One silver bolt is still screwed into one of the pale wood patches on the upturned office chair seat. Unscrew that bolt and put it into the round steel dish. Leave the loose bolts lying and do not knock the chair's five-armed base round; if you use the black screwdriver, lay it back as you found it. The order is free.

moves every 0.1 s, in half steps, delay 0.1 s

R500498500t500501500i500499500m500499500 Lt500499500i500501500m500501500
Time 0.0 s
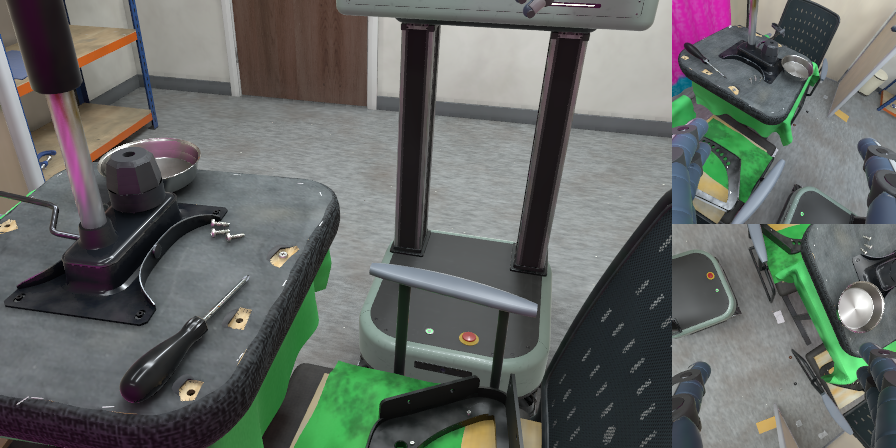C533 R454539528504597475442482421126t500425646i512574647m488574647e471490555 L550538453421561501484478596126t500575645i512426647m488426647e602506476

R500504488500502500500t500512500i500488500m500488500 L496500498504500502500t500488500i500512500m500512500
R498512471499506503500 L488502493508498505500i500512500m500512500
R495528437500512507500t500510499i500490499m500490499 L474508486516496511500t500489500i500511500m500511500
R492546398499518513500t500507499i500490499m500490499 L459516477526494519500t500493500i500511500m500511500
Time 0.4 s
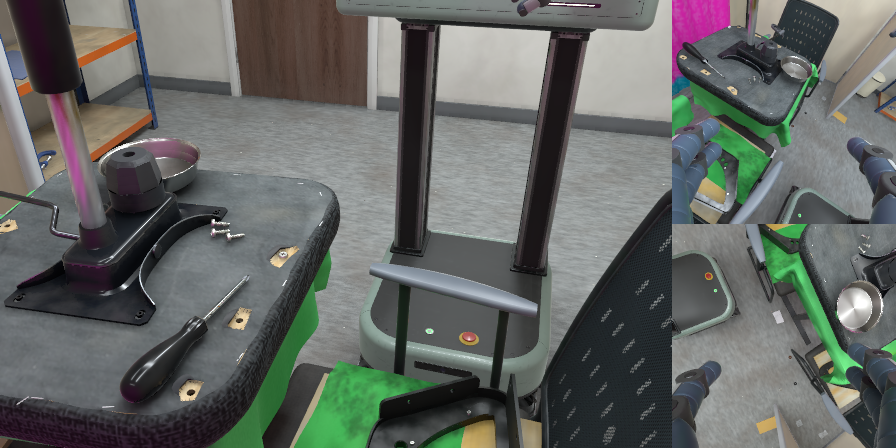C533 R454540525503597475440482422108t500437646i512561647m488561647e472491552 L549539452420560502484474595108t500563646i512438647m488438647e602507475

R494560366496524517500t500506500i500489500m500489500 L447522470535494525500t500494500i500511500m500511500
R498570342493526519500t500506500i500488500m500488500 L441526464540492529500t500495500i500511500m500511500
R503572331489528519500t500506500i500488500m500488500 L440528462543490530500t500494500i500511500m500511500
R510572327484528520500t500507500i500488500m500488500 L442532461544490528500t500493500i500511500m500511500
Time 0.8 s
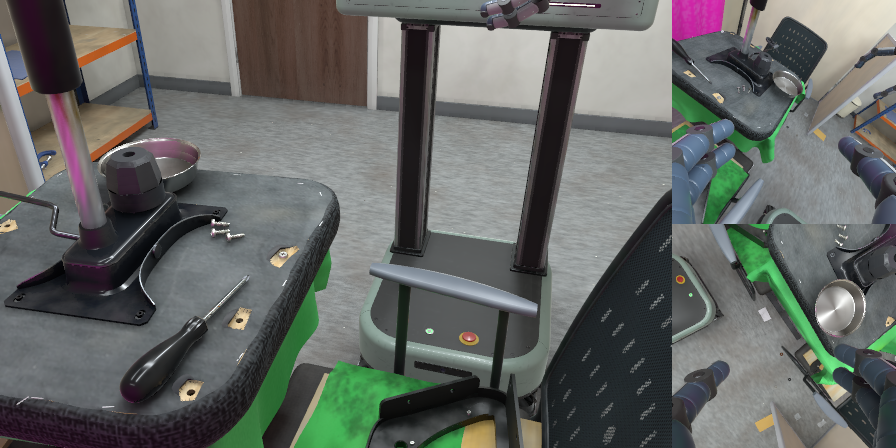C533 R453551502491596474432475431087t500444646i512548647m488548647e476499535 L540542447412546509485454588088t500556646i512451647m488451647e598516466

R516570326480528520500t500508500i500488500m500488500 L444534460546490527500t500492500i500511500m500511500
R522568324475526521500t500509500i500488500m500488500 L445536459546490527500t500491500i500512500m500512500
R528566322471524518500t500509500i500488500m500488500 L450540459548488526500t500491500i500512500m500512500
R534566324468522516500t500509500i500488500m500488500 L451542458548488526500t500491500i500505500m500505500
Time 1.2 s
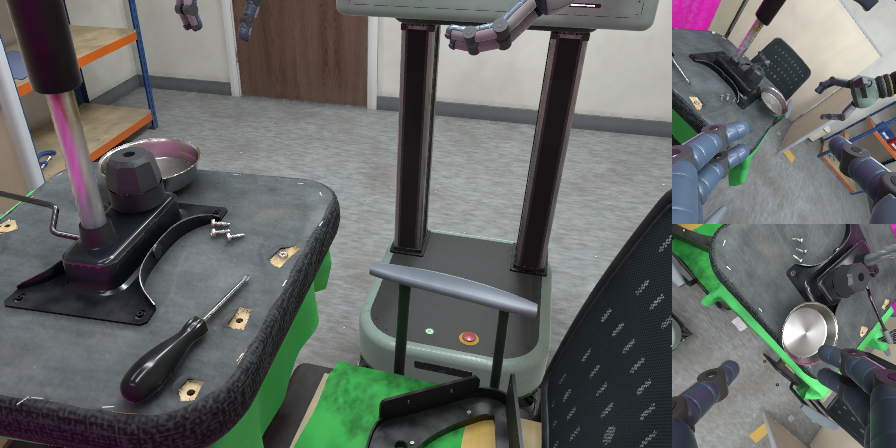C533 R455562475477591466426461445063t500454646i512534647m488534647e484510516 L531548441406530514490432572064t500546646i512465647m488465647e594528457

R537564324465520513500t500509500i500488500m500488500 L454546458547488525500t500492500i500505500m500505500
R541564326463518512500t500511500i500488500m500488500 L457548459547488525500t500489500
R541566326460516509500t500512500i500488500m500488500 L459552458548490524500t500498499i500504499m500504499
R542568328457516506500t500512500i500488500m500488500 L463554457548488524500t500489498i500510498m500510498
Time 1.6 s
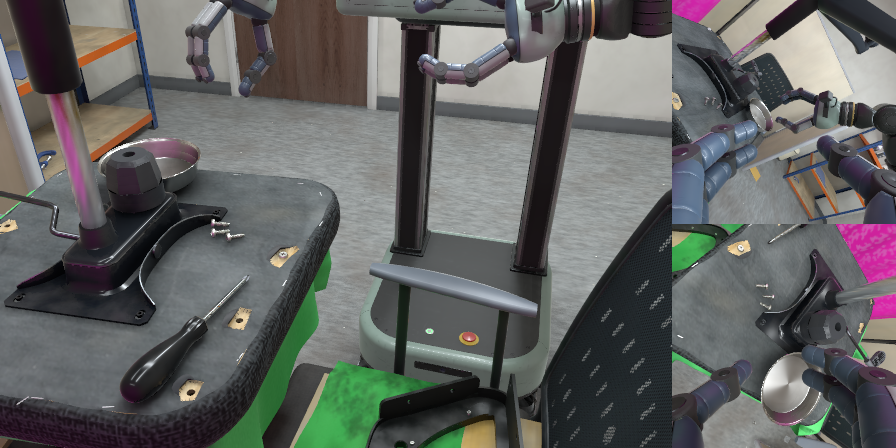C533 R461572448467582453424447462037t500467646i512520647m488520647e492522499 L524555434402513514496415552049t500536646i512469647m488469647e590543450

R540570329454514503500t500512500i500495500m500495500 L465558456550490522500t500495499i500503499m500503499
R538572330452512500500t500513500i500495500m500495500 L469562458549488521500t500487498i500507499m500507499
R532578332452510495500t500513500 L470568457549488521500t500500501i500495501m500495501
R523584333451510491500t500503499i500496499m500496499 L473572458549488521500
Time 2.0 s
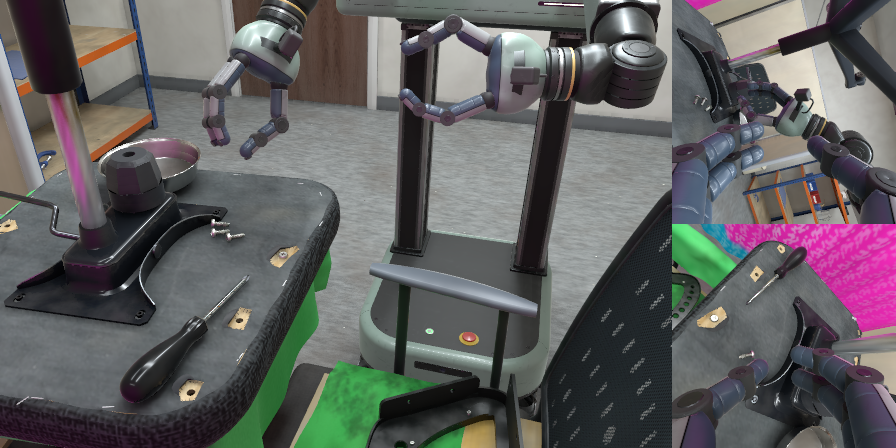C533 R467583421462569438422440481014t500482646i512513647m488513647e498538482 L519564427400497509505404528034t500527644i512475646m488475646e585559445

R511586343452508488500t500510495i500490496m500490496 L477572460548490519500t500505501
R499584358455506486500t500505499i500497499m500497499 L480570465544490517500
R490572388464504488500t500511497i500493498m500493498 L484558472535492513500
R487556420472504490500t500514494i500491496m500491496 L490542480525494510500
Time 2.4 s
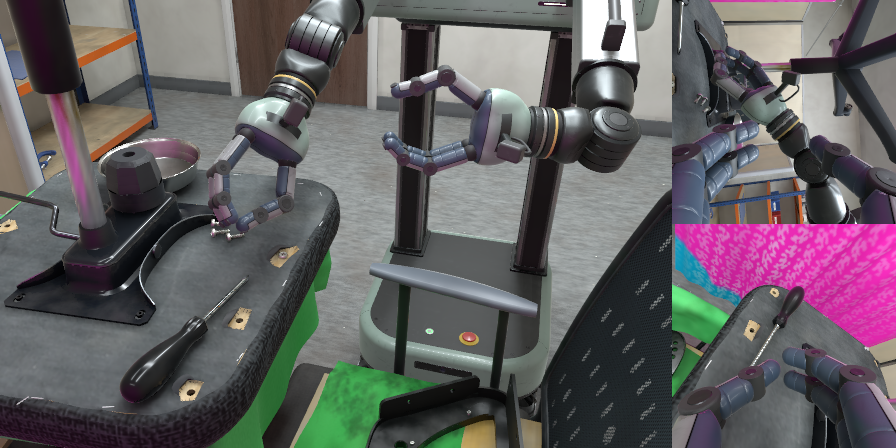C533 R468596397464555425418443498000t500490643i512507645m488507645e497556467 L515575421401486502514401504045t500531645i512470647m488470647e582574442

R489536453t500498501i500502501m500502501 L495526489516496506500
R492518477t500493504i500508503m500508503
R496506491494500499500i500508503m500508503 L499504498
hold
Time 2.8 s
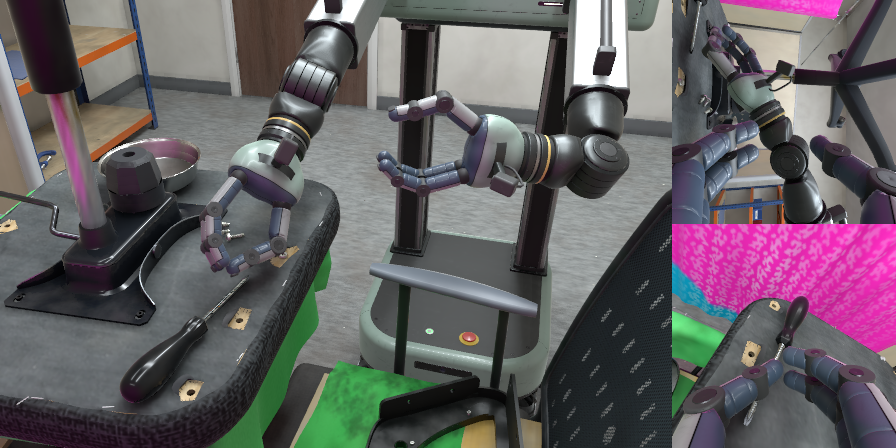C533 R467600391464551422416445503005t500488645i512510646m488510646e496562462 L515578419401483499517401498045t500532645i512470647m488470647e581579442

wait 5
R499496503 L501496502
hold
hold
hold
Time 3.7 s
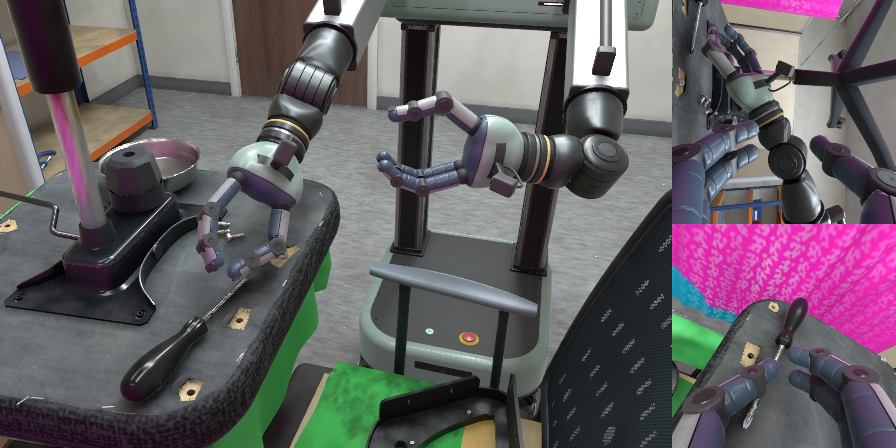C533 R467600391464550421416446503007t500487646i512511647m488511647e495563463 L515578420401483499517401498045t500532645i512470647m488470647e581578442

R500500500
R502516496500498500500
R503534493500496500500
R503542493
R500540496
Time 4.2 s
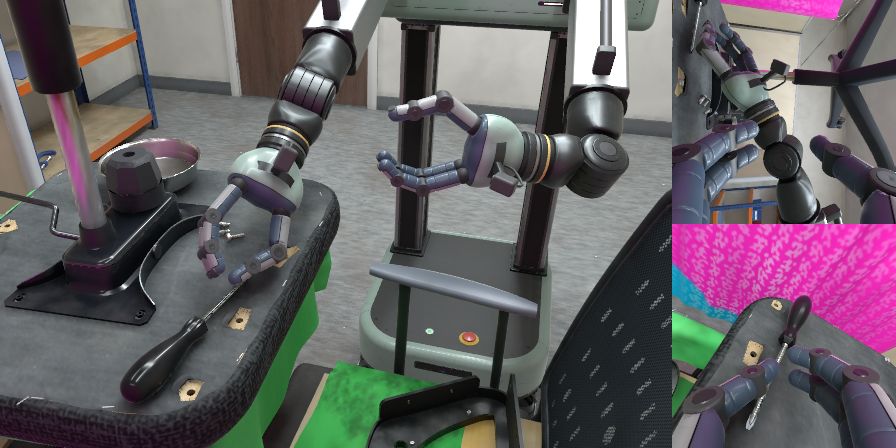C533 R467604390465550421416446502007t500487646i512511647m488511647e495566462 L515578420401483499517401498045t500532645i512470647m488470647e581578442

R501530497
R500522500
hold
hold
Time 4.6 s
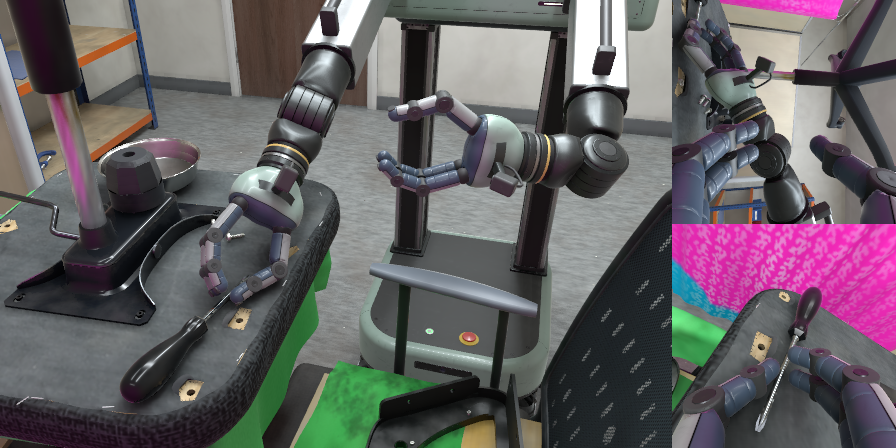C533 R467608390466550420416446502007t500488645i512511647m488511647e495570461 L515578420401483499517401498045t500532645i512470647m488470647e581578442

hold
hold
R500504500t500504500i500495500m500495500
R498506501
Rt500504500i500495500m500495500
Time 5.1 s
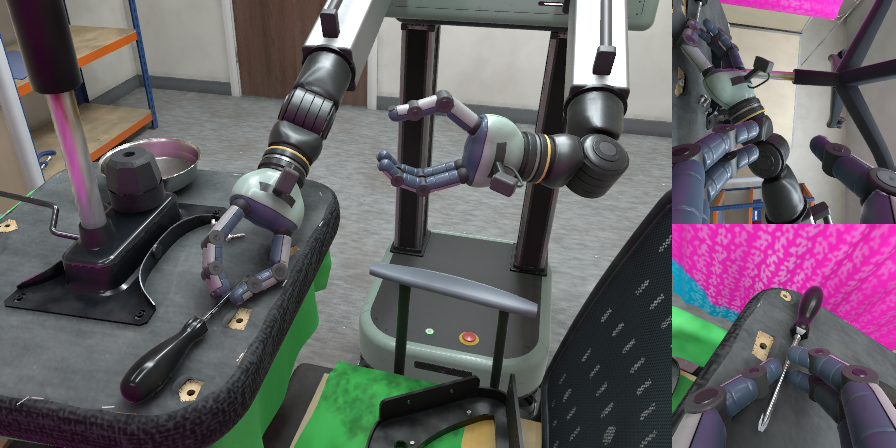C533 R467609390466550420416446502000t500492645i512508647m488509647e495570461 L515578420401483499517401498045t500532645i512470647m488470647e581578442

Rt500499500i500499499m500499499
Rt500502499i500498499m500497498
R499502503t500504498i500497498m500495497
R502502506
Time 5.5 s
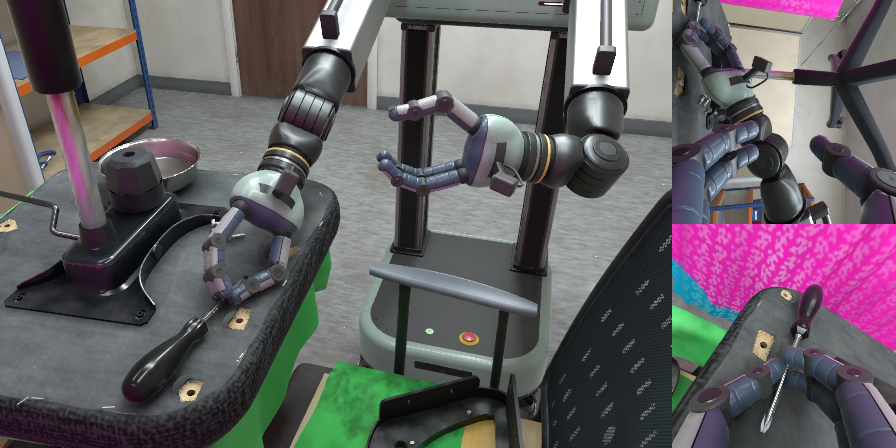C533 R467609390466550420416446502000t500493644i512506646m488508646e495571461 L515578420401483499517401498045t500532645i512470647m488470647e581578442

R504500514m500494498
R510500527
R514500541
R519500555
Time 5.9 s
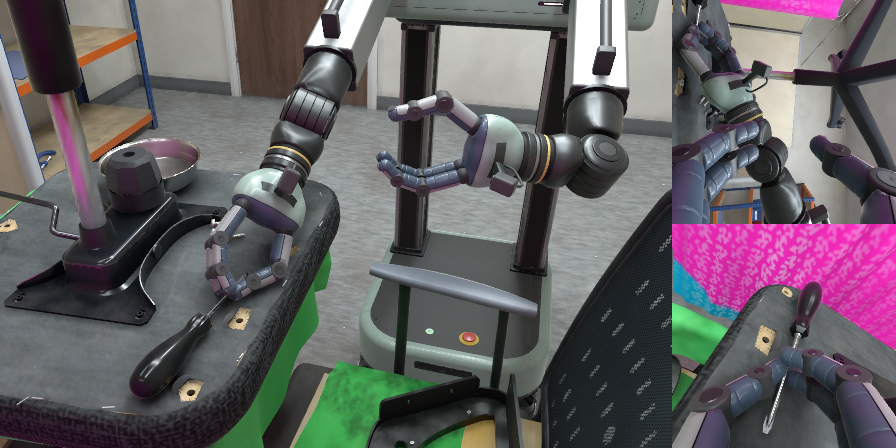C533 R468609393466550420416446502000t500494644i512505645m488508647e496571465 L515578420401483499517401498045t500532645i512470647m488470647e581578442

R522500564
R525498572
R524498575
R525500576
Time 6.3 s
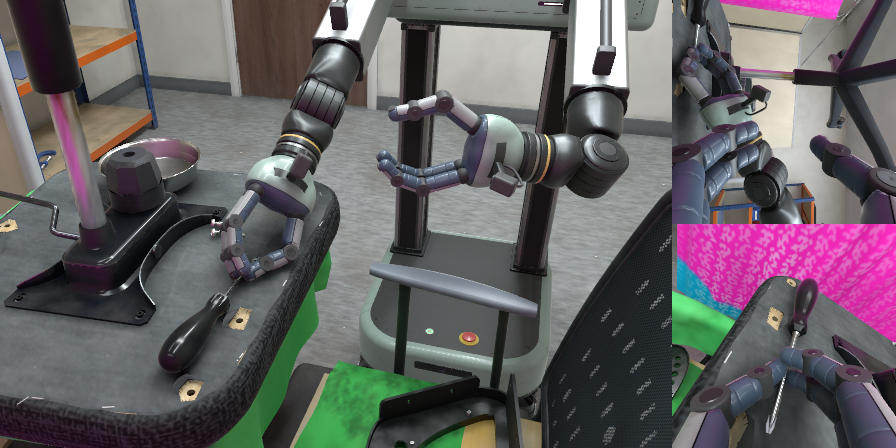C533 R471609403466550420416446502000t500494644i512505645m488508647e499570475 L515578420401483499517401498045t500532645i512470647m488470647e581578442

R524500575
R525502572
R523502569 L500498500
R520500556t500502500i500499500
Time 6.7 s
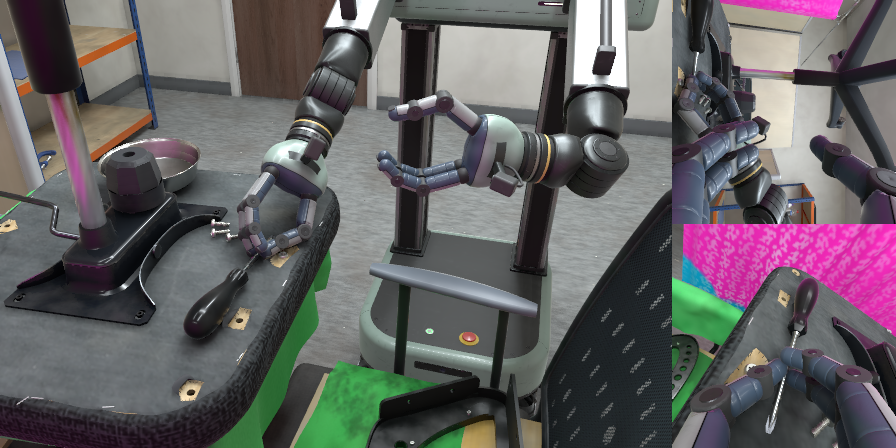C533 R475609415466550420416446502000t500494644i512505645m488508647e503569485 L515578420401483499517401498045t500532645i512470647m488470647e581578442

R515500542t500502499
R509498525i500498500
Rt500503498m500493497
Rt500503499i500498499
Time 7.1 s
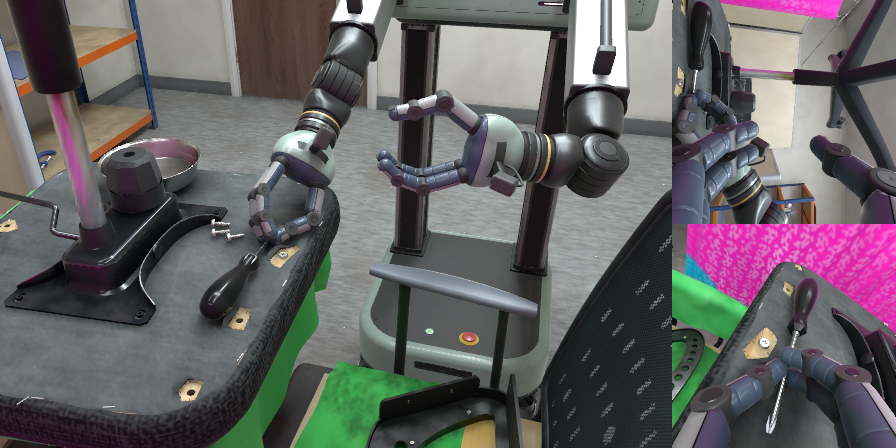C533 R477609420466550420416446502000t500494644i512504645m488508647e504569491 L515578420401483499517401498045t500532645i512470647m488470647e581578442

hold
hold
R500496500t500501500i500499500m500497499
R500490500t500500499i500500501m500499500
R499472498t500498500i500502500m500502500
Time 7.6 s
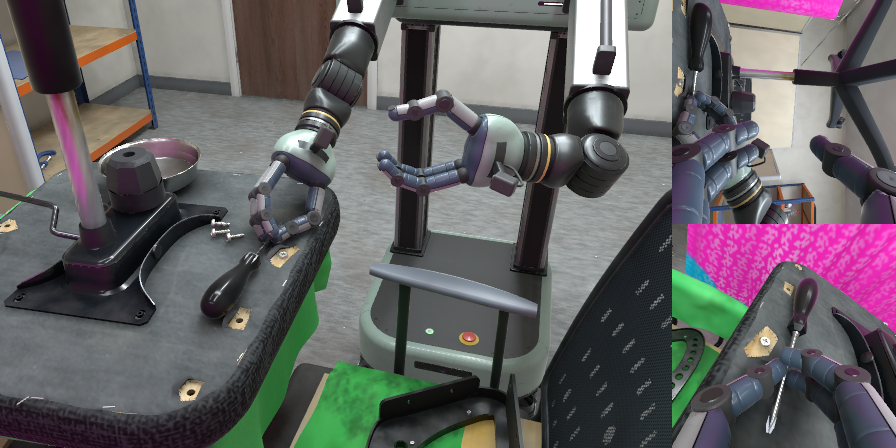C533 R477609420466550420416446502000t500494645i512504645m488508647e504569491 L515578420401483499517401498045t500532645i512470647m488470647e581578442

R497454495499502498500t500496500i500505500m500504500
R492444488497506488500t500489500i500512500m500511499
R490444480493514478500t500477501i500522501m500522500
R484450472489520469500t500476501i500523501m500522500
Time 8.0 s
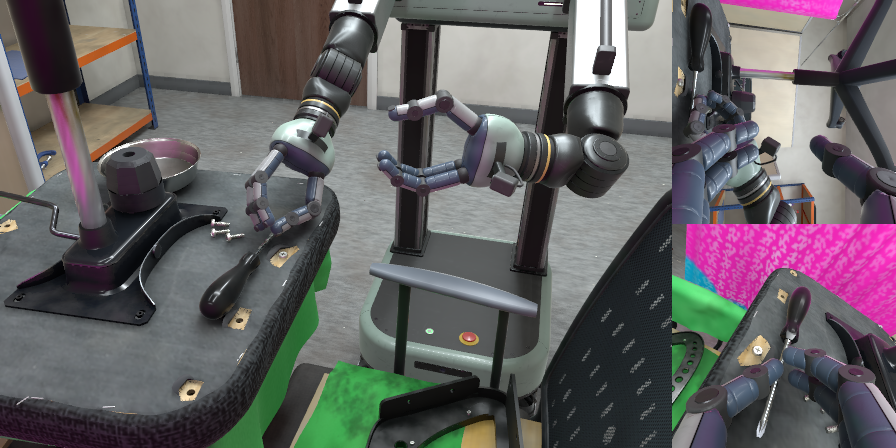C533 R476603419466550421415448504010t500486645i512511646m488515646e504563489 L515578420401483499517401498045t500532645i512470647m488470647e581578442

R483458466487522465500i500519500
R478464459487524461500i500511500
R476468451487524461500
R472474445487526461500
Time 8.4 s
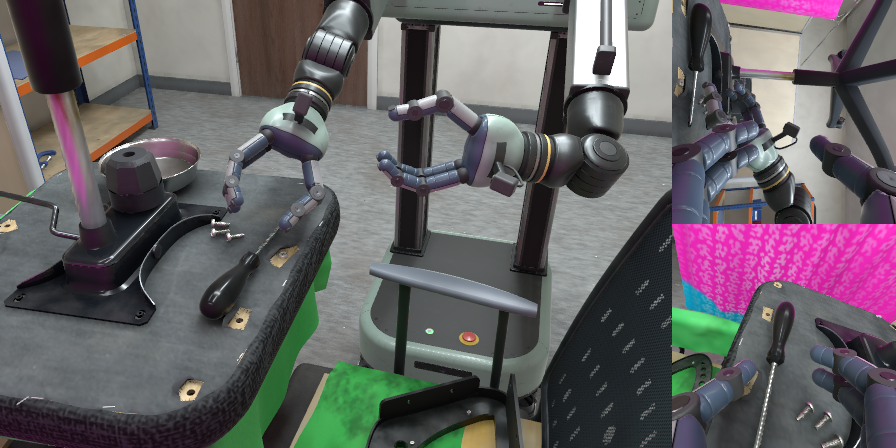C533 R473596413466552422408466517051t500466646i512533646m488534647e501557483 L515578420401483499517401498045t500532645i512470647m488470647e581578442

R469480437487526461500
R466488432486526464500
R466492432487524465500
R469496441489520472500
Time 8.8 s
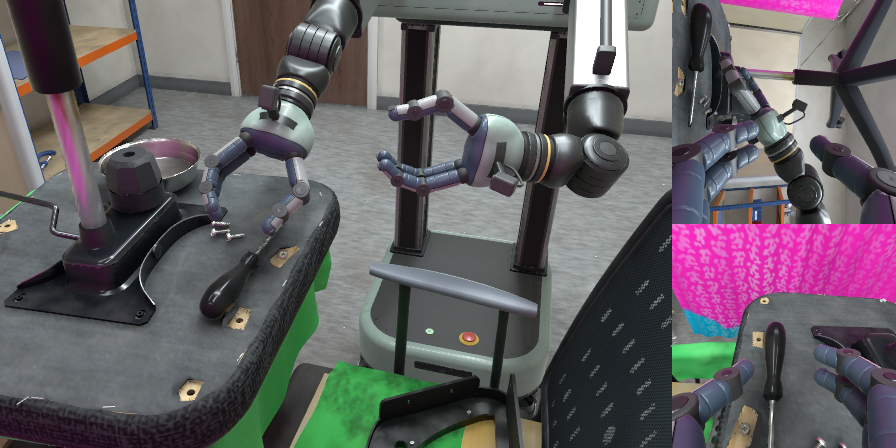C533 R468594404466554423406487532052t500465646i512534646m488534647e496555472 L515578420401483499517401498045t500532645i512470647m488470647e581578442

R476496456493514478500
R485498474496508486500
hold
hold
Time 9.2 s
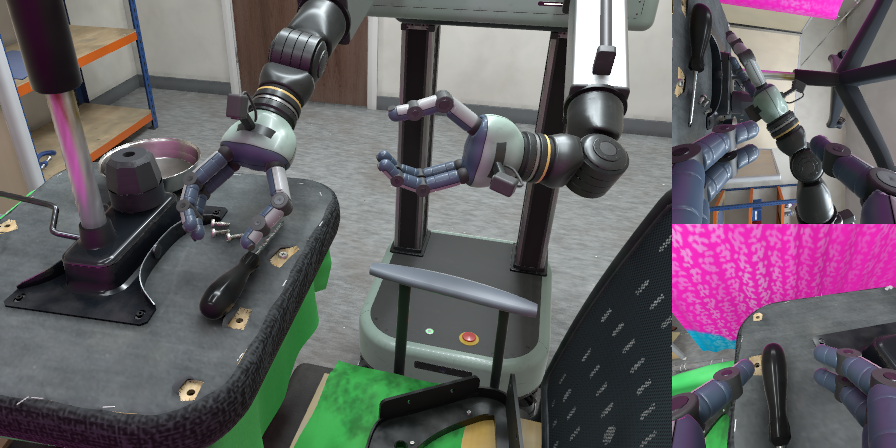C533 R465594397467555423408499539052t500465646i512534646m488534647e493555466 L515578419401483499517401498045t500532645i512470647m488470647e581578442

hold
hold
R500508488498496501500t500501500i500499500m500499500
R501520476498492501500
R499534465500486500500
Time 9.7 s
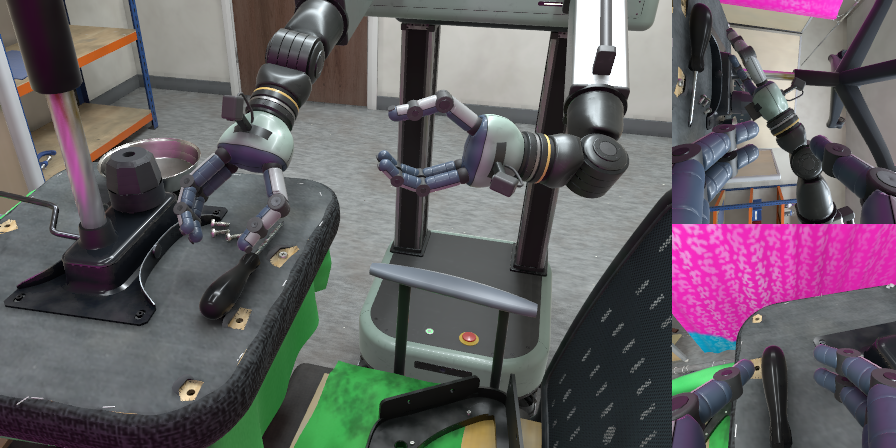C533 R465594396468555423408500539052t500465646i512533646m488534647e492556465 L515578420401483499517401498045t500532645i512470647m488470647e581578442

R498544461500484500500
R499550465500486500500
R502552473500490500500t500504500i500496500m500496500
R503546482t500507498i500495499m500495499
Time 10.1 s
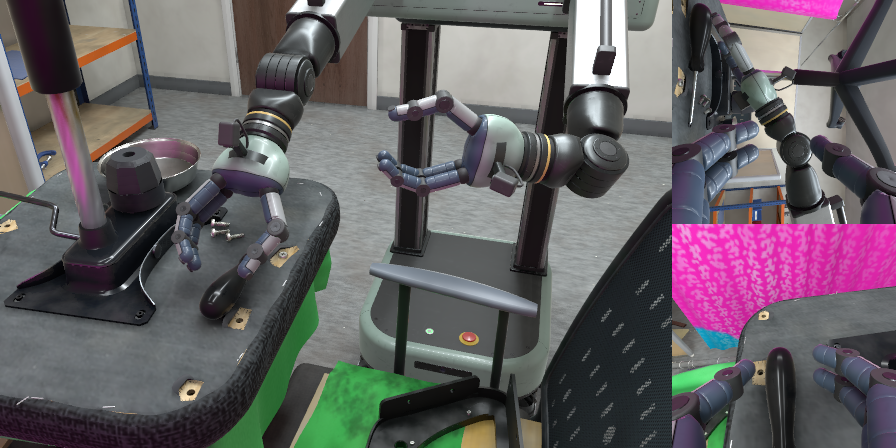C533 R465601390473555421405500532050t500466646i512533646m488533647e489562461 L515578419401483499517401498045t500532645i512470647m488470647e581578442

R502534492t500503500i500497500m500497500
R502520496t500509498i500494499m500493499
Rt500499501i500500501m500500501
hold
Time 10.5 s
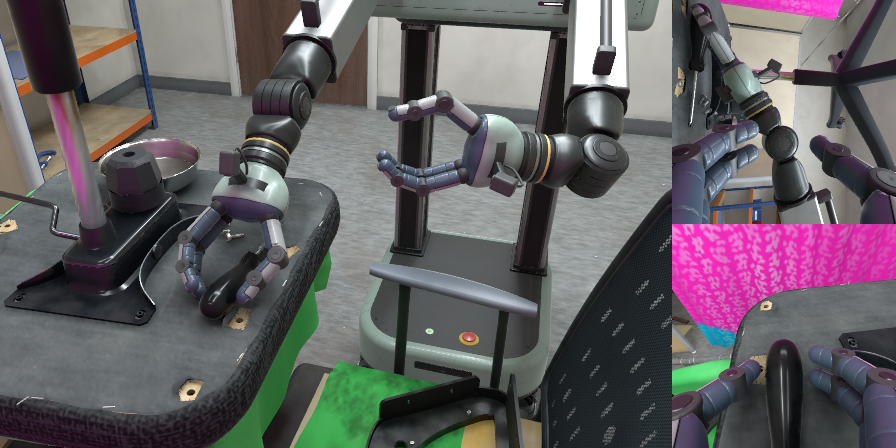C533 R465607388475555420405500530037t500473644i512527646m488528646e488566459 L515578419401483499517401498045t500532645i512470647m488470647e581578442

Rt500503501i500496501m500496501
Rt500504500i500490500m500491500
Rt500505500i500495500m500494500
Rt500505500i500494500m500494500
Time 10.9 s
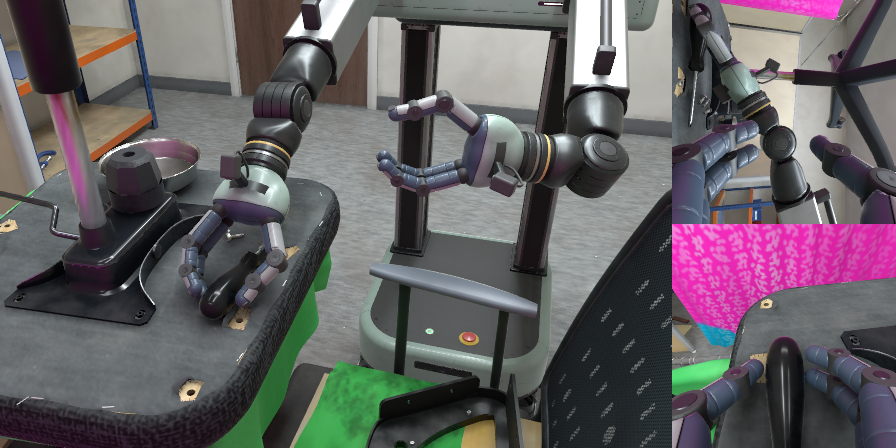C533 R465607388475555420405500530031t500475645i512523647m488523647e489567459 L515578419401483499517401498045t500532645i512470647m488470647e581578442

Rt500505500m500499500
Rt500505498i500495498m500494498
Rt500514494i500489496m500486495
Rt500520491i500484494m500482493
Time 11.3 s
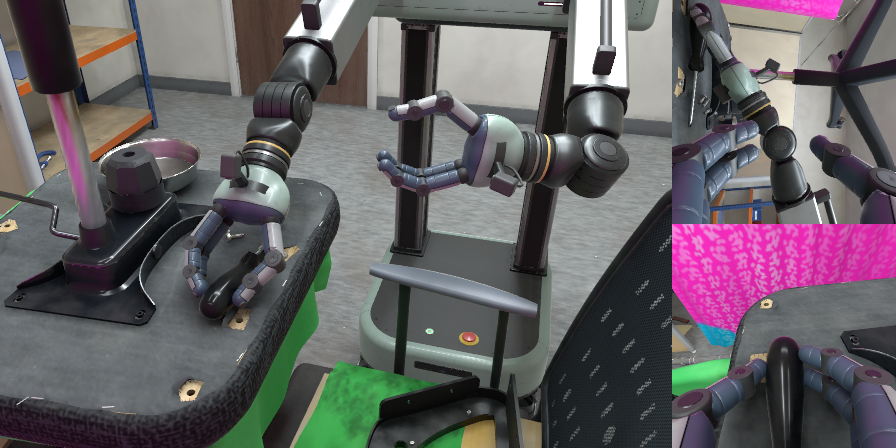C533 R465607388475555420405500530027t500477645i512520647m488522647e489567459 L515578419401483499517401498045t500532645i512470647m488470647e581578442

Rt500516494i500488496m500486495
Rt500516494i500487496m500485495
hold
hold
R501480502 Lt500495500i500505500m500505500
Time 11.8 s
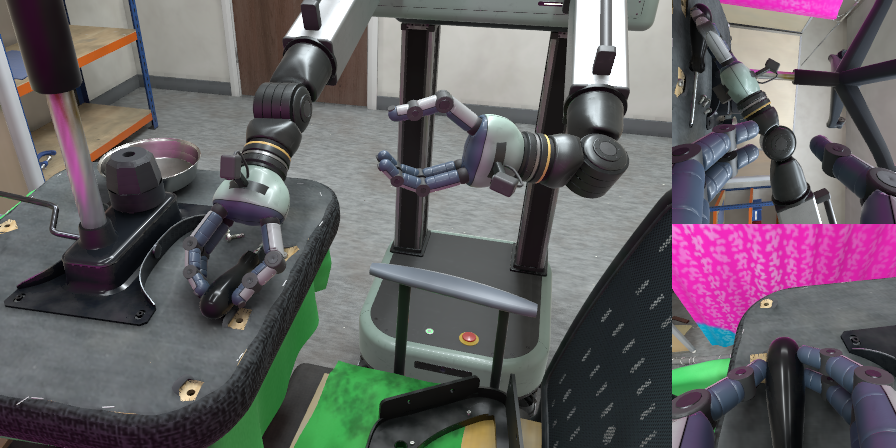C533 R465607388475555420405500530025t500478645i512519646m488521646e489567459 L515578419401483499517401498045t500532645i512470647m488470647e581578442

R503460505
R513424513499498498500 Lt500498500i500501500m500501500
R526396522497498492500 Lt500494499i500505499m500505499
R539384532489496476500t500519493i500485495m500483494 Lt500499500i500501500m500501500
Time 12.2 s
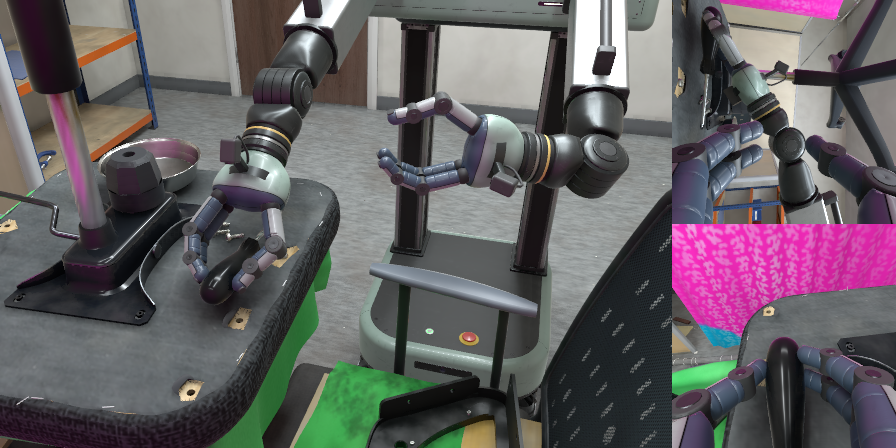C533 R467599389476554420405501530025t500478645i512519646m488521646e490559461 L515578419401483499517401498037t500527645i512474646m488474646e581578442

R550390537483494459500t500522491i500483494m500481493 Lt500494499i500505499m500505499
R560404542479492442500t500524489i500481493m500479492 Lt500501500i500500501m500500501
R569416544478488436500 Li500499500m500499500
R578430547480488432500
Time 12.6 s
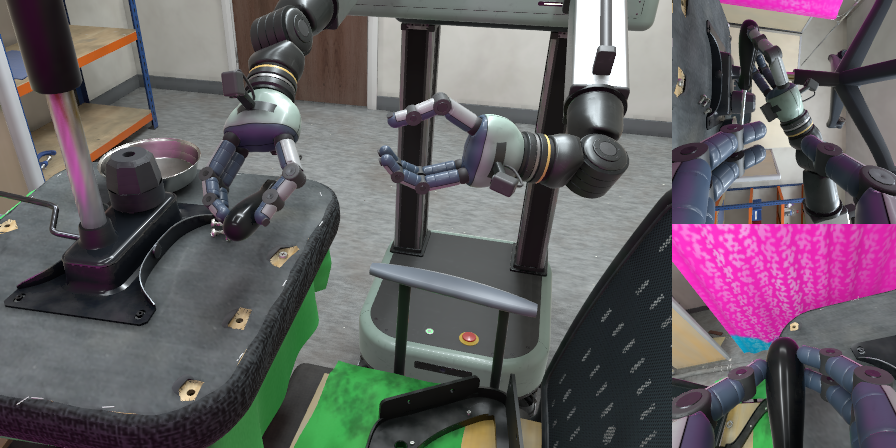C533 R476583395492551415407528525025t500479644i512519646m488521646e489547471 L515578419401483499517401498032t500525645i512476647m488476647e581578442

R582440550483486430500 Li500499500m500499500
R586454549487484428500 L497496502
R585466547490484428500 L489494502
R579476545493484433500 L483490504
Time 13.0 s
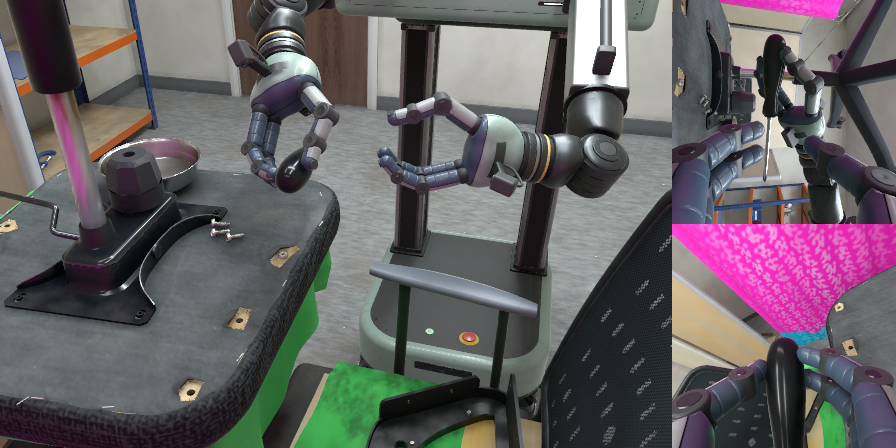C533 R489575403517543411423562516024t500479644i512519646m488521646e489545480 L514578420401483499517401498034t500526645i512475647m488475647e581578442

R568486539495484441500 L478488502
R552492529497488454500 L481488503
R536494519498490468500 L485492503
R521496510500494481500 L489494502
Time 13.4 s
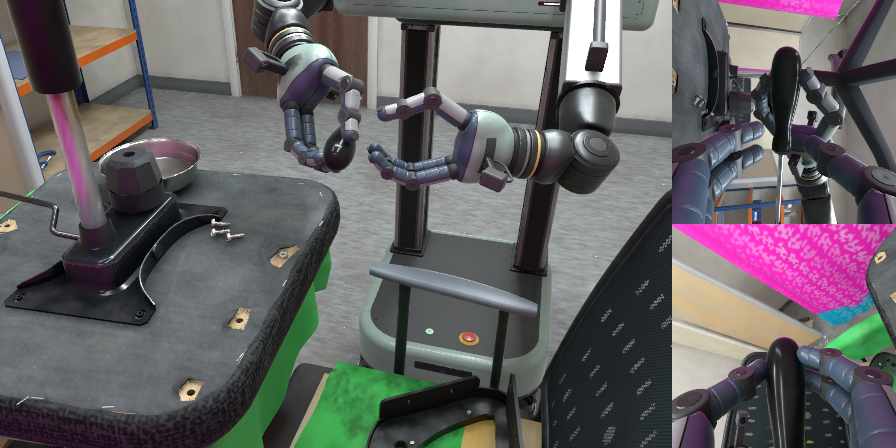C533 R499573408533534412442581510024t500479644i512519646m488521646e488547484 L511576420401483499517401498034t500526645i512475647m488475647e578577442

hold
hold
hold
hold
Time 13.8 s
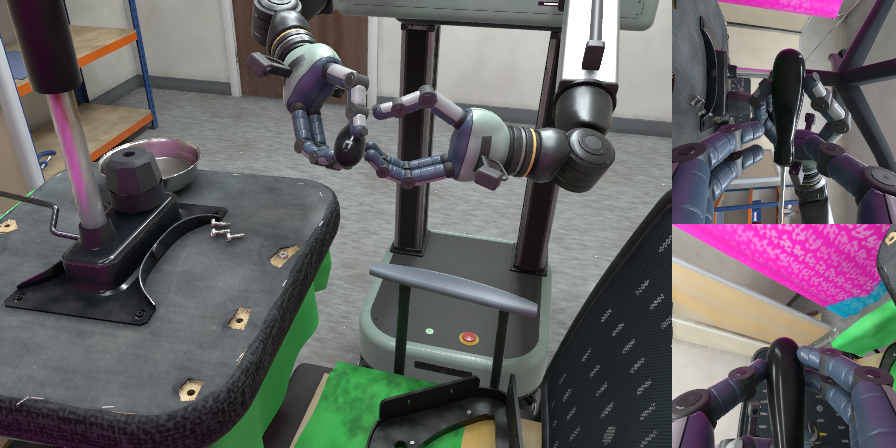C533 R500573409536533413446583509024t500479644i512519646m488521646e488548484 L510576420401483499517401498034t500526645i512475647m488475647e577577442

L494496502t500499500i500501500m500501500
L488496503t500495499i500505499m500505499
L481494503t500499500i500502500m500502500
L476492503t500494499i500505499m500505499
L476492503t500499500i500501500m500501500
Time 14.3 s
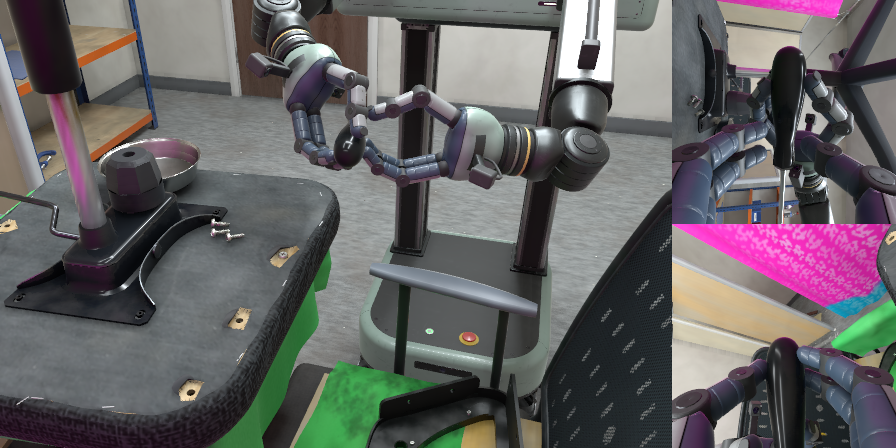C533 R500573409536533413446583509024t500479644i512519646m488521646e488548484 L508576420401483499517401498028t500523645i512478646m488478646e575576443

L476492503t500501501i500499501m500499501
Li500498501m500498501
hold
hold
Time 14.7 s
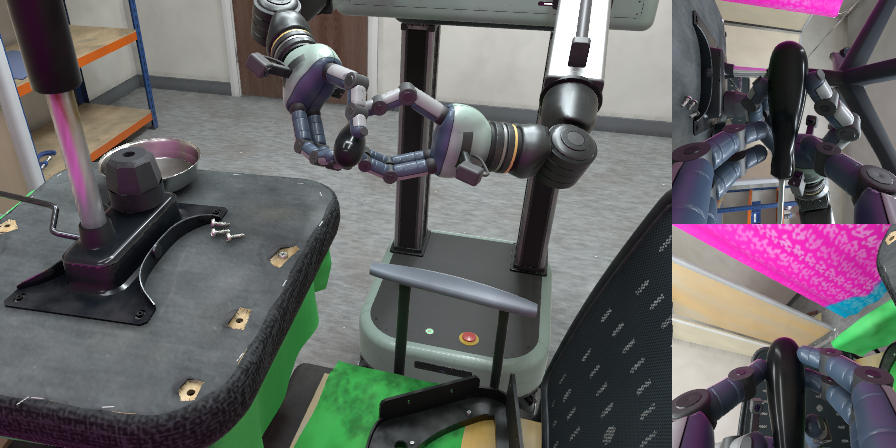C533 R500573409536533413446583509024t500479644i512519646m488521646e488548484 L505575420401483499517401498029t500523645i512477647m488477647e573576443

Lt500495500i500505500m500505500
hold
Lt500495500i500506500m500506500
Lt500495500i500506500m500506500
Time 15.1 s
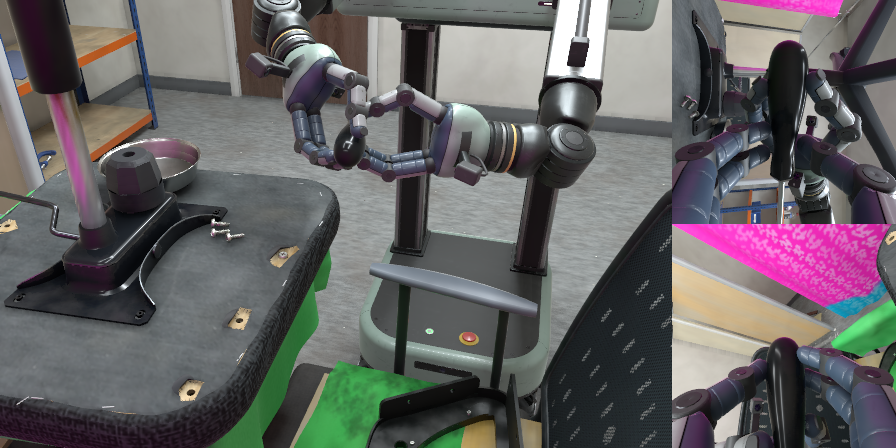C533 R500573409536533413446583509024t500479644i512519646m488521646e488548484 L505575420401483499517401498021t500520646i512481647m488481647e573576443

Lt500499499i500501499m500501499
Lt500494498i500504498m500504498
Lt500489496i500508497m500508497
Lt500486495i500510497m500510497
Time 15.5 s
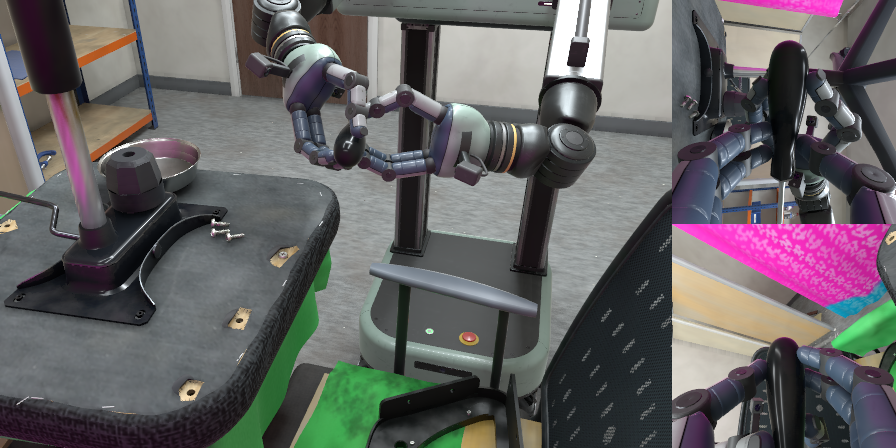C533 R500573409536533413446583509024t500479644i512519646m488521646e488548484 L505575420401483499517401498018t500518645i512483647m488483647e573576443

hold
Li500510497m500511497
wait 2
Rt500512496i500490497m500489497
Rt500501500i500499500m500499500
Rt500498500i500502500m500502500
Rt500496500i500504500m500504500
Rt500491500i500511500m500509500
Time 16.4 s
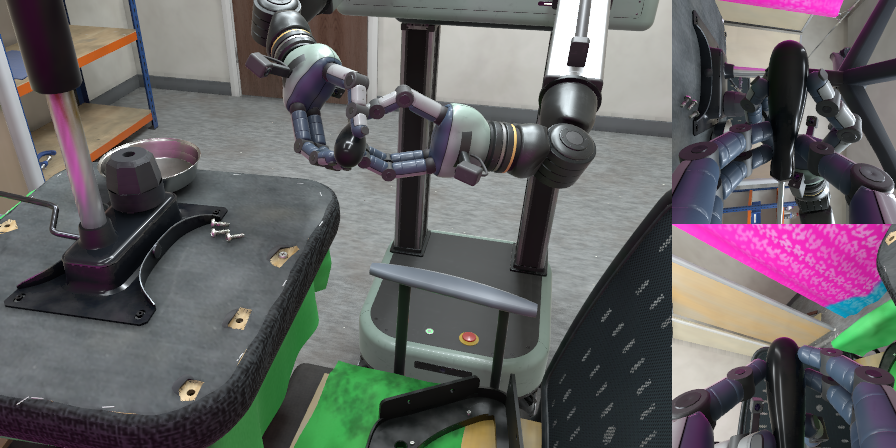C533 R500573409536533413445583509029t500476645i512521646m488523647e488548484 L505575420401483499517401498018t500518645i512483647m488483647e573576443

Rt500490500i500511500m500509499
Rt500494501i500507500m500506500
Rm500502500
R489492505504502502500t500497500i500503500m500503500
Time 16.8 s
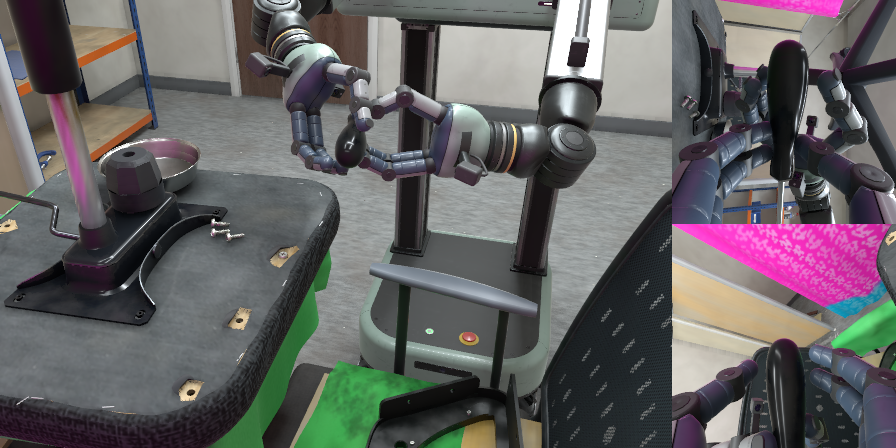C533 R500573409536533413446583509047t500467645i512531647m488531647e488548484 L505575420401483499517401498018t500518645i512483647m488483647e573576443

R470478509510504505500 L500498500498498501500
R449464514517510508500t500498500 L501498502488494500500
R439454516525514513500 L499498503472486501500
R441454512531516516500 L500498504452476500500
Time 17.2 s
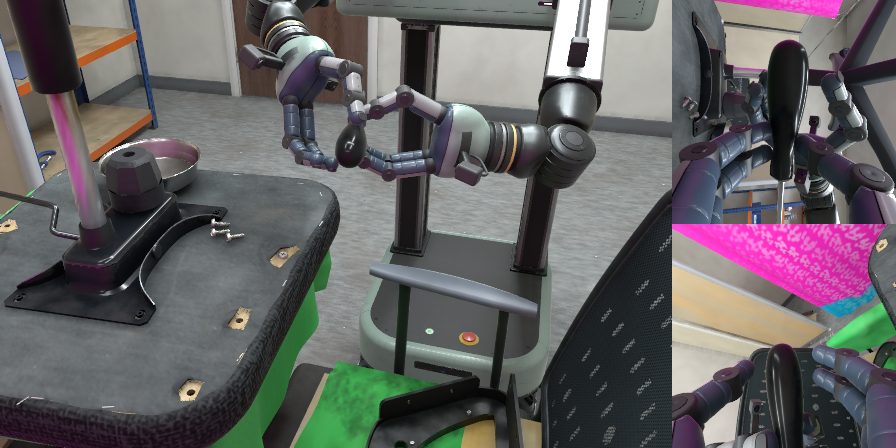C533 R495570410533539414444581515052t500465645i512533647m488534647e485541485 L505575420401483498517401501018t500518645i512483647m488483647e573576444

R450460508538518518500 L500498504437466498500
R462468503542522521500 L500498504423458495500
R473476498545526521500 L500498504411452491500
R482480497547528525500 L499496506404448483500
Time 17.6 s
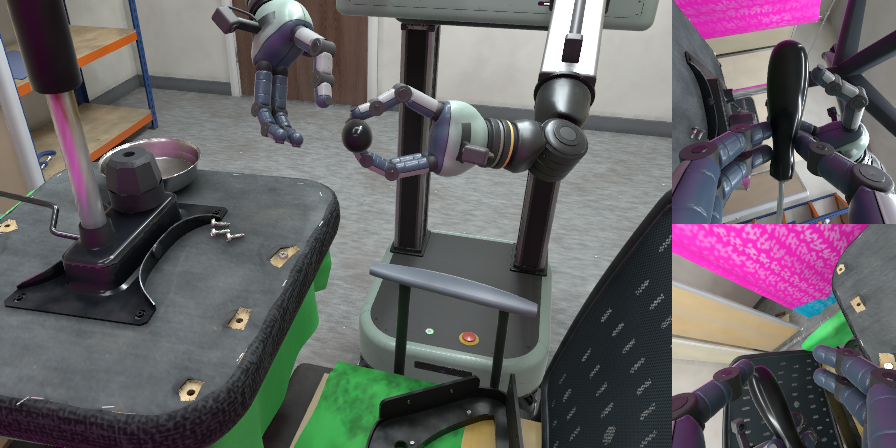C533 R487565411520558421439570536052t500465645i512533647m488534647e486527481 L505575421403482487512407536018t500518645i512483647m488483647e572576452

R483484499548528526500 L499498506401444478500
R484486501549530528500 L500498504400444474500
R483488504549530528500 L500500504402444470500
R488488503548530526500 L496494500407446467500
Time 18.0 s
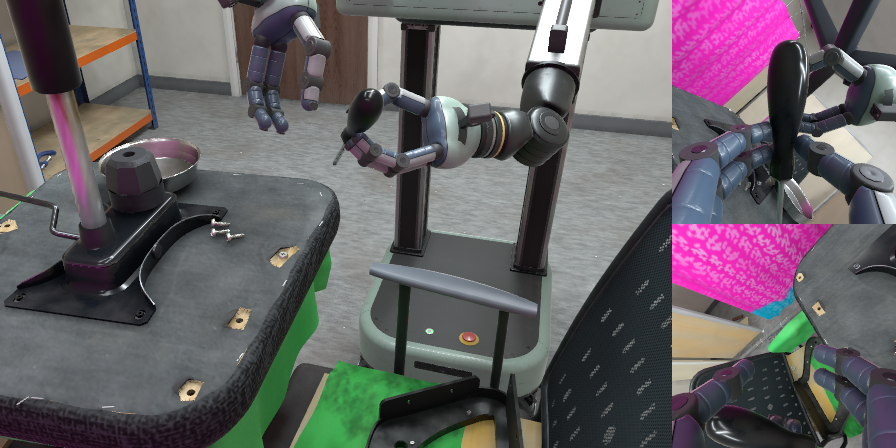C533 R484564411500578437438549561052t500465645i512533647m488534647e494516472 L505575421407481468486439578018t500518645i512483647m488483647e570576462

R494490502548530526500 L485488495415448464500
R497492499545528526500 L472484490428454466500
R501496497541526523500 L460488485442462469500
R502496496537524521500 L450496485458472475500
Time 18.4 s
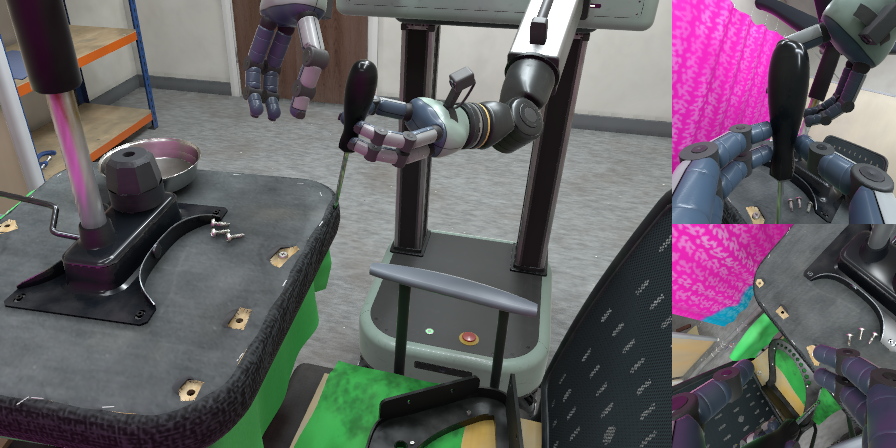C533 R483563412480589460443523579052t500465645i512533647m488534647e502511459 L502573419414480453456482588018t500518645i512483647m488483647e564575469

R502496496532520520500 L443510485
R503496498527516516500 L437522483
R503496498518510510500 L433528484
R502498499510506505500t500503500i500498500m500498500 L433524481497500499500
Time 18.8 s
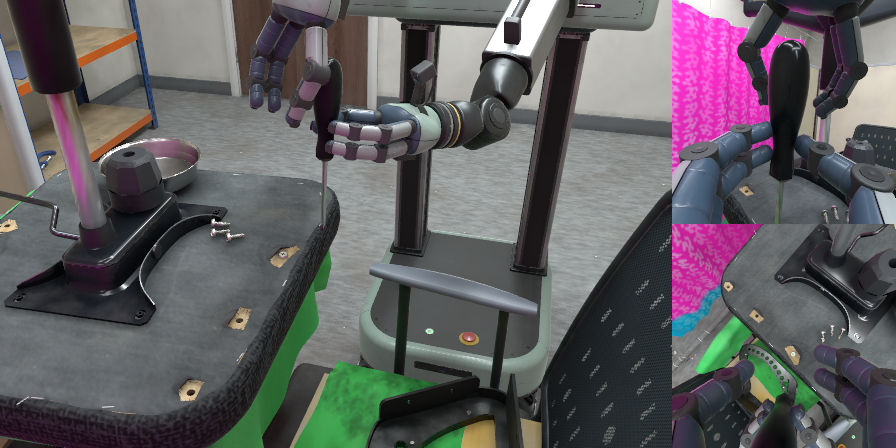C533 R483563412468592478451504587052t500465645i512533647m488534647e507509449 L494575416417480447447499585018t500518645i512483647m488483647e555577468

Rt500510498i500493499m500493499 L437514479
Rt500504500i500497500m500497500 L452506481
R501498502t500511497i500491498m500491498 L469500489
Rt500497501i500502501m500501501
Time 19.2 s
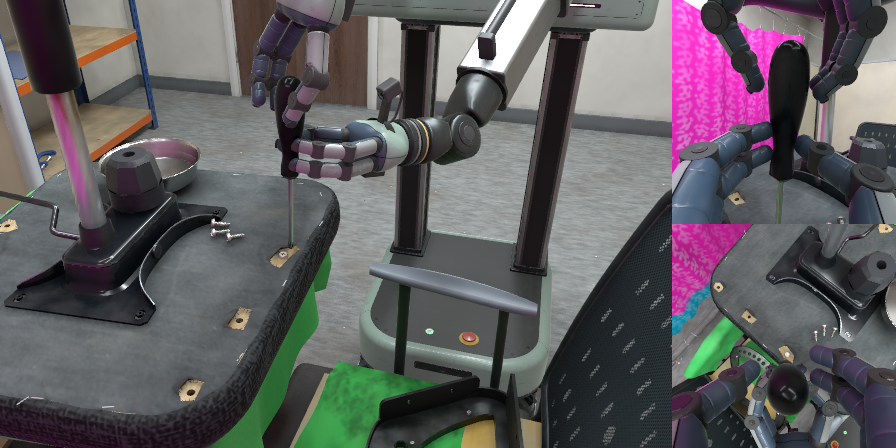C533 R482563412466592481452500588042t500471645i512529646m488530646e508509448 L484578413417480448447500585018t500518645i512483647m488483647e547580464

Rt500496501
Rm500504501 L500496500
Ri500502500
hold
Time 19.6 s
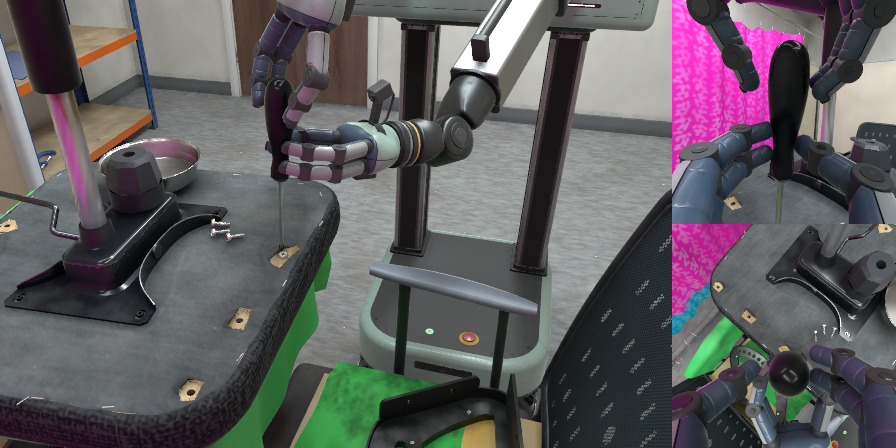C533 R483563412466592481452500588045t500469645i512531647m488531647e508509448 L483578413417480448447500585018t500518645i512483647m488483647e547580464

Ri500499500m500499500 L500498500502500499500
Ri500499500 L500496500504500500500
Rt500512500i500488500m500488500 L500496500507500500500
Rt500504499i500497499m500497499
Rt500513497i500490498m500491498
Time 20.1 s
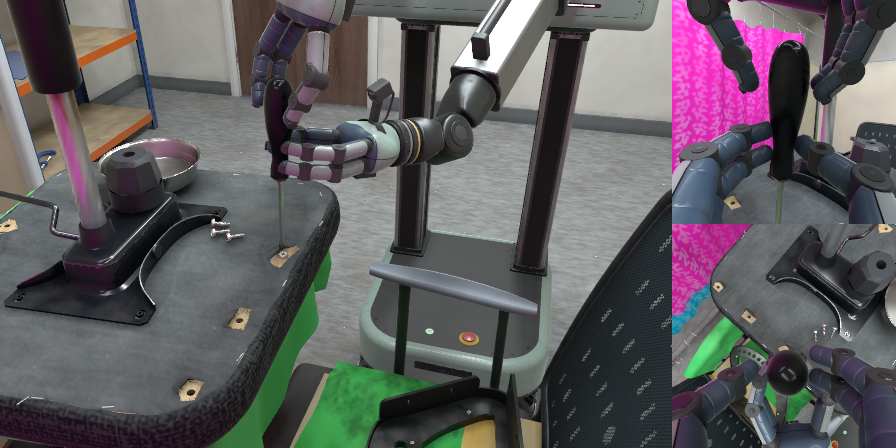C533 R482563412466592481452500588035t500474646i512526647m488526647e508509448 L483578413417481447447498585018t500518645i512483647m488483647e547579464

Rt500505500i500495500m500495500 Lm500511495
Rt500503501i500496501m500497501
Rt500503500i500498500m500498500
Rt500514494i500490496m500490496
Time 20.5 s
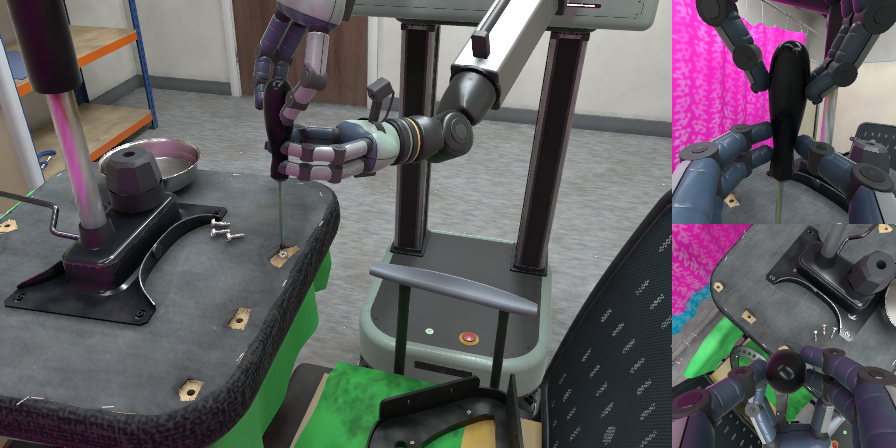C533 R483563412466592481452500588028t500477646i512522647m488523647e508509448 L483578413417482447447497585018t500518645i512483647m488483646e546579464

Rt500523489i500483493m500483493
Ri500484494m500484494
Rt500524489i500482493m500481493
Ri500481493m500480493
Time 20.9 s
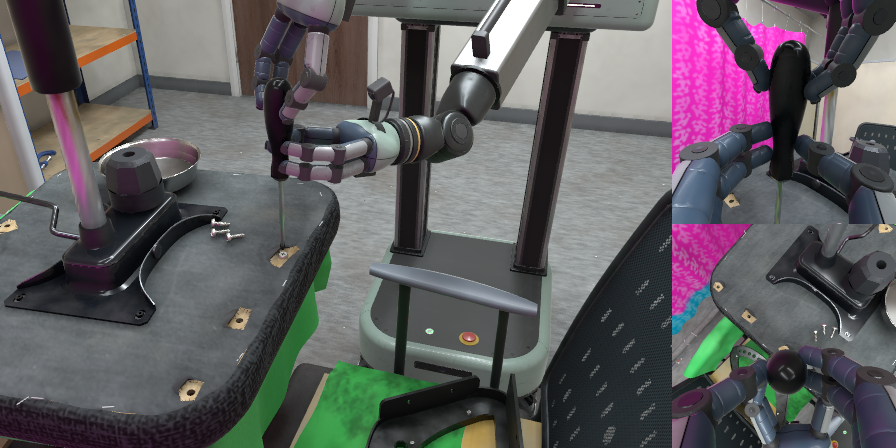C533 R483563412466592481452500588024t500480644i512521646m488521646e508509448 L483578413417482447447497585018t500517645i512483647m488483646e547579464

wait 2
Lt500494498i500505498m500506498
Lt500499500i500501500m500501500
Lt500502500i500498500m500498500
Lt500504500i500496500m500496500
Lt500504500i500496500m500496500
Lm500497500
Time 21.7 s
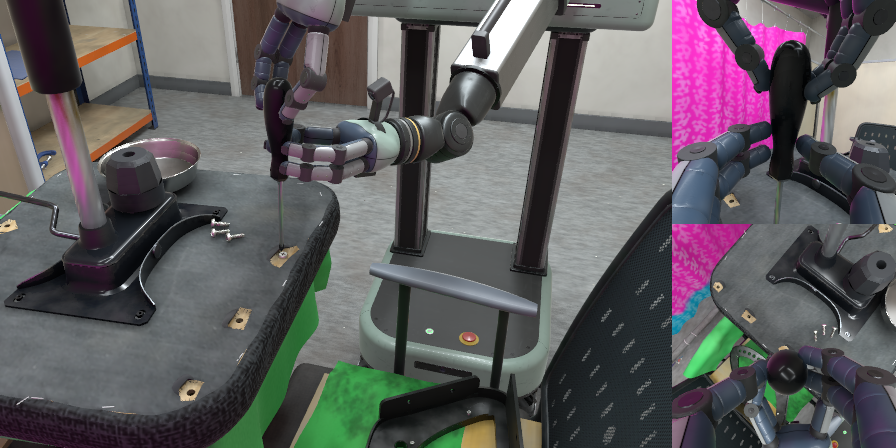C533 R483563412466592481452500588024t500480644i512521646m488521646e508509448 L483578413417482447447497585024t500521645i512480647m488480647e547579464

Li500498500
Lt500501500
L506500506497500499500
L515502512493500500500t500501500
L525504520487500499500
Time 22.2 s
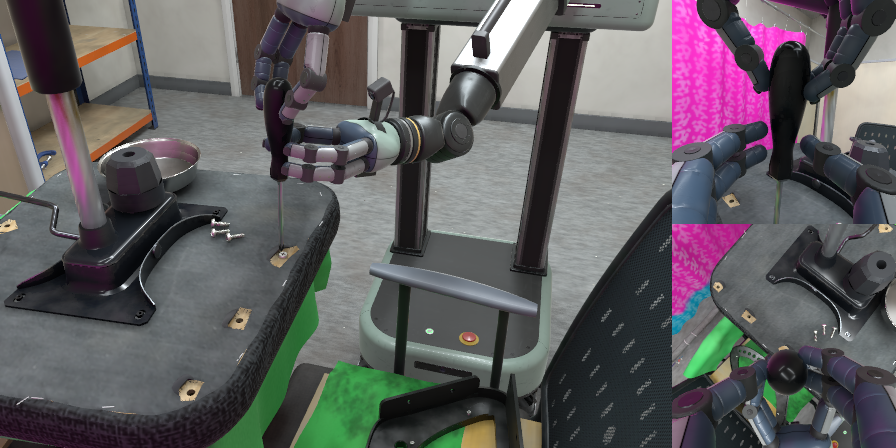C533 R482563412466592481452500588024t500480644i512521646m488521646e508509448 L484578413417481447447498585029t500523646i512478647m488478647e547579464

L530510528484500498500
L528512532483500499500t500499500i500501500m500501500
L522514531486500500500
L515512524488500500500
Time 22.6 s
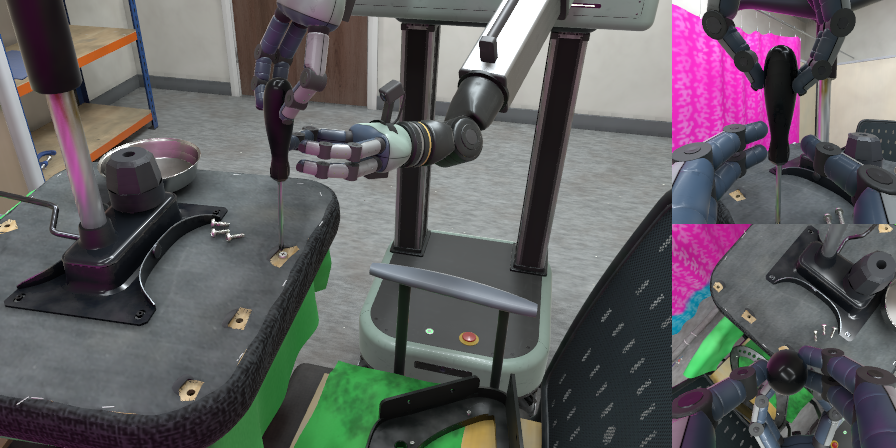C533 R483563412466592481452500588024t500480644i512521646m488521646e508509448 L488580418417478449447505584028t500523646i512478647m488478647e551582468

Lm500501500
hold
hold
hold
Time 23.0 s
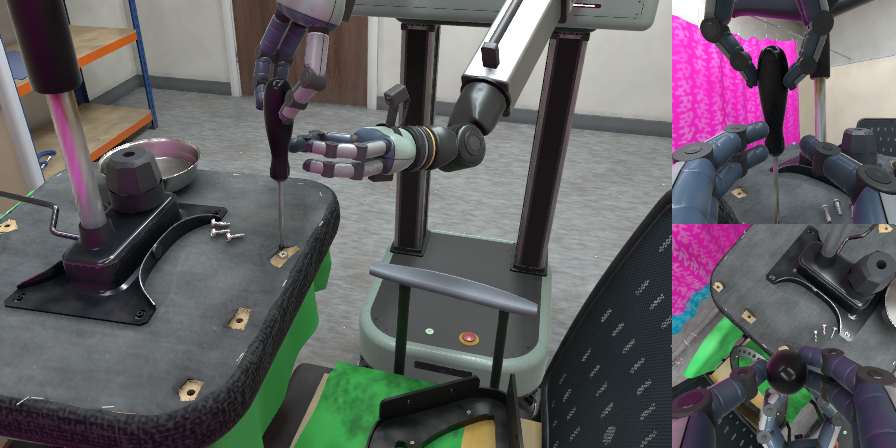C533 R483563412466592481452500588024t500480644i512521646m488521646e508509448 L489581419417476450447508584027t500523646i512479647m488479647e552584469

R506500506501500502500
R508504509
R508506509
R503506505
R500504500
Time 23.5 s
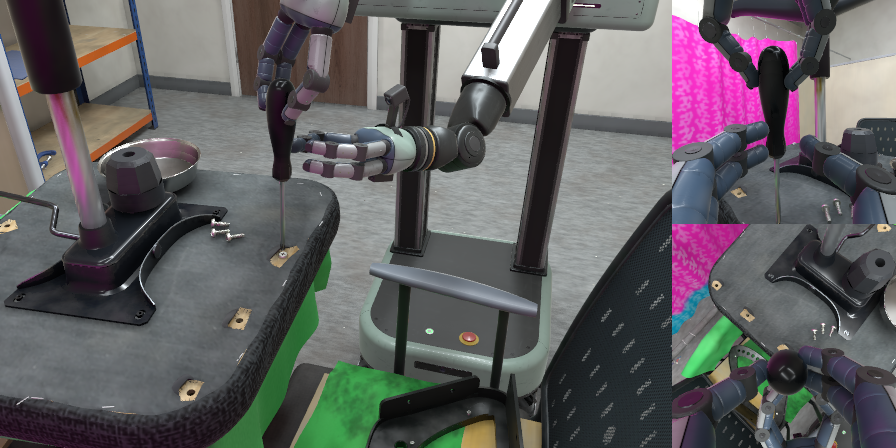C533 R483564413465592482452499588024t500480644i512521646m488521646e509510449 L489581419417476450447508584027t500523646i512479647m488479647e552584469

R496504498
R493506497
R493506497
R496506498
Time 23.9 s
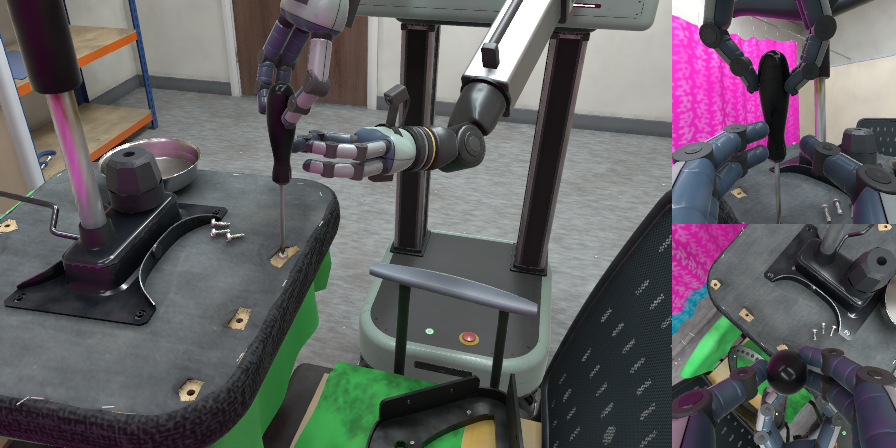C533 R483565412465592482452499588024t500480644i512521646m488521646e508511448 L489581419417476450447508584027t500523646i512479647m488479647e552584469

R500504500
R503504501
hold
hold
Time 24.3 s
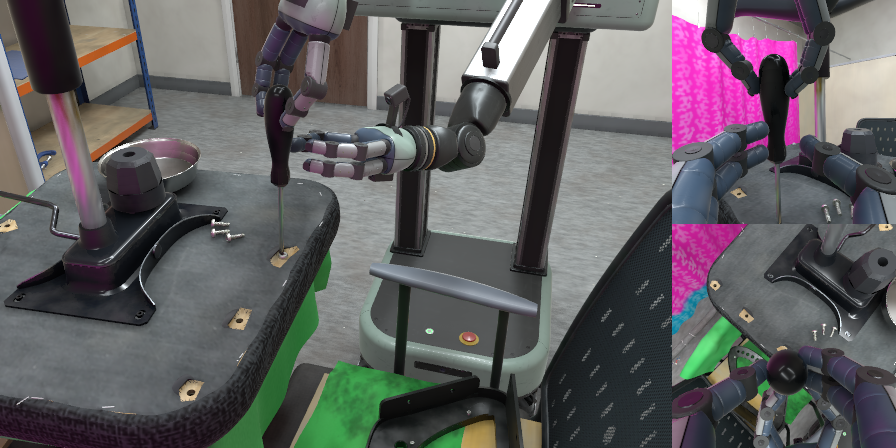C533 R483565412465592482452500588024t500480644i512521646m488521646e508511448 L489581419417476450447508584027t500523646i512479647m488479647e552584469

hold
R499504503503478501500
R499502503503454501500
R498502504504434502500
R498502504504430502500
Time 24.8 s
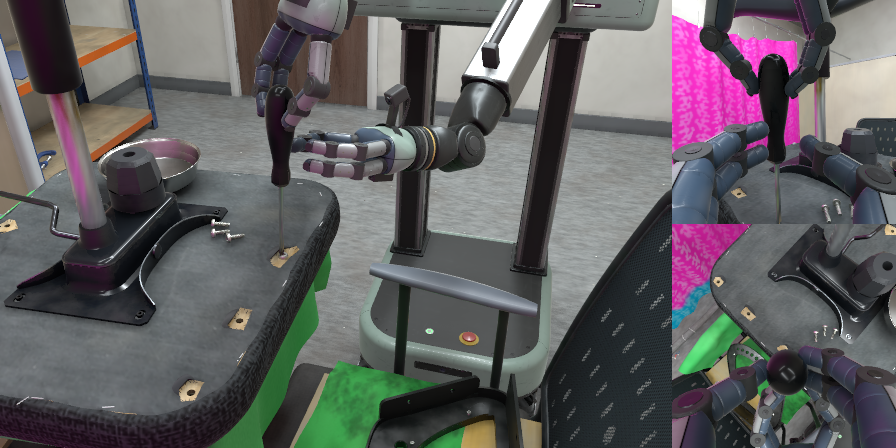C533 R483565412468592478441498581024t500480644i512521646m488521646e507511451 L489581419417476450447508584027t500523646i512479647m488479647e552584469

R498502504501446502500
R499502503501468502500
hold
hold
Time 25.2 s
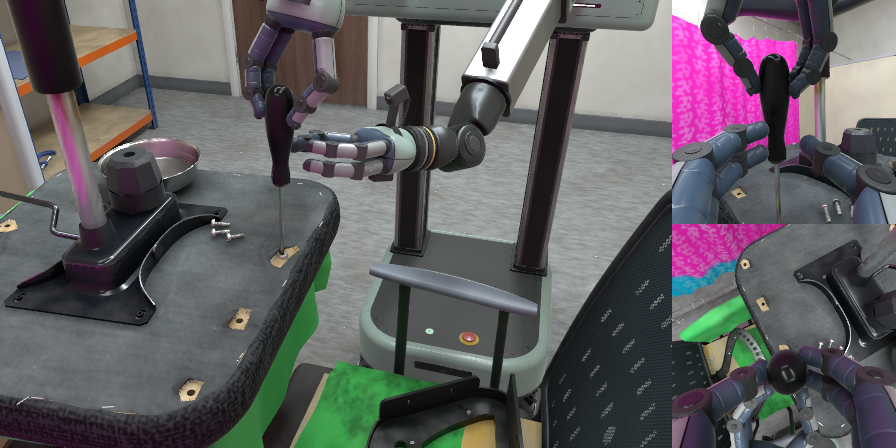C533 R483565413474592471422497562024t500480644i512521646m488521646e504511455 L489581419417476450447508584027t500523646i512479647m488479647e552584469

hold
hold
R498502501502476499500
R498502501503454501500
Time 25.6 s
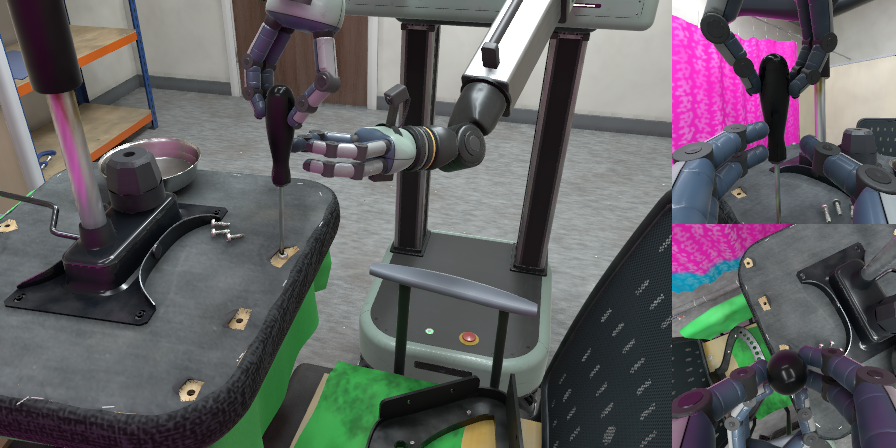C533 R483565413474592471421497561024t500480644i512521646m488521646e504511455 L489581419417476450447508584027t500523646i512479647m488479647e552584469

R498502504504434502500
R498502504502430503500
R498502504501446502500
R498502501
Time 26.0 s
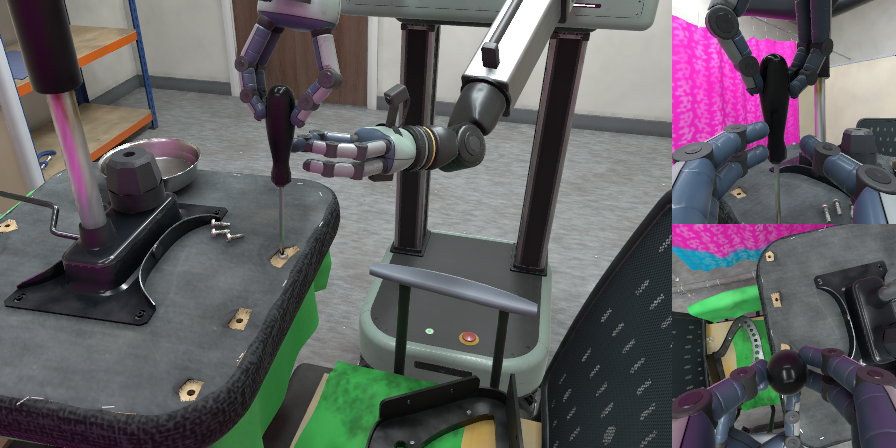C533 R483565413483592465406495533024t500480644i512521646m488521646e499511458 L489581419417476450447508584027t500523646i512479647m488479647e552584469

hold
hold
hold
hold
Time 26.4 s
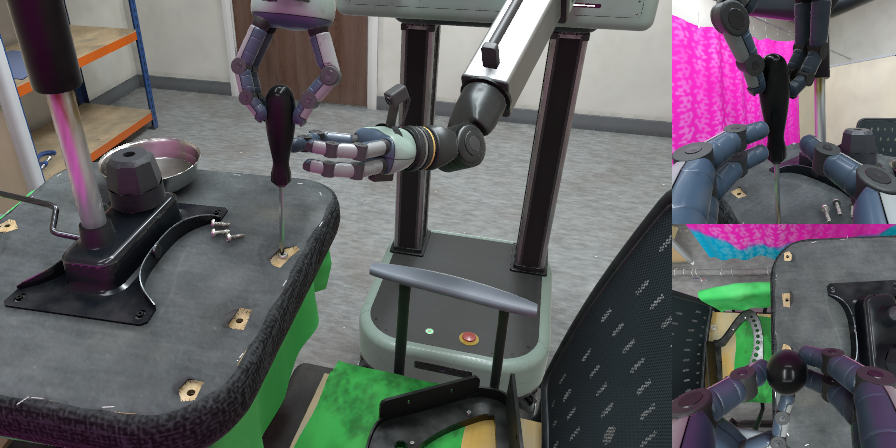C533 R483565413486592464403495524024t500480644i512521646m488521646e498511459 L489581419417476450447508584027t500523646i512479647m488479647e552584469

R498502501503476501500
R498502501503452501500
R497502502504434502500
R497502502504430502500
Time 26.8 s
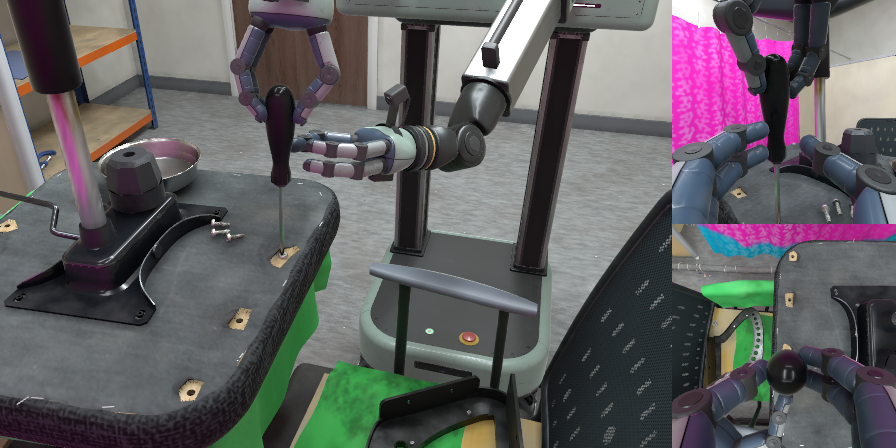C533 R483565413491593463401494511024t500480644i512521646m488521646e495511459 L489581419417476450447508584027t500523646i512479647m488479647e552584469

R497502502501446502500
hold
R501502502500484500500
hold
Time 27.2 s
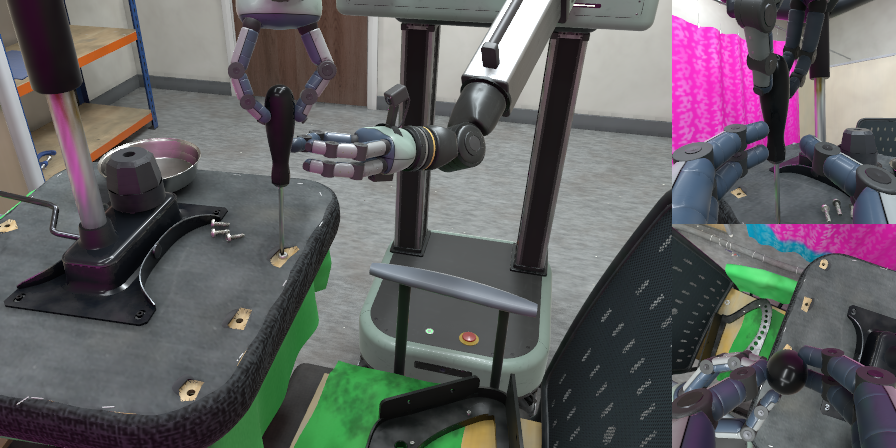C533 R483565413500593463402493484024t500480644i512521646m488521646e491511459 L489581419417476450447508584027t500523646i512479647m488479647e552584469

hold
hold
R498502501503476501500
R497502499503454501500
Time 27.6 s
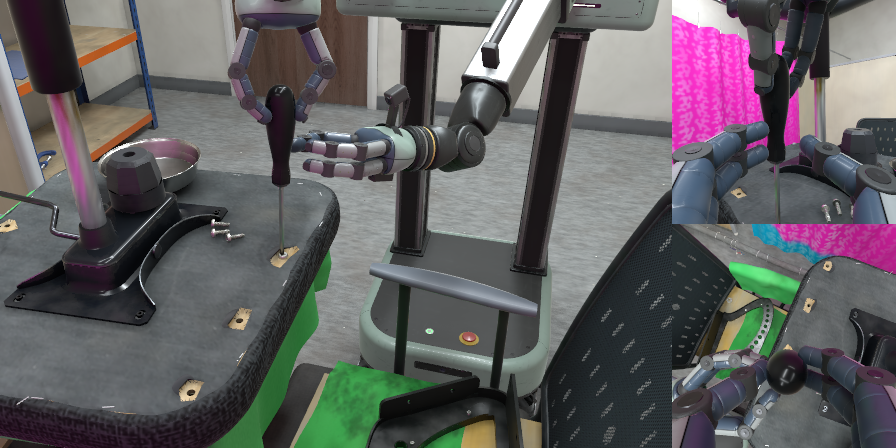C533 R483565413500593463402493482024t500480644i512521646m488521646e490511459 L489581419417476450447508584027t500523646i512479647m488479647e552584469

R496502500504434502500
R496502500504430502500
R498502501503446501500
R498502501
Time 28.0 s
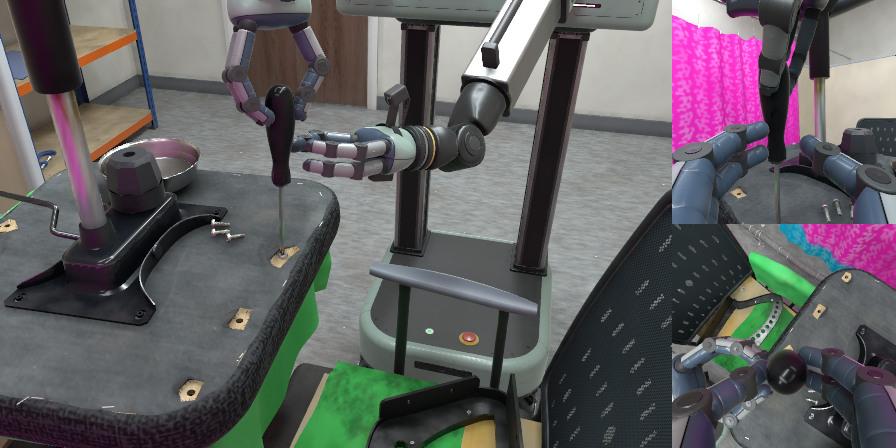C533 R482565413510594466413493452024t500480644i512521646m488521646e484510457 L489581419417476450447508584027t500523646i512479647m488479647e552584469

R498502501500486500500
hold
R500502500
hold
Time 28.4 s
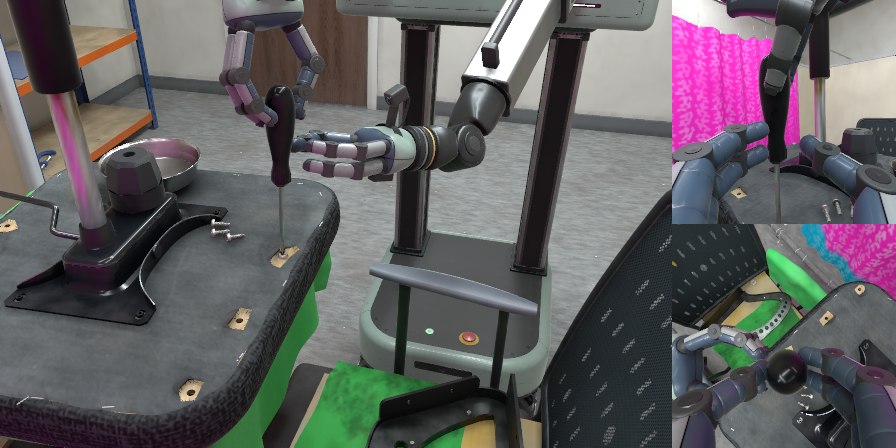C533 R482565413514594468418493444024t500480644i512521646m488521646e483510456 L489581419417476450447508584027t500523646i512479647m488479647e552584469

hold
R500498500
R500494500500506500500
R503492501499534498500
R506494501498562497500
R507494503496560498500
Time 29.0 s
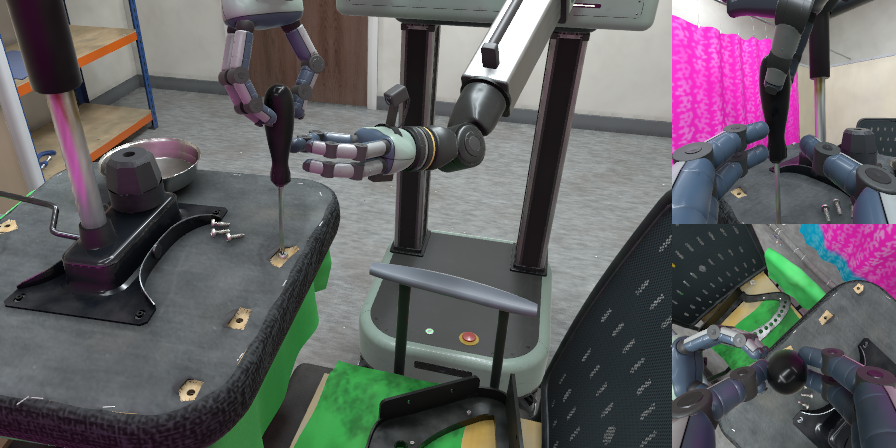C533 R482565413511594467413493451024t500480644i512521646m488521646e485510457 L489581419417476450447508584027t500523646i512479647m488479647e552584469

R506496501497540499500
R503496501
hold
R500496500500502500500
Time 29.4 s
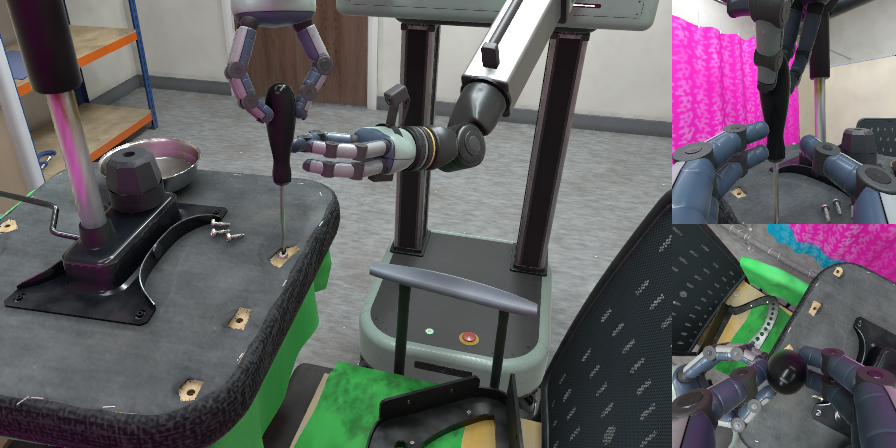C533 R483565413504593464404493472024t500480644i512521646m488521646e489510459 L489581419417476450447508584027t500523646i512479647m488479647e552584469

hold
hold
R500498504
R500500507
R500500507
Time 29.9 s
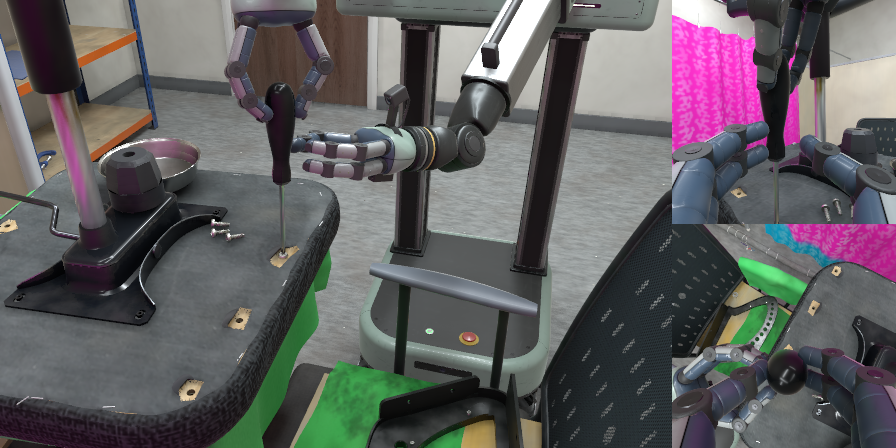C533 R483565414504593464404493472024t500480644i512521646m488521646e489510459 L489581419417476450447508584027t500523646i512479647m488479647e552584469

hold
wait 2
R501500502
hold
R501502502
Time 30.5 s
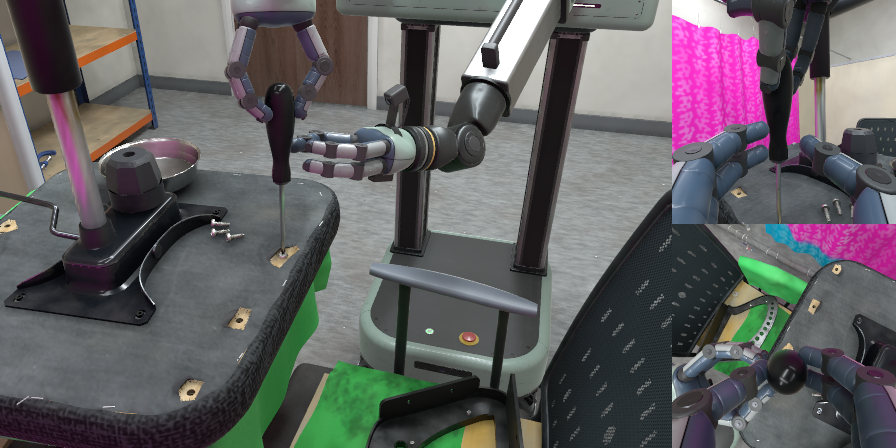C533 R482565414504593464404493472024t500480644i512521646m488521646e488511460 L489581419417476450447508584027t500523646i512479647m488479647e552584469

hold
R501502502
R501502502
R501502502
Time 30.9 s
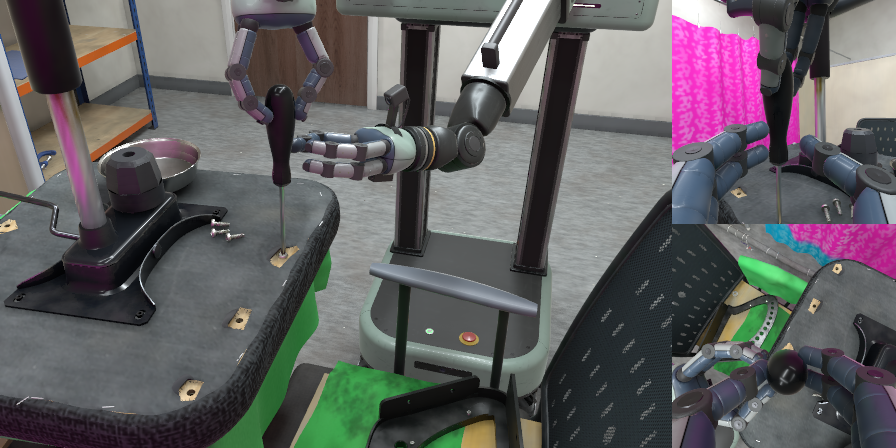C533 R482566414504593464404493472024t500480644i512521646m488521646e488511460 L489581419417476450447508584027t500523646i512479647m488479647e552584469

hold
R500500500
hold
R500500500
hold
R500500500500498500500
R500500500500486500500
R498500501501474502500
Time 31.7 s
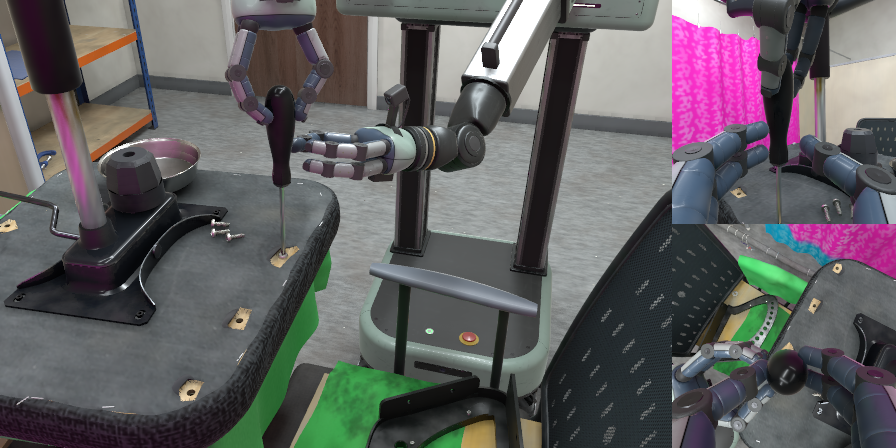C533 R482566414504593464404493471024t500480644i512521646m488521646e488511460 L489581419417476450447508584027t500523646i512479647m488479647e552584469

R498500501501464502500
R498500501501460502500
R500500500501468502500
hold
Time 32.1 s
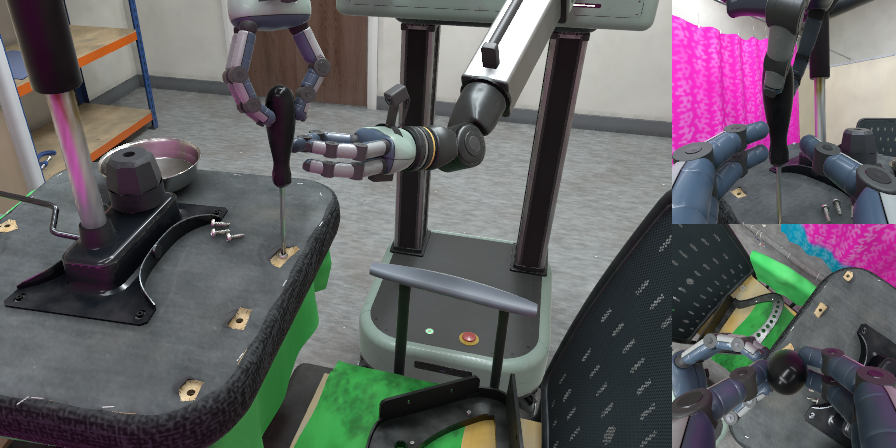C533 R482566414510593465411492455024t500480644i512521646m488521646e485511459 L489581419417476450447508584027t500523646i512479647m488479647e552584469

R500500500
hold
hold
hold
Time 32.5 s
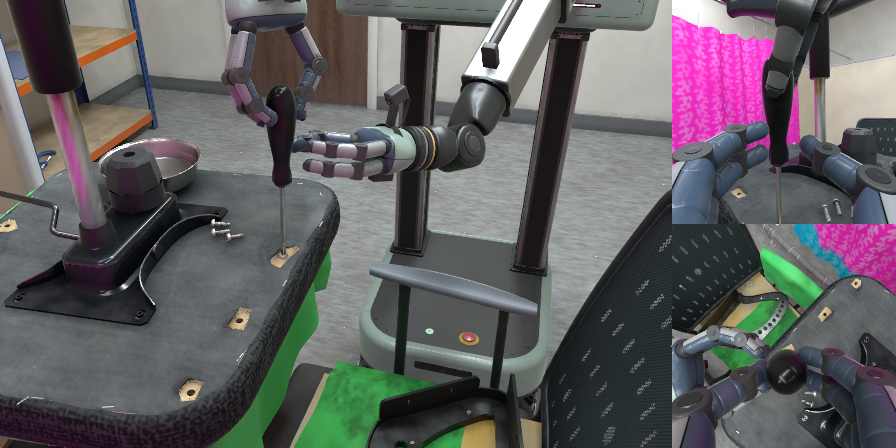C533 R482566414511593466414492450024t500480644i512521646m488521646e484511458 L489581419417476450447508584027t500523646i512479647m488479647e552584469

R500500500501488502500
R497500499501474502500
R497500499501462502500
R497500499501458502500
R500500500501468502500
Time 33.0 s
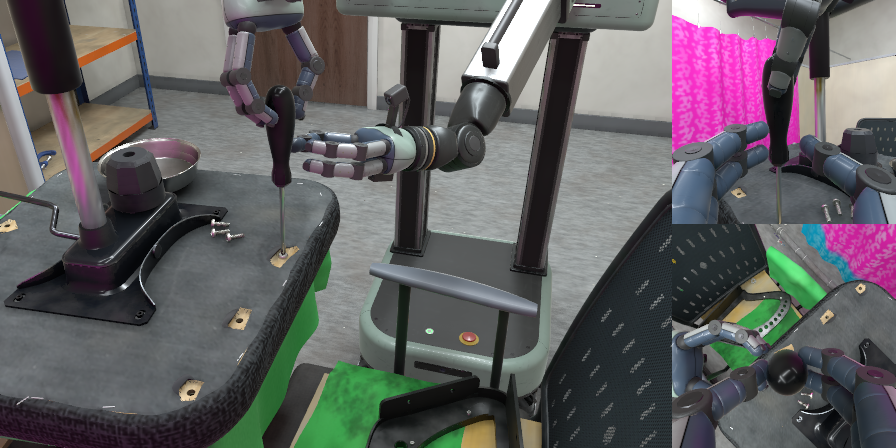C533 R482566414515594468421492439024t500480644i512520646m488521646e482511457 L489581419417476450447508584027t500523646i512479647m488479647e552584469

hold
hold
hold
hold
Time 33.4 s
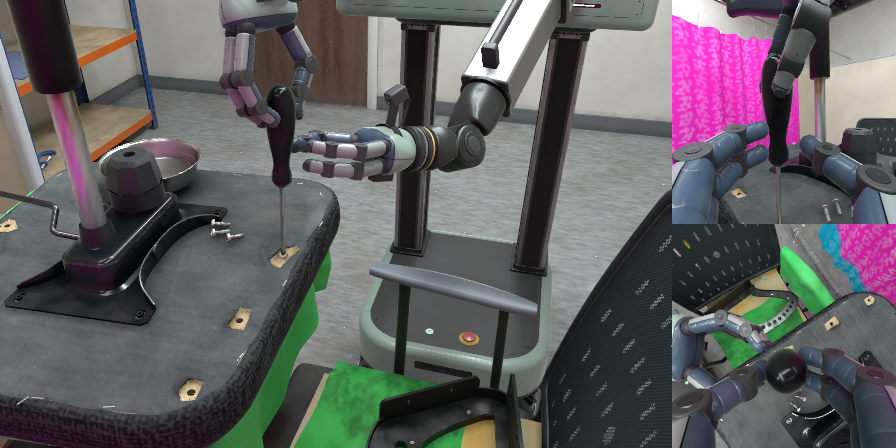C533 R482566414517594470427492432023t500480644i512521646m488520645e481511456 L489581419417476450447508584027t500523646i512479647m488479647e552584469

R502500503499482503500
R504500507498468504500
R504500509496458505500
R504500509496456505500
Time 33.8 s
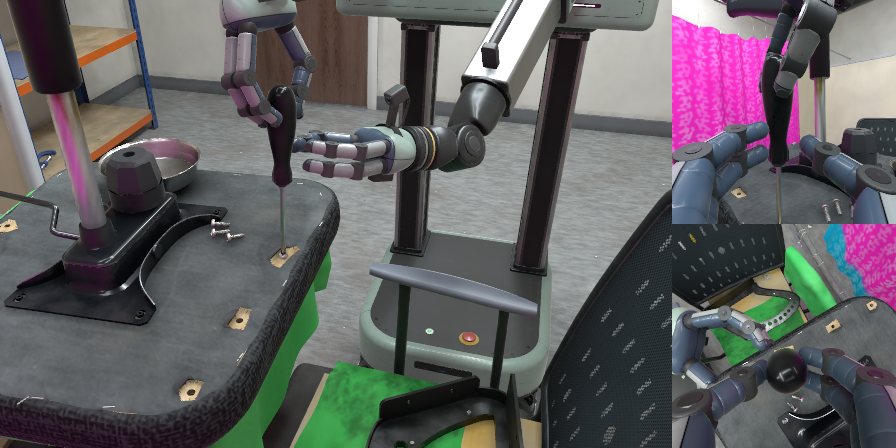C533 R482566415519594471436490424023t500480644i512521646m488520645e480511456 L489581419417476450447508584027t500523646i512479647m488479647e552584469

R503500508498466504500
R503500505499478503500i500480492m500483494
R501500502
R501500502
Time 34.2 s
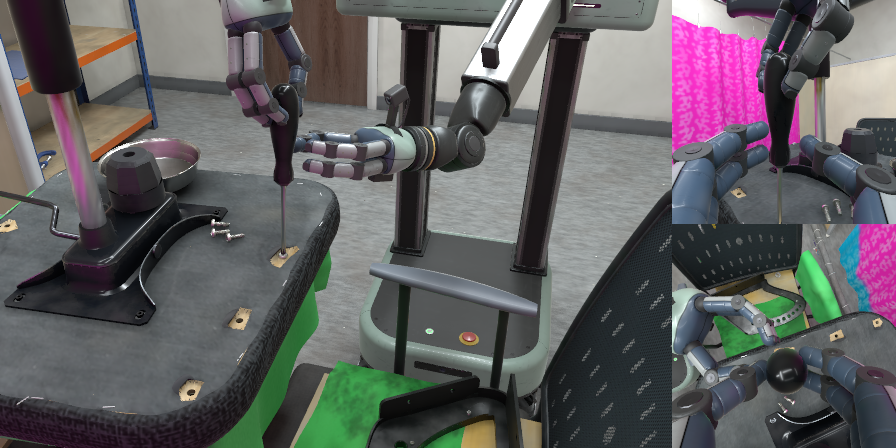C533 R483566416521594473447488416023t500480644i512521646m488520645e479511456 L489581419417476450447508584027t500523646i512479647m488479647e552584469

hold
hold
R502500503499484503500
R503500508499472506500
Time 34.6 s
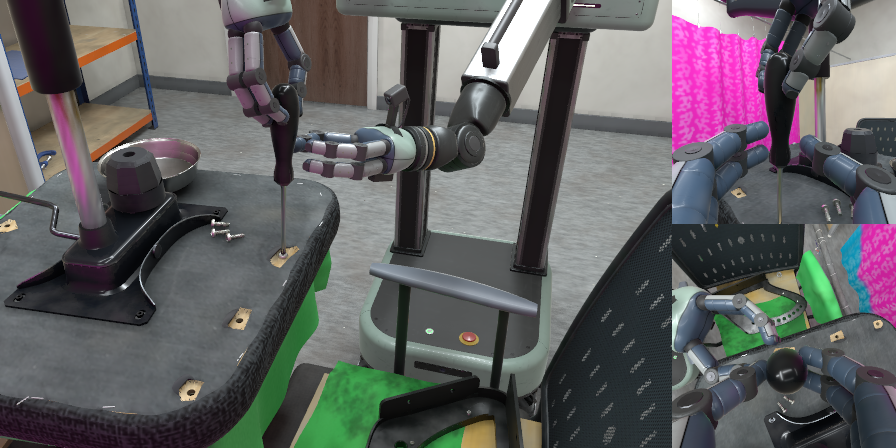C533 R483566416521594474448488415023t500480644i512521646m488520645e479511455 L489581419417476450447508584027t500523646i512479647m488479647e552584469

R504500509497460507500
R505502511495458508500
R503500508497468507500
hold
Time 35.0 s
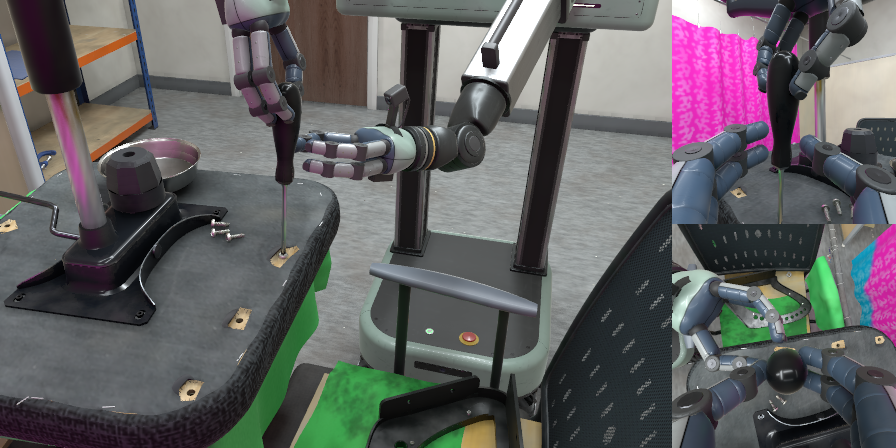C533 R483566418523594476467484407023t500480644i512520646m488520645e479511455 L489581419417476450447508584027t500523646i512479647m488479647e552584469

R501500502
hold
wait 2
L497498499t500495500i500506500m500505500
L496498498
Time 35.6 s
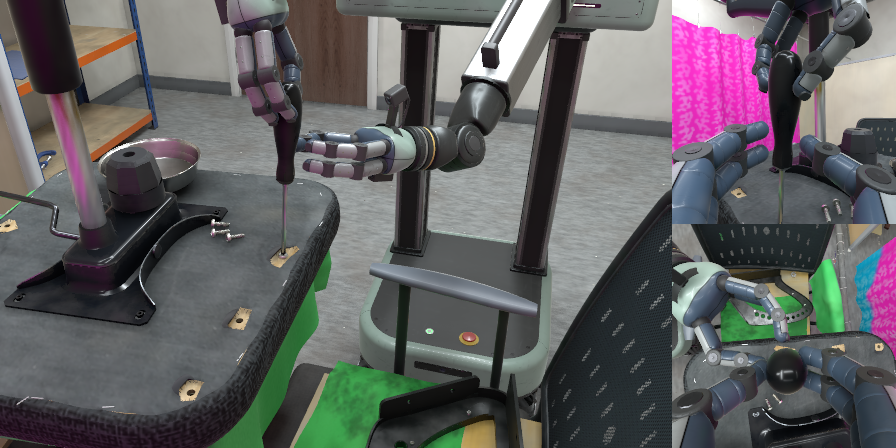C533 R483566418522595477470484406023t500480644i512520646m488520645e479511455 L489581419417476450447508584026t500522646i512479647m488479647e552584469

L492496495t500495500i500506500m500505500
L490496495t500498499i500502499m500502499
R501500502498500501500 Lt500494498i500505498m500505498
Rt500518493i500485495m500487496 L493496497t500497499i500503499m500502499
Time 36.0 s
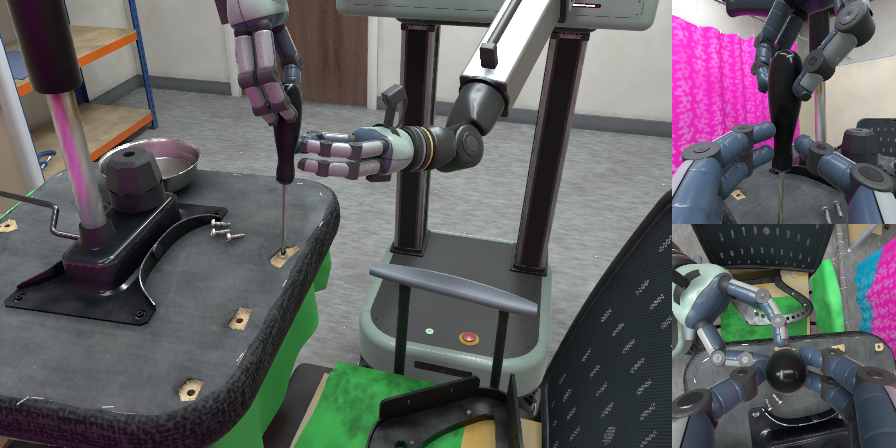C533 R483566418522595477470484406023t500480644i512520646m488520645e479511455 L487581419417476450447508584015t500517645i512485646m488484646e550584468

Rt500506498i500495499m500495499 Lt500494498i500505499m500505499
Rt500499500i500501500m500501500 Lt500493497i500506498m500506498
Rt500497500i500503500m500503500 Lt500498500i500502500m500502500
Rt500496500i500505500m500505500 Lt500504502i500497501m500497501
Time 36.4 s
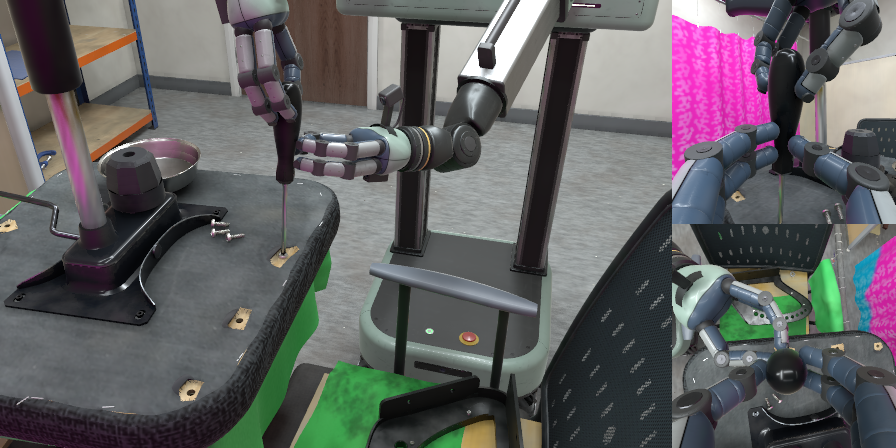C533 R483566418522595476470483406027t500478645i512522646m488521646e479511456 L487580418417476450447508584004t500510642i512489645m488489645e550584468

Rt500491500i500509500m500509500 Lt500506503m500496502
Rt500491501m500510501 L500498500m500496502
Rt500494501m500506501 Lm500499501
hold
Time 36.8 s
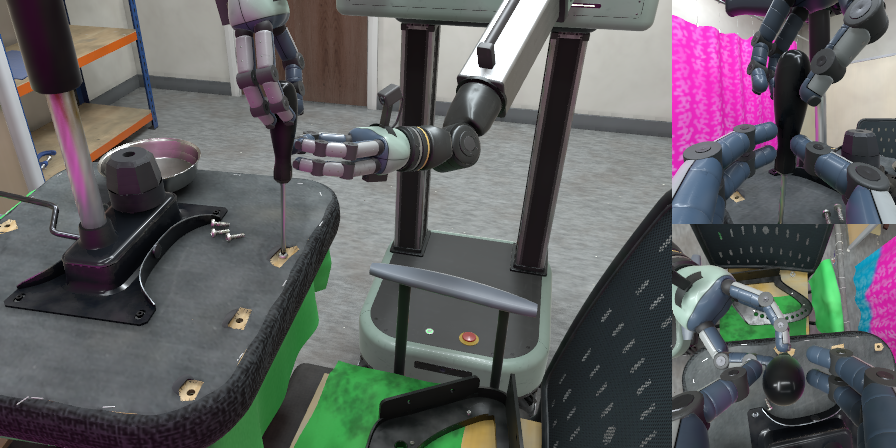C533 R483567418522595476470483406044t500469645i512530646m488531646e479511456 L487580418417476450447508584013t500515645i512486646m488485647e550584468

hold
R500498500502504499500i500500501m500499500
R503498501507526496500
R503496501513554491500
R504496500519584488500
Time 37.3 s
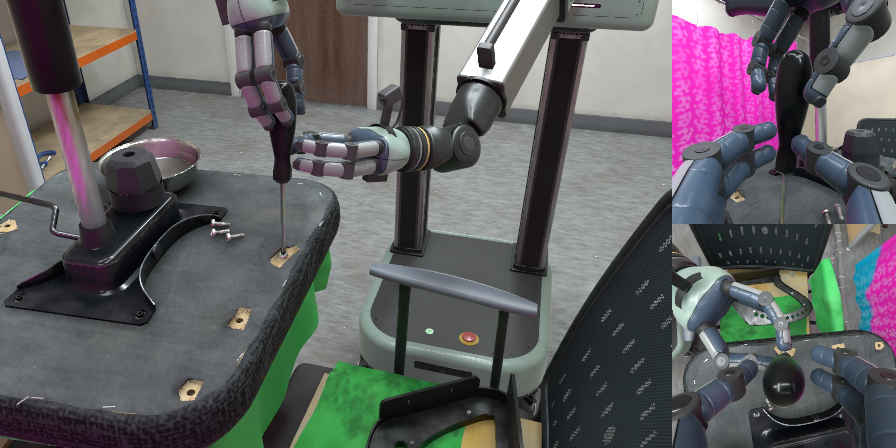C533 R483567418522595477464485408046t500468646i512531647m488531647e480511456 L487580418417476450447508584013t500515645i512486646m488485647e550584468

R504494500523604488500
R504496500525614487500
R504496500524620485500
R503498498522622486500
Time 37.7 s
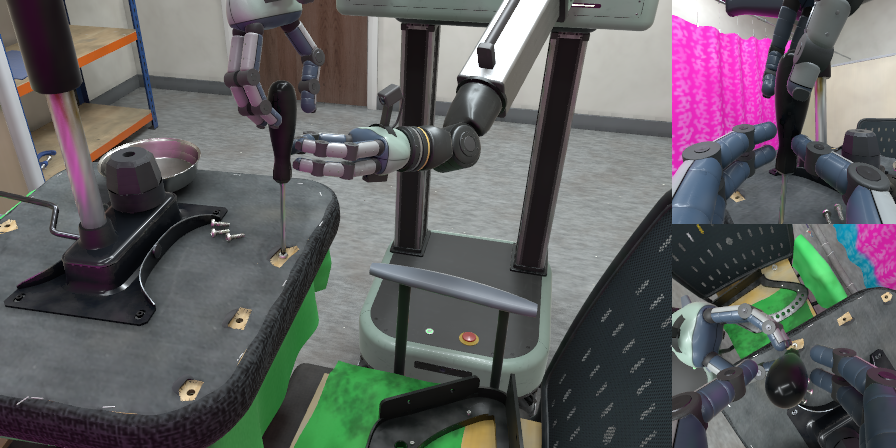C533 R484566418516596478421499439046t500468646i512531647m488531647e484510455 L487580418417476450447508584013t500515645i512486646m488485647e550584468

R502496499517624486500
R502496499516624488500
R503496498514624489500
R503498498512624490500
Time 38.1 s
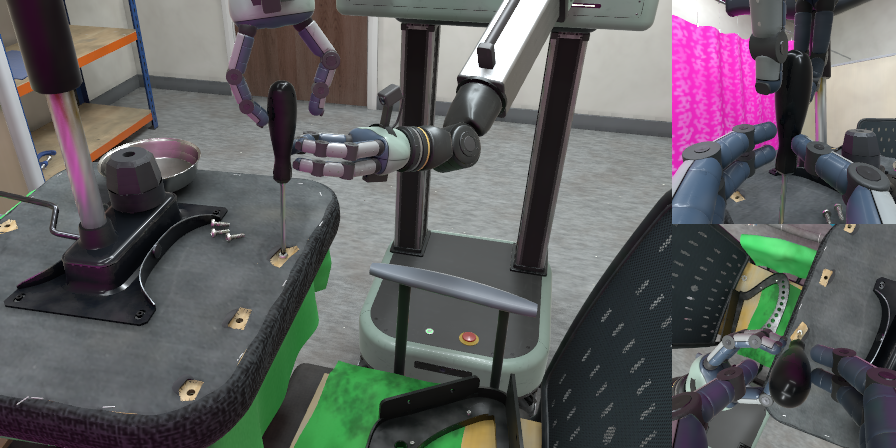C533 R484566418509598480400509501046t500468646i512531647m488531647e487509454 L487580418417476450447508584013t500515645i512486646m488485647e550584468

R503498498511626491500
R502498499508626490500
R502498499506626491500
R502498499503626491500
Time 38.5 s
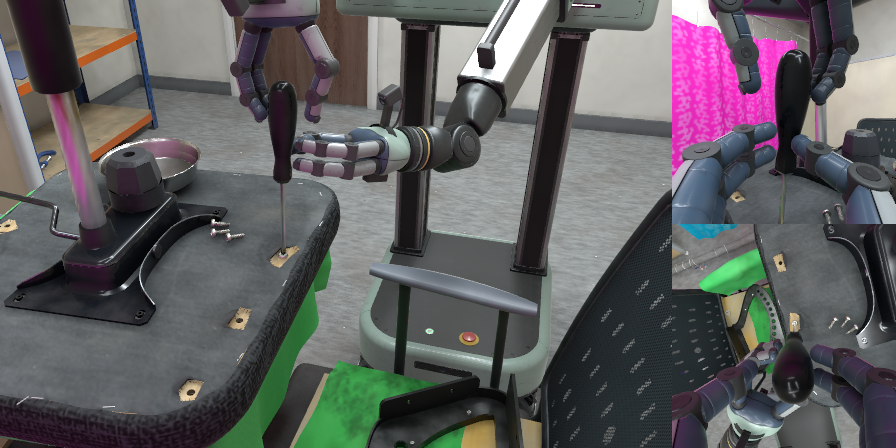C533 R484566418501598482424512563046t500468646i512531647m488531647e491509452 L487580418417476450447508584013t500515645i512486646m488485647e550584468

R502498499502624492500t500501500i500499500
R500498500498616494500t500505499i500496499m500497499
R500498500498602497500t500505500i500495500m500495500
R500498500498572497500i500498500m500498500
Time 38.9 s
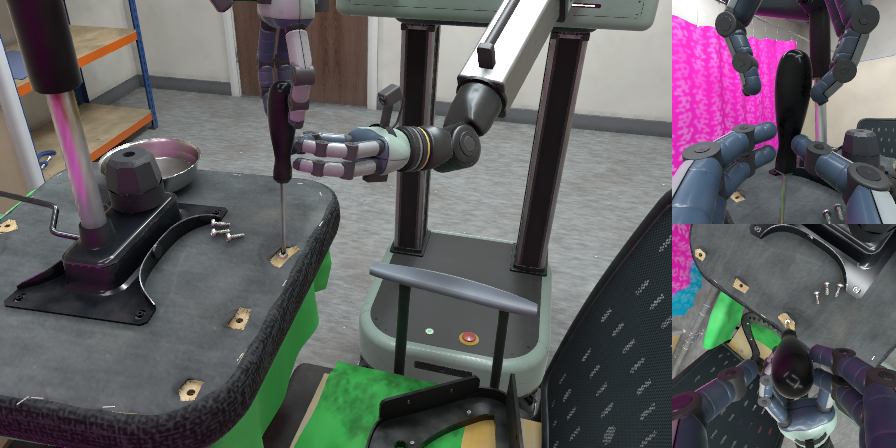C533 R484566417495599485478514597042t500471645i512529647m488530646e494509451 L487580418417476450447508584013t500515645i512486646m488485647e550584468

Rt500509498i500492498m500493499
R498498501t500504500i500495500m500496500
R498498501500506500500t500504500i500495500m500496500
Rt500503501i500497501m500497501
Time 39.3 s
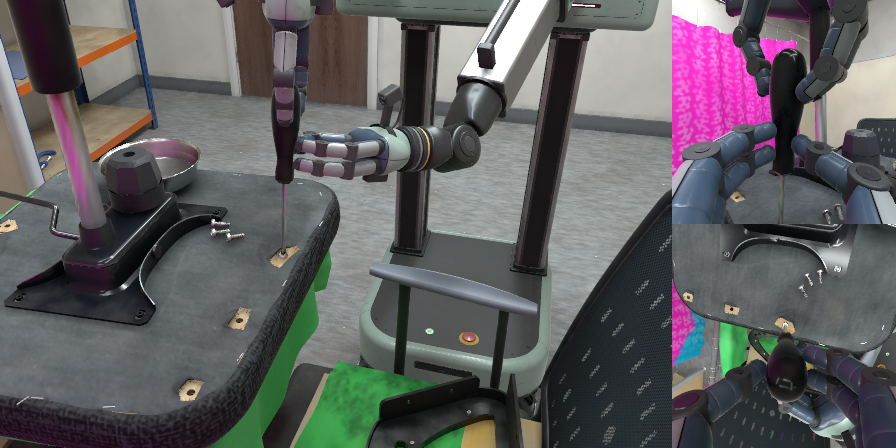C533 R484566417492599486502515599030t500477645i512523646m488524646e495509450 L487580418417476450447508584013t500515645i512486646m488485647e550584468

Ri500496500m500496500
Rt500501500i500499500m500498500
Rt500510496i500492497m500492497 L500498500
R503498501501492502500t500519492i500485495m500486495
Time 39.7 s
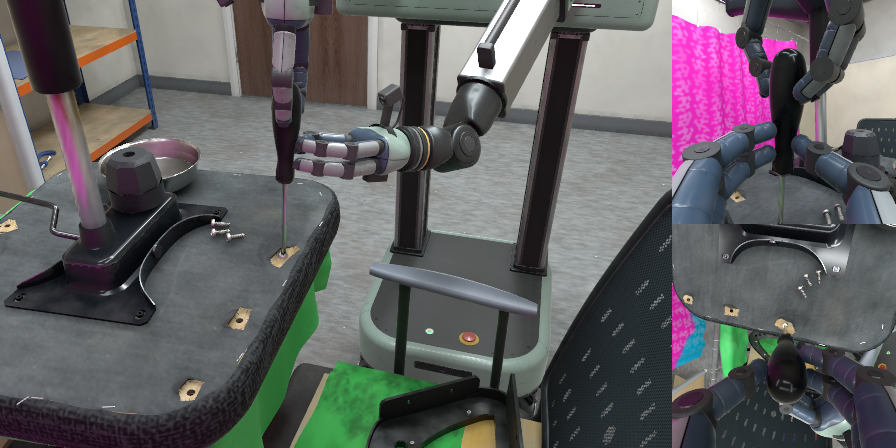C533 R483566417492599486503515599027t500478645i512522647m488522647e495508450 L487580418417476450447508584013t500515645i512486646m488485647e550584468

R502500499504454507500t500520492i500484495m500485495
R502500499508410512500t500520492i500484495m500485495
R502500499509374518500t500514495i500489497m500489497
R502500499510364520500t500513496
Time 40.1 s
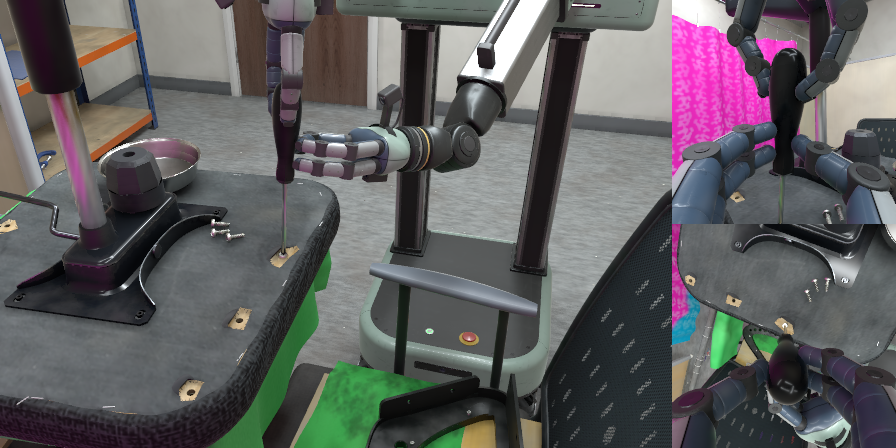C533 R483566417492599486467511594024t500480645i512521646m488522646e495509450 L487580418417476450447508584013t500515645i512486646m488485647e550584468

R502500499508394516500m500490498
Rt500513495m500490497
Rt500515494i500488496m500488496
Rt500516494i500487496
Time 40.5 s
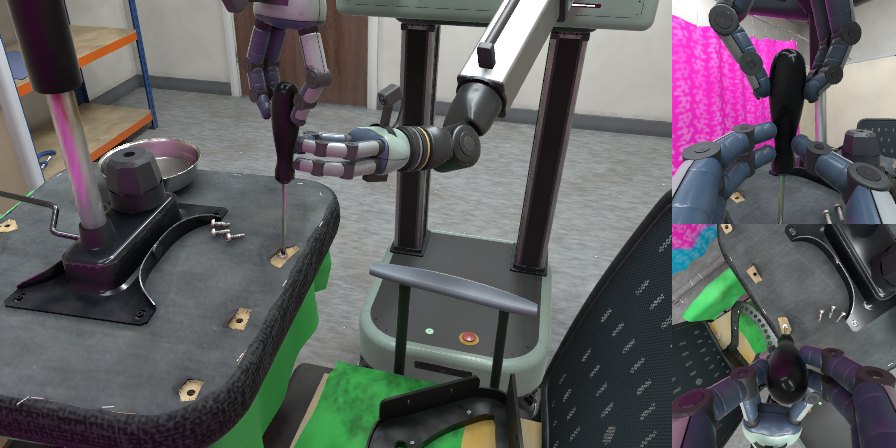C533 R484566417492599486429504570025t500480645i512521646m488522646e495509450 L487580418417476450447508584013t500515645i512486646m488485647e550584468

Rm500487496
hold
R501500502500492500500m500488496
R501500502504454507500
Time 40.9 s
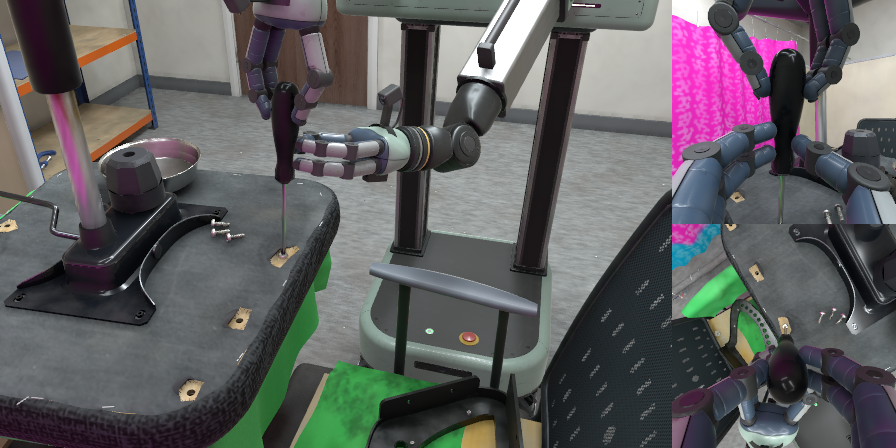C533 R484566417492599485427504568024t500480645i512521646m488521646e496509450 L487580418417476450447508584013t500515645i512486646m488485647e550584468

R501500502508412512500
R503500501512376519500
R504500502513358520500
R502500503511352521500
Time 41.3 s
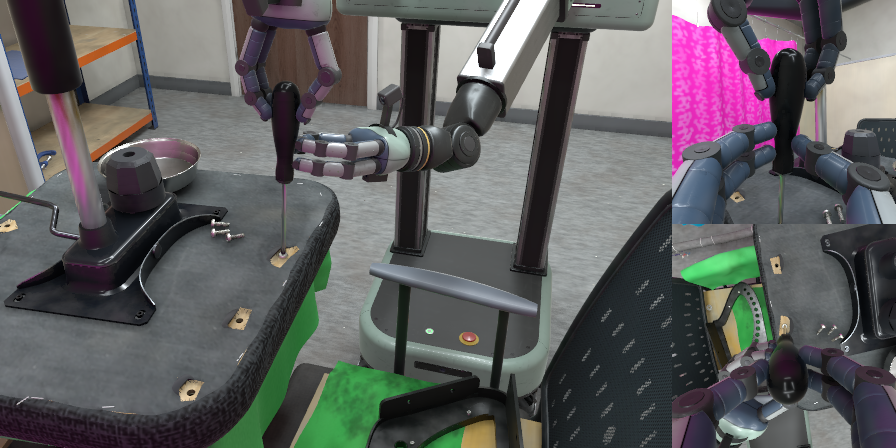C533 R484566417492599486402495521024t500480645i512521646m488522646e496509450 L487580418417476450447508584013t500515645i512486646m488485647e550584468

R500502504511350521500
R499502503512348523500
R499502503514348522500
R499500503514348522500
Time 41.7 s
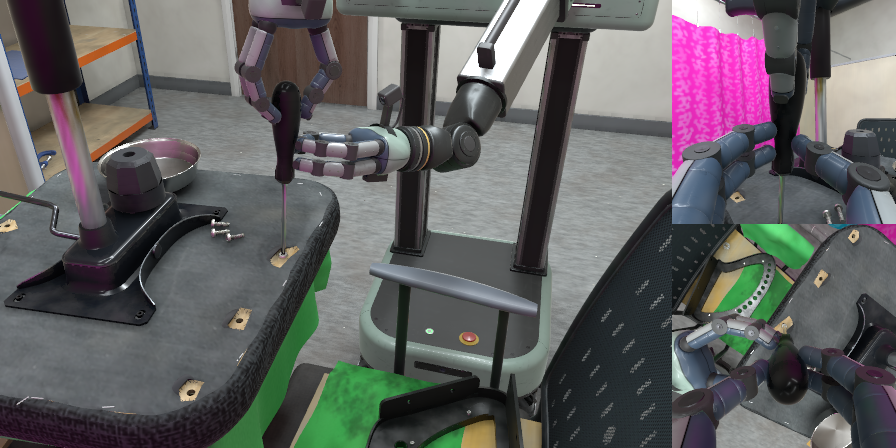C533 R484566418492599485419485443024t500480645i512521646m488522646e496509451 L487580418417476450447508584013t500515645i512486646m488485647e550584468

R498500504514348522500
R497500502512348523500
R497500502512348523500
R497500499512348523500
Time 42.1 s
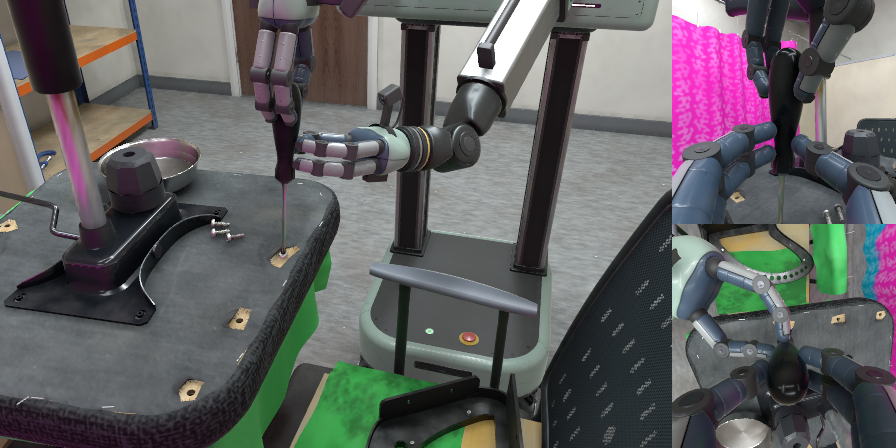C533 R484566418492599485488485402024t500480645i512521646m488522646e496509451 L487580418417476450447508584013t500515645i512486646m488485647e550584468

R497502499514348522500
R497500499514348522500
R497500499514348522500
R496500498514348522500 L500496500
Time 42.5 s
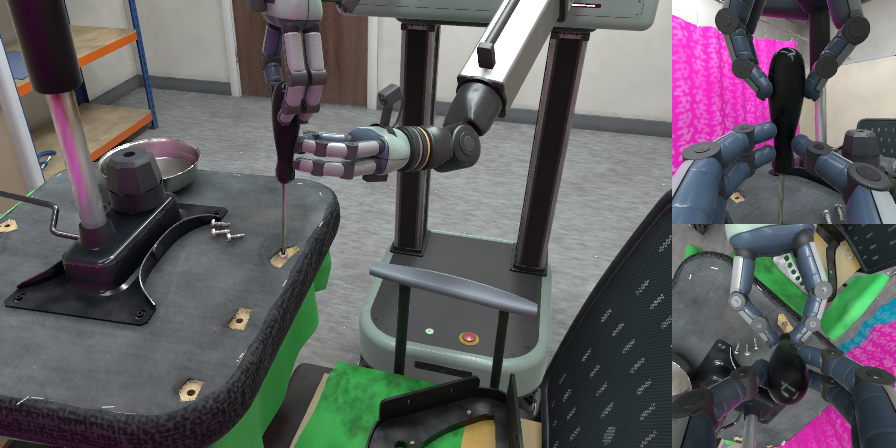C533 R483566418492599486564494424024t500480645i512521646m488522646e495509451 L487580418417476450447508584013t500515645i512486646m488485647e550584468

R498500497514348522500
R498502497512348523500
R499502498511348521500
R501502497511348521500
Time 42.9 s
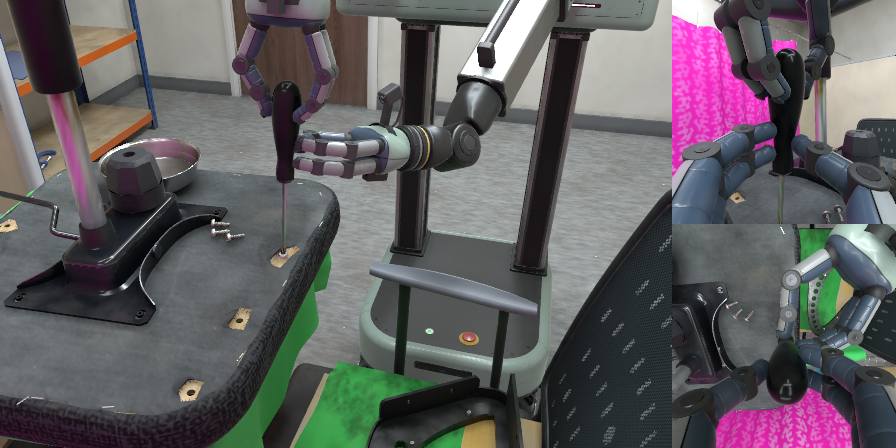C533 R483566418492599486600508495024t500480645i512521646m488521646e495508450 L487580418417476450447508584013t500515645i512486646m488485647e550583468

R501502497514348522500
R501502494512348523500
R502502496512356523500t500512496i500491497m500491498
R501502497508392516500t500504499i500497499m500497499
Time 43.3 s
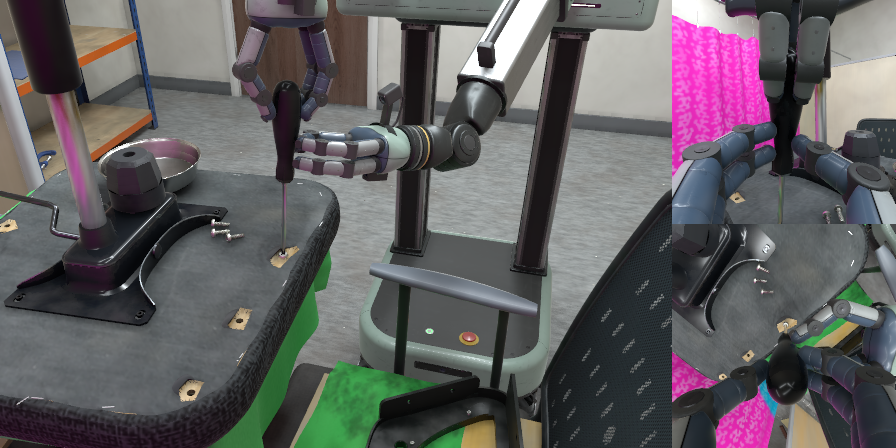C533 R483566417492599486571516569024t500480645i512521646m488521646e495508450 L487580418417476450447508584013t500515645i512486646m488485647e550583468

R502502499505442508500t500499500i500501500m500501500
R503500501498518497500t500497500i500503500m500503500
R504498502492586488500t500495500i500505500m500505500
R503496505488632481500t500491500i500508500m500509500
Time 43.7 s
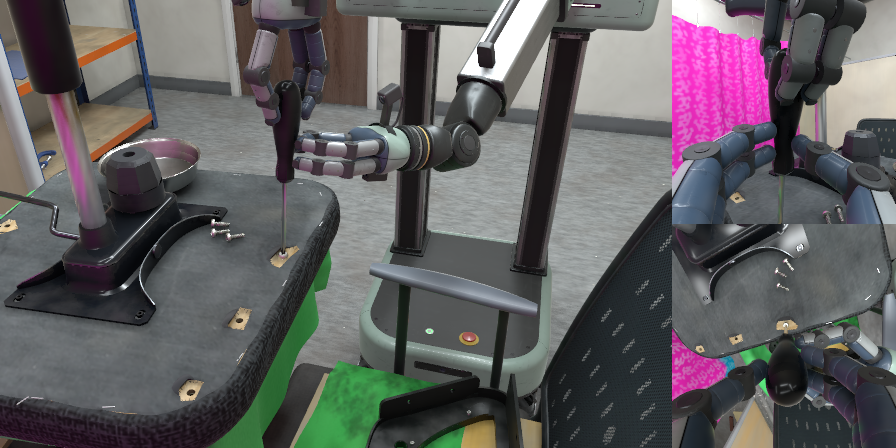C533 R483566417492599486565516575031t500476645i512524646m488524646e495509450 L487580418417476450447508584013t500515645i512485646m488485647e550583468

R502494503488654477500t500493500m500505500
R500496504488660477500i500504500
R501498502487662475500i500501500
R501498502488662477500
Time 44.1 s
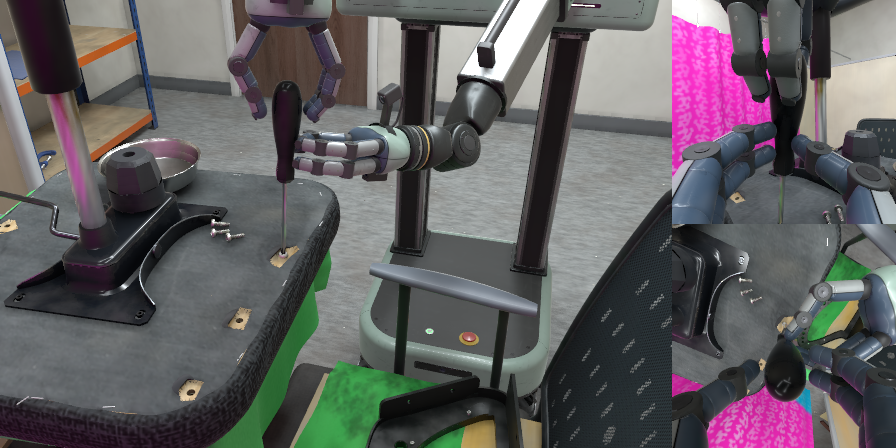C533 R483566418492599486600508501043t500470645i512530646m488529646e495508450 L487580418417476450447508584013t500515645i512485646m488485647e550583468

R501498502485664476500
R502498503487664475500
R502498503485664476500
R501498502487664475500
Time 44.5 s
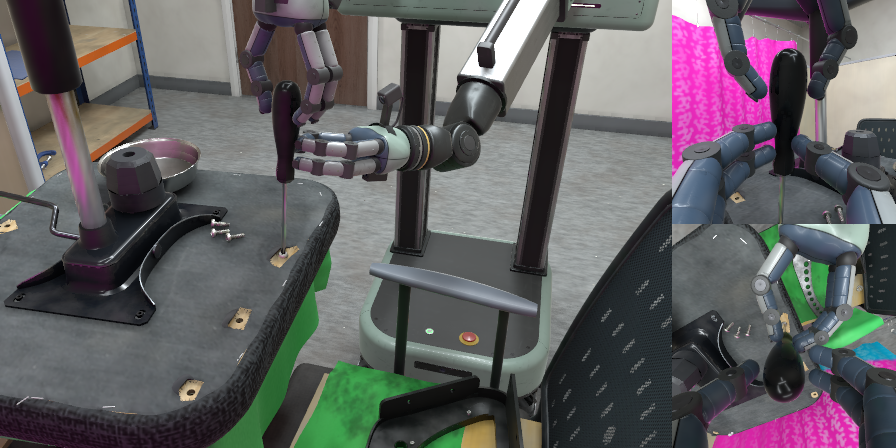C533 R484566418492599486564494423043t500470645i512530646m488529646e495508451 L487580418417476450447508584013t500515645i512485646m488485647e550583468

R501498502487664475500
R503498501487664475500
R503498501488664477500
R503498501488664477500
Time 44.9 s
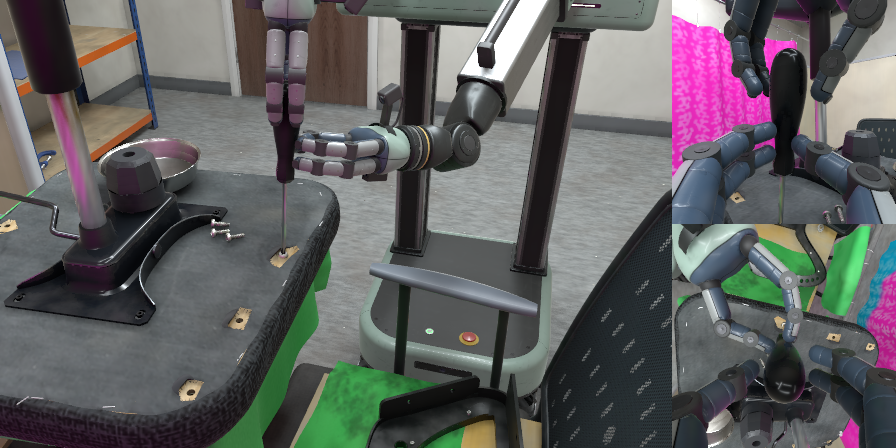C533 R484566418492599486481484403043t500470645i512530646m488529646e495508451 L487580418417476450447508584013t500515645i512485646m488485647e550583468

R503498501486664478500
R502498499485664476500
R502498499485664476500
R502498499485664476500
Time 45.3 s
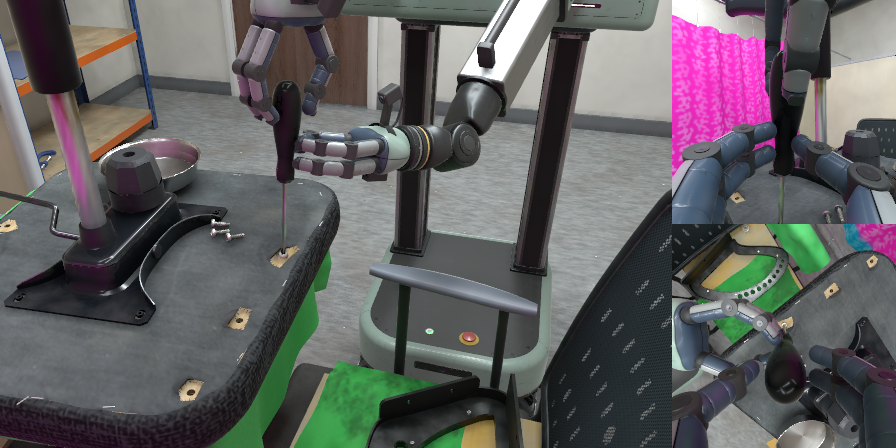C533 R484566418492599486412486455043t500470645i512530646m488529646e496508451 L487580418417476450447508584013t500515645i512485646m488485647e550583468

R502498499487664475500
R502498499487664475500
R500498500487664475500
R499498498488664477500
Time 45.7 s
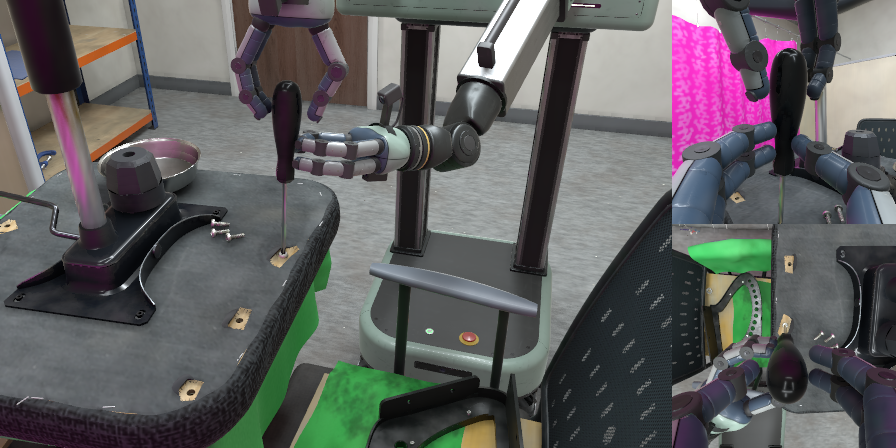C533 R484566418492599486409499541043t500470645i512530646m488529646e496508450 L487580418417476450447508584013t500515645i512485646m488485647e550583468

R499498498486664478500t500505500i500494500m500495500
R499498498486664478500t500502500i500498500m500499500
R500498500486656478500t500510498i500492499m500492499
R498498501489614483500t500504500i500495500m500496500
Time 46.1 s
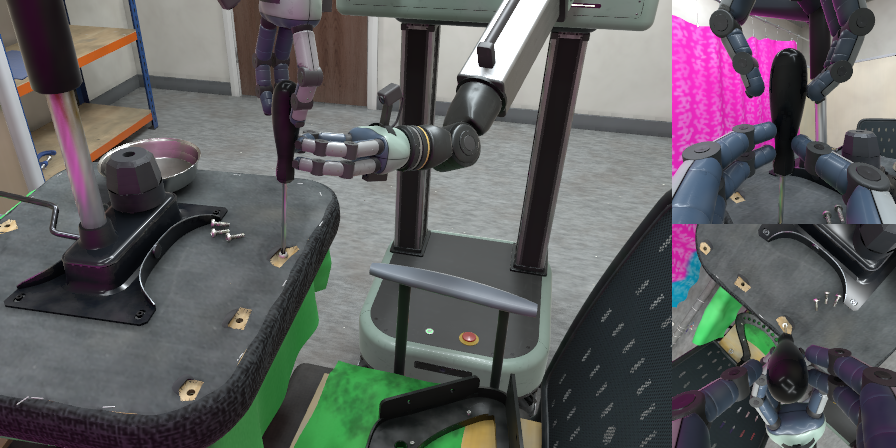C533 R484566417492599486473512596036t500474645i512526646m488526646e496508450 L487580418417476450447508584013t500515645i512485646m488485647e550583468

R498498501494566490500t500504500
Rt500502501i500496501m500497501
R501498502499510498500t500503500m500496500
Rt500500501i500499500m500498500
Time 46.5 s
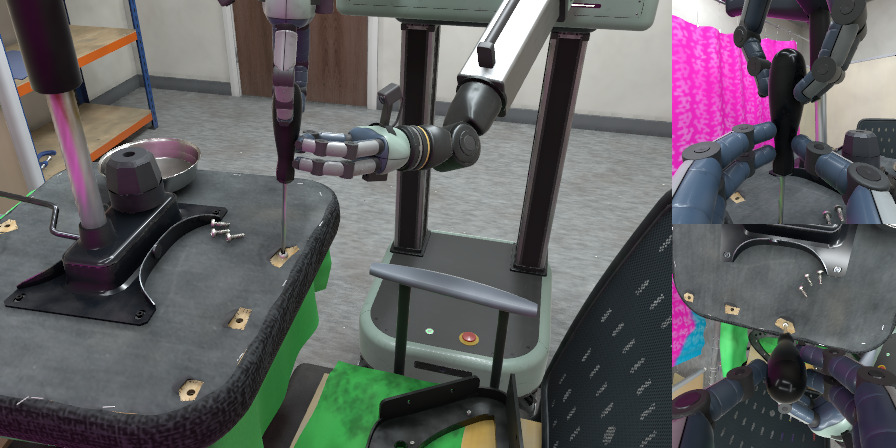C533 R484566417492599485502515599028t500477645i512522647m488522647e495508450 L487580418417476450447508584013t500515645i512485646m488485647e550583468

Rt500510497i500492497m500493498
Rt500519492i500485494m500486495
Rt500522490i500484493m500484494
R502498499501492502500t500520492i500484495m500485495
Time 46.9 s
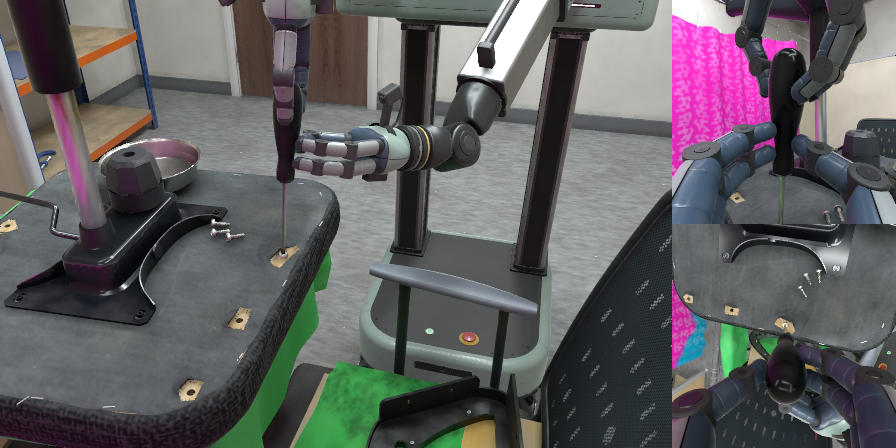C533 R484566418492599485503515599024t500479645i512520646m488521646e495508451 L487580418417476450447508584013t500515645i512485646m488485647e550583468

R502498499504452507500 Li500501500
R502498499509404513500i500484495
R502500499512366519500
R500500500512346523500
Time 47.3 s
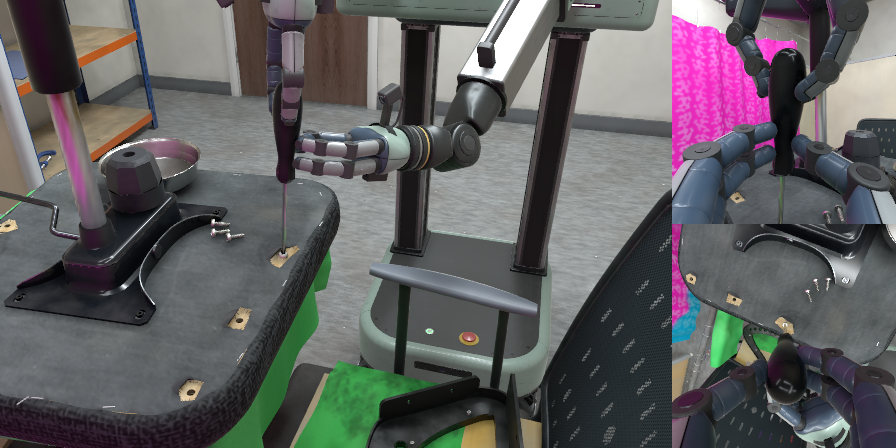C533 R484566417492599486465511593024t500479645i512520646m488521646e495508450 L487580418417476450447508584013t500515645i512486646m488485647e550583468

R501500502512340523500
R501500502513336525500
R501500502513336525500
R501500502513336525500
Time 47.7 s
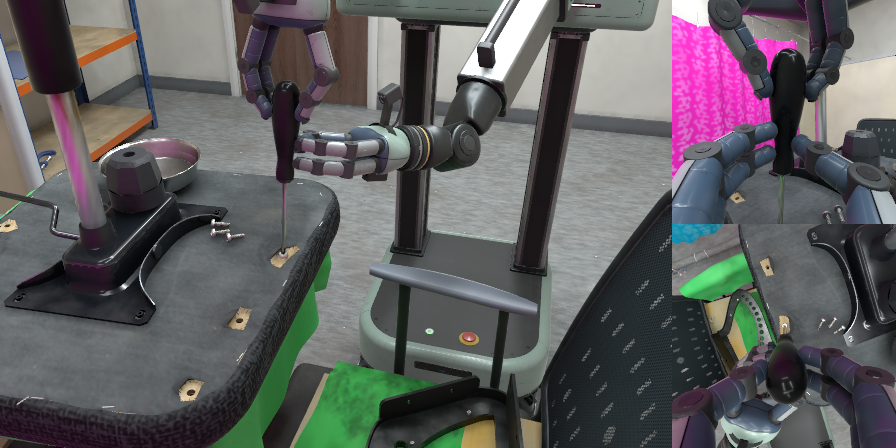C533 R484566417492599486406497533024t500479645i512520646m488521646e496508450 L487580418417476450447508584013t500515645i512486646m488485647e550583468

R501500502515336524500t500518493i500485495m500486496
R499500503515336524500
R499500503515336524500
R498500504514336522500
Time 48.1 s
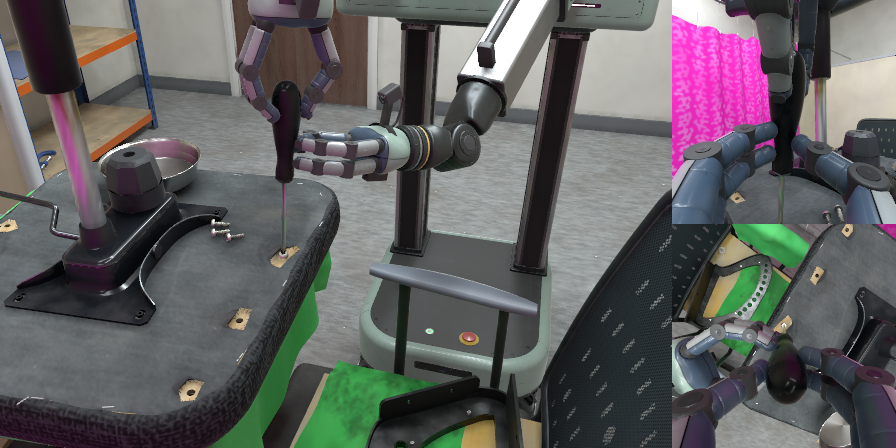C533 R484566418492599486416485448024t500479645i512520646m488521646e496508450 L487580418417476450447508584013t500515645i512486646m488485647e550583468

R497500502514336522500
R497502502512336523500
R498502501513336525500
R498502501513336525500
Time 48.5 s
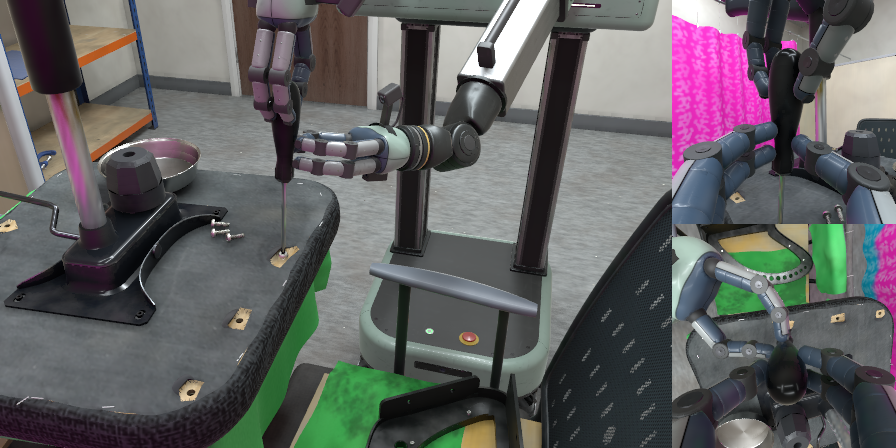C533 R483566418492599485488485402024t500479645i512520646m488521646e495508451 L487580418417476450447508584013t500515645i512486646m488485647e550583468

R499500498513336525500t500517493
R499500498515336524500
R498500497515336524500
R499502498515336524500
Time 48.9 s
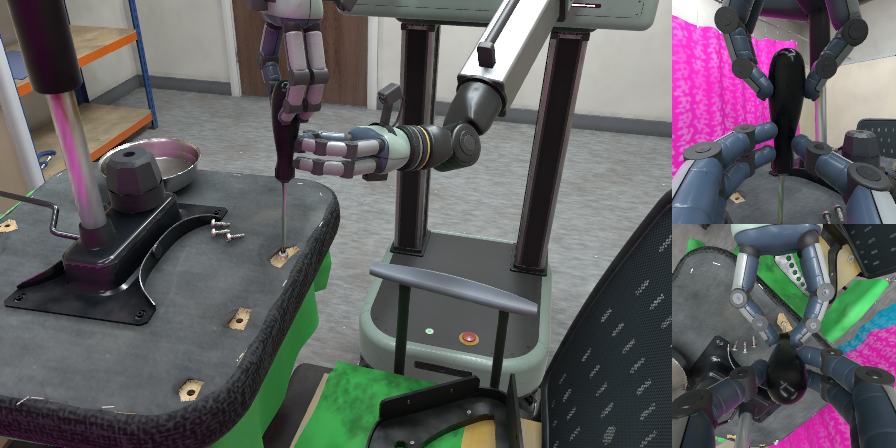C533 R483566418492599486570495428024t500479645i512520646m488521646e495508451 L487580418417476450447508584013t500515645i512486646m488485647e550583468

R499502498513336525500
R499502498513336525500
R499502498513336525500
R501502497515336524500 L500498500
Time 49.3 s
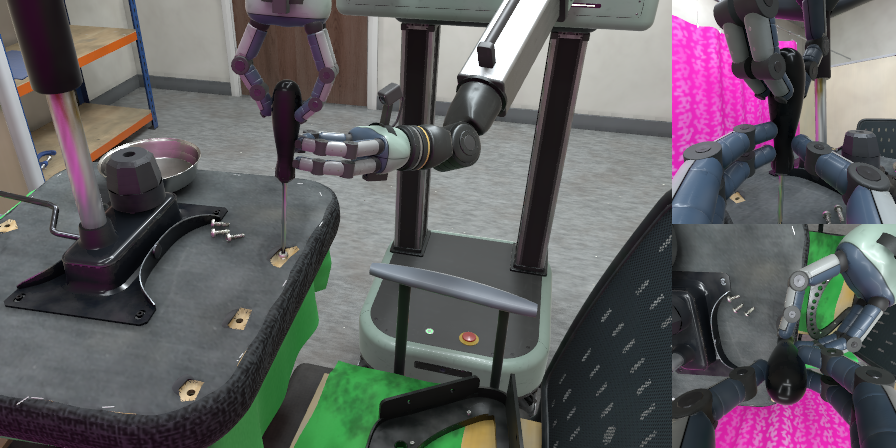C533 R483566418492599485599509508024t500479645i512520646m488521646e495508450 L487580418417476450447508584013t500515645i512486646m488485647e550583468

R501502497515336524500
R501502497512344523500t500514495i500489497m500490497
R502502499509384518500t500505499i500496499m500496499
R502502499504438509500t500499500i500501500m500501500
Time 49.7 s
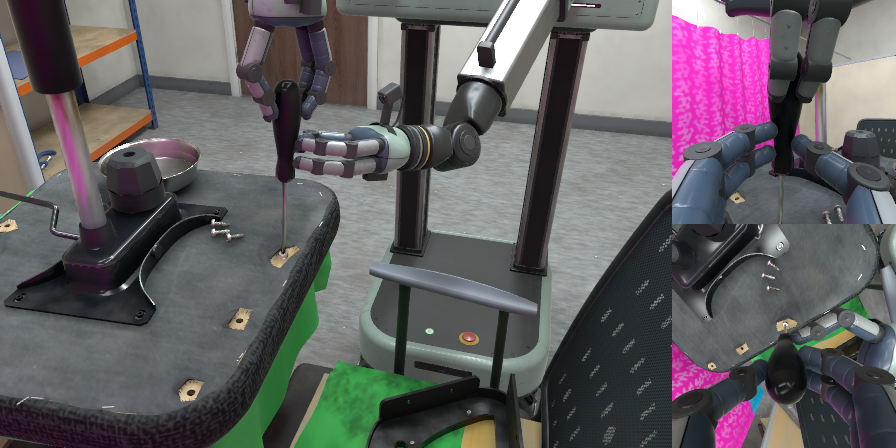C533 R483566417492599486560516578025t500479645i512520646m488521646e495508450 L487580418417476450447508584013t500515645i512486646m488485647e550583468

R503500501499516498500t500497500i500503500m500503500
R501498502492584488500t500496500i500505500m500505500
R502498503490630480500t500492500i500509500m500508500
R500496504488652477500i500507500
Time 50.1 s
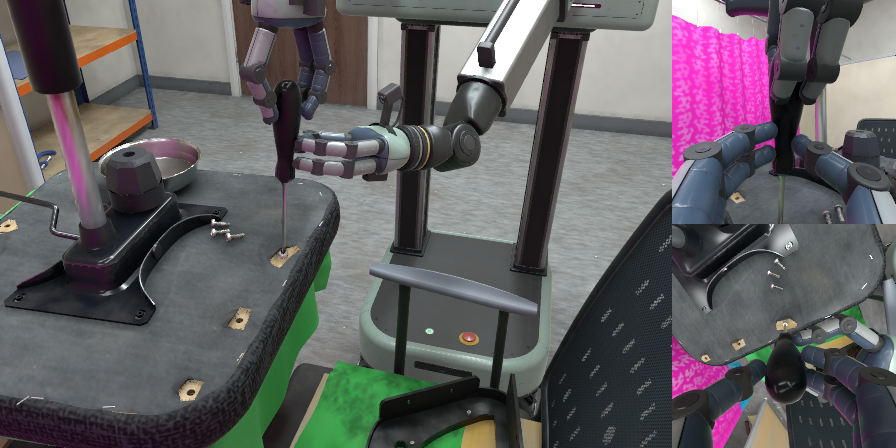C533 R483566417492599486578515561035t500474645i512526646m488526646e495508450 L487580418417476450447508584013t500515645i512486646m488485647e550583468

R500496504488660477500t500496500i500504500m500504500
R499496503488664477500
R501498502486664478500
R501498502485664476500
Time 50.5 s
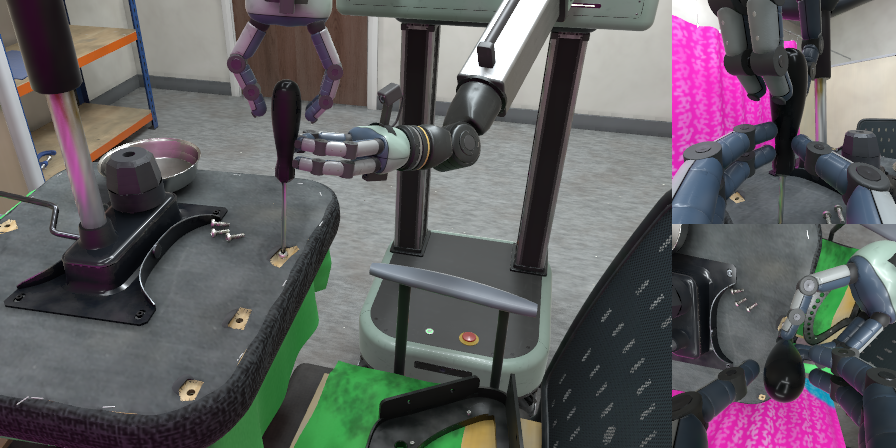C533 R483566418492599486598505479043t500470645i512530646m488530646e495508450 L487580418417476450447508584013t500515645i512486646m488485647e550583468

R501498502485664476500
R501498502487664475500
R503498501487664475500
R503498501487664475500
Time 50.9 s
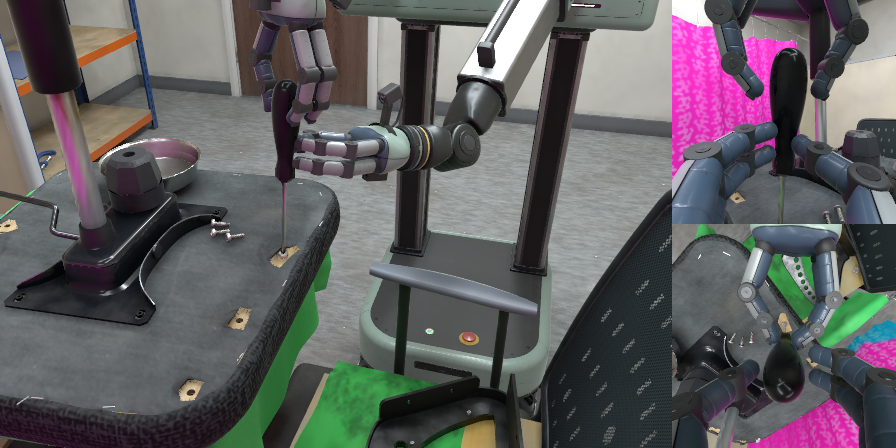C533 R483566418492599486546491411043t500470645i512530646m488530646e495508451 L487580418417476450447508584013t500515645i512486646m488485647e550583468

R503498501485664476500
R503498501485664476500
R503498501488664477500
R503498501487664475500
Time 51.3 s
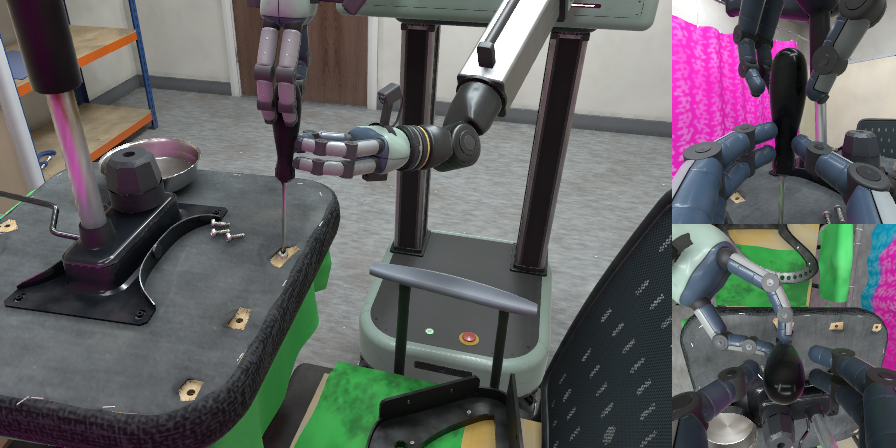C533 R484566418492599486459483410043t500470645i512530646m488530646e496508451 L487580418417476450447508584013t500515645i512486646m488485647e550583468

R503498501487664475500
R502498499485664476500
R502498499486664478500
R502498499488664477500
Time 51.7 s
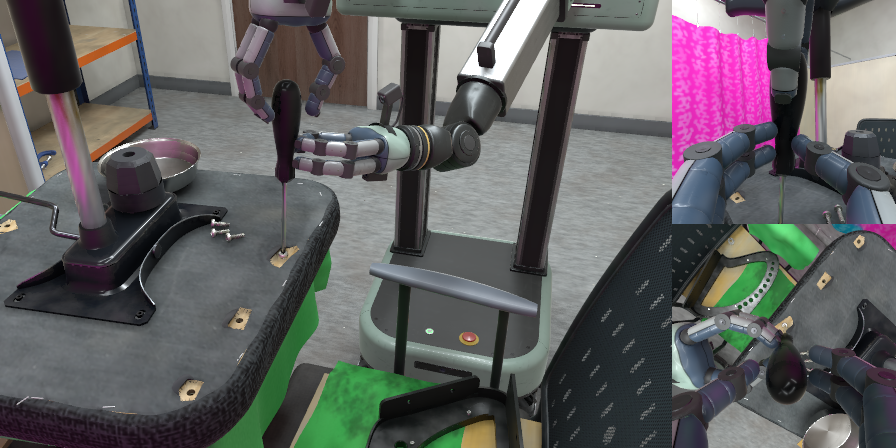C533 R484566418492599486404489476043t500470645i512530646m488530646e496508451 L487580418417476450447508584013t500515645i512486646m488485647e550583468

R500498500487664475500
R500498500485664476500
R497498499485664476500
R499498498486664478500t500505500i500494500m500495500
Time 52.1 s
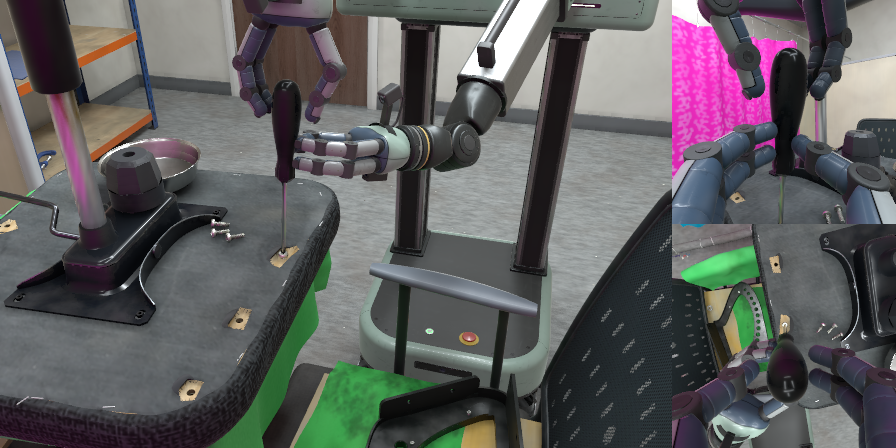C533 R484566418492599486420502560043t500470645i512530646m488530646e496508451 L487580418417476450447508584013t500515645i512486646m488485647e550583468

R499498498487664475500t500502500i500498500m500499500
R500498500488656477500t500510498i500492499m500492499
R500498500489614483500t500504500i500495500m500496500
R501498502495566492500t500504500m500496500
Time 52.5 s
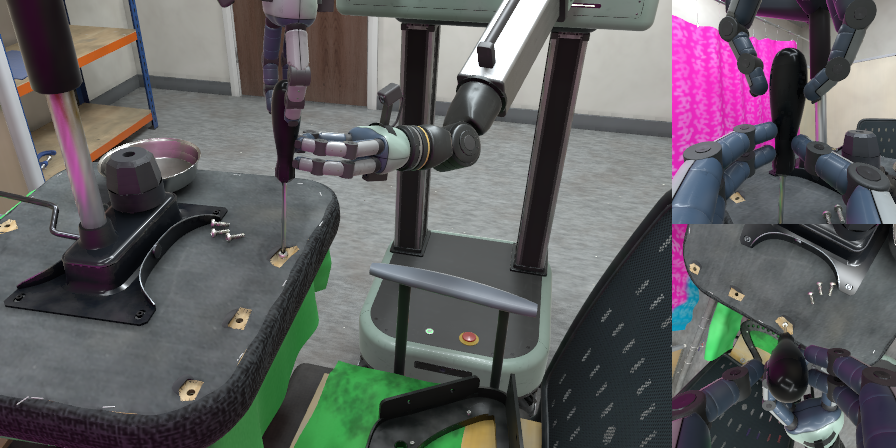C533 R484566417492599486490514599030t500477644i512523646m488524646e495508450 L487580418417476450447508584013t500515645i512486646m488485647e550583468

R500498500498528497500t500502501i500496500m500497500
Rt500503501i500501501m500496501
Rt500502500i500498500m500499500
Rt500510496i500491497m500493498
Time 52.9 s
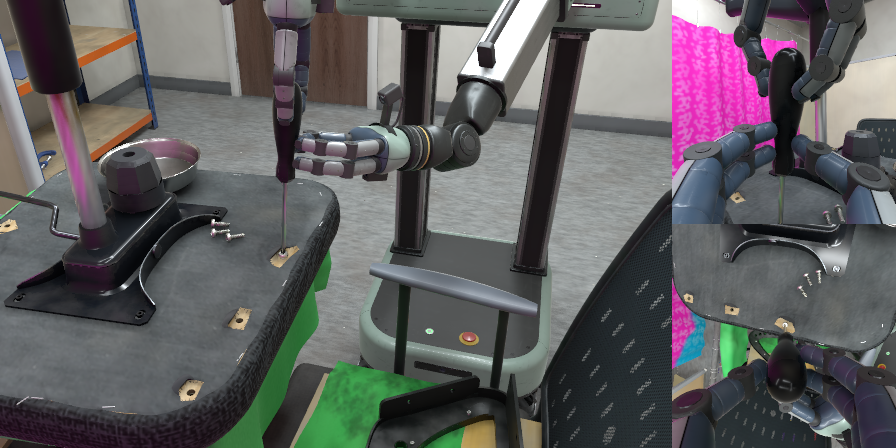C533 R484566417492599486502515599028t500478646i512523647m488522647e496508450 L487580418417476450447508584013t500515645i512486647m488485647e550583468

Rt500516493i500486495m500488495
Rt500513495i500488496m500489497
R501498502500492500500t500513495i500487496m500489496
R501498502504452507500t500514495m500489497
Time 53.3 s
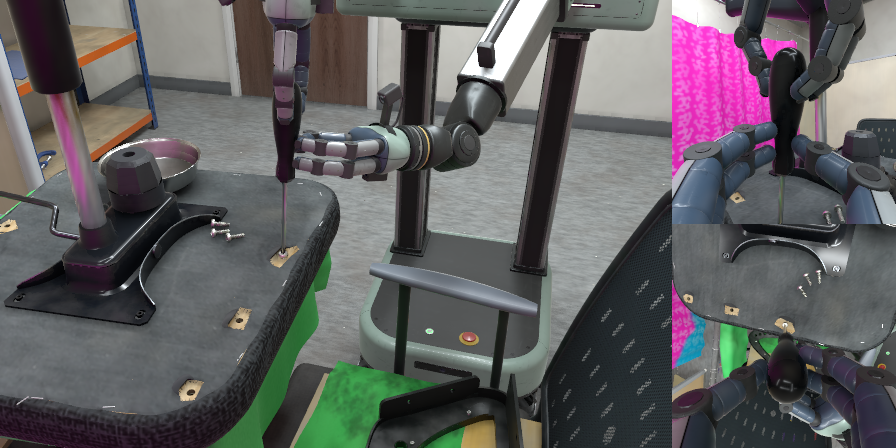C533 R484566417492599486502514599025t500480645i512521646m488521646e495508450 L487580418417476450447508584013t500515645i512486647m488485647e550583468

R502498499509404513500
R502500499510366520500
R502500499512346523500
R503500501512340523500
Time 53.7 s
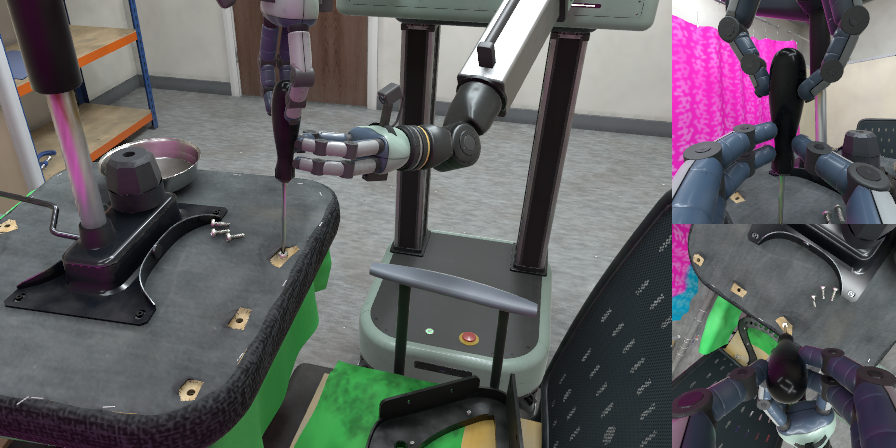C533 R484566417492599486446508584024t500480645i512521646m488521646e495508450 L487580418417476450447508584013t500515645i512486647m488485647e550583468

R503500501513338525500
R501500502515336524500
R501500502515336524500t500515494i500486496m500488496
R500500504515336524500t500517493i500485495m500486495 L500496500
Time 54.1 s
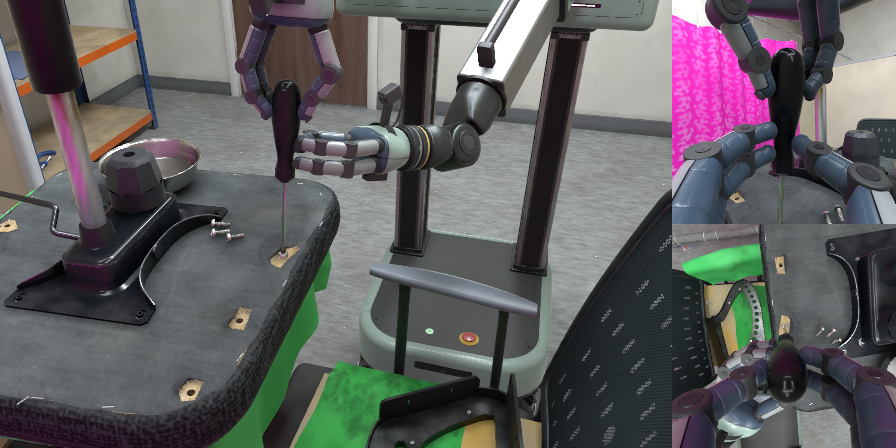C533 R484566417492599486401493512024t500480645i512521646m488521646e496508450 L487580418417476450447508584013t500515645i512486647m488485647e550583468

R500502504514336522500t500519492i500483494m500484495
R499502503512336523500
R499500503512336523500
R499500503513336525500m500485495
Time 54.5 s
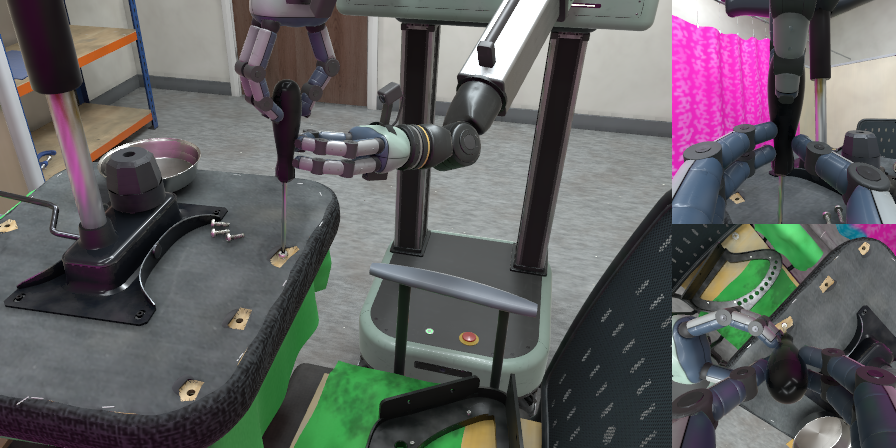C533 R484566418492599486429484431024t500480644i512521646m488521646e496508451 L487580418417476450447508584013t500515645i512486646m488486647e550583468

R498500501515336524500
R498500501515336524500 L500498500i500499500
R497500499515336524500
R498500501515336524500
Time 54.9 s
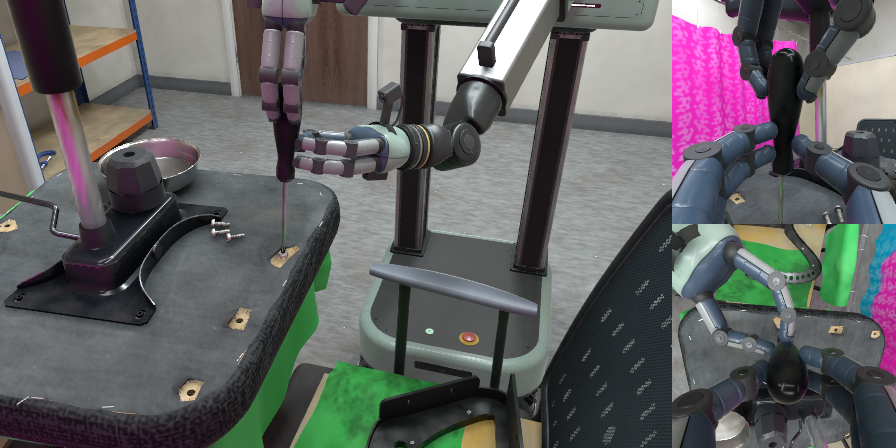C533 R484566418492599486510487401024t500480644i512521646m488521646e495508451 L487580418417476450447508584013t500515645i512486646m488486647e550583468

R497500499513336525500
R497502499513336525500
R497502499515336524500
R499502498515336524500
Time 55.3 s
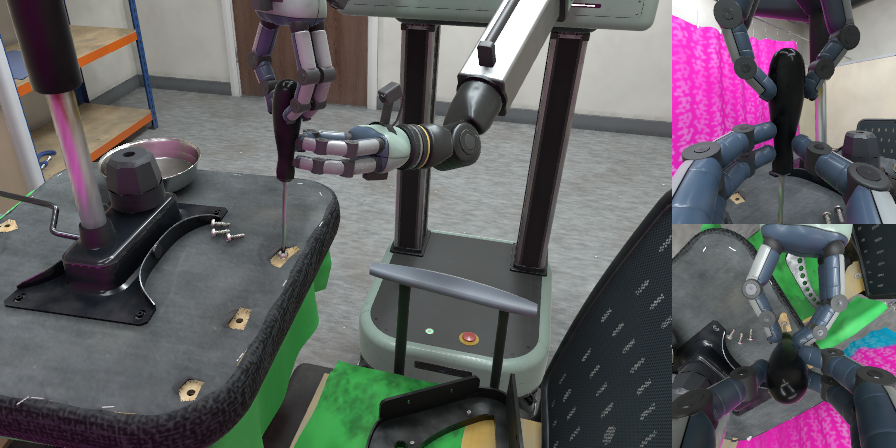C533 R483566418492599485584499445024t500480644i512521646m488521646e495508451 L487580418417476450447508584013t500515645i512485646m488486647e550583468

R499502498515336524500
R500502496515336524500
R500502496513336525500 L500498500
R501502497513336525500
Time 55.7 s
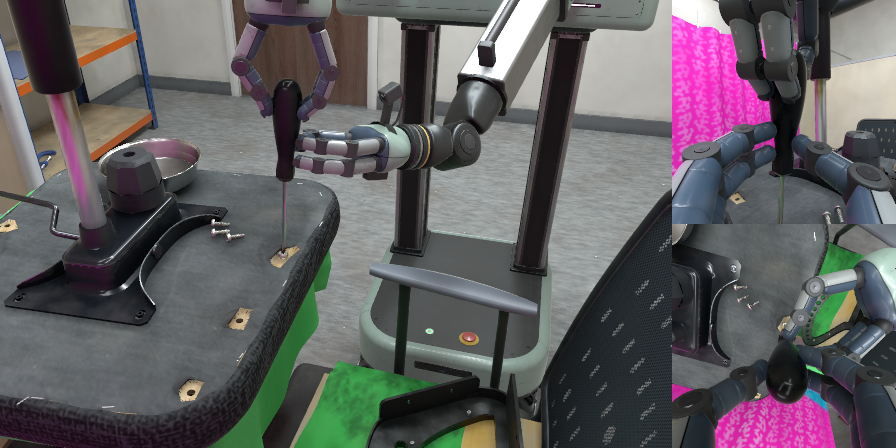C533 R483566418492599486595512530024t500480644i512521646m488521646e495508450 L487580418417476450447508584013t500515645i512485646m488486647e550583468

R501502497512344523500t500514495i500487497m500488497
R501502497511384517500t500505498i500496499m500496499
R501502497505438508500t500499500i500501500m500501500
R503500501499516498500t500497500i500503500m500503500
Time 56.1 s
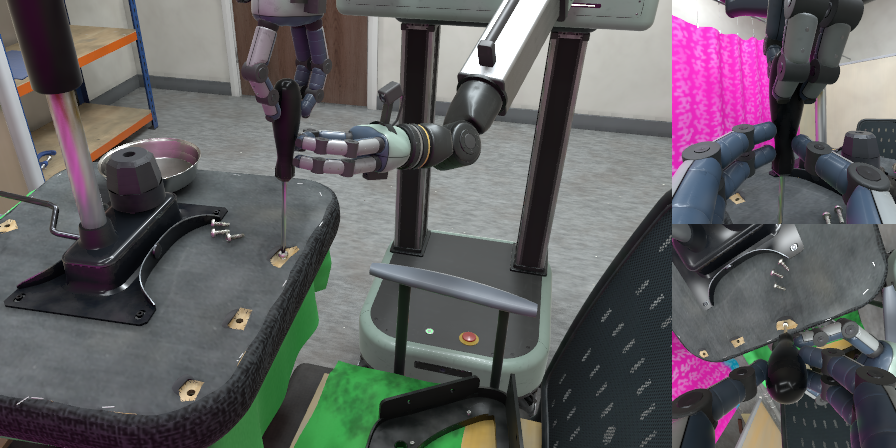C533 R483565417492599486553516583026t500478645i512521646m488521646e495508450 L487580418417476450447508584013t500515645i512485646m488486647e550583468

R504498502492584488500t500496500i500505500m500505500
R502496503488630481500t500492500i500508500m500508500
R502494503486652478500
R499496503488660477500t500495500i500504500
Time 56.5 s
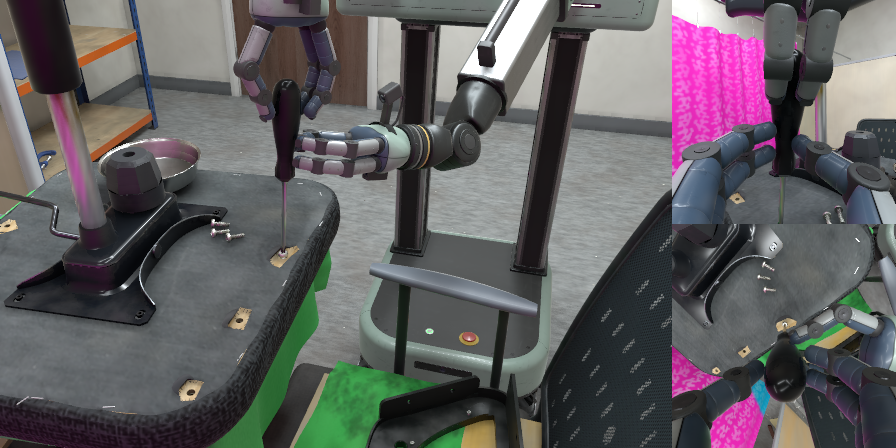C533 R484566418492599485589514543040t500471645i512529646m488528646e495508451 L487580418417476450447508584013t500515645i512485646m488485647e550583468

R499498503487662475500t500498501m500501501
R501498502487664475500
R502498503487664475500
R502498503487664475500
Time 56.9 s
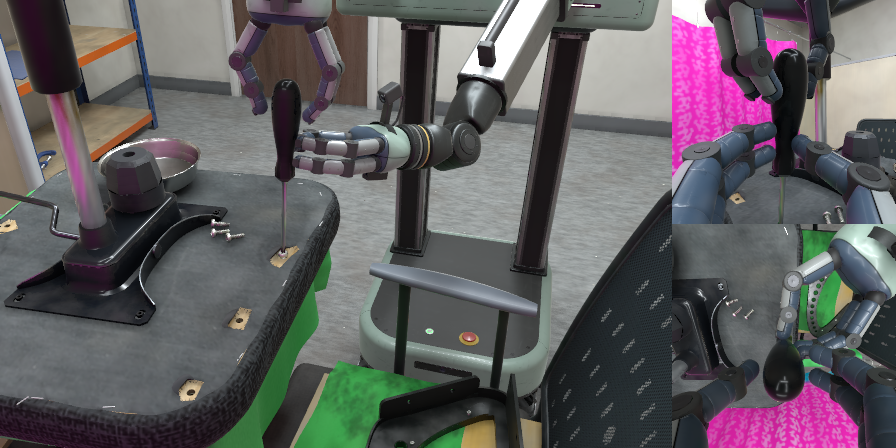C533 R483565418492599486591501458043t500469646i512530646m488530647e495508451 L487580418417476450447508584013t500515645i512485646m488485647e550583468

R502498503488664477500
R501498502486664478500
R503498501486664478500
R503498501485664476500
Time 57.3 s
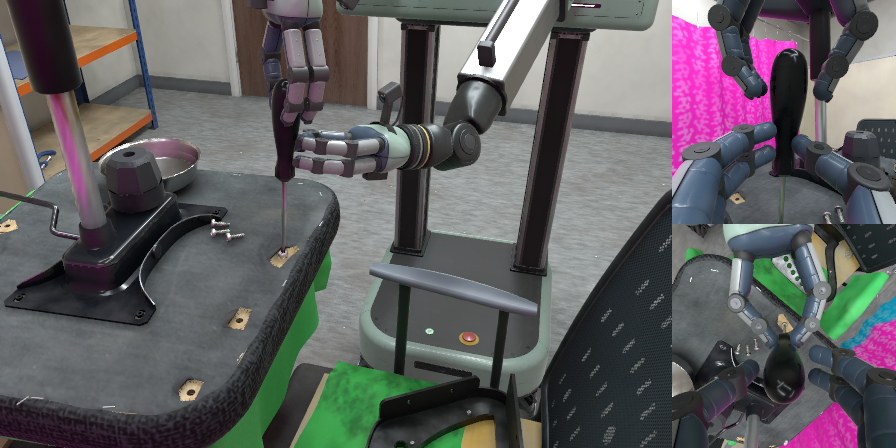C533 R484565418492599486525488404043t500469646i512530646m488529647e496508451 L487580418417476450447508584013t500515645i512485646m488485647e550583468

R503498501485664476500
R503498501487664475500
R502498499487664475500
R502498499487664475500
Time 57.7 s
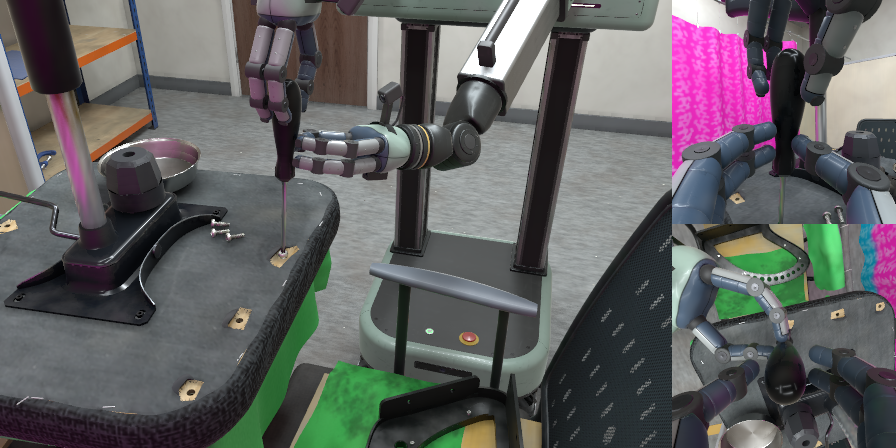C533 R484565418492599486440484421043t500469646i512530646m488529647e496508451 L487580418417476450447508584013t500515645i512485646m488485647e550583468

R502498499485664476500
R502498499485664476500
R502498499486664478500
R500498500488664477500
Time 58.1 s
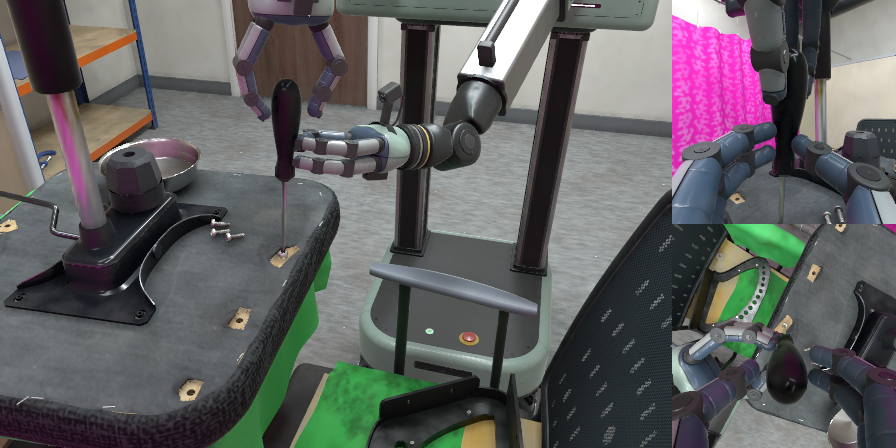C533 R484565418492599486400491498043t500469646i512530646m488529647e496508451 L487580418417476450447508584013t500515645i512485646m488485647e550583468

R500498500487664475500
R500498500485664476500
R500498500485664476500t500506500i500495501m500494500
R500498500485664476500t500510500i500489501
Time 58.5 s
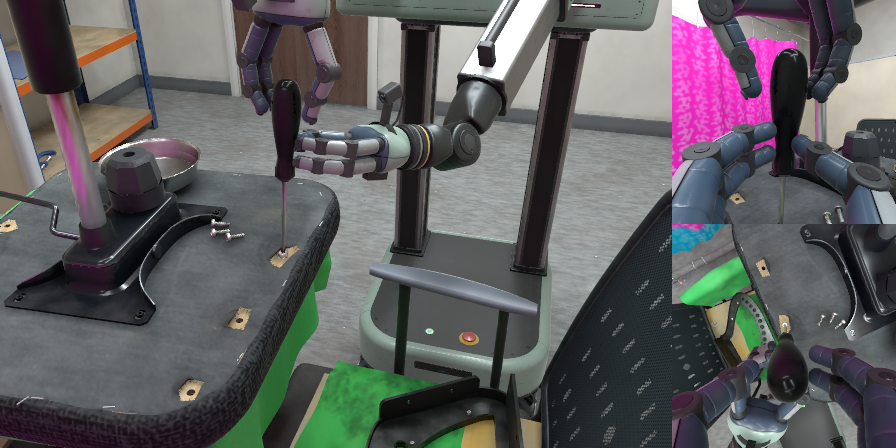C533 R484565418492599485435506576041t500471646i512529647m488528647e496508451 L487580418417476450447508584013t500515645i512485646m488485647e550583468

R499498498488656477500t500505500i500490500m500494500
R500498500492614484500t500505500m500494500
R500498500496566491500t500503499i500498499m500497499
R500498500498528497500t500511496i500493497m500492497 Li500501500
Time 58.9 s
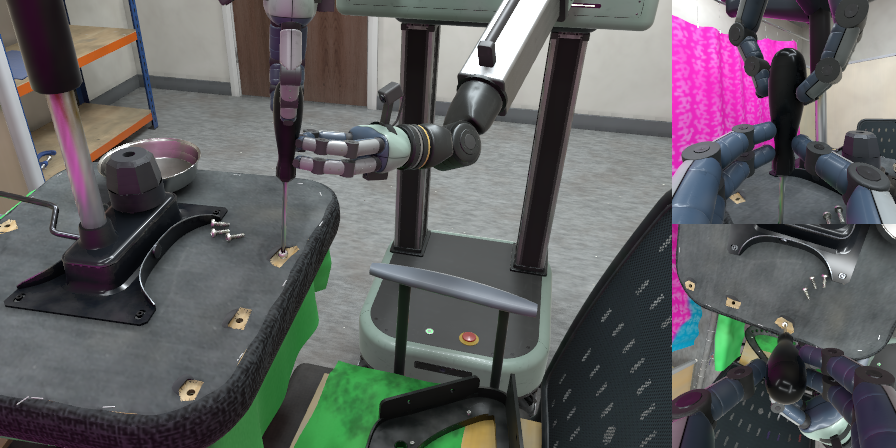C533 R484565418492599486498514599028t500477646i512521647m488522647e496508450 L487580418417476450447508584013t500515645i512485646m488485647e550583468

Rt500516494i500488496m500488496 Lm500501499
Rt500516494i500488496m500488496
Rt500518493i500486495m500486495
hold
Rt500518493i500485495m500485495 Lm500501500
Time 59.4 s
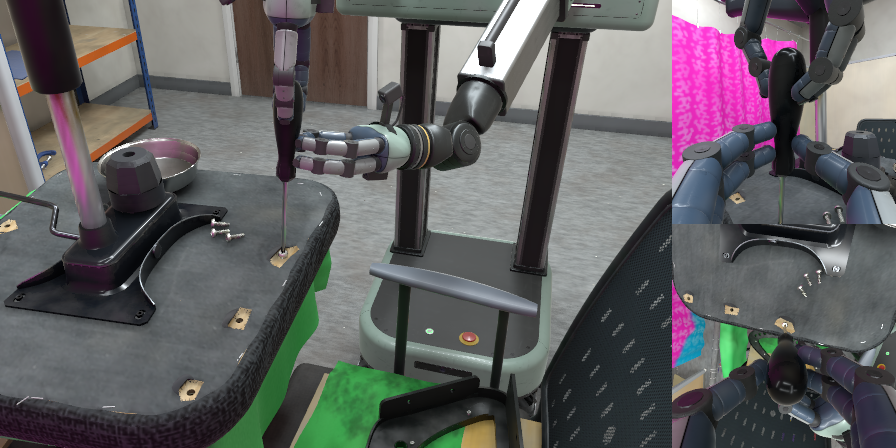C533 R484566417492599486502514599025t500479645i512520646m488521646e496508450 L487580418417476450447508584013t500515645i512485647m488485646e550583468

R501496502500492500500i500486495
R501498502504452507500
R500498500509406513500
R502498499510366520500t500515494i500488496m500488496
R502500499512348523500t500513496i500490497m500490497
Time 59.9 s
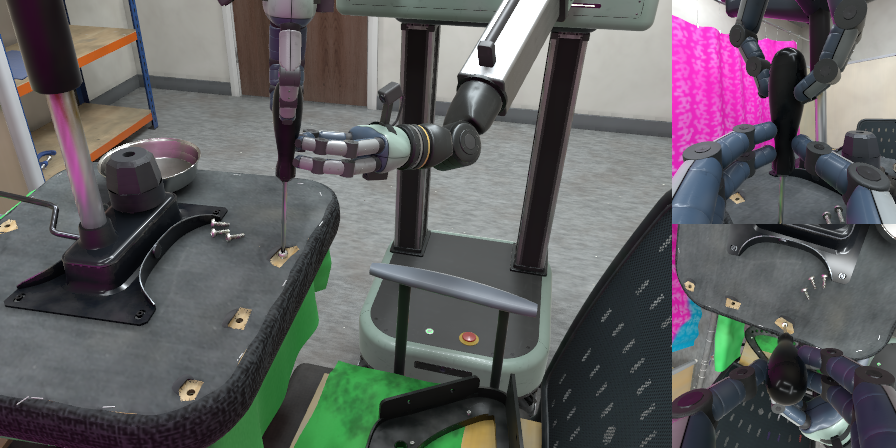C533 R484566417492599486474511596025t500479645i512520646m488521646e495508450 L487580418417476450447508584013t500515645i512486646m488486646e550583468

R503500501512340523500t500512496
R501500502515338524500
R501500502515336524500m500491497
R501500502515336524500
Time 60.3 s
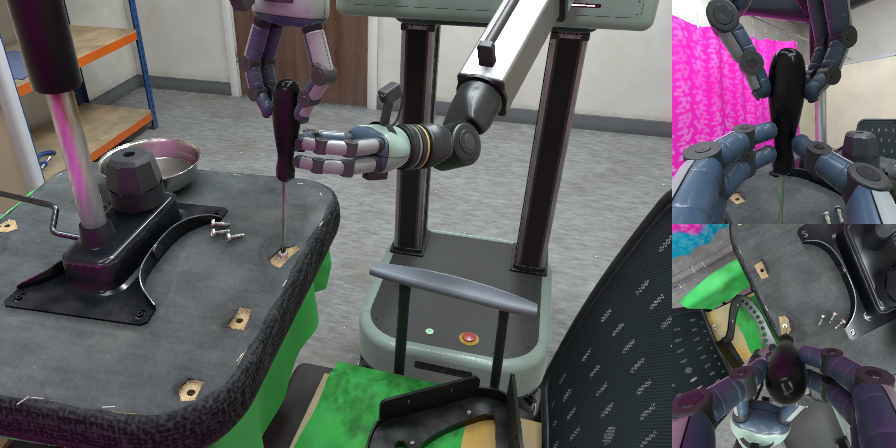C533 R484566417492599486410499544025t500479645i512520646m488521646e496508450 L487580418417476450447508584012t500515645i512486646m488486646e550583468

R501500502512336523500 Lm500499500
R500500504512336523500t500515495i500488497m500489497
R499500503512336523500t500517494i500487496m500487496
R499500503515336524500t500517493i500486495
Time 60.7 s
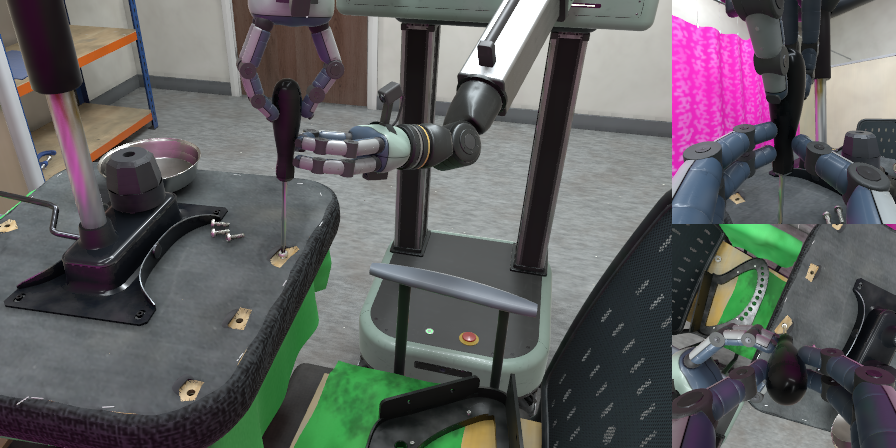C533 R484566418492599485410486458025t500479645i512520646m488521646e496508451 L487580418417476450447508584013t500515645i512486646m488486646e550583468

R498500501515336524500
R498500501513336525500t500516494i500487496
R498500501513336525500
R498500501513336525500
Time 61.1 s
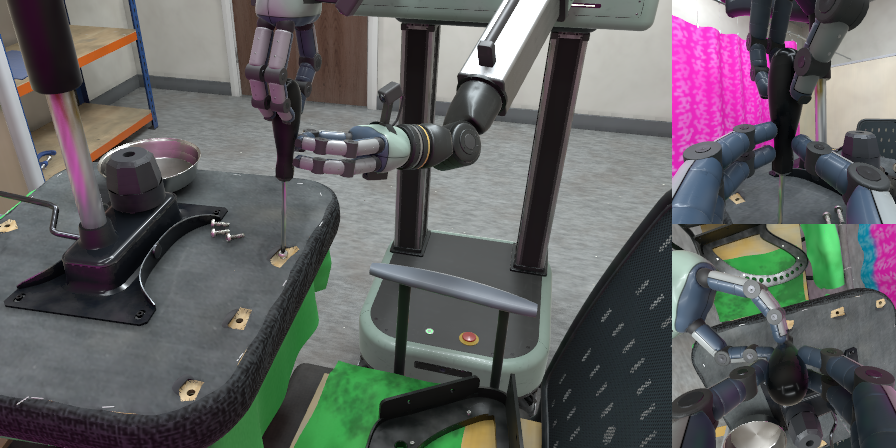C533 R484566418492599486477484404024t500479645i512520646m488521646e496508451 L487580418417476450447508584013t500515645i512486646m488485646e550583468

R498500501515336524500 L500496500
R497500499515336524500
R497500499515336524500
R497502499513336525500
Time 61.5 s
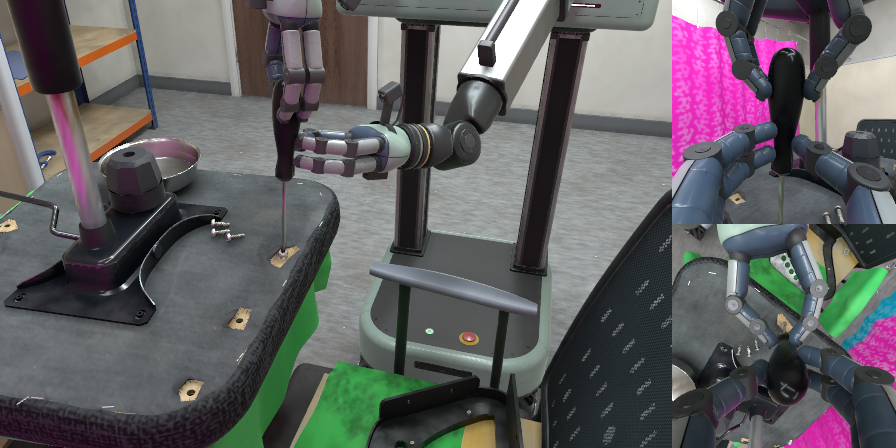C533 R483566418492599486561494421024t500479645i512520646m488521646e495508451 L487579418417476450447508584013t500515645i512486646m488485646e550583468

R499502498513336525500
R499502498513336525500
R501502497515336524500
R501502497515336524500
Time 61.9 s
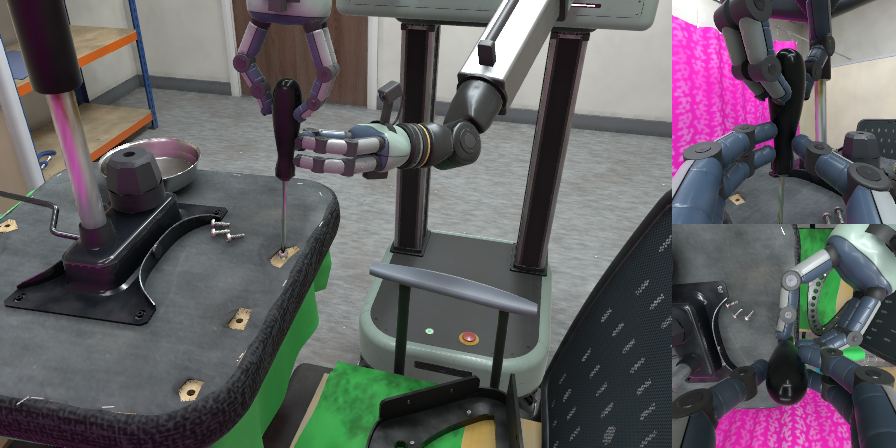C533 R483565418492599485600508497024t500479645i512520646m488521646e495508451 L487579418417476450447508584013t500515645i512486646m488485646e550583468

R501502497515336524500
R501502497512344523500t500512496i500490497m500491497
R502502499509382518500t500504499i500497499m500497499 Li500499500
R502502499505438508500t500499500i500501500m500501500
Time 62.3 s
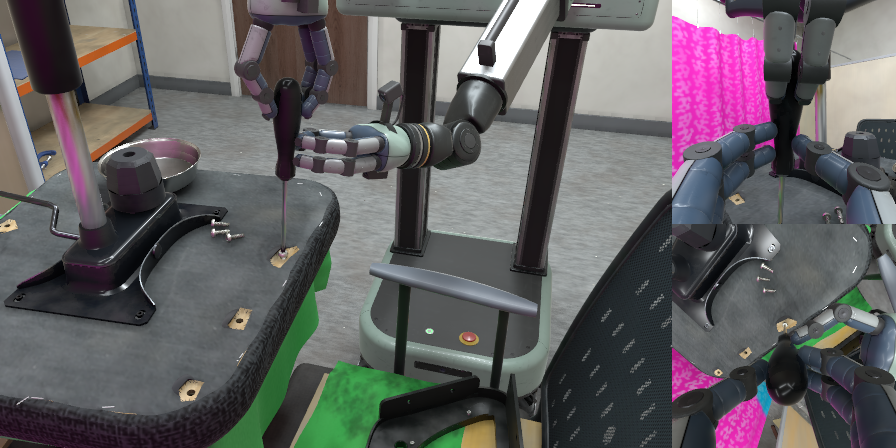C533 R483565418492599486566516574025t500479645i512520646m488521646e495508450 L487579418417476450447508584013t500515645i512486646m488485646e550583468

R503500501499516498500t500497500i500503500m500503500
R503498501492584488500t500495500i500505500m500505500
R502496503488630481500t500492500i500509500m500509500
R502494503486652478500i500507500m500506500 Li500501500
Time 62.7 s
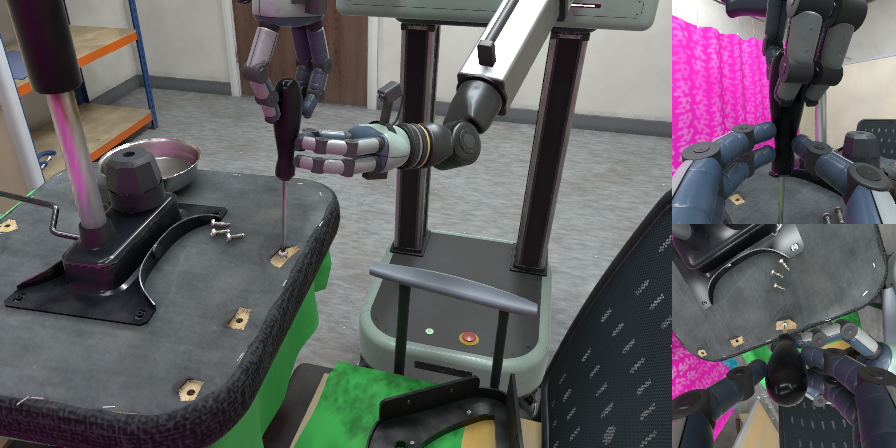C533 R483566418492599486571516569033t500475645i512524647m488525646e495508450 L487579418417476450447508584013t500515645i512485646m488485646e550583468

R499496503487660475500i500504500
R501496502487664475500
R501498502487664475500
R501498502487664475500
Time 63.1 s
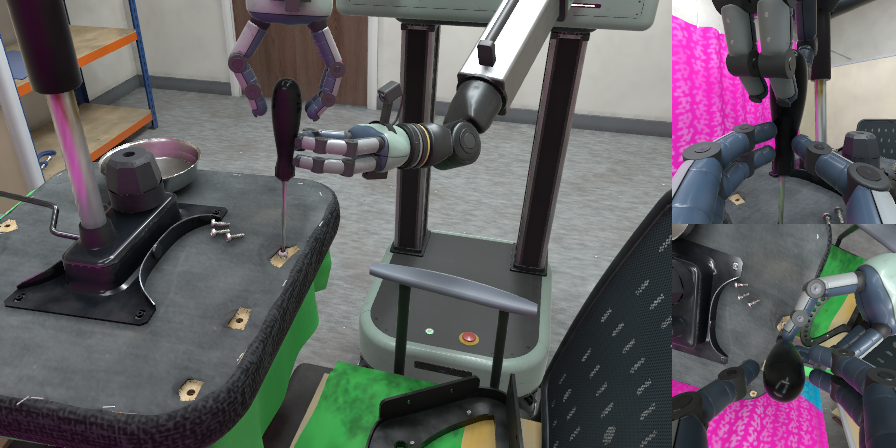C533 R483565418492599485599507490043t500470645i512530647m488530646e495508451 L487579418417476450447508584013t500515645i512486646m488485646e550583468

R502498503488664477500
R501498502488664477500
R501498502488664477500
R503498501485664476500
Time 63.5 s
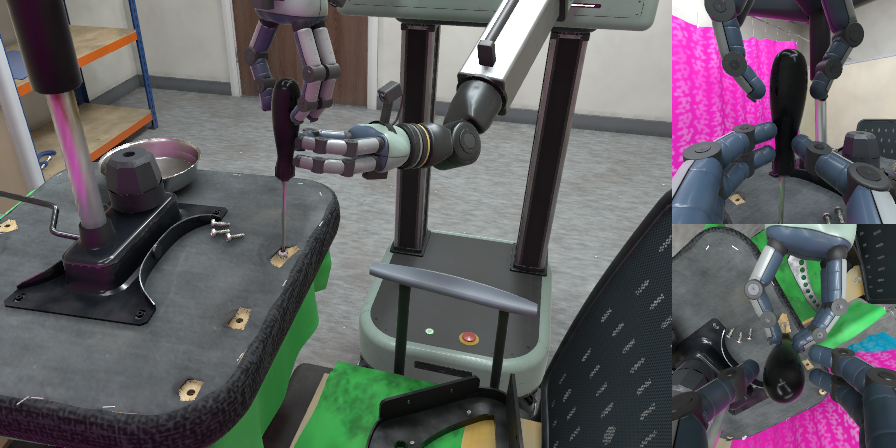C533 R484565418492599486555493417044t500469645i512530647m488530646e495508451 L487579418417476450447508584013t500515645i512486646m488485646e550583468

R503498501485664476500
R503498501485664476500
R503498501485664476500
R503498501487664475500
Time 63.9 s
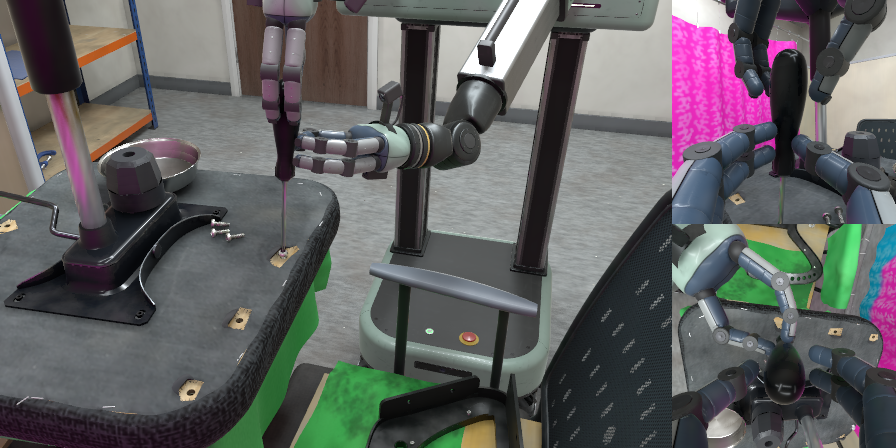C533 R484565418492599486470484406044t500469645i512530647m488530646e496508451 L487579418417476450447508584013t500515645i512486646m488485646e550583468

R503498501487664475500
R502498499487664475500
R500498500488664477500
R500498500486664478500
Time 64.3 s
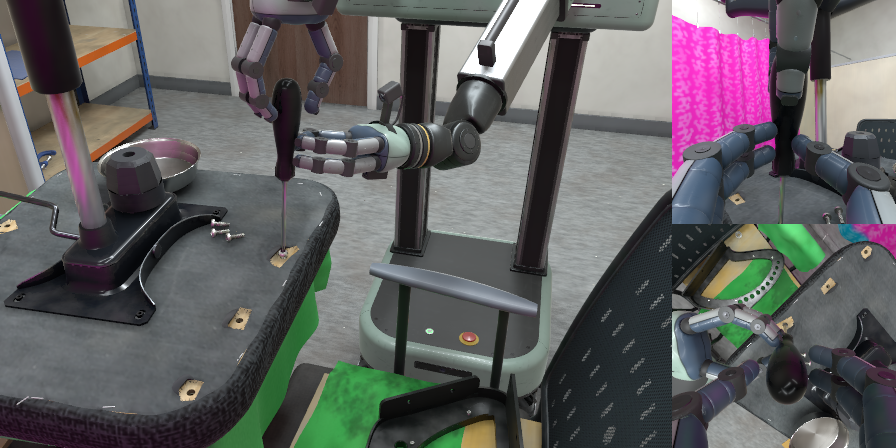C533 R484565418492599486407488465044t500469645i512530647m488530646e496508451 L487579418417476450447508584013t500515645i512486646m488485646e550583468

R500498500486664478500
R502498499485664476500
R499498498485664476500
R499498498487664475500t500505500i500494500m500495500
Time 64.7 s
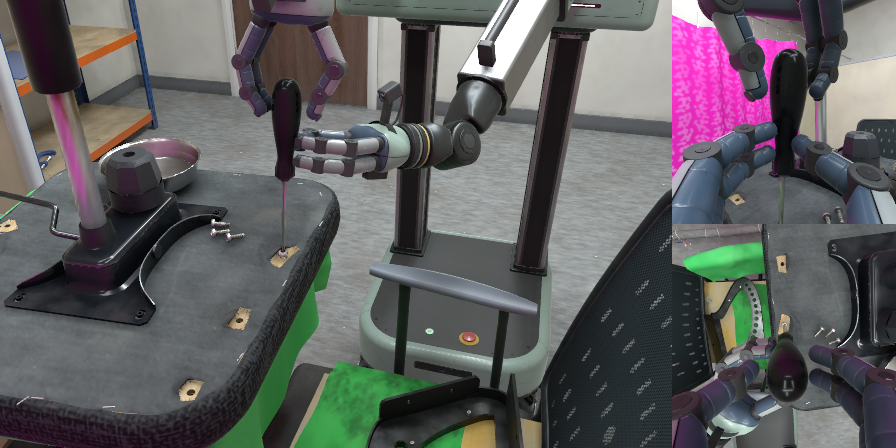C533 R484565418492599486414500550044t500469645i512530647m488530646e496508451 L487579418417476450447508584013t500515645i512486646m488485646e550583468

R499498498487664475500t500502500i500498500m500499500
R500498500488656477500t500510498i500492498m500492499
R500498500490614485500t500504500i500495500m500496500
R500498500495566492500t500504500
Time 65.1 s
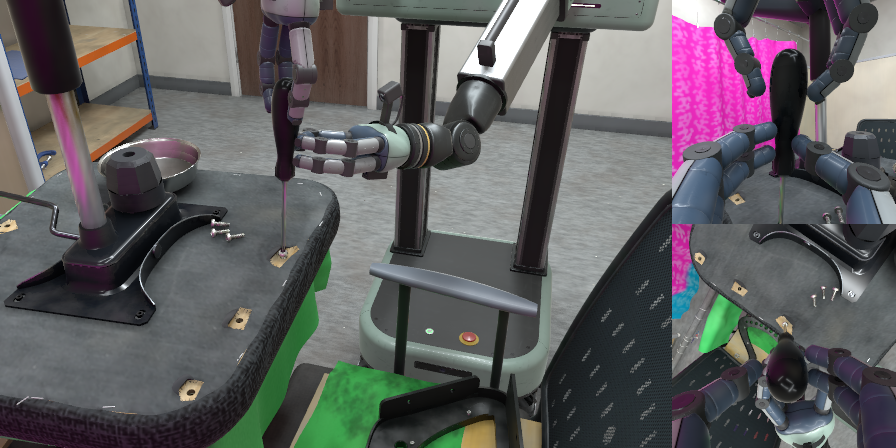C533 R484565418492599486483513598032t500476644i512524646m488525646e496508450 L487579418417476450447508584013t500515645i512486646m488485646e550583468

R500498500498528497500t500502501i500502501m500497501
Rt500498501m500496501
R501498502m500496500
Rt500508497i500492498m500494498
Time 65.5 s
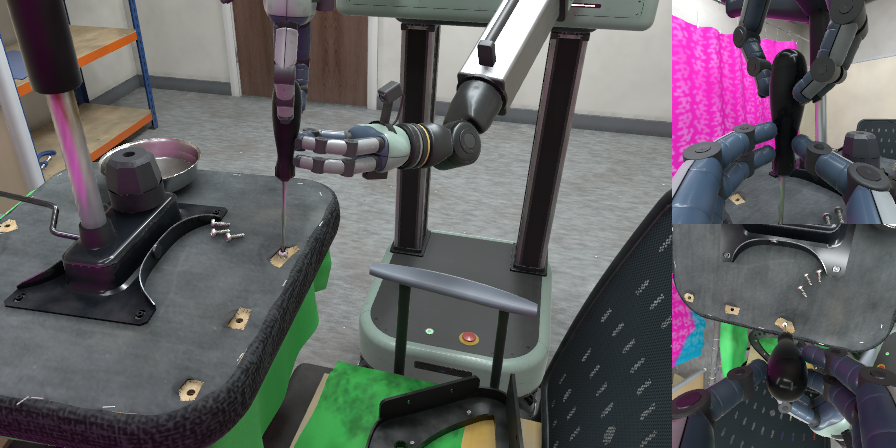C533 R484565417492599486502514599030t500476645i512525647m488522647e496508450 L487579418417476450447508584013t500515645i512486646m488485646e550583468

Rt500518494i500484496m500489496
Rt500513496i500489497m500493497
R500498500500492500500t500514495i500488496m500490496
R501498502504452507500t500516494i500487496m500489496
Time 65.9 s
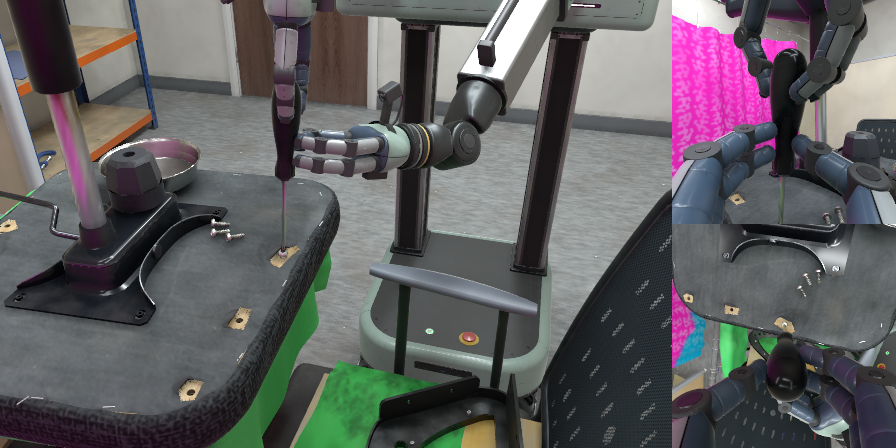C533 R484565418492599486502514599025t500479645i512522646m488520646e496508450 L487579418417476450447508584013t500515645i512486646m488485646e550583468

R501498502509404513500t500515494
R501500502510366520500t500515495
R501500502512346523500t500514495i500488497m500490497
R501500502512340523500
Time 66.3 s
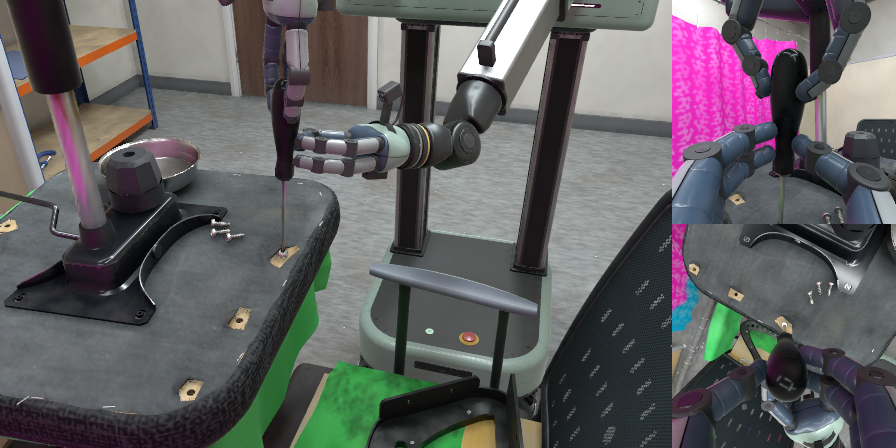C533 R484565418492599486455509589025t500479645i512521646m488520646e496508450 L487579418417476450447508584013t500516645i512486646m488485646e550583468

R499500503513338525500
R499500503515336524500
R499500503515336524500
R499500503515336524500t500517494i500485495m500488496
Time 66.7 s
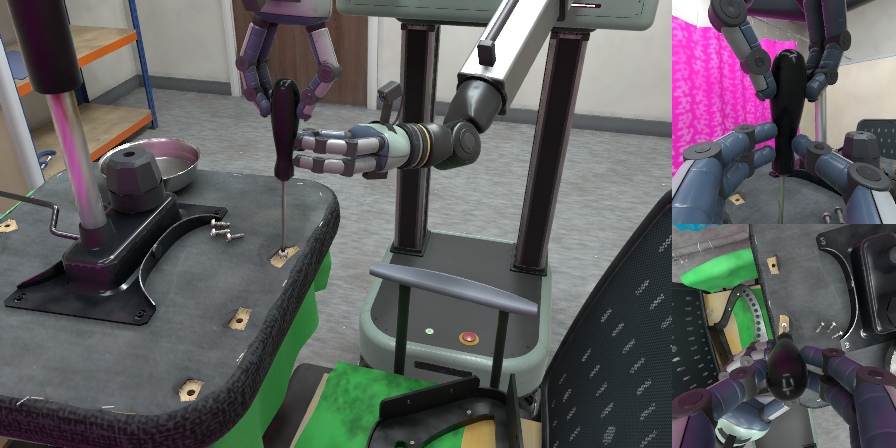C533 R484565418492599486403495523025t500479645i512522646m488520646e496508451 L487579418417476450447508584013t500516645i512486646m488485646e550583468

R497500502514336522500t500519492i500484494m500486495
R497500502514336522500i500483494
R496500500515336524500
R497500499513336525500
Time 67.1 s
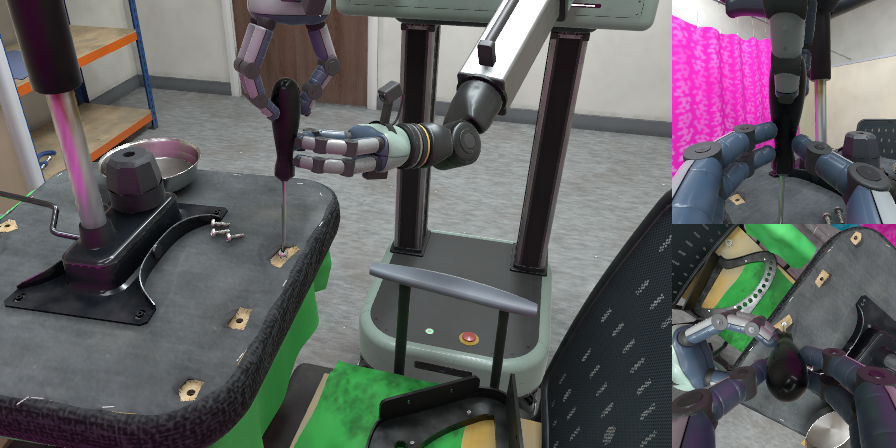C533 R483565418492599486422485439024t500479644i512521646m488519646e495508451 L487579418417476450447508584013t500516645i512486646m488485646e550583468

R499500498513336525500
R499500498513336525500
R499500498515336524500
R498500497515336524500
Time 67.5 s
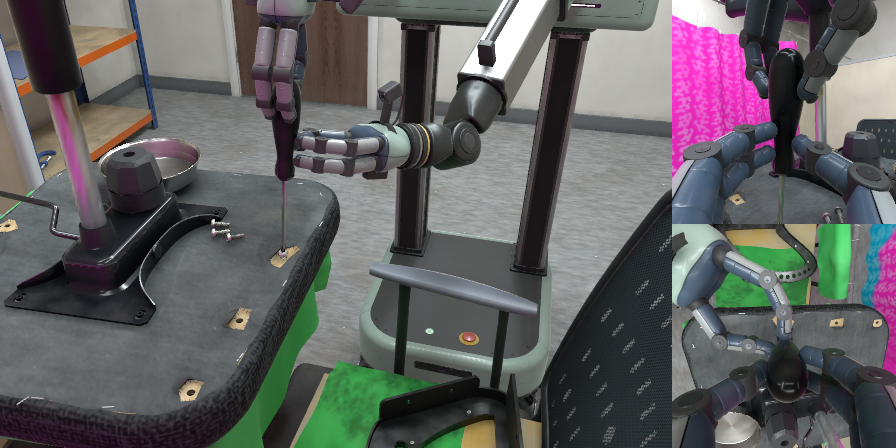C533 R483565418492599485499485401024t500479644i512521646m488519646e495508451 L487579418417476450447508584013t500516645i512486646m488485646e550583468

R500500496515336524500
R501500497515336524500
R501500497513336525500 L500496500
R503502498513336525500
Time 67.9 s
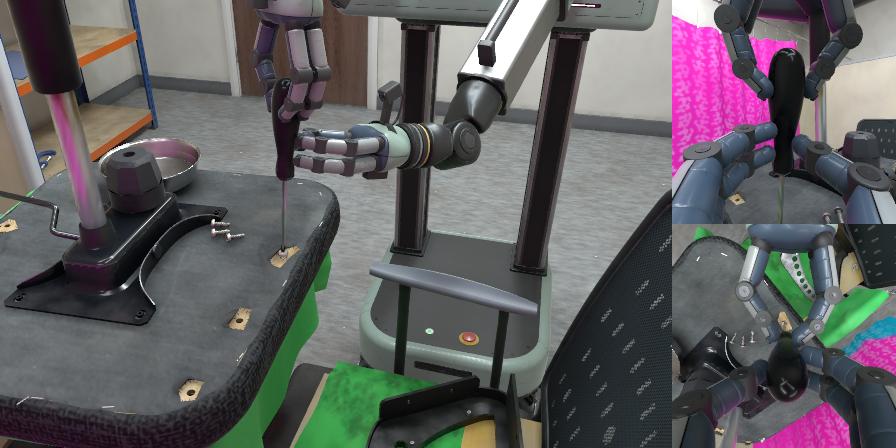C533 R483565418492599486577497436024t500479644i512521646m488519646e495508450 L487579418417476450447508584013t500516645i512486646m488485646e550583468

R503502498513336525500
R503502498515336524500
R503502498515336524500
R503502498515336524500
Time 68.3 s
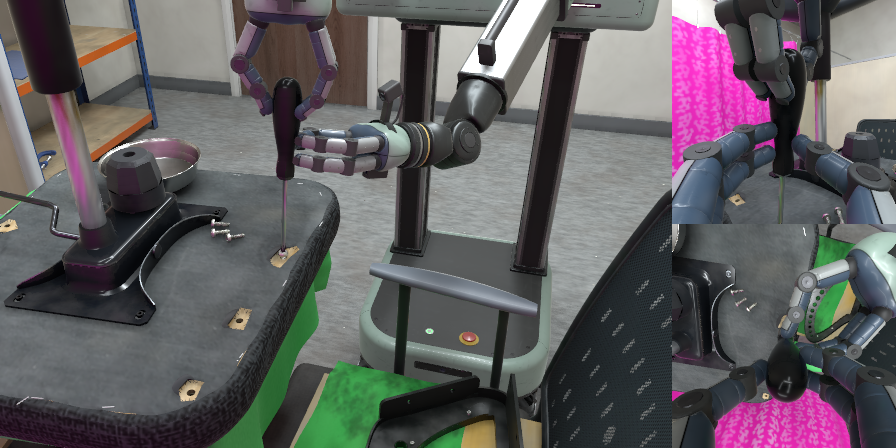C533 R483565417492599486598511519024t500479644i512521646m488519646e495508450 L487579418417476450447508584013t500516645i512486646m488485646e550583468

R504502500512344523500t500514495i500487496m500489497
R503502501509382518500t500505499i500495499m500496499
R503502501504438509500t500499500i500501500m500501500
R500500500499516498500t500497500i500503500m500503500
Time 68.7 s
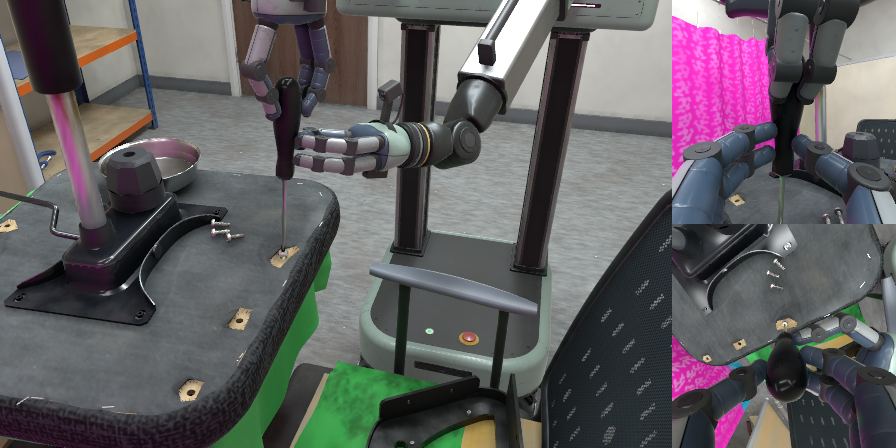C533 R484565417492599486555517582025t500478645i512522646m488520646e495508450 L487579418417476450447508584013t500516645i512486646m488485646e550583468

R499498503492584488500t500496500i500505500m500505500
R498496504490630480500t500492500i500507500m500509500
R499496506486652478500i500505500
R499496503487660475500t500496500
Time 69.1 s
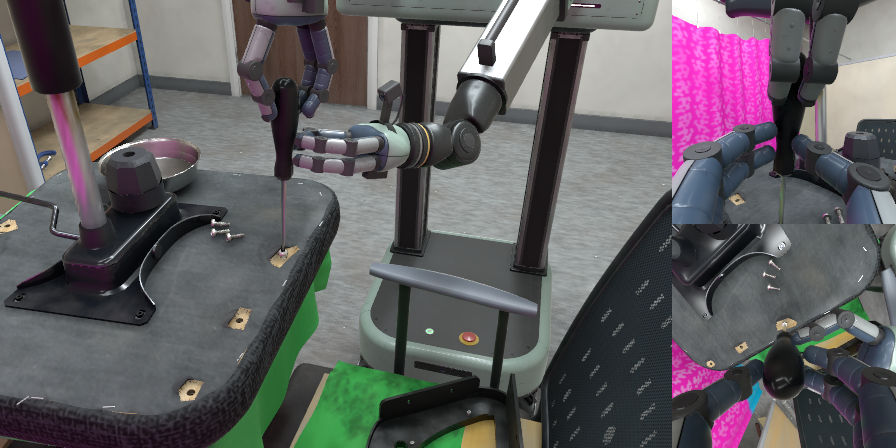C533 R483565418492599486584515553038t500472645i512528646m488526646e495508450 L487579418417476450447508584013t500516645i512486646m488485646e550583468

R501498502487664475500m500502500
R501498502487664475500m500501501
R502498503488664477500
R502498503488664477500
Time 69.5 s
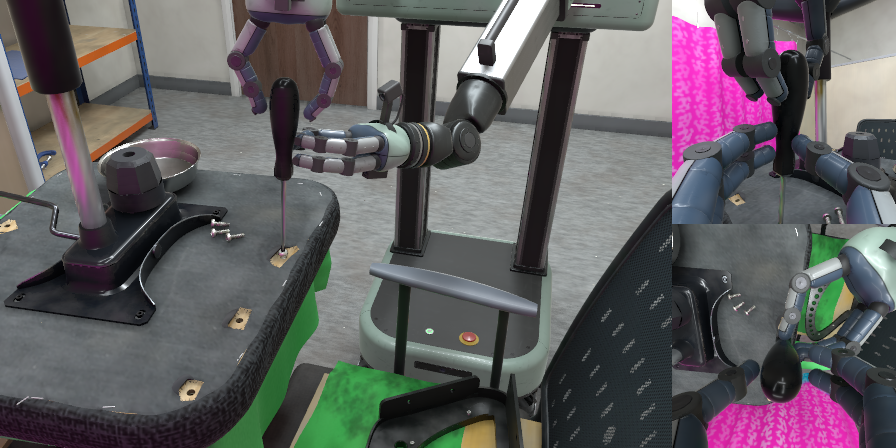C533 R483565418492599486595503469043t500470645i512529646m488530646e495508451 L487579418417476450447508584013t500516645i512486646m488485646e550583468

R502498503486664478500
R501498502485664476500
R503498501485664476500
R503498501485664476500
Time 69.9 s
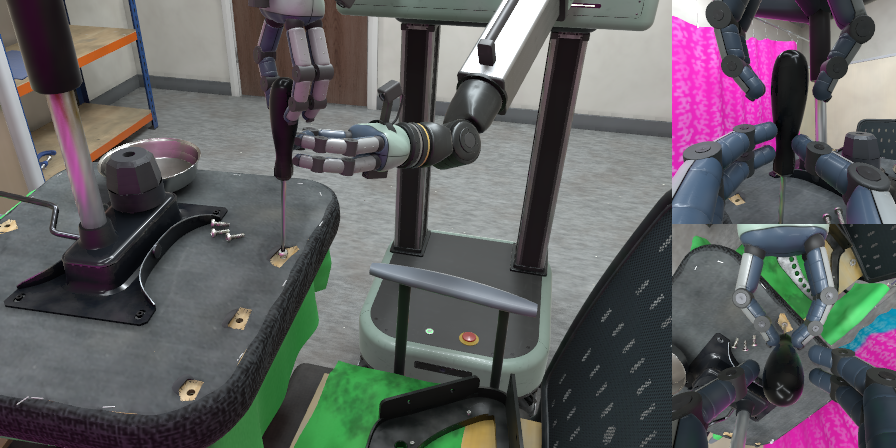C533 R484565418492599486536490407043t500470645i512529646m488530647e496508451 L487579418417476450447508584013t500516645i512486646m488485646e550583468

R503498501487664475500
R503498501487664475500
R502498499487664475500
R502498499487664475500
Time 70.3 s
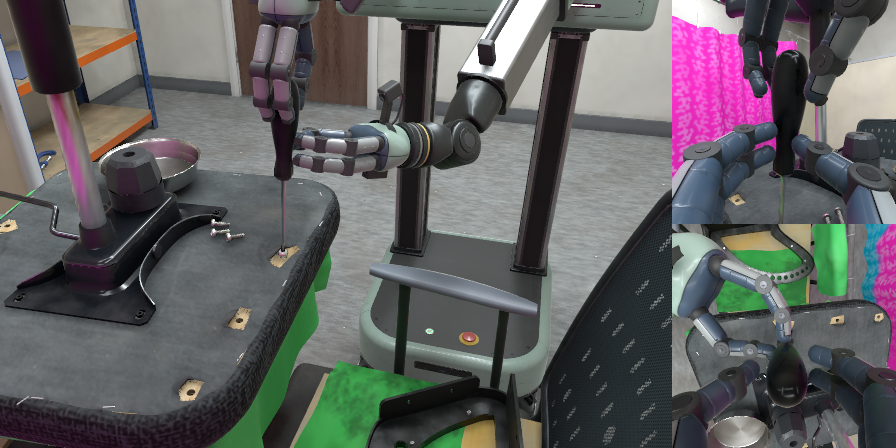C533 R484565418492599486450484415043t500470645i512529646m488530647e496508451 L487579418417476450447508584013t500516645i512486646m488485646e550583468

R502498499486664478500
R502498499486664478500
R502498499486664478500
R500498500485664476500
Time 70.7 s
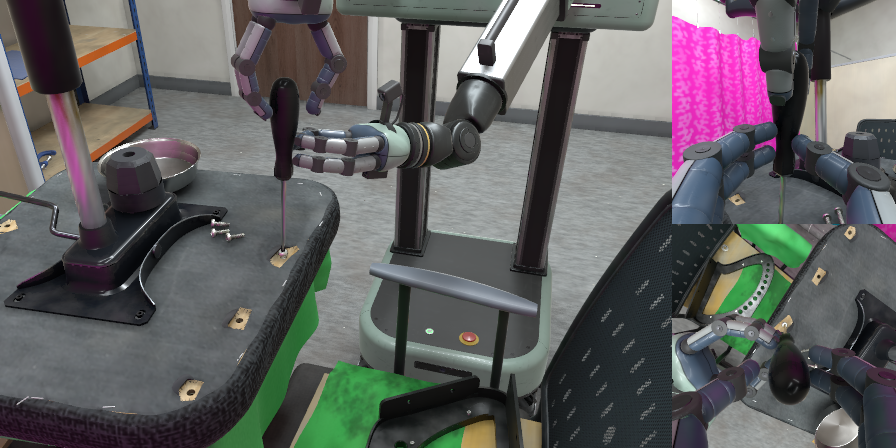C533 R484565418492599486401490487043t500470645i512529646m488530647e496508451 L487579418417476450447508584013t500516645i512486646m488485646e550583468

R500498500485664476500
R500498500485664476500
R499498498487664475500t500505501i500495501m500494500
R499498498487664475500t500502500i500499500m500498499
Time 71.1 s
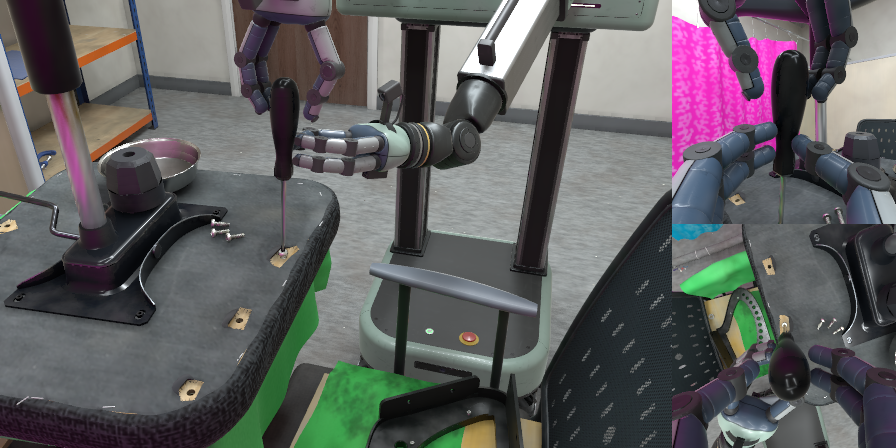C533 R484565418492599486427504568043t500470645i512529646m488530647e496508451 L487579418417476450447508584013t500516645i512486646m488485646e550583468

R497498499488656477500t500510498i500492499m500491498
R498498501490614485500t500505500i500495500m500495500
R501498502495566492500
Rt500503501i500496500m500497501
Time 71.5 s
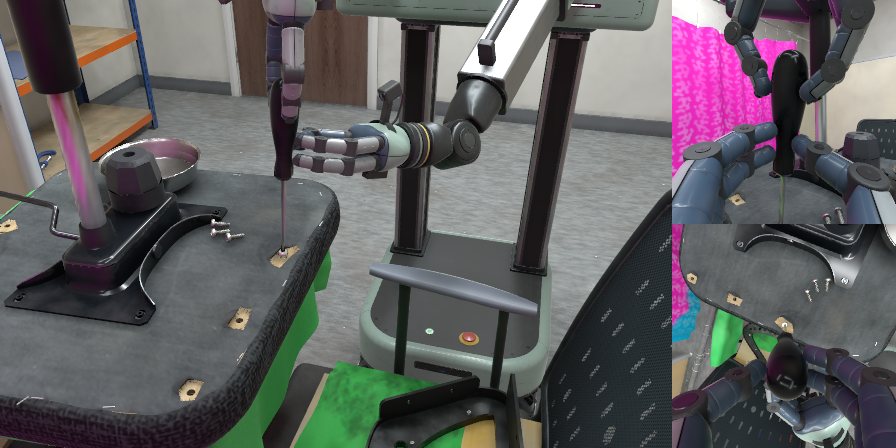C533 R484565418492599486495514599029t500477645i512523646m488522646e495508450 L487579418417476450447508584013t500516645i512486646m488485646e550583468

R503498501499510498500t500503499i500497499m500498499
R500498500t500510497i500493498m500493498
Rt500511495i500491497m500493497
Rt500513495i500490497m500492497
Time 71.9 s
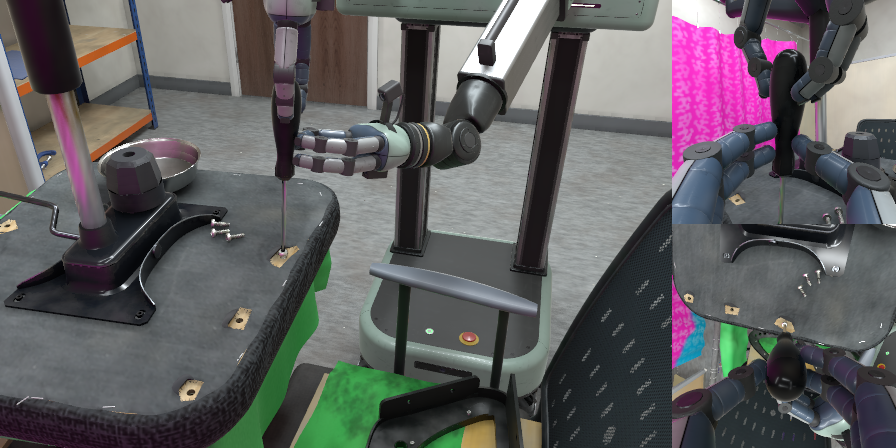C533 R484565418492599486502515599026t500479645i512522646m488521646e496508450 L487579418417476450447508584013t500516645i512486646m488485646e550583468

Rt500514495i500489497m500491497
R501496502501492502500i500488496m500490497
R501498502504450507500t500515494i500487496m500489497
R501498502509404513500
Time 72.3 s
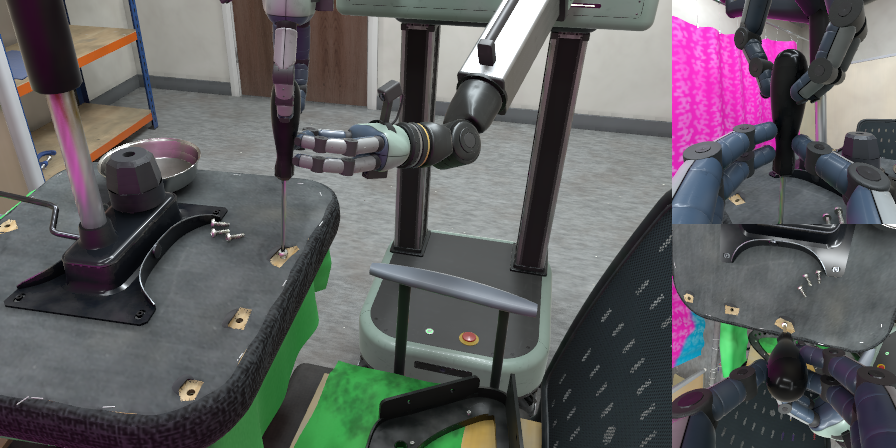C533 R484565418492599486496514599024t500480645i512522646m488520646e496508450 L487579418417476450447508584013t500516646i512486646m488485646e550583468

R501500502510366520500
R501500502511348521500t500517494i500486496m500488497
R501500502512340523500t500514495i500488496m500490497
R501500502515336524500
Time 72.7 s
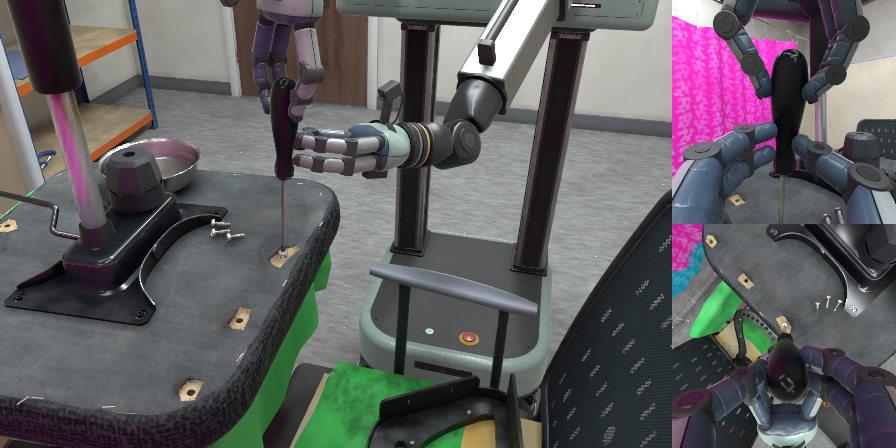C533 R484565418492599486429504570024t500480645i512522646m488520646e495508451 L487579418417476450447508584013t500516646i512486646m488485646e550583468

R499500503513336525500t500513495m500491497
R499500503513336525500t500514495m500490497
R499500503512336523500t500516494i500486496m500489497
R498500501515336524500t500518493i500485495m500487496
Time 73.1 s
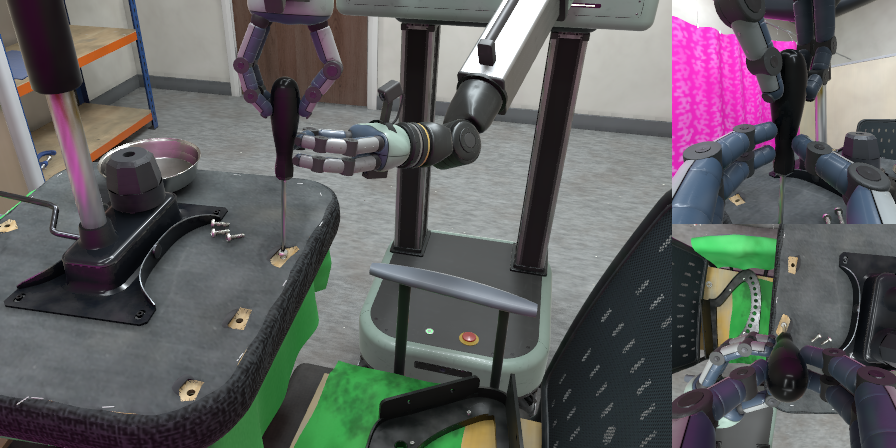C533 R484565418492599485401490490024t500480645i512522646m488520646e496508451 L487579418417476450447508584013t500516646i512486646m488485646e550583468

R498500501515336524500i500484495
R497500499515336524500
R497500499515336524500
R497500499515336524500
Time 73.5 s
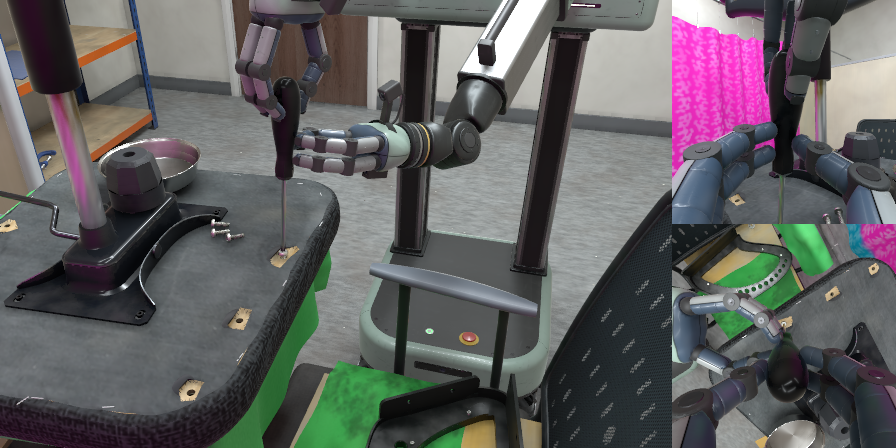C533 R483565418492599486447484417024t500480645i512521646m488520646e495508451 L487579418417476450447508584013t500516646i512486646m488485646e550583468

R497500499513336525500
R499500498514336522500
R499500498514336522500
R499500498515336524500
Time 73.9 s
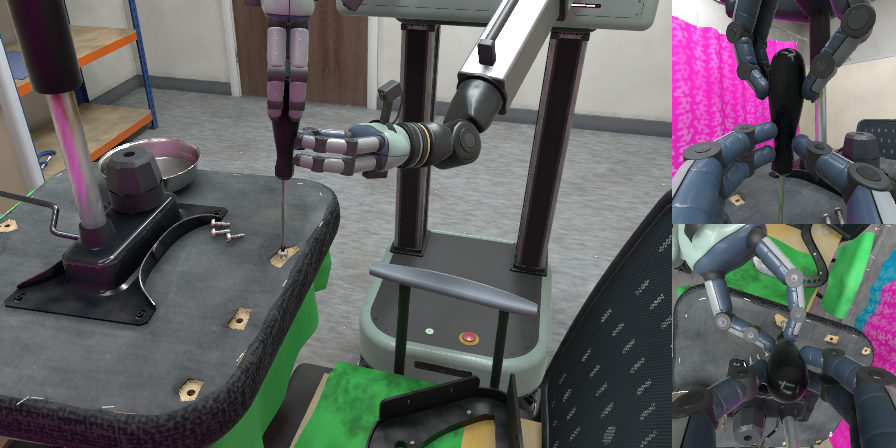C533 R483565418492599486532489406024t500480645i512521646m488520646e495508451 L487579418417476450447508584013t500516646i512486646m488485646e550583468

R501500497513336525500
R501502497513336525500
R502502496513336525500
R502502496515336524500
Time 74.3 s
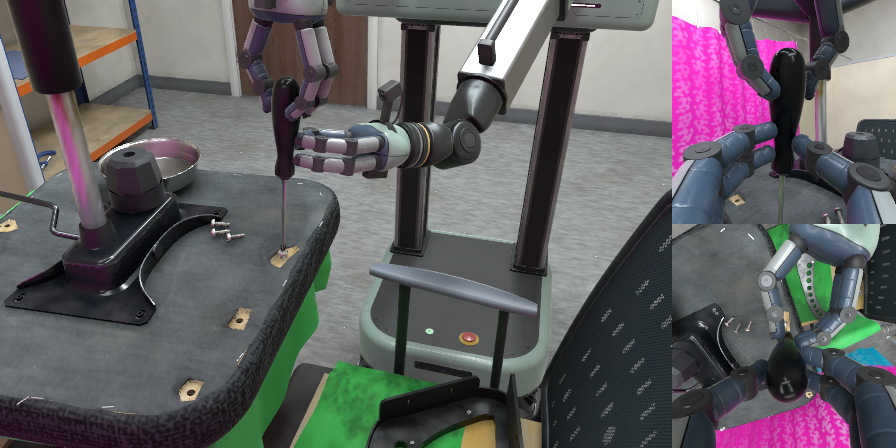C533 R483565418492599485594503465024t500480645i512521646m488520646e495508450 L487579418417476450447508584013t500516646i512486646m488485646e550583468

R503502498515336524500
R503502498515336524500 L500498500
R502502499513336525500
R502502499512344523500t500513496i500489497m500491498
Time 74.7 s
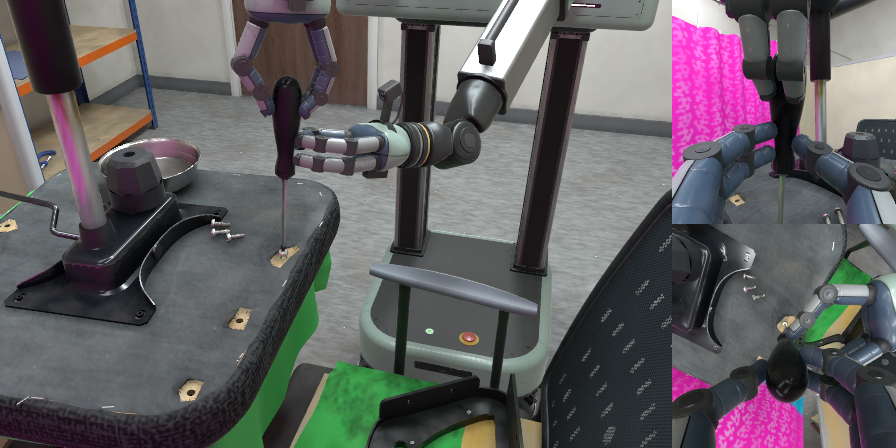C533 R483565417492599486586514550024t500480645i512521646m488520646e495507450 L487579418417476450447508584013t500516646i512486646m488485646e550583468

R502502499509382518500t500504498i500496499m500497499
R503502501505438508500t500499500i500501500m500501500
R501500502499516498500t500497500i500503500m500503500
R500498504492584488500t500496500i500505500m500505500
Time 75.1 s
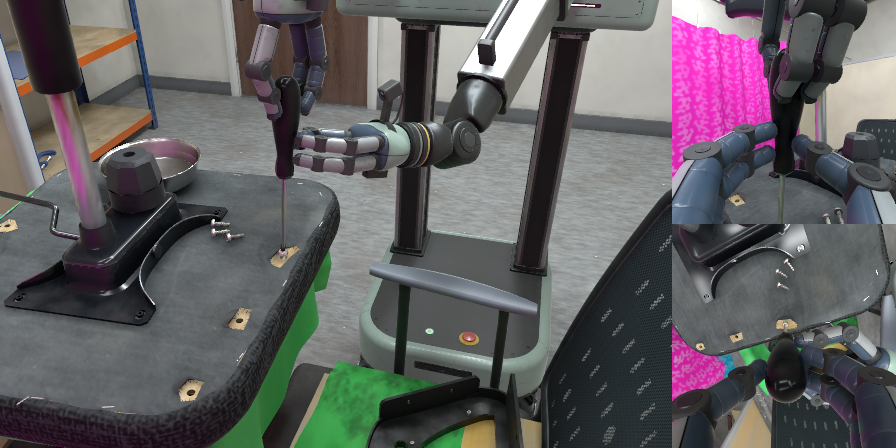C533 R483565417492599486554516582028t500478645i512523646m488521646e495508450 L487579418417476450447508584013t500516646i512486646m488485646e550583468

R499496503488630481500t500492500i500508500m500509500
R499496503486652478500i500506500
R499496503488660477500i500503500m500505500
R499498503488664477500
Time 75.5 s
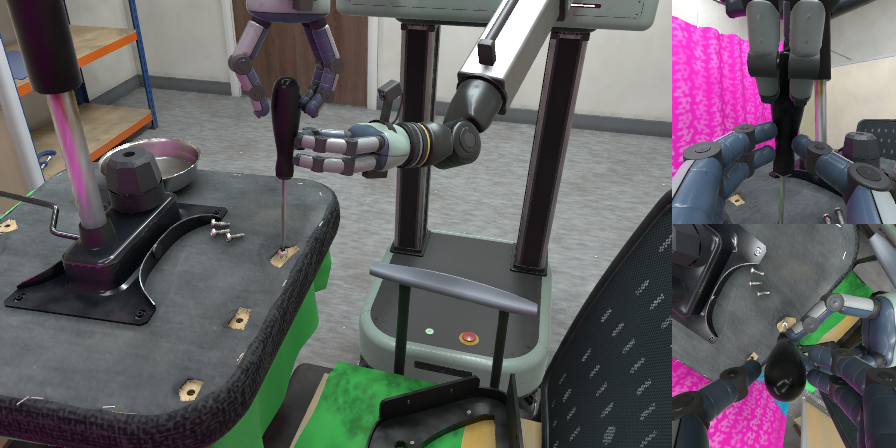C533 R483565418492599485597511523043t500470645i512530646m488529646e495507451 L487579418417476450447508584013t500516646i512486646m488485646e550582468

R502498503487664475500
R502498503485664476500
R502498503485664476500
R501498502487664475500
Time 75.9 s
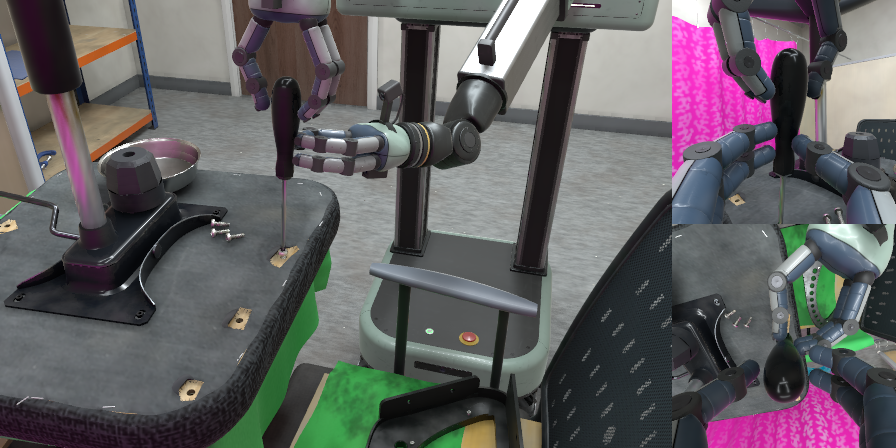C533 R483565418492599485580498439043t500470645i512530646m488530646e495507451 L487579418417476450447508584013t500516646i512486646m488485646e550582468

R503498501487664475500
R503498501487664475500
R503498501488664477500
R503498501488664477500
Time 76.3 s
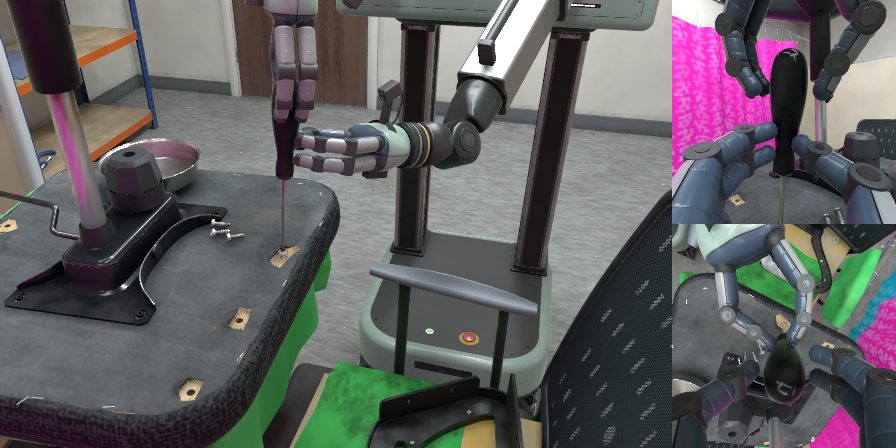C533 R484565418492599486503486401043t500470645i512530646m488530646e495507451 L487579418417476450447508584013t500516646i512486646m488485646e550583468

R503498501486664478500
R502498499485664476500
R502498499485664476500
R502498499485664476500
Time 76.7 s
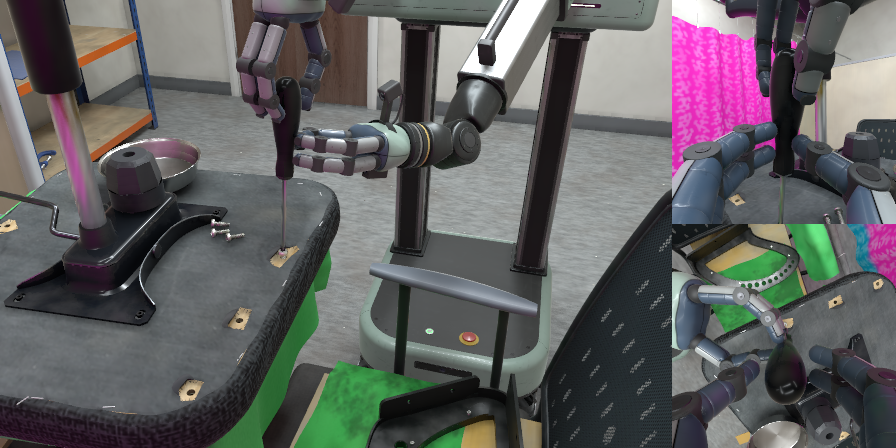C533 R484565418492599486424485437043t500470645i512530646m488530646e496507451 L487579418417476450447508584013t500516646i512486646m488485646e550583468

R500498500487664475500
R500498500487664475500
R500498500487664475500
R500498500486664478500
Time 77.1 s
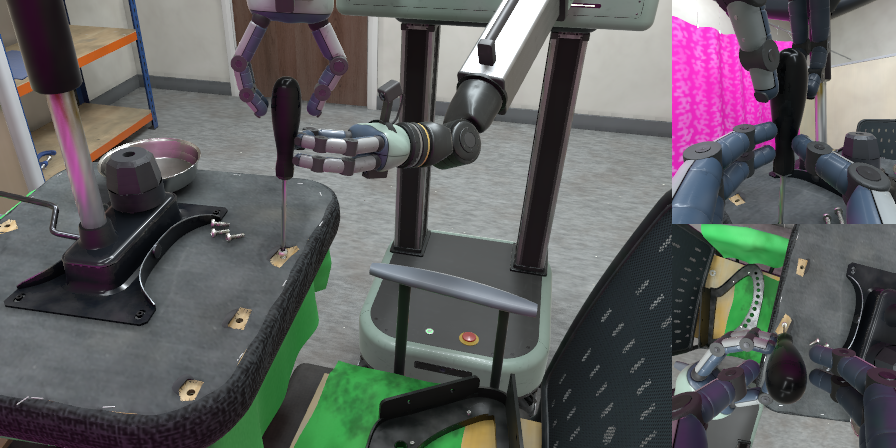C533 R484565418492599486402495519043t500470645i512530646m488530646e495507451 L487579418417476450447508584013t500516646i512486646m488485646e550583468

R500498500486664478500
R502498499486664478500t500505500i500495500m500495500
R500498500485664476500t500501500i500499500m500499500
R500498500488656477500t500510498i500492499m500493499
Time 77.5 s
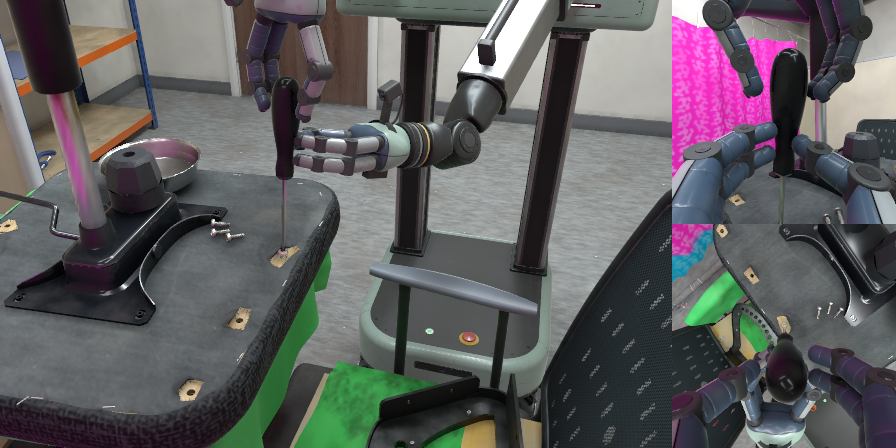C533 R484565418492599486453509588038t500472645i512527646m488527646e496507450 L487579418417476450447508584013t500516646i512486646m488485646e550583468

R500498500491614482500t500504501i500496501m500496501
R500498500494566490500t500503501
R500498500498528497500t500502502i500496501m500497501
Rt500504500i500495500m500495500
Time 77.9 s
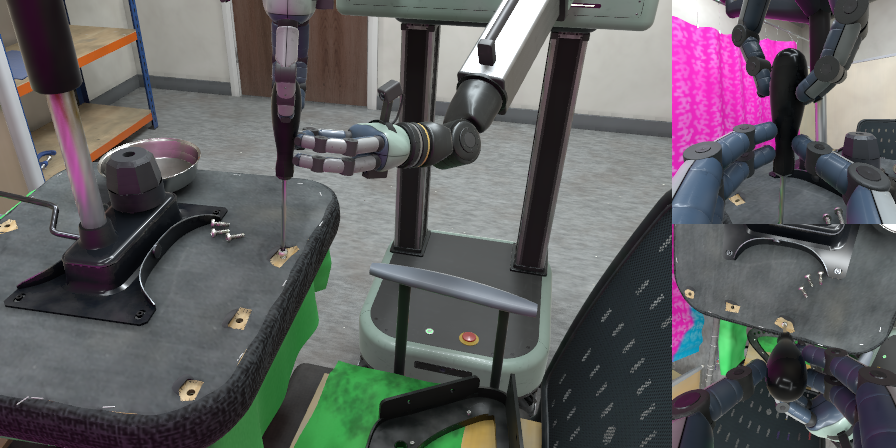C533 R484565418492599485501515599030t500476646i512523647m488523647e495507450 L487579418417476450447508584013t500516646i512486646m488485646e550583468

Rt500510496i500491497m500492497
Rt500519492i500485494m500486495
Rt500521491i500483493m500485494
Rt500519492i500484494m500486495
R501496502500492500500
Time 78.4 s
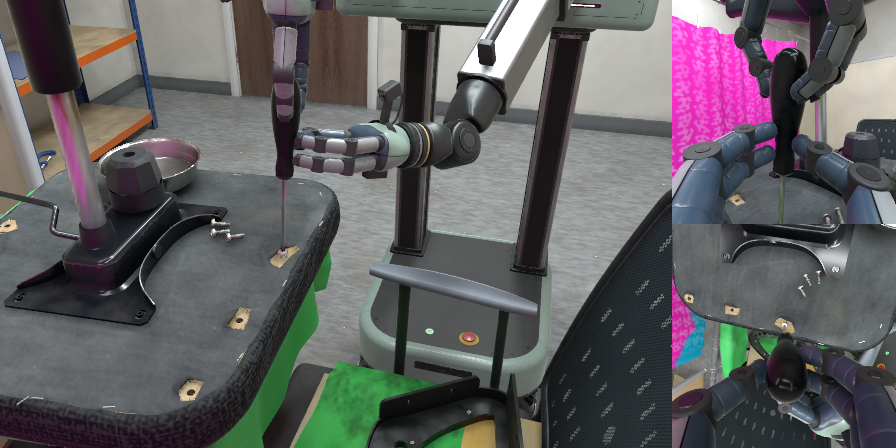C533 R484565418492599486502514599025t500479645i512521646m488520646e495507450 L487579418417476450447508584013t500516646i512486646m488485646e550583468

R501498502504452507500
R500498500507404515500t500520492i500483494
R500500500510366520500
R501500502512346523500
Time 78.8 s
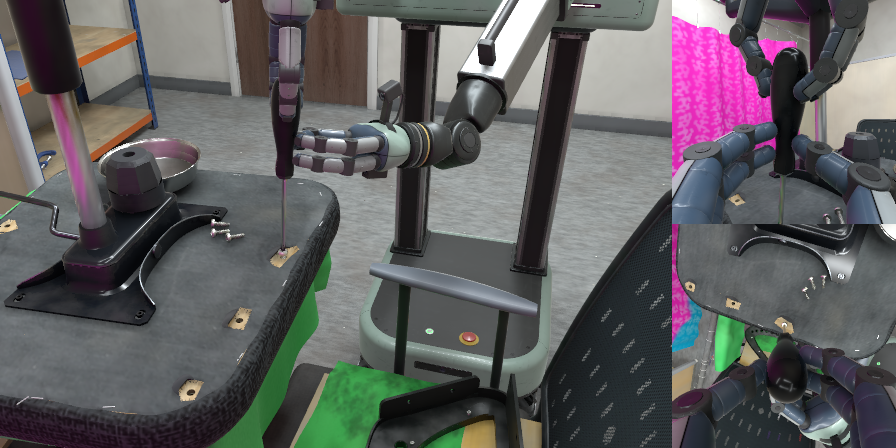C533 R484565418492599486474512596025t500479645i512521646m488520646e495507450 L487579418417476450447508584013t500516646i512486646m488485646e550582468

R501500502514340522500t500514495i500487496m500491497
R499500503515338524500i500488497m500491498
R499500503515336524500
R499500503513336525500t500516494i500486495m500489497
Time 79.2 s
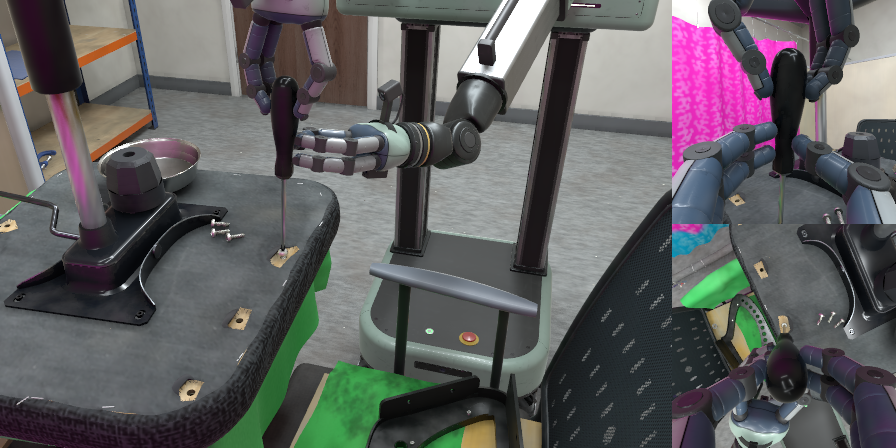C533 R484565418492599486410499543025t500479645i512522647m488520646e495507450 L487579418417476450447508584013t500516646i512486646m488485646e550583468

R499500503512336523500t500517493i500484494m500487496 L500496500
R498502501514336522500t500519493i500483494m500486496
R498502501515336524500m500487496
R498502501515336524500
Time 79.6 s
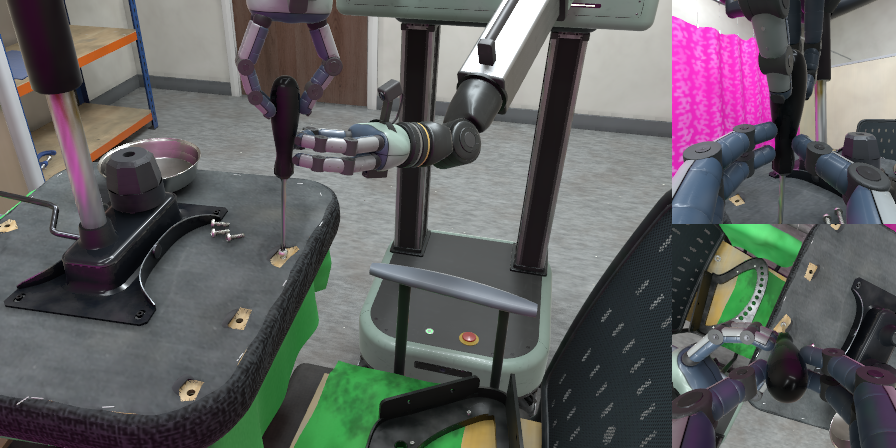C533 R483565418492599486410487458025t500479645i512521646m488520646e495508451 L487579418417476450447508584013t500516646i512486646m488485646e550582468

R500500500513336525500t500518493i500484495
R499500498513336525500
R499500498515336524500
R499502498515336524500
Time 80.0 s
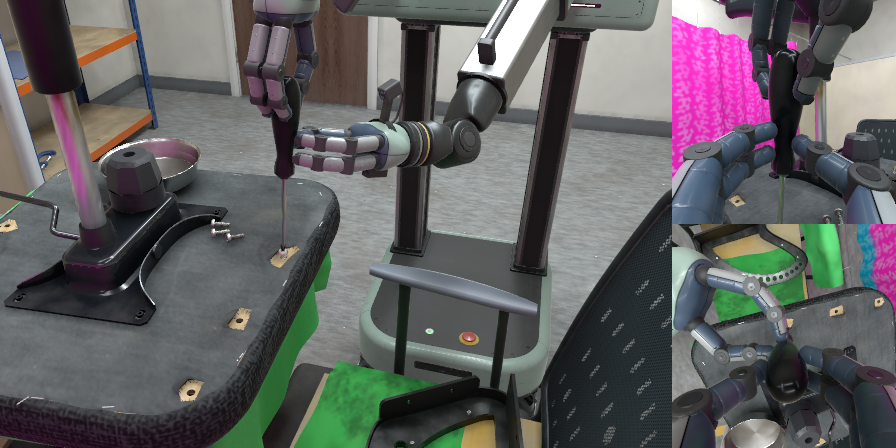C533 R483565418491599485477484404025t500479645i512521646m488520646e495507451 L487579418417476450447508584013t500516646i512486646m488485646e550582468

R499502498515336524500
R499502498515336524500
R499502498515336524500t500517494i500485495m500488496
R499502498515336524500
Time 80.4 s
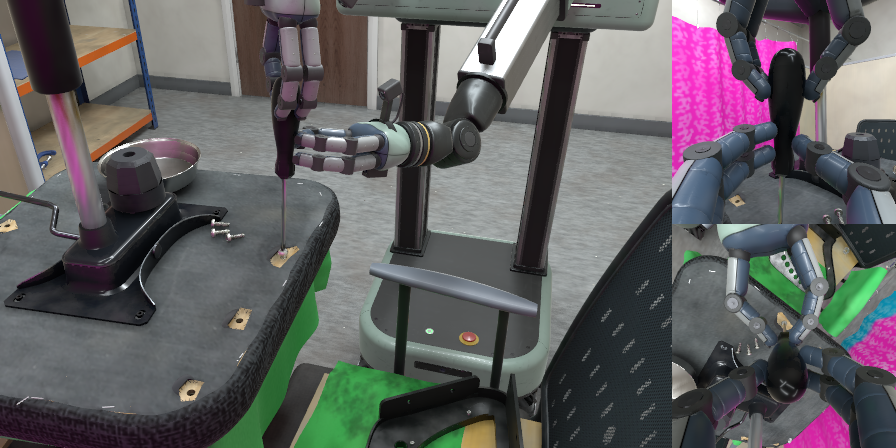C533 R483565418492599486561494421025t500479645i512521646m488520646e495507450 L487579418417476450447508584013t500516646i512486646m488485646e550582468

R501502497515336524500
R502502499513336525500m500489496
R502502499513336525500
R502502499513336525500
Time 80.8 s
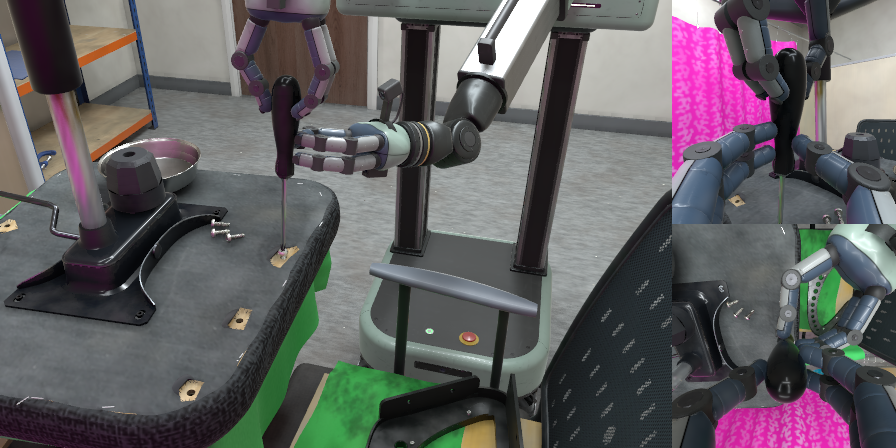C533 R483565418492599486600508497025t500479645i512521646m488520646e495507450 L487579418417476450447508584013t500516646i512486646m488485646e550582468

R502502499515336524500
R502502499514344522500t500513496i500489497m500492498
R502502499511382517500t500505499i500496499m500497499
R502502499505438508500t500499500i500501500m500501500
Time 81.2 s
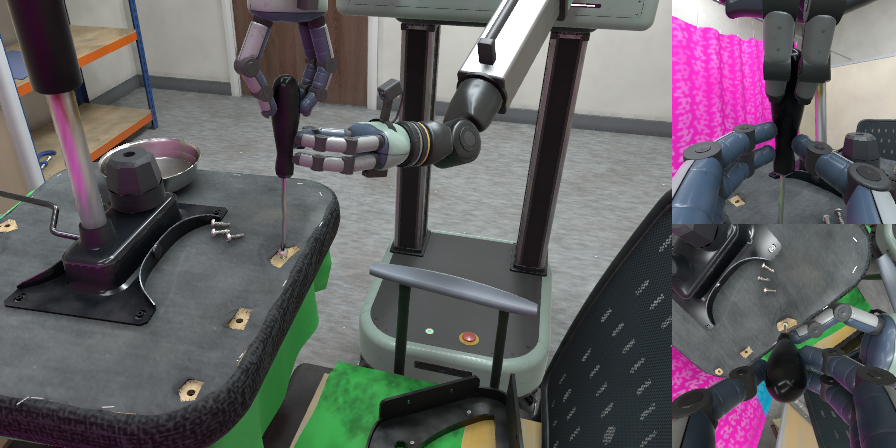C533 R483565418492599486566516574025t500479645i512521646m488520646e495507450 L487579418417476450447508584013t500516646i512486646m488485646e550582468

R500500500499516498500t500497500i500503500m500503500
R501498502492584488500t500495500i500505500m500505500
R501496502488630481500t500492500i500507500m500509501
R500496504486652478500
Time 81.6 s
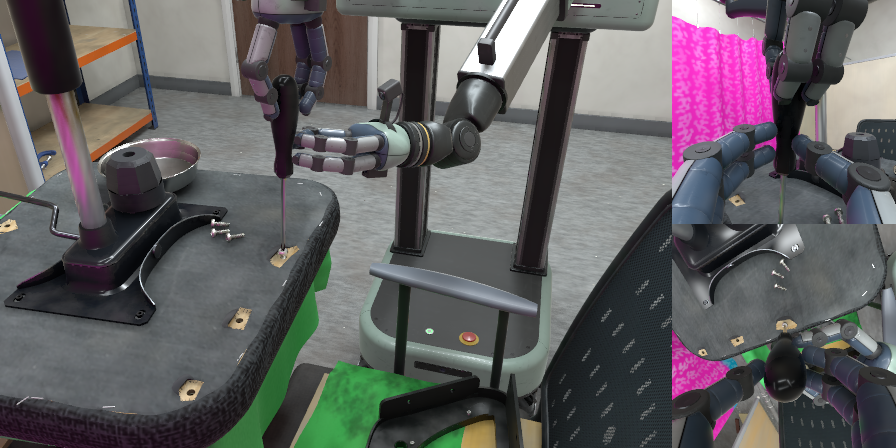C533 R483565418492599486571516569033t500474645i512525647m488523646e495507450 L487579418417476450447508584013t500516646i512486646m488485646e550582468

R500496504486660478500t500496500i500503500m500505500
R499498503487664475500t500499500
R501498502487664475500
R501498502487664475500
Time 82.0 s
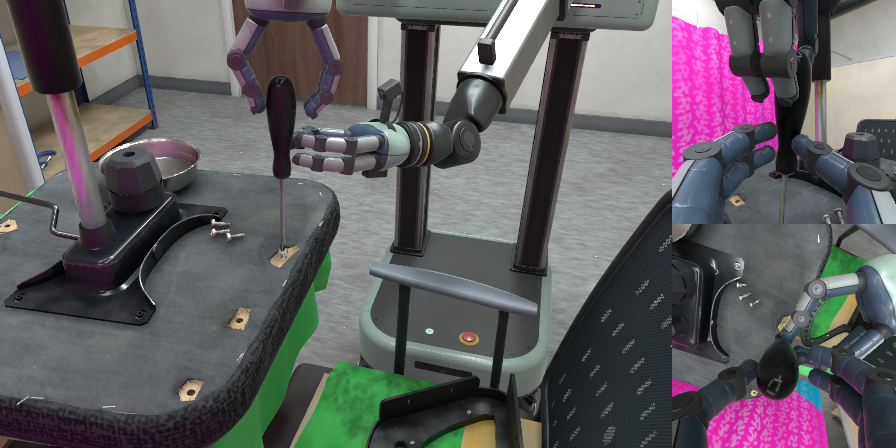C533 R483565418492599486599507490043t500469645i512530647m488529646e495507451 L487579418417476450447508584013t500516646i512486646m488485646e550582468

R502498503488664477500
R502498503488664477500
R503498501486664478500
R503498501485664476500
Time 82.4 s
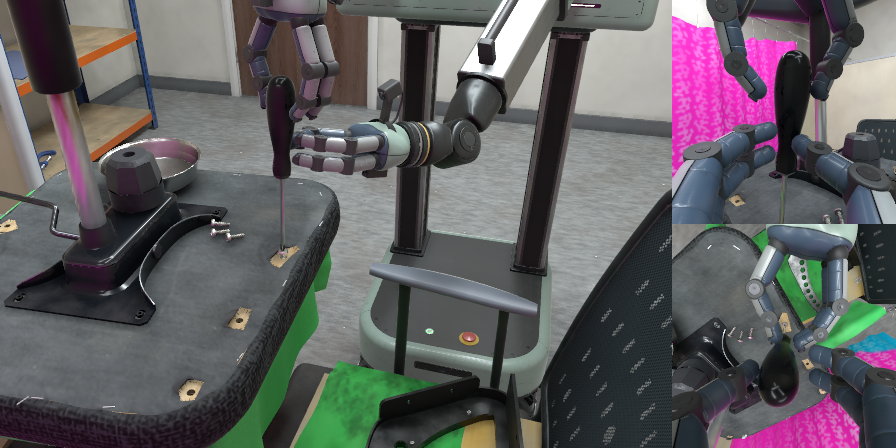C533 R483565418492599486556493417043t500469645i512530647m488530646e495507451 L487579418417476450447508584013t500516646i512486646m488485646e550582468

R503498501485664476500
R503498501485664476500
R503498501487664475500
R502498499487664475500
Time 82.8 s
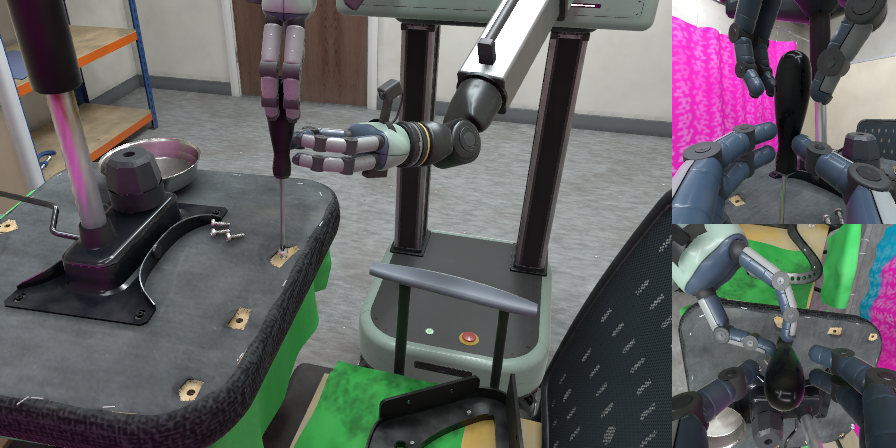C533 R484565418492599486470484406043t500469645i512530647m488530646e496507451 L487579418417476450447508584013t500516646i512486646m488485646e550582468

R502498499487664475500
R502498499485664476500
R502498499486664478500
R502498499486664478500
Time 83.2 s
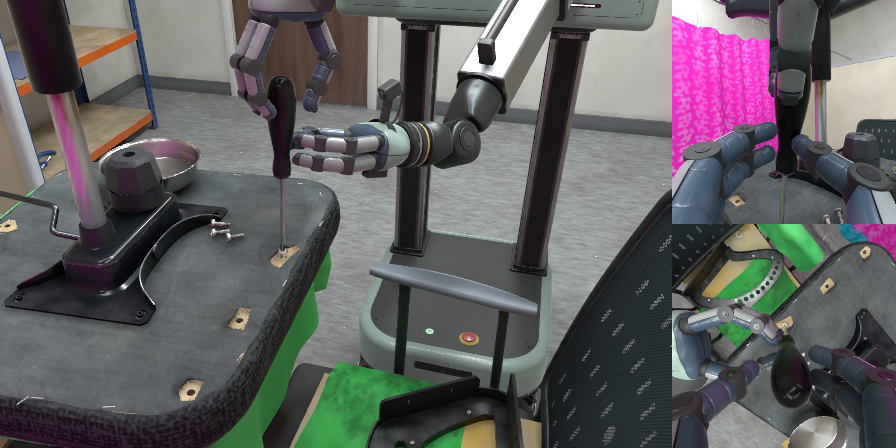C533 R484565418492599486407487465043t500469645i512530647m488530646e496507451 L487579418417476450447508584013t500516646i512486646m488485646e550582468

R500498500487664475500
R500498500487664475500
R500498500487664475500
R500498500486664478500t500506500i500494500m500495500
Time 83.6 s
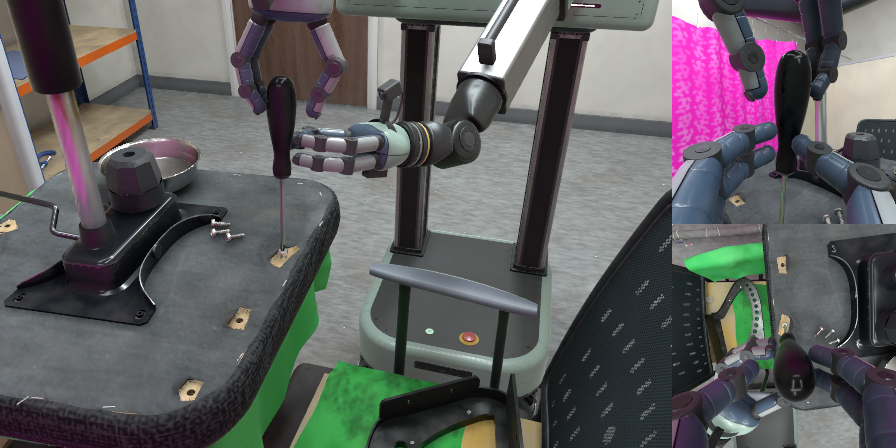C533 R484565418492599486414500550044t500469645i512530647m488530646e495507450 L487579418417476450447508584013t500516646i512486646m488485646e550582468

R500498500486664478500t500502499i500498499m500499500
R500498500486656478500t500511497i500491498m500492499
R500498500489614483500t500504500i500495500m500496500
R500498500494566490500
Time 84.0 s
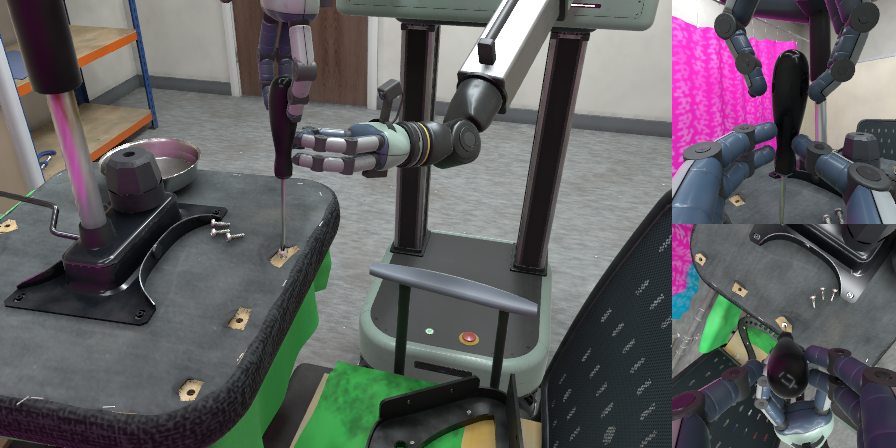C533 R484565418492599486482513598032t500476644i512524646m488525646e496507451 L487579418417476450447508584013t500516646i512486646m488485646e550582468

Rt500496502i500502501m500497501
R500498500499510498500m500497501
Rm500496500
Rt500510497i500492498m500495498
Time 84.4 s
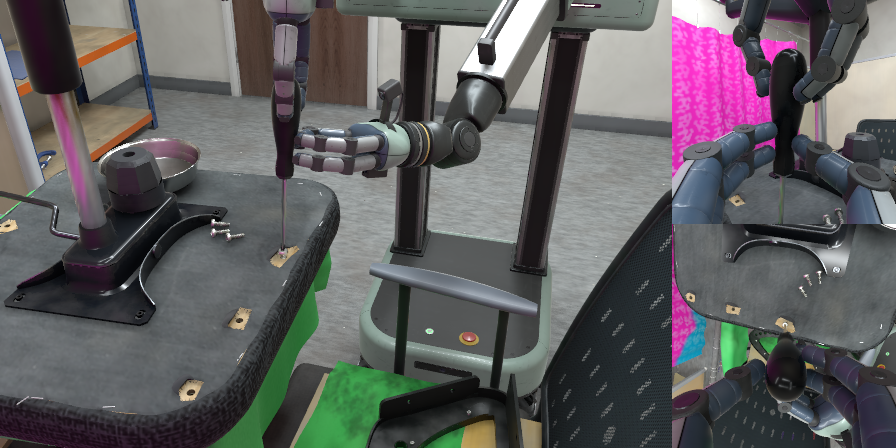C533 R484565418492599485502515599032t500474646i512525647m488522647e495507451 L487579418417476450447508584013t500516646i512486646m488485646e550582468

Rt500505500i500495500m500498500
Rt500502500m500501500
R500498500501492502500t500507498i500495499m500493499
R501500502504452507500t500514495i500490497m500488496
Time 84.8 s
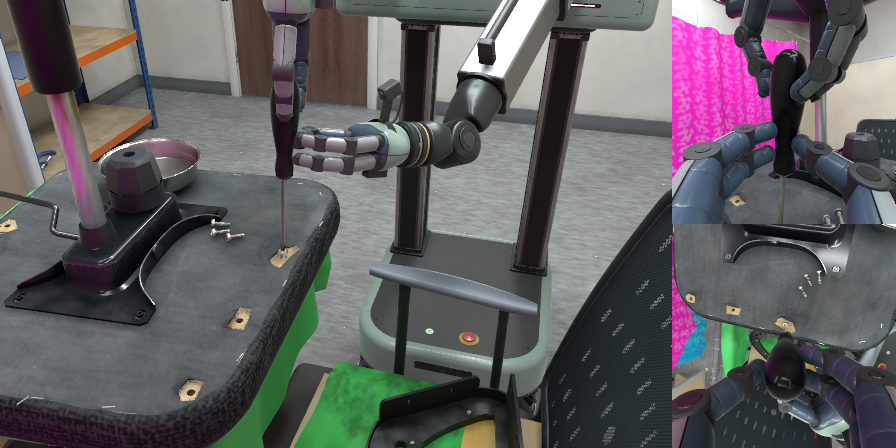C533 R484564418492599485502515599028t500477646i512522647m488521646e495507451 L487579418417476450447508584013t500516646i512486646m488485646e550582468

R501500502509404513500t500516494i500489496m500487496
R501500502512366519500i500489496
R499502503512346523500t500514496
R499502503513340525500t500513496i500490497
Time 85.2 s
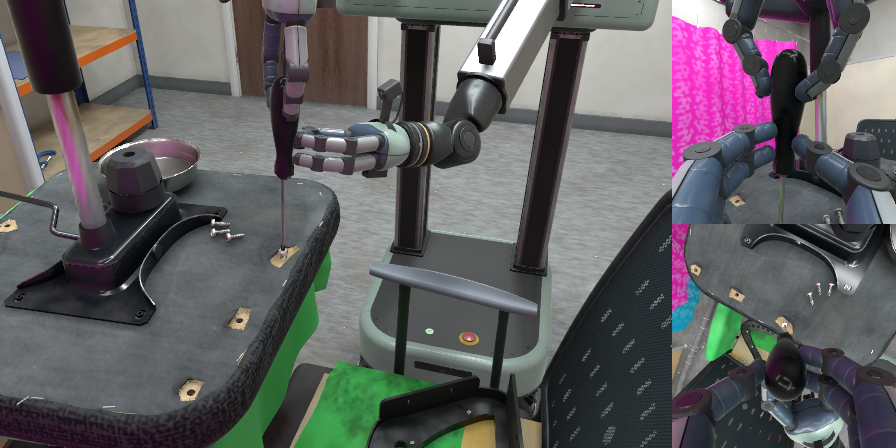C533 R484565418492599486455509589025t500478645i512521646m488519646e495507450 L487579418417476450447508584013t500516646i512486646m488485646e550582468

R499502503513336525500m500489497
R499500503515336524500t500514495i500489497
R498500501515336524500t500516494i500488496m500487496
R498500501515336524500t500517494i500487496m500486495
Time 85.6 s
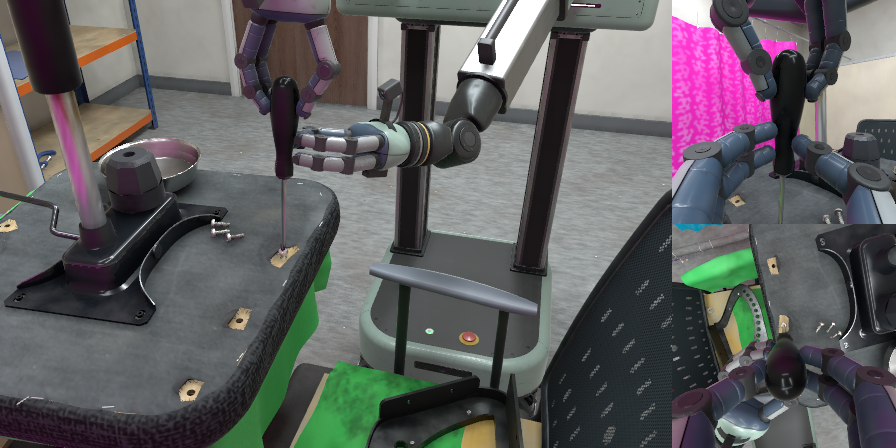C533 R484565418492599486403495522025t500478645i512521646m488519646e495507451 L487579418417476450447508584013t500516646i512486646m488485646e550582468

R498500501513336525500t500516494 L501496502
R498500501512336523500m500487495
R497500499512336523500t500515494i500488496
R497500499515336524500 L500498500
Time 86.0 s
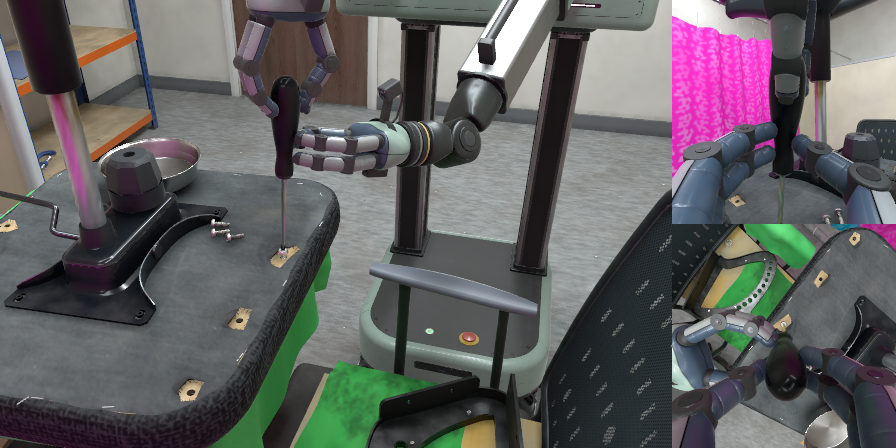C533 R483565418492599486422485439024t500479645i512521646m488518646e495507451 L487578418417476450447508584013t500516646i512486646m488485646e550582468

R498502497513336525500
R499502498513336525500
R499502498513336525500
R499502498515336524500
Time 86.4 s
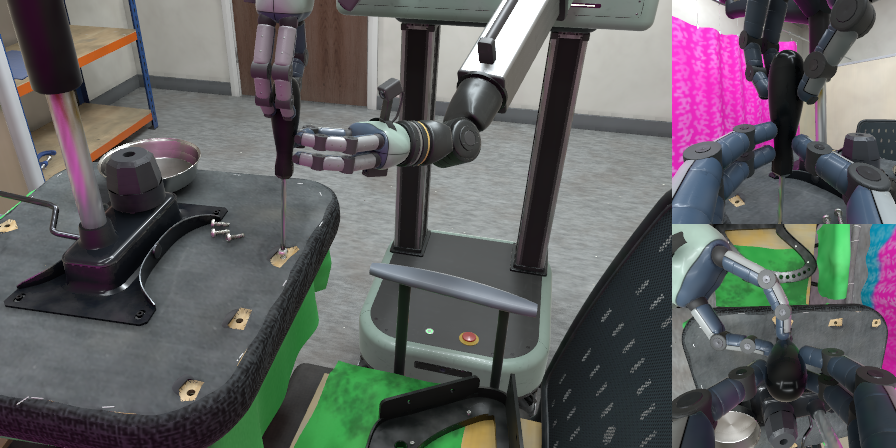C533 R483565418492599485500485401024t500479645i512521646m488518646e495507451 L487578418417476450447508584013t500516646i512486646m488485646e550582468

R501502497515336524500t500517494i500487496m500486495
R501500497515336524500
R502502496513336525500
R503502498513336525500
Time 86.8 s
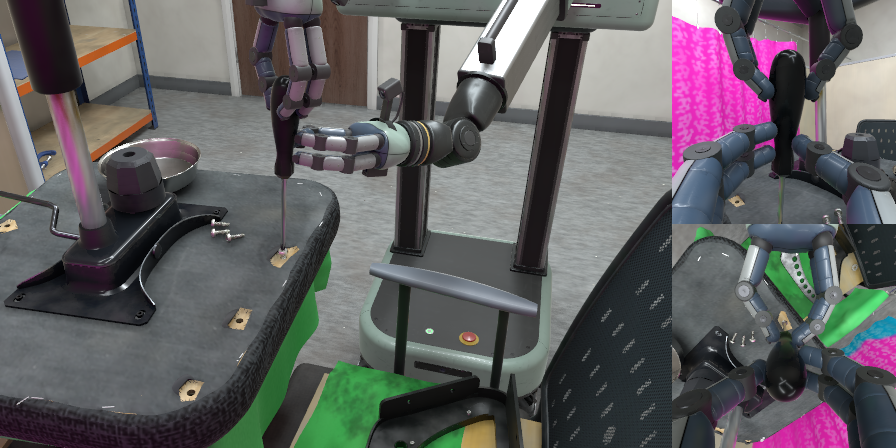C533 R483564418492599486577497437024t500478645i512521646m488518646e495507450 L487578418417476450447508584013t500516646i512486646m488485646e550582468

R503502498513336525500
R502502499515336524500
R502502499515336524500
R503502501515336524500
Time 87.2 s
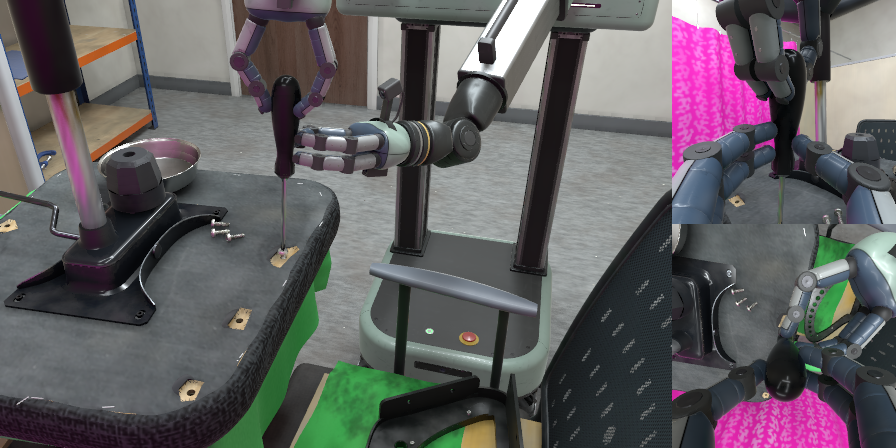C533 R483564417492599486598511519024t500478645i512521646m488518646e495507450 L487578418417476450447508584013t500516646i512486646m488485646e550582468

R503502501512344523500t500513496i500490497m500490497
R503502501509382518500t500504499i500497499m500496499
R502502499504438509500t500499500i500501500m500501500
R500500500499516498500t500497500i500503500m500503500
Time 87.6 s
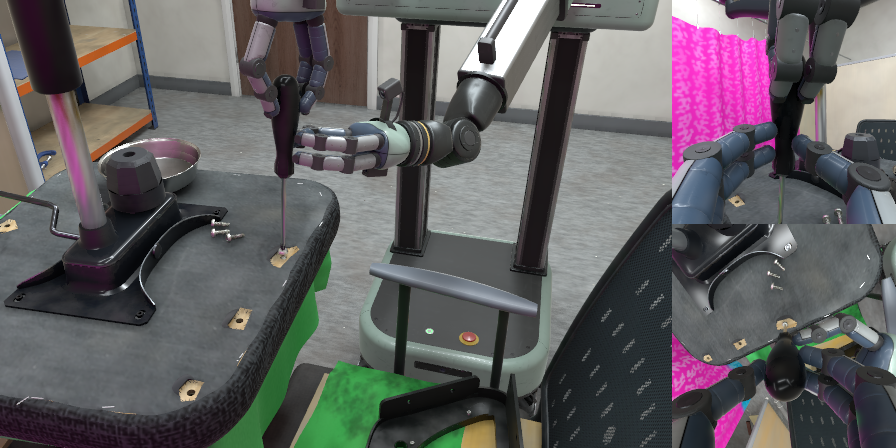C533 R483564418492599486555517582026t500477645i512521646m488518646e495507450 L487578418417476450447508584013t500516646i512486646m488485646e550582468

R499498503492584488500t500496500i500505500m500505500
R498496504490630480500t500492500i500508500m500511500
R498496504486652478500t500494500i500506500m500509500
R499496503488660477500
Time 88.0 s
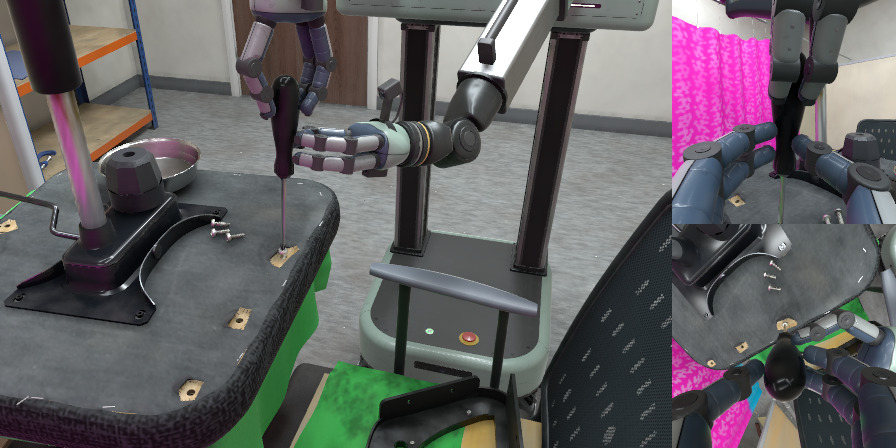C533 R483564418492599486584515553039t500471645i512528646m488526646e495507451 L487579418417476450447508584013t500516646i512486646m488485646e550582468

R501498502487664475500
R501498502487664475500
R502498503485664476500
R502498503486664478500
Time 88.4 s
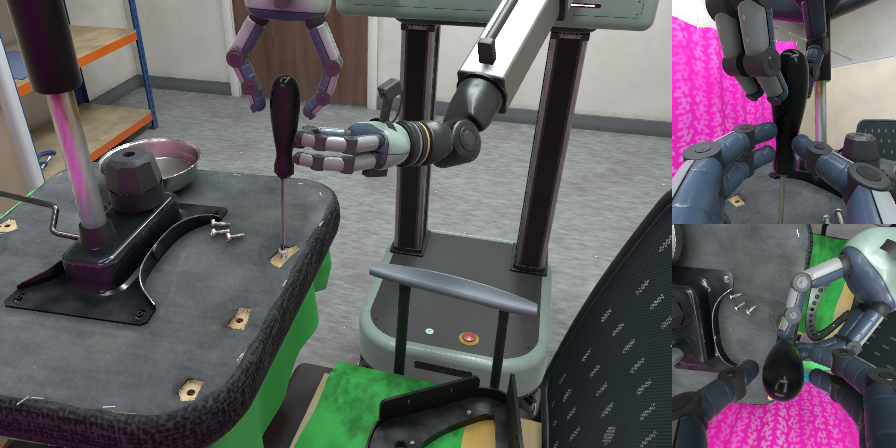C533 R483564418492599486595503469044t500469645i512530646m488530646e495507451 L487579418417476450447508584013t500516646i512486646m488485646e550582468

R502498503488664477500
R503498501487664475500
R503498501487664475500
R503498501485664476500
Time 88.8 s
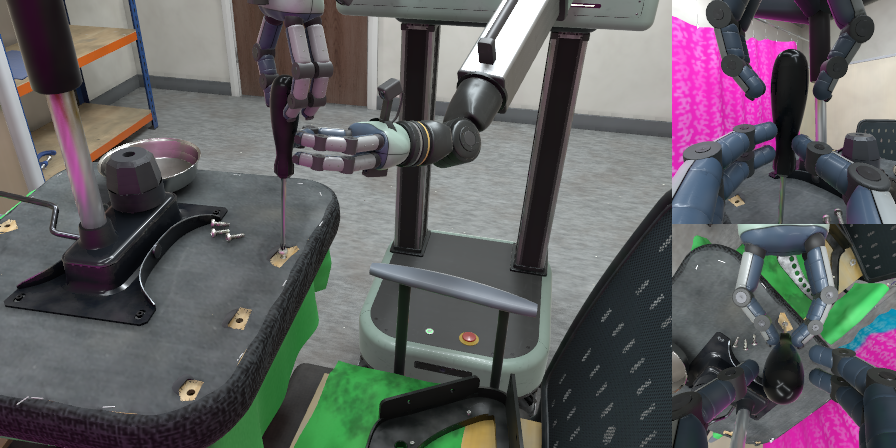C533 R483564418492599486536490407044t500469645i512530646m488530646e495507451 L487579418417476450447508584013t500516646i512486646m488485646e550582468

R503498501485664476500
R503498501485664476500
R502498499487664475500
R502498499487664475500
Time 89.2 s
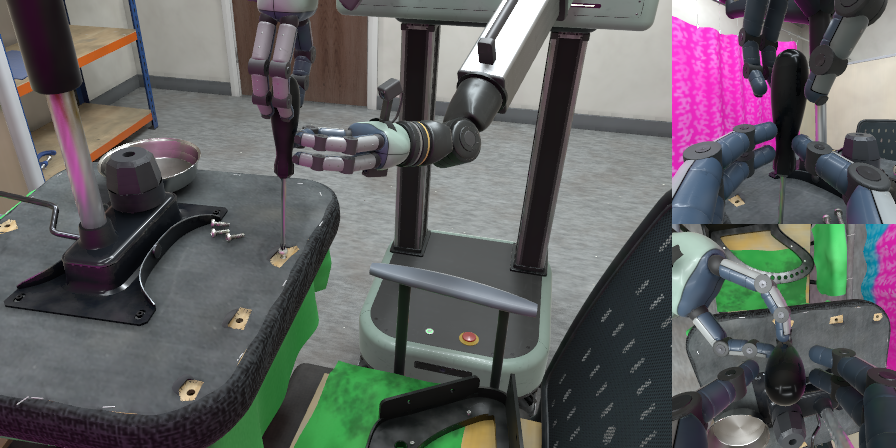C533 R484564418492599486450483415044t500469645i512530646m488530646e496507451 L487579418417476450447508584013t500516646i512486646m488485646e550582468

R500498500487664475500
R500498500488664477500
R500498500486664478500
R502498499486664478500
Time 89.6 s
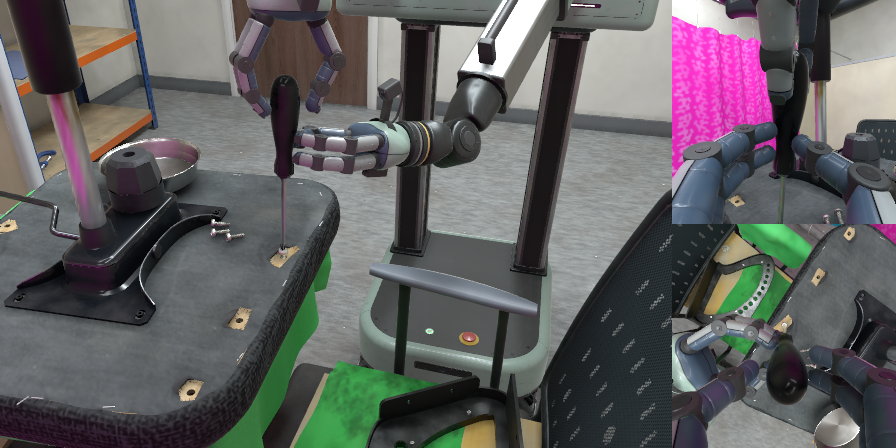C533 R484564418492599486401490486044t500469645i512530646m488530646e495507450 L487579418417476450447508584013t500516646i512486646m488485646e550582468

R502498499485664476500
R500498500485664476500
R499498498487664475500t500505500i500495500m500495500
R499498498487664475500t500502500i500499500m500499500
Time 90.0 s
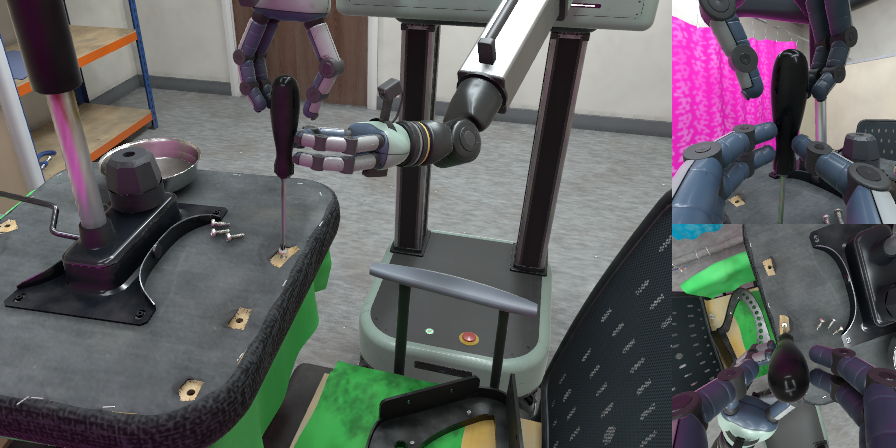C533 R484564418492599485427504568044t500469645i512530646m488530646e495507451 L487579418417476450447508584013t500516646i512486646m488485646e550582468

R500498500488656477500t500510498i500492499m500493499
R500498500490614485500t500504500i500496500m500496500
R500498500495566492500t500504501
R500498500498528497500t500502501i500497501m500497501
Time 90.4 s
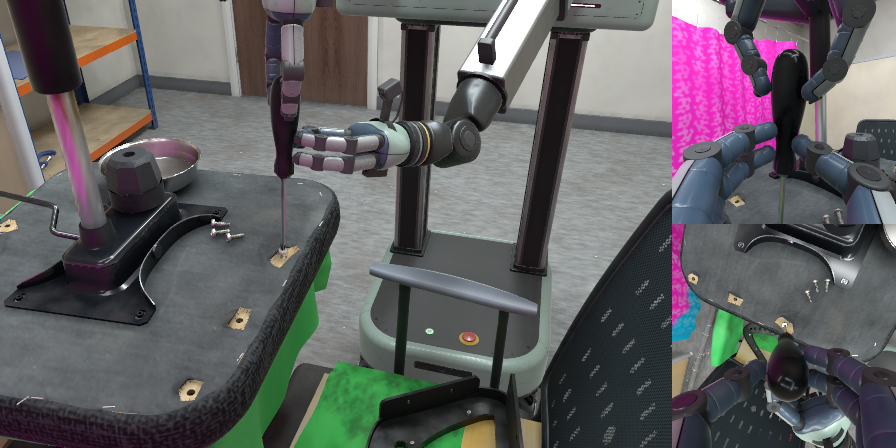C533 R484564418492599486495514599031t500477645i512524646m488524646e495507450 L487579418417476450447508584013t500516646i512486646m488485646e550582468

Rt500503501i500496501m500496501
Rt500503500i500496500
Rt500508497i500495498m500495498
Rt500517493i500488496m500489496
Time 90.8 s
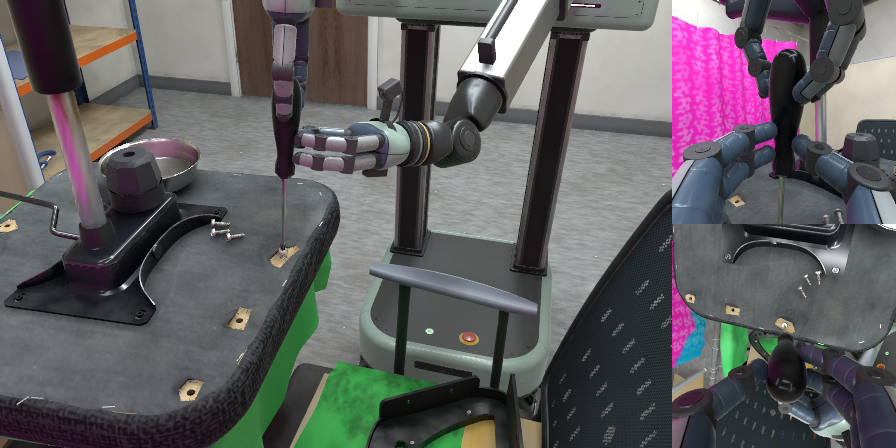C533 R483564418492599486502514599028t500477646i512522647m488522647e495507450 L487579418417476450447508584013t500516646i512486646m488485646e550582468

Rt500520492i500486495m500486495
R501498502500492500500t500517493i500487496m500487496
R503498501504452507500t500518493i500486495m500486495
R503498501507404515500t500517494
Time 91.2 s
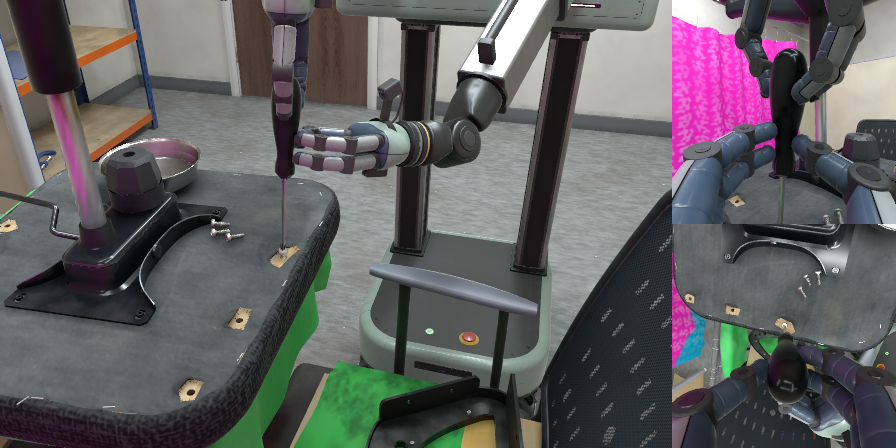C533 R483565418492599486500514599025t500480645i512521646m488521646e495507450 L487579418417476450447508584013t500516646i512486646m488485646e550582468

R502500499510366520500i500487496m500487496
R502500499512346523500
R501500502514340522500
R502500503515338524500t500516494
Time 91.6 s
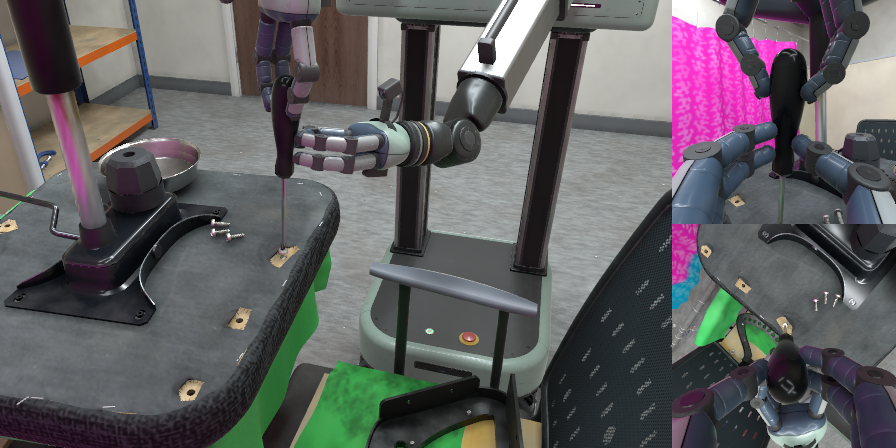C533 R484565417492599486437506577024t500480645i512521646m488521646e495507450 L487579418417476450447508584013t500516646i512486646m488485646e550582468

R502500503515336524500
R500500504512336523500t500515494i500488496m500488496 L500496500
R499500503512336523500
R498500504512336523500
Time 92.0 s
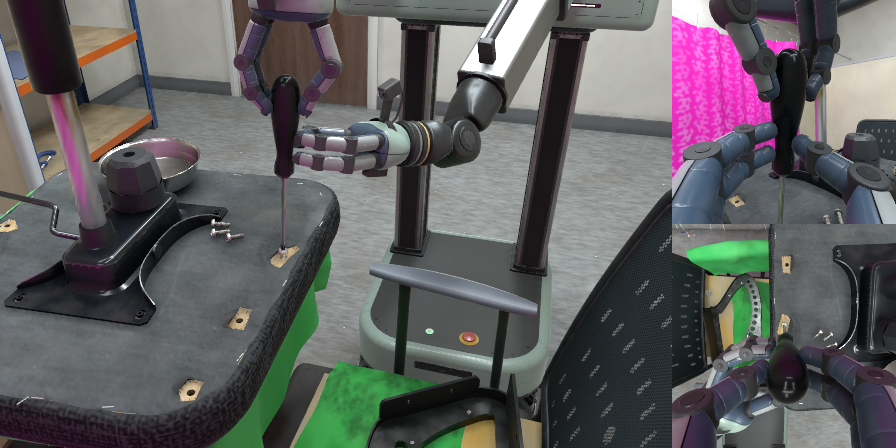C533 R484565418492599486400492500025t500480645i512521646m488521646e496507451 L487578418417476450447508584013t500516646i512486646m488485646e550582468

R498500501513336525500
R497500502513336525500
R497500502515336524500
R497500502515336524500
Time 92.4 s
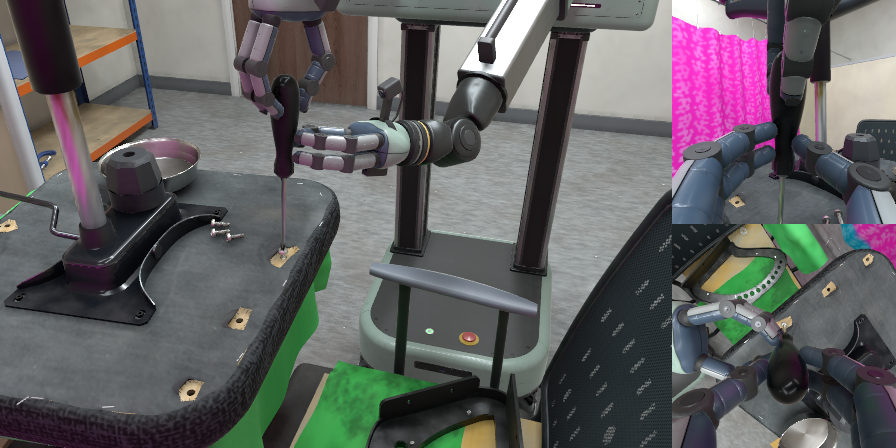C533 R484565418492599485438483423024t500480645i512521646m488521646e495507451 L487578418417476450447508584013t500516646i512486646m488485646e550582468

R497500499515336524500
R497500499513336525500
R497500499513336525500
R497500499513336525500
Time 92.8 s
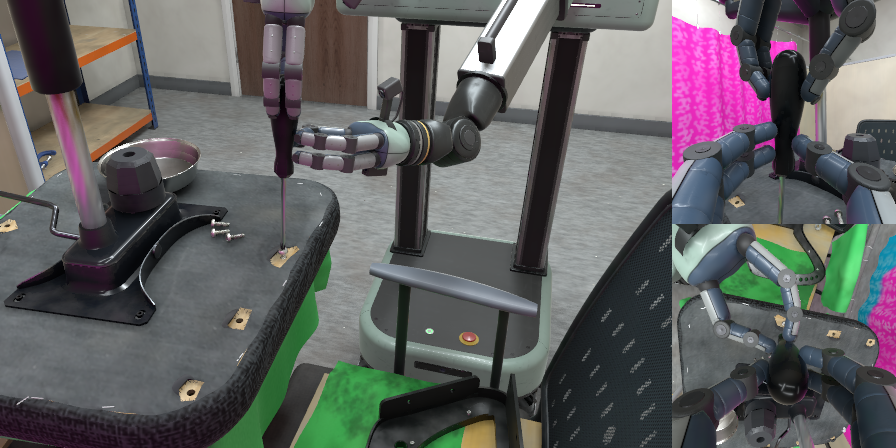C533 R483564418492599486522488403024t500480645i512521646m488521646e495507451 L487578418417476450447508584013t500516646i512486646m488485646e550582468

R498500497515336524500
R498500497515336524500
R500502496515336524500
R501502497513336525500
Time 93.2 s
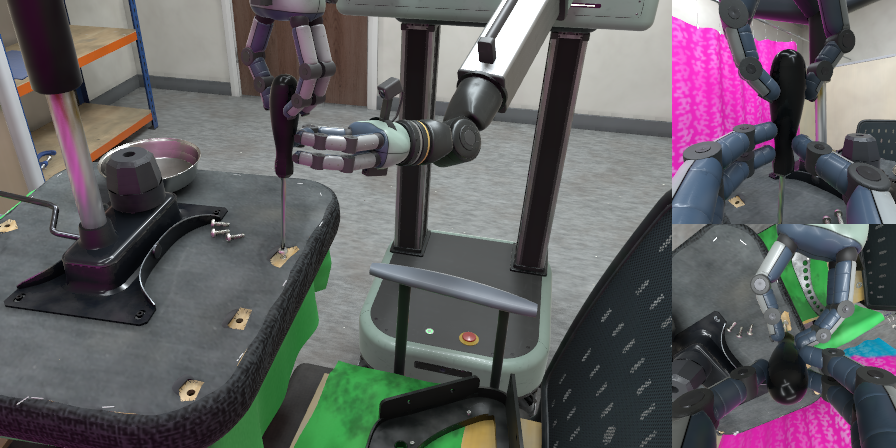C533 R483564418492599486589501455024t500480645i512521646m488521646e494507450 L487578418417476450447508584013t500516646i512486646m488485646e550582468

R502502496513336525500
R502502496513336525500
R502502496513336525500
R502502496514344522500t500512496i500490497m500490497
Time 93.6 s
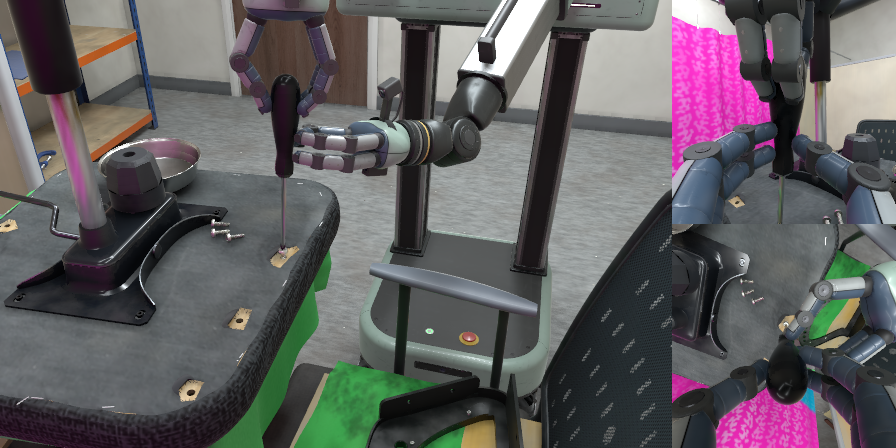C533 R483564418492599485591513540024t500480645i512521646m488521646e495507450 L487578418417476450447508584013t500516646i512486646m488485646e550582468

R503502498511384517500t500504499i500497499m500497499
R502502499506438510500t500499500i500501500m500501500
R501500502499516498500t500497500i500503500m500503500
R502498503492584488500t500495500i500505500m500505500
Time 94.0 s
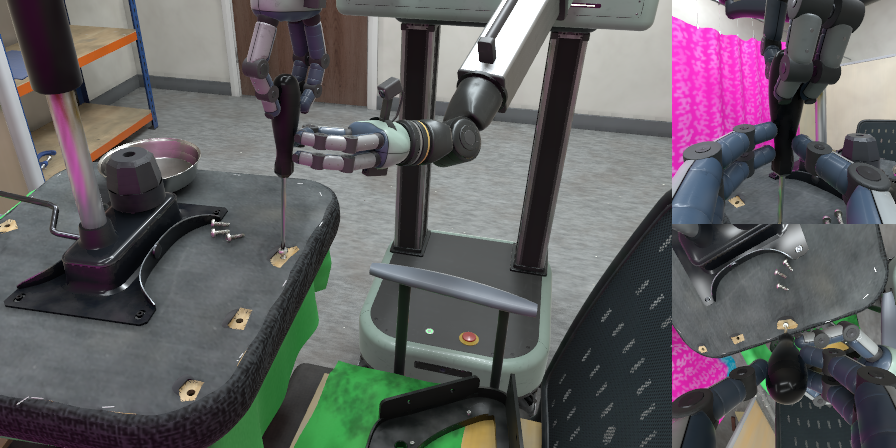C533 R483564417492599486552516584027t500478645i512522646m488522646e495507450 L487578418417476450447508584013t500516646i512486646m488485646e550582468

R503496505488630481500t500491500i500508500m500509500
R502496503486652478500t500493500m500506500
R502496503486660478500i500503500
R499498503487662475500
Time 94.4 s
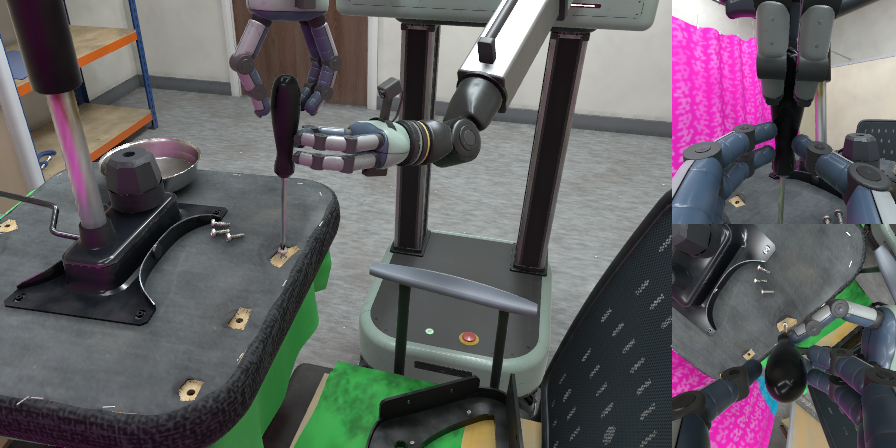C533 R483564418492599485593513534043t500470645i512530646m488530646e495507451 L487578418417476450447508584013t500516646i512486646m488485646e550582468

R499498503487664475500
R499498503487664475500
R502498503487664475500
R504498502488664477500
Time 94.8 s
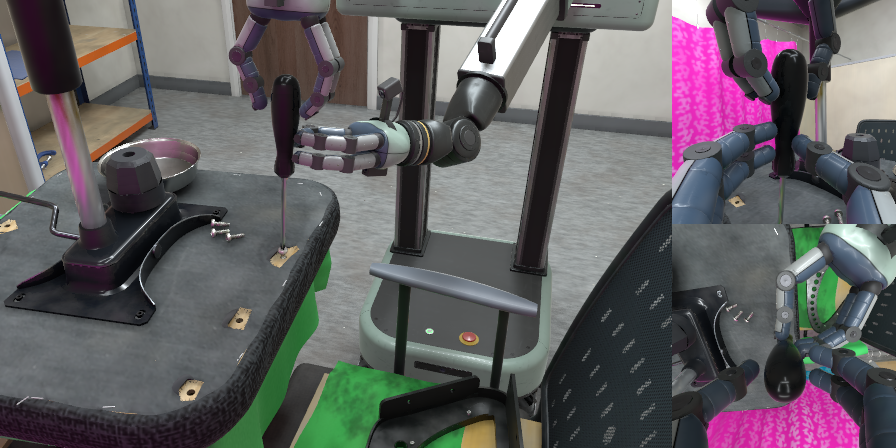C533 R483564418492599486586500449043t500469645i512530646m488530646e495507451 L487578418417476450447508584013t500516646i512486646m488485646e550582468

R504498502488664477500
R503498501486664478500
R503498501485664476500
R503498501485664476500
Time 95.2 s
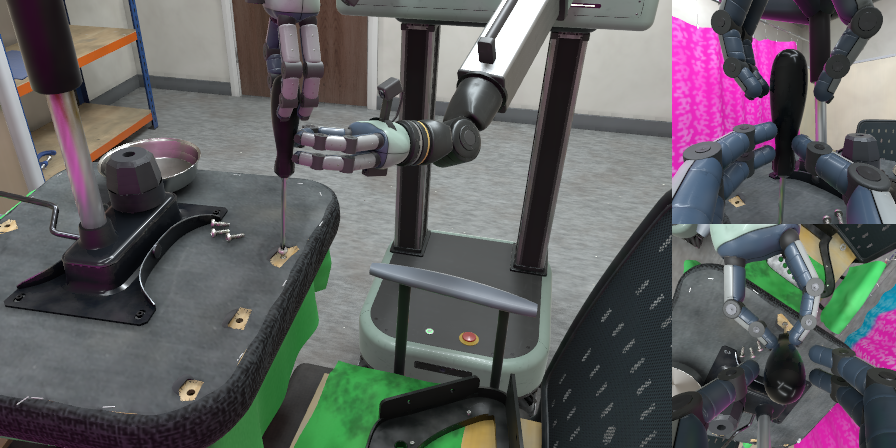C533 R483564418492599486514487402043t500469645i512530646m488530646e495507451 L487578418417476450447508584013t500516646i512486646m488485646e550582468

R503498501485664476500
R500498500487664475500
R502498499487664475500
R502498499487664475500
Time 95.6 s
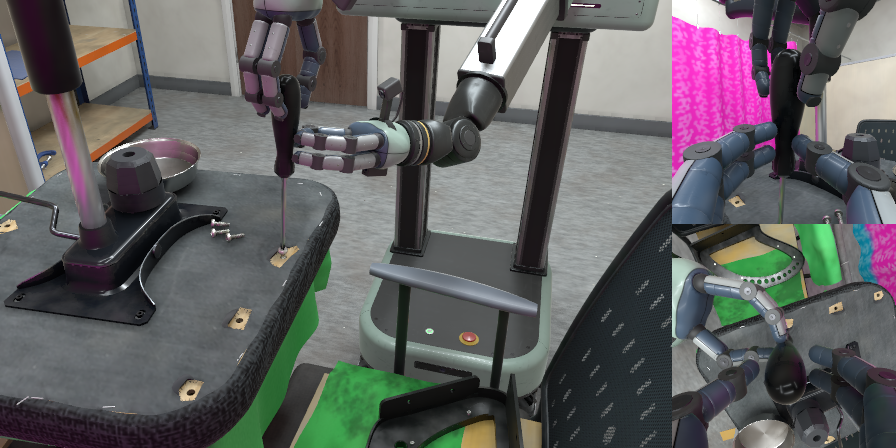C533 R484564418492599486432484428043t500469645i512530646m488530646e495507451 L487578418417476450447508584013t500516646i512486646m488485646e550582468

R502498499486664478500
R502498499486664478500
R502498499486664478500
R500498500485664476500
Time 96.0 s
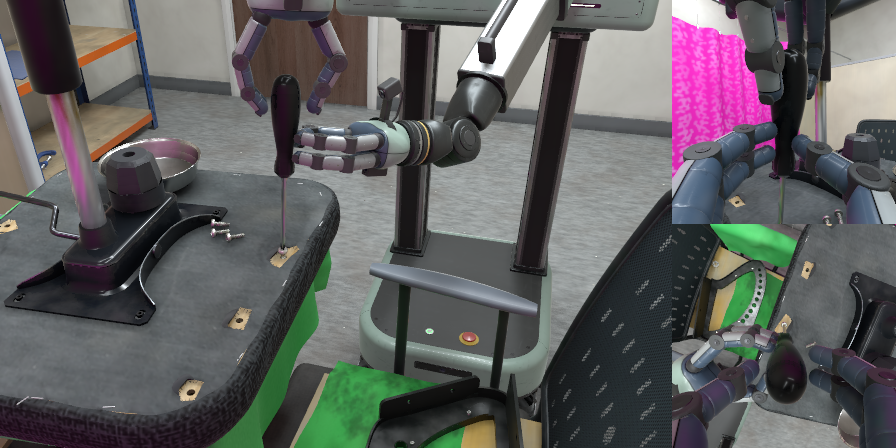C533 R484564418492599486401493508043t500469645i512530646m488530646e496507450 L487578418417476450447508584013t500516646i512486646m488485646e550582468

R500498500485664476500
R497498499487664475500t500506500i500495500m500495500
R497498499487664475500t500502500i500499500m500499500
R497498499488656477500t500510498i500492499m500492499
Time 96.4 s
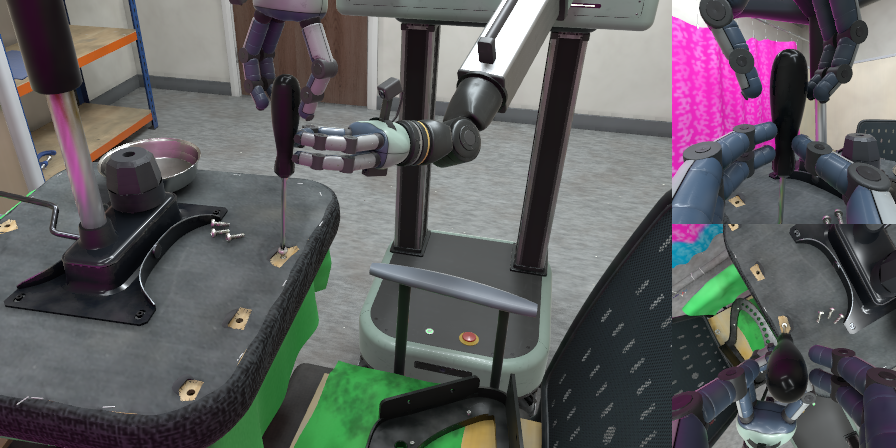C533 R484564418492599486443507582039t500472645i512528646m488528646e495507450 L487578418417476450447508584013t500516646i512486646m488485646e550582468

R500498500489614483500t500505500i500496500m500496500
R501498502494566490500
R501498502498528497500t500503501i500497501m500497501
Rt500498501i500501501m500496501
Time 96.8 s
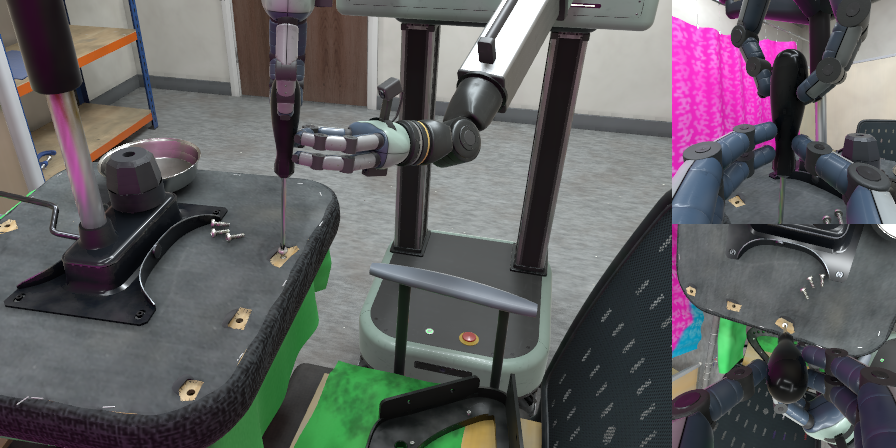C533 R483564418492599485500515599030t500477645i512524646m488524646e495507451 L487578418417476450447508584013t500516645i512486646m488485646e550582468

Rt500498500i500501500
R502498499t500508497i500494498m500495498
Rt500518494i500487496m500489496
Rt500516494m500490496
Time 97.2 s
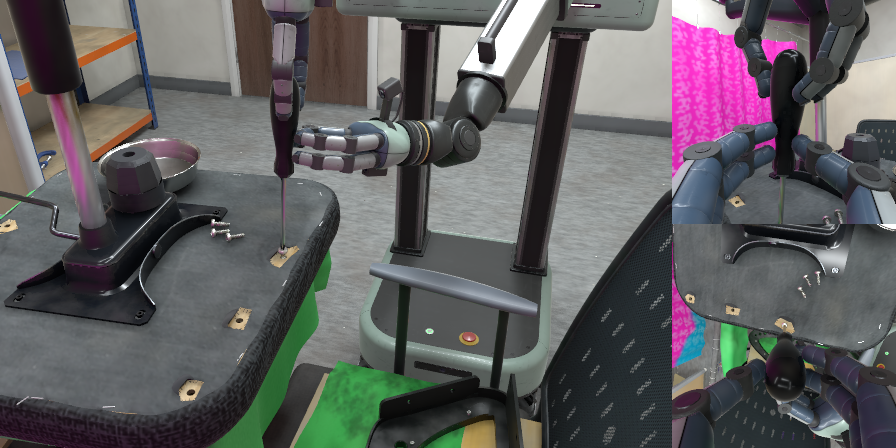C533 R483564418492599486502514599027t500478645i512522646m488521646e495507450 L487578418417476450447508584013t500516646i512486646m488485646e550582468

Rt500515494i500488496m500489496
Ri500487496
R501498502502474503500t500514495
R501498502506428510500
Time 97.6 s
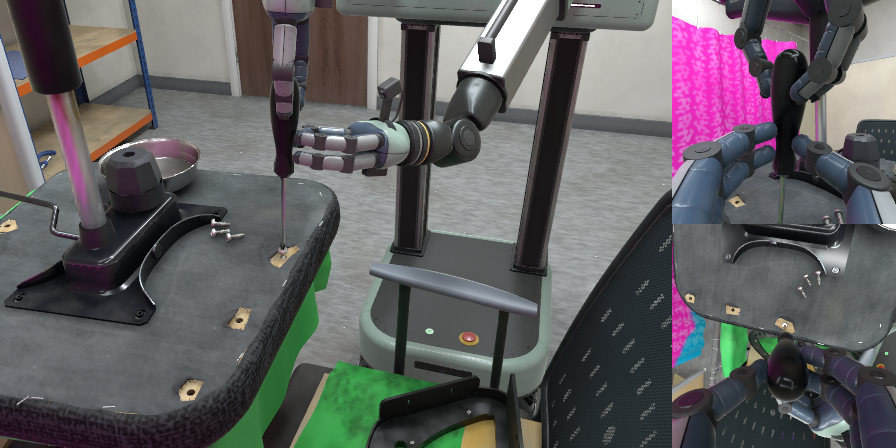C533 R484564418492599486500514599025t500480645i512522646m488520646e495507450 L487578418417476450447508584013t500516646i512486646m488485646e550582468

R501500502508382516500
R501500502511354521500
R502500503512342523500i500488496m500491497
R502500503513338525500
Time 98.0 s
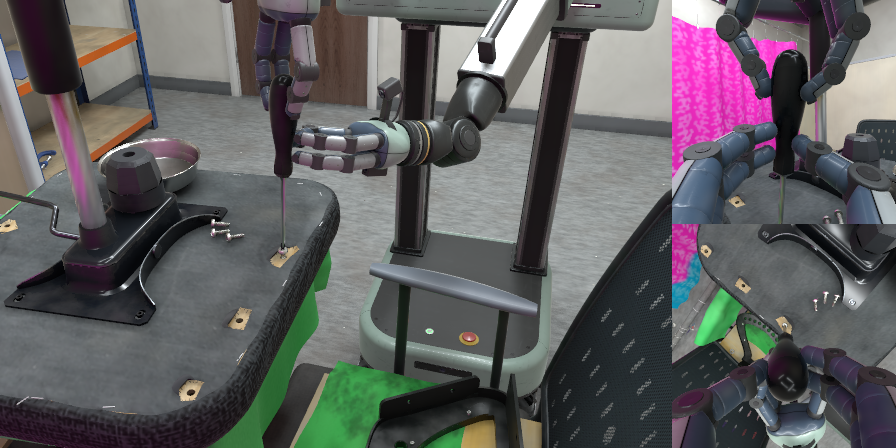C533 R484564418492599485436506577025t500480645i512522646m488520646e495507451 L487578418417476450447508584013t500516646i512486646m488485646e550582468

R502500503515338524500
R499500503515336524500
R498500504515336524500
R497500502514336522500t500516494i500486496m500489496 L503496501
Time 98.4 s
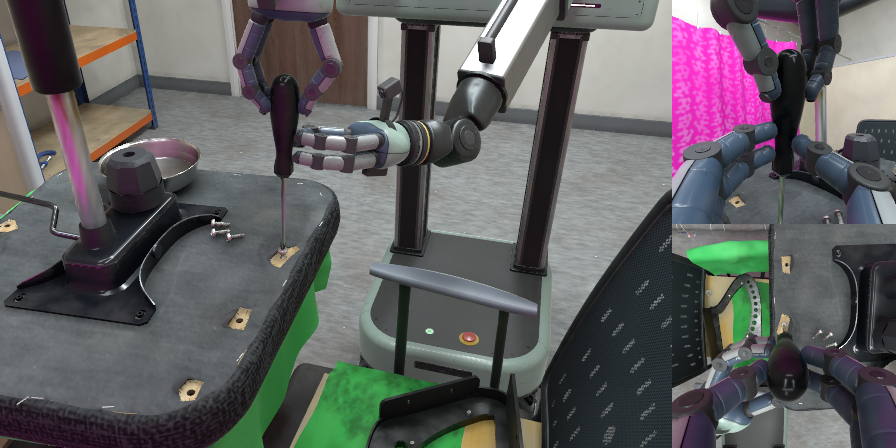C533 R484564418492599486400492500025t500480645i512522646m488520646e495507451 L487578418417476450447508584013t500516646i512486646m488485646e550582468

R497500502512336523500t500518493i500484495m500487496
R497500502513336525500t500520492i500482494m500486495
R497500499513336525500 L500498500
R497500499513336525500t500519492
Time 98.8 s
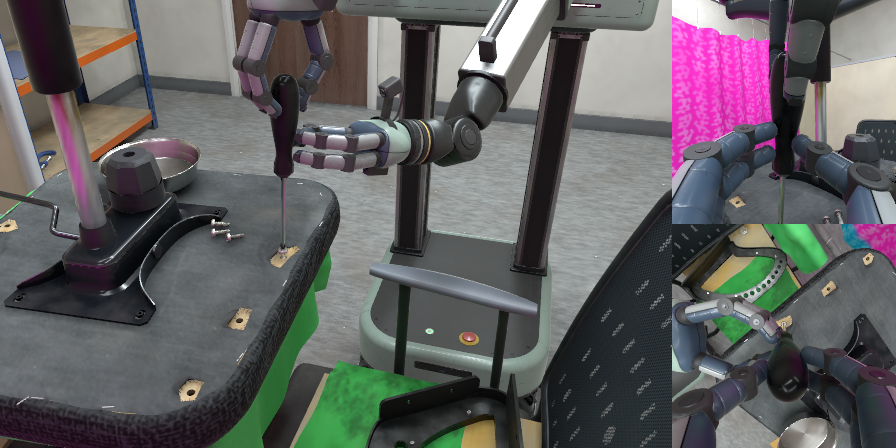C533 R483564419492599485438484423024t500480645i512522646m488520646e495507451 L487578418417476450447508584013t500516645i512486646m488485646e550582468

R496500498515336524500i500483494
R496500498515336524500
R498500497515336524500
R498500497513336525500 L500498500
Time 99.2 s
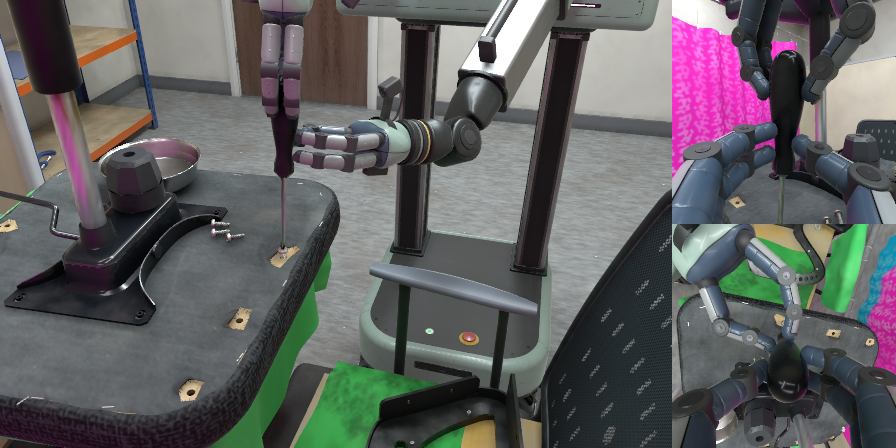C533 R483564418492599486522488403024t500480645i512522646m488520646e494507451 L487578418417476450447508584013t500516646i512486646m488485646e550582468

R501500497513336525500
R501500497513336525500
R502500496515336524500
R502500496515336524500
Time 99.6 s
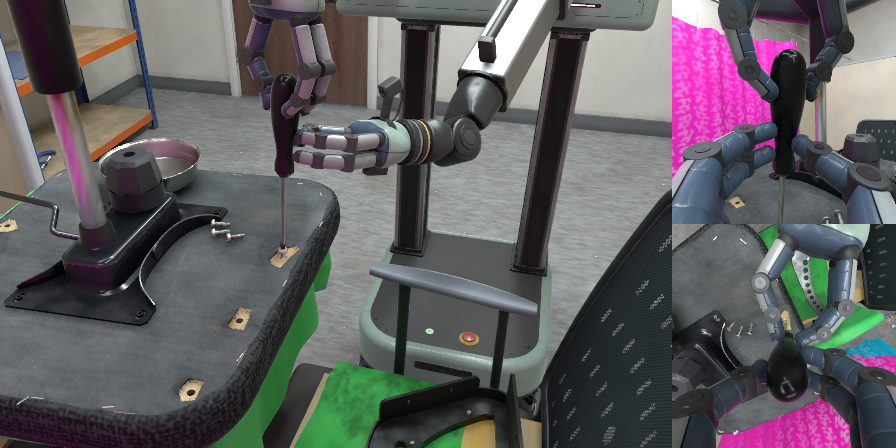C533 R483564418492599486589501455024t500480645i512522646m488520646e494507450 L487578418417476450447508584013t500516646i512486646m488485646e550582468

R502500496513336525500
R503500498513336525500
R503502498513336525500
R503502498513336525500
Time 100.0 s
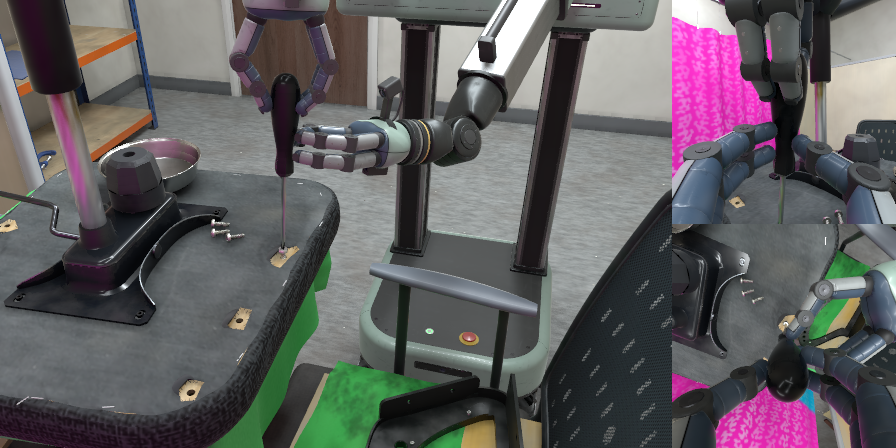C533 R483564417492599486590513540024t500480645i512522646m488520646e495507450 L487578418417476450447508584013t500516646i512486646m488485646e550582468

R503502498511362521500t500510497i500491498m500493498
R502502499509406513500t500500501i500499500m500500501
R503500501502478503500t500498500i500502500m500502500
R500498504495552492500t500496500i500504500m500504500
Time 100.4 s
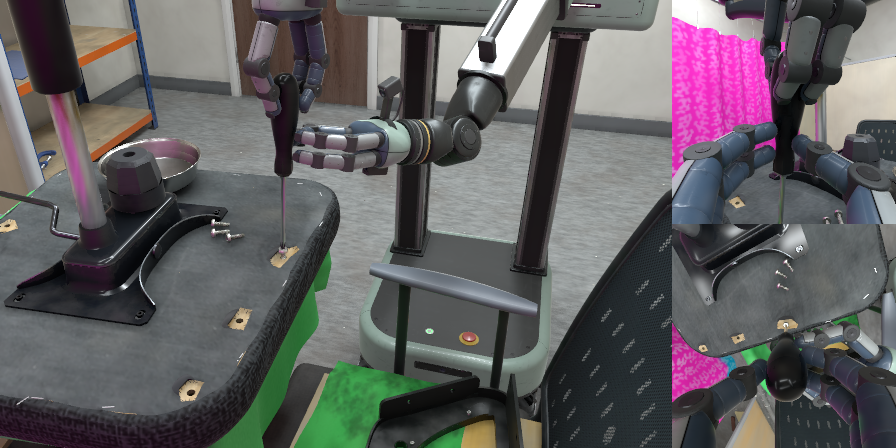C533 R483564417492599486552516584027t500478646i512524646m488520646e495507450 L487578418417476450447508584013t500516646i512486646m488485646e550582468

R500496504490612485500t500492499i500507500m500508500
R499496506487644480500t500491499i500507500m500508500
R500496504488658477500t500495500i500503500
R499498503487662475500m500503500
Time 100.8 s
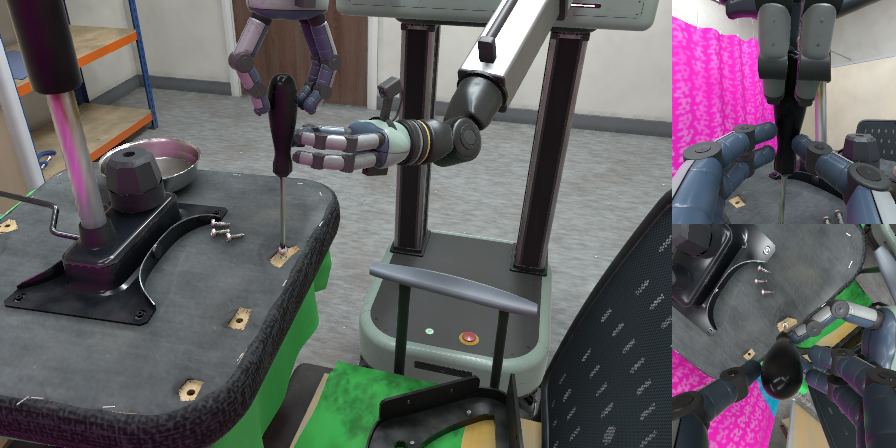C533 R483564418492599486593513534043t500470645i512530646m488528646e495507451 L487578418417476450447508584013t500516645i512486646m488485646e550582468

R501498502487664475500
R501498502485664476500
R501498502486664478500
R502498503486664478500
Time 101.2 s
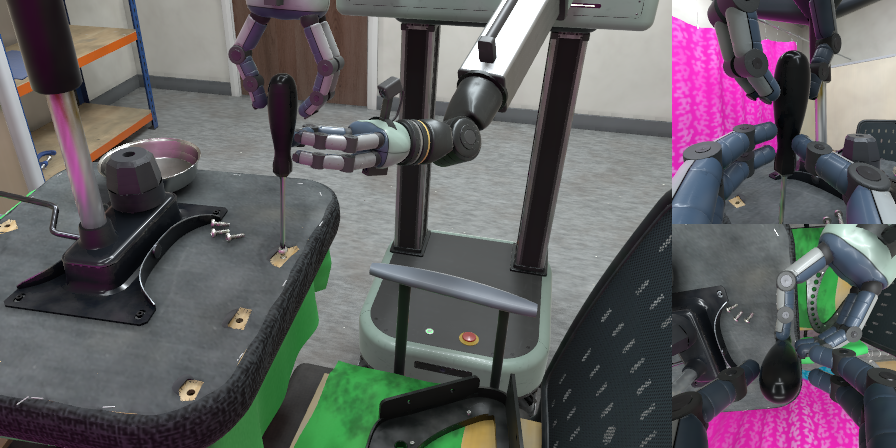C533 R483564418492599486586500449043t500470645i512530646m488529646e495507451 L487578418417476450447508584013t500516645i512486646m488485646e550582468

R501498502487664475500
R503498501487664475500
R503498501487664475500
R503498501485664476500
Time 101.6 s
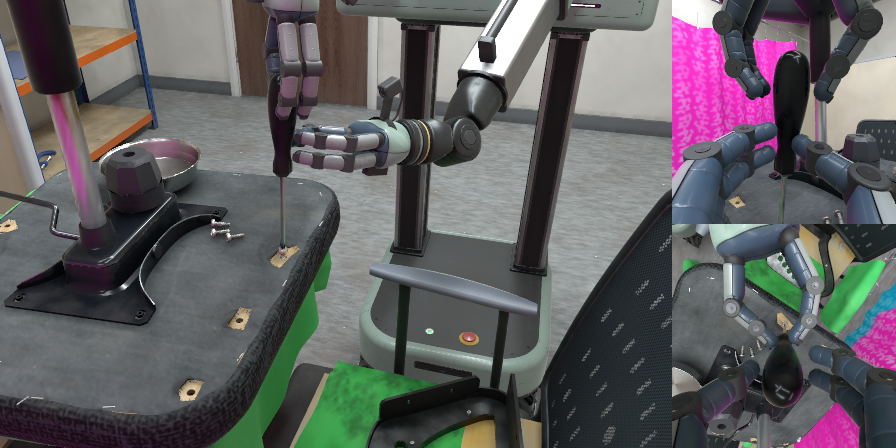C533 R483564418492599486514487402043t500470645i512530646m488529646e495507451 L487578418417476450447508584013t500516645i512486646m488485646e550582468

R503498501485664476500
R503498501485662476500
R503498501487662475500
R502498499487664475500
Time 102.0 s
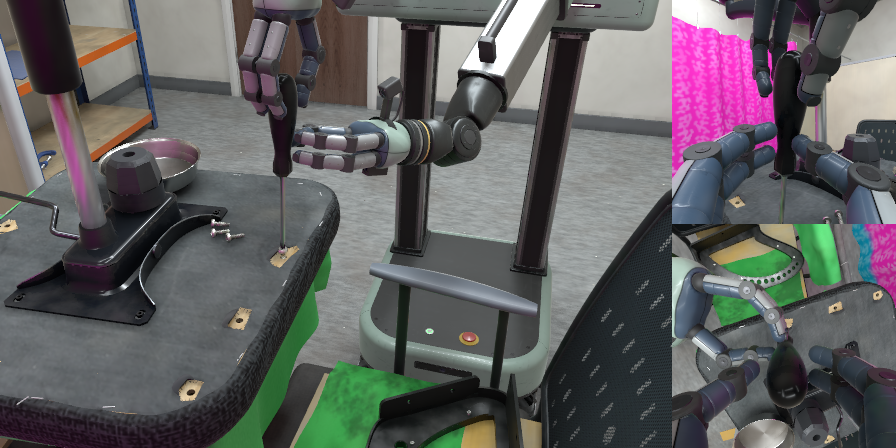C533 R484564418492599485432484428043t500470645i512530646m488529646e495507451 L487578418417476450447508584013t500516645i512486646m488485646e550582468

R502498499487664475500
R502498499488664477500
R500498500488664477500
R500498500486664478500
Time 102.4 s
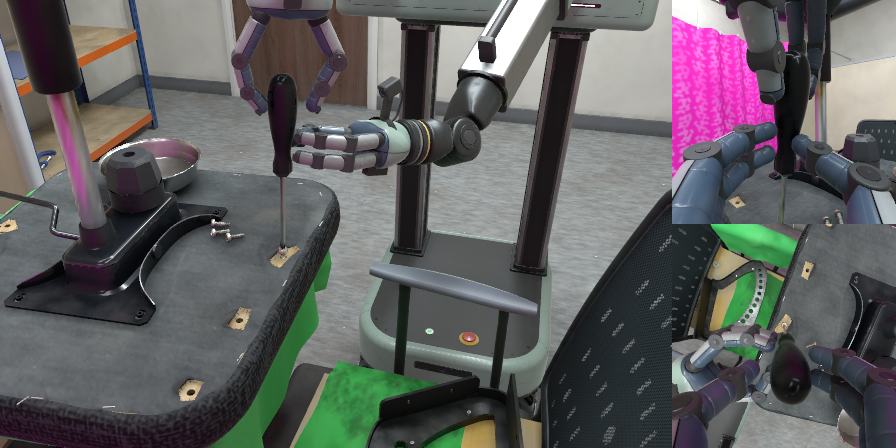C533 R484564418492599486401493508043t500470645i512530646m488529646e495507450 L487578418417476450447508584013t500516645i512486646m488485646e550582468

R500498500485664476500
R499498498485664476500
R499498498485664476500t500510500i500489500m500490500
R499498498487664475500t500506499i500496500m500496500
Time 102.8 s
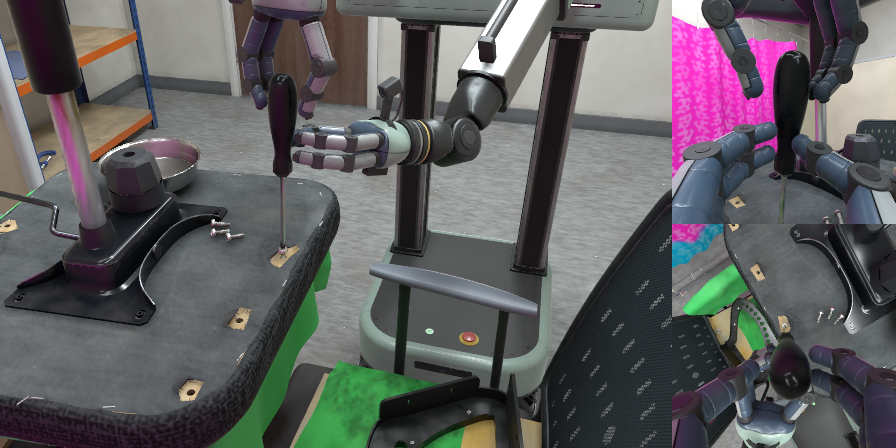C533 R484564418492599485443508582039t500472645i512528646m488528646e495507451 L487578418417476450447508584013t500516645i512486646m488485646e550582468

R500498500490638480500t500503500
R501498502494590487500t500504500i500496500m500496500
R501498502496546493500t500503501
Rt500504500
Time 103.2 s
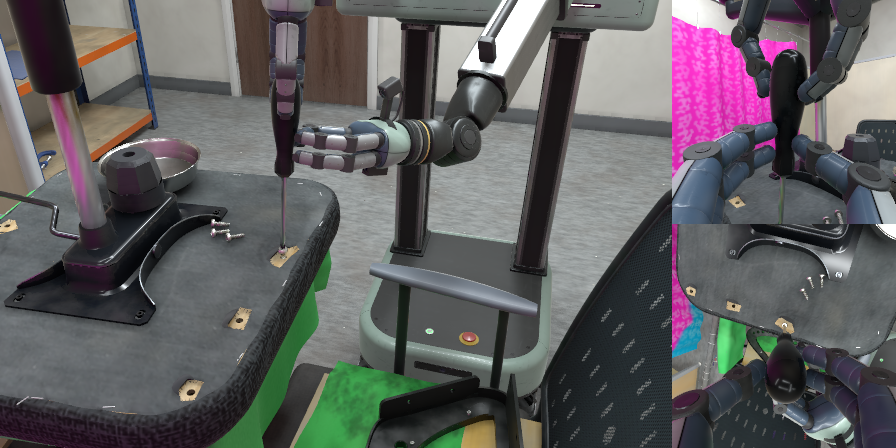C533 R483564418492599486500514599028t500477645i512522646m488522646e495507450 L487578418417476450447508584013t500516645i512486646m488485646e550582468

Rt500504499
Rt500514495i500491497m500491497
R500498500t500522490i500484494m500484494
hold
Rt500520492i500484495m500484495
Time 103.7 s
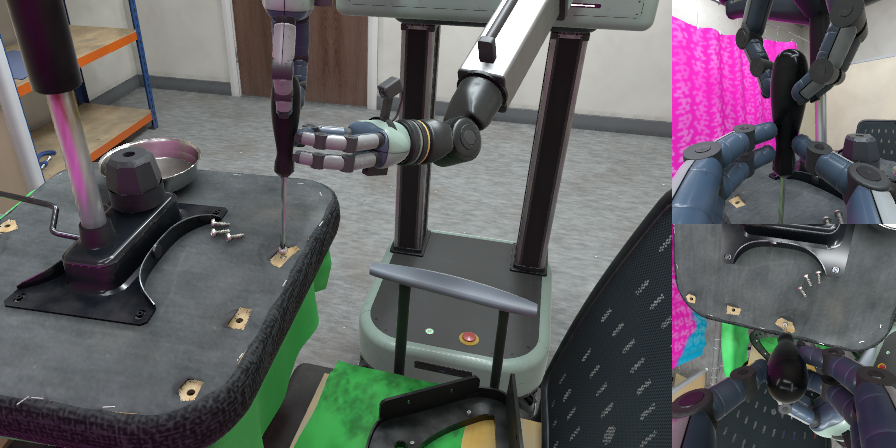C533 R483564418492599485502515599024t500480644i512521646m488521646e495507451 L487578418417476450447508584013t500516646i512486646m488485646e550582468

R500498500503474505500t500519493m500485495
R502498499506426510500
R502498499511382517500
R502500499511354521500t500518493i500485495 Lt500499500
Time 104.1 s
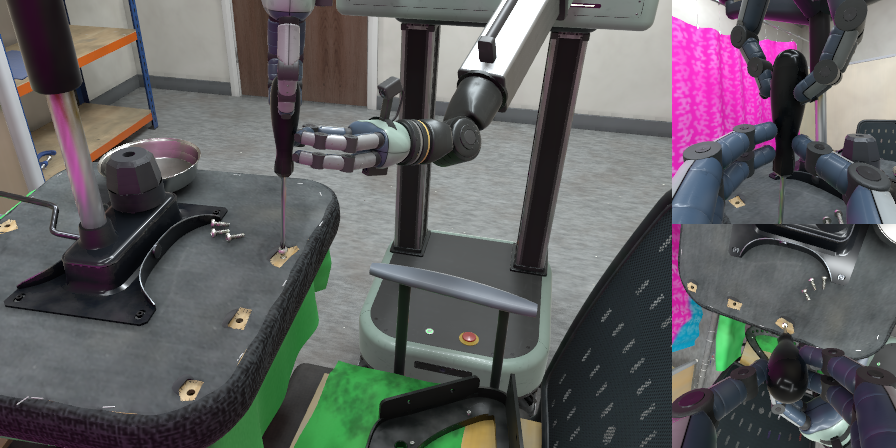C533 R483564417492599486473512596024t500480645i512521646m488521646e495507450 L487578418417476450447508584013t500516646i512486646m488485646e550582468

R503500501512342523500t500517493m500486496
R503500501512338523500t500516493i500486495m500487496
R502500503513336525500t500516494i500486496
R502500503513336525500i500487496
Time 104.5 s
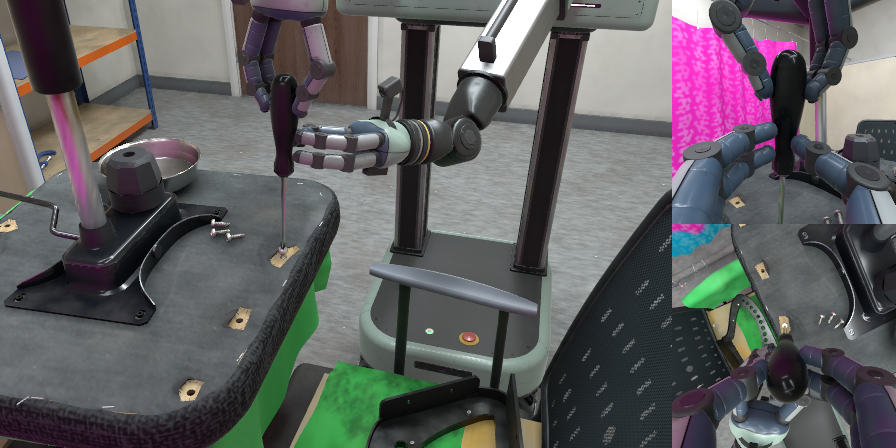C533 R484564417492599486410499543024t500480645i512521646m488521646e495507450 L487578418417476450447508584012t500515645i512486646m488485646e550582468

R500500504513336525500 Lt500501500
R500500504515336524500t500515494m500488496
R499502503515336524500 L500496500
R499502503515336524500
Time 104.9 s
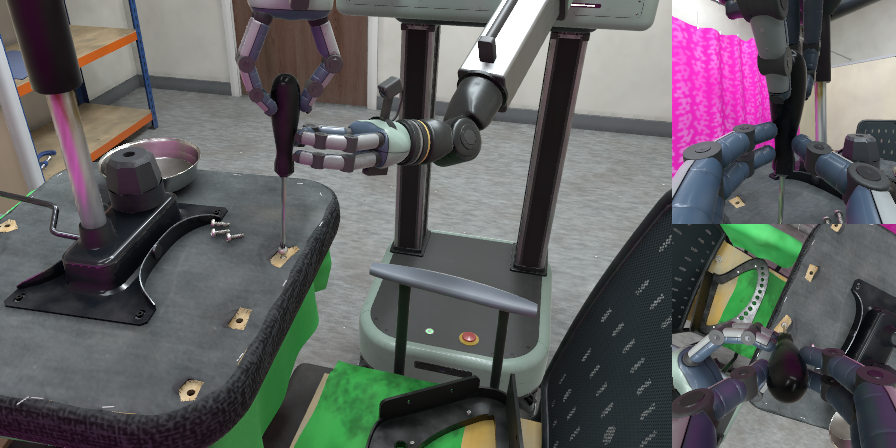C533 R484564418492599486411486457024t500480645i512521646m488521646e496507451 L487578418417476450447508584013t500516646i512486646m488485646e550582468

R497502502513336525500
R497500502513336525500
R497500502515336524500
R497500502515336524500
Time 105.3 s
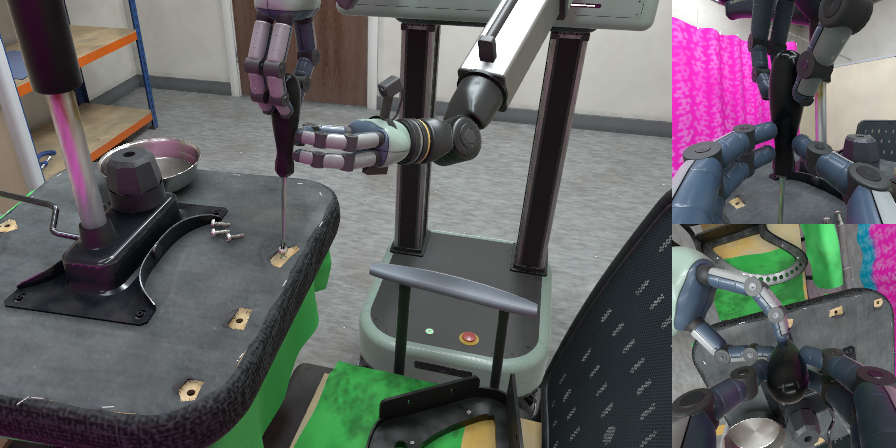C533 R483564418491599486478484404024t500480645i512521646m488521646e495507451 L487578418417476450447508584013t500516646i512486646m488485646e550581468

R497500499515336524500
R497500499515336524500
R496500498515336524500
R496502498515336524500
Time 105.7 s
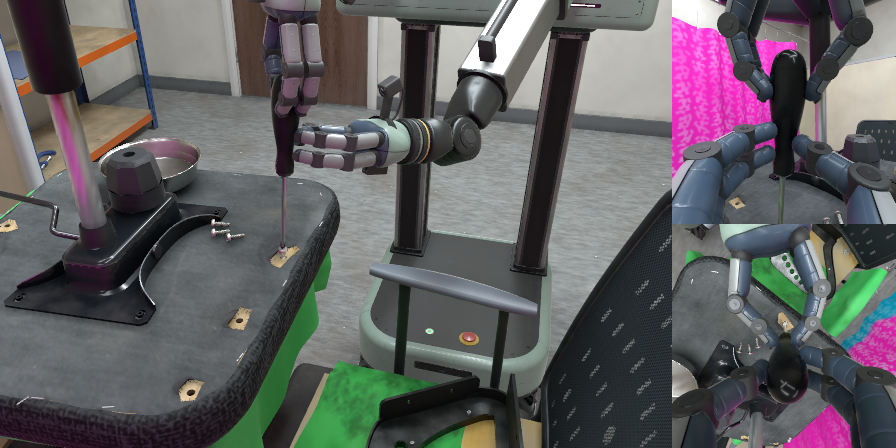C533 R483564418492599486562494422024t500480645i512521646m488521646e495507451 L487578418417476450447508584013t500516646i512486646m488485646e550581468

R498502497513336525500
R498502497512336523500
R500502496513336525500
R500502496515336524500
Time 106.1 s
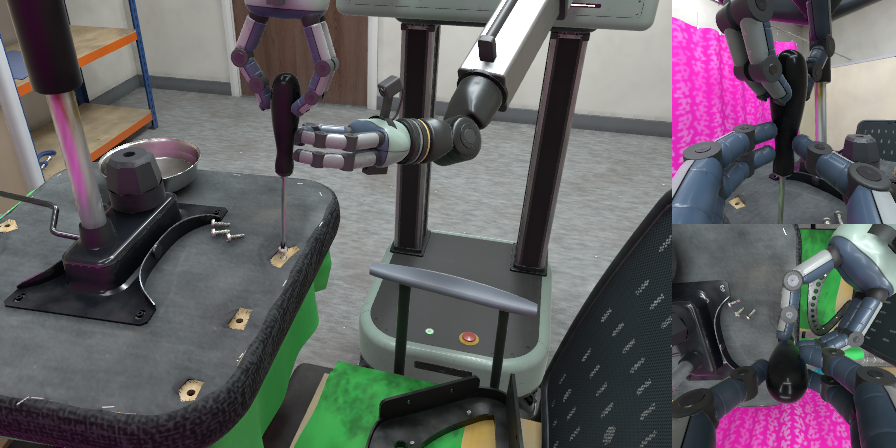C533 R483564418492599485600508498024t500480645i512521646m488521646e495507451 L487578418417476450447508584013t500516646i512486646m488485646e550581468

R501502497513336525500
R501502497513336525500
R501502497511362521500t500508497i500493498m500494498
R501502497509408513500t500501500i500499500m500499500
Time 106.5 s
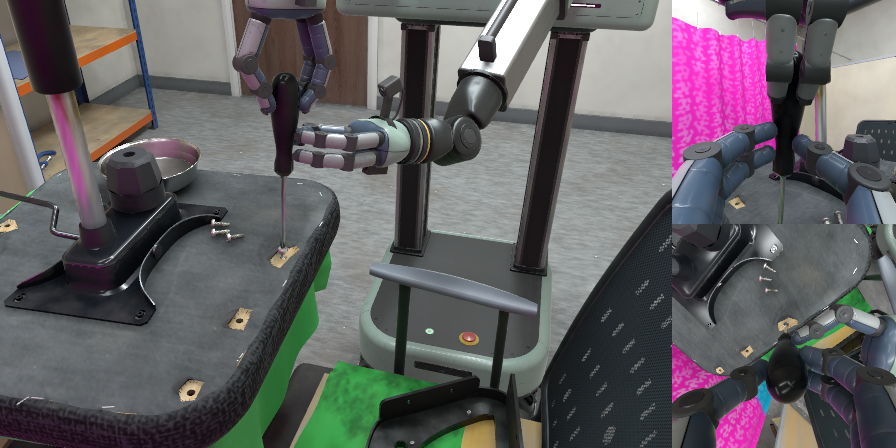C533 R483564418492599485565516574024t500480645i512521646m488521646e494507450 L487578418417476450447508584013t500516646i512486646m488485646e550581468

R502500499502478503500t500498500i500502500m500502500
R504498502496554493500t500496500i500504500m500504500
R505498504490612485500t500492500i500508500m500508500
R503496505487644480500t500491500i500508500m500509500
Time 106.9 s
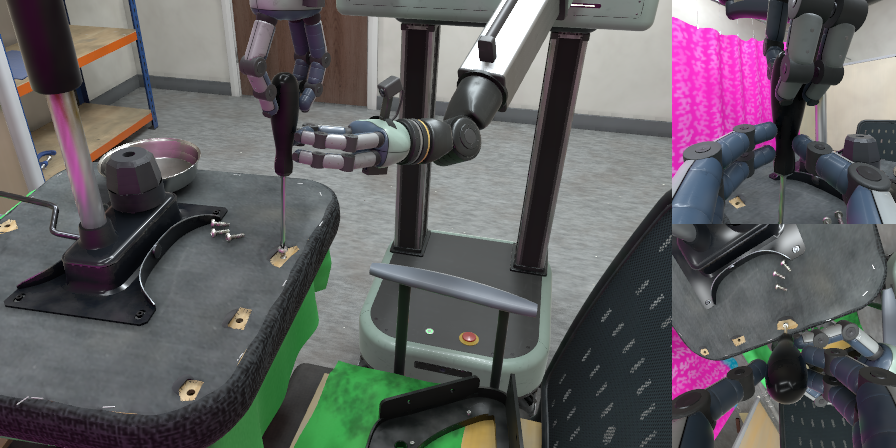C533 R483564418492599486571516569033t500475645i512525646m488525646e495507450 L487578418417476450447508584013t500516646i512486646m488485646e550581468

R502496503486656478500t500494500i500505500m500505500
R499498503487662475500t500498500i500501500
R501498502487664475500
R501498502487664475500
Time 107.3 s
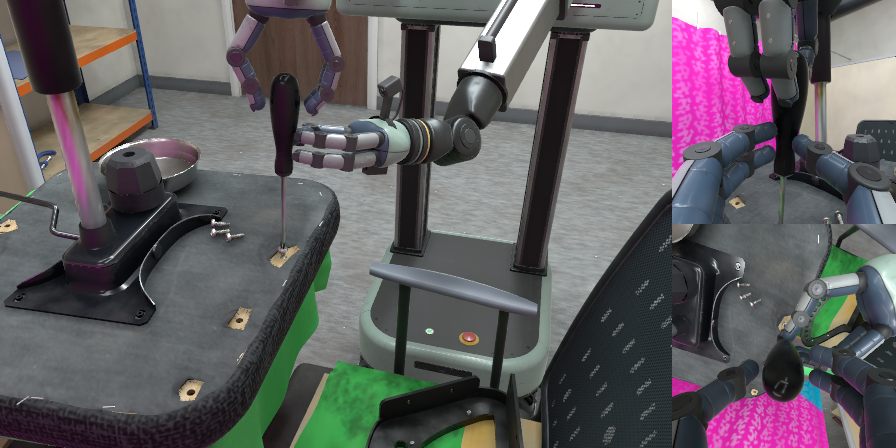C533 R483564418492599486599507490044t500469645i512530646m488530646e495507451 L487578418417476450447508584013t500516646i512486646m488485646e550581468

R501498502487664475500
R501498502485664476500
R501498502486664478500
R502498503488664477500
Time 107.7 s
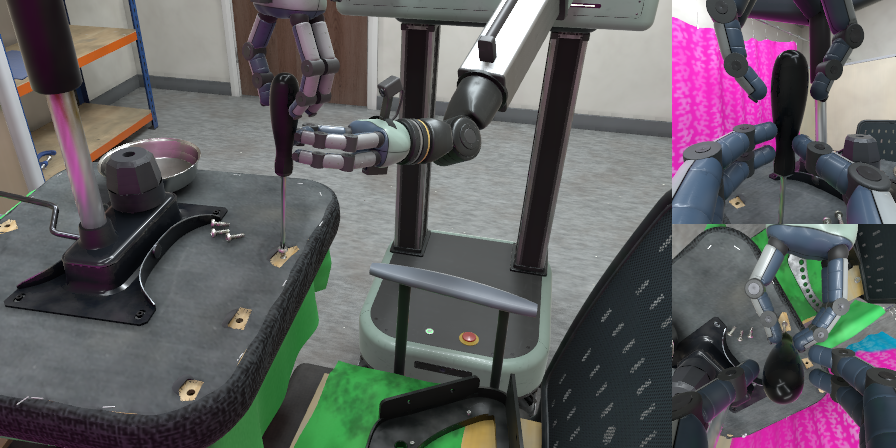C533 R483564418492599486555493417043t500469645i512529646m488530646e495507451 L487578418417476450447508584013t500516646i512486646m488485646e550581468

R504498502487664475500
R503498501485664476500
R503498501485664476500
R502498499485662476500
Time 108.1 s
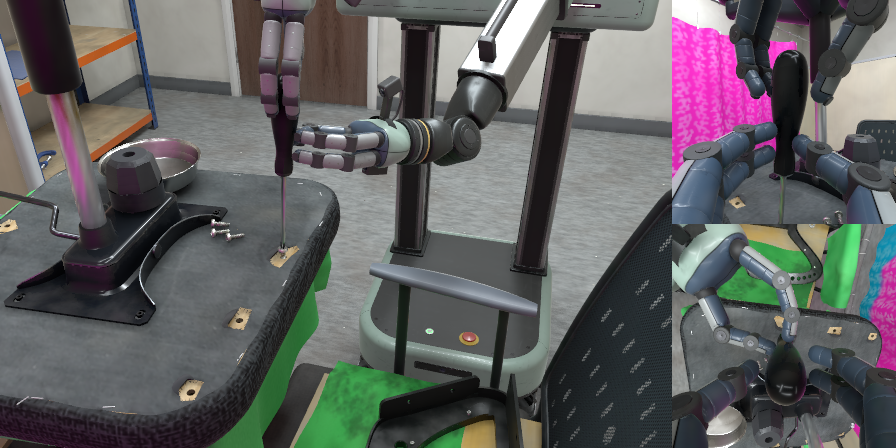C533 R484564418492599486470484406043t500469645i512529646m488530646e495507451 L487578418417476450447508584013t500516646i512486646m488485646e550581468

R502498499487662475500
R502498499487664475500
R502498499487664475500
R502498499488664477500
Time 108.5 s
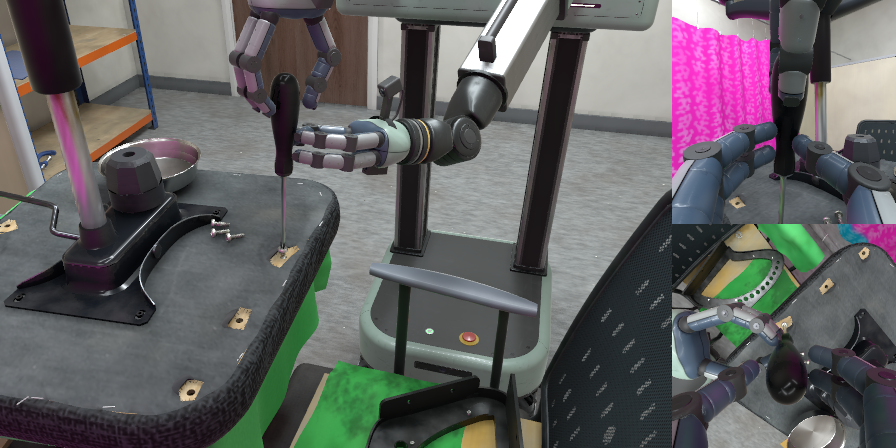C533 R484564418492599486407488465043t500469645i512529646m488530646e495506451 L487578418417476450447508584013t500516646i512486646m488485646e550581468

R502498499486664478500
R500498500486664478500
R500498500485664476500
R500498500485664476500
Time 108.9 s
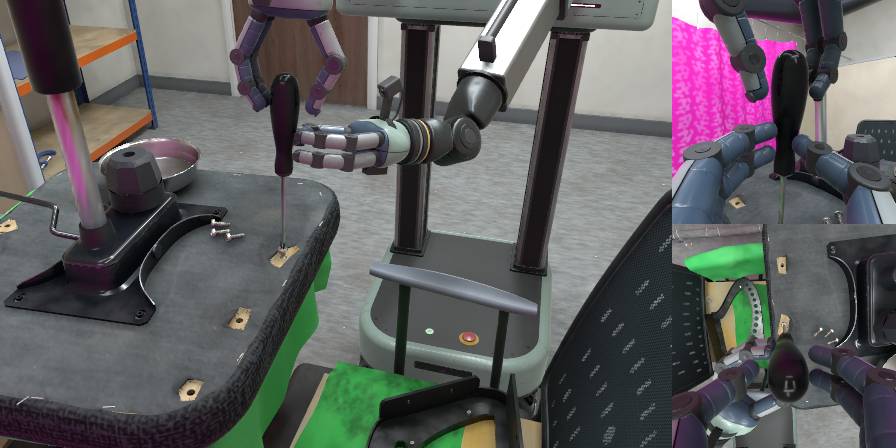C533 R484564418492599486413500550043t500469645i512529646m488530646e496507451 L487578418417476450447508584013t500516646i512486646m488485646e550581468

R500498500487664475500t500510500i500490500m500489500
R500498500487664475500t500506499i500496499m500496500
R500498500489638479500t500503500i500497500
R500498500492590488500t500504500i500496500m500496500
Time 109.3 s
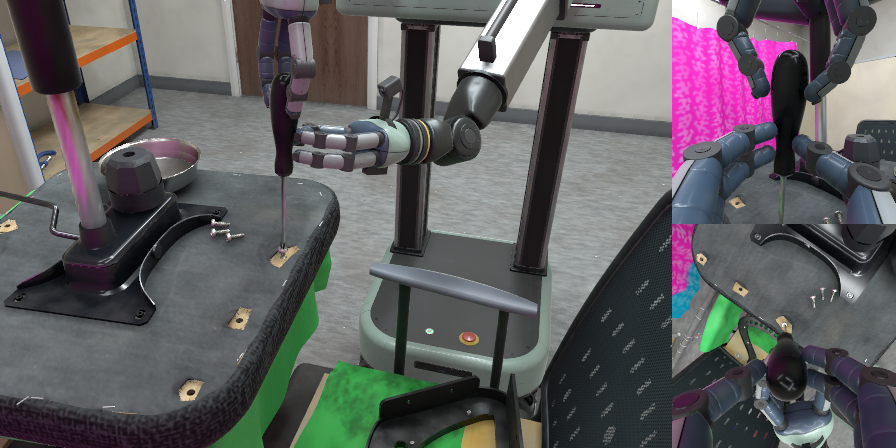C533 R484564418492599486482513598032t500476645i512524646m488525646e495506451 L487578418417476450447508584013t500516646i512486646m488485646e550581468

R500498500496546493500t500503501i500497501m500496501
Rt500504500i500496500
Rt500503499m500498499
Rt500513495i500490497m500491497
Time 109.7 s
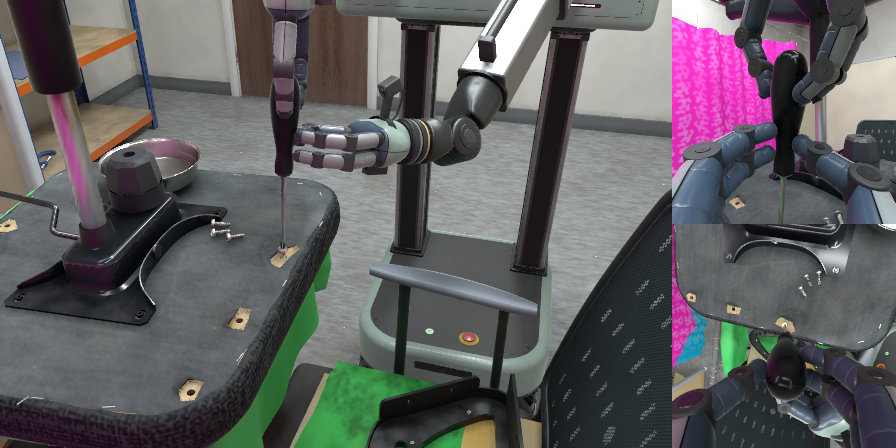C533 R484564418492599485502515599028t500478646i512523647m488521647e495506451 L487578418417476450447508584013t500516646i512486646m488485646e550581468

Rt500521491i500483494m500485494
Rt500519492i500484494m500487495
Rt500514495i500487496m500491497
R501498502503474505500 Lt500499500
R501498502508426512500
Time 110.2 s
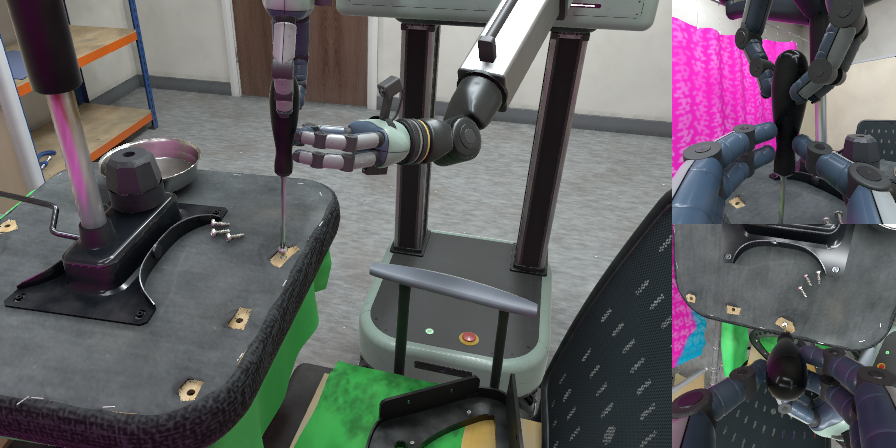C533 R484564418492599485500515599025t500479645i512522646m488519646e495507450 L487578418417476450447508584013t500516646i512486646m488485646e550581468

R503498501509382518500
R503500501511354521500
R501500502512342523500
R501500502515338524500
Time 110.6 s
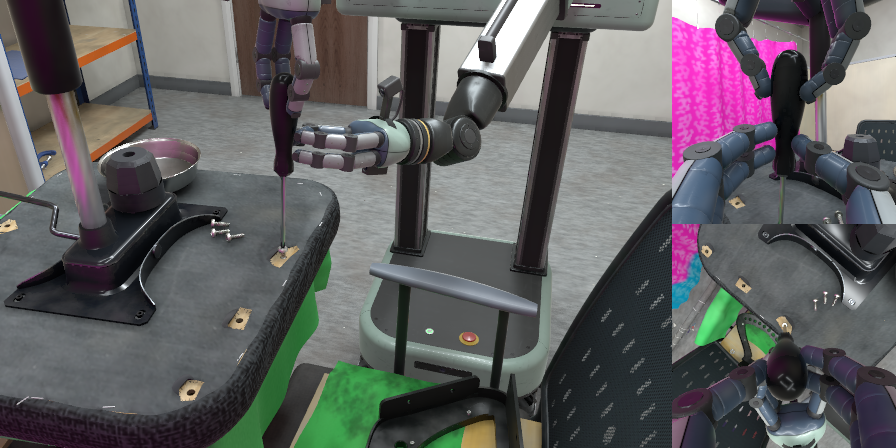C533 R484564418492599485436506577025t500479645i512522646m488519646e496507451 L487578418417476450447508584013t500515646i512486646m488485646e550581468

R499500503515336524500
R499500503515336524500
R498500504514336522500t500515495i500486496
R498500504512336523500t500517494i500484495m500489497
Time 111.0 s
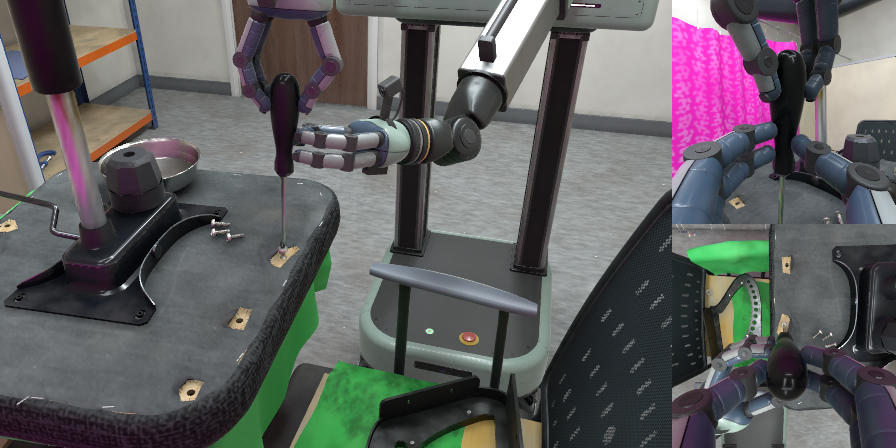C533 R484564418492599486400492500024t500479645i512522646m488519646e495507451 L487578418417476450447508584013t500515646i512486646m488485646e550581468

R497500502512336523500t500519492i500482494m500488496
R497500502513336525500t500520492m500487496
R497500499513336525500t500519492 L501496502
R497500499513336525500
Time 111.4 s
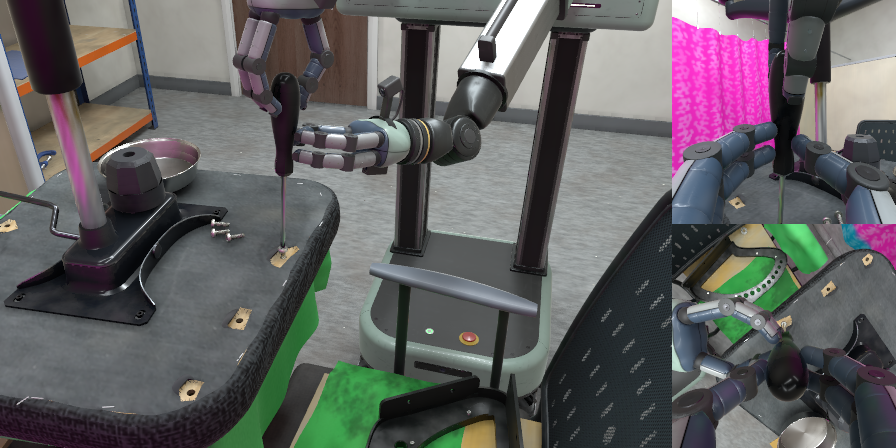C533 R483564418492599486438484423024t500480645i512522646m488519646e495507451 L487578418417476450447508584013t500515646i512486646m488485646e550581468

R497500499515336524500
R497500499515336524500 L500498500
R499500498515336524500
R498500497513336525500
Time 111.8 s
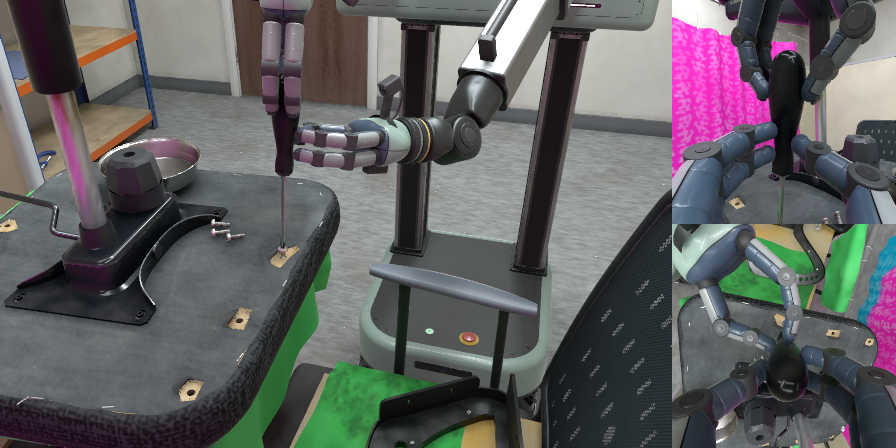C533 R483564418492599486522488403024t500480645i512522646m488519646e495507451 L487577418417476450447508584013t500515646i512486646m488485646e550581468

R498500497513336525500t500518493i500483494m500488496
R500500496513336525500
R501500497515336524500
R502502496515336524500
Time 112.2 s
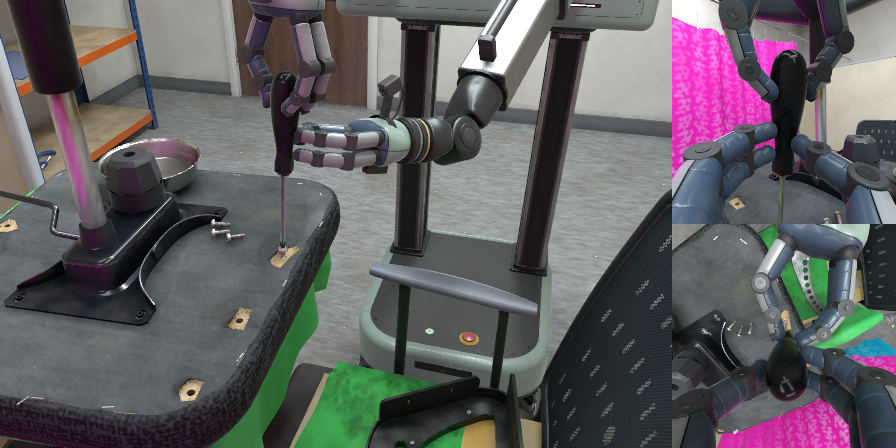C533 R483564418492599485589501455024t500480645i512522646m488519646e494506450 L487577418417476450447508584013t500515646i512486646m488485646e550581468

R502502496513336525500
R502502496513336525500
R503502498513336525500
R503502498513336525500
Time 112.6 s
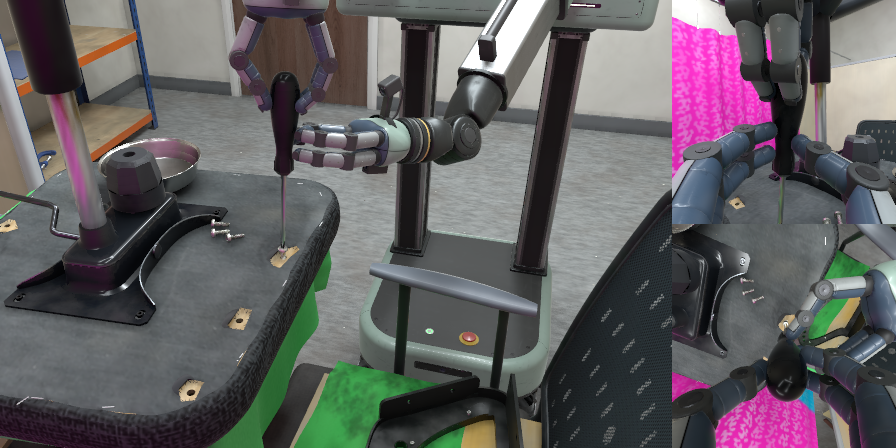C533 R483564417492599485590513541024t500480645i512522646m488519646e495506450 L487577418417476450447508584013t500515646i512486646m488485646e550581468

R504502500511362521500t500509497i500491498m500494499
R502502499507408515500t500501500i500499500m500500501
R501500502502478503500t500498500i500502500m500502500
R499500503496552493500t500496500i500504500m500504500
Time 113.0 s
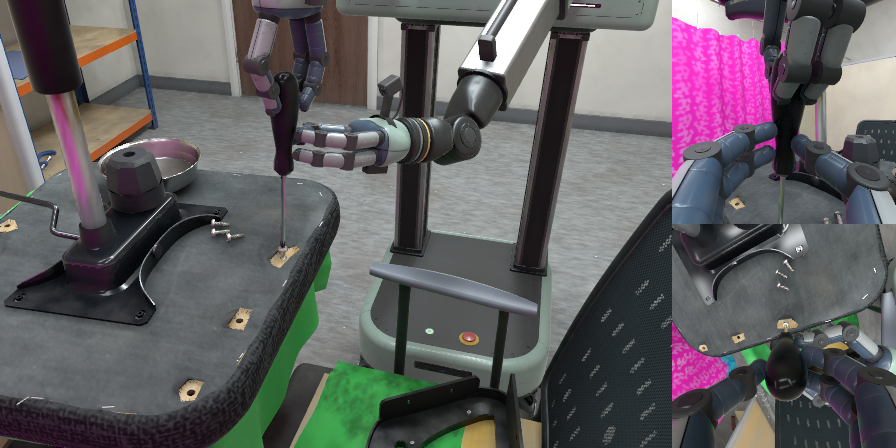C533 R483564417492599485552517584027t500478645i512523646m488520646e495506450 L487577418417476450447508584013t500515646i512486646m488485646e550581468

R500498504490610485500t500492500i500507500m500509500
R500496504487644480500t500492500i500507500m500509500
R500496504486658478500t500495500i500504500m500506500
R499496503487662475500i500501500
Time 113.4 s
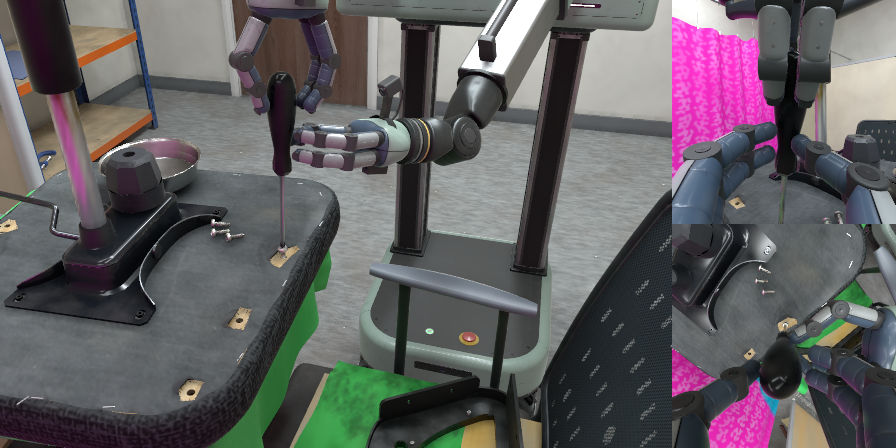C533 R483564418491599485593513534043t500470645i512530647m488529646e495506451 L487578418417476450447508584013t500515646i512486646m488485646e550581468

R501498502487664475500
R501498502487664475500
R502498503487664475500
R502498503485664476500
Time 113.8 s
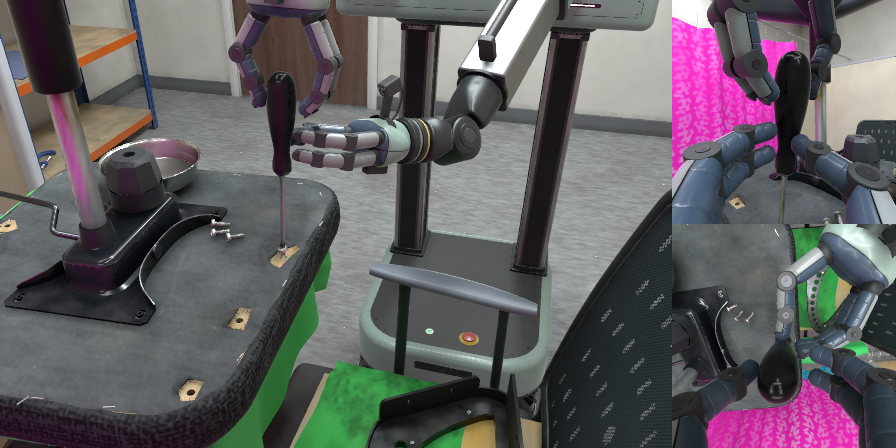C533 R483564418492599486586500449043t500470645i512530647m488529646e495506451 L487577418417476450447508584013t500515646i512486646m488485646e550581468

R501498502485664476500
R503498501486664478500
R503498501487664475500
R503498501487664475500
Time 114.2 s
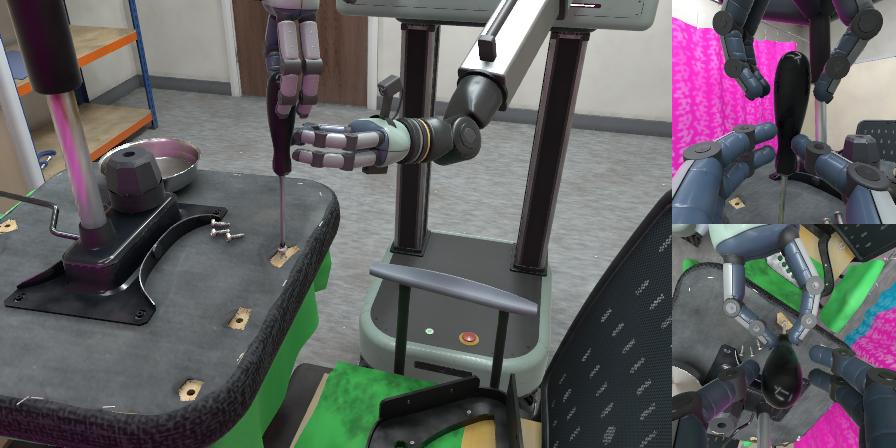C533 R483564418491599486514487402043t500470645i512530647m488529646e495506451 L487578418417476450447508584013t500515646i512486646m488485646e550581468

R503498501487664475500
R503498501487664475500
R502498499485664476500
R502498499486664478500
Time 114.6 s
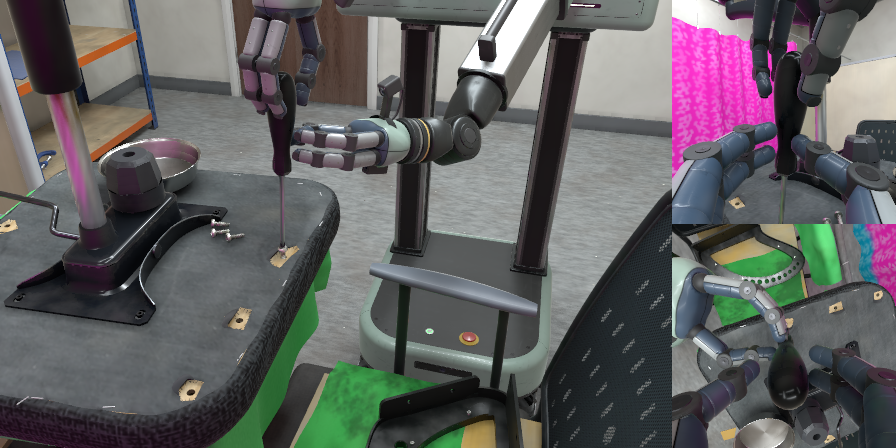C533 R484564418492599486432484428043t500470645i512530647m488529646e495506451 L487578418417476450447508584013t500515646i512486646m488485646e550581468

R502498499486664478500
R502498499487662475500
R500498500487662475500
R500498500485664476500
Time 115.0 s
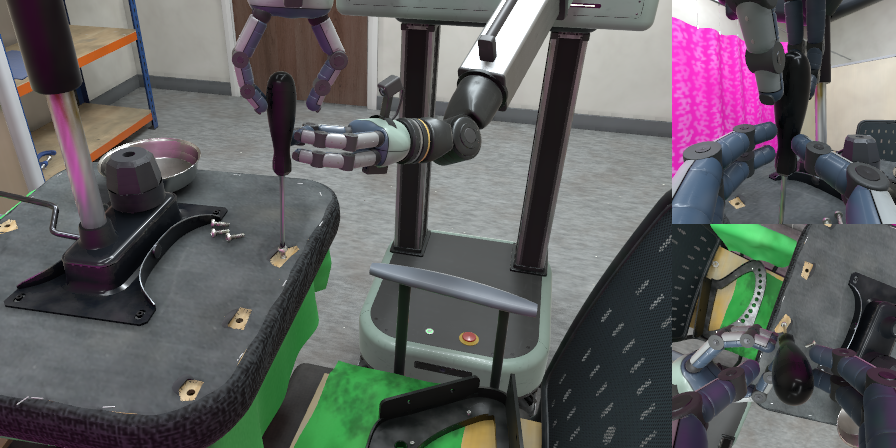C533 R484564418492599486401493508043t500470645i512530647m488529646e495506451 L487578418417476450447508584013t500515646i512486646m488485646e550581468

R500498500485664476500
R500498500486664478500
R500498500487664475500t500510500i500489500m500490500
R499498498487664475500t500506499i500495499m500496499
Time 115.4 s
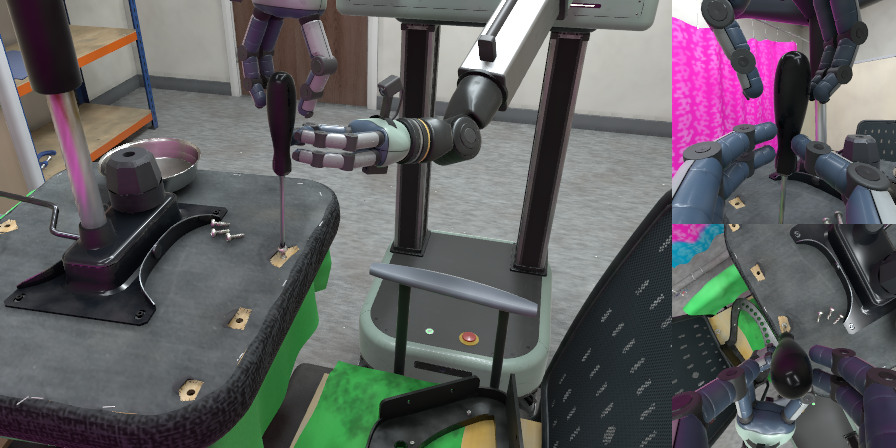C533 R484564418492599485443507582040t500472645i512528647m488528646e495506451 L487578418417476450447508584013t500515646i512486646m488485646e550581468

R499498498489638479500t500503500i500497500m500497500
R500498500492590488500t500504500i500495500m500496500
R500498500497546495500t500503501i500496501m500497501
Rt500504500i500495500m500496500
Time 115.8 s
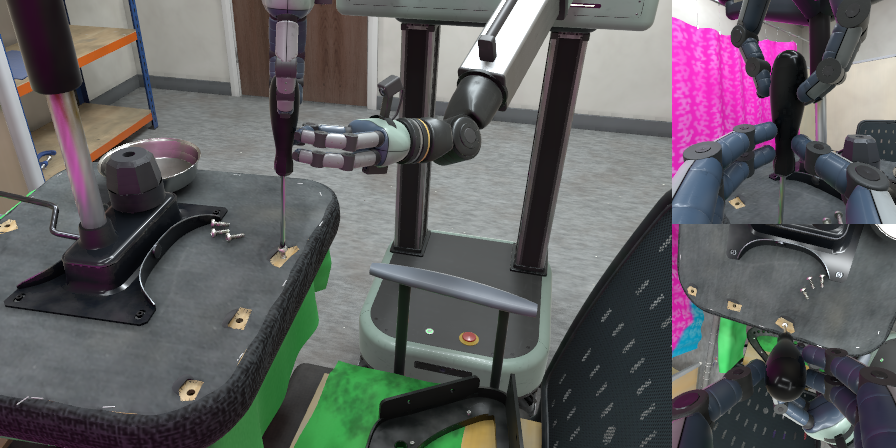C533 R483564418492599486499514599028t500477645i512522647m488522646e495506450 L487578418417476450447508584013t500515646i512486646m488485646e550581468

Rt500503499i500497499
Rt500512496i500491497m500492498
R501498502t500519492i500485494m500487495
Rt500517493i500486495m500488496
Rt500513495i500488496m500491497
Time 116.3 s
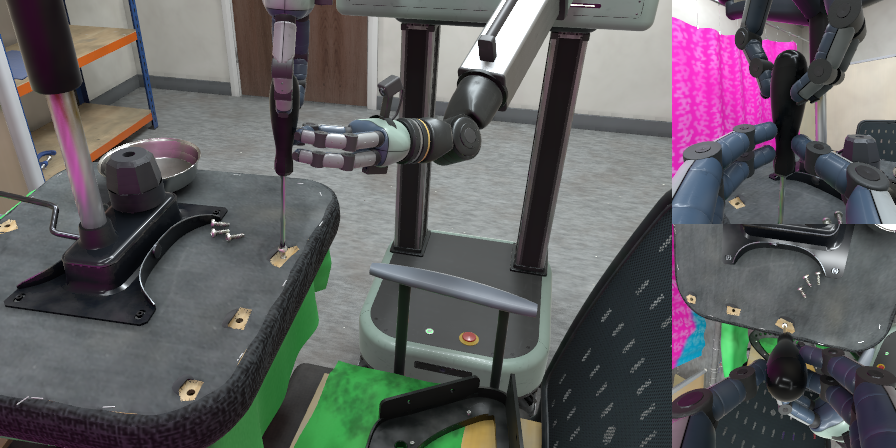C533 R483564418491599486502514599024t500479645i512521646m488520646e495506450 L487578418417476450447508584013t500515646i512486646m488485646e550581468

Rt500513496
R500496500500492500500
R500498500504452507500t500513496
R500498500509404513500i500489497m500492498
R502500499512366519500t500512496
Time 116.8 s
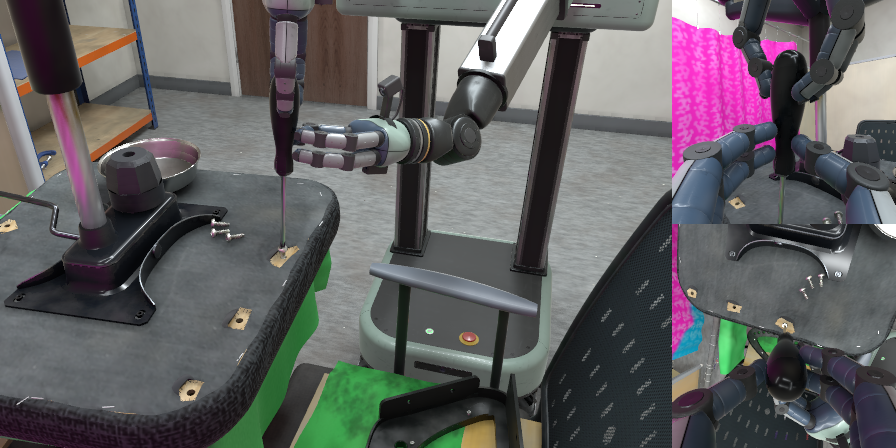C533 R483564418492599486482513598024t500479645i512521646m488520646e495506450 L487578418417476450447508584013t500515646i512486646m488485646e550581468

R503500501514346522500
R503500501512340523500t500511496i500489497m500493498
R501500502512336523500
R501500502512336523500i500490497
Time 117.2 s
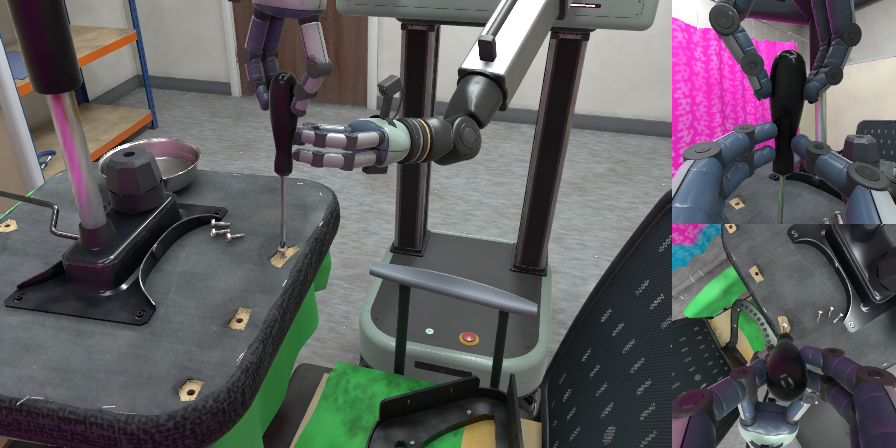C533 R484564418492599486415501553025t500479645i512521647m488520646e495506450 L487577418417476450447508584013t500515646i512486646m488485646e550581468

R499500503515336524500t500512496i500489497m500492498
R499502503515336524500t500513495i500487496m500491497
R499502503513336525500t500515495i500486496m500490497 L500496500
R499502503513336525500t500514495
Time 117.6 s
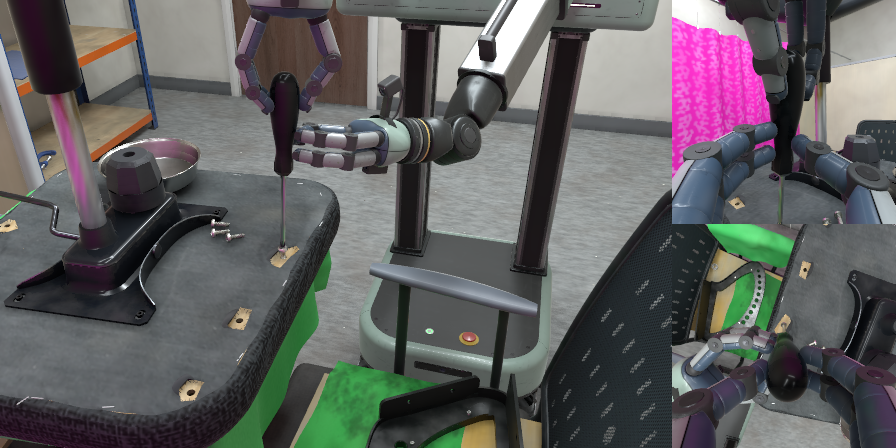C533 R484564418492599486406488468024t500480645i512521647m488520646e495506450 L487577418417476450447508584013t500515646i512486646m488485646e550581468

R499500503513336525500
R499500503515336524500
R498500501515336524500
R498502501515336524500
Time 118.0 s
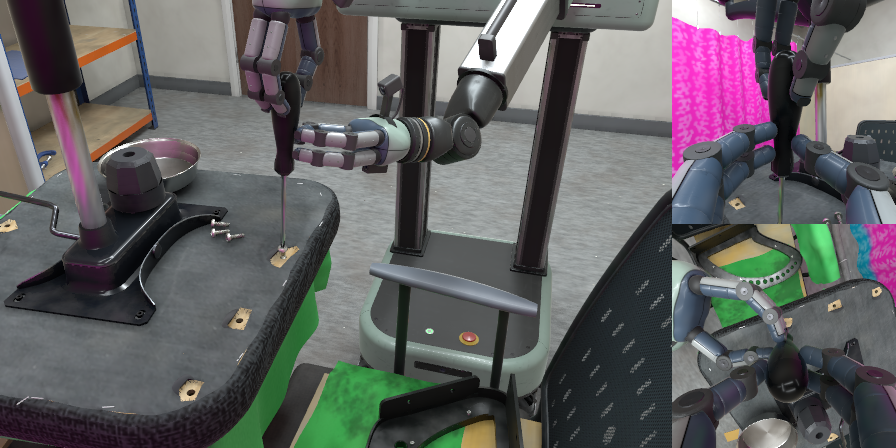C533 R483564418492599486467484407024t500480645i512521647m488520646e495506451 L487577418417476450447508584013t500515646i512486646m488485646e550581468

R497502499515336524500
R497502499515336524500
R497502499515336524500
R499502498515336524500
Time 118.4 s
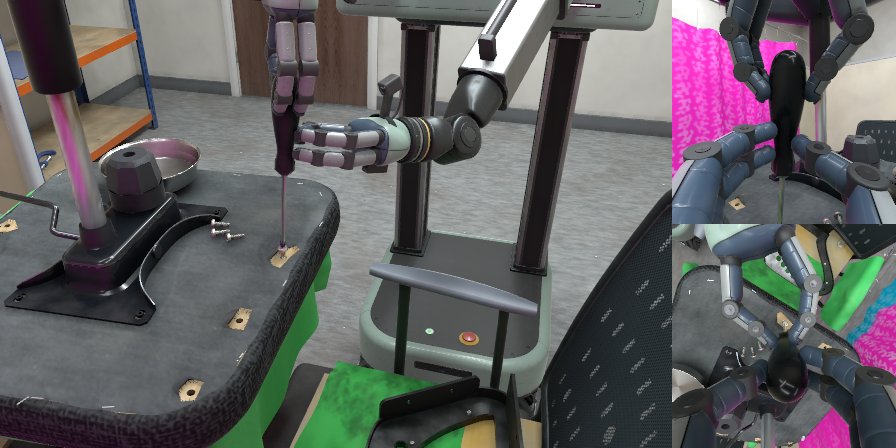C533 R483564418492599486553492415024t500480645i512521647m488520646e495506451 L487577418417476450447508584013t500515646i512486646m488485646e550581468

R499502498513336525500
R499502498513336525500
R499502498513336525500 L502498499
R499502498515336524500
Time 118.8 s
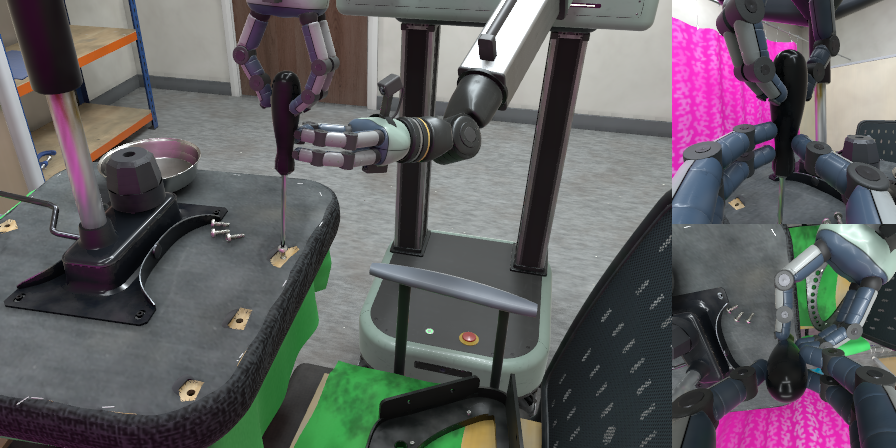C533 R483563418492599485599506487024t500480645i512521647m488520646e495506451 L487577418417476450447508584013t500515646i512486646m488485646e550581468

R501502497515336524500
R501502497515336524500
R501502497512344523500t500510496i500490497m500493498 L500498500
R501502497509384518500t500504499i500497499m500498499
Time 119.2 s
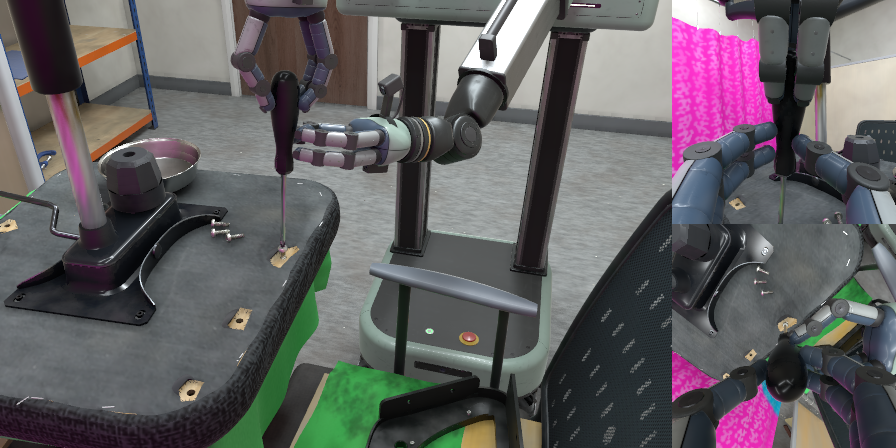C533 R483563418492599486572516567024t500480645i512521647m488520646e495506450 L487577418417476450447508584013t500516646i512486646m488485646e550581468

R502502499504438509500t500499500i500501500m500501500
R503500501499516498500t500497500i500503500m500503500
R504498502492584488500t500495500i500505500m500505500
R502496503490630480500t500491500i500508500m500509500
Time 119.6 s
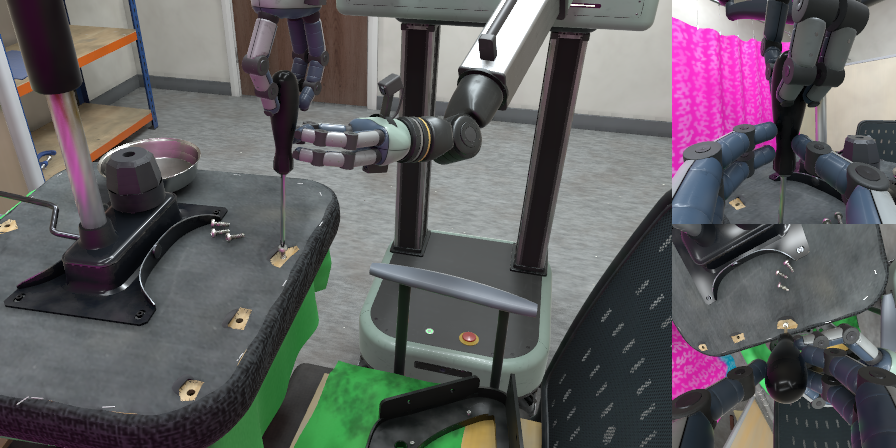C533 R483564418492599485564516575031t500476645i512524647m488523646e495506450 L487577418417476450447508584013t500515646i512486646m488485646e550581468

R502496503488652477500t500493500i500506500
R500496504488660477500t500496500i500503500m500504500
R499498503488664477500
R501498502486664478500
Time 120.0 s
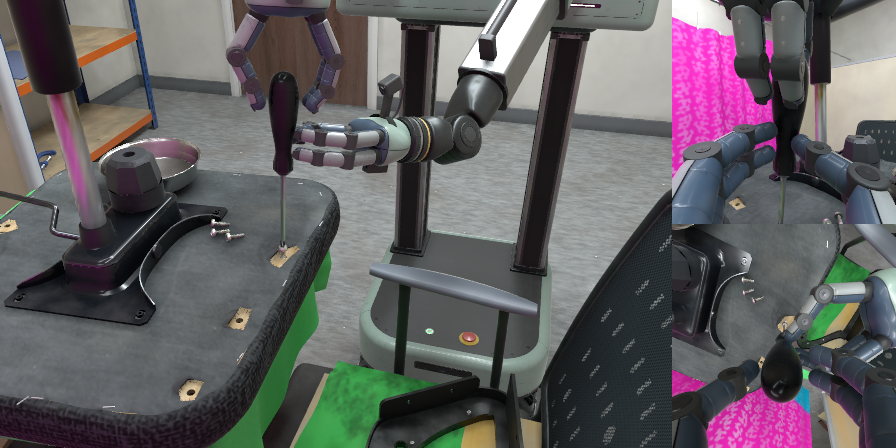C533 R483563418492599486600508502043t500470645i512530647m488529646e495506451 L487577418417476450447508584013t500515646i512486646m488485646e550581468

R501498502485664476500
R501498502485664476500m500500501
R501498502487664475500
R501498502487664475500
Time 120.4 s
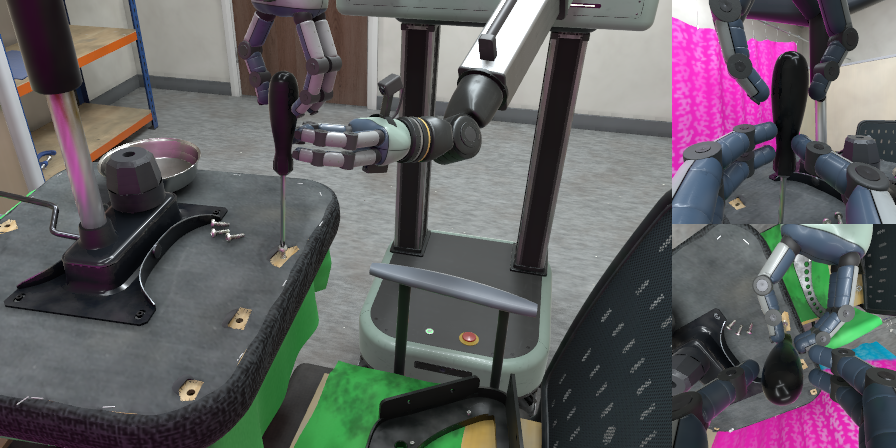C533 R483563418492599486565494424043t500470645i512530647m488530647e495506451 L487577418417476450447508584013t500515646i512486646m488485646e550581468

R503498501487664475500
R503498501485664476500
R503498501486664478500
R503498501488664477500
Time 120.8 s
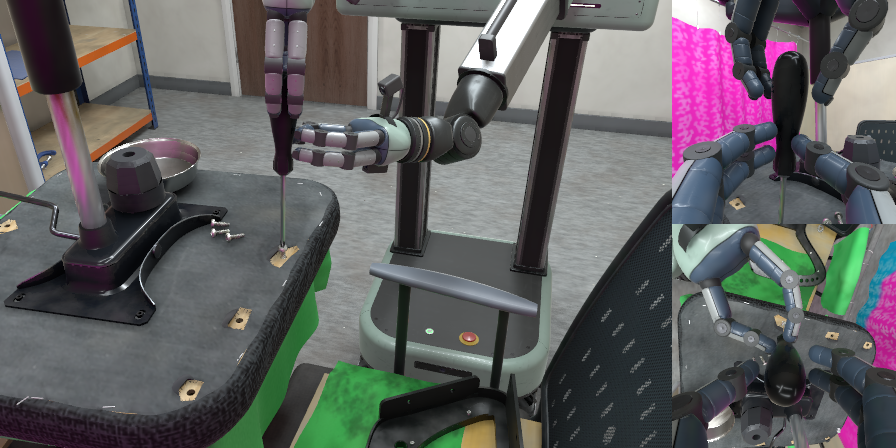C533 R483563418492599486481484403043t500470645i512530647m488529647e495506451 L487577418417476450447508584013t500515646i512486646m488485646e550581468

R503498501487664475500
R503498501485664476500
R502498499485664476500
R502498499485664476500
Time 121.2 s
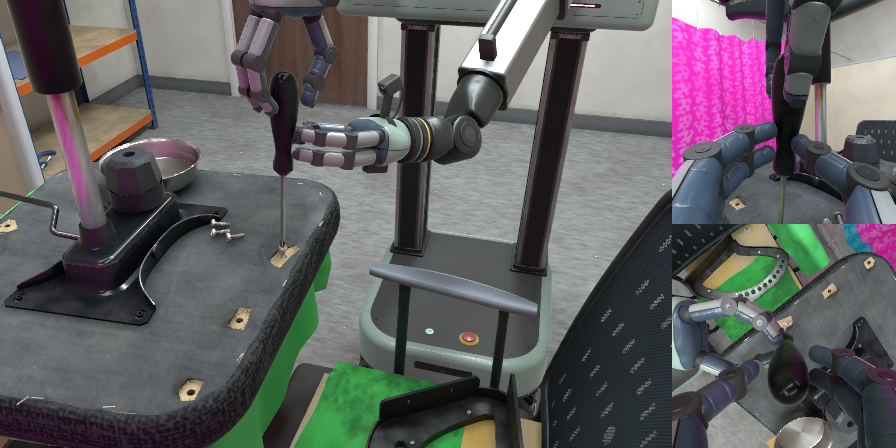C533 R484563418492599486412486455043t500470645i512530647m488529647e496506451 L487577418417476450447508584013t500515646i512486646m488485646e550581468

R502498499487664475500
R500498500487664475500
R500498500487664475500
R499498498488664477500
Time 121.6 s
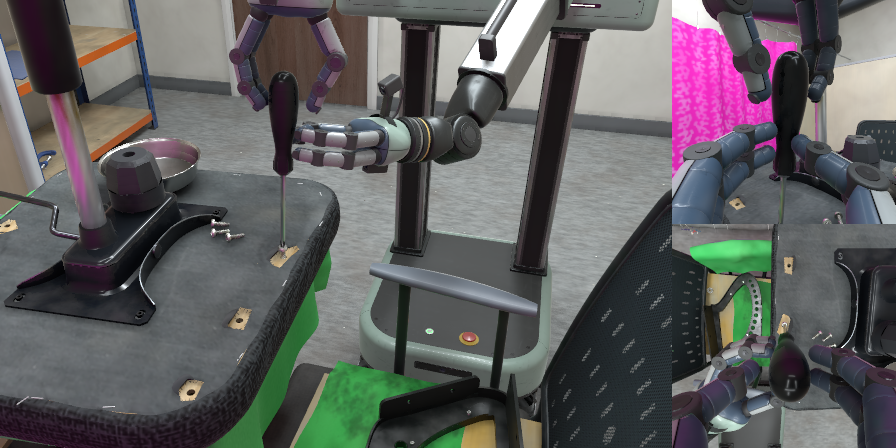C533 R484563418492599486408499540043t500470645i512530647m488529647e495506451 L487577418417476450447508584013t500515646i512486646m488485646e550581468

R499498498486664478500t500505501i500494500m500494500
R499498498486662478500t500510501i500489500
R500498500486654478500t500507500i500495500m500494500
R500498500489614483500t500506500i500495500m500494500
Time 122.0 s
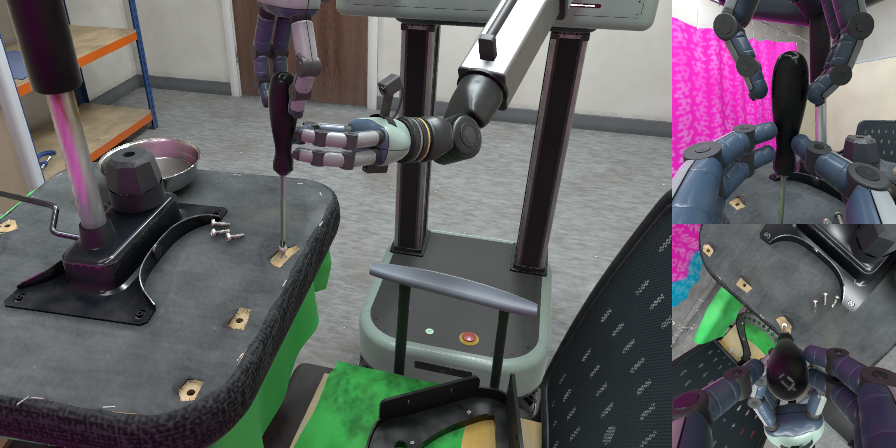C533 R484563418492599485472512595030t500477646i512522647m488524647e495506450 L487577418417476450447508584013t500515646i512486646m488485646e550581468

R501498502494568490500t500504499i500498499m500497499
Rt500511496i500492497m500493497
R501498502t500516494i500487496m500489496
Ri500489497m500490497 Lt500501500
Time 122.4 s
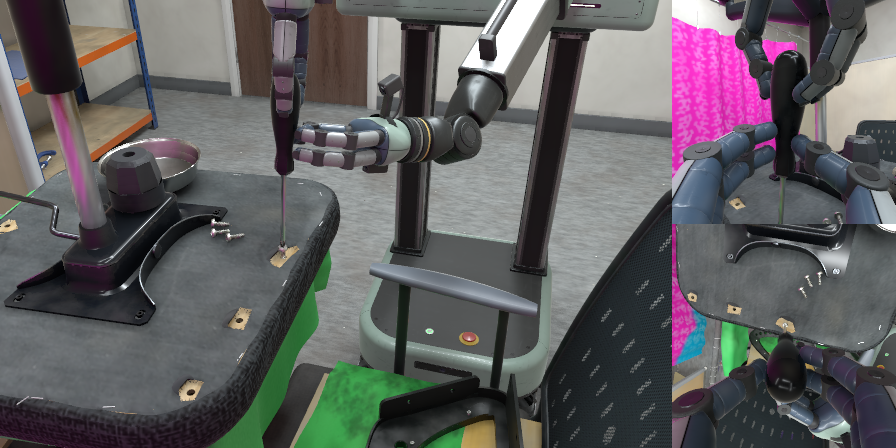C533 R483563418492599485501515599025t500479645i512521646m488521646e495506451 L487577418417476450447508584013t500515646i512486646m488485646e550581468

Rt500516494i500487496m500489497
hold
hold
R500498500504452507500t500515494i500488496m500490497
R502498499509402513500
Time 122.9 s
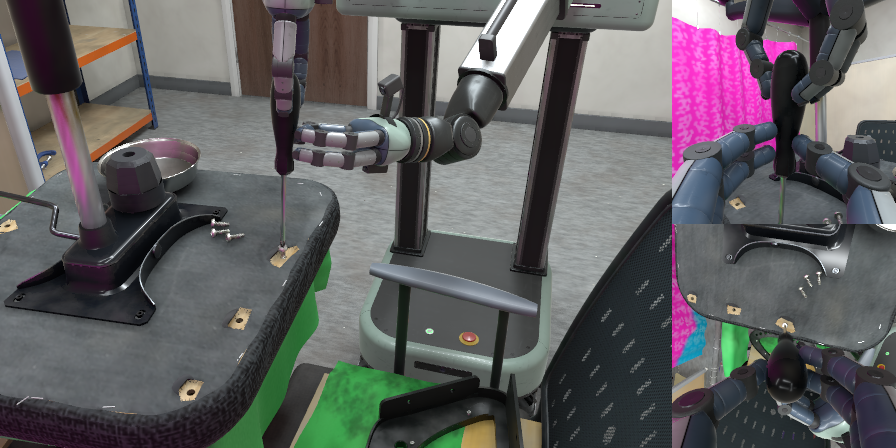C533 R483563418492599485498515599024t500480645i512521646m488520646e495506451 L487577418417476450447508584013t500516646i512486646m488485646e550581468

R502498499513362520500
R502500499514346522500 Lt500499500
R503500501512340523500
R501500502512338523500
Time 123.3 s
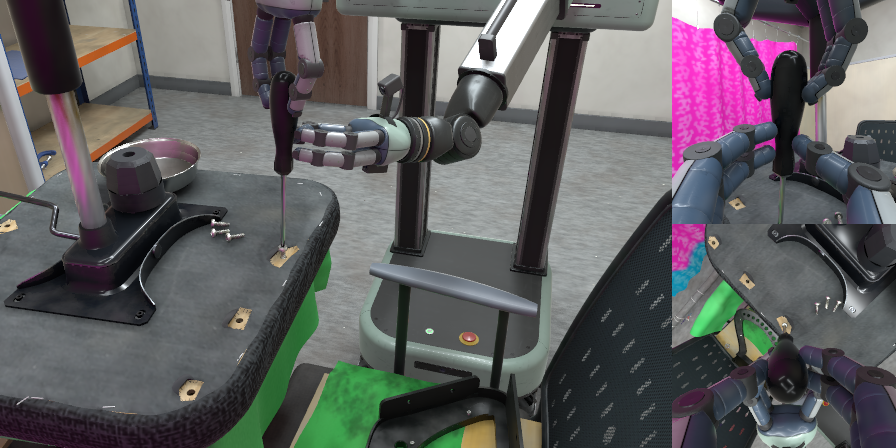C533 R484564417492599486428504570024t500480645i512521646m488520646e495506450 L487577418417476450447508584013t500515645i512486646m488485646e550581468

R501500502512336523500
R501500502513336525500
R501500502513336525500
R500500504513336525500
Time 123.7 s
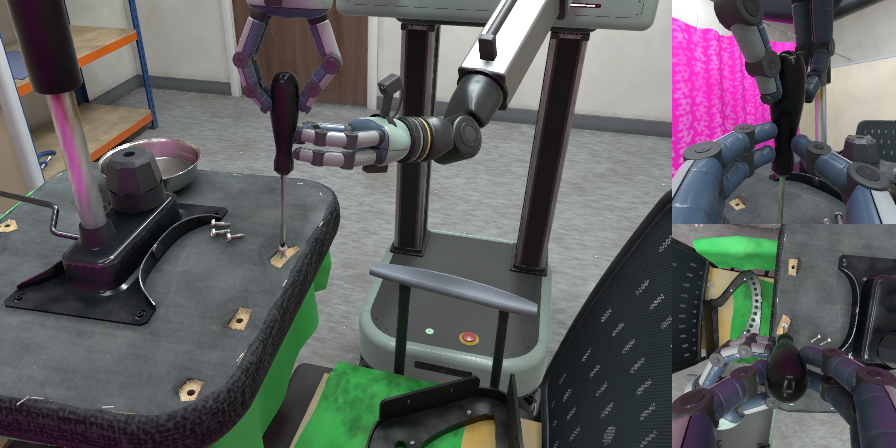C533 R484564418492599486401490489024t500480645i512521646m488520646e496506450 L487577418417476450447508584013t500515645i512486646m488485646e550581468

R499500503515336524500
R499500503515336524500
R498500501515336524500
R498500501515336524500
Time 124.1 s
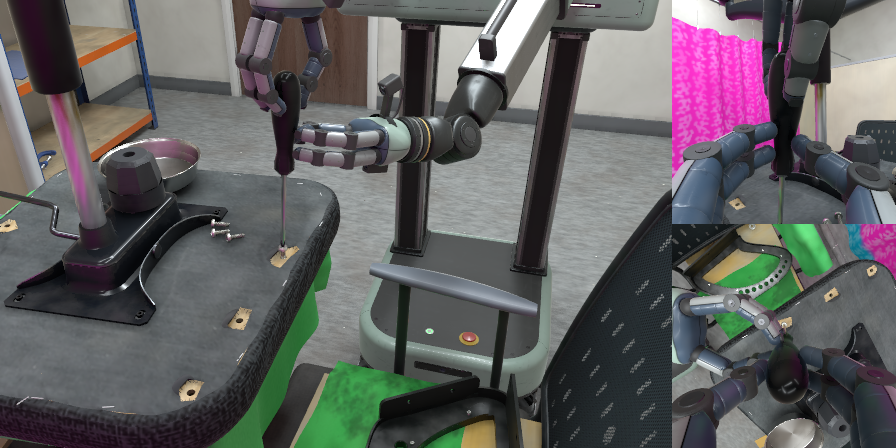C533 R484564418492599486447484417024t500480645i512521646m488521646e495506451 L487577418417476450447508584013t500515645i512486646m488485646e550581468

R498500501515336524500
R498500501513336525500
R498500501513336525500 L500496500
R498500501515336524500
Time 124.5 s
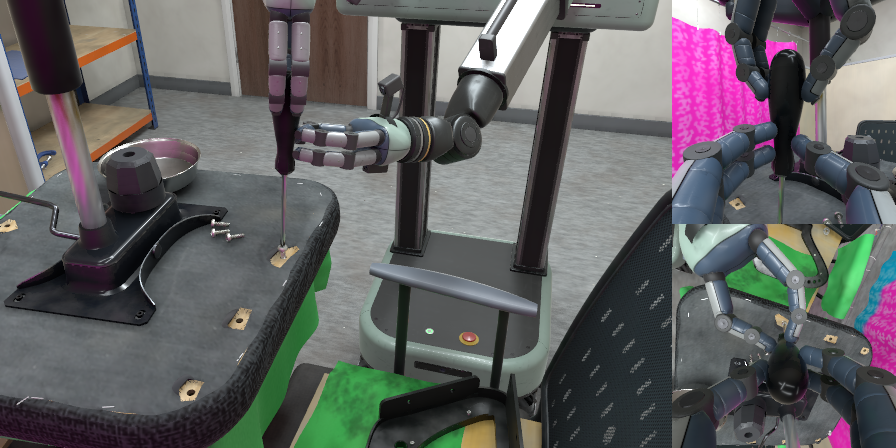C533 R483563418491599485533489406024t500480645i512521646m488521646e495506451 L487577418417476450447508584013t500515645i512486646m488485646e550581468

R497500499515336524500
R497500499515336524500
R499500498515336524500
R499500498515336524500
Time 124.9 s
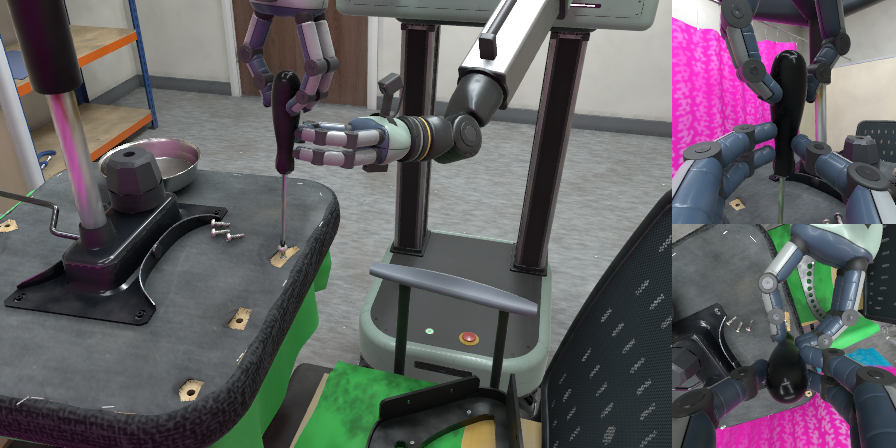C533 R483563418492599486594503465024t500480645i512521646m488520646e495506451 L487577418417476450447508584013t500515646i512486646m488485646e550581468

R499500498513336525500
R501500497513336525500
R501500497513336525500
R501502497512344523500t500511496i500490497m500492498
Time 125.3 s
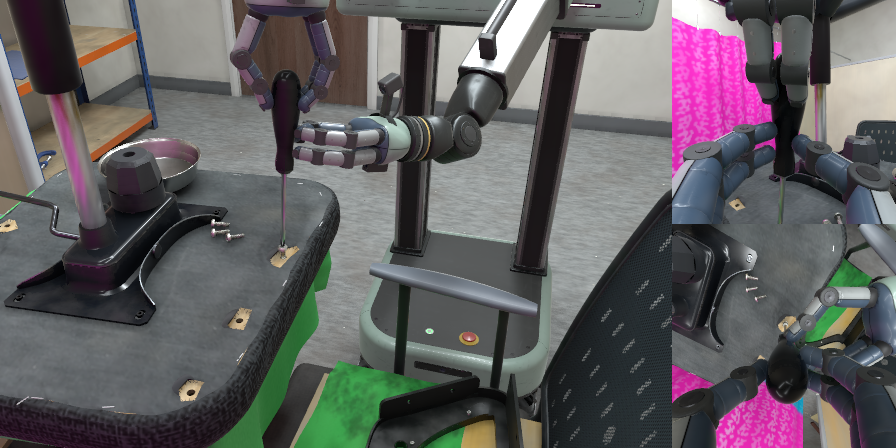C533 R483563418492599485585515550024t500480645i512521646m488520646e495506451 L487577418417476450447508584013t500516646i512486646m488485646e550581468

R501502497511382517500t500504499i500497499m500497499
R500502500505438508500t500499500i500501500m500501500
R501500502499516498500t500497500i500503500m500503500
R502498503492584488500t500495500i500505500m500505500 Lt500499499
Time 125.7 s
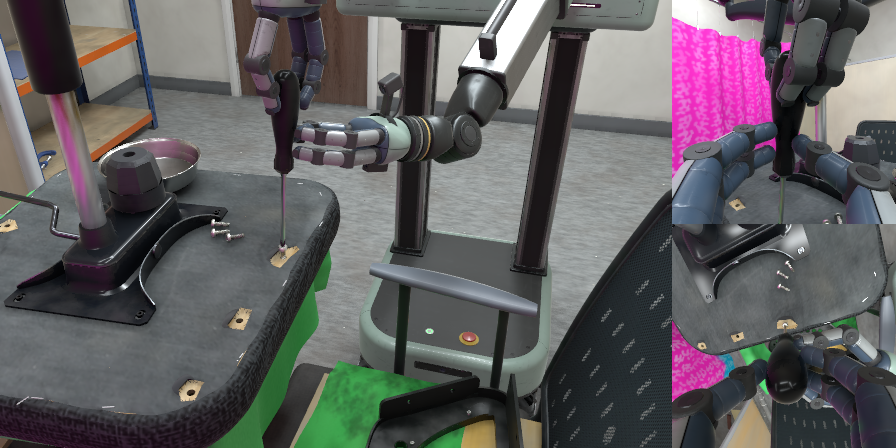C533 R483563418492599486554516583028t500478645i512523646m488522646e495506450 L487577418417476450447508584013t500516646i512486646m488485646e550581468

R502496503488630481500t500491500i500508500m500509500
R502494503486652478500t500491500i500506500m500506500
R501496502488660477500t500495500i500503500
R501496502488664477500t500499500
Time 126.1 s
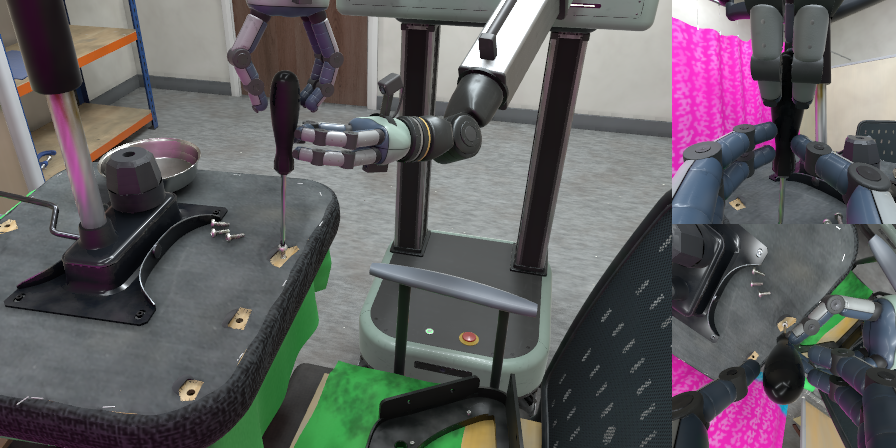C533 R483563418492599485596512524044t500468645i512530646m488529646e495506451 L487577418417476450447508584012t500515645i512486646m488485646e550581468

R501498502487664475500
R501498502485664476500
R502498503485664476500
R502498503487664475500
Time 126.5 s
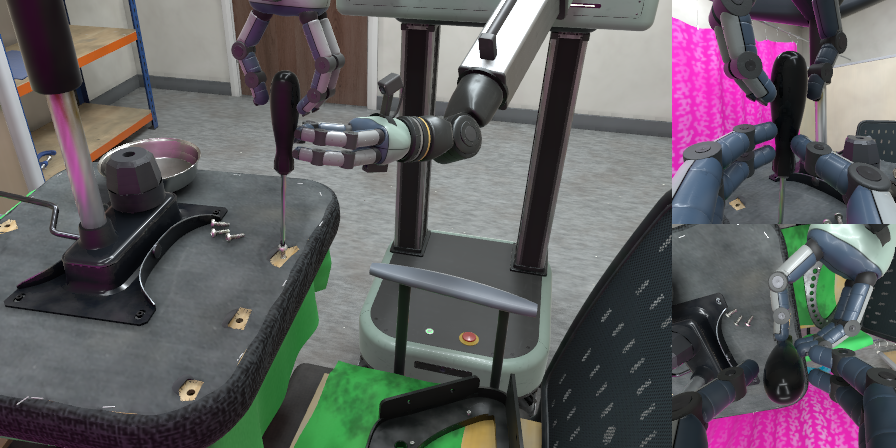C533 R483563418492599485580498440043t500469645i512530646m488529646e495506451 L487577418417476450447508584012t500515645i512486646m488485646e550581468

R503498501487664475500
R503498501487664475500
R503498501487664475500
R503498501488664477500
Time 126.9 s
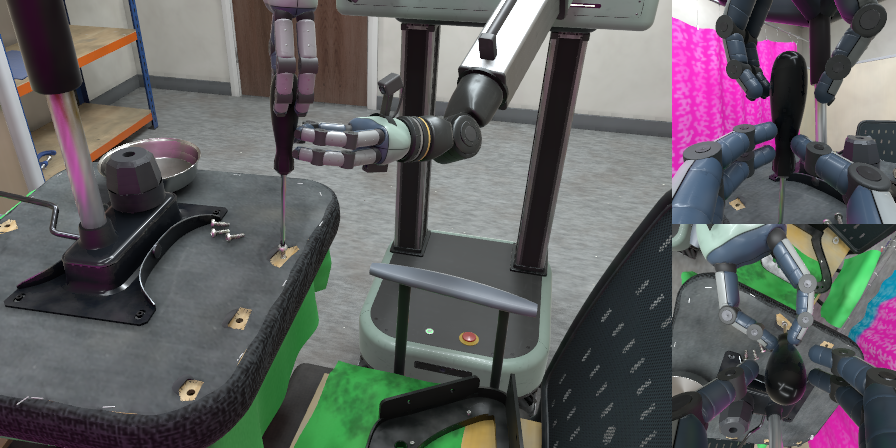C533 R484563418492599486504486401043t500469645i512530646m488529646e495506451 L487577418417476450447508584012t500515645i512486646m488485646e550581468

R503498501486664478500
R502498499486664478500
R502498499485664476500
R502498499485664476500
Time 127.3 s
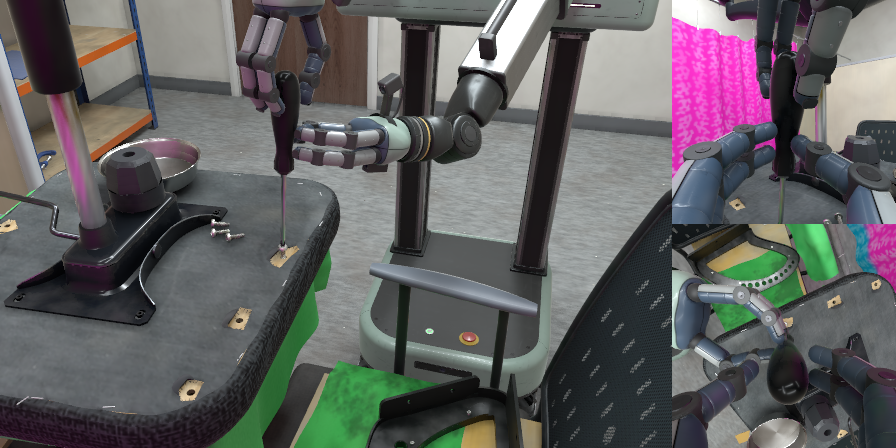C533 R484563418492599486425485436043t500469645i512530646m488529646e496506451 L487577418417476450447508584012t500515645i512486646m488485646e550581468

R500498500485664476500
R500498500487664475500
R500498500487664475500
R500498500487664475500
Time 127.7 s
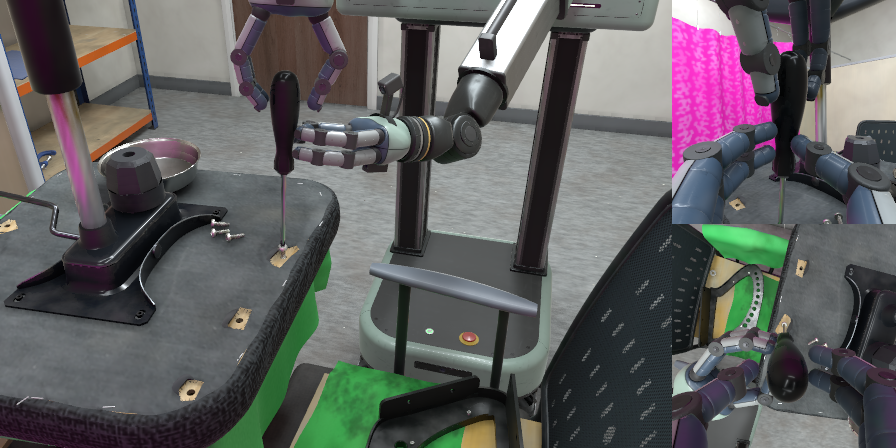C533 R484563418492599486402495519043t500469645i512530646m488529646e495506451 L487577418417476450447508584012t500515645i512486646m488485646e550581468

R500498500486664478500
R500498500486664478500t500506500i500495500m500495500
R500498500486664478500t500502500i500499500m500499500
R499498498486656478500t500510498i500492499m500492499
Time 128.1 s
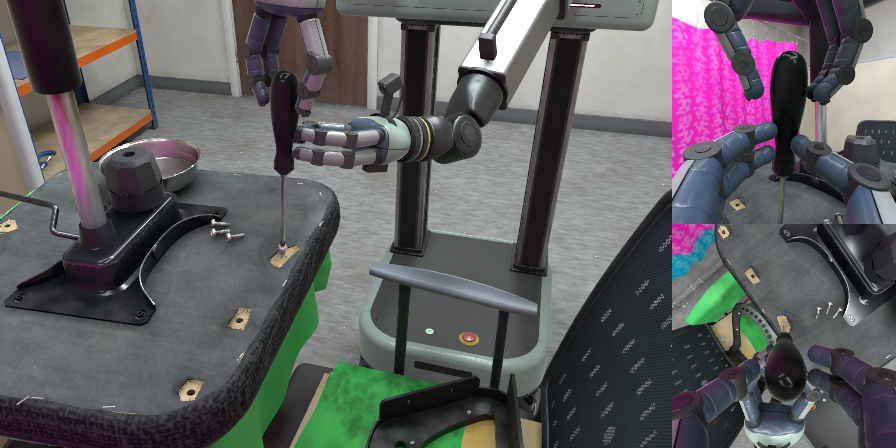C533 R484563418492599486453509588038t500472645i512527646m488527646e496506451 L487577418417476450447508584012t500515645i512486646m488485646e550581468

R500498500489614483500t500505500i500496500m500496500
R500498500494566490500
Rt500500501i500497501m500497501 Lt500501501
Rt500498501i500501501m500496501
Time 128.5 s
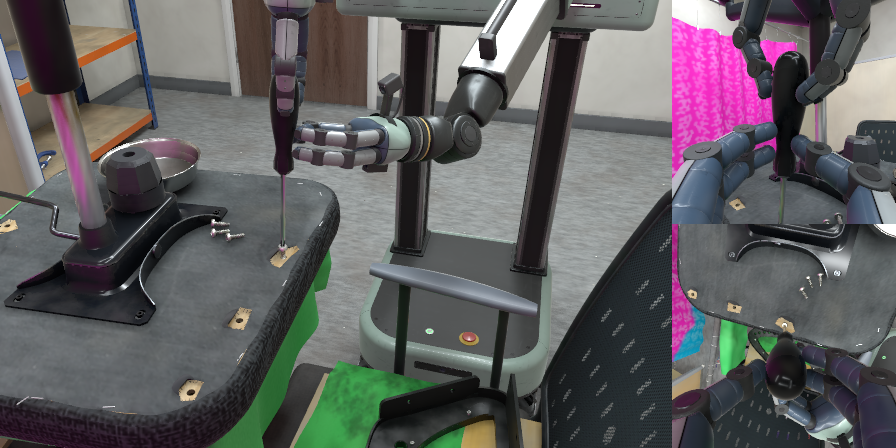C533 R484563418492599485500515599030t500477645i512524646m488523646e495506451 L487577418417476450447508584012t500515645i512486646m488485646e550581468

Rt500505498i500497499m500498499
Rt500515495i500489497m500491497
Rt500525489i500481493m500483493
Rt500524490i500479493m500482494
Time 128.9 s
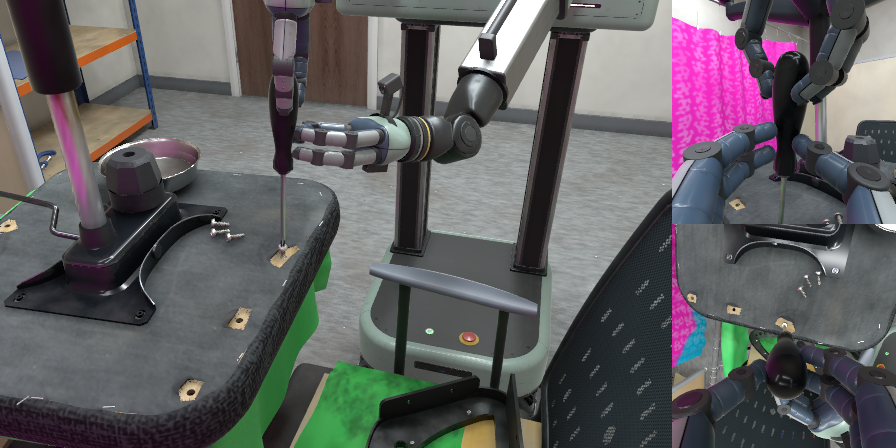C533 R484563418492599485501515599024t500480644i512523646m488519645e495506451 L487577418417476450447508584013t500516646i512486646m488485646e550581468

R501496502501492502500t500522491i500480493m500484495
R503498501504452507500t500521491m500486495 Lt500499499
R504498502509404513500t500520492i500482494m500487495
R504500502512366519500t500519492
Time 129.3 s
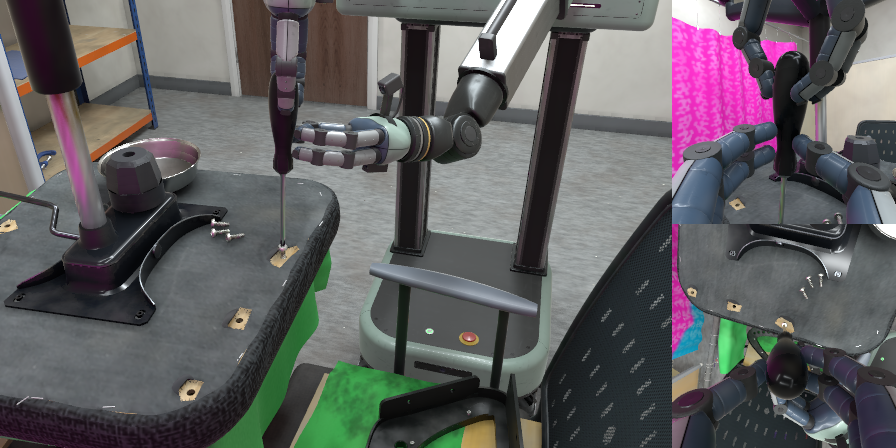C533 R484563418492599486482513598023t500480644i512522646m488518646e496506451 L487577418417476450447508584013t500516645i512486646m488485646e550581468

R502500503512348523500t500518493i500483494m500488496 Lt500499500
R502502503512340523500m500489496
R500500504512338523500t500517494i500484495
R499500506515336524500
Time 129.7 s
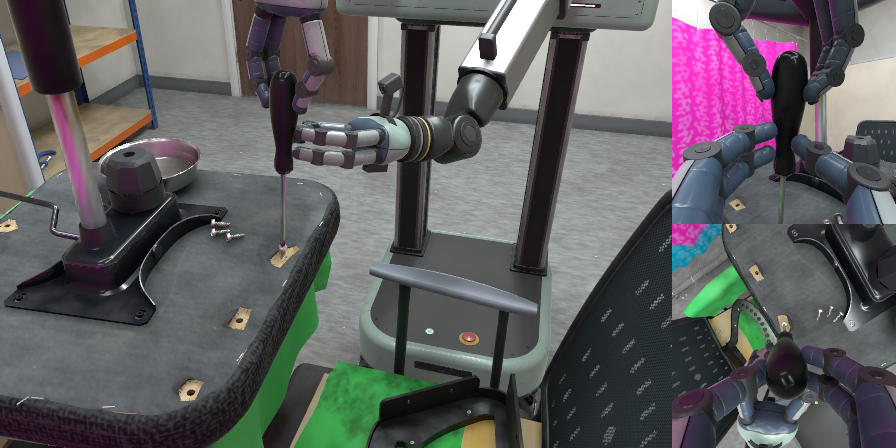C533 R484563418492599485415501552023t500480645i512522646m488518646e496506451 L487577418417476450447508584012t500515645i512486646m488485646e550581468

R496500505515336524500
R495500503515336524500t500516494m500490497
R494500502513336525500i500485495
R494500502513336525500
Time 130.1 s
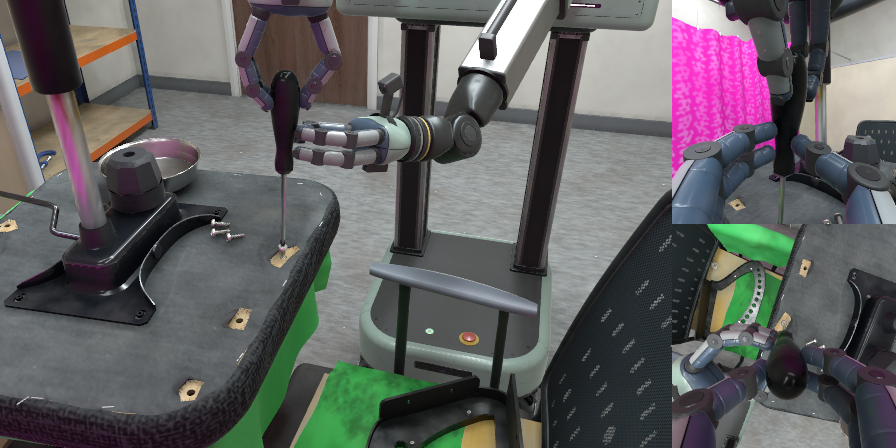C533 R483563419492599486406488468024t500480645i512522646m488518646e495506451 L487577418417476450447508584012t500515645i512486646m488485646e550581468

R496500500513336525500t500515494
R494500499515336524500
R496500498515336524500
R495500496515336524500
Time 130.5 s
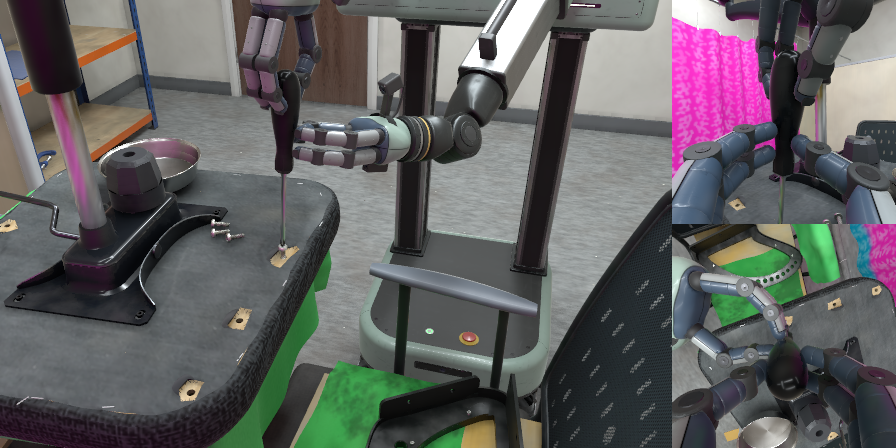C533 R483563419492599486467484407024t500480645i512522646m488518646e495506451 L487577418417476450447508584012t500515645i512486646m488485646e550581468

R497500495515336524500
R497500495515336524500 Lt500501500
R498500494515336524500
R500500496515336524500
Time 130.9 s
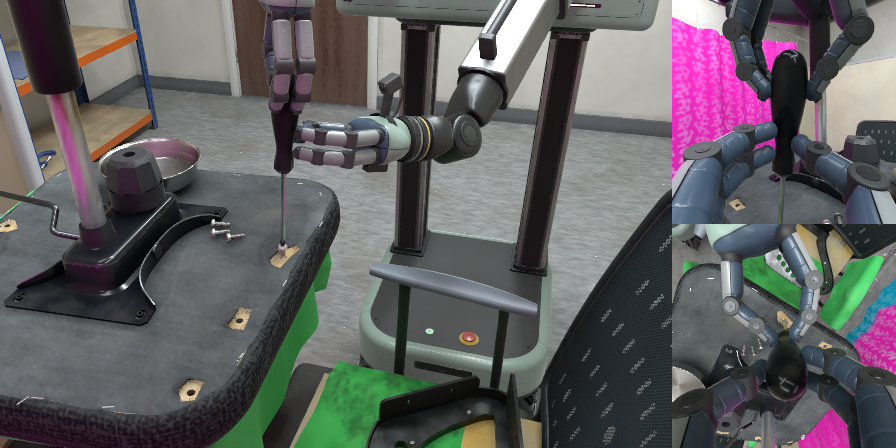C533 R482563418492599486553492415024t500480645i512522646m488518646e494506451 L487577418417476450447508584013t500516645i512486646m488485646e550581468

R501500494513336525500
R502502496513336525500 L500496500
R504502495513336525500
R505502497513336525500
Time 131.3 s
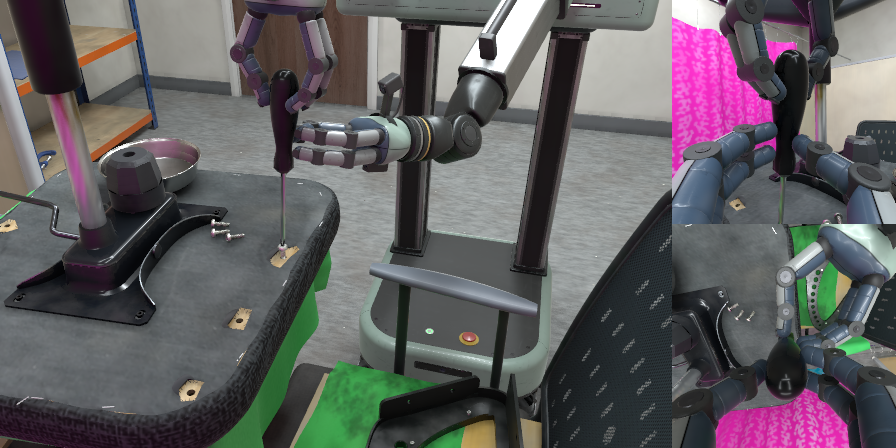C533 R482563417492599485599506487024t500480645i512522646m488518646e494506450 L487577418417476450447508584014t500516645i512486646m488485646e550580468

R505502497515336524500 Lt500499500
R506502498515336524500
R506502498512344523500t500512496i500489497m500493498
R504502500509384518500t500504499i500496499m500498499
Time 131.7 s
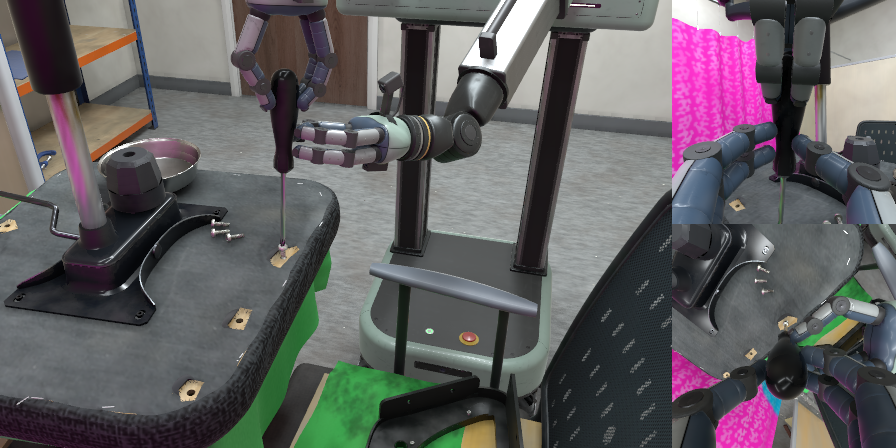C533 R483563417492599486572516568024t500480645i512522646m488518646e495506450 L487576418417476450447508584013t500516646i512486646m488485646e550580468

R503502501504438509500t500499500i500501500m500501500
R499500503499516498500t500497500i500503500m500503500
R497498507492584488500t500495500i500505500m500505500
R497496507490630480500t500491500i500508500m500511501
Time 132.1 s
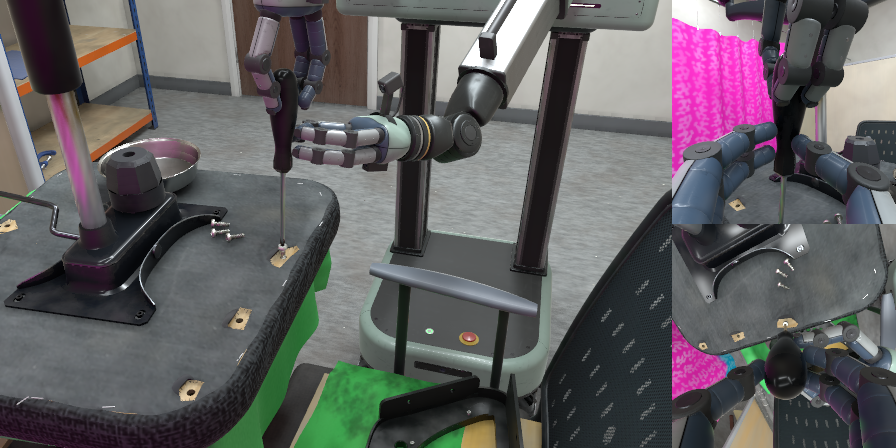C533 R483563417492599486564516575030t500476645i512525646m488521646e495506450 L487577418417476450447508584013t500515646i512486646m488485646e550580468

R499496506488652477500t500491500i500504500m500509501
R500496504488660477500
R499498503486664478500t500499500
R501498502486664478500
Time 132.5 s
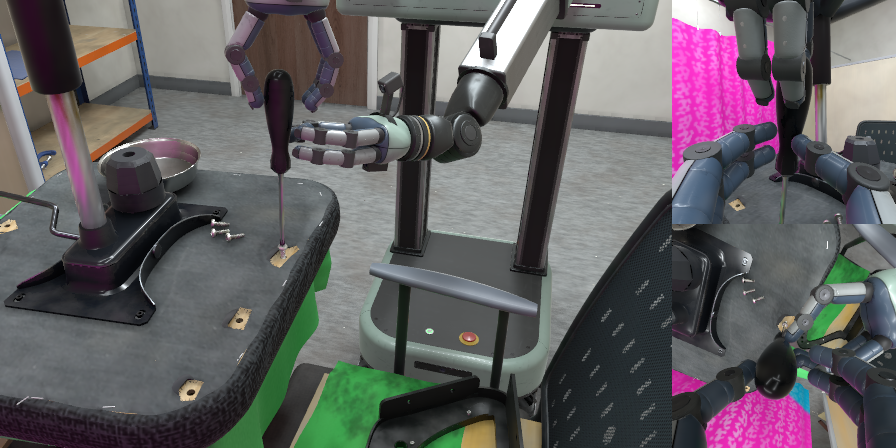C533 R483563418492599486600509502045t500468645i512530646m488529647e495506451 L487577418417476450447508584013t500515645i512486646m488485646e550580468

R501498502485664476500
R501498502487664475500
R501498502487664475500
R501498502487664475500
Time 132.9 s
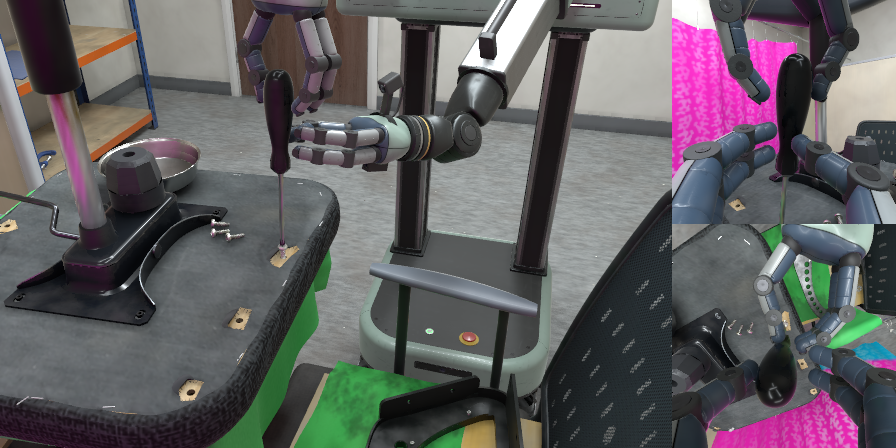C533 R483563418492599486565495424044t500469645i512530646m488529647e495506451 L487577418417476450447508584013t500515645i512486646m488485646e550580468

R503498501485664476500
R504498502485664476500
R503498501485664476500
R503498501487664475500
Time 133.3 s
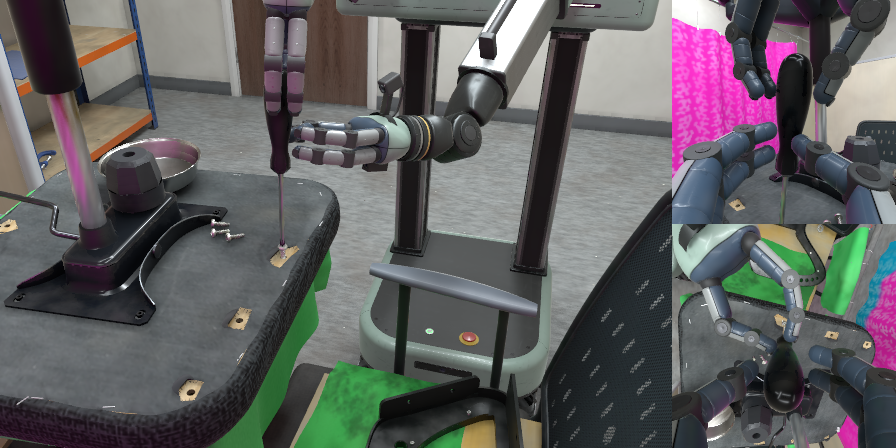C533 R483563418492599486481484403044t500469645i512530646m488529647e495506451 L487577418417476450447508584013t500515645i512486646m488485646e550580468

R502498499487664475500
R502498499487664475500
R502498499488664477500
R502498499488664477500
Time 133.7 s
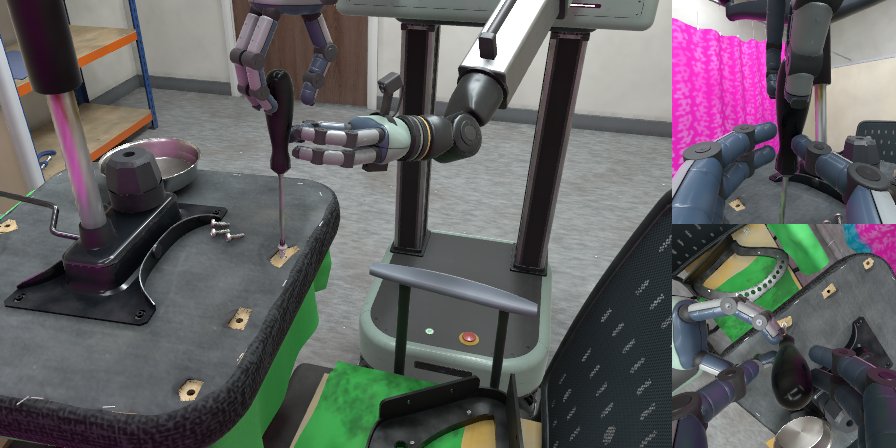C533 R484563418492599486412486455044t500469645i512530646m488530647e495506451 L487577418417476450447508584013t500515645i512486646m488485646e550580468

R502498499486664478500
R502498499485664476500
R500498500485664476500
R500498500485662476500
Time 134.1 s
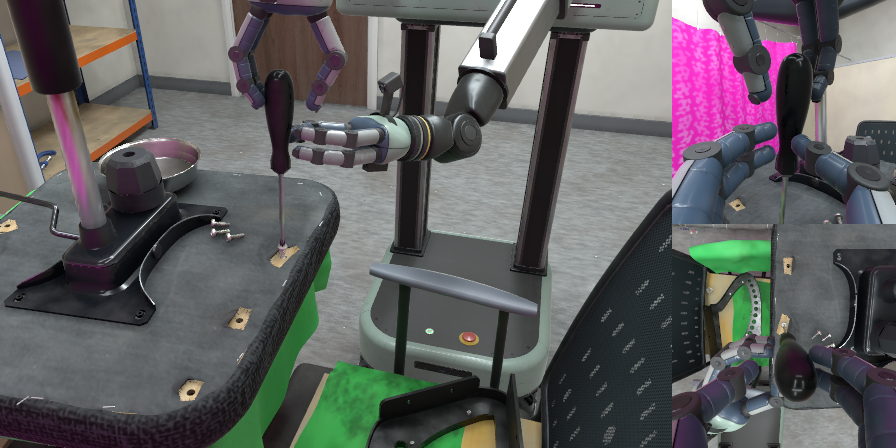C533 R484563418492599486408498540044t500469645i512530646m488530647e495506451 L487577418417476450447508584013t500515645i512486646m488485646e550580468

R500498500487664475500t500505500m500494500
R500498500487664475500t500502500i500499500m500498500
R500498500488656477500t500510498i500491499m500492498
R498498501490614485500t500519494i500483496m500485496
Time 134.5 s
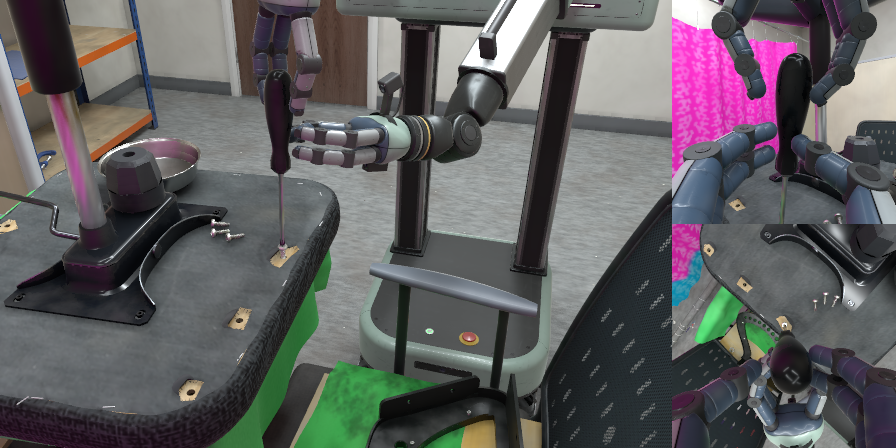C533 R484563418492599485472512595037t500473645i512528646m488526646e495506451 L487577418417476450447508584013t500515645i512486646m488485646e550580468

R500498500495568492500t500504500i500496500m500495500
Rt500495502i500502501m500498501
Rt500504500i500495500m500500501
Rt500516495i500487497m500491497
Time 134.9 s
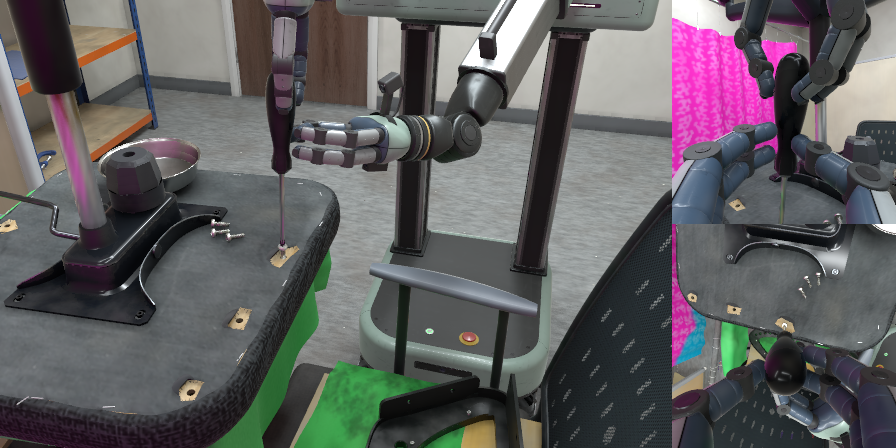C533 R483563418492599486502515599028t500477645i512524646m488519646e495506451 L487577418417476450447508584013t500515645i512486646m488485646e550580468

Rt500526489i500479493m500483493
Rt500523490
Ri500478493m500485495
Rt500515494i500484495m500490497
Rt500505498i500495499m500497499
Rt500499500i500501500m500501500
Rt500497500i500503500m500503500
Rt500496500i500505500m500505500
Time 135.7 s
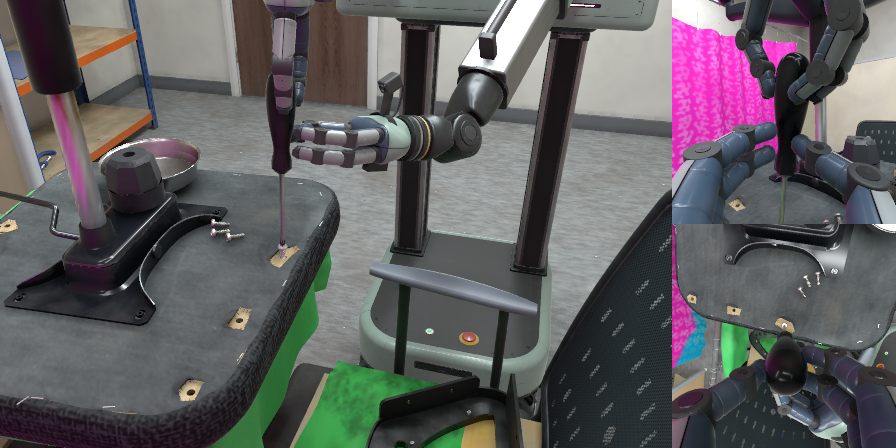C533 R483563418492599486502515599025t500479644i512524647m488518645e495506450 L487577418417476450447508584013t500515645i512486646m488485646e550580468

hold
Ri500501500
Rt500498500m500504500
Rt500497501m500504501
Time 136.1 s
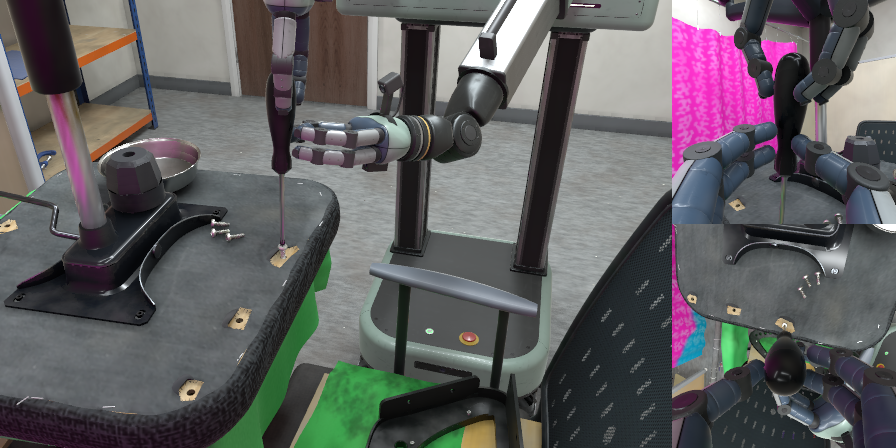C533 R483563418492599486502515599033t500475644i512528647m488522645e495506451 L487577418417476450447508584013t500515645i512486646m488485646e550580468

R498498501m500504501
R496496500t500503501i500495500m500497501
hold
Rt500505500i500495500
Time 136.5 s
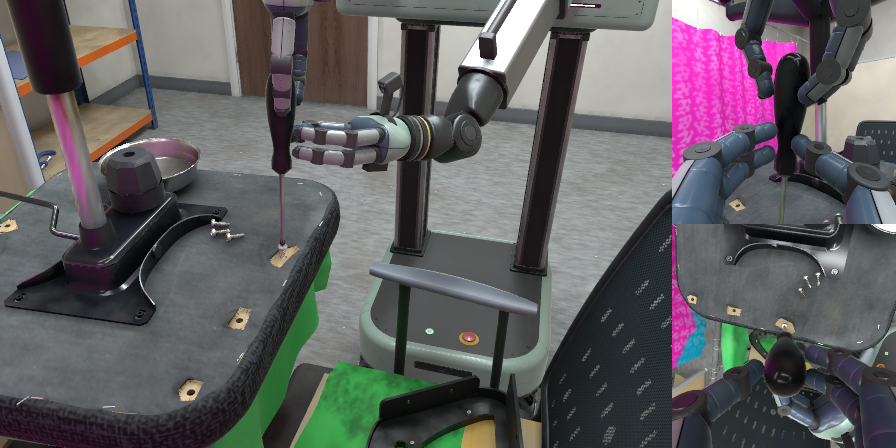C533 R483563418492599486502515599031t500476646i512524647m488523646e495506450 L487577418417476450447508584013t500515645i512486646m488485646e550580468

R498498501t500504500i500495500m500496500
Rt500509497i500493498m500494498
Rt500518493i500486495m500487496
Rt500522490i500482493m500485494
Rt500519492i500484494m500488495
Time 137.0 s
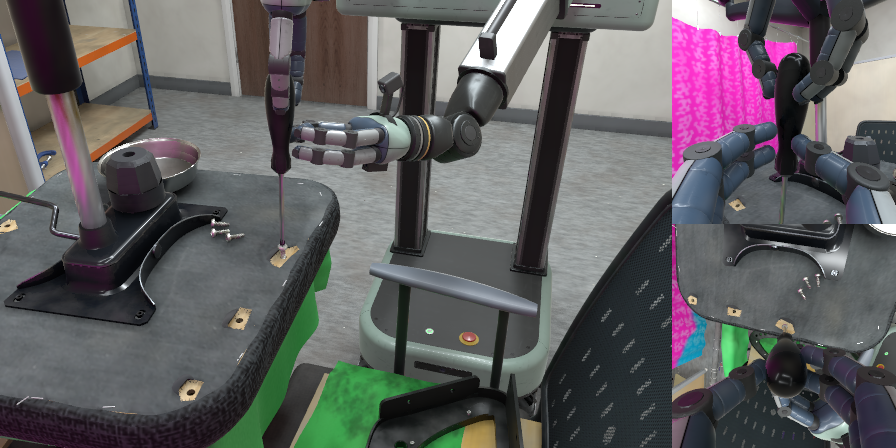C533 R483563418492599486502515599024t500479645i512522646m488518646e495506450 L487577418417476450447508584013t500515645i512486646m488485646e550580468

Rt500514495i500487496m500492497
Rt500512496i500489497m500494498
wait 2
R504498502504450507500
R504500502509402513500
R507500503512362519500
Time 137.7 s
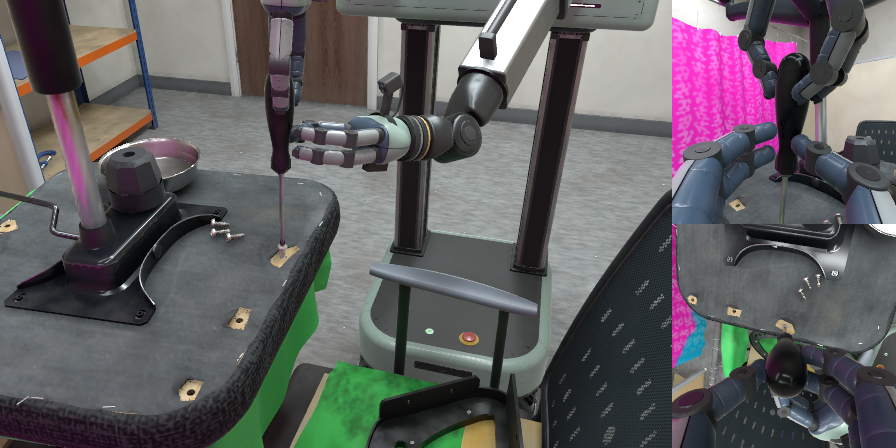C533 R483563418492599486491514599024t500479645i512522647m488518645e495506451 L487577418417476450447508584013t500515645i512486646m488485646e550580468

R507502503512346523500t500513495i500487496m500492498
R505502504512338523500t500512496i500489496m500494498
R500500504513336525500
R498500504515336524500
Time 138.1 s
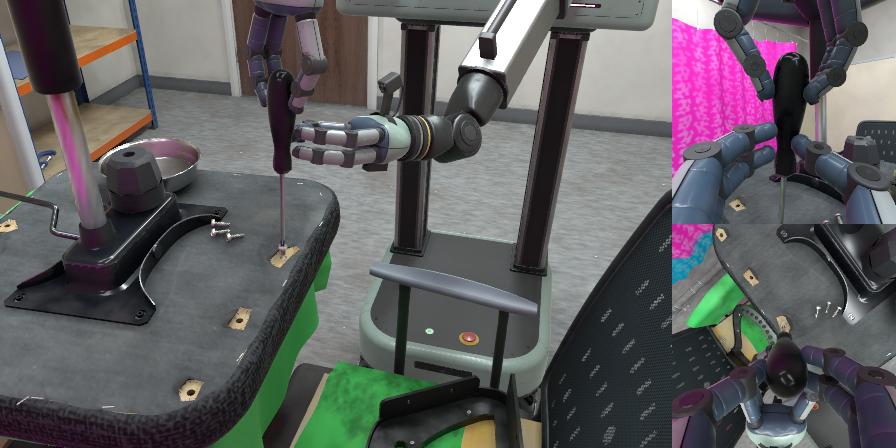C533 R484563418492599485421503561024t500479645i512522646m488518646e495506451 L487577418417476450447508584013t500515645i512486646m488485646e550580468

R497500502515336524500t500514495i500486496m500491498
R497500502515336524500t500517494i500484495m500489497
R496500500515336524500t500518493i500483495
R496500500513336525500t500517493i500484495
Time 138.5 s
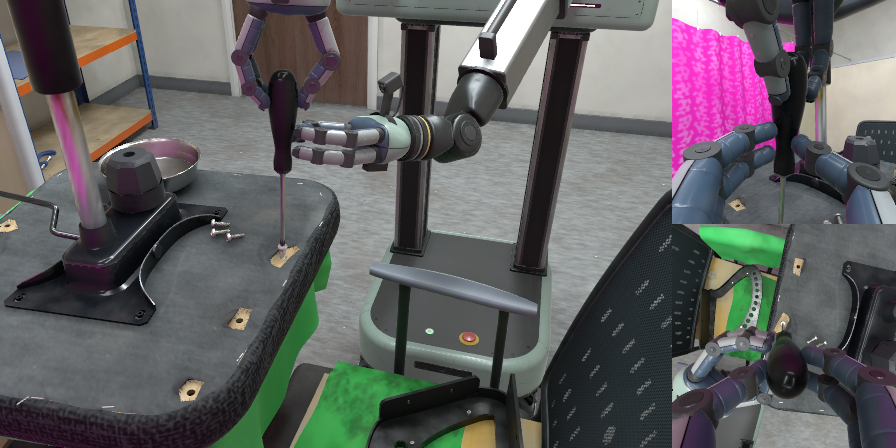C533 R483563419492599486403489478023t500480645i512522646m488518646e495506451 L487577418417476450447508584013t500515645i512486646m488485646e550580468

R494500499512336523500t500516494
R496500498514336522500
R496500498515336524500t500515495i500485496m500491497
R498500497515336524500
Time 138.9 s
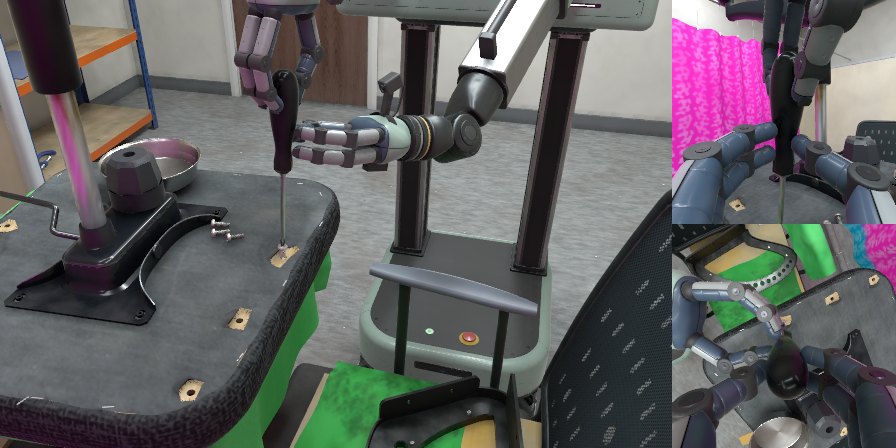C533 R482563419492599486457484411023t500480645i512522646m488518646e494506451 L487577418417476450447508584013t500515645i512486646m488485646e550580468

R500500496513336525500t500514495
R500500496513336525500i500486496
R500500496513336525500m500492497
R502500496515336524500t500513495
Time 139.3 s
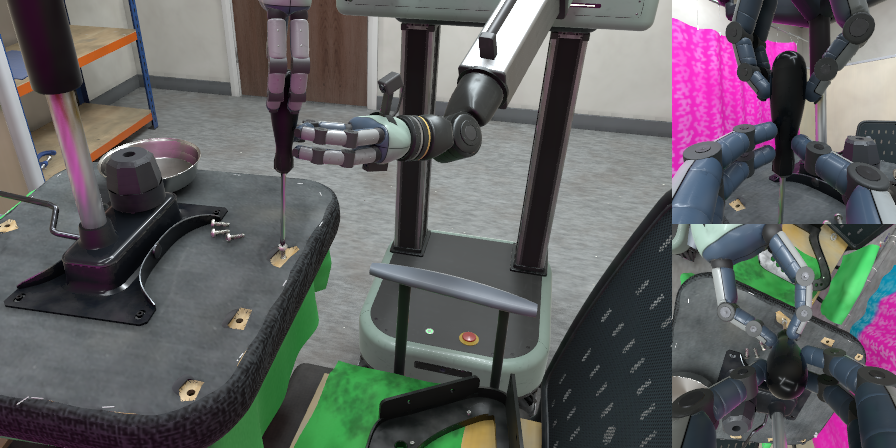C533 R482563418492599485543490410024t500480645i512522646m488518646e494506451 L487577418417476450447508584013t500515645i512486646m488485646e550580468

R502502496515336524500
R503502498515336524500
R503502498513336525500
R503502498513336525500
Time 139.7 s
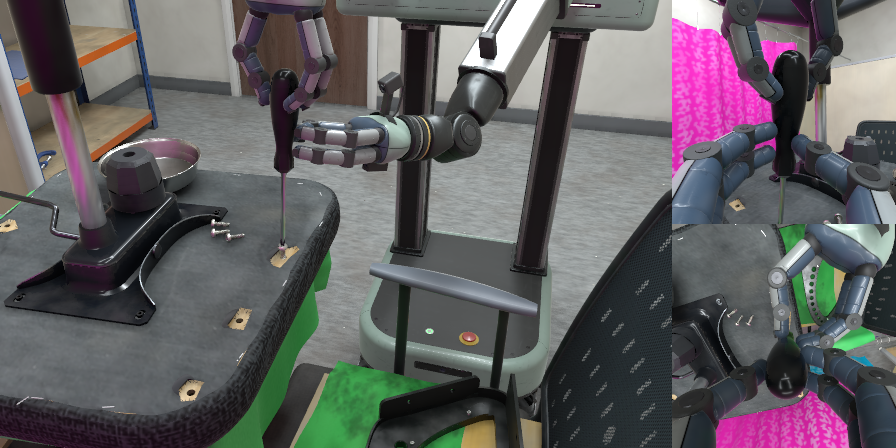C533 R482563418492599486597504476024t500480645i512522646m488518646e494506450 L487577418417476450447508584013t500516646i512486646m488485646e550580468

R503502498513336525500
R504502500513336525500t500515495
R504502500512344523500t500511496i500489497m500494498
R504502500509384518500t500504499i500496499m500498499
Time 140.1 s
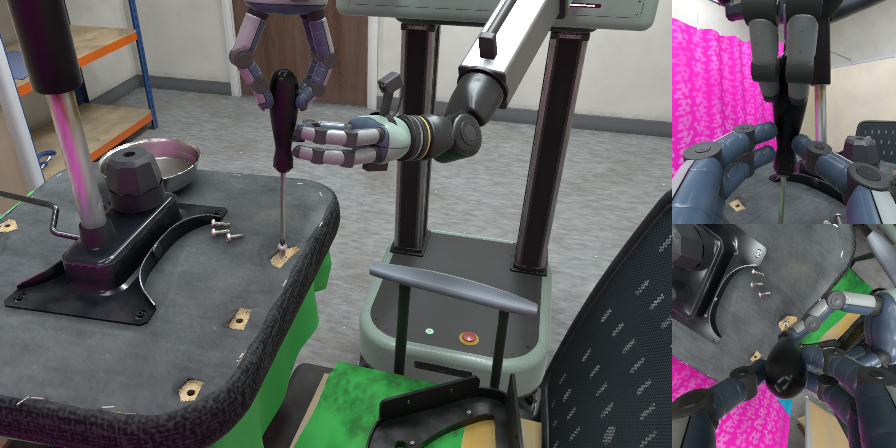C533 R483563417492599486579515560024t500479645i512522646m488518646e495506450 L487577418417476450447508584013t500516646i512486646m488485646e550580468

R503502501505438508500t500499500i500501500m500501500
R499500503499516498500t500497500i500503500m500503500
R496498505492584488500t500495500i500505500m500506501
R496496505488630481500t500491500i500508500m500511501
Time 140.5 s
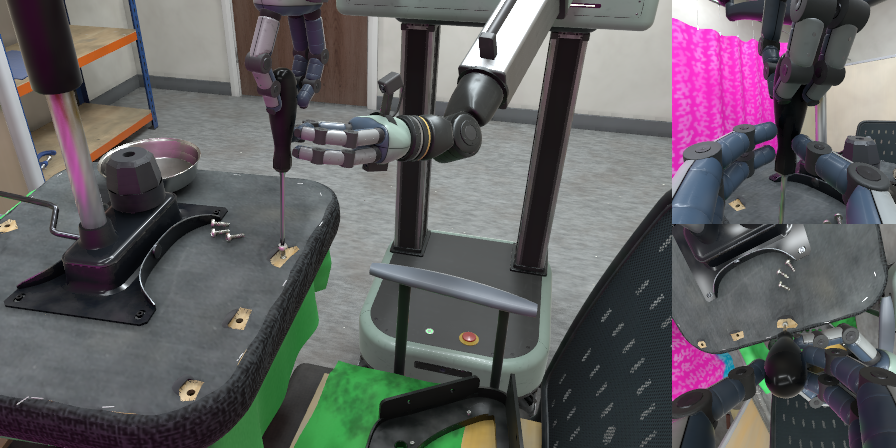C533 R483563418492599486558516580028t500477645i512524646m488519645e495506450 L487577418417476450447508584013t500516646i512486646m488485646e550580468

R498496504486652478500t500491500i500505500
R499496503488660477500t500495500i500502500
R501496502487664475500t500499500
R502498503487664475500t500501500
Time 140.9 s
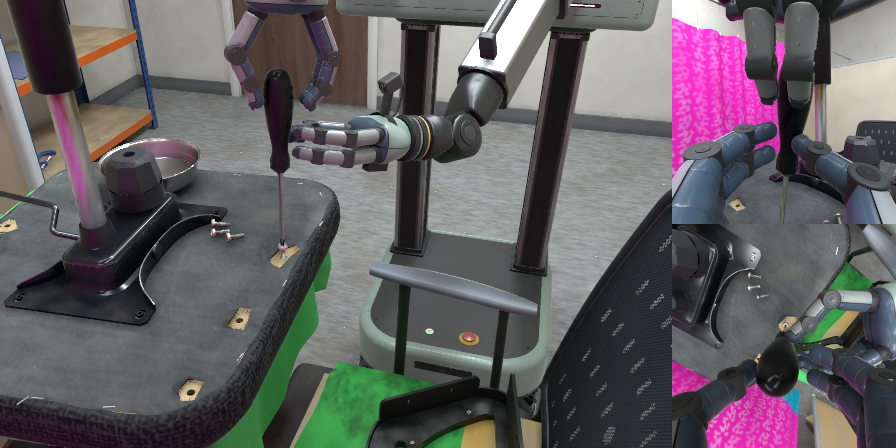C533 R483563418492599486599510513044t500468645i512530646m488529646e495506451 L487577418417476450447508584013t500515646i512486646m488485646e550580468

R502498503485664476500
R502498503486664478500
R501498502488664477500
R503498501487664475500
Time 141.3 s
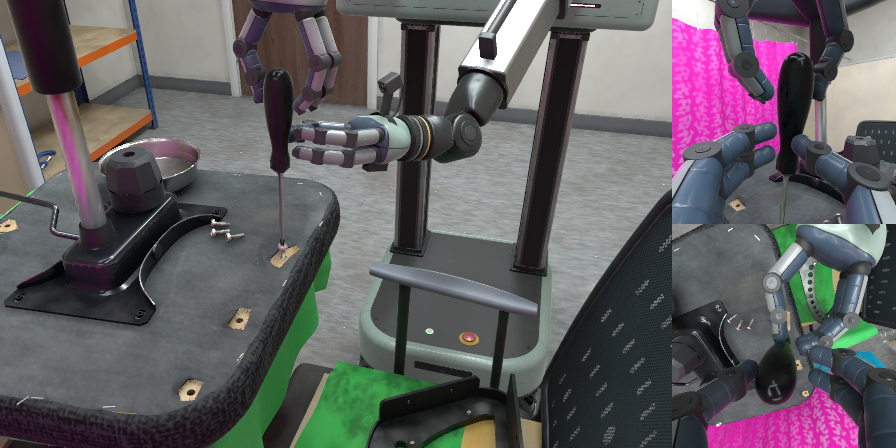C533 R483563418491599486573496432044t500469645i512530646m488529646e495506451 L487577418417476450447508584013t500515646i512486646m488485646e550580468

R503498501487664475500
R503498501485664476500
R503498501485664476500
R503498501485664476500
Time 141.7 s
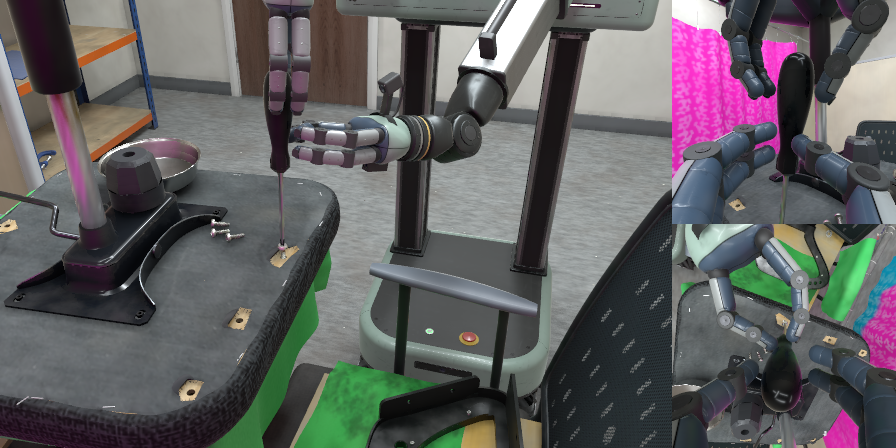C533 R483563418492599486493485401044t500469645i512530646m488529646e495506451 L487577418417476450447508584013t500515646i512486646m488485646e550580468

R503498501487664475500
R502498499487664475500
R500498500487664475500
R500498500488664477500
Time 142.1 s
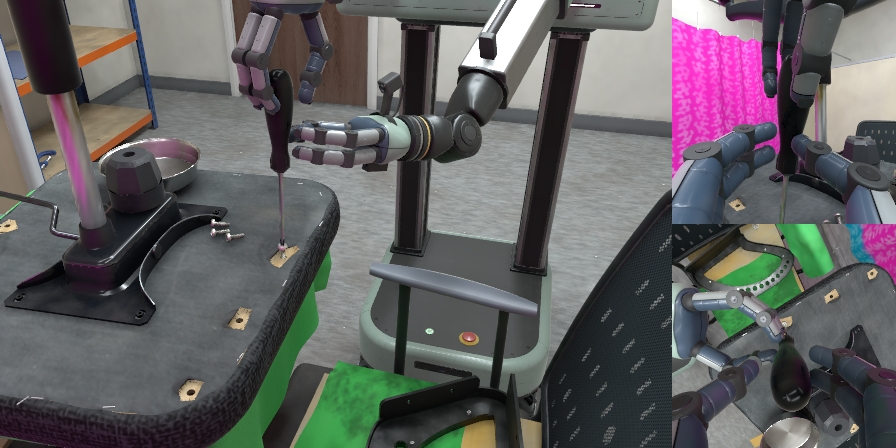C533 R483563418492599486418486445044t500469645i512530646m488529646e495506451 L487577418417476450447508584013t500515646i512486646m488485646e550580468

R500498500486664478500
R502498499486664478500
R502498499485664476500
R499498498485664476500
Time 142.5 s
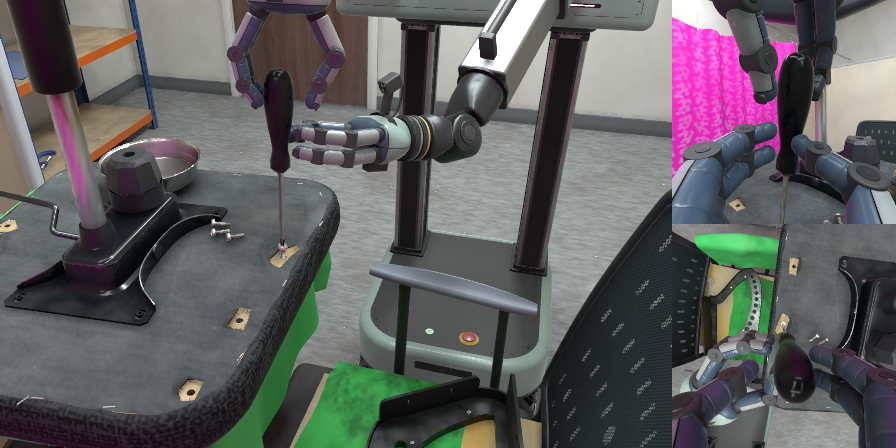C533 R483563418492599486405496530044t500469645i512530646m488529646e495506451 L487577418417476450447508584013t500515646i512486646m488485646e550580468

R499498498487664475500t500506500i500495500m500495500
R499498498487664475500t500502500i500499500m500499500
R500498500488656477500t500511497i500492498m500492498
R500498500490614485500t500520493i500484496m500485496
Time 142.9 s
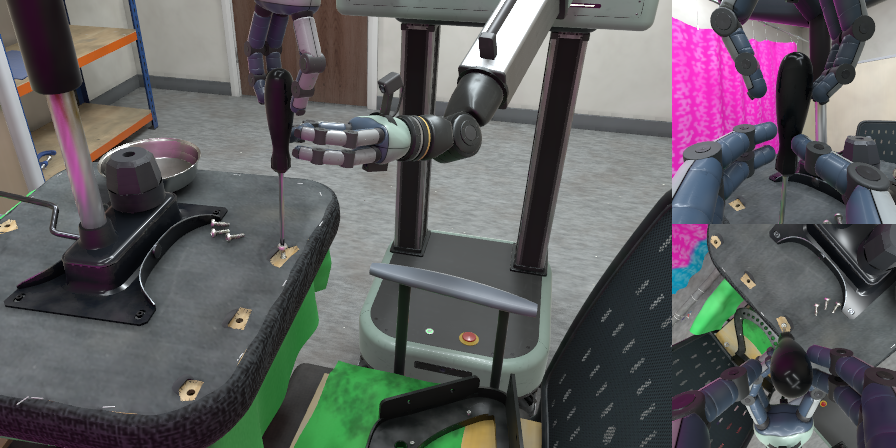C533 R483563418492599486463510592038t500472645i512528646m488527646e495506450 L487577418417476450447508584013t500515645i512486646m488485646e550580468

R501498502495566492500t500526490i500479494m500479494
Rt500495502i500503501m500499502
R501496502499510498500t500504500i500495500m500500501
Rt500514495i500488497m500493498
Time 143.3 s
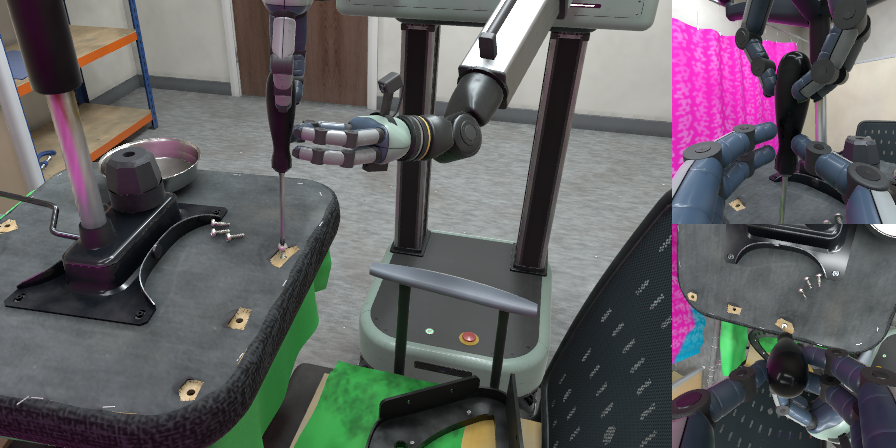C533 R483563418492599486501514599026t500478644i512524646m488519645e495505451 L487577418417476450447508584013t500515645i512486646m488485646e550580468

R500498500t500524489i500481493m500485494
Rt500522490i500481493 Lt500501500
Rt500523490i500478493m500485495
Rt500517493i500484495m500489496
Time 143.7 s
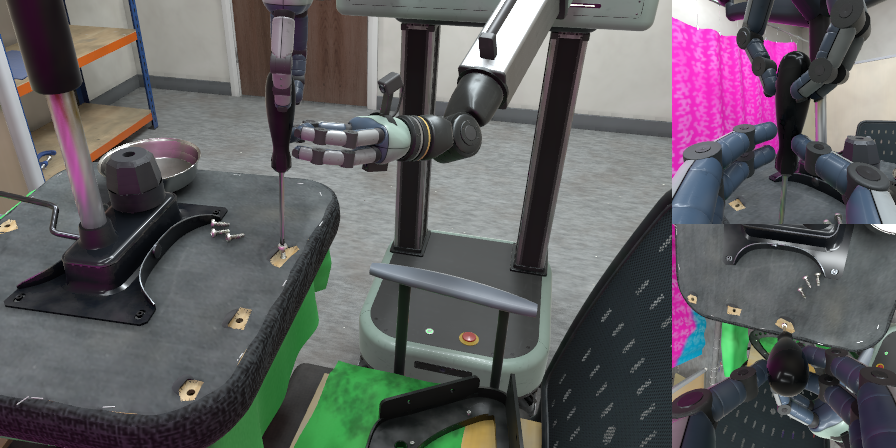C533 R483563418492599486502514599024t500480644i512524646m488518645e495505451 L487577418417476450447508584013t500516645i512486646m488485646e550580468

Rt500506498i500494499m500496499
Rt500499500i500501500m500501500
Rt500497500i500503500m500503500
Rt500497500i500503500m500504500
hold
Lt500499500
Rt500497500i500499500m500503500
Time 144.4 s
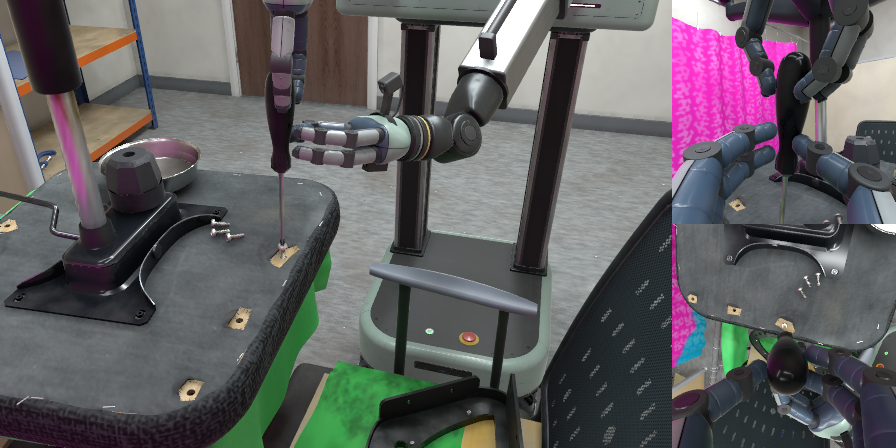C533 R483563418492599486502515599031t500477644i512527646m488522645e495505451 L487577418417476450447508584013t500516645i512486646m488485646e550580468

Rt500496501m500503501
R498498501i500500501m500504501
R496498500t500502501i500496500m500497501
hold
Rt500504501i500495500
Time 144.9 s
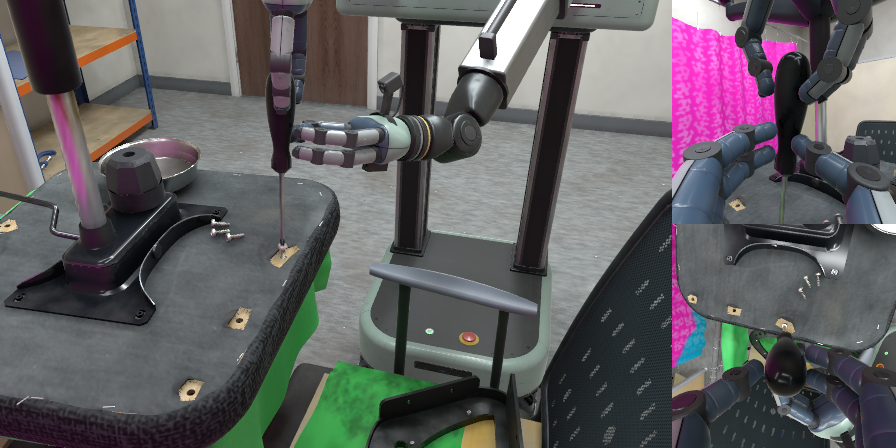C533 R483563418492599486502515599033t500475645i512525647m488524646e495505451 L487577418417476450447508584013t500515645i512486646m488485646e550580468

Rt500504500i500495500m500496500
Rt500504499i500497499m500497499
Rt500512495i500491497m500491497
Rt500516494i500488496m500489496
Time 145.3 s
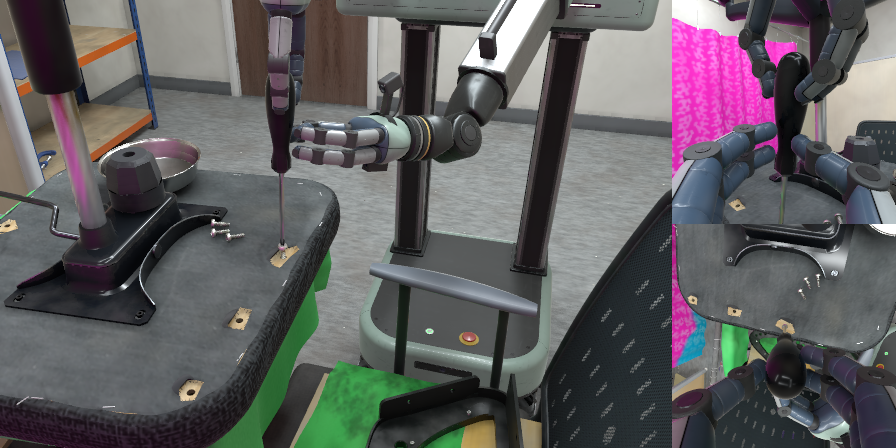C533 R483563418492599486502515599027t500478645i512522647m488520646e494505451 L487577418417476450447508584013t500515645i512486646m488485646e550580468

Rt500514494
Rt500514495i500487496m500489497
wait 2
R503498501504452507500i500488496m500490497
R504500502507402515500t500513495
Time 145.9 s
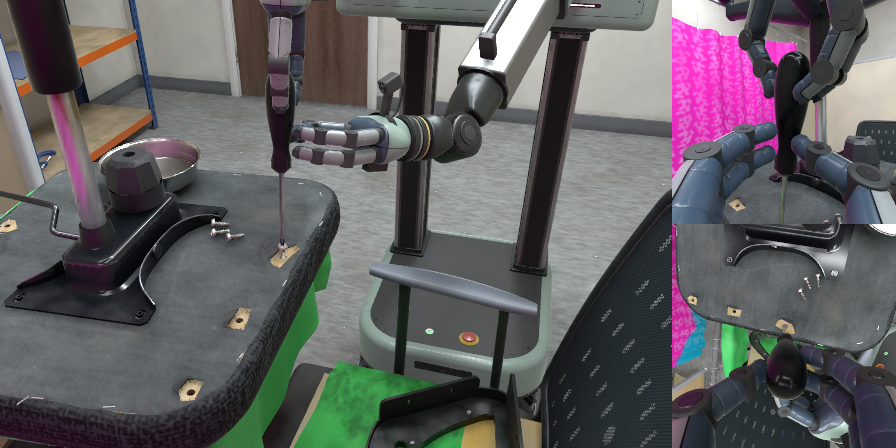C533 R483563418492599486501514599024t500479645i512522646m488519646e494505450 L487577418417476450447508584013t500515645i512486646m488485646e550580468

R507500503510362520500
R505500504512344523500t500515495i500487496m500489497
R504500502513338525500t500513496i500489497m500491498
R501500502515336524500 L500496500
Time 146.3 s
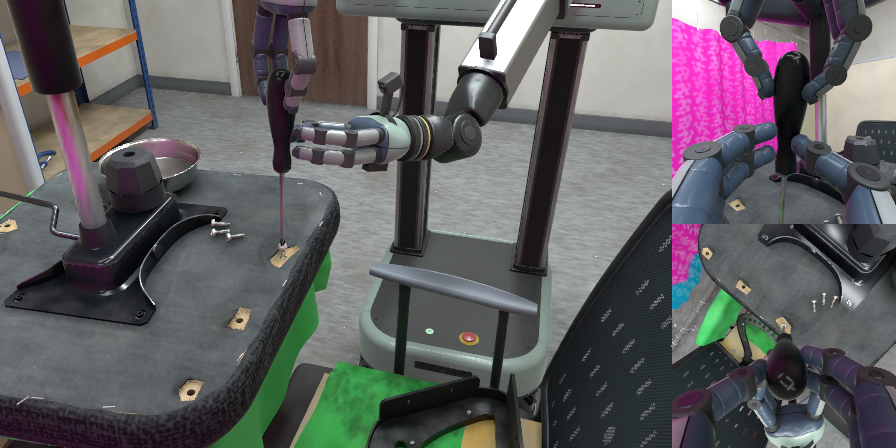C533 R483563418492599485436506577024t500479645i512522646m488519646e495506451 L487577418417476450447508584013t500515645i512486646m488485646e550580468

R499500503515336524500t500512496m500491497
R498500504515336524500t500514495i500488496m500490496
R497500502512336523500t500515495i500487496m500489496
R497500502512336523500t500516494i500486496m500488496
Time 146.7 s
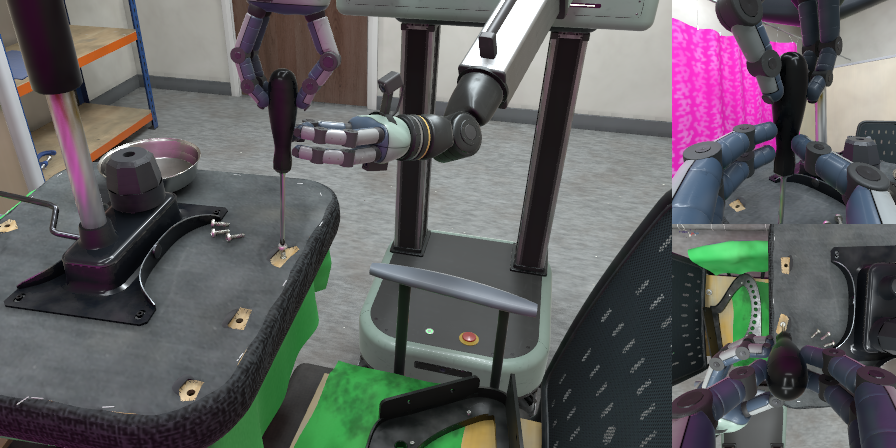C533 R483563418492599486400492500024t500479645i512522646m488519646e495506451 L487576418417476450447508584013t500515645i512486646m488485646e550580468

R496500500513336525500
R497500499513336525500
R497500499515336524500m500489496
R497500499515336524500
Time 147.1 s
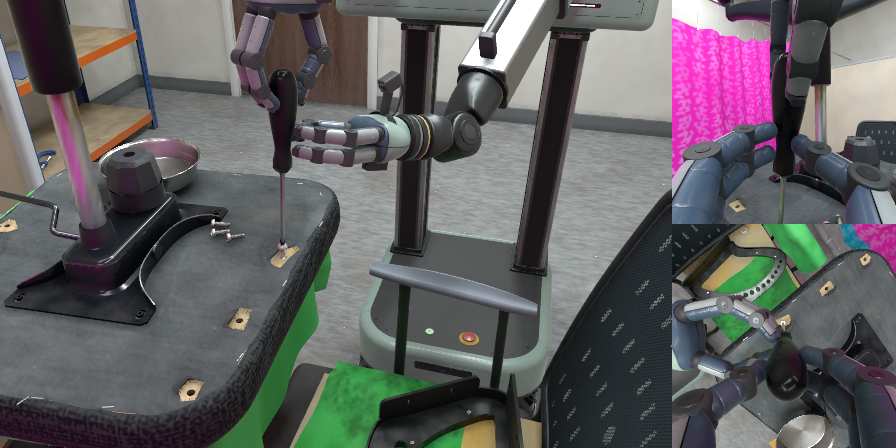C533 R483563419492599485439484423024t500479645i512522646m488519646e494506451 L487576418417476450447508584013t500515645i512486646m488485646e550580468

R497500499515336524500
R498500497513336525500
R498500497513336525500
R500500496513336525500
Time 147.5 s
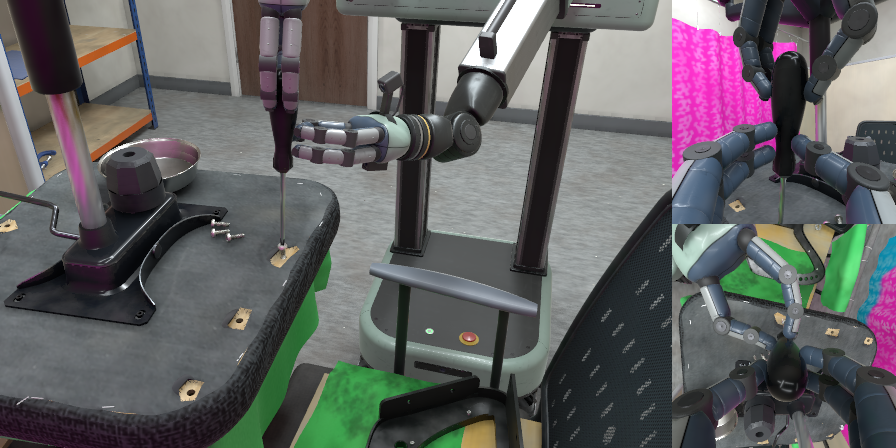C533 R482563418492599486522488403024t500479645i512521646m488519646e494505451 L487576418417476450447508584013t500515645i512486646m488485646e550580468

R501500497515336524500
R501500497515336524500
R501502497513336525500
R501502497513336525500
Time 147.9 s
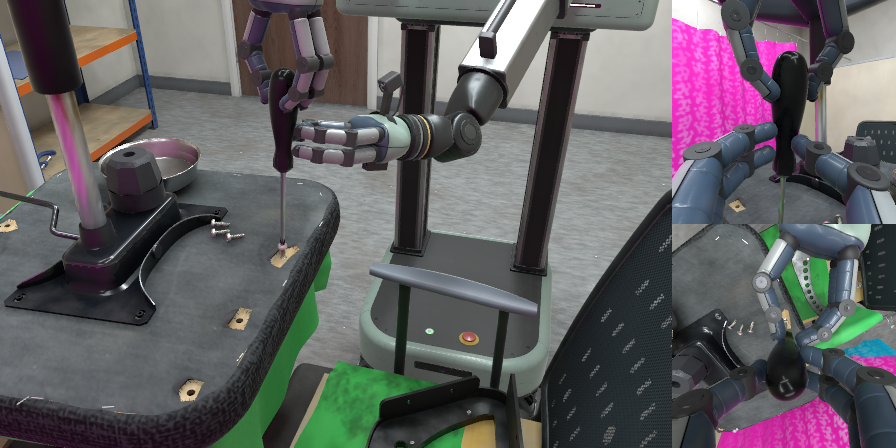C533 R482562418492599486590501456024t500479645i512521646m488519646e494505450 L487576418417476450447508584013t500515645i512486646m488485646e550580468

R503502498513336525500
R503502498513336525500
R504502500513336525500
R503502501512344523500t500512496i500490497m500492498
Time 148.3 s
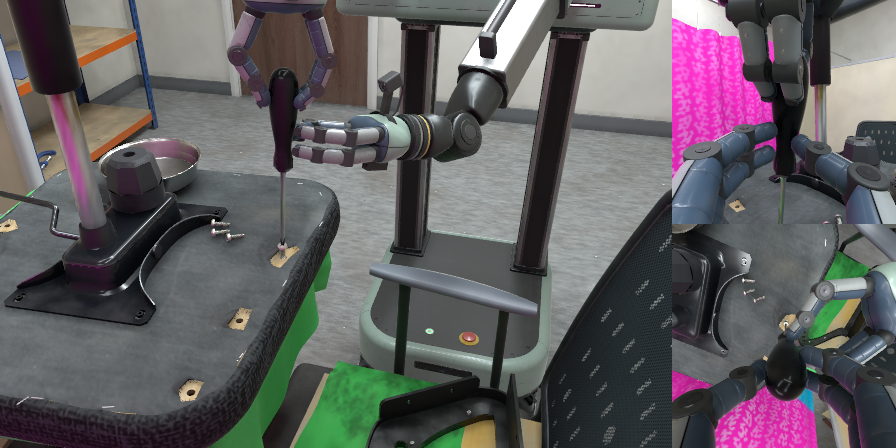C533 R483562417492599485590513541024t500479645i512521646m488519646e494505450 L487576418417476450447508584013t500515645i512486646m488485646e550580468

R503502501509384518500t500504499i500496499m500497499
R502502499505438511500t500499500i500501500m500501500
R501500502499518498500t500497500i500503500m500503500
R498498504492584488500t500495500i500505500m500505500
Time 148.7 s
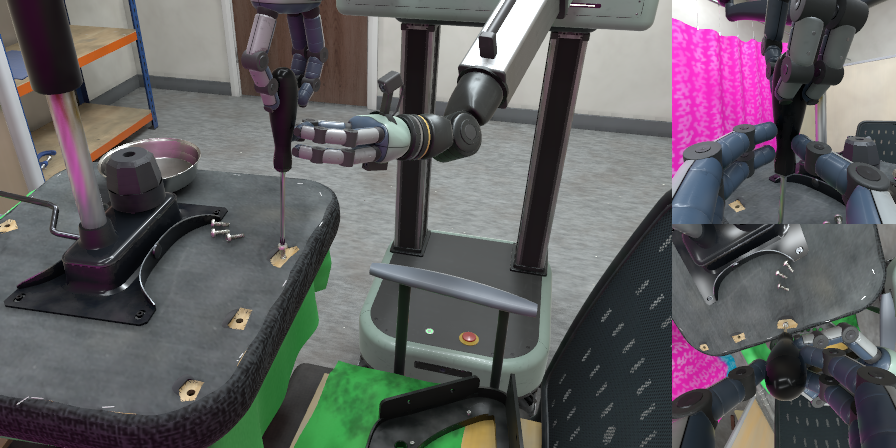C533 R483562418492599485551517584027t500477645i512523646m488520646e495505450 L487576418417476450447508584013t500515645i512486646m488485646e550580468

R499496506488632481500t500492500i500508500m500510500
R499496506486652478500t500492500i500506500 L501496502
R499496503488660477500t500496500i500503500m500505500
R501498502487662475500
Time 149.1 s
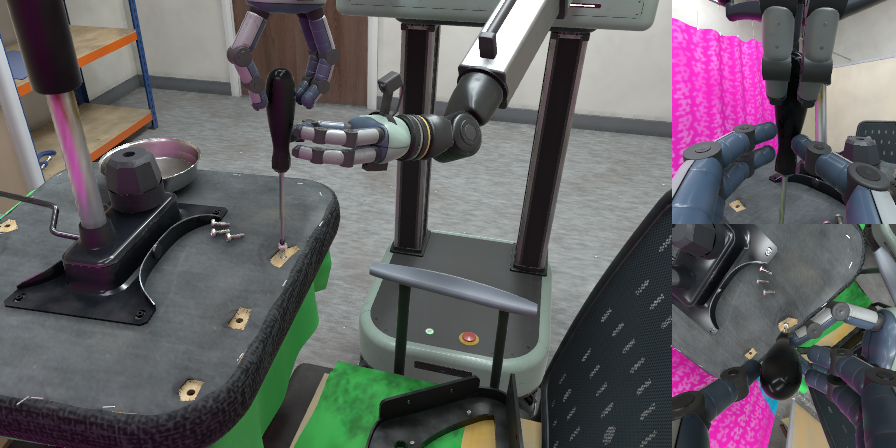C533 R483562418492599485593513534043t500469645i512530646m488529646e495505451 L487576418417476450447508584013t500515645i512486646m488485646e550580468

R501498502487664475500t500501500
R501498502487664475500
R501498502487664475500
R501498502488664477500
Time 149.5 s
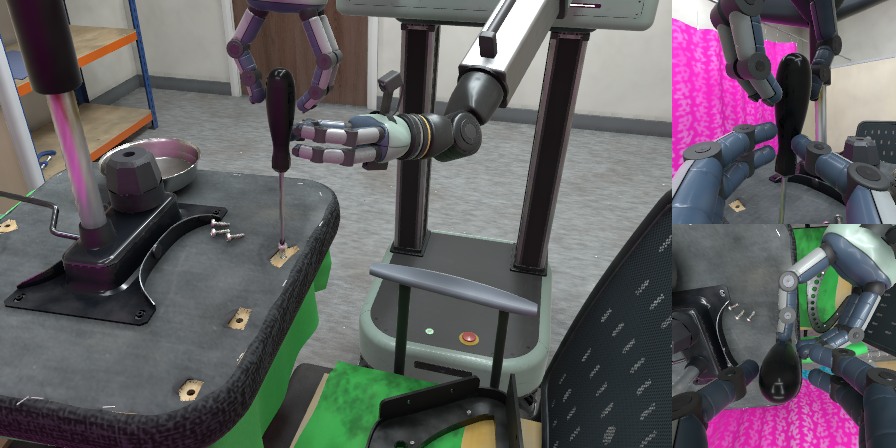C533 R483562418492599486586500449043t500469645i512530646m488529646e495505451 L487576418417476450447508584013t500515645i512486646m488485646e550580468

R501498502488664477500
R504498502486664478500
R504498502485664476500
R503498501485664476500
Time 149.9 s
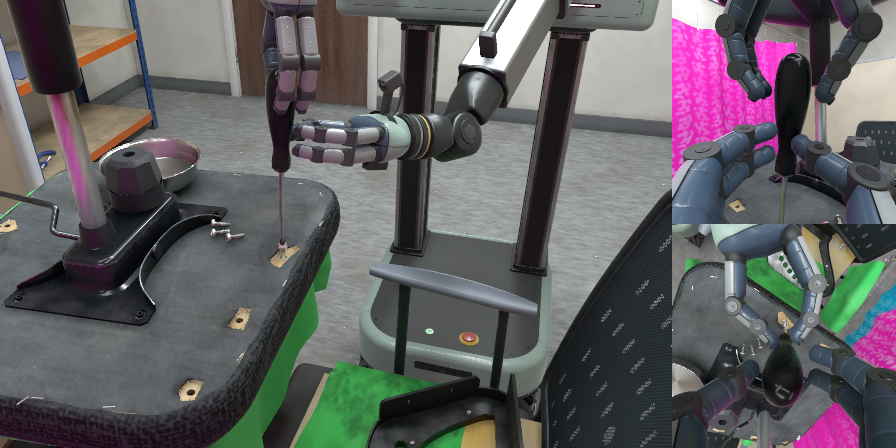C533 R483562418492599486515487402043t500469645i512530646m488529646e495505451 L487576418417476450447508584013t500515645i512486646m488485646e550580468

R503498501485664476500
R502498499487664475500
R502498499487664475500
R502498499487664475500
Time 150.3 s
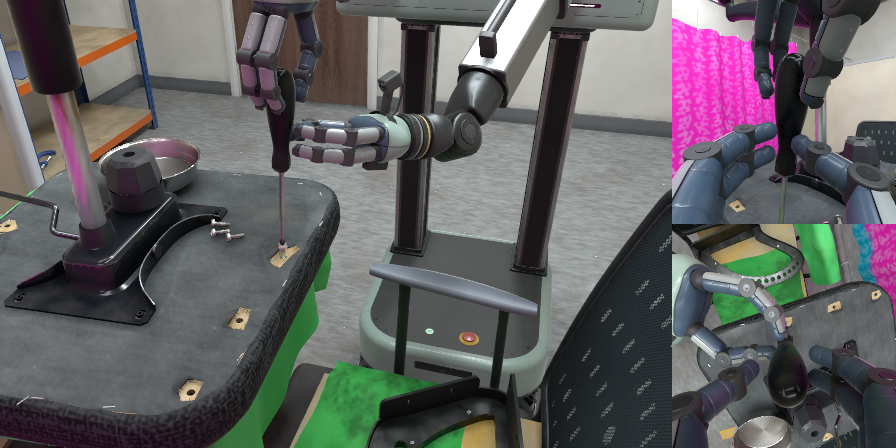C533 R483562418492599486433484428043t500469645i512530646m488529646e495505451 L487576418417476450447508584013t500515645i512486646m488485646e550580468

R500498500488664477500
R500498500486664478500
R502498499486664478500
R502498499485664476500
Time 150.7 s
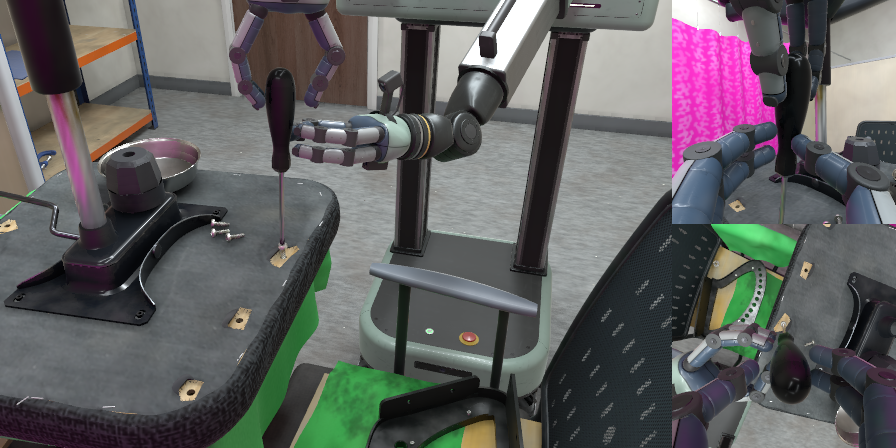C533 R483562418492599486401493508043t500469645i512530646m488529646e495505451 L487576418417476450447508584013t500515645i512486646m488485646e550580468

R500498500485664476500
R499498498485664476500t500506500i500494500m500495500
R499498498487664475500t500502500i500499500m500499500
R500498500488656477500t500510498i500492499m500493499
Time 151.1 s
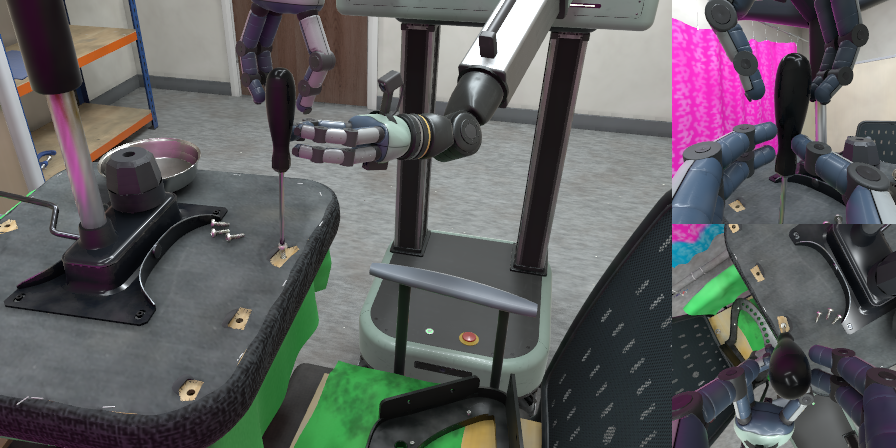C533 R483562418492599485443507582038t500472645i512527646m488527646e495505451 L487576418417476450447508584013t500515645i512486646m488485646e550580468

R500498500491614482500t500505500i500495500m500496500
R500498500495566492500
R500496500498528497500t500500501i500500501m500497501
Rt500498500i500501500m500497500
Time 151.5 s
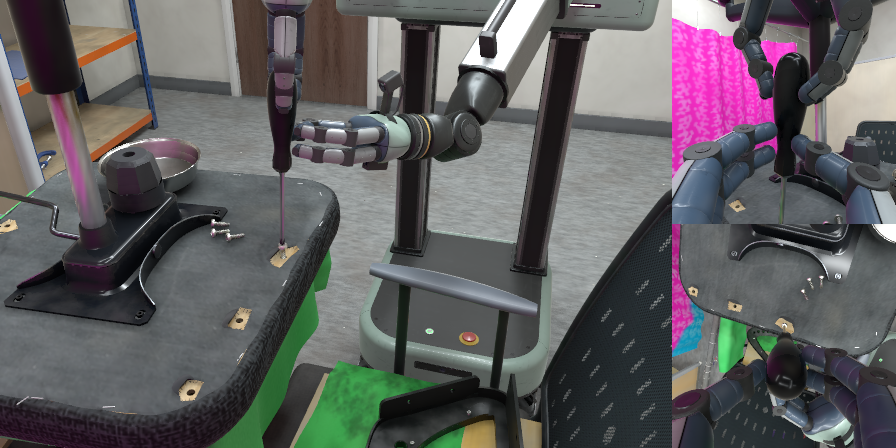C533 R483562418492599486499514599029t500477645i512523646m488523646e495505451 L487576418417476450447508584013t500515645i512486646m488485646e550580468

R501498502t500502500i500499500m500500501
Rt500510497i500492498m500495498
Rt500518494i500486496m500489496
Rt500519492i500484495m500487495
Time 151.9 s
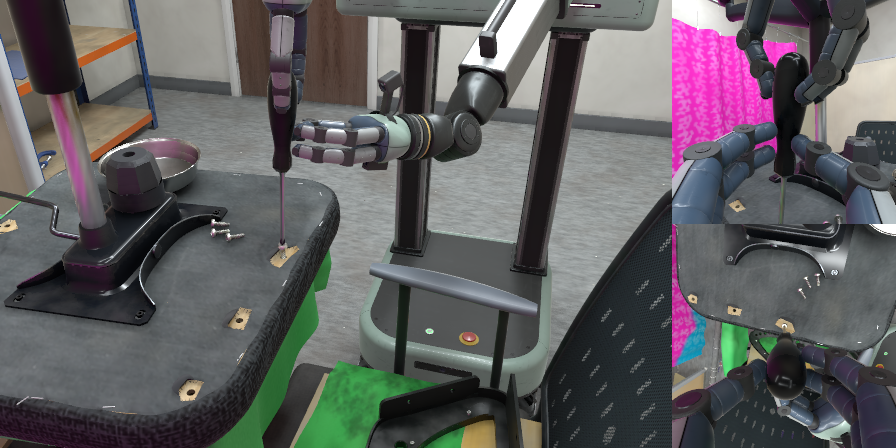C533 R483562418492599486501514599026t500479645i512523646m488521646e495505451 L487576418417476450447508584013t500515645i512486646m488485646e550580468

R500498500501492502500t500517493
R503498501504452507500t500516494m500488497
R506498498507406515500m500489497
R509500499510368520500t500515495i500486496
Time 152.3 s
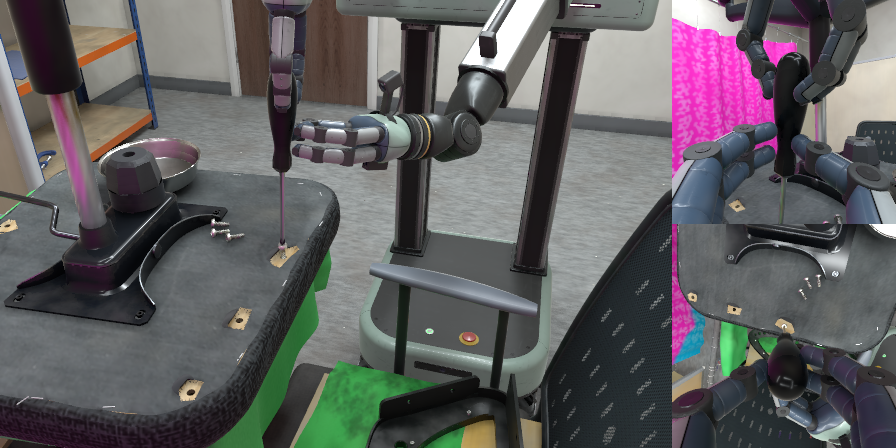C533 R483562418492599486490513599024t500480645i512522646m488520646e495505450 L487576418417476450447508584013t500515645i512486646m488485646e550580468

R509500499511348521500t500517494i500485495m500488496
R506500501514340522500t500513495i500488496m500491497
R502500503515338524500 L500500500
R499500503513336525500t500512496m500492498
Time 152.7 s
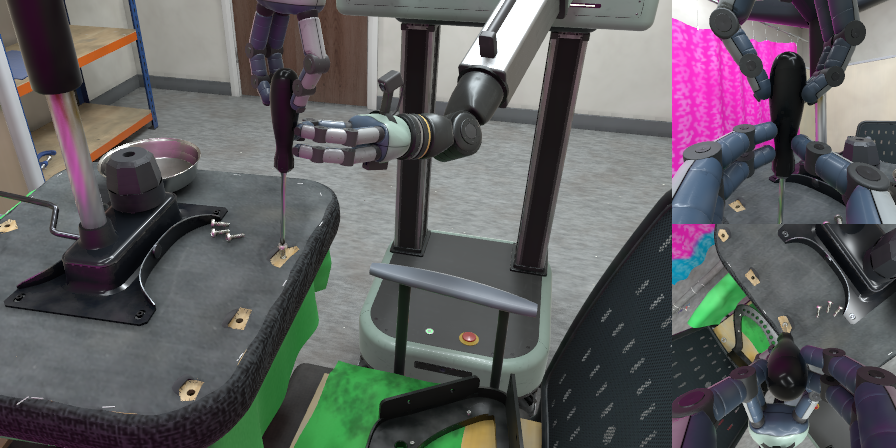C533 R484562418492599486421503562024t500480645i512522646m488520646e496505450 L487576418417476450447508584013t500515645i512486646m488485646e550580468

R499500503513336525500t500514495i500487496m500491497
R499500503512336523500t500516494i500486496m500489497
R498500504515336524500t500517493i500485495m500488496
R497500502515336524500
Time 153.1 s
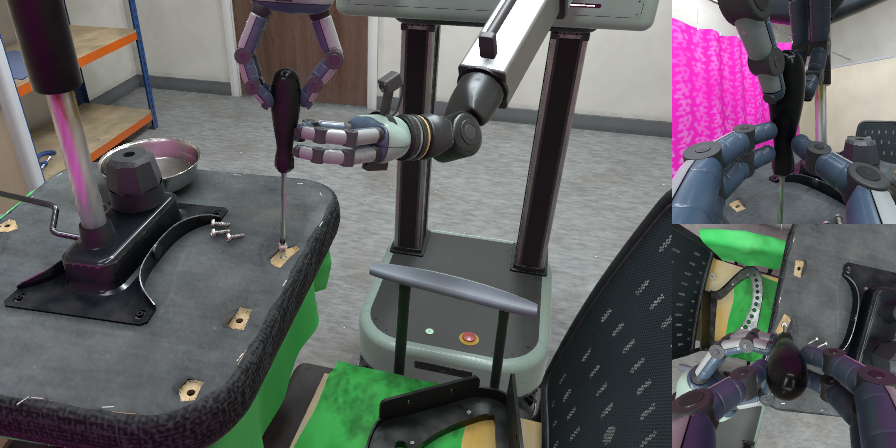C533 R484562418492599485403489479024t500480645i512522646m488520646e496505451 L487576418417476450447508584013t500515645i512486646m488485646e550580468

R497500502515336524500
R496500500515336524500
R496500500515336524500
R497500499515336524500
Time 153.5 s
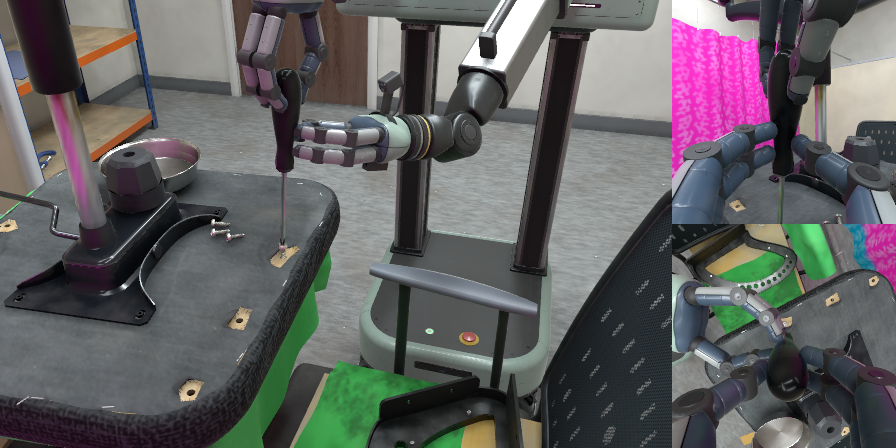C533 R483562418492599486457484411024t500480645i512522646m488520646e495505451 L487576418417476450447508584013t500515645i512486646m488485646e550580468

R497500499514336522500 Li500499500
R496500498514336522500 Lm500501500
R498500497515336524500
R498500497513336525500
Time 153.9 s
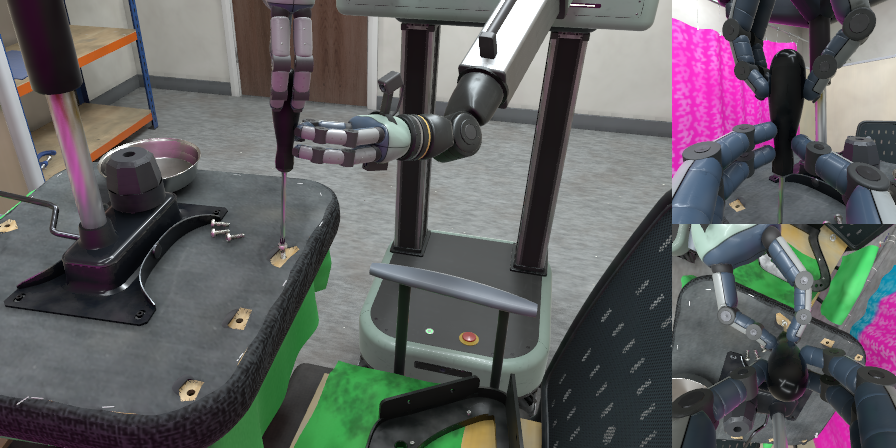C533 R483562418492599486542490410024t500480645i512522646m488520646e495505451 L487576418417476450447508584013t500515645i512485646m488486646e550580468

R500500496513336525500
R500502496513336525500 Li500501500
R502502496513336525500
R502502496513336525500
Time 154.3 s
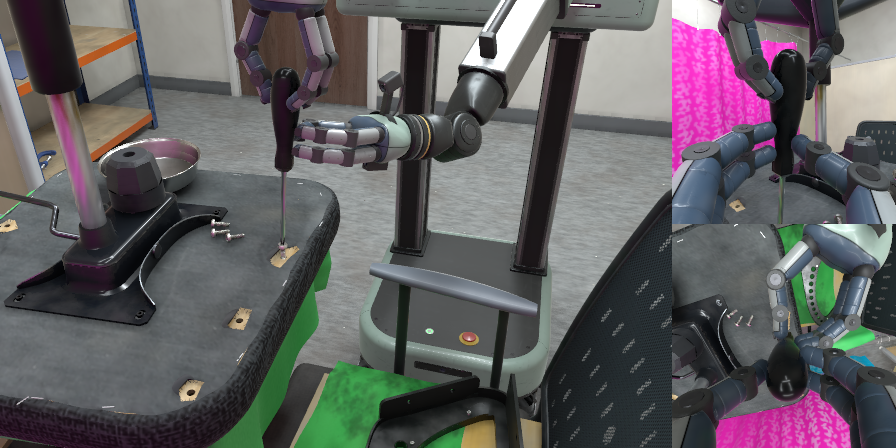C533 R483562418492599485597504475024t500480645i512522646m488520646e495505450 L487576418417476450447508584013t500515645i512485646m488486646e550580468

R502502496515336524500i500485495
R502502496515336524500
R503502498512344523500t500513495i500488496m500491497
R503502498509384518500t500504498i500496499m500497499 L500500500
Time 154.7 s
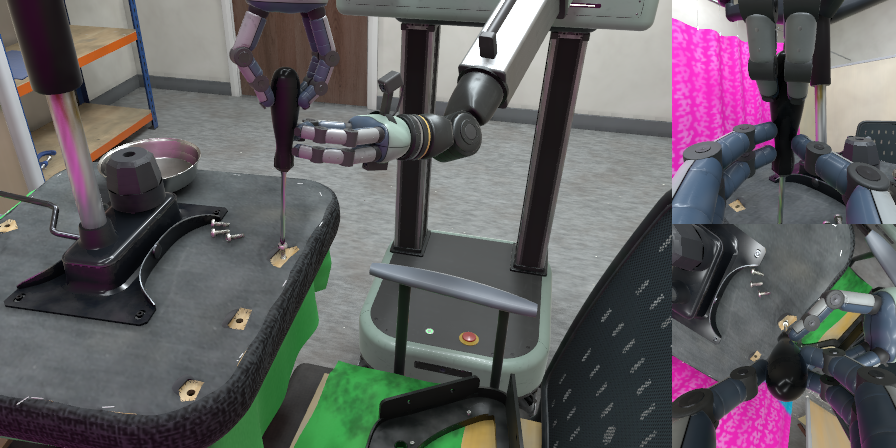C533 R483562417492599486579515559024t500480645i512522646m488520646e495505450 L487576418417476450447508584012t500515645i512486646m488486646e550580468

R503502501504438509500t500499500i500501500m500501500
R501500502499516498500t500497500i500503500m500503500
R500498504492584488500t500496500i500505500m500505500
R500496504488632481500t500491500i500508500m500509500
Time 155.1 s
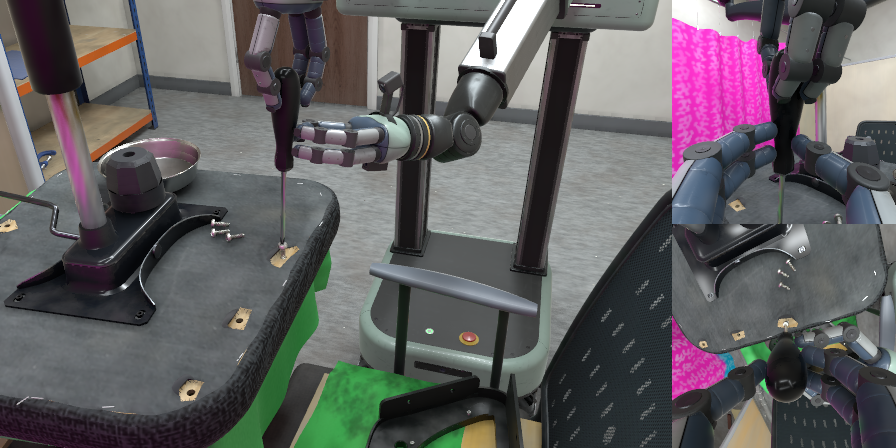C533 R483562417492599486559516579029t500477645i512524646m488522646e495505450 L487576418417476450447508584012t500515645i512486646m488486646e550580468

R500496504486654478500m500507501
R500496504488660477500t500495501i500503501
R500498504487662475500
R499498503487662475500i500499500
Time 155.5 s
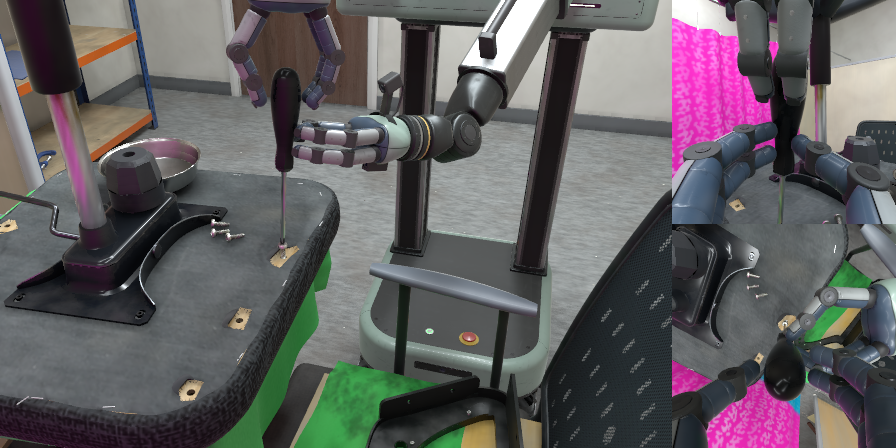C533 R483562418492599486599510512044t500469645i512531647m488529647e495505451 L487576418417476450447508584012t500515645i512486646m488486646e550580468

R501498502487664475500
R501498502487664475500
R504498502488664477500
R504498502488664477500
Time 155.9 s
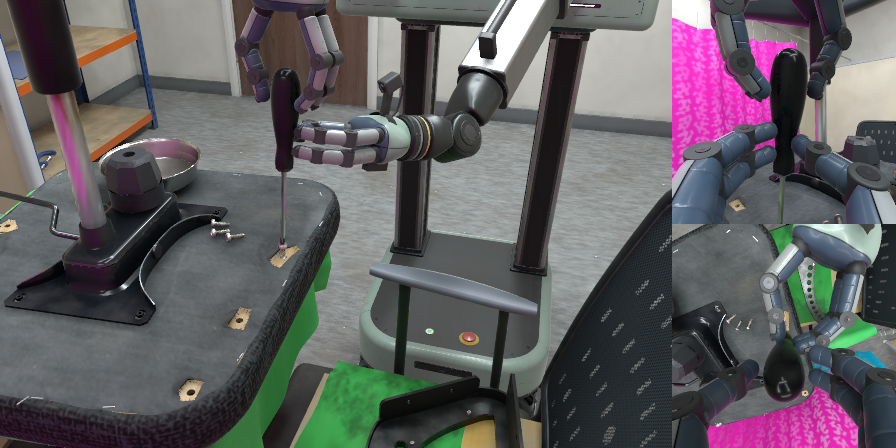C533 R483562418492599486572496431043t500469646i512529646m488529647e495505451 L487576418417476450447508584012t500515645i512486646m488486646e550580468

R503498501486664478500
R503498501485664476500
R503498501485664476500
R503498501485664476500
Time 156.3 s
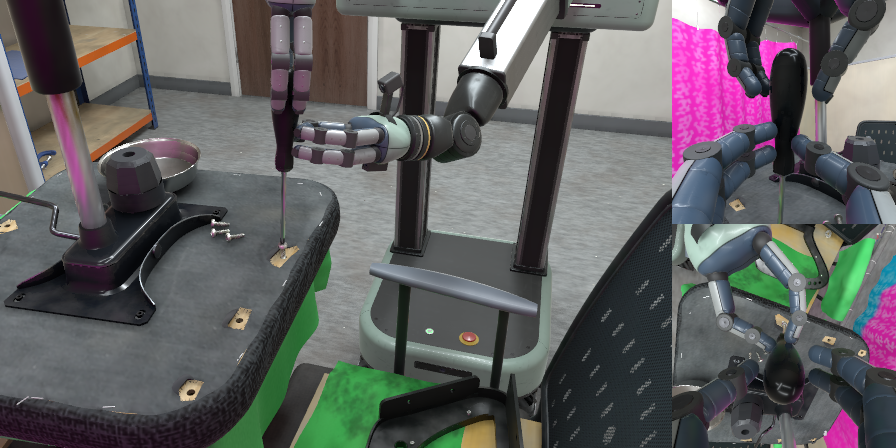C533 R484562418492599486492485401043t500469646i512529646m488529647e496505451 L487576418417476450447508584012t500515645i512486646m488486646e550580468

R500498500487664475500
R502498499487664475500
R502498499487664475500
R502498499485664476500
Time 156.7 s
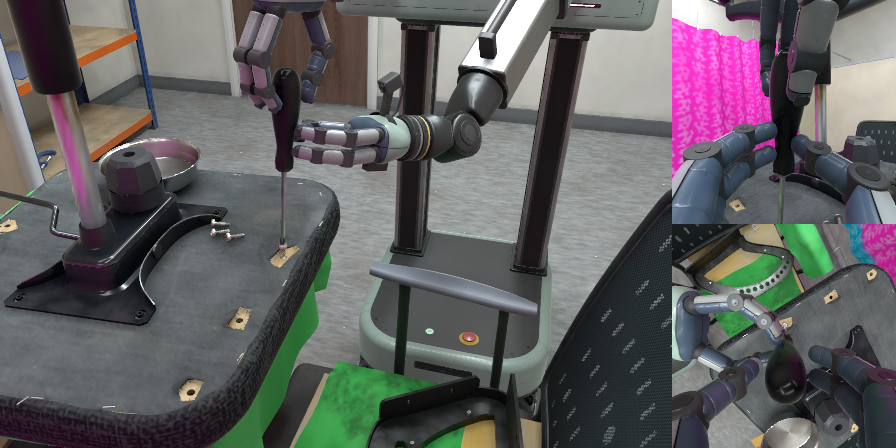C533 R484562418492599486417486445043t500469646i512529646m488529647e496505451 L487576418417476450447508584012t500515645i512486646m488486646e550580468

R502498499486664478500
R500498500486664478500
R500498500487664475500
R500498500487664475500
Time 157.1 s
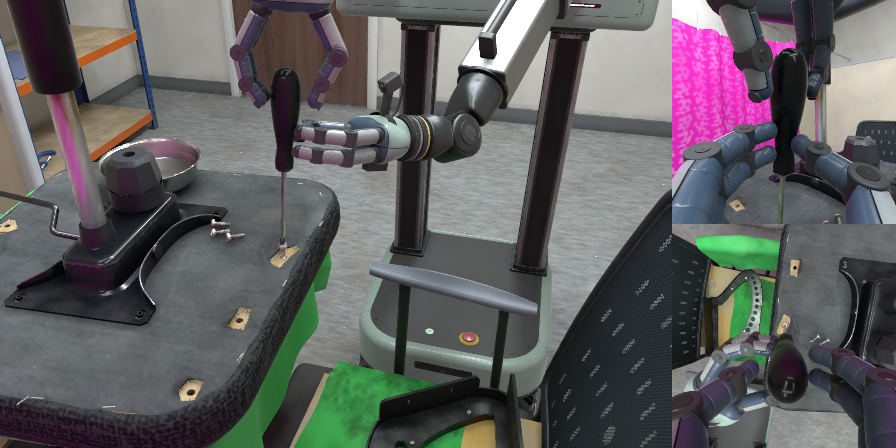C533 R484562418492599486405496530043t500469646i512529646m488529647e496505451 L487576418417476450447508584012t500515645i512486646m488486646e550580468

R499498498487664475500t500507500i500494500m500494500
R499498498486664478500t500503499i500498500m500498500
R500498500486656478500t500512497i500492498m500491498
R500498500490614485500t500505500i500495500m500495500
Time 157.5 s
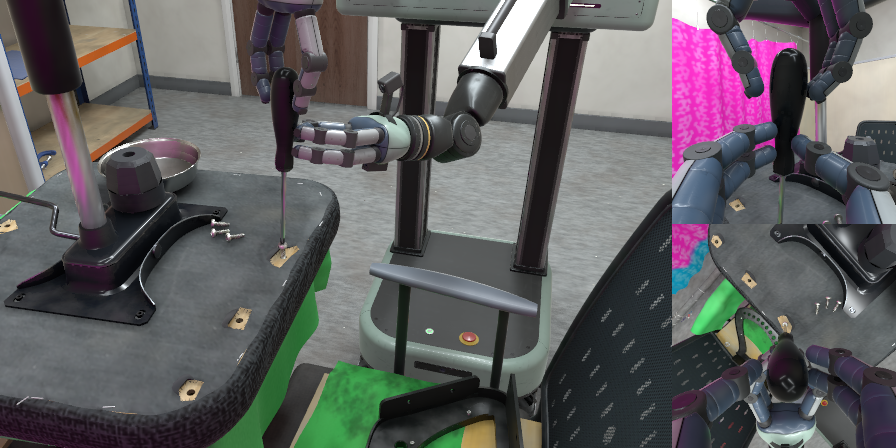C533 R484562418492599486463510592036t500473645i512526646m488526647e496505450 L487576418417476450447508584012t500515645i512486646m488486646e550580468

R501498502494566490500
Rt500499501i500501501m500500501
R500498500499510498500t500510496i500494498m500493498
Rt500520491i500486495m500485494
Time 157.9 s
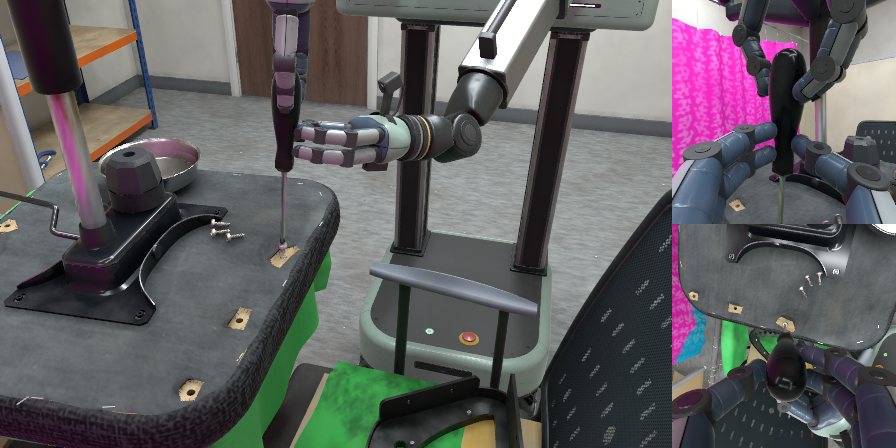C533 R484562418492599485501515599029t500477645i512523647m488523647e496505451 L487576418417476450447508584012t500515645i512486646m488486646e550580468

R500498500t500524489i500482493m500482493
Ri500482494
Rt500518493i500485496m500486496
Rt500516494i500487496m500487496
hold
R501496502i500486496
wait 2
R503496501504452507500
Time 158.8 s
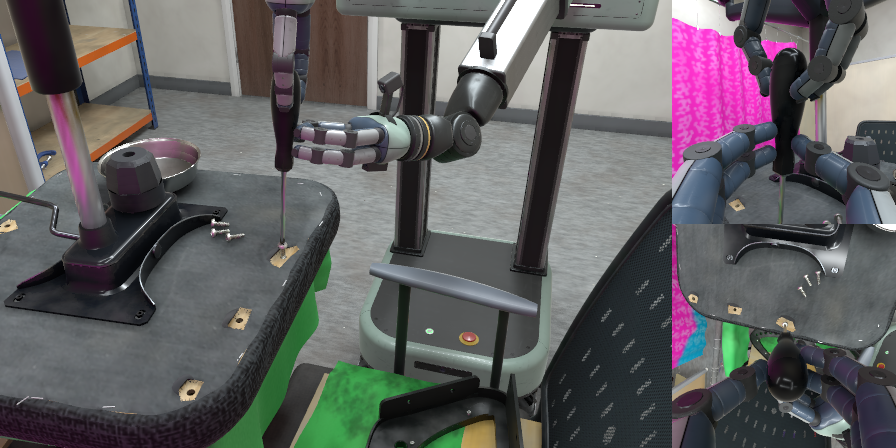C533 R484562418492599485502515599025t500480644i512522646m488521646e496505450 L487577418417476450447508584012t500515645i512486646m488486646e550580468

R503498501509402513500
R503498501513362520500m500488497
R502500499512346523500t500519493i500485495m500486496
R503500501512340523500t500521491i500483494m500484495
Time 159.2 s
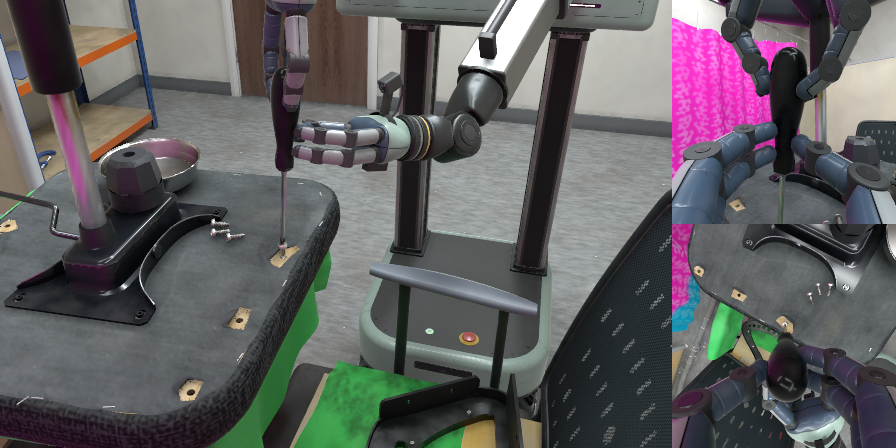C533 R484562418492599486455509589025t500480644i512522646m488521646e496505450 L487576418417476450447508584012t500515645i512486646m488486646e550580468

R501500502512336523500
R502500503515336524500t500520492m500485495
R500500504513336525500t500519492
R499500503513336525500t500521491i500482494m500484495
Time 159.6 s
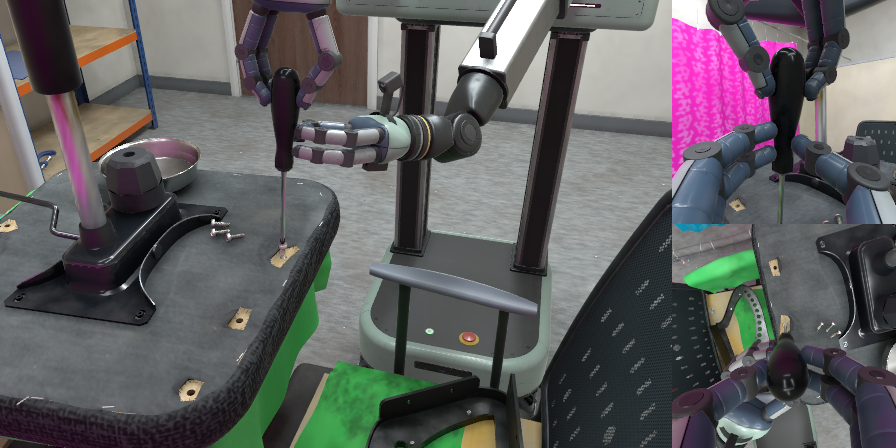C533 R484562418492599486403495523024t500480644i512522646m488521646e496505450 L487576418417476450447508584012t500515645i512486646m488486646e550580468

R499500503514336522500
R498500504515336524500
R497500502515336524500 L500496500
R497500502513336525500 Lm500499500
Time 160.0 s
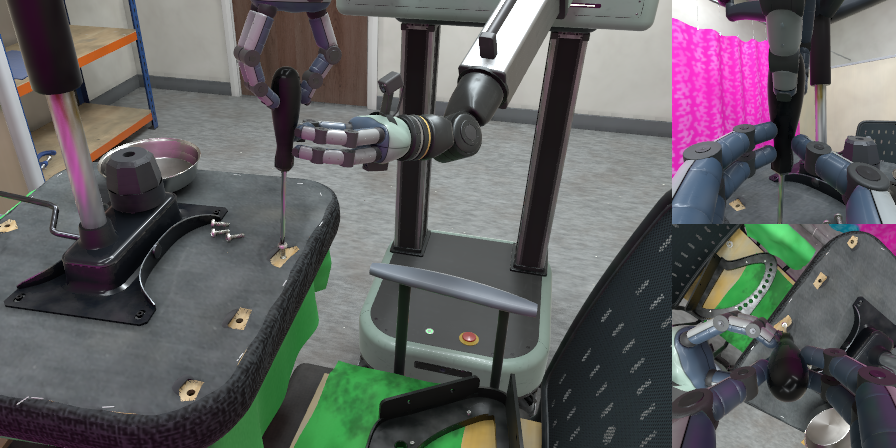C533 R484562418492599486422485439024t500480644i512522646m488521646e496505451 L487576418417476450447508584012t500515645i512486646m488486646e550580468

R498500501514336522500
R497500499514336522500t500519492i500483494m500485495
R497500499515336524500
R497500499513336525500
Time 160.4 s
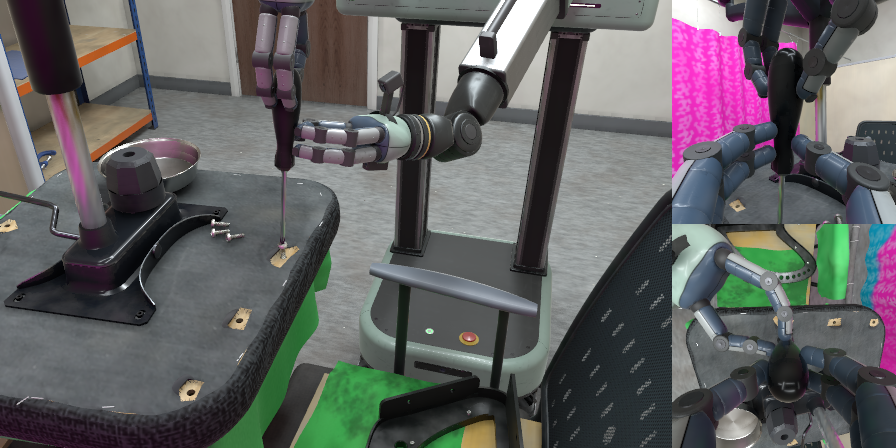C533 R483562418492599486499486401024t500480644i512522646m488521646e495505451 L487576418417476450447508584013t500515645i512486646m488485646e550580468

R499500498513336525500
R499500498515336524500
R500502496515336524500
R500502496515336524500
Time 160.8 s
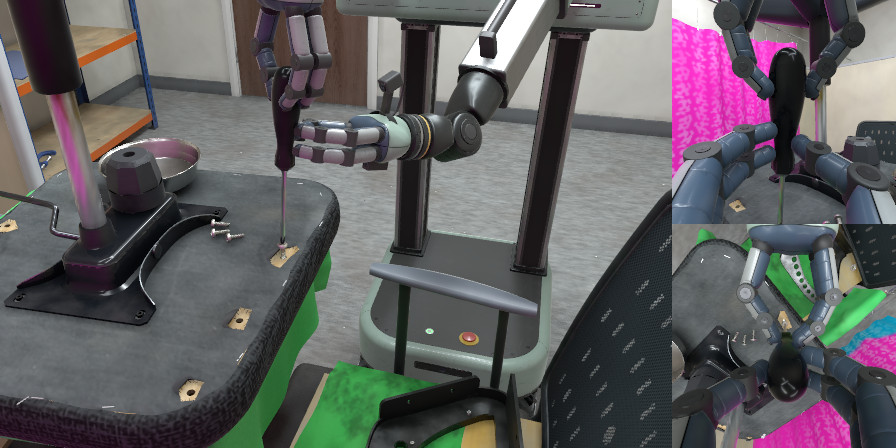C533 R483562418492599486577497436024t500480644i512522646m488521646e495505451 L487576418417476450447508584013t500515645i512486646m488485646e550580468

R500502496513336525500
R501502497513336525500
R502502496513336525500
R502502496515336524500
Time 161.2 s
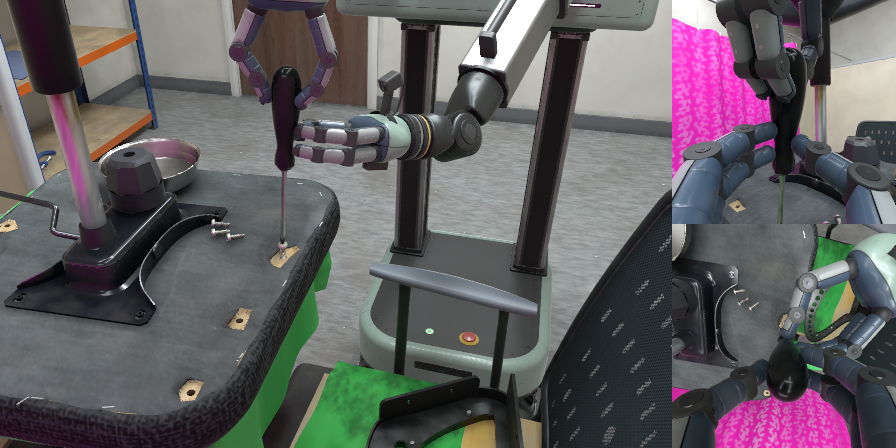C533 R483562418492599485598511519024t500480644i512522646m488521646e495505450 L487576418417476450447508584013t500515645i512486646m488485646e550580468

R502502496514344522500t500515494i500487496m500489497
R502502499511382517500t500505498i500495499m500496499
R502502499504436509500t500499500i500501500m500501500
R501500502499516498500t500497500i500503500m500503500
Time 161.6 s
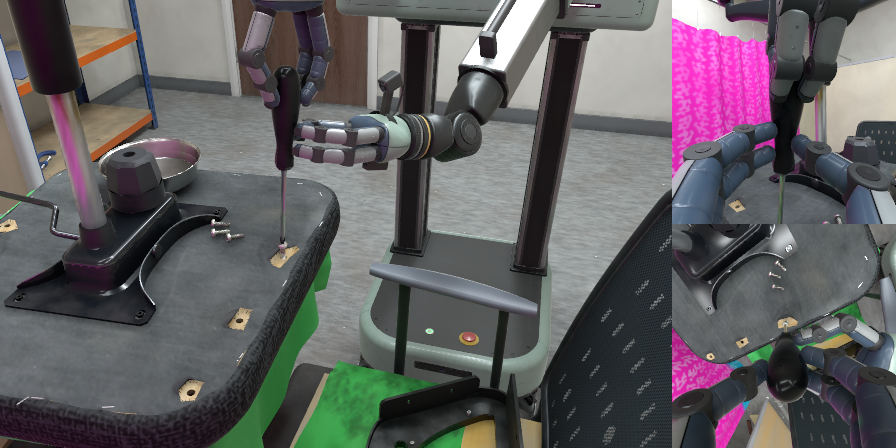C533 R483562417492599486555516582026t500479644i512522646m488521646e495505450 L487576418417476450447508584013t500515645i512486646m488485646e550580468

R502498503492584488500t500496500i500505500m500505500
R502496503488632481500t500492500i500508500m500508500
R502496503487654480500t500492501i500505501
R502496503488660477500t500495501
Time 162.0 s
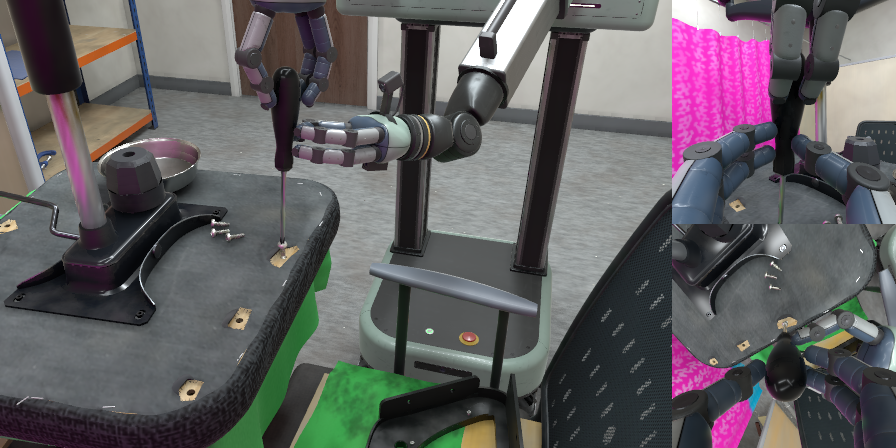C533 R483562418492599486584515553038t500473645i512529646m488527646e495505450 L487576418417476450447508584013t500515645i512486646m488485646e550580468

R500498504487662475500m500501500
R499498503487664475500i500499500
R499498503485664476500
R501498502488664477500
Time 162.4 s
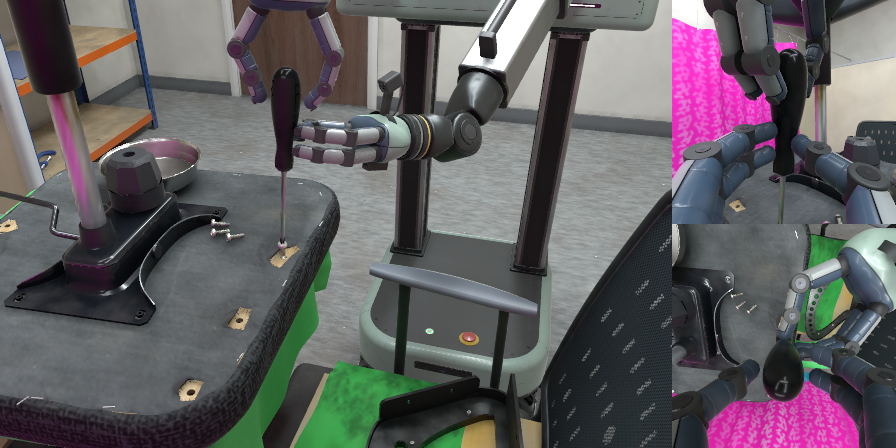C533 R483562418492599486595503469043t500470645i512530647m488530646e495505451 L487576418417476450447508584013t500515645i512486646m488485646e550580468

R504498502488664477500
R504498502487664475500
R503498501485664476500
R501498502485664476500
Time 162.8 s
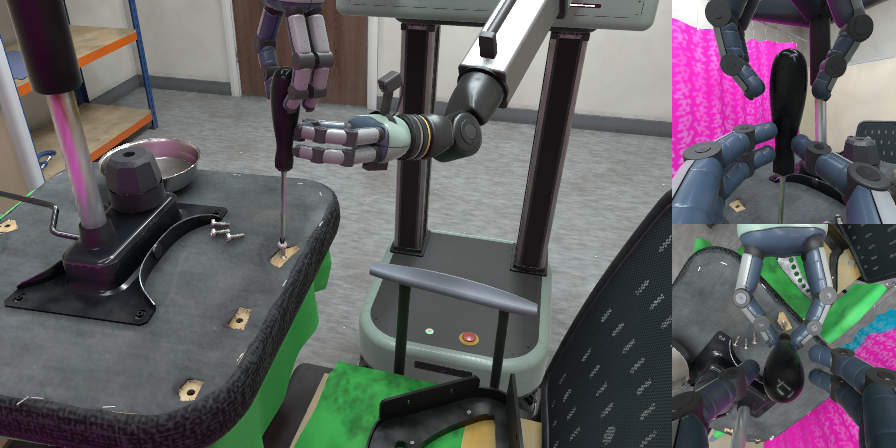C533 R484562418492599486536490407043t500470645i512530647m488530646e496505451 L487576418417476450447508584013t500515645i512486646m488485646e550580468

R503498501485664476500
R503498501487664475500
R502498499487664475500
R502498499487664475500
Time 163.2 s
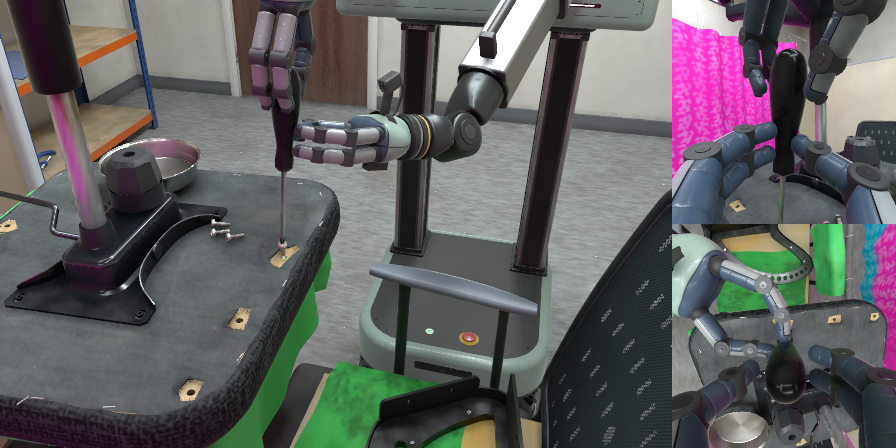C533 R484562418492599486450484415043t500470645i512530647m488530646e496505451 L487576418417476450447508584013t500515645i512486646m488485646e550580468

R502498499488664477500
R502498499486664478500
R502498499486664478500
R500498500485664476500
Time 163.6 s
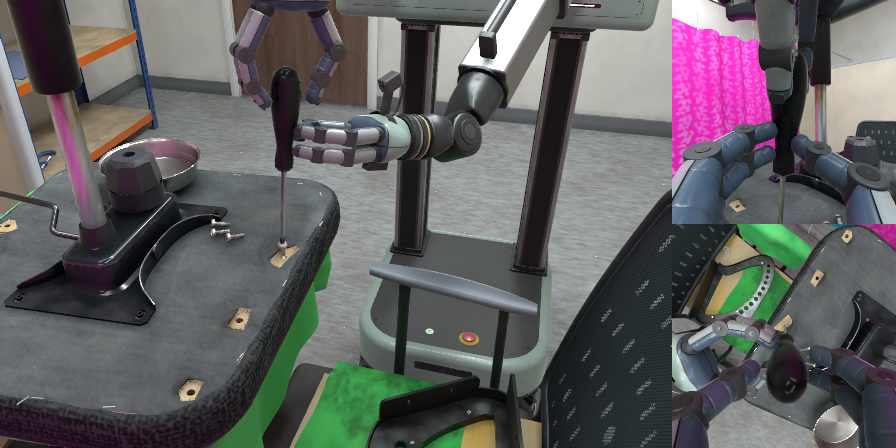C533 R484562418492599486401490487043t500470645i512530647m488530646e496505451 L487576418417476450447508584013t500515645i512486646m488485646e550580468

R500498500485664476500
R500498500487664475500
R499498498487664475500t500506500i500494500m500495500
R499498498487664475500t500502500i500498500m500499500
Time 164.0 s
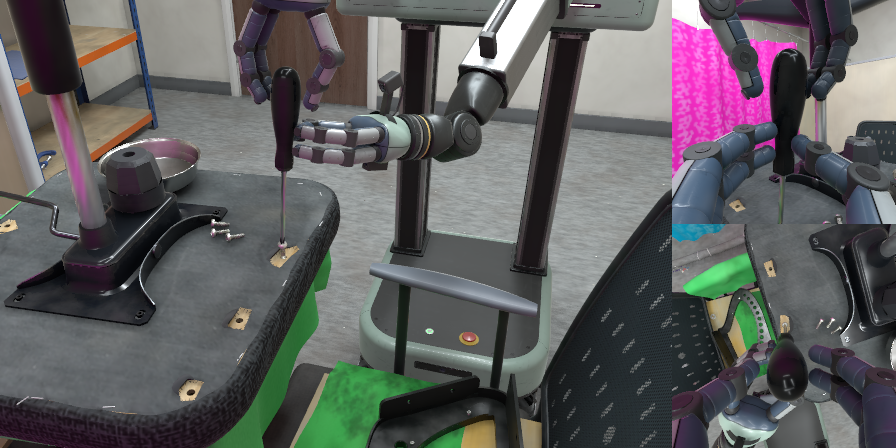C533 R484562418492599486427504568043t500470645i512529647m488529646e496505450 L487576418417476450447508584013t500515645i512486646m488485646e550580468

R498498501486656478500t500511497i500491498m500492498
R500498500490614485500t500505500i500495500m500496500
R500498500495566492500
Rt500497501i500502500m500497501
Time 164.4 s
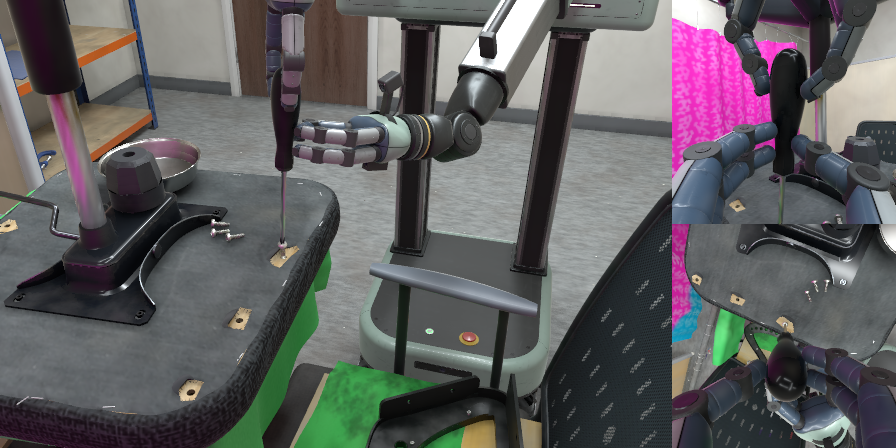C533 R484562418492599485495514599029t500478645i512523646m488523646e496505450 L487576418417476450447508584013t500515645i512486646m488485646e550580468

Ri500502500m500496501
R501498502t500501500i500499500m500499500
Rt500512497i500490498m500494498
Rt500520493i500484495m500488495
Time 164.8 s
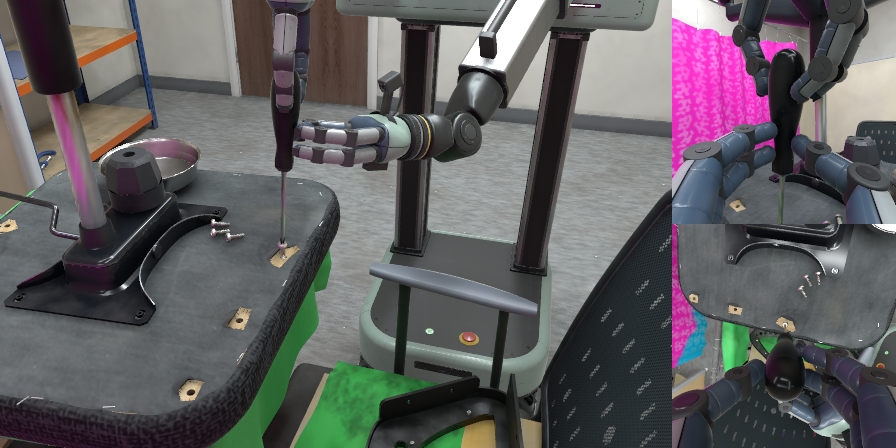C533 R484562418492599486502515599030t500476645i512523646m488522647e496505450 L487576418417476450447508584013t500515645i512486646m488485646e550580468

Rt500516494i500487496m500489496
R500496500500492500500t500516494i500486496m500489496
R500498500504452507500
R501498502509404513500
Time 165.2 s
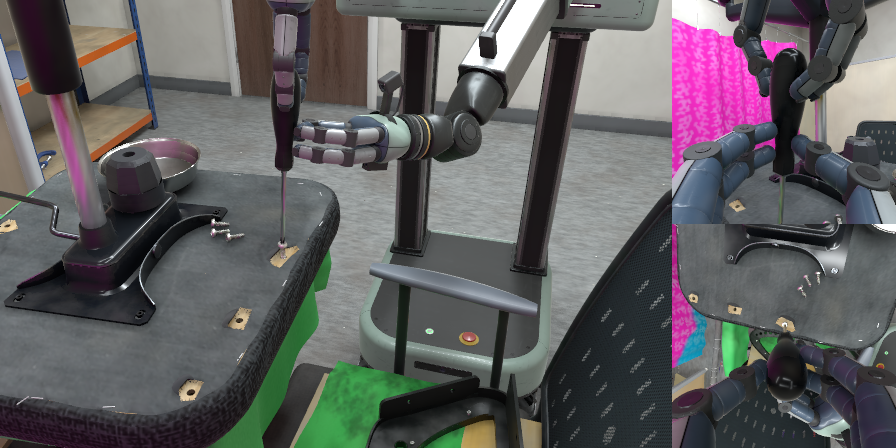C533 R484562418492599486500514599025t500479645i512522646m488520646e496505450 L487576418417476450447508584013t500515645i512486646m488485646e550580468

R503500501512366519500
R503500501512348523500t500518493i500484495m500488496
R503500501512340523500
R501500502512338523500m500487496
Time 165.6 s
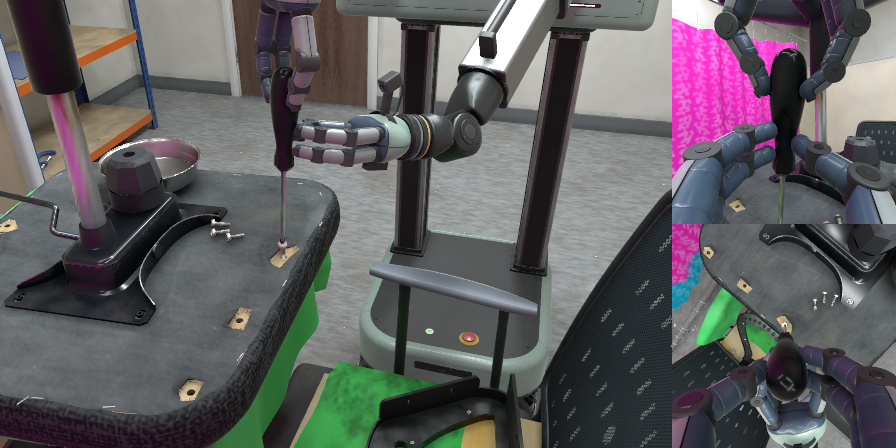C533 R484562418492599486437506577025t500479645i512522646m488520646e496505450 L487576418417476450447508584013t500515645i512486646m488485646e550580468

R499500503515336524500
R499500503515336524500
R499500503515336524500t500519492i500483494
R499500503512336523500
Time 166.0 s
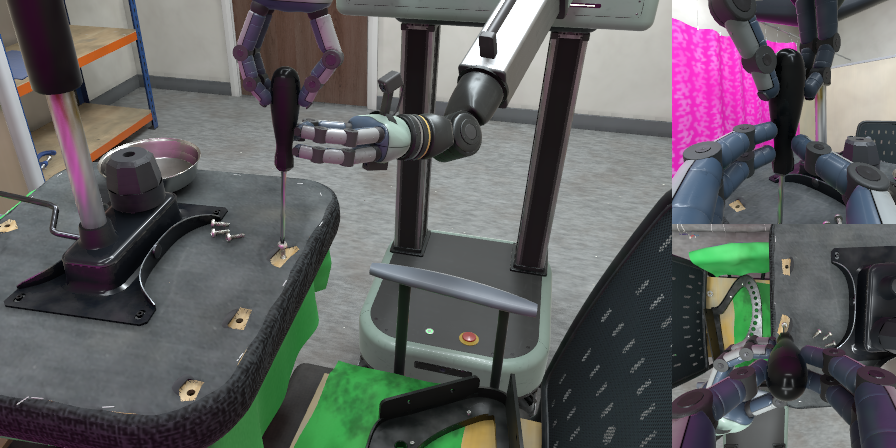C533 R484562418492599486400492501025t500480645i512522646m488520646e496505450 L487576418417476450447508584013t500515645i512486646m488485646e550580468

R499500503512336523500
R497500502512336523500
R498500501515336524500
R497500499515336524500 L500496500
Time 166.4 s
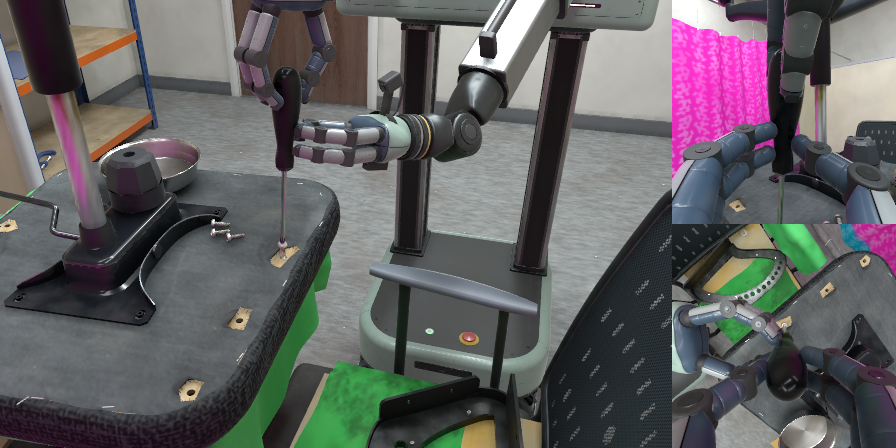C533 R484562418492599485438484424024t500480645i512522646m488520646e495505451 L487576418417476450447508584013t500515645i512486646m488485646e550580468

R497500499515336524500
R499500498513336525500
R499500498513336525500 Lm500501500
R499500498513336525500
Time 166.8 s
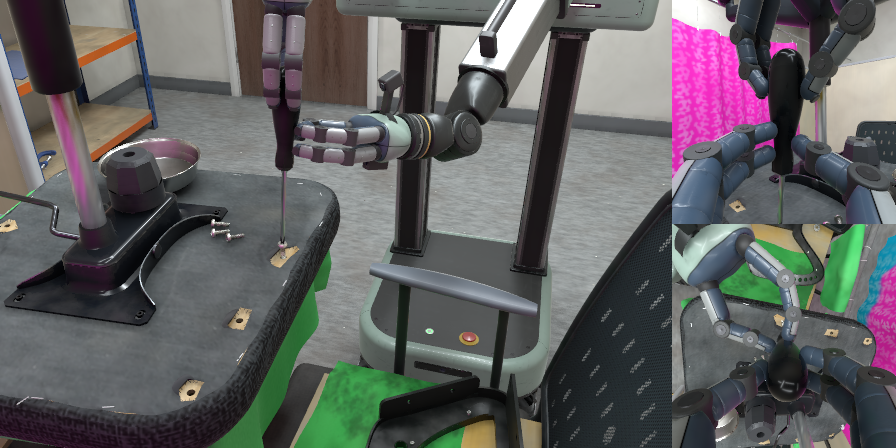C533 R483562418492599486521488403024t500480645i512522646m488520646e495505451 L487576418417476450447508584013t500515645i512486646m488485646e550580468

R501500497515336524500 Li500499500
R501502497515336524500
R501502497515336524500
R501502497513336525500
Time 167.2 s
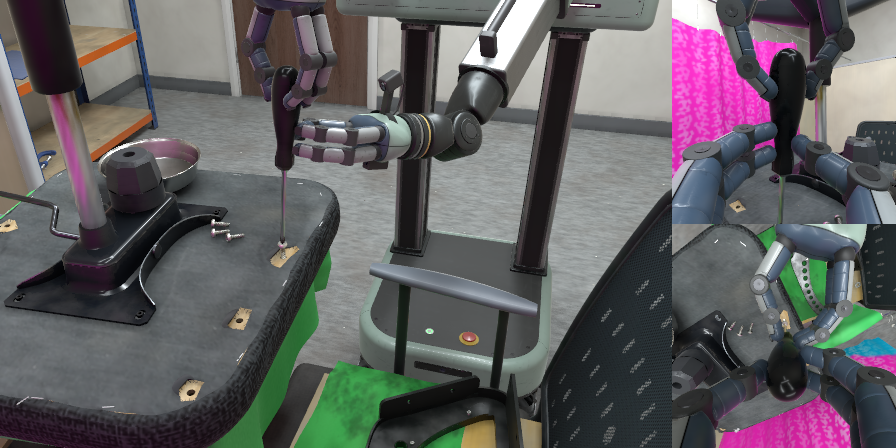C533 R483562418492599486589501455024t500480645i512522646m488520646e495505450 L487576418417476450447508584012t500515645i512485646m488486646e550580468

R501502497513336525500
R502502496513336525500
R503502498513336525500
R503502498512342523500t500514495i500487496m500490497
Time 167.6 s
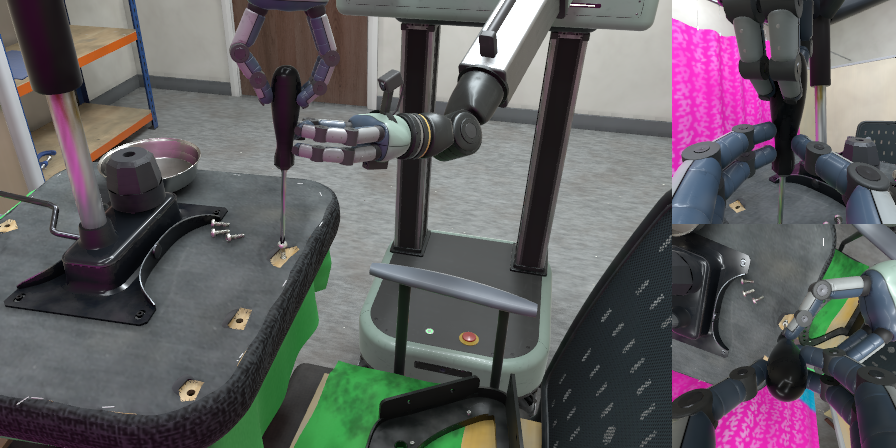C533 R483562417492599486591513540024t500480645i512522646m488520646e495505450 L487576418417476450447508584013t500515645i512485646m488486646e550580468

R502502499511382517500t500505498i500495499m500497499
R502502499506438510500t500499500i500501500m500501500
R501500502499518498500t500497500i500503500m500503500
R502498503492584488500t500496500i500505500m500505500
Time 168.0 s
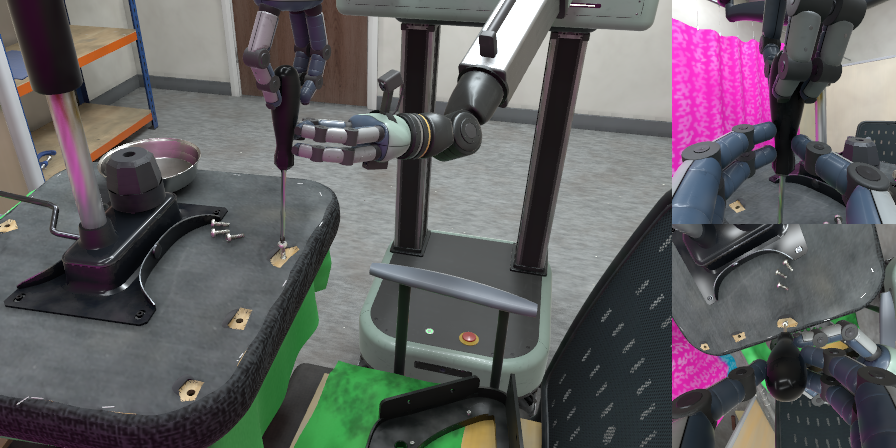C533 R484562417492599486552516584027t500478645i512523646m488521646e495505450 L487576418417476450447508584013t500515645i512485646m488486646e550580468

R500496504488630481500t500492500i500507500m500509500
R500494504486652478500t500491500i500505500m500507500
R499496503486660478500t500494501m500504501
R499498503487664475500t500499501
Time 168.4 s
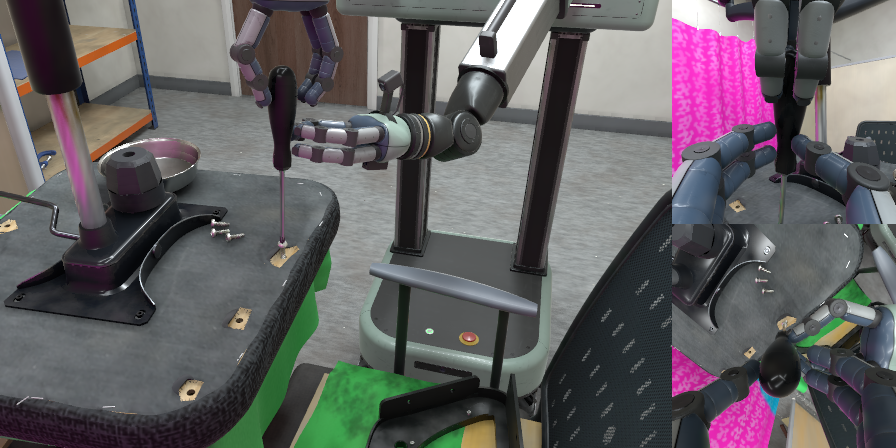C533 R484562418492599486593513534043t500469645i512529646m488528646e496505451 L487576418417476450447508584013t500515645i512485646m488486646e550580468

R501498502487664475500
R501498502487664475500t500501500
R502498503487664475500
R502498503485664476500
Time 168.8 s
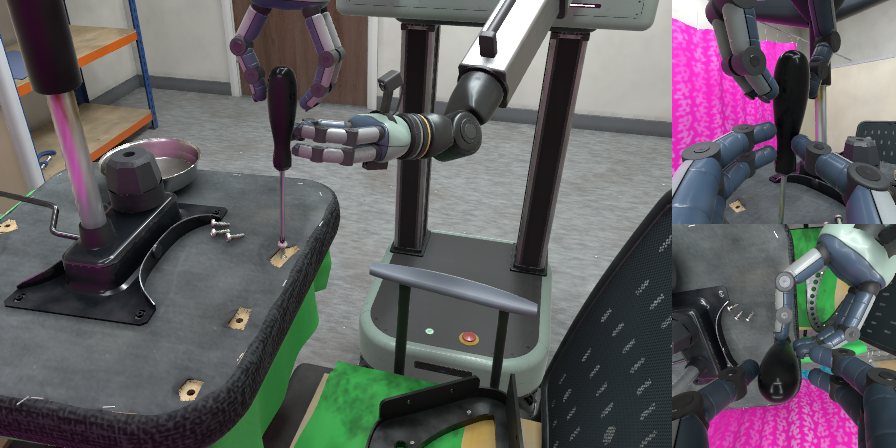C533 R484562418492599486586500449043t500469646i512530646m488529647e495505451 L487576418417476450447508584013t500515645i512485646m488486646e550580468

R502498503485664476500
R503498501488664477500
R503498501487664475500
R502498499487664475500
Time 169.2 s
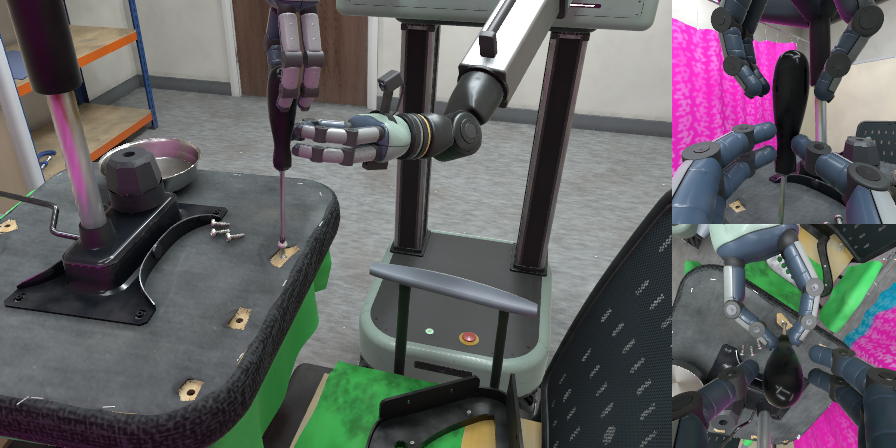C533 R484562418492599486514487402043t500469646i512530646m488529647e496505451 L487576418417476450447508584013t500515645i512485646m488486646e550580468

R503498501485664476500
R502498499486664478500
R502498499488664477500
R502498499487664475500
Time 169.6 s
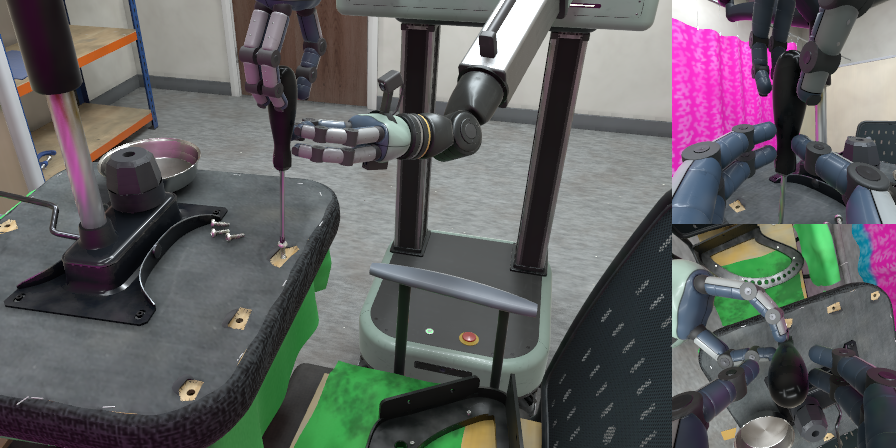C533 R484562418492599486432484429043t500469646i512530646m488529647e496505451 L487576418417476450447508584013t500515645i512485646m488486646e550580468

R502498499485664476500
R500498500485664476500
R500498500485664476500
R500498500487662475500
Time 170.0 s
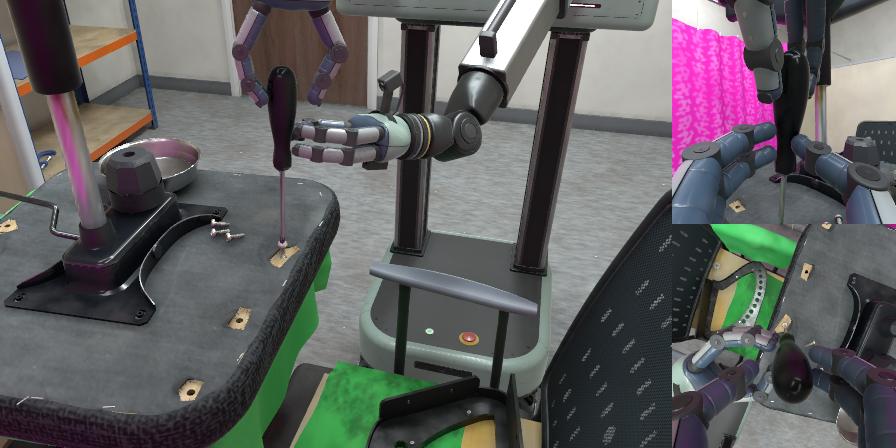C533 R484562418492599486401493509043t500469646i512530646m488529647e496505451 L487576418417476450447508584013t500515645i512485646m488486646e550580468

R500498500487664475500
R500498500488664477500t500506500i500495500m500495500
R500498500488664477500t500511500i500489500
R500498500486656478500t500505500m500495500
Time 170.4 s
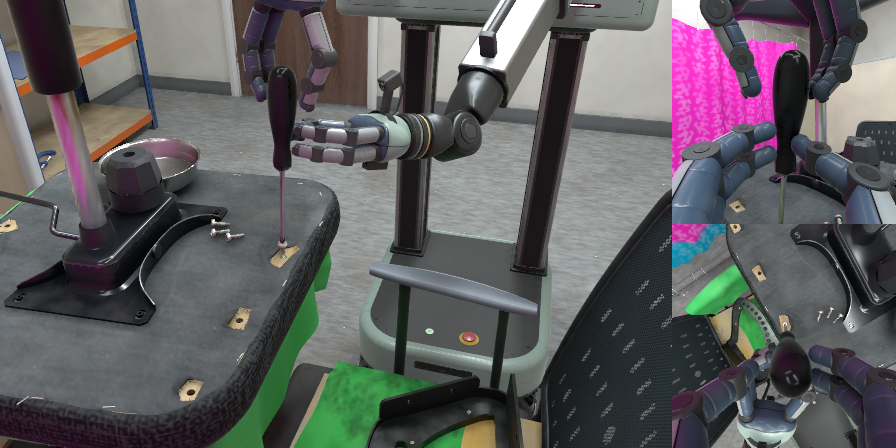C533 R484562418492599486443507582038t500472646i512528646m488527647e496505450 L487576418417476450447508584013t500515645i512485646m488486646e550580468

R500498500490614485500t500505500i500495500m500495500
R500498500494568490500t500501500i500501500m500495500 Li500501500
Rt500505498i500497499m500497499
R500498500499510498500t500514495i500489497m500491497
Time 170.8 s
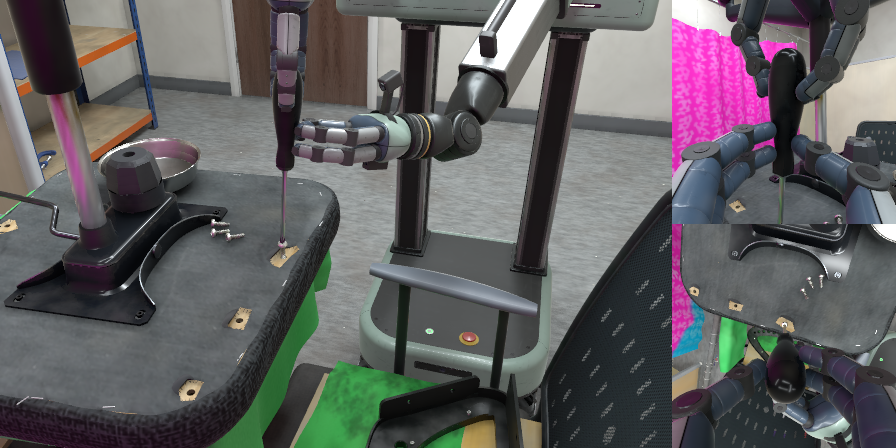C533 R484562418492599486500515599029t500477646i512522647m488522647e496505450 L487576418417476450447508584012t500515645i512485646m488486646e550580468

Rt500517493i500485495m500489496
hold
Rt500515495
Rt500514495i500487496
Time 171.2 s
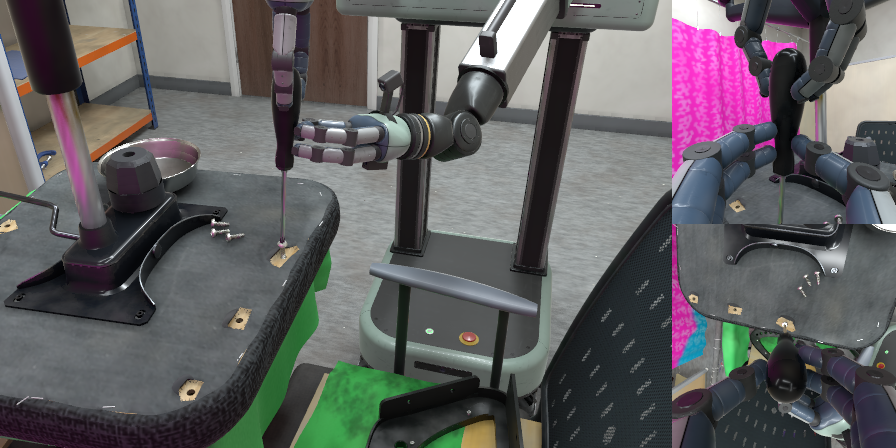C533 R484562418492599486502515599025t500479645i512521646m488521646e495505450 L487576418417476450447508584012t500515645i512486646m488486646e550580468

R503496501501492502500
R503498501504450507500m500491497
R503498501509404513500
R503500501510366520500
R501500502512348523500t500515495i500486496m500490497
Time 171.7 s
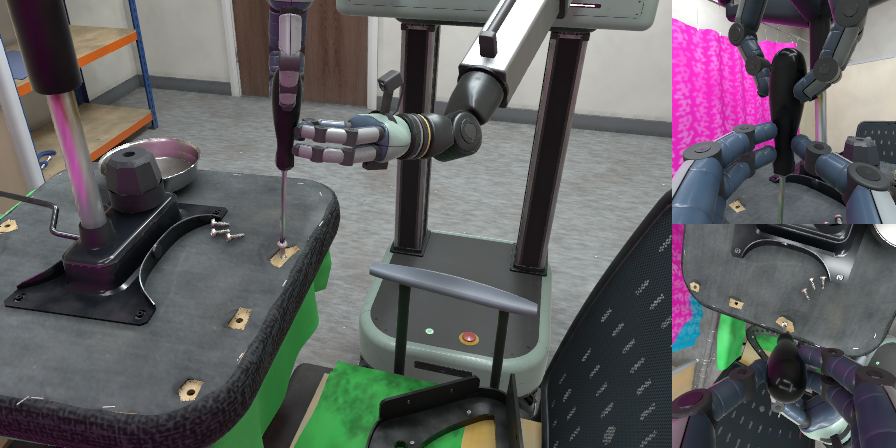C533 R484562418492599486473512596025t500479645i512521646m488521646e496505450 L487576418417476450447508584012t500515645i512486646m488486646e550580468

R501500502512340523500t500514495i500487496m500491497
R501500502515336524500
R501500502515336524500
R499500503515336524500
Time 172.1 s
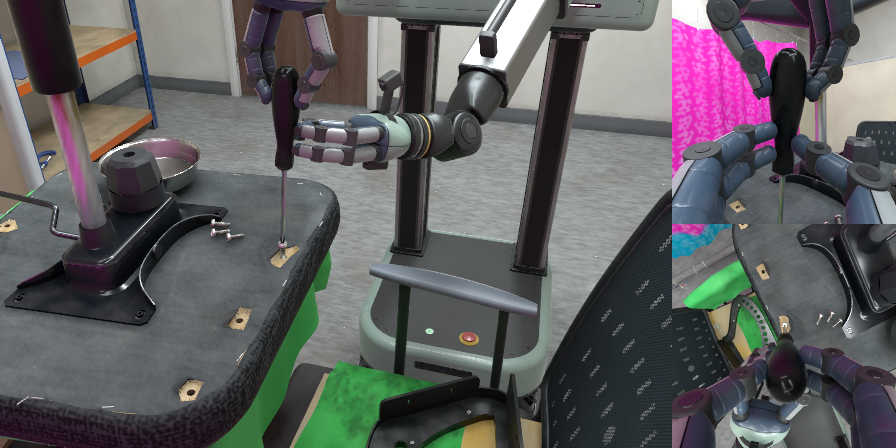C533 R484562418492599486410499543025t500479645i512521646m488521646e496505450 L487576418417476450447508584012t500515645i512486646m488486646e550580468

R499500503512336523500t500515494i500485495m500490497
R499500503514336522500t500517493i500484494m500488496
R499500503514336522500t500519493i500482494m500487496
R498500501515336524500m500486496
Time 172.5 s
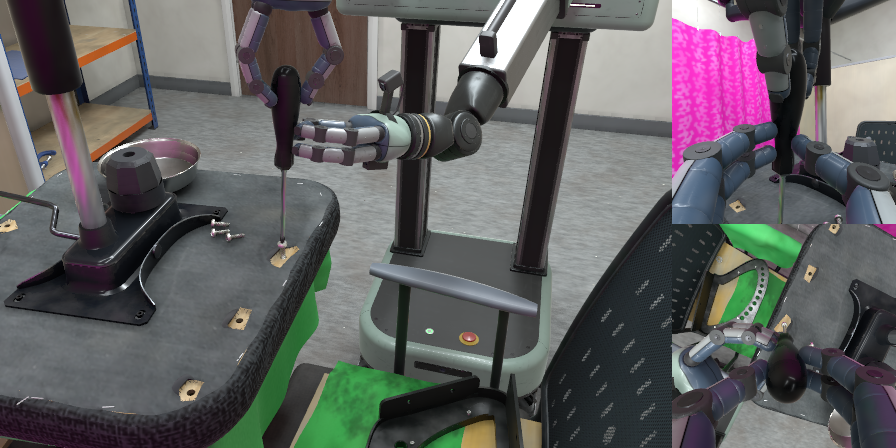C533 R484562418492599486410487458025t500479645i512521646m488521646e496505451 L487576418417476450447508584012t500515645i512486646m488486646e550580468

R498500501513336525500t500520492
R498500501513336525500
R498500501513336525500
R497500499515336524500t500519493i500483494m500487496 L500496500
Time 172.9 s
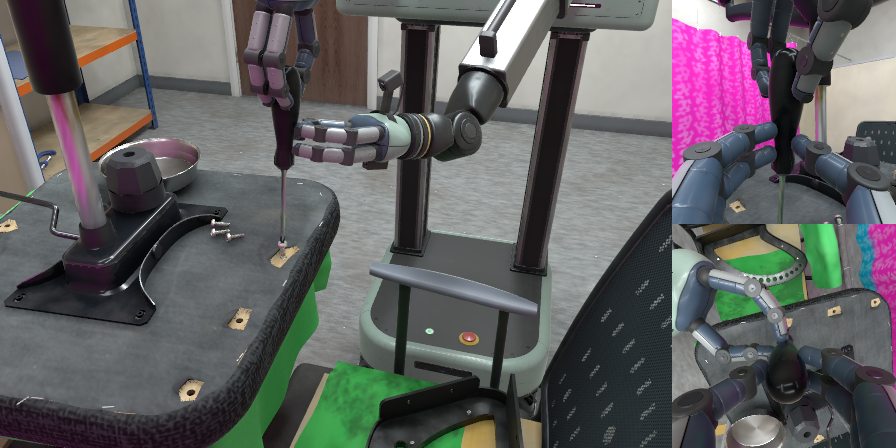C533 R484562418492599486477484404024t500479645i512521646m488520646e496505451 L487576418417476450447508584012t500515645i512486646m488486646e550580468

R499500498515336524500
R499500498515336524500
R499500498515336524500t500518493m500488496
R499500498515336524500
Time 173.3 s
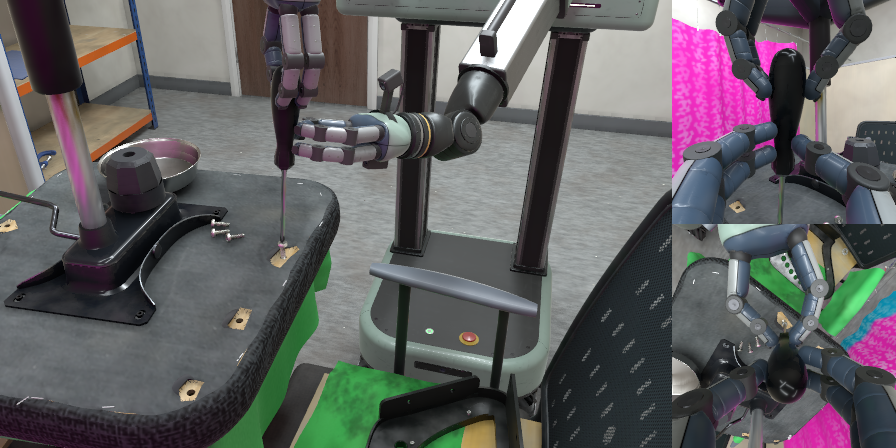C533 R483562418492599486561494421024t500479645i512520646m488520646e495505451 L487576418417476450447508584012t500515645i512486646m488486646e550580468

R499500498515336524500
R501502497513336525500
R501502497513336525500
R501502497513336525500
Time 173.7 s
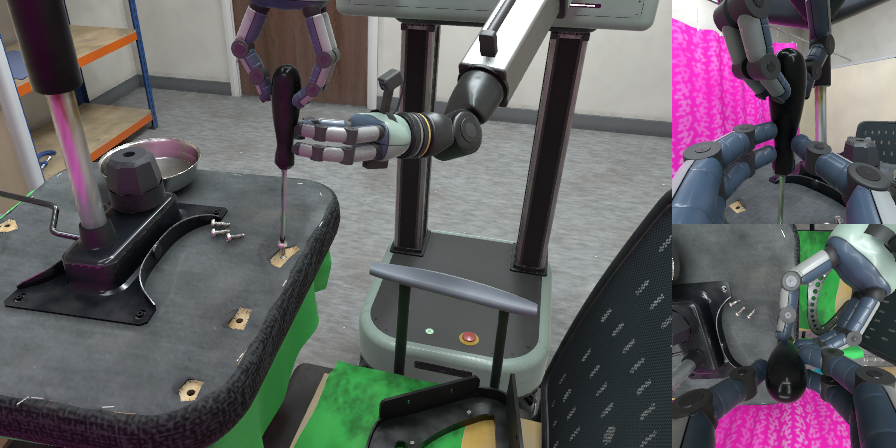C533 R483561418492599486600508497024t500479645i512520646m488520646e495505450 L487576418417476450447508584012t500515645i512486646m488486646e550580468

R502502496515336524500
R502502496514344522500t500513495i500488496m500491497
R502502499511382517500t500505499i500496499m500497499
R502502499505438508500t500499500i500501500m500501500
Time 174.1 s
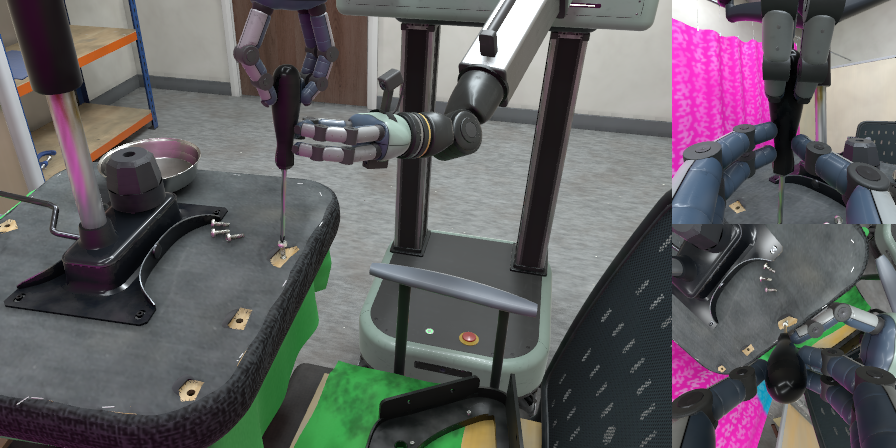C533 R483561417492599486566516574025t500479645i512521646m488520646e495505450 L487576418417476450447508584012t500515645i512486646m488486646e550580468

R501500502499516498500t500497500i500503500m500503500
R502498503492584488500t500495500i500505500m500505500
R502496503488630481500t500492500i500508500m500508500
R500494504486652478500
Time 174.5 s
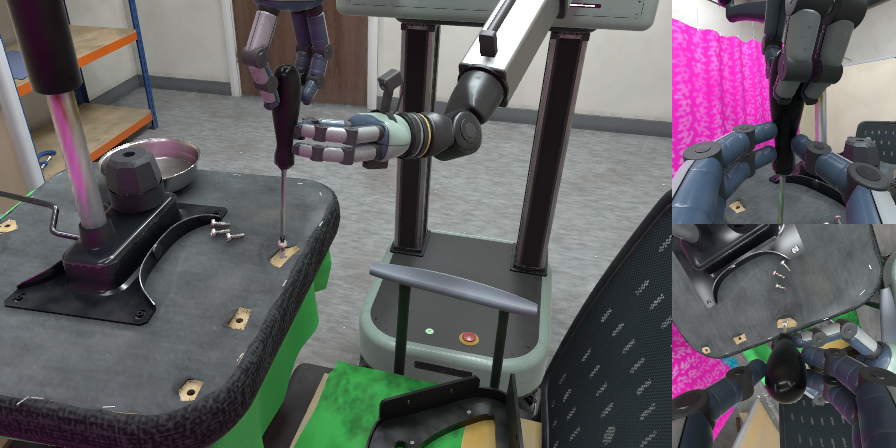C533 R484562418492599486571516569033t500474645i512525646m488524646e495505450 L487576418417476450447508584012t500515645i512486646m488486646e550580468

R499496503486660478500t500496500i500504500
R499498503487664475500t500499500i500501500
R501498502487664475500
R501498502487664475500
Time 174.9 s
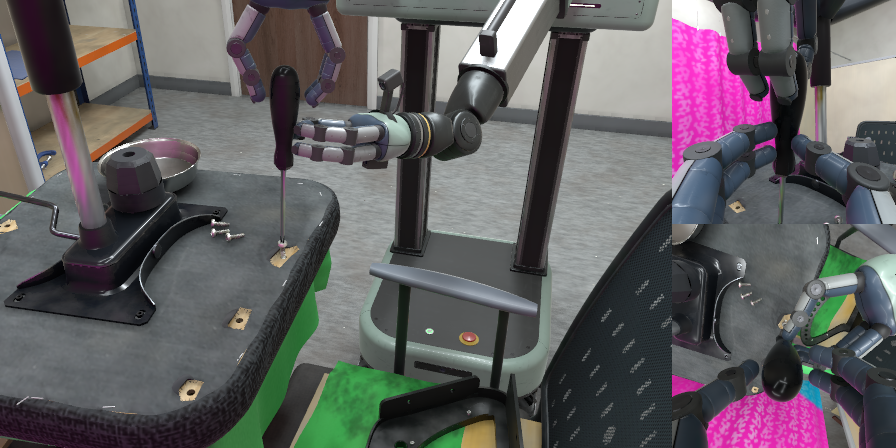C533 R484561418492599486599507490044t500469645i512530646m488530646e495504451 L487576418417476450447508584012t500515645i512486646m488486646e550580468

R501498502487664475500
R501498502487664475500
R502498503485664476500
R504498502486664478500
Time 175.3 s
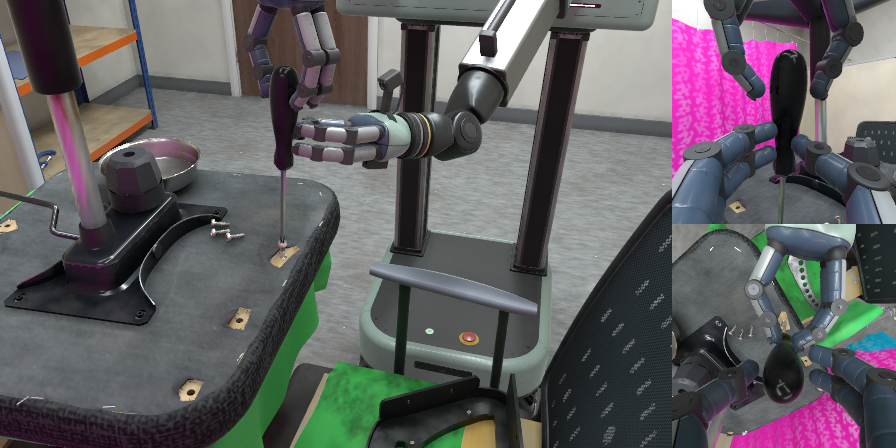C533 R484561418492599486555493417044t500469645i512530646m488530646e495504451 L487576418417476450447508584012t500515645i512486646m488486646e550580468

R503498501488664477500
R503498501487664475500
R502498499487664475500
R503498501485664476500
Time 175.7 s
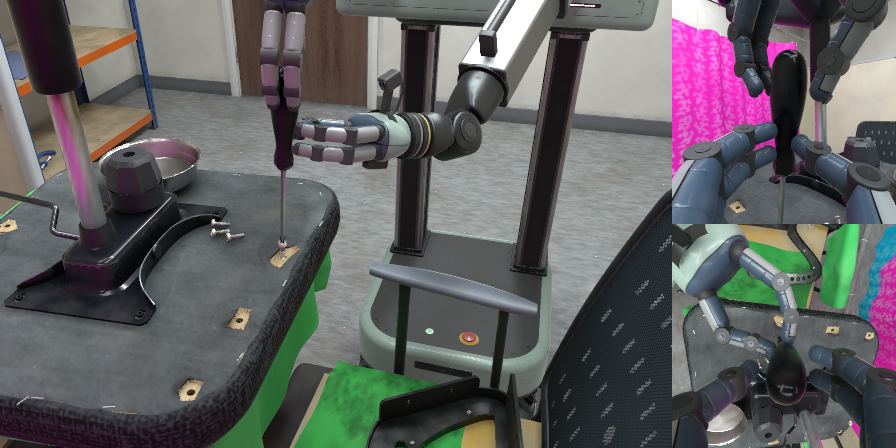C533 R484561418492599486470484406044t500469645i512530646m488530646e496504451 L487576418417476450447508584012t500515645i512486646m488486646e550580468

R502498499485664476500
R502498499486664478500
R502498499487664475500
R502498499487664475500
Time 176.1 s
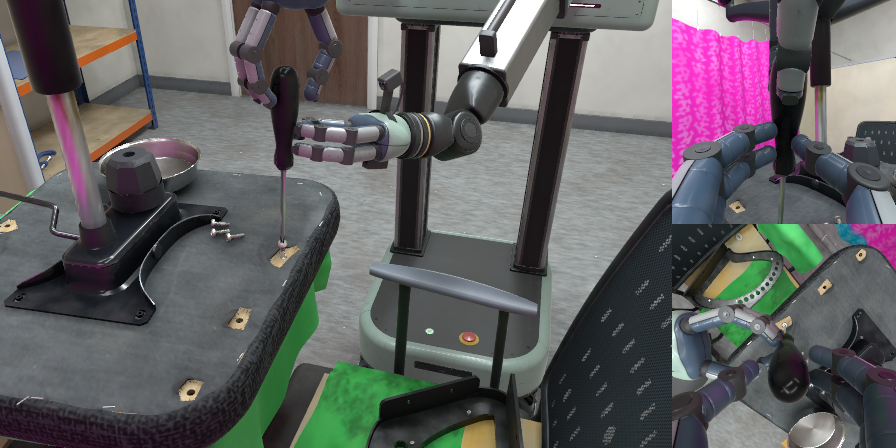C533 R484561418492599486407487465044t500469645i512530646m488530646e496504451 L487576418417476450447508584012t500515645i512486646m488486646e550580468

R500498500487664475500
R500498500486664478500
R500498500486664478500
R500498500486664478500t500506500i500495500m500495500
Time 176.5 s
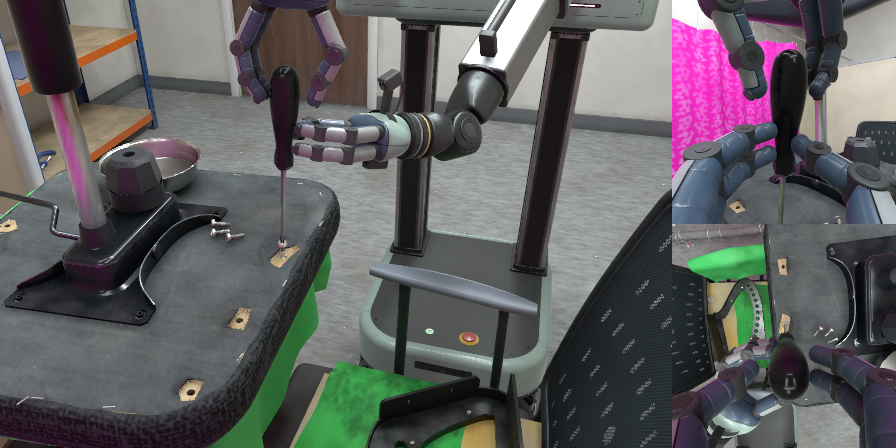C533 R484561418492599486414500550044t500469645i512530646m488530646e496504451 L487576418417476450447508584012t500515645i512486646m488486646e550580468

R499498498485664476500t500502500i500499500m500499500
R499498498486656478500t500510498i500492499m500493499
R500498500489614483500t500505500i500496500m500496500
R500498500494566490500i500496501m500496501
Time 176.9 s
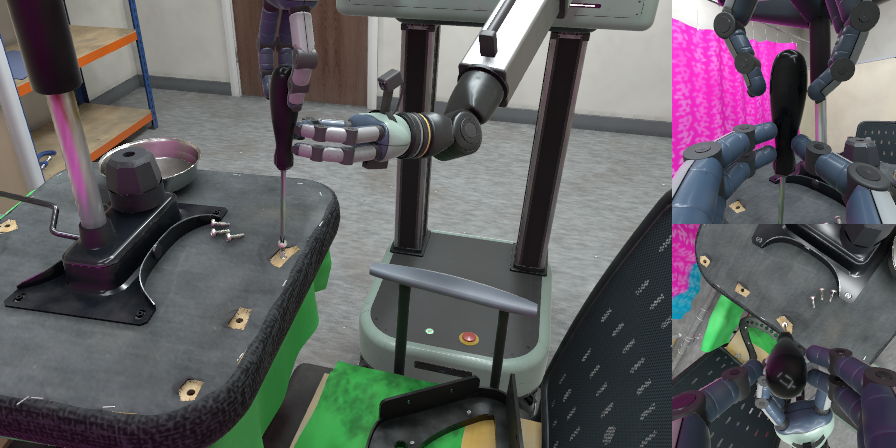C533 R484561418491599485482513598033t500476645i512525646m488526646e496504450 L487576418417476450447508584012t500515645i512486646m488486646e550580468

Rt500503501i500496501m500497501
R500498500499510498500t500498500i500501500m500496500
Rt500502499i500497499m500498499
Rt500512496i500490497m500492498
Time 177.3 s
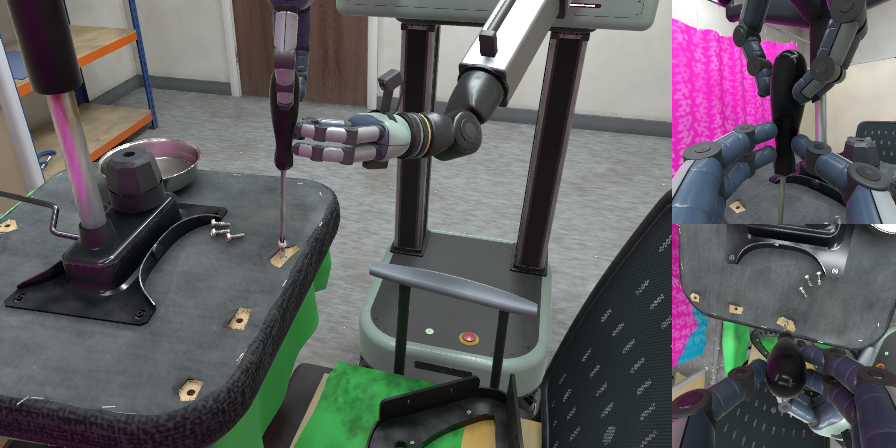C533 R484561418492599485502515599029t500477645i512524647m488521646e496504451 L487576418417476450447508584012t500515645i512486646m488486646e550580468

R501498502t500522491i500482494m500486495
Rt500525489i500479492m500482493
R501498502501492502500t500518493i500484495m500487496
R501498502504450507500t500515495i500486496m500490497
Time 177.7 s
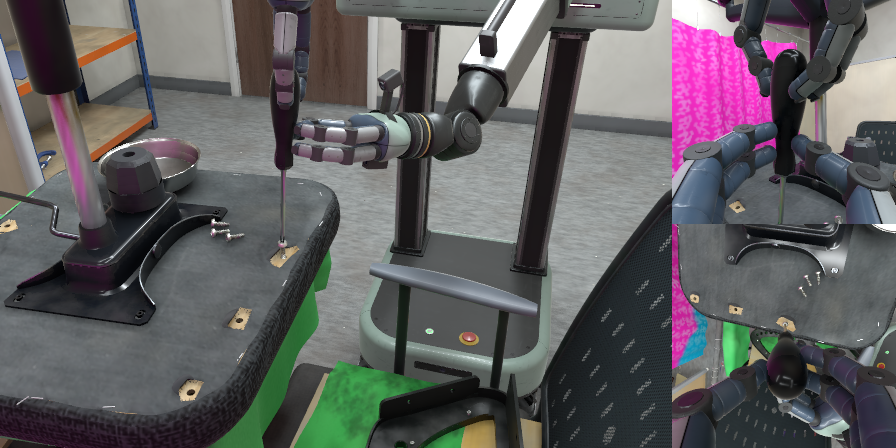C533 R484562418492599485502515599024t500480644i512522646m488519645e496505451 L487576418417476450447508584012t500515645i512486646m488486646e550580468

R501498502509404513500t500514495
R501500502512366519500
R500500500514348522500t500514495i500487496m500491497
R501500502512340523500t500513495
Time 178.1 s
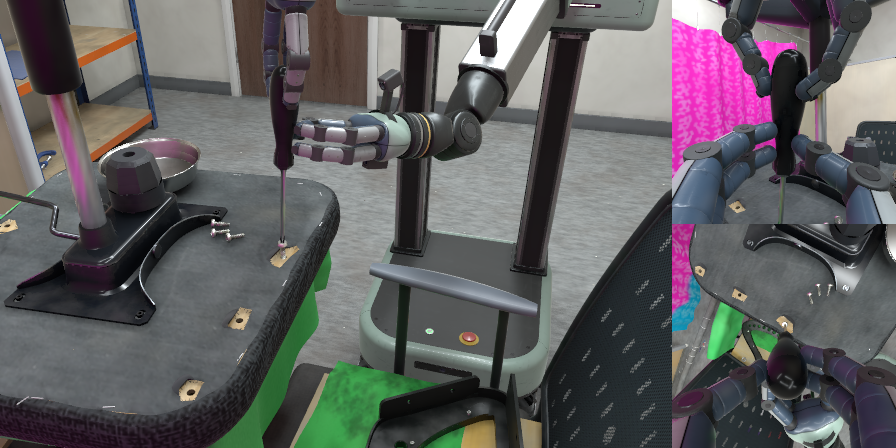C533 R484562418492599486455509589024t500480645i512522646m488519646e496505450 L487576418417476450447508584012t500515645i512486646m488486646e550580468

R501500502513336525500
R501500502513336525500
R501500502513336525500t500515495i500486496m500490497
R499500503515336524500t500517494i500484495m500488496
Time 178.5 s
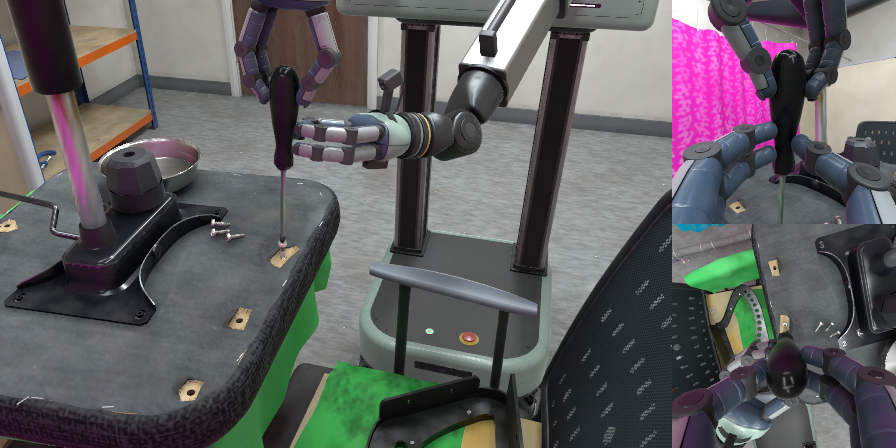C533 R484562418492599485403495522024t500480645i512522646m488519646e496505451 L487576418417476450447508584012t500515645i512486646m488486646e550580468

R499500503515336524500t500519492i500483494m500487495
R498500501515336524500t500518493
R498500501515336524500m500487496
R498500501514336522500t500517493
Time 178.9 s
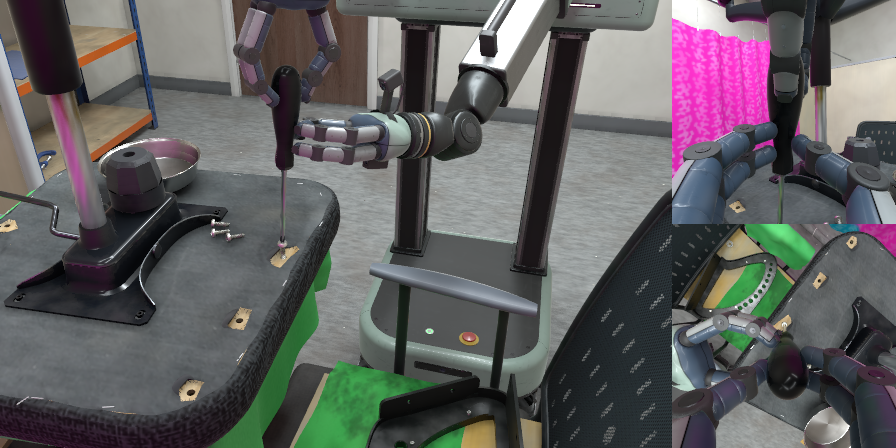C533 R484561418492599486422485439024t500480644i512522646m488519645e496505451 L487576418417476450447508584012t500515645i512486646m488486646e550580468

R498500501514336522500
R498500501514336522500 Li500500501m500499501
R499500498513336525500
R499500498513336525500
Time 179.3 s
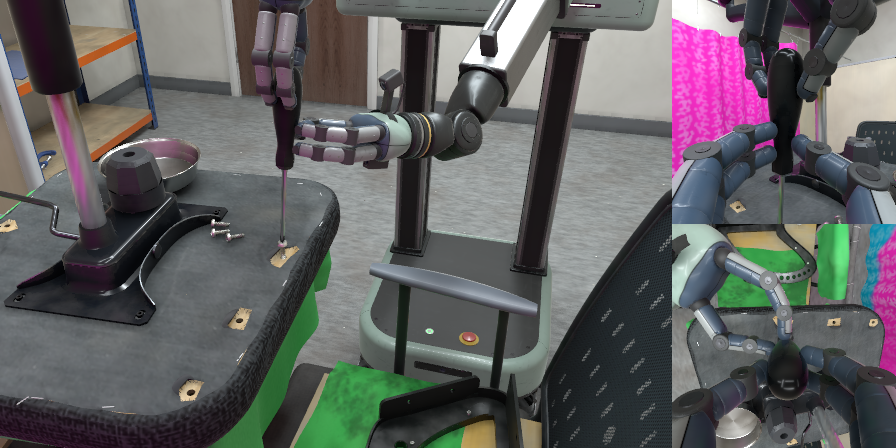C533 R483561418492599486499486401024t500480644i512522646m488519646e495504451 L487576418417476450447508584012t500515645i512486647m488486647e550580468

R501500497513336525500 L500496500i500499500
R501502497515336524500
R501502497515336524500
R501502497515336524500
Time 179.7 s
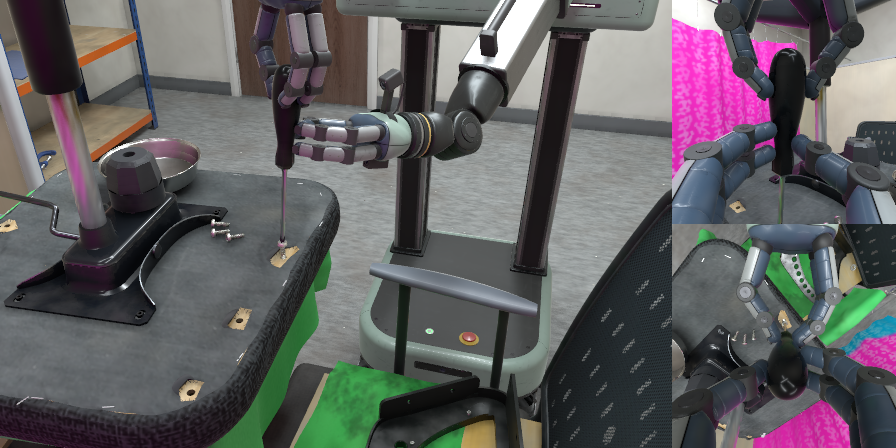C533 R483561418492599486577497436024t500480645i512522646m488519646e495504450 L487575418417476450447508584013t500515645i512485647m488485647e550579468

R502502499515334524500
R503502498513334525500 Li500501500
R503502498513336525500
R503502498513336525500
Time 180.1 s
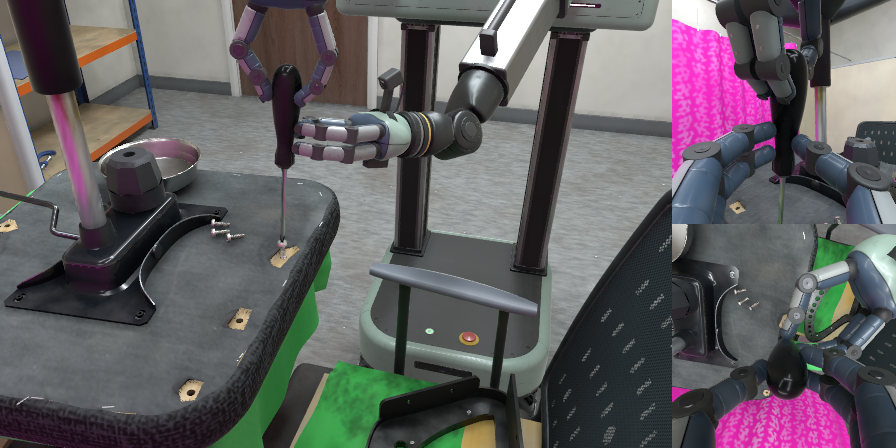C533 R483561418492599486597511520024t500480645i512522646m488519646e495504450 L487575418417476450447508584013t500516646i512485647m488485647e550579468

R502502499514344522500t500513495i500488496m500491497
R502502499511384517500t500504499i500496499m500497499
R500502500505438508500t500499500i500501500m500501500
R501500502499516498500t500497500i500503500m500503500
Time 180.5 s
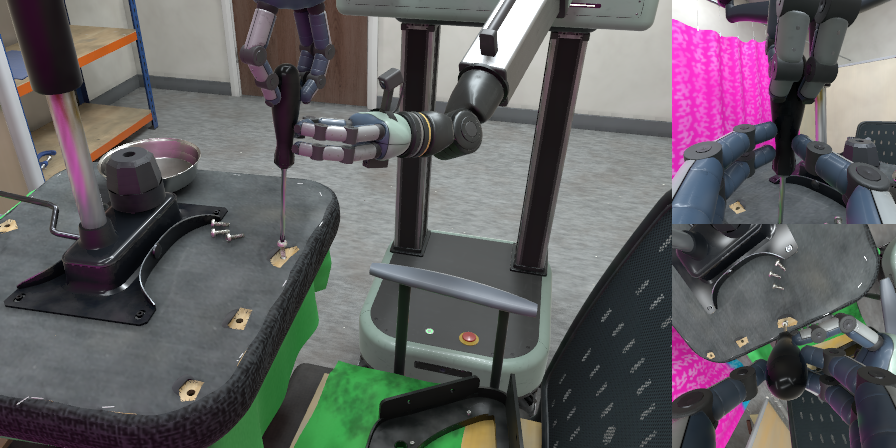C533 R484561417492599486555517582025t500479645i512523646m488520646e495504450 L487575418417476450447508584013t500516646i512486647m488485647e550579468

R499498503492584488500t500495500i500505500m500505500
R500496504488632481500t500492500i500507500m500509500
R500496504486652478500t500491500i500505500
R499496503488660477500t500495501m500505501
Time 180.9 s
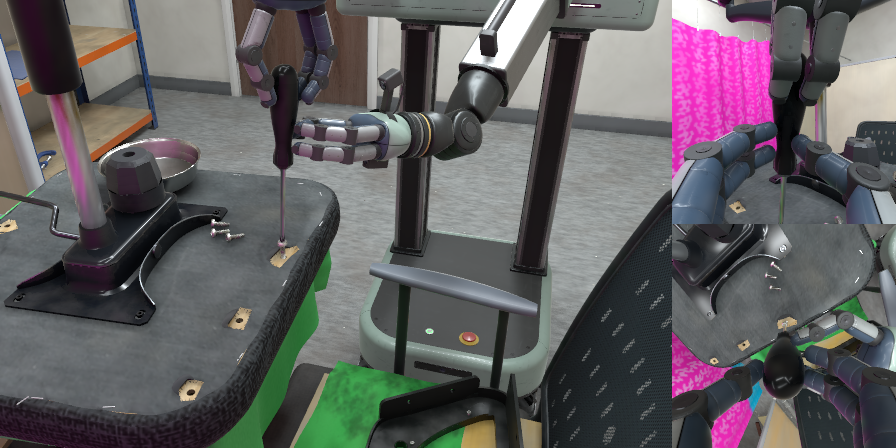C533 R484561418492599486584515553038t500472645i512528646m488526646e496504451 L487575418417476450447508584013t500515645i512486647m488485647e550579468

R501498502487662475500
R501498502487664475500
R501498502485664476500t500501500
R502498503487664475500
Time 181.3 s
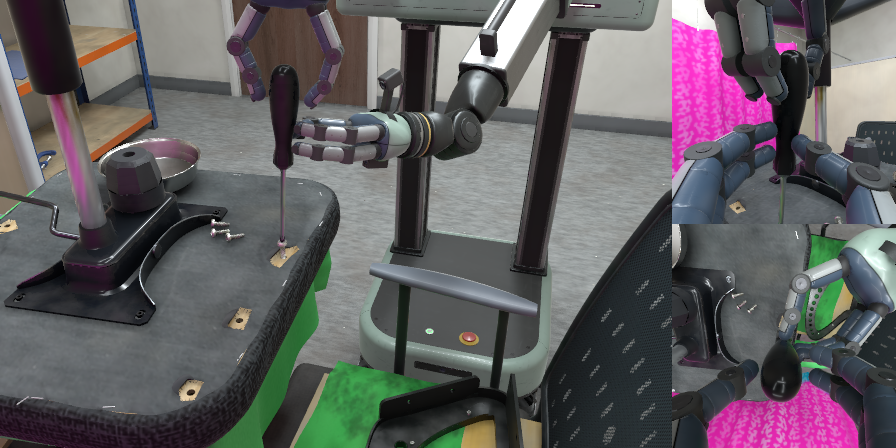C533 R484561418492599486595503469044t500469646i512530646m488530647e495504451 L487575418417476450447508584013t500515645i512486647m488485647e550579468

R501498502487664475500
R501498502487664475500
R503498501488664477500
R503498501488664477500
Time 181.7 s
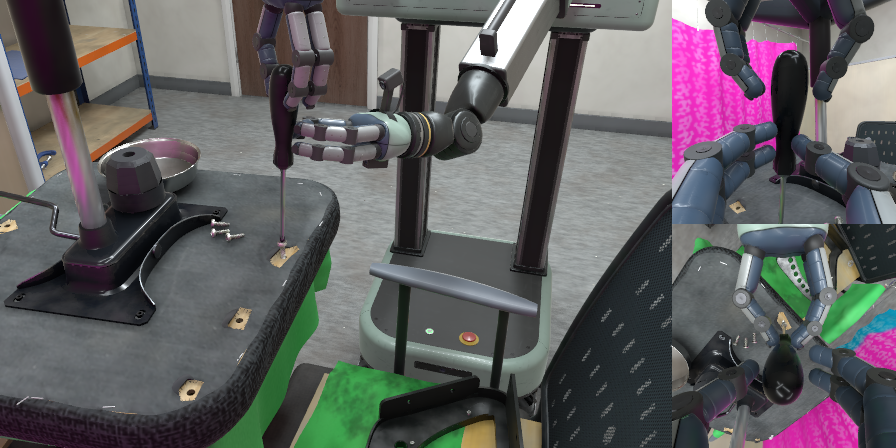C533 R484561418492599486536490407044t500469646i512530646m488530647e495504451 L487575418417476450447508584013t500515645i512486647m488485647e550579468

R503498501486664478500
R503498501485664476500
R503498501485664476500
R503498501485664476500
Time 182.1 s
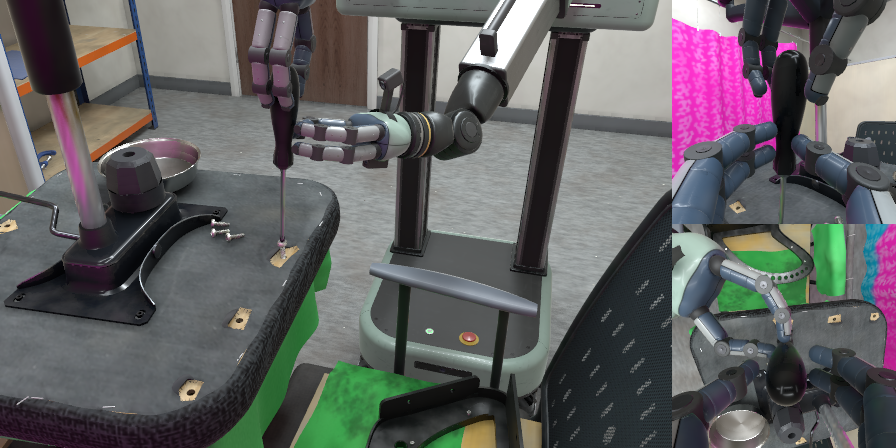C533 R484561418492599486450484415044t500469646i512530646m488530647e496504451 L487575418417476450447508584013t500515645i512486647m488485647e550579468

R502498499487664475500
R502498499487664475500
R502498499487664475500
R500498500486664478500
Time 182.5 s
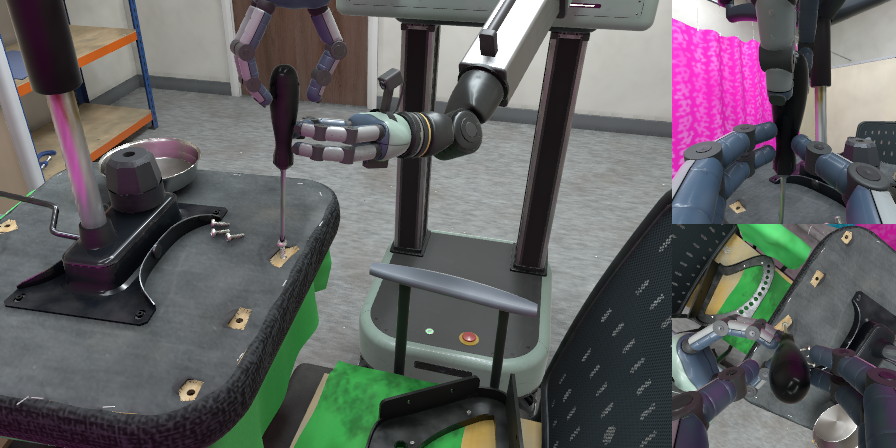C533 R484561418492599486401490486044t500469646i512530646m488530647e496504451 L487575418417476450447508584013t500515645i512486647m488485647e550579468

R500498500486664478500
R500498500486664478500
R499498498485664476500t500506500i500494500m500494500
R499498498487664475500t500503500i500498500m500498500
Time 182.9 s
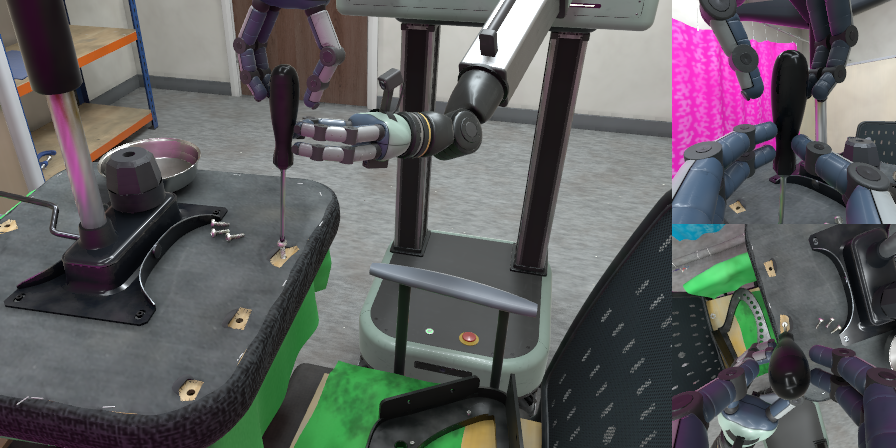C533 R484561418492599486427504568043t500469646i512530646m488529647e496504451 L487575418417476450447508584013t500515645i512486647m488485647e550579468

R499498498488656477500t500511497i500492498m500492498
R500498500491614482500t500505500i500495500m500495500
R500498500495566492500t500504500
Rt500497501i500502501m500497501
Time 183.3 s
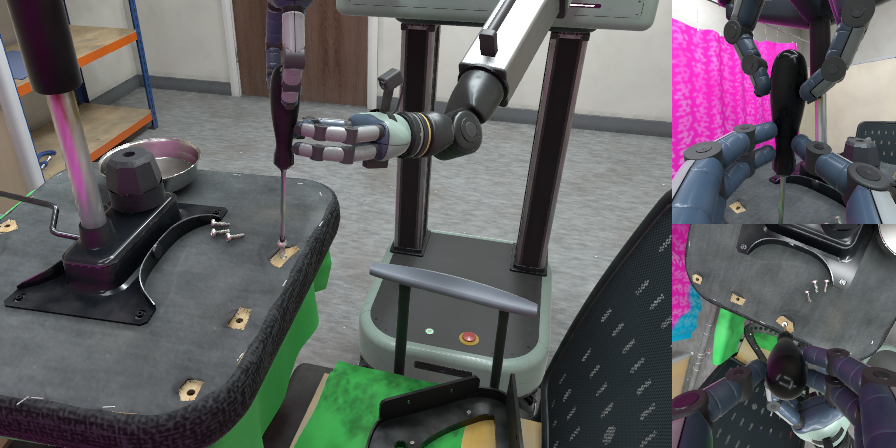C533 R484561418492599486495514599029t500478645i512524646m488523646e496504450 L487575418417476450447508584013t500515645i512486647m488485647e550579468

R501498502499510498500t500504499i500498499m500497499
Rt500515495i500490497m500490497
Rt500524490i500482494m500484494
Rt500517494i500486496m500487496
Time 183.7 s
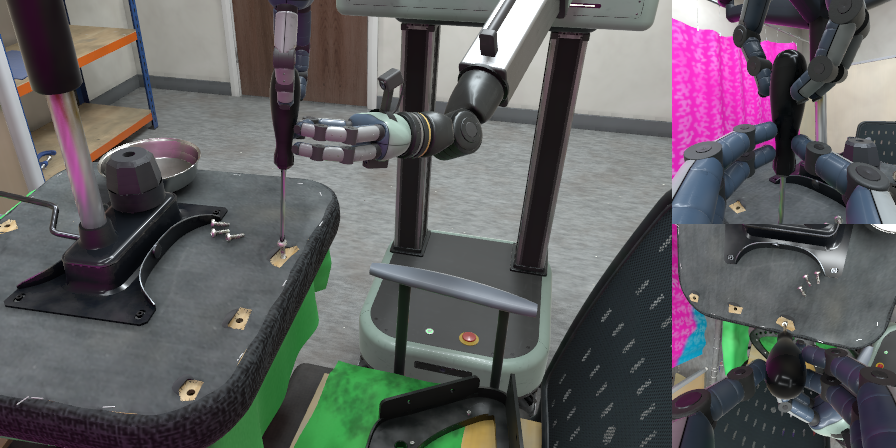C533 R484561418492599486502515599025t500480645i512523646m488520646e496504450 L487575418417476450447508584013t500515645i512486647m488485647e550579468

Rt500516494i500484496
R500496500501492502500i500485496
R501498502503450508500
R503498501507404515500
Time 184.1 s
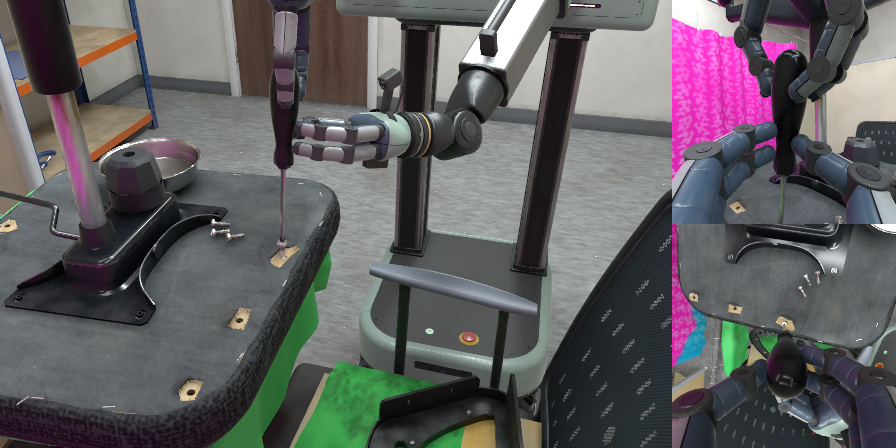C533 R484561418492599486496514599024t500480645i512523646m488519646e496504450 L487575418417476450447508584013t500515645i512486647m488485647e550579468

R503500501510366520500
R503500501512348523500
R501502502513340525500
R500502504513336525500
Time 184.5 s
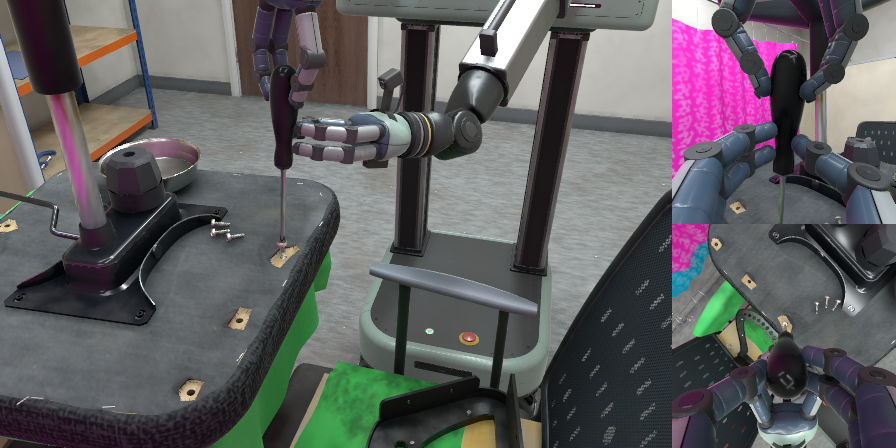C533 R484561418492599485429504570024t500480645i512523646m488519646e496504451 L487575418417476450447508584013t500515645i512486647m488485647e550579468

R499502506515336524500
R496500505515336524500t500517493i500484495m500488496
R495500503515336524500
R495500503514336522500
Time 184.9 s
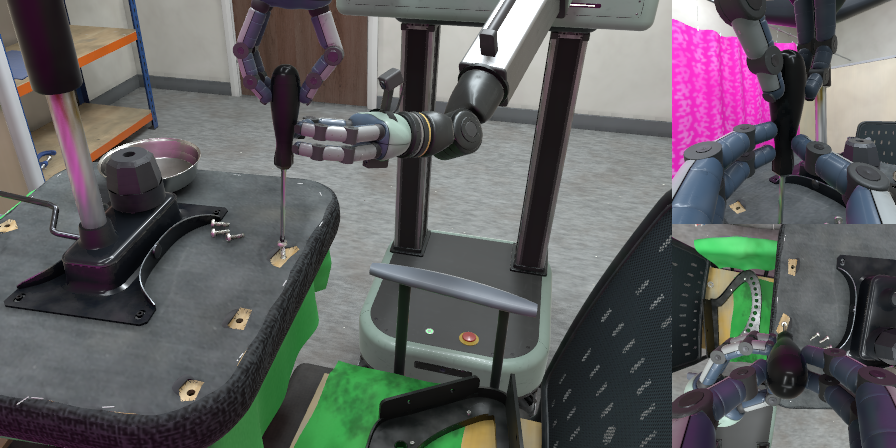C533 R484561418492599486401490489024t500480645i512523646m488519646e496504451 L487575418417476450447508584013t500515645i512486647m488485647e550579468

R494500502514336522500
R496500500515336524500
R494500499513336525500
R496500498513336525500
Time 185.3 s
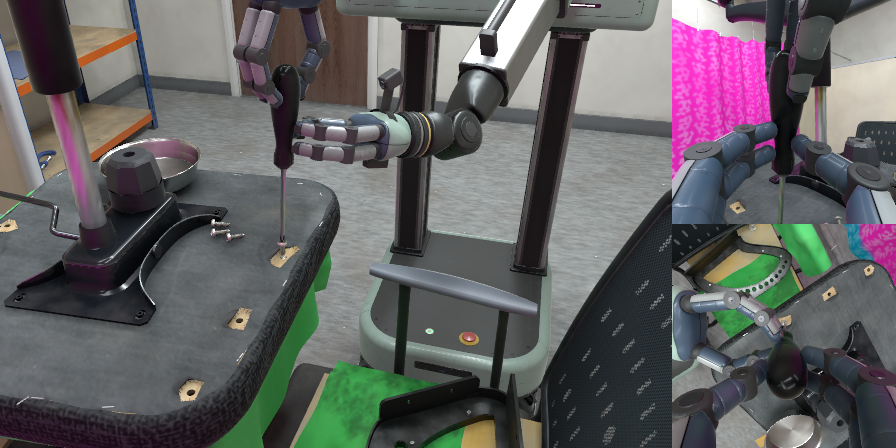C533 R483561419492599486447484417024t500480645i512523646m488519646e495504451 L487575418417476450447508584013t500515645i512486647m488485647e550579468

R496500498515336524500
R497500495515336524500
R497500495515336524500
R498500494515336524500
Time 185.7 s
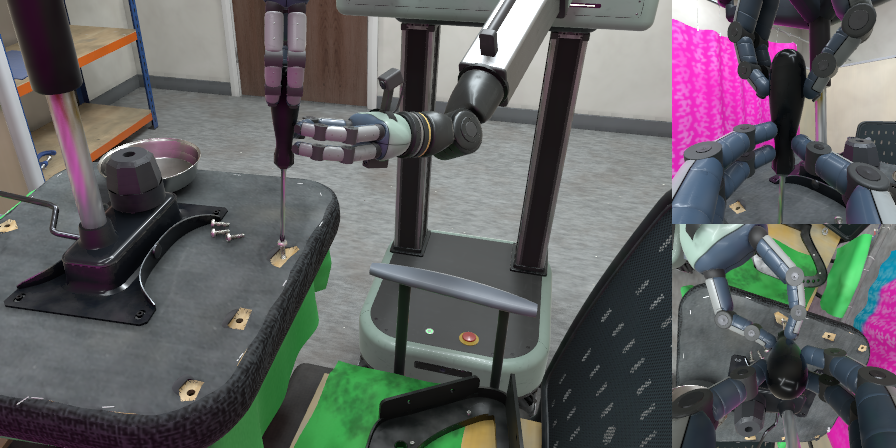C533 R483561418492599486532489406024t500480645i512522646m488519646e494504450 L487575418417476450447508584013t500515645i512486647m488485647e550579468

R500500496513336525500
R502500496513336525500
R503502498513336525500
R505502497513336525500
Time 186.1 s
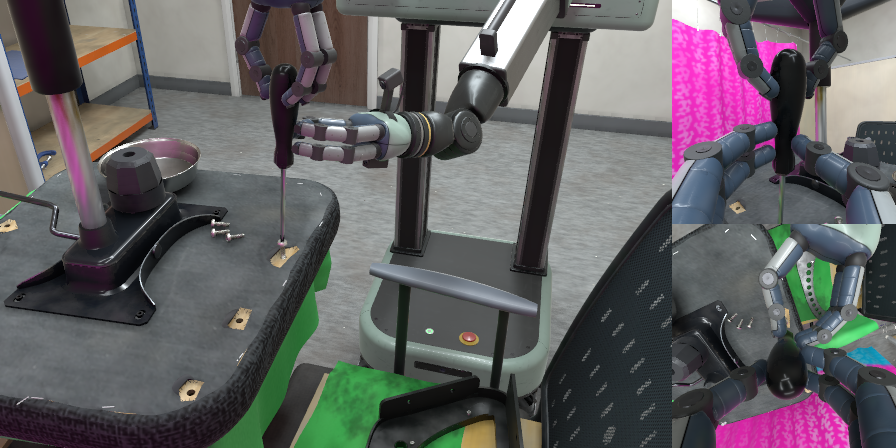C533 R483561417492599485594503465024t500480645i512522646m488519646e495504450 L487575418417476450447508584013t500515645i512486647m488485647e550579468

R505502497513336525500
R505502497513336525500
R506502498513336525500
R504502500513344525500t500513495i500488496m500491497
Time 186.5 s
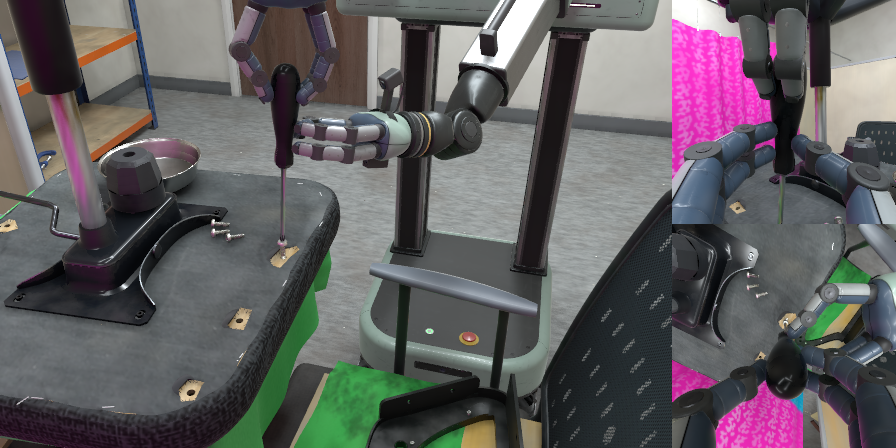C533 R483561417492599485585514550024t500480645i512522646m488519646e495504450 L487575418417476450447508584013t500515645i512486647m488485647e550579468

R504502500511384517500t500505499i500496499m500497499
R502502499506438510500t500499500i500501500m500501500
R499500503499516498500t500497500i500503500m500503500
R497498507492584488500t500495500i500505500m500505500
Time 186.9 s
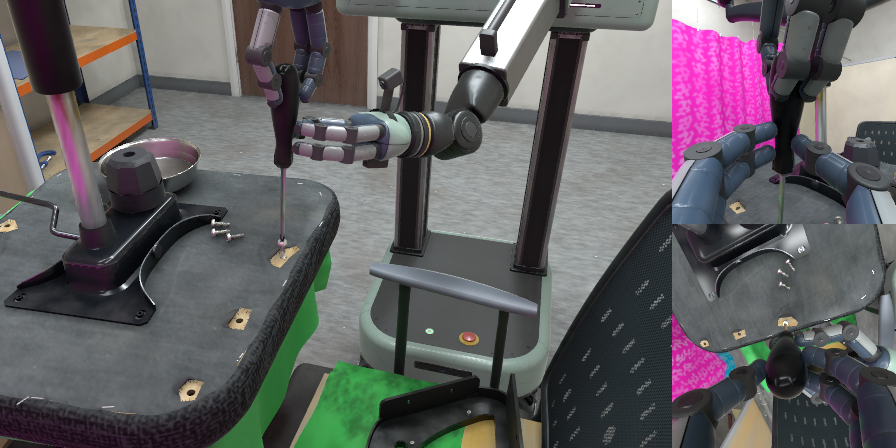C533 R484561417492599486554516583028t500478645i512525646m488520646e495504450 L487575418417476450447508584013t500515645i512486647m488485647e550579468

R497496507488632481500t500491500i500507500m500510500
R499496506486654478500t500493500i500505500
R499496503488660477500i500502500m500505500
R499498503487662475500m500502501
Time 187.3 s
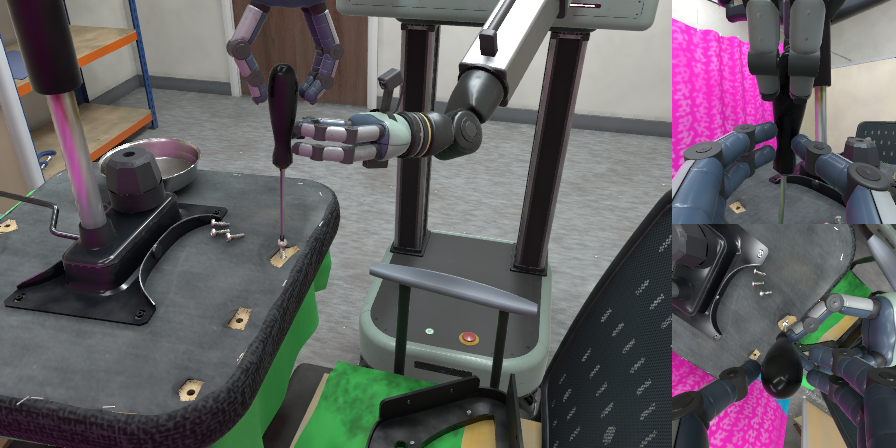C533 R483561418492599486597512523043t500470645i512530646m488529646e495504451 L487575418417476450447508584013t500515645i512486647m488485647e550579468

R501498502487662475500
R501498502485664476500
R502498503488664477500
R502498503488664477500
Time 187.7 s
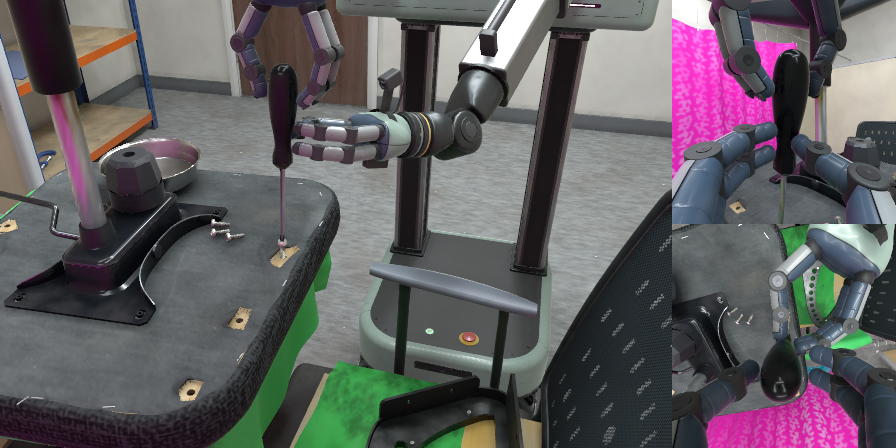C533 R483561418492599486580498440043t500470645i512530646m488530647e495504451 L487575418417476450447508584013t500515645i512486647m488485647e550579468

R501498502487664475500
R503498501485664476500
R503498501485664476500
R503498501485664476500
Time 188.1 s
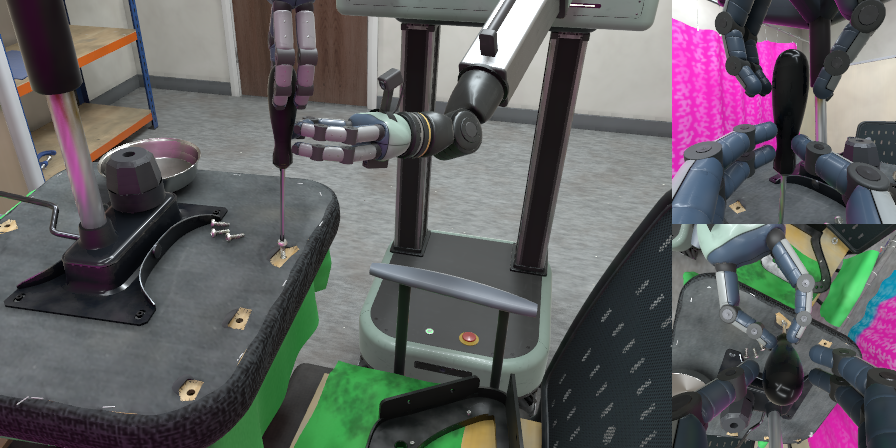C533 R484561418492599486503486401043t500470645i512530646m488530647e495504451 L487575418417476450447508584013t500515645i512486647m488485647e550579468

R503498501487664475500
R503498501487664475500
R502498499487664475500
R502498499488664477500
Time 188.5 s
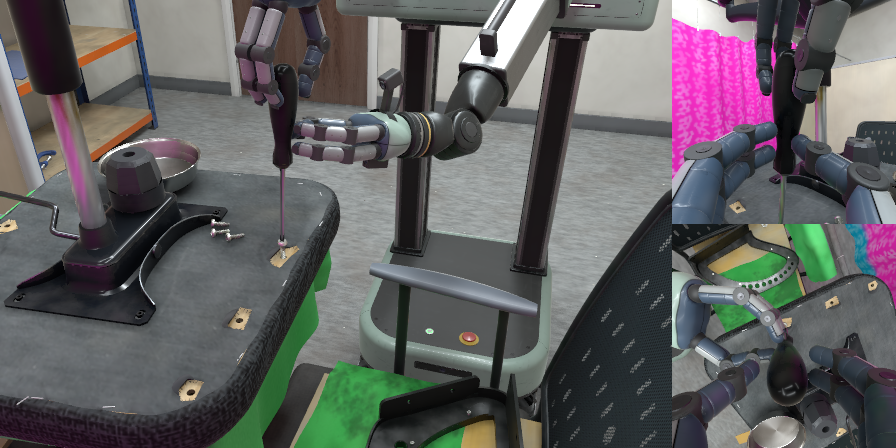C533 R484561418492599486424485436043t500470645i512530646m488530647e495504451 L487575418417476450447508584013t500515645i512486647m488485647e550579468

R502498499486664478500
R502498499486664478500
R500498500485664476500
R500498500485664476500
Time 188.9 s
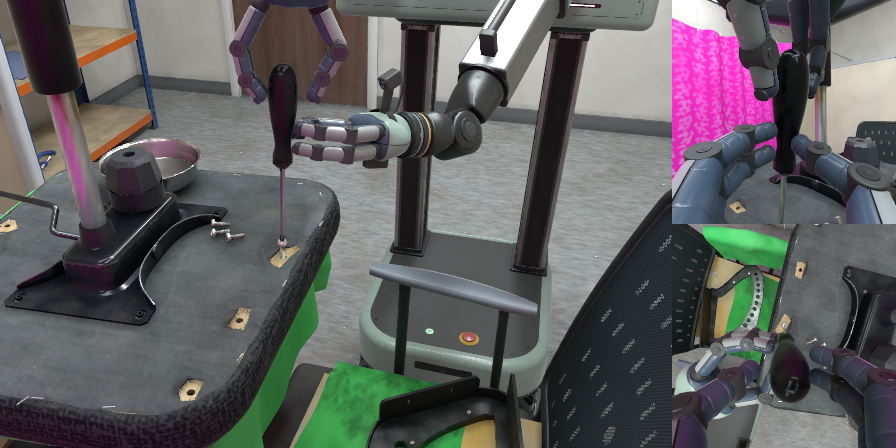C533 R484561418492599486402495519043t500470645i512530646m488530647e496504450 L487575418417476450447508584013t500515645i512486647m488485647e550579468

R500498500485664476500
R499498498487664475500t500505501i500495501m500494500
R499498498487664475500t500501500i500499500m500498499
R499498498488656477500t500510498i500492499m500491498
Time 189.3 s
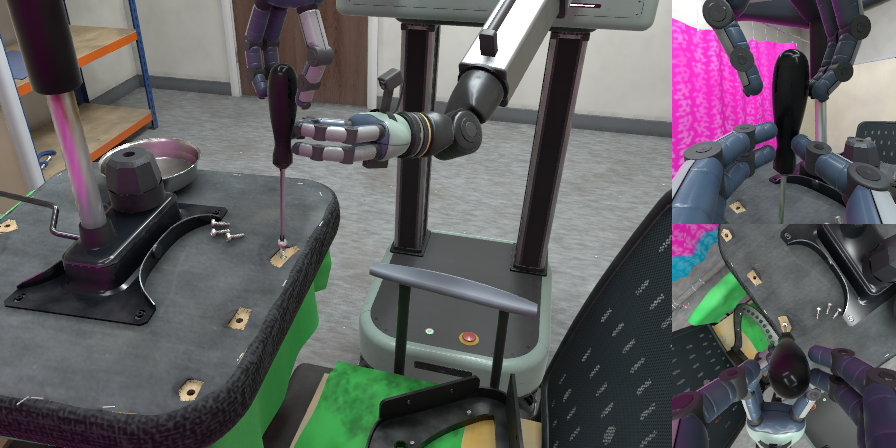C533 R484561418492599485453509588038t500472645i512528647m488526647e495504450 L487575418417476450447508584013t500515645i512486647m488485647e550579468

R500498500490614485500t500505500i500495500m500495500
R501498502495566492500
Rt500502501i500496501m500497501
R500498500499510498500t500501500i500499500m500499500
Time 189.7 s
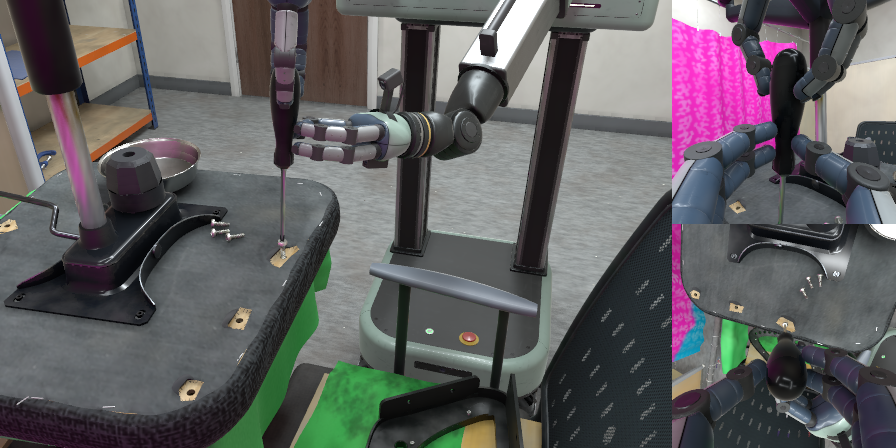C533 R484561418492599486501514599029t500477645i512523647m488522647e496504450 L487575418417476450447508584013t500515645i512486647m488485647e550579468

R500498500t500511496i500492497m500492497
Rt500520491i500485494m500485494
Rt500522490i500483494m500483494
Rt500522491i500483494m500483494
R501496502501492502500t500522491i500482494m500482494
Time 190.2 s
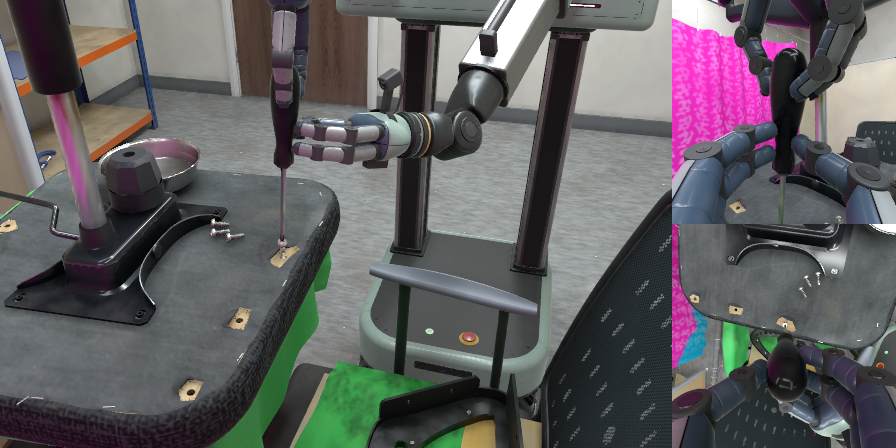C533 R484561417492599486502515599024t500480644i512521646m488520646e495504450 L487575418417476450447508584013t500515645i512486647m488485647e550579468

R501498502504450507500
R502498499507404515500
R502498499510366520500
R502500499512348523500t500521491i500483494m500484494
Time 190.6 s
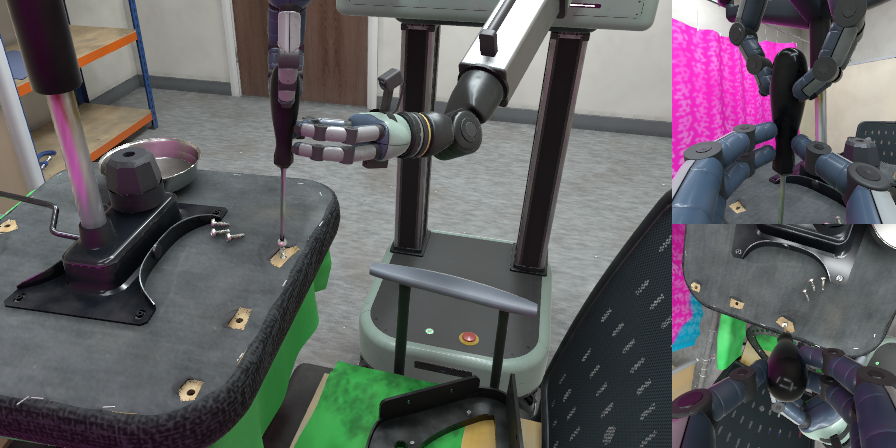C533 R484561417492599486473512596024t500480644i512521646m488520646e495504450 L487575418417476450447508584013t500515645i512486647m488485647e550579468

R503500501514340522500
R502500503515336524500t500520492m500484495
R502500503515336524500
R500500504512336523500
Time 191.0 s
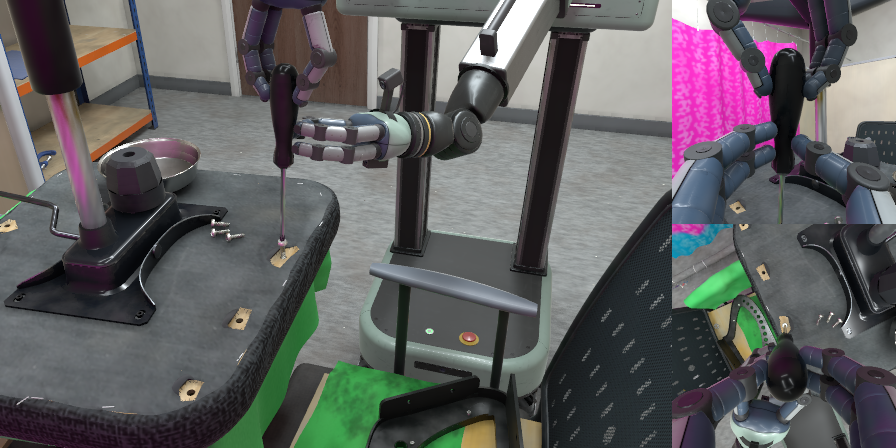C533 R484561418492599486410499543024t500480644i512521646m488520646e496504450 L487575418417476450447508584013t500515645i512486647m488485647e550579468

R499500503512336523500
R499500503512336523500i500484495m500485495
R498500501513336525500t500519493
R498500501515336524500
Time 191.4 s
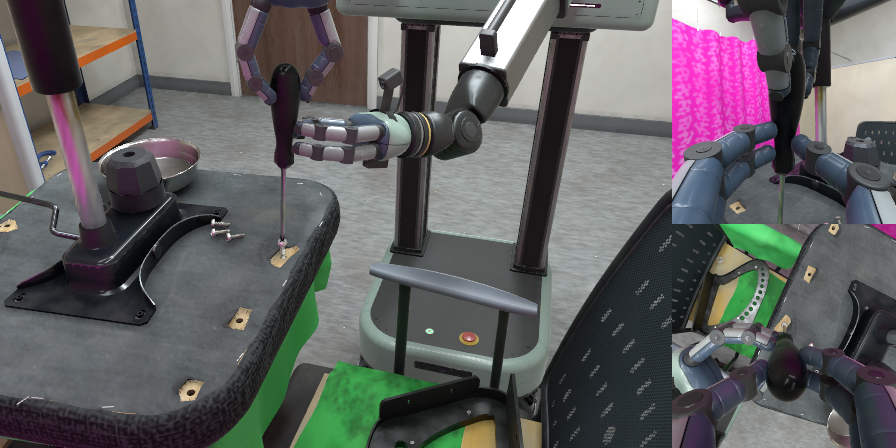C533 R484561418492599485410486458024t500480644i512521646m488520646e496504451 L487575418417476450447508584013t500515645i512486647m488485647e550579468

R498500501515336524500
R497500502515336524500t500518493i500485495
R496502500515336524500
R497502499513336525500
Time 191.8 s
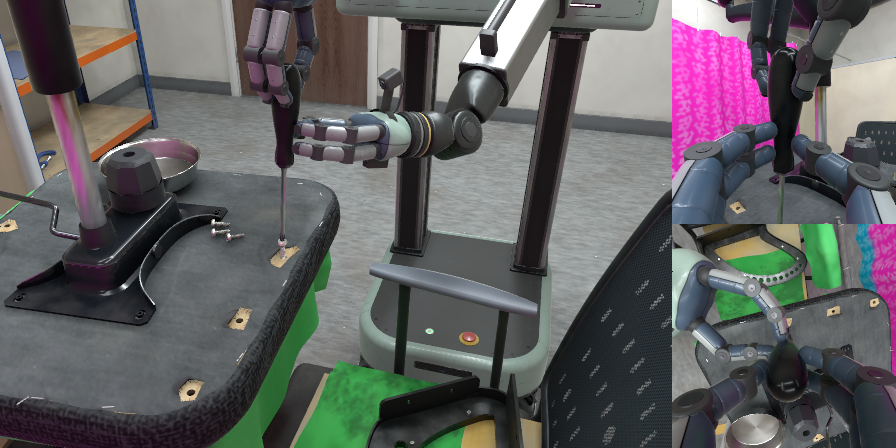C533 R483561418492599486478484404024t500480645i512521646m488520646e495504451 L487575418417476450447508584013t500515645i512486647m488485647e550579468

R497500499513336525500t500517493m500486495
R499500498515336524500
R498500497515336524500i500486495 L500498500
R498500497515336524500
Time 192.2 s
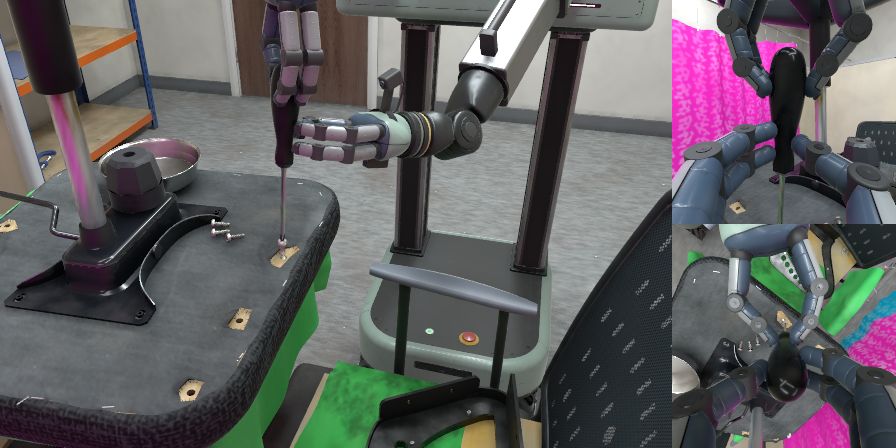C533 R483561418491599486562494421024t500480644i512521646m488520646e495504451 L487575418417476450447508584013t500515645i512486647m488485647e550579468

R498502497515336524500 L500496500
R501502497515336524500
R501502497513336525500
R501502497513336525500
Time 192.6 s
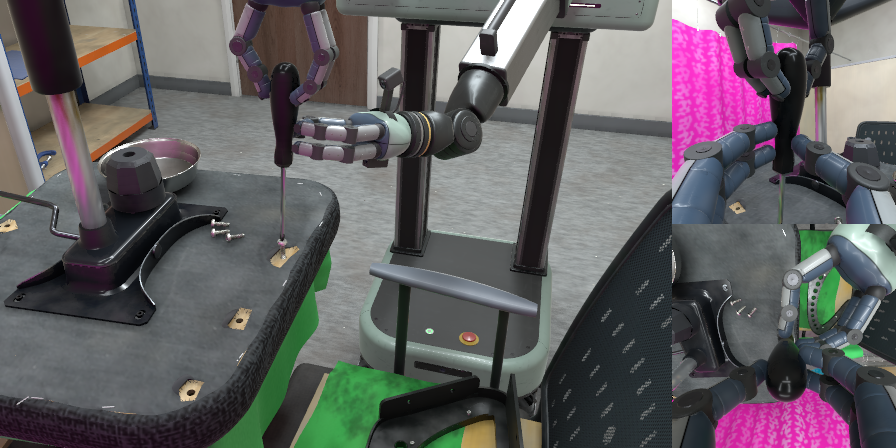C533 R483561418492599486600508497024t500480645i512521646m488520646e495504450 L487575418417476450447508584013t500515645i512486647m488485647e550579468

R502502496513336525500
R502502496514344522500t500514495i500489497m500489497
R503502498511384517500t500505498i500496499m500496499
R502502499505438508500t500499500i500501500m500501500
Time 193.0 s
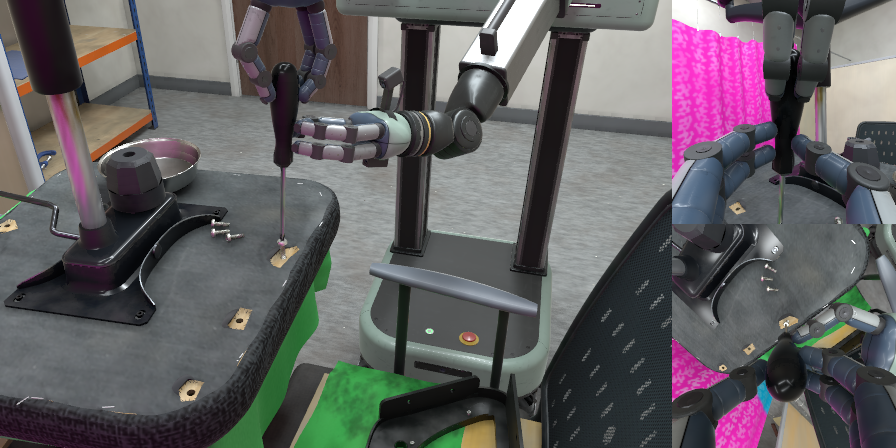C533 R483561417492599486565516574024t500479645i512521646m488520646e495504450 L487575418417476450447508584013t500515645i512486647m488485647e550579468

R501500502499516498500t500497500i500503500m500503500
R502498503492584488500t500496500i500505500m500505500
R500496504488630481500t500492500i500508500m500509500
R500496504486652478500
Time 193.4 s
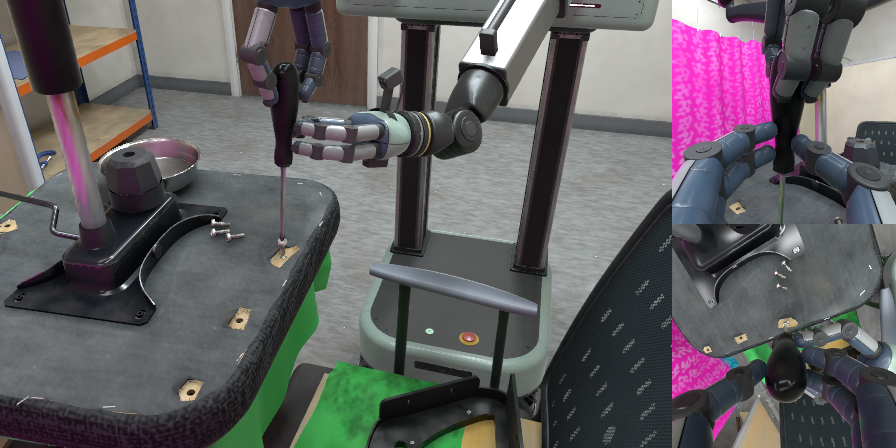C533 R483561417492599486571516569032t500475645i512525646m488523646e495504450 L487575418417476450447508584013t500515645i512486647m488485647e550579468

R500496504486660478500t500496501i500503501
R501498502487664475500m500502501
R501498502487664475500
R501498502487664475500
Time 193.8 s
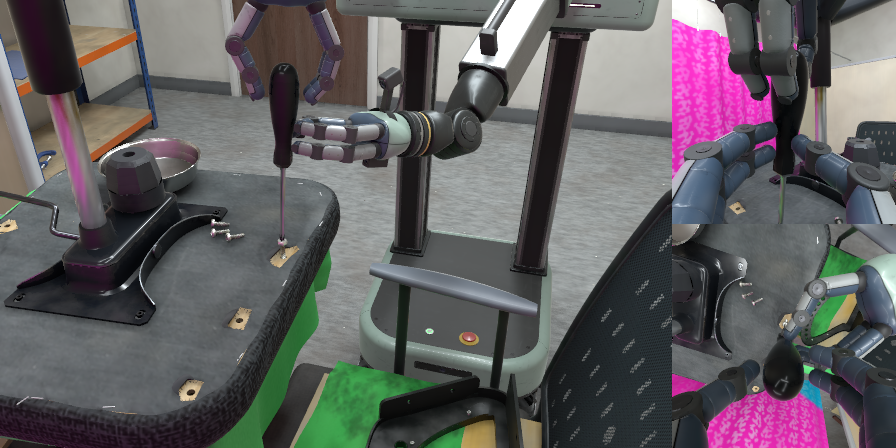C533 R483561418492599486599507490043t500470646i512530647m488530646e495504451 L487575418417476450447508584013t500515645i512486647m488485647e550579468

R501498502487664475500
R502498503487664475500
R504498502488664477500t500499500
R504498502488664477500
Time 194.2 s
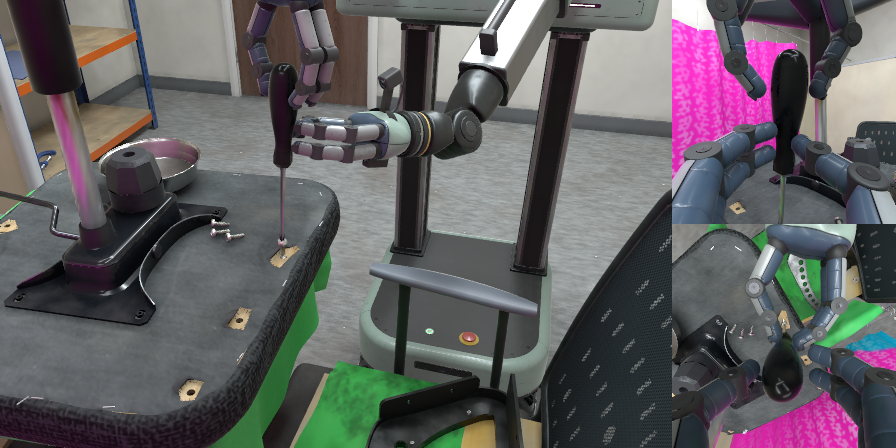C533 R483561418492599486556493417043t500470646i512529647m488530647e495504451 L487575418417476450447508584013t500515645i512486647m488485647e550579468

R503498501486664478500
R503498501485664476500
R502498499485664476500
R502498499485664476500
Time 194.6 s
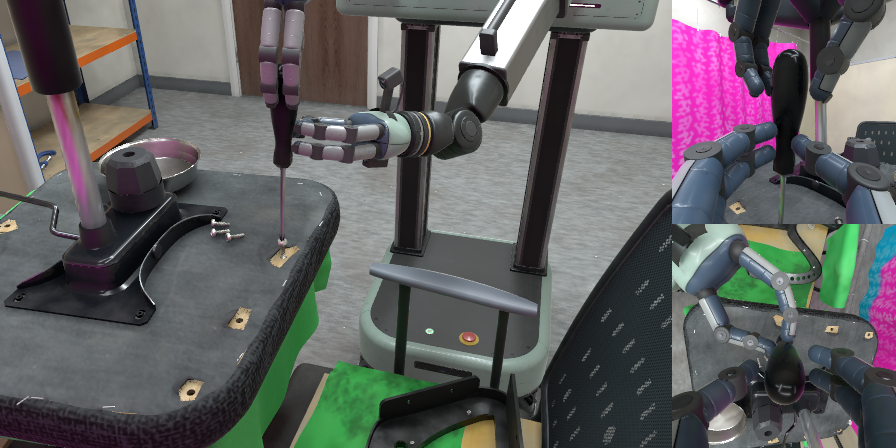C533 R484561418492599486470484406044t500469646i512529647m488530647e496504451 L487575418417476450447508584013t500515645i512486647m488485647e550579468

R500498500487664475500
R502498499487664475500
R502498499487664475500
R502498499486664478500
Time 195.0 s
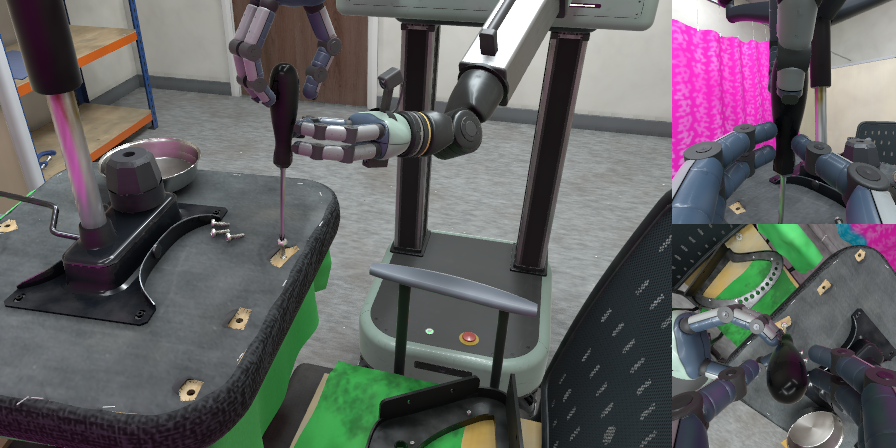C533 R484561418492599486407488465044t500469646i512529647m488530647e495504450 L487575418417476450447508584013t500515645i512486647m488485647e550579468

R500498500486664478500
R500498500486662478500
R500498500485662476500
R500498500485664476500t500506500i500494500m500493500
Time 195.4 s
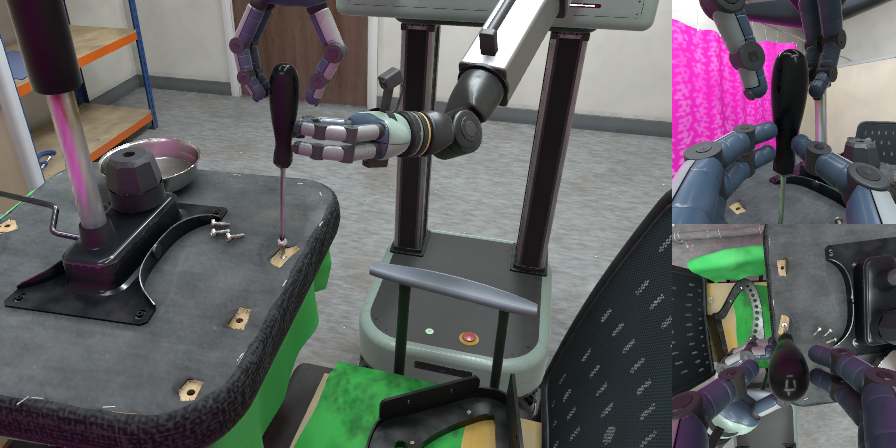C533 R484561418492599486413500550044t500469646i512529647m488530647e496504450 L487575418417476450447508584013t500515645i512486647m488485647e550579468

R500498500487664475500t500511500m500489500
R500498500488656477500t500505500i500494500m500494500
R500498500491616482500t500506500i500494500m500494500
Rt500505499i500496499m500496499
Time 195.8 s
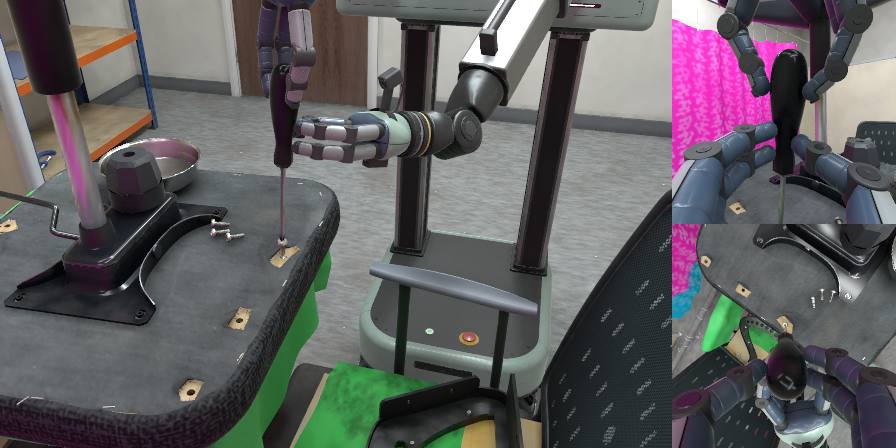C533 R484561418492599486482513597030t500477646i512524647m488522647e495504450 L487575418417476450447508584013t500515645i512486647m488485647e550579468

R500498500t500514496i500490497m500490497
Rt500520491i500485494m500485494
Rt500516493i500487495m500487495
Rt500515494i500488496m500487496
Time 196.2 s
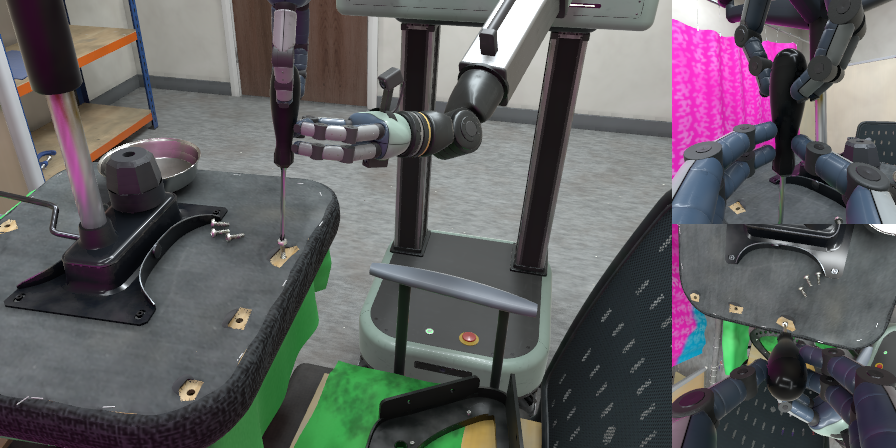C533 R484561417492599486502515599024t500480645i512521646m488520646e495504450 L487575418417476450447508584013t500515645i512486647m488485647e550579468

Rt500514496i500489497m500488497
Rt500514495
R501496502501492502500
R501498502503452508500t500513495m500489496
R503498501507404515500t500512496i500490497m500490497
R503500501510366520500t500511496i500491497m500491497
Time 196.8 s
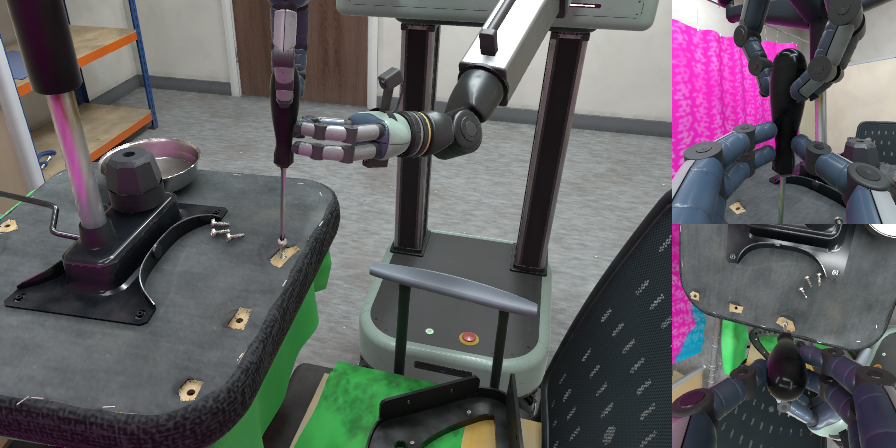C533 R484561418492599486490514599024t500479645i512521646m488520647e495504450 L487575418417476450447508584013t500515645i512486647m488485647e550579468

R503500501512348523500
R501500502513340525500t500510497i500492498m500492498
R502500503513338525500
R500500504515336524500
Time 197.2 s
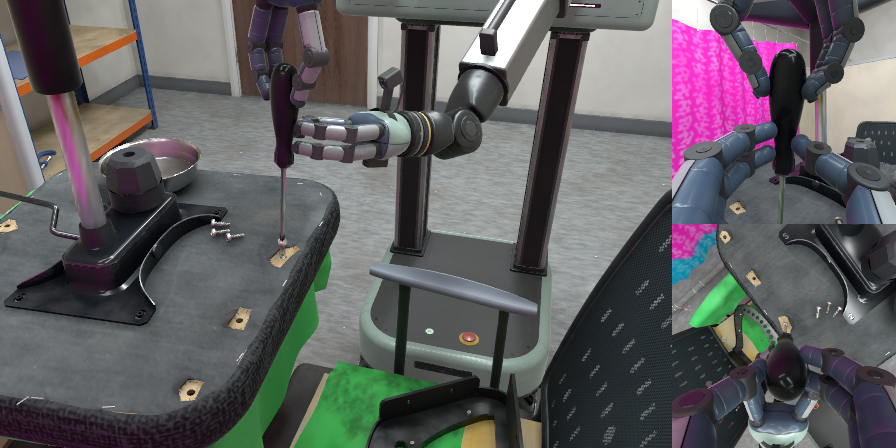C533 R484561418492599485421502561025t500479645i512521647m488520647e496504450 L487575418417476450447508584013t500515645i512486647m488485647e550579468

R499500503515336524500
R498500504515336524500
R497500502514336522500
R497500502514336522500t500509497
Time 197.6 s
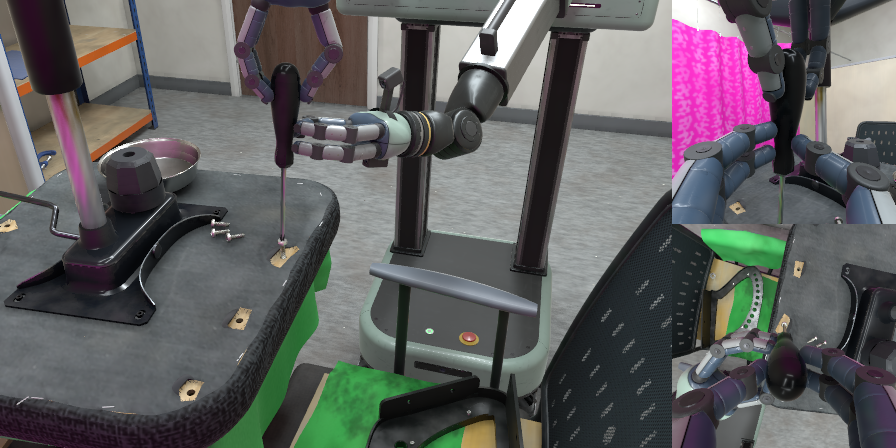C533 R484561418492599486403489478025t500479645i512521647m488520647e496504451 L487575418417476450447508584013t500515645i512486647m488485647e550579468

R496500500514336522500m500493498
R497500499513336525500i500493498
R497500499513336525500
R497500499513336525500
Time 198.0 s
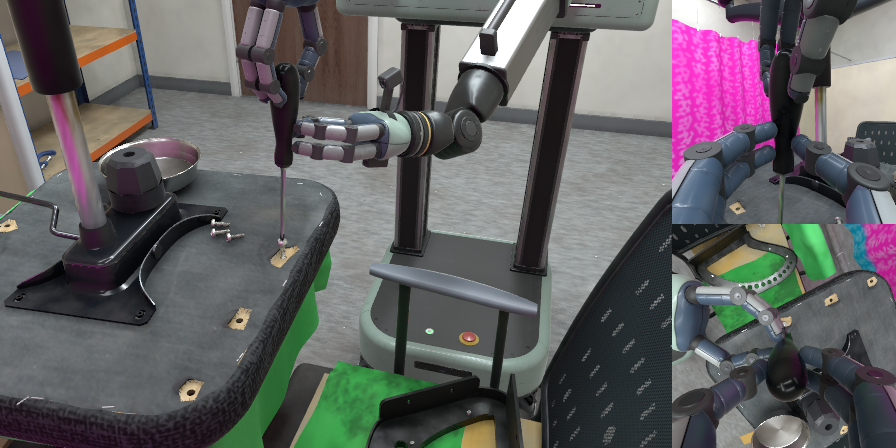C533 R483561418492599486457484411025t500479645i512521647m488520647e495504451 L487575418417476450447508584013t500515645i512486647m488485647e550579468

R497500499515336524500
R498500497515336524500
R498500497515336524500
R501500497515336524500
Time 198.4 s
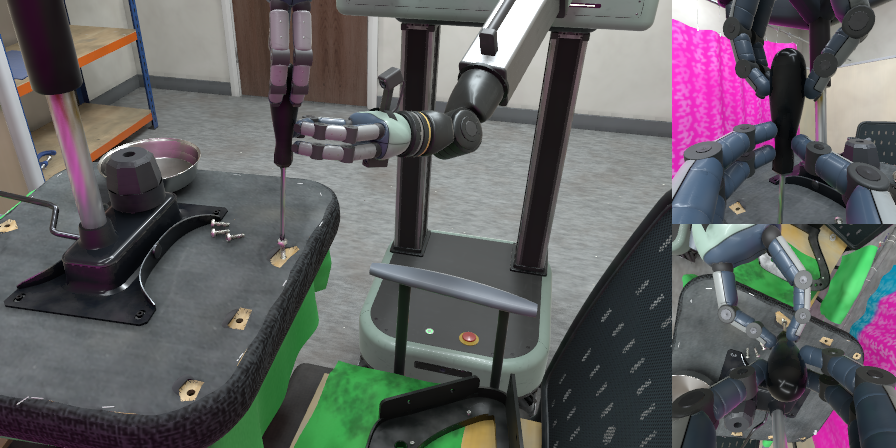C533 R483561418492599486543491410025t500479645i512521647m488520647e495504450 L487575418417476450447508584013t500515645i512486647m488485647e550579468

R501500497515336524500
R501502497515336524500
R501502497512336523500
R503502498512336523500
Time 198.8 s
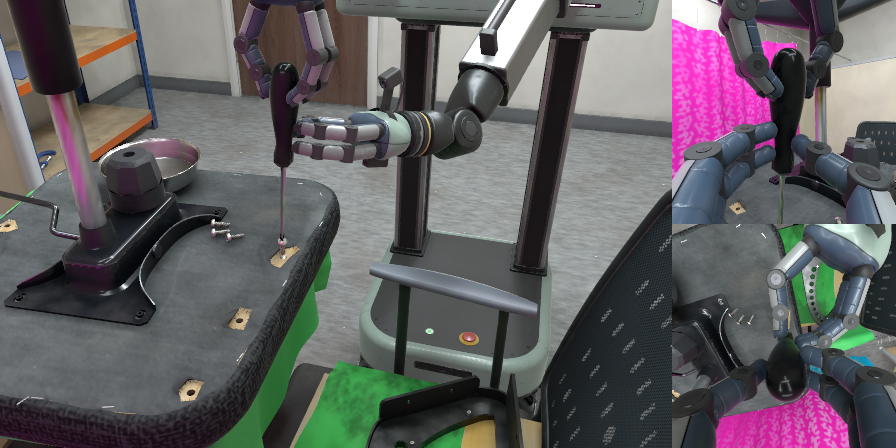C533 R483560418492599486597505476025t500479645i512521647m488520647e495504450 L487575418417476450447508584013t500515645i512486647m488485647e550579468

R503502498513336525500
R503502498513336525500 L500498500
R503502498513344525500t500508497i500494498m500494498
R502502499511384517500t500503499i500498499m500498499
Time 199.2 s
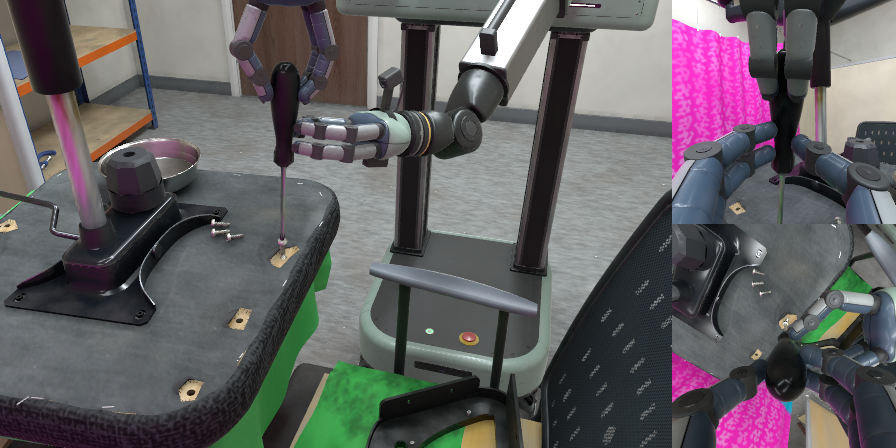C533 R483560417492599485579515559025t500479645i512521646m488520647e495504450 L487575418417476450447508584013t500515645i512486647m488485647e550579468

R502502499506438510500t500499500i500501500m500501500
R501500502499516498500t500497500i500503500m500503500
R500498504492584488500t500495500i500505500m500505500
R500496504488630481500t500491500i500509500m500510500
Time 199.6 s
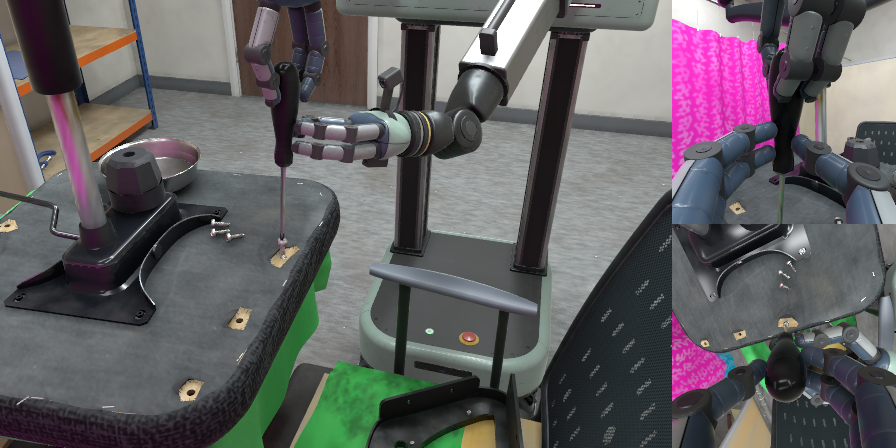C533 R483561417492599486558517580029t500476646i512523646m488522647e495504450 L487575418417476450447508584013t500515645i512486647m488485647e550579468

R499494506486652478500t500493500i500507500m500508500
R499496503487660475500t500496500i500503500m500505500
R499498503487664475500m500501500
R501498502487664475500
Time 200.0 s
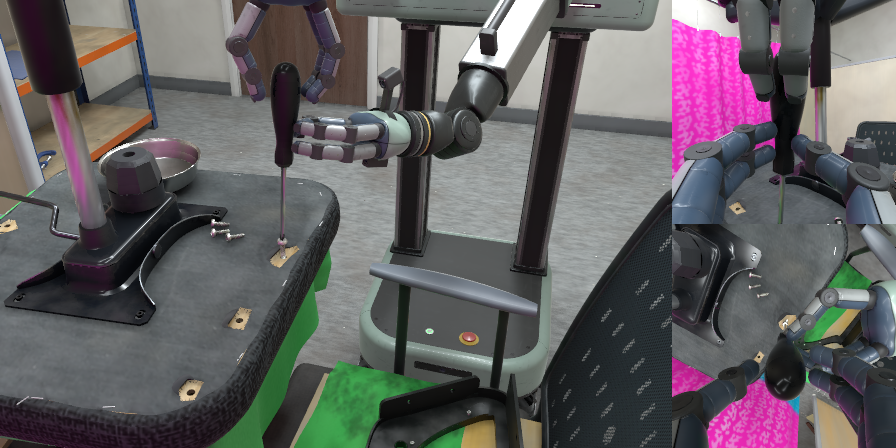C533 R483560418492599485599510513044t500469646i512530646m488530647e495504450 L487575418417476450447508584013t500515645i512486647m488485647e550579468

R502498503487664475500
R502498503487664475500
R502498503487664475500
R501498502488664477500
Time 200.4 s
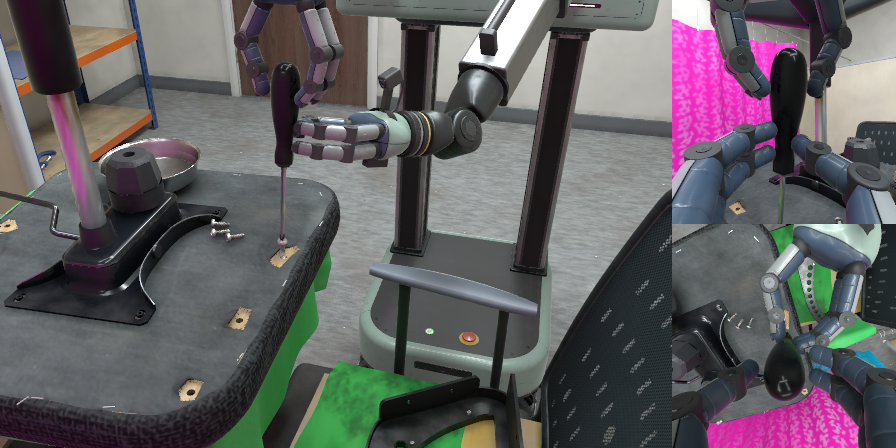C533 R483560418492599486573496431044t500469646i512530646m488530647e495504451 L487575418417476450447508584013t500515645i512486647m488485647e550579468

R503498501488664477500
R503498501486664478500
R503498501485664476500
R503498501485664476500
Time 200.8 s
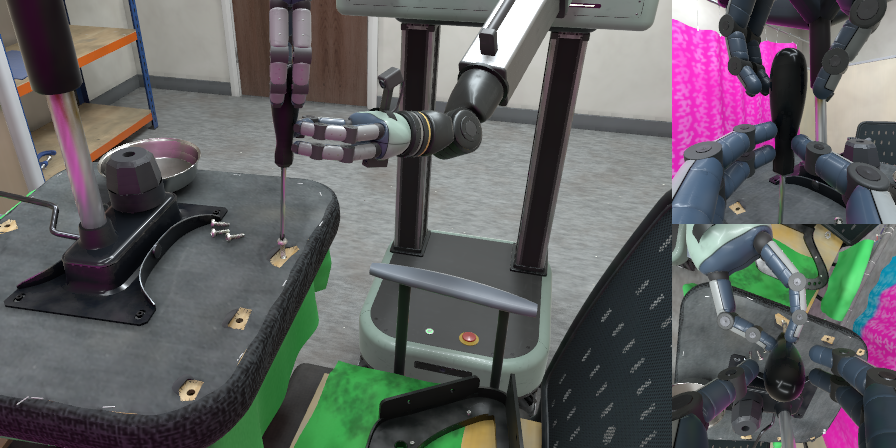C533 R484560418492599486492485401044t500469646i512530646m488530647e496504451 L487575418417476450447508584013t500515645i512486647m488485647e550579468

R502498499485664476500
R502498499487664475500
R502498499487664475500
R502498499487664475500
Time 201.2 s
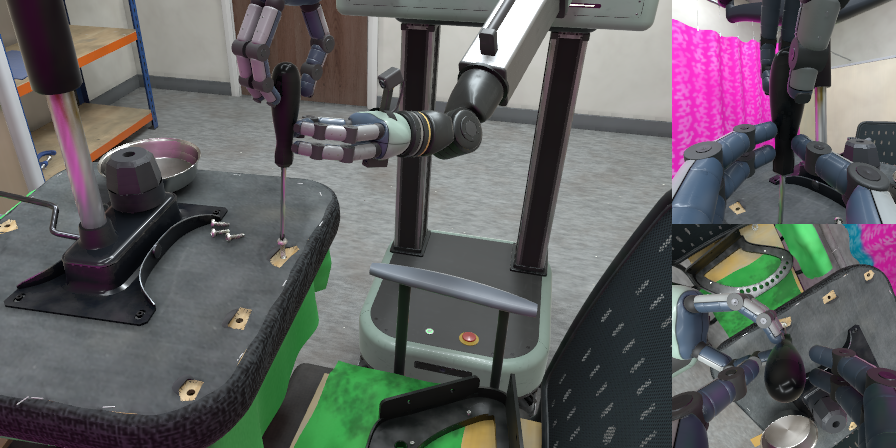C533 R484560418492599486418485445044t500469646i512530646m488530647e495504451 L487575418417476450447508584013t500515645i512486647m488485647e550579468

R502498499488664477500
R500498500486664478500
R500498500486664478500
R500498500485664476500
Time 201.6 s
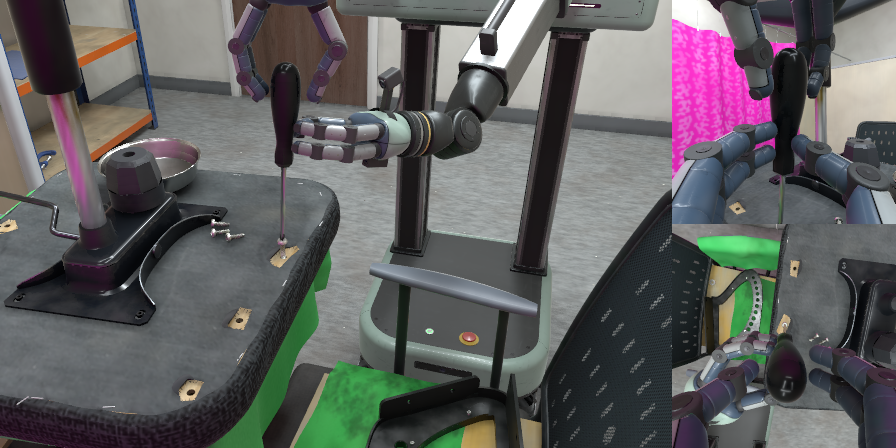C533 R484560418492599486405497530044t500469646i512530646m488530647e496504450 L487575418417476450447508584013t500515645i512486647m488485647e550579468

R500498500485664476500t500506500i500494500m500494500
R500498500487664475500t500503500i500498500m500498500
R499498498488654477500t500511497i500492498m500492498
R500498500492614484500t500505500i500495500m500495500
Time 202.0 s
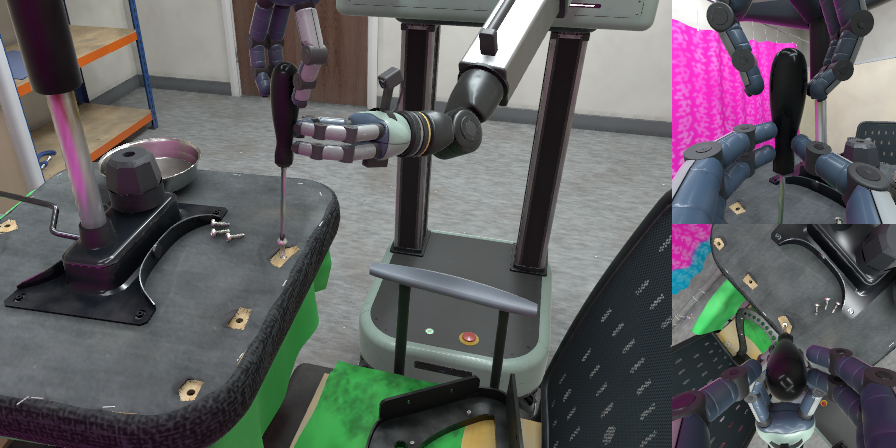C533 R484560418492599485463511592037t500473645i512527646m488527647e495504450 L487575418417476450447508584013t500515645i512486647m488485647e550579468

R500498500495568492500
Rt500499501i500497501m500497501
Rt500503500i500498500m500498500
Rt500514495i500491497m500491497
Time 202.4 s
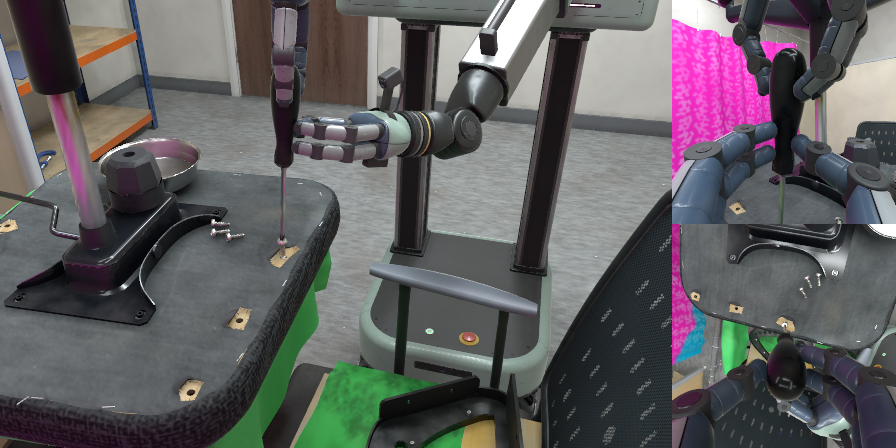C533 R484560418492599486502514599029t500477645i512522647m488522647e496504450 L487575418417476450447508584013t500515645i512486647m488485647e550579468

Rt500523490i500485494m500484494
Rt500523490i500483494m500483494
Ri500483494m500482494
R500496500500490500500t500521491m500483494
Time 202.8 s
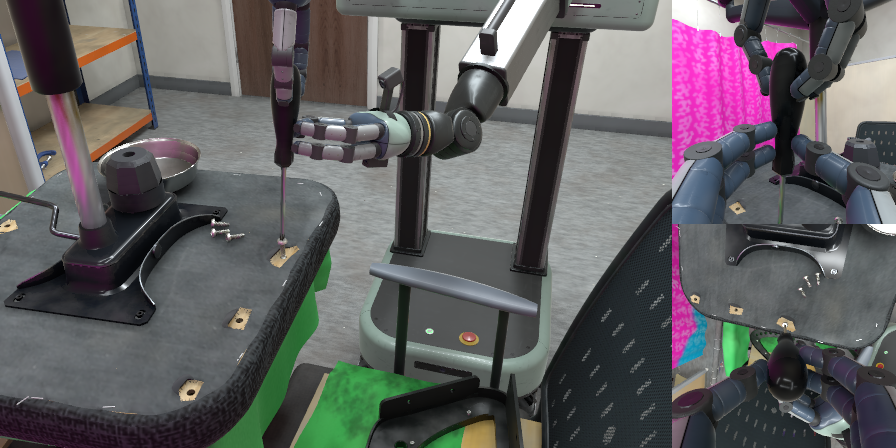C533 R484561418491599486502514599024t500480644i512521646m488521646e496504450 L487575418417476450447508584013t500515645i512486647m488485647e550579468

R500498500504450507500
R502498499509404513500t500520492i500484495
R502500499510366520500
R503500501511348521500m500484495
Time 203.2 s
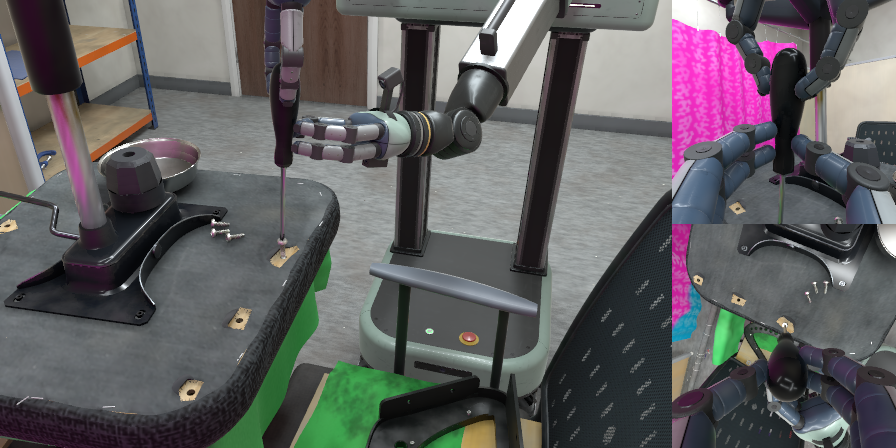C533 R484561417492599486464510593024t500480644i512521646m488521646e496504450 L487575418417476450447508584013t500515645i512486647m488485647e550579468

R503500501512340523500
R501500502512338523500
R501500502513336525500
R502500503515336524500t500519492m500485495
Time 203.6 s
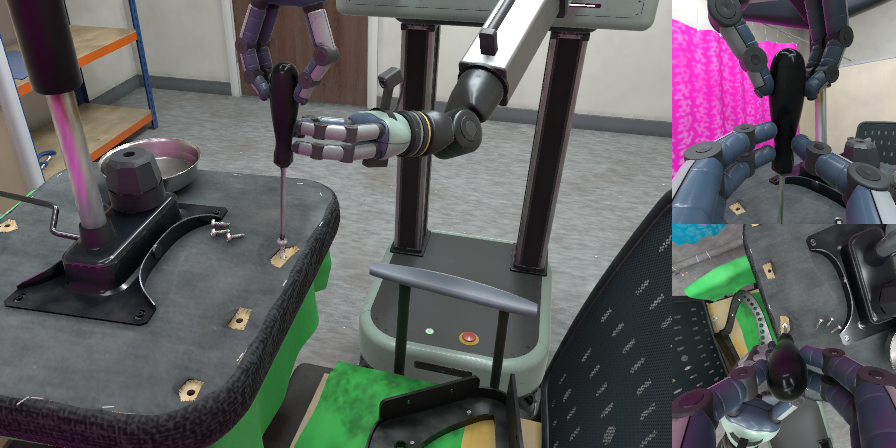C533 R484561417492599485406497533024t500480644i512521646m488521646e496504450 L487575418417476450447508584013t500515645i512486647m488485647e550579468

R500500504515336524500 L500496500
R500502504515336524500
R499500503514336522500t500518493i500485495
R499500503514336522500
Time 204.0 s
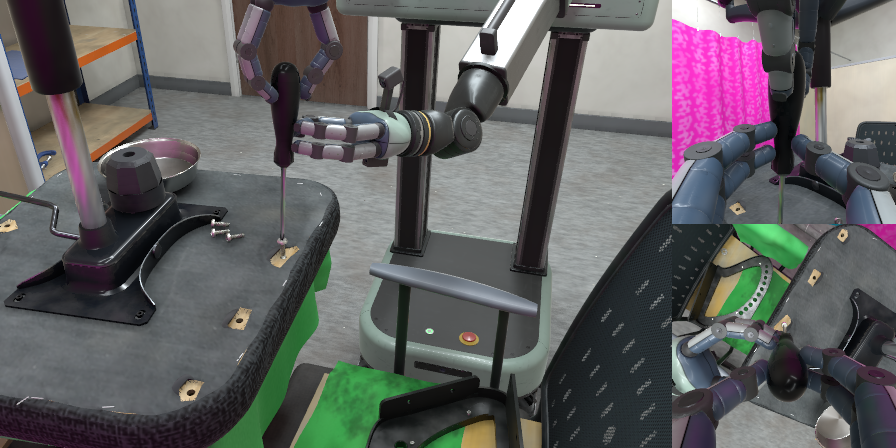C533 R484561418492599486416486448024t500480644i512521646m488521646e496504450 L487575418417476450447508584013t500515645i512486647m488485647e550579468

R497500502514336522500
R497500502513336525500
R497502502513336525500
R498502501513336525500
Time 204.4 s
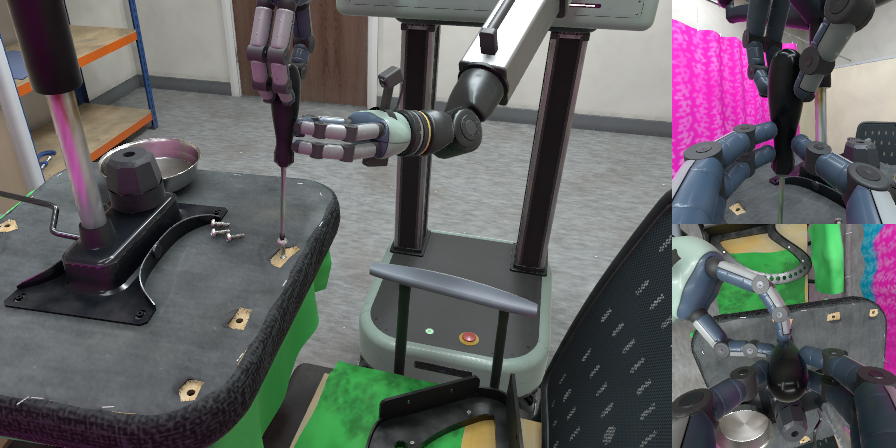C533 R483560418492599486488485402024t500480644i512521646m488521646e495504451 L487575418417476450447508584013t500515645i512486647m488485647e550579468

R497502499515336524500
R497500499515336524500
R496500498515336524500
R498500497515336524500
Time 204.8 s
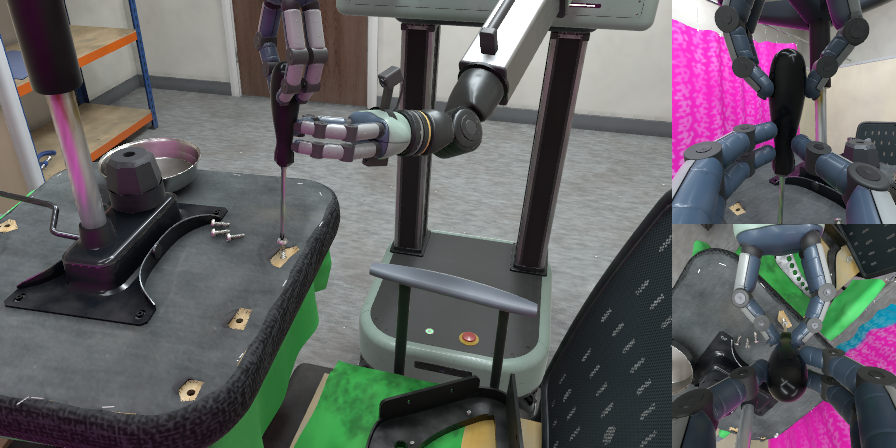C533 R483560418492599486570496428024t500480644i512521646m488521646e495504451 L487575418417476450447508584013t500515645i512486647m488485647e550579468

R498500497515336524500
R501502497513336525500
R501502497513336525500
R501502497513336525500
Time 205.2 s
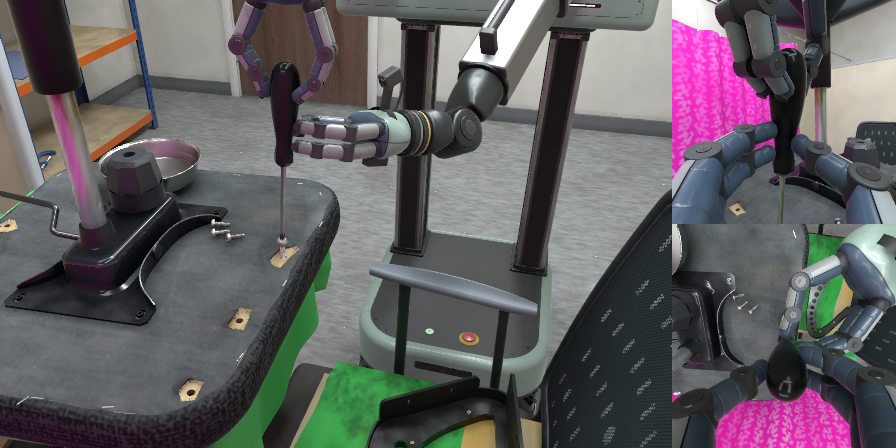C533 R483560418492599485599510508024t500480645i512521646m488521646e495504450 L487575418417476450447508584013t500515645i512486647m488485647e550579468

R501502497515336524500
R502502496514342522500t500514495i500489497m500489497
R501502497511382517500t500505498i500496499m500496499
R502502499504438509500t500499500i500501500m500501500
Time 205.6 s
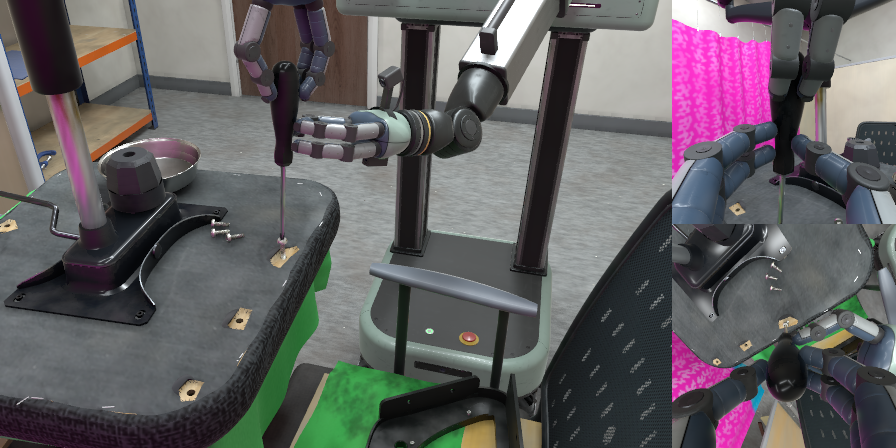C533 R483560417492599486559516579025t500480645i512521646m488521646e495503450 L487575418417476450447508584013t500515645i512486647m488485647e550579468

R503500501499518498500t500497500i500503500m500503500
R504498502492584488500t500495500i500505500m500505500
R502496503488630481500t500491500i500508500m500508500
R502496503486652478500i500506500
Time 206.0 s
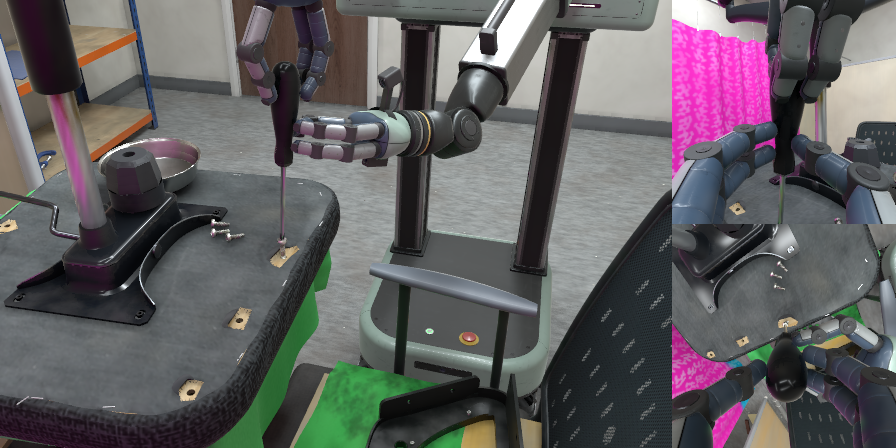C533 R483560417492599486577515562035t500474645i512526646m488526646e495504450 L487575418417476450447508584013t500515645i512486647m488485647e550579468

R500496504486660478500i500503500m500504500
R500498504488662477500
R501498502487664475500t500500501
R501498502487664475500
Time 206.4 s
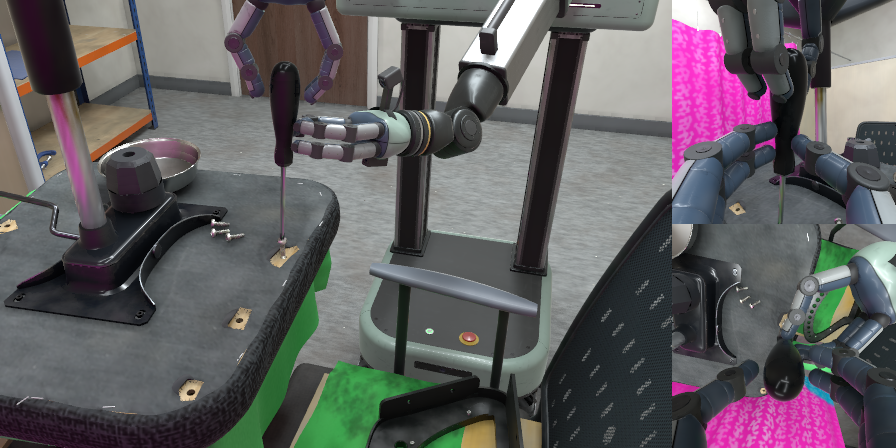C533 R483560418492599486598505480044t500469645i512530646m488529646e495503451 L487575418417476450447508584013t500515645i512486647m488485647e550579468

R501498502487664475500
R502498503487664475500
R502498503485664476500
R503498501486664478500
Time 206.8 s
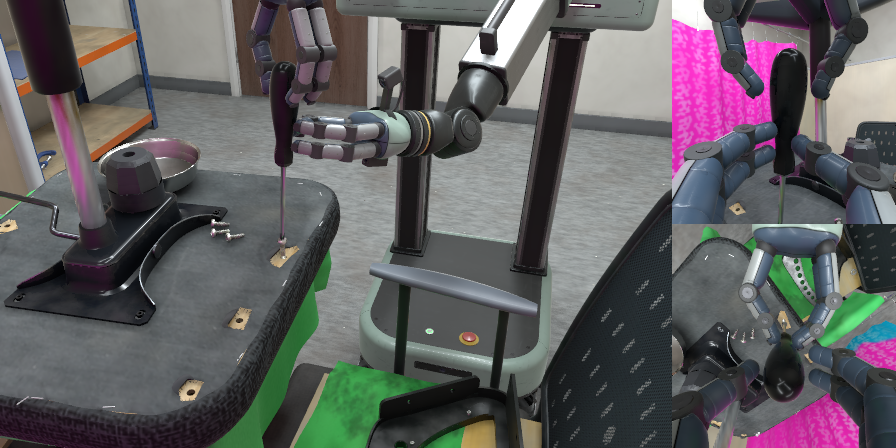C533 R484560418492599486546491412043t500469646i512530646m488529646e495503451 L487575418417476450447508584013t500515645i512486647m488485647e550579468

R503498501488664477500
R503498501487664475500
R503498501487664475500
R503498501485664476500
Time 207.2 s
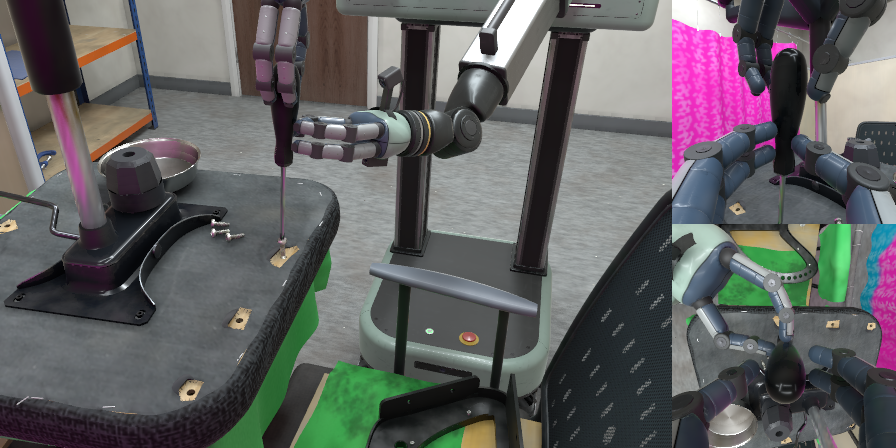C533 R484560418492599486460484410043t500469646i512530646m488529646e495503451 L487575418417476450447508584013t500515645i512486647m488485647e550579468

R502498499485664476500
R502498499485664476500
R502498499487664475500
R500498500487664475500
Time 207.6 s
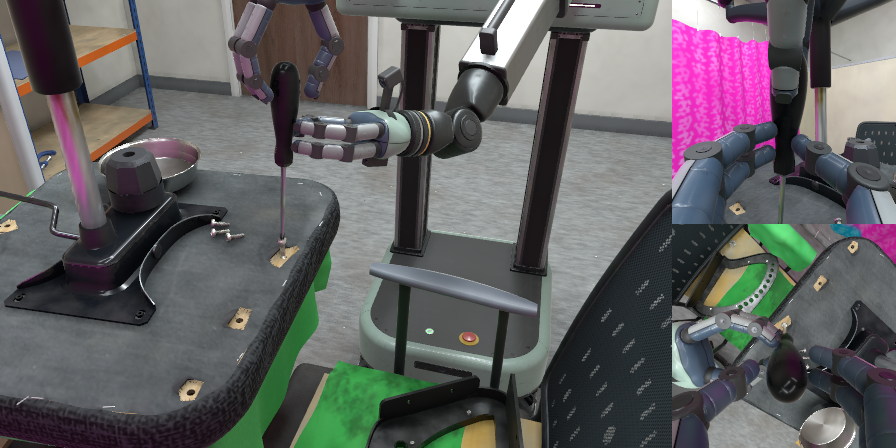C533 R484560418492599485404489475043t500469646i512530646m488529646e496503451 L487575418417476450447508584013t500515645i512486647m488485647e550579468

R500498500488664477500
R500498500488664477500
R500498500486664478500
R499498498485664476500t500505500i500495501m500495501
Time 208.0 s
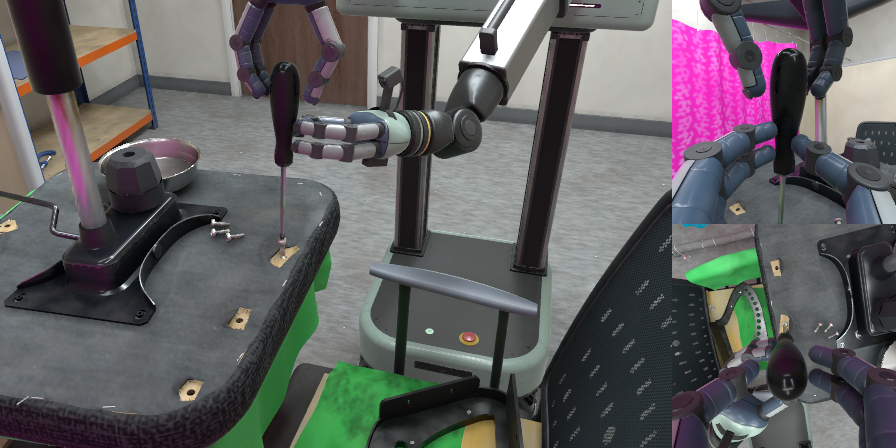C533 R484560418492599486419502559043t500469646i512530646m488529646e496503450 L487575418417476450447508584013t500515645i512486647m488485647e550579468

R499498498485664476500i500489501m500490501
R499498498486656478500t500506500m500490500
R500498500491614482500t500506500i500494500m500494500
R500498500494566490500t500506500m500497500
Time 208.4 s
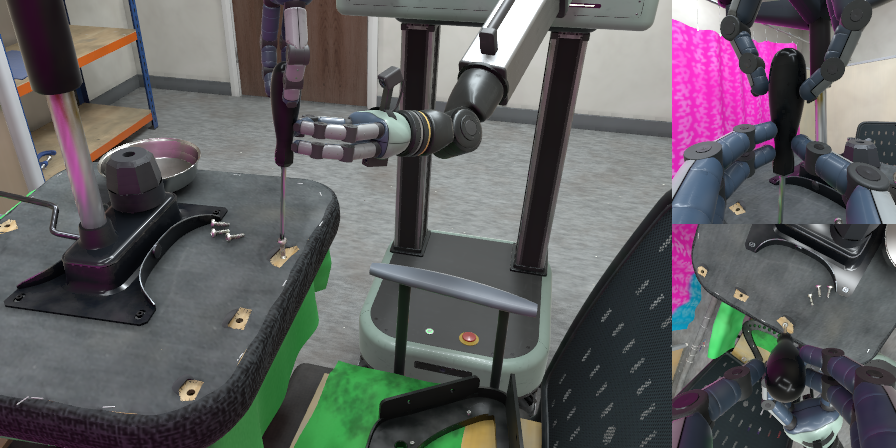C533 R484560418492599485489514598028t500476646i512520647m488521647e495503450 L487575418417476450447508584013t500515645i512485647m488485647e550579468

R501498502498528497500t500505498i500495498m500495498
Rt500510496i500490496m500489496
Rt500513495i500488496m500487496
Li500501499
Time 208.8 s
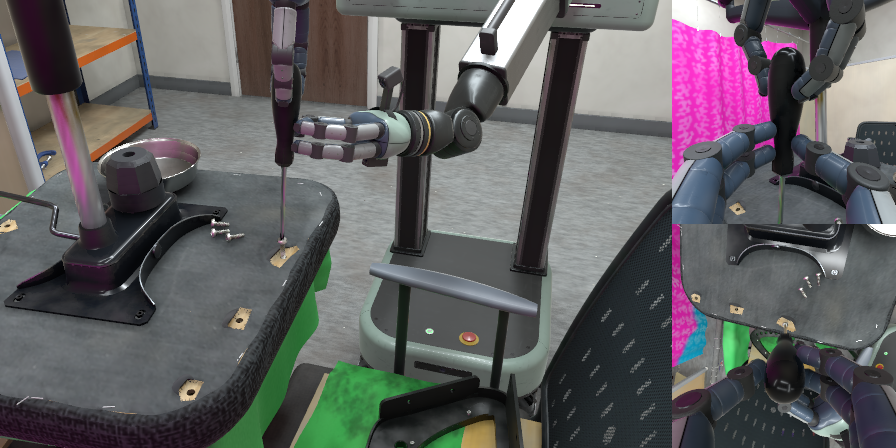C533 R484560418492599485501515599025t500477645i512519646m488520646e496504450 L487575418417476450447508584013t500515645i512485647m488485647e550579468

Rt500515495i500489497m500487496
hold
R500496500500492500500t500514495m500488496
R500496500504452507500
R500498500509406513500
R500498500512366519500t500513495i500491496m500489496
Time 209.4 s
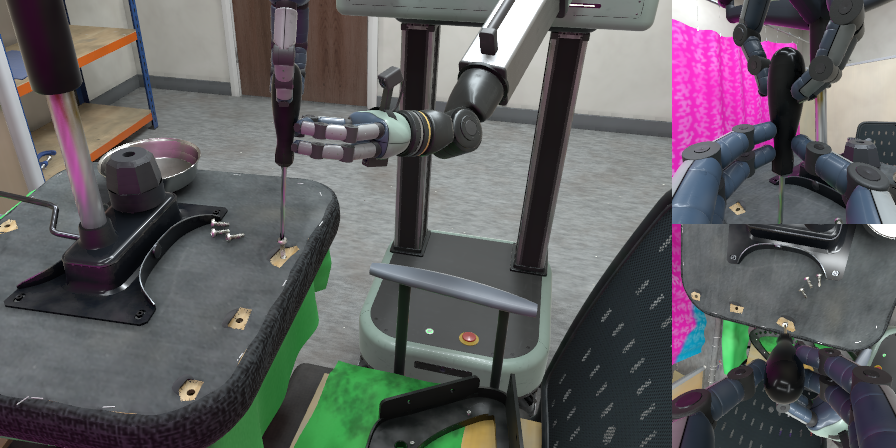C533 R484560418492599486490514599025t500477645i512519646m488520647e495503450 L487575418417476450447508584013t500515645i512486646m488485647e550579468

R498500501514348522500i500491497
R498500501512340523500t500512496m500490497
R500500500512338523500t500514495i500489496m500489496
R500500500512336523500t500515495m500488496 Li500500501
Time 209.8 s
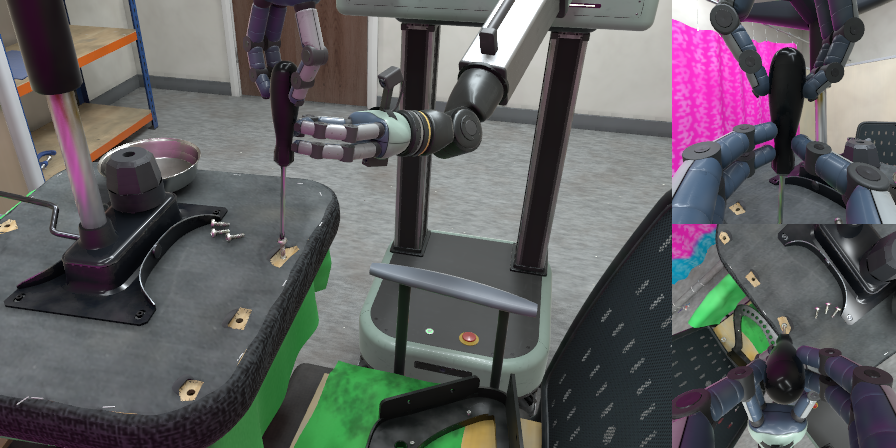C533 R483560418492599486421502561025t500477645i512519646m488520646e495504450 L487575418417476450447508584013t500515645i512486646m488485647e550579468

R502500499513336525500
R502500499513336525500
R503500501515336524500
R501500502515336524500
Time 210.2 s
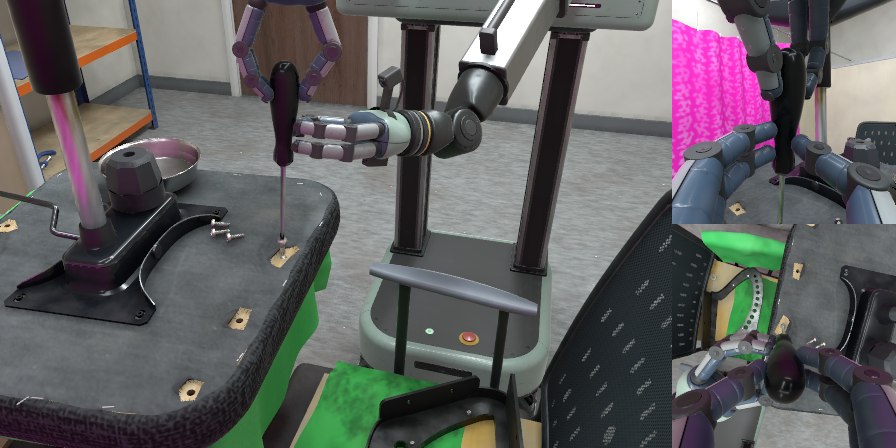C533 R483560417492599485403489478025t500478645i512519646m488520646e495504450 L487575418417476450447508584013t500515645i512486647m488485647e550579468

R501500502515336524500 L500496500
R501500502513336525500
R501500502513336525500
R501500502513336525500
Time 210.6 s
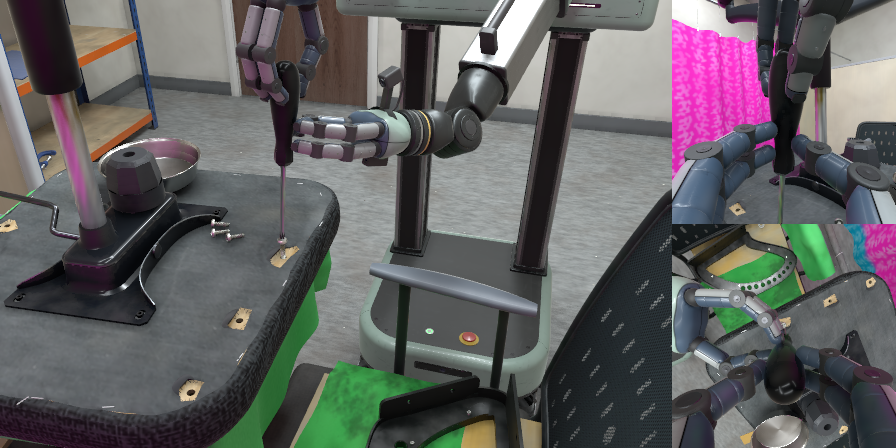C533 R484560418492599486457484411025t500478645i512519646m488520646e495504450 L487575418417476450447508584013t500515645i512486647m488485647e550579468

R500500500515336524500
R500500500515336524500
R500500500515336524500
R501502502515336524500
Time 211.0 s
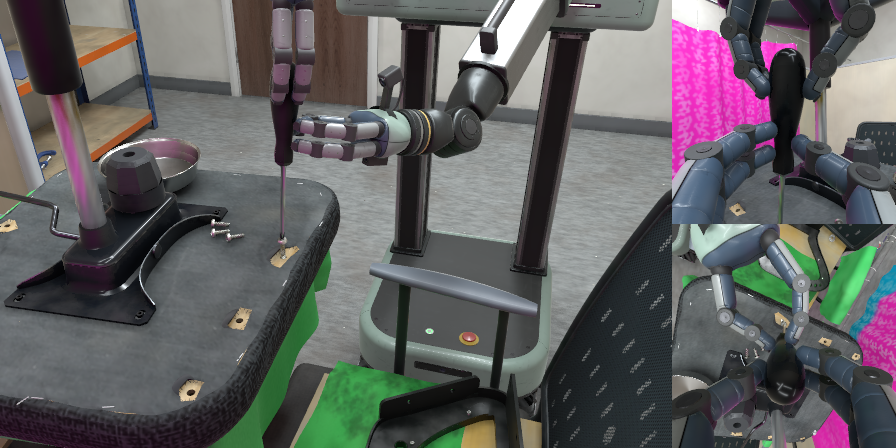C533 R484560418492599486543491410025t500478645i512519646m488520646e495503450 L487574418417476450447508584013t500515645i512486647m488485647e550579468

R499502503512336523500
R498502501514336522500
R498502501515336524500
R500502500513336525500
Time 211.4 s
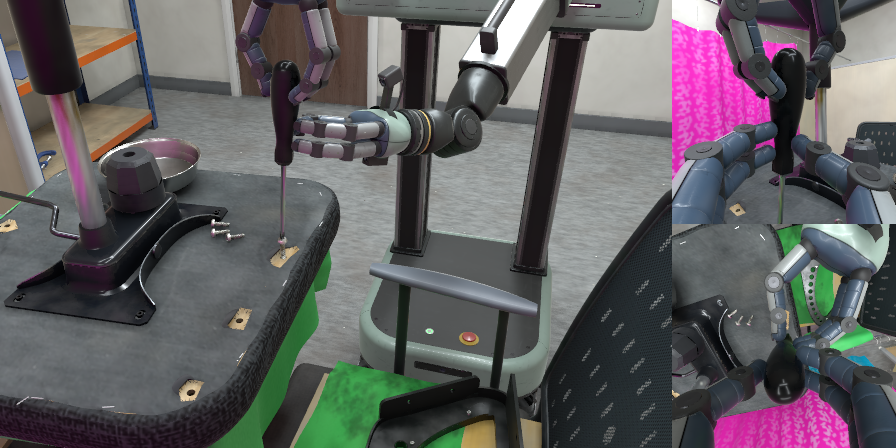C533 R483560418492599486597504476025t500478645i512518646m488519646e495504450 L487574418417476450447508584013t500515645i512486647m488485647e550579468

R500502500513336525500
R500502500513336525500
R499502498514344522500t500512496i500492498m500491497
R499502498511382517500t500504499i500497499m500497499
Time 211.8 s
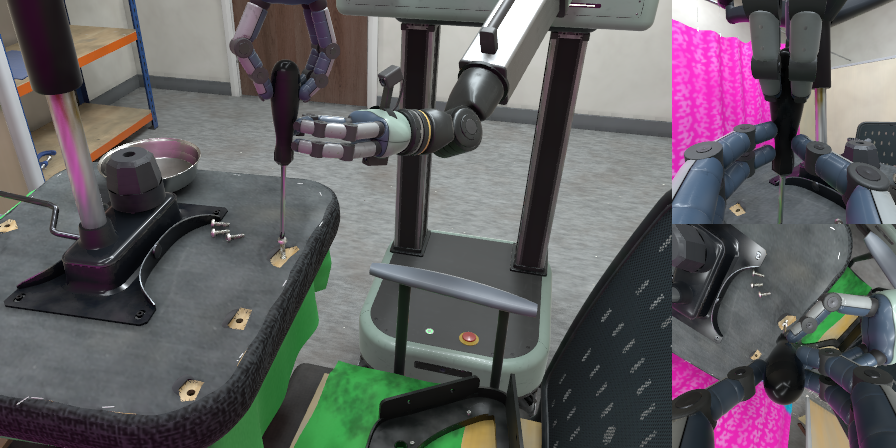C533 R483560418492599485579516559025t500478645i512518646m488519646e495504451 L487574418417476450447508584013t500515645i512486647m488485647e550579468

R499500498505436508500t500499500i500501500m500501500
R502500499499516498500t500497500i500503500m500503500
R502496499492584488500t500495500i500505500m500505500
R503496501488632481500t500492500i500510500m500510500
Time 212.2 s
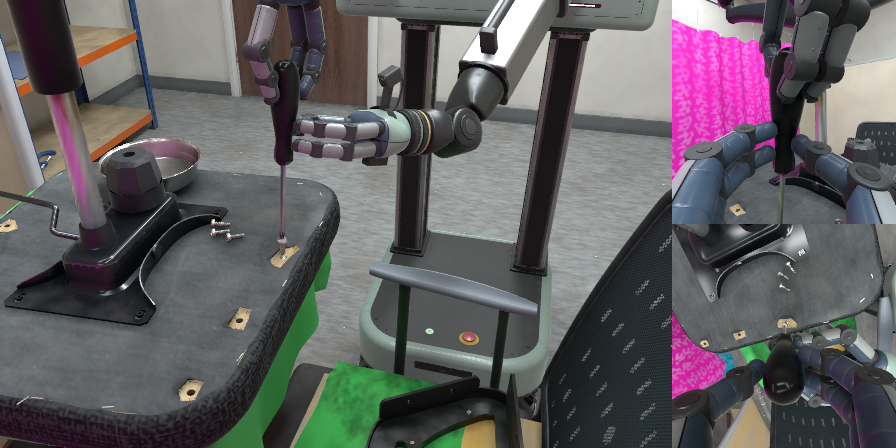C533 R483560418492599486558516580029t500475645i512521646m488521646e495504450 L487575418417476450447508584013t500515645i512486647m488485647e550579468

R501494502486654478500t500495500m500508500
R501496502488660477500i500505500m500505500
R501498502487662475500
R501498502487664475500
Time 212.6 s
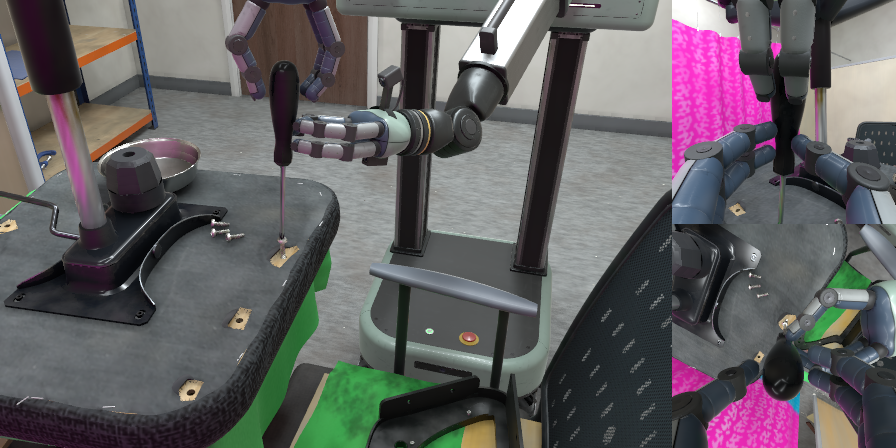C533 R483560418492599486599510513043t500469645i512529646m488530646e495503450 L487574418417476450447508584013t500515645i512486647m488485647e550579468

R501498502487664475500
R501498502487664475500
R502498503488664477500
R502498503486664478500
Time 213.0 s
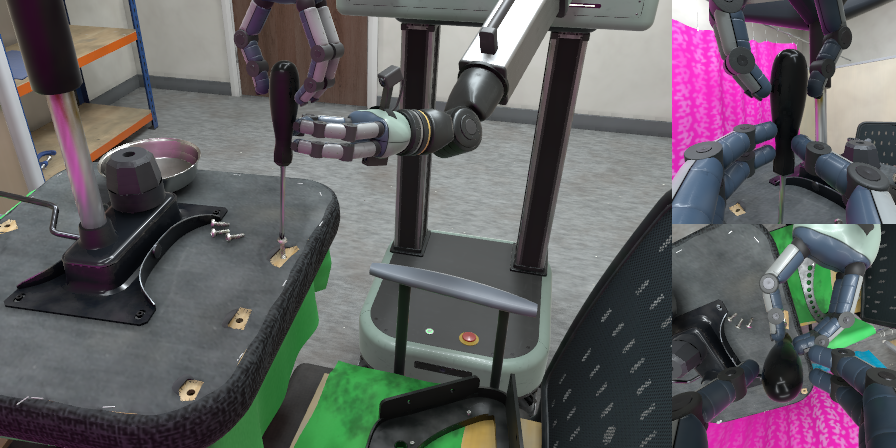C533 R483560418492599486573496431043t500469645i512529646m488530646e495503451 L487574418417476450447508584013t500515645i512486647m488485647e550579468

R502498503486664478500
R503498501485664476500
R503498501485664476500
R502498499487664475500
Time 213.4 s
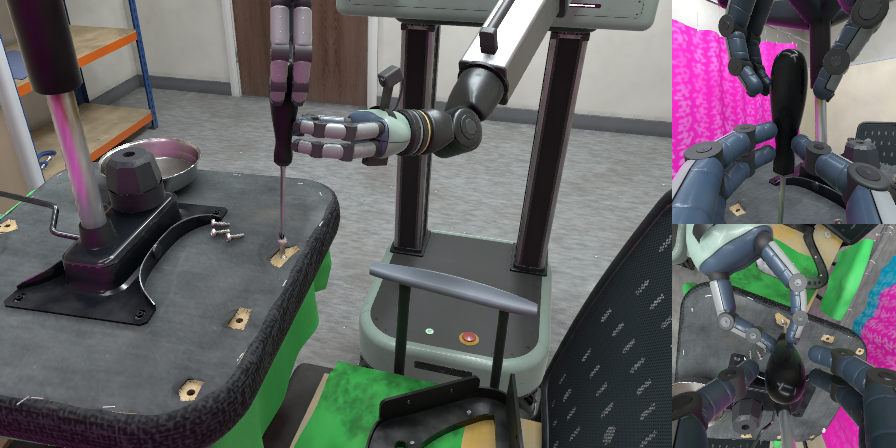C533 R484560418492599486492485401043t500469645i512529646m488530646e496503451 L487574418417476450447508584013t500515645i512486647m488485647e550579468

R502498499487664475500
R502498499487664475500
R502498499485664476500
R502498499486664478500
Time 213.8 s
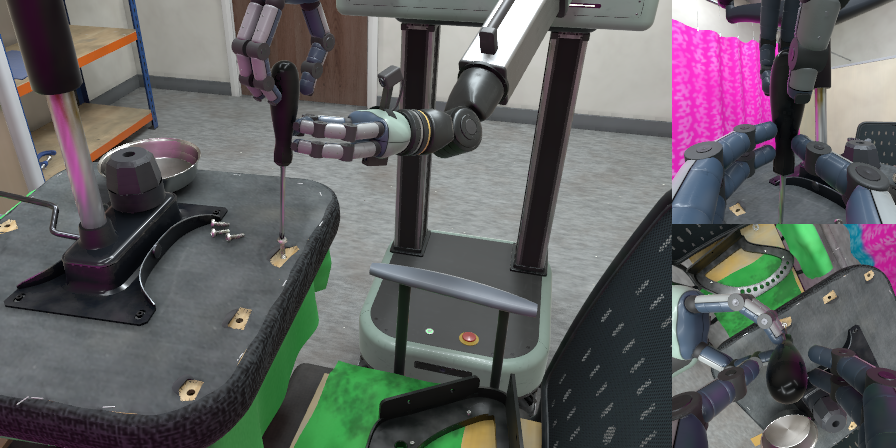C533 R484560418492599486418486445043t500469645i512529646m488530646e495503450 L487574418417476450447508584013t500515645i512486647m488485647e550579468

R502498499486664478500
R500498500487664475500
R500498500485664476500
R500498500485664476500 L501498502
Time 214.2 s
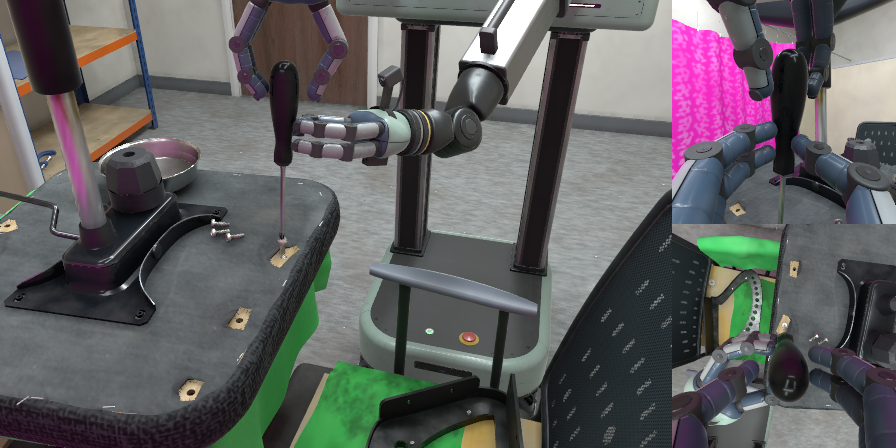C533 R484560418492599486405497530043t500469645i512529646m488530646e496503450 L487574418417476450447508584013t500515645i512486647m488485647e550579468

R500498500485662476500t500505500i500495500m500494500
R500498500487662475500t500502500i500499500m500499500
R500498500488656477500t500510498i500492499m500492499
R500498500492616484500t500504500i500496500m500496500
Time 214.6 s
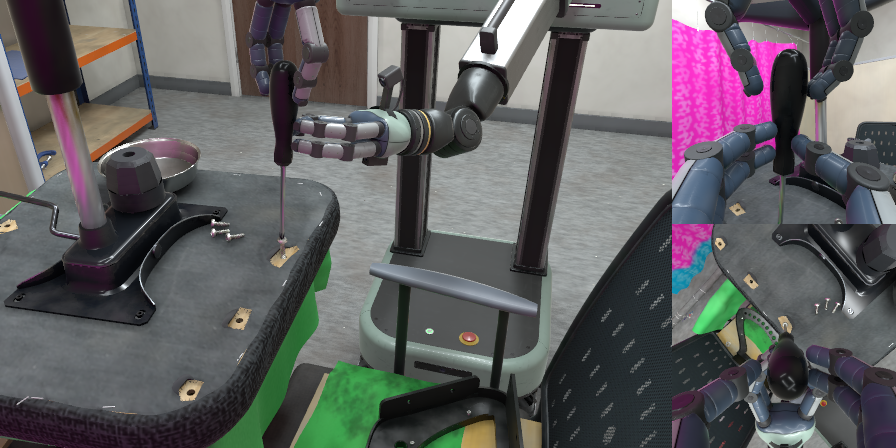C533 R484560418492599485462511592038t500472645i512527646m488527646e495503451 L487574418417476450447508584013t500515645i512486647m488485647e550579468

R500498500495568492500t500504500i500496500m500496500
Rt500502501i500497501m500496501
Ri500500501m500499500
Rt500509497i500493498m500493498
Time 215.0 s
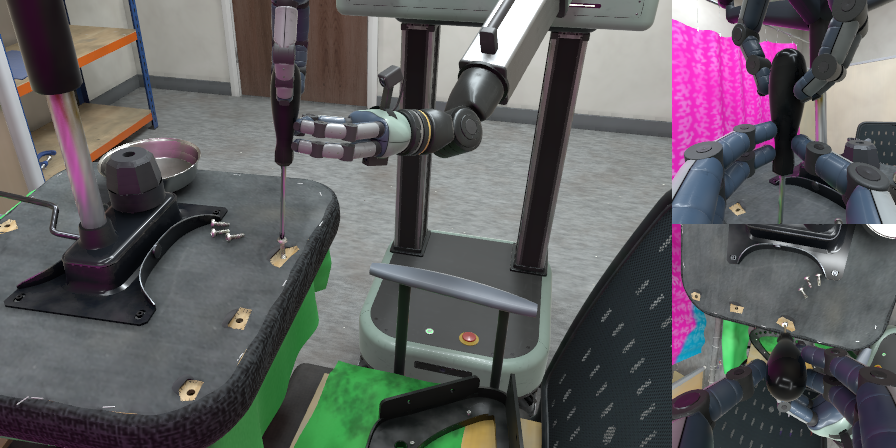C533 R484560418492599486501515599029t500477645i512523647m488522647e496503450 L487574418417476450447508584013t500515645i512486647m488485647e550579468

Rt500519493i500485495m500486495 Li500500499
Rt500523490i500481493m500482494
Rt500521491i500483494m500483494
R500498500500492500500t500521491i500482494m500482494
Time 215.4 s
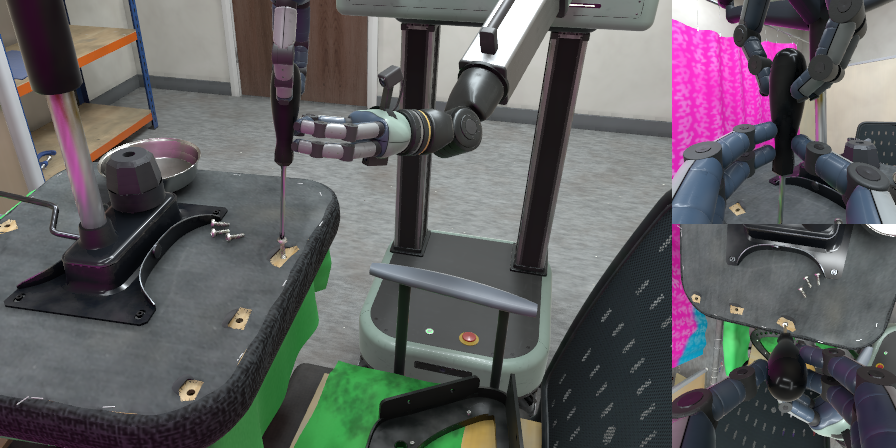C533 R484560418491599486502515599024t500480645i512521646m488521646e496503450 L487575418417476450447508584013t500515645i512486646m488485647e550579468

R500498500503456505500m500483494
R499500498508414512500i500483494
R499500498511380517500t500520492m500484495
R500500500511364521500t500519492
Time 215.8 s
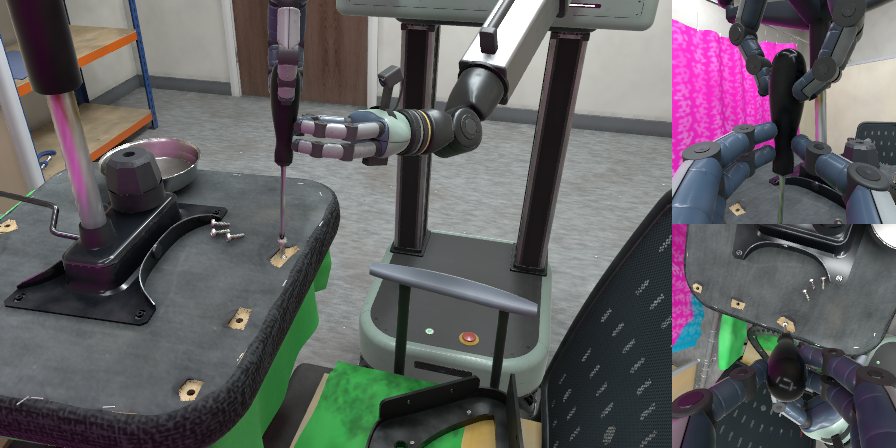C533 R484560417492599486476512596024t500480645i512521646m488521646e495503450 L487574418417476450447508584013t500515645i512486646m488485647e550579468

R501500502511356521500
R503500501511354521500
R503500501513354520500
R503500501513354520500
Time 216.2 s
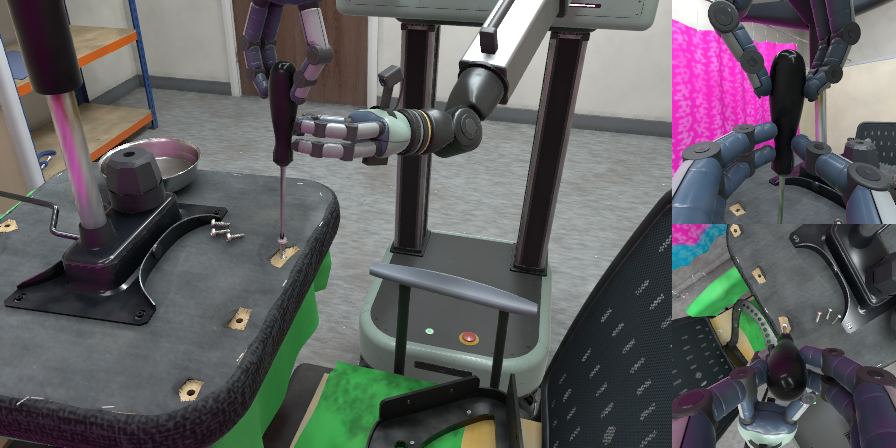C533 R484560417492599485415501553024t500480645i512521646m488520646e495503450 L487574418417476450447508584013t500515645i512486646m488485647e550579468

R501500502513354520500i500484495m500485495
R501500502511352521500t500518493
R499502503511352521500
R499502503511352521500
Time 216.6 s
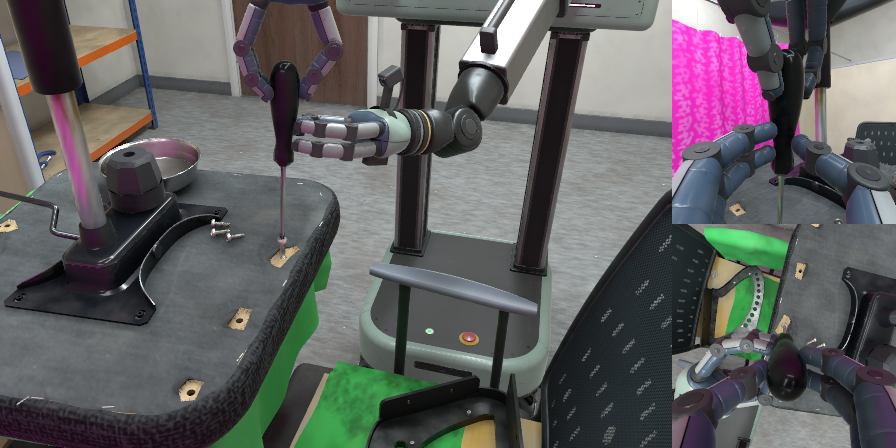C533 R484560418492599486403489477024t500480645i512521646m488520646e496503450 L487574418417476450447508584013t500515645i512486646m488485647e550579468

R499502503513354520500
R499502503514354522500
R499500503514354522500
R498500501511352521500 Li500500501
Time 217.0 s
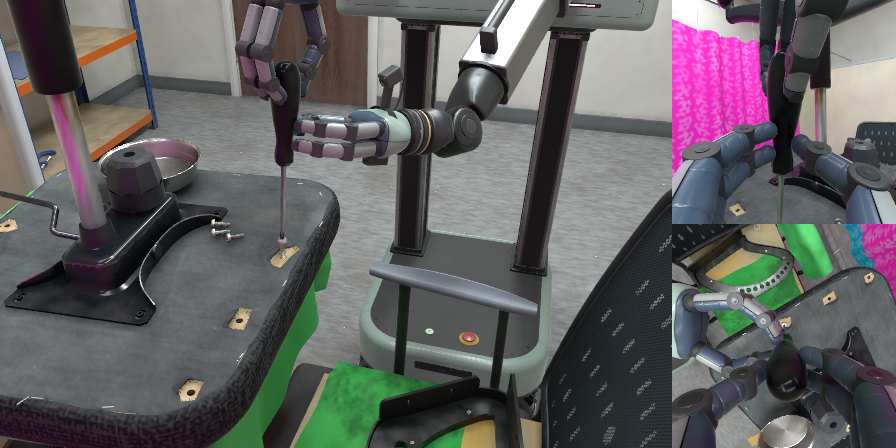C533 R484560418492599486450484415024t500480645i512521646m488520646e495503450 L487574418417476450447508584013t500515645i512486646m488485647e550579468

R498500501511352521500
R498502501513360520500
R500502500510396515500
hold
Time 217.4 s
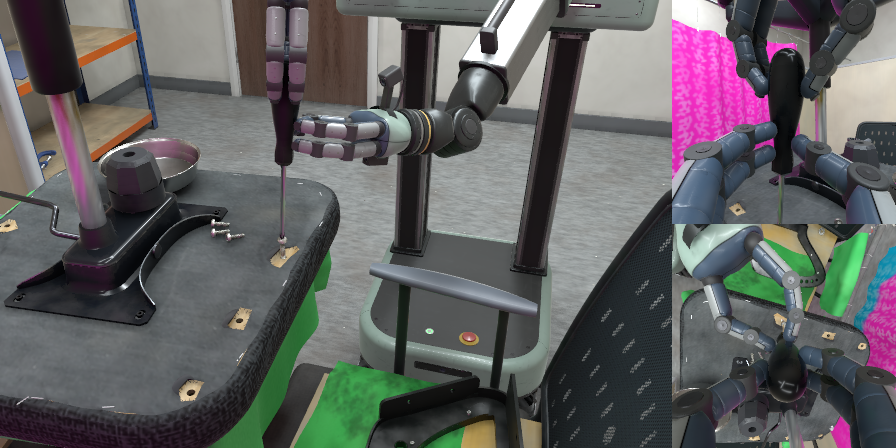C533 R483560418492599486525488404024t500480645i512521646m488520646e495503451 L487574418417476450447508584013t500515645i512486647m488485647e550579468

hold
hold
hold
hold
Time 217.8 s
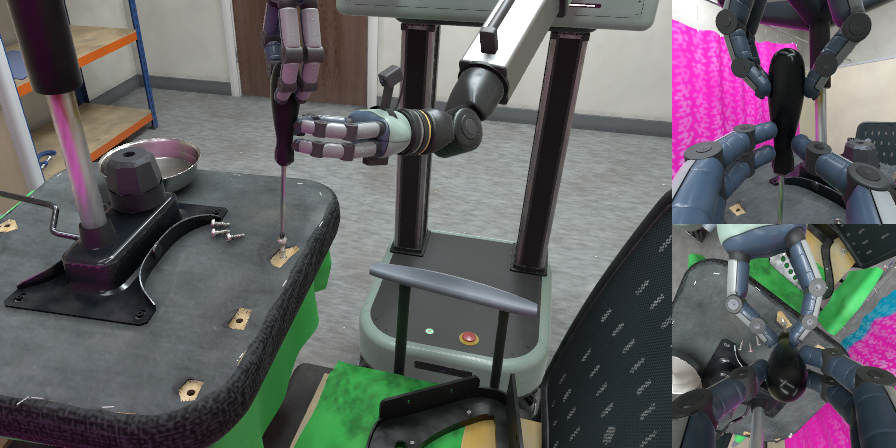C533 R483560418492599486542491410024t500480645i512521646m488520646e495503451 L487574418417476450447508584013t500515645i512486647m488485647e550579468

R500500500503460505500
R500500500508420512500 Li500500499
R498500501511386517500
R499500498509378518500
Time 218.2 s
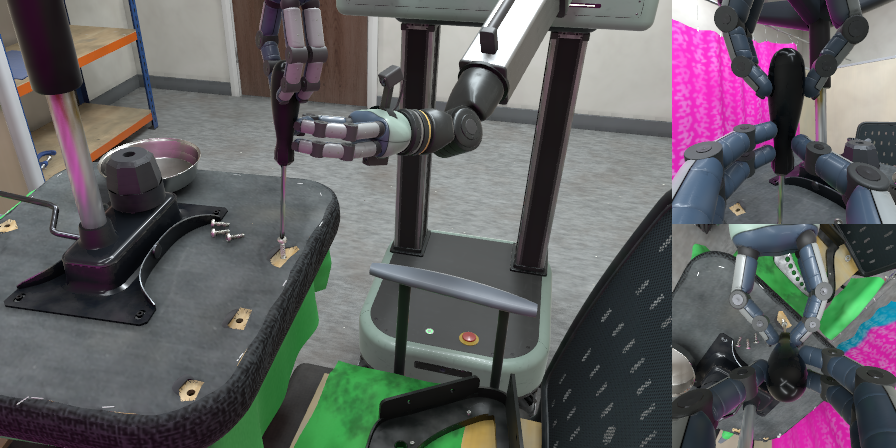C533 R483560418492599486562494422024t500480645i512521646m488520646e495503451 L487574418417476450447508584012t500515645i512486646m488485647e550579468

R500500500509408513500 Li500499500
R500500500504446507500
R500500500502476503500
hold
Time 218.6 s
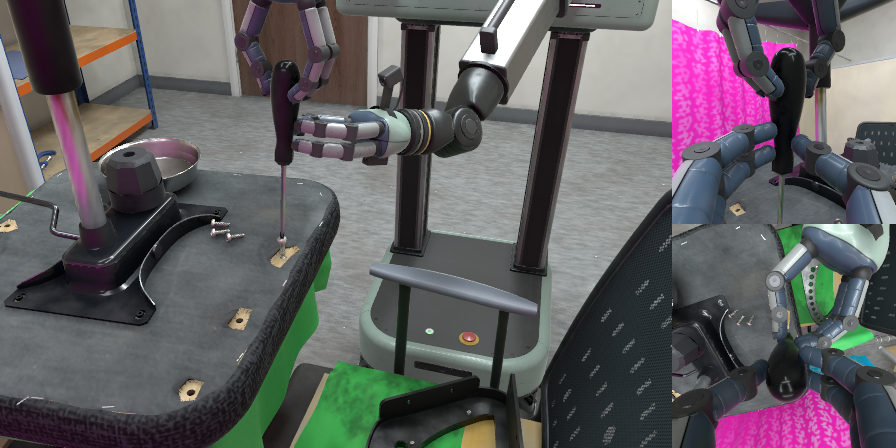C533 R483560418492599486591501458024t500480645i512521646m488520646e495503451 L487574418417476450447508584013t500515645i512486646m488485647e550579468

hold
hold
R500500500504460507500
R500500500508420512500
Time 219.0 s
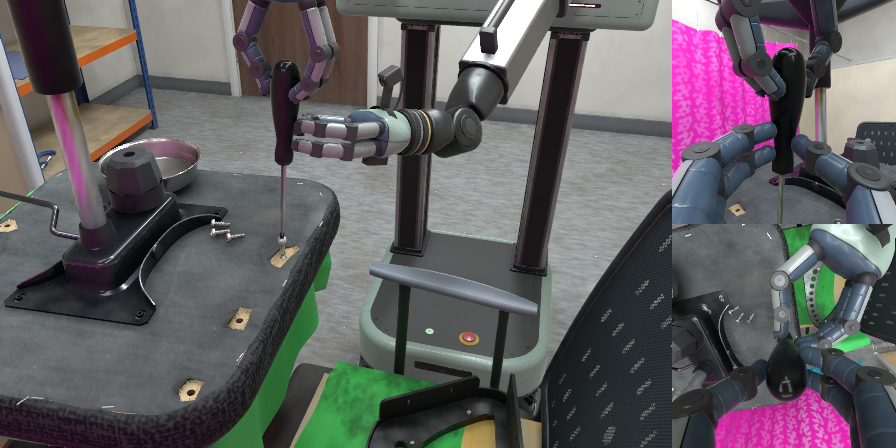C533 R483560418492599486592502461024t500480645i512521646m488520646e495503451 L487574418417476450447508584013t500515645i512486646m488485647e550579468

R499500498509388518500
R499500498509380518500
R499500498507408515500
R500500500505444508500
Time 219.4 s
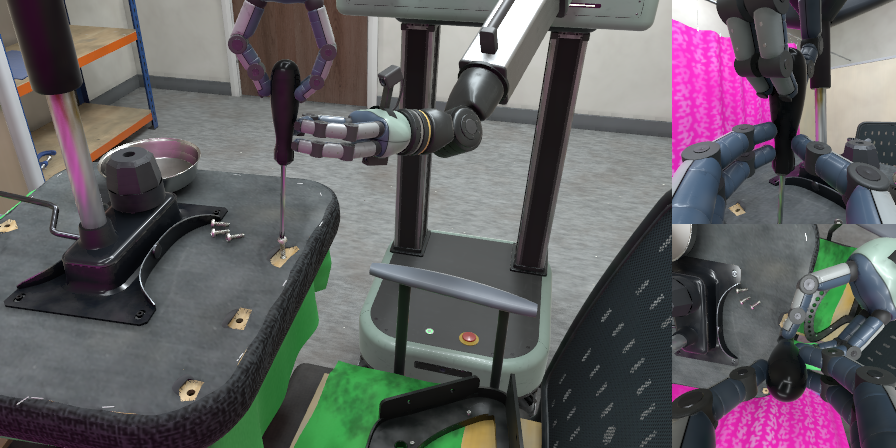C533 R483560418492599486598511515024t500479645i512521646m488520646e495503450 L487574418417476450447508584013t500515645i512486646m488485647e550579468

R500500500502476503500i500485495m500486496
hold
hold
hold
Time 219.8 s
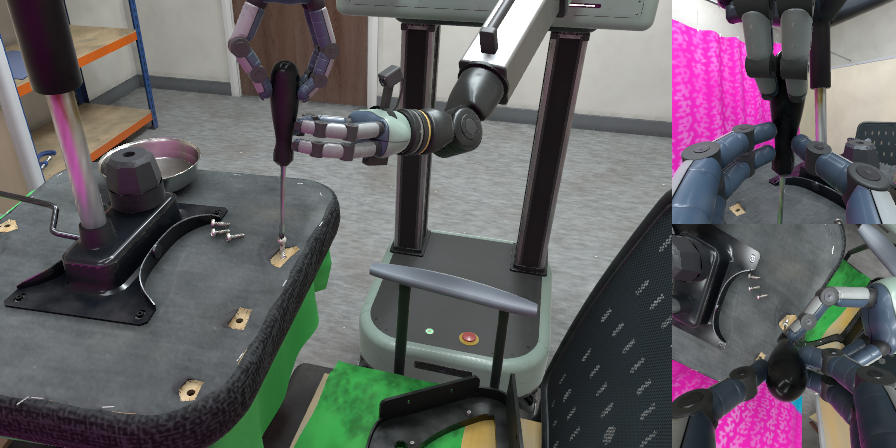C533 R483560418492599486594512531024t500480645i512521646m488521646e495503450 L487574418417476450447508584013t500515645i512486646m488485647e550579468

R502500499504460507500
R502500499508420512500
R502500499509388518500t500517494
R502500499509380518500
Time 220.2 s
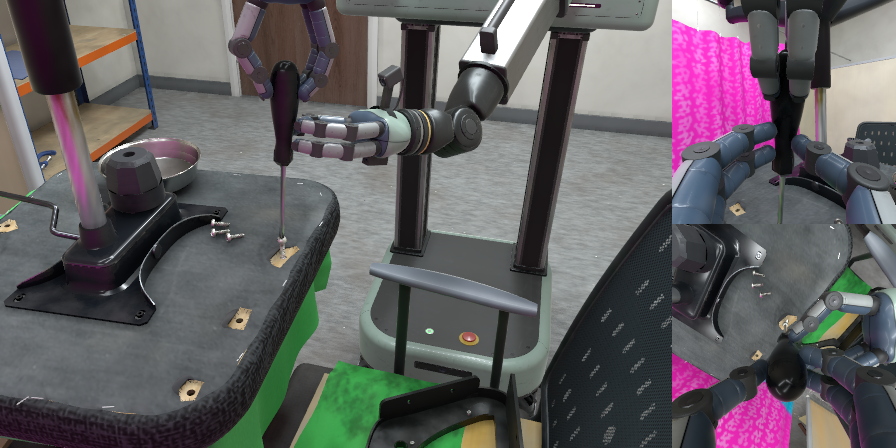C533 R483560418492599486584514553024t500480645i512521646m488521646e495503450 L487574418417476450447508584013t500515645i512486646m488485647e550579468

R502500499507408515500
hold
R500500500502476503500i500486495m500487496
Rt500516494
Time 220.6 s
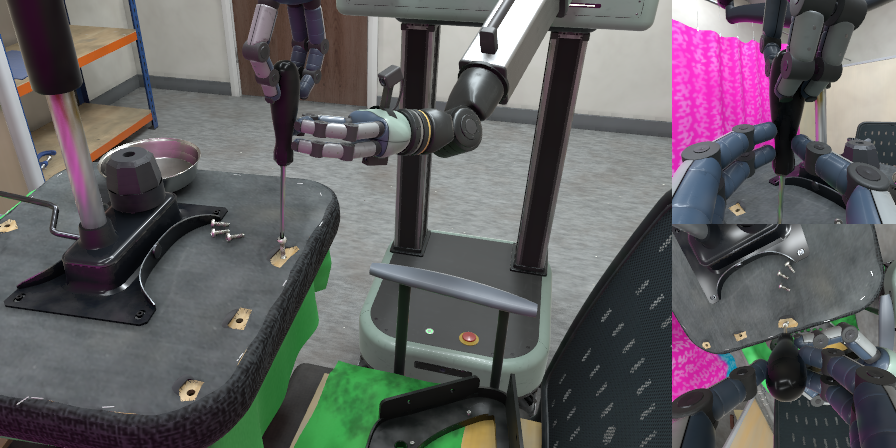C533 R483560418492599485550517585025t500479645i512521646m488520646e495503450 L487574418417476450447508584013t500515645i512486646m488485647e550579468

hold
hold
R502500499t500512496i500490497m500491498
R502500499499508498500t500504499i500496499m500497499
R502500499496550493500t500499500i500501500m500501500
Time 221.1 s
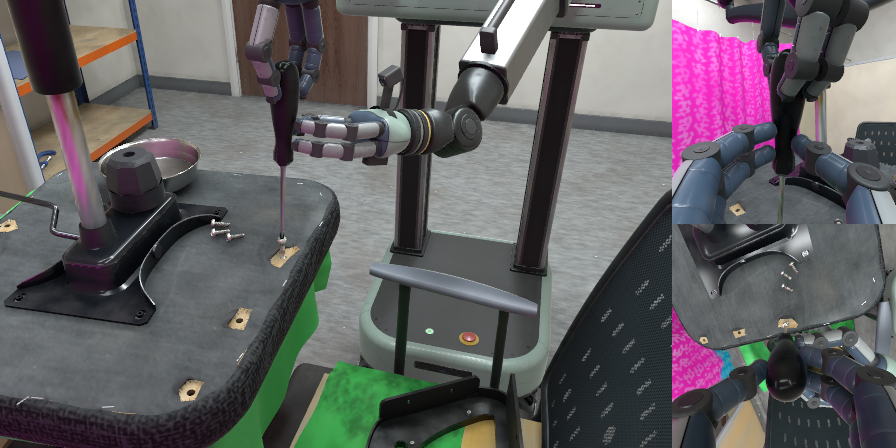C533 R483560418492599486548517586025t500479645i512521646m488521646e495503450 L487574418417476450447508584013t500515645i512486646m488485647e550579468

R501498502491596487500t500497500i500503500m500503500
R501498502488636481500t500495500i500505500m500505500
R501498502488654477500t500492500i500508500m500508500
R501498502488660477500i500506500m500506500
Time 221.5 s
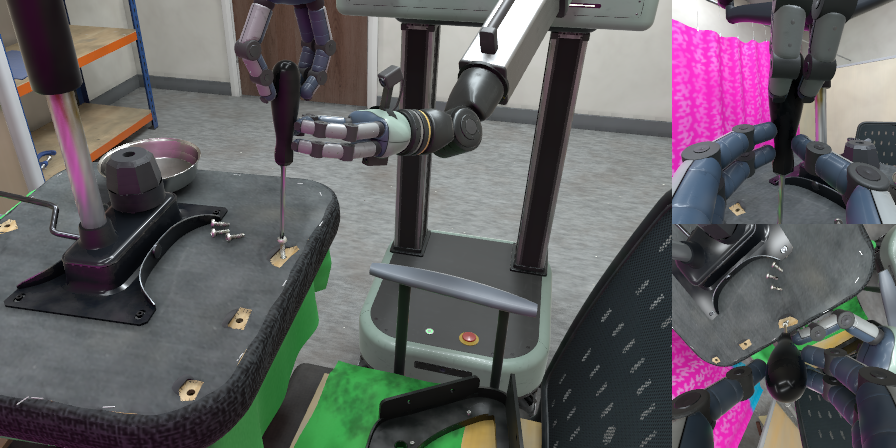C533 R483560418492599485584515553033t500475645i512525646m488525646e495503450 L487575418417476450447508584013t500515645i512486646m488485647e550579468

R499498503487662475500t500496500
R499498503487664475500i500501500
R500498504485664476500
R502498503487664475500
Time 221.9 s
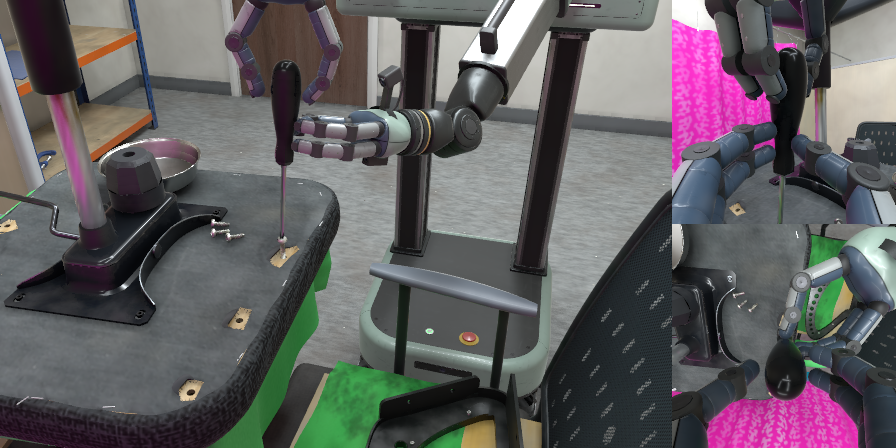C533 R483560418492599486595503469043t500470645i512530646m488529646e495503450 L487574418417476450447508584013t500515645i512486646m488485647e550579468

R504498502488664477500
R503498501487664475500
R503498501488664477500
R503498501485664476500
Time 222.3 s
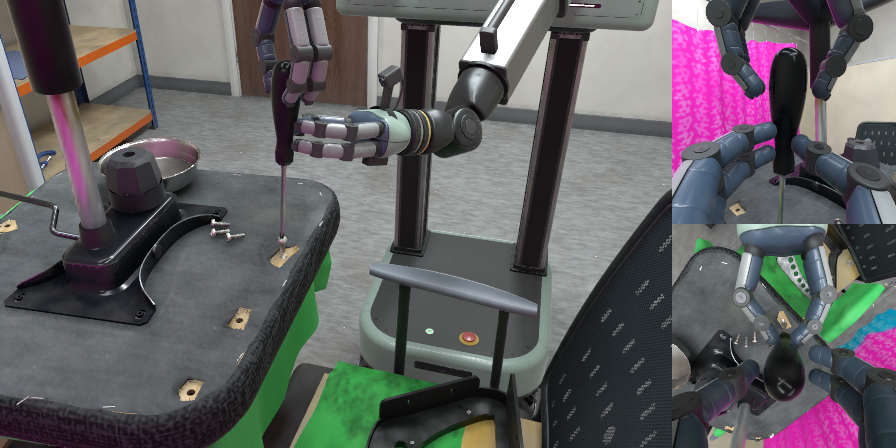C533 R484560418492599486536490407043t500470645i512530646m488530646e495503451 L487574418417476450447508584013t500515645i512486646m488485647e550579468

R503498501485664476500
R503498501485664476500
R502498499487664475500
R502498499487664475500
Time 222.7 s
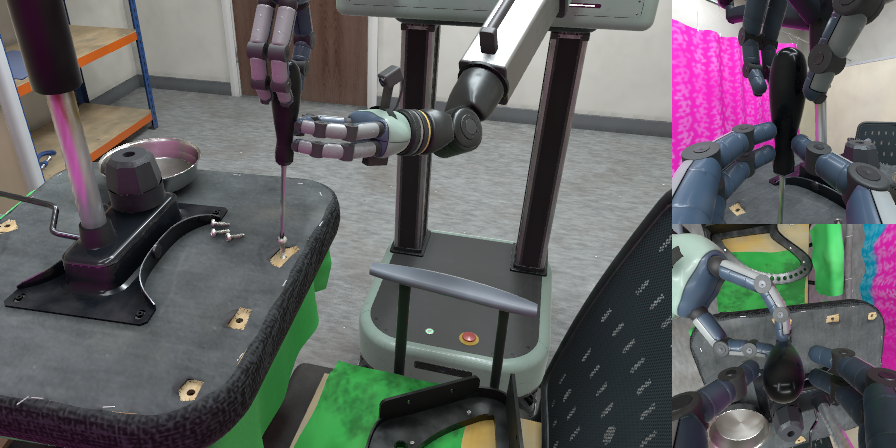C533 R484560418492599485450483415043t500470645i512530646m488530646e495503451 L487574418417476450447508584013t500515645i512486646m488485647e550579468

R502498499487664475500
R500498500488664477500
R500498500488664477500
R500498500486664478500
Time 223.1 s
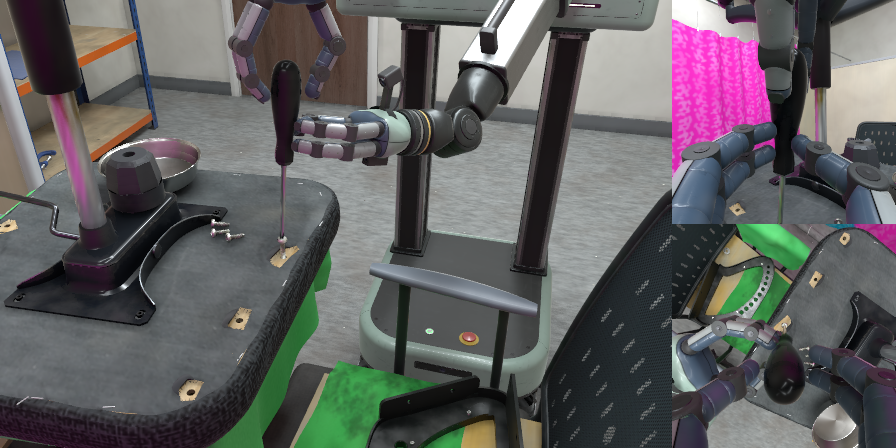C533 R484560418492599486401490487043t500470645i512530646m488530646e495503450 L487574418417476450447508584013t500515645i512486646m488485647e550579468

R502498499485664476500
R502498499485664476500
R500498500485664476500t500505500i500494500m500494500
R499498498487664475500t500502500i500499500m500498500
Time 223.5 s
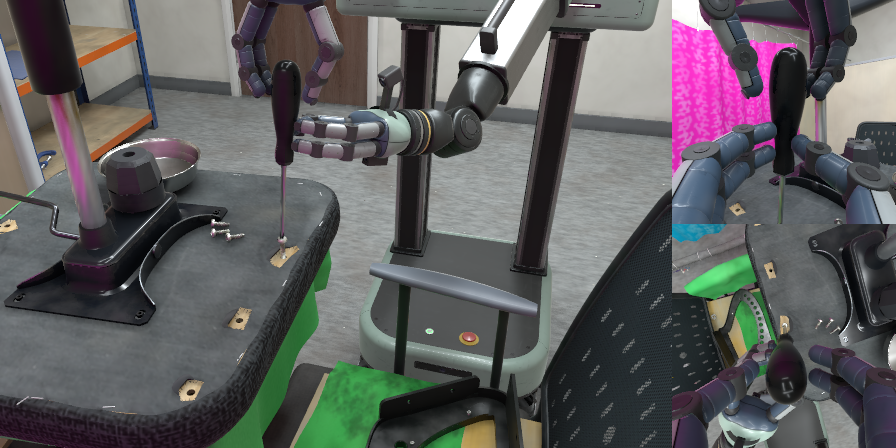C533 R484560418492599485427504568043t500470645i512529646m488529646e496503450 L487574418417476450447508584013t500515645i512486646m488485647e550579468

R497498499488656477500t500510497i500492498m500492498
R500498500492614484500t500504500i500495500m500495500
R500498500495568492500t500503501
Rt500498502i500497501m500502501
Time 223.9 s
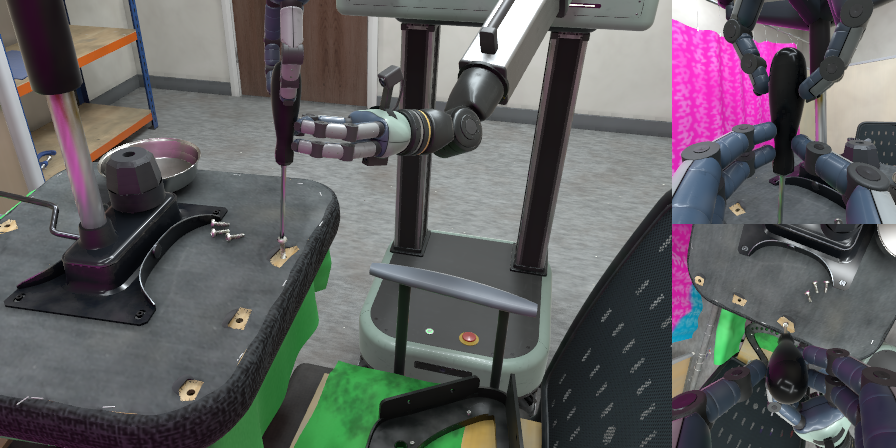C533 R484560417492599486495514599030t500477644i512523646m488523646e495503450 L487574418417476450447508584013t500515645i512485646m488485647e550579468

Rt500501500i500499500m500499500
Rt500511496i500492497m500491497
Rt500521492i500485495m500483495
Rt500521491i500485494m500484494
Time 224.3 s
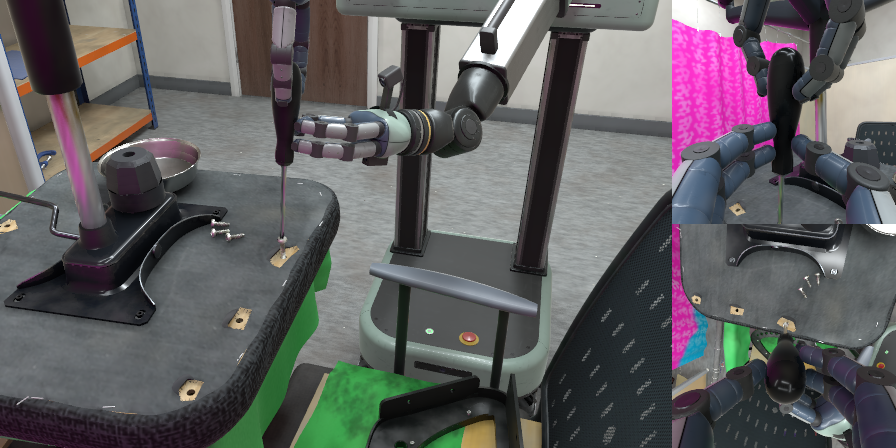C533 R484560417491599486503515599026t500478645i512521646m488521646e496503450 L487575418417476450447508584013t500515645i512485646m488485647e550579468

R501496502t500520492i500484495m500483495
R501496502500494500500m500484495
R500498500502470503500
R499500498504442507500
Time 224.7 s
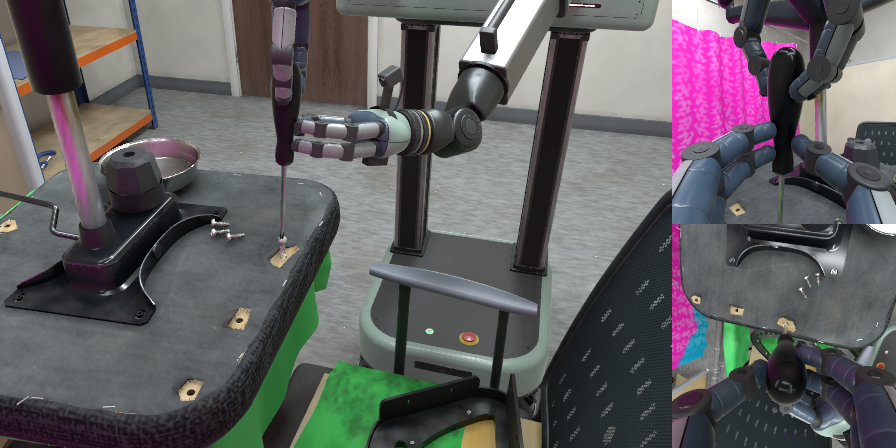C533 R484560417492599486501515599024t500479644i512520646m488521646e496503450 L487574418417476450447508584013t500515645i512485646m488485647e550579468

R499500498506422510500
R500500500508416512500t500518493i500486495m500485495
R500498500505436511500
R501500502502460506500t500520492i500484495m500484495
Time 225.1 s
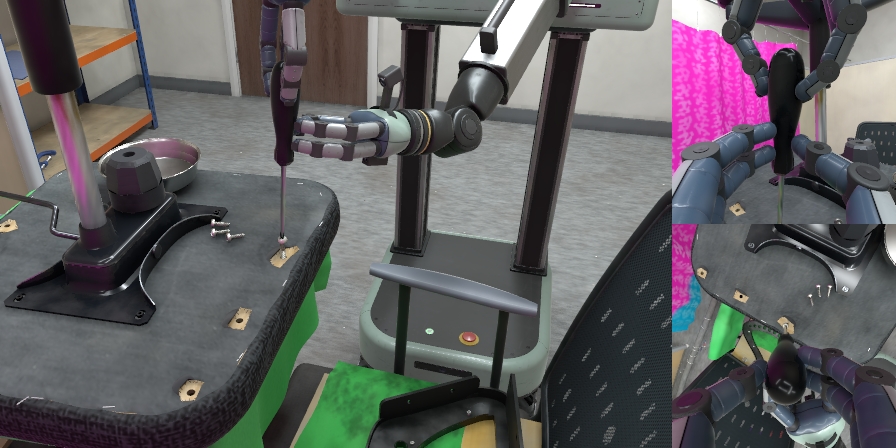C533 R483560417492599486464510593024t500479644i512519646m488521646e495503450 L487574418417476450447508584013t500515645i512485646m488485647e550579468

Rt500521491m500482493
Ri500487496m500482494 L500496500i500501501
Rt500520492i500488496
Lm500501499
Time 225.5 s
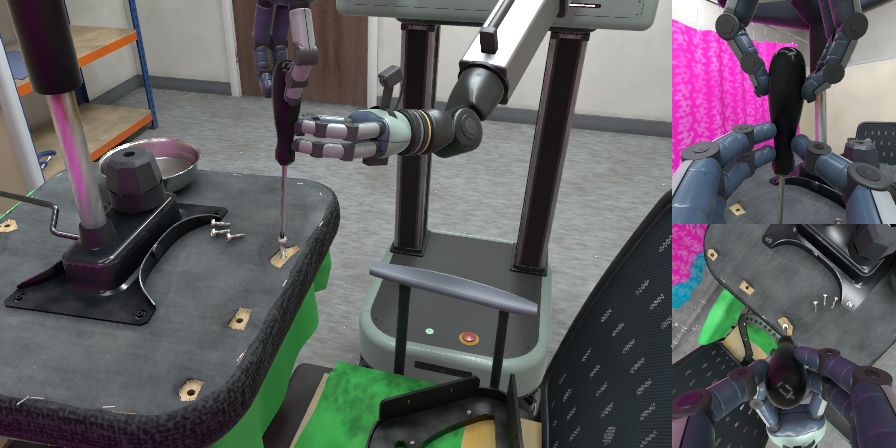C533 R483560417492599485453509588023t500479644i512517645m488521646e495503450 L487574418417476450447508584013t500515645i512485647m488485647e550578468

R502500499501492502500t500519493i500489496m500483494
R503500501504458507500 L500498500
R503500501508418512500
R503500501511386517500t500518493i500490496m500484494 Li500500499
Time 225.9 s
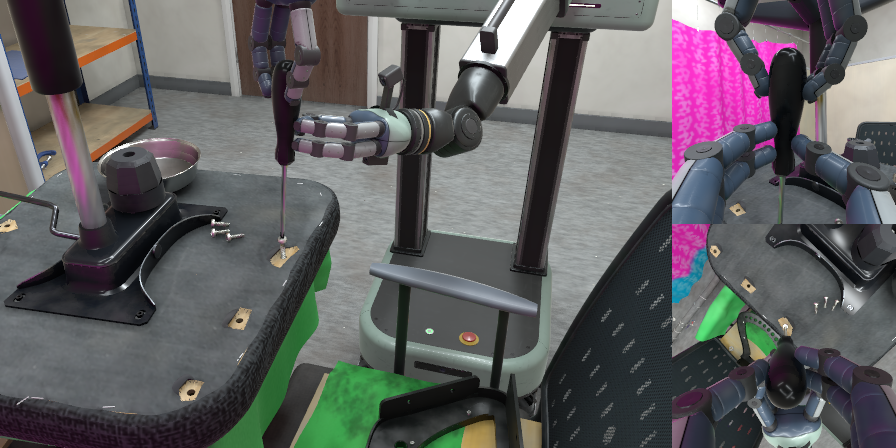C533 R483560417492599485440507580024t500479645i512518645m488521646e495503450 L487574418417476450447508584012t500515645i512486647m488486646e550578468

R503500501511378517500m500485495
R503498501509406513500i500486496m500487496 Lm500500501
R501498502t500519492i500482494
R501498502502474503500
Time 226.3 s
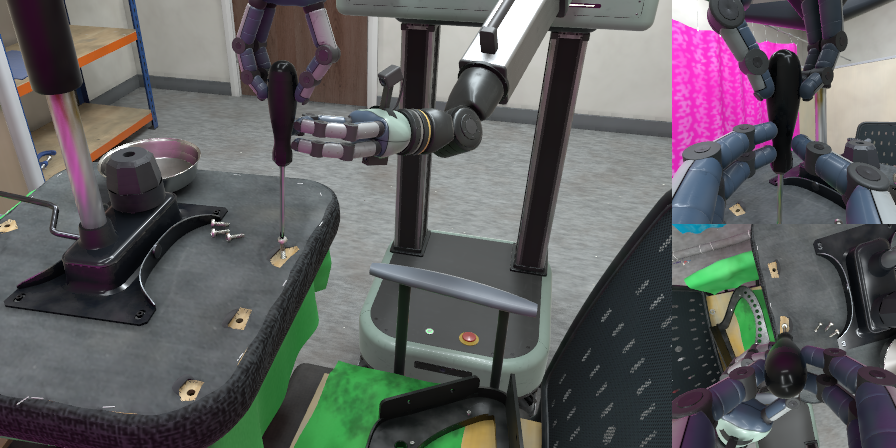C533 R484560417492599486408498538023t500479645i512522646m488516645e495503450 L487574418417476450447508584012t500515645i512486646m488486647e550578468

Rm500493497
hold
Rt500517493m500496498
R500498500499506498500
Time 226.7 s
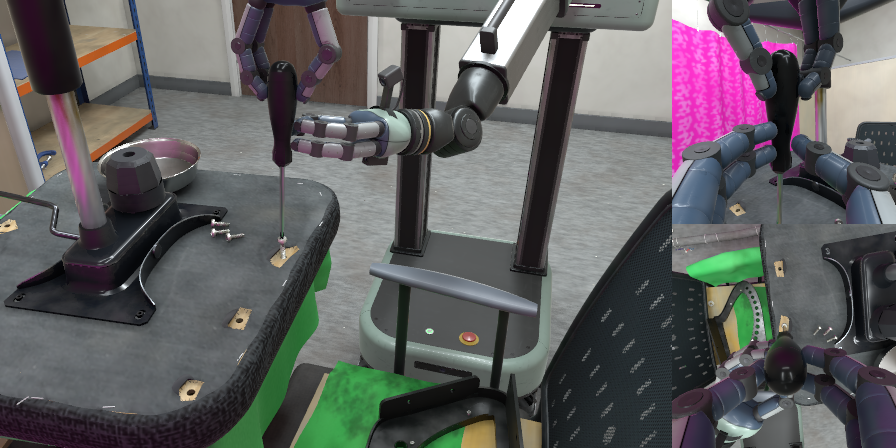C533 R484560417492599486406497534022t500480644i512523646m488515645e495504450 L487574418417476450447508584012t500515645i512486646m488486647e550578468

R500498500496546493500
R500498500492582488500
R500498500492580488500
R500498500495554492500
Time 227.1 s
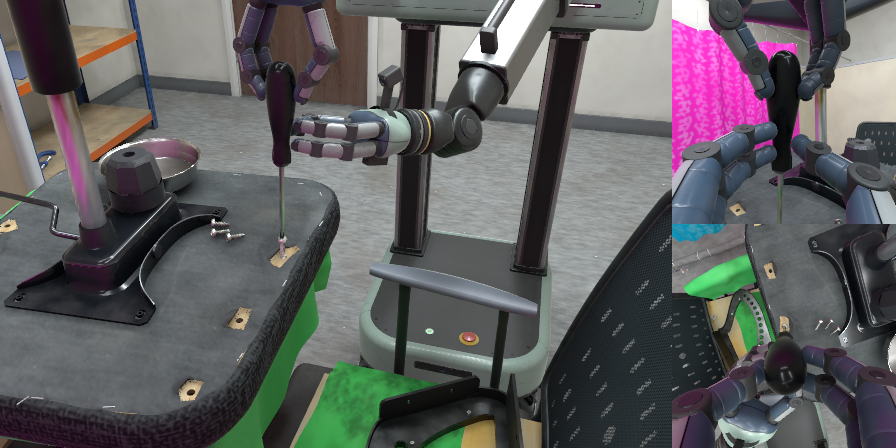C533 R484560417492599486421502561022t500480644i512523646m488515645e495504450 L487574418417476450447508584012t500515645i512486646m488486647e550578468

hold
Rt500511496i500485496m500500501
Rt500512496m500499500
Rt500514495i500483495m500498499
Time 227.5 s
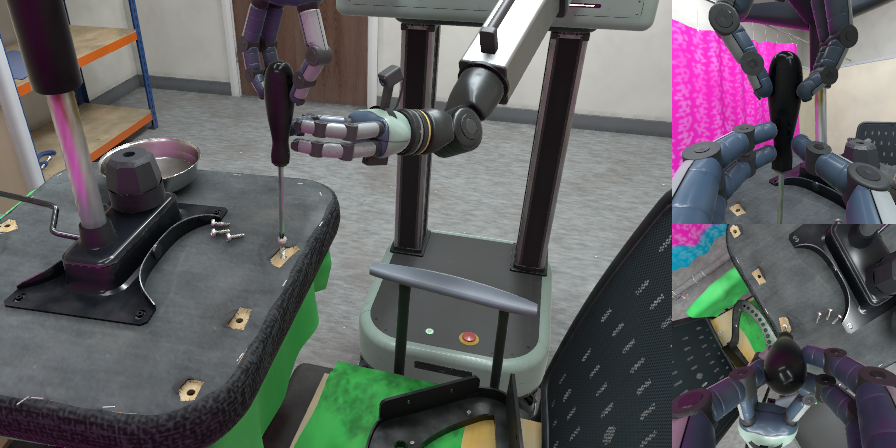C533 R483560417492599485428504569023t500479645i512523646m488515645e495504450 L487574418417476450447508584012t500515645i512486646m488486647e550578468

Rt500512496i500486496m500497499
Rt500504499i500495499m500499500
Rt500499500i500501500m500501500
Rt500497500i500503500m500504500
Rt500495500i500505500m500506500
Rt500491500i500507500m500512501
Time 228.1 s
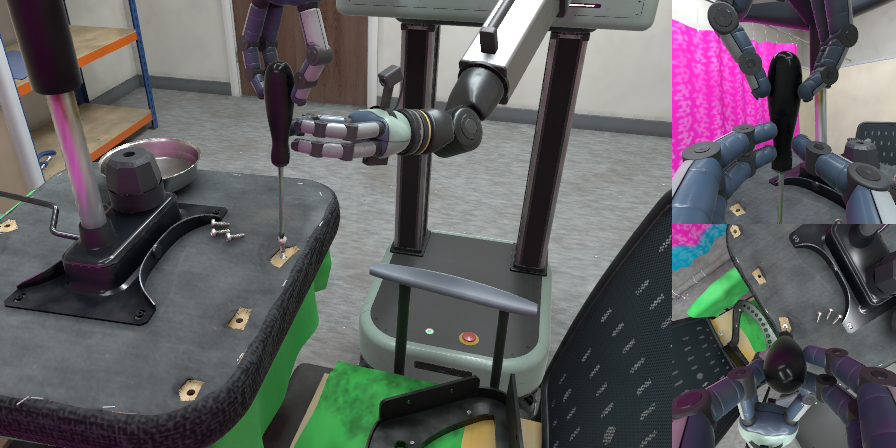C533 R484560417492599485428504569028t500477645i512525647m488518645e495504450 L487574418417476450447508584012t500515645i512486646m488486647e550578468

Rt500493500i500504500
hold
Rm500504500
R501496502500502500500
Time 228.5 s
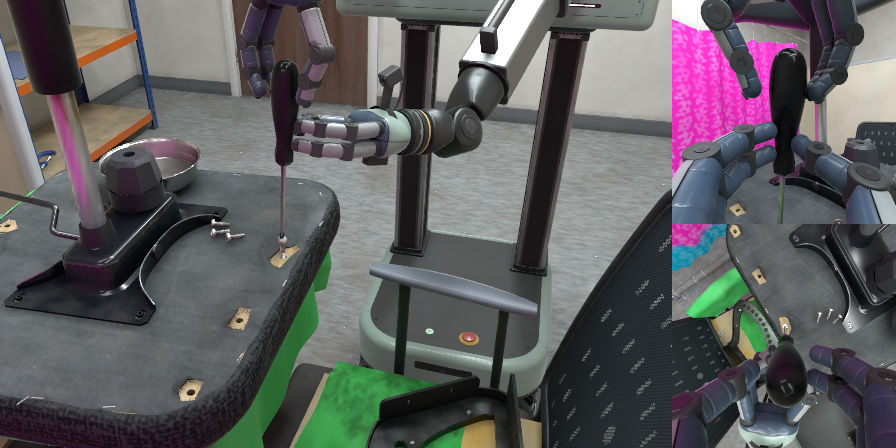C533 R483560417492599485428505569043t500469645i512530647m488528646e495504450 L487574418417476450447508584012t500515645i512486646m488486647e550578468

R504496502t500505500i500494500m500496500
R504494502500504500500t500501500i500498500m500499500
R504496502500502500500t500510498i500492498m500492499
Rt500504500i500495500m500496500
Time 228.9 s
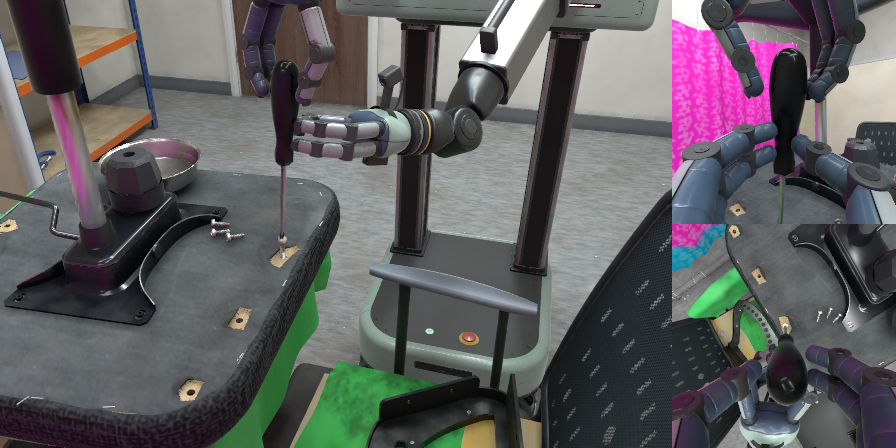C533 R484560417492599485429505570036t500473645i512526646m488526646e496503450 L487574418417476450447508584012t500515645i512486646m488486647e550578468

Rt500503501
Rt500502502i500497501m500497501
Rt500503501i500496501m500496501
Rt500502500i500498500m500499500
Rt500512495i500491497m500492497
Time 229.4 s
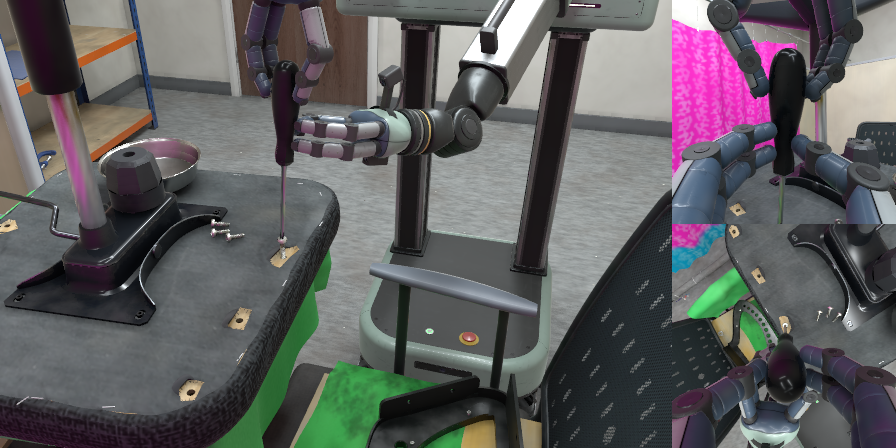C533 R484560418492599485429505570028t500477646i512521647m488522647e496503450 L487574418417476450447508584012t500515645i512486646m488486647e550578468

Rt500520491i500485494m500485494 Li500500501
Rt500518492i500486495m500486495
Rt500518493i500485495m500486495
Rm500485495
Rt500518493
Li500500499
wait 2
R501492502 L504498502t500508500i500492500m500491500
R501486502501492502500 L508498505
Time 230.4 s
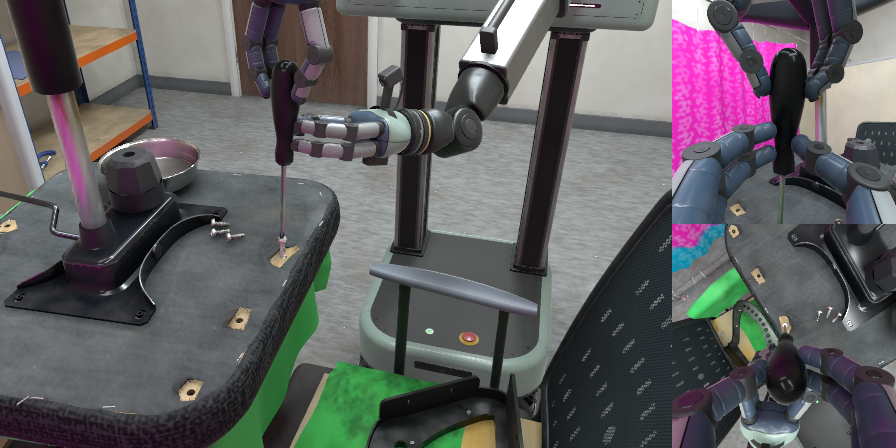C533 R484560418492599486429504570024t500479645i512520646m488521646e496503450 L487574418417476450447508584013t500515645i512485646m488486647e550578468

R502486503504452507500 Lt500507500
R502490503509406513500
R502496503512370519500
R502496503511350521500
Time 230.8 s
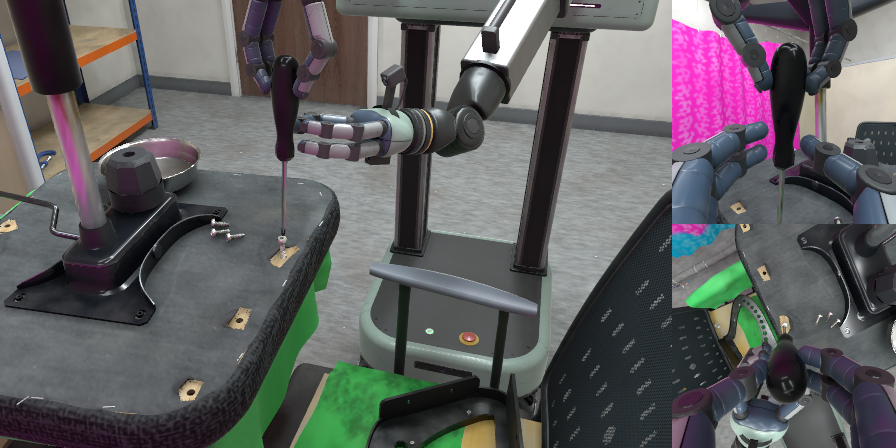C533 R484559418492599486412500547024t500479645i512520646m488521646e496502450 L488574419417476450447508584029t500523646i512478646m488477647e551578468

R502498503512344523500
R502498503512342523500
R502498503514342522500
R502498503514340522500
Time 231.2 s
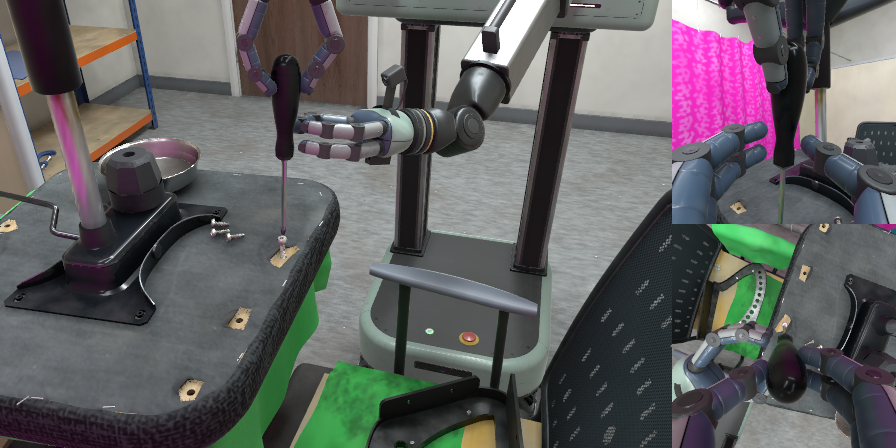C533 R484559418492599485406487467024t500479645i512520646m488521646e496502451 L488574419417476450447508584029t500523646i512478646m488477647e551578468

R499498503514340522500
R499498503512340523500
R499496503512340523500
R499496503512340523500
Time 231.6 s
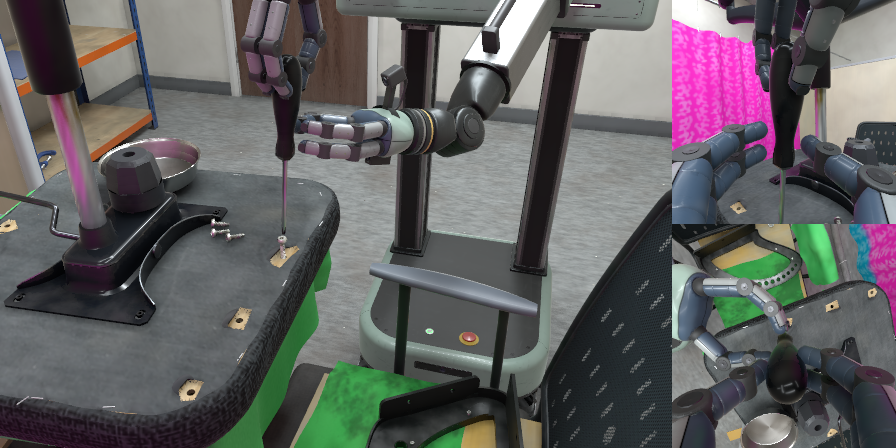C533 R484559419492599486466484407024t500479645i512520646m488521646e496502451 L488574419417476450447508584029t500523646i512478646m488477647e551578468

R498496501513340525500
R498498501513340525500
R498498501513340525500
R498498501515340524500
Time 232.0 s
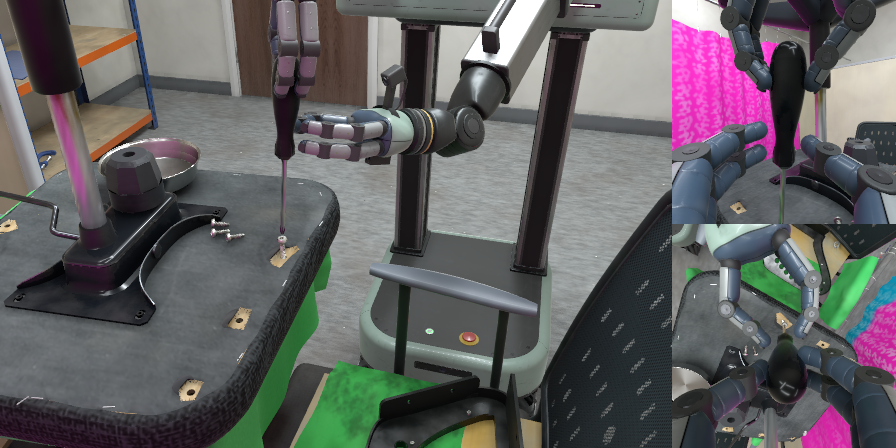C533 R484559419492599486550492414024t500479645i512520646m488521646e496502451 L488574419417476450447508584029t500523646i512478646m488477647e551578468

R498496501515340524500
R497496499514348522500
R500496500510388515500
R500498500
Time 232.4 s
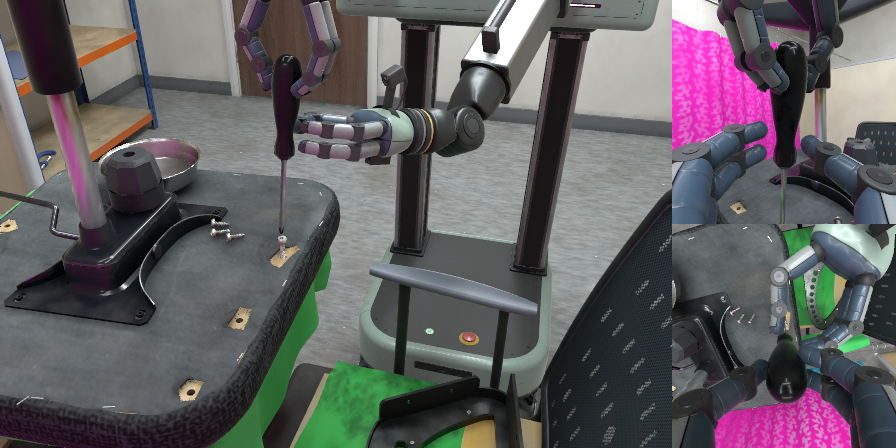C533 R484559419492599486598505480024t500479645i512520646m488521646e495502451 L488574419417476450447508584029t500523646i512478646m488477647e551578468

R500498500502472503500
hold
hold
hold
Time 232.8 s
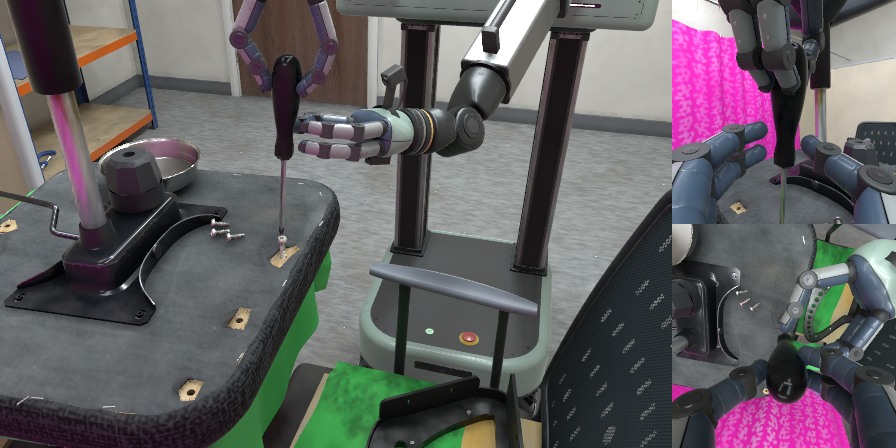C533 R483559418492599486600508499024t500479645i512520646m488521646e495502451 L488574419417476450447508584029t500523646i512478646m488477647e551578468

L492494498499500503500
L484490494498500504500
L478490492499500506500
L480490491498500504500
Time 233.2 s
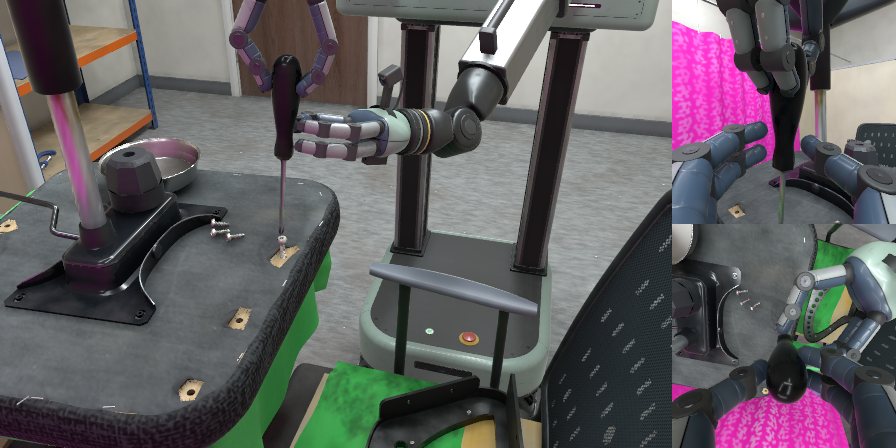C533 R483559418492599486600508499024t500479645i512520646m488521646e495502451 L486574418417475450447508584029t500523646i512478646m488477647e549579468

L487492494498500504500
hold
hold
Lt500495500i500505500m500506499
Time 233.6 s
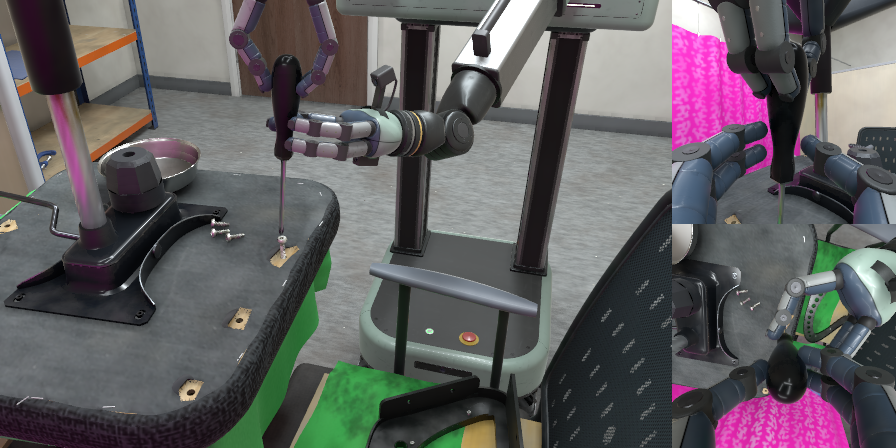C533 R483559418492599486600508499024t500479645i512520646m488521646e495502451 L484573417418473450446507584029t500523646i512478646m488477647e547579466

L501498502
Lt500495500m500506500
Lt500495500i500505500m500505500
Lt500499500i500501500m500501500
Rt500517494 Lt500495498i500504499m500503499
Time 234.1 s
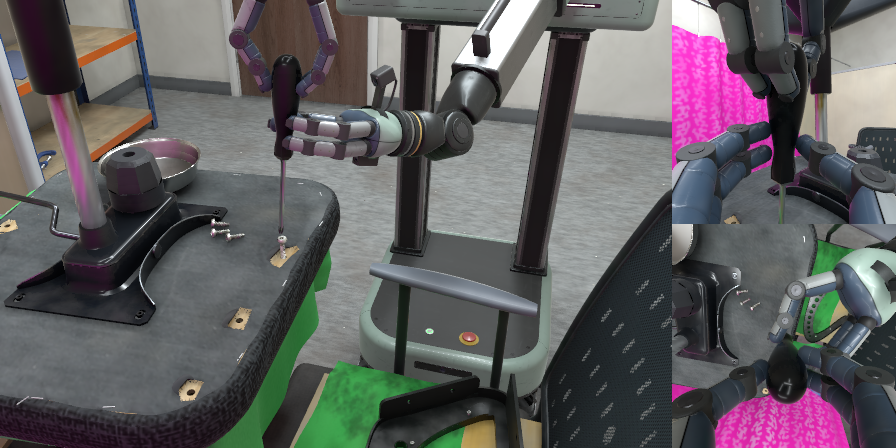C533 R483559419492599486600508499024t500479645i512520646m488521646e495502451 L484573417418473450446507584020t500519646i512482647m488482647e547579467

Lt500490496i500508497m500507497
Lt500487494i500510496m500510496
Lt500488495
Lt500487495i500510496m500510496
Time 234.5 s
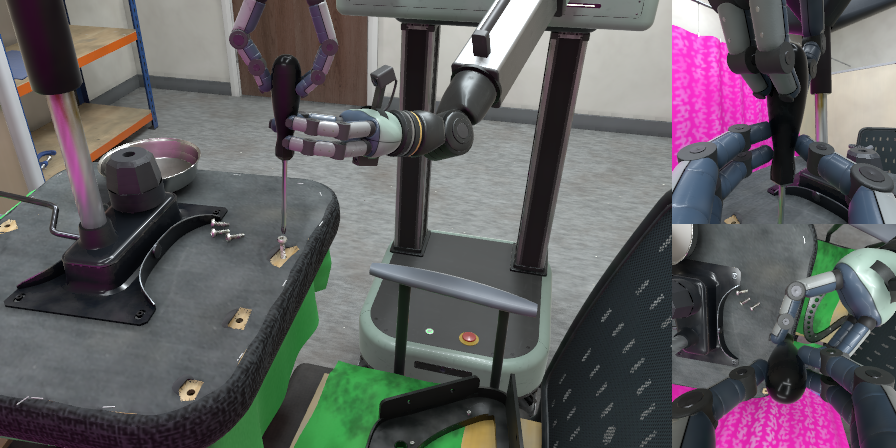C533 R483559419492599486600508499024t500479645i512520646m488521646e495502451 L484573417418473450446507584017t500517645i512483646m488483646e547579467

Rt500516494i500486495m500487496 Lm500510497
Li500510497
hold
Ri500487495
hold
Rt500512496i500490497m500490497
R501496502t500504499i500497499m500497499 L501496502
R501494502t500499500i500501500m500501500 L501494502
R501492502t500497500i500503500m500503500 L501492502
R503492501t500495500i500505500m500505500 L500492500
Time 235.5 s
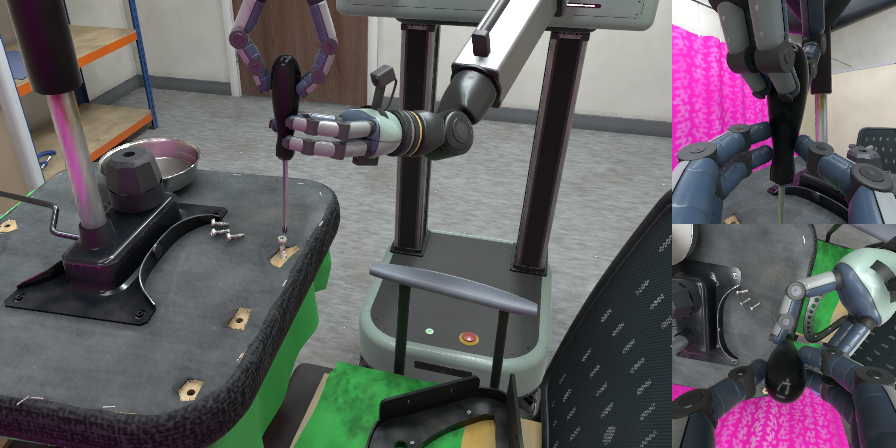C533 R483558419492599486600508499028t500477645i512521646m488522646e495502451 L484573417418473450446507584017t500517645i512482646m488483646e547579467

Rt500492500i500509500m500509500 L500492500
Rm500507500
R500496500t500496500i500505500m500504500
hold
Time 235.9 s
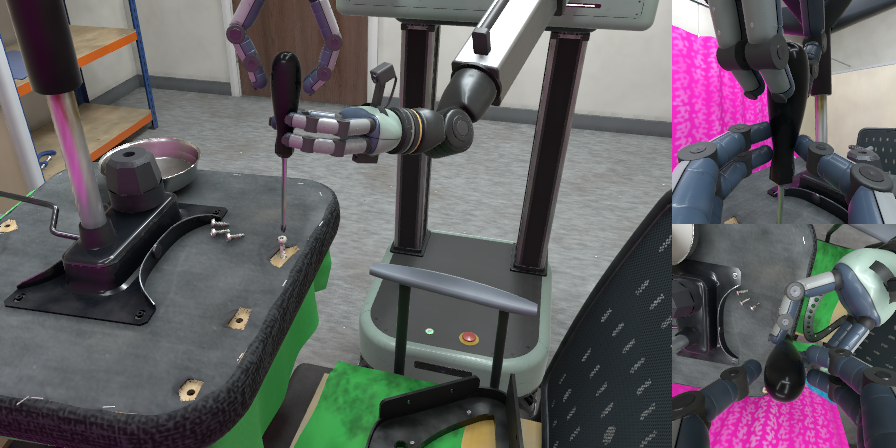C533 R484558419492599486600508499043t500470645i512529646m488529646e495501451 L484572417418473450446507584017t500517645i512483646m488483647e547578467

hold
hold
R501496502497544495500t500496500i500504500m500504500 L501496502
R501494502492588488500 L501494502
R503492501489624483500 L501492502
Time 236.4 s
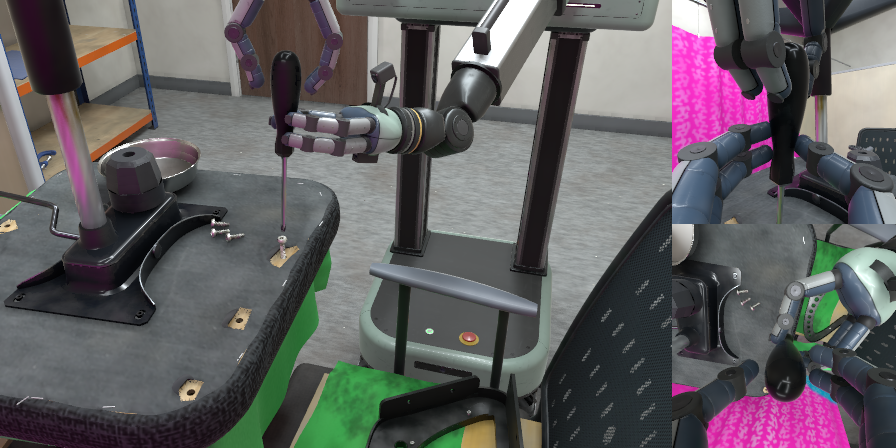C533 R483558419492599486599507489047t500467645i512532646m488531646e495501451 L484572417418473450446507584017t500517645i512483646m488483647e547578467

R503492501487638480500 L500492500
R503492501487644480500 L500492500
R501492502487646480500 L500492500
R501490502487646480500 L501490502
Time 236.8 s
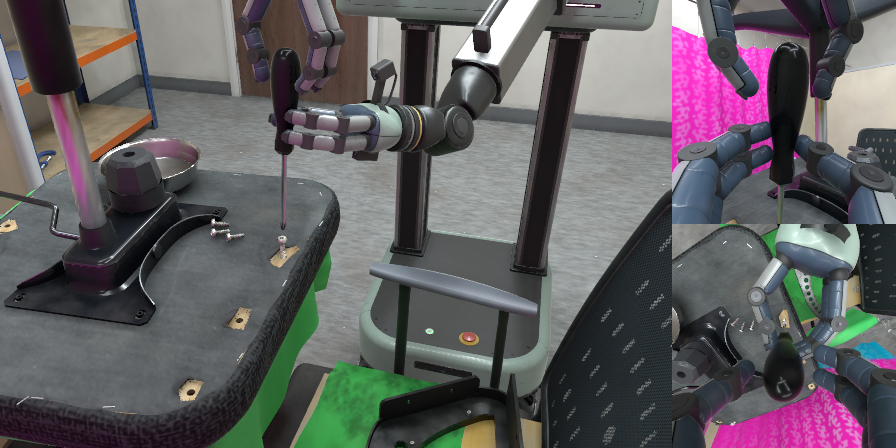C533 R484557418492599486567495426051t500465645i512534646m488533646e496500451 L484571417418473450446507584017t500517645i512483646m488483647e547577467

R501492502487640480500 L503490501
R501492502490604485500 L513490501
R501496502492566488500 L524492501
R501498502488542489500 L537492502t500489496m500511496
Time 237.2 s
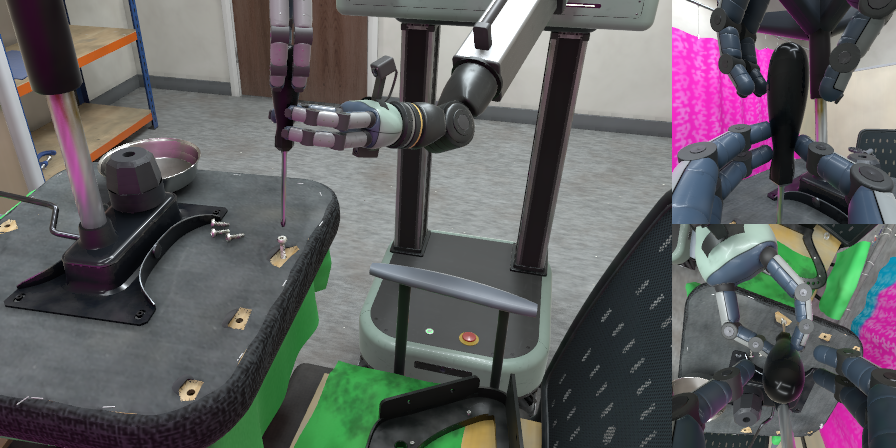C533 R484556419492599486504486401051t500465645i512534646m488533646e496500451 L485570417418473450447507584017t500517645i512483646m488483647e549576467

R502500503482540483500 L546494501
R506504506473550477500 L553494504
R507506507469560470500 L555496508503502501500
R508508509465570461500 L556498509513510506500
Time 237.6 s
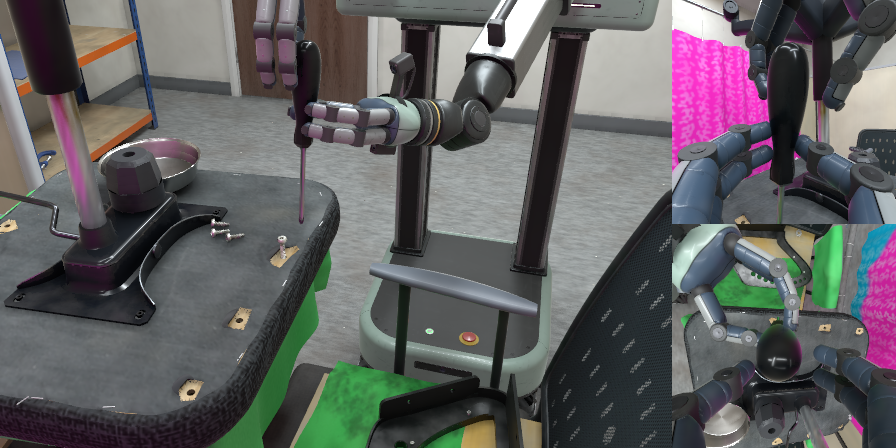C533 R484556419496597478478477405051t500465645i512534646m488533646e493501457 L492569418418473450447507584017t500517645i512483646m488483646e555575468

R506508510463576453500 L554500510528518513500
R506506510462582444500 L550502511545530521500
R504504509463584436500 L544502510561540528500
R504502507464584426500 L534502509574550531500
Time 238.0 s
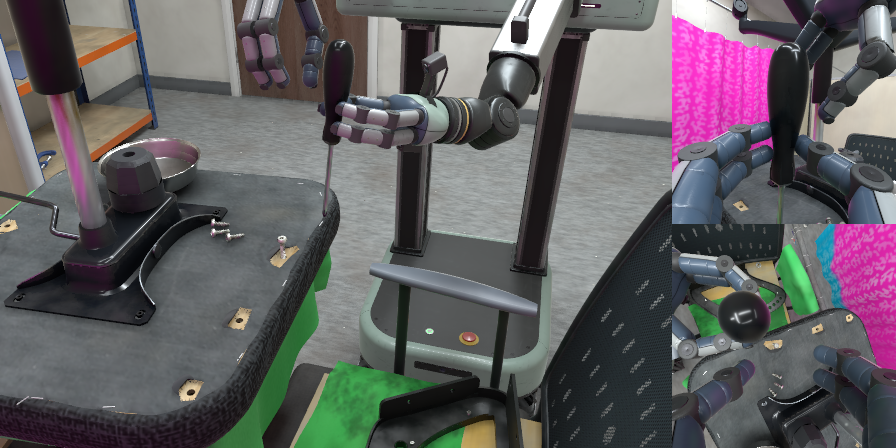C533 R486558420507590458436472428052t500465645i512534646m488533646e489507470 L500570419415474455456490589017t500517645i512483646m488483646e564575467

R503500505467584419500 L528500506586556530500
R507500500470580412500 L521500503597558528500
R508502495474576407500 L514498500603560524500
R514508489476568404500 L509498499607560519500
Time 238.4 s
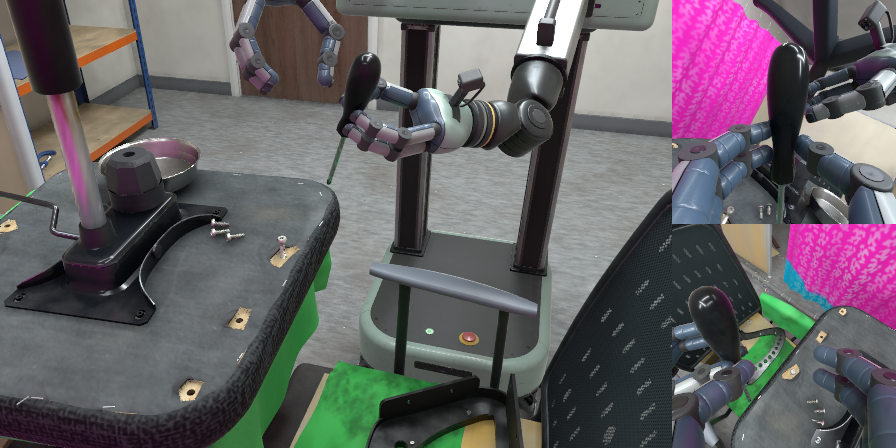C533 R487558419520575437405498468052t500465645i512534646m488533646e484515482 L504570421408476469487445583017t500517645i512483646m488483646e570574459

R520514483479562404500 L505498497608558516500
R528522477483552407500 L503498498604554509500
R535530473487544409500 L502498496596550505500
R540536470488536415500 L502498499585544503500
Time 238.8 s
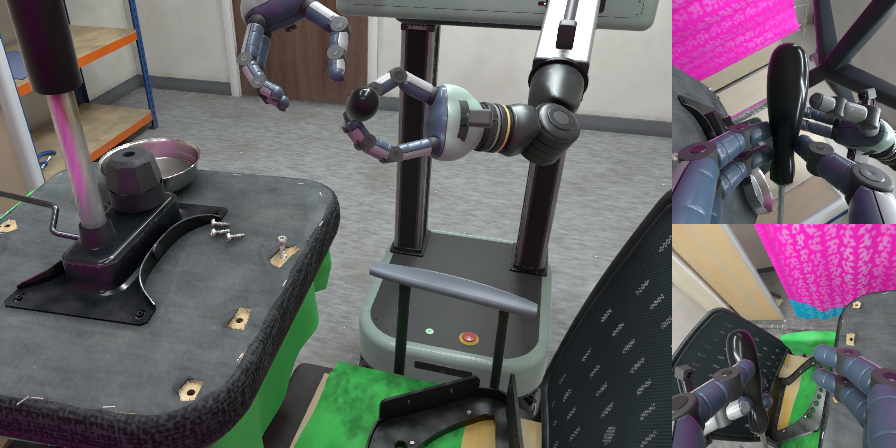C533 R491560416531554422411545497052t500465645i512534646m488534646e483528486 L505570421403480486513409540017t500517645i512483646m488483646e572573450

R543542467492530424500 L501496497571536500500
R544542469494522439500t500506499i500496500m500496500 L502496499549524499500
R542540473495514456500t500503500i500497500m500497500 L502496499529514498500
R530528481497508473500t500508498i500494499m500494499
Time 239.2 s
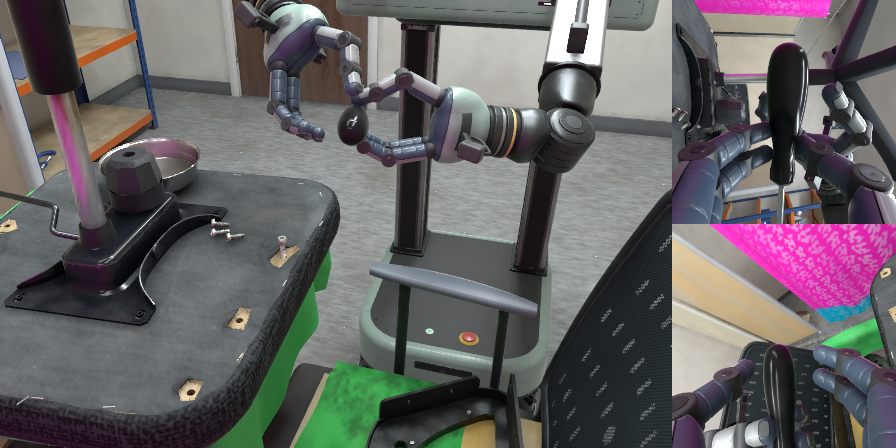C533 R497566411536538415436577507048t500468645i512532646m488532646e486541485 L505570421402482498517402502017t500517645i512483646m488483646e573572444

R520516490t500499500i500499500m500499500
hold
Rt500497501m500502501
hold
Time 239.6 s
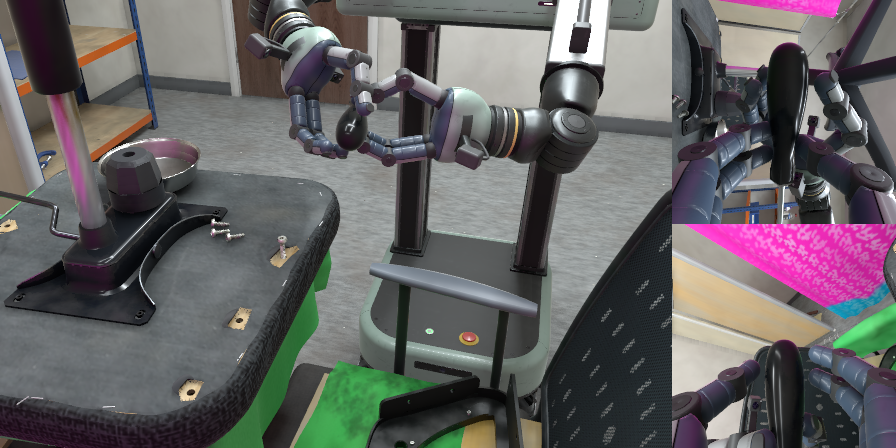C533 R500569409537534413443582508044t500469645i512530646m488530646e488544484 L505570421401483499517401497017t500517645i512483646m488483646e573572444

R500498500
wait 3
R500498500
hold
hold
R502498503t500502500i500498500m500498500
R502498506t500507499i500495499m500494499
Rt500510500i500490500m500489500
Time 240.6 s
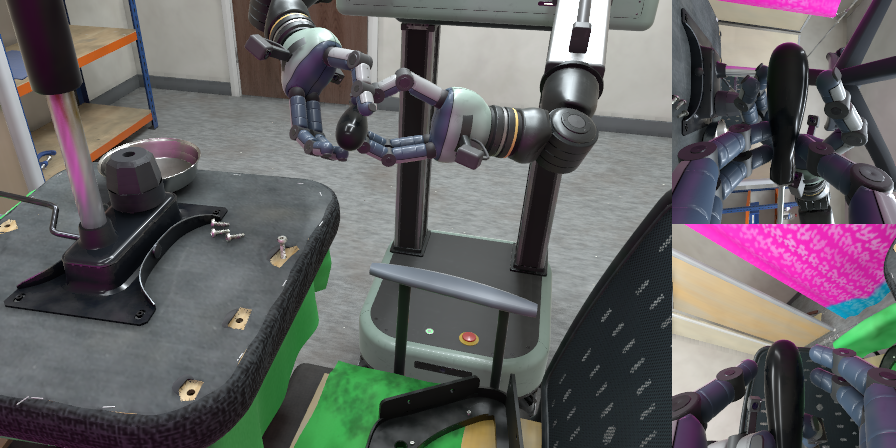C533 R500569409537534413443582508044t500469645i512530646m488530647e488544485 L505570421401483499517401497017t500517645i512483646m488483646e573572444

Rt500504500i500498500m500498500
R501498502t500510497i500492498m500492498
Rt500520493i500485496m500485495
Rt500525489i500480493m500479493
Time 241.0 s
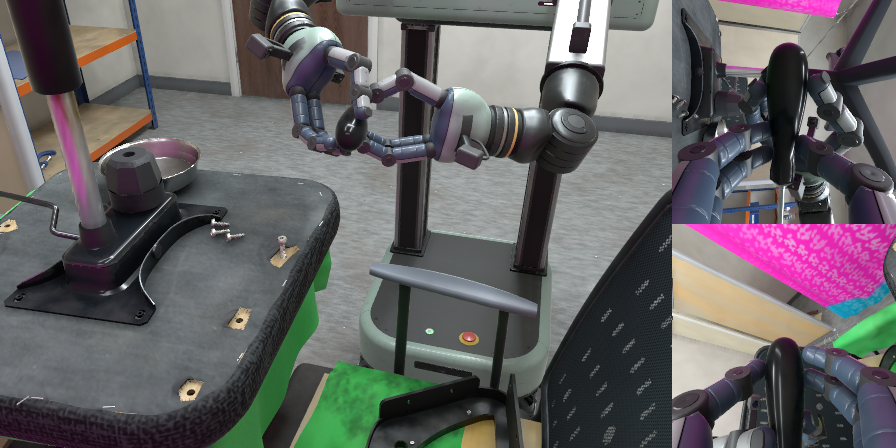C533 R500569409537534413443582508028t500478644i512522645m488523646e488544485 L505570421401483499517401497017t500517645i512482647m488483646e573572444

Rt500523490i500483494
Rt500521491i500484495m500482494
Rt500516494i500489497m500487496
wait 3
Lt500492497i500508497m500509497
Lt500497499i500503499m500503499
Lt500501500i500499500m500499500
Lt500503500i500497500m500497500
Lt500505500i500495500m500495500
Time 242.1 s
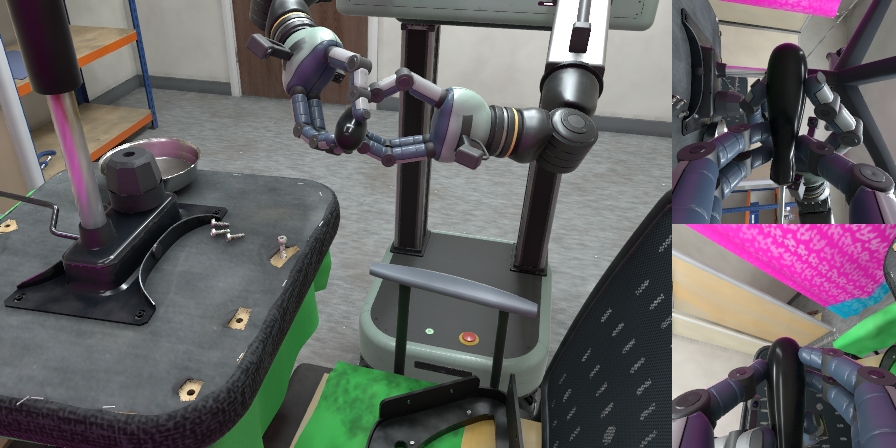C533 R501569409537534413443582508025t500479644i512520645m488522646e488544485 L505570421401483499517401497020t500518645i512481647m488482647e573572444

Lt500507500i500494500m500494500
Lt500505500i500496500
Li500499500m500498500
L503500501t500506500i500495500m500494500
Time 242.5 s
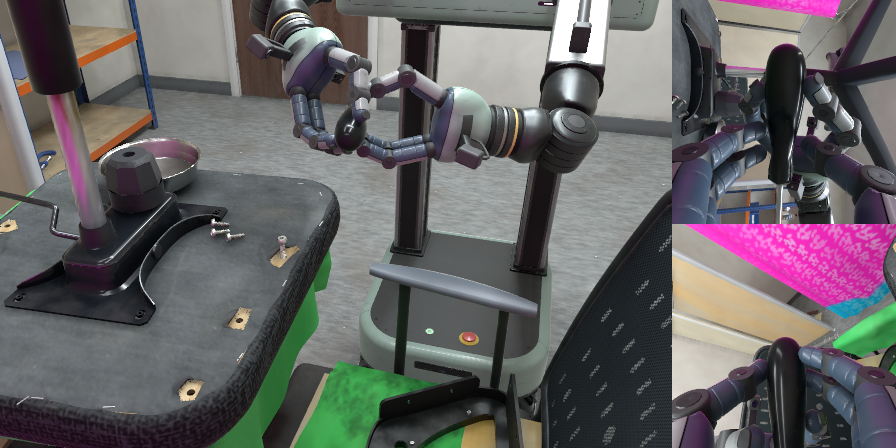C533 R501569409537534413443582508025t500479644i512521645m488522646e488544485 L505570421401483499517401498032t500525645i512476647m488476647e573572444

L513502499t500509500i500491500m500491500
L528504496i500492500
L549506495t500505500
L562508493
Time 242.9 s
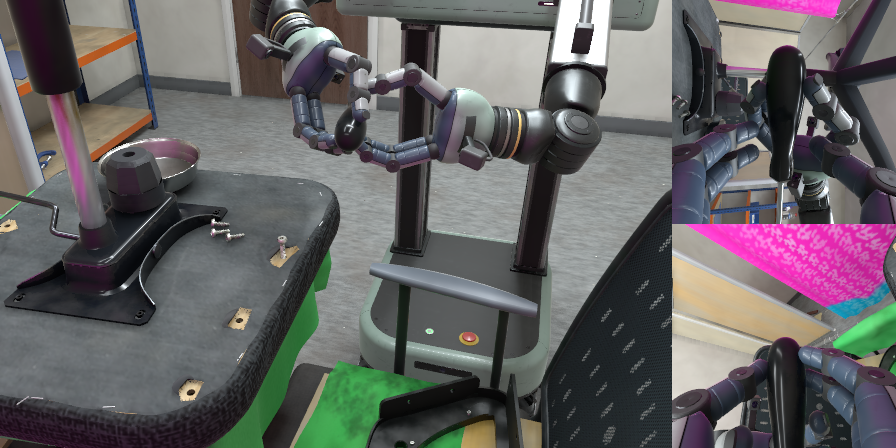C533 R501569409537534413443582508025t500479644i512521645m488522646e488544485 L507570420401483499517401498048t500533645i512468647m488468647e576572443

L559508493
L548506493
L528504496
hold
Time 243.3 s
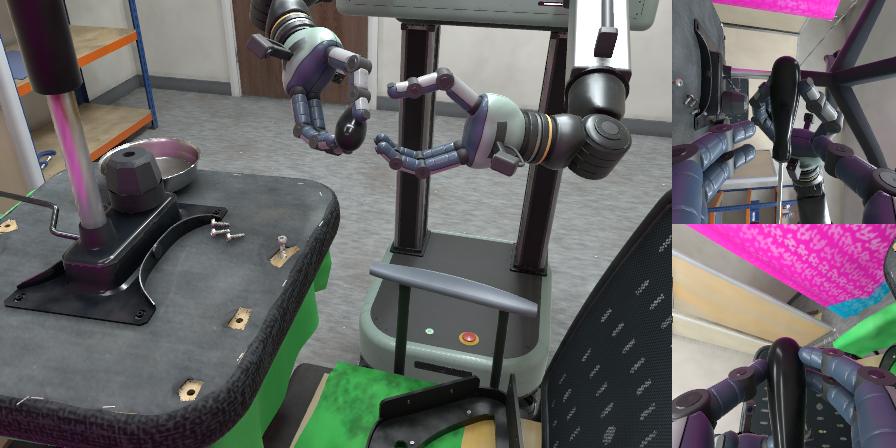C533 R501569409537534413443582508025t500479644i512521645m488522646e488544485 L516572419401483499517401498050t500534645i512467647m488467647e582573442

hold
hold
hold
R493498497500502507500 L512498504t500505500i500495500m500495500
R483498492499506517500 L523498509
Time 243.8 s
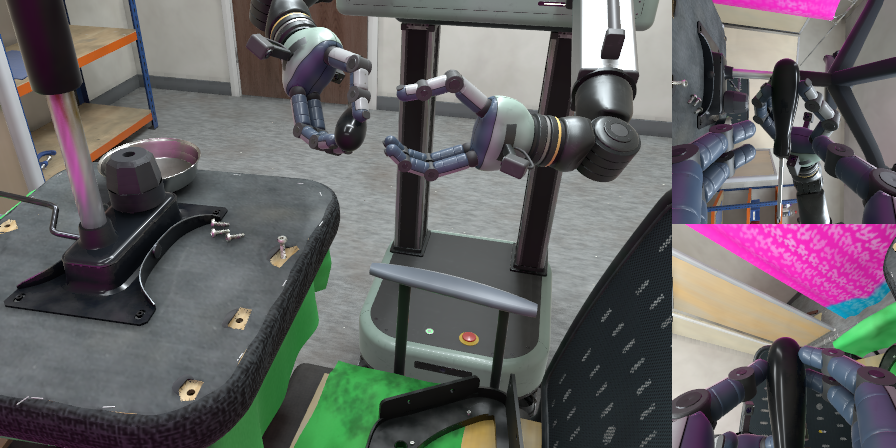C533 R501569409537534413443582508025t500479644i512521645m488522646e488544485 L517572419401483499517401498050t500534645i512467647m488467647e583573442

R464502481500510533500 L540496515
R444508469501514549500 L553496520
R426520459504518562500 L560496523
R416530451507518569500 L560498523
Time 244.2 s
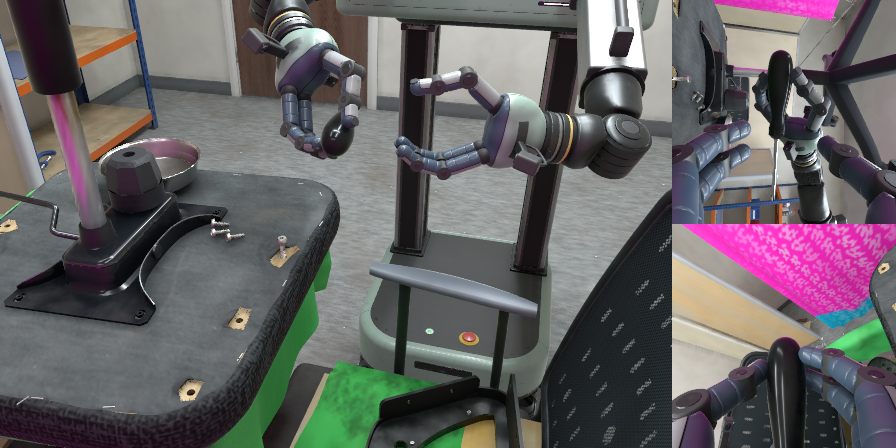C533 R494570406526540412430570511025t500479644i512521645m488522646e489542482 L523572421401483499517401498059t500538645i512463647m488463647e589573445

R410542449509518573500i500487496m500485495 L551498520
R409554447513518572500t500519493i500485495m500483494 L537498514
R412568447517516575500t500522491i500483494m500481493 L523498509
R417578449519516571500i500482494m500480493
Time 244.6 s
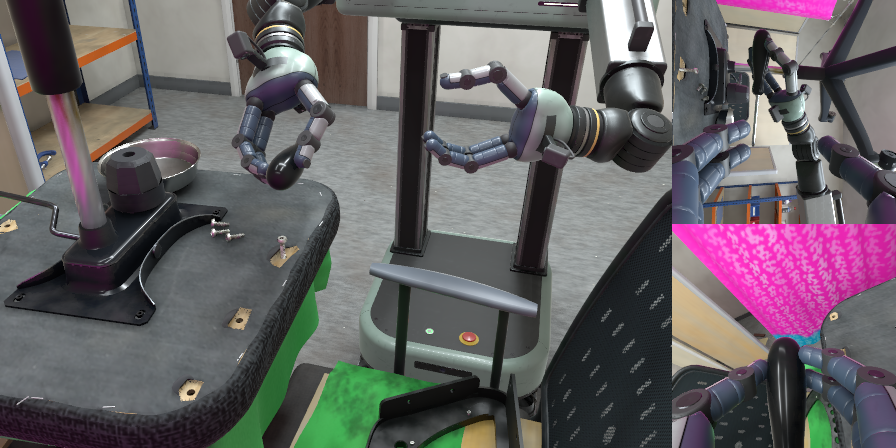C533 R480578398500549413410538521025t500479644i512520645m488522646e489545473 L530572424401483499517401498059t500539645i512463647m488462647e595573448

R425592450519512564500
R432602453517510549500
R446606461512506533500
R462602470
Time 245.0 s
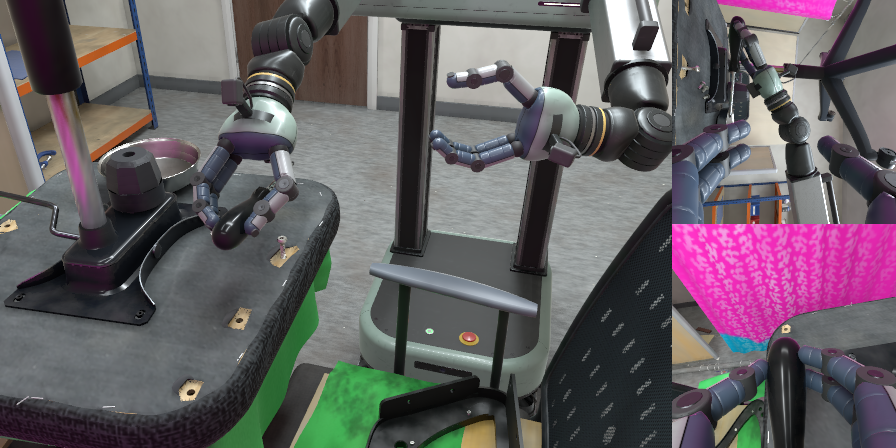C533 R468592390478553418404505529025t500479644i512520646m488522646e489556462 L531572425401483499517401498059t500539645i512463647m488462647e595573448

R476582482
R487560491501502502500t500520492i500484494m500482494
R495538496t500515495i500488496m500486496
R499522498
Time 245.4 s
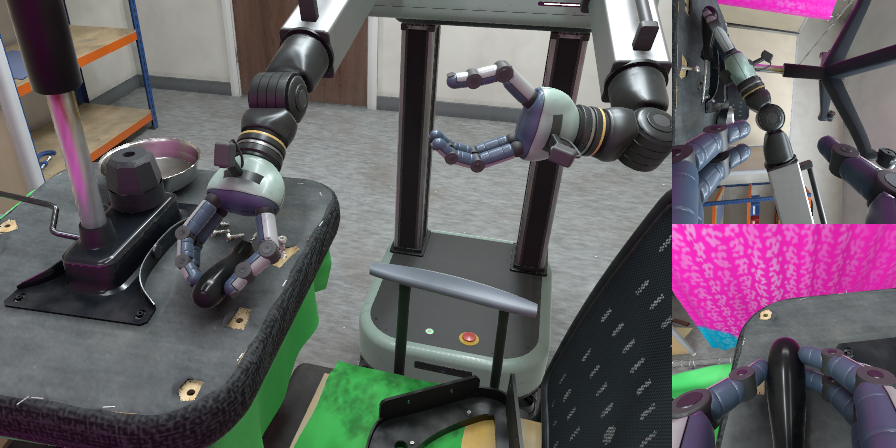C533 R464605387474554420405500530025t500479644i512520646m488522646e487566458 L531572425401483499517401498059t500539645i512463647m488462647e595573448

R500514500
R501508502t500516494
hold
hold
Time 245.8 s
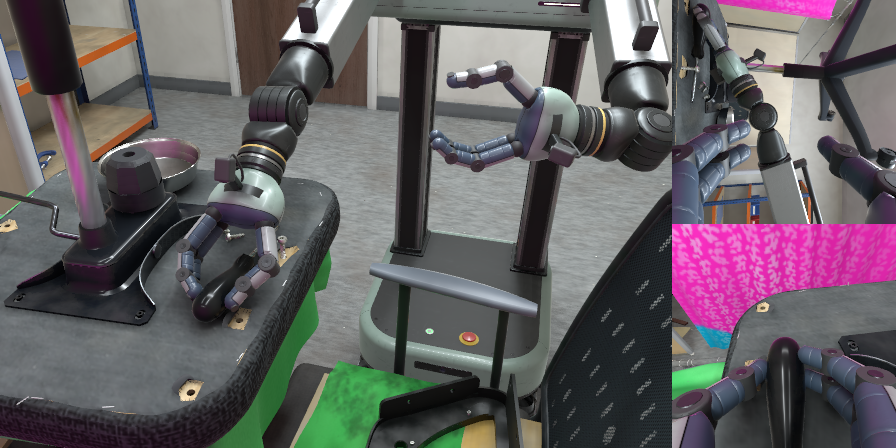C533 R464608387474554420405500531025t500479645i512520646m488521646e487567458 L531572425401483499517401498059t500539645i512463647m488462647e595573448

Rt500519492i500486495m500484494 L500498500
Rt500510497i500493498m500492498
Rt500499500i500500501m500500501
Rt500498500i500502500m500502500
Rt500496500i500504500m500504500
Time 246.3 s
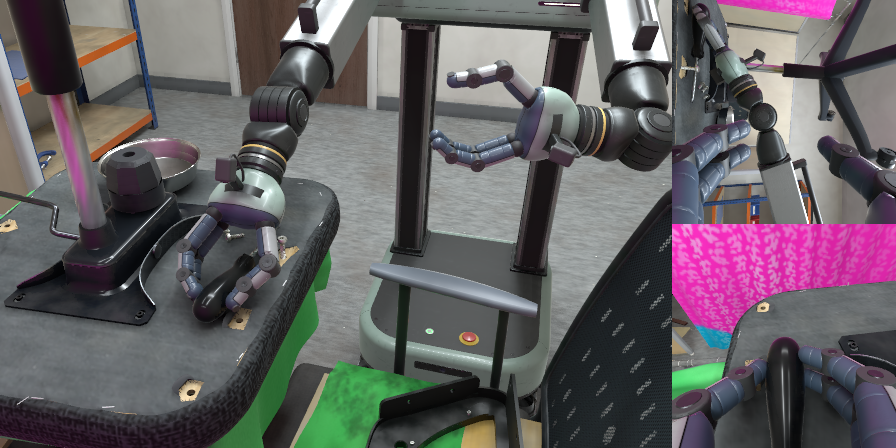C533 R464607387474553420405499530028t500476645i512521646m488522647e488568458 L531572425401483499517401498059t500539645i512463647m488462647e595573448

Rt500493500i500508500m500508500
Rt500492500i500508500m500510500
Rt500495500m500510500
Ri500503500m500509500
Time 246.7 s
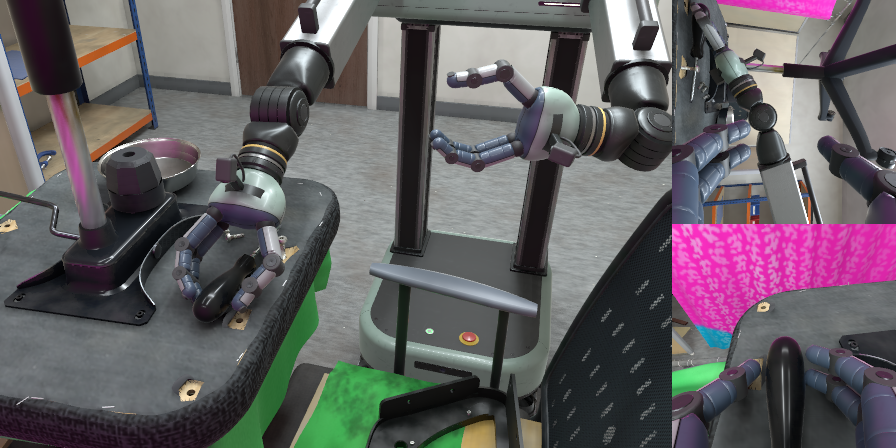C533 R464608387474554420405500530043t500469645i512529646m488528646e488568458 L531572425401483499517401498059t500539645i512463647m488462647e595573448

R499494503m500507501
R500478504m500506501
R508450512508500497500
R517416522522500493500m500499500
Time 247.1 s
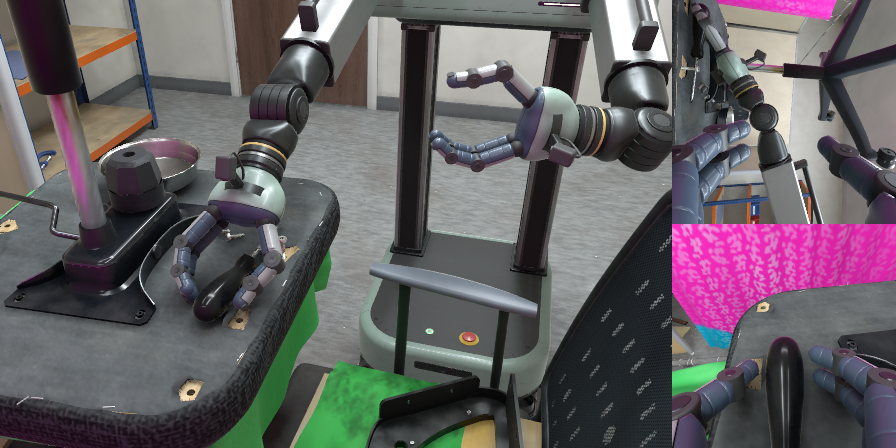C533 R464605387474554420405500531047t500469645i512530646m488535646e488565459 L531572425401483499517401498059t500539645i512463647m488462647e595573448

R534402538537500488500m500496500
R546408553551500484500
R557436566561500480500t500510500i500490500m500490500
R561466577566500477500m500488500
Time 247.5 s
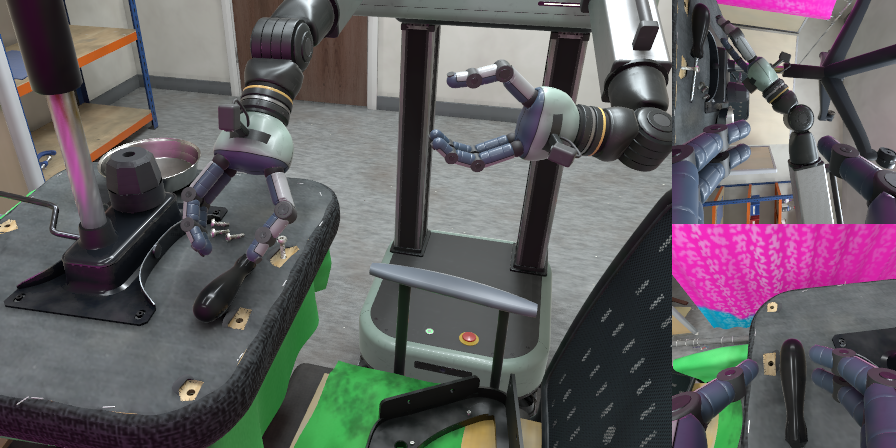C533 R470592394479573435405500530042t500471645i512528646m488530647e491544458 L531572425401483499517401498059t500539645i512463647m488462647e595573448

R559494581566500477500t500506499i500496500m500495499
R554516577562500479500t500503500i500497500m500497500
R542528566551500484500t500506499i500496499m500496499
R528528551536500489500t500515495i500488497m500488497
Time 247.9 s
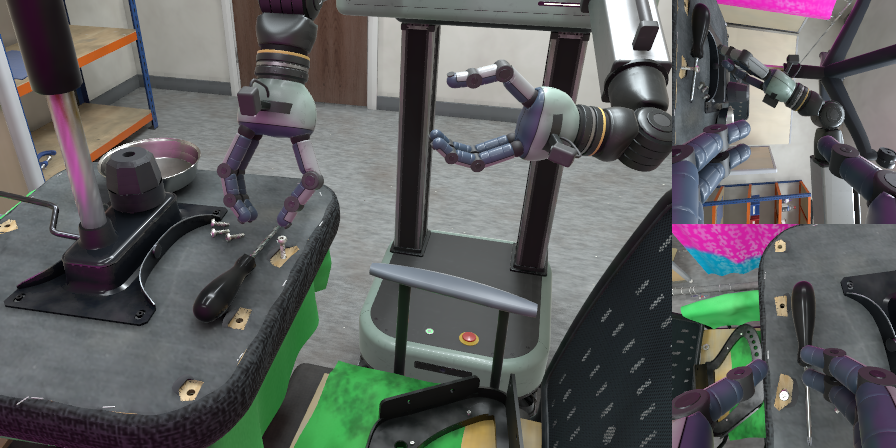C533 R479594407488592462405500530026t500479645i512521646m488523646e493536454 L531572425401483499517401498059t500539645i512463647m488462647e595573448

R516522532t500502500i500498500m500498500
R507514519509500496500t500508497i500493498m500493498
Rt500492503i500505502m500504502
hold
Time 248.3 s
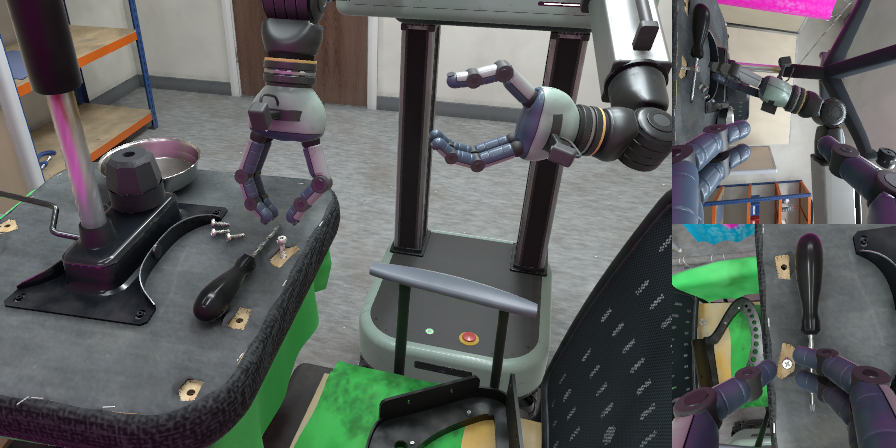C533 R481597411490595470405500530012t500487643i512515645m488516645e494537453 L531572425401483499517401498059t500539645i512463647m488462647e595573448

hold
hold
hold
R501512502t500502500i500498500m500498500
R501528502t500505499i500496499m500496499
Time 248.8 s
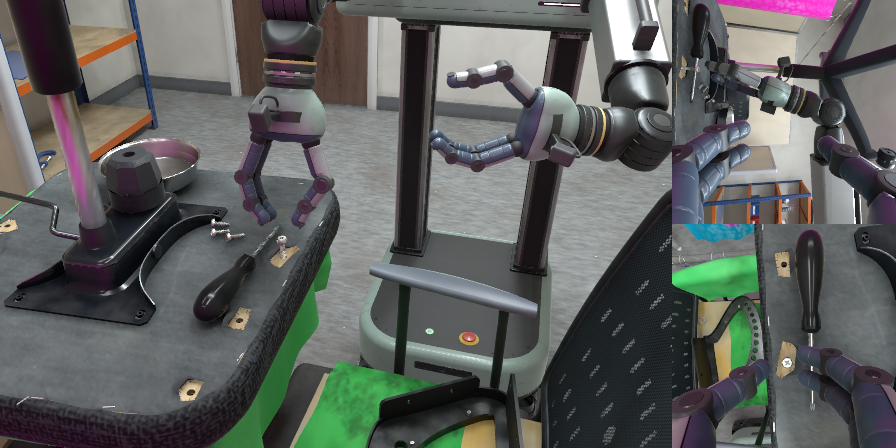C533 R481597411491595470405500530024t500479645i512520646m488520646e494537453 L531572425401483499517401498059t500539645i512463647m488462647e595573448

R501544502t500501500i500499500m500499500
R501550502
R501544502t500502500i500498500m500498500
R500532500t500499500i500501500m500501500
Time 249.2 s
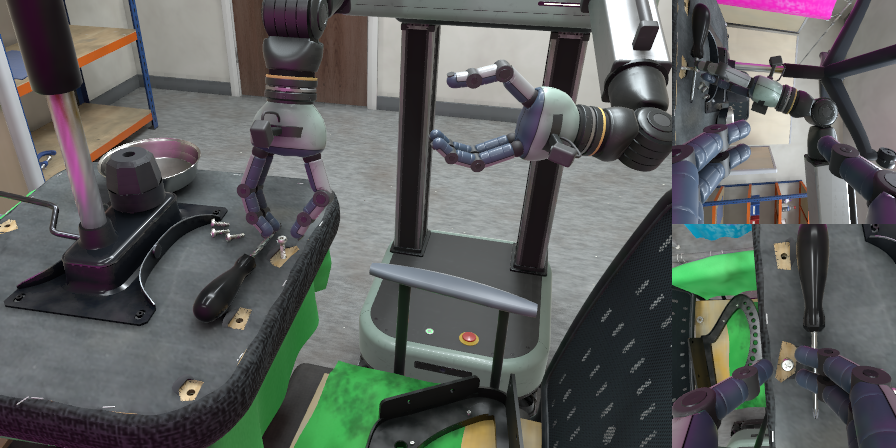C533 R481604412491595471405500530020t500481645i512518646m488518646e494543453 L531572425401483499517401498059t500539645i512463647m488462647e595573448

R500518500t500504499i500497499m500497499
Rt500499500i500501500m500500501
Rt500504499i500497499m500497499
Rt500502501i500497501m500497501
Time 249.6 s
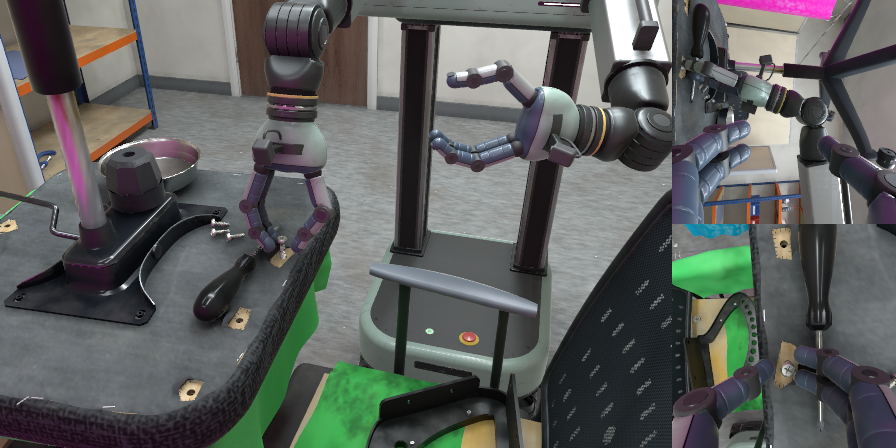C533 R481607411491595470405500530017t500483645i512517646m488517646e494545453 L531572425401483499517401498059t500539645i512463647m488462647e595573448

Rt500503501m500495500
Rt500503501i500497501
Rt500504500i500495500m500495500
Rt500505500i500495500m500495500
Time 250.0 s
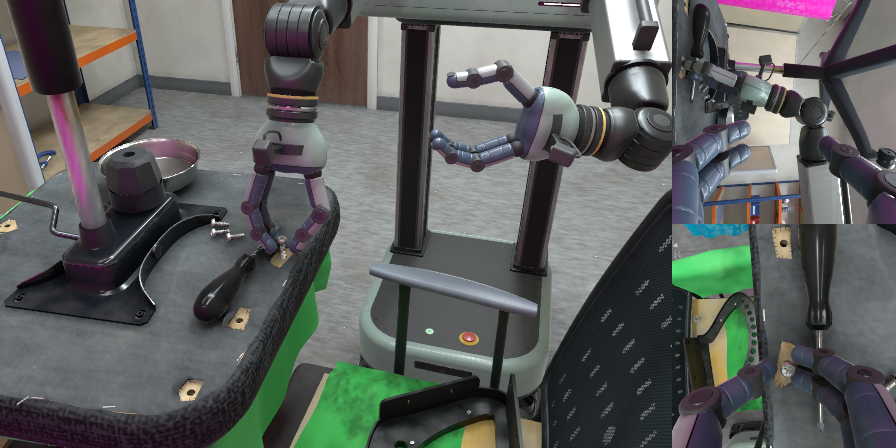C533 R481607411491595470405500530009t500487645i512513647m488512646e494545453 L531572425401483499517401498059t500539645i512463647m488462647e595573448

Rt500505500i500495500m500495500
Rt500505500i500495500m500495500
Rt500505500i500494500m500495500
Rt500503498i500497498m500498498
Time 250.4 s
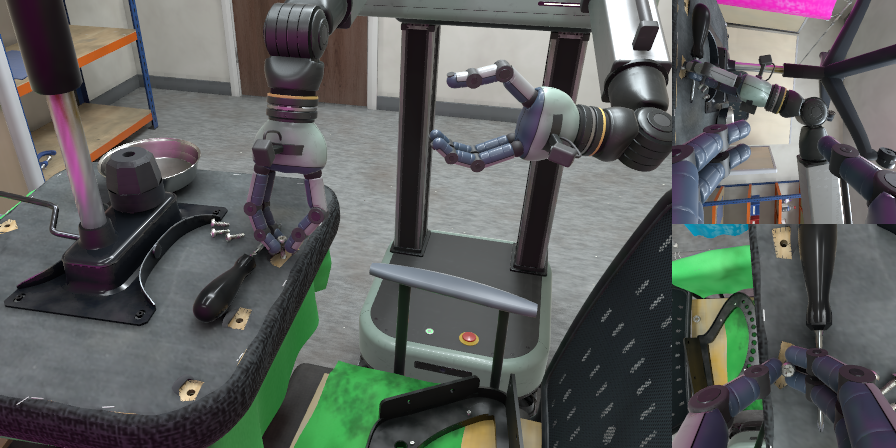C533 R481607411491595470405500530000t500492646i512508647m488507647e494545453 L531572425401483499517401498059t500539645i512463647m488462647e595573448

Rt500506497i500495497m500497498
Rt500507495i500494496m500496497
Rt500507496
Rt500508496i500494497m500496498
Rt500509496i500493497m500496498
Rt500510495m500495498
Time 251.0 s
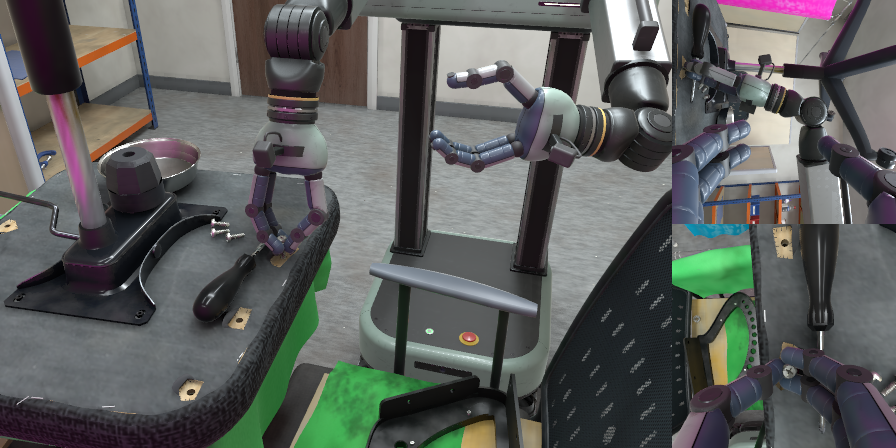C533 R481607411491595471405500530000t500494644i512505645m488502644e494546453 L531572424401483499517401498059t500539645i512463647m488462647e595573448

Ri500493497
hold
hold
R499494503t500506498i500496499m500498500
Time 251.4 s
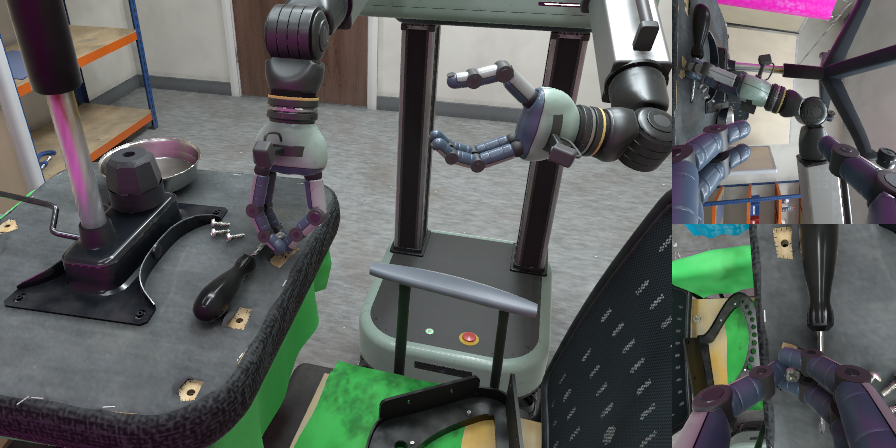C533 R481607411491595470405500530000t500496643i512504645m488501643e494545453 L531572425401483499517401498059t500539645i512463647m488462647e595573448

R498492501t500506497
R500490500
R500486500t500506497i500494498
R501482502t500502499i500498499m500501500
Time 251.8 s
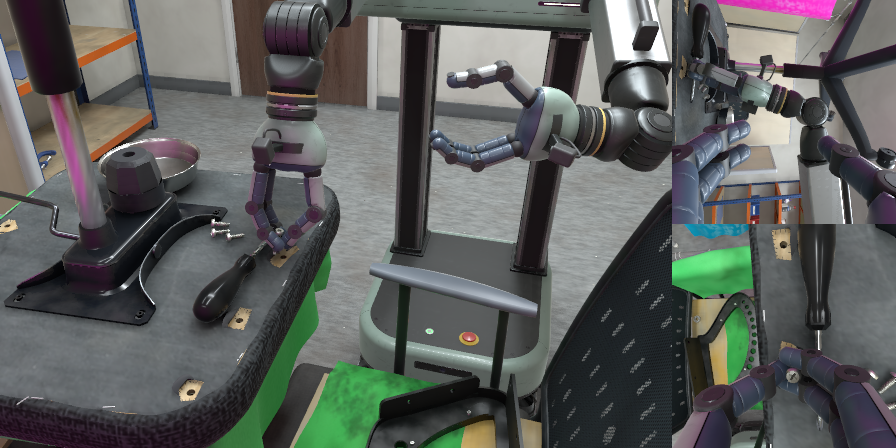C533 R481606411491595470405500530000t500497643i512504645m488501644e494544453 L531572425401483499517401498059t500539645i512463647m488462647e595573448

R501474502t500501500
R501462502
R500454500
R500460500t500503499i500497499m500499500
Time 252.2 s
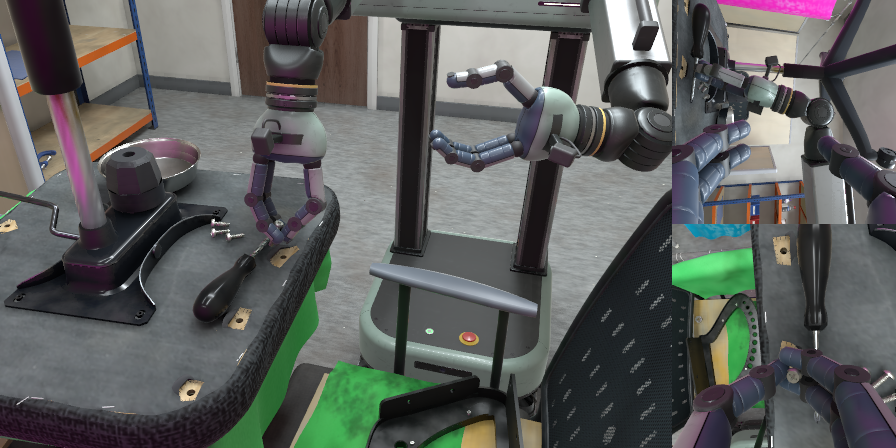C533 R481602412491595470405500530000t500496644i512504645m488502645e494540454 L531572425401483499517401498059t500539645i512463647m488462647e595573448

Rt500504498i500496498m500498499
Rt500506497i500495498m500497499
Rt500504498i500496498
Rt500501500i500498500m500499500
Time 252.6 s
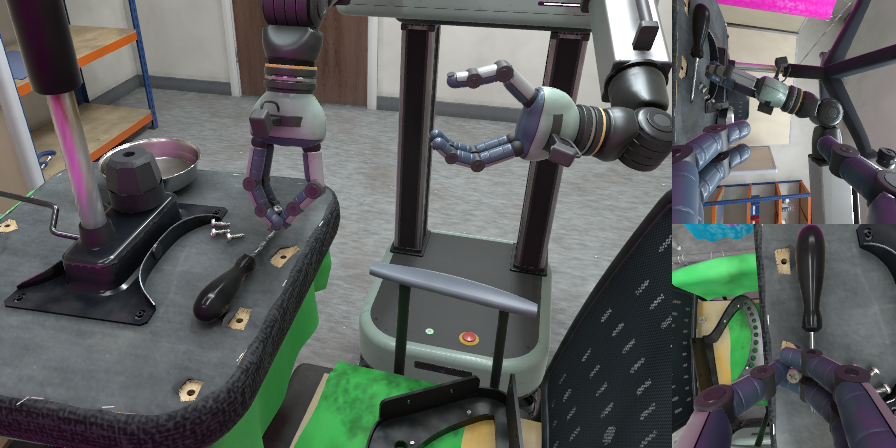C533 R481598412491595470405500530000t500497643i512504645m488502645e494538454 L531572425401483499517401498059t500539645i512463647m488462647e595573448

hold
R499496503
R498486508t500503499i500497499
R494470520t500505498i500496498m500497499
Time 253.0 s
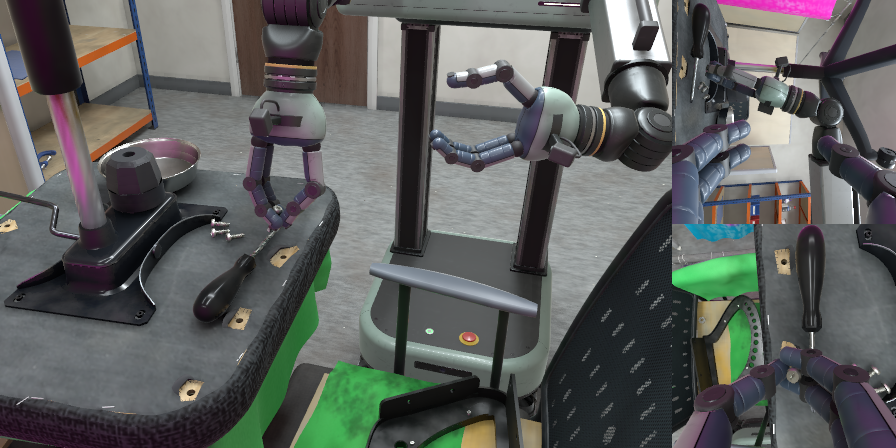C533 R481598412491595470405500530000t500496644i512504646m488502645e494538454 L531572425401483499517401498059t500539645i512463647m488462647e595573448

R484446541498504501500t500503499m500498500
R472428563498510501500i500497499
R454420584497516502500
R440422596495522503500
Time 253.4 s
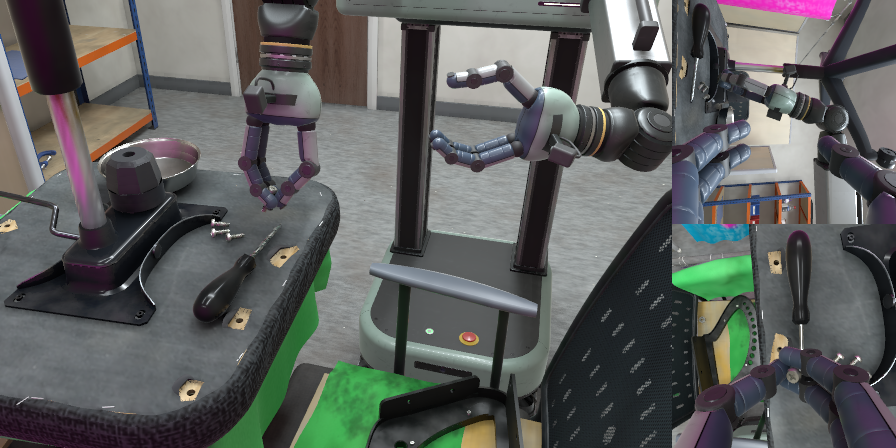C533 R478590418489595470406500533000t500497644i512504646m488502646e492530462 L531572425401483499517401498059t500539645i512463647m488462647e595573448

R424432604493524504500
R413444606493524504500
R406458606493524504500
R400472603493524504500
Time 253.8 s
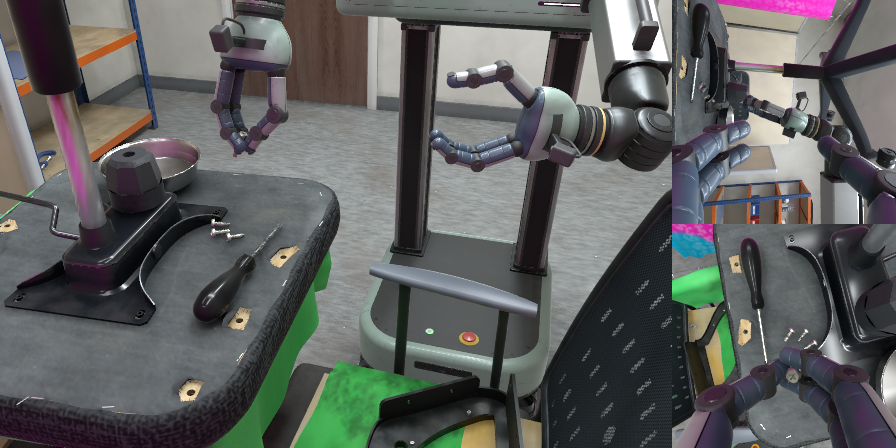C533 R466580434484593468410500544000t500496644i512504646m488502646e485523478 L531572425401483499517401498059t500539645i512463647m488462647e595573448

R396490600493524504500
R392508598492524505500
R392530591492526505500
R395550581492524505500
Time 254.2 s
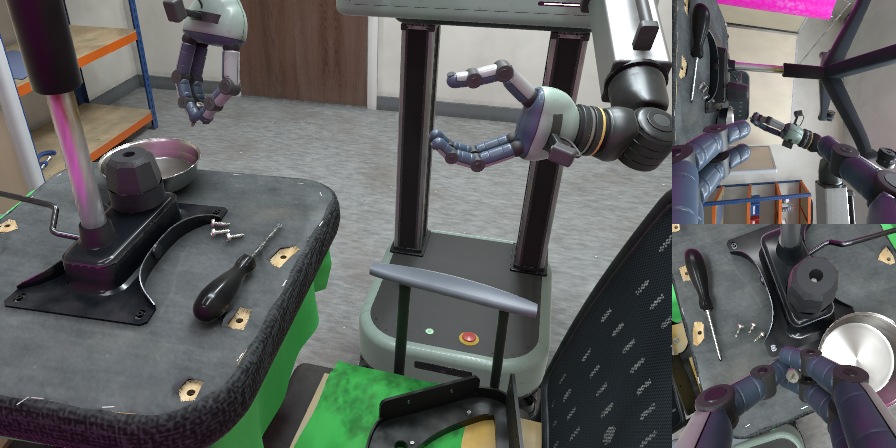C533 R449579449478592467417500555000t500496644i512504646m488502646e474524493 L531572425401483499517401498059t500539645i512463647m488462647e595573448

R405574566493518504500
R416592551
R433596533
R451588520
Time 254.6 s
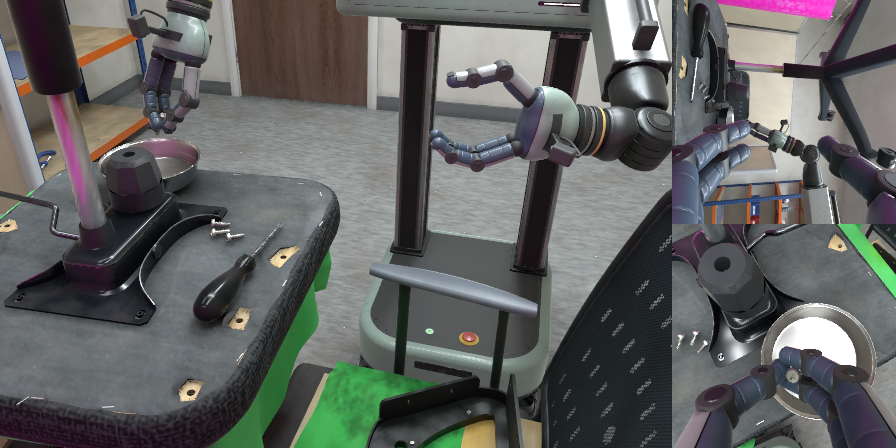C533 R434590459473590466422501563000t500496644i512504646m488502646e465535500 L531572425401483499517401498059t500539645i512463647m488462647e595573448

R470568509
R483548504
R492532503
R496520500
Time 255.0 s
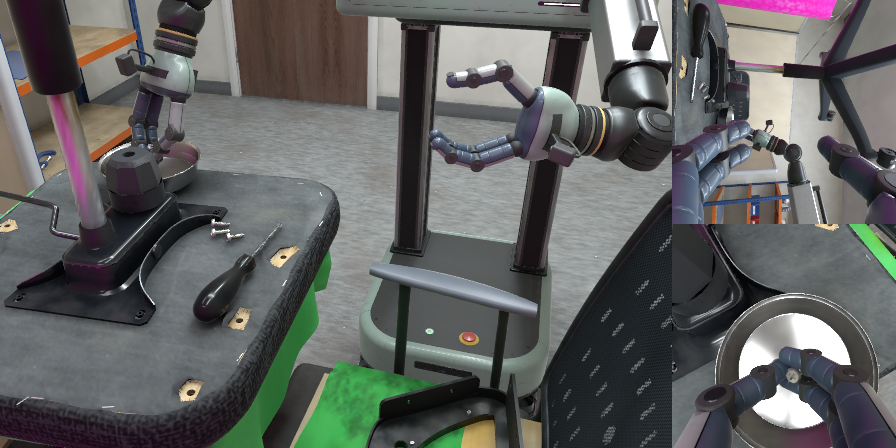C533 R429601460473590466422500563000t500496644i512504646m488502646e461543501 L531572425401483499517401498059t500539645i512463647m488462647e595573448

R500512500
R500508500500502500500
hold
hold
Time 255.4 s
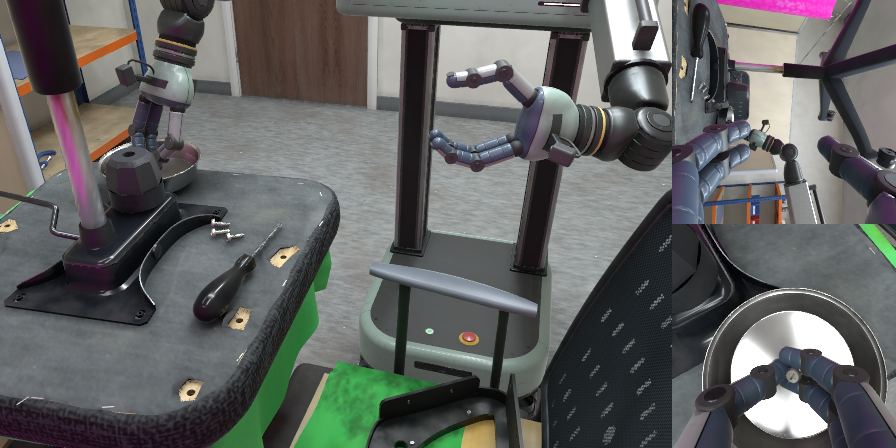C533 R429604461472590466423500564000t500496644i512504646m488502646e461545501 L531572425401483499517401498059t500539645i512463647m488462647e595573448

hold
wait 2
R500500500
R500502500m500499499
Rt500497500i500503500m500505500
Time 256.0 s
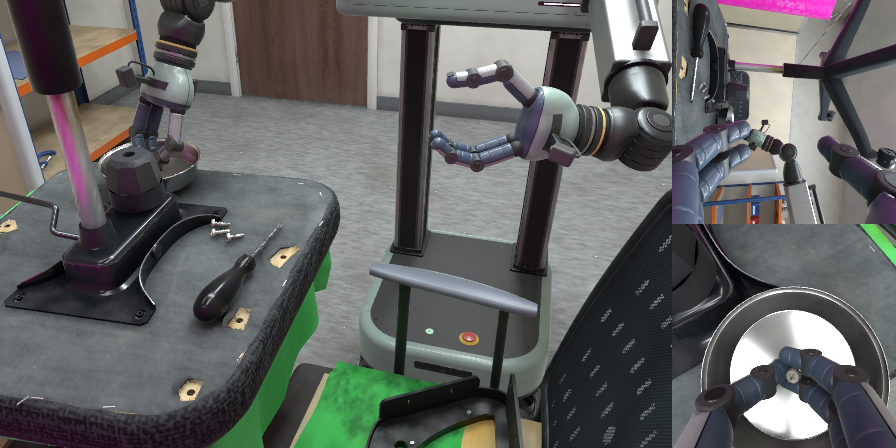C533 R429604460472590466423500564000t500496644i512504646m488502646e461545500 L531572425401483499517401498059t500539645i512463647m488462647e595573448

Rt500486501i500513501m500515501
Rt500479501i500519500m500521501
Rt500481501i500518500m500520501
Ri500511500m500517500
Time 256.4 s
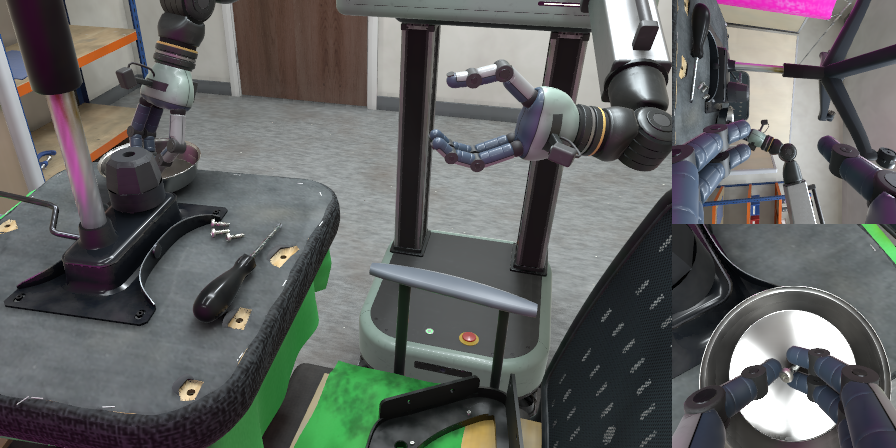C533 R429604460472590466423500564018t500482645i512517646m488515646e461545500 L531572425401483499517401498059t500539645i512463647m488462647e595573448

Rm500513500
hold
Rm500506501
Rm500503501
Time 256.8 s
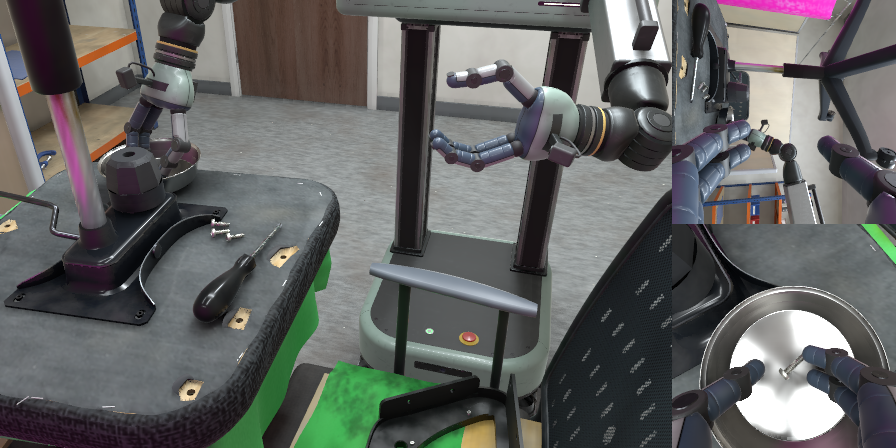C533 R429604460472590466423500564036t500474645i512524646m488530646e461545500 L531572425401483499517401498059t500539645i512463647m488462647e595573448

Rm500501501
Rm500500501
Rm500499501
Rm500498501
Rm500497501
R502498499
R502488499m500496500
R503474498m500496500
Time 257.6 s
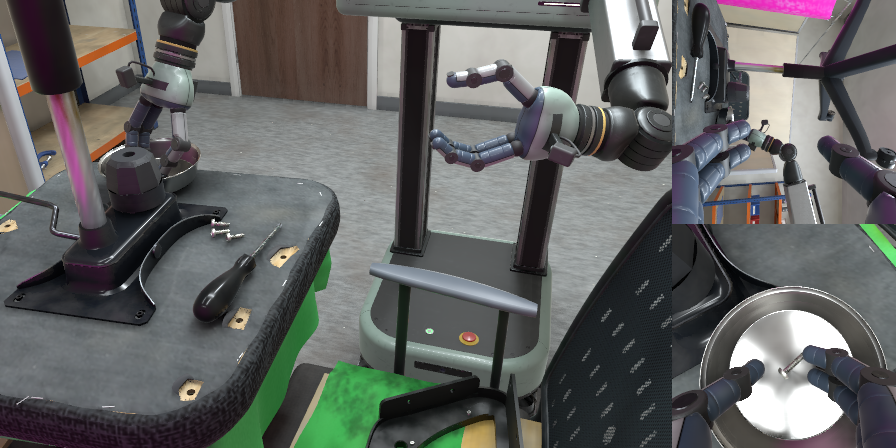C533 R429604461472590466423500564035t500474645i512524646m488527647e461545500 L531572425401483499517401498059t500539645i512463647m488462647e595573448

R510444494
R521418484498498501500m500499499
R538402471495486508500
R556402457491472513500t500506500i500495500m500494499
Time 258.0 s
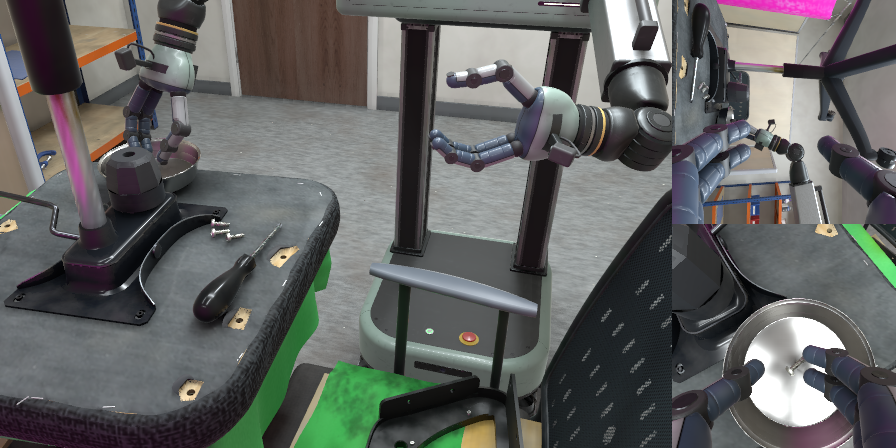C533 R431594458472589465422500563034t500474645i512524646m488525647e464537500 L531572425401483499517401498059t500539645i512463647m488462647e595573448

R576418444486458523500t500504500i500499500m500498500
R588436434482448528500t500504499i500497499m500496499
R598462427481442536500t500504500i500496500m500496500
R604480421480440539500t500504500
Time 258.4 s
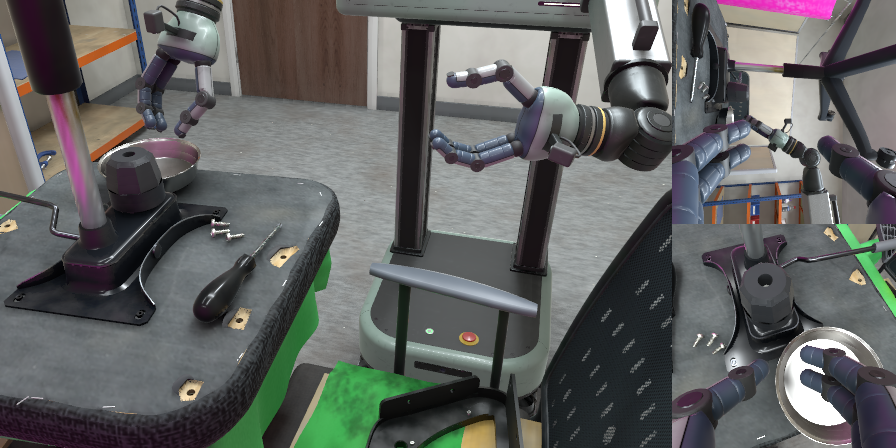C533 R444583449471582451409493542025t500479645i512521646m488520646e475531500 L531572425401483499517401498059t500539645i512463647m488462647e595573448

R609500418478442543500m500497501
R610518415479442545500t500504500i500496500m500496500
R608536416479446549500i500496500m500496500
R603552420479448552500i500498499m500498499
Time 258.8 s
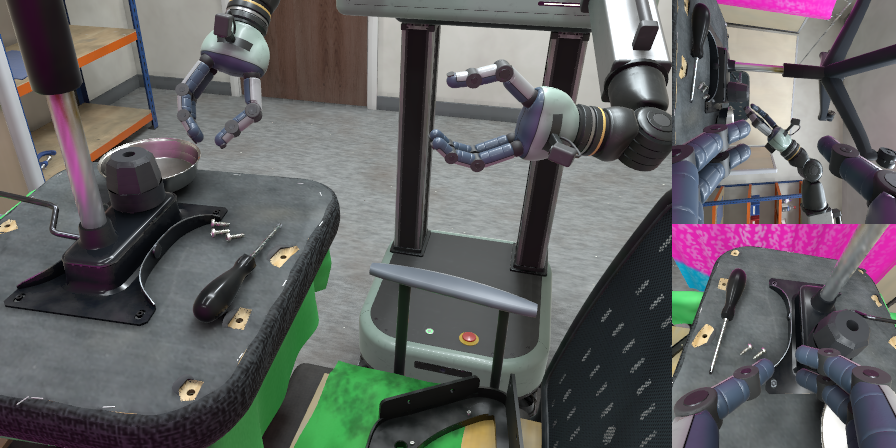C533 R460584435471569433405473514016t500484645i512516646m488516646e489539498 L531572425401483499517401498059t500539645i512463647m488462647e595573448

R592566429477452553500t500507497i500495498m500494498
R580576439479456549500t500501500i500499500m500499500
R559570455483470537500t500505498i500496499m500496499
R539558468491482523500t500507497i500494498m500494498
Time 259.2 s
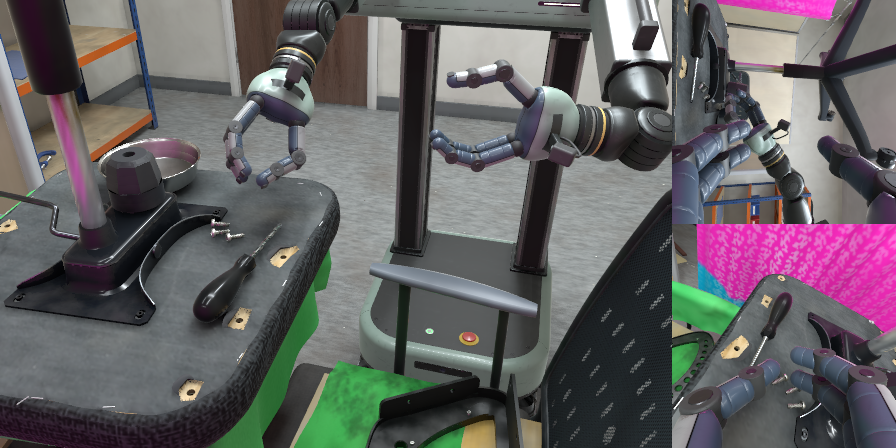C533 R474594425473553420414449496009t500488644i512514645m488513646e499555496 L531572425401483499517401498059t500539645i512463647m488462647e595573448

R521536481t500499501i500501501m500501501
Rt500495503
hold
Ri500501501
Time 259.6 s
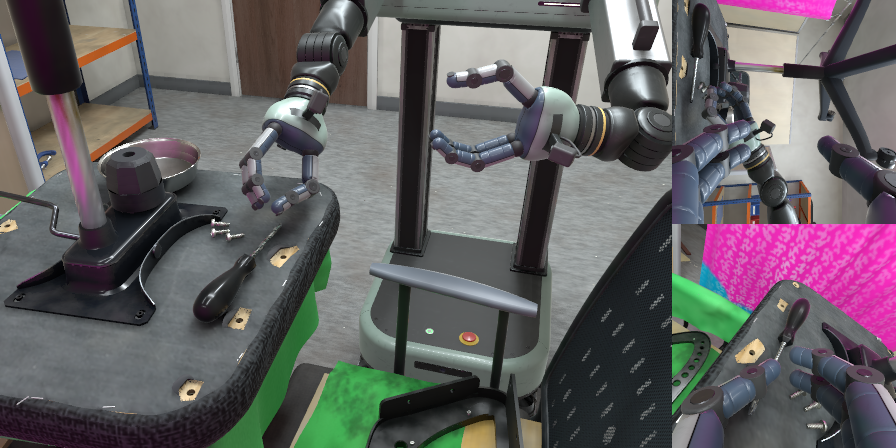C533 R476599422473550418416445494010t500486645i512514646m488513646e501560495 L531572425401483499517401498059t500539645i512463647m488462647e595573448

hold
Rt500499500
R500500500t500501500
R497508492t500505498i500497499m500497499
R494518483500502500500t500501500i500499500m500499500
R493530481t500505498i500496499m500496499
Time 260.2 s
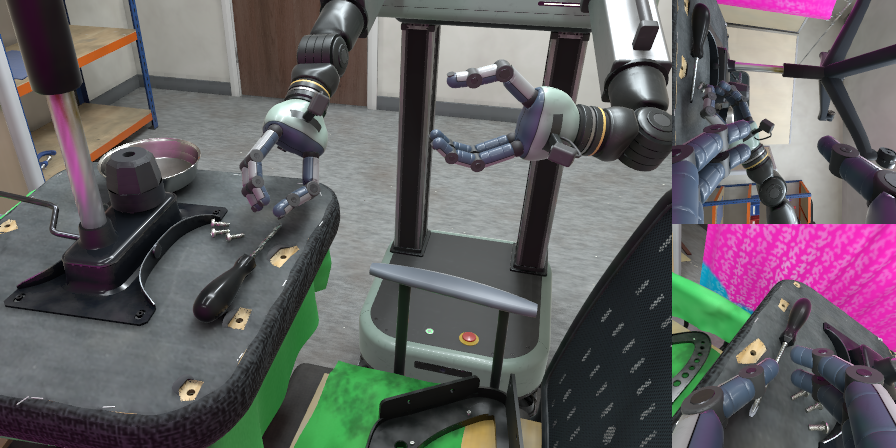C533 R476600421473550418416446494007t500488645i512512646m488512646e501561494 L531572425401483499517401498059t500539645i512463647m488462647e595573448

R494538483t500499500i500501500m500501500
R496538491t500504498i500497499m500497499
R498530494t500498501i500500501m500500501
R499522498
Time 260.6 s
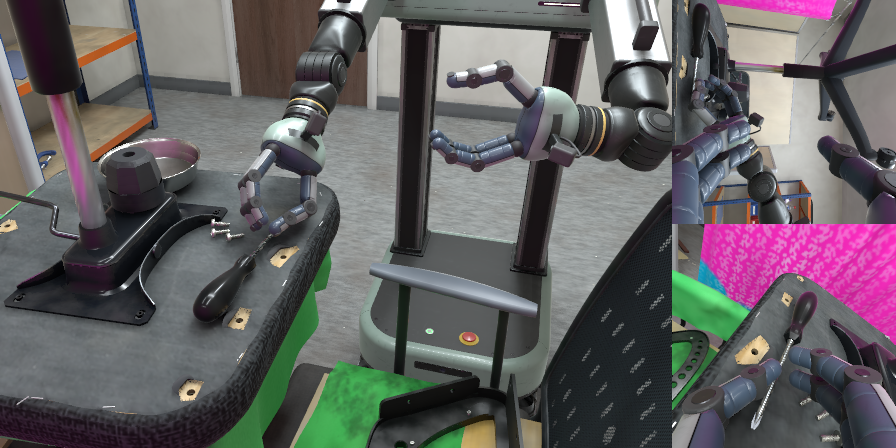C533 R475606419472550418416446495004t500490644i512511646m488511646e500566491 L531572425401483499517401498059t500539645i512463647m488462647e595573448

R500518500
hold
hold
hold
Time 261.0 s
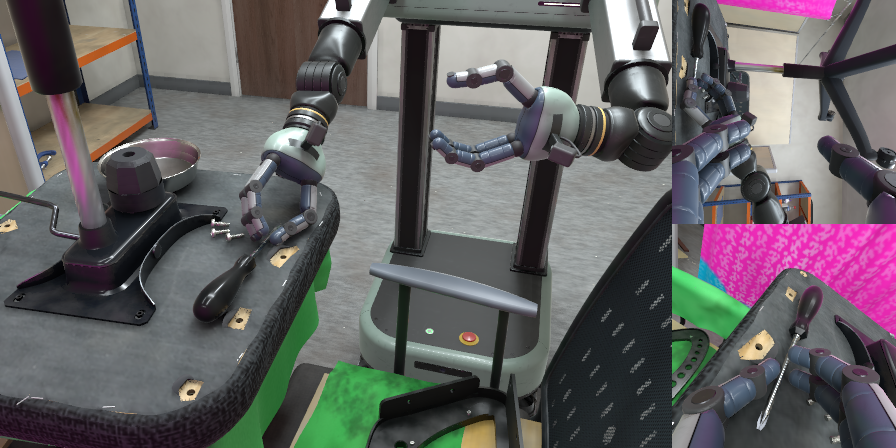C533 R475608419472550418416446495007t500488645i512512647m488511647e500568491 L531572425401483499517401498059t500539645i512463647m488462647e595573448

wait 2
R498504501t500504501i500494500m500494500
hold
R498504501t500504501i500494500m500494500
Rt500501499i500498499m500498499
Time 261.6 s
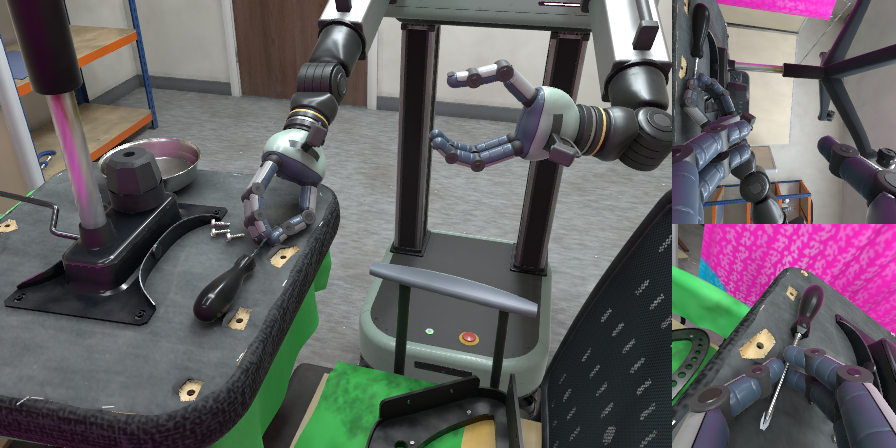C533 R475609419473550418416446495000t500492646i512506647m488508648e500569491 L531572425401483499517401498059t500539645i512463647m488462647e595573448

Rt500503498i500497498m500496498
R499502498t500505497i500497498m500494497
R498500494t500504498
R497500488t500505498i500497499m500493497
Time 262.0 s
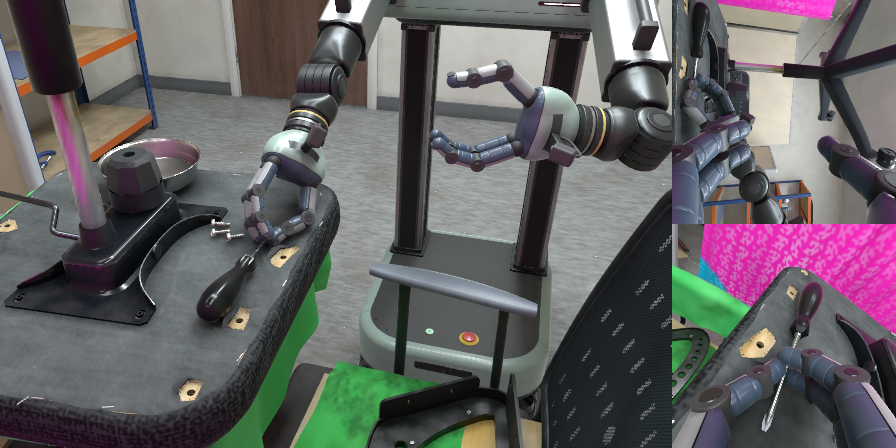C533 R475609419472550418416446495000t500494644i512504646m488508647e500569491 L531572425401483499517401498059t500539645i512463647m488462647e595573448

R493498474
R488500460
R485500448
R483500440t500502499i500499500m500495498
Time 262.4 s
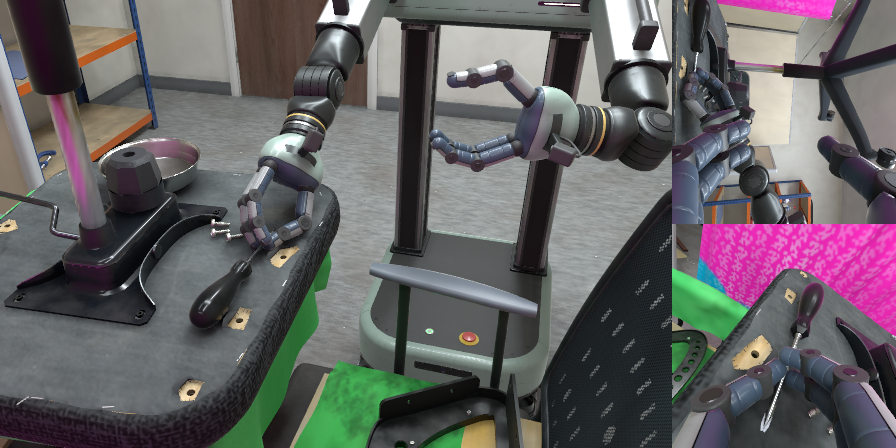C533 R474609414472550418416445495000t500494644i512503645m488507647e498569486 L531572425401483499517401498059t500539645i512463647m488462647e595573448

R481500434t500501500i500500499
R480500432t500502499
R479500430t500503499i500499499m500494498
R479500430i500498500
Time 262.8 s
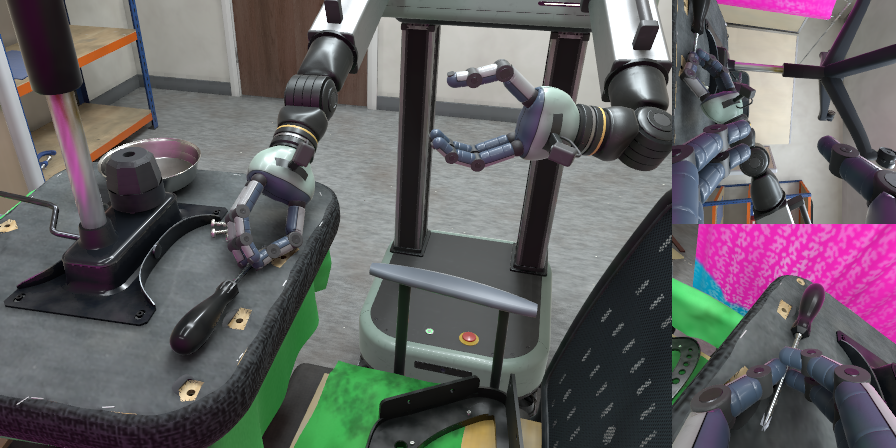C533 R471609404472550418416446495000t500493645i512504645m488507647e495570476 L531572425401483499517401498059t500539645i512463647m488462647e595573448

R480500432t500504498m500493497
R482500435
R484500446i500498499
R488500460t500504499
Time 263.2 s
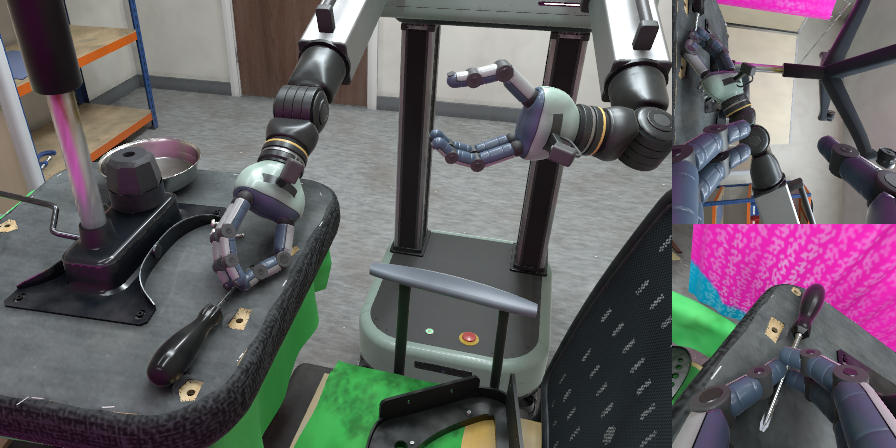C533 R468609394472550418416446495000t500494644i512503646m488507647e493570466 L531572425401483499517401498059t500539645i512463647m488462647e595573448

R492500477
hold
hold
R499500498
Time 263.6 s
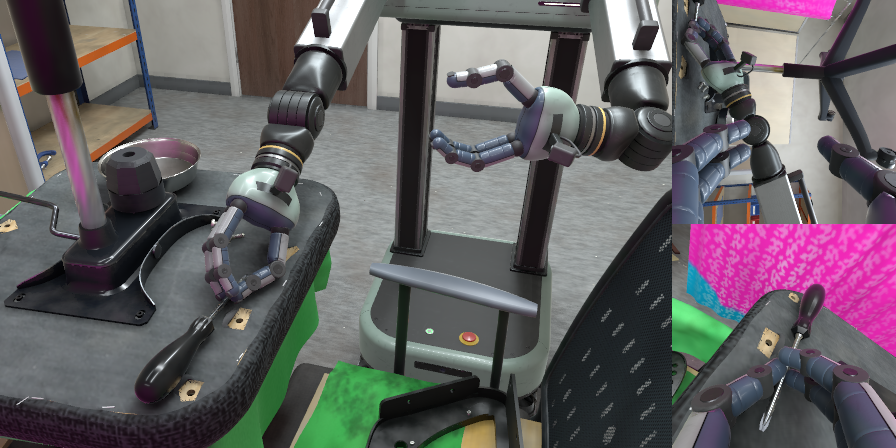C533 R467609391472550418416446495000t500494645i512503645m488507647e492570463 L531572425401483499517401498059t500539645i512463647m488462647e595573448

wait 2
R500496500t500502499i500499500m500497499
R500490500t500500499i500499500m500499500
R502470506t500498500i500502500m500502500
R504446514t500496500i500505500m500504500
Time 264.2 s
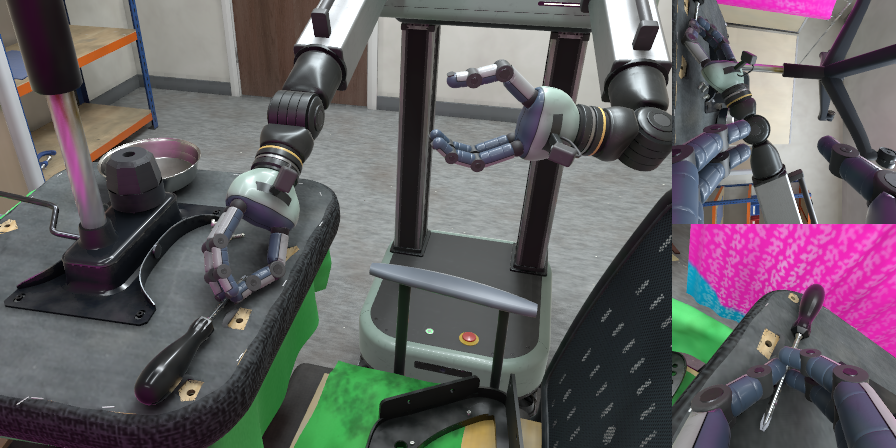C533 R467609390472550418416446495000t500493645i512503646m488508647e492569463 L531572425401483499517401498059t500539645i512463647m488462647e595573448

R512416537t500489500i500512500m500511499
R520394561t500478501i500521501m500522500
R527390587t500473501i500528501m500527500
R534396604t500479500i500524501
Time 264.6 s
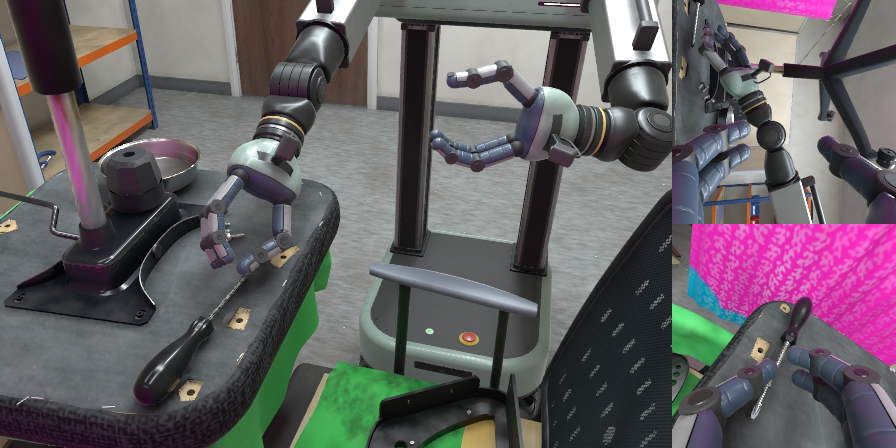C533 R469596396472550418416446495026t500477646i512518646m488522647e495557471 L531572425401483499517401498059t500539645i512463647m488462647e595573448

R539412615m500511500
R540426617
R533446600
R524462575
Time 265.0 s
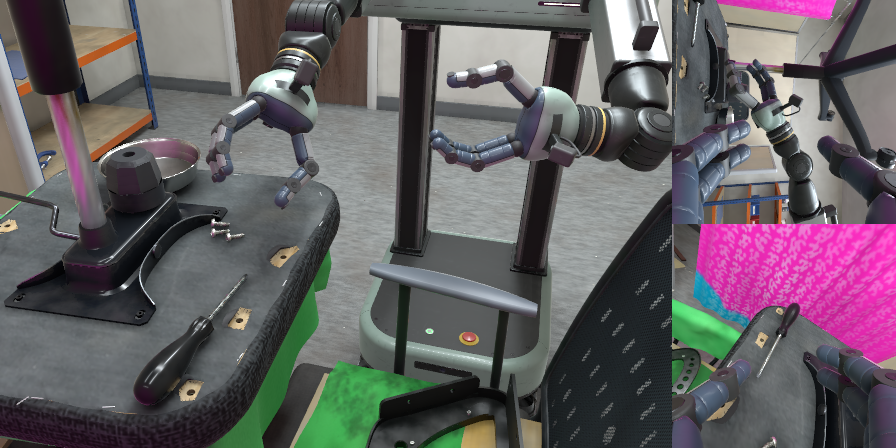C533 R475583414472550418416446495059t500461645i512537647m488537647e500546489 L531572425401483499517401498059t500539645i512463647m488462647e595573448

R515480545
hold
hold
hold
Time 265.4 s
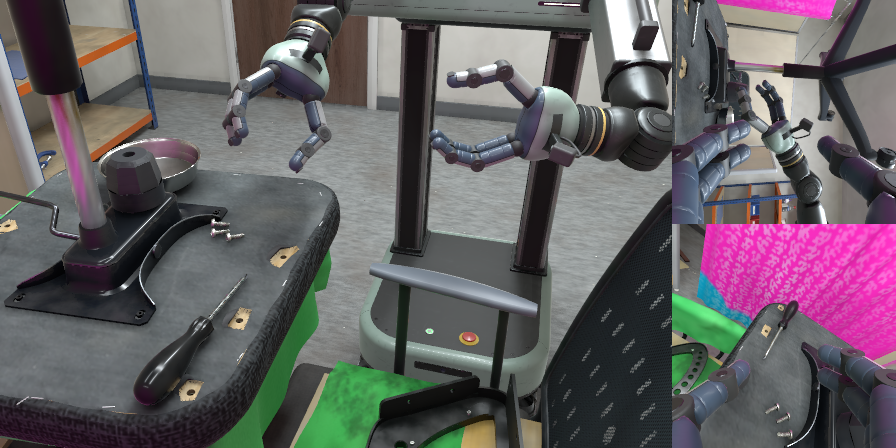C533 R477579421472550418416446495060t500461645i512538647m488537647e502544495 L531572425401483499517401498059t500539645i512463647m488462647e595573448

hold
hold
hold
hold
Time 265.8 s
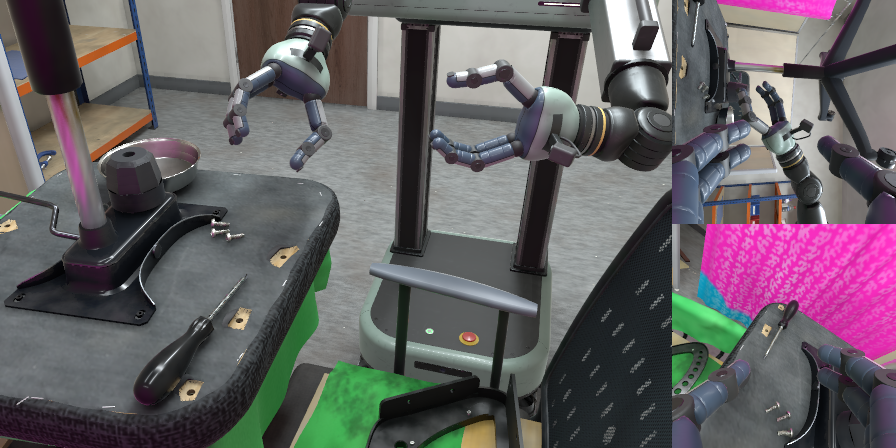C533 R477579421472550418416446495060t500461645i512538647m488537647e502544495 L531572425401483499517401498059t500539645i512463647m488462647e595573448

hold
hold
hold
hold
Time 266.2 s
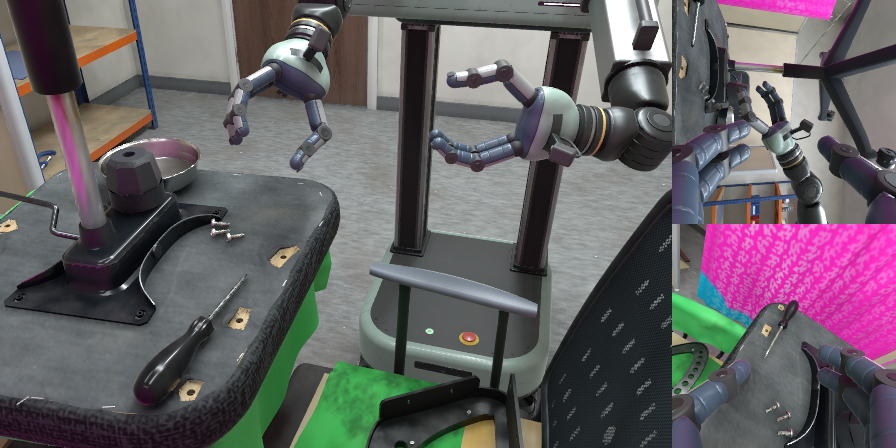C533 R477579421472550418416446495060t500461645i512538647m488537647e502544495 L531572425401483499517401498059t500539645i512463647m488462647e595573448

done
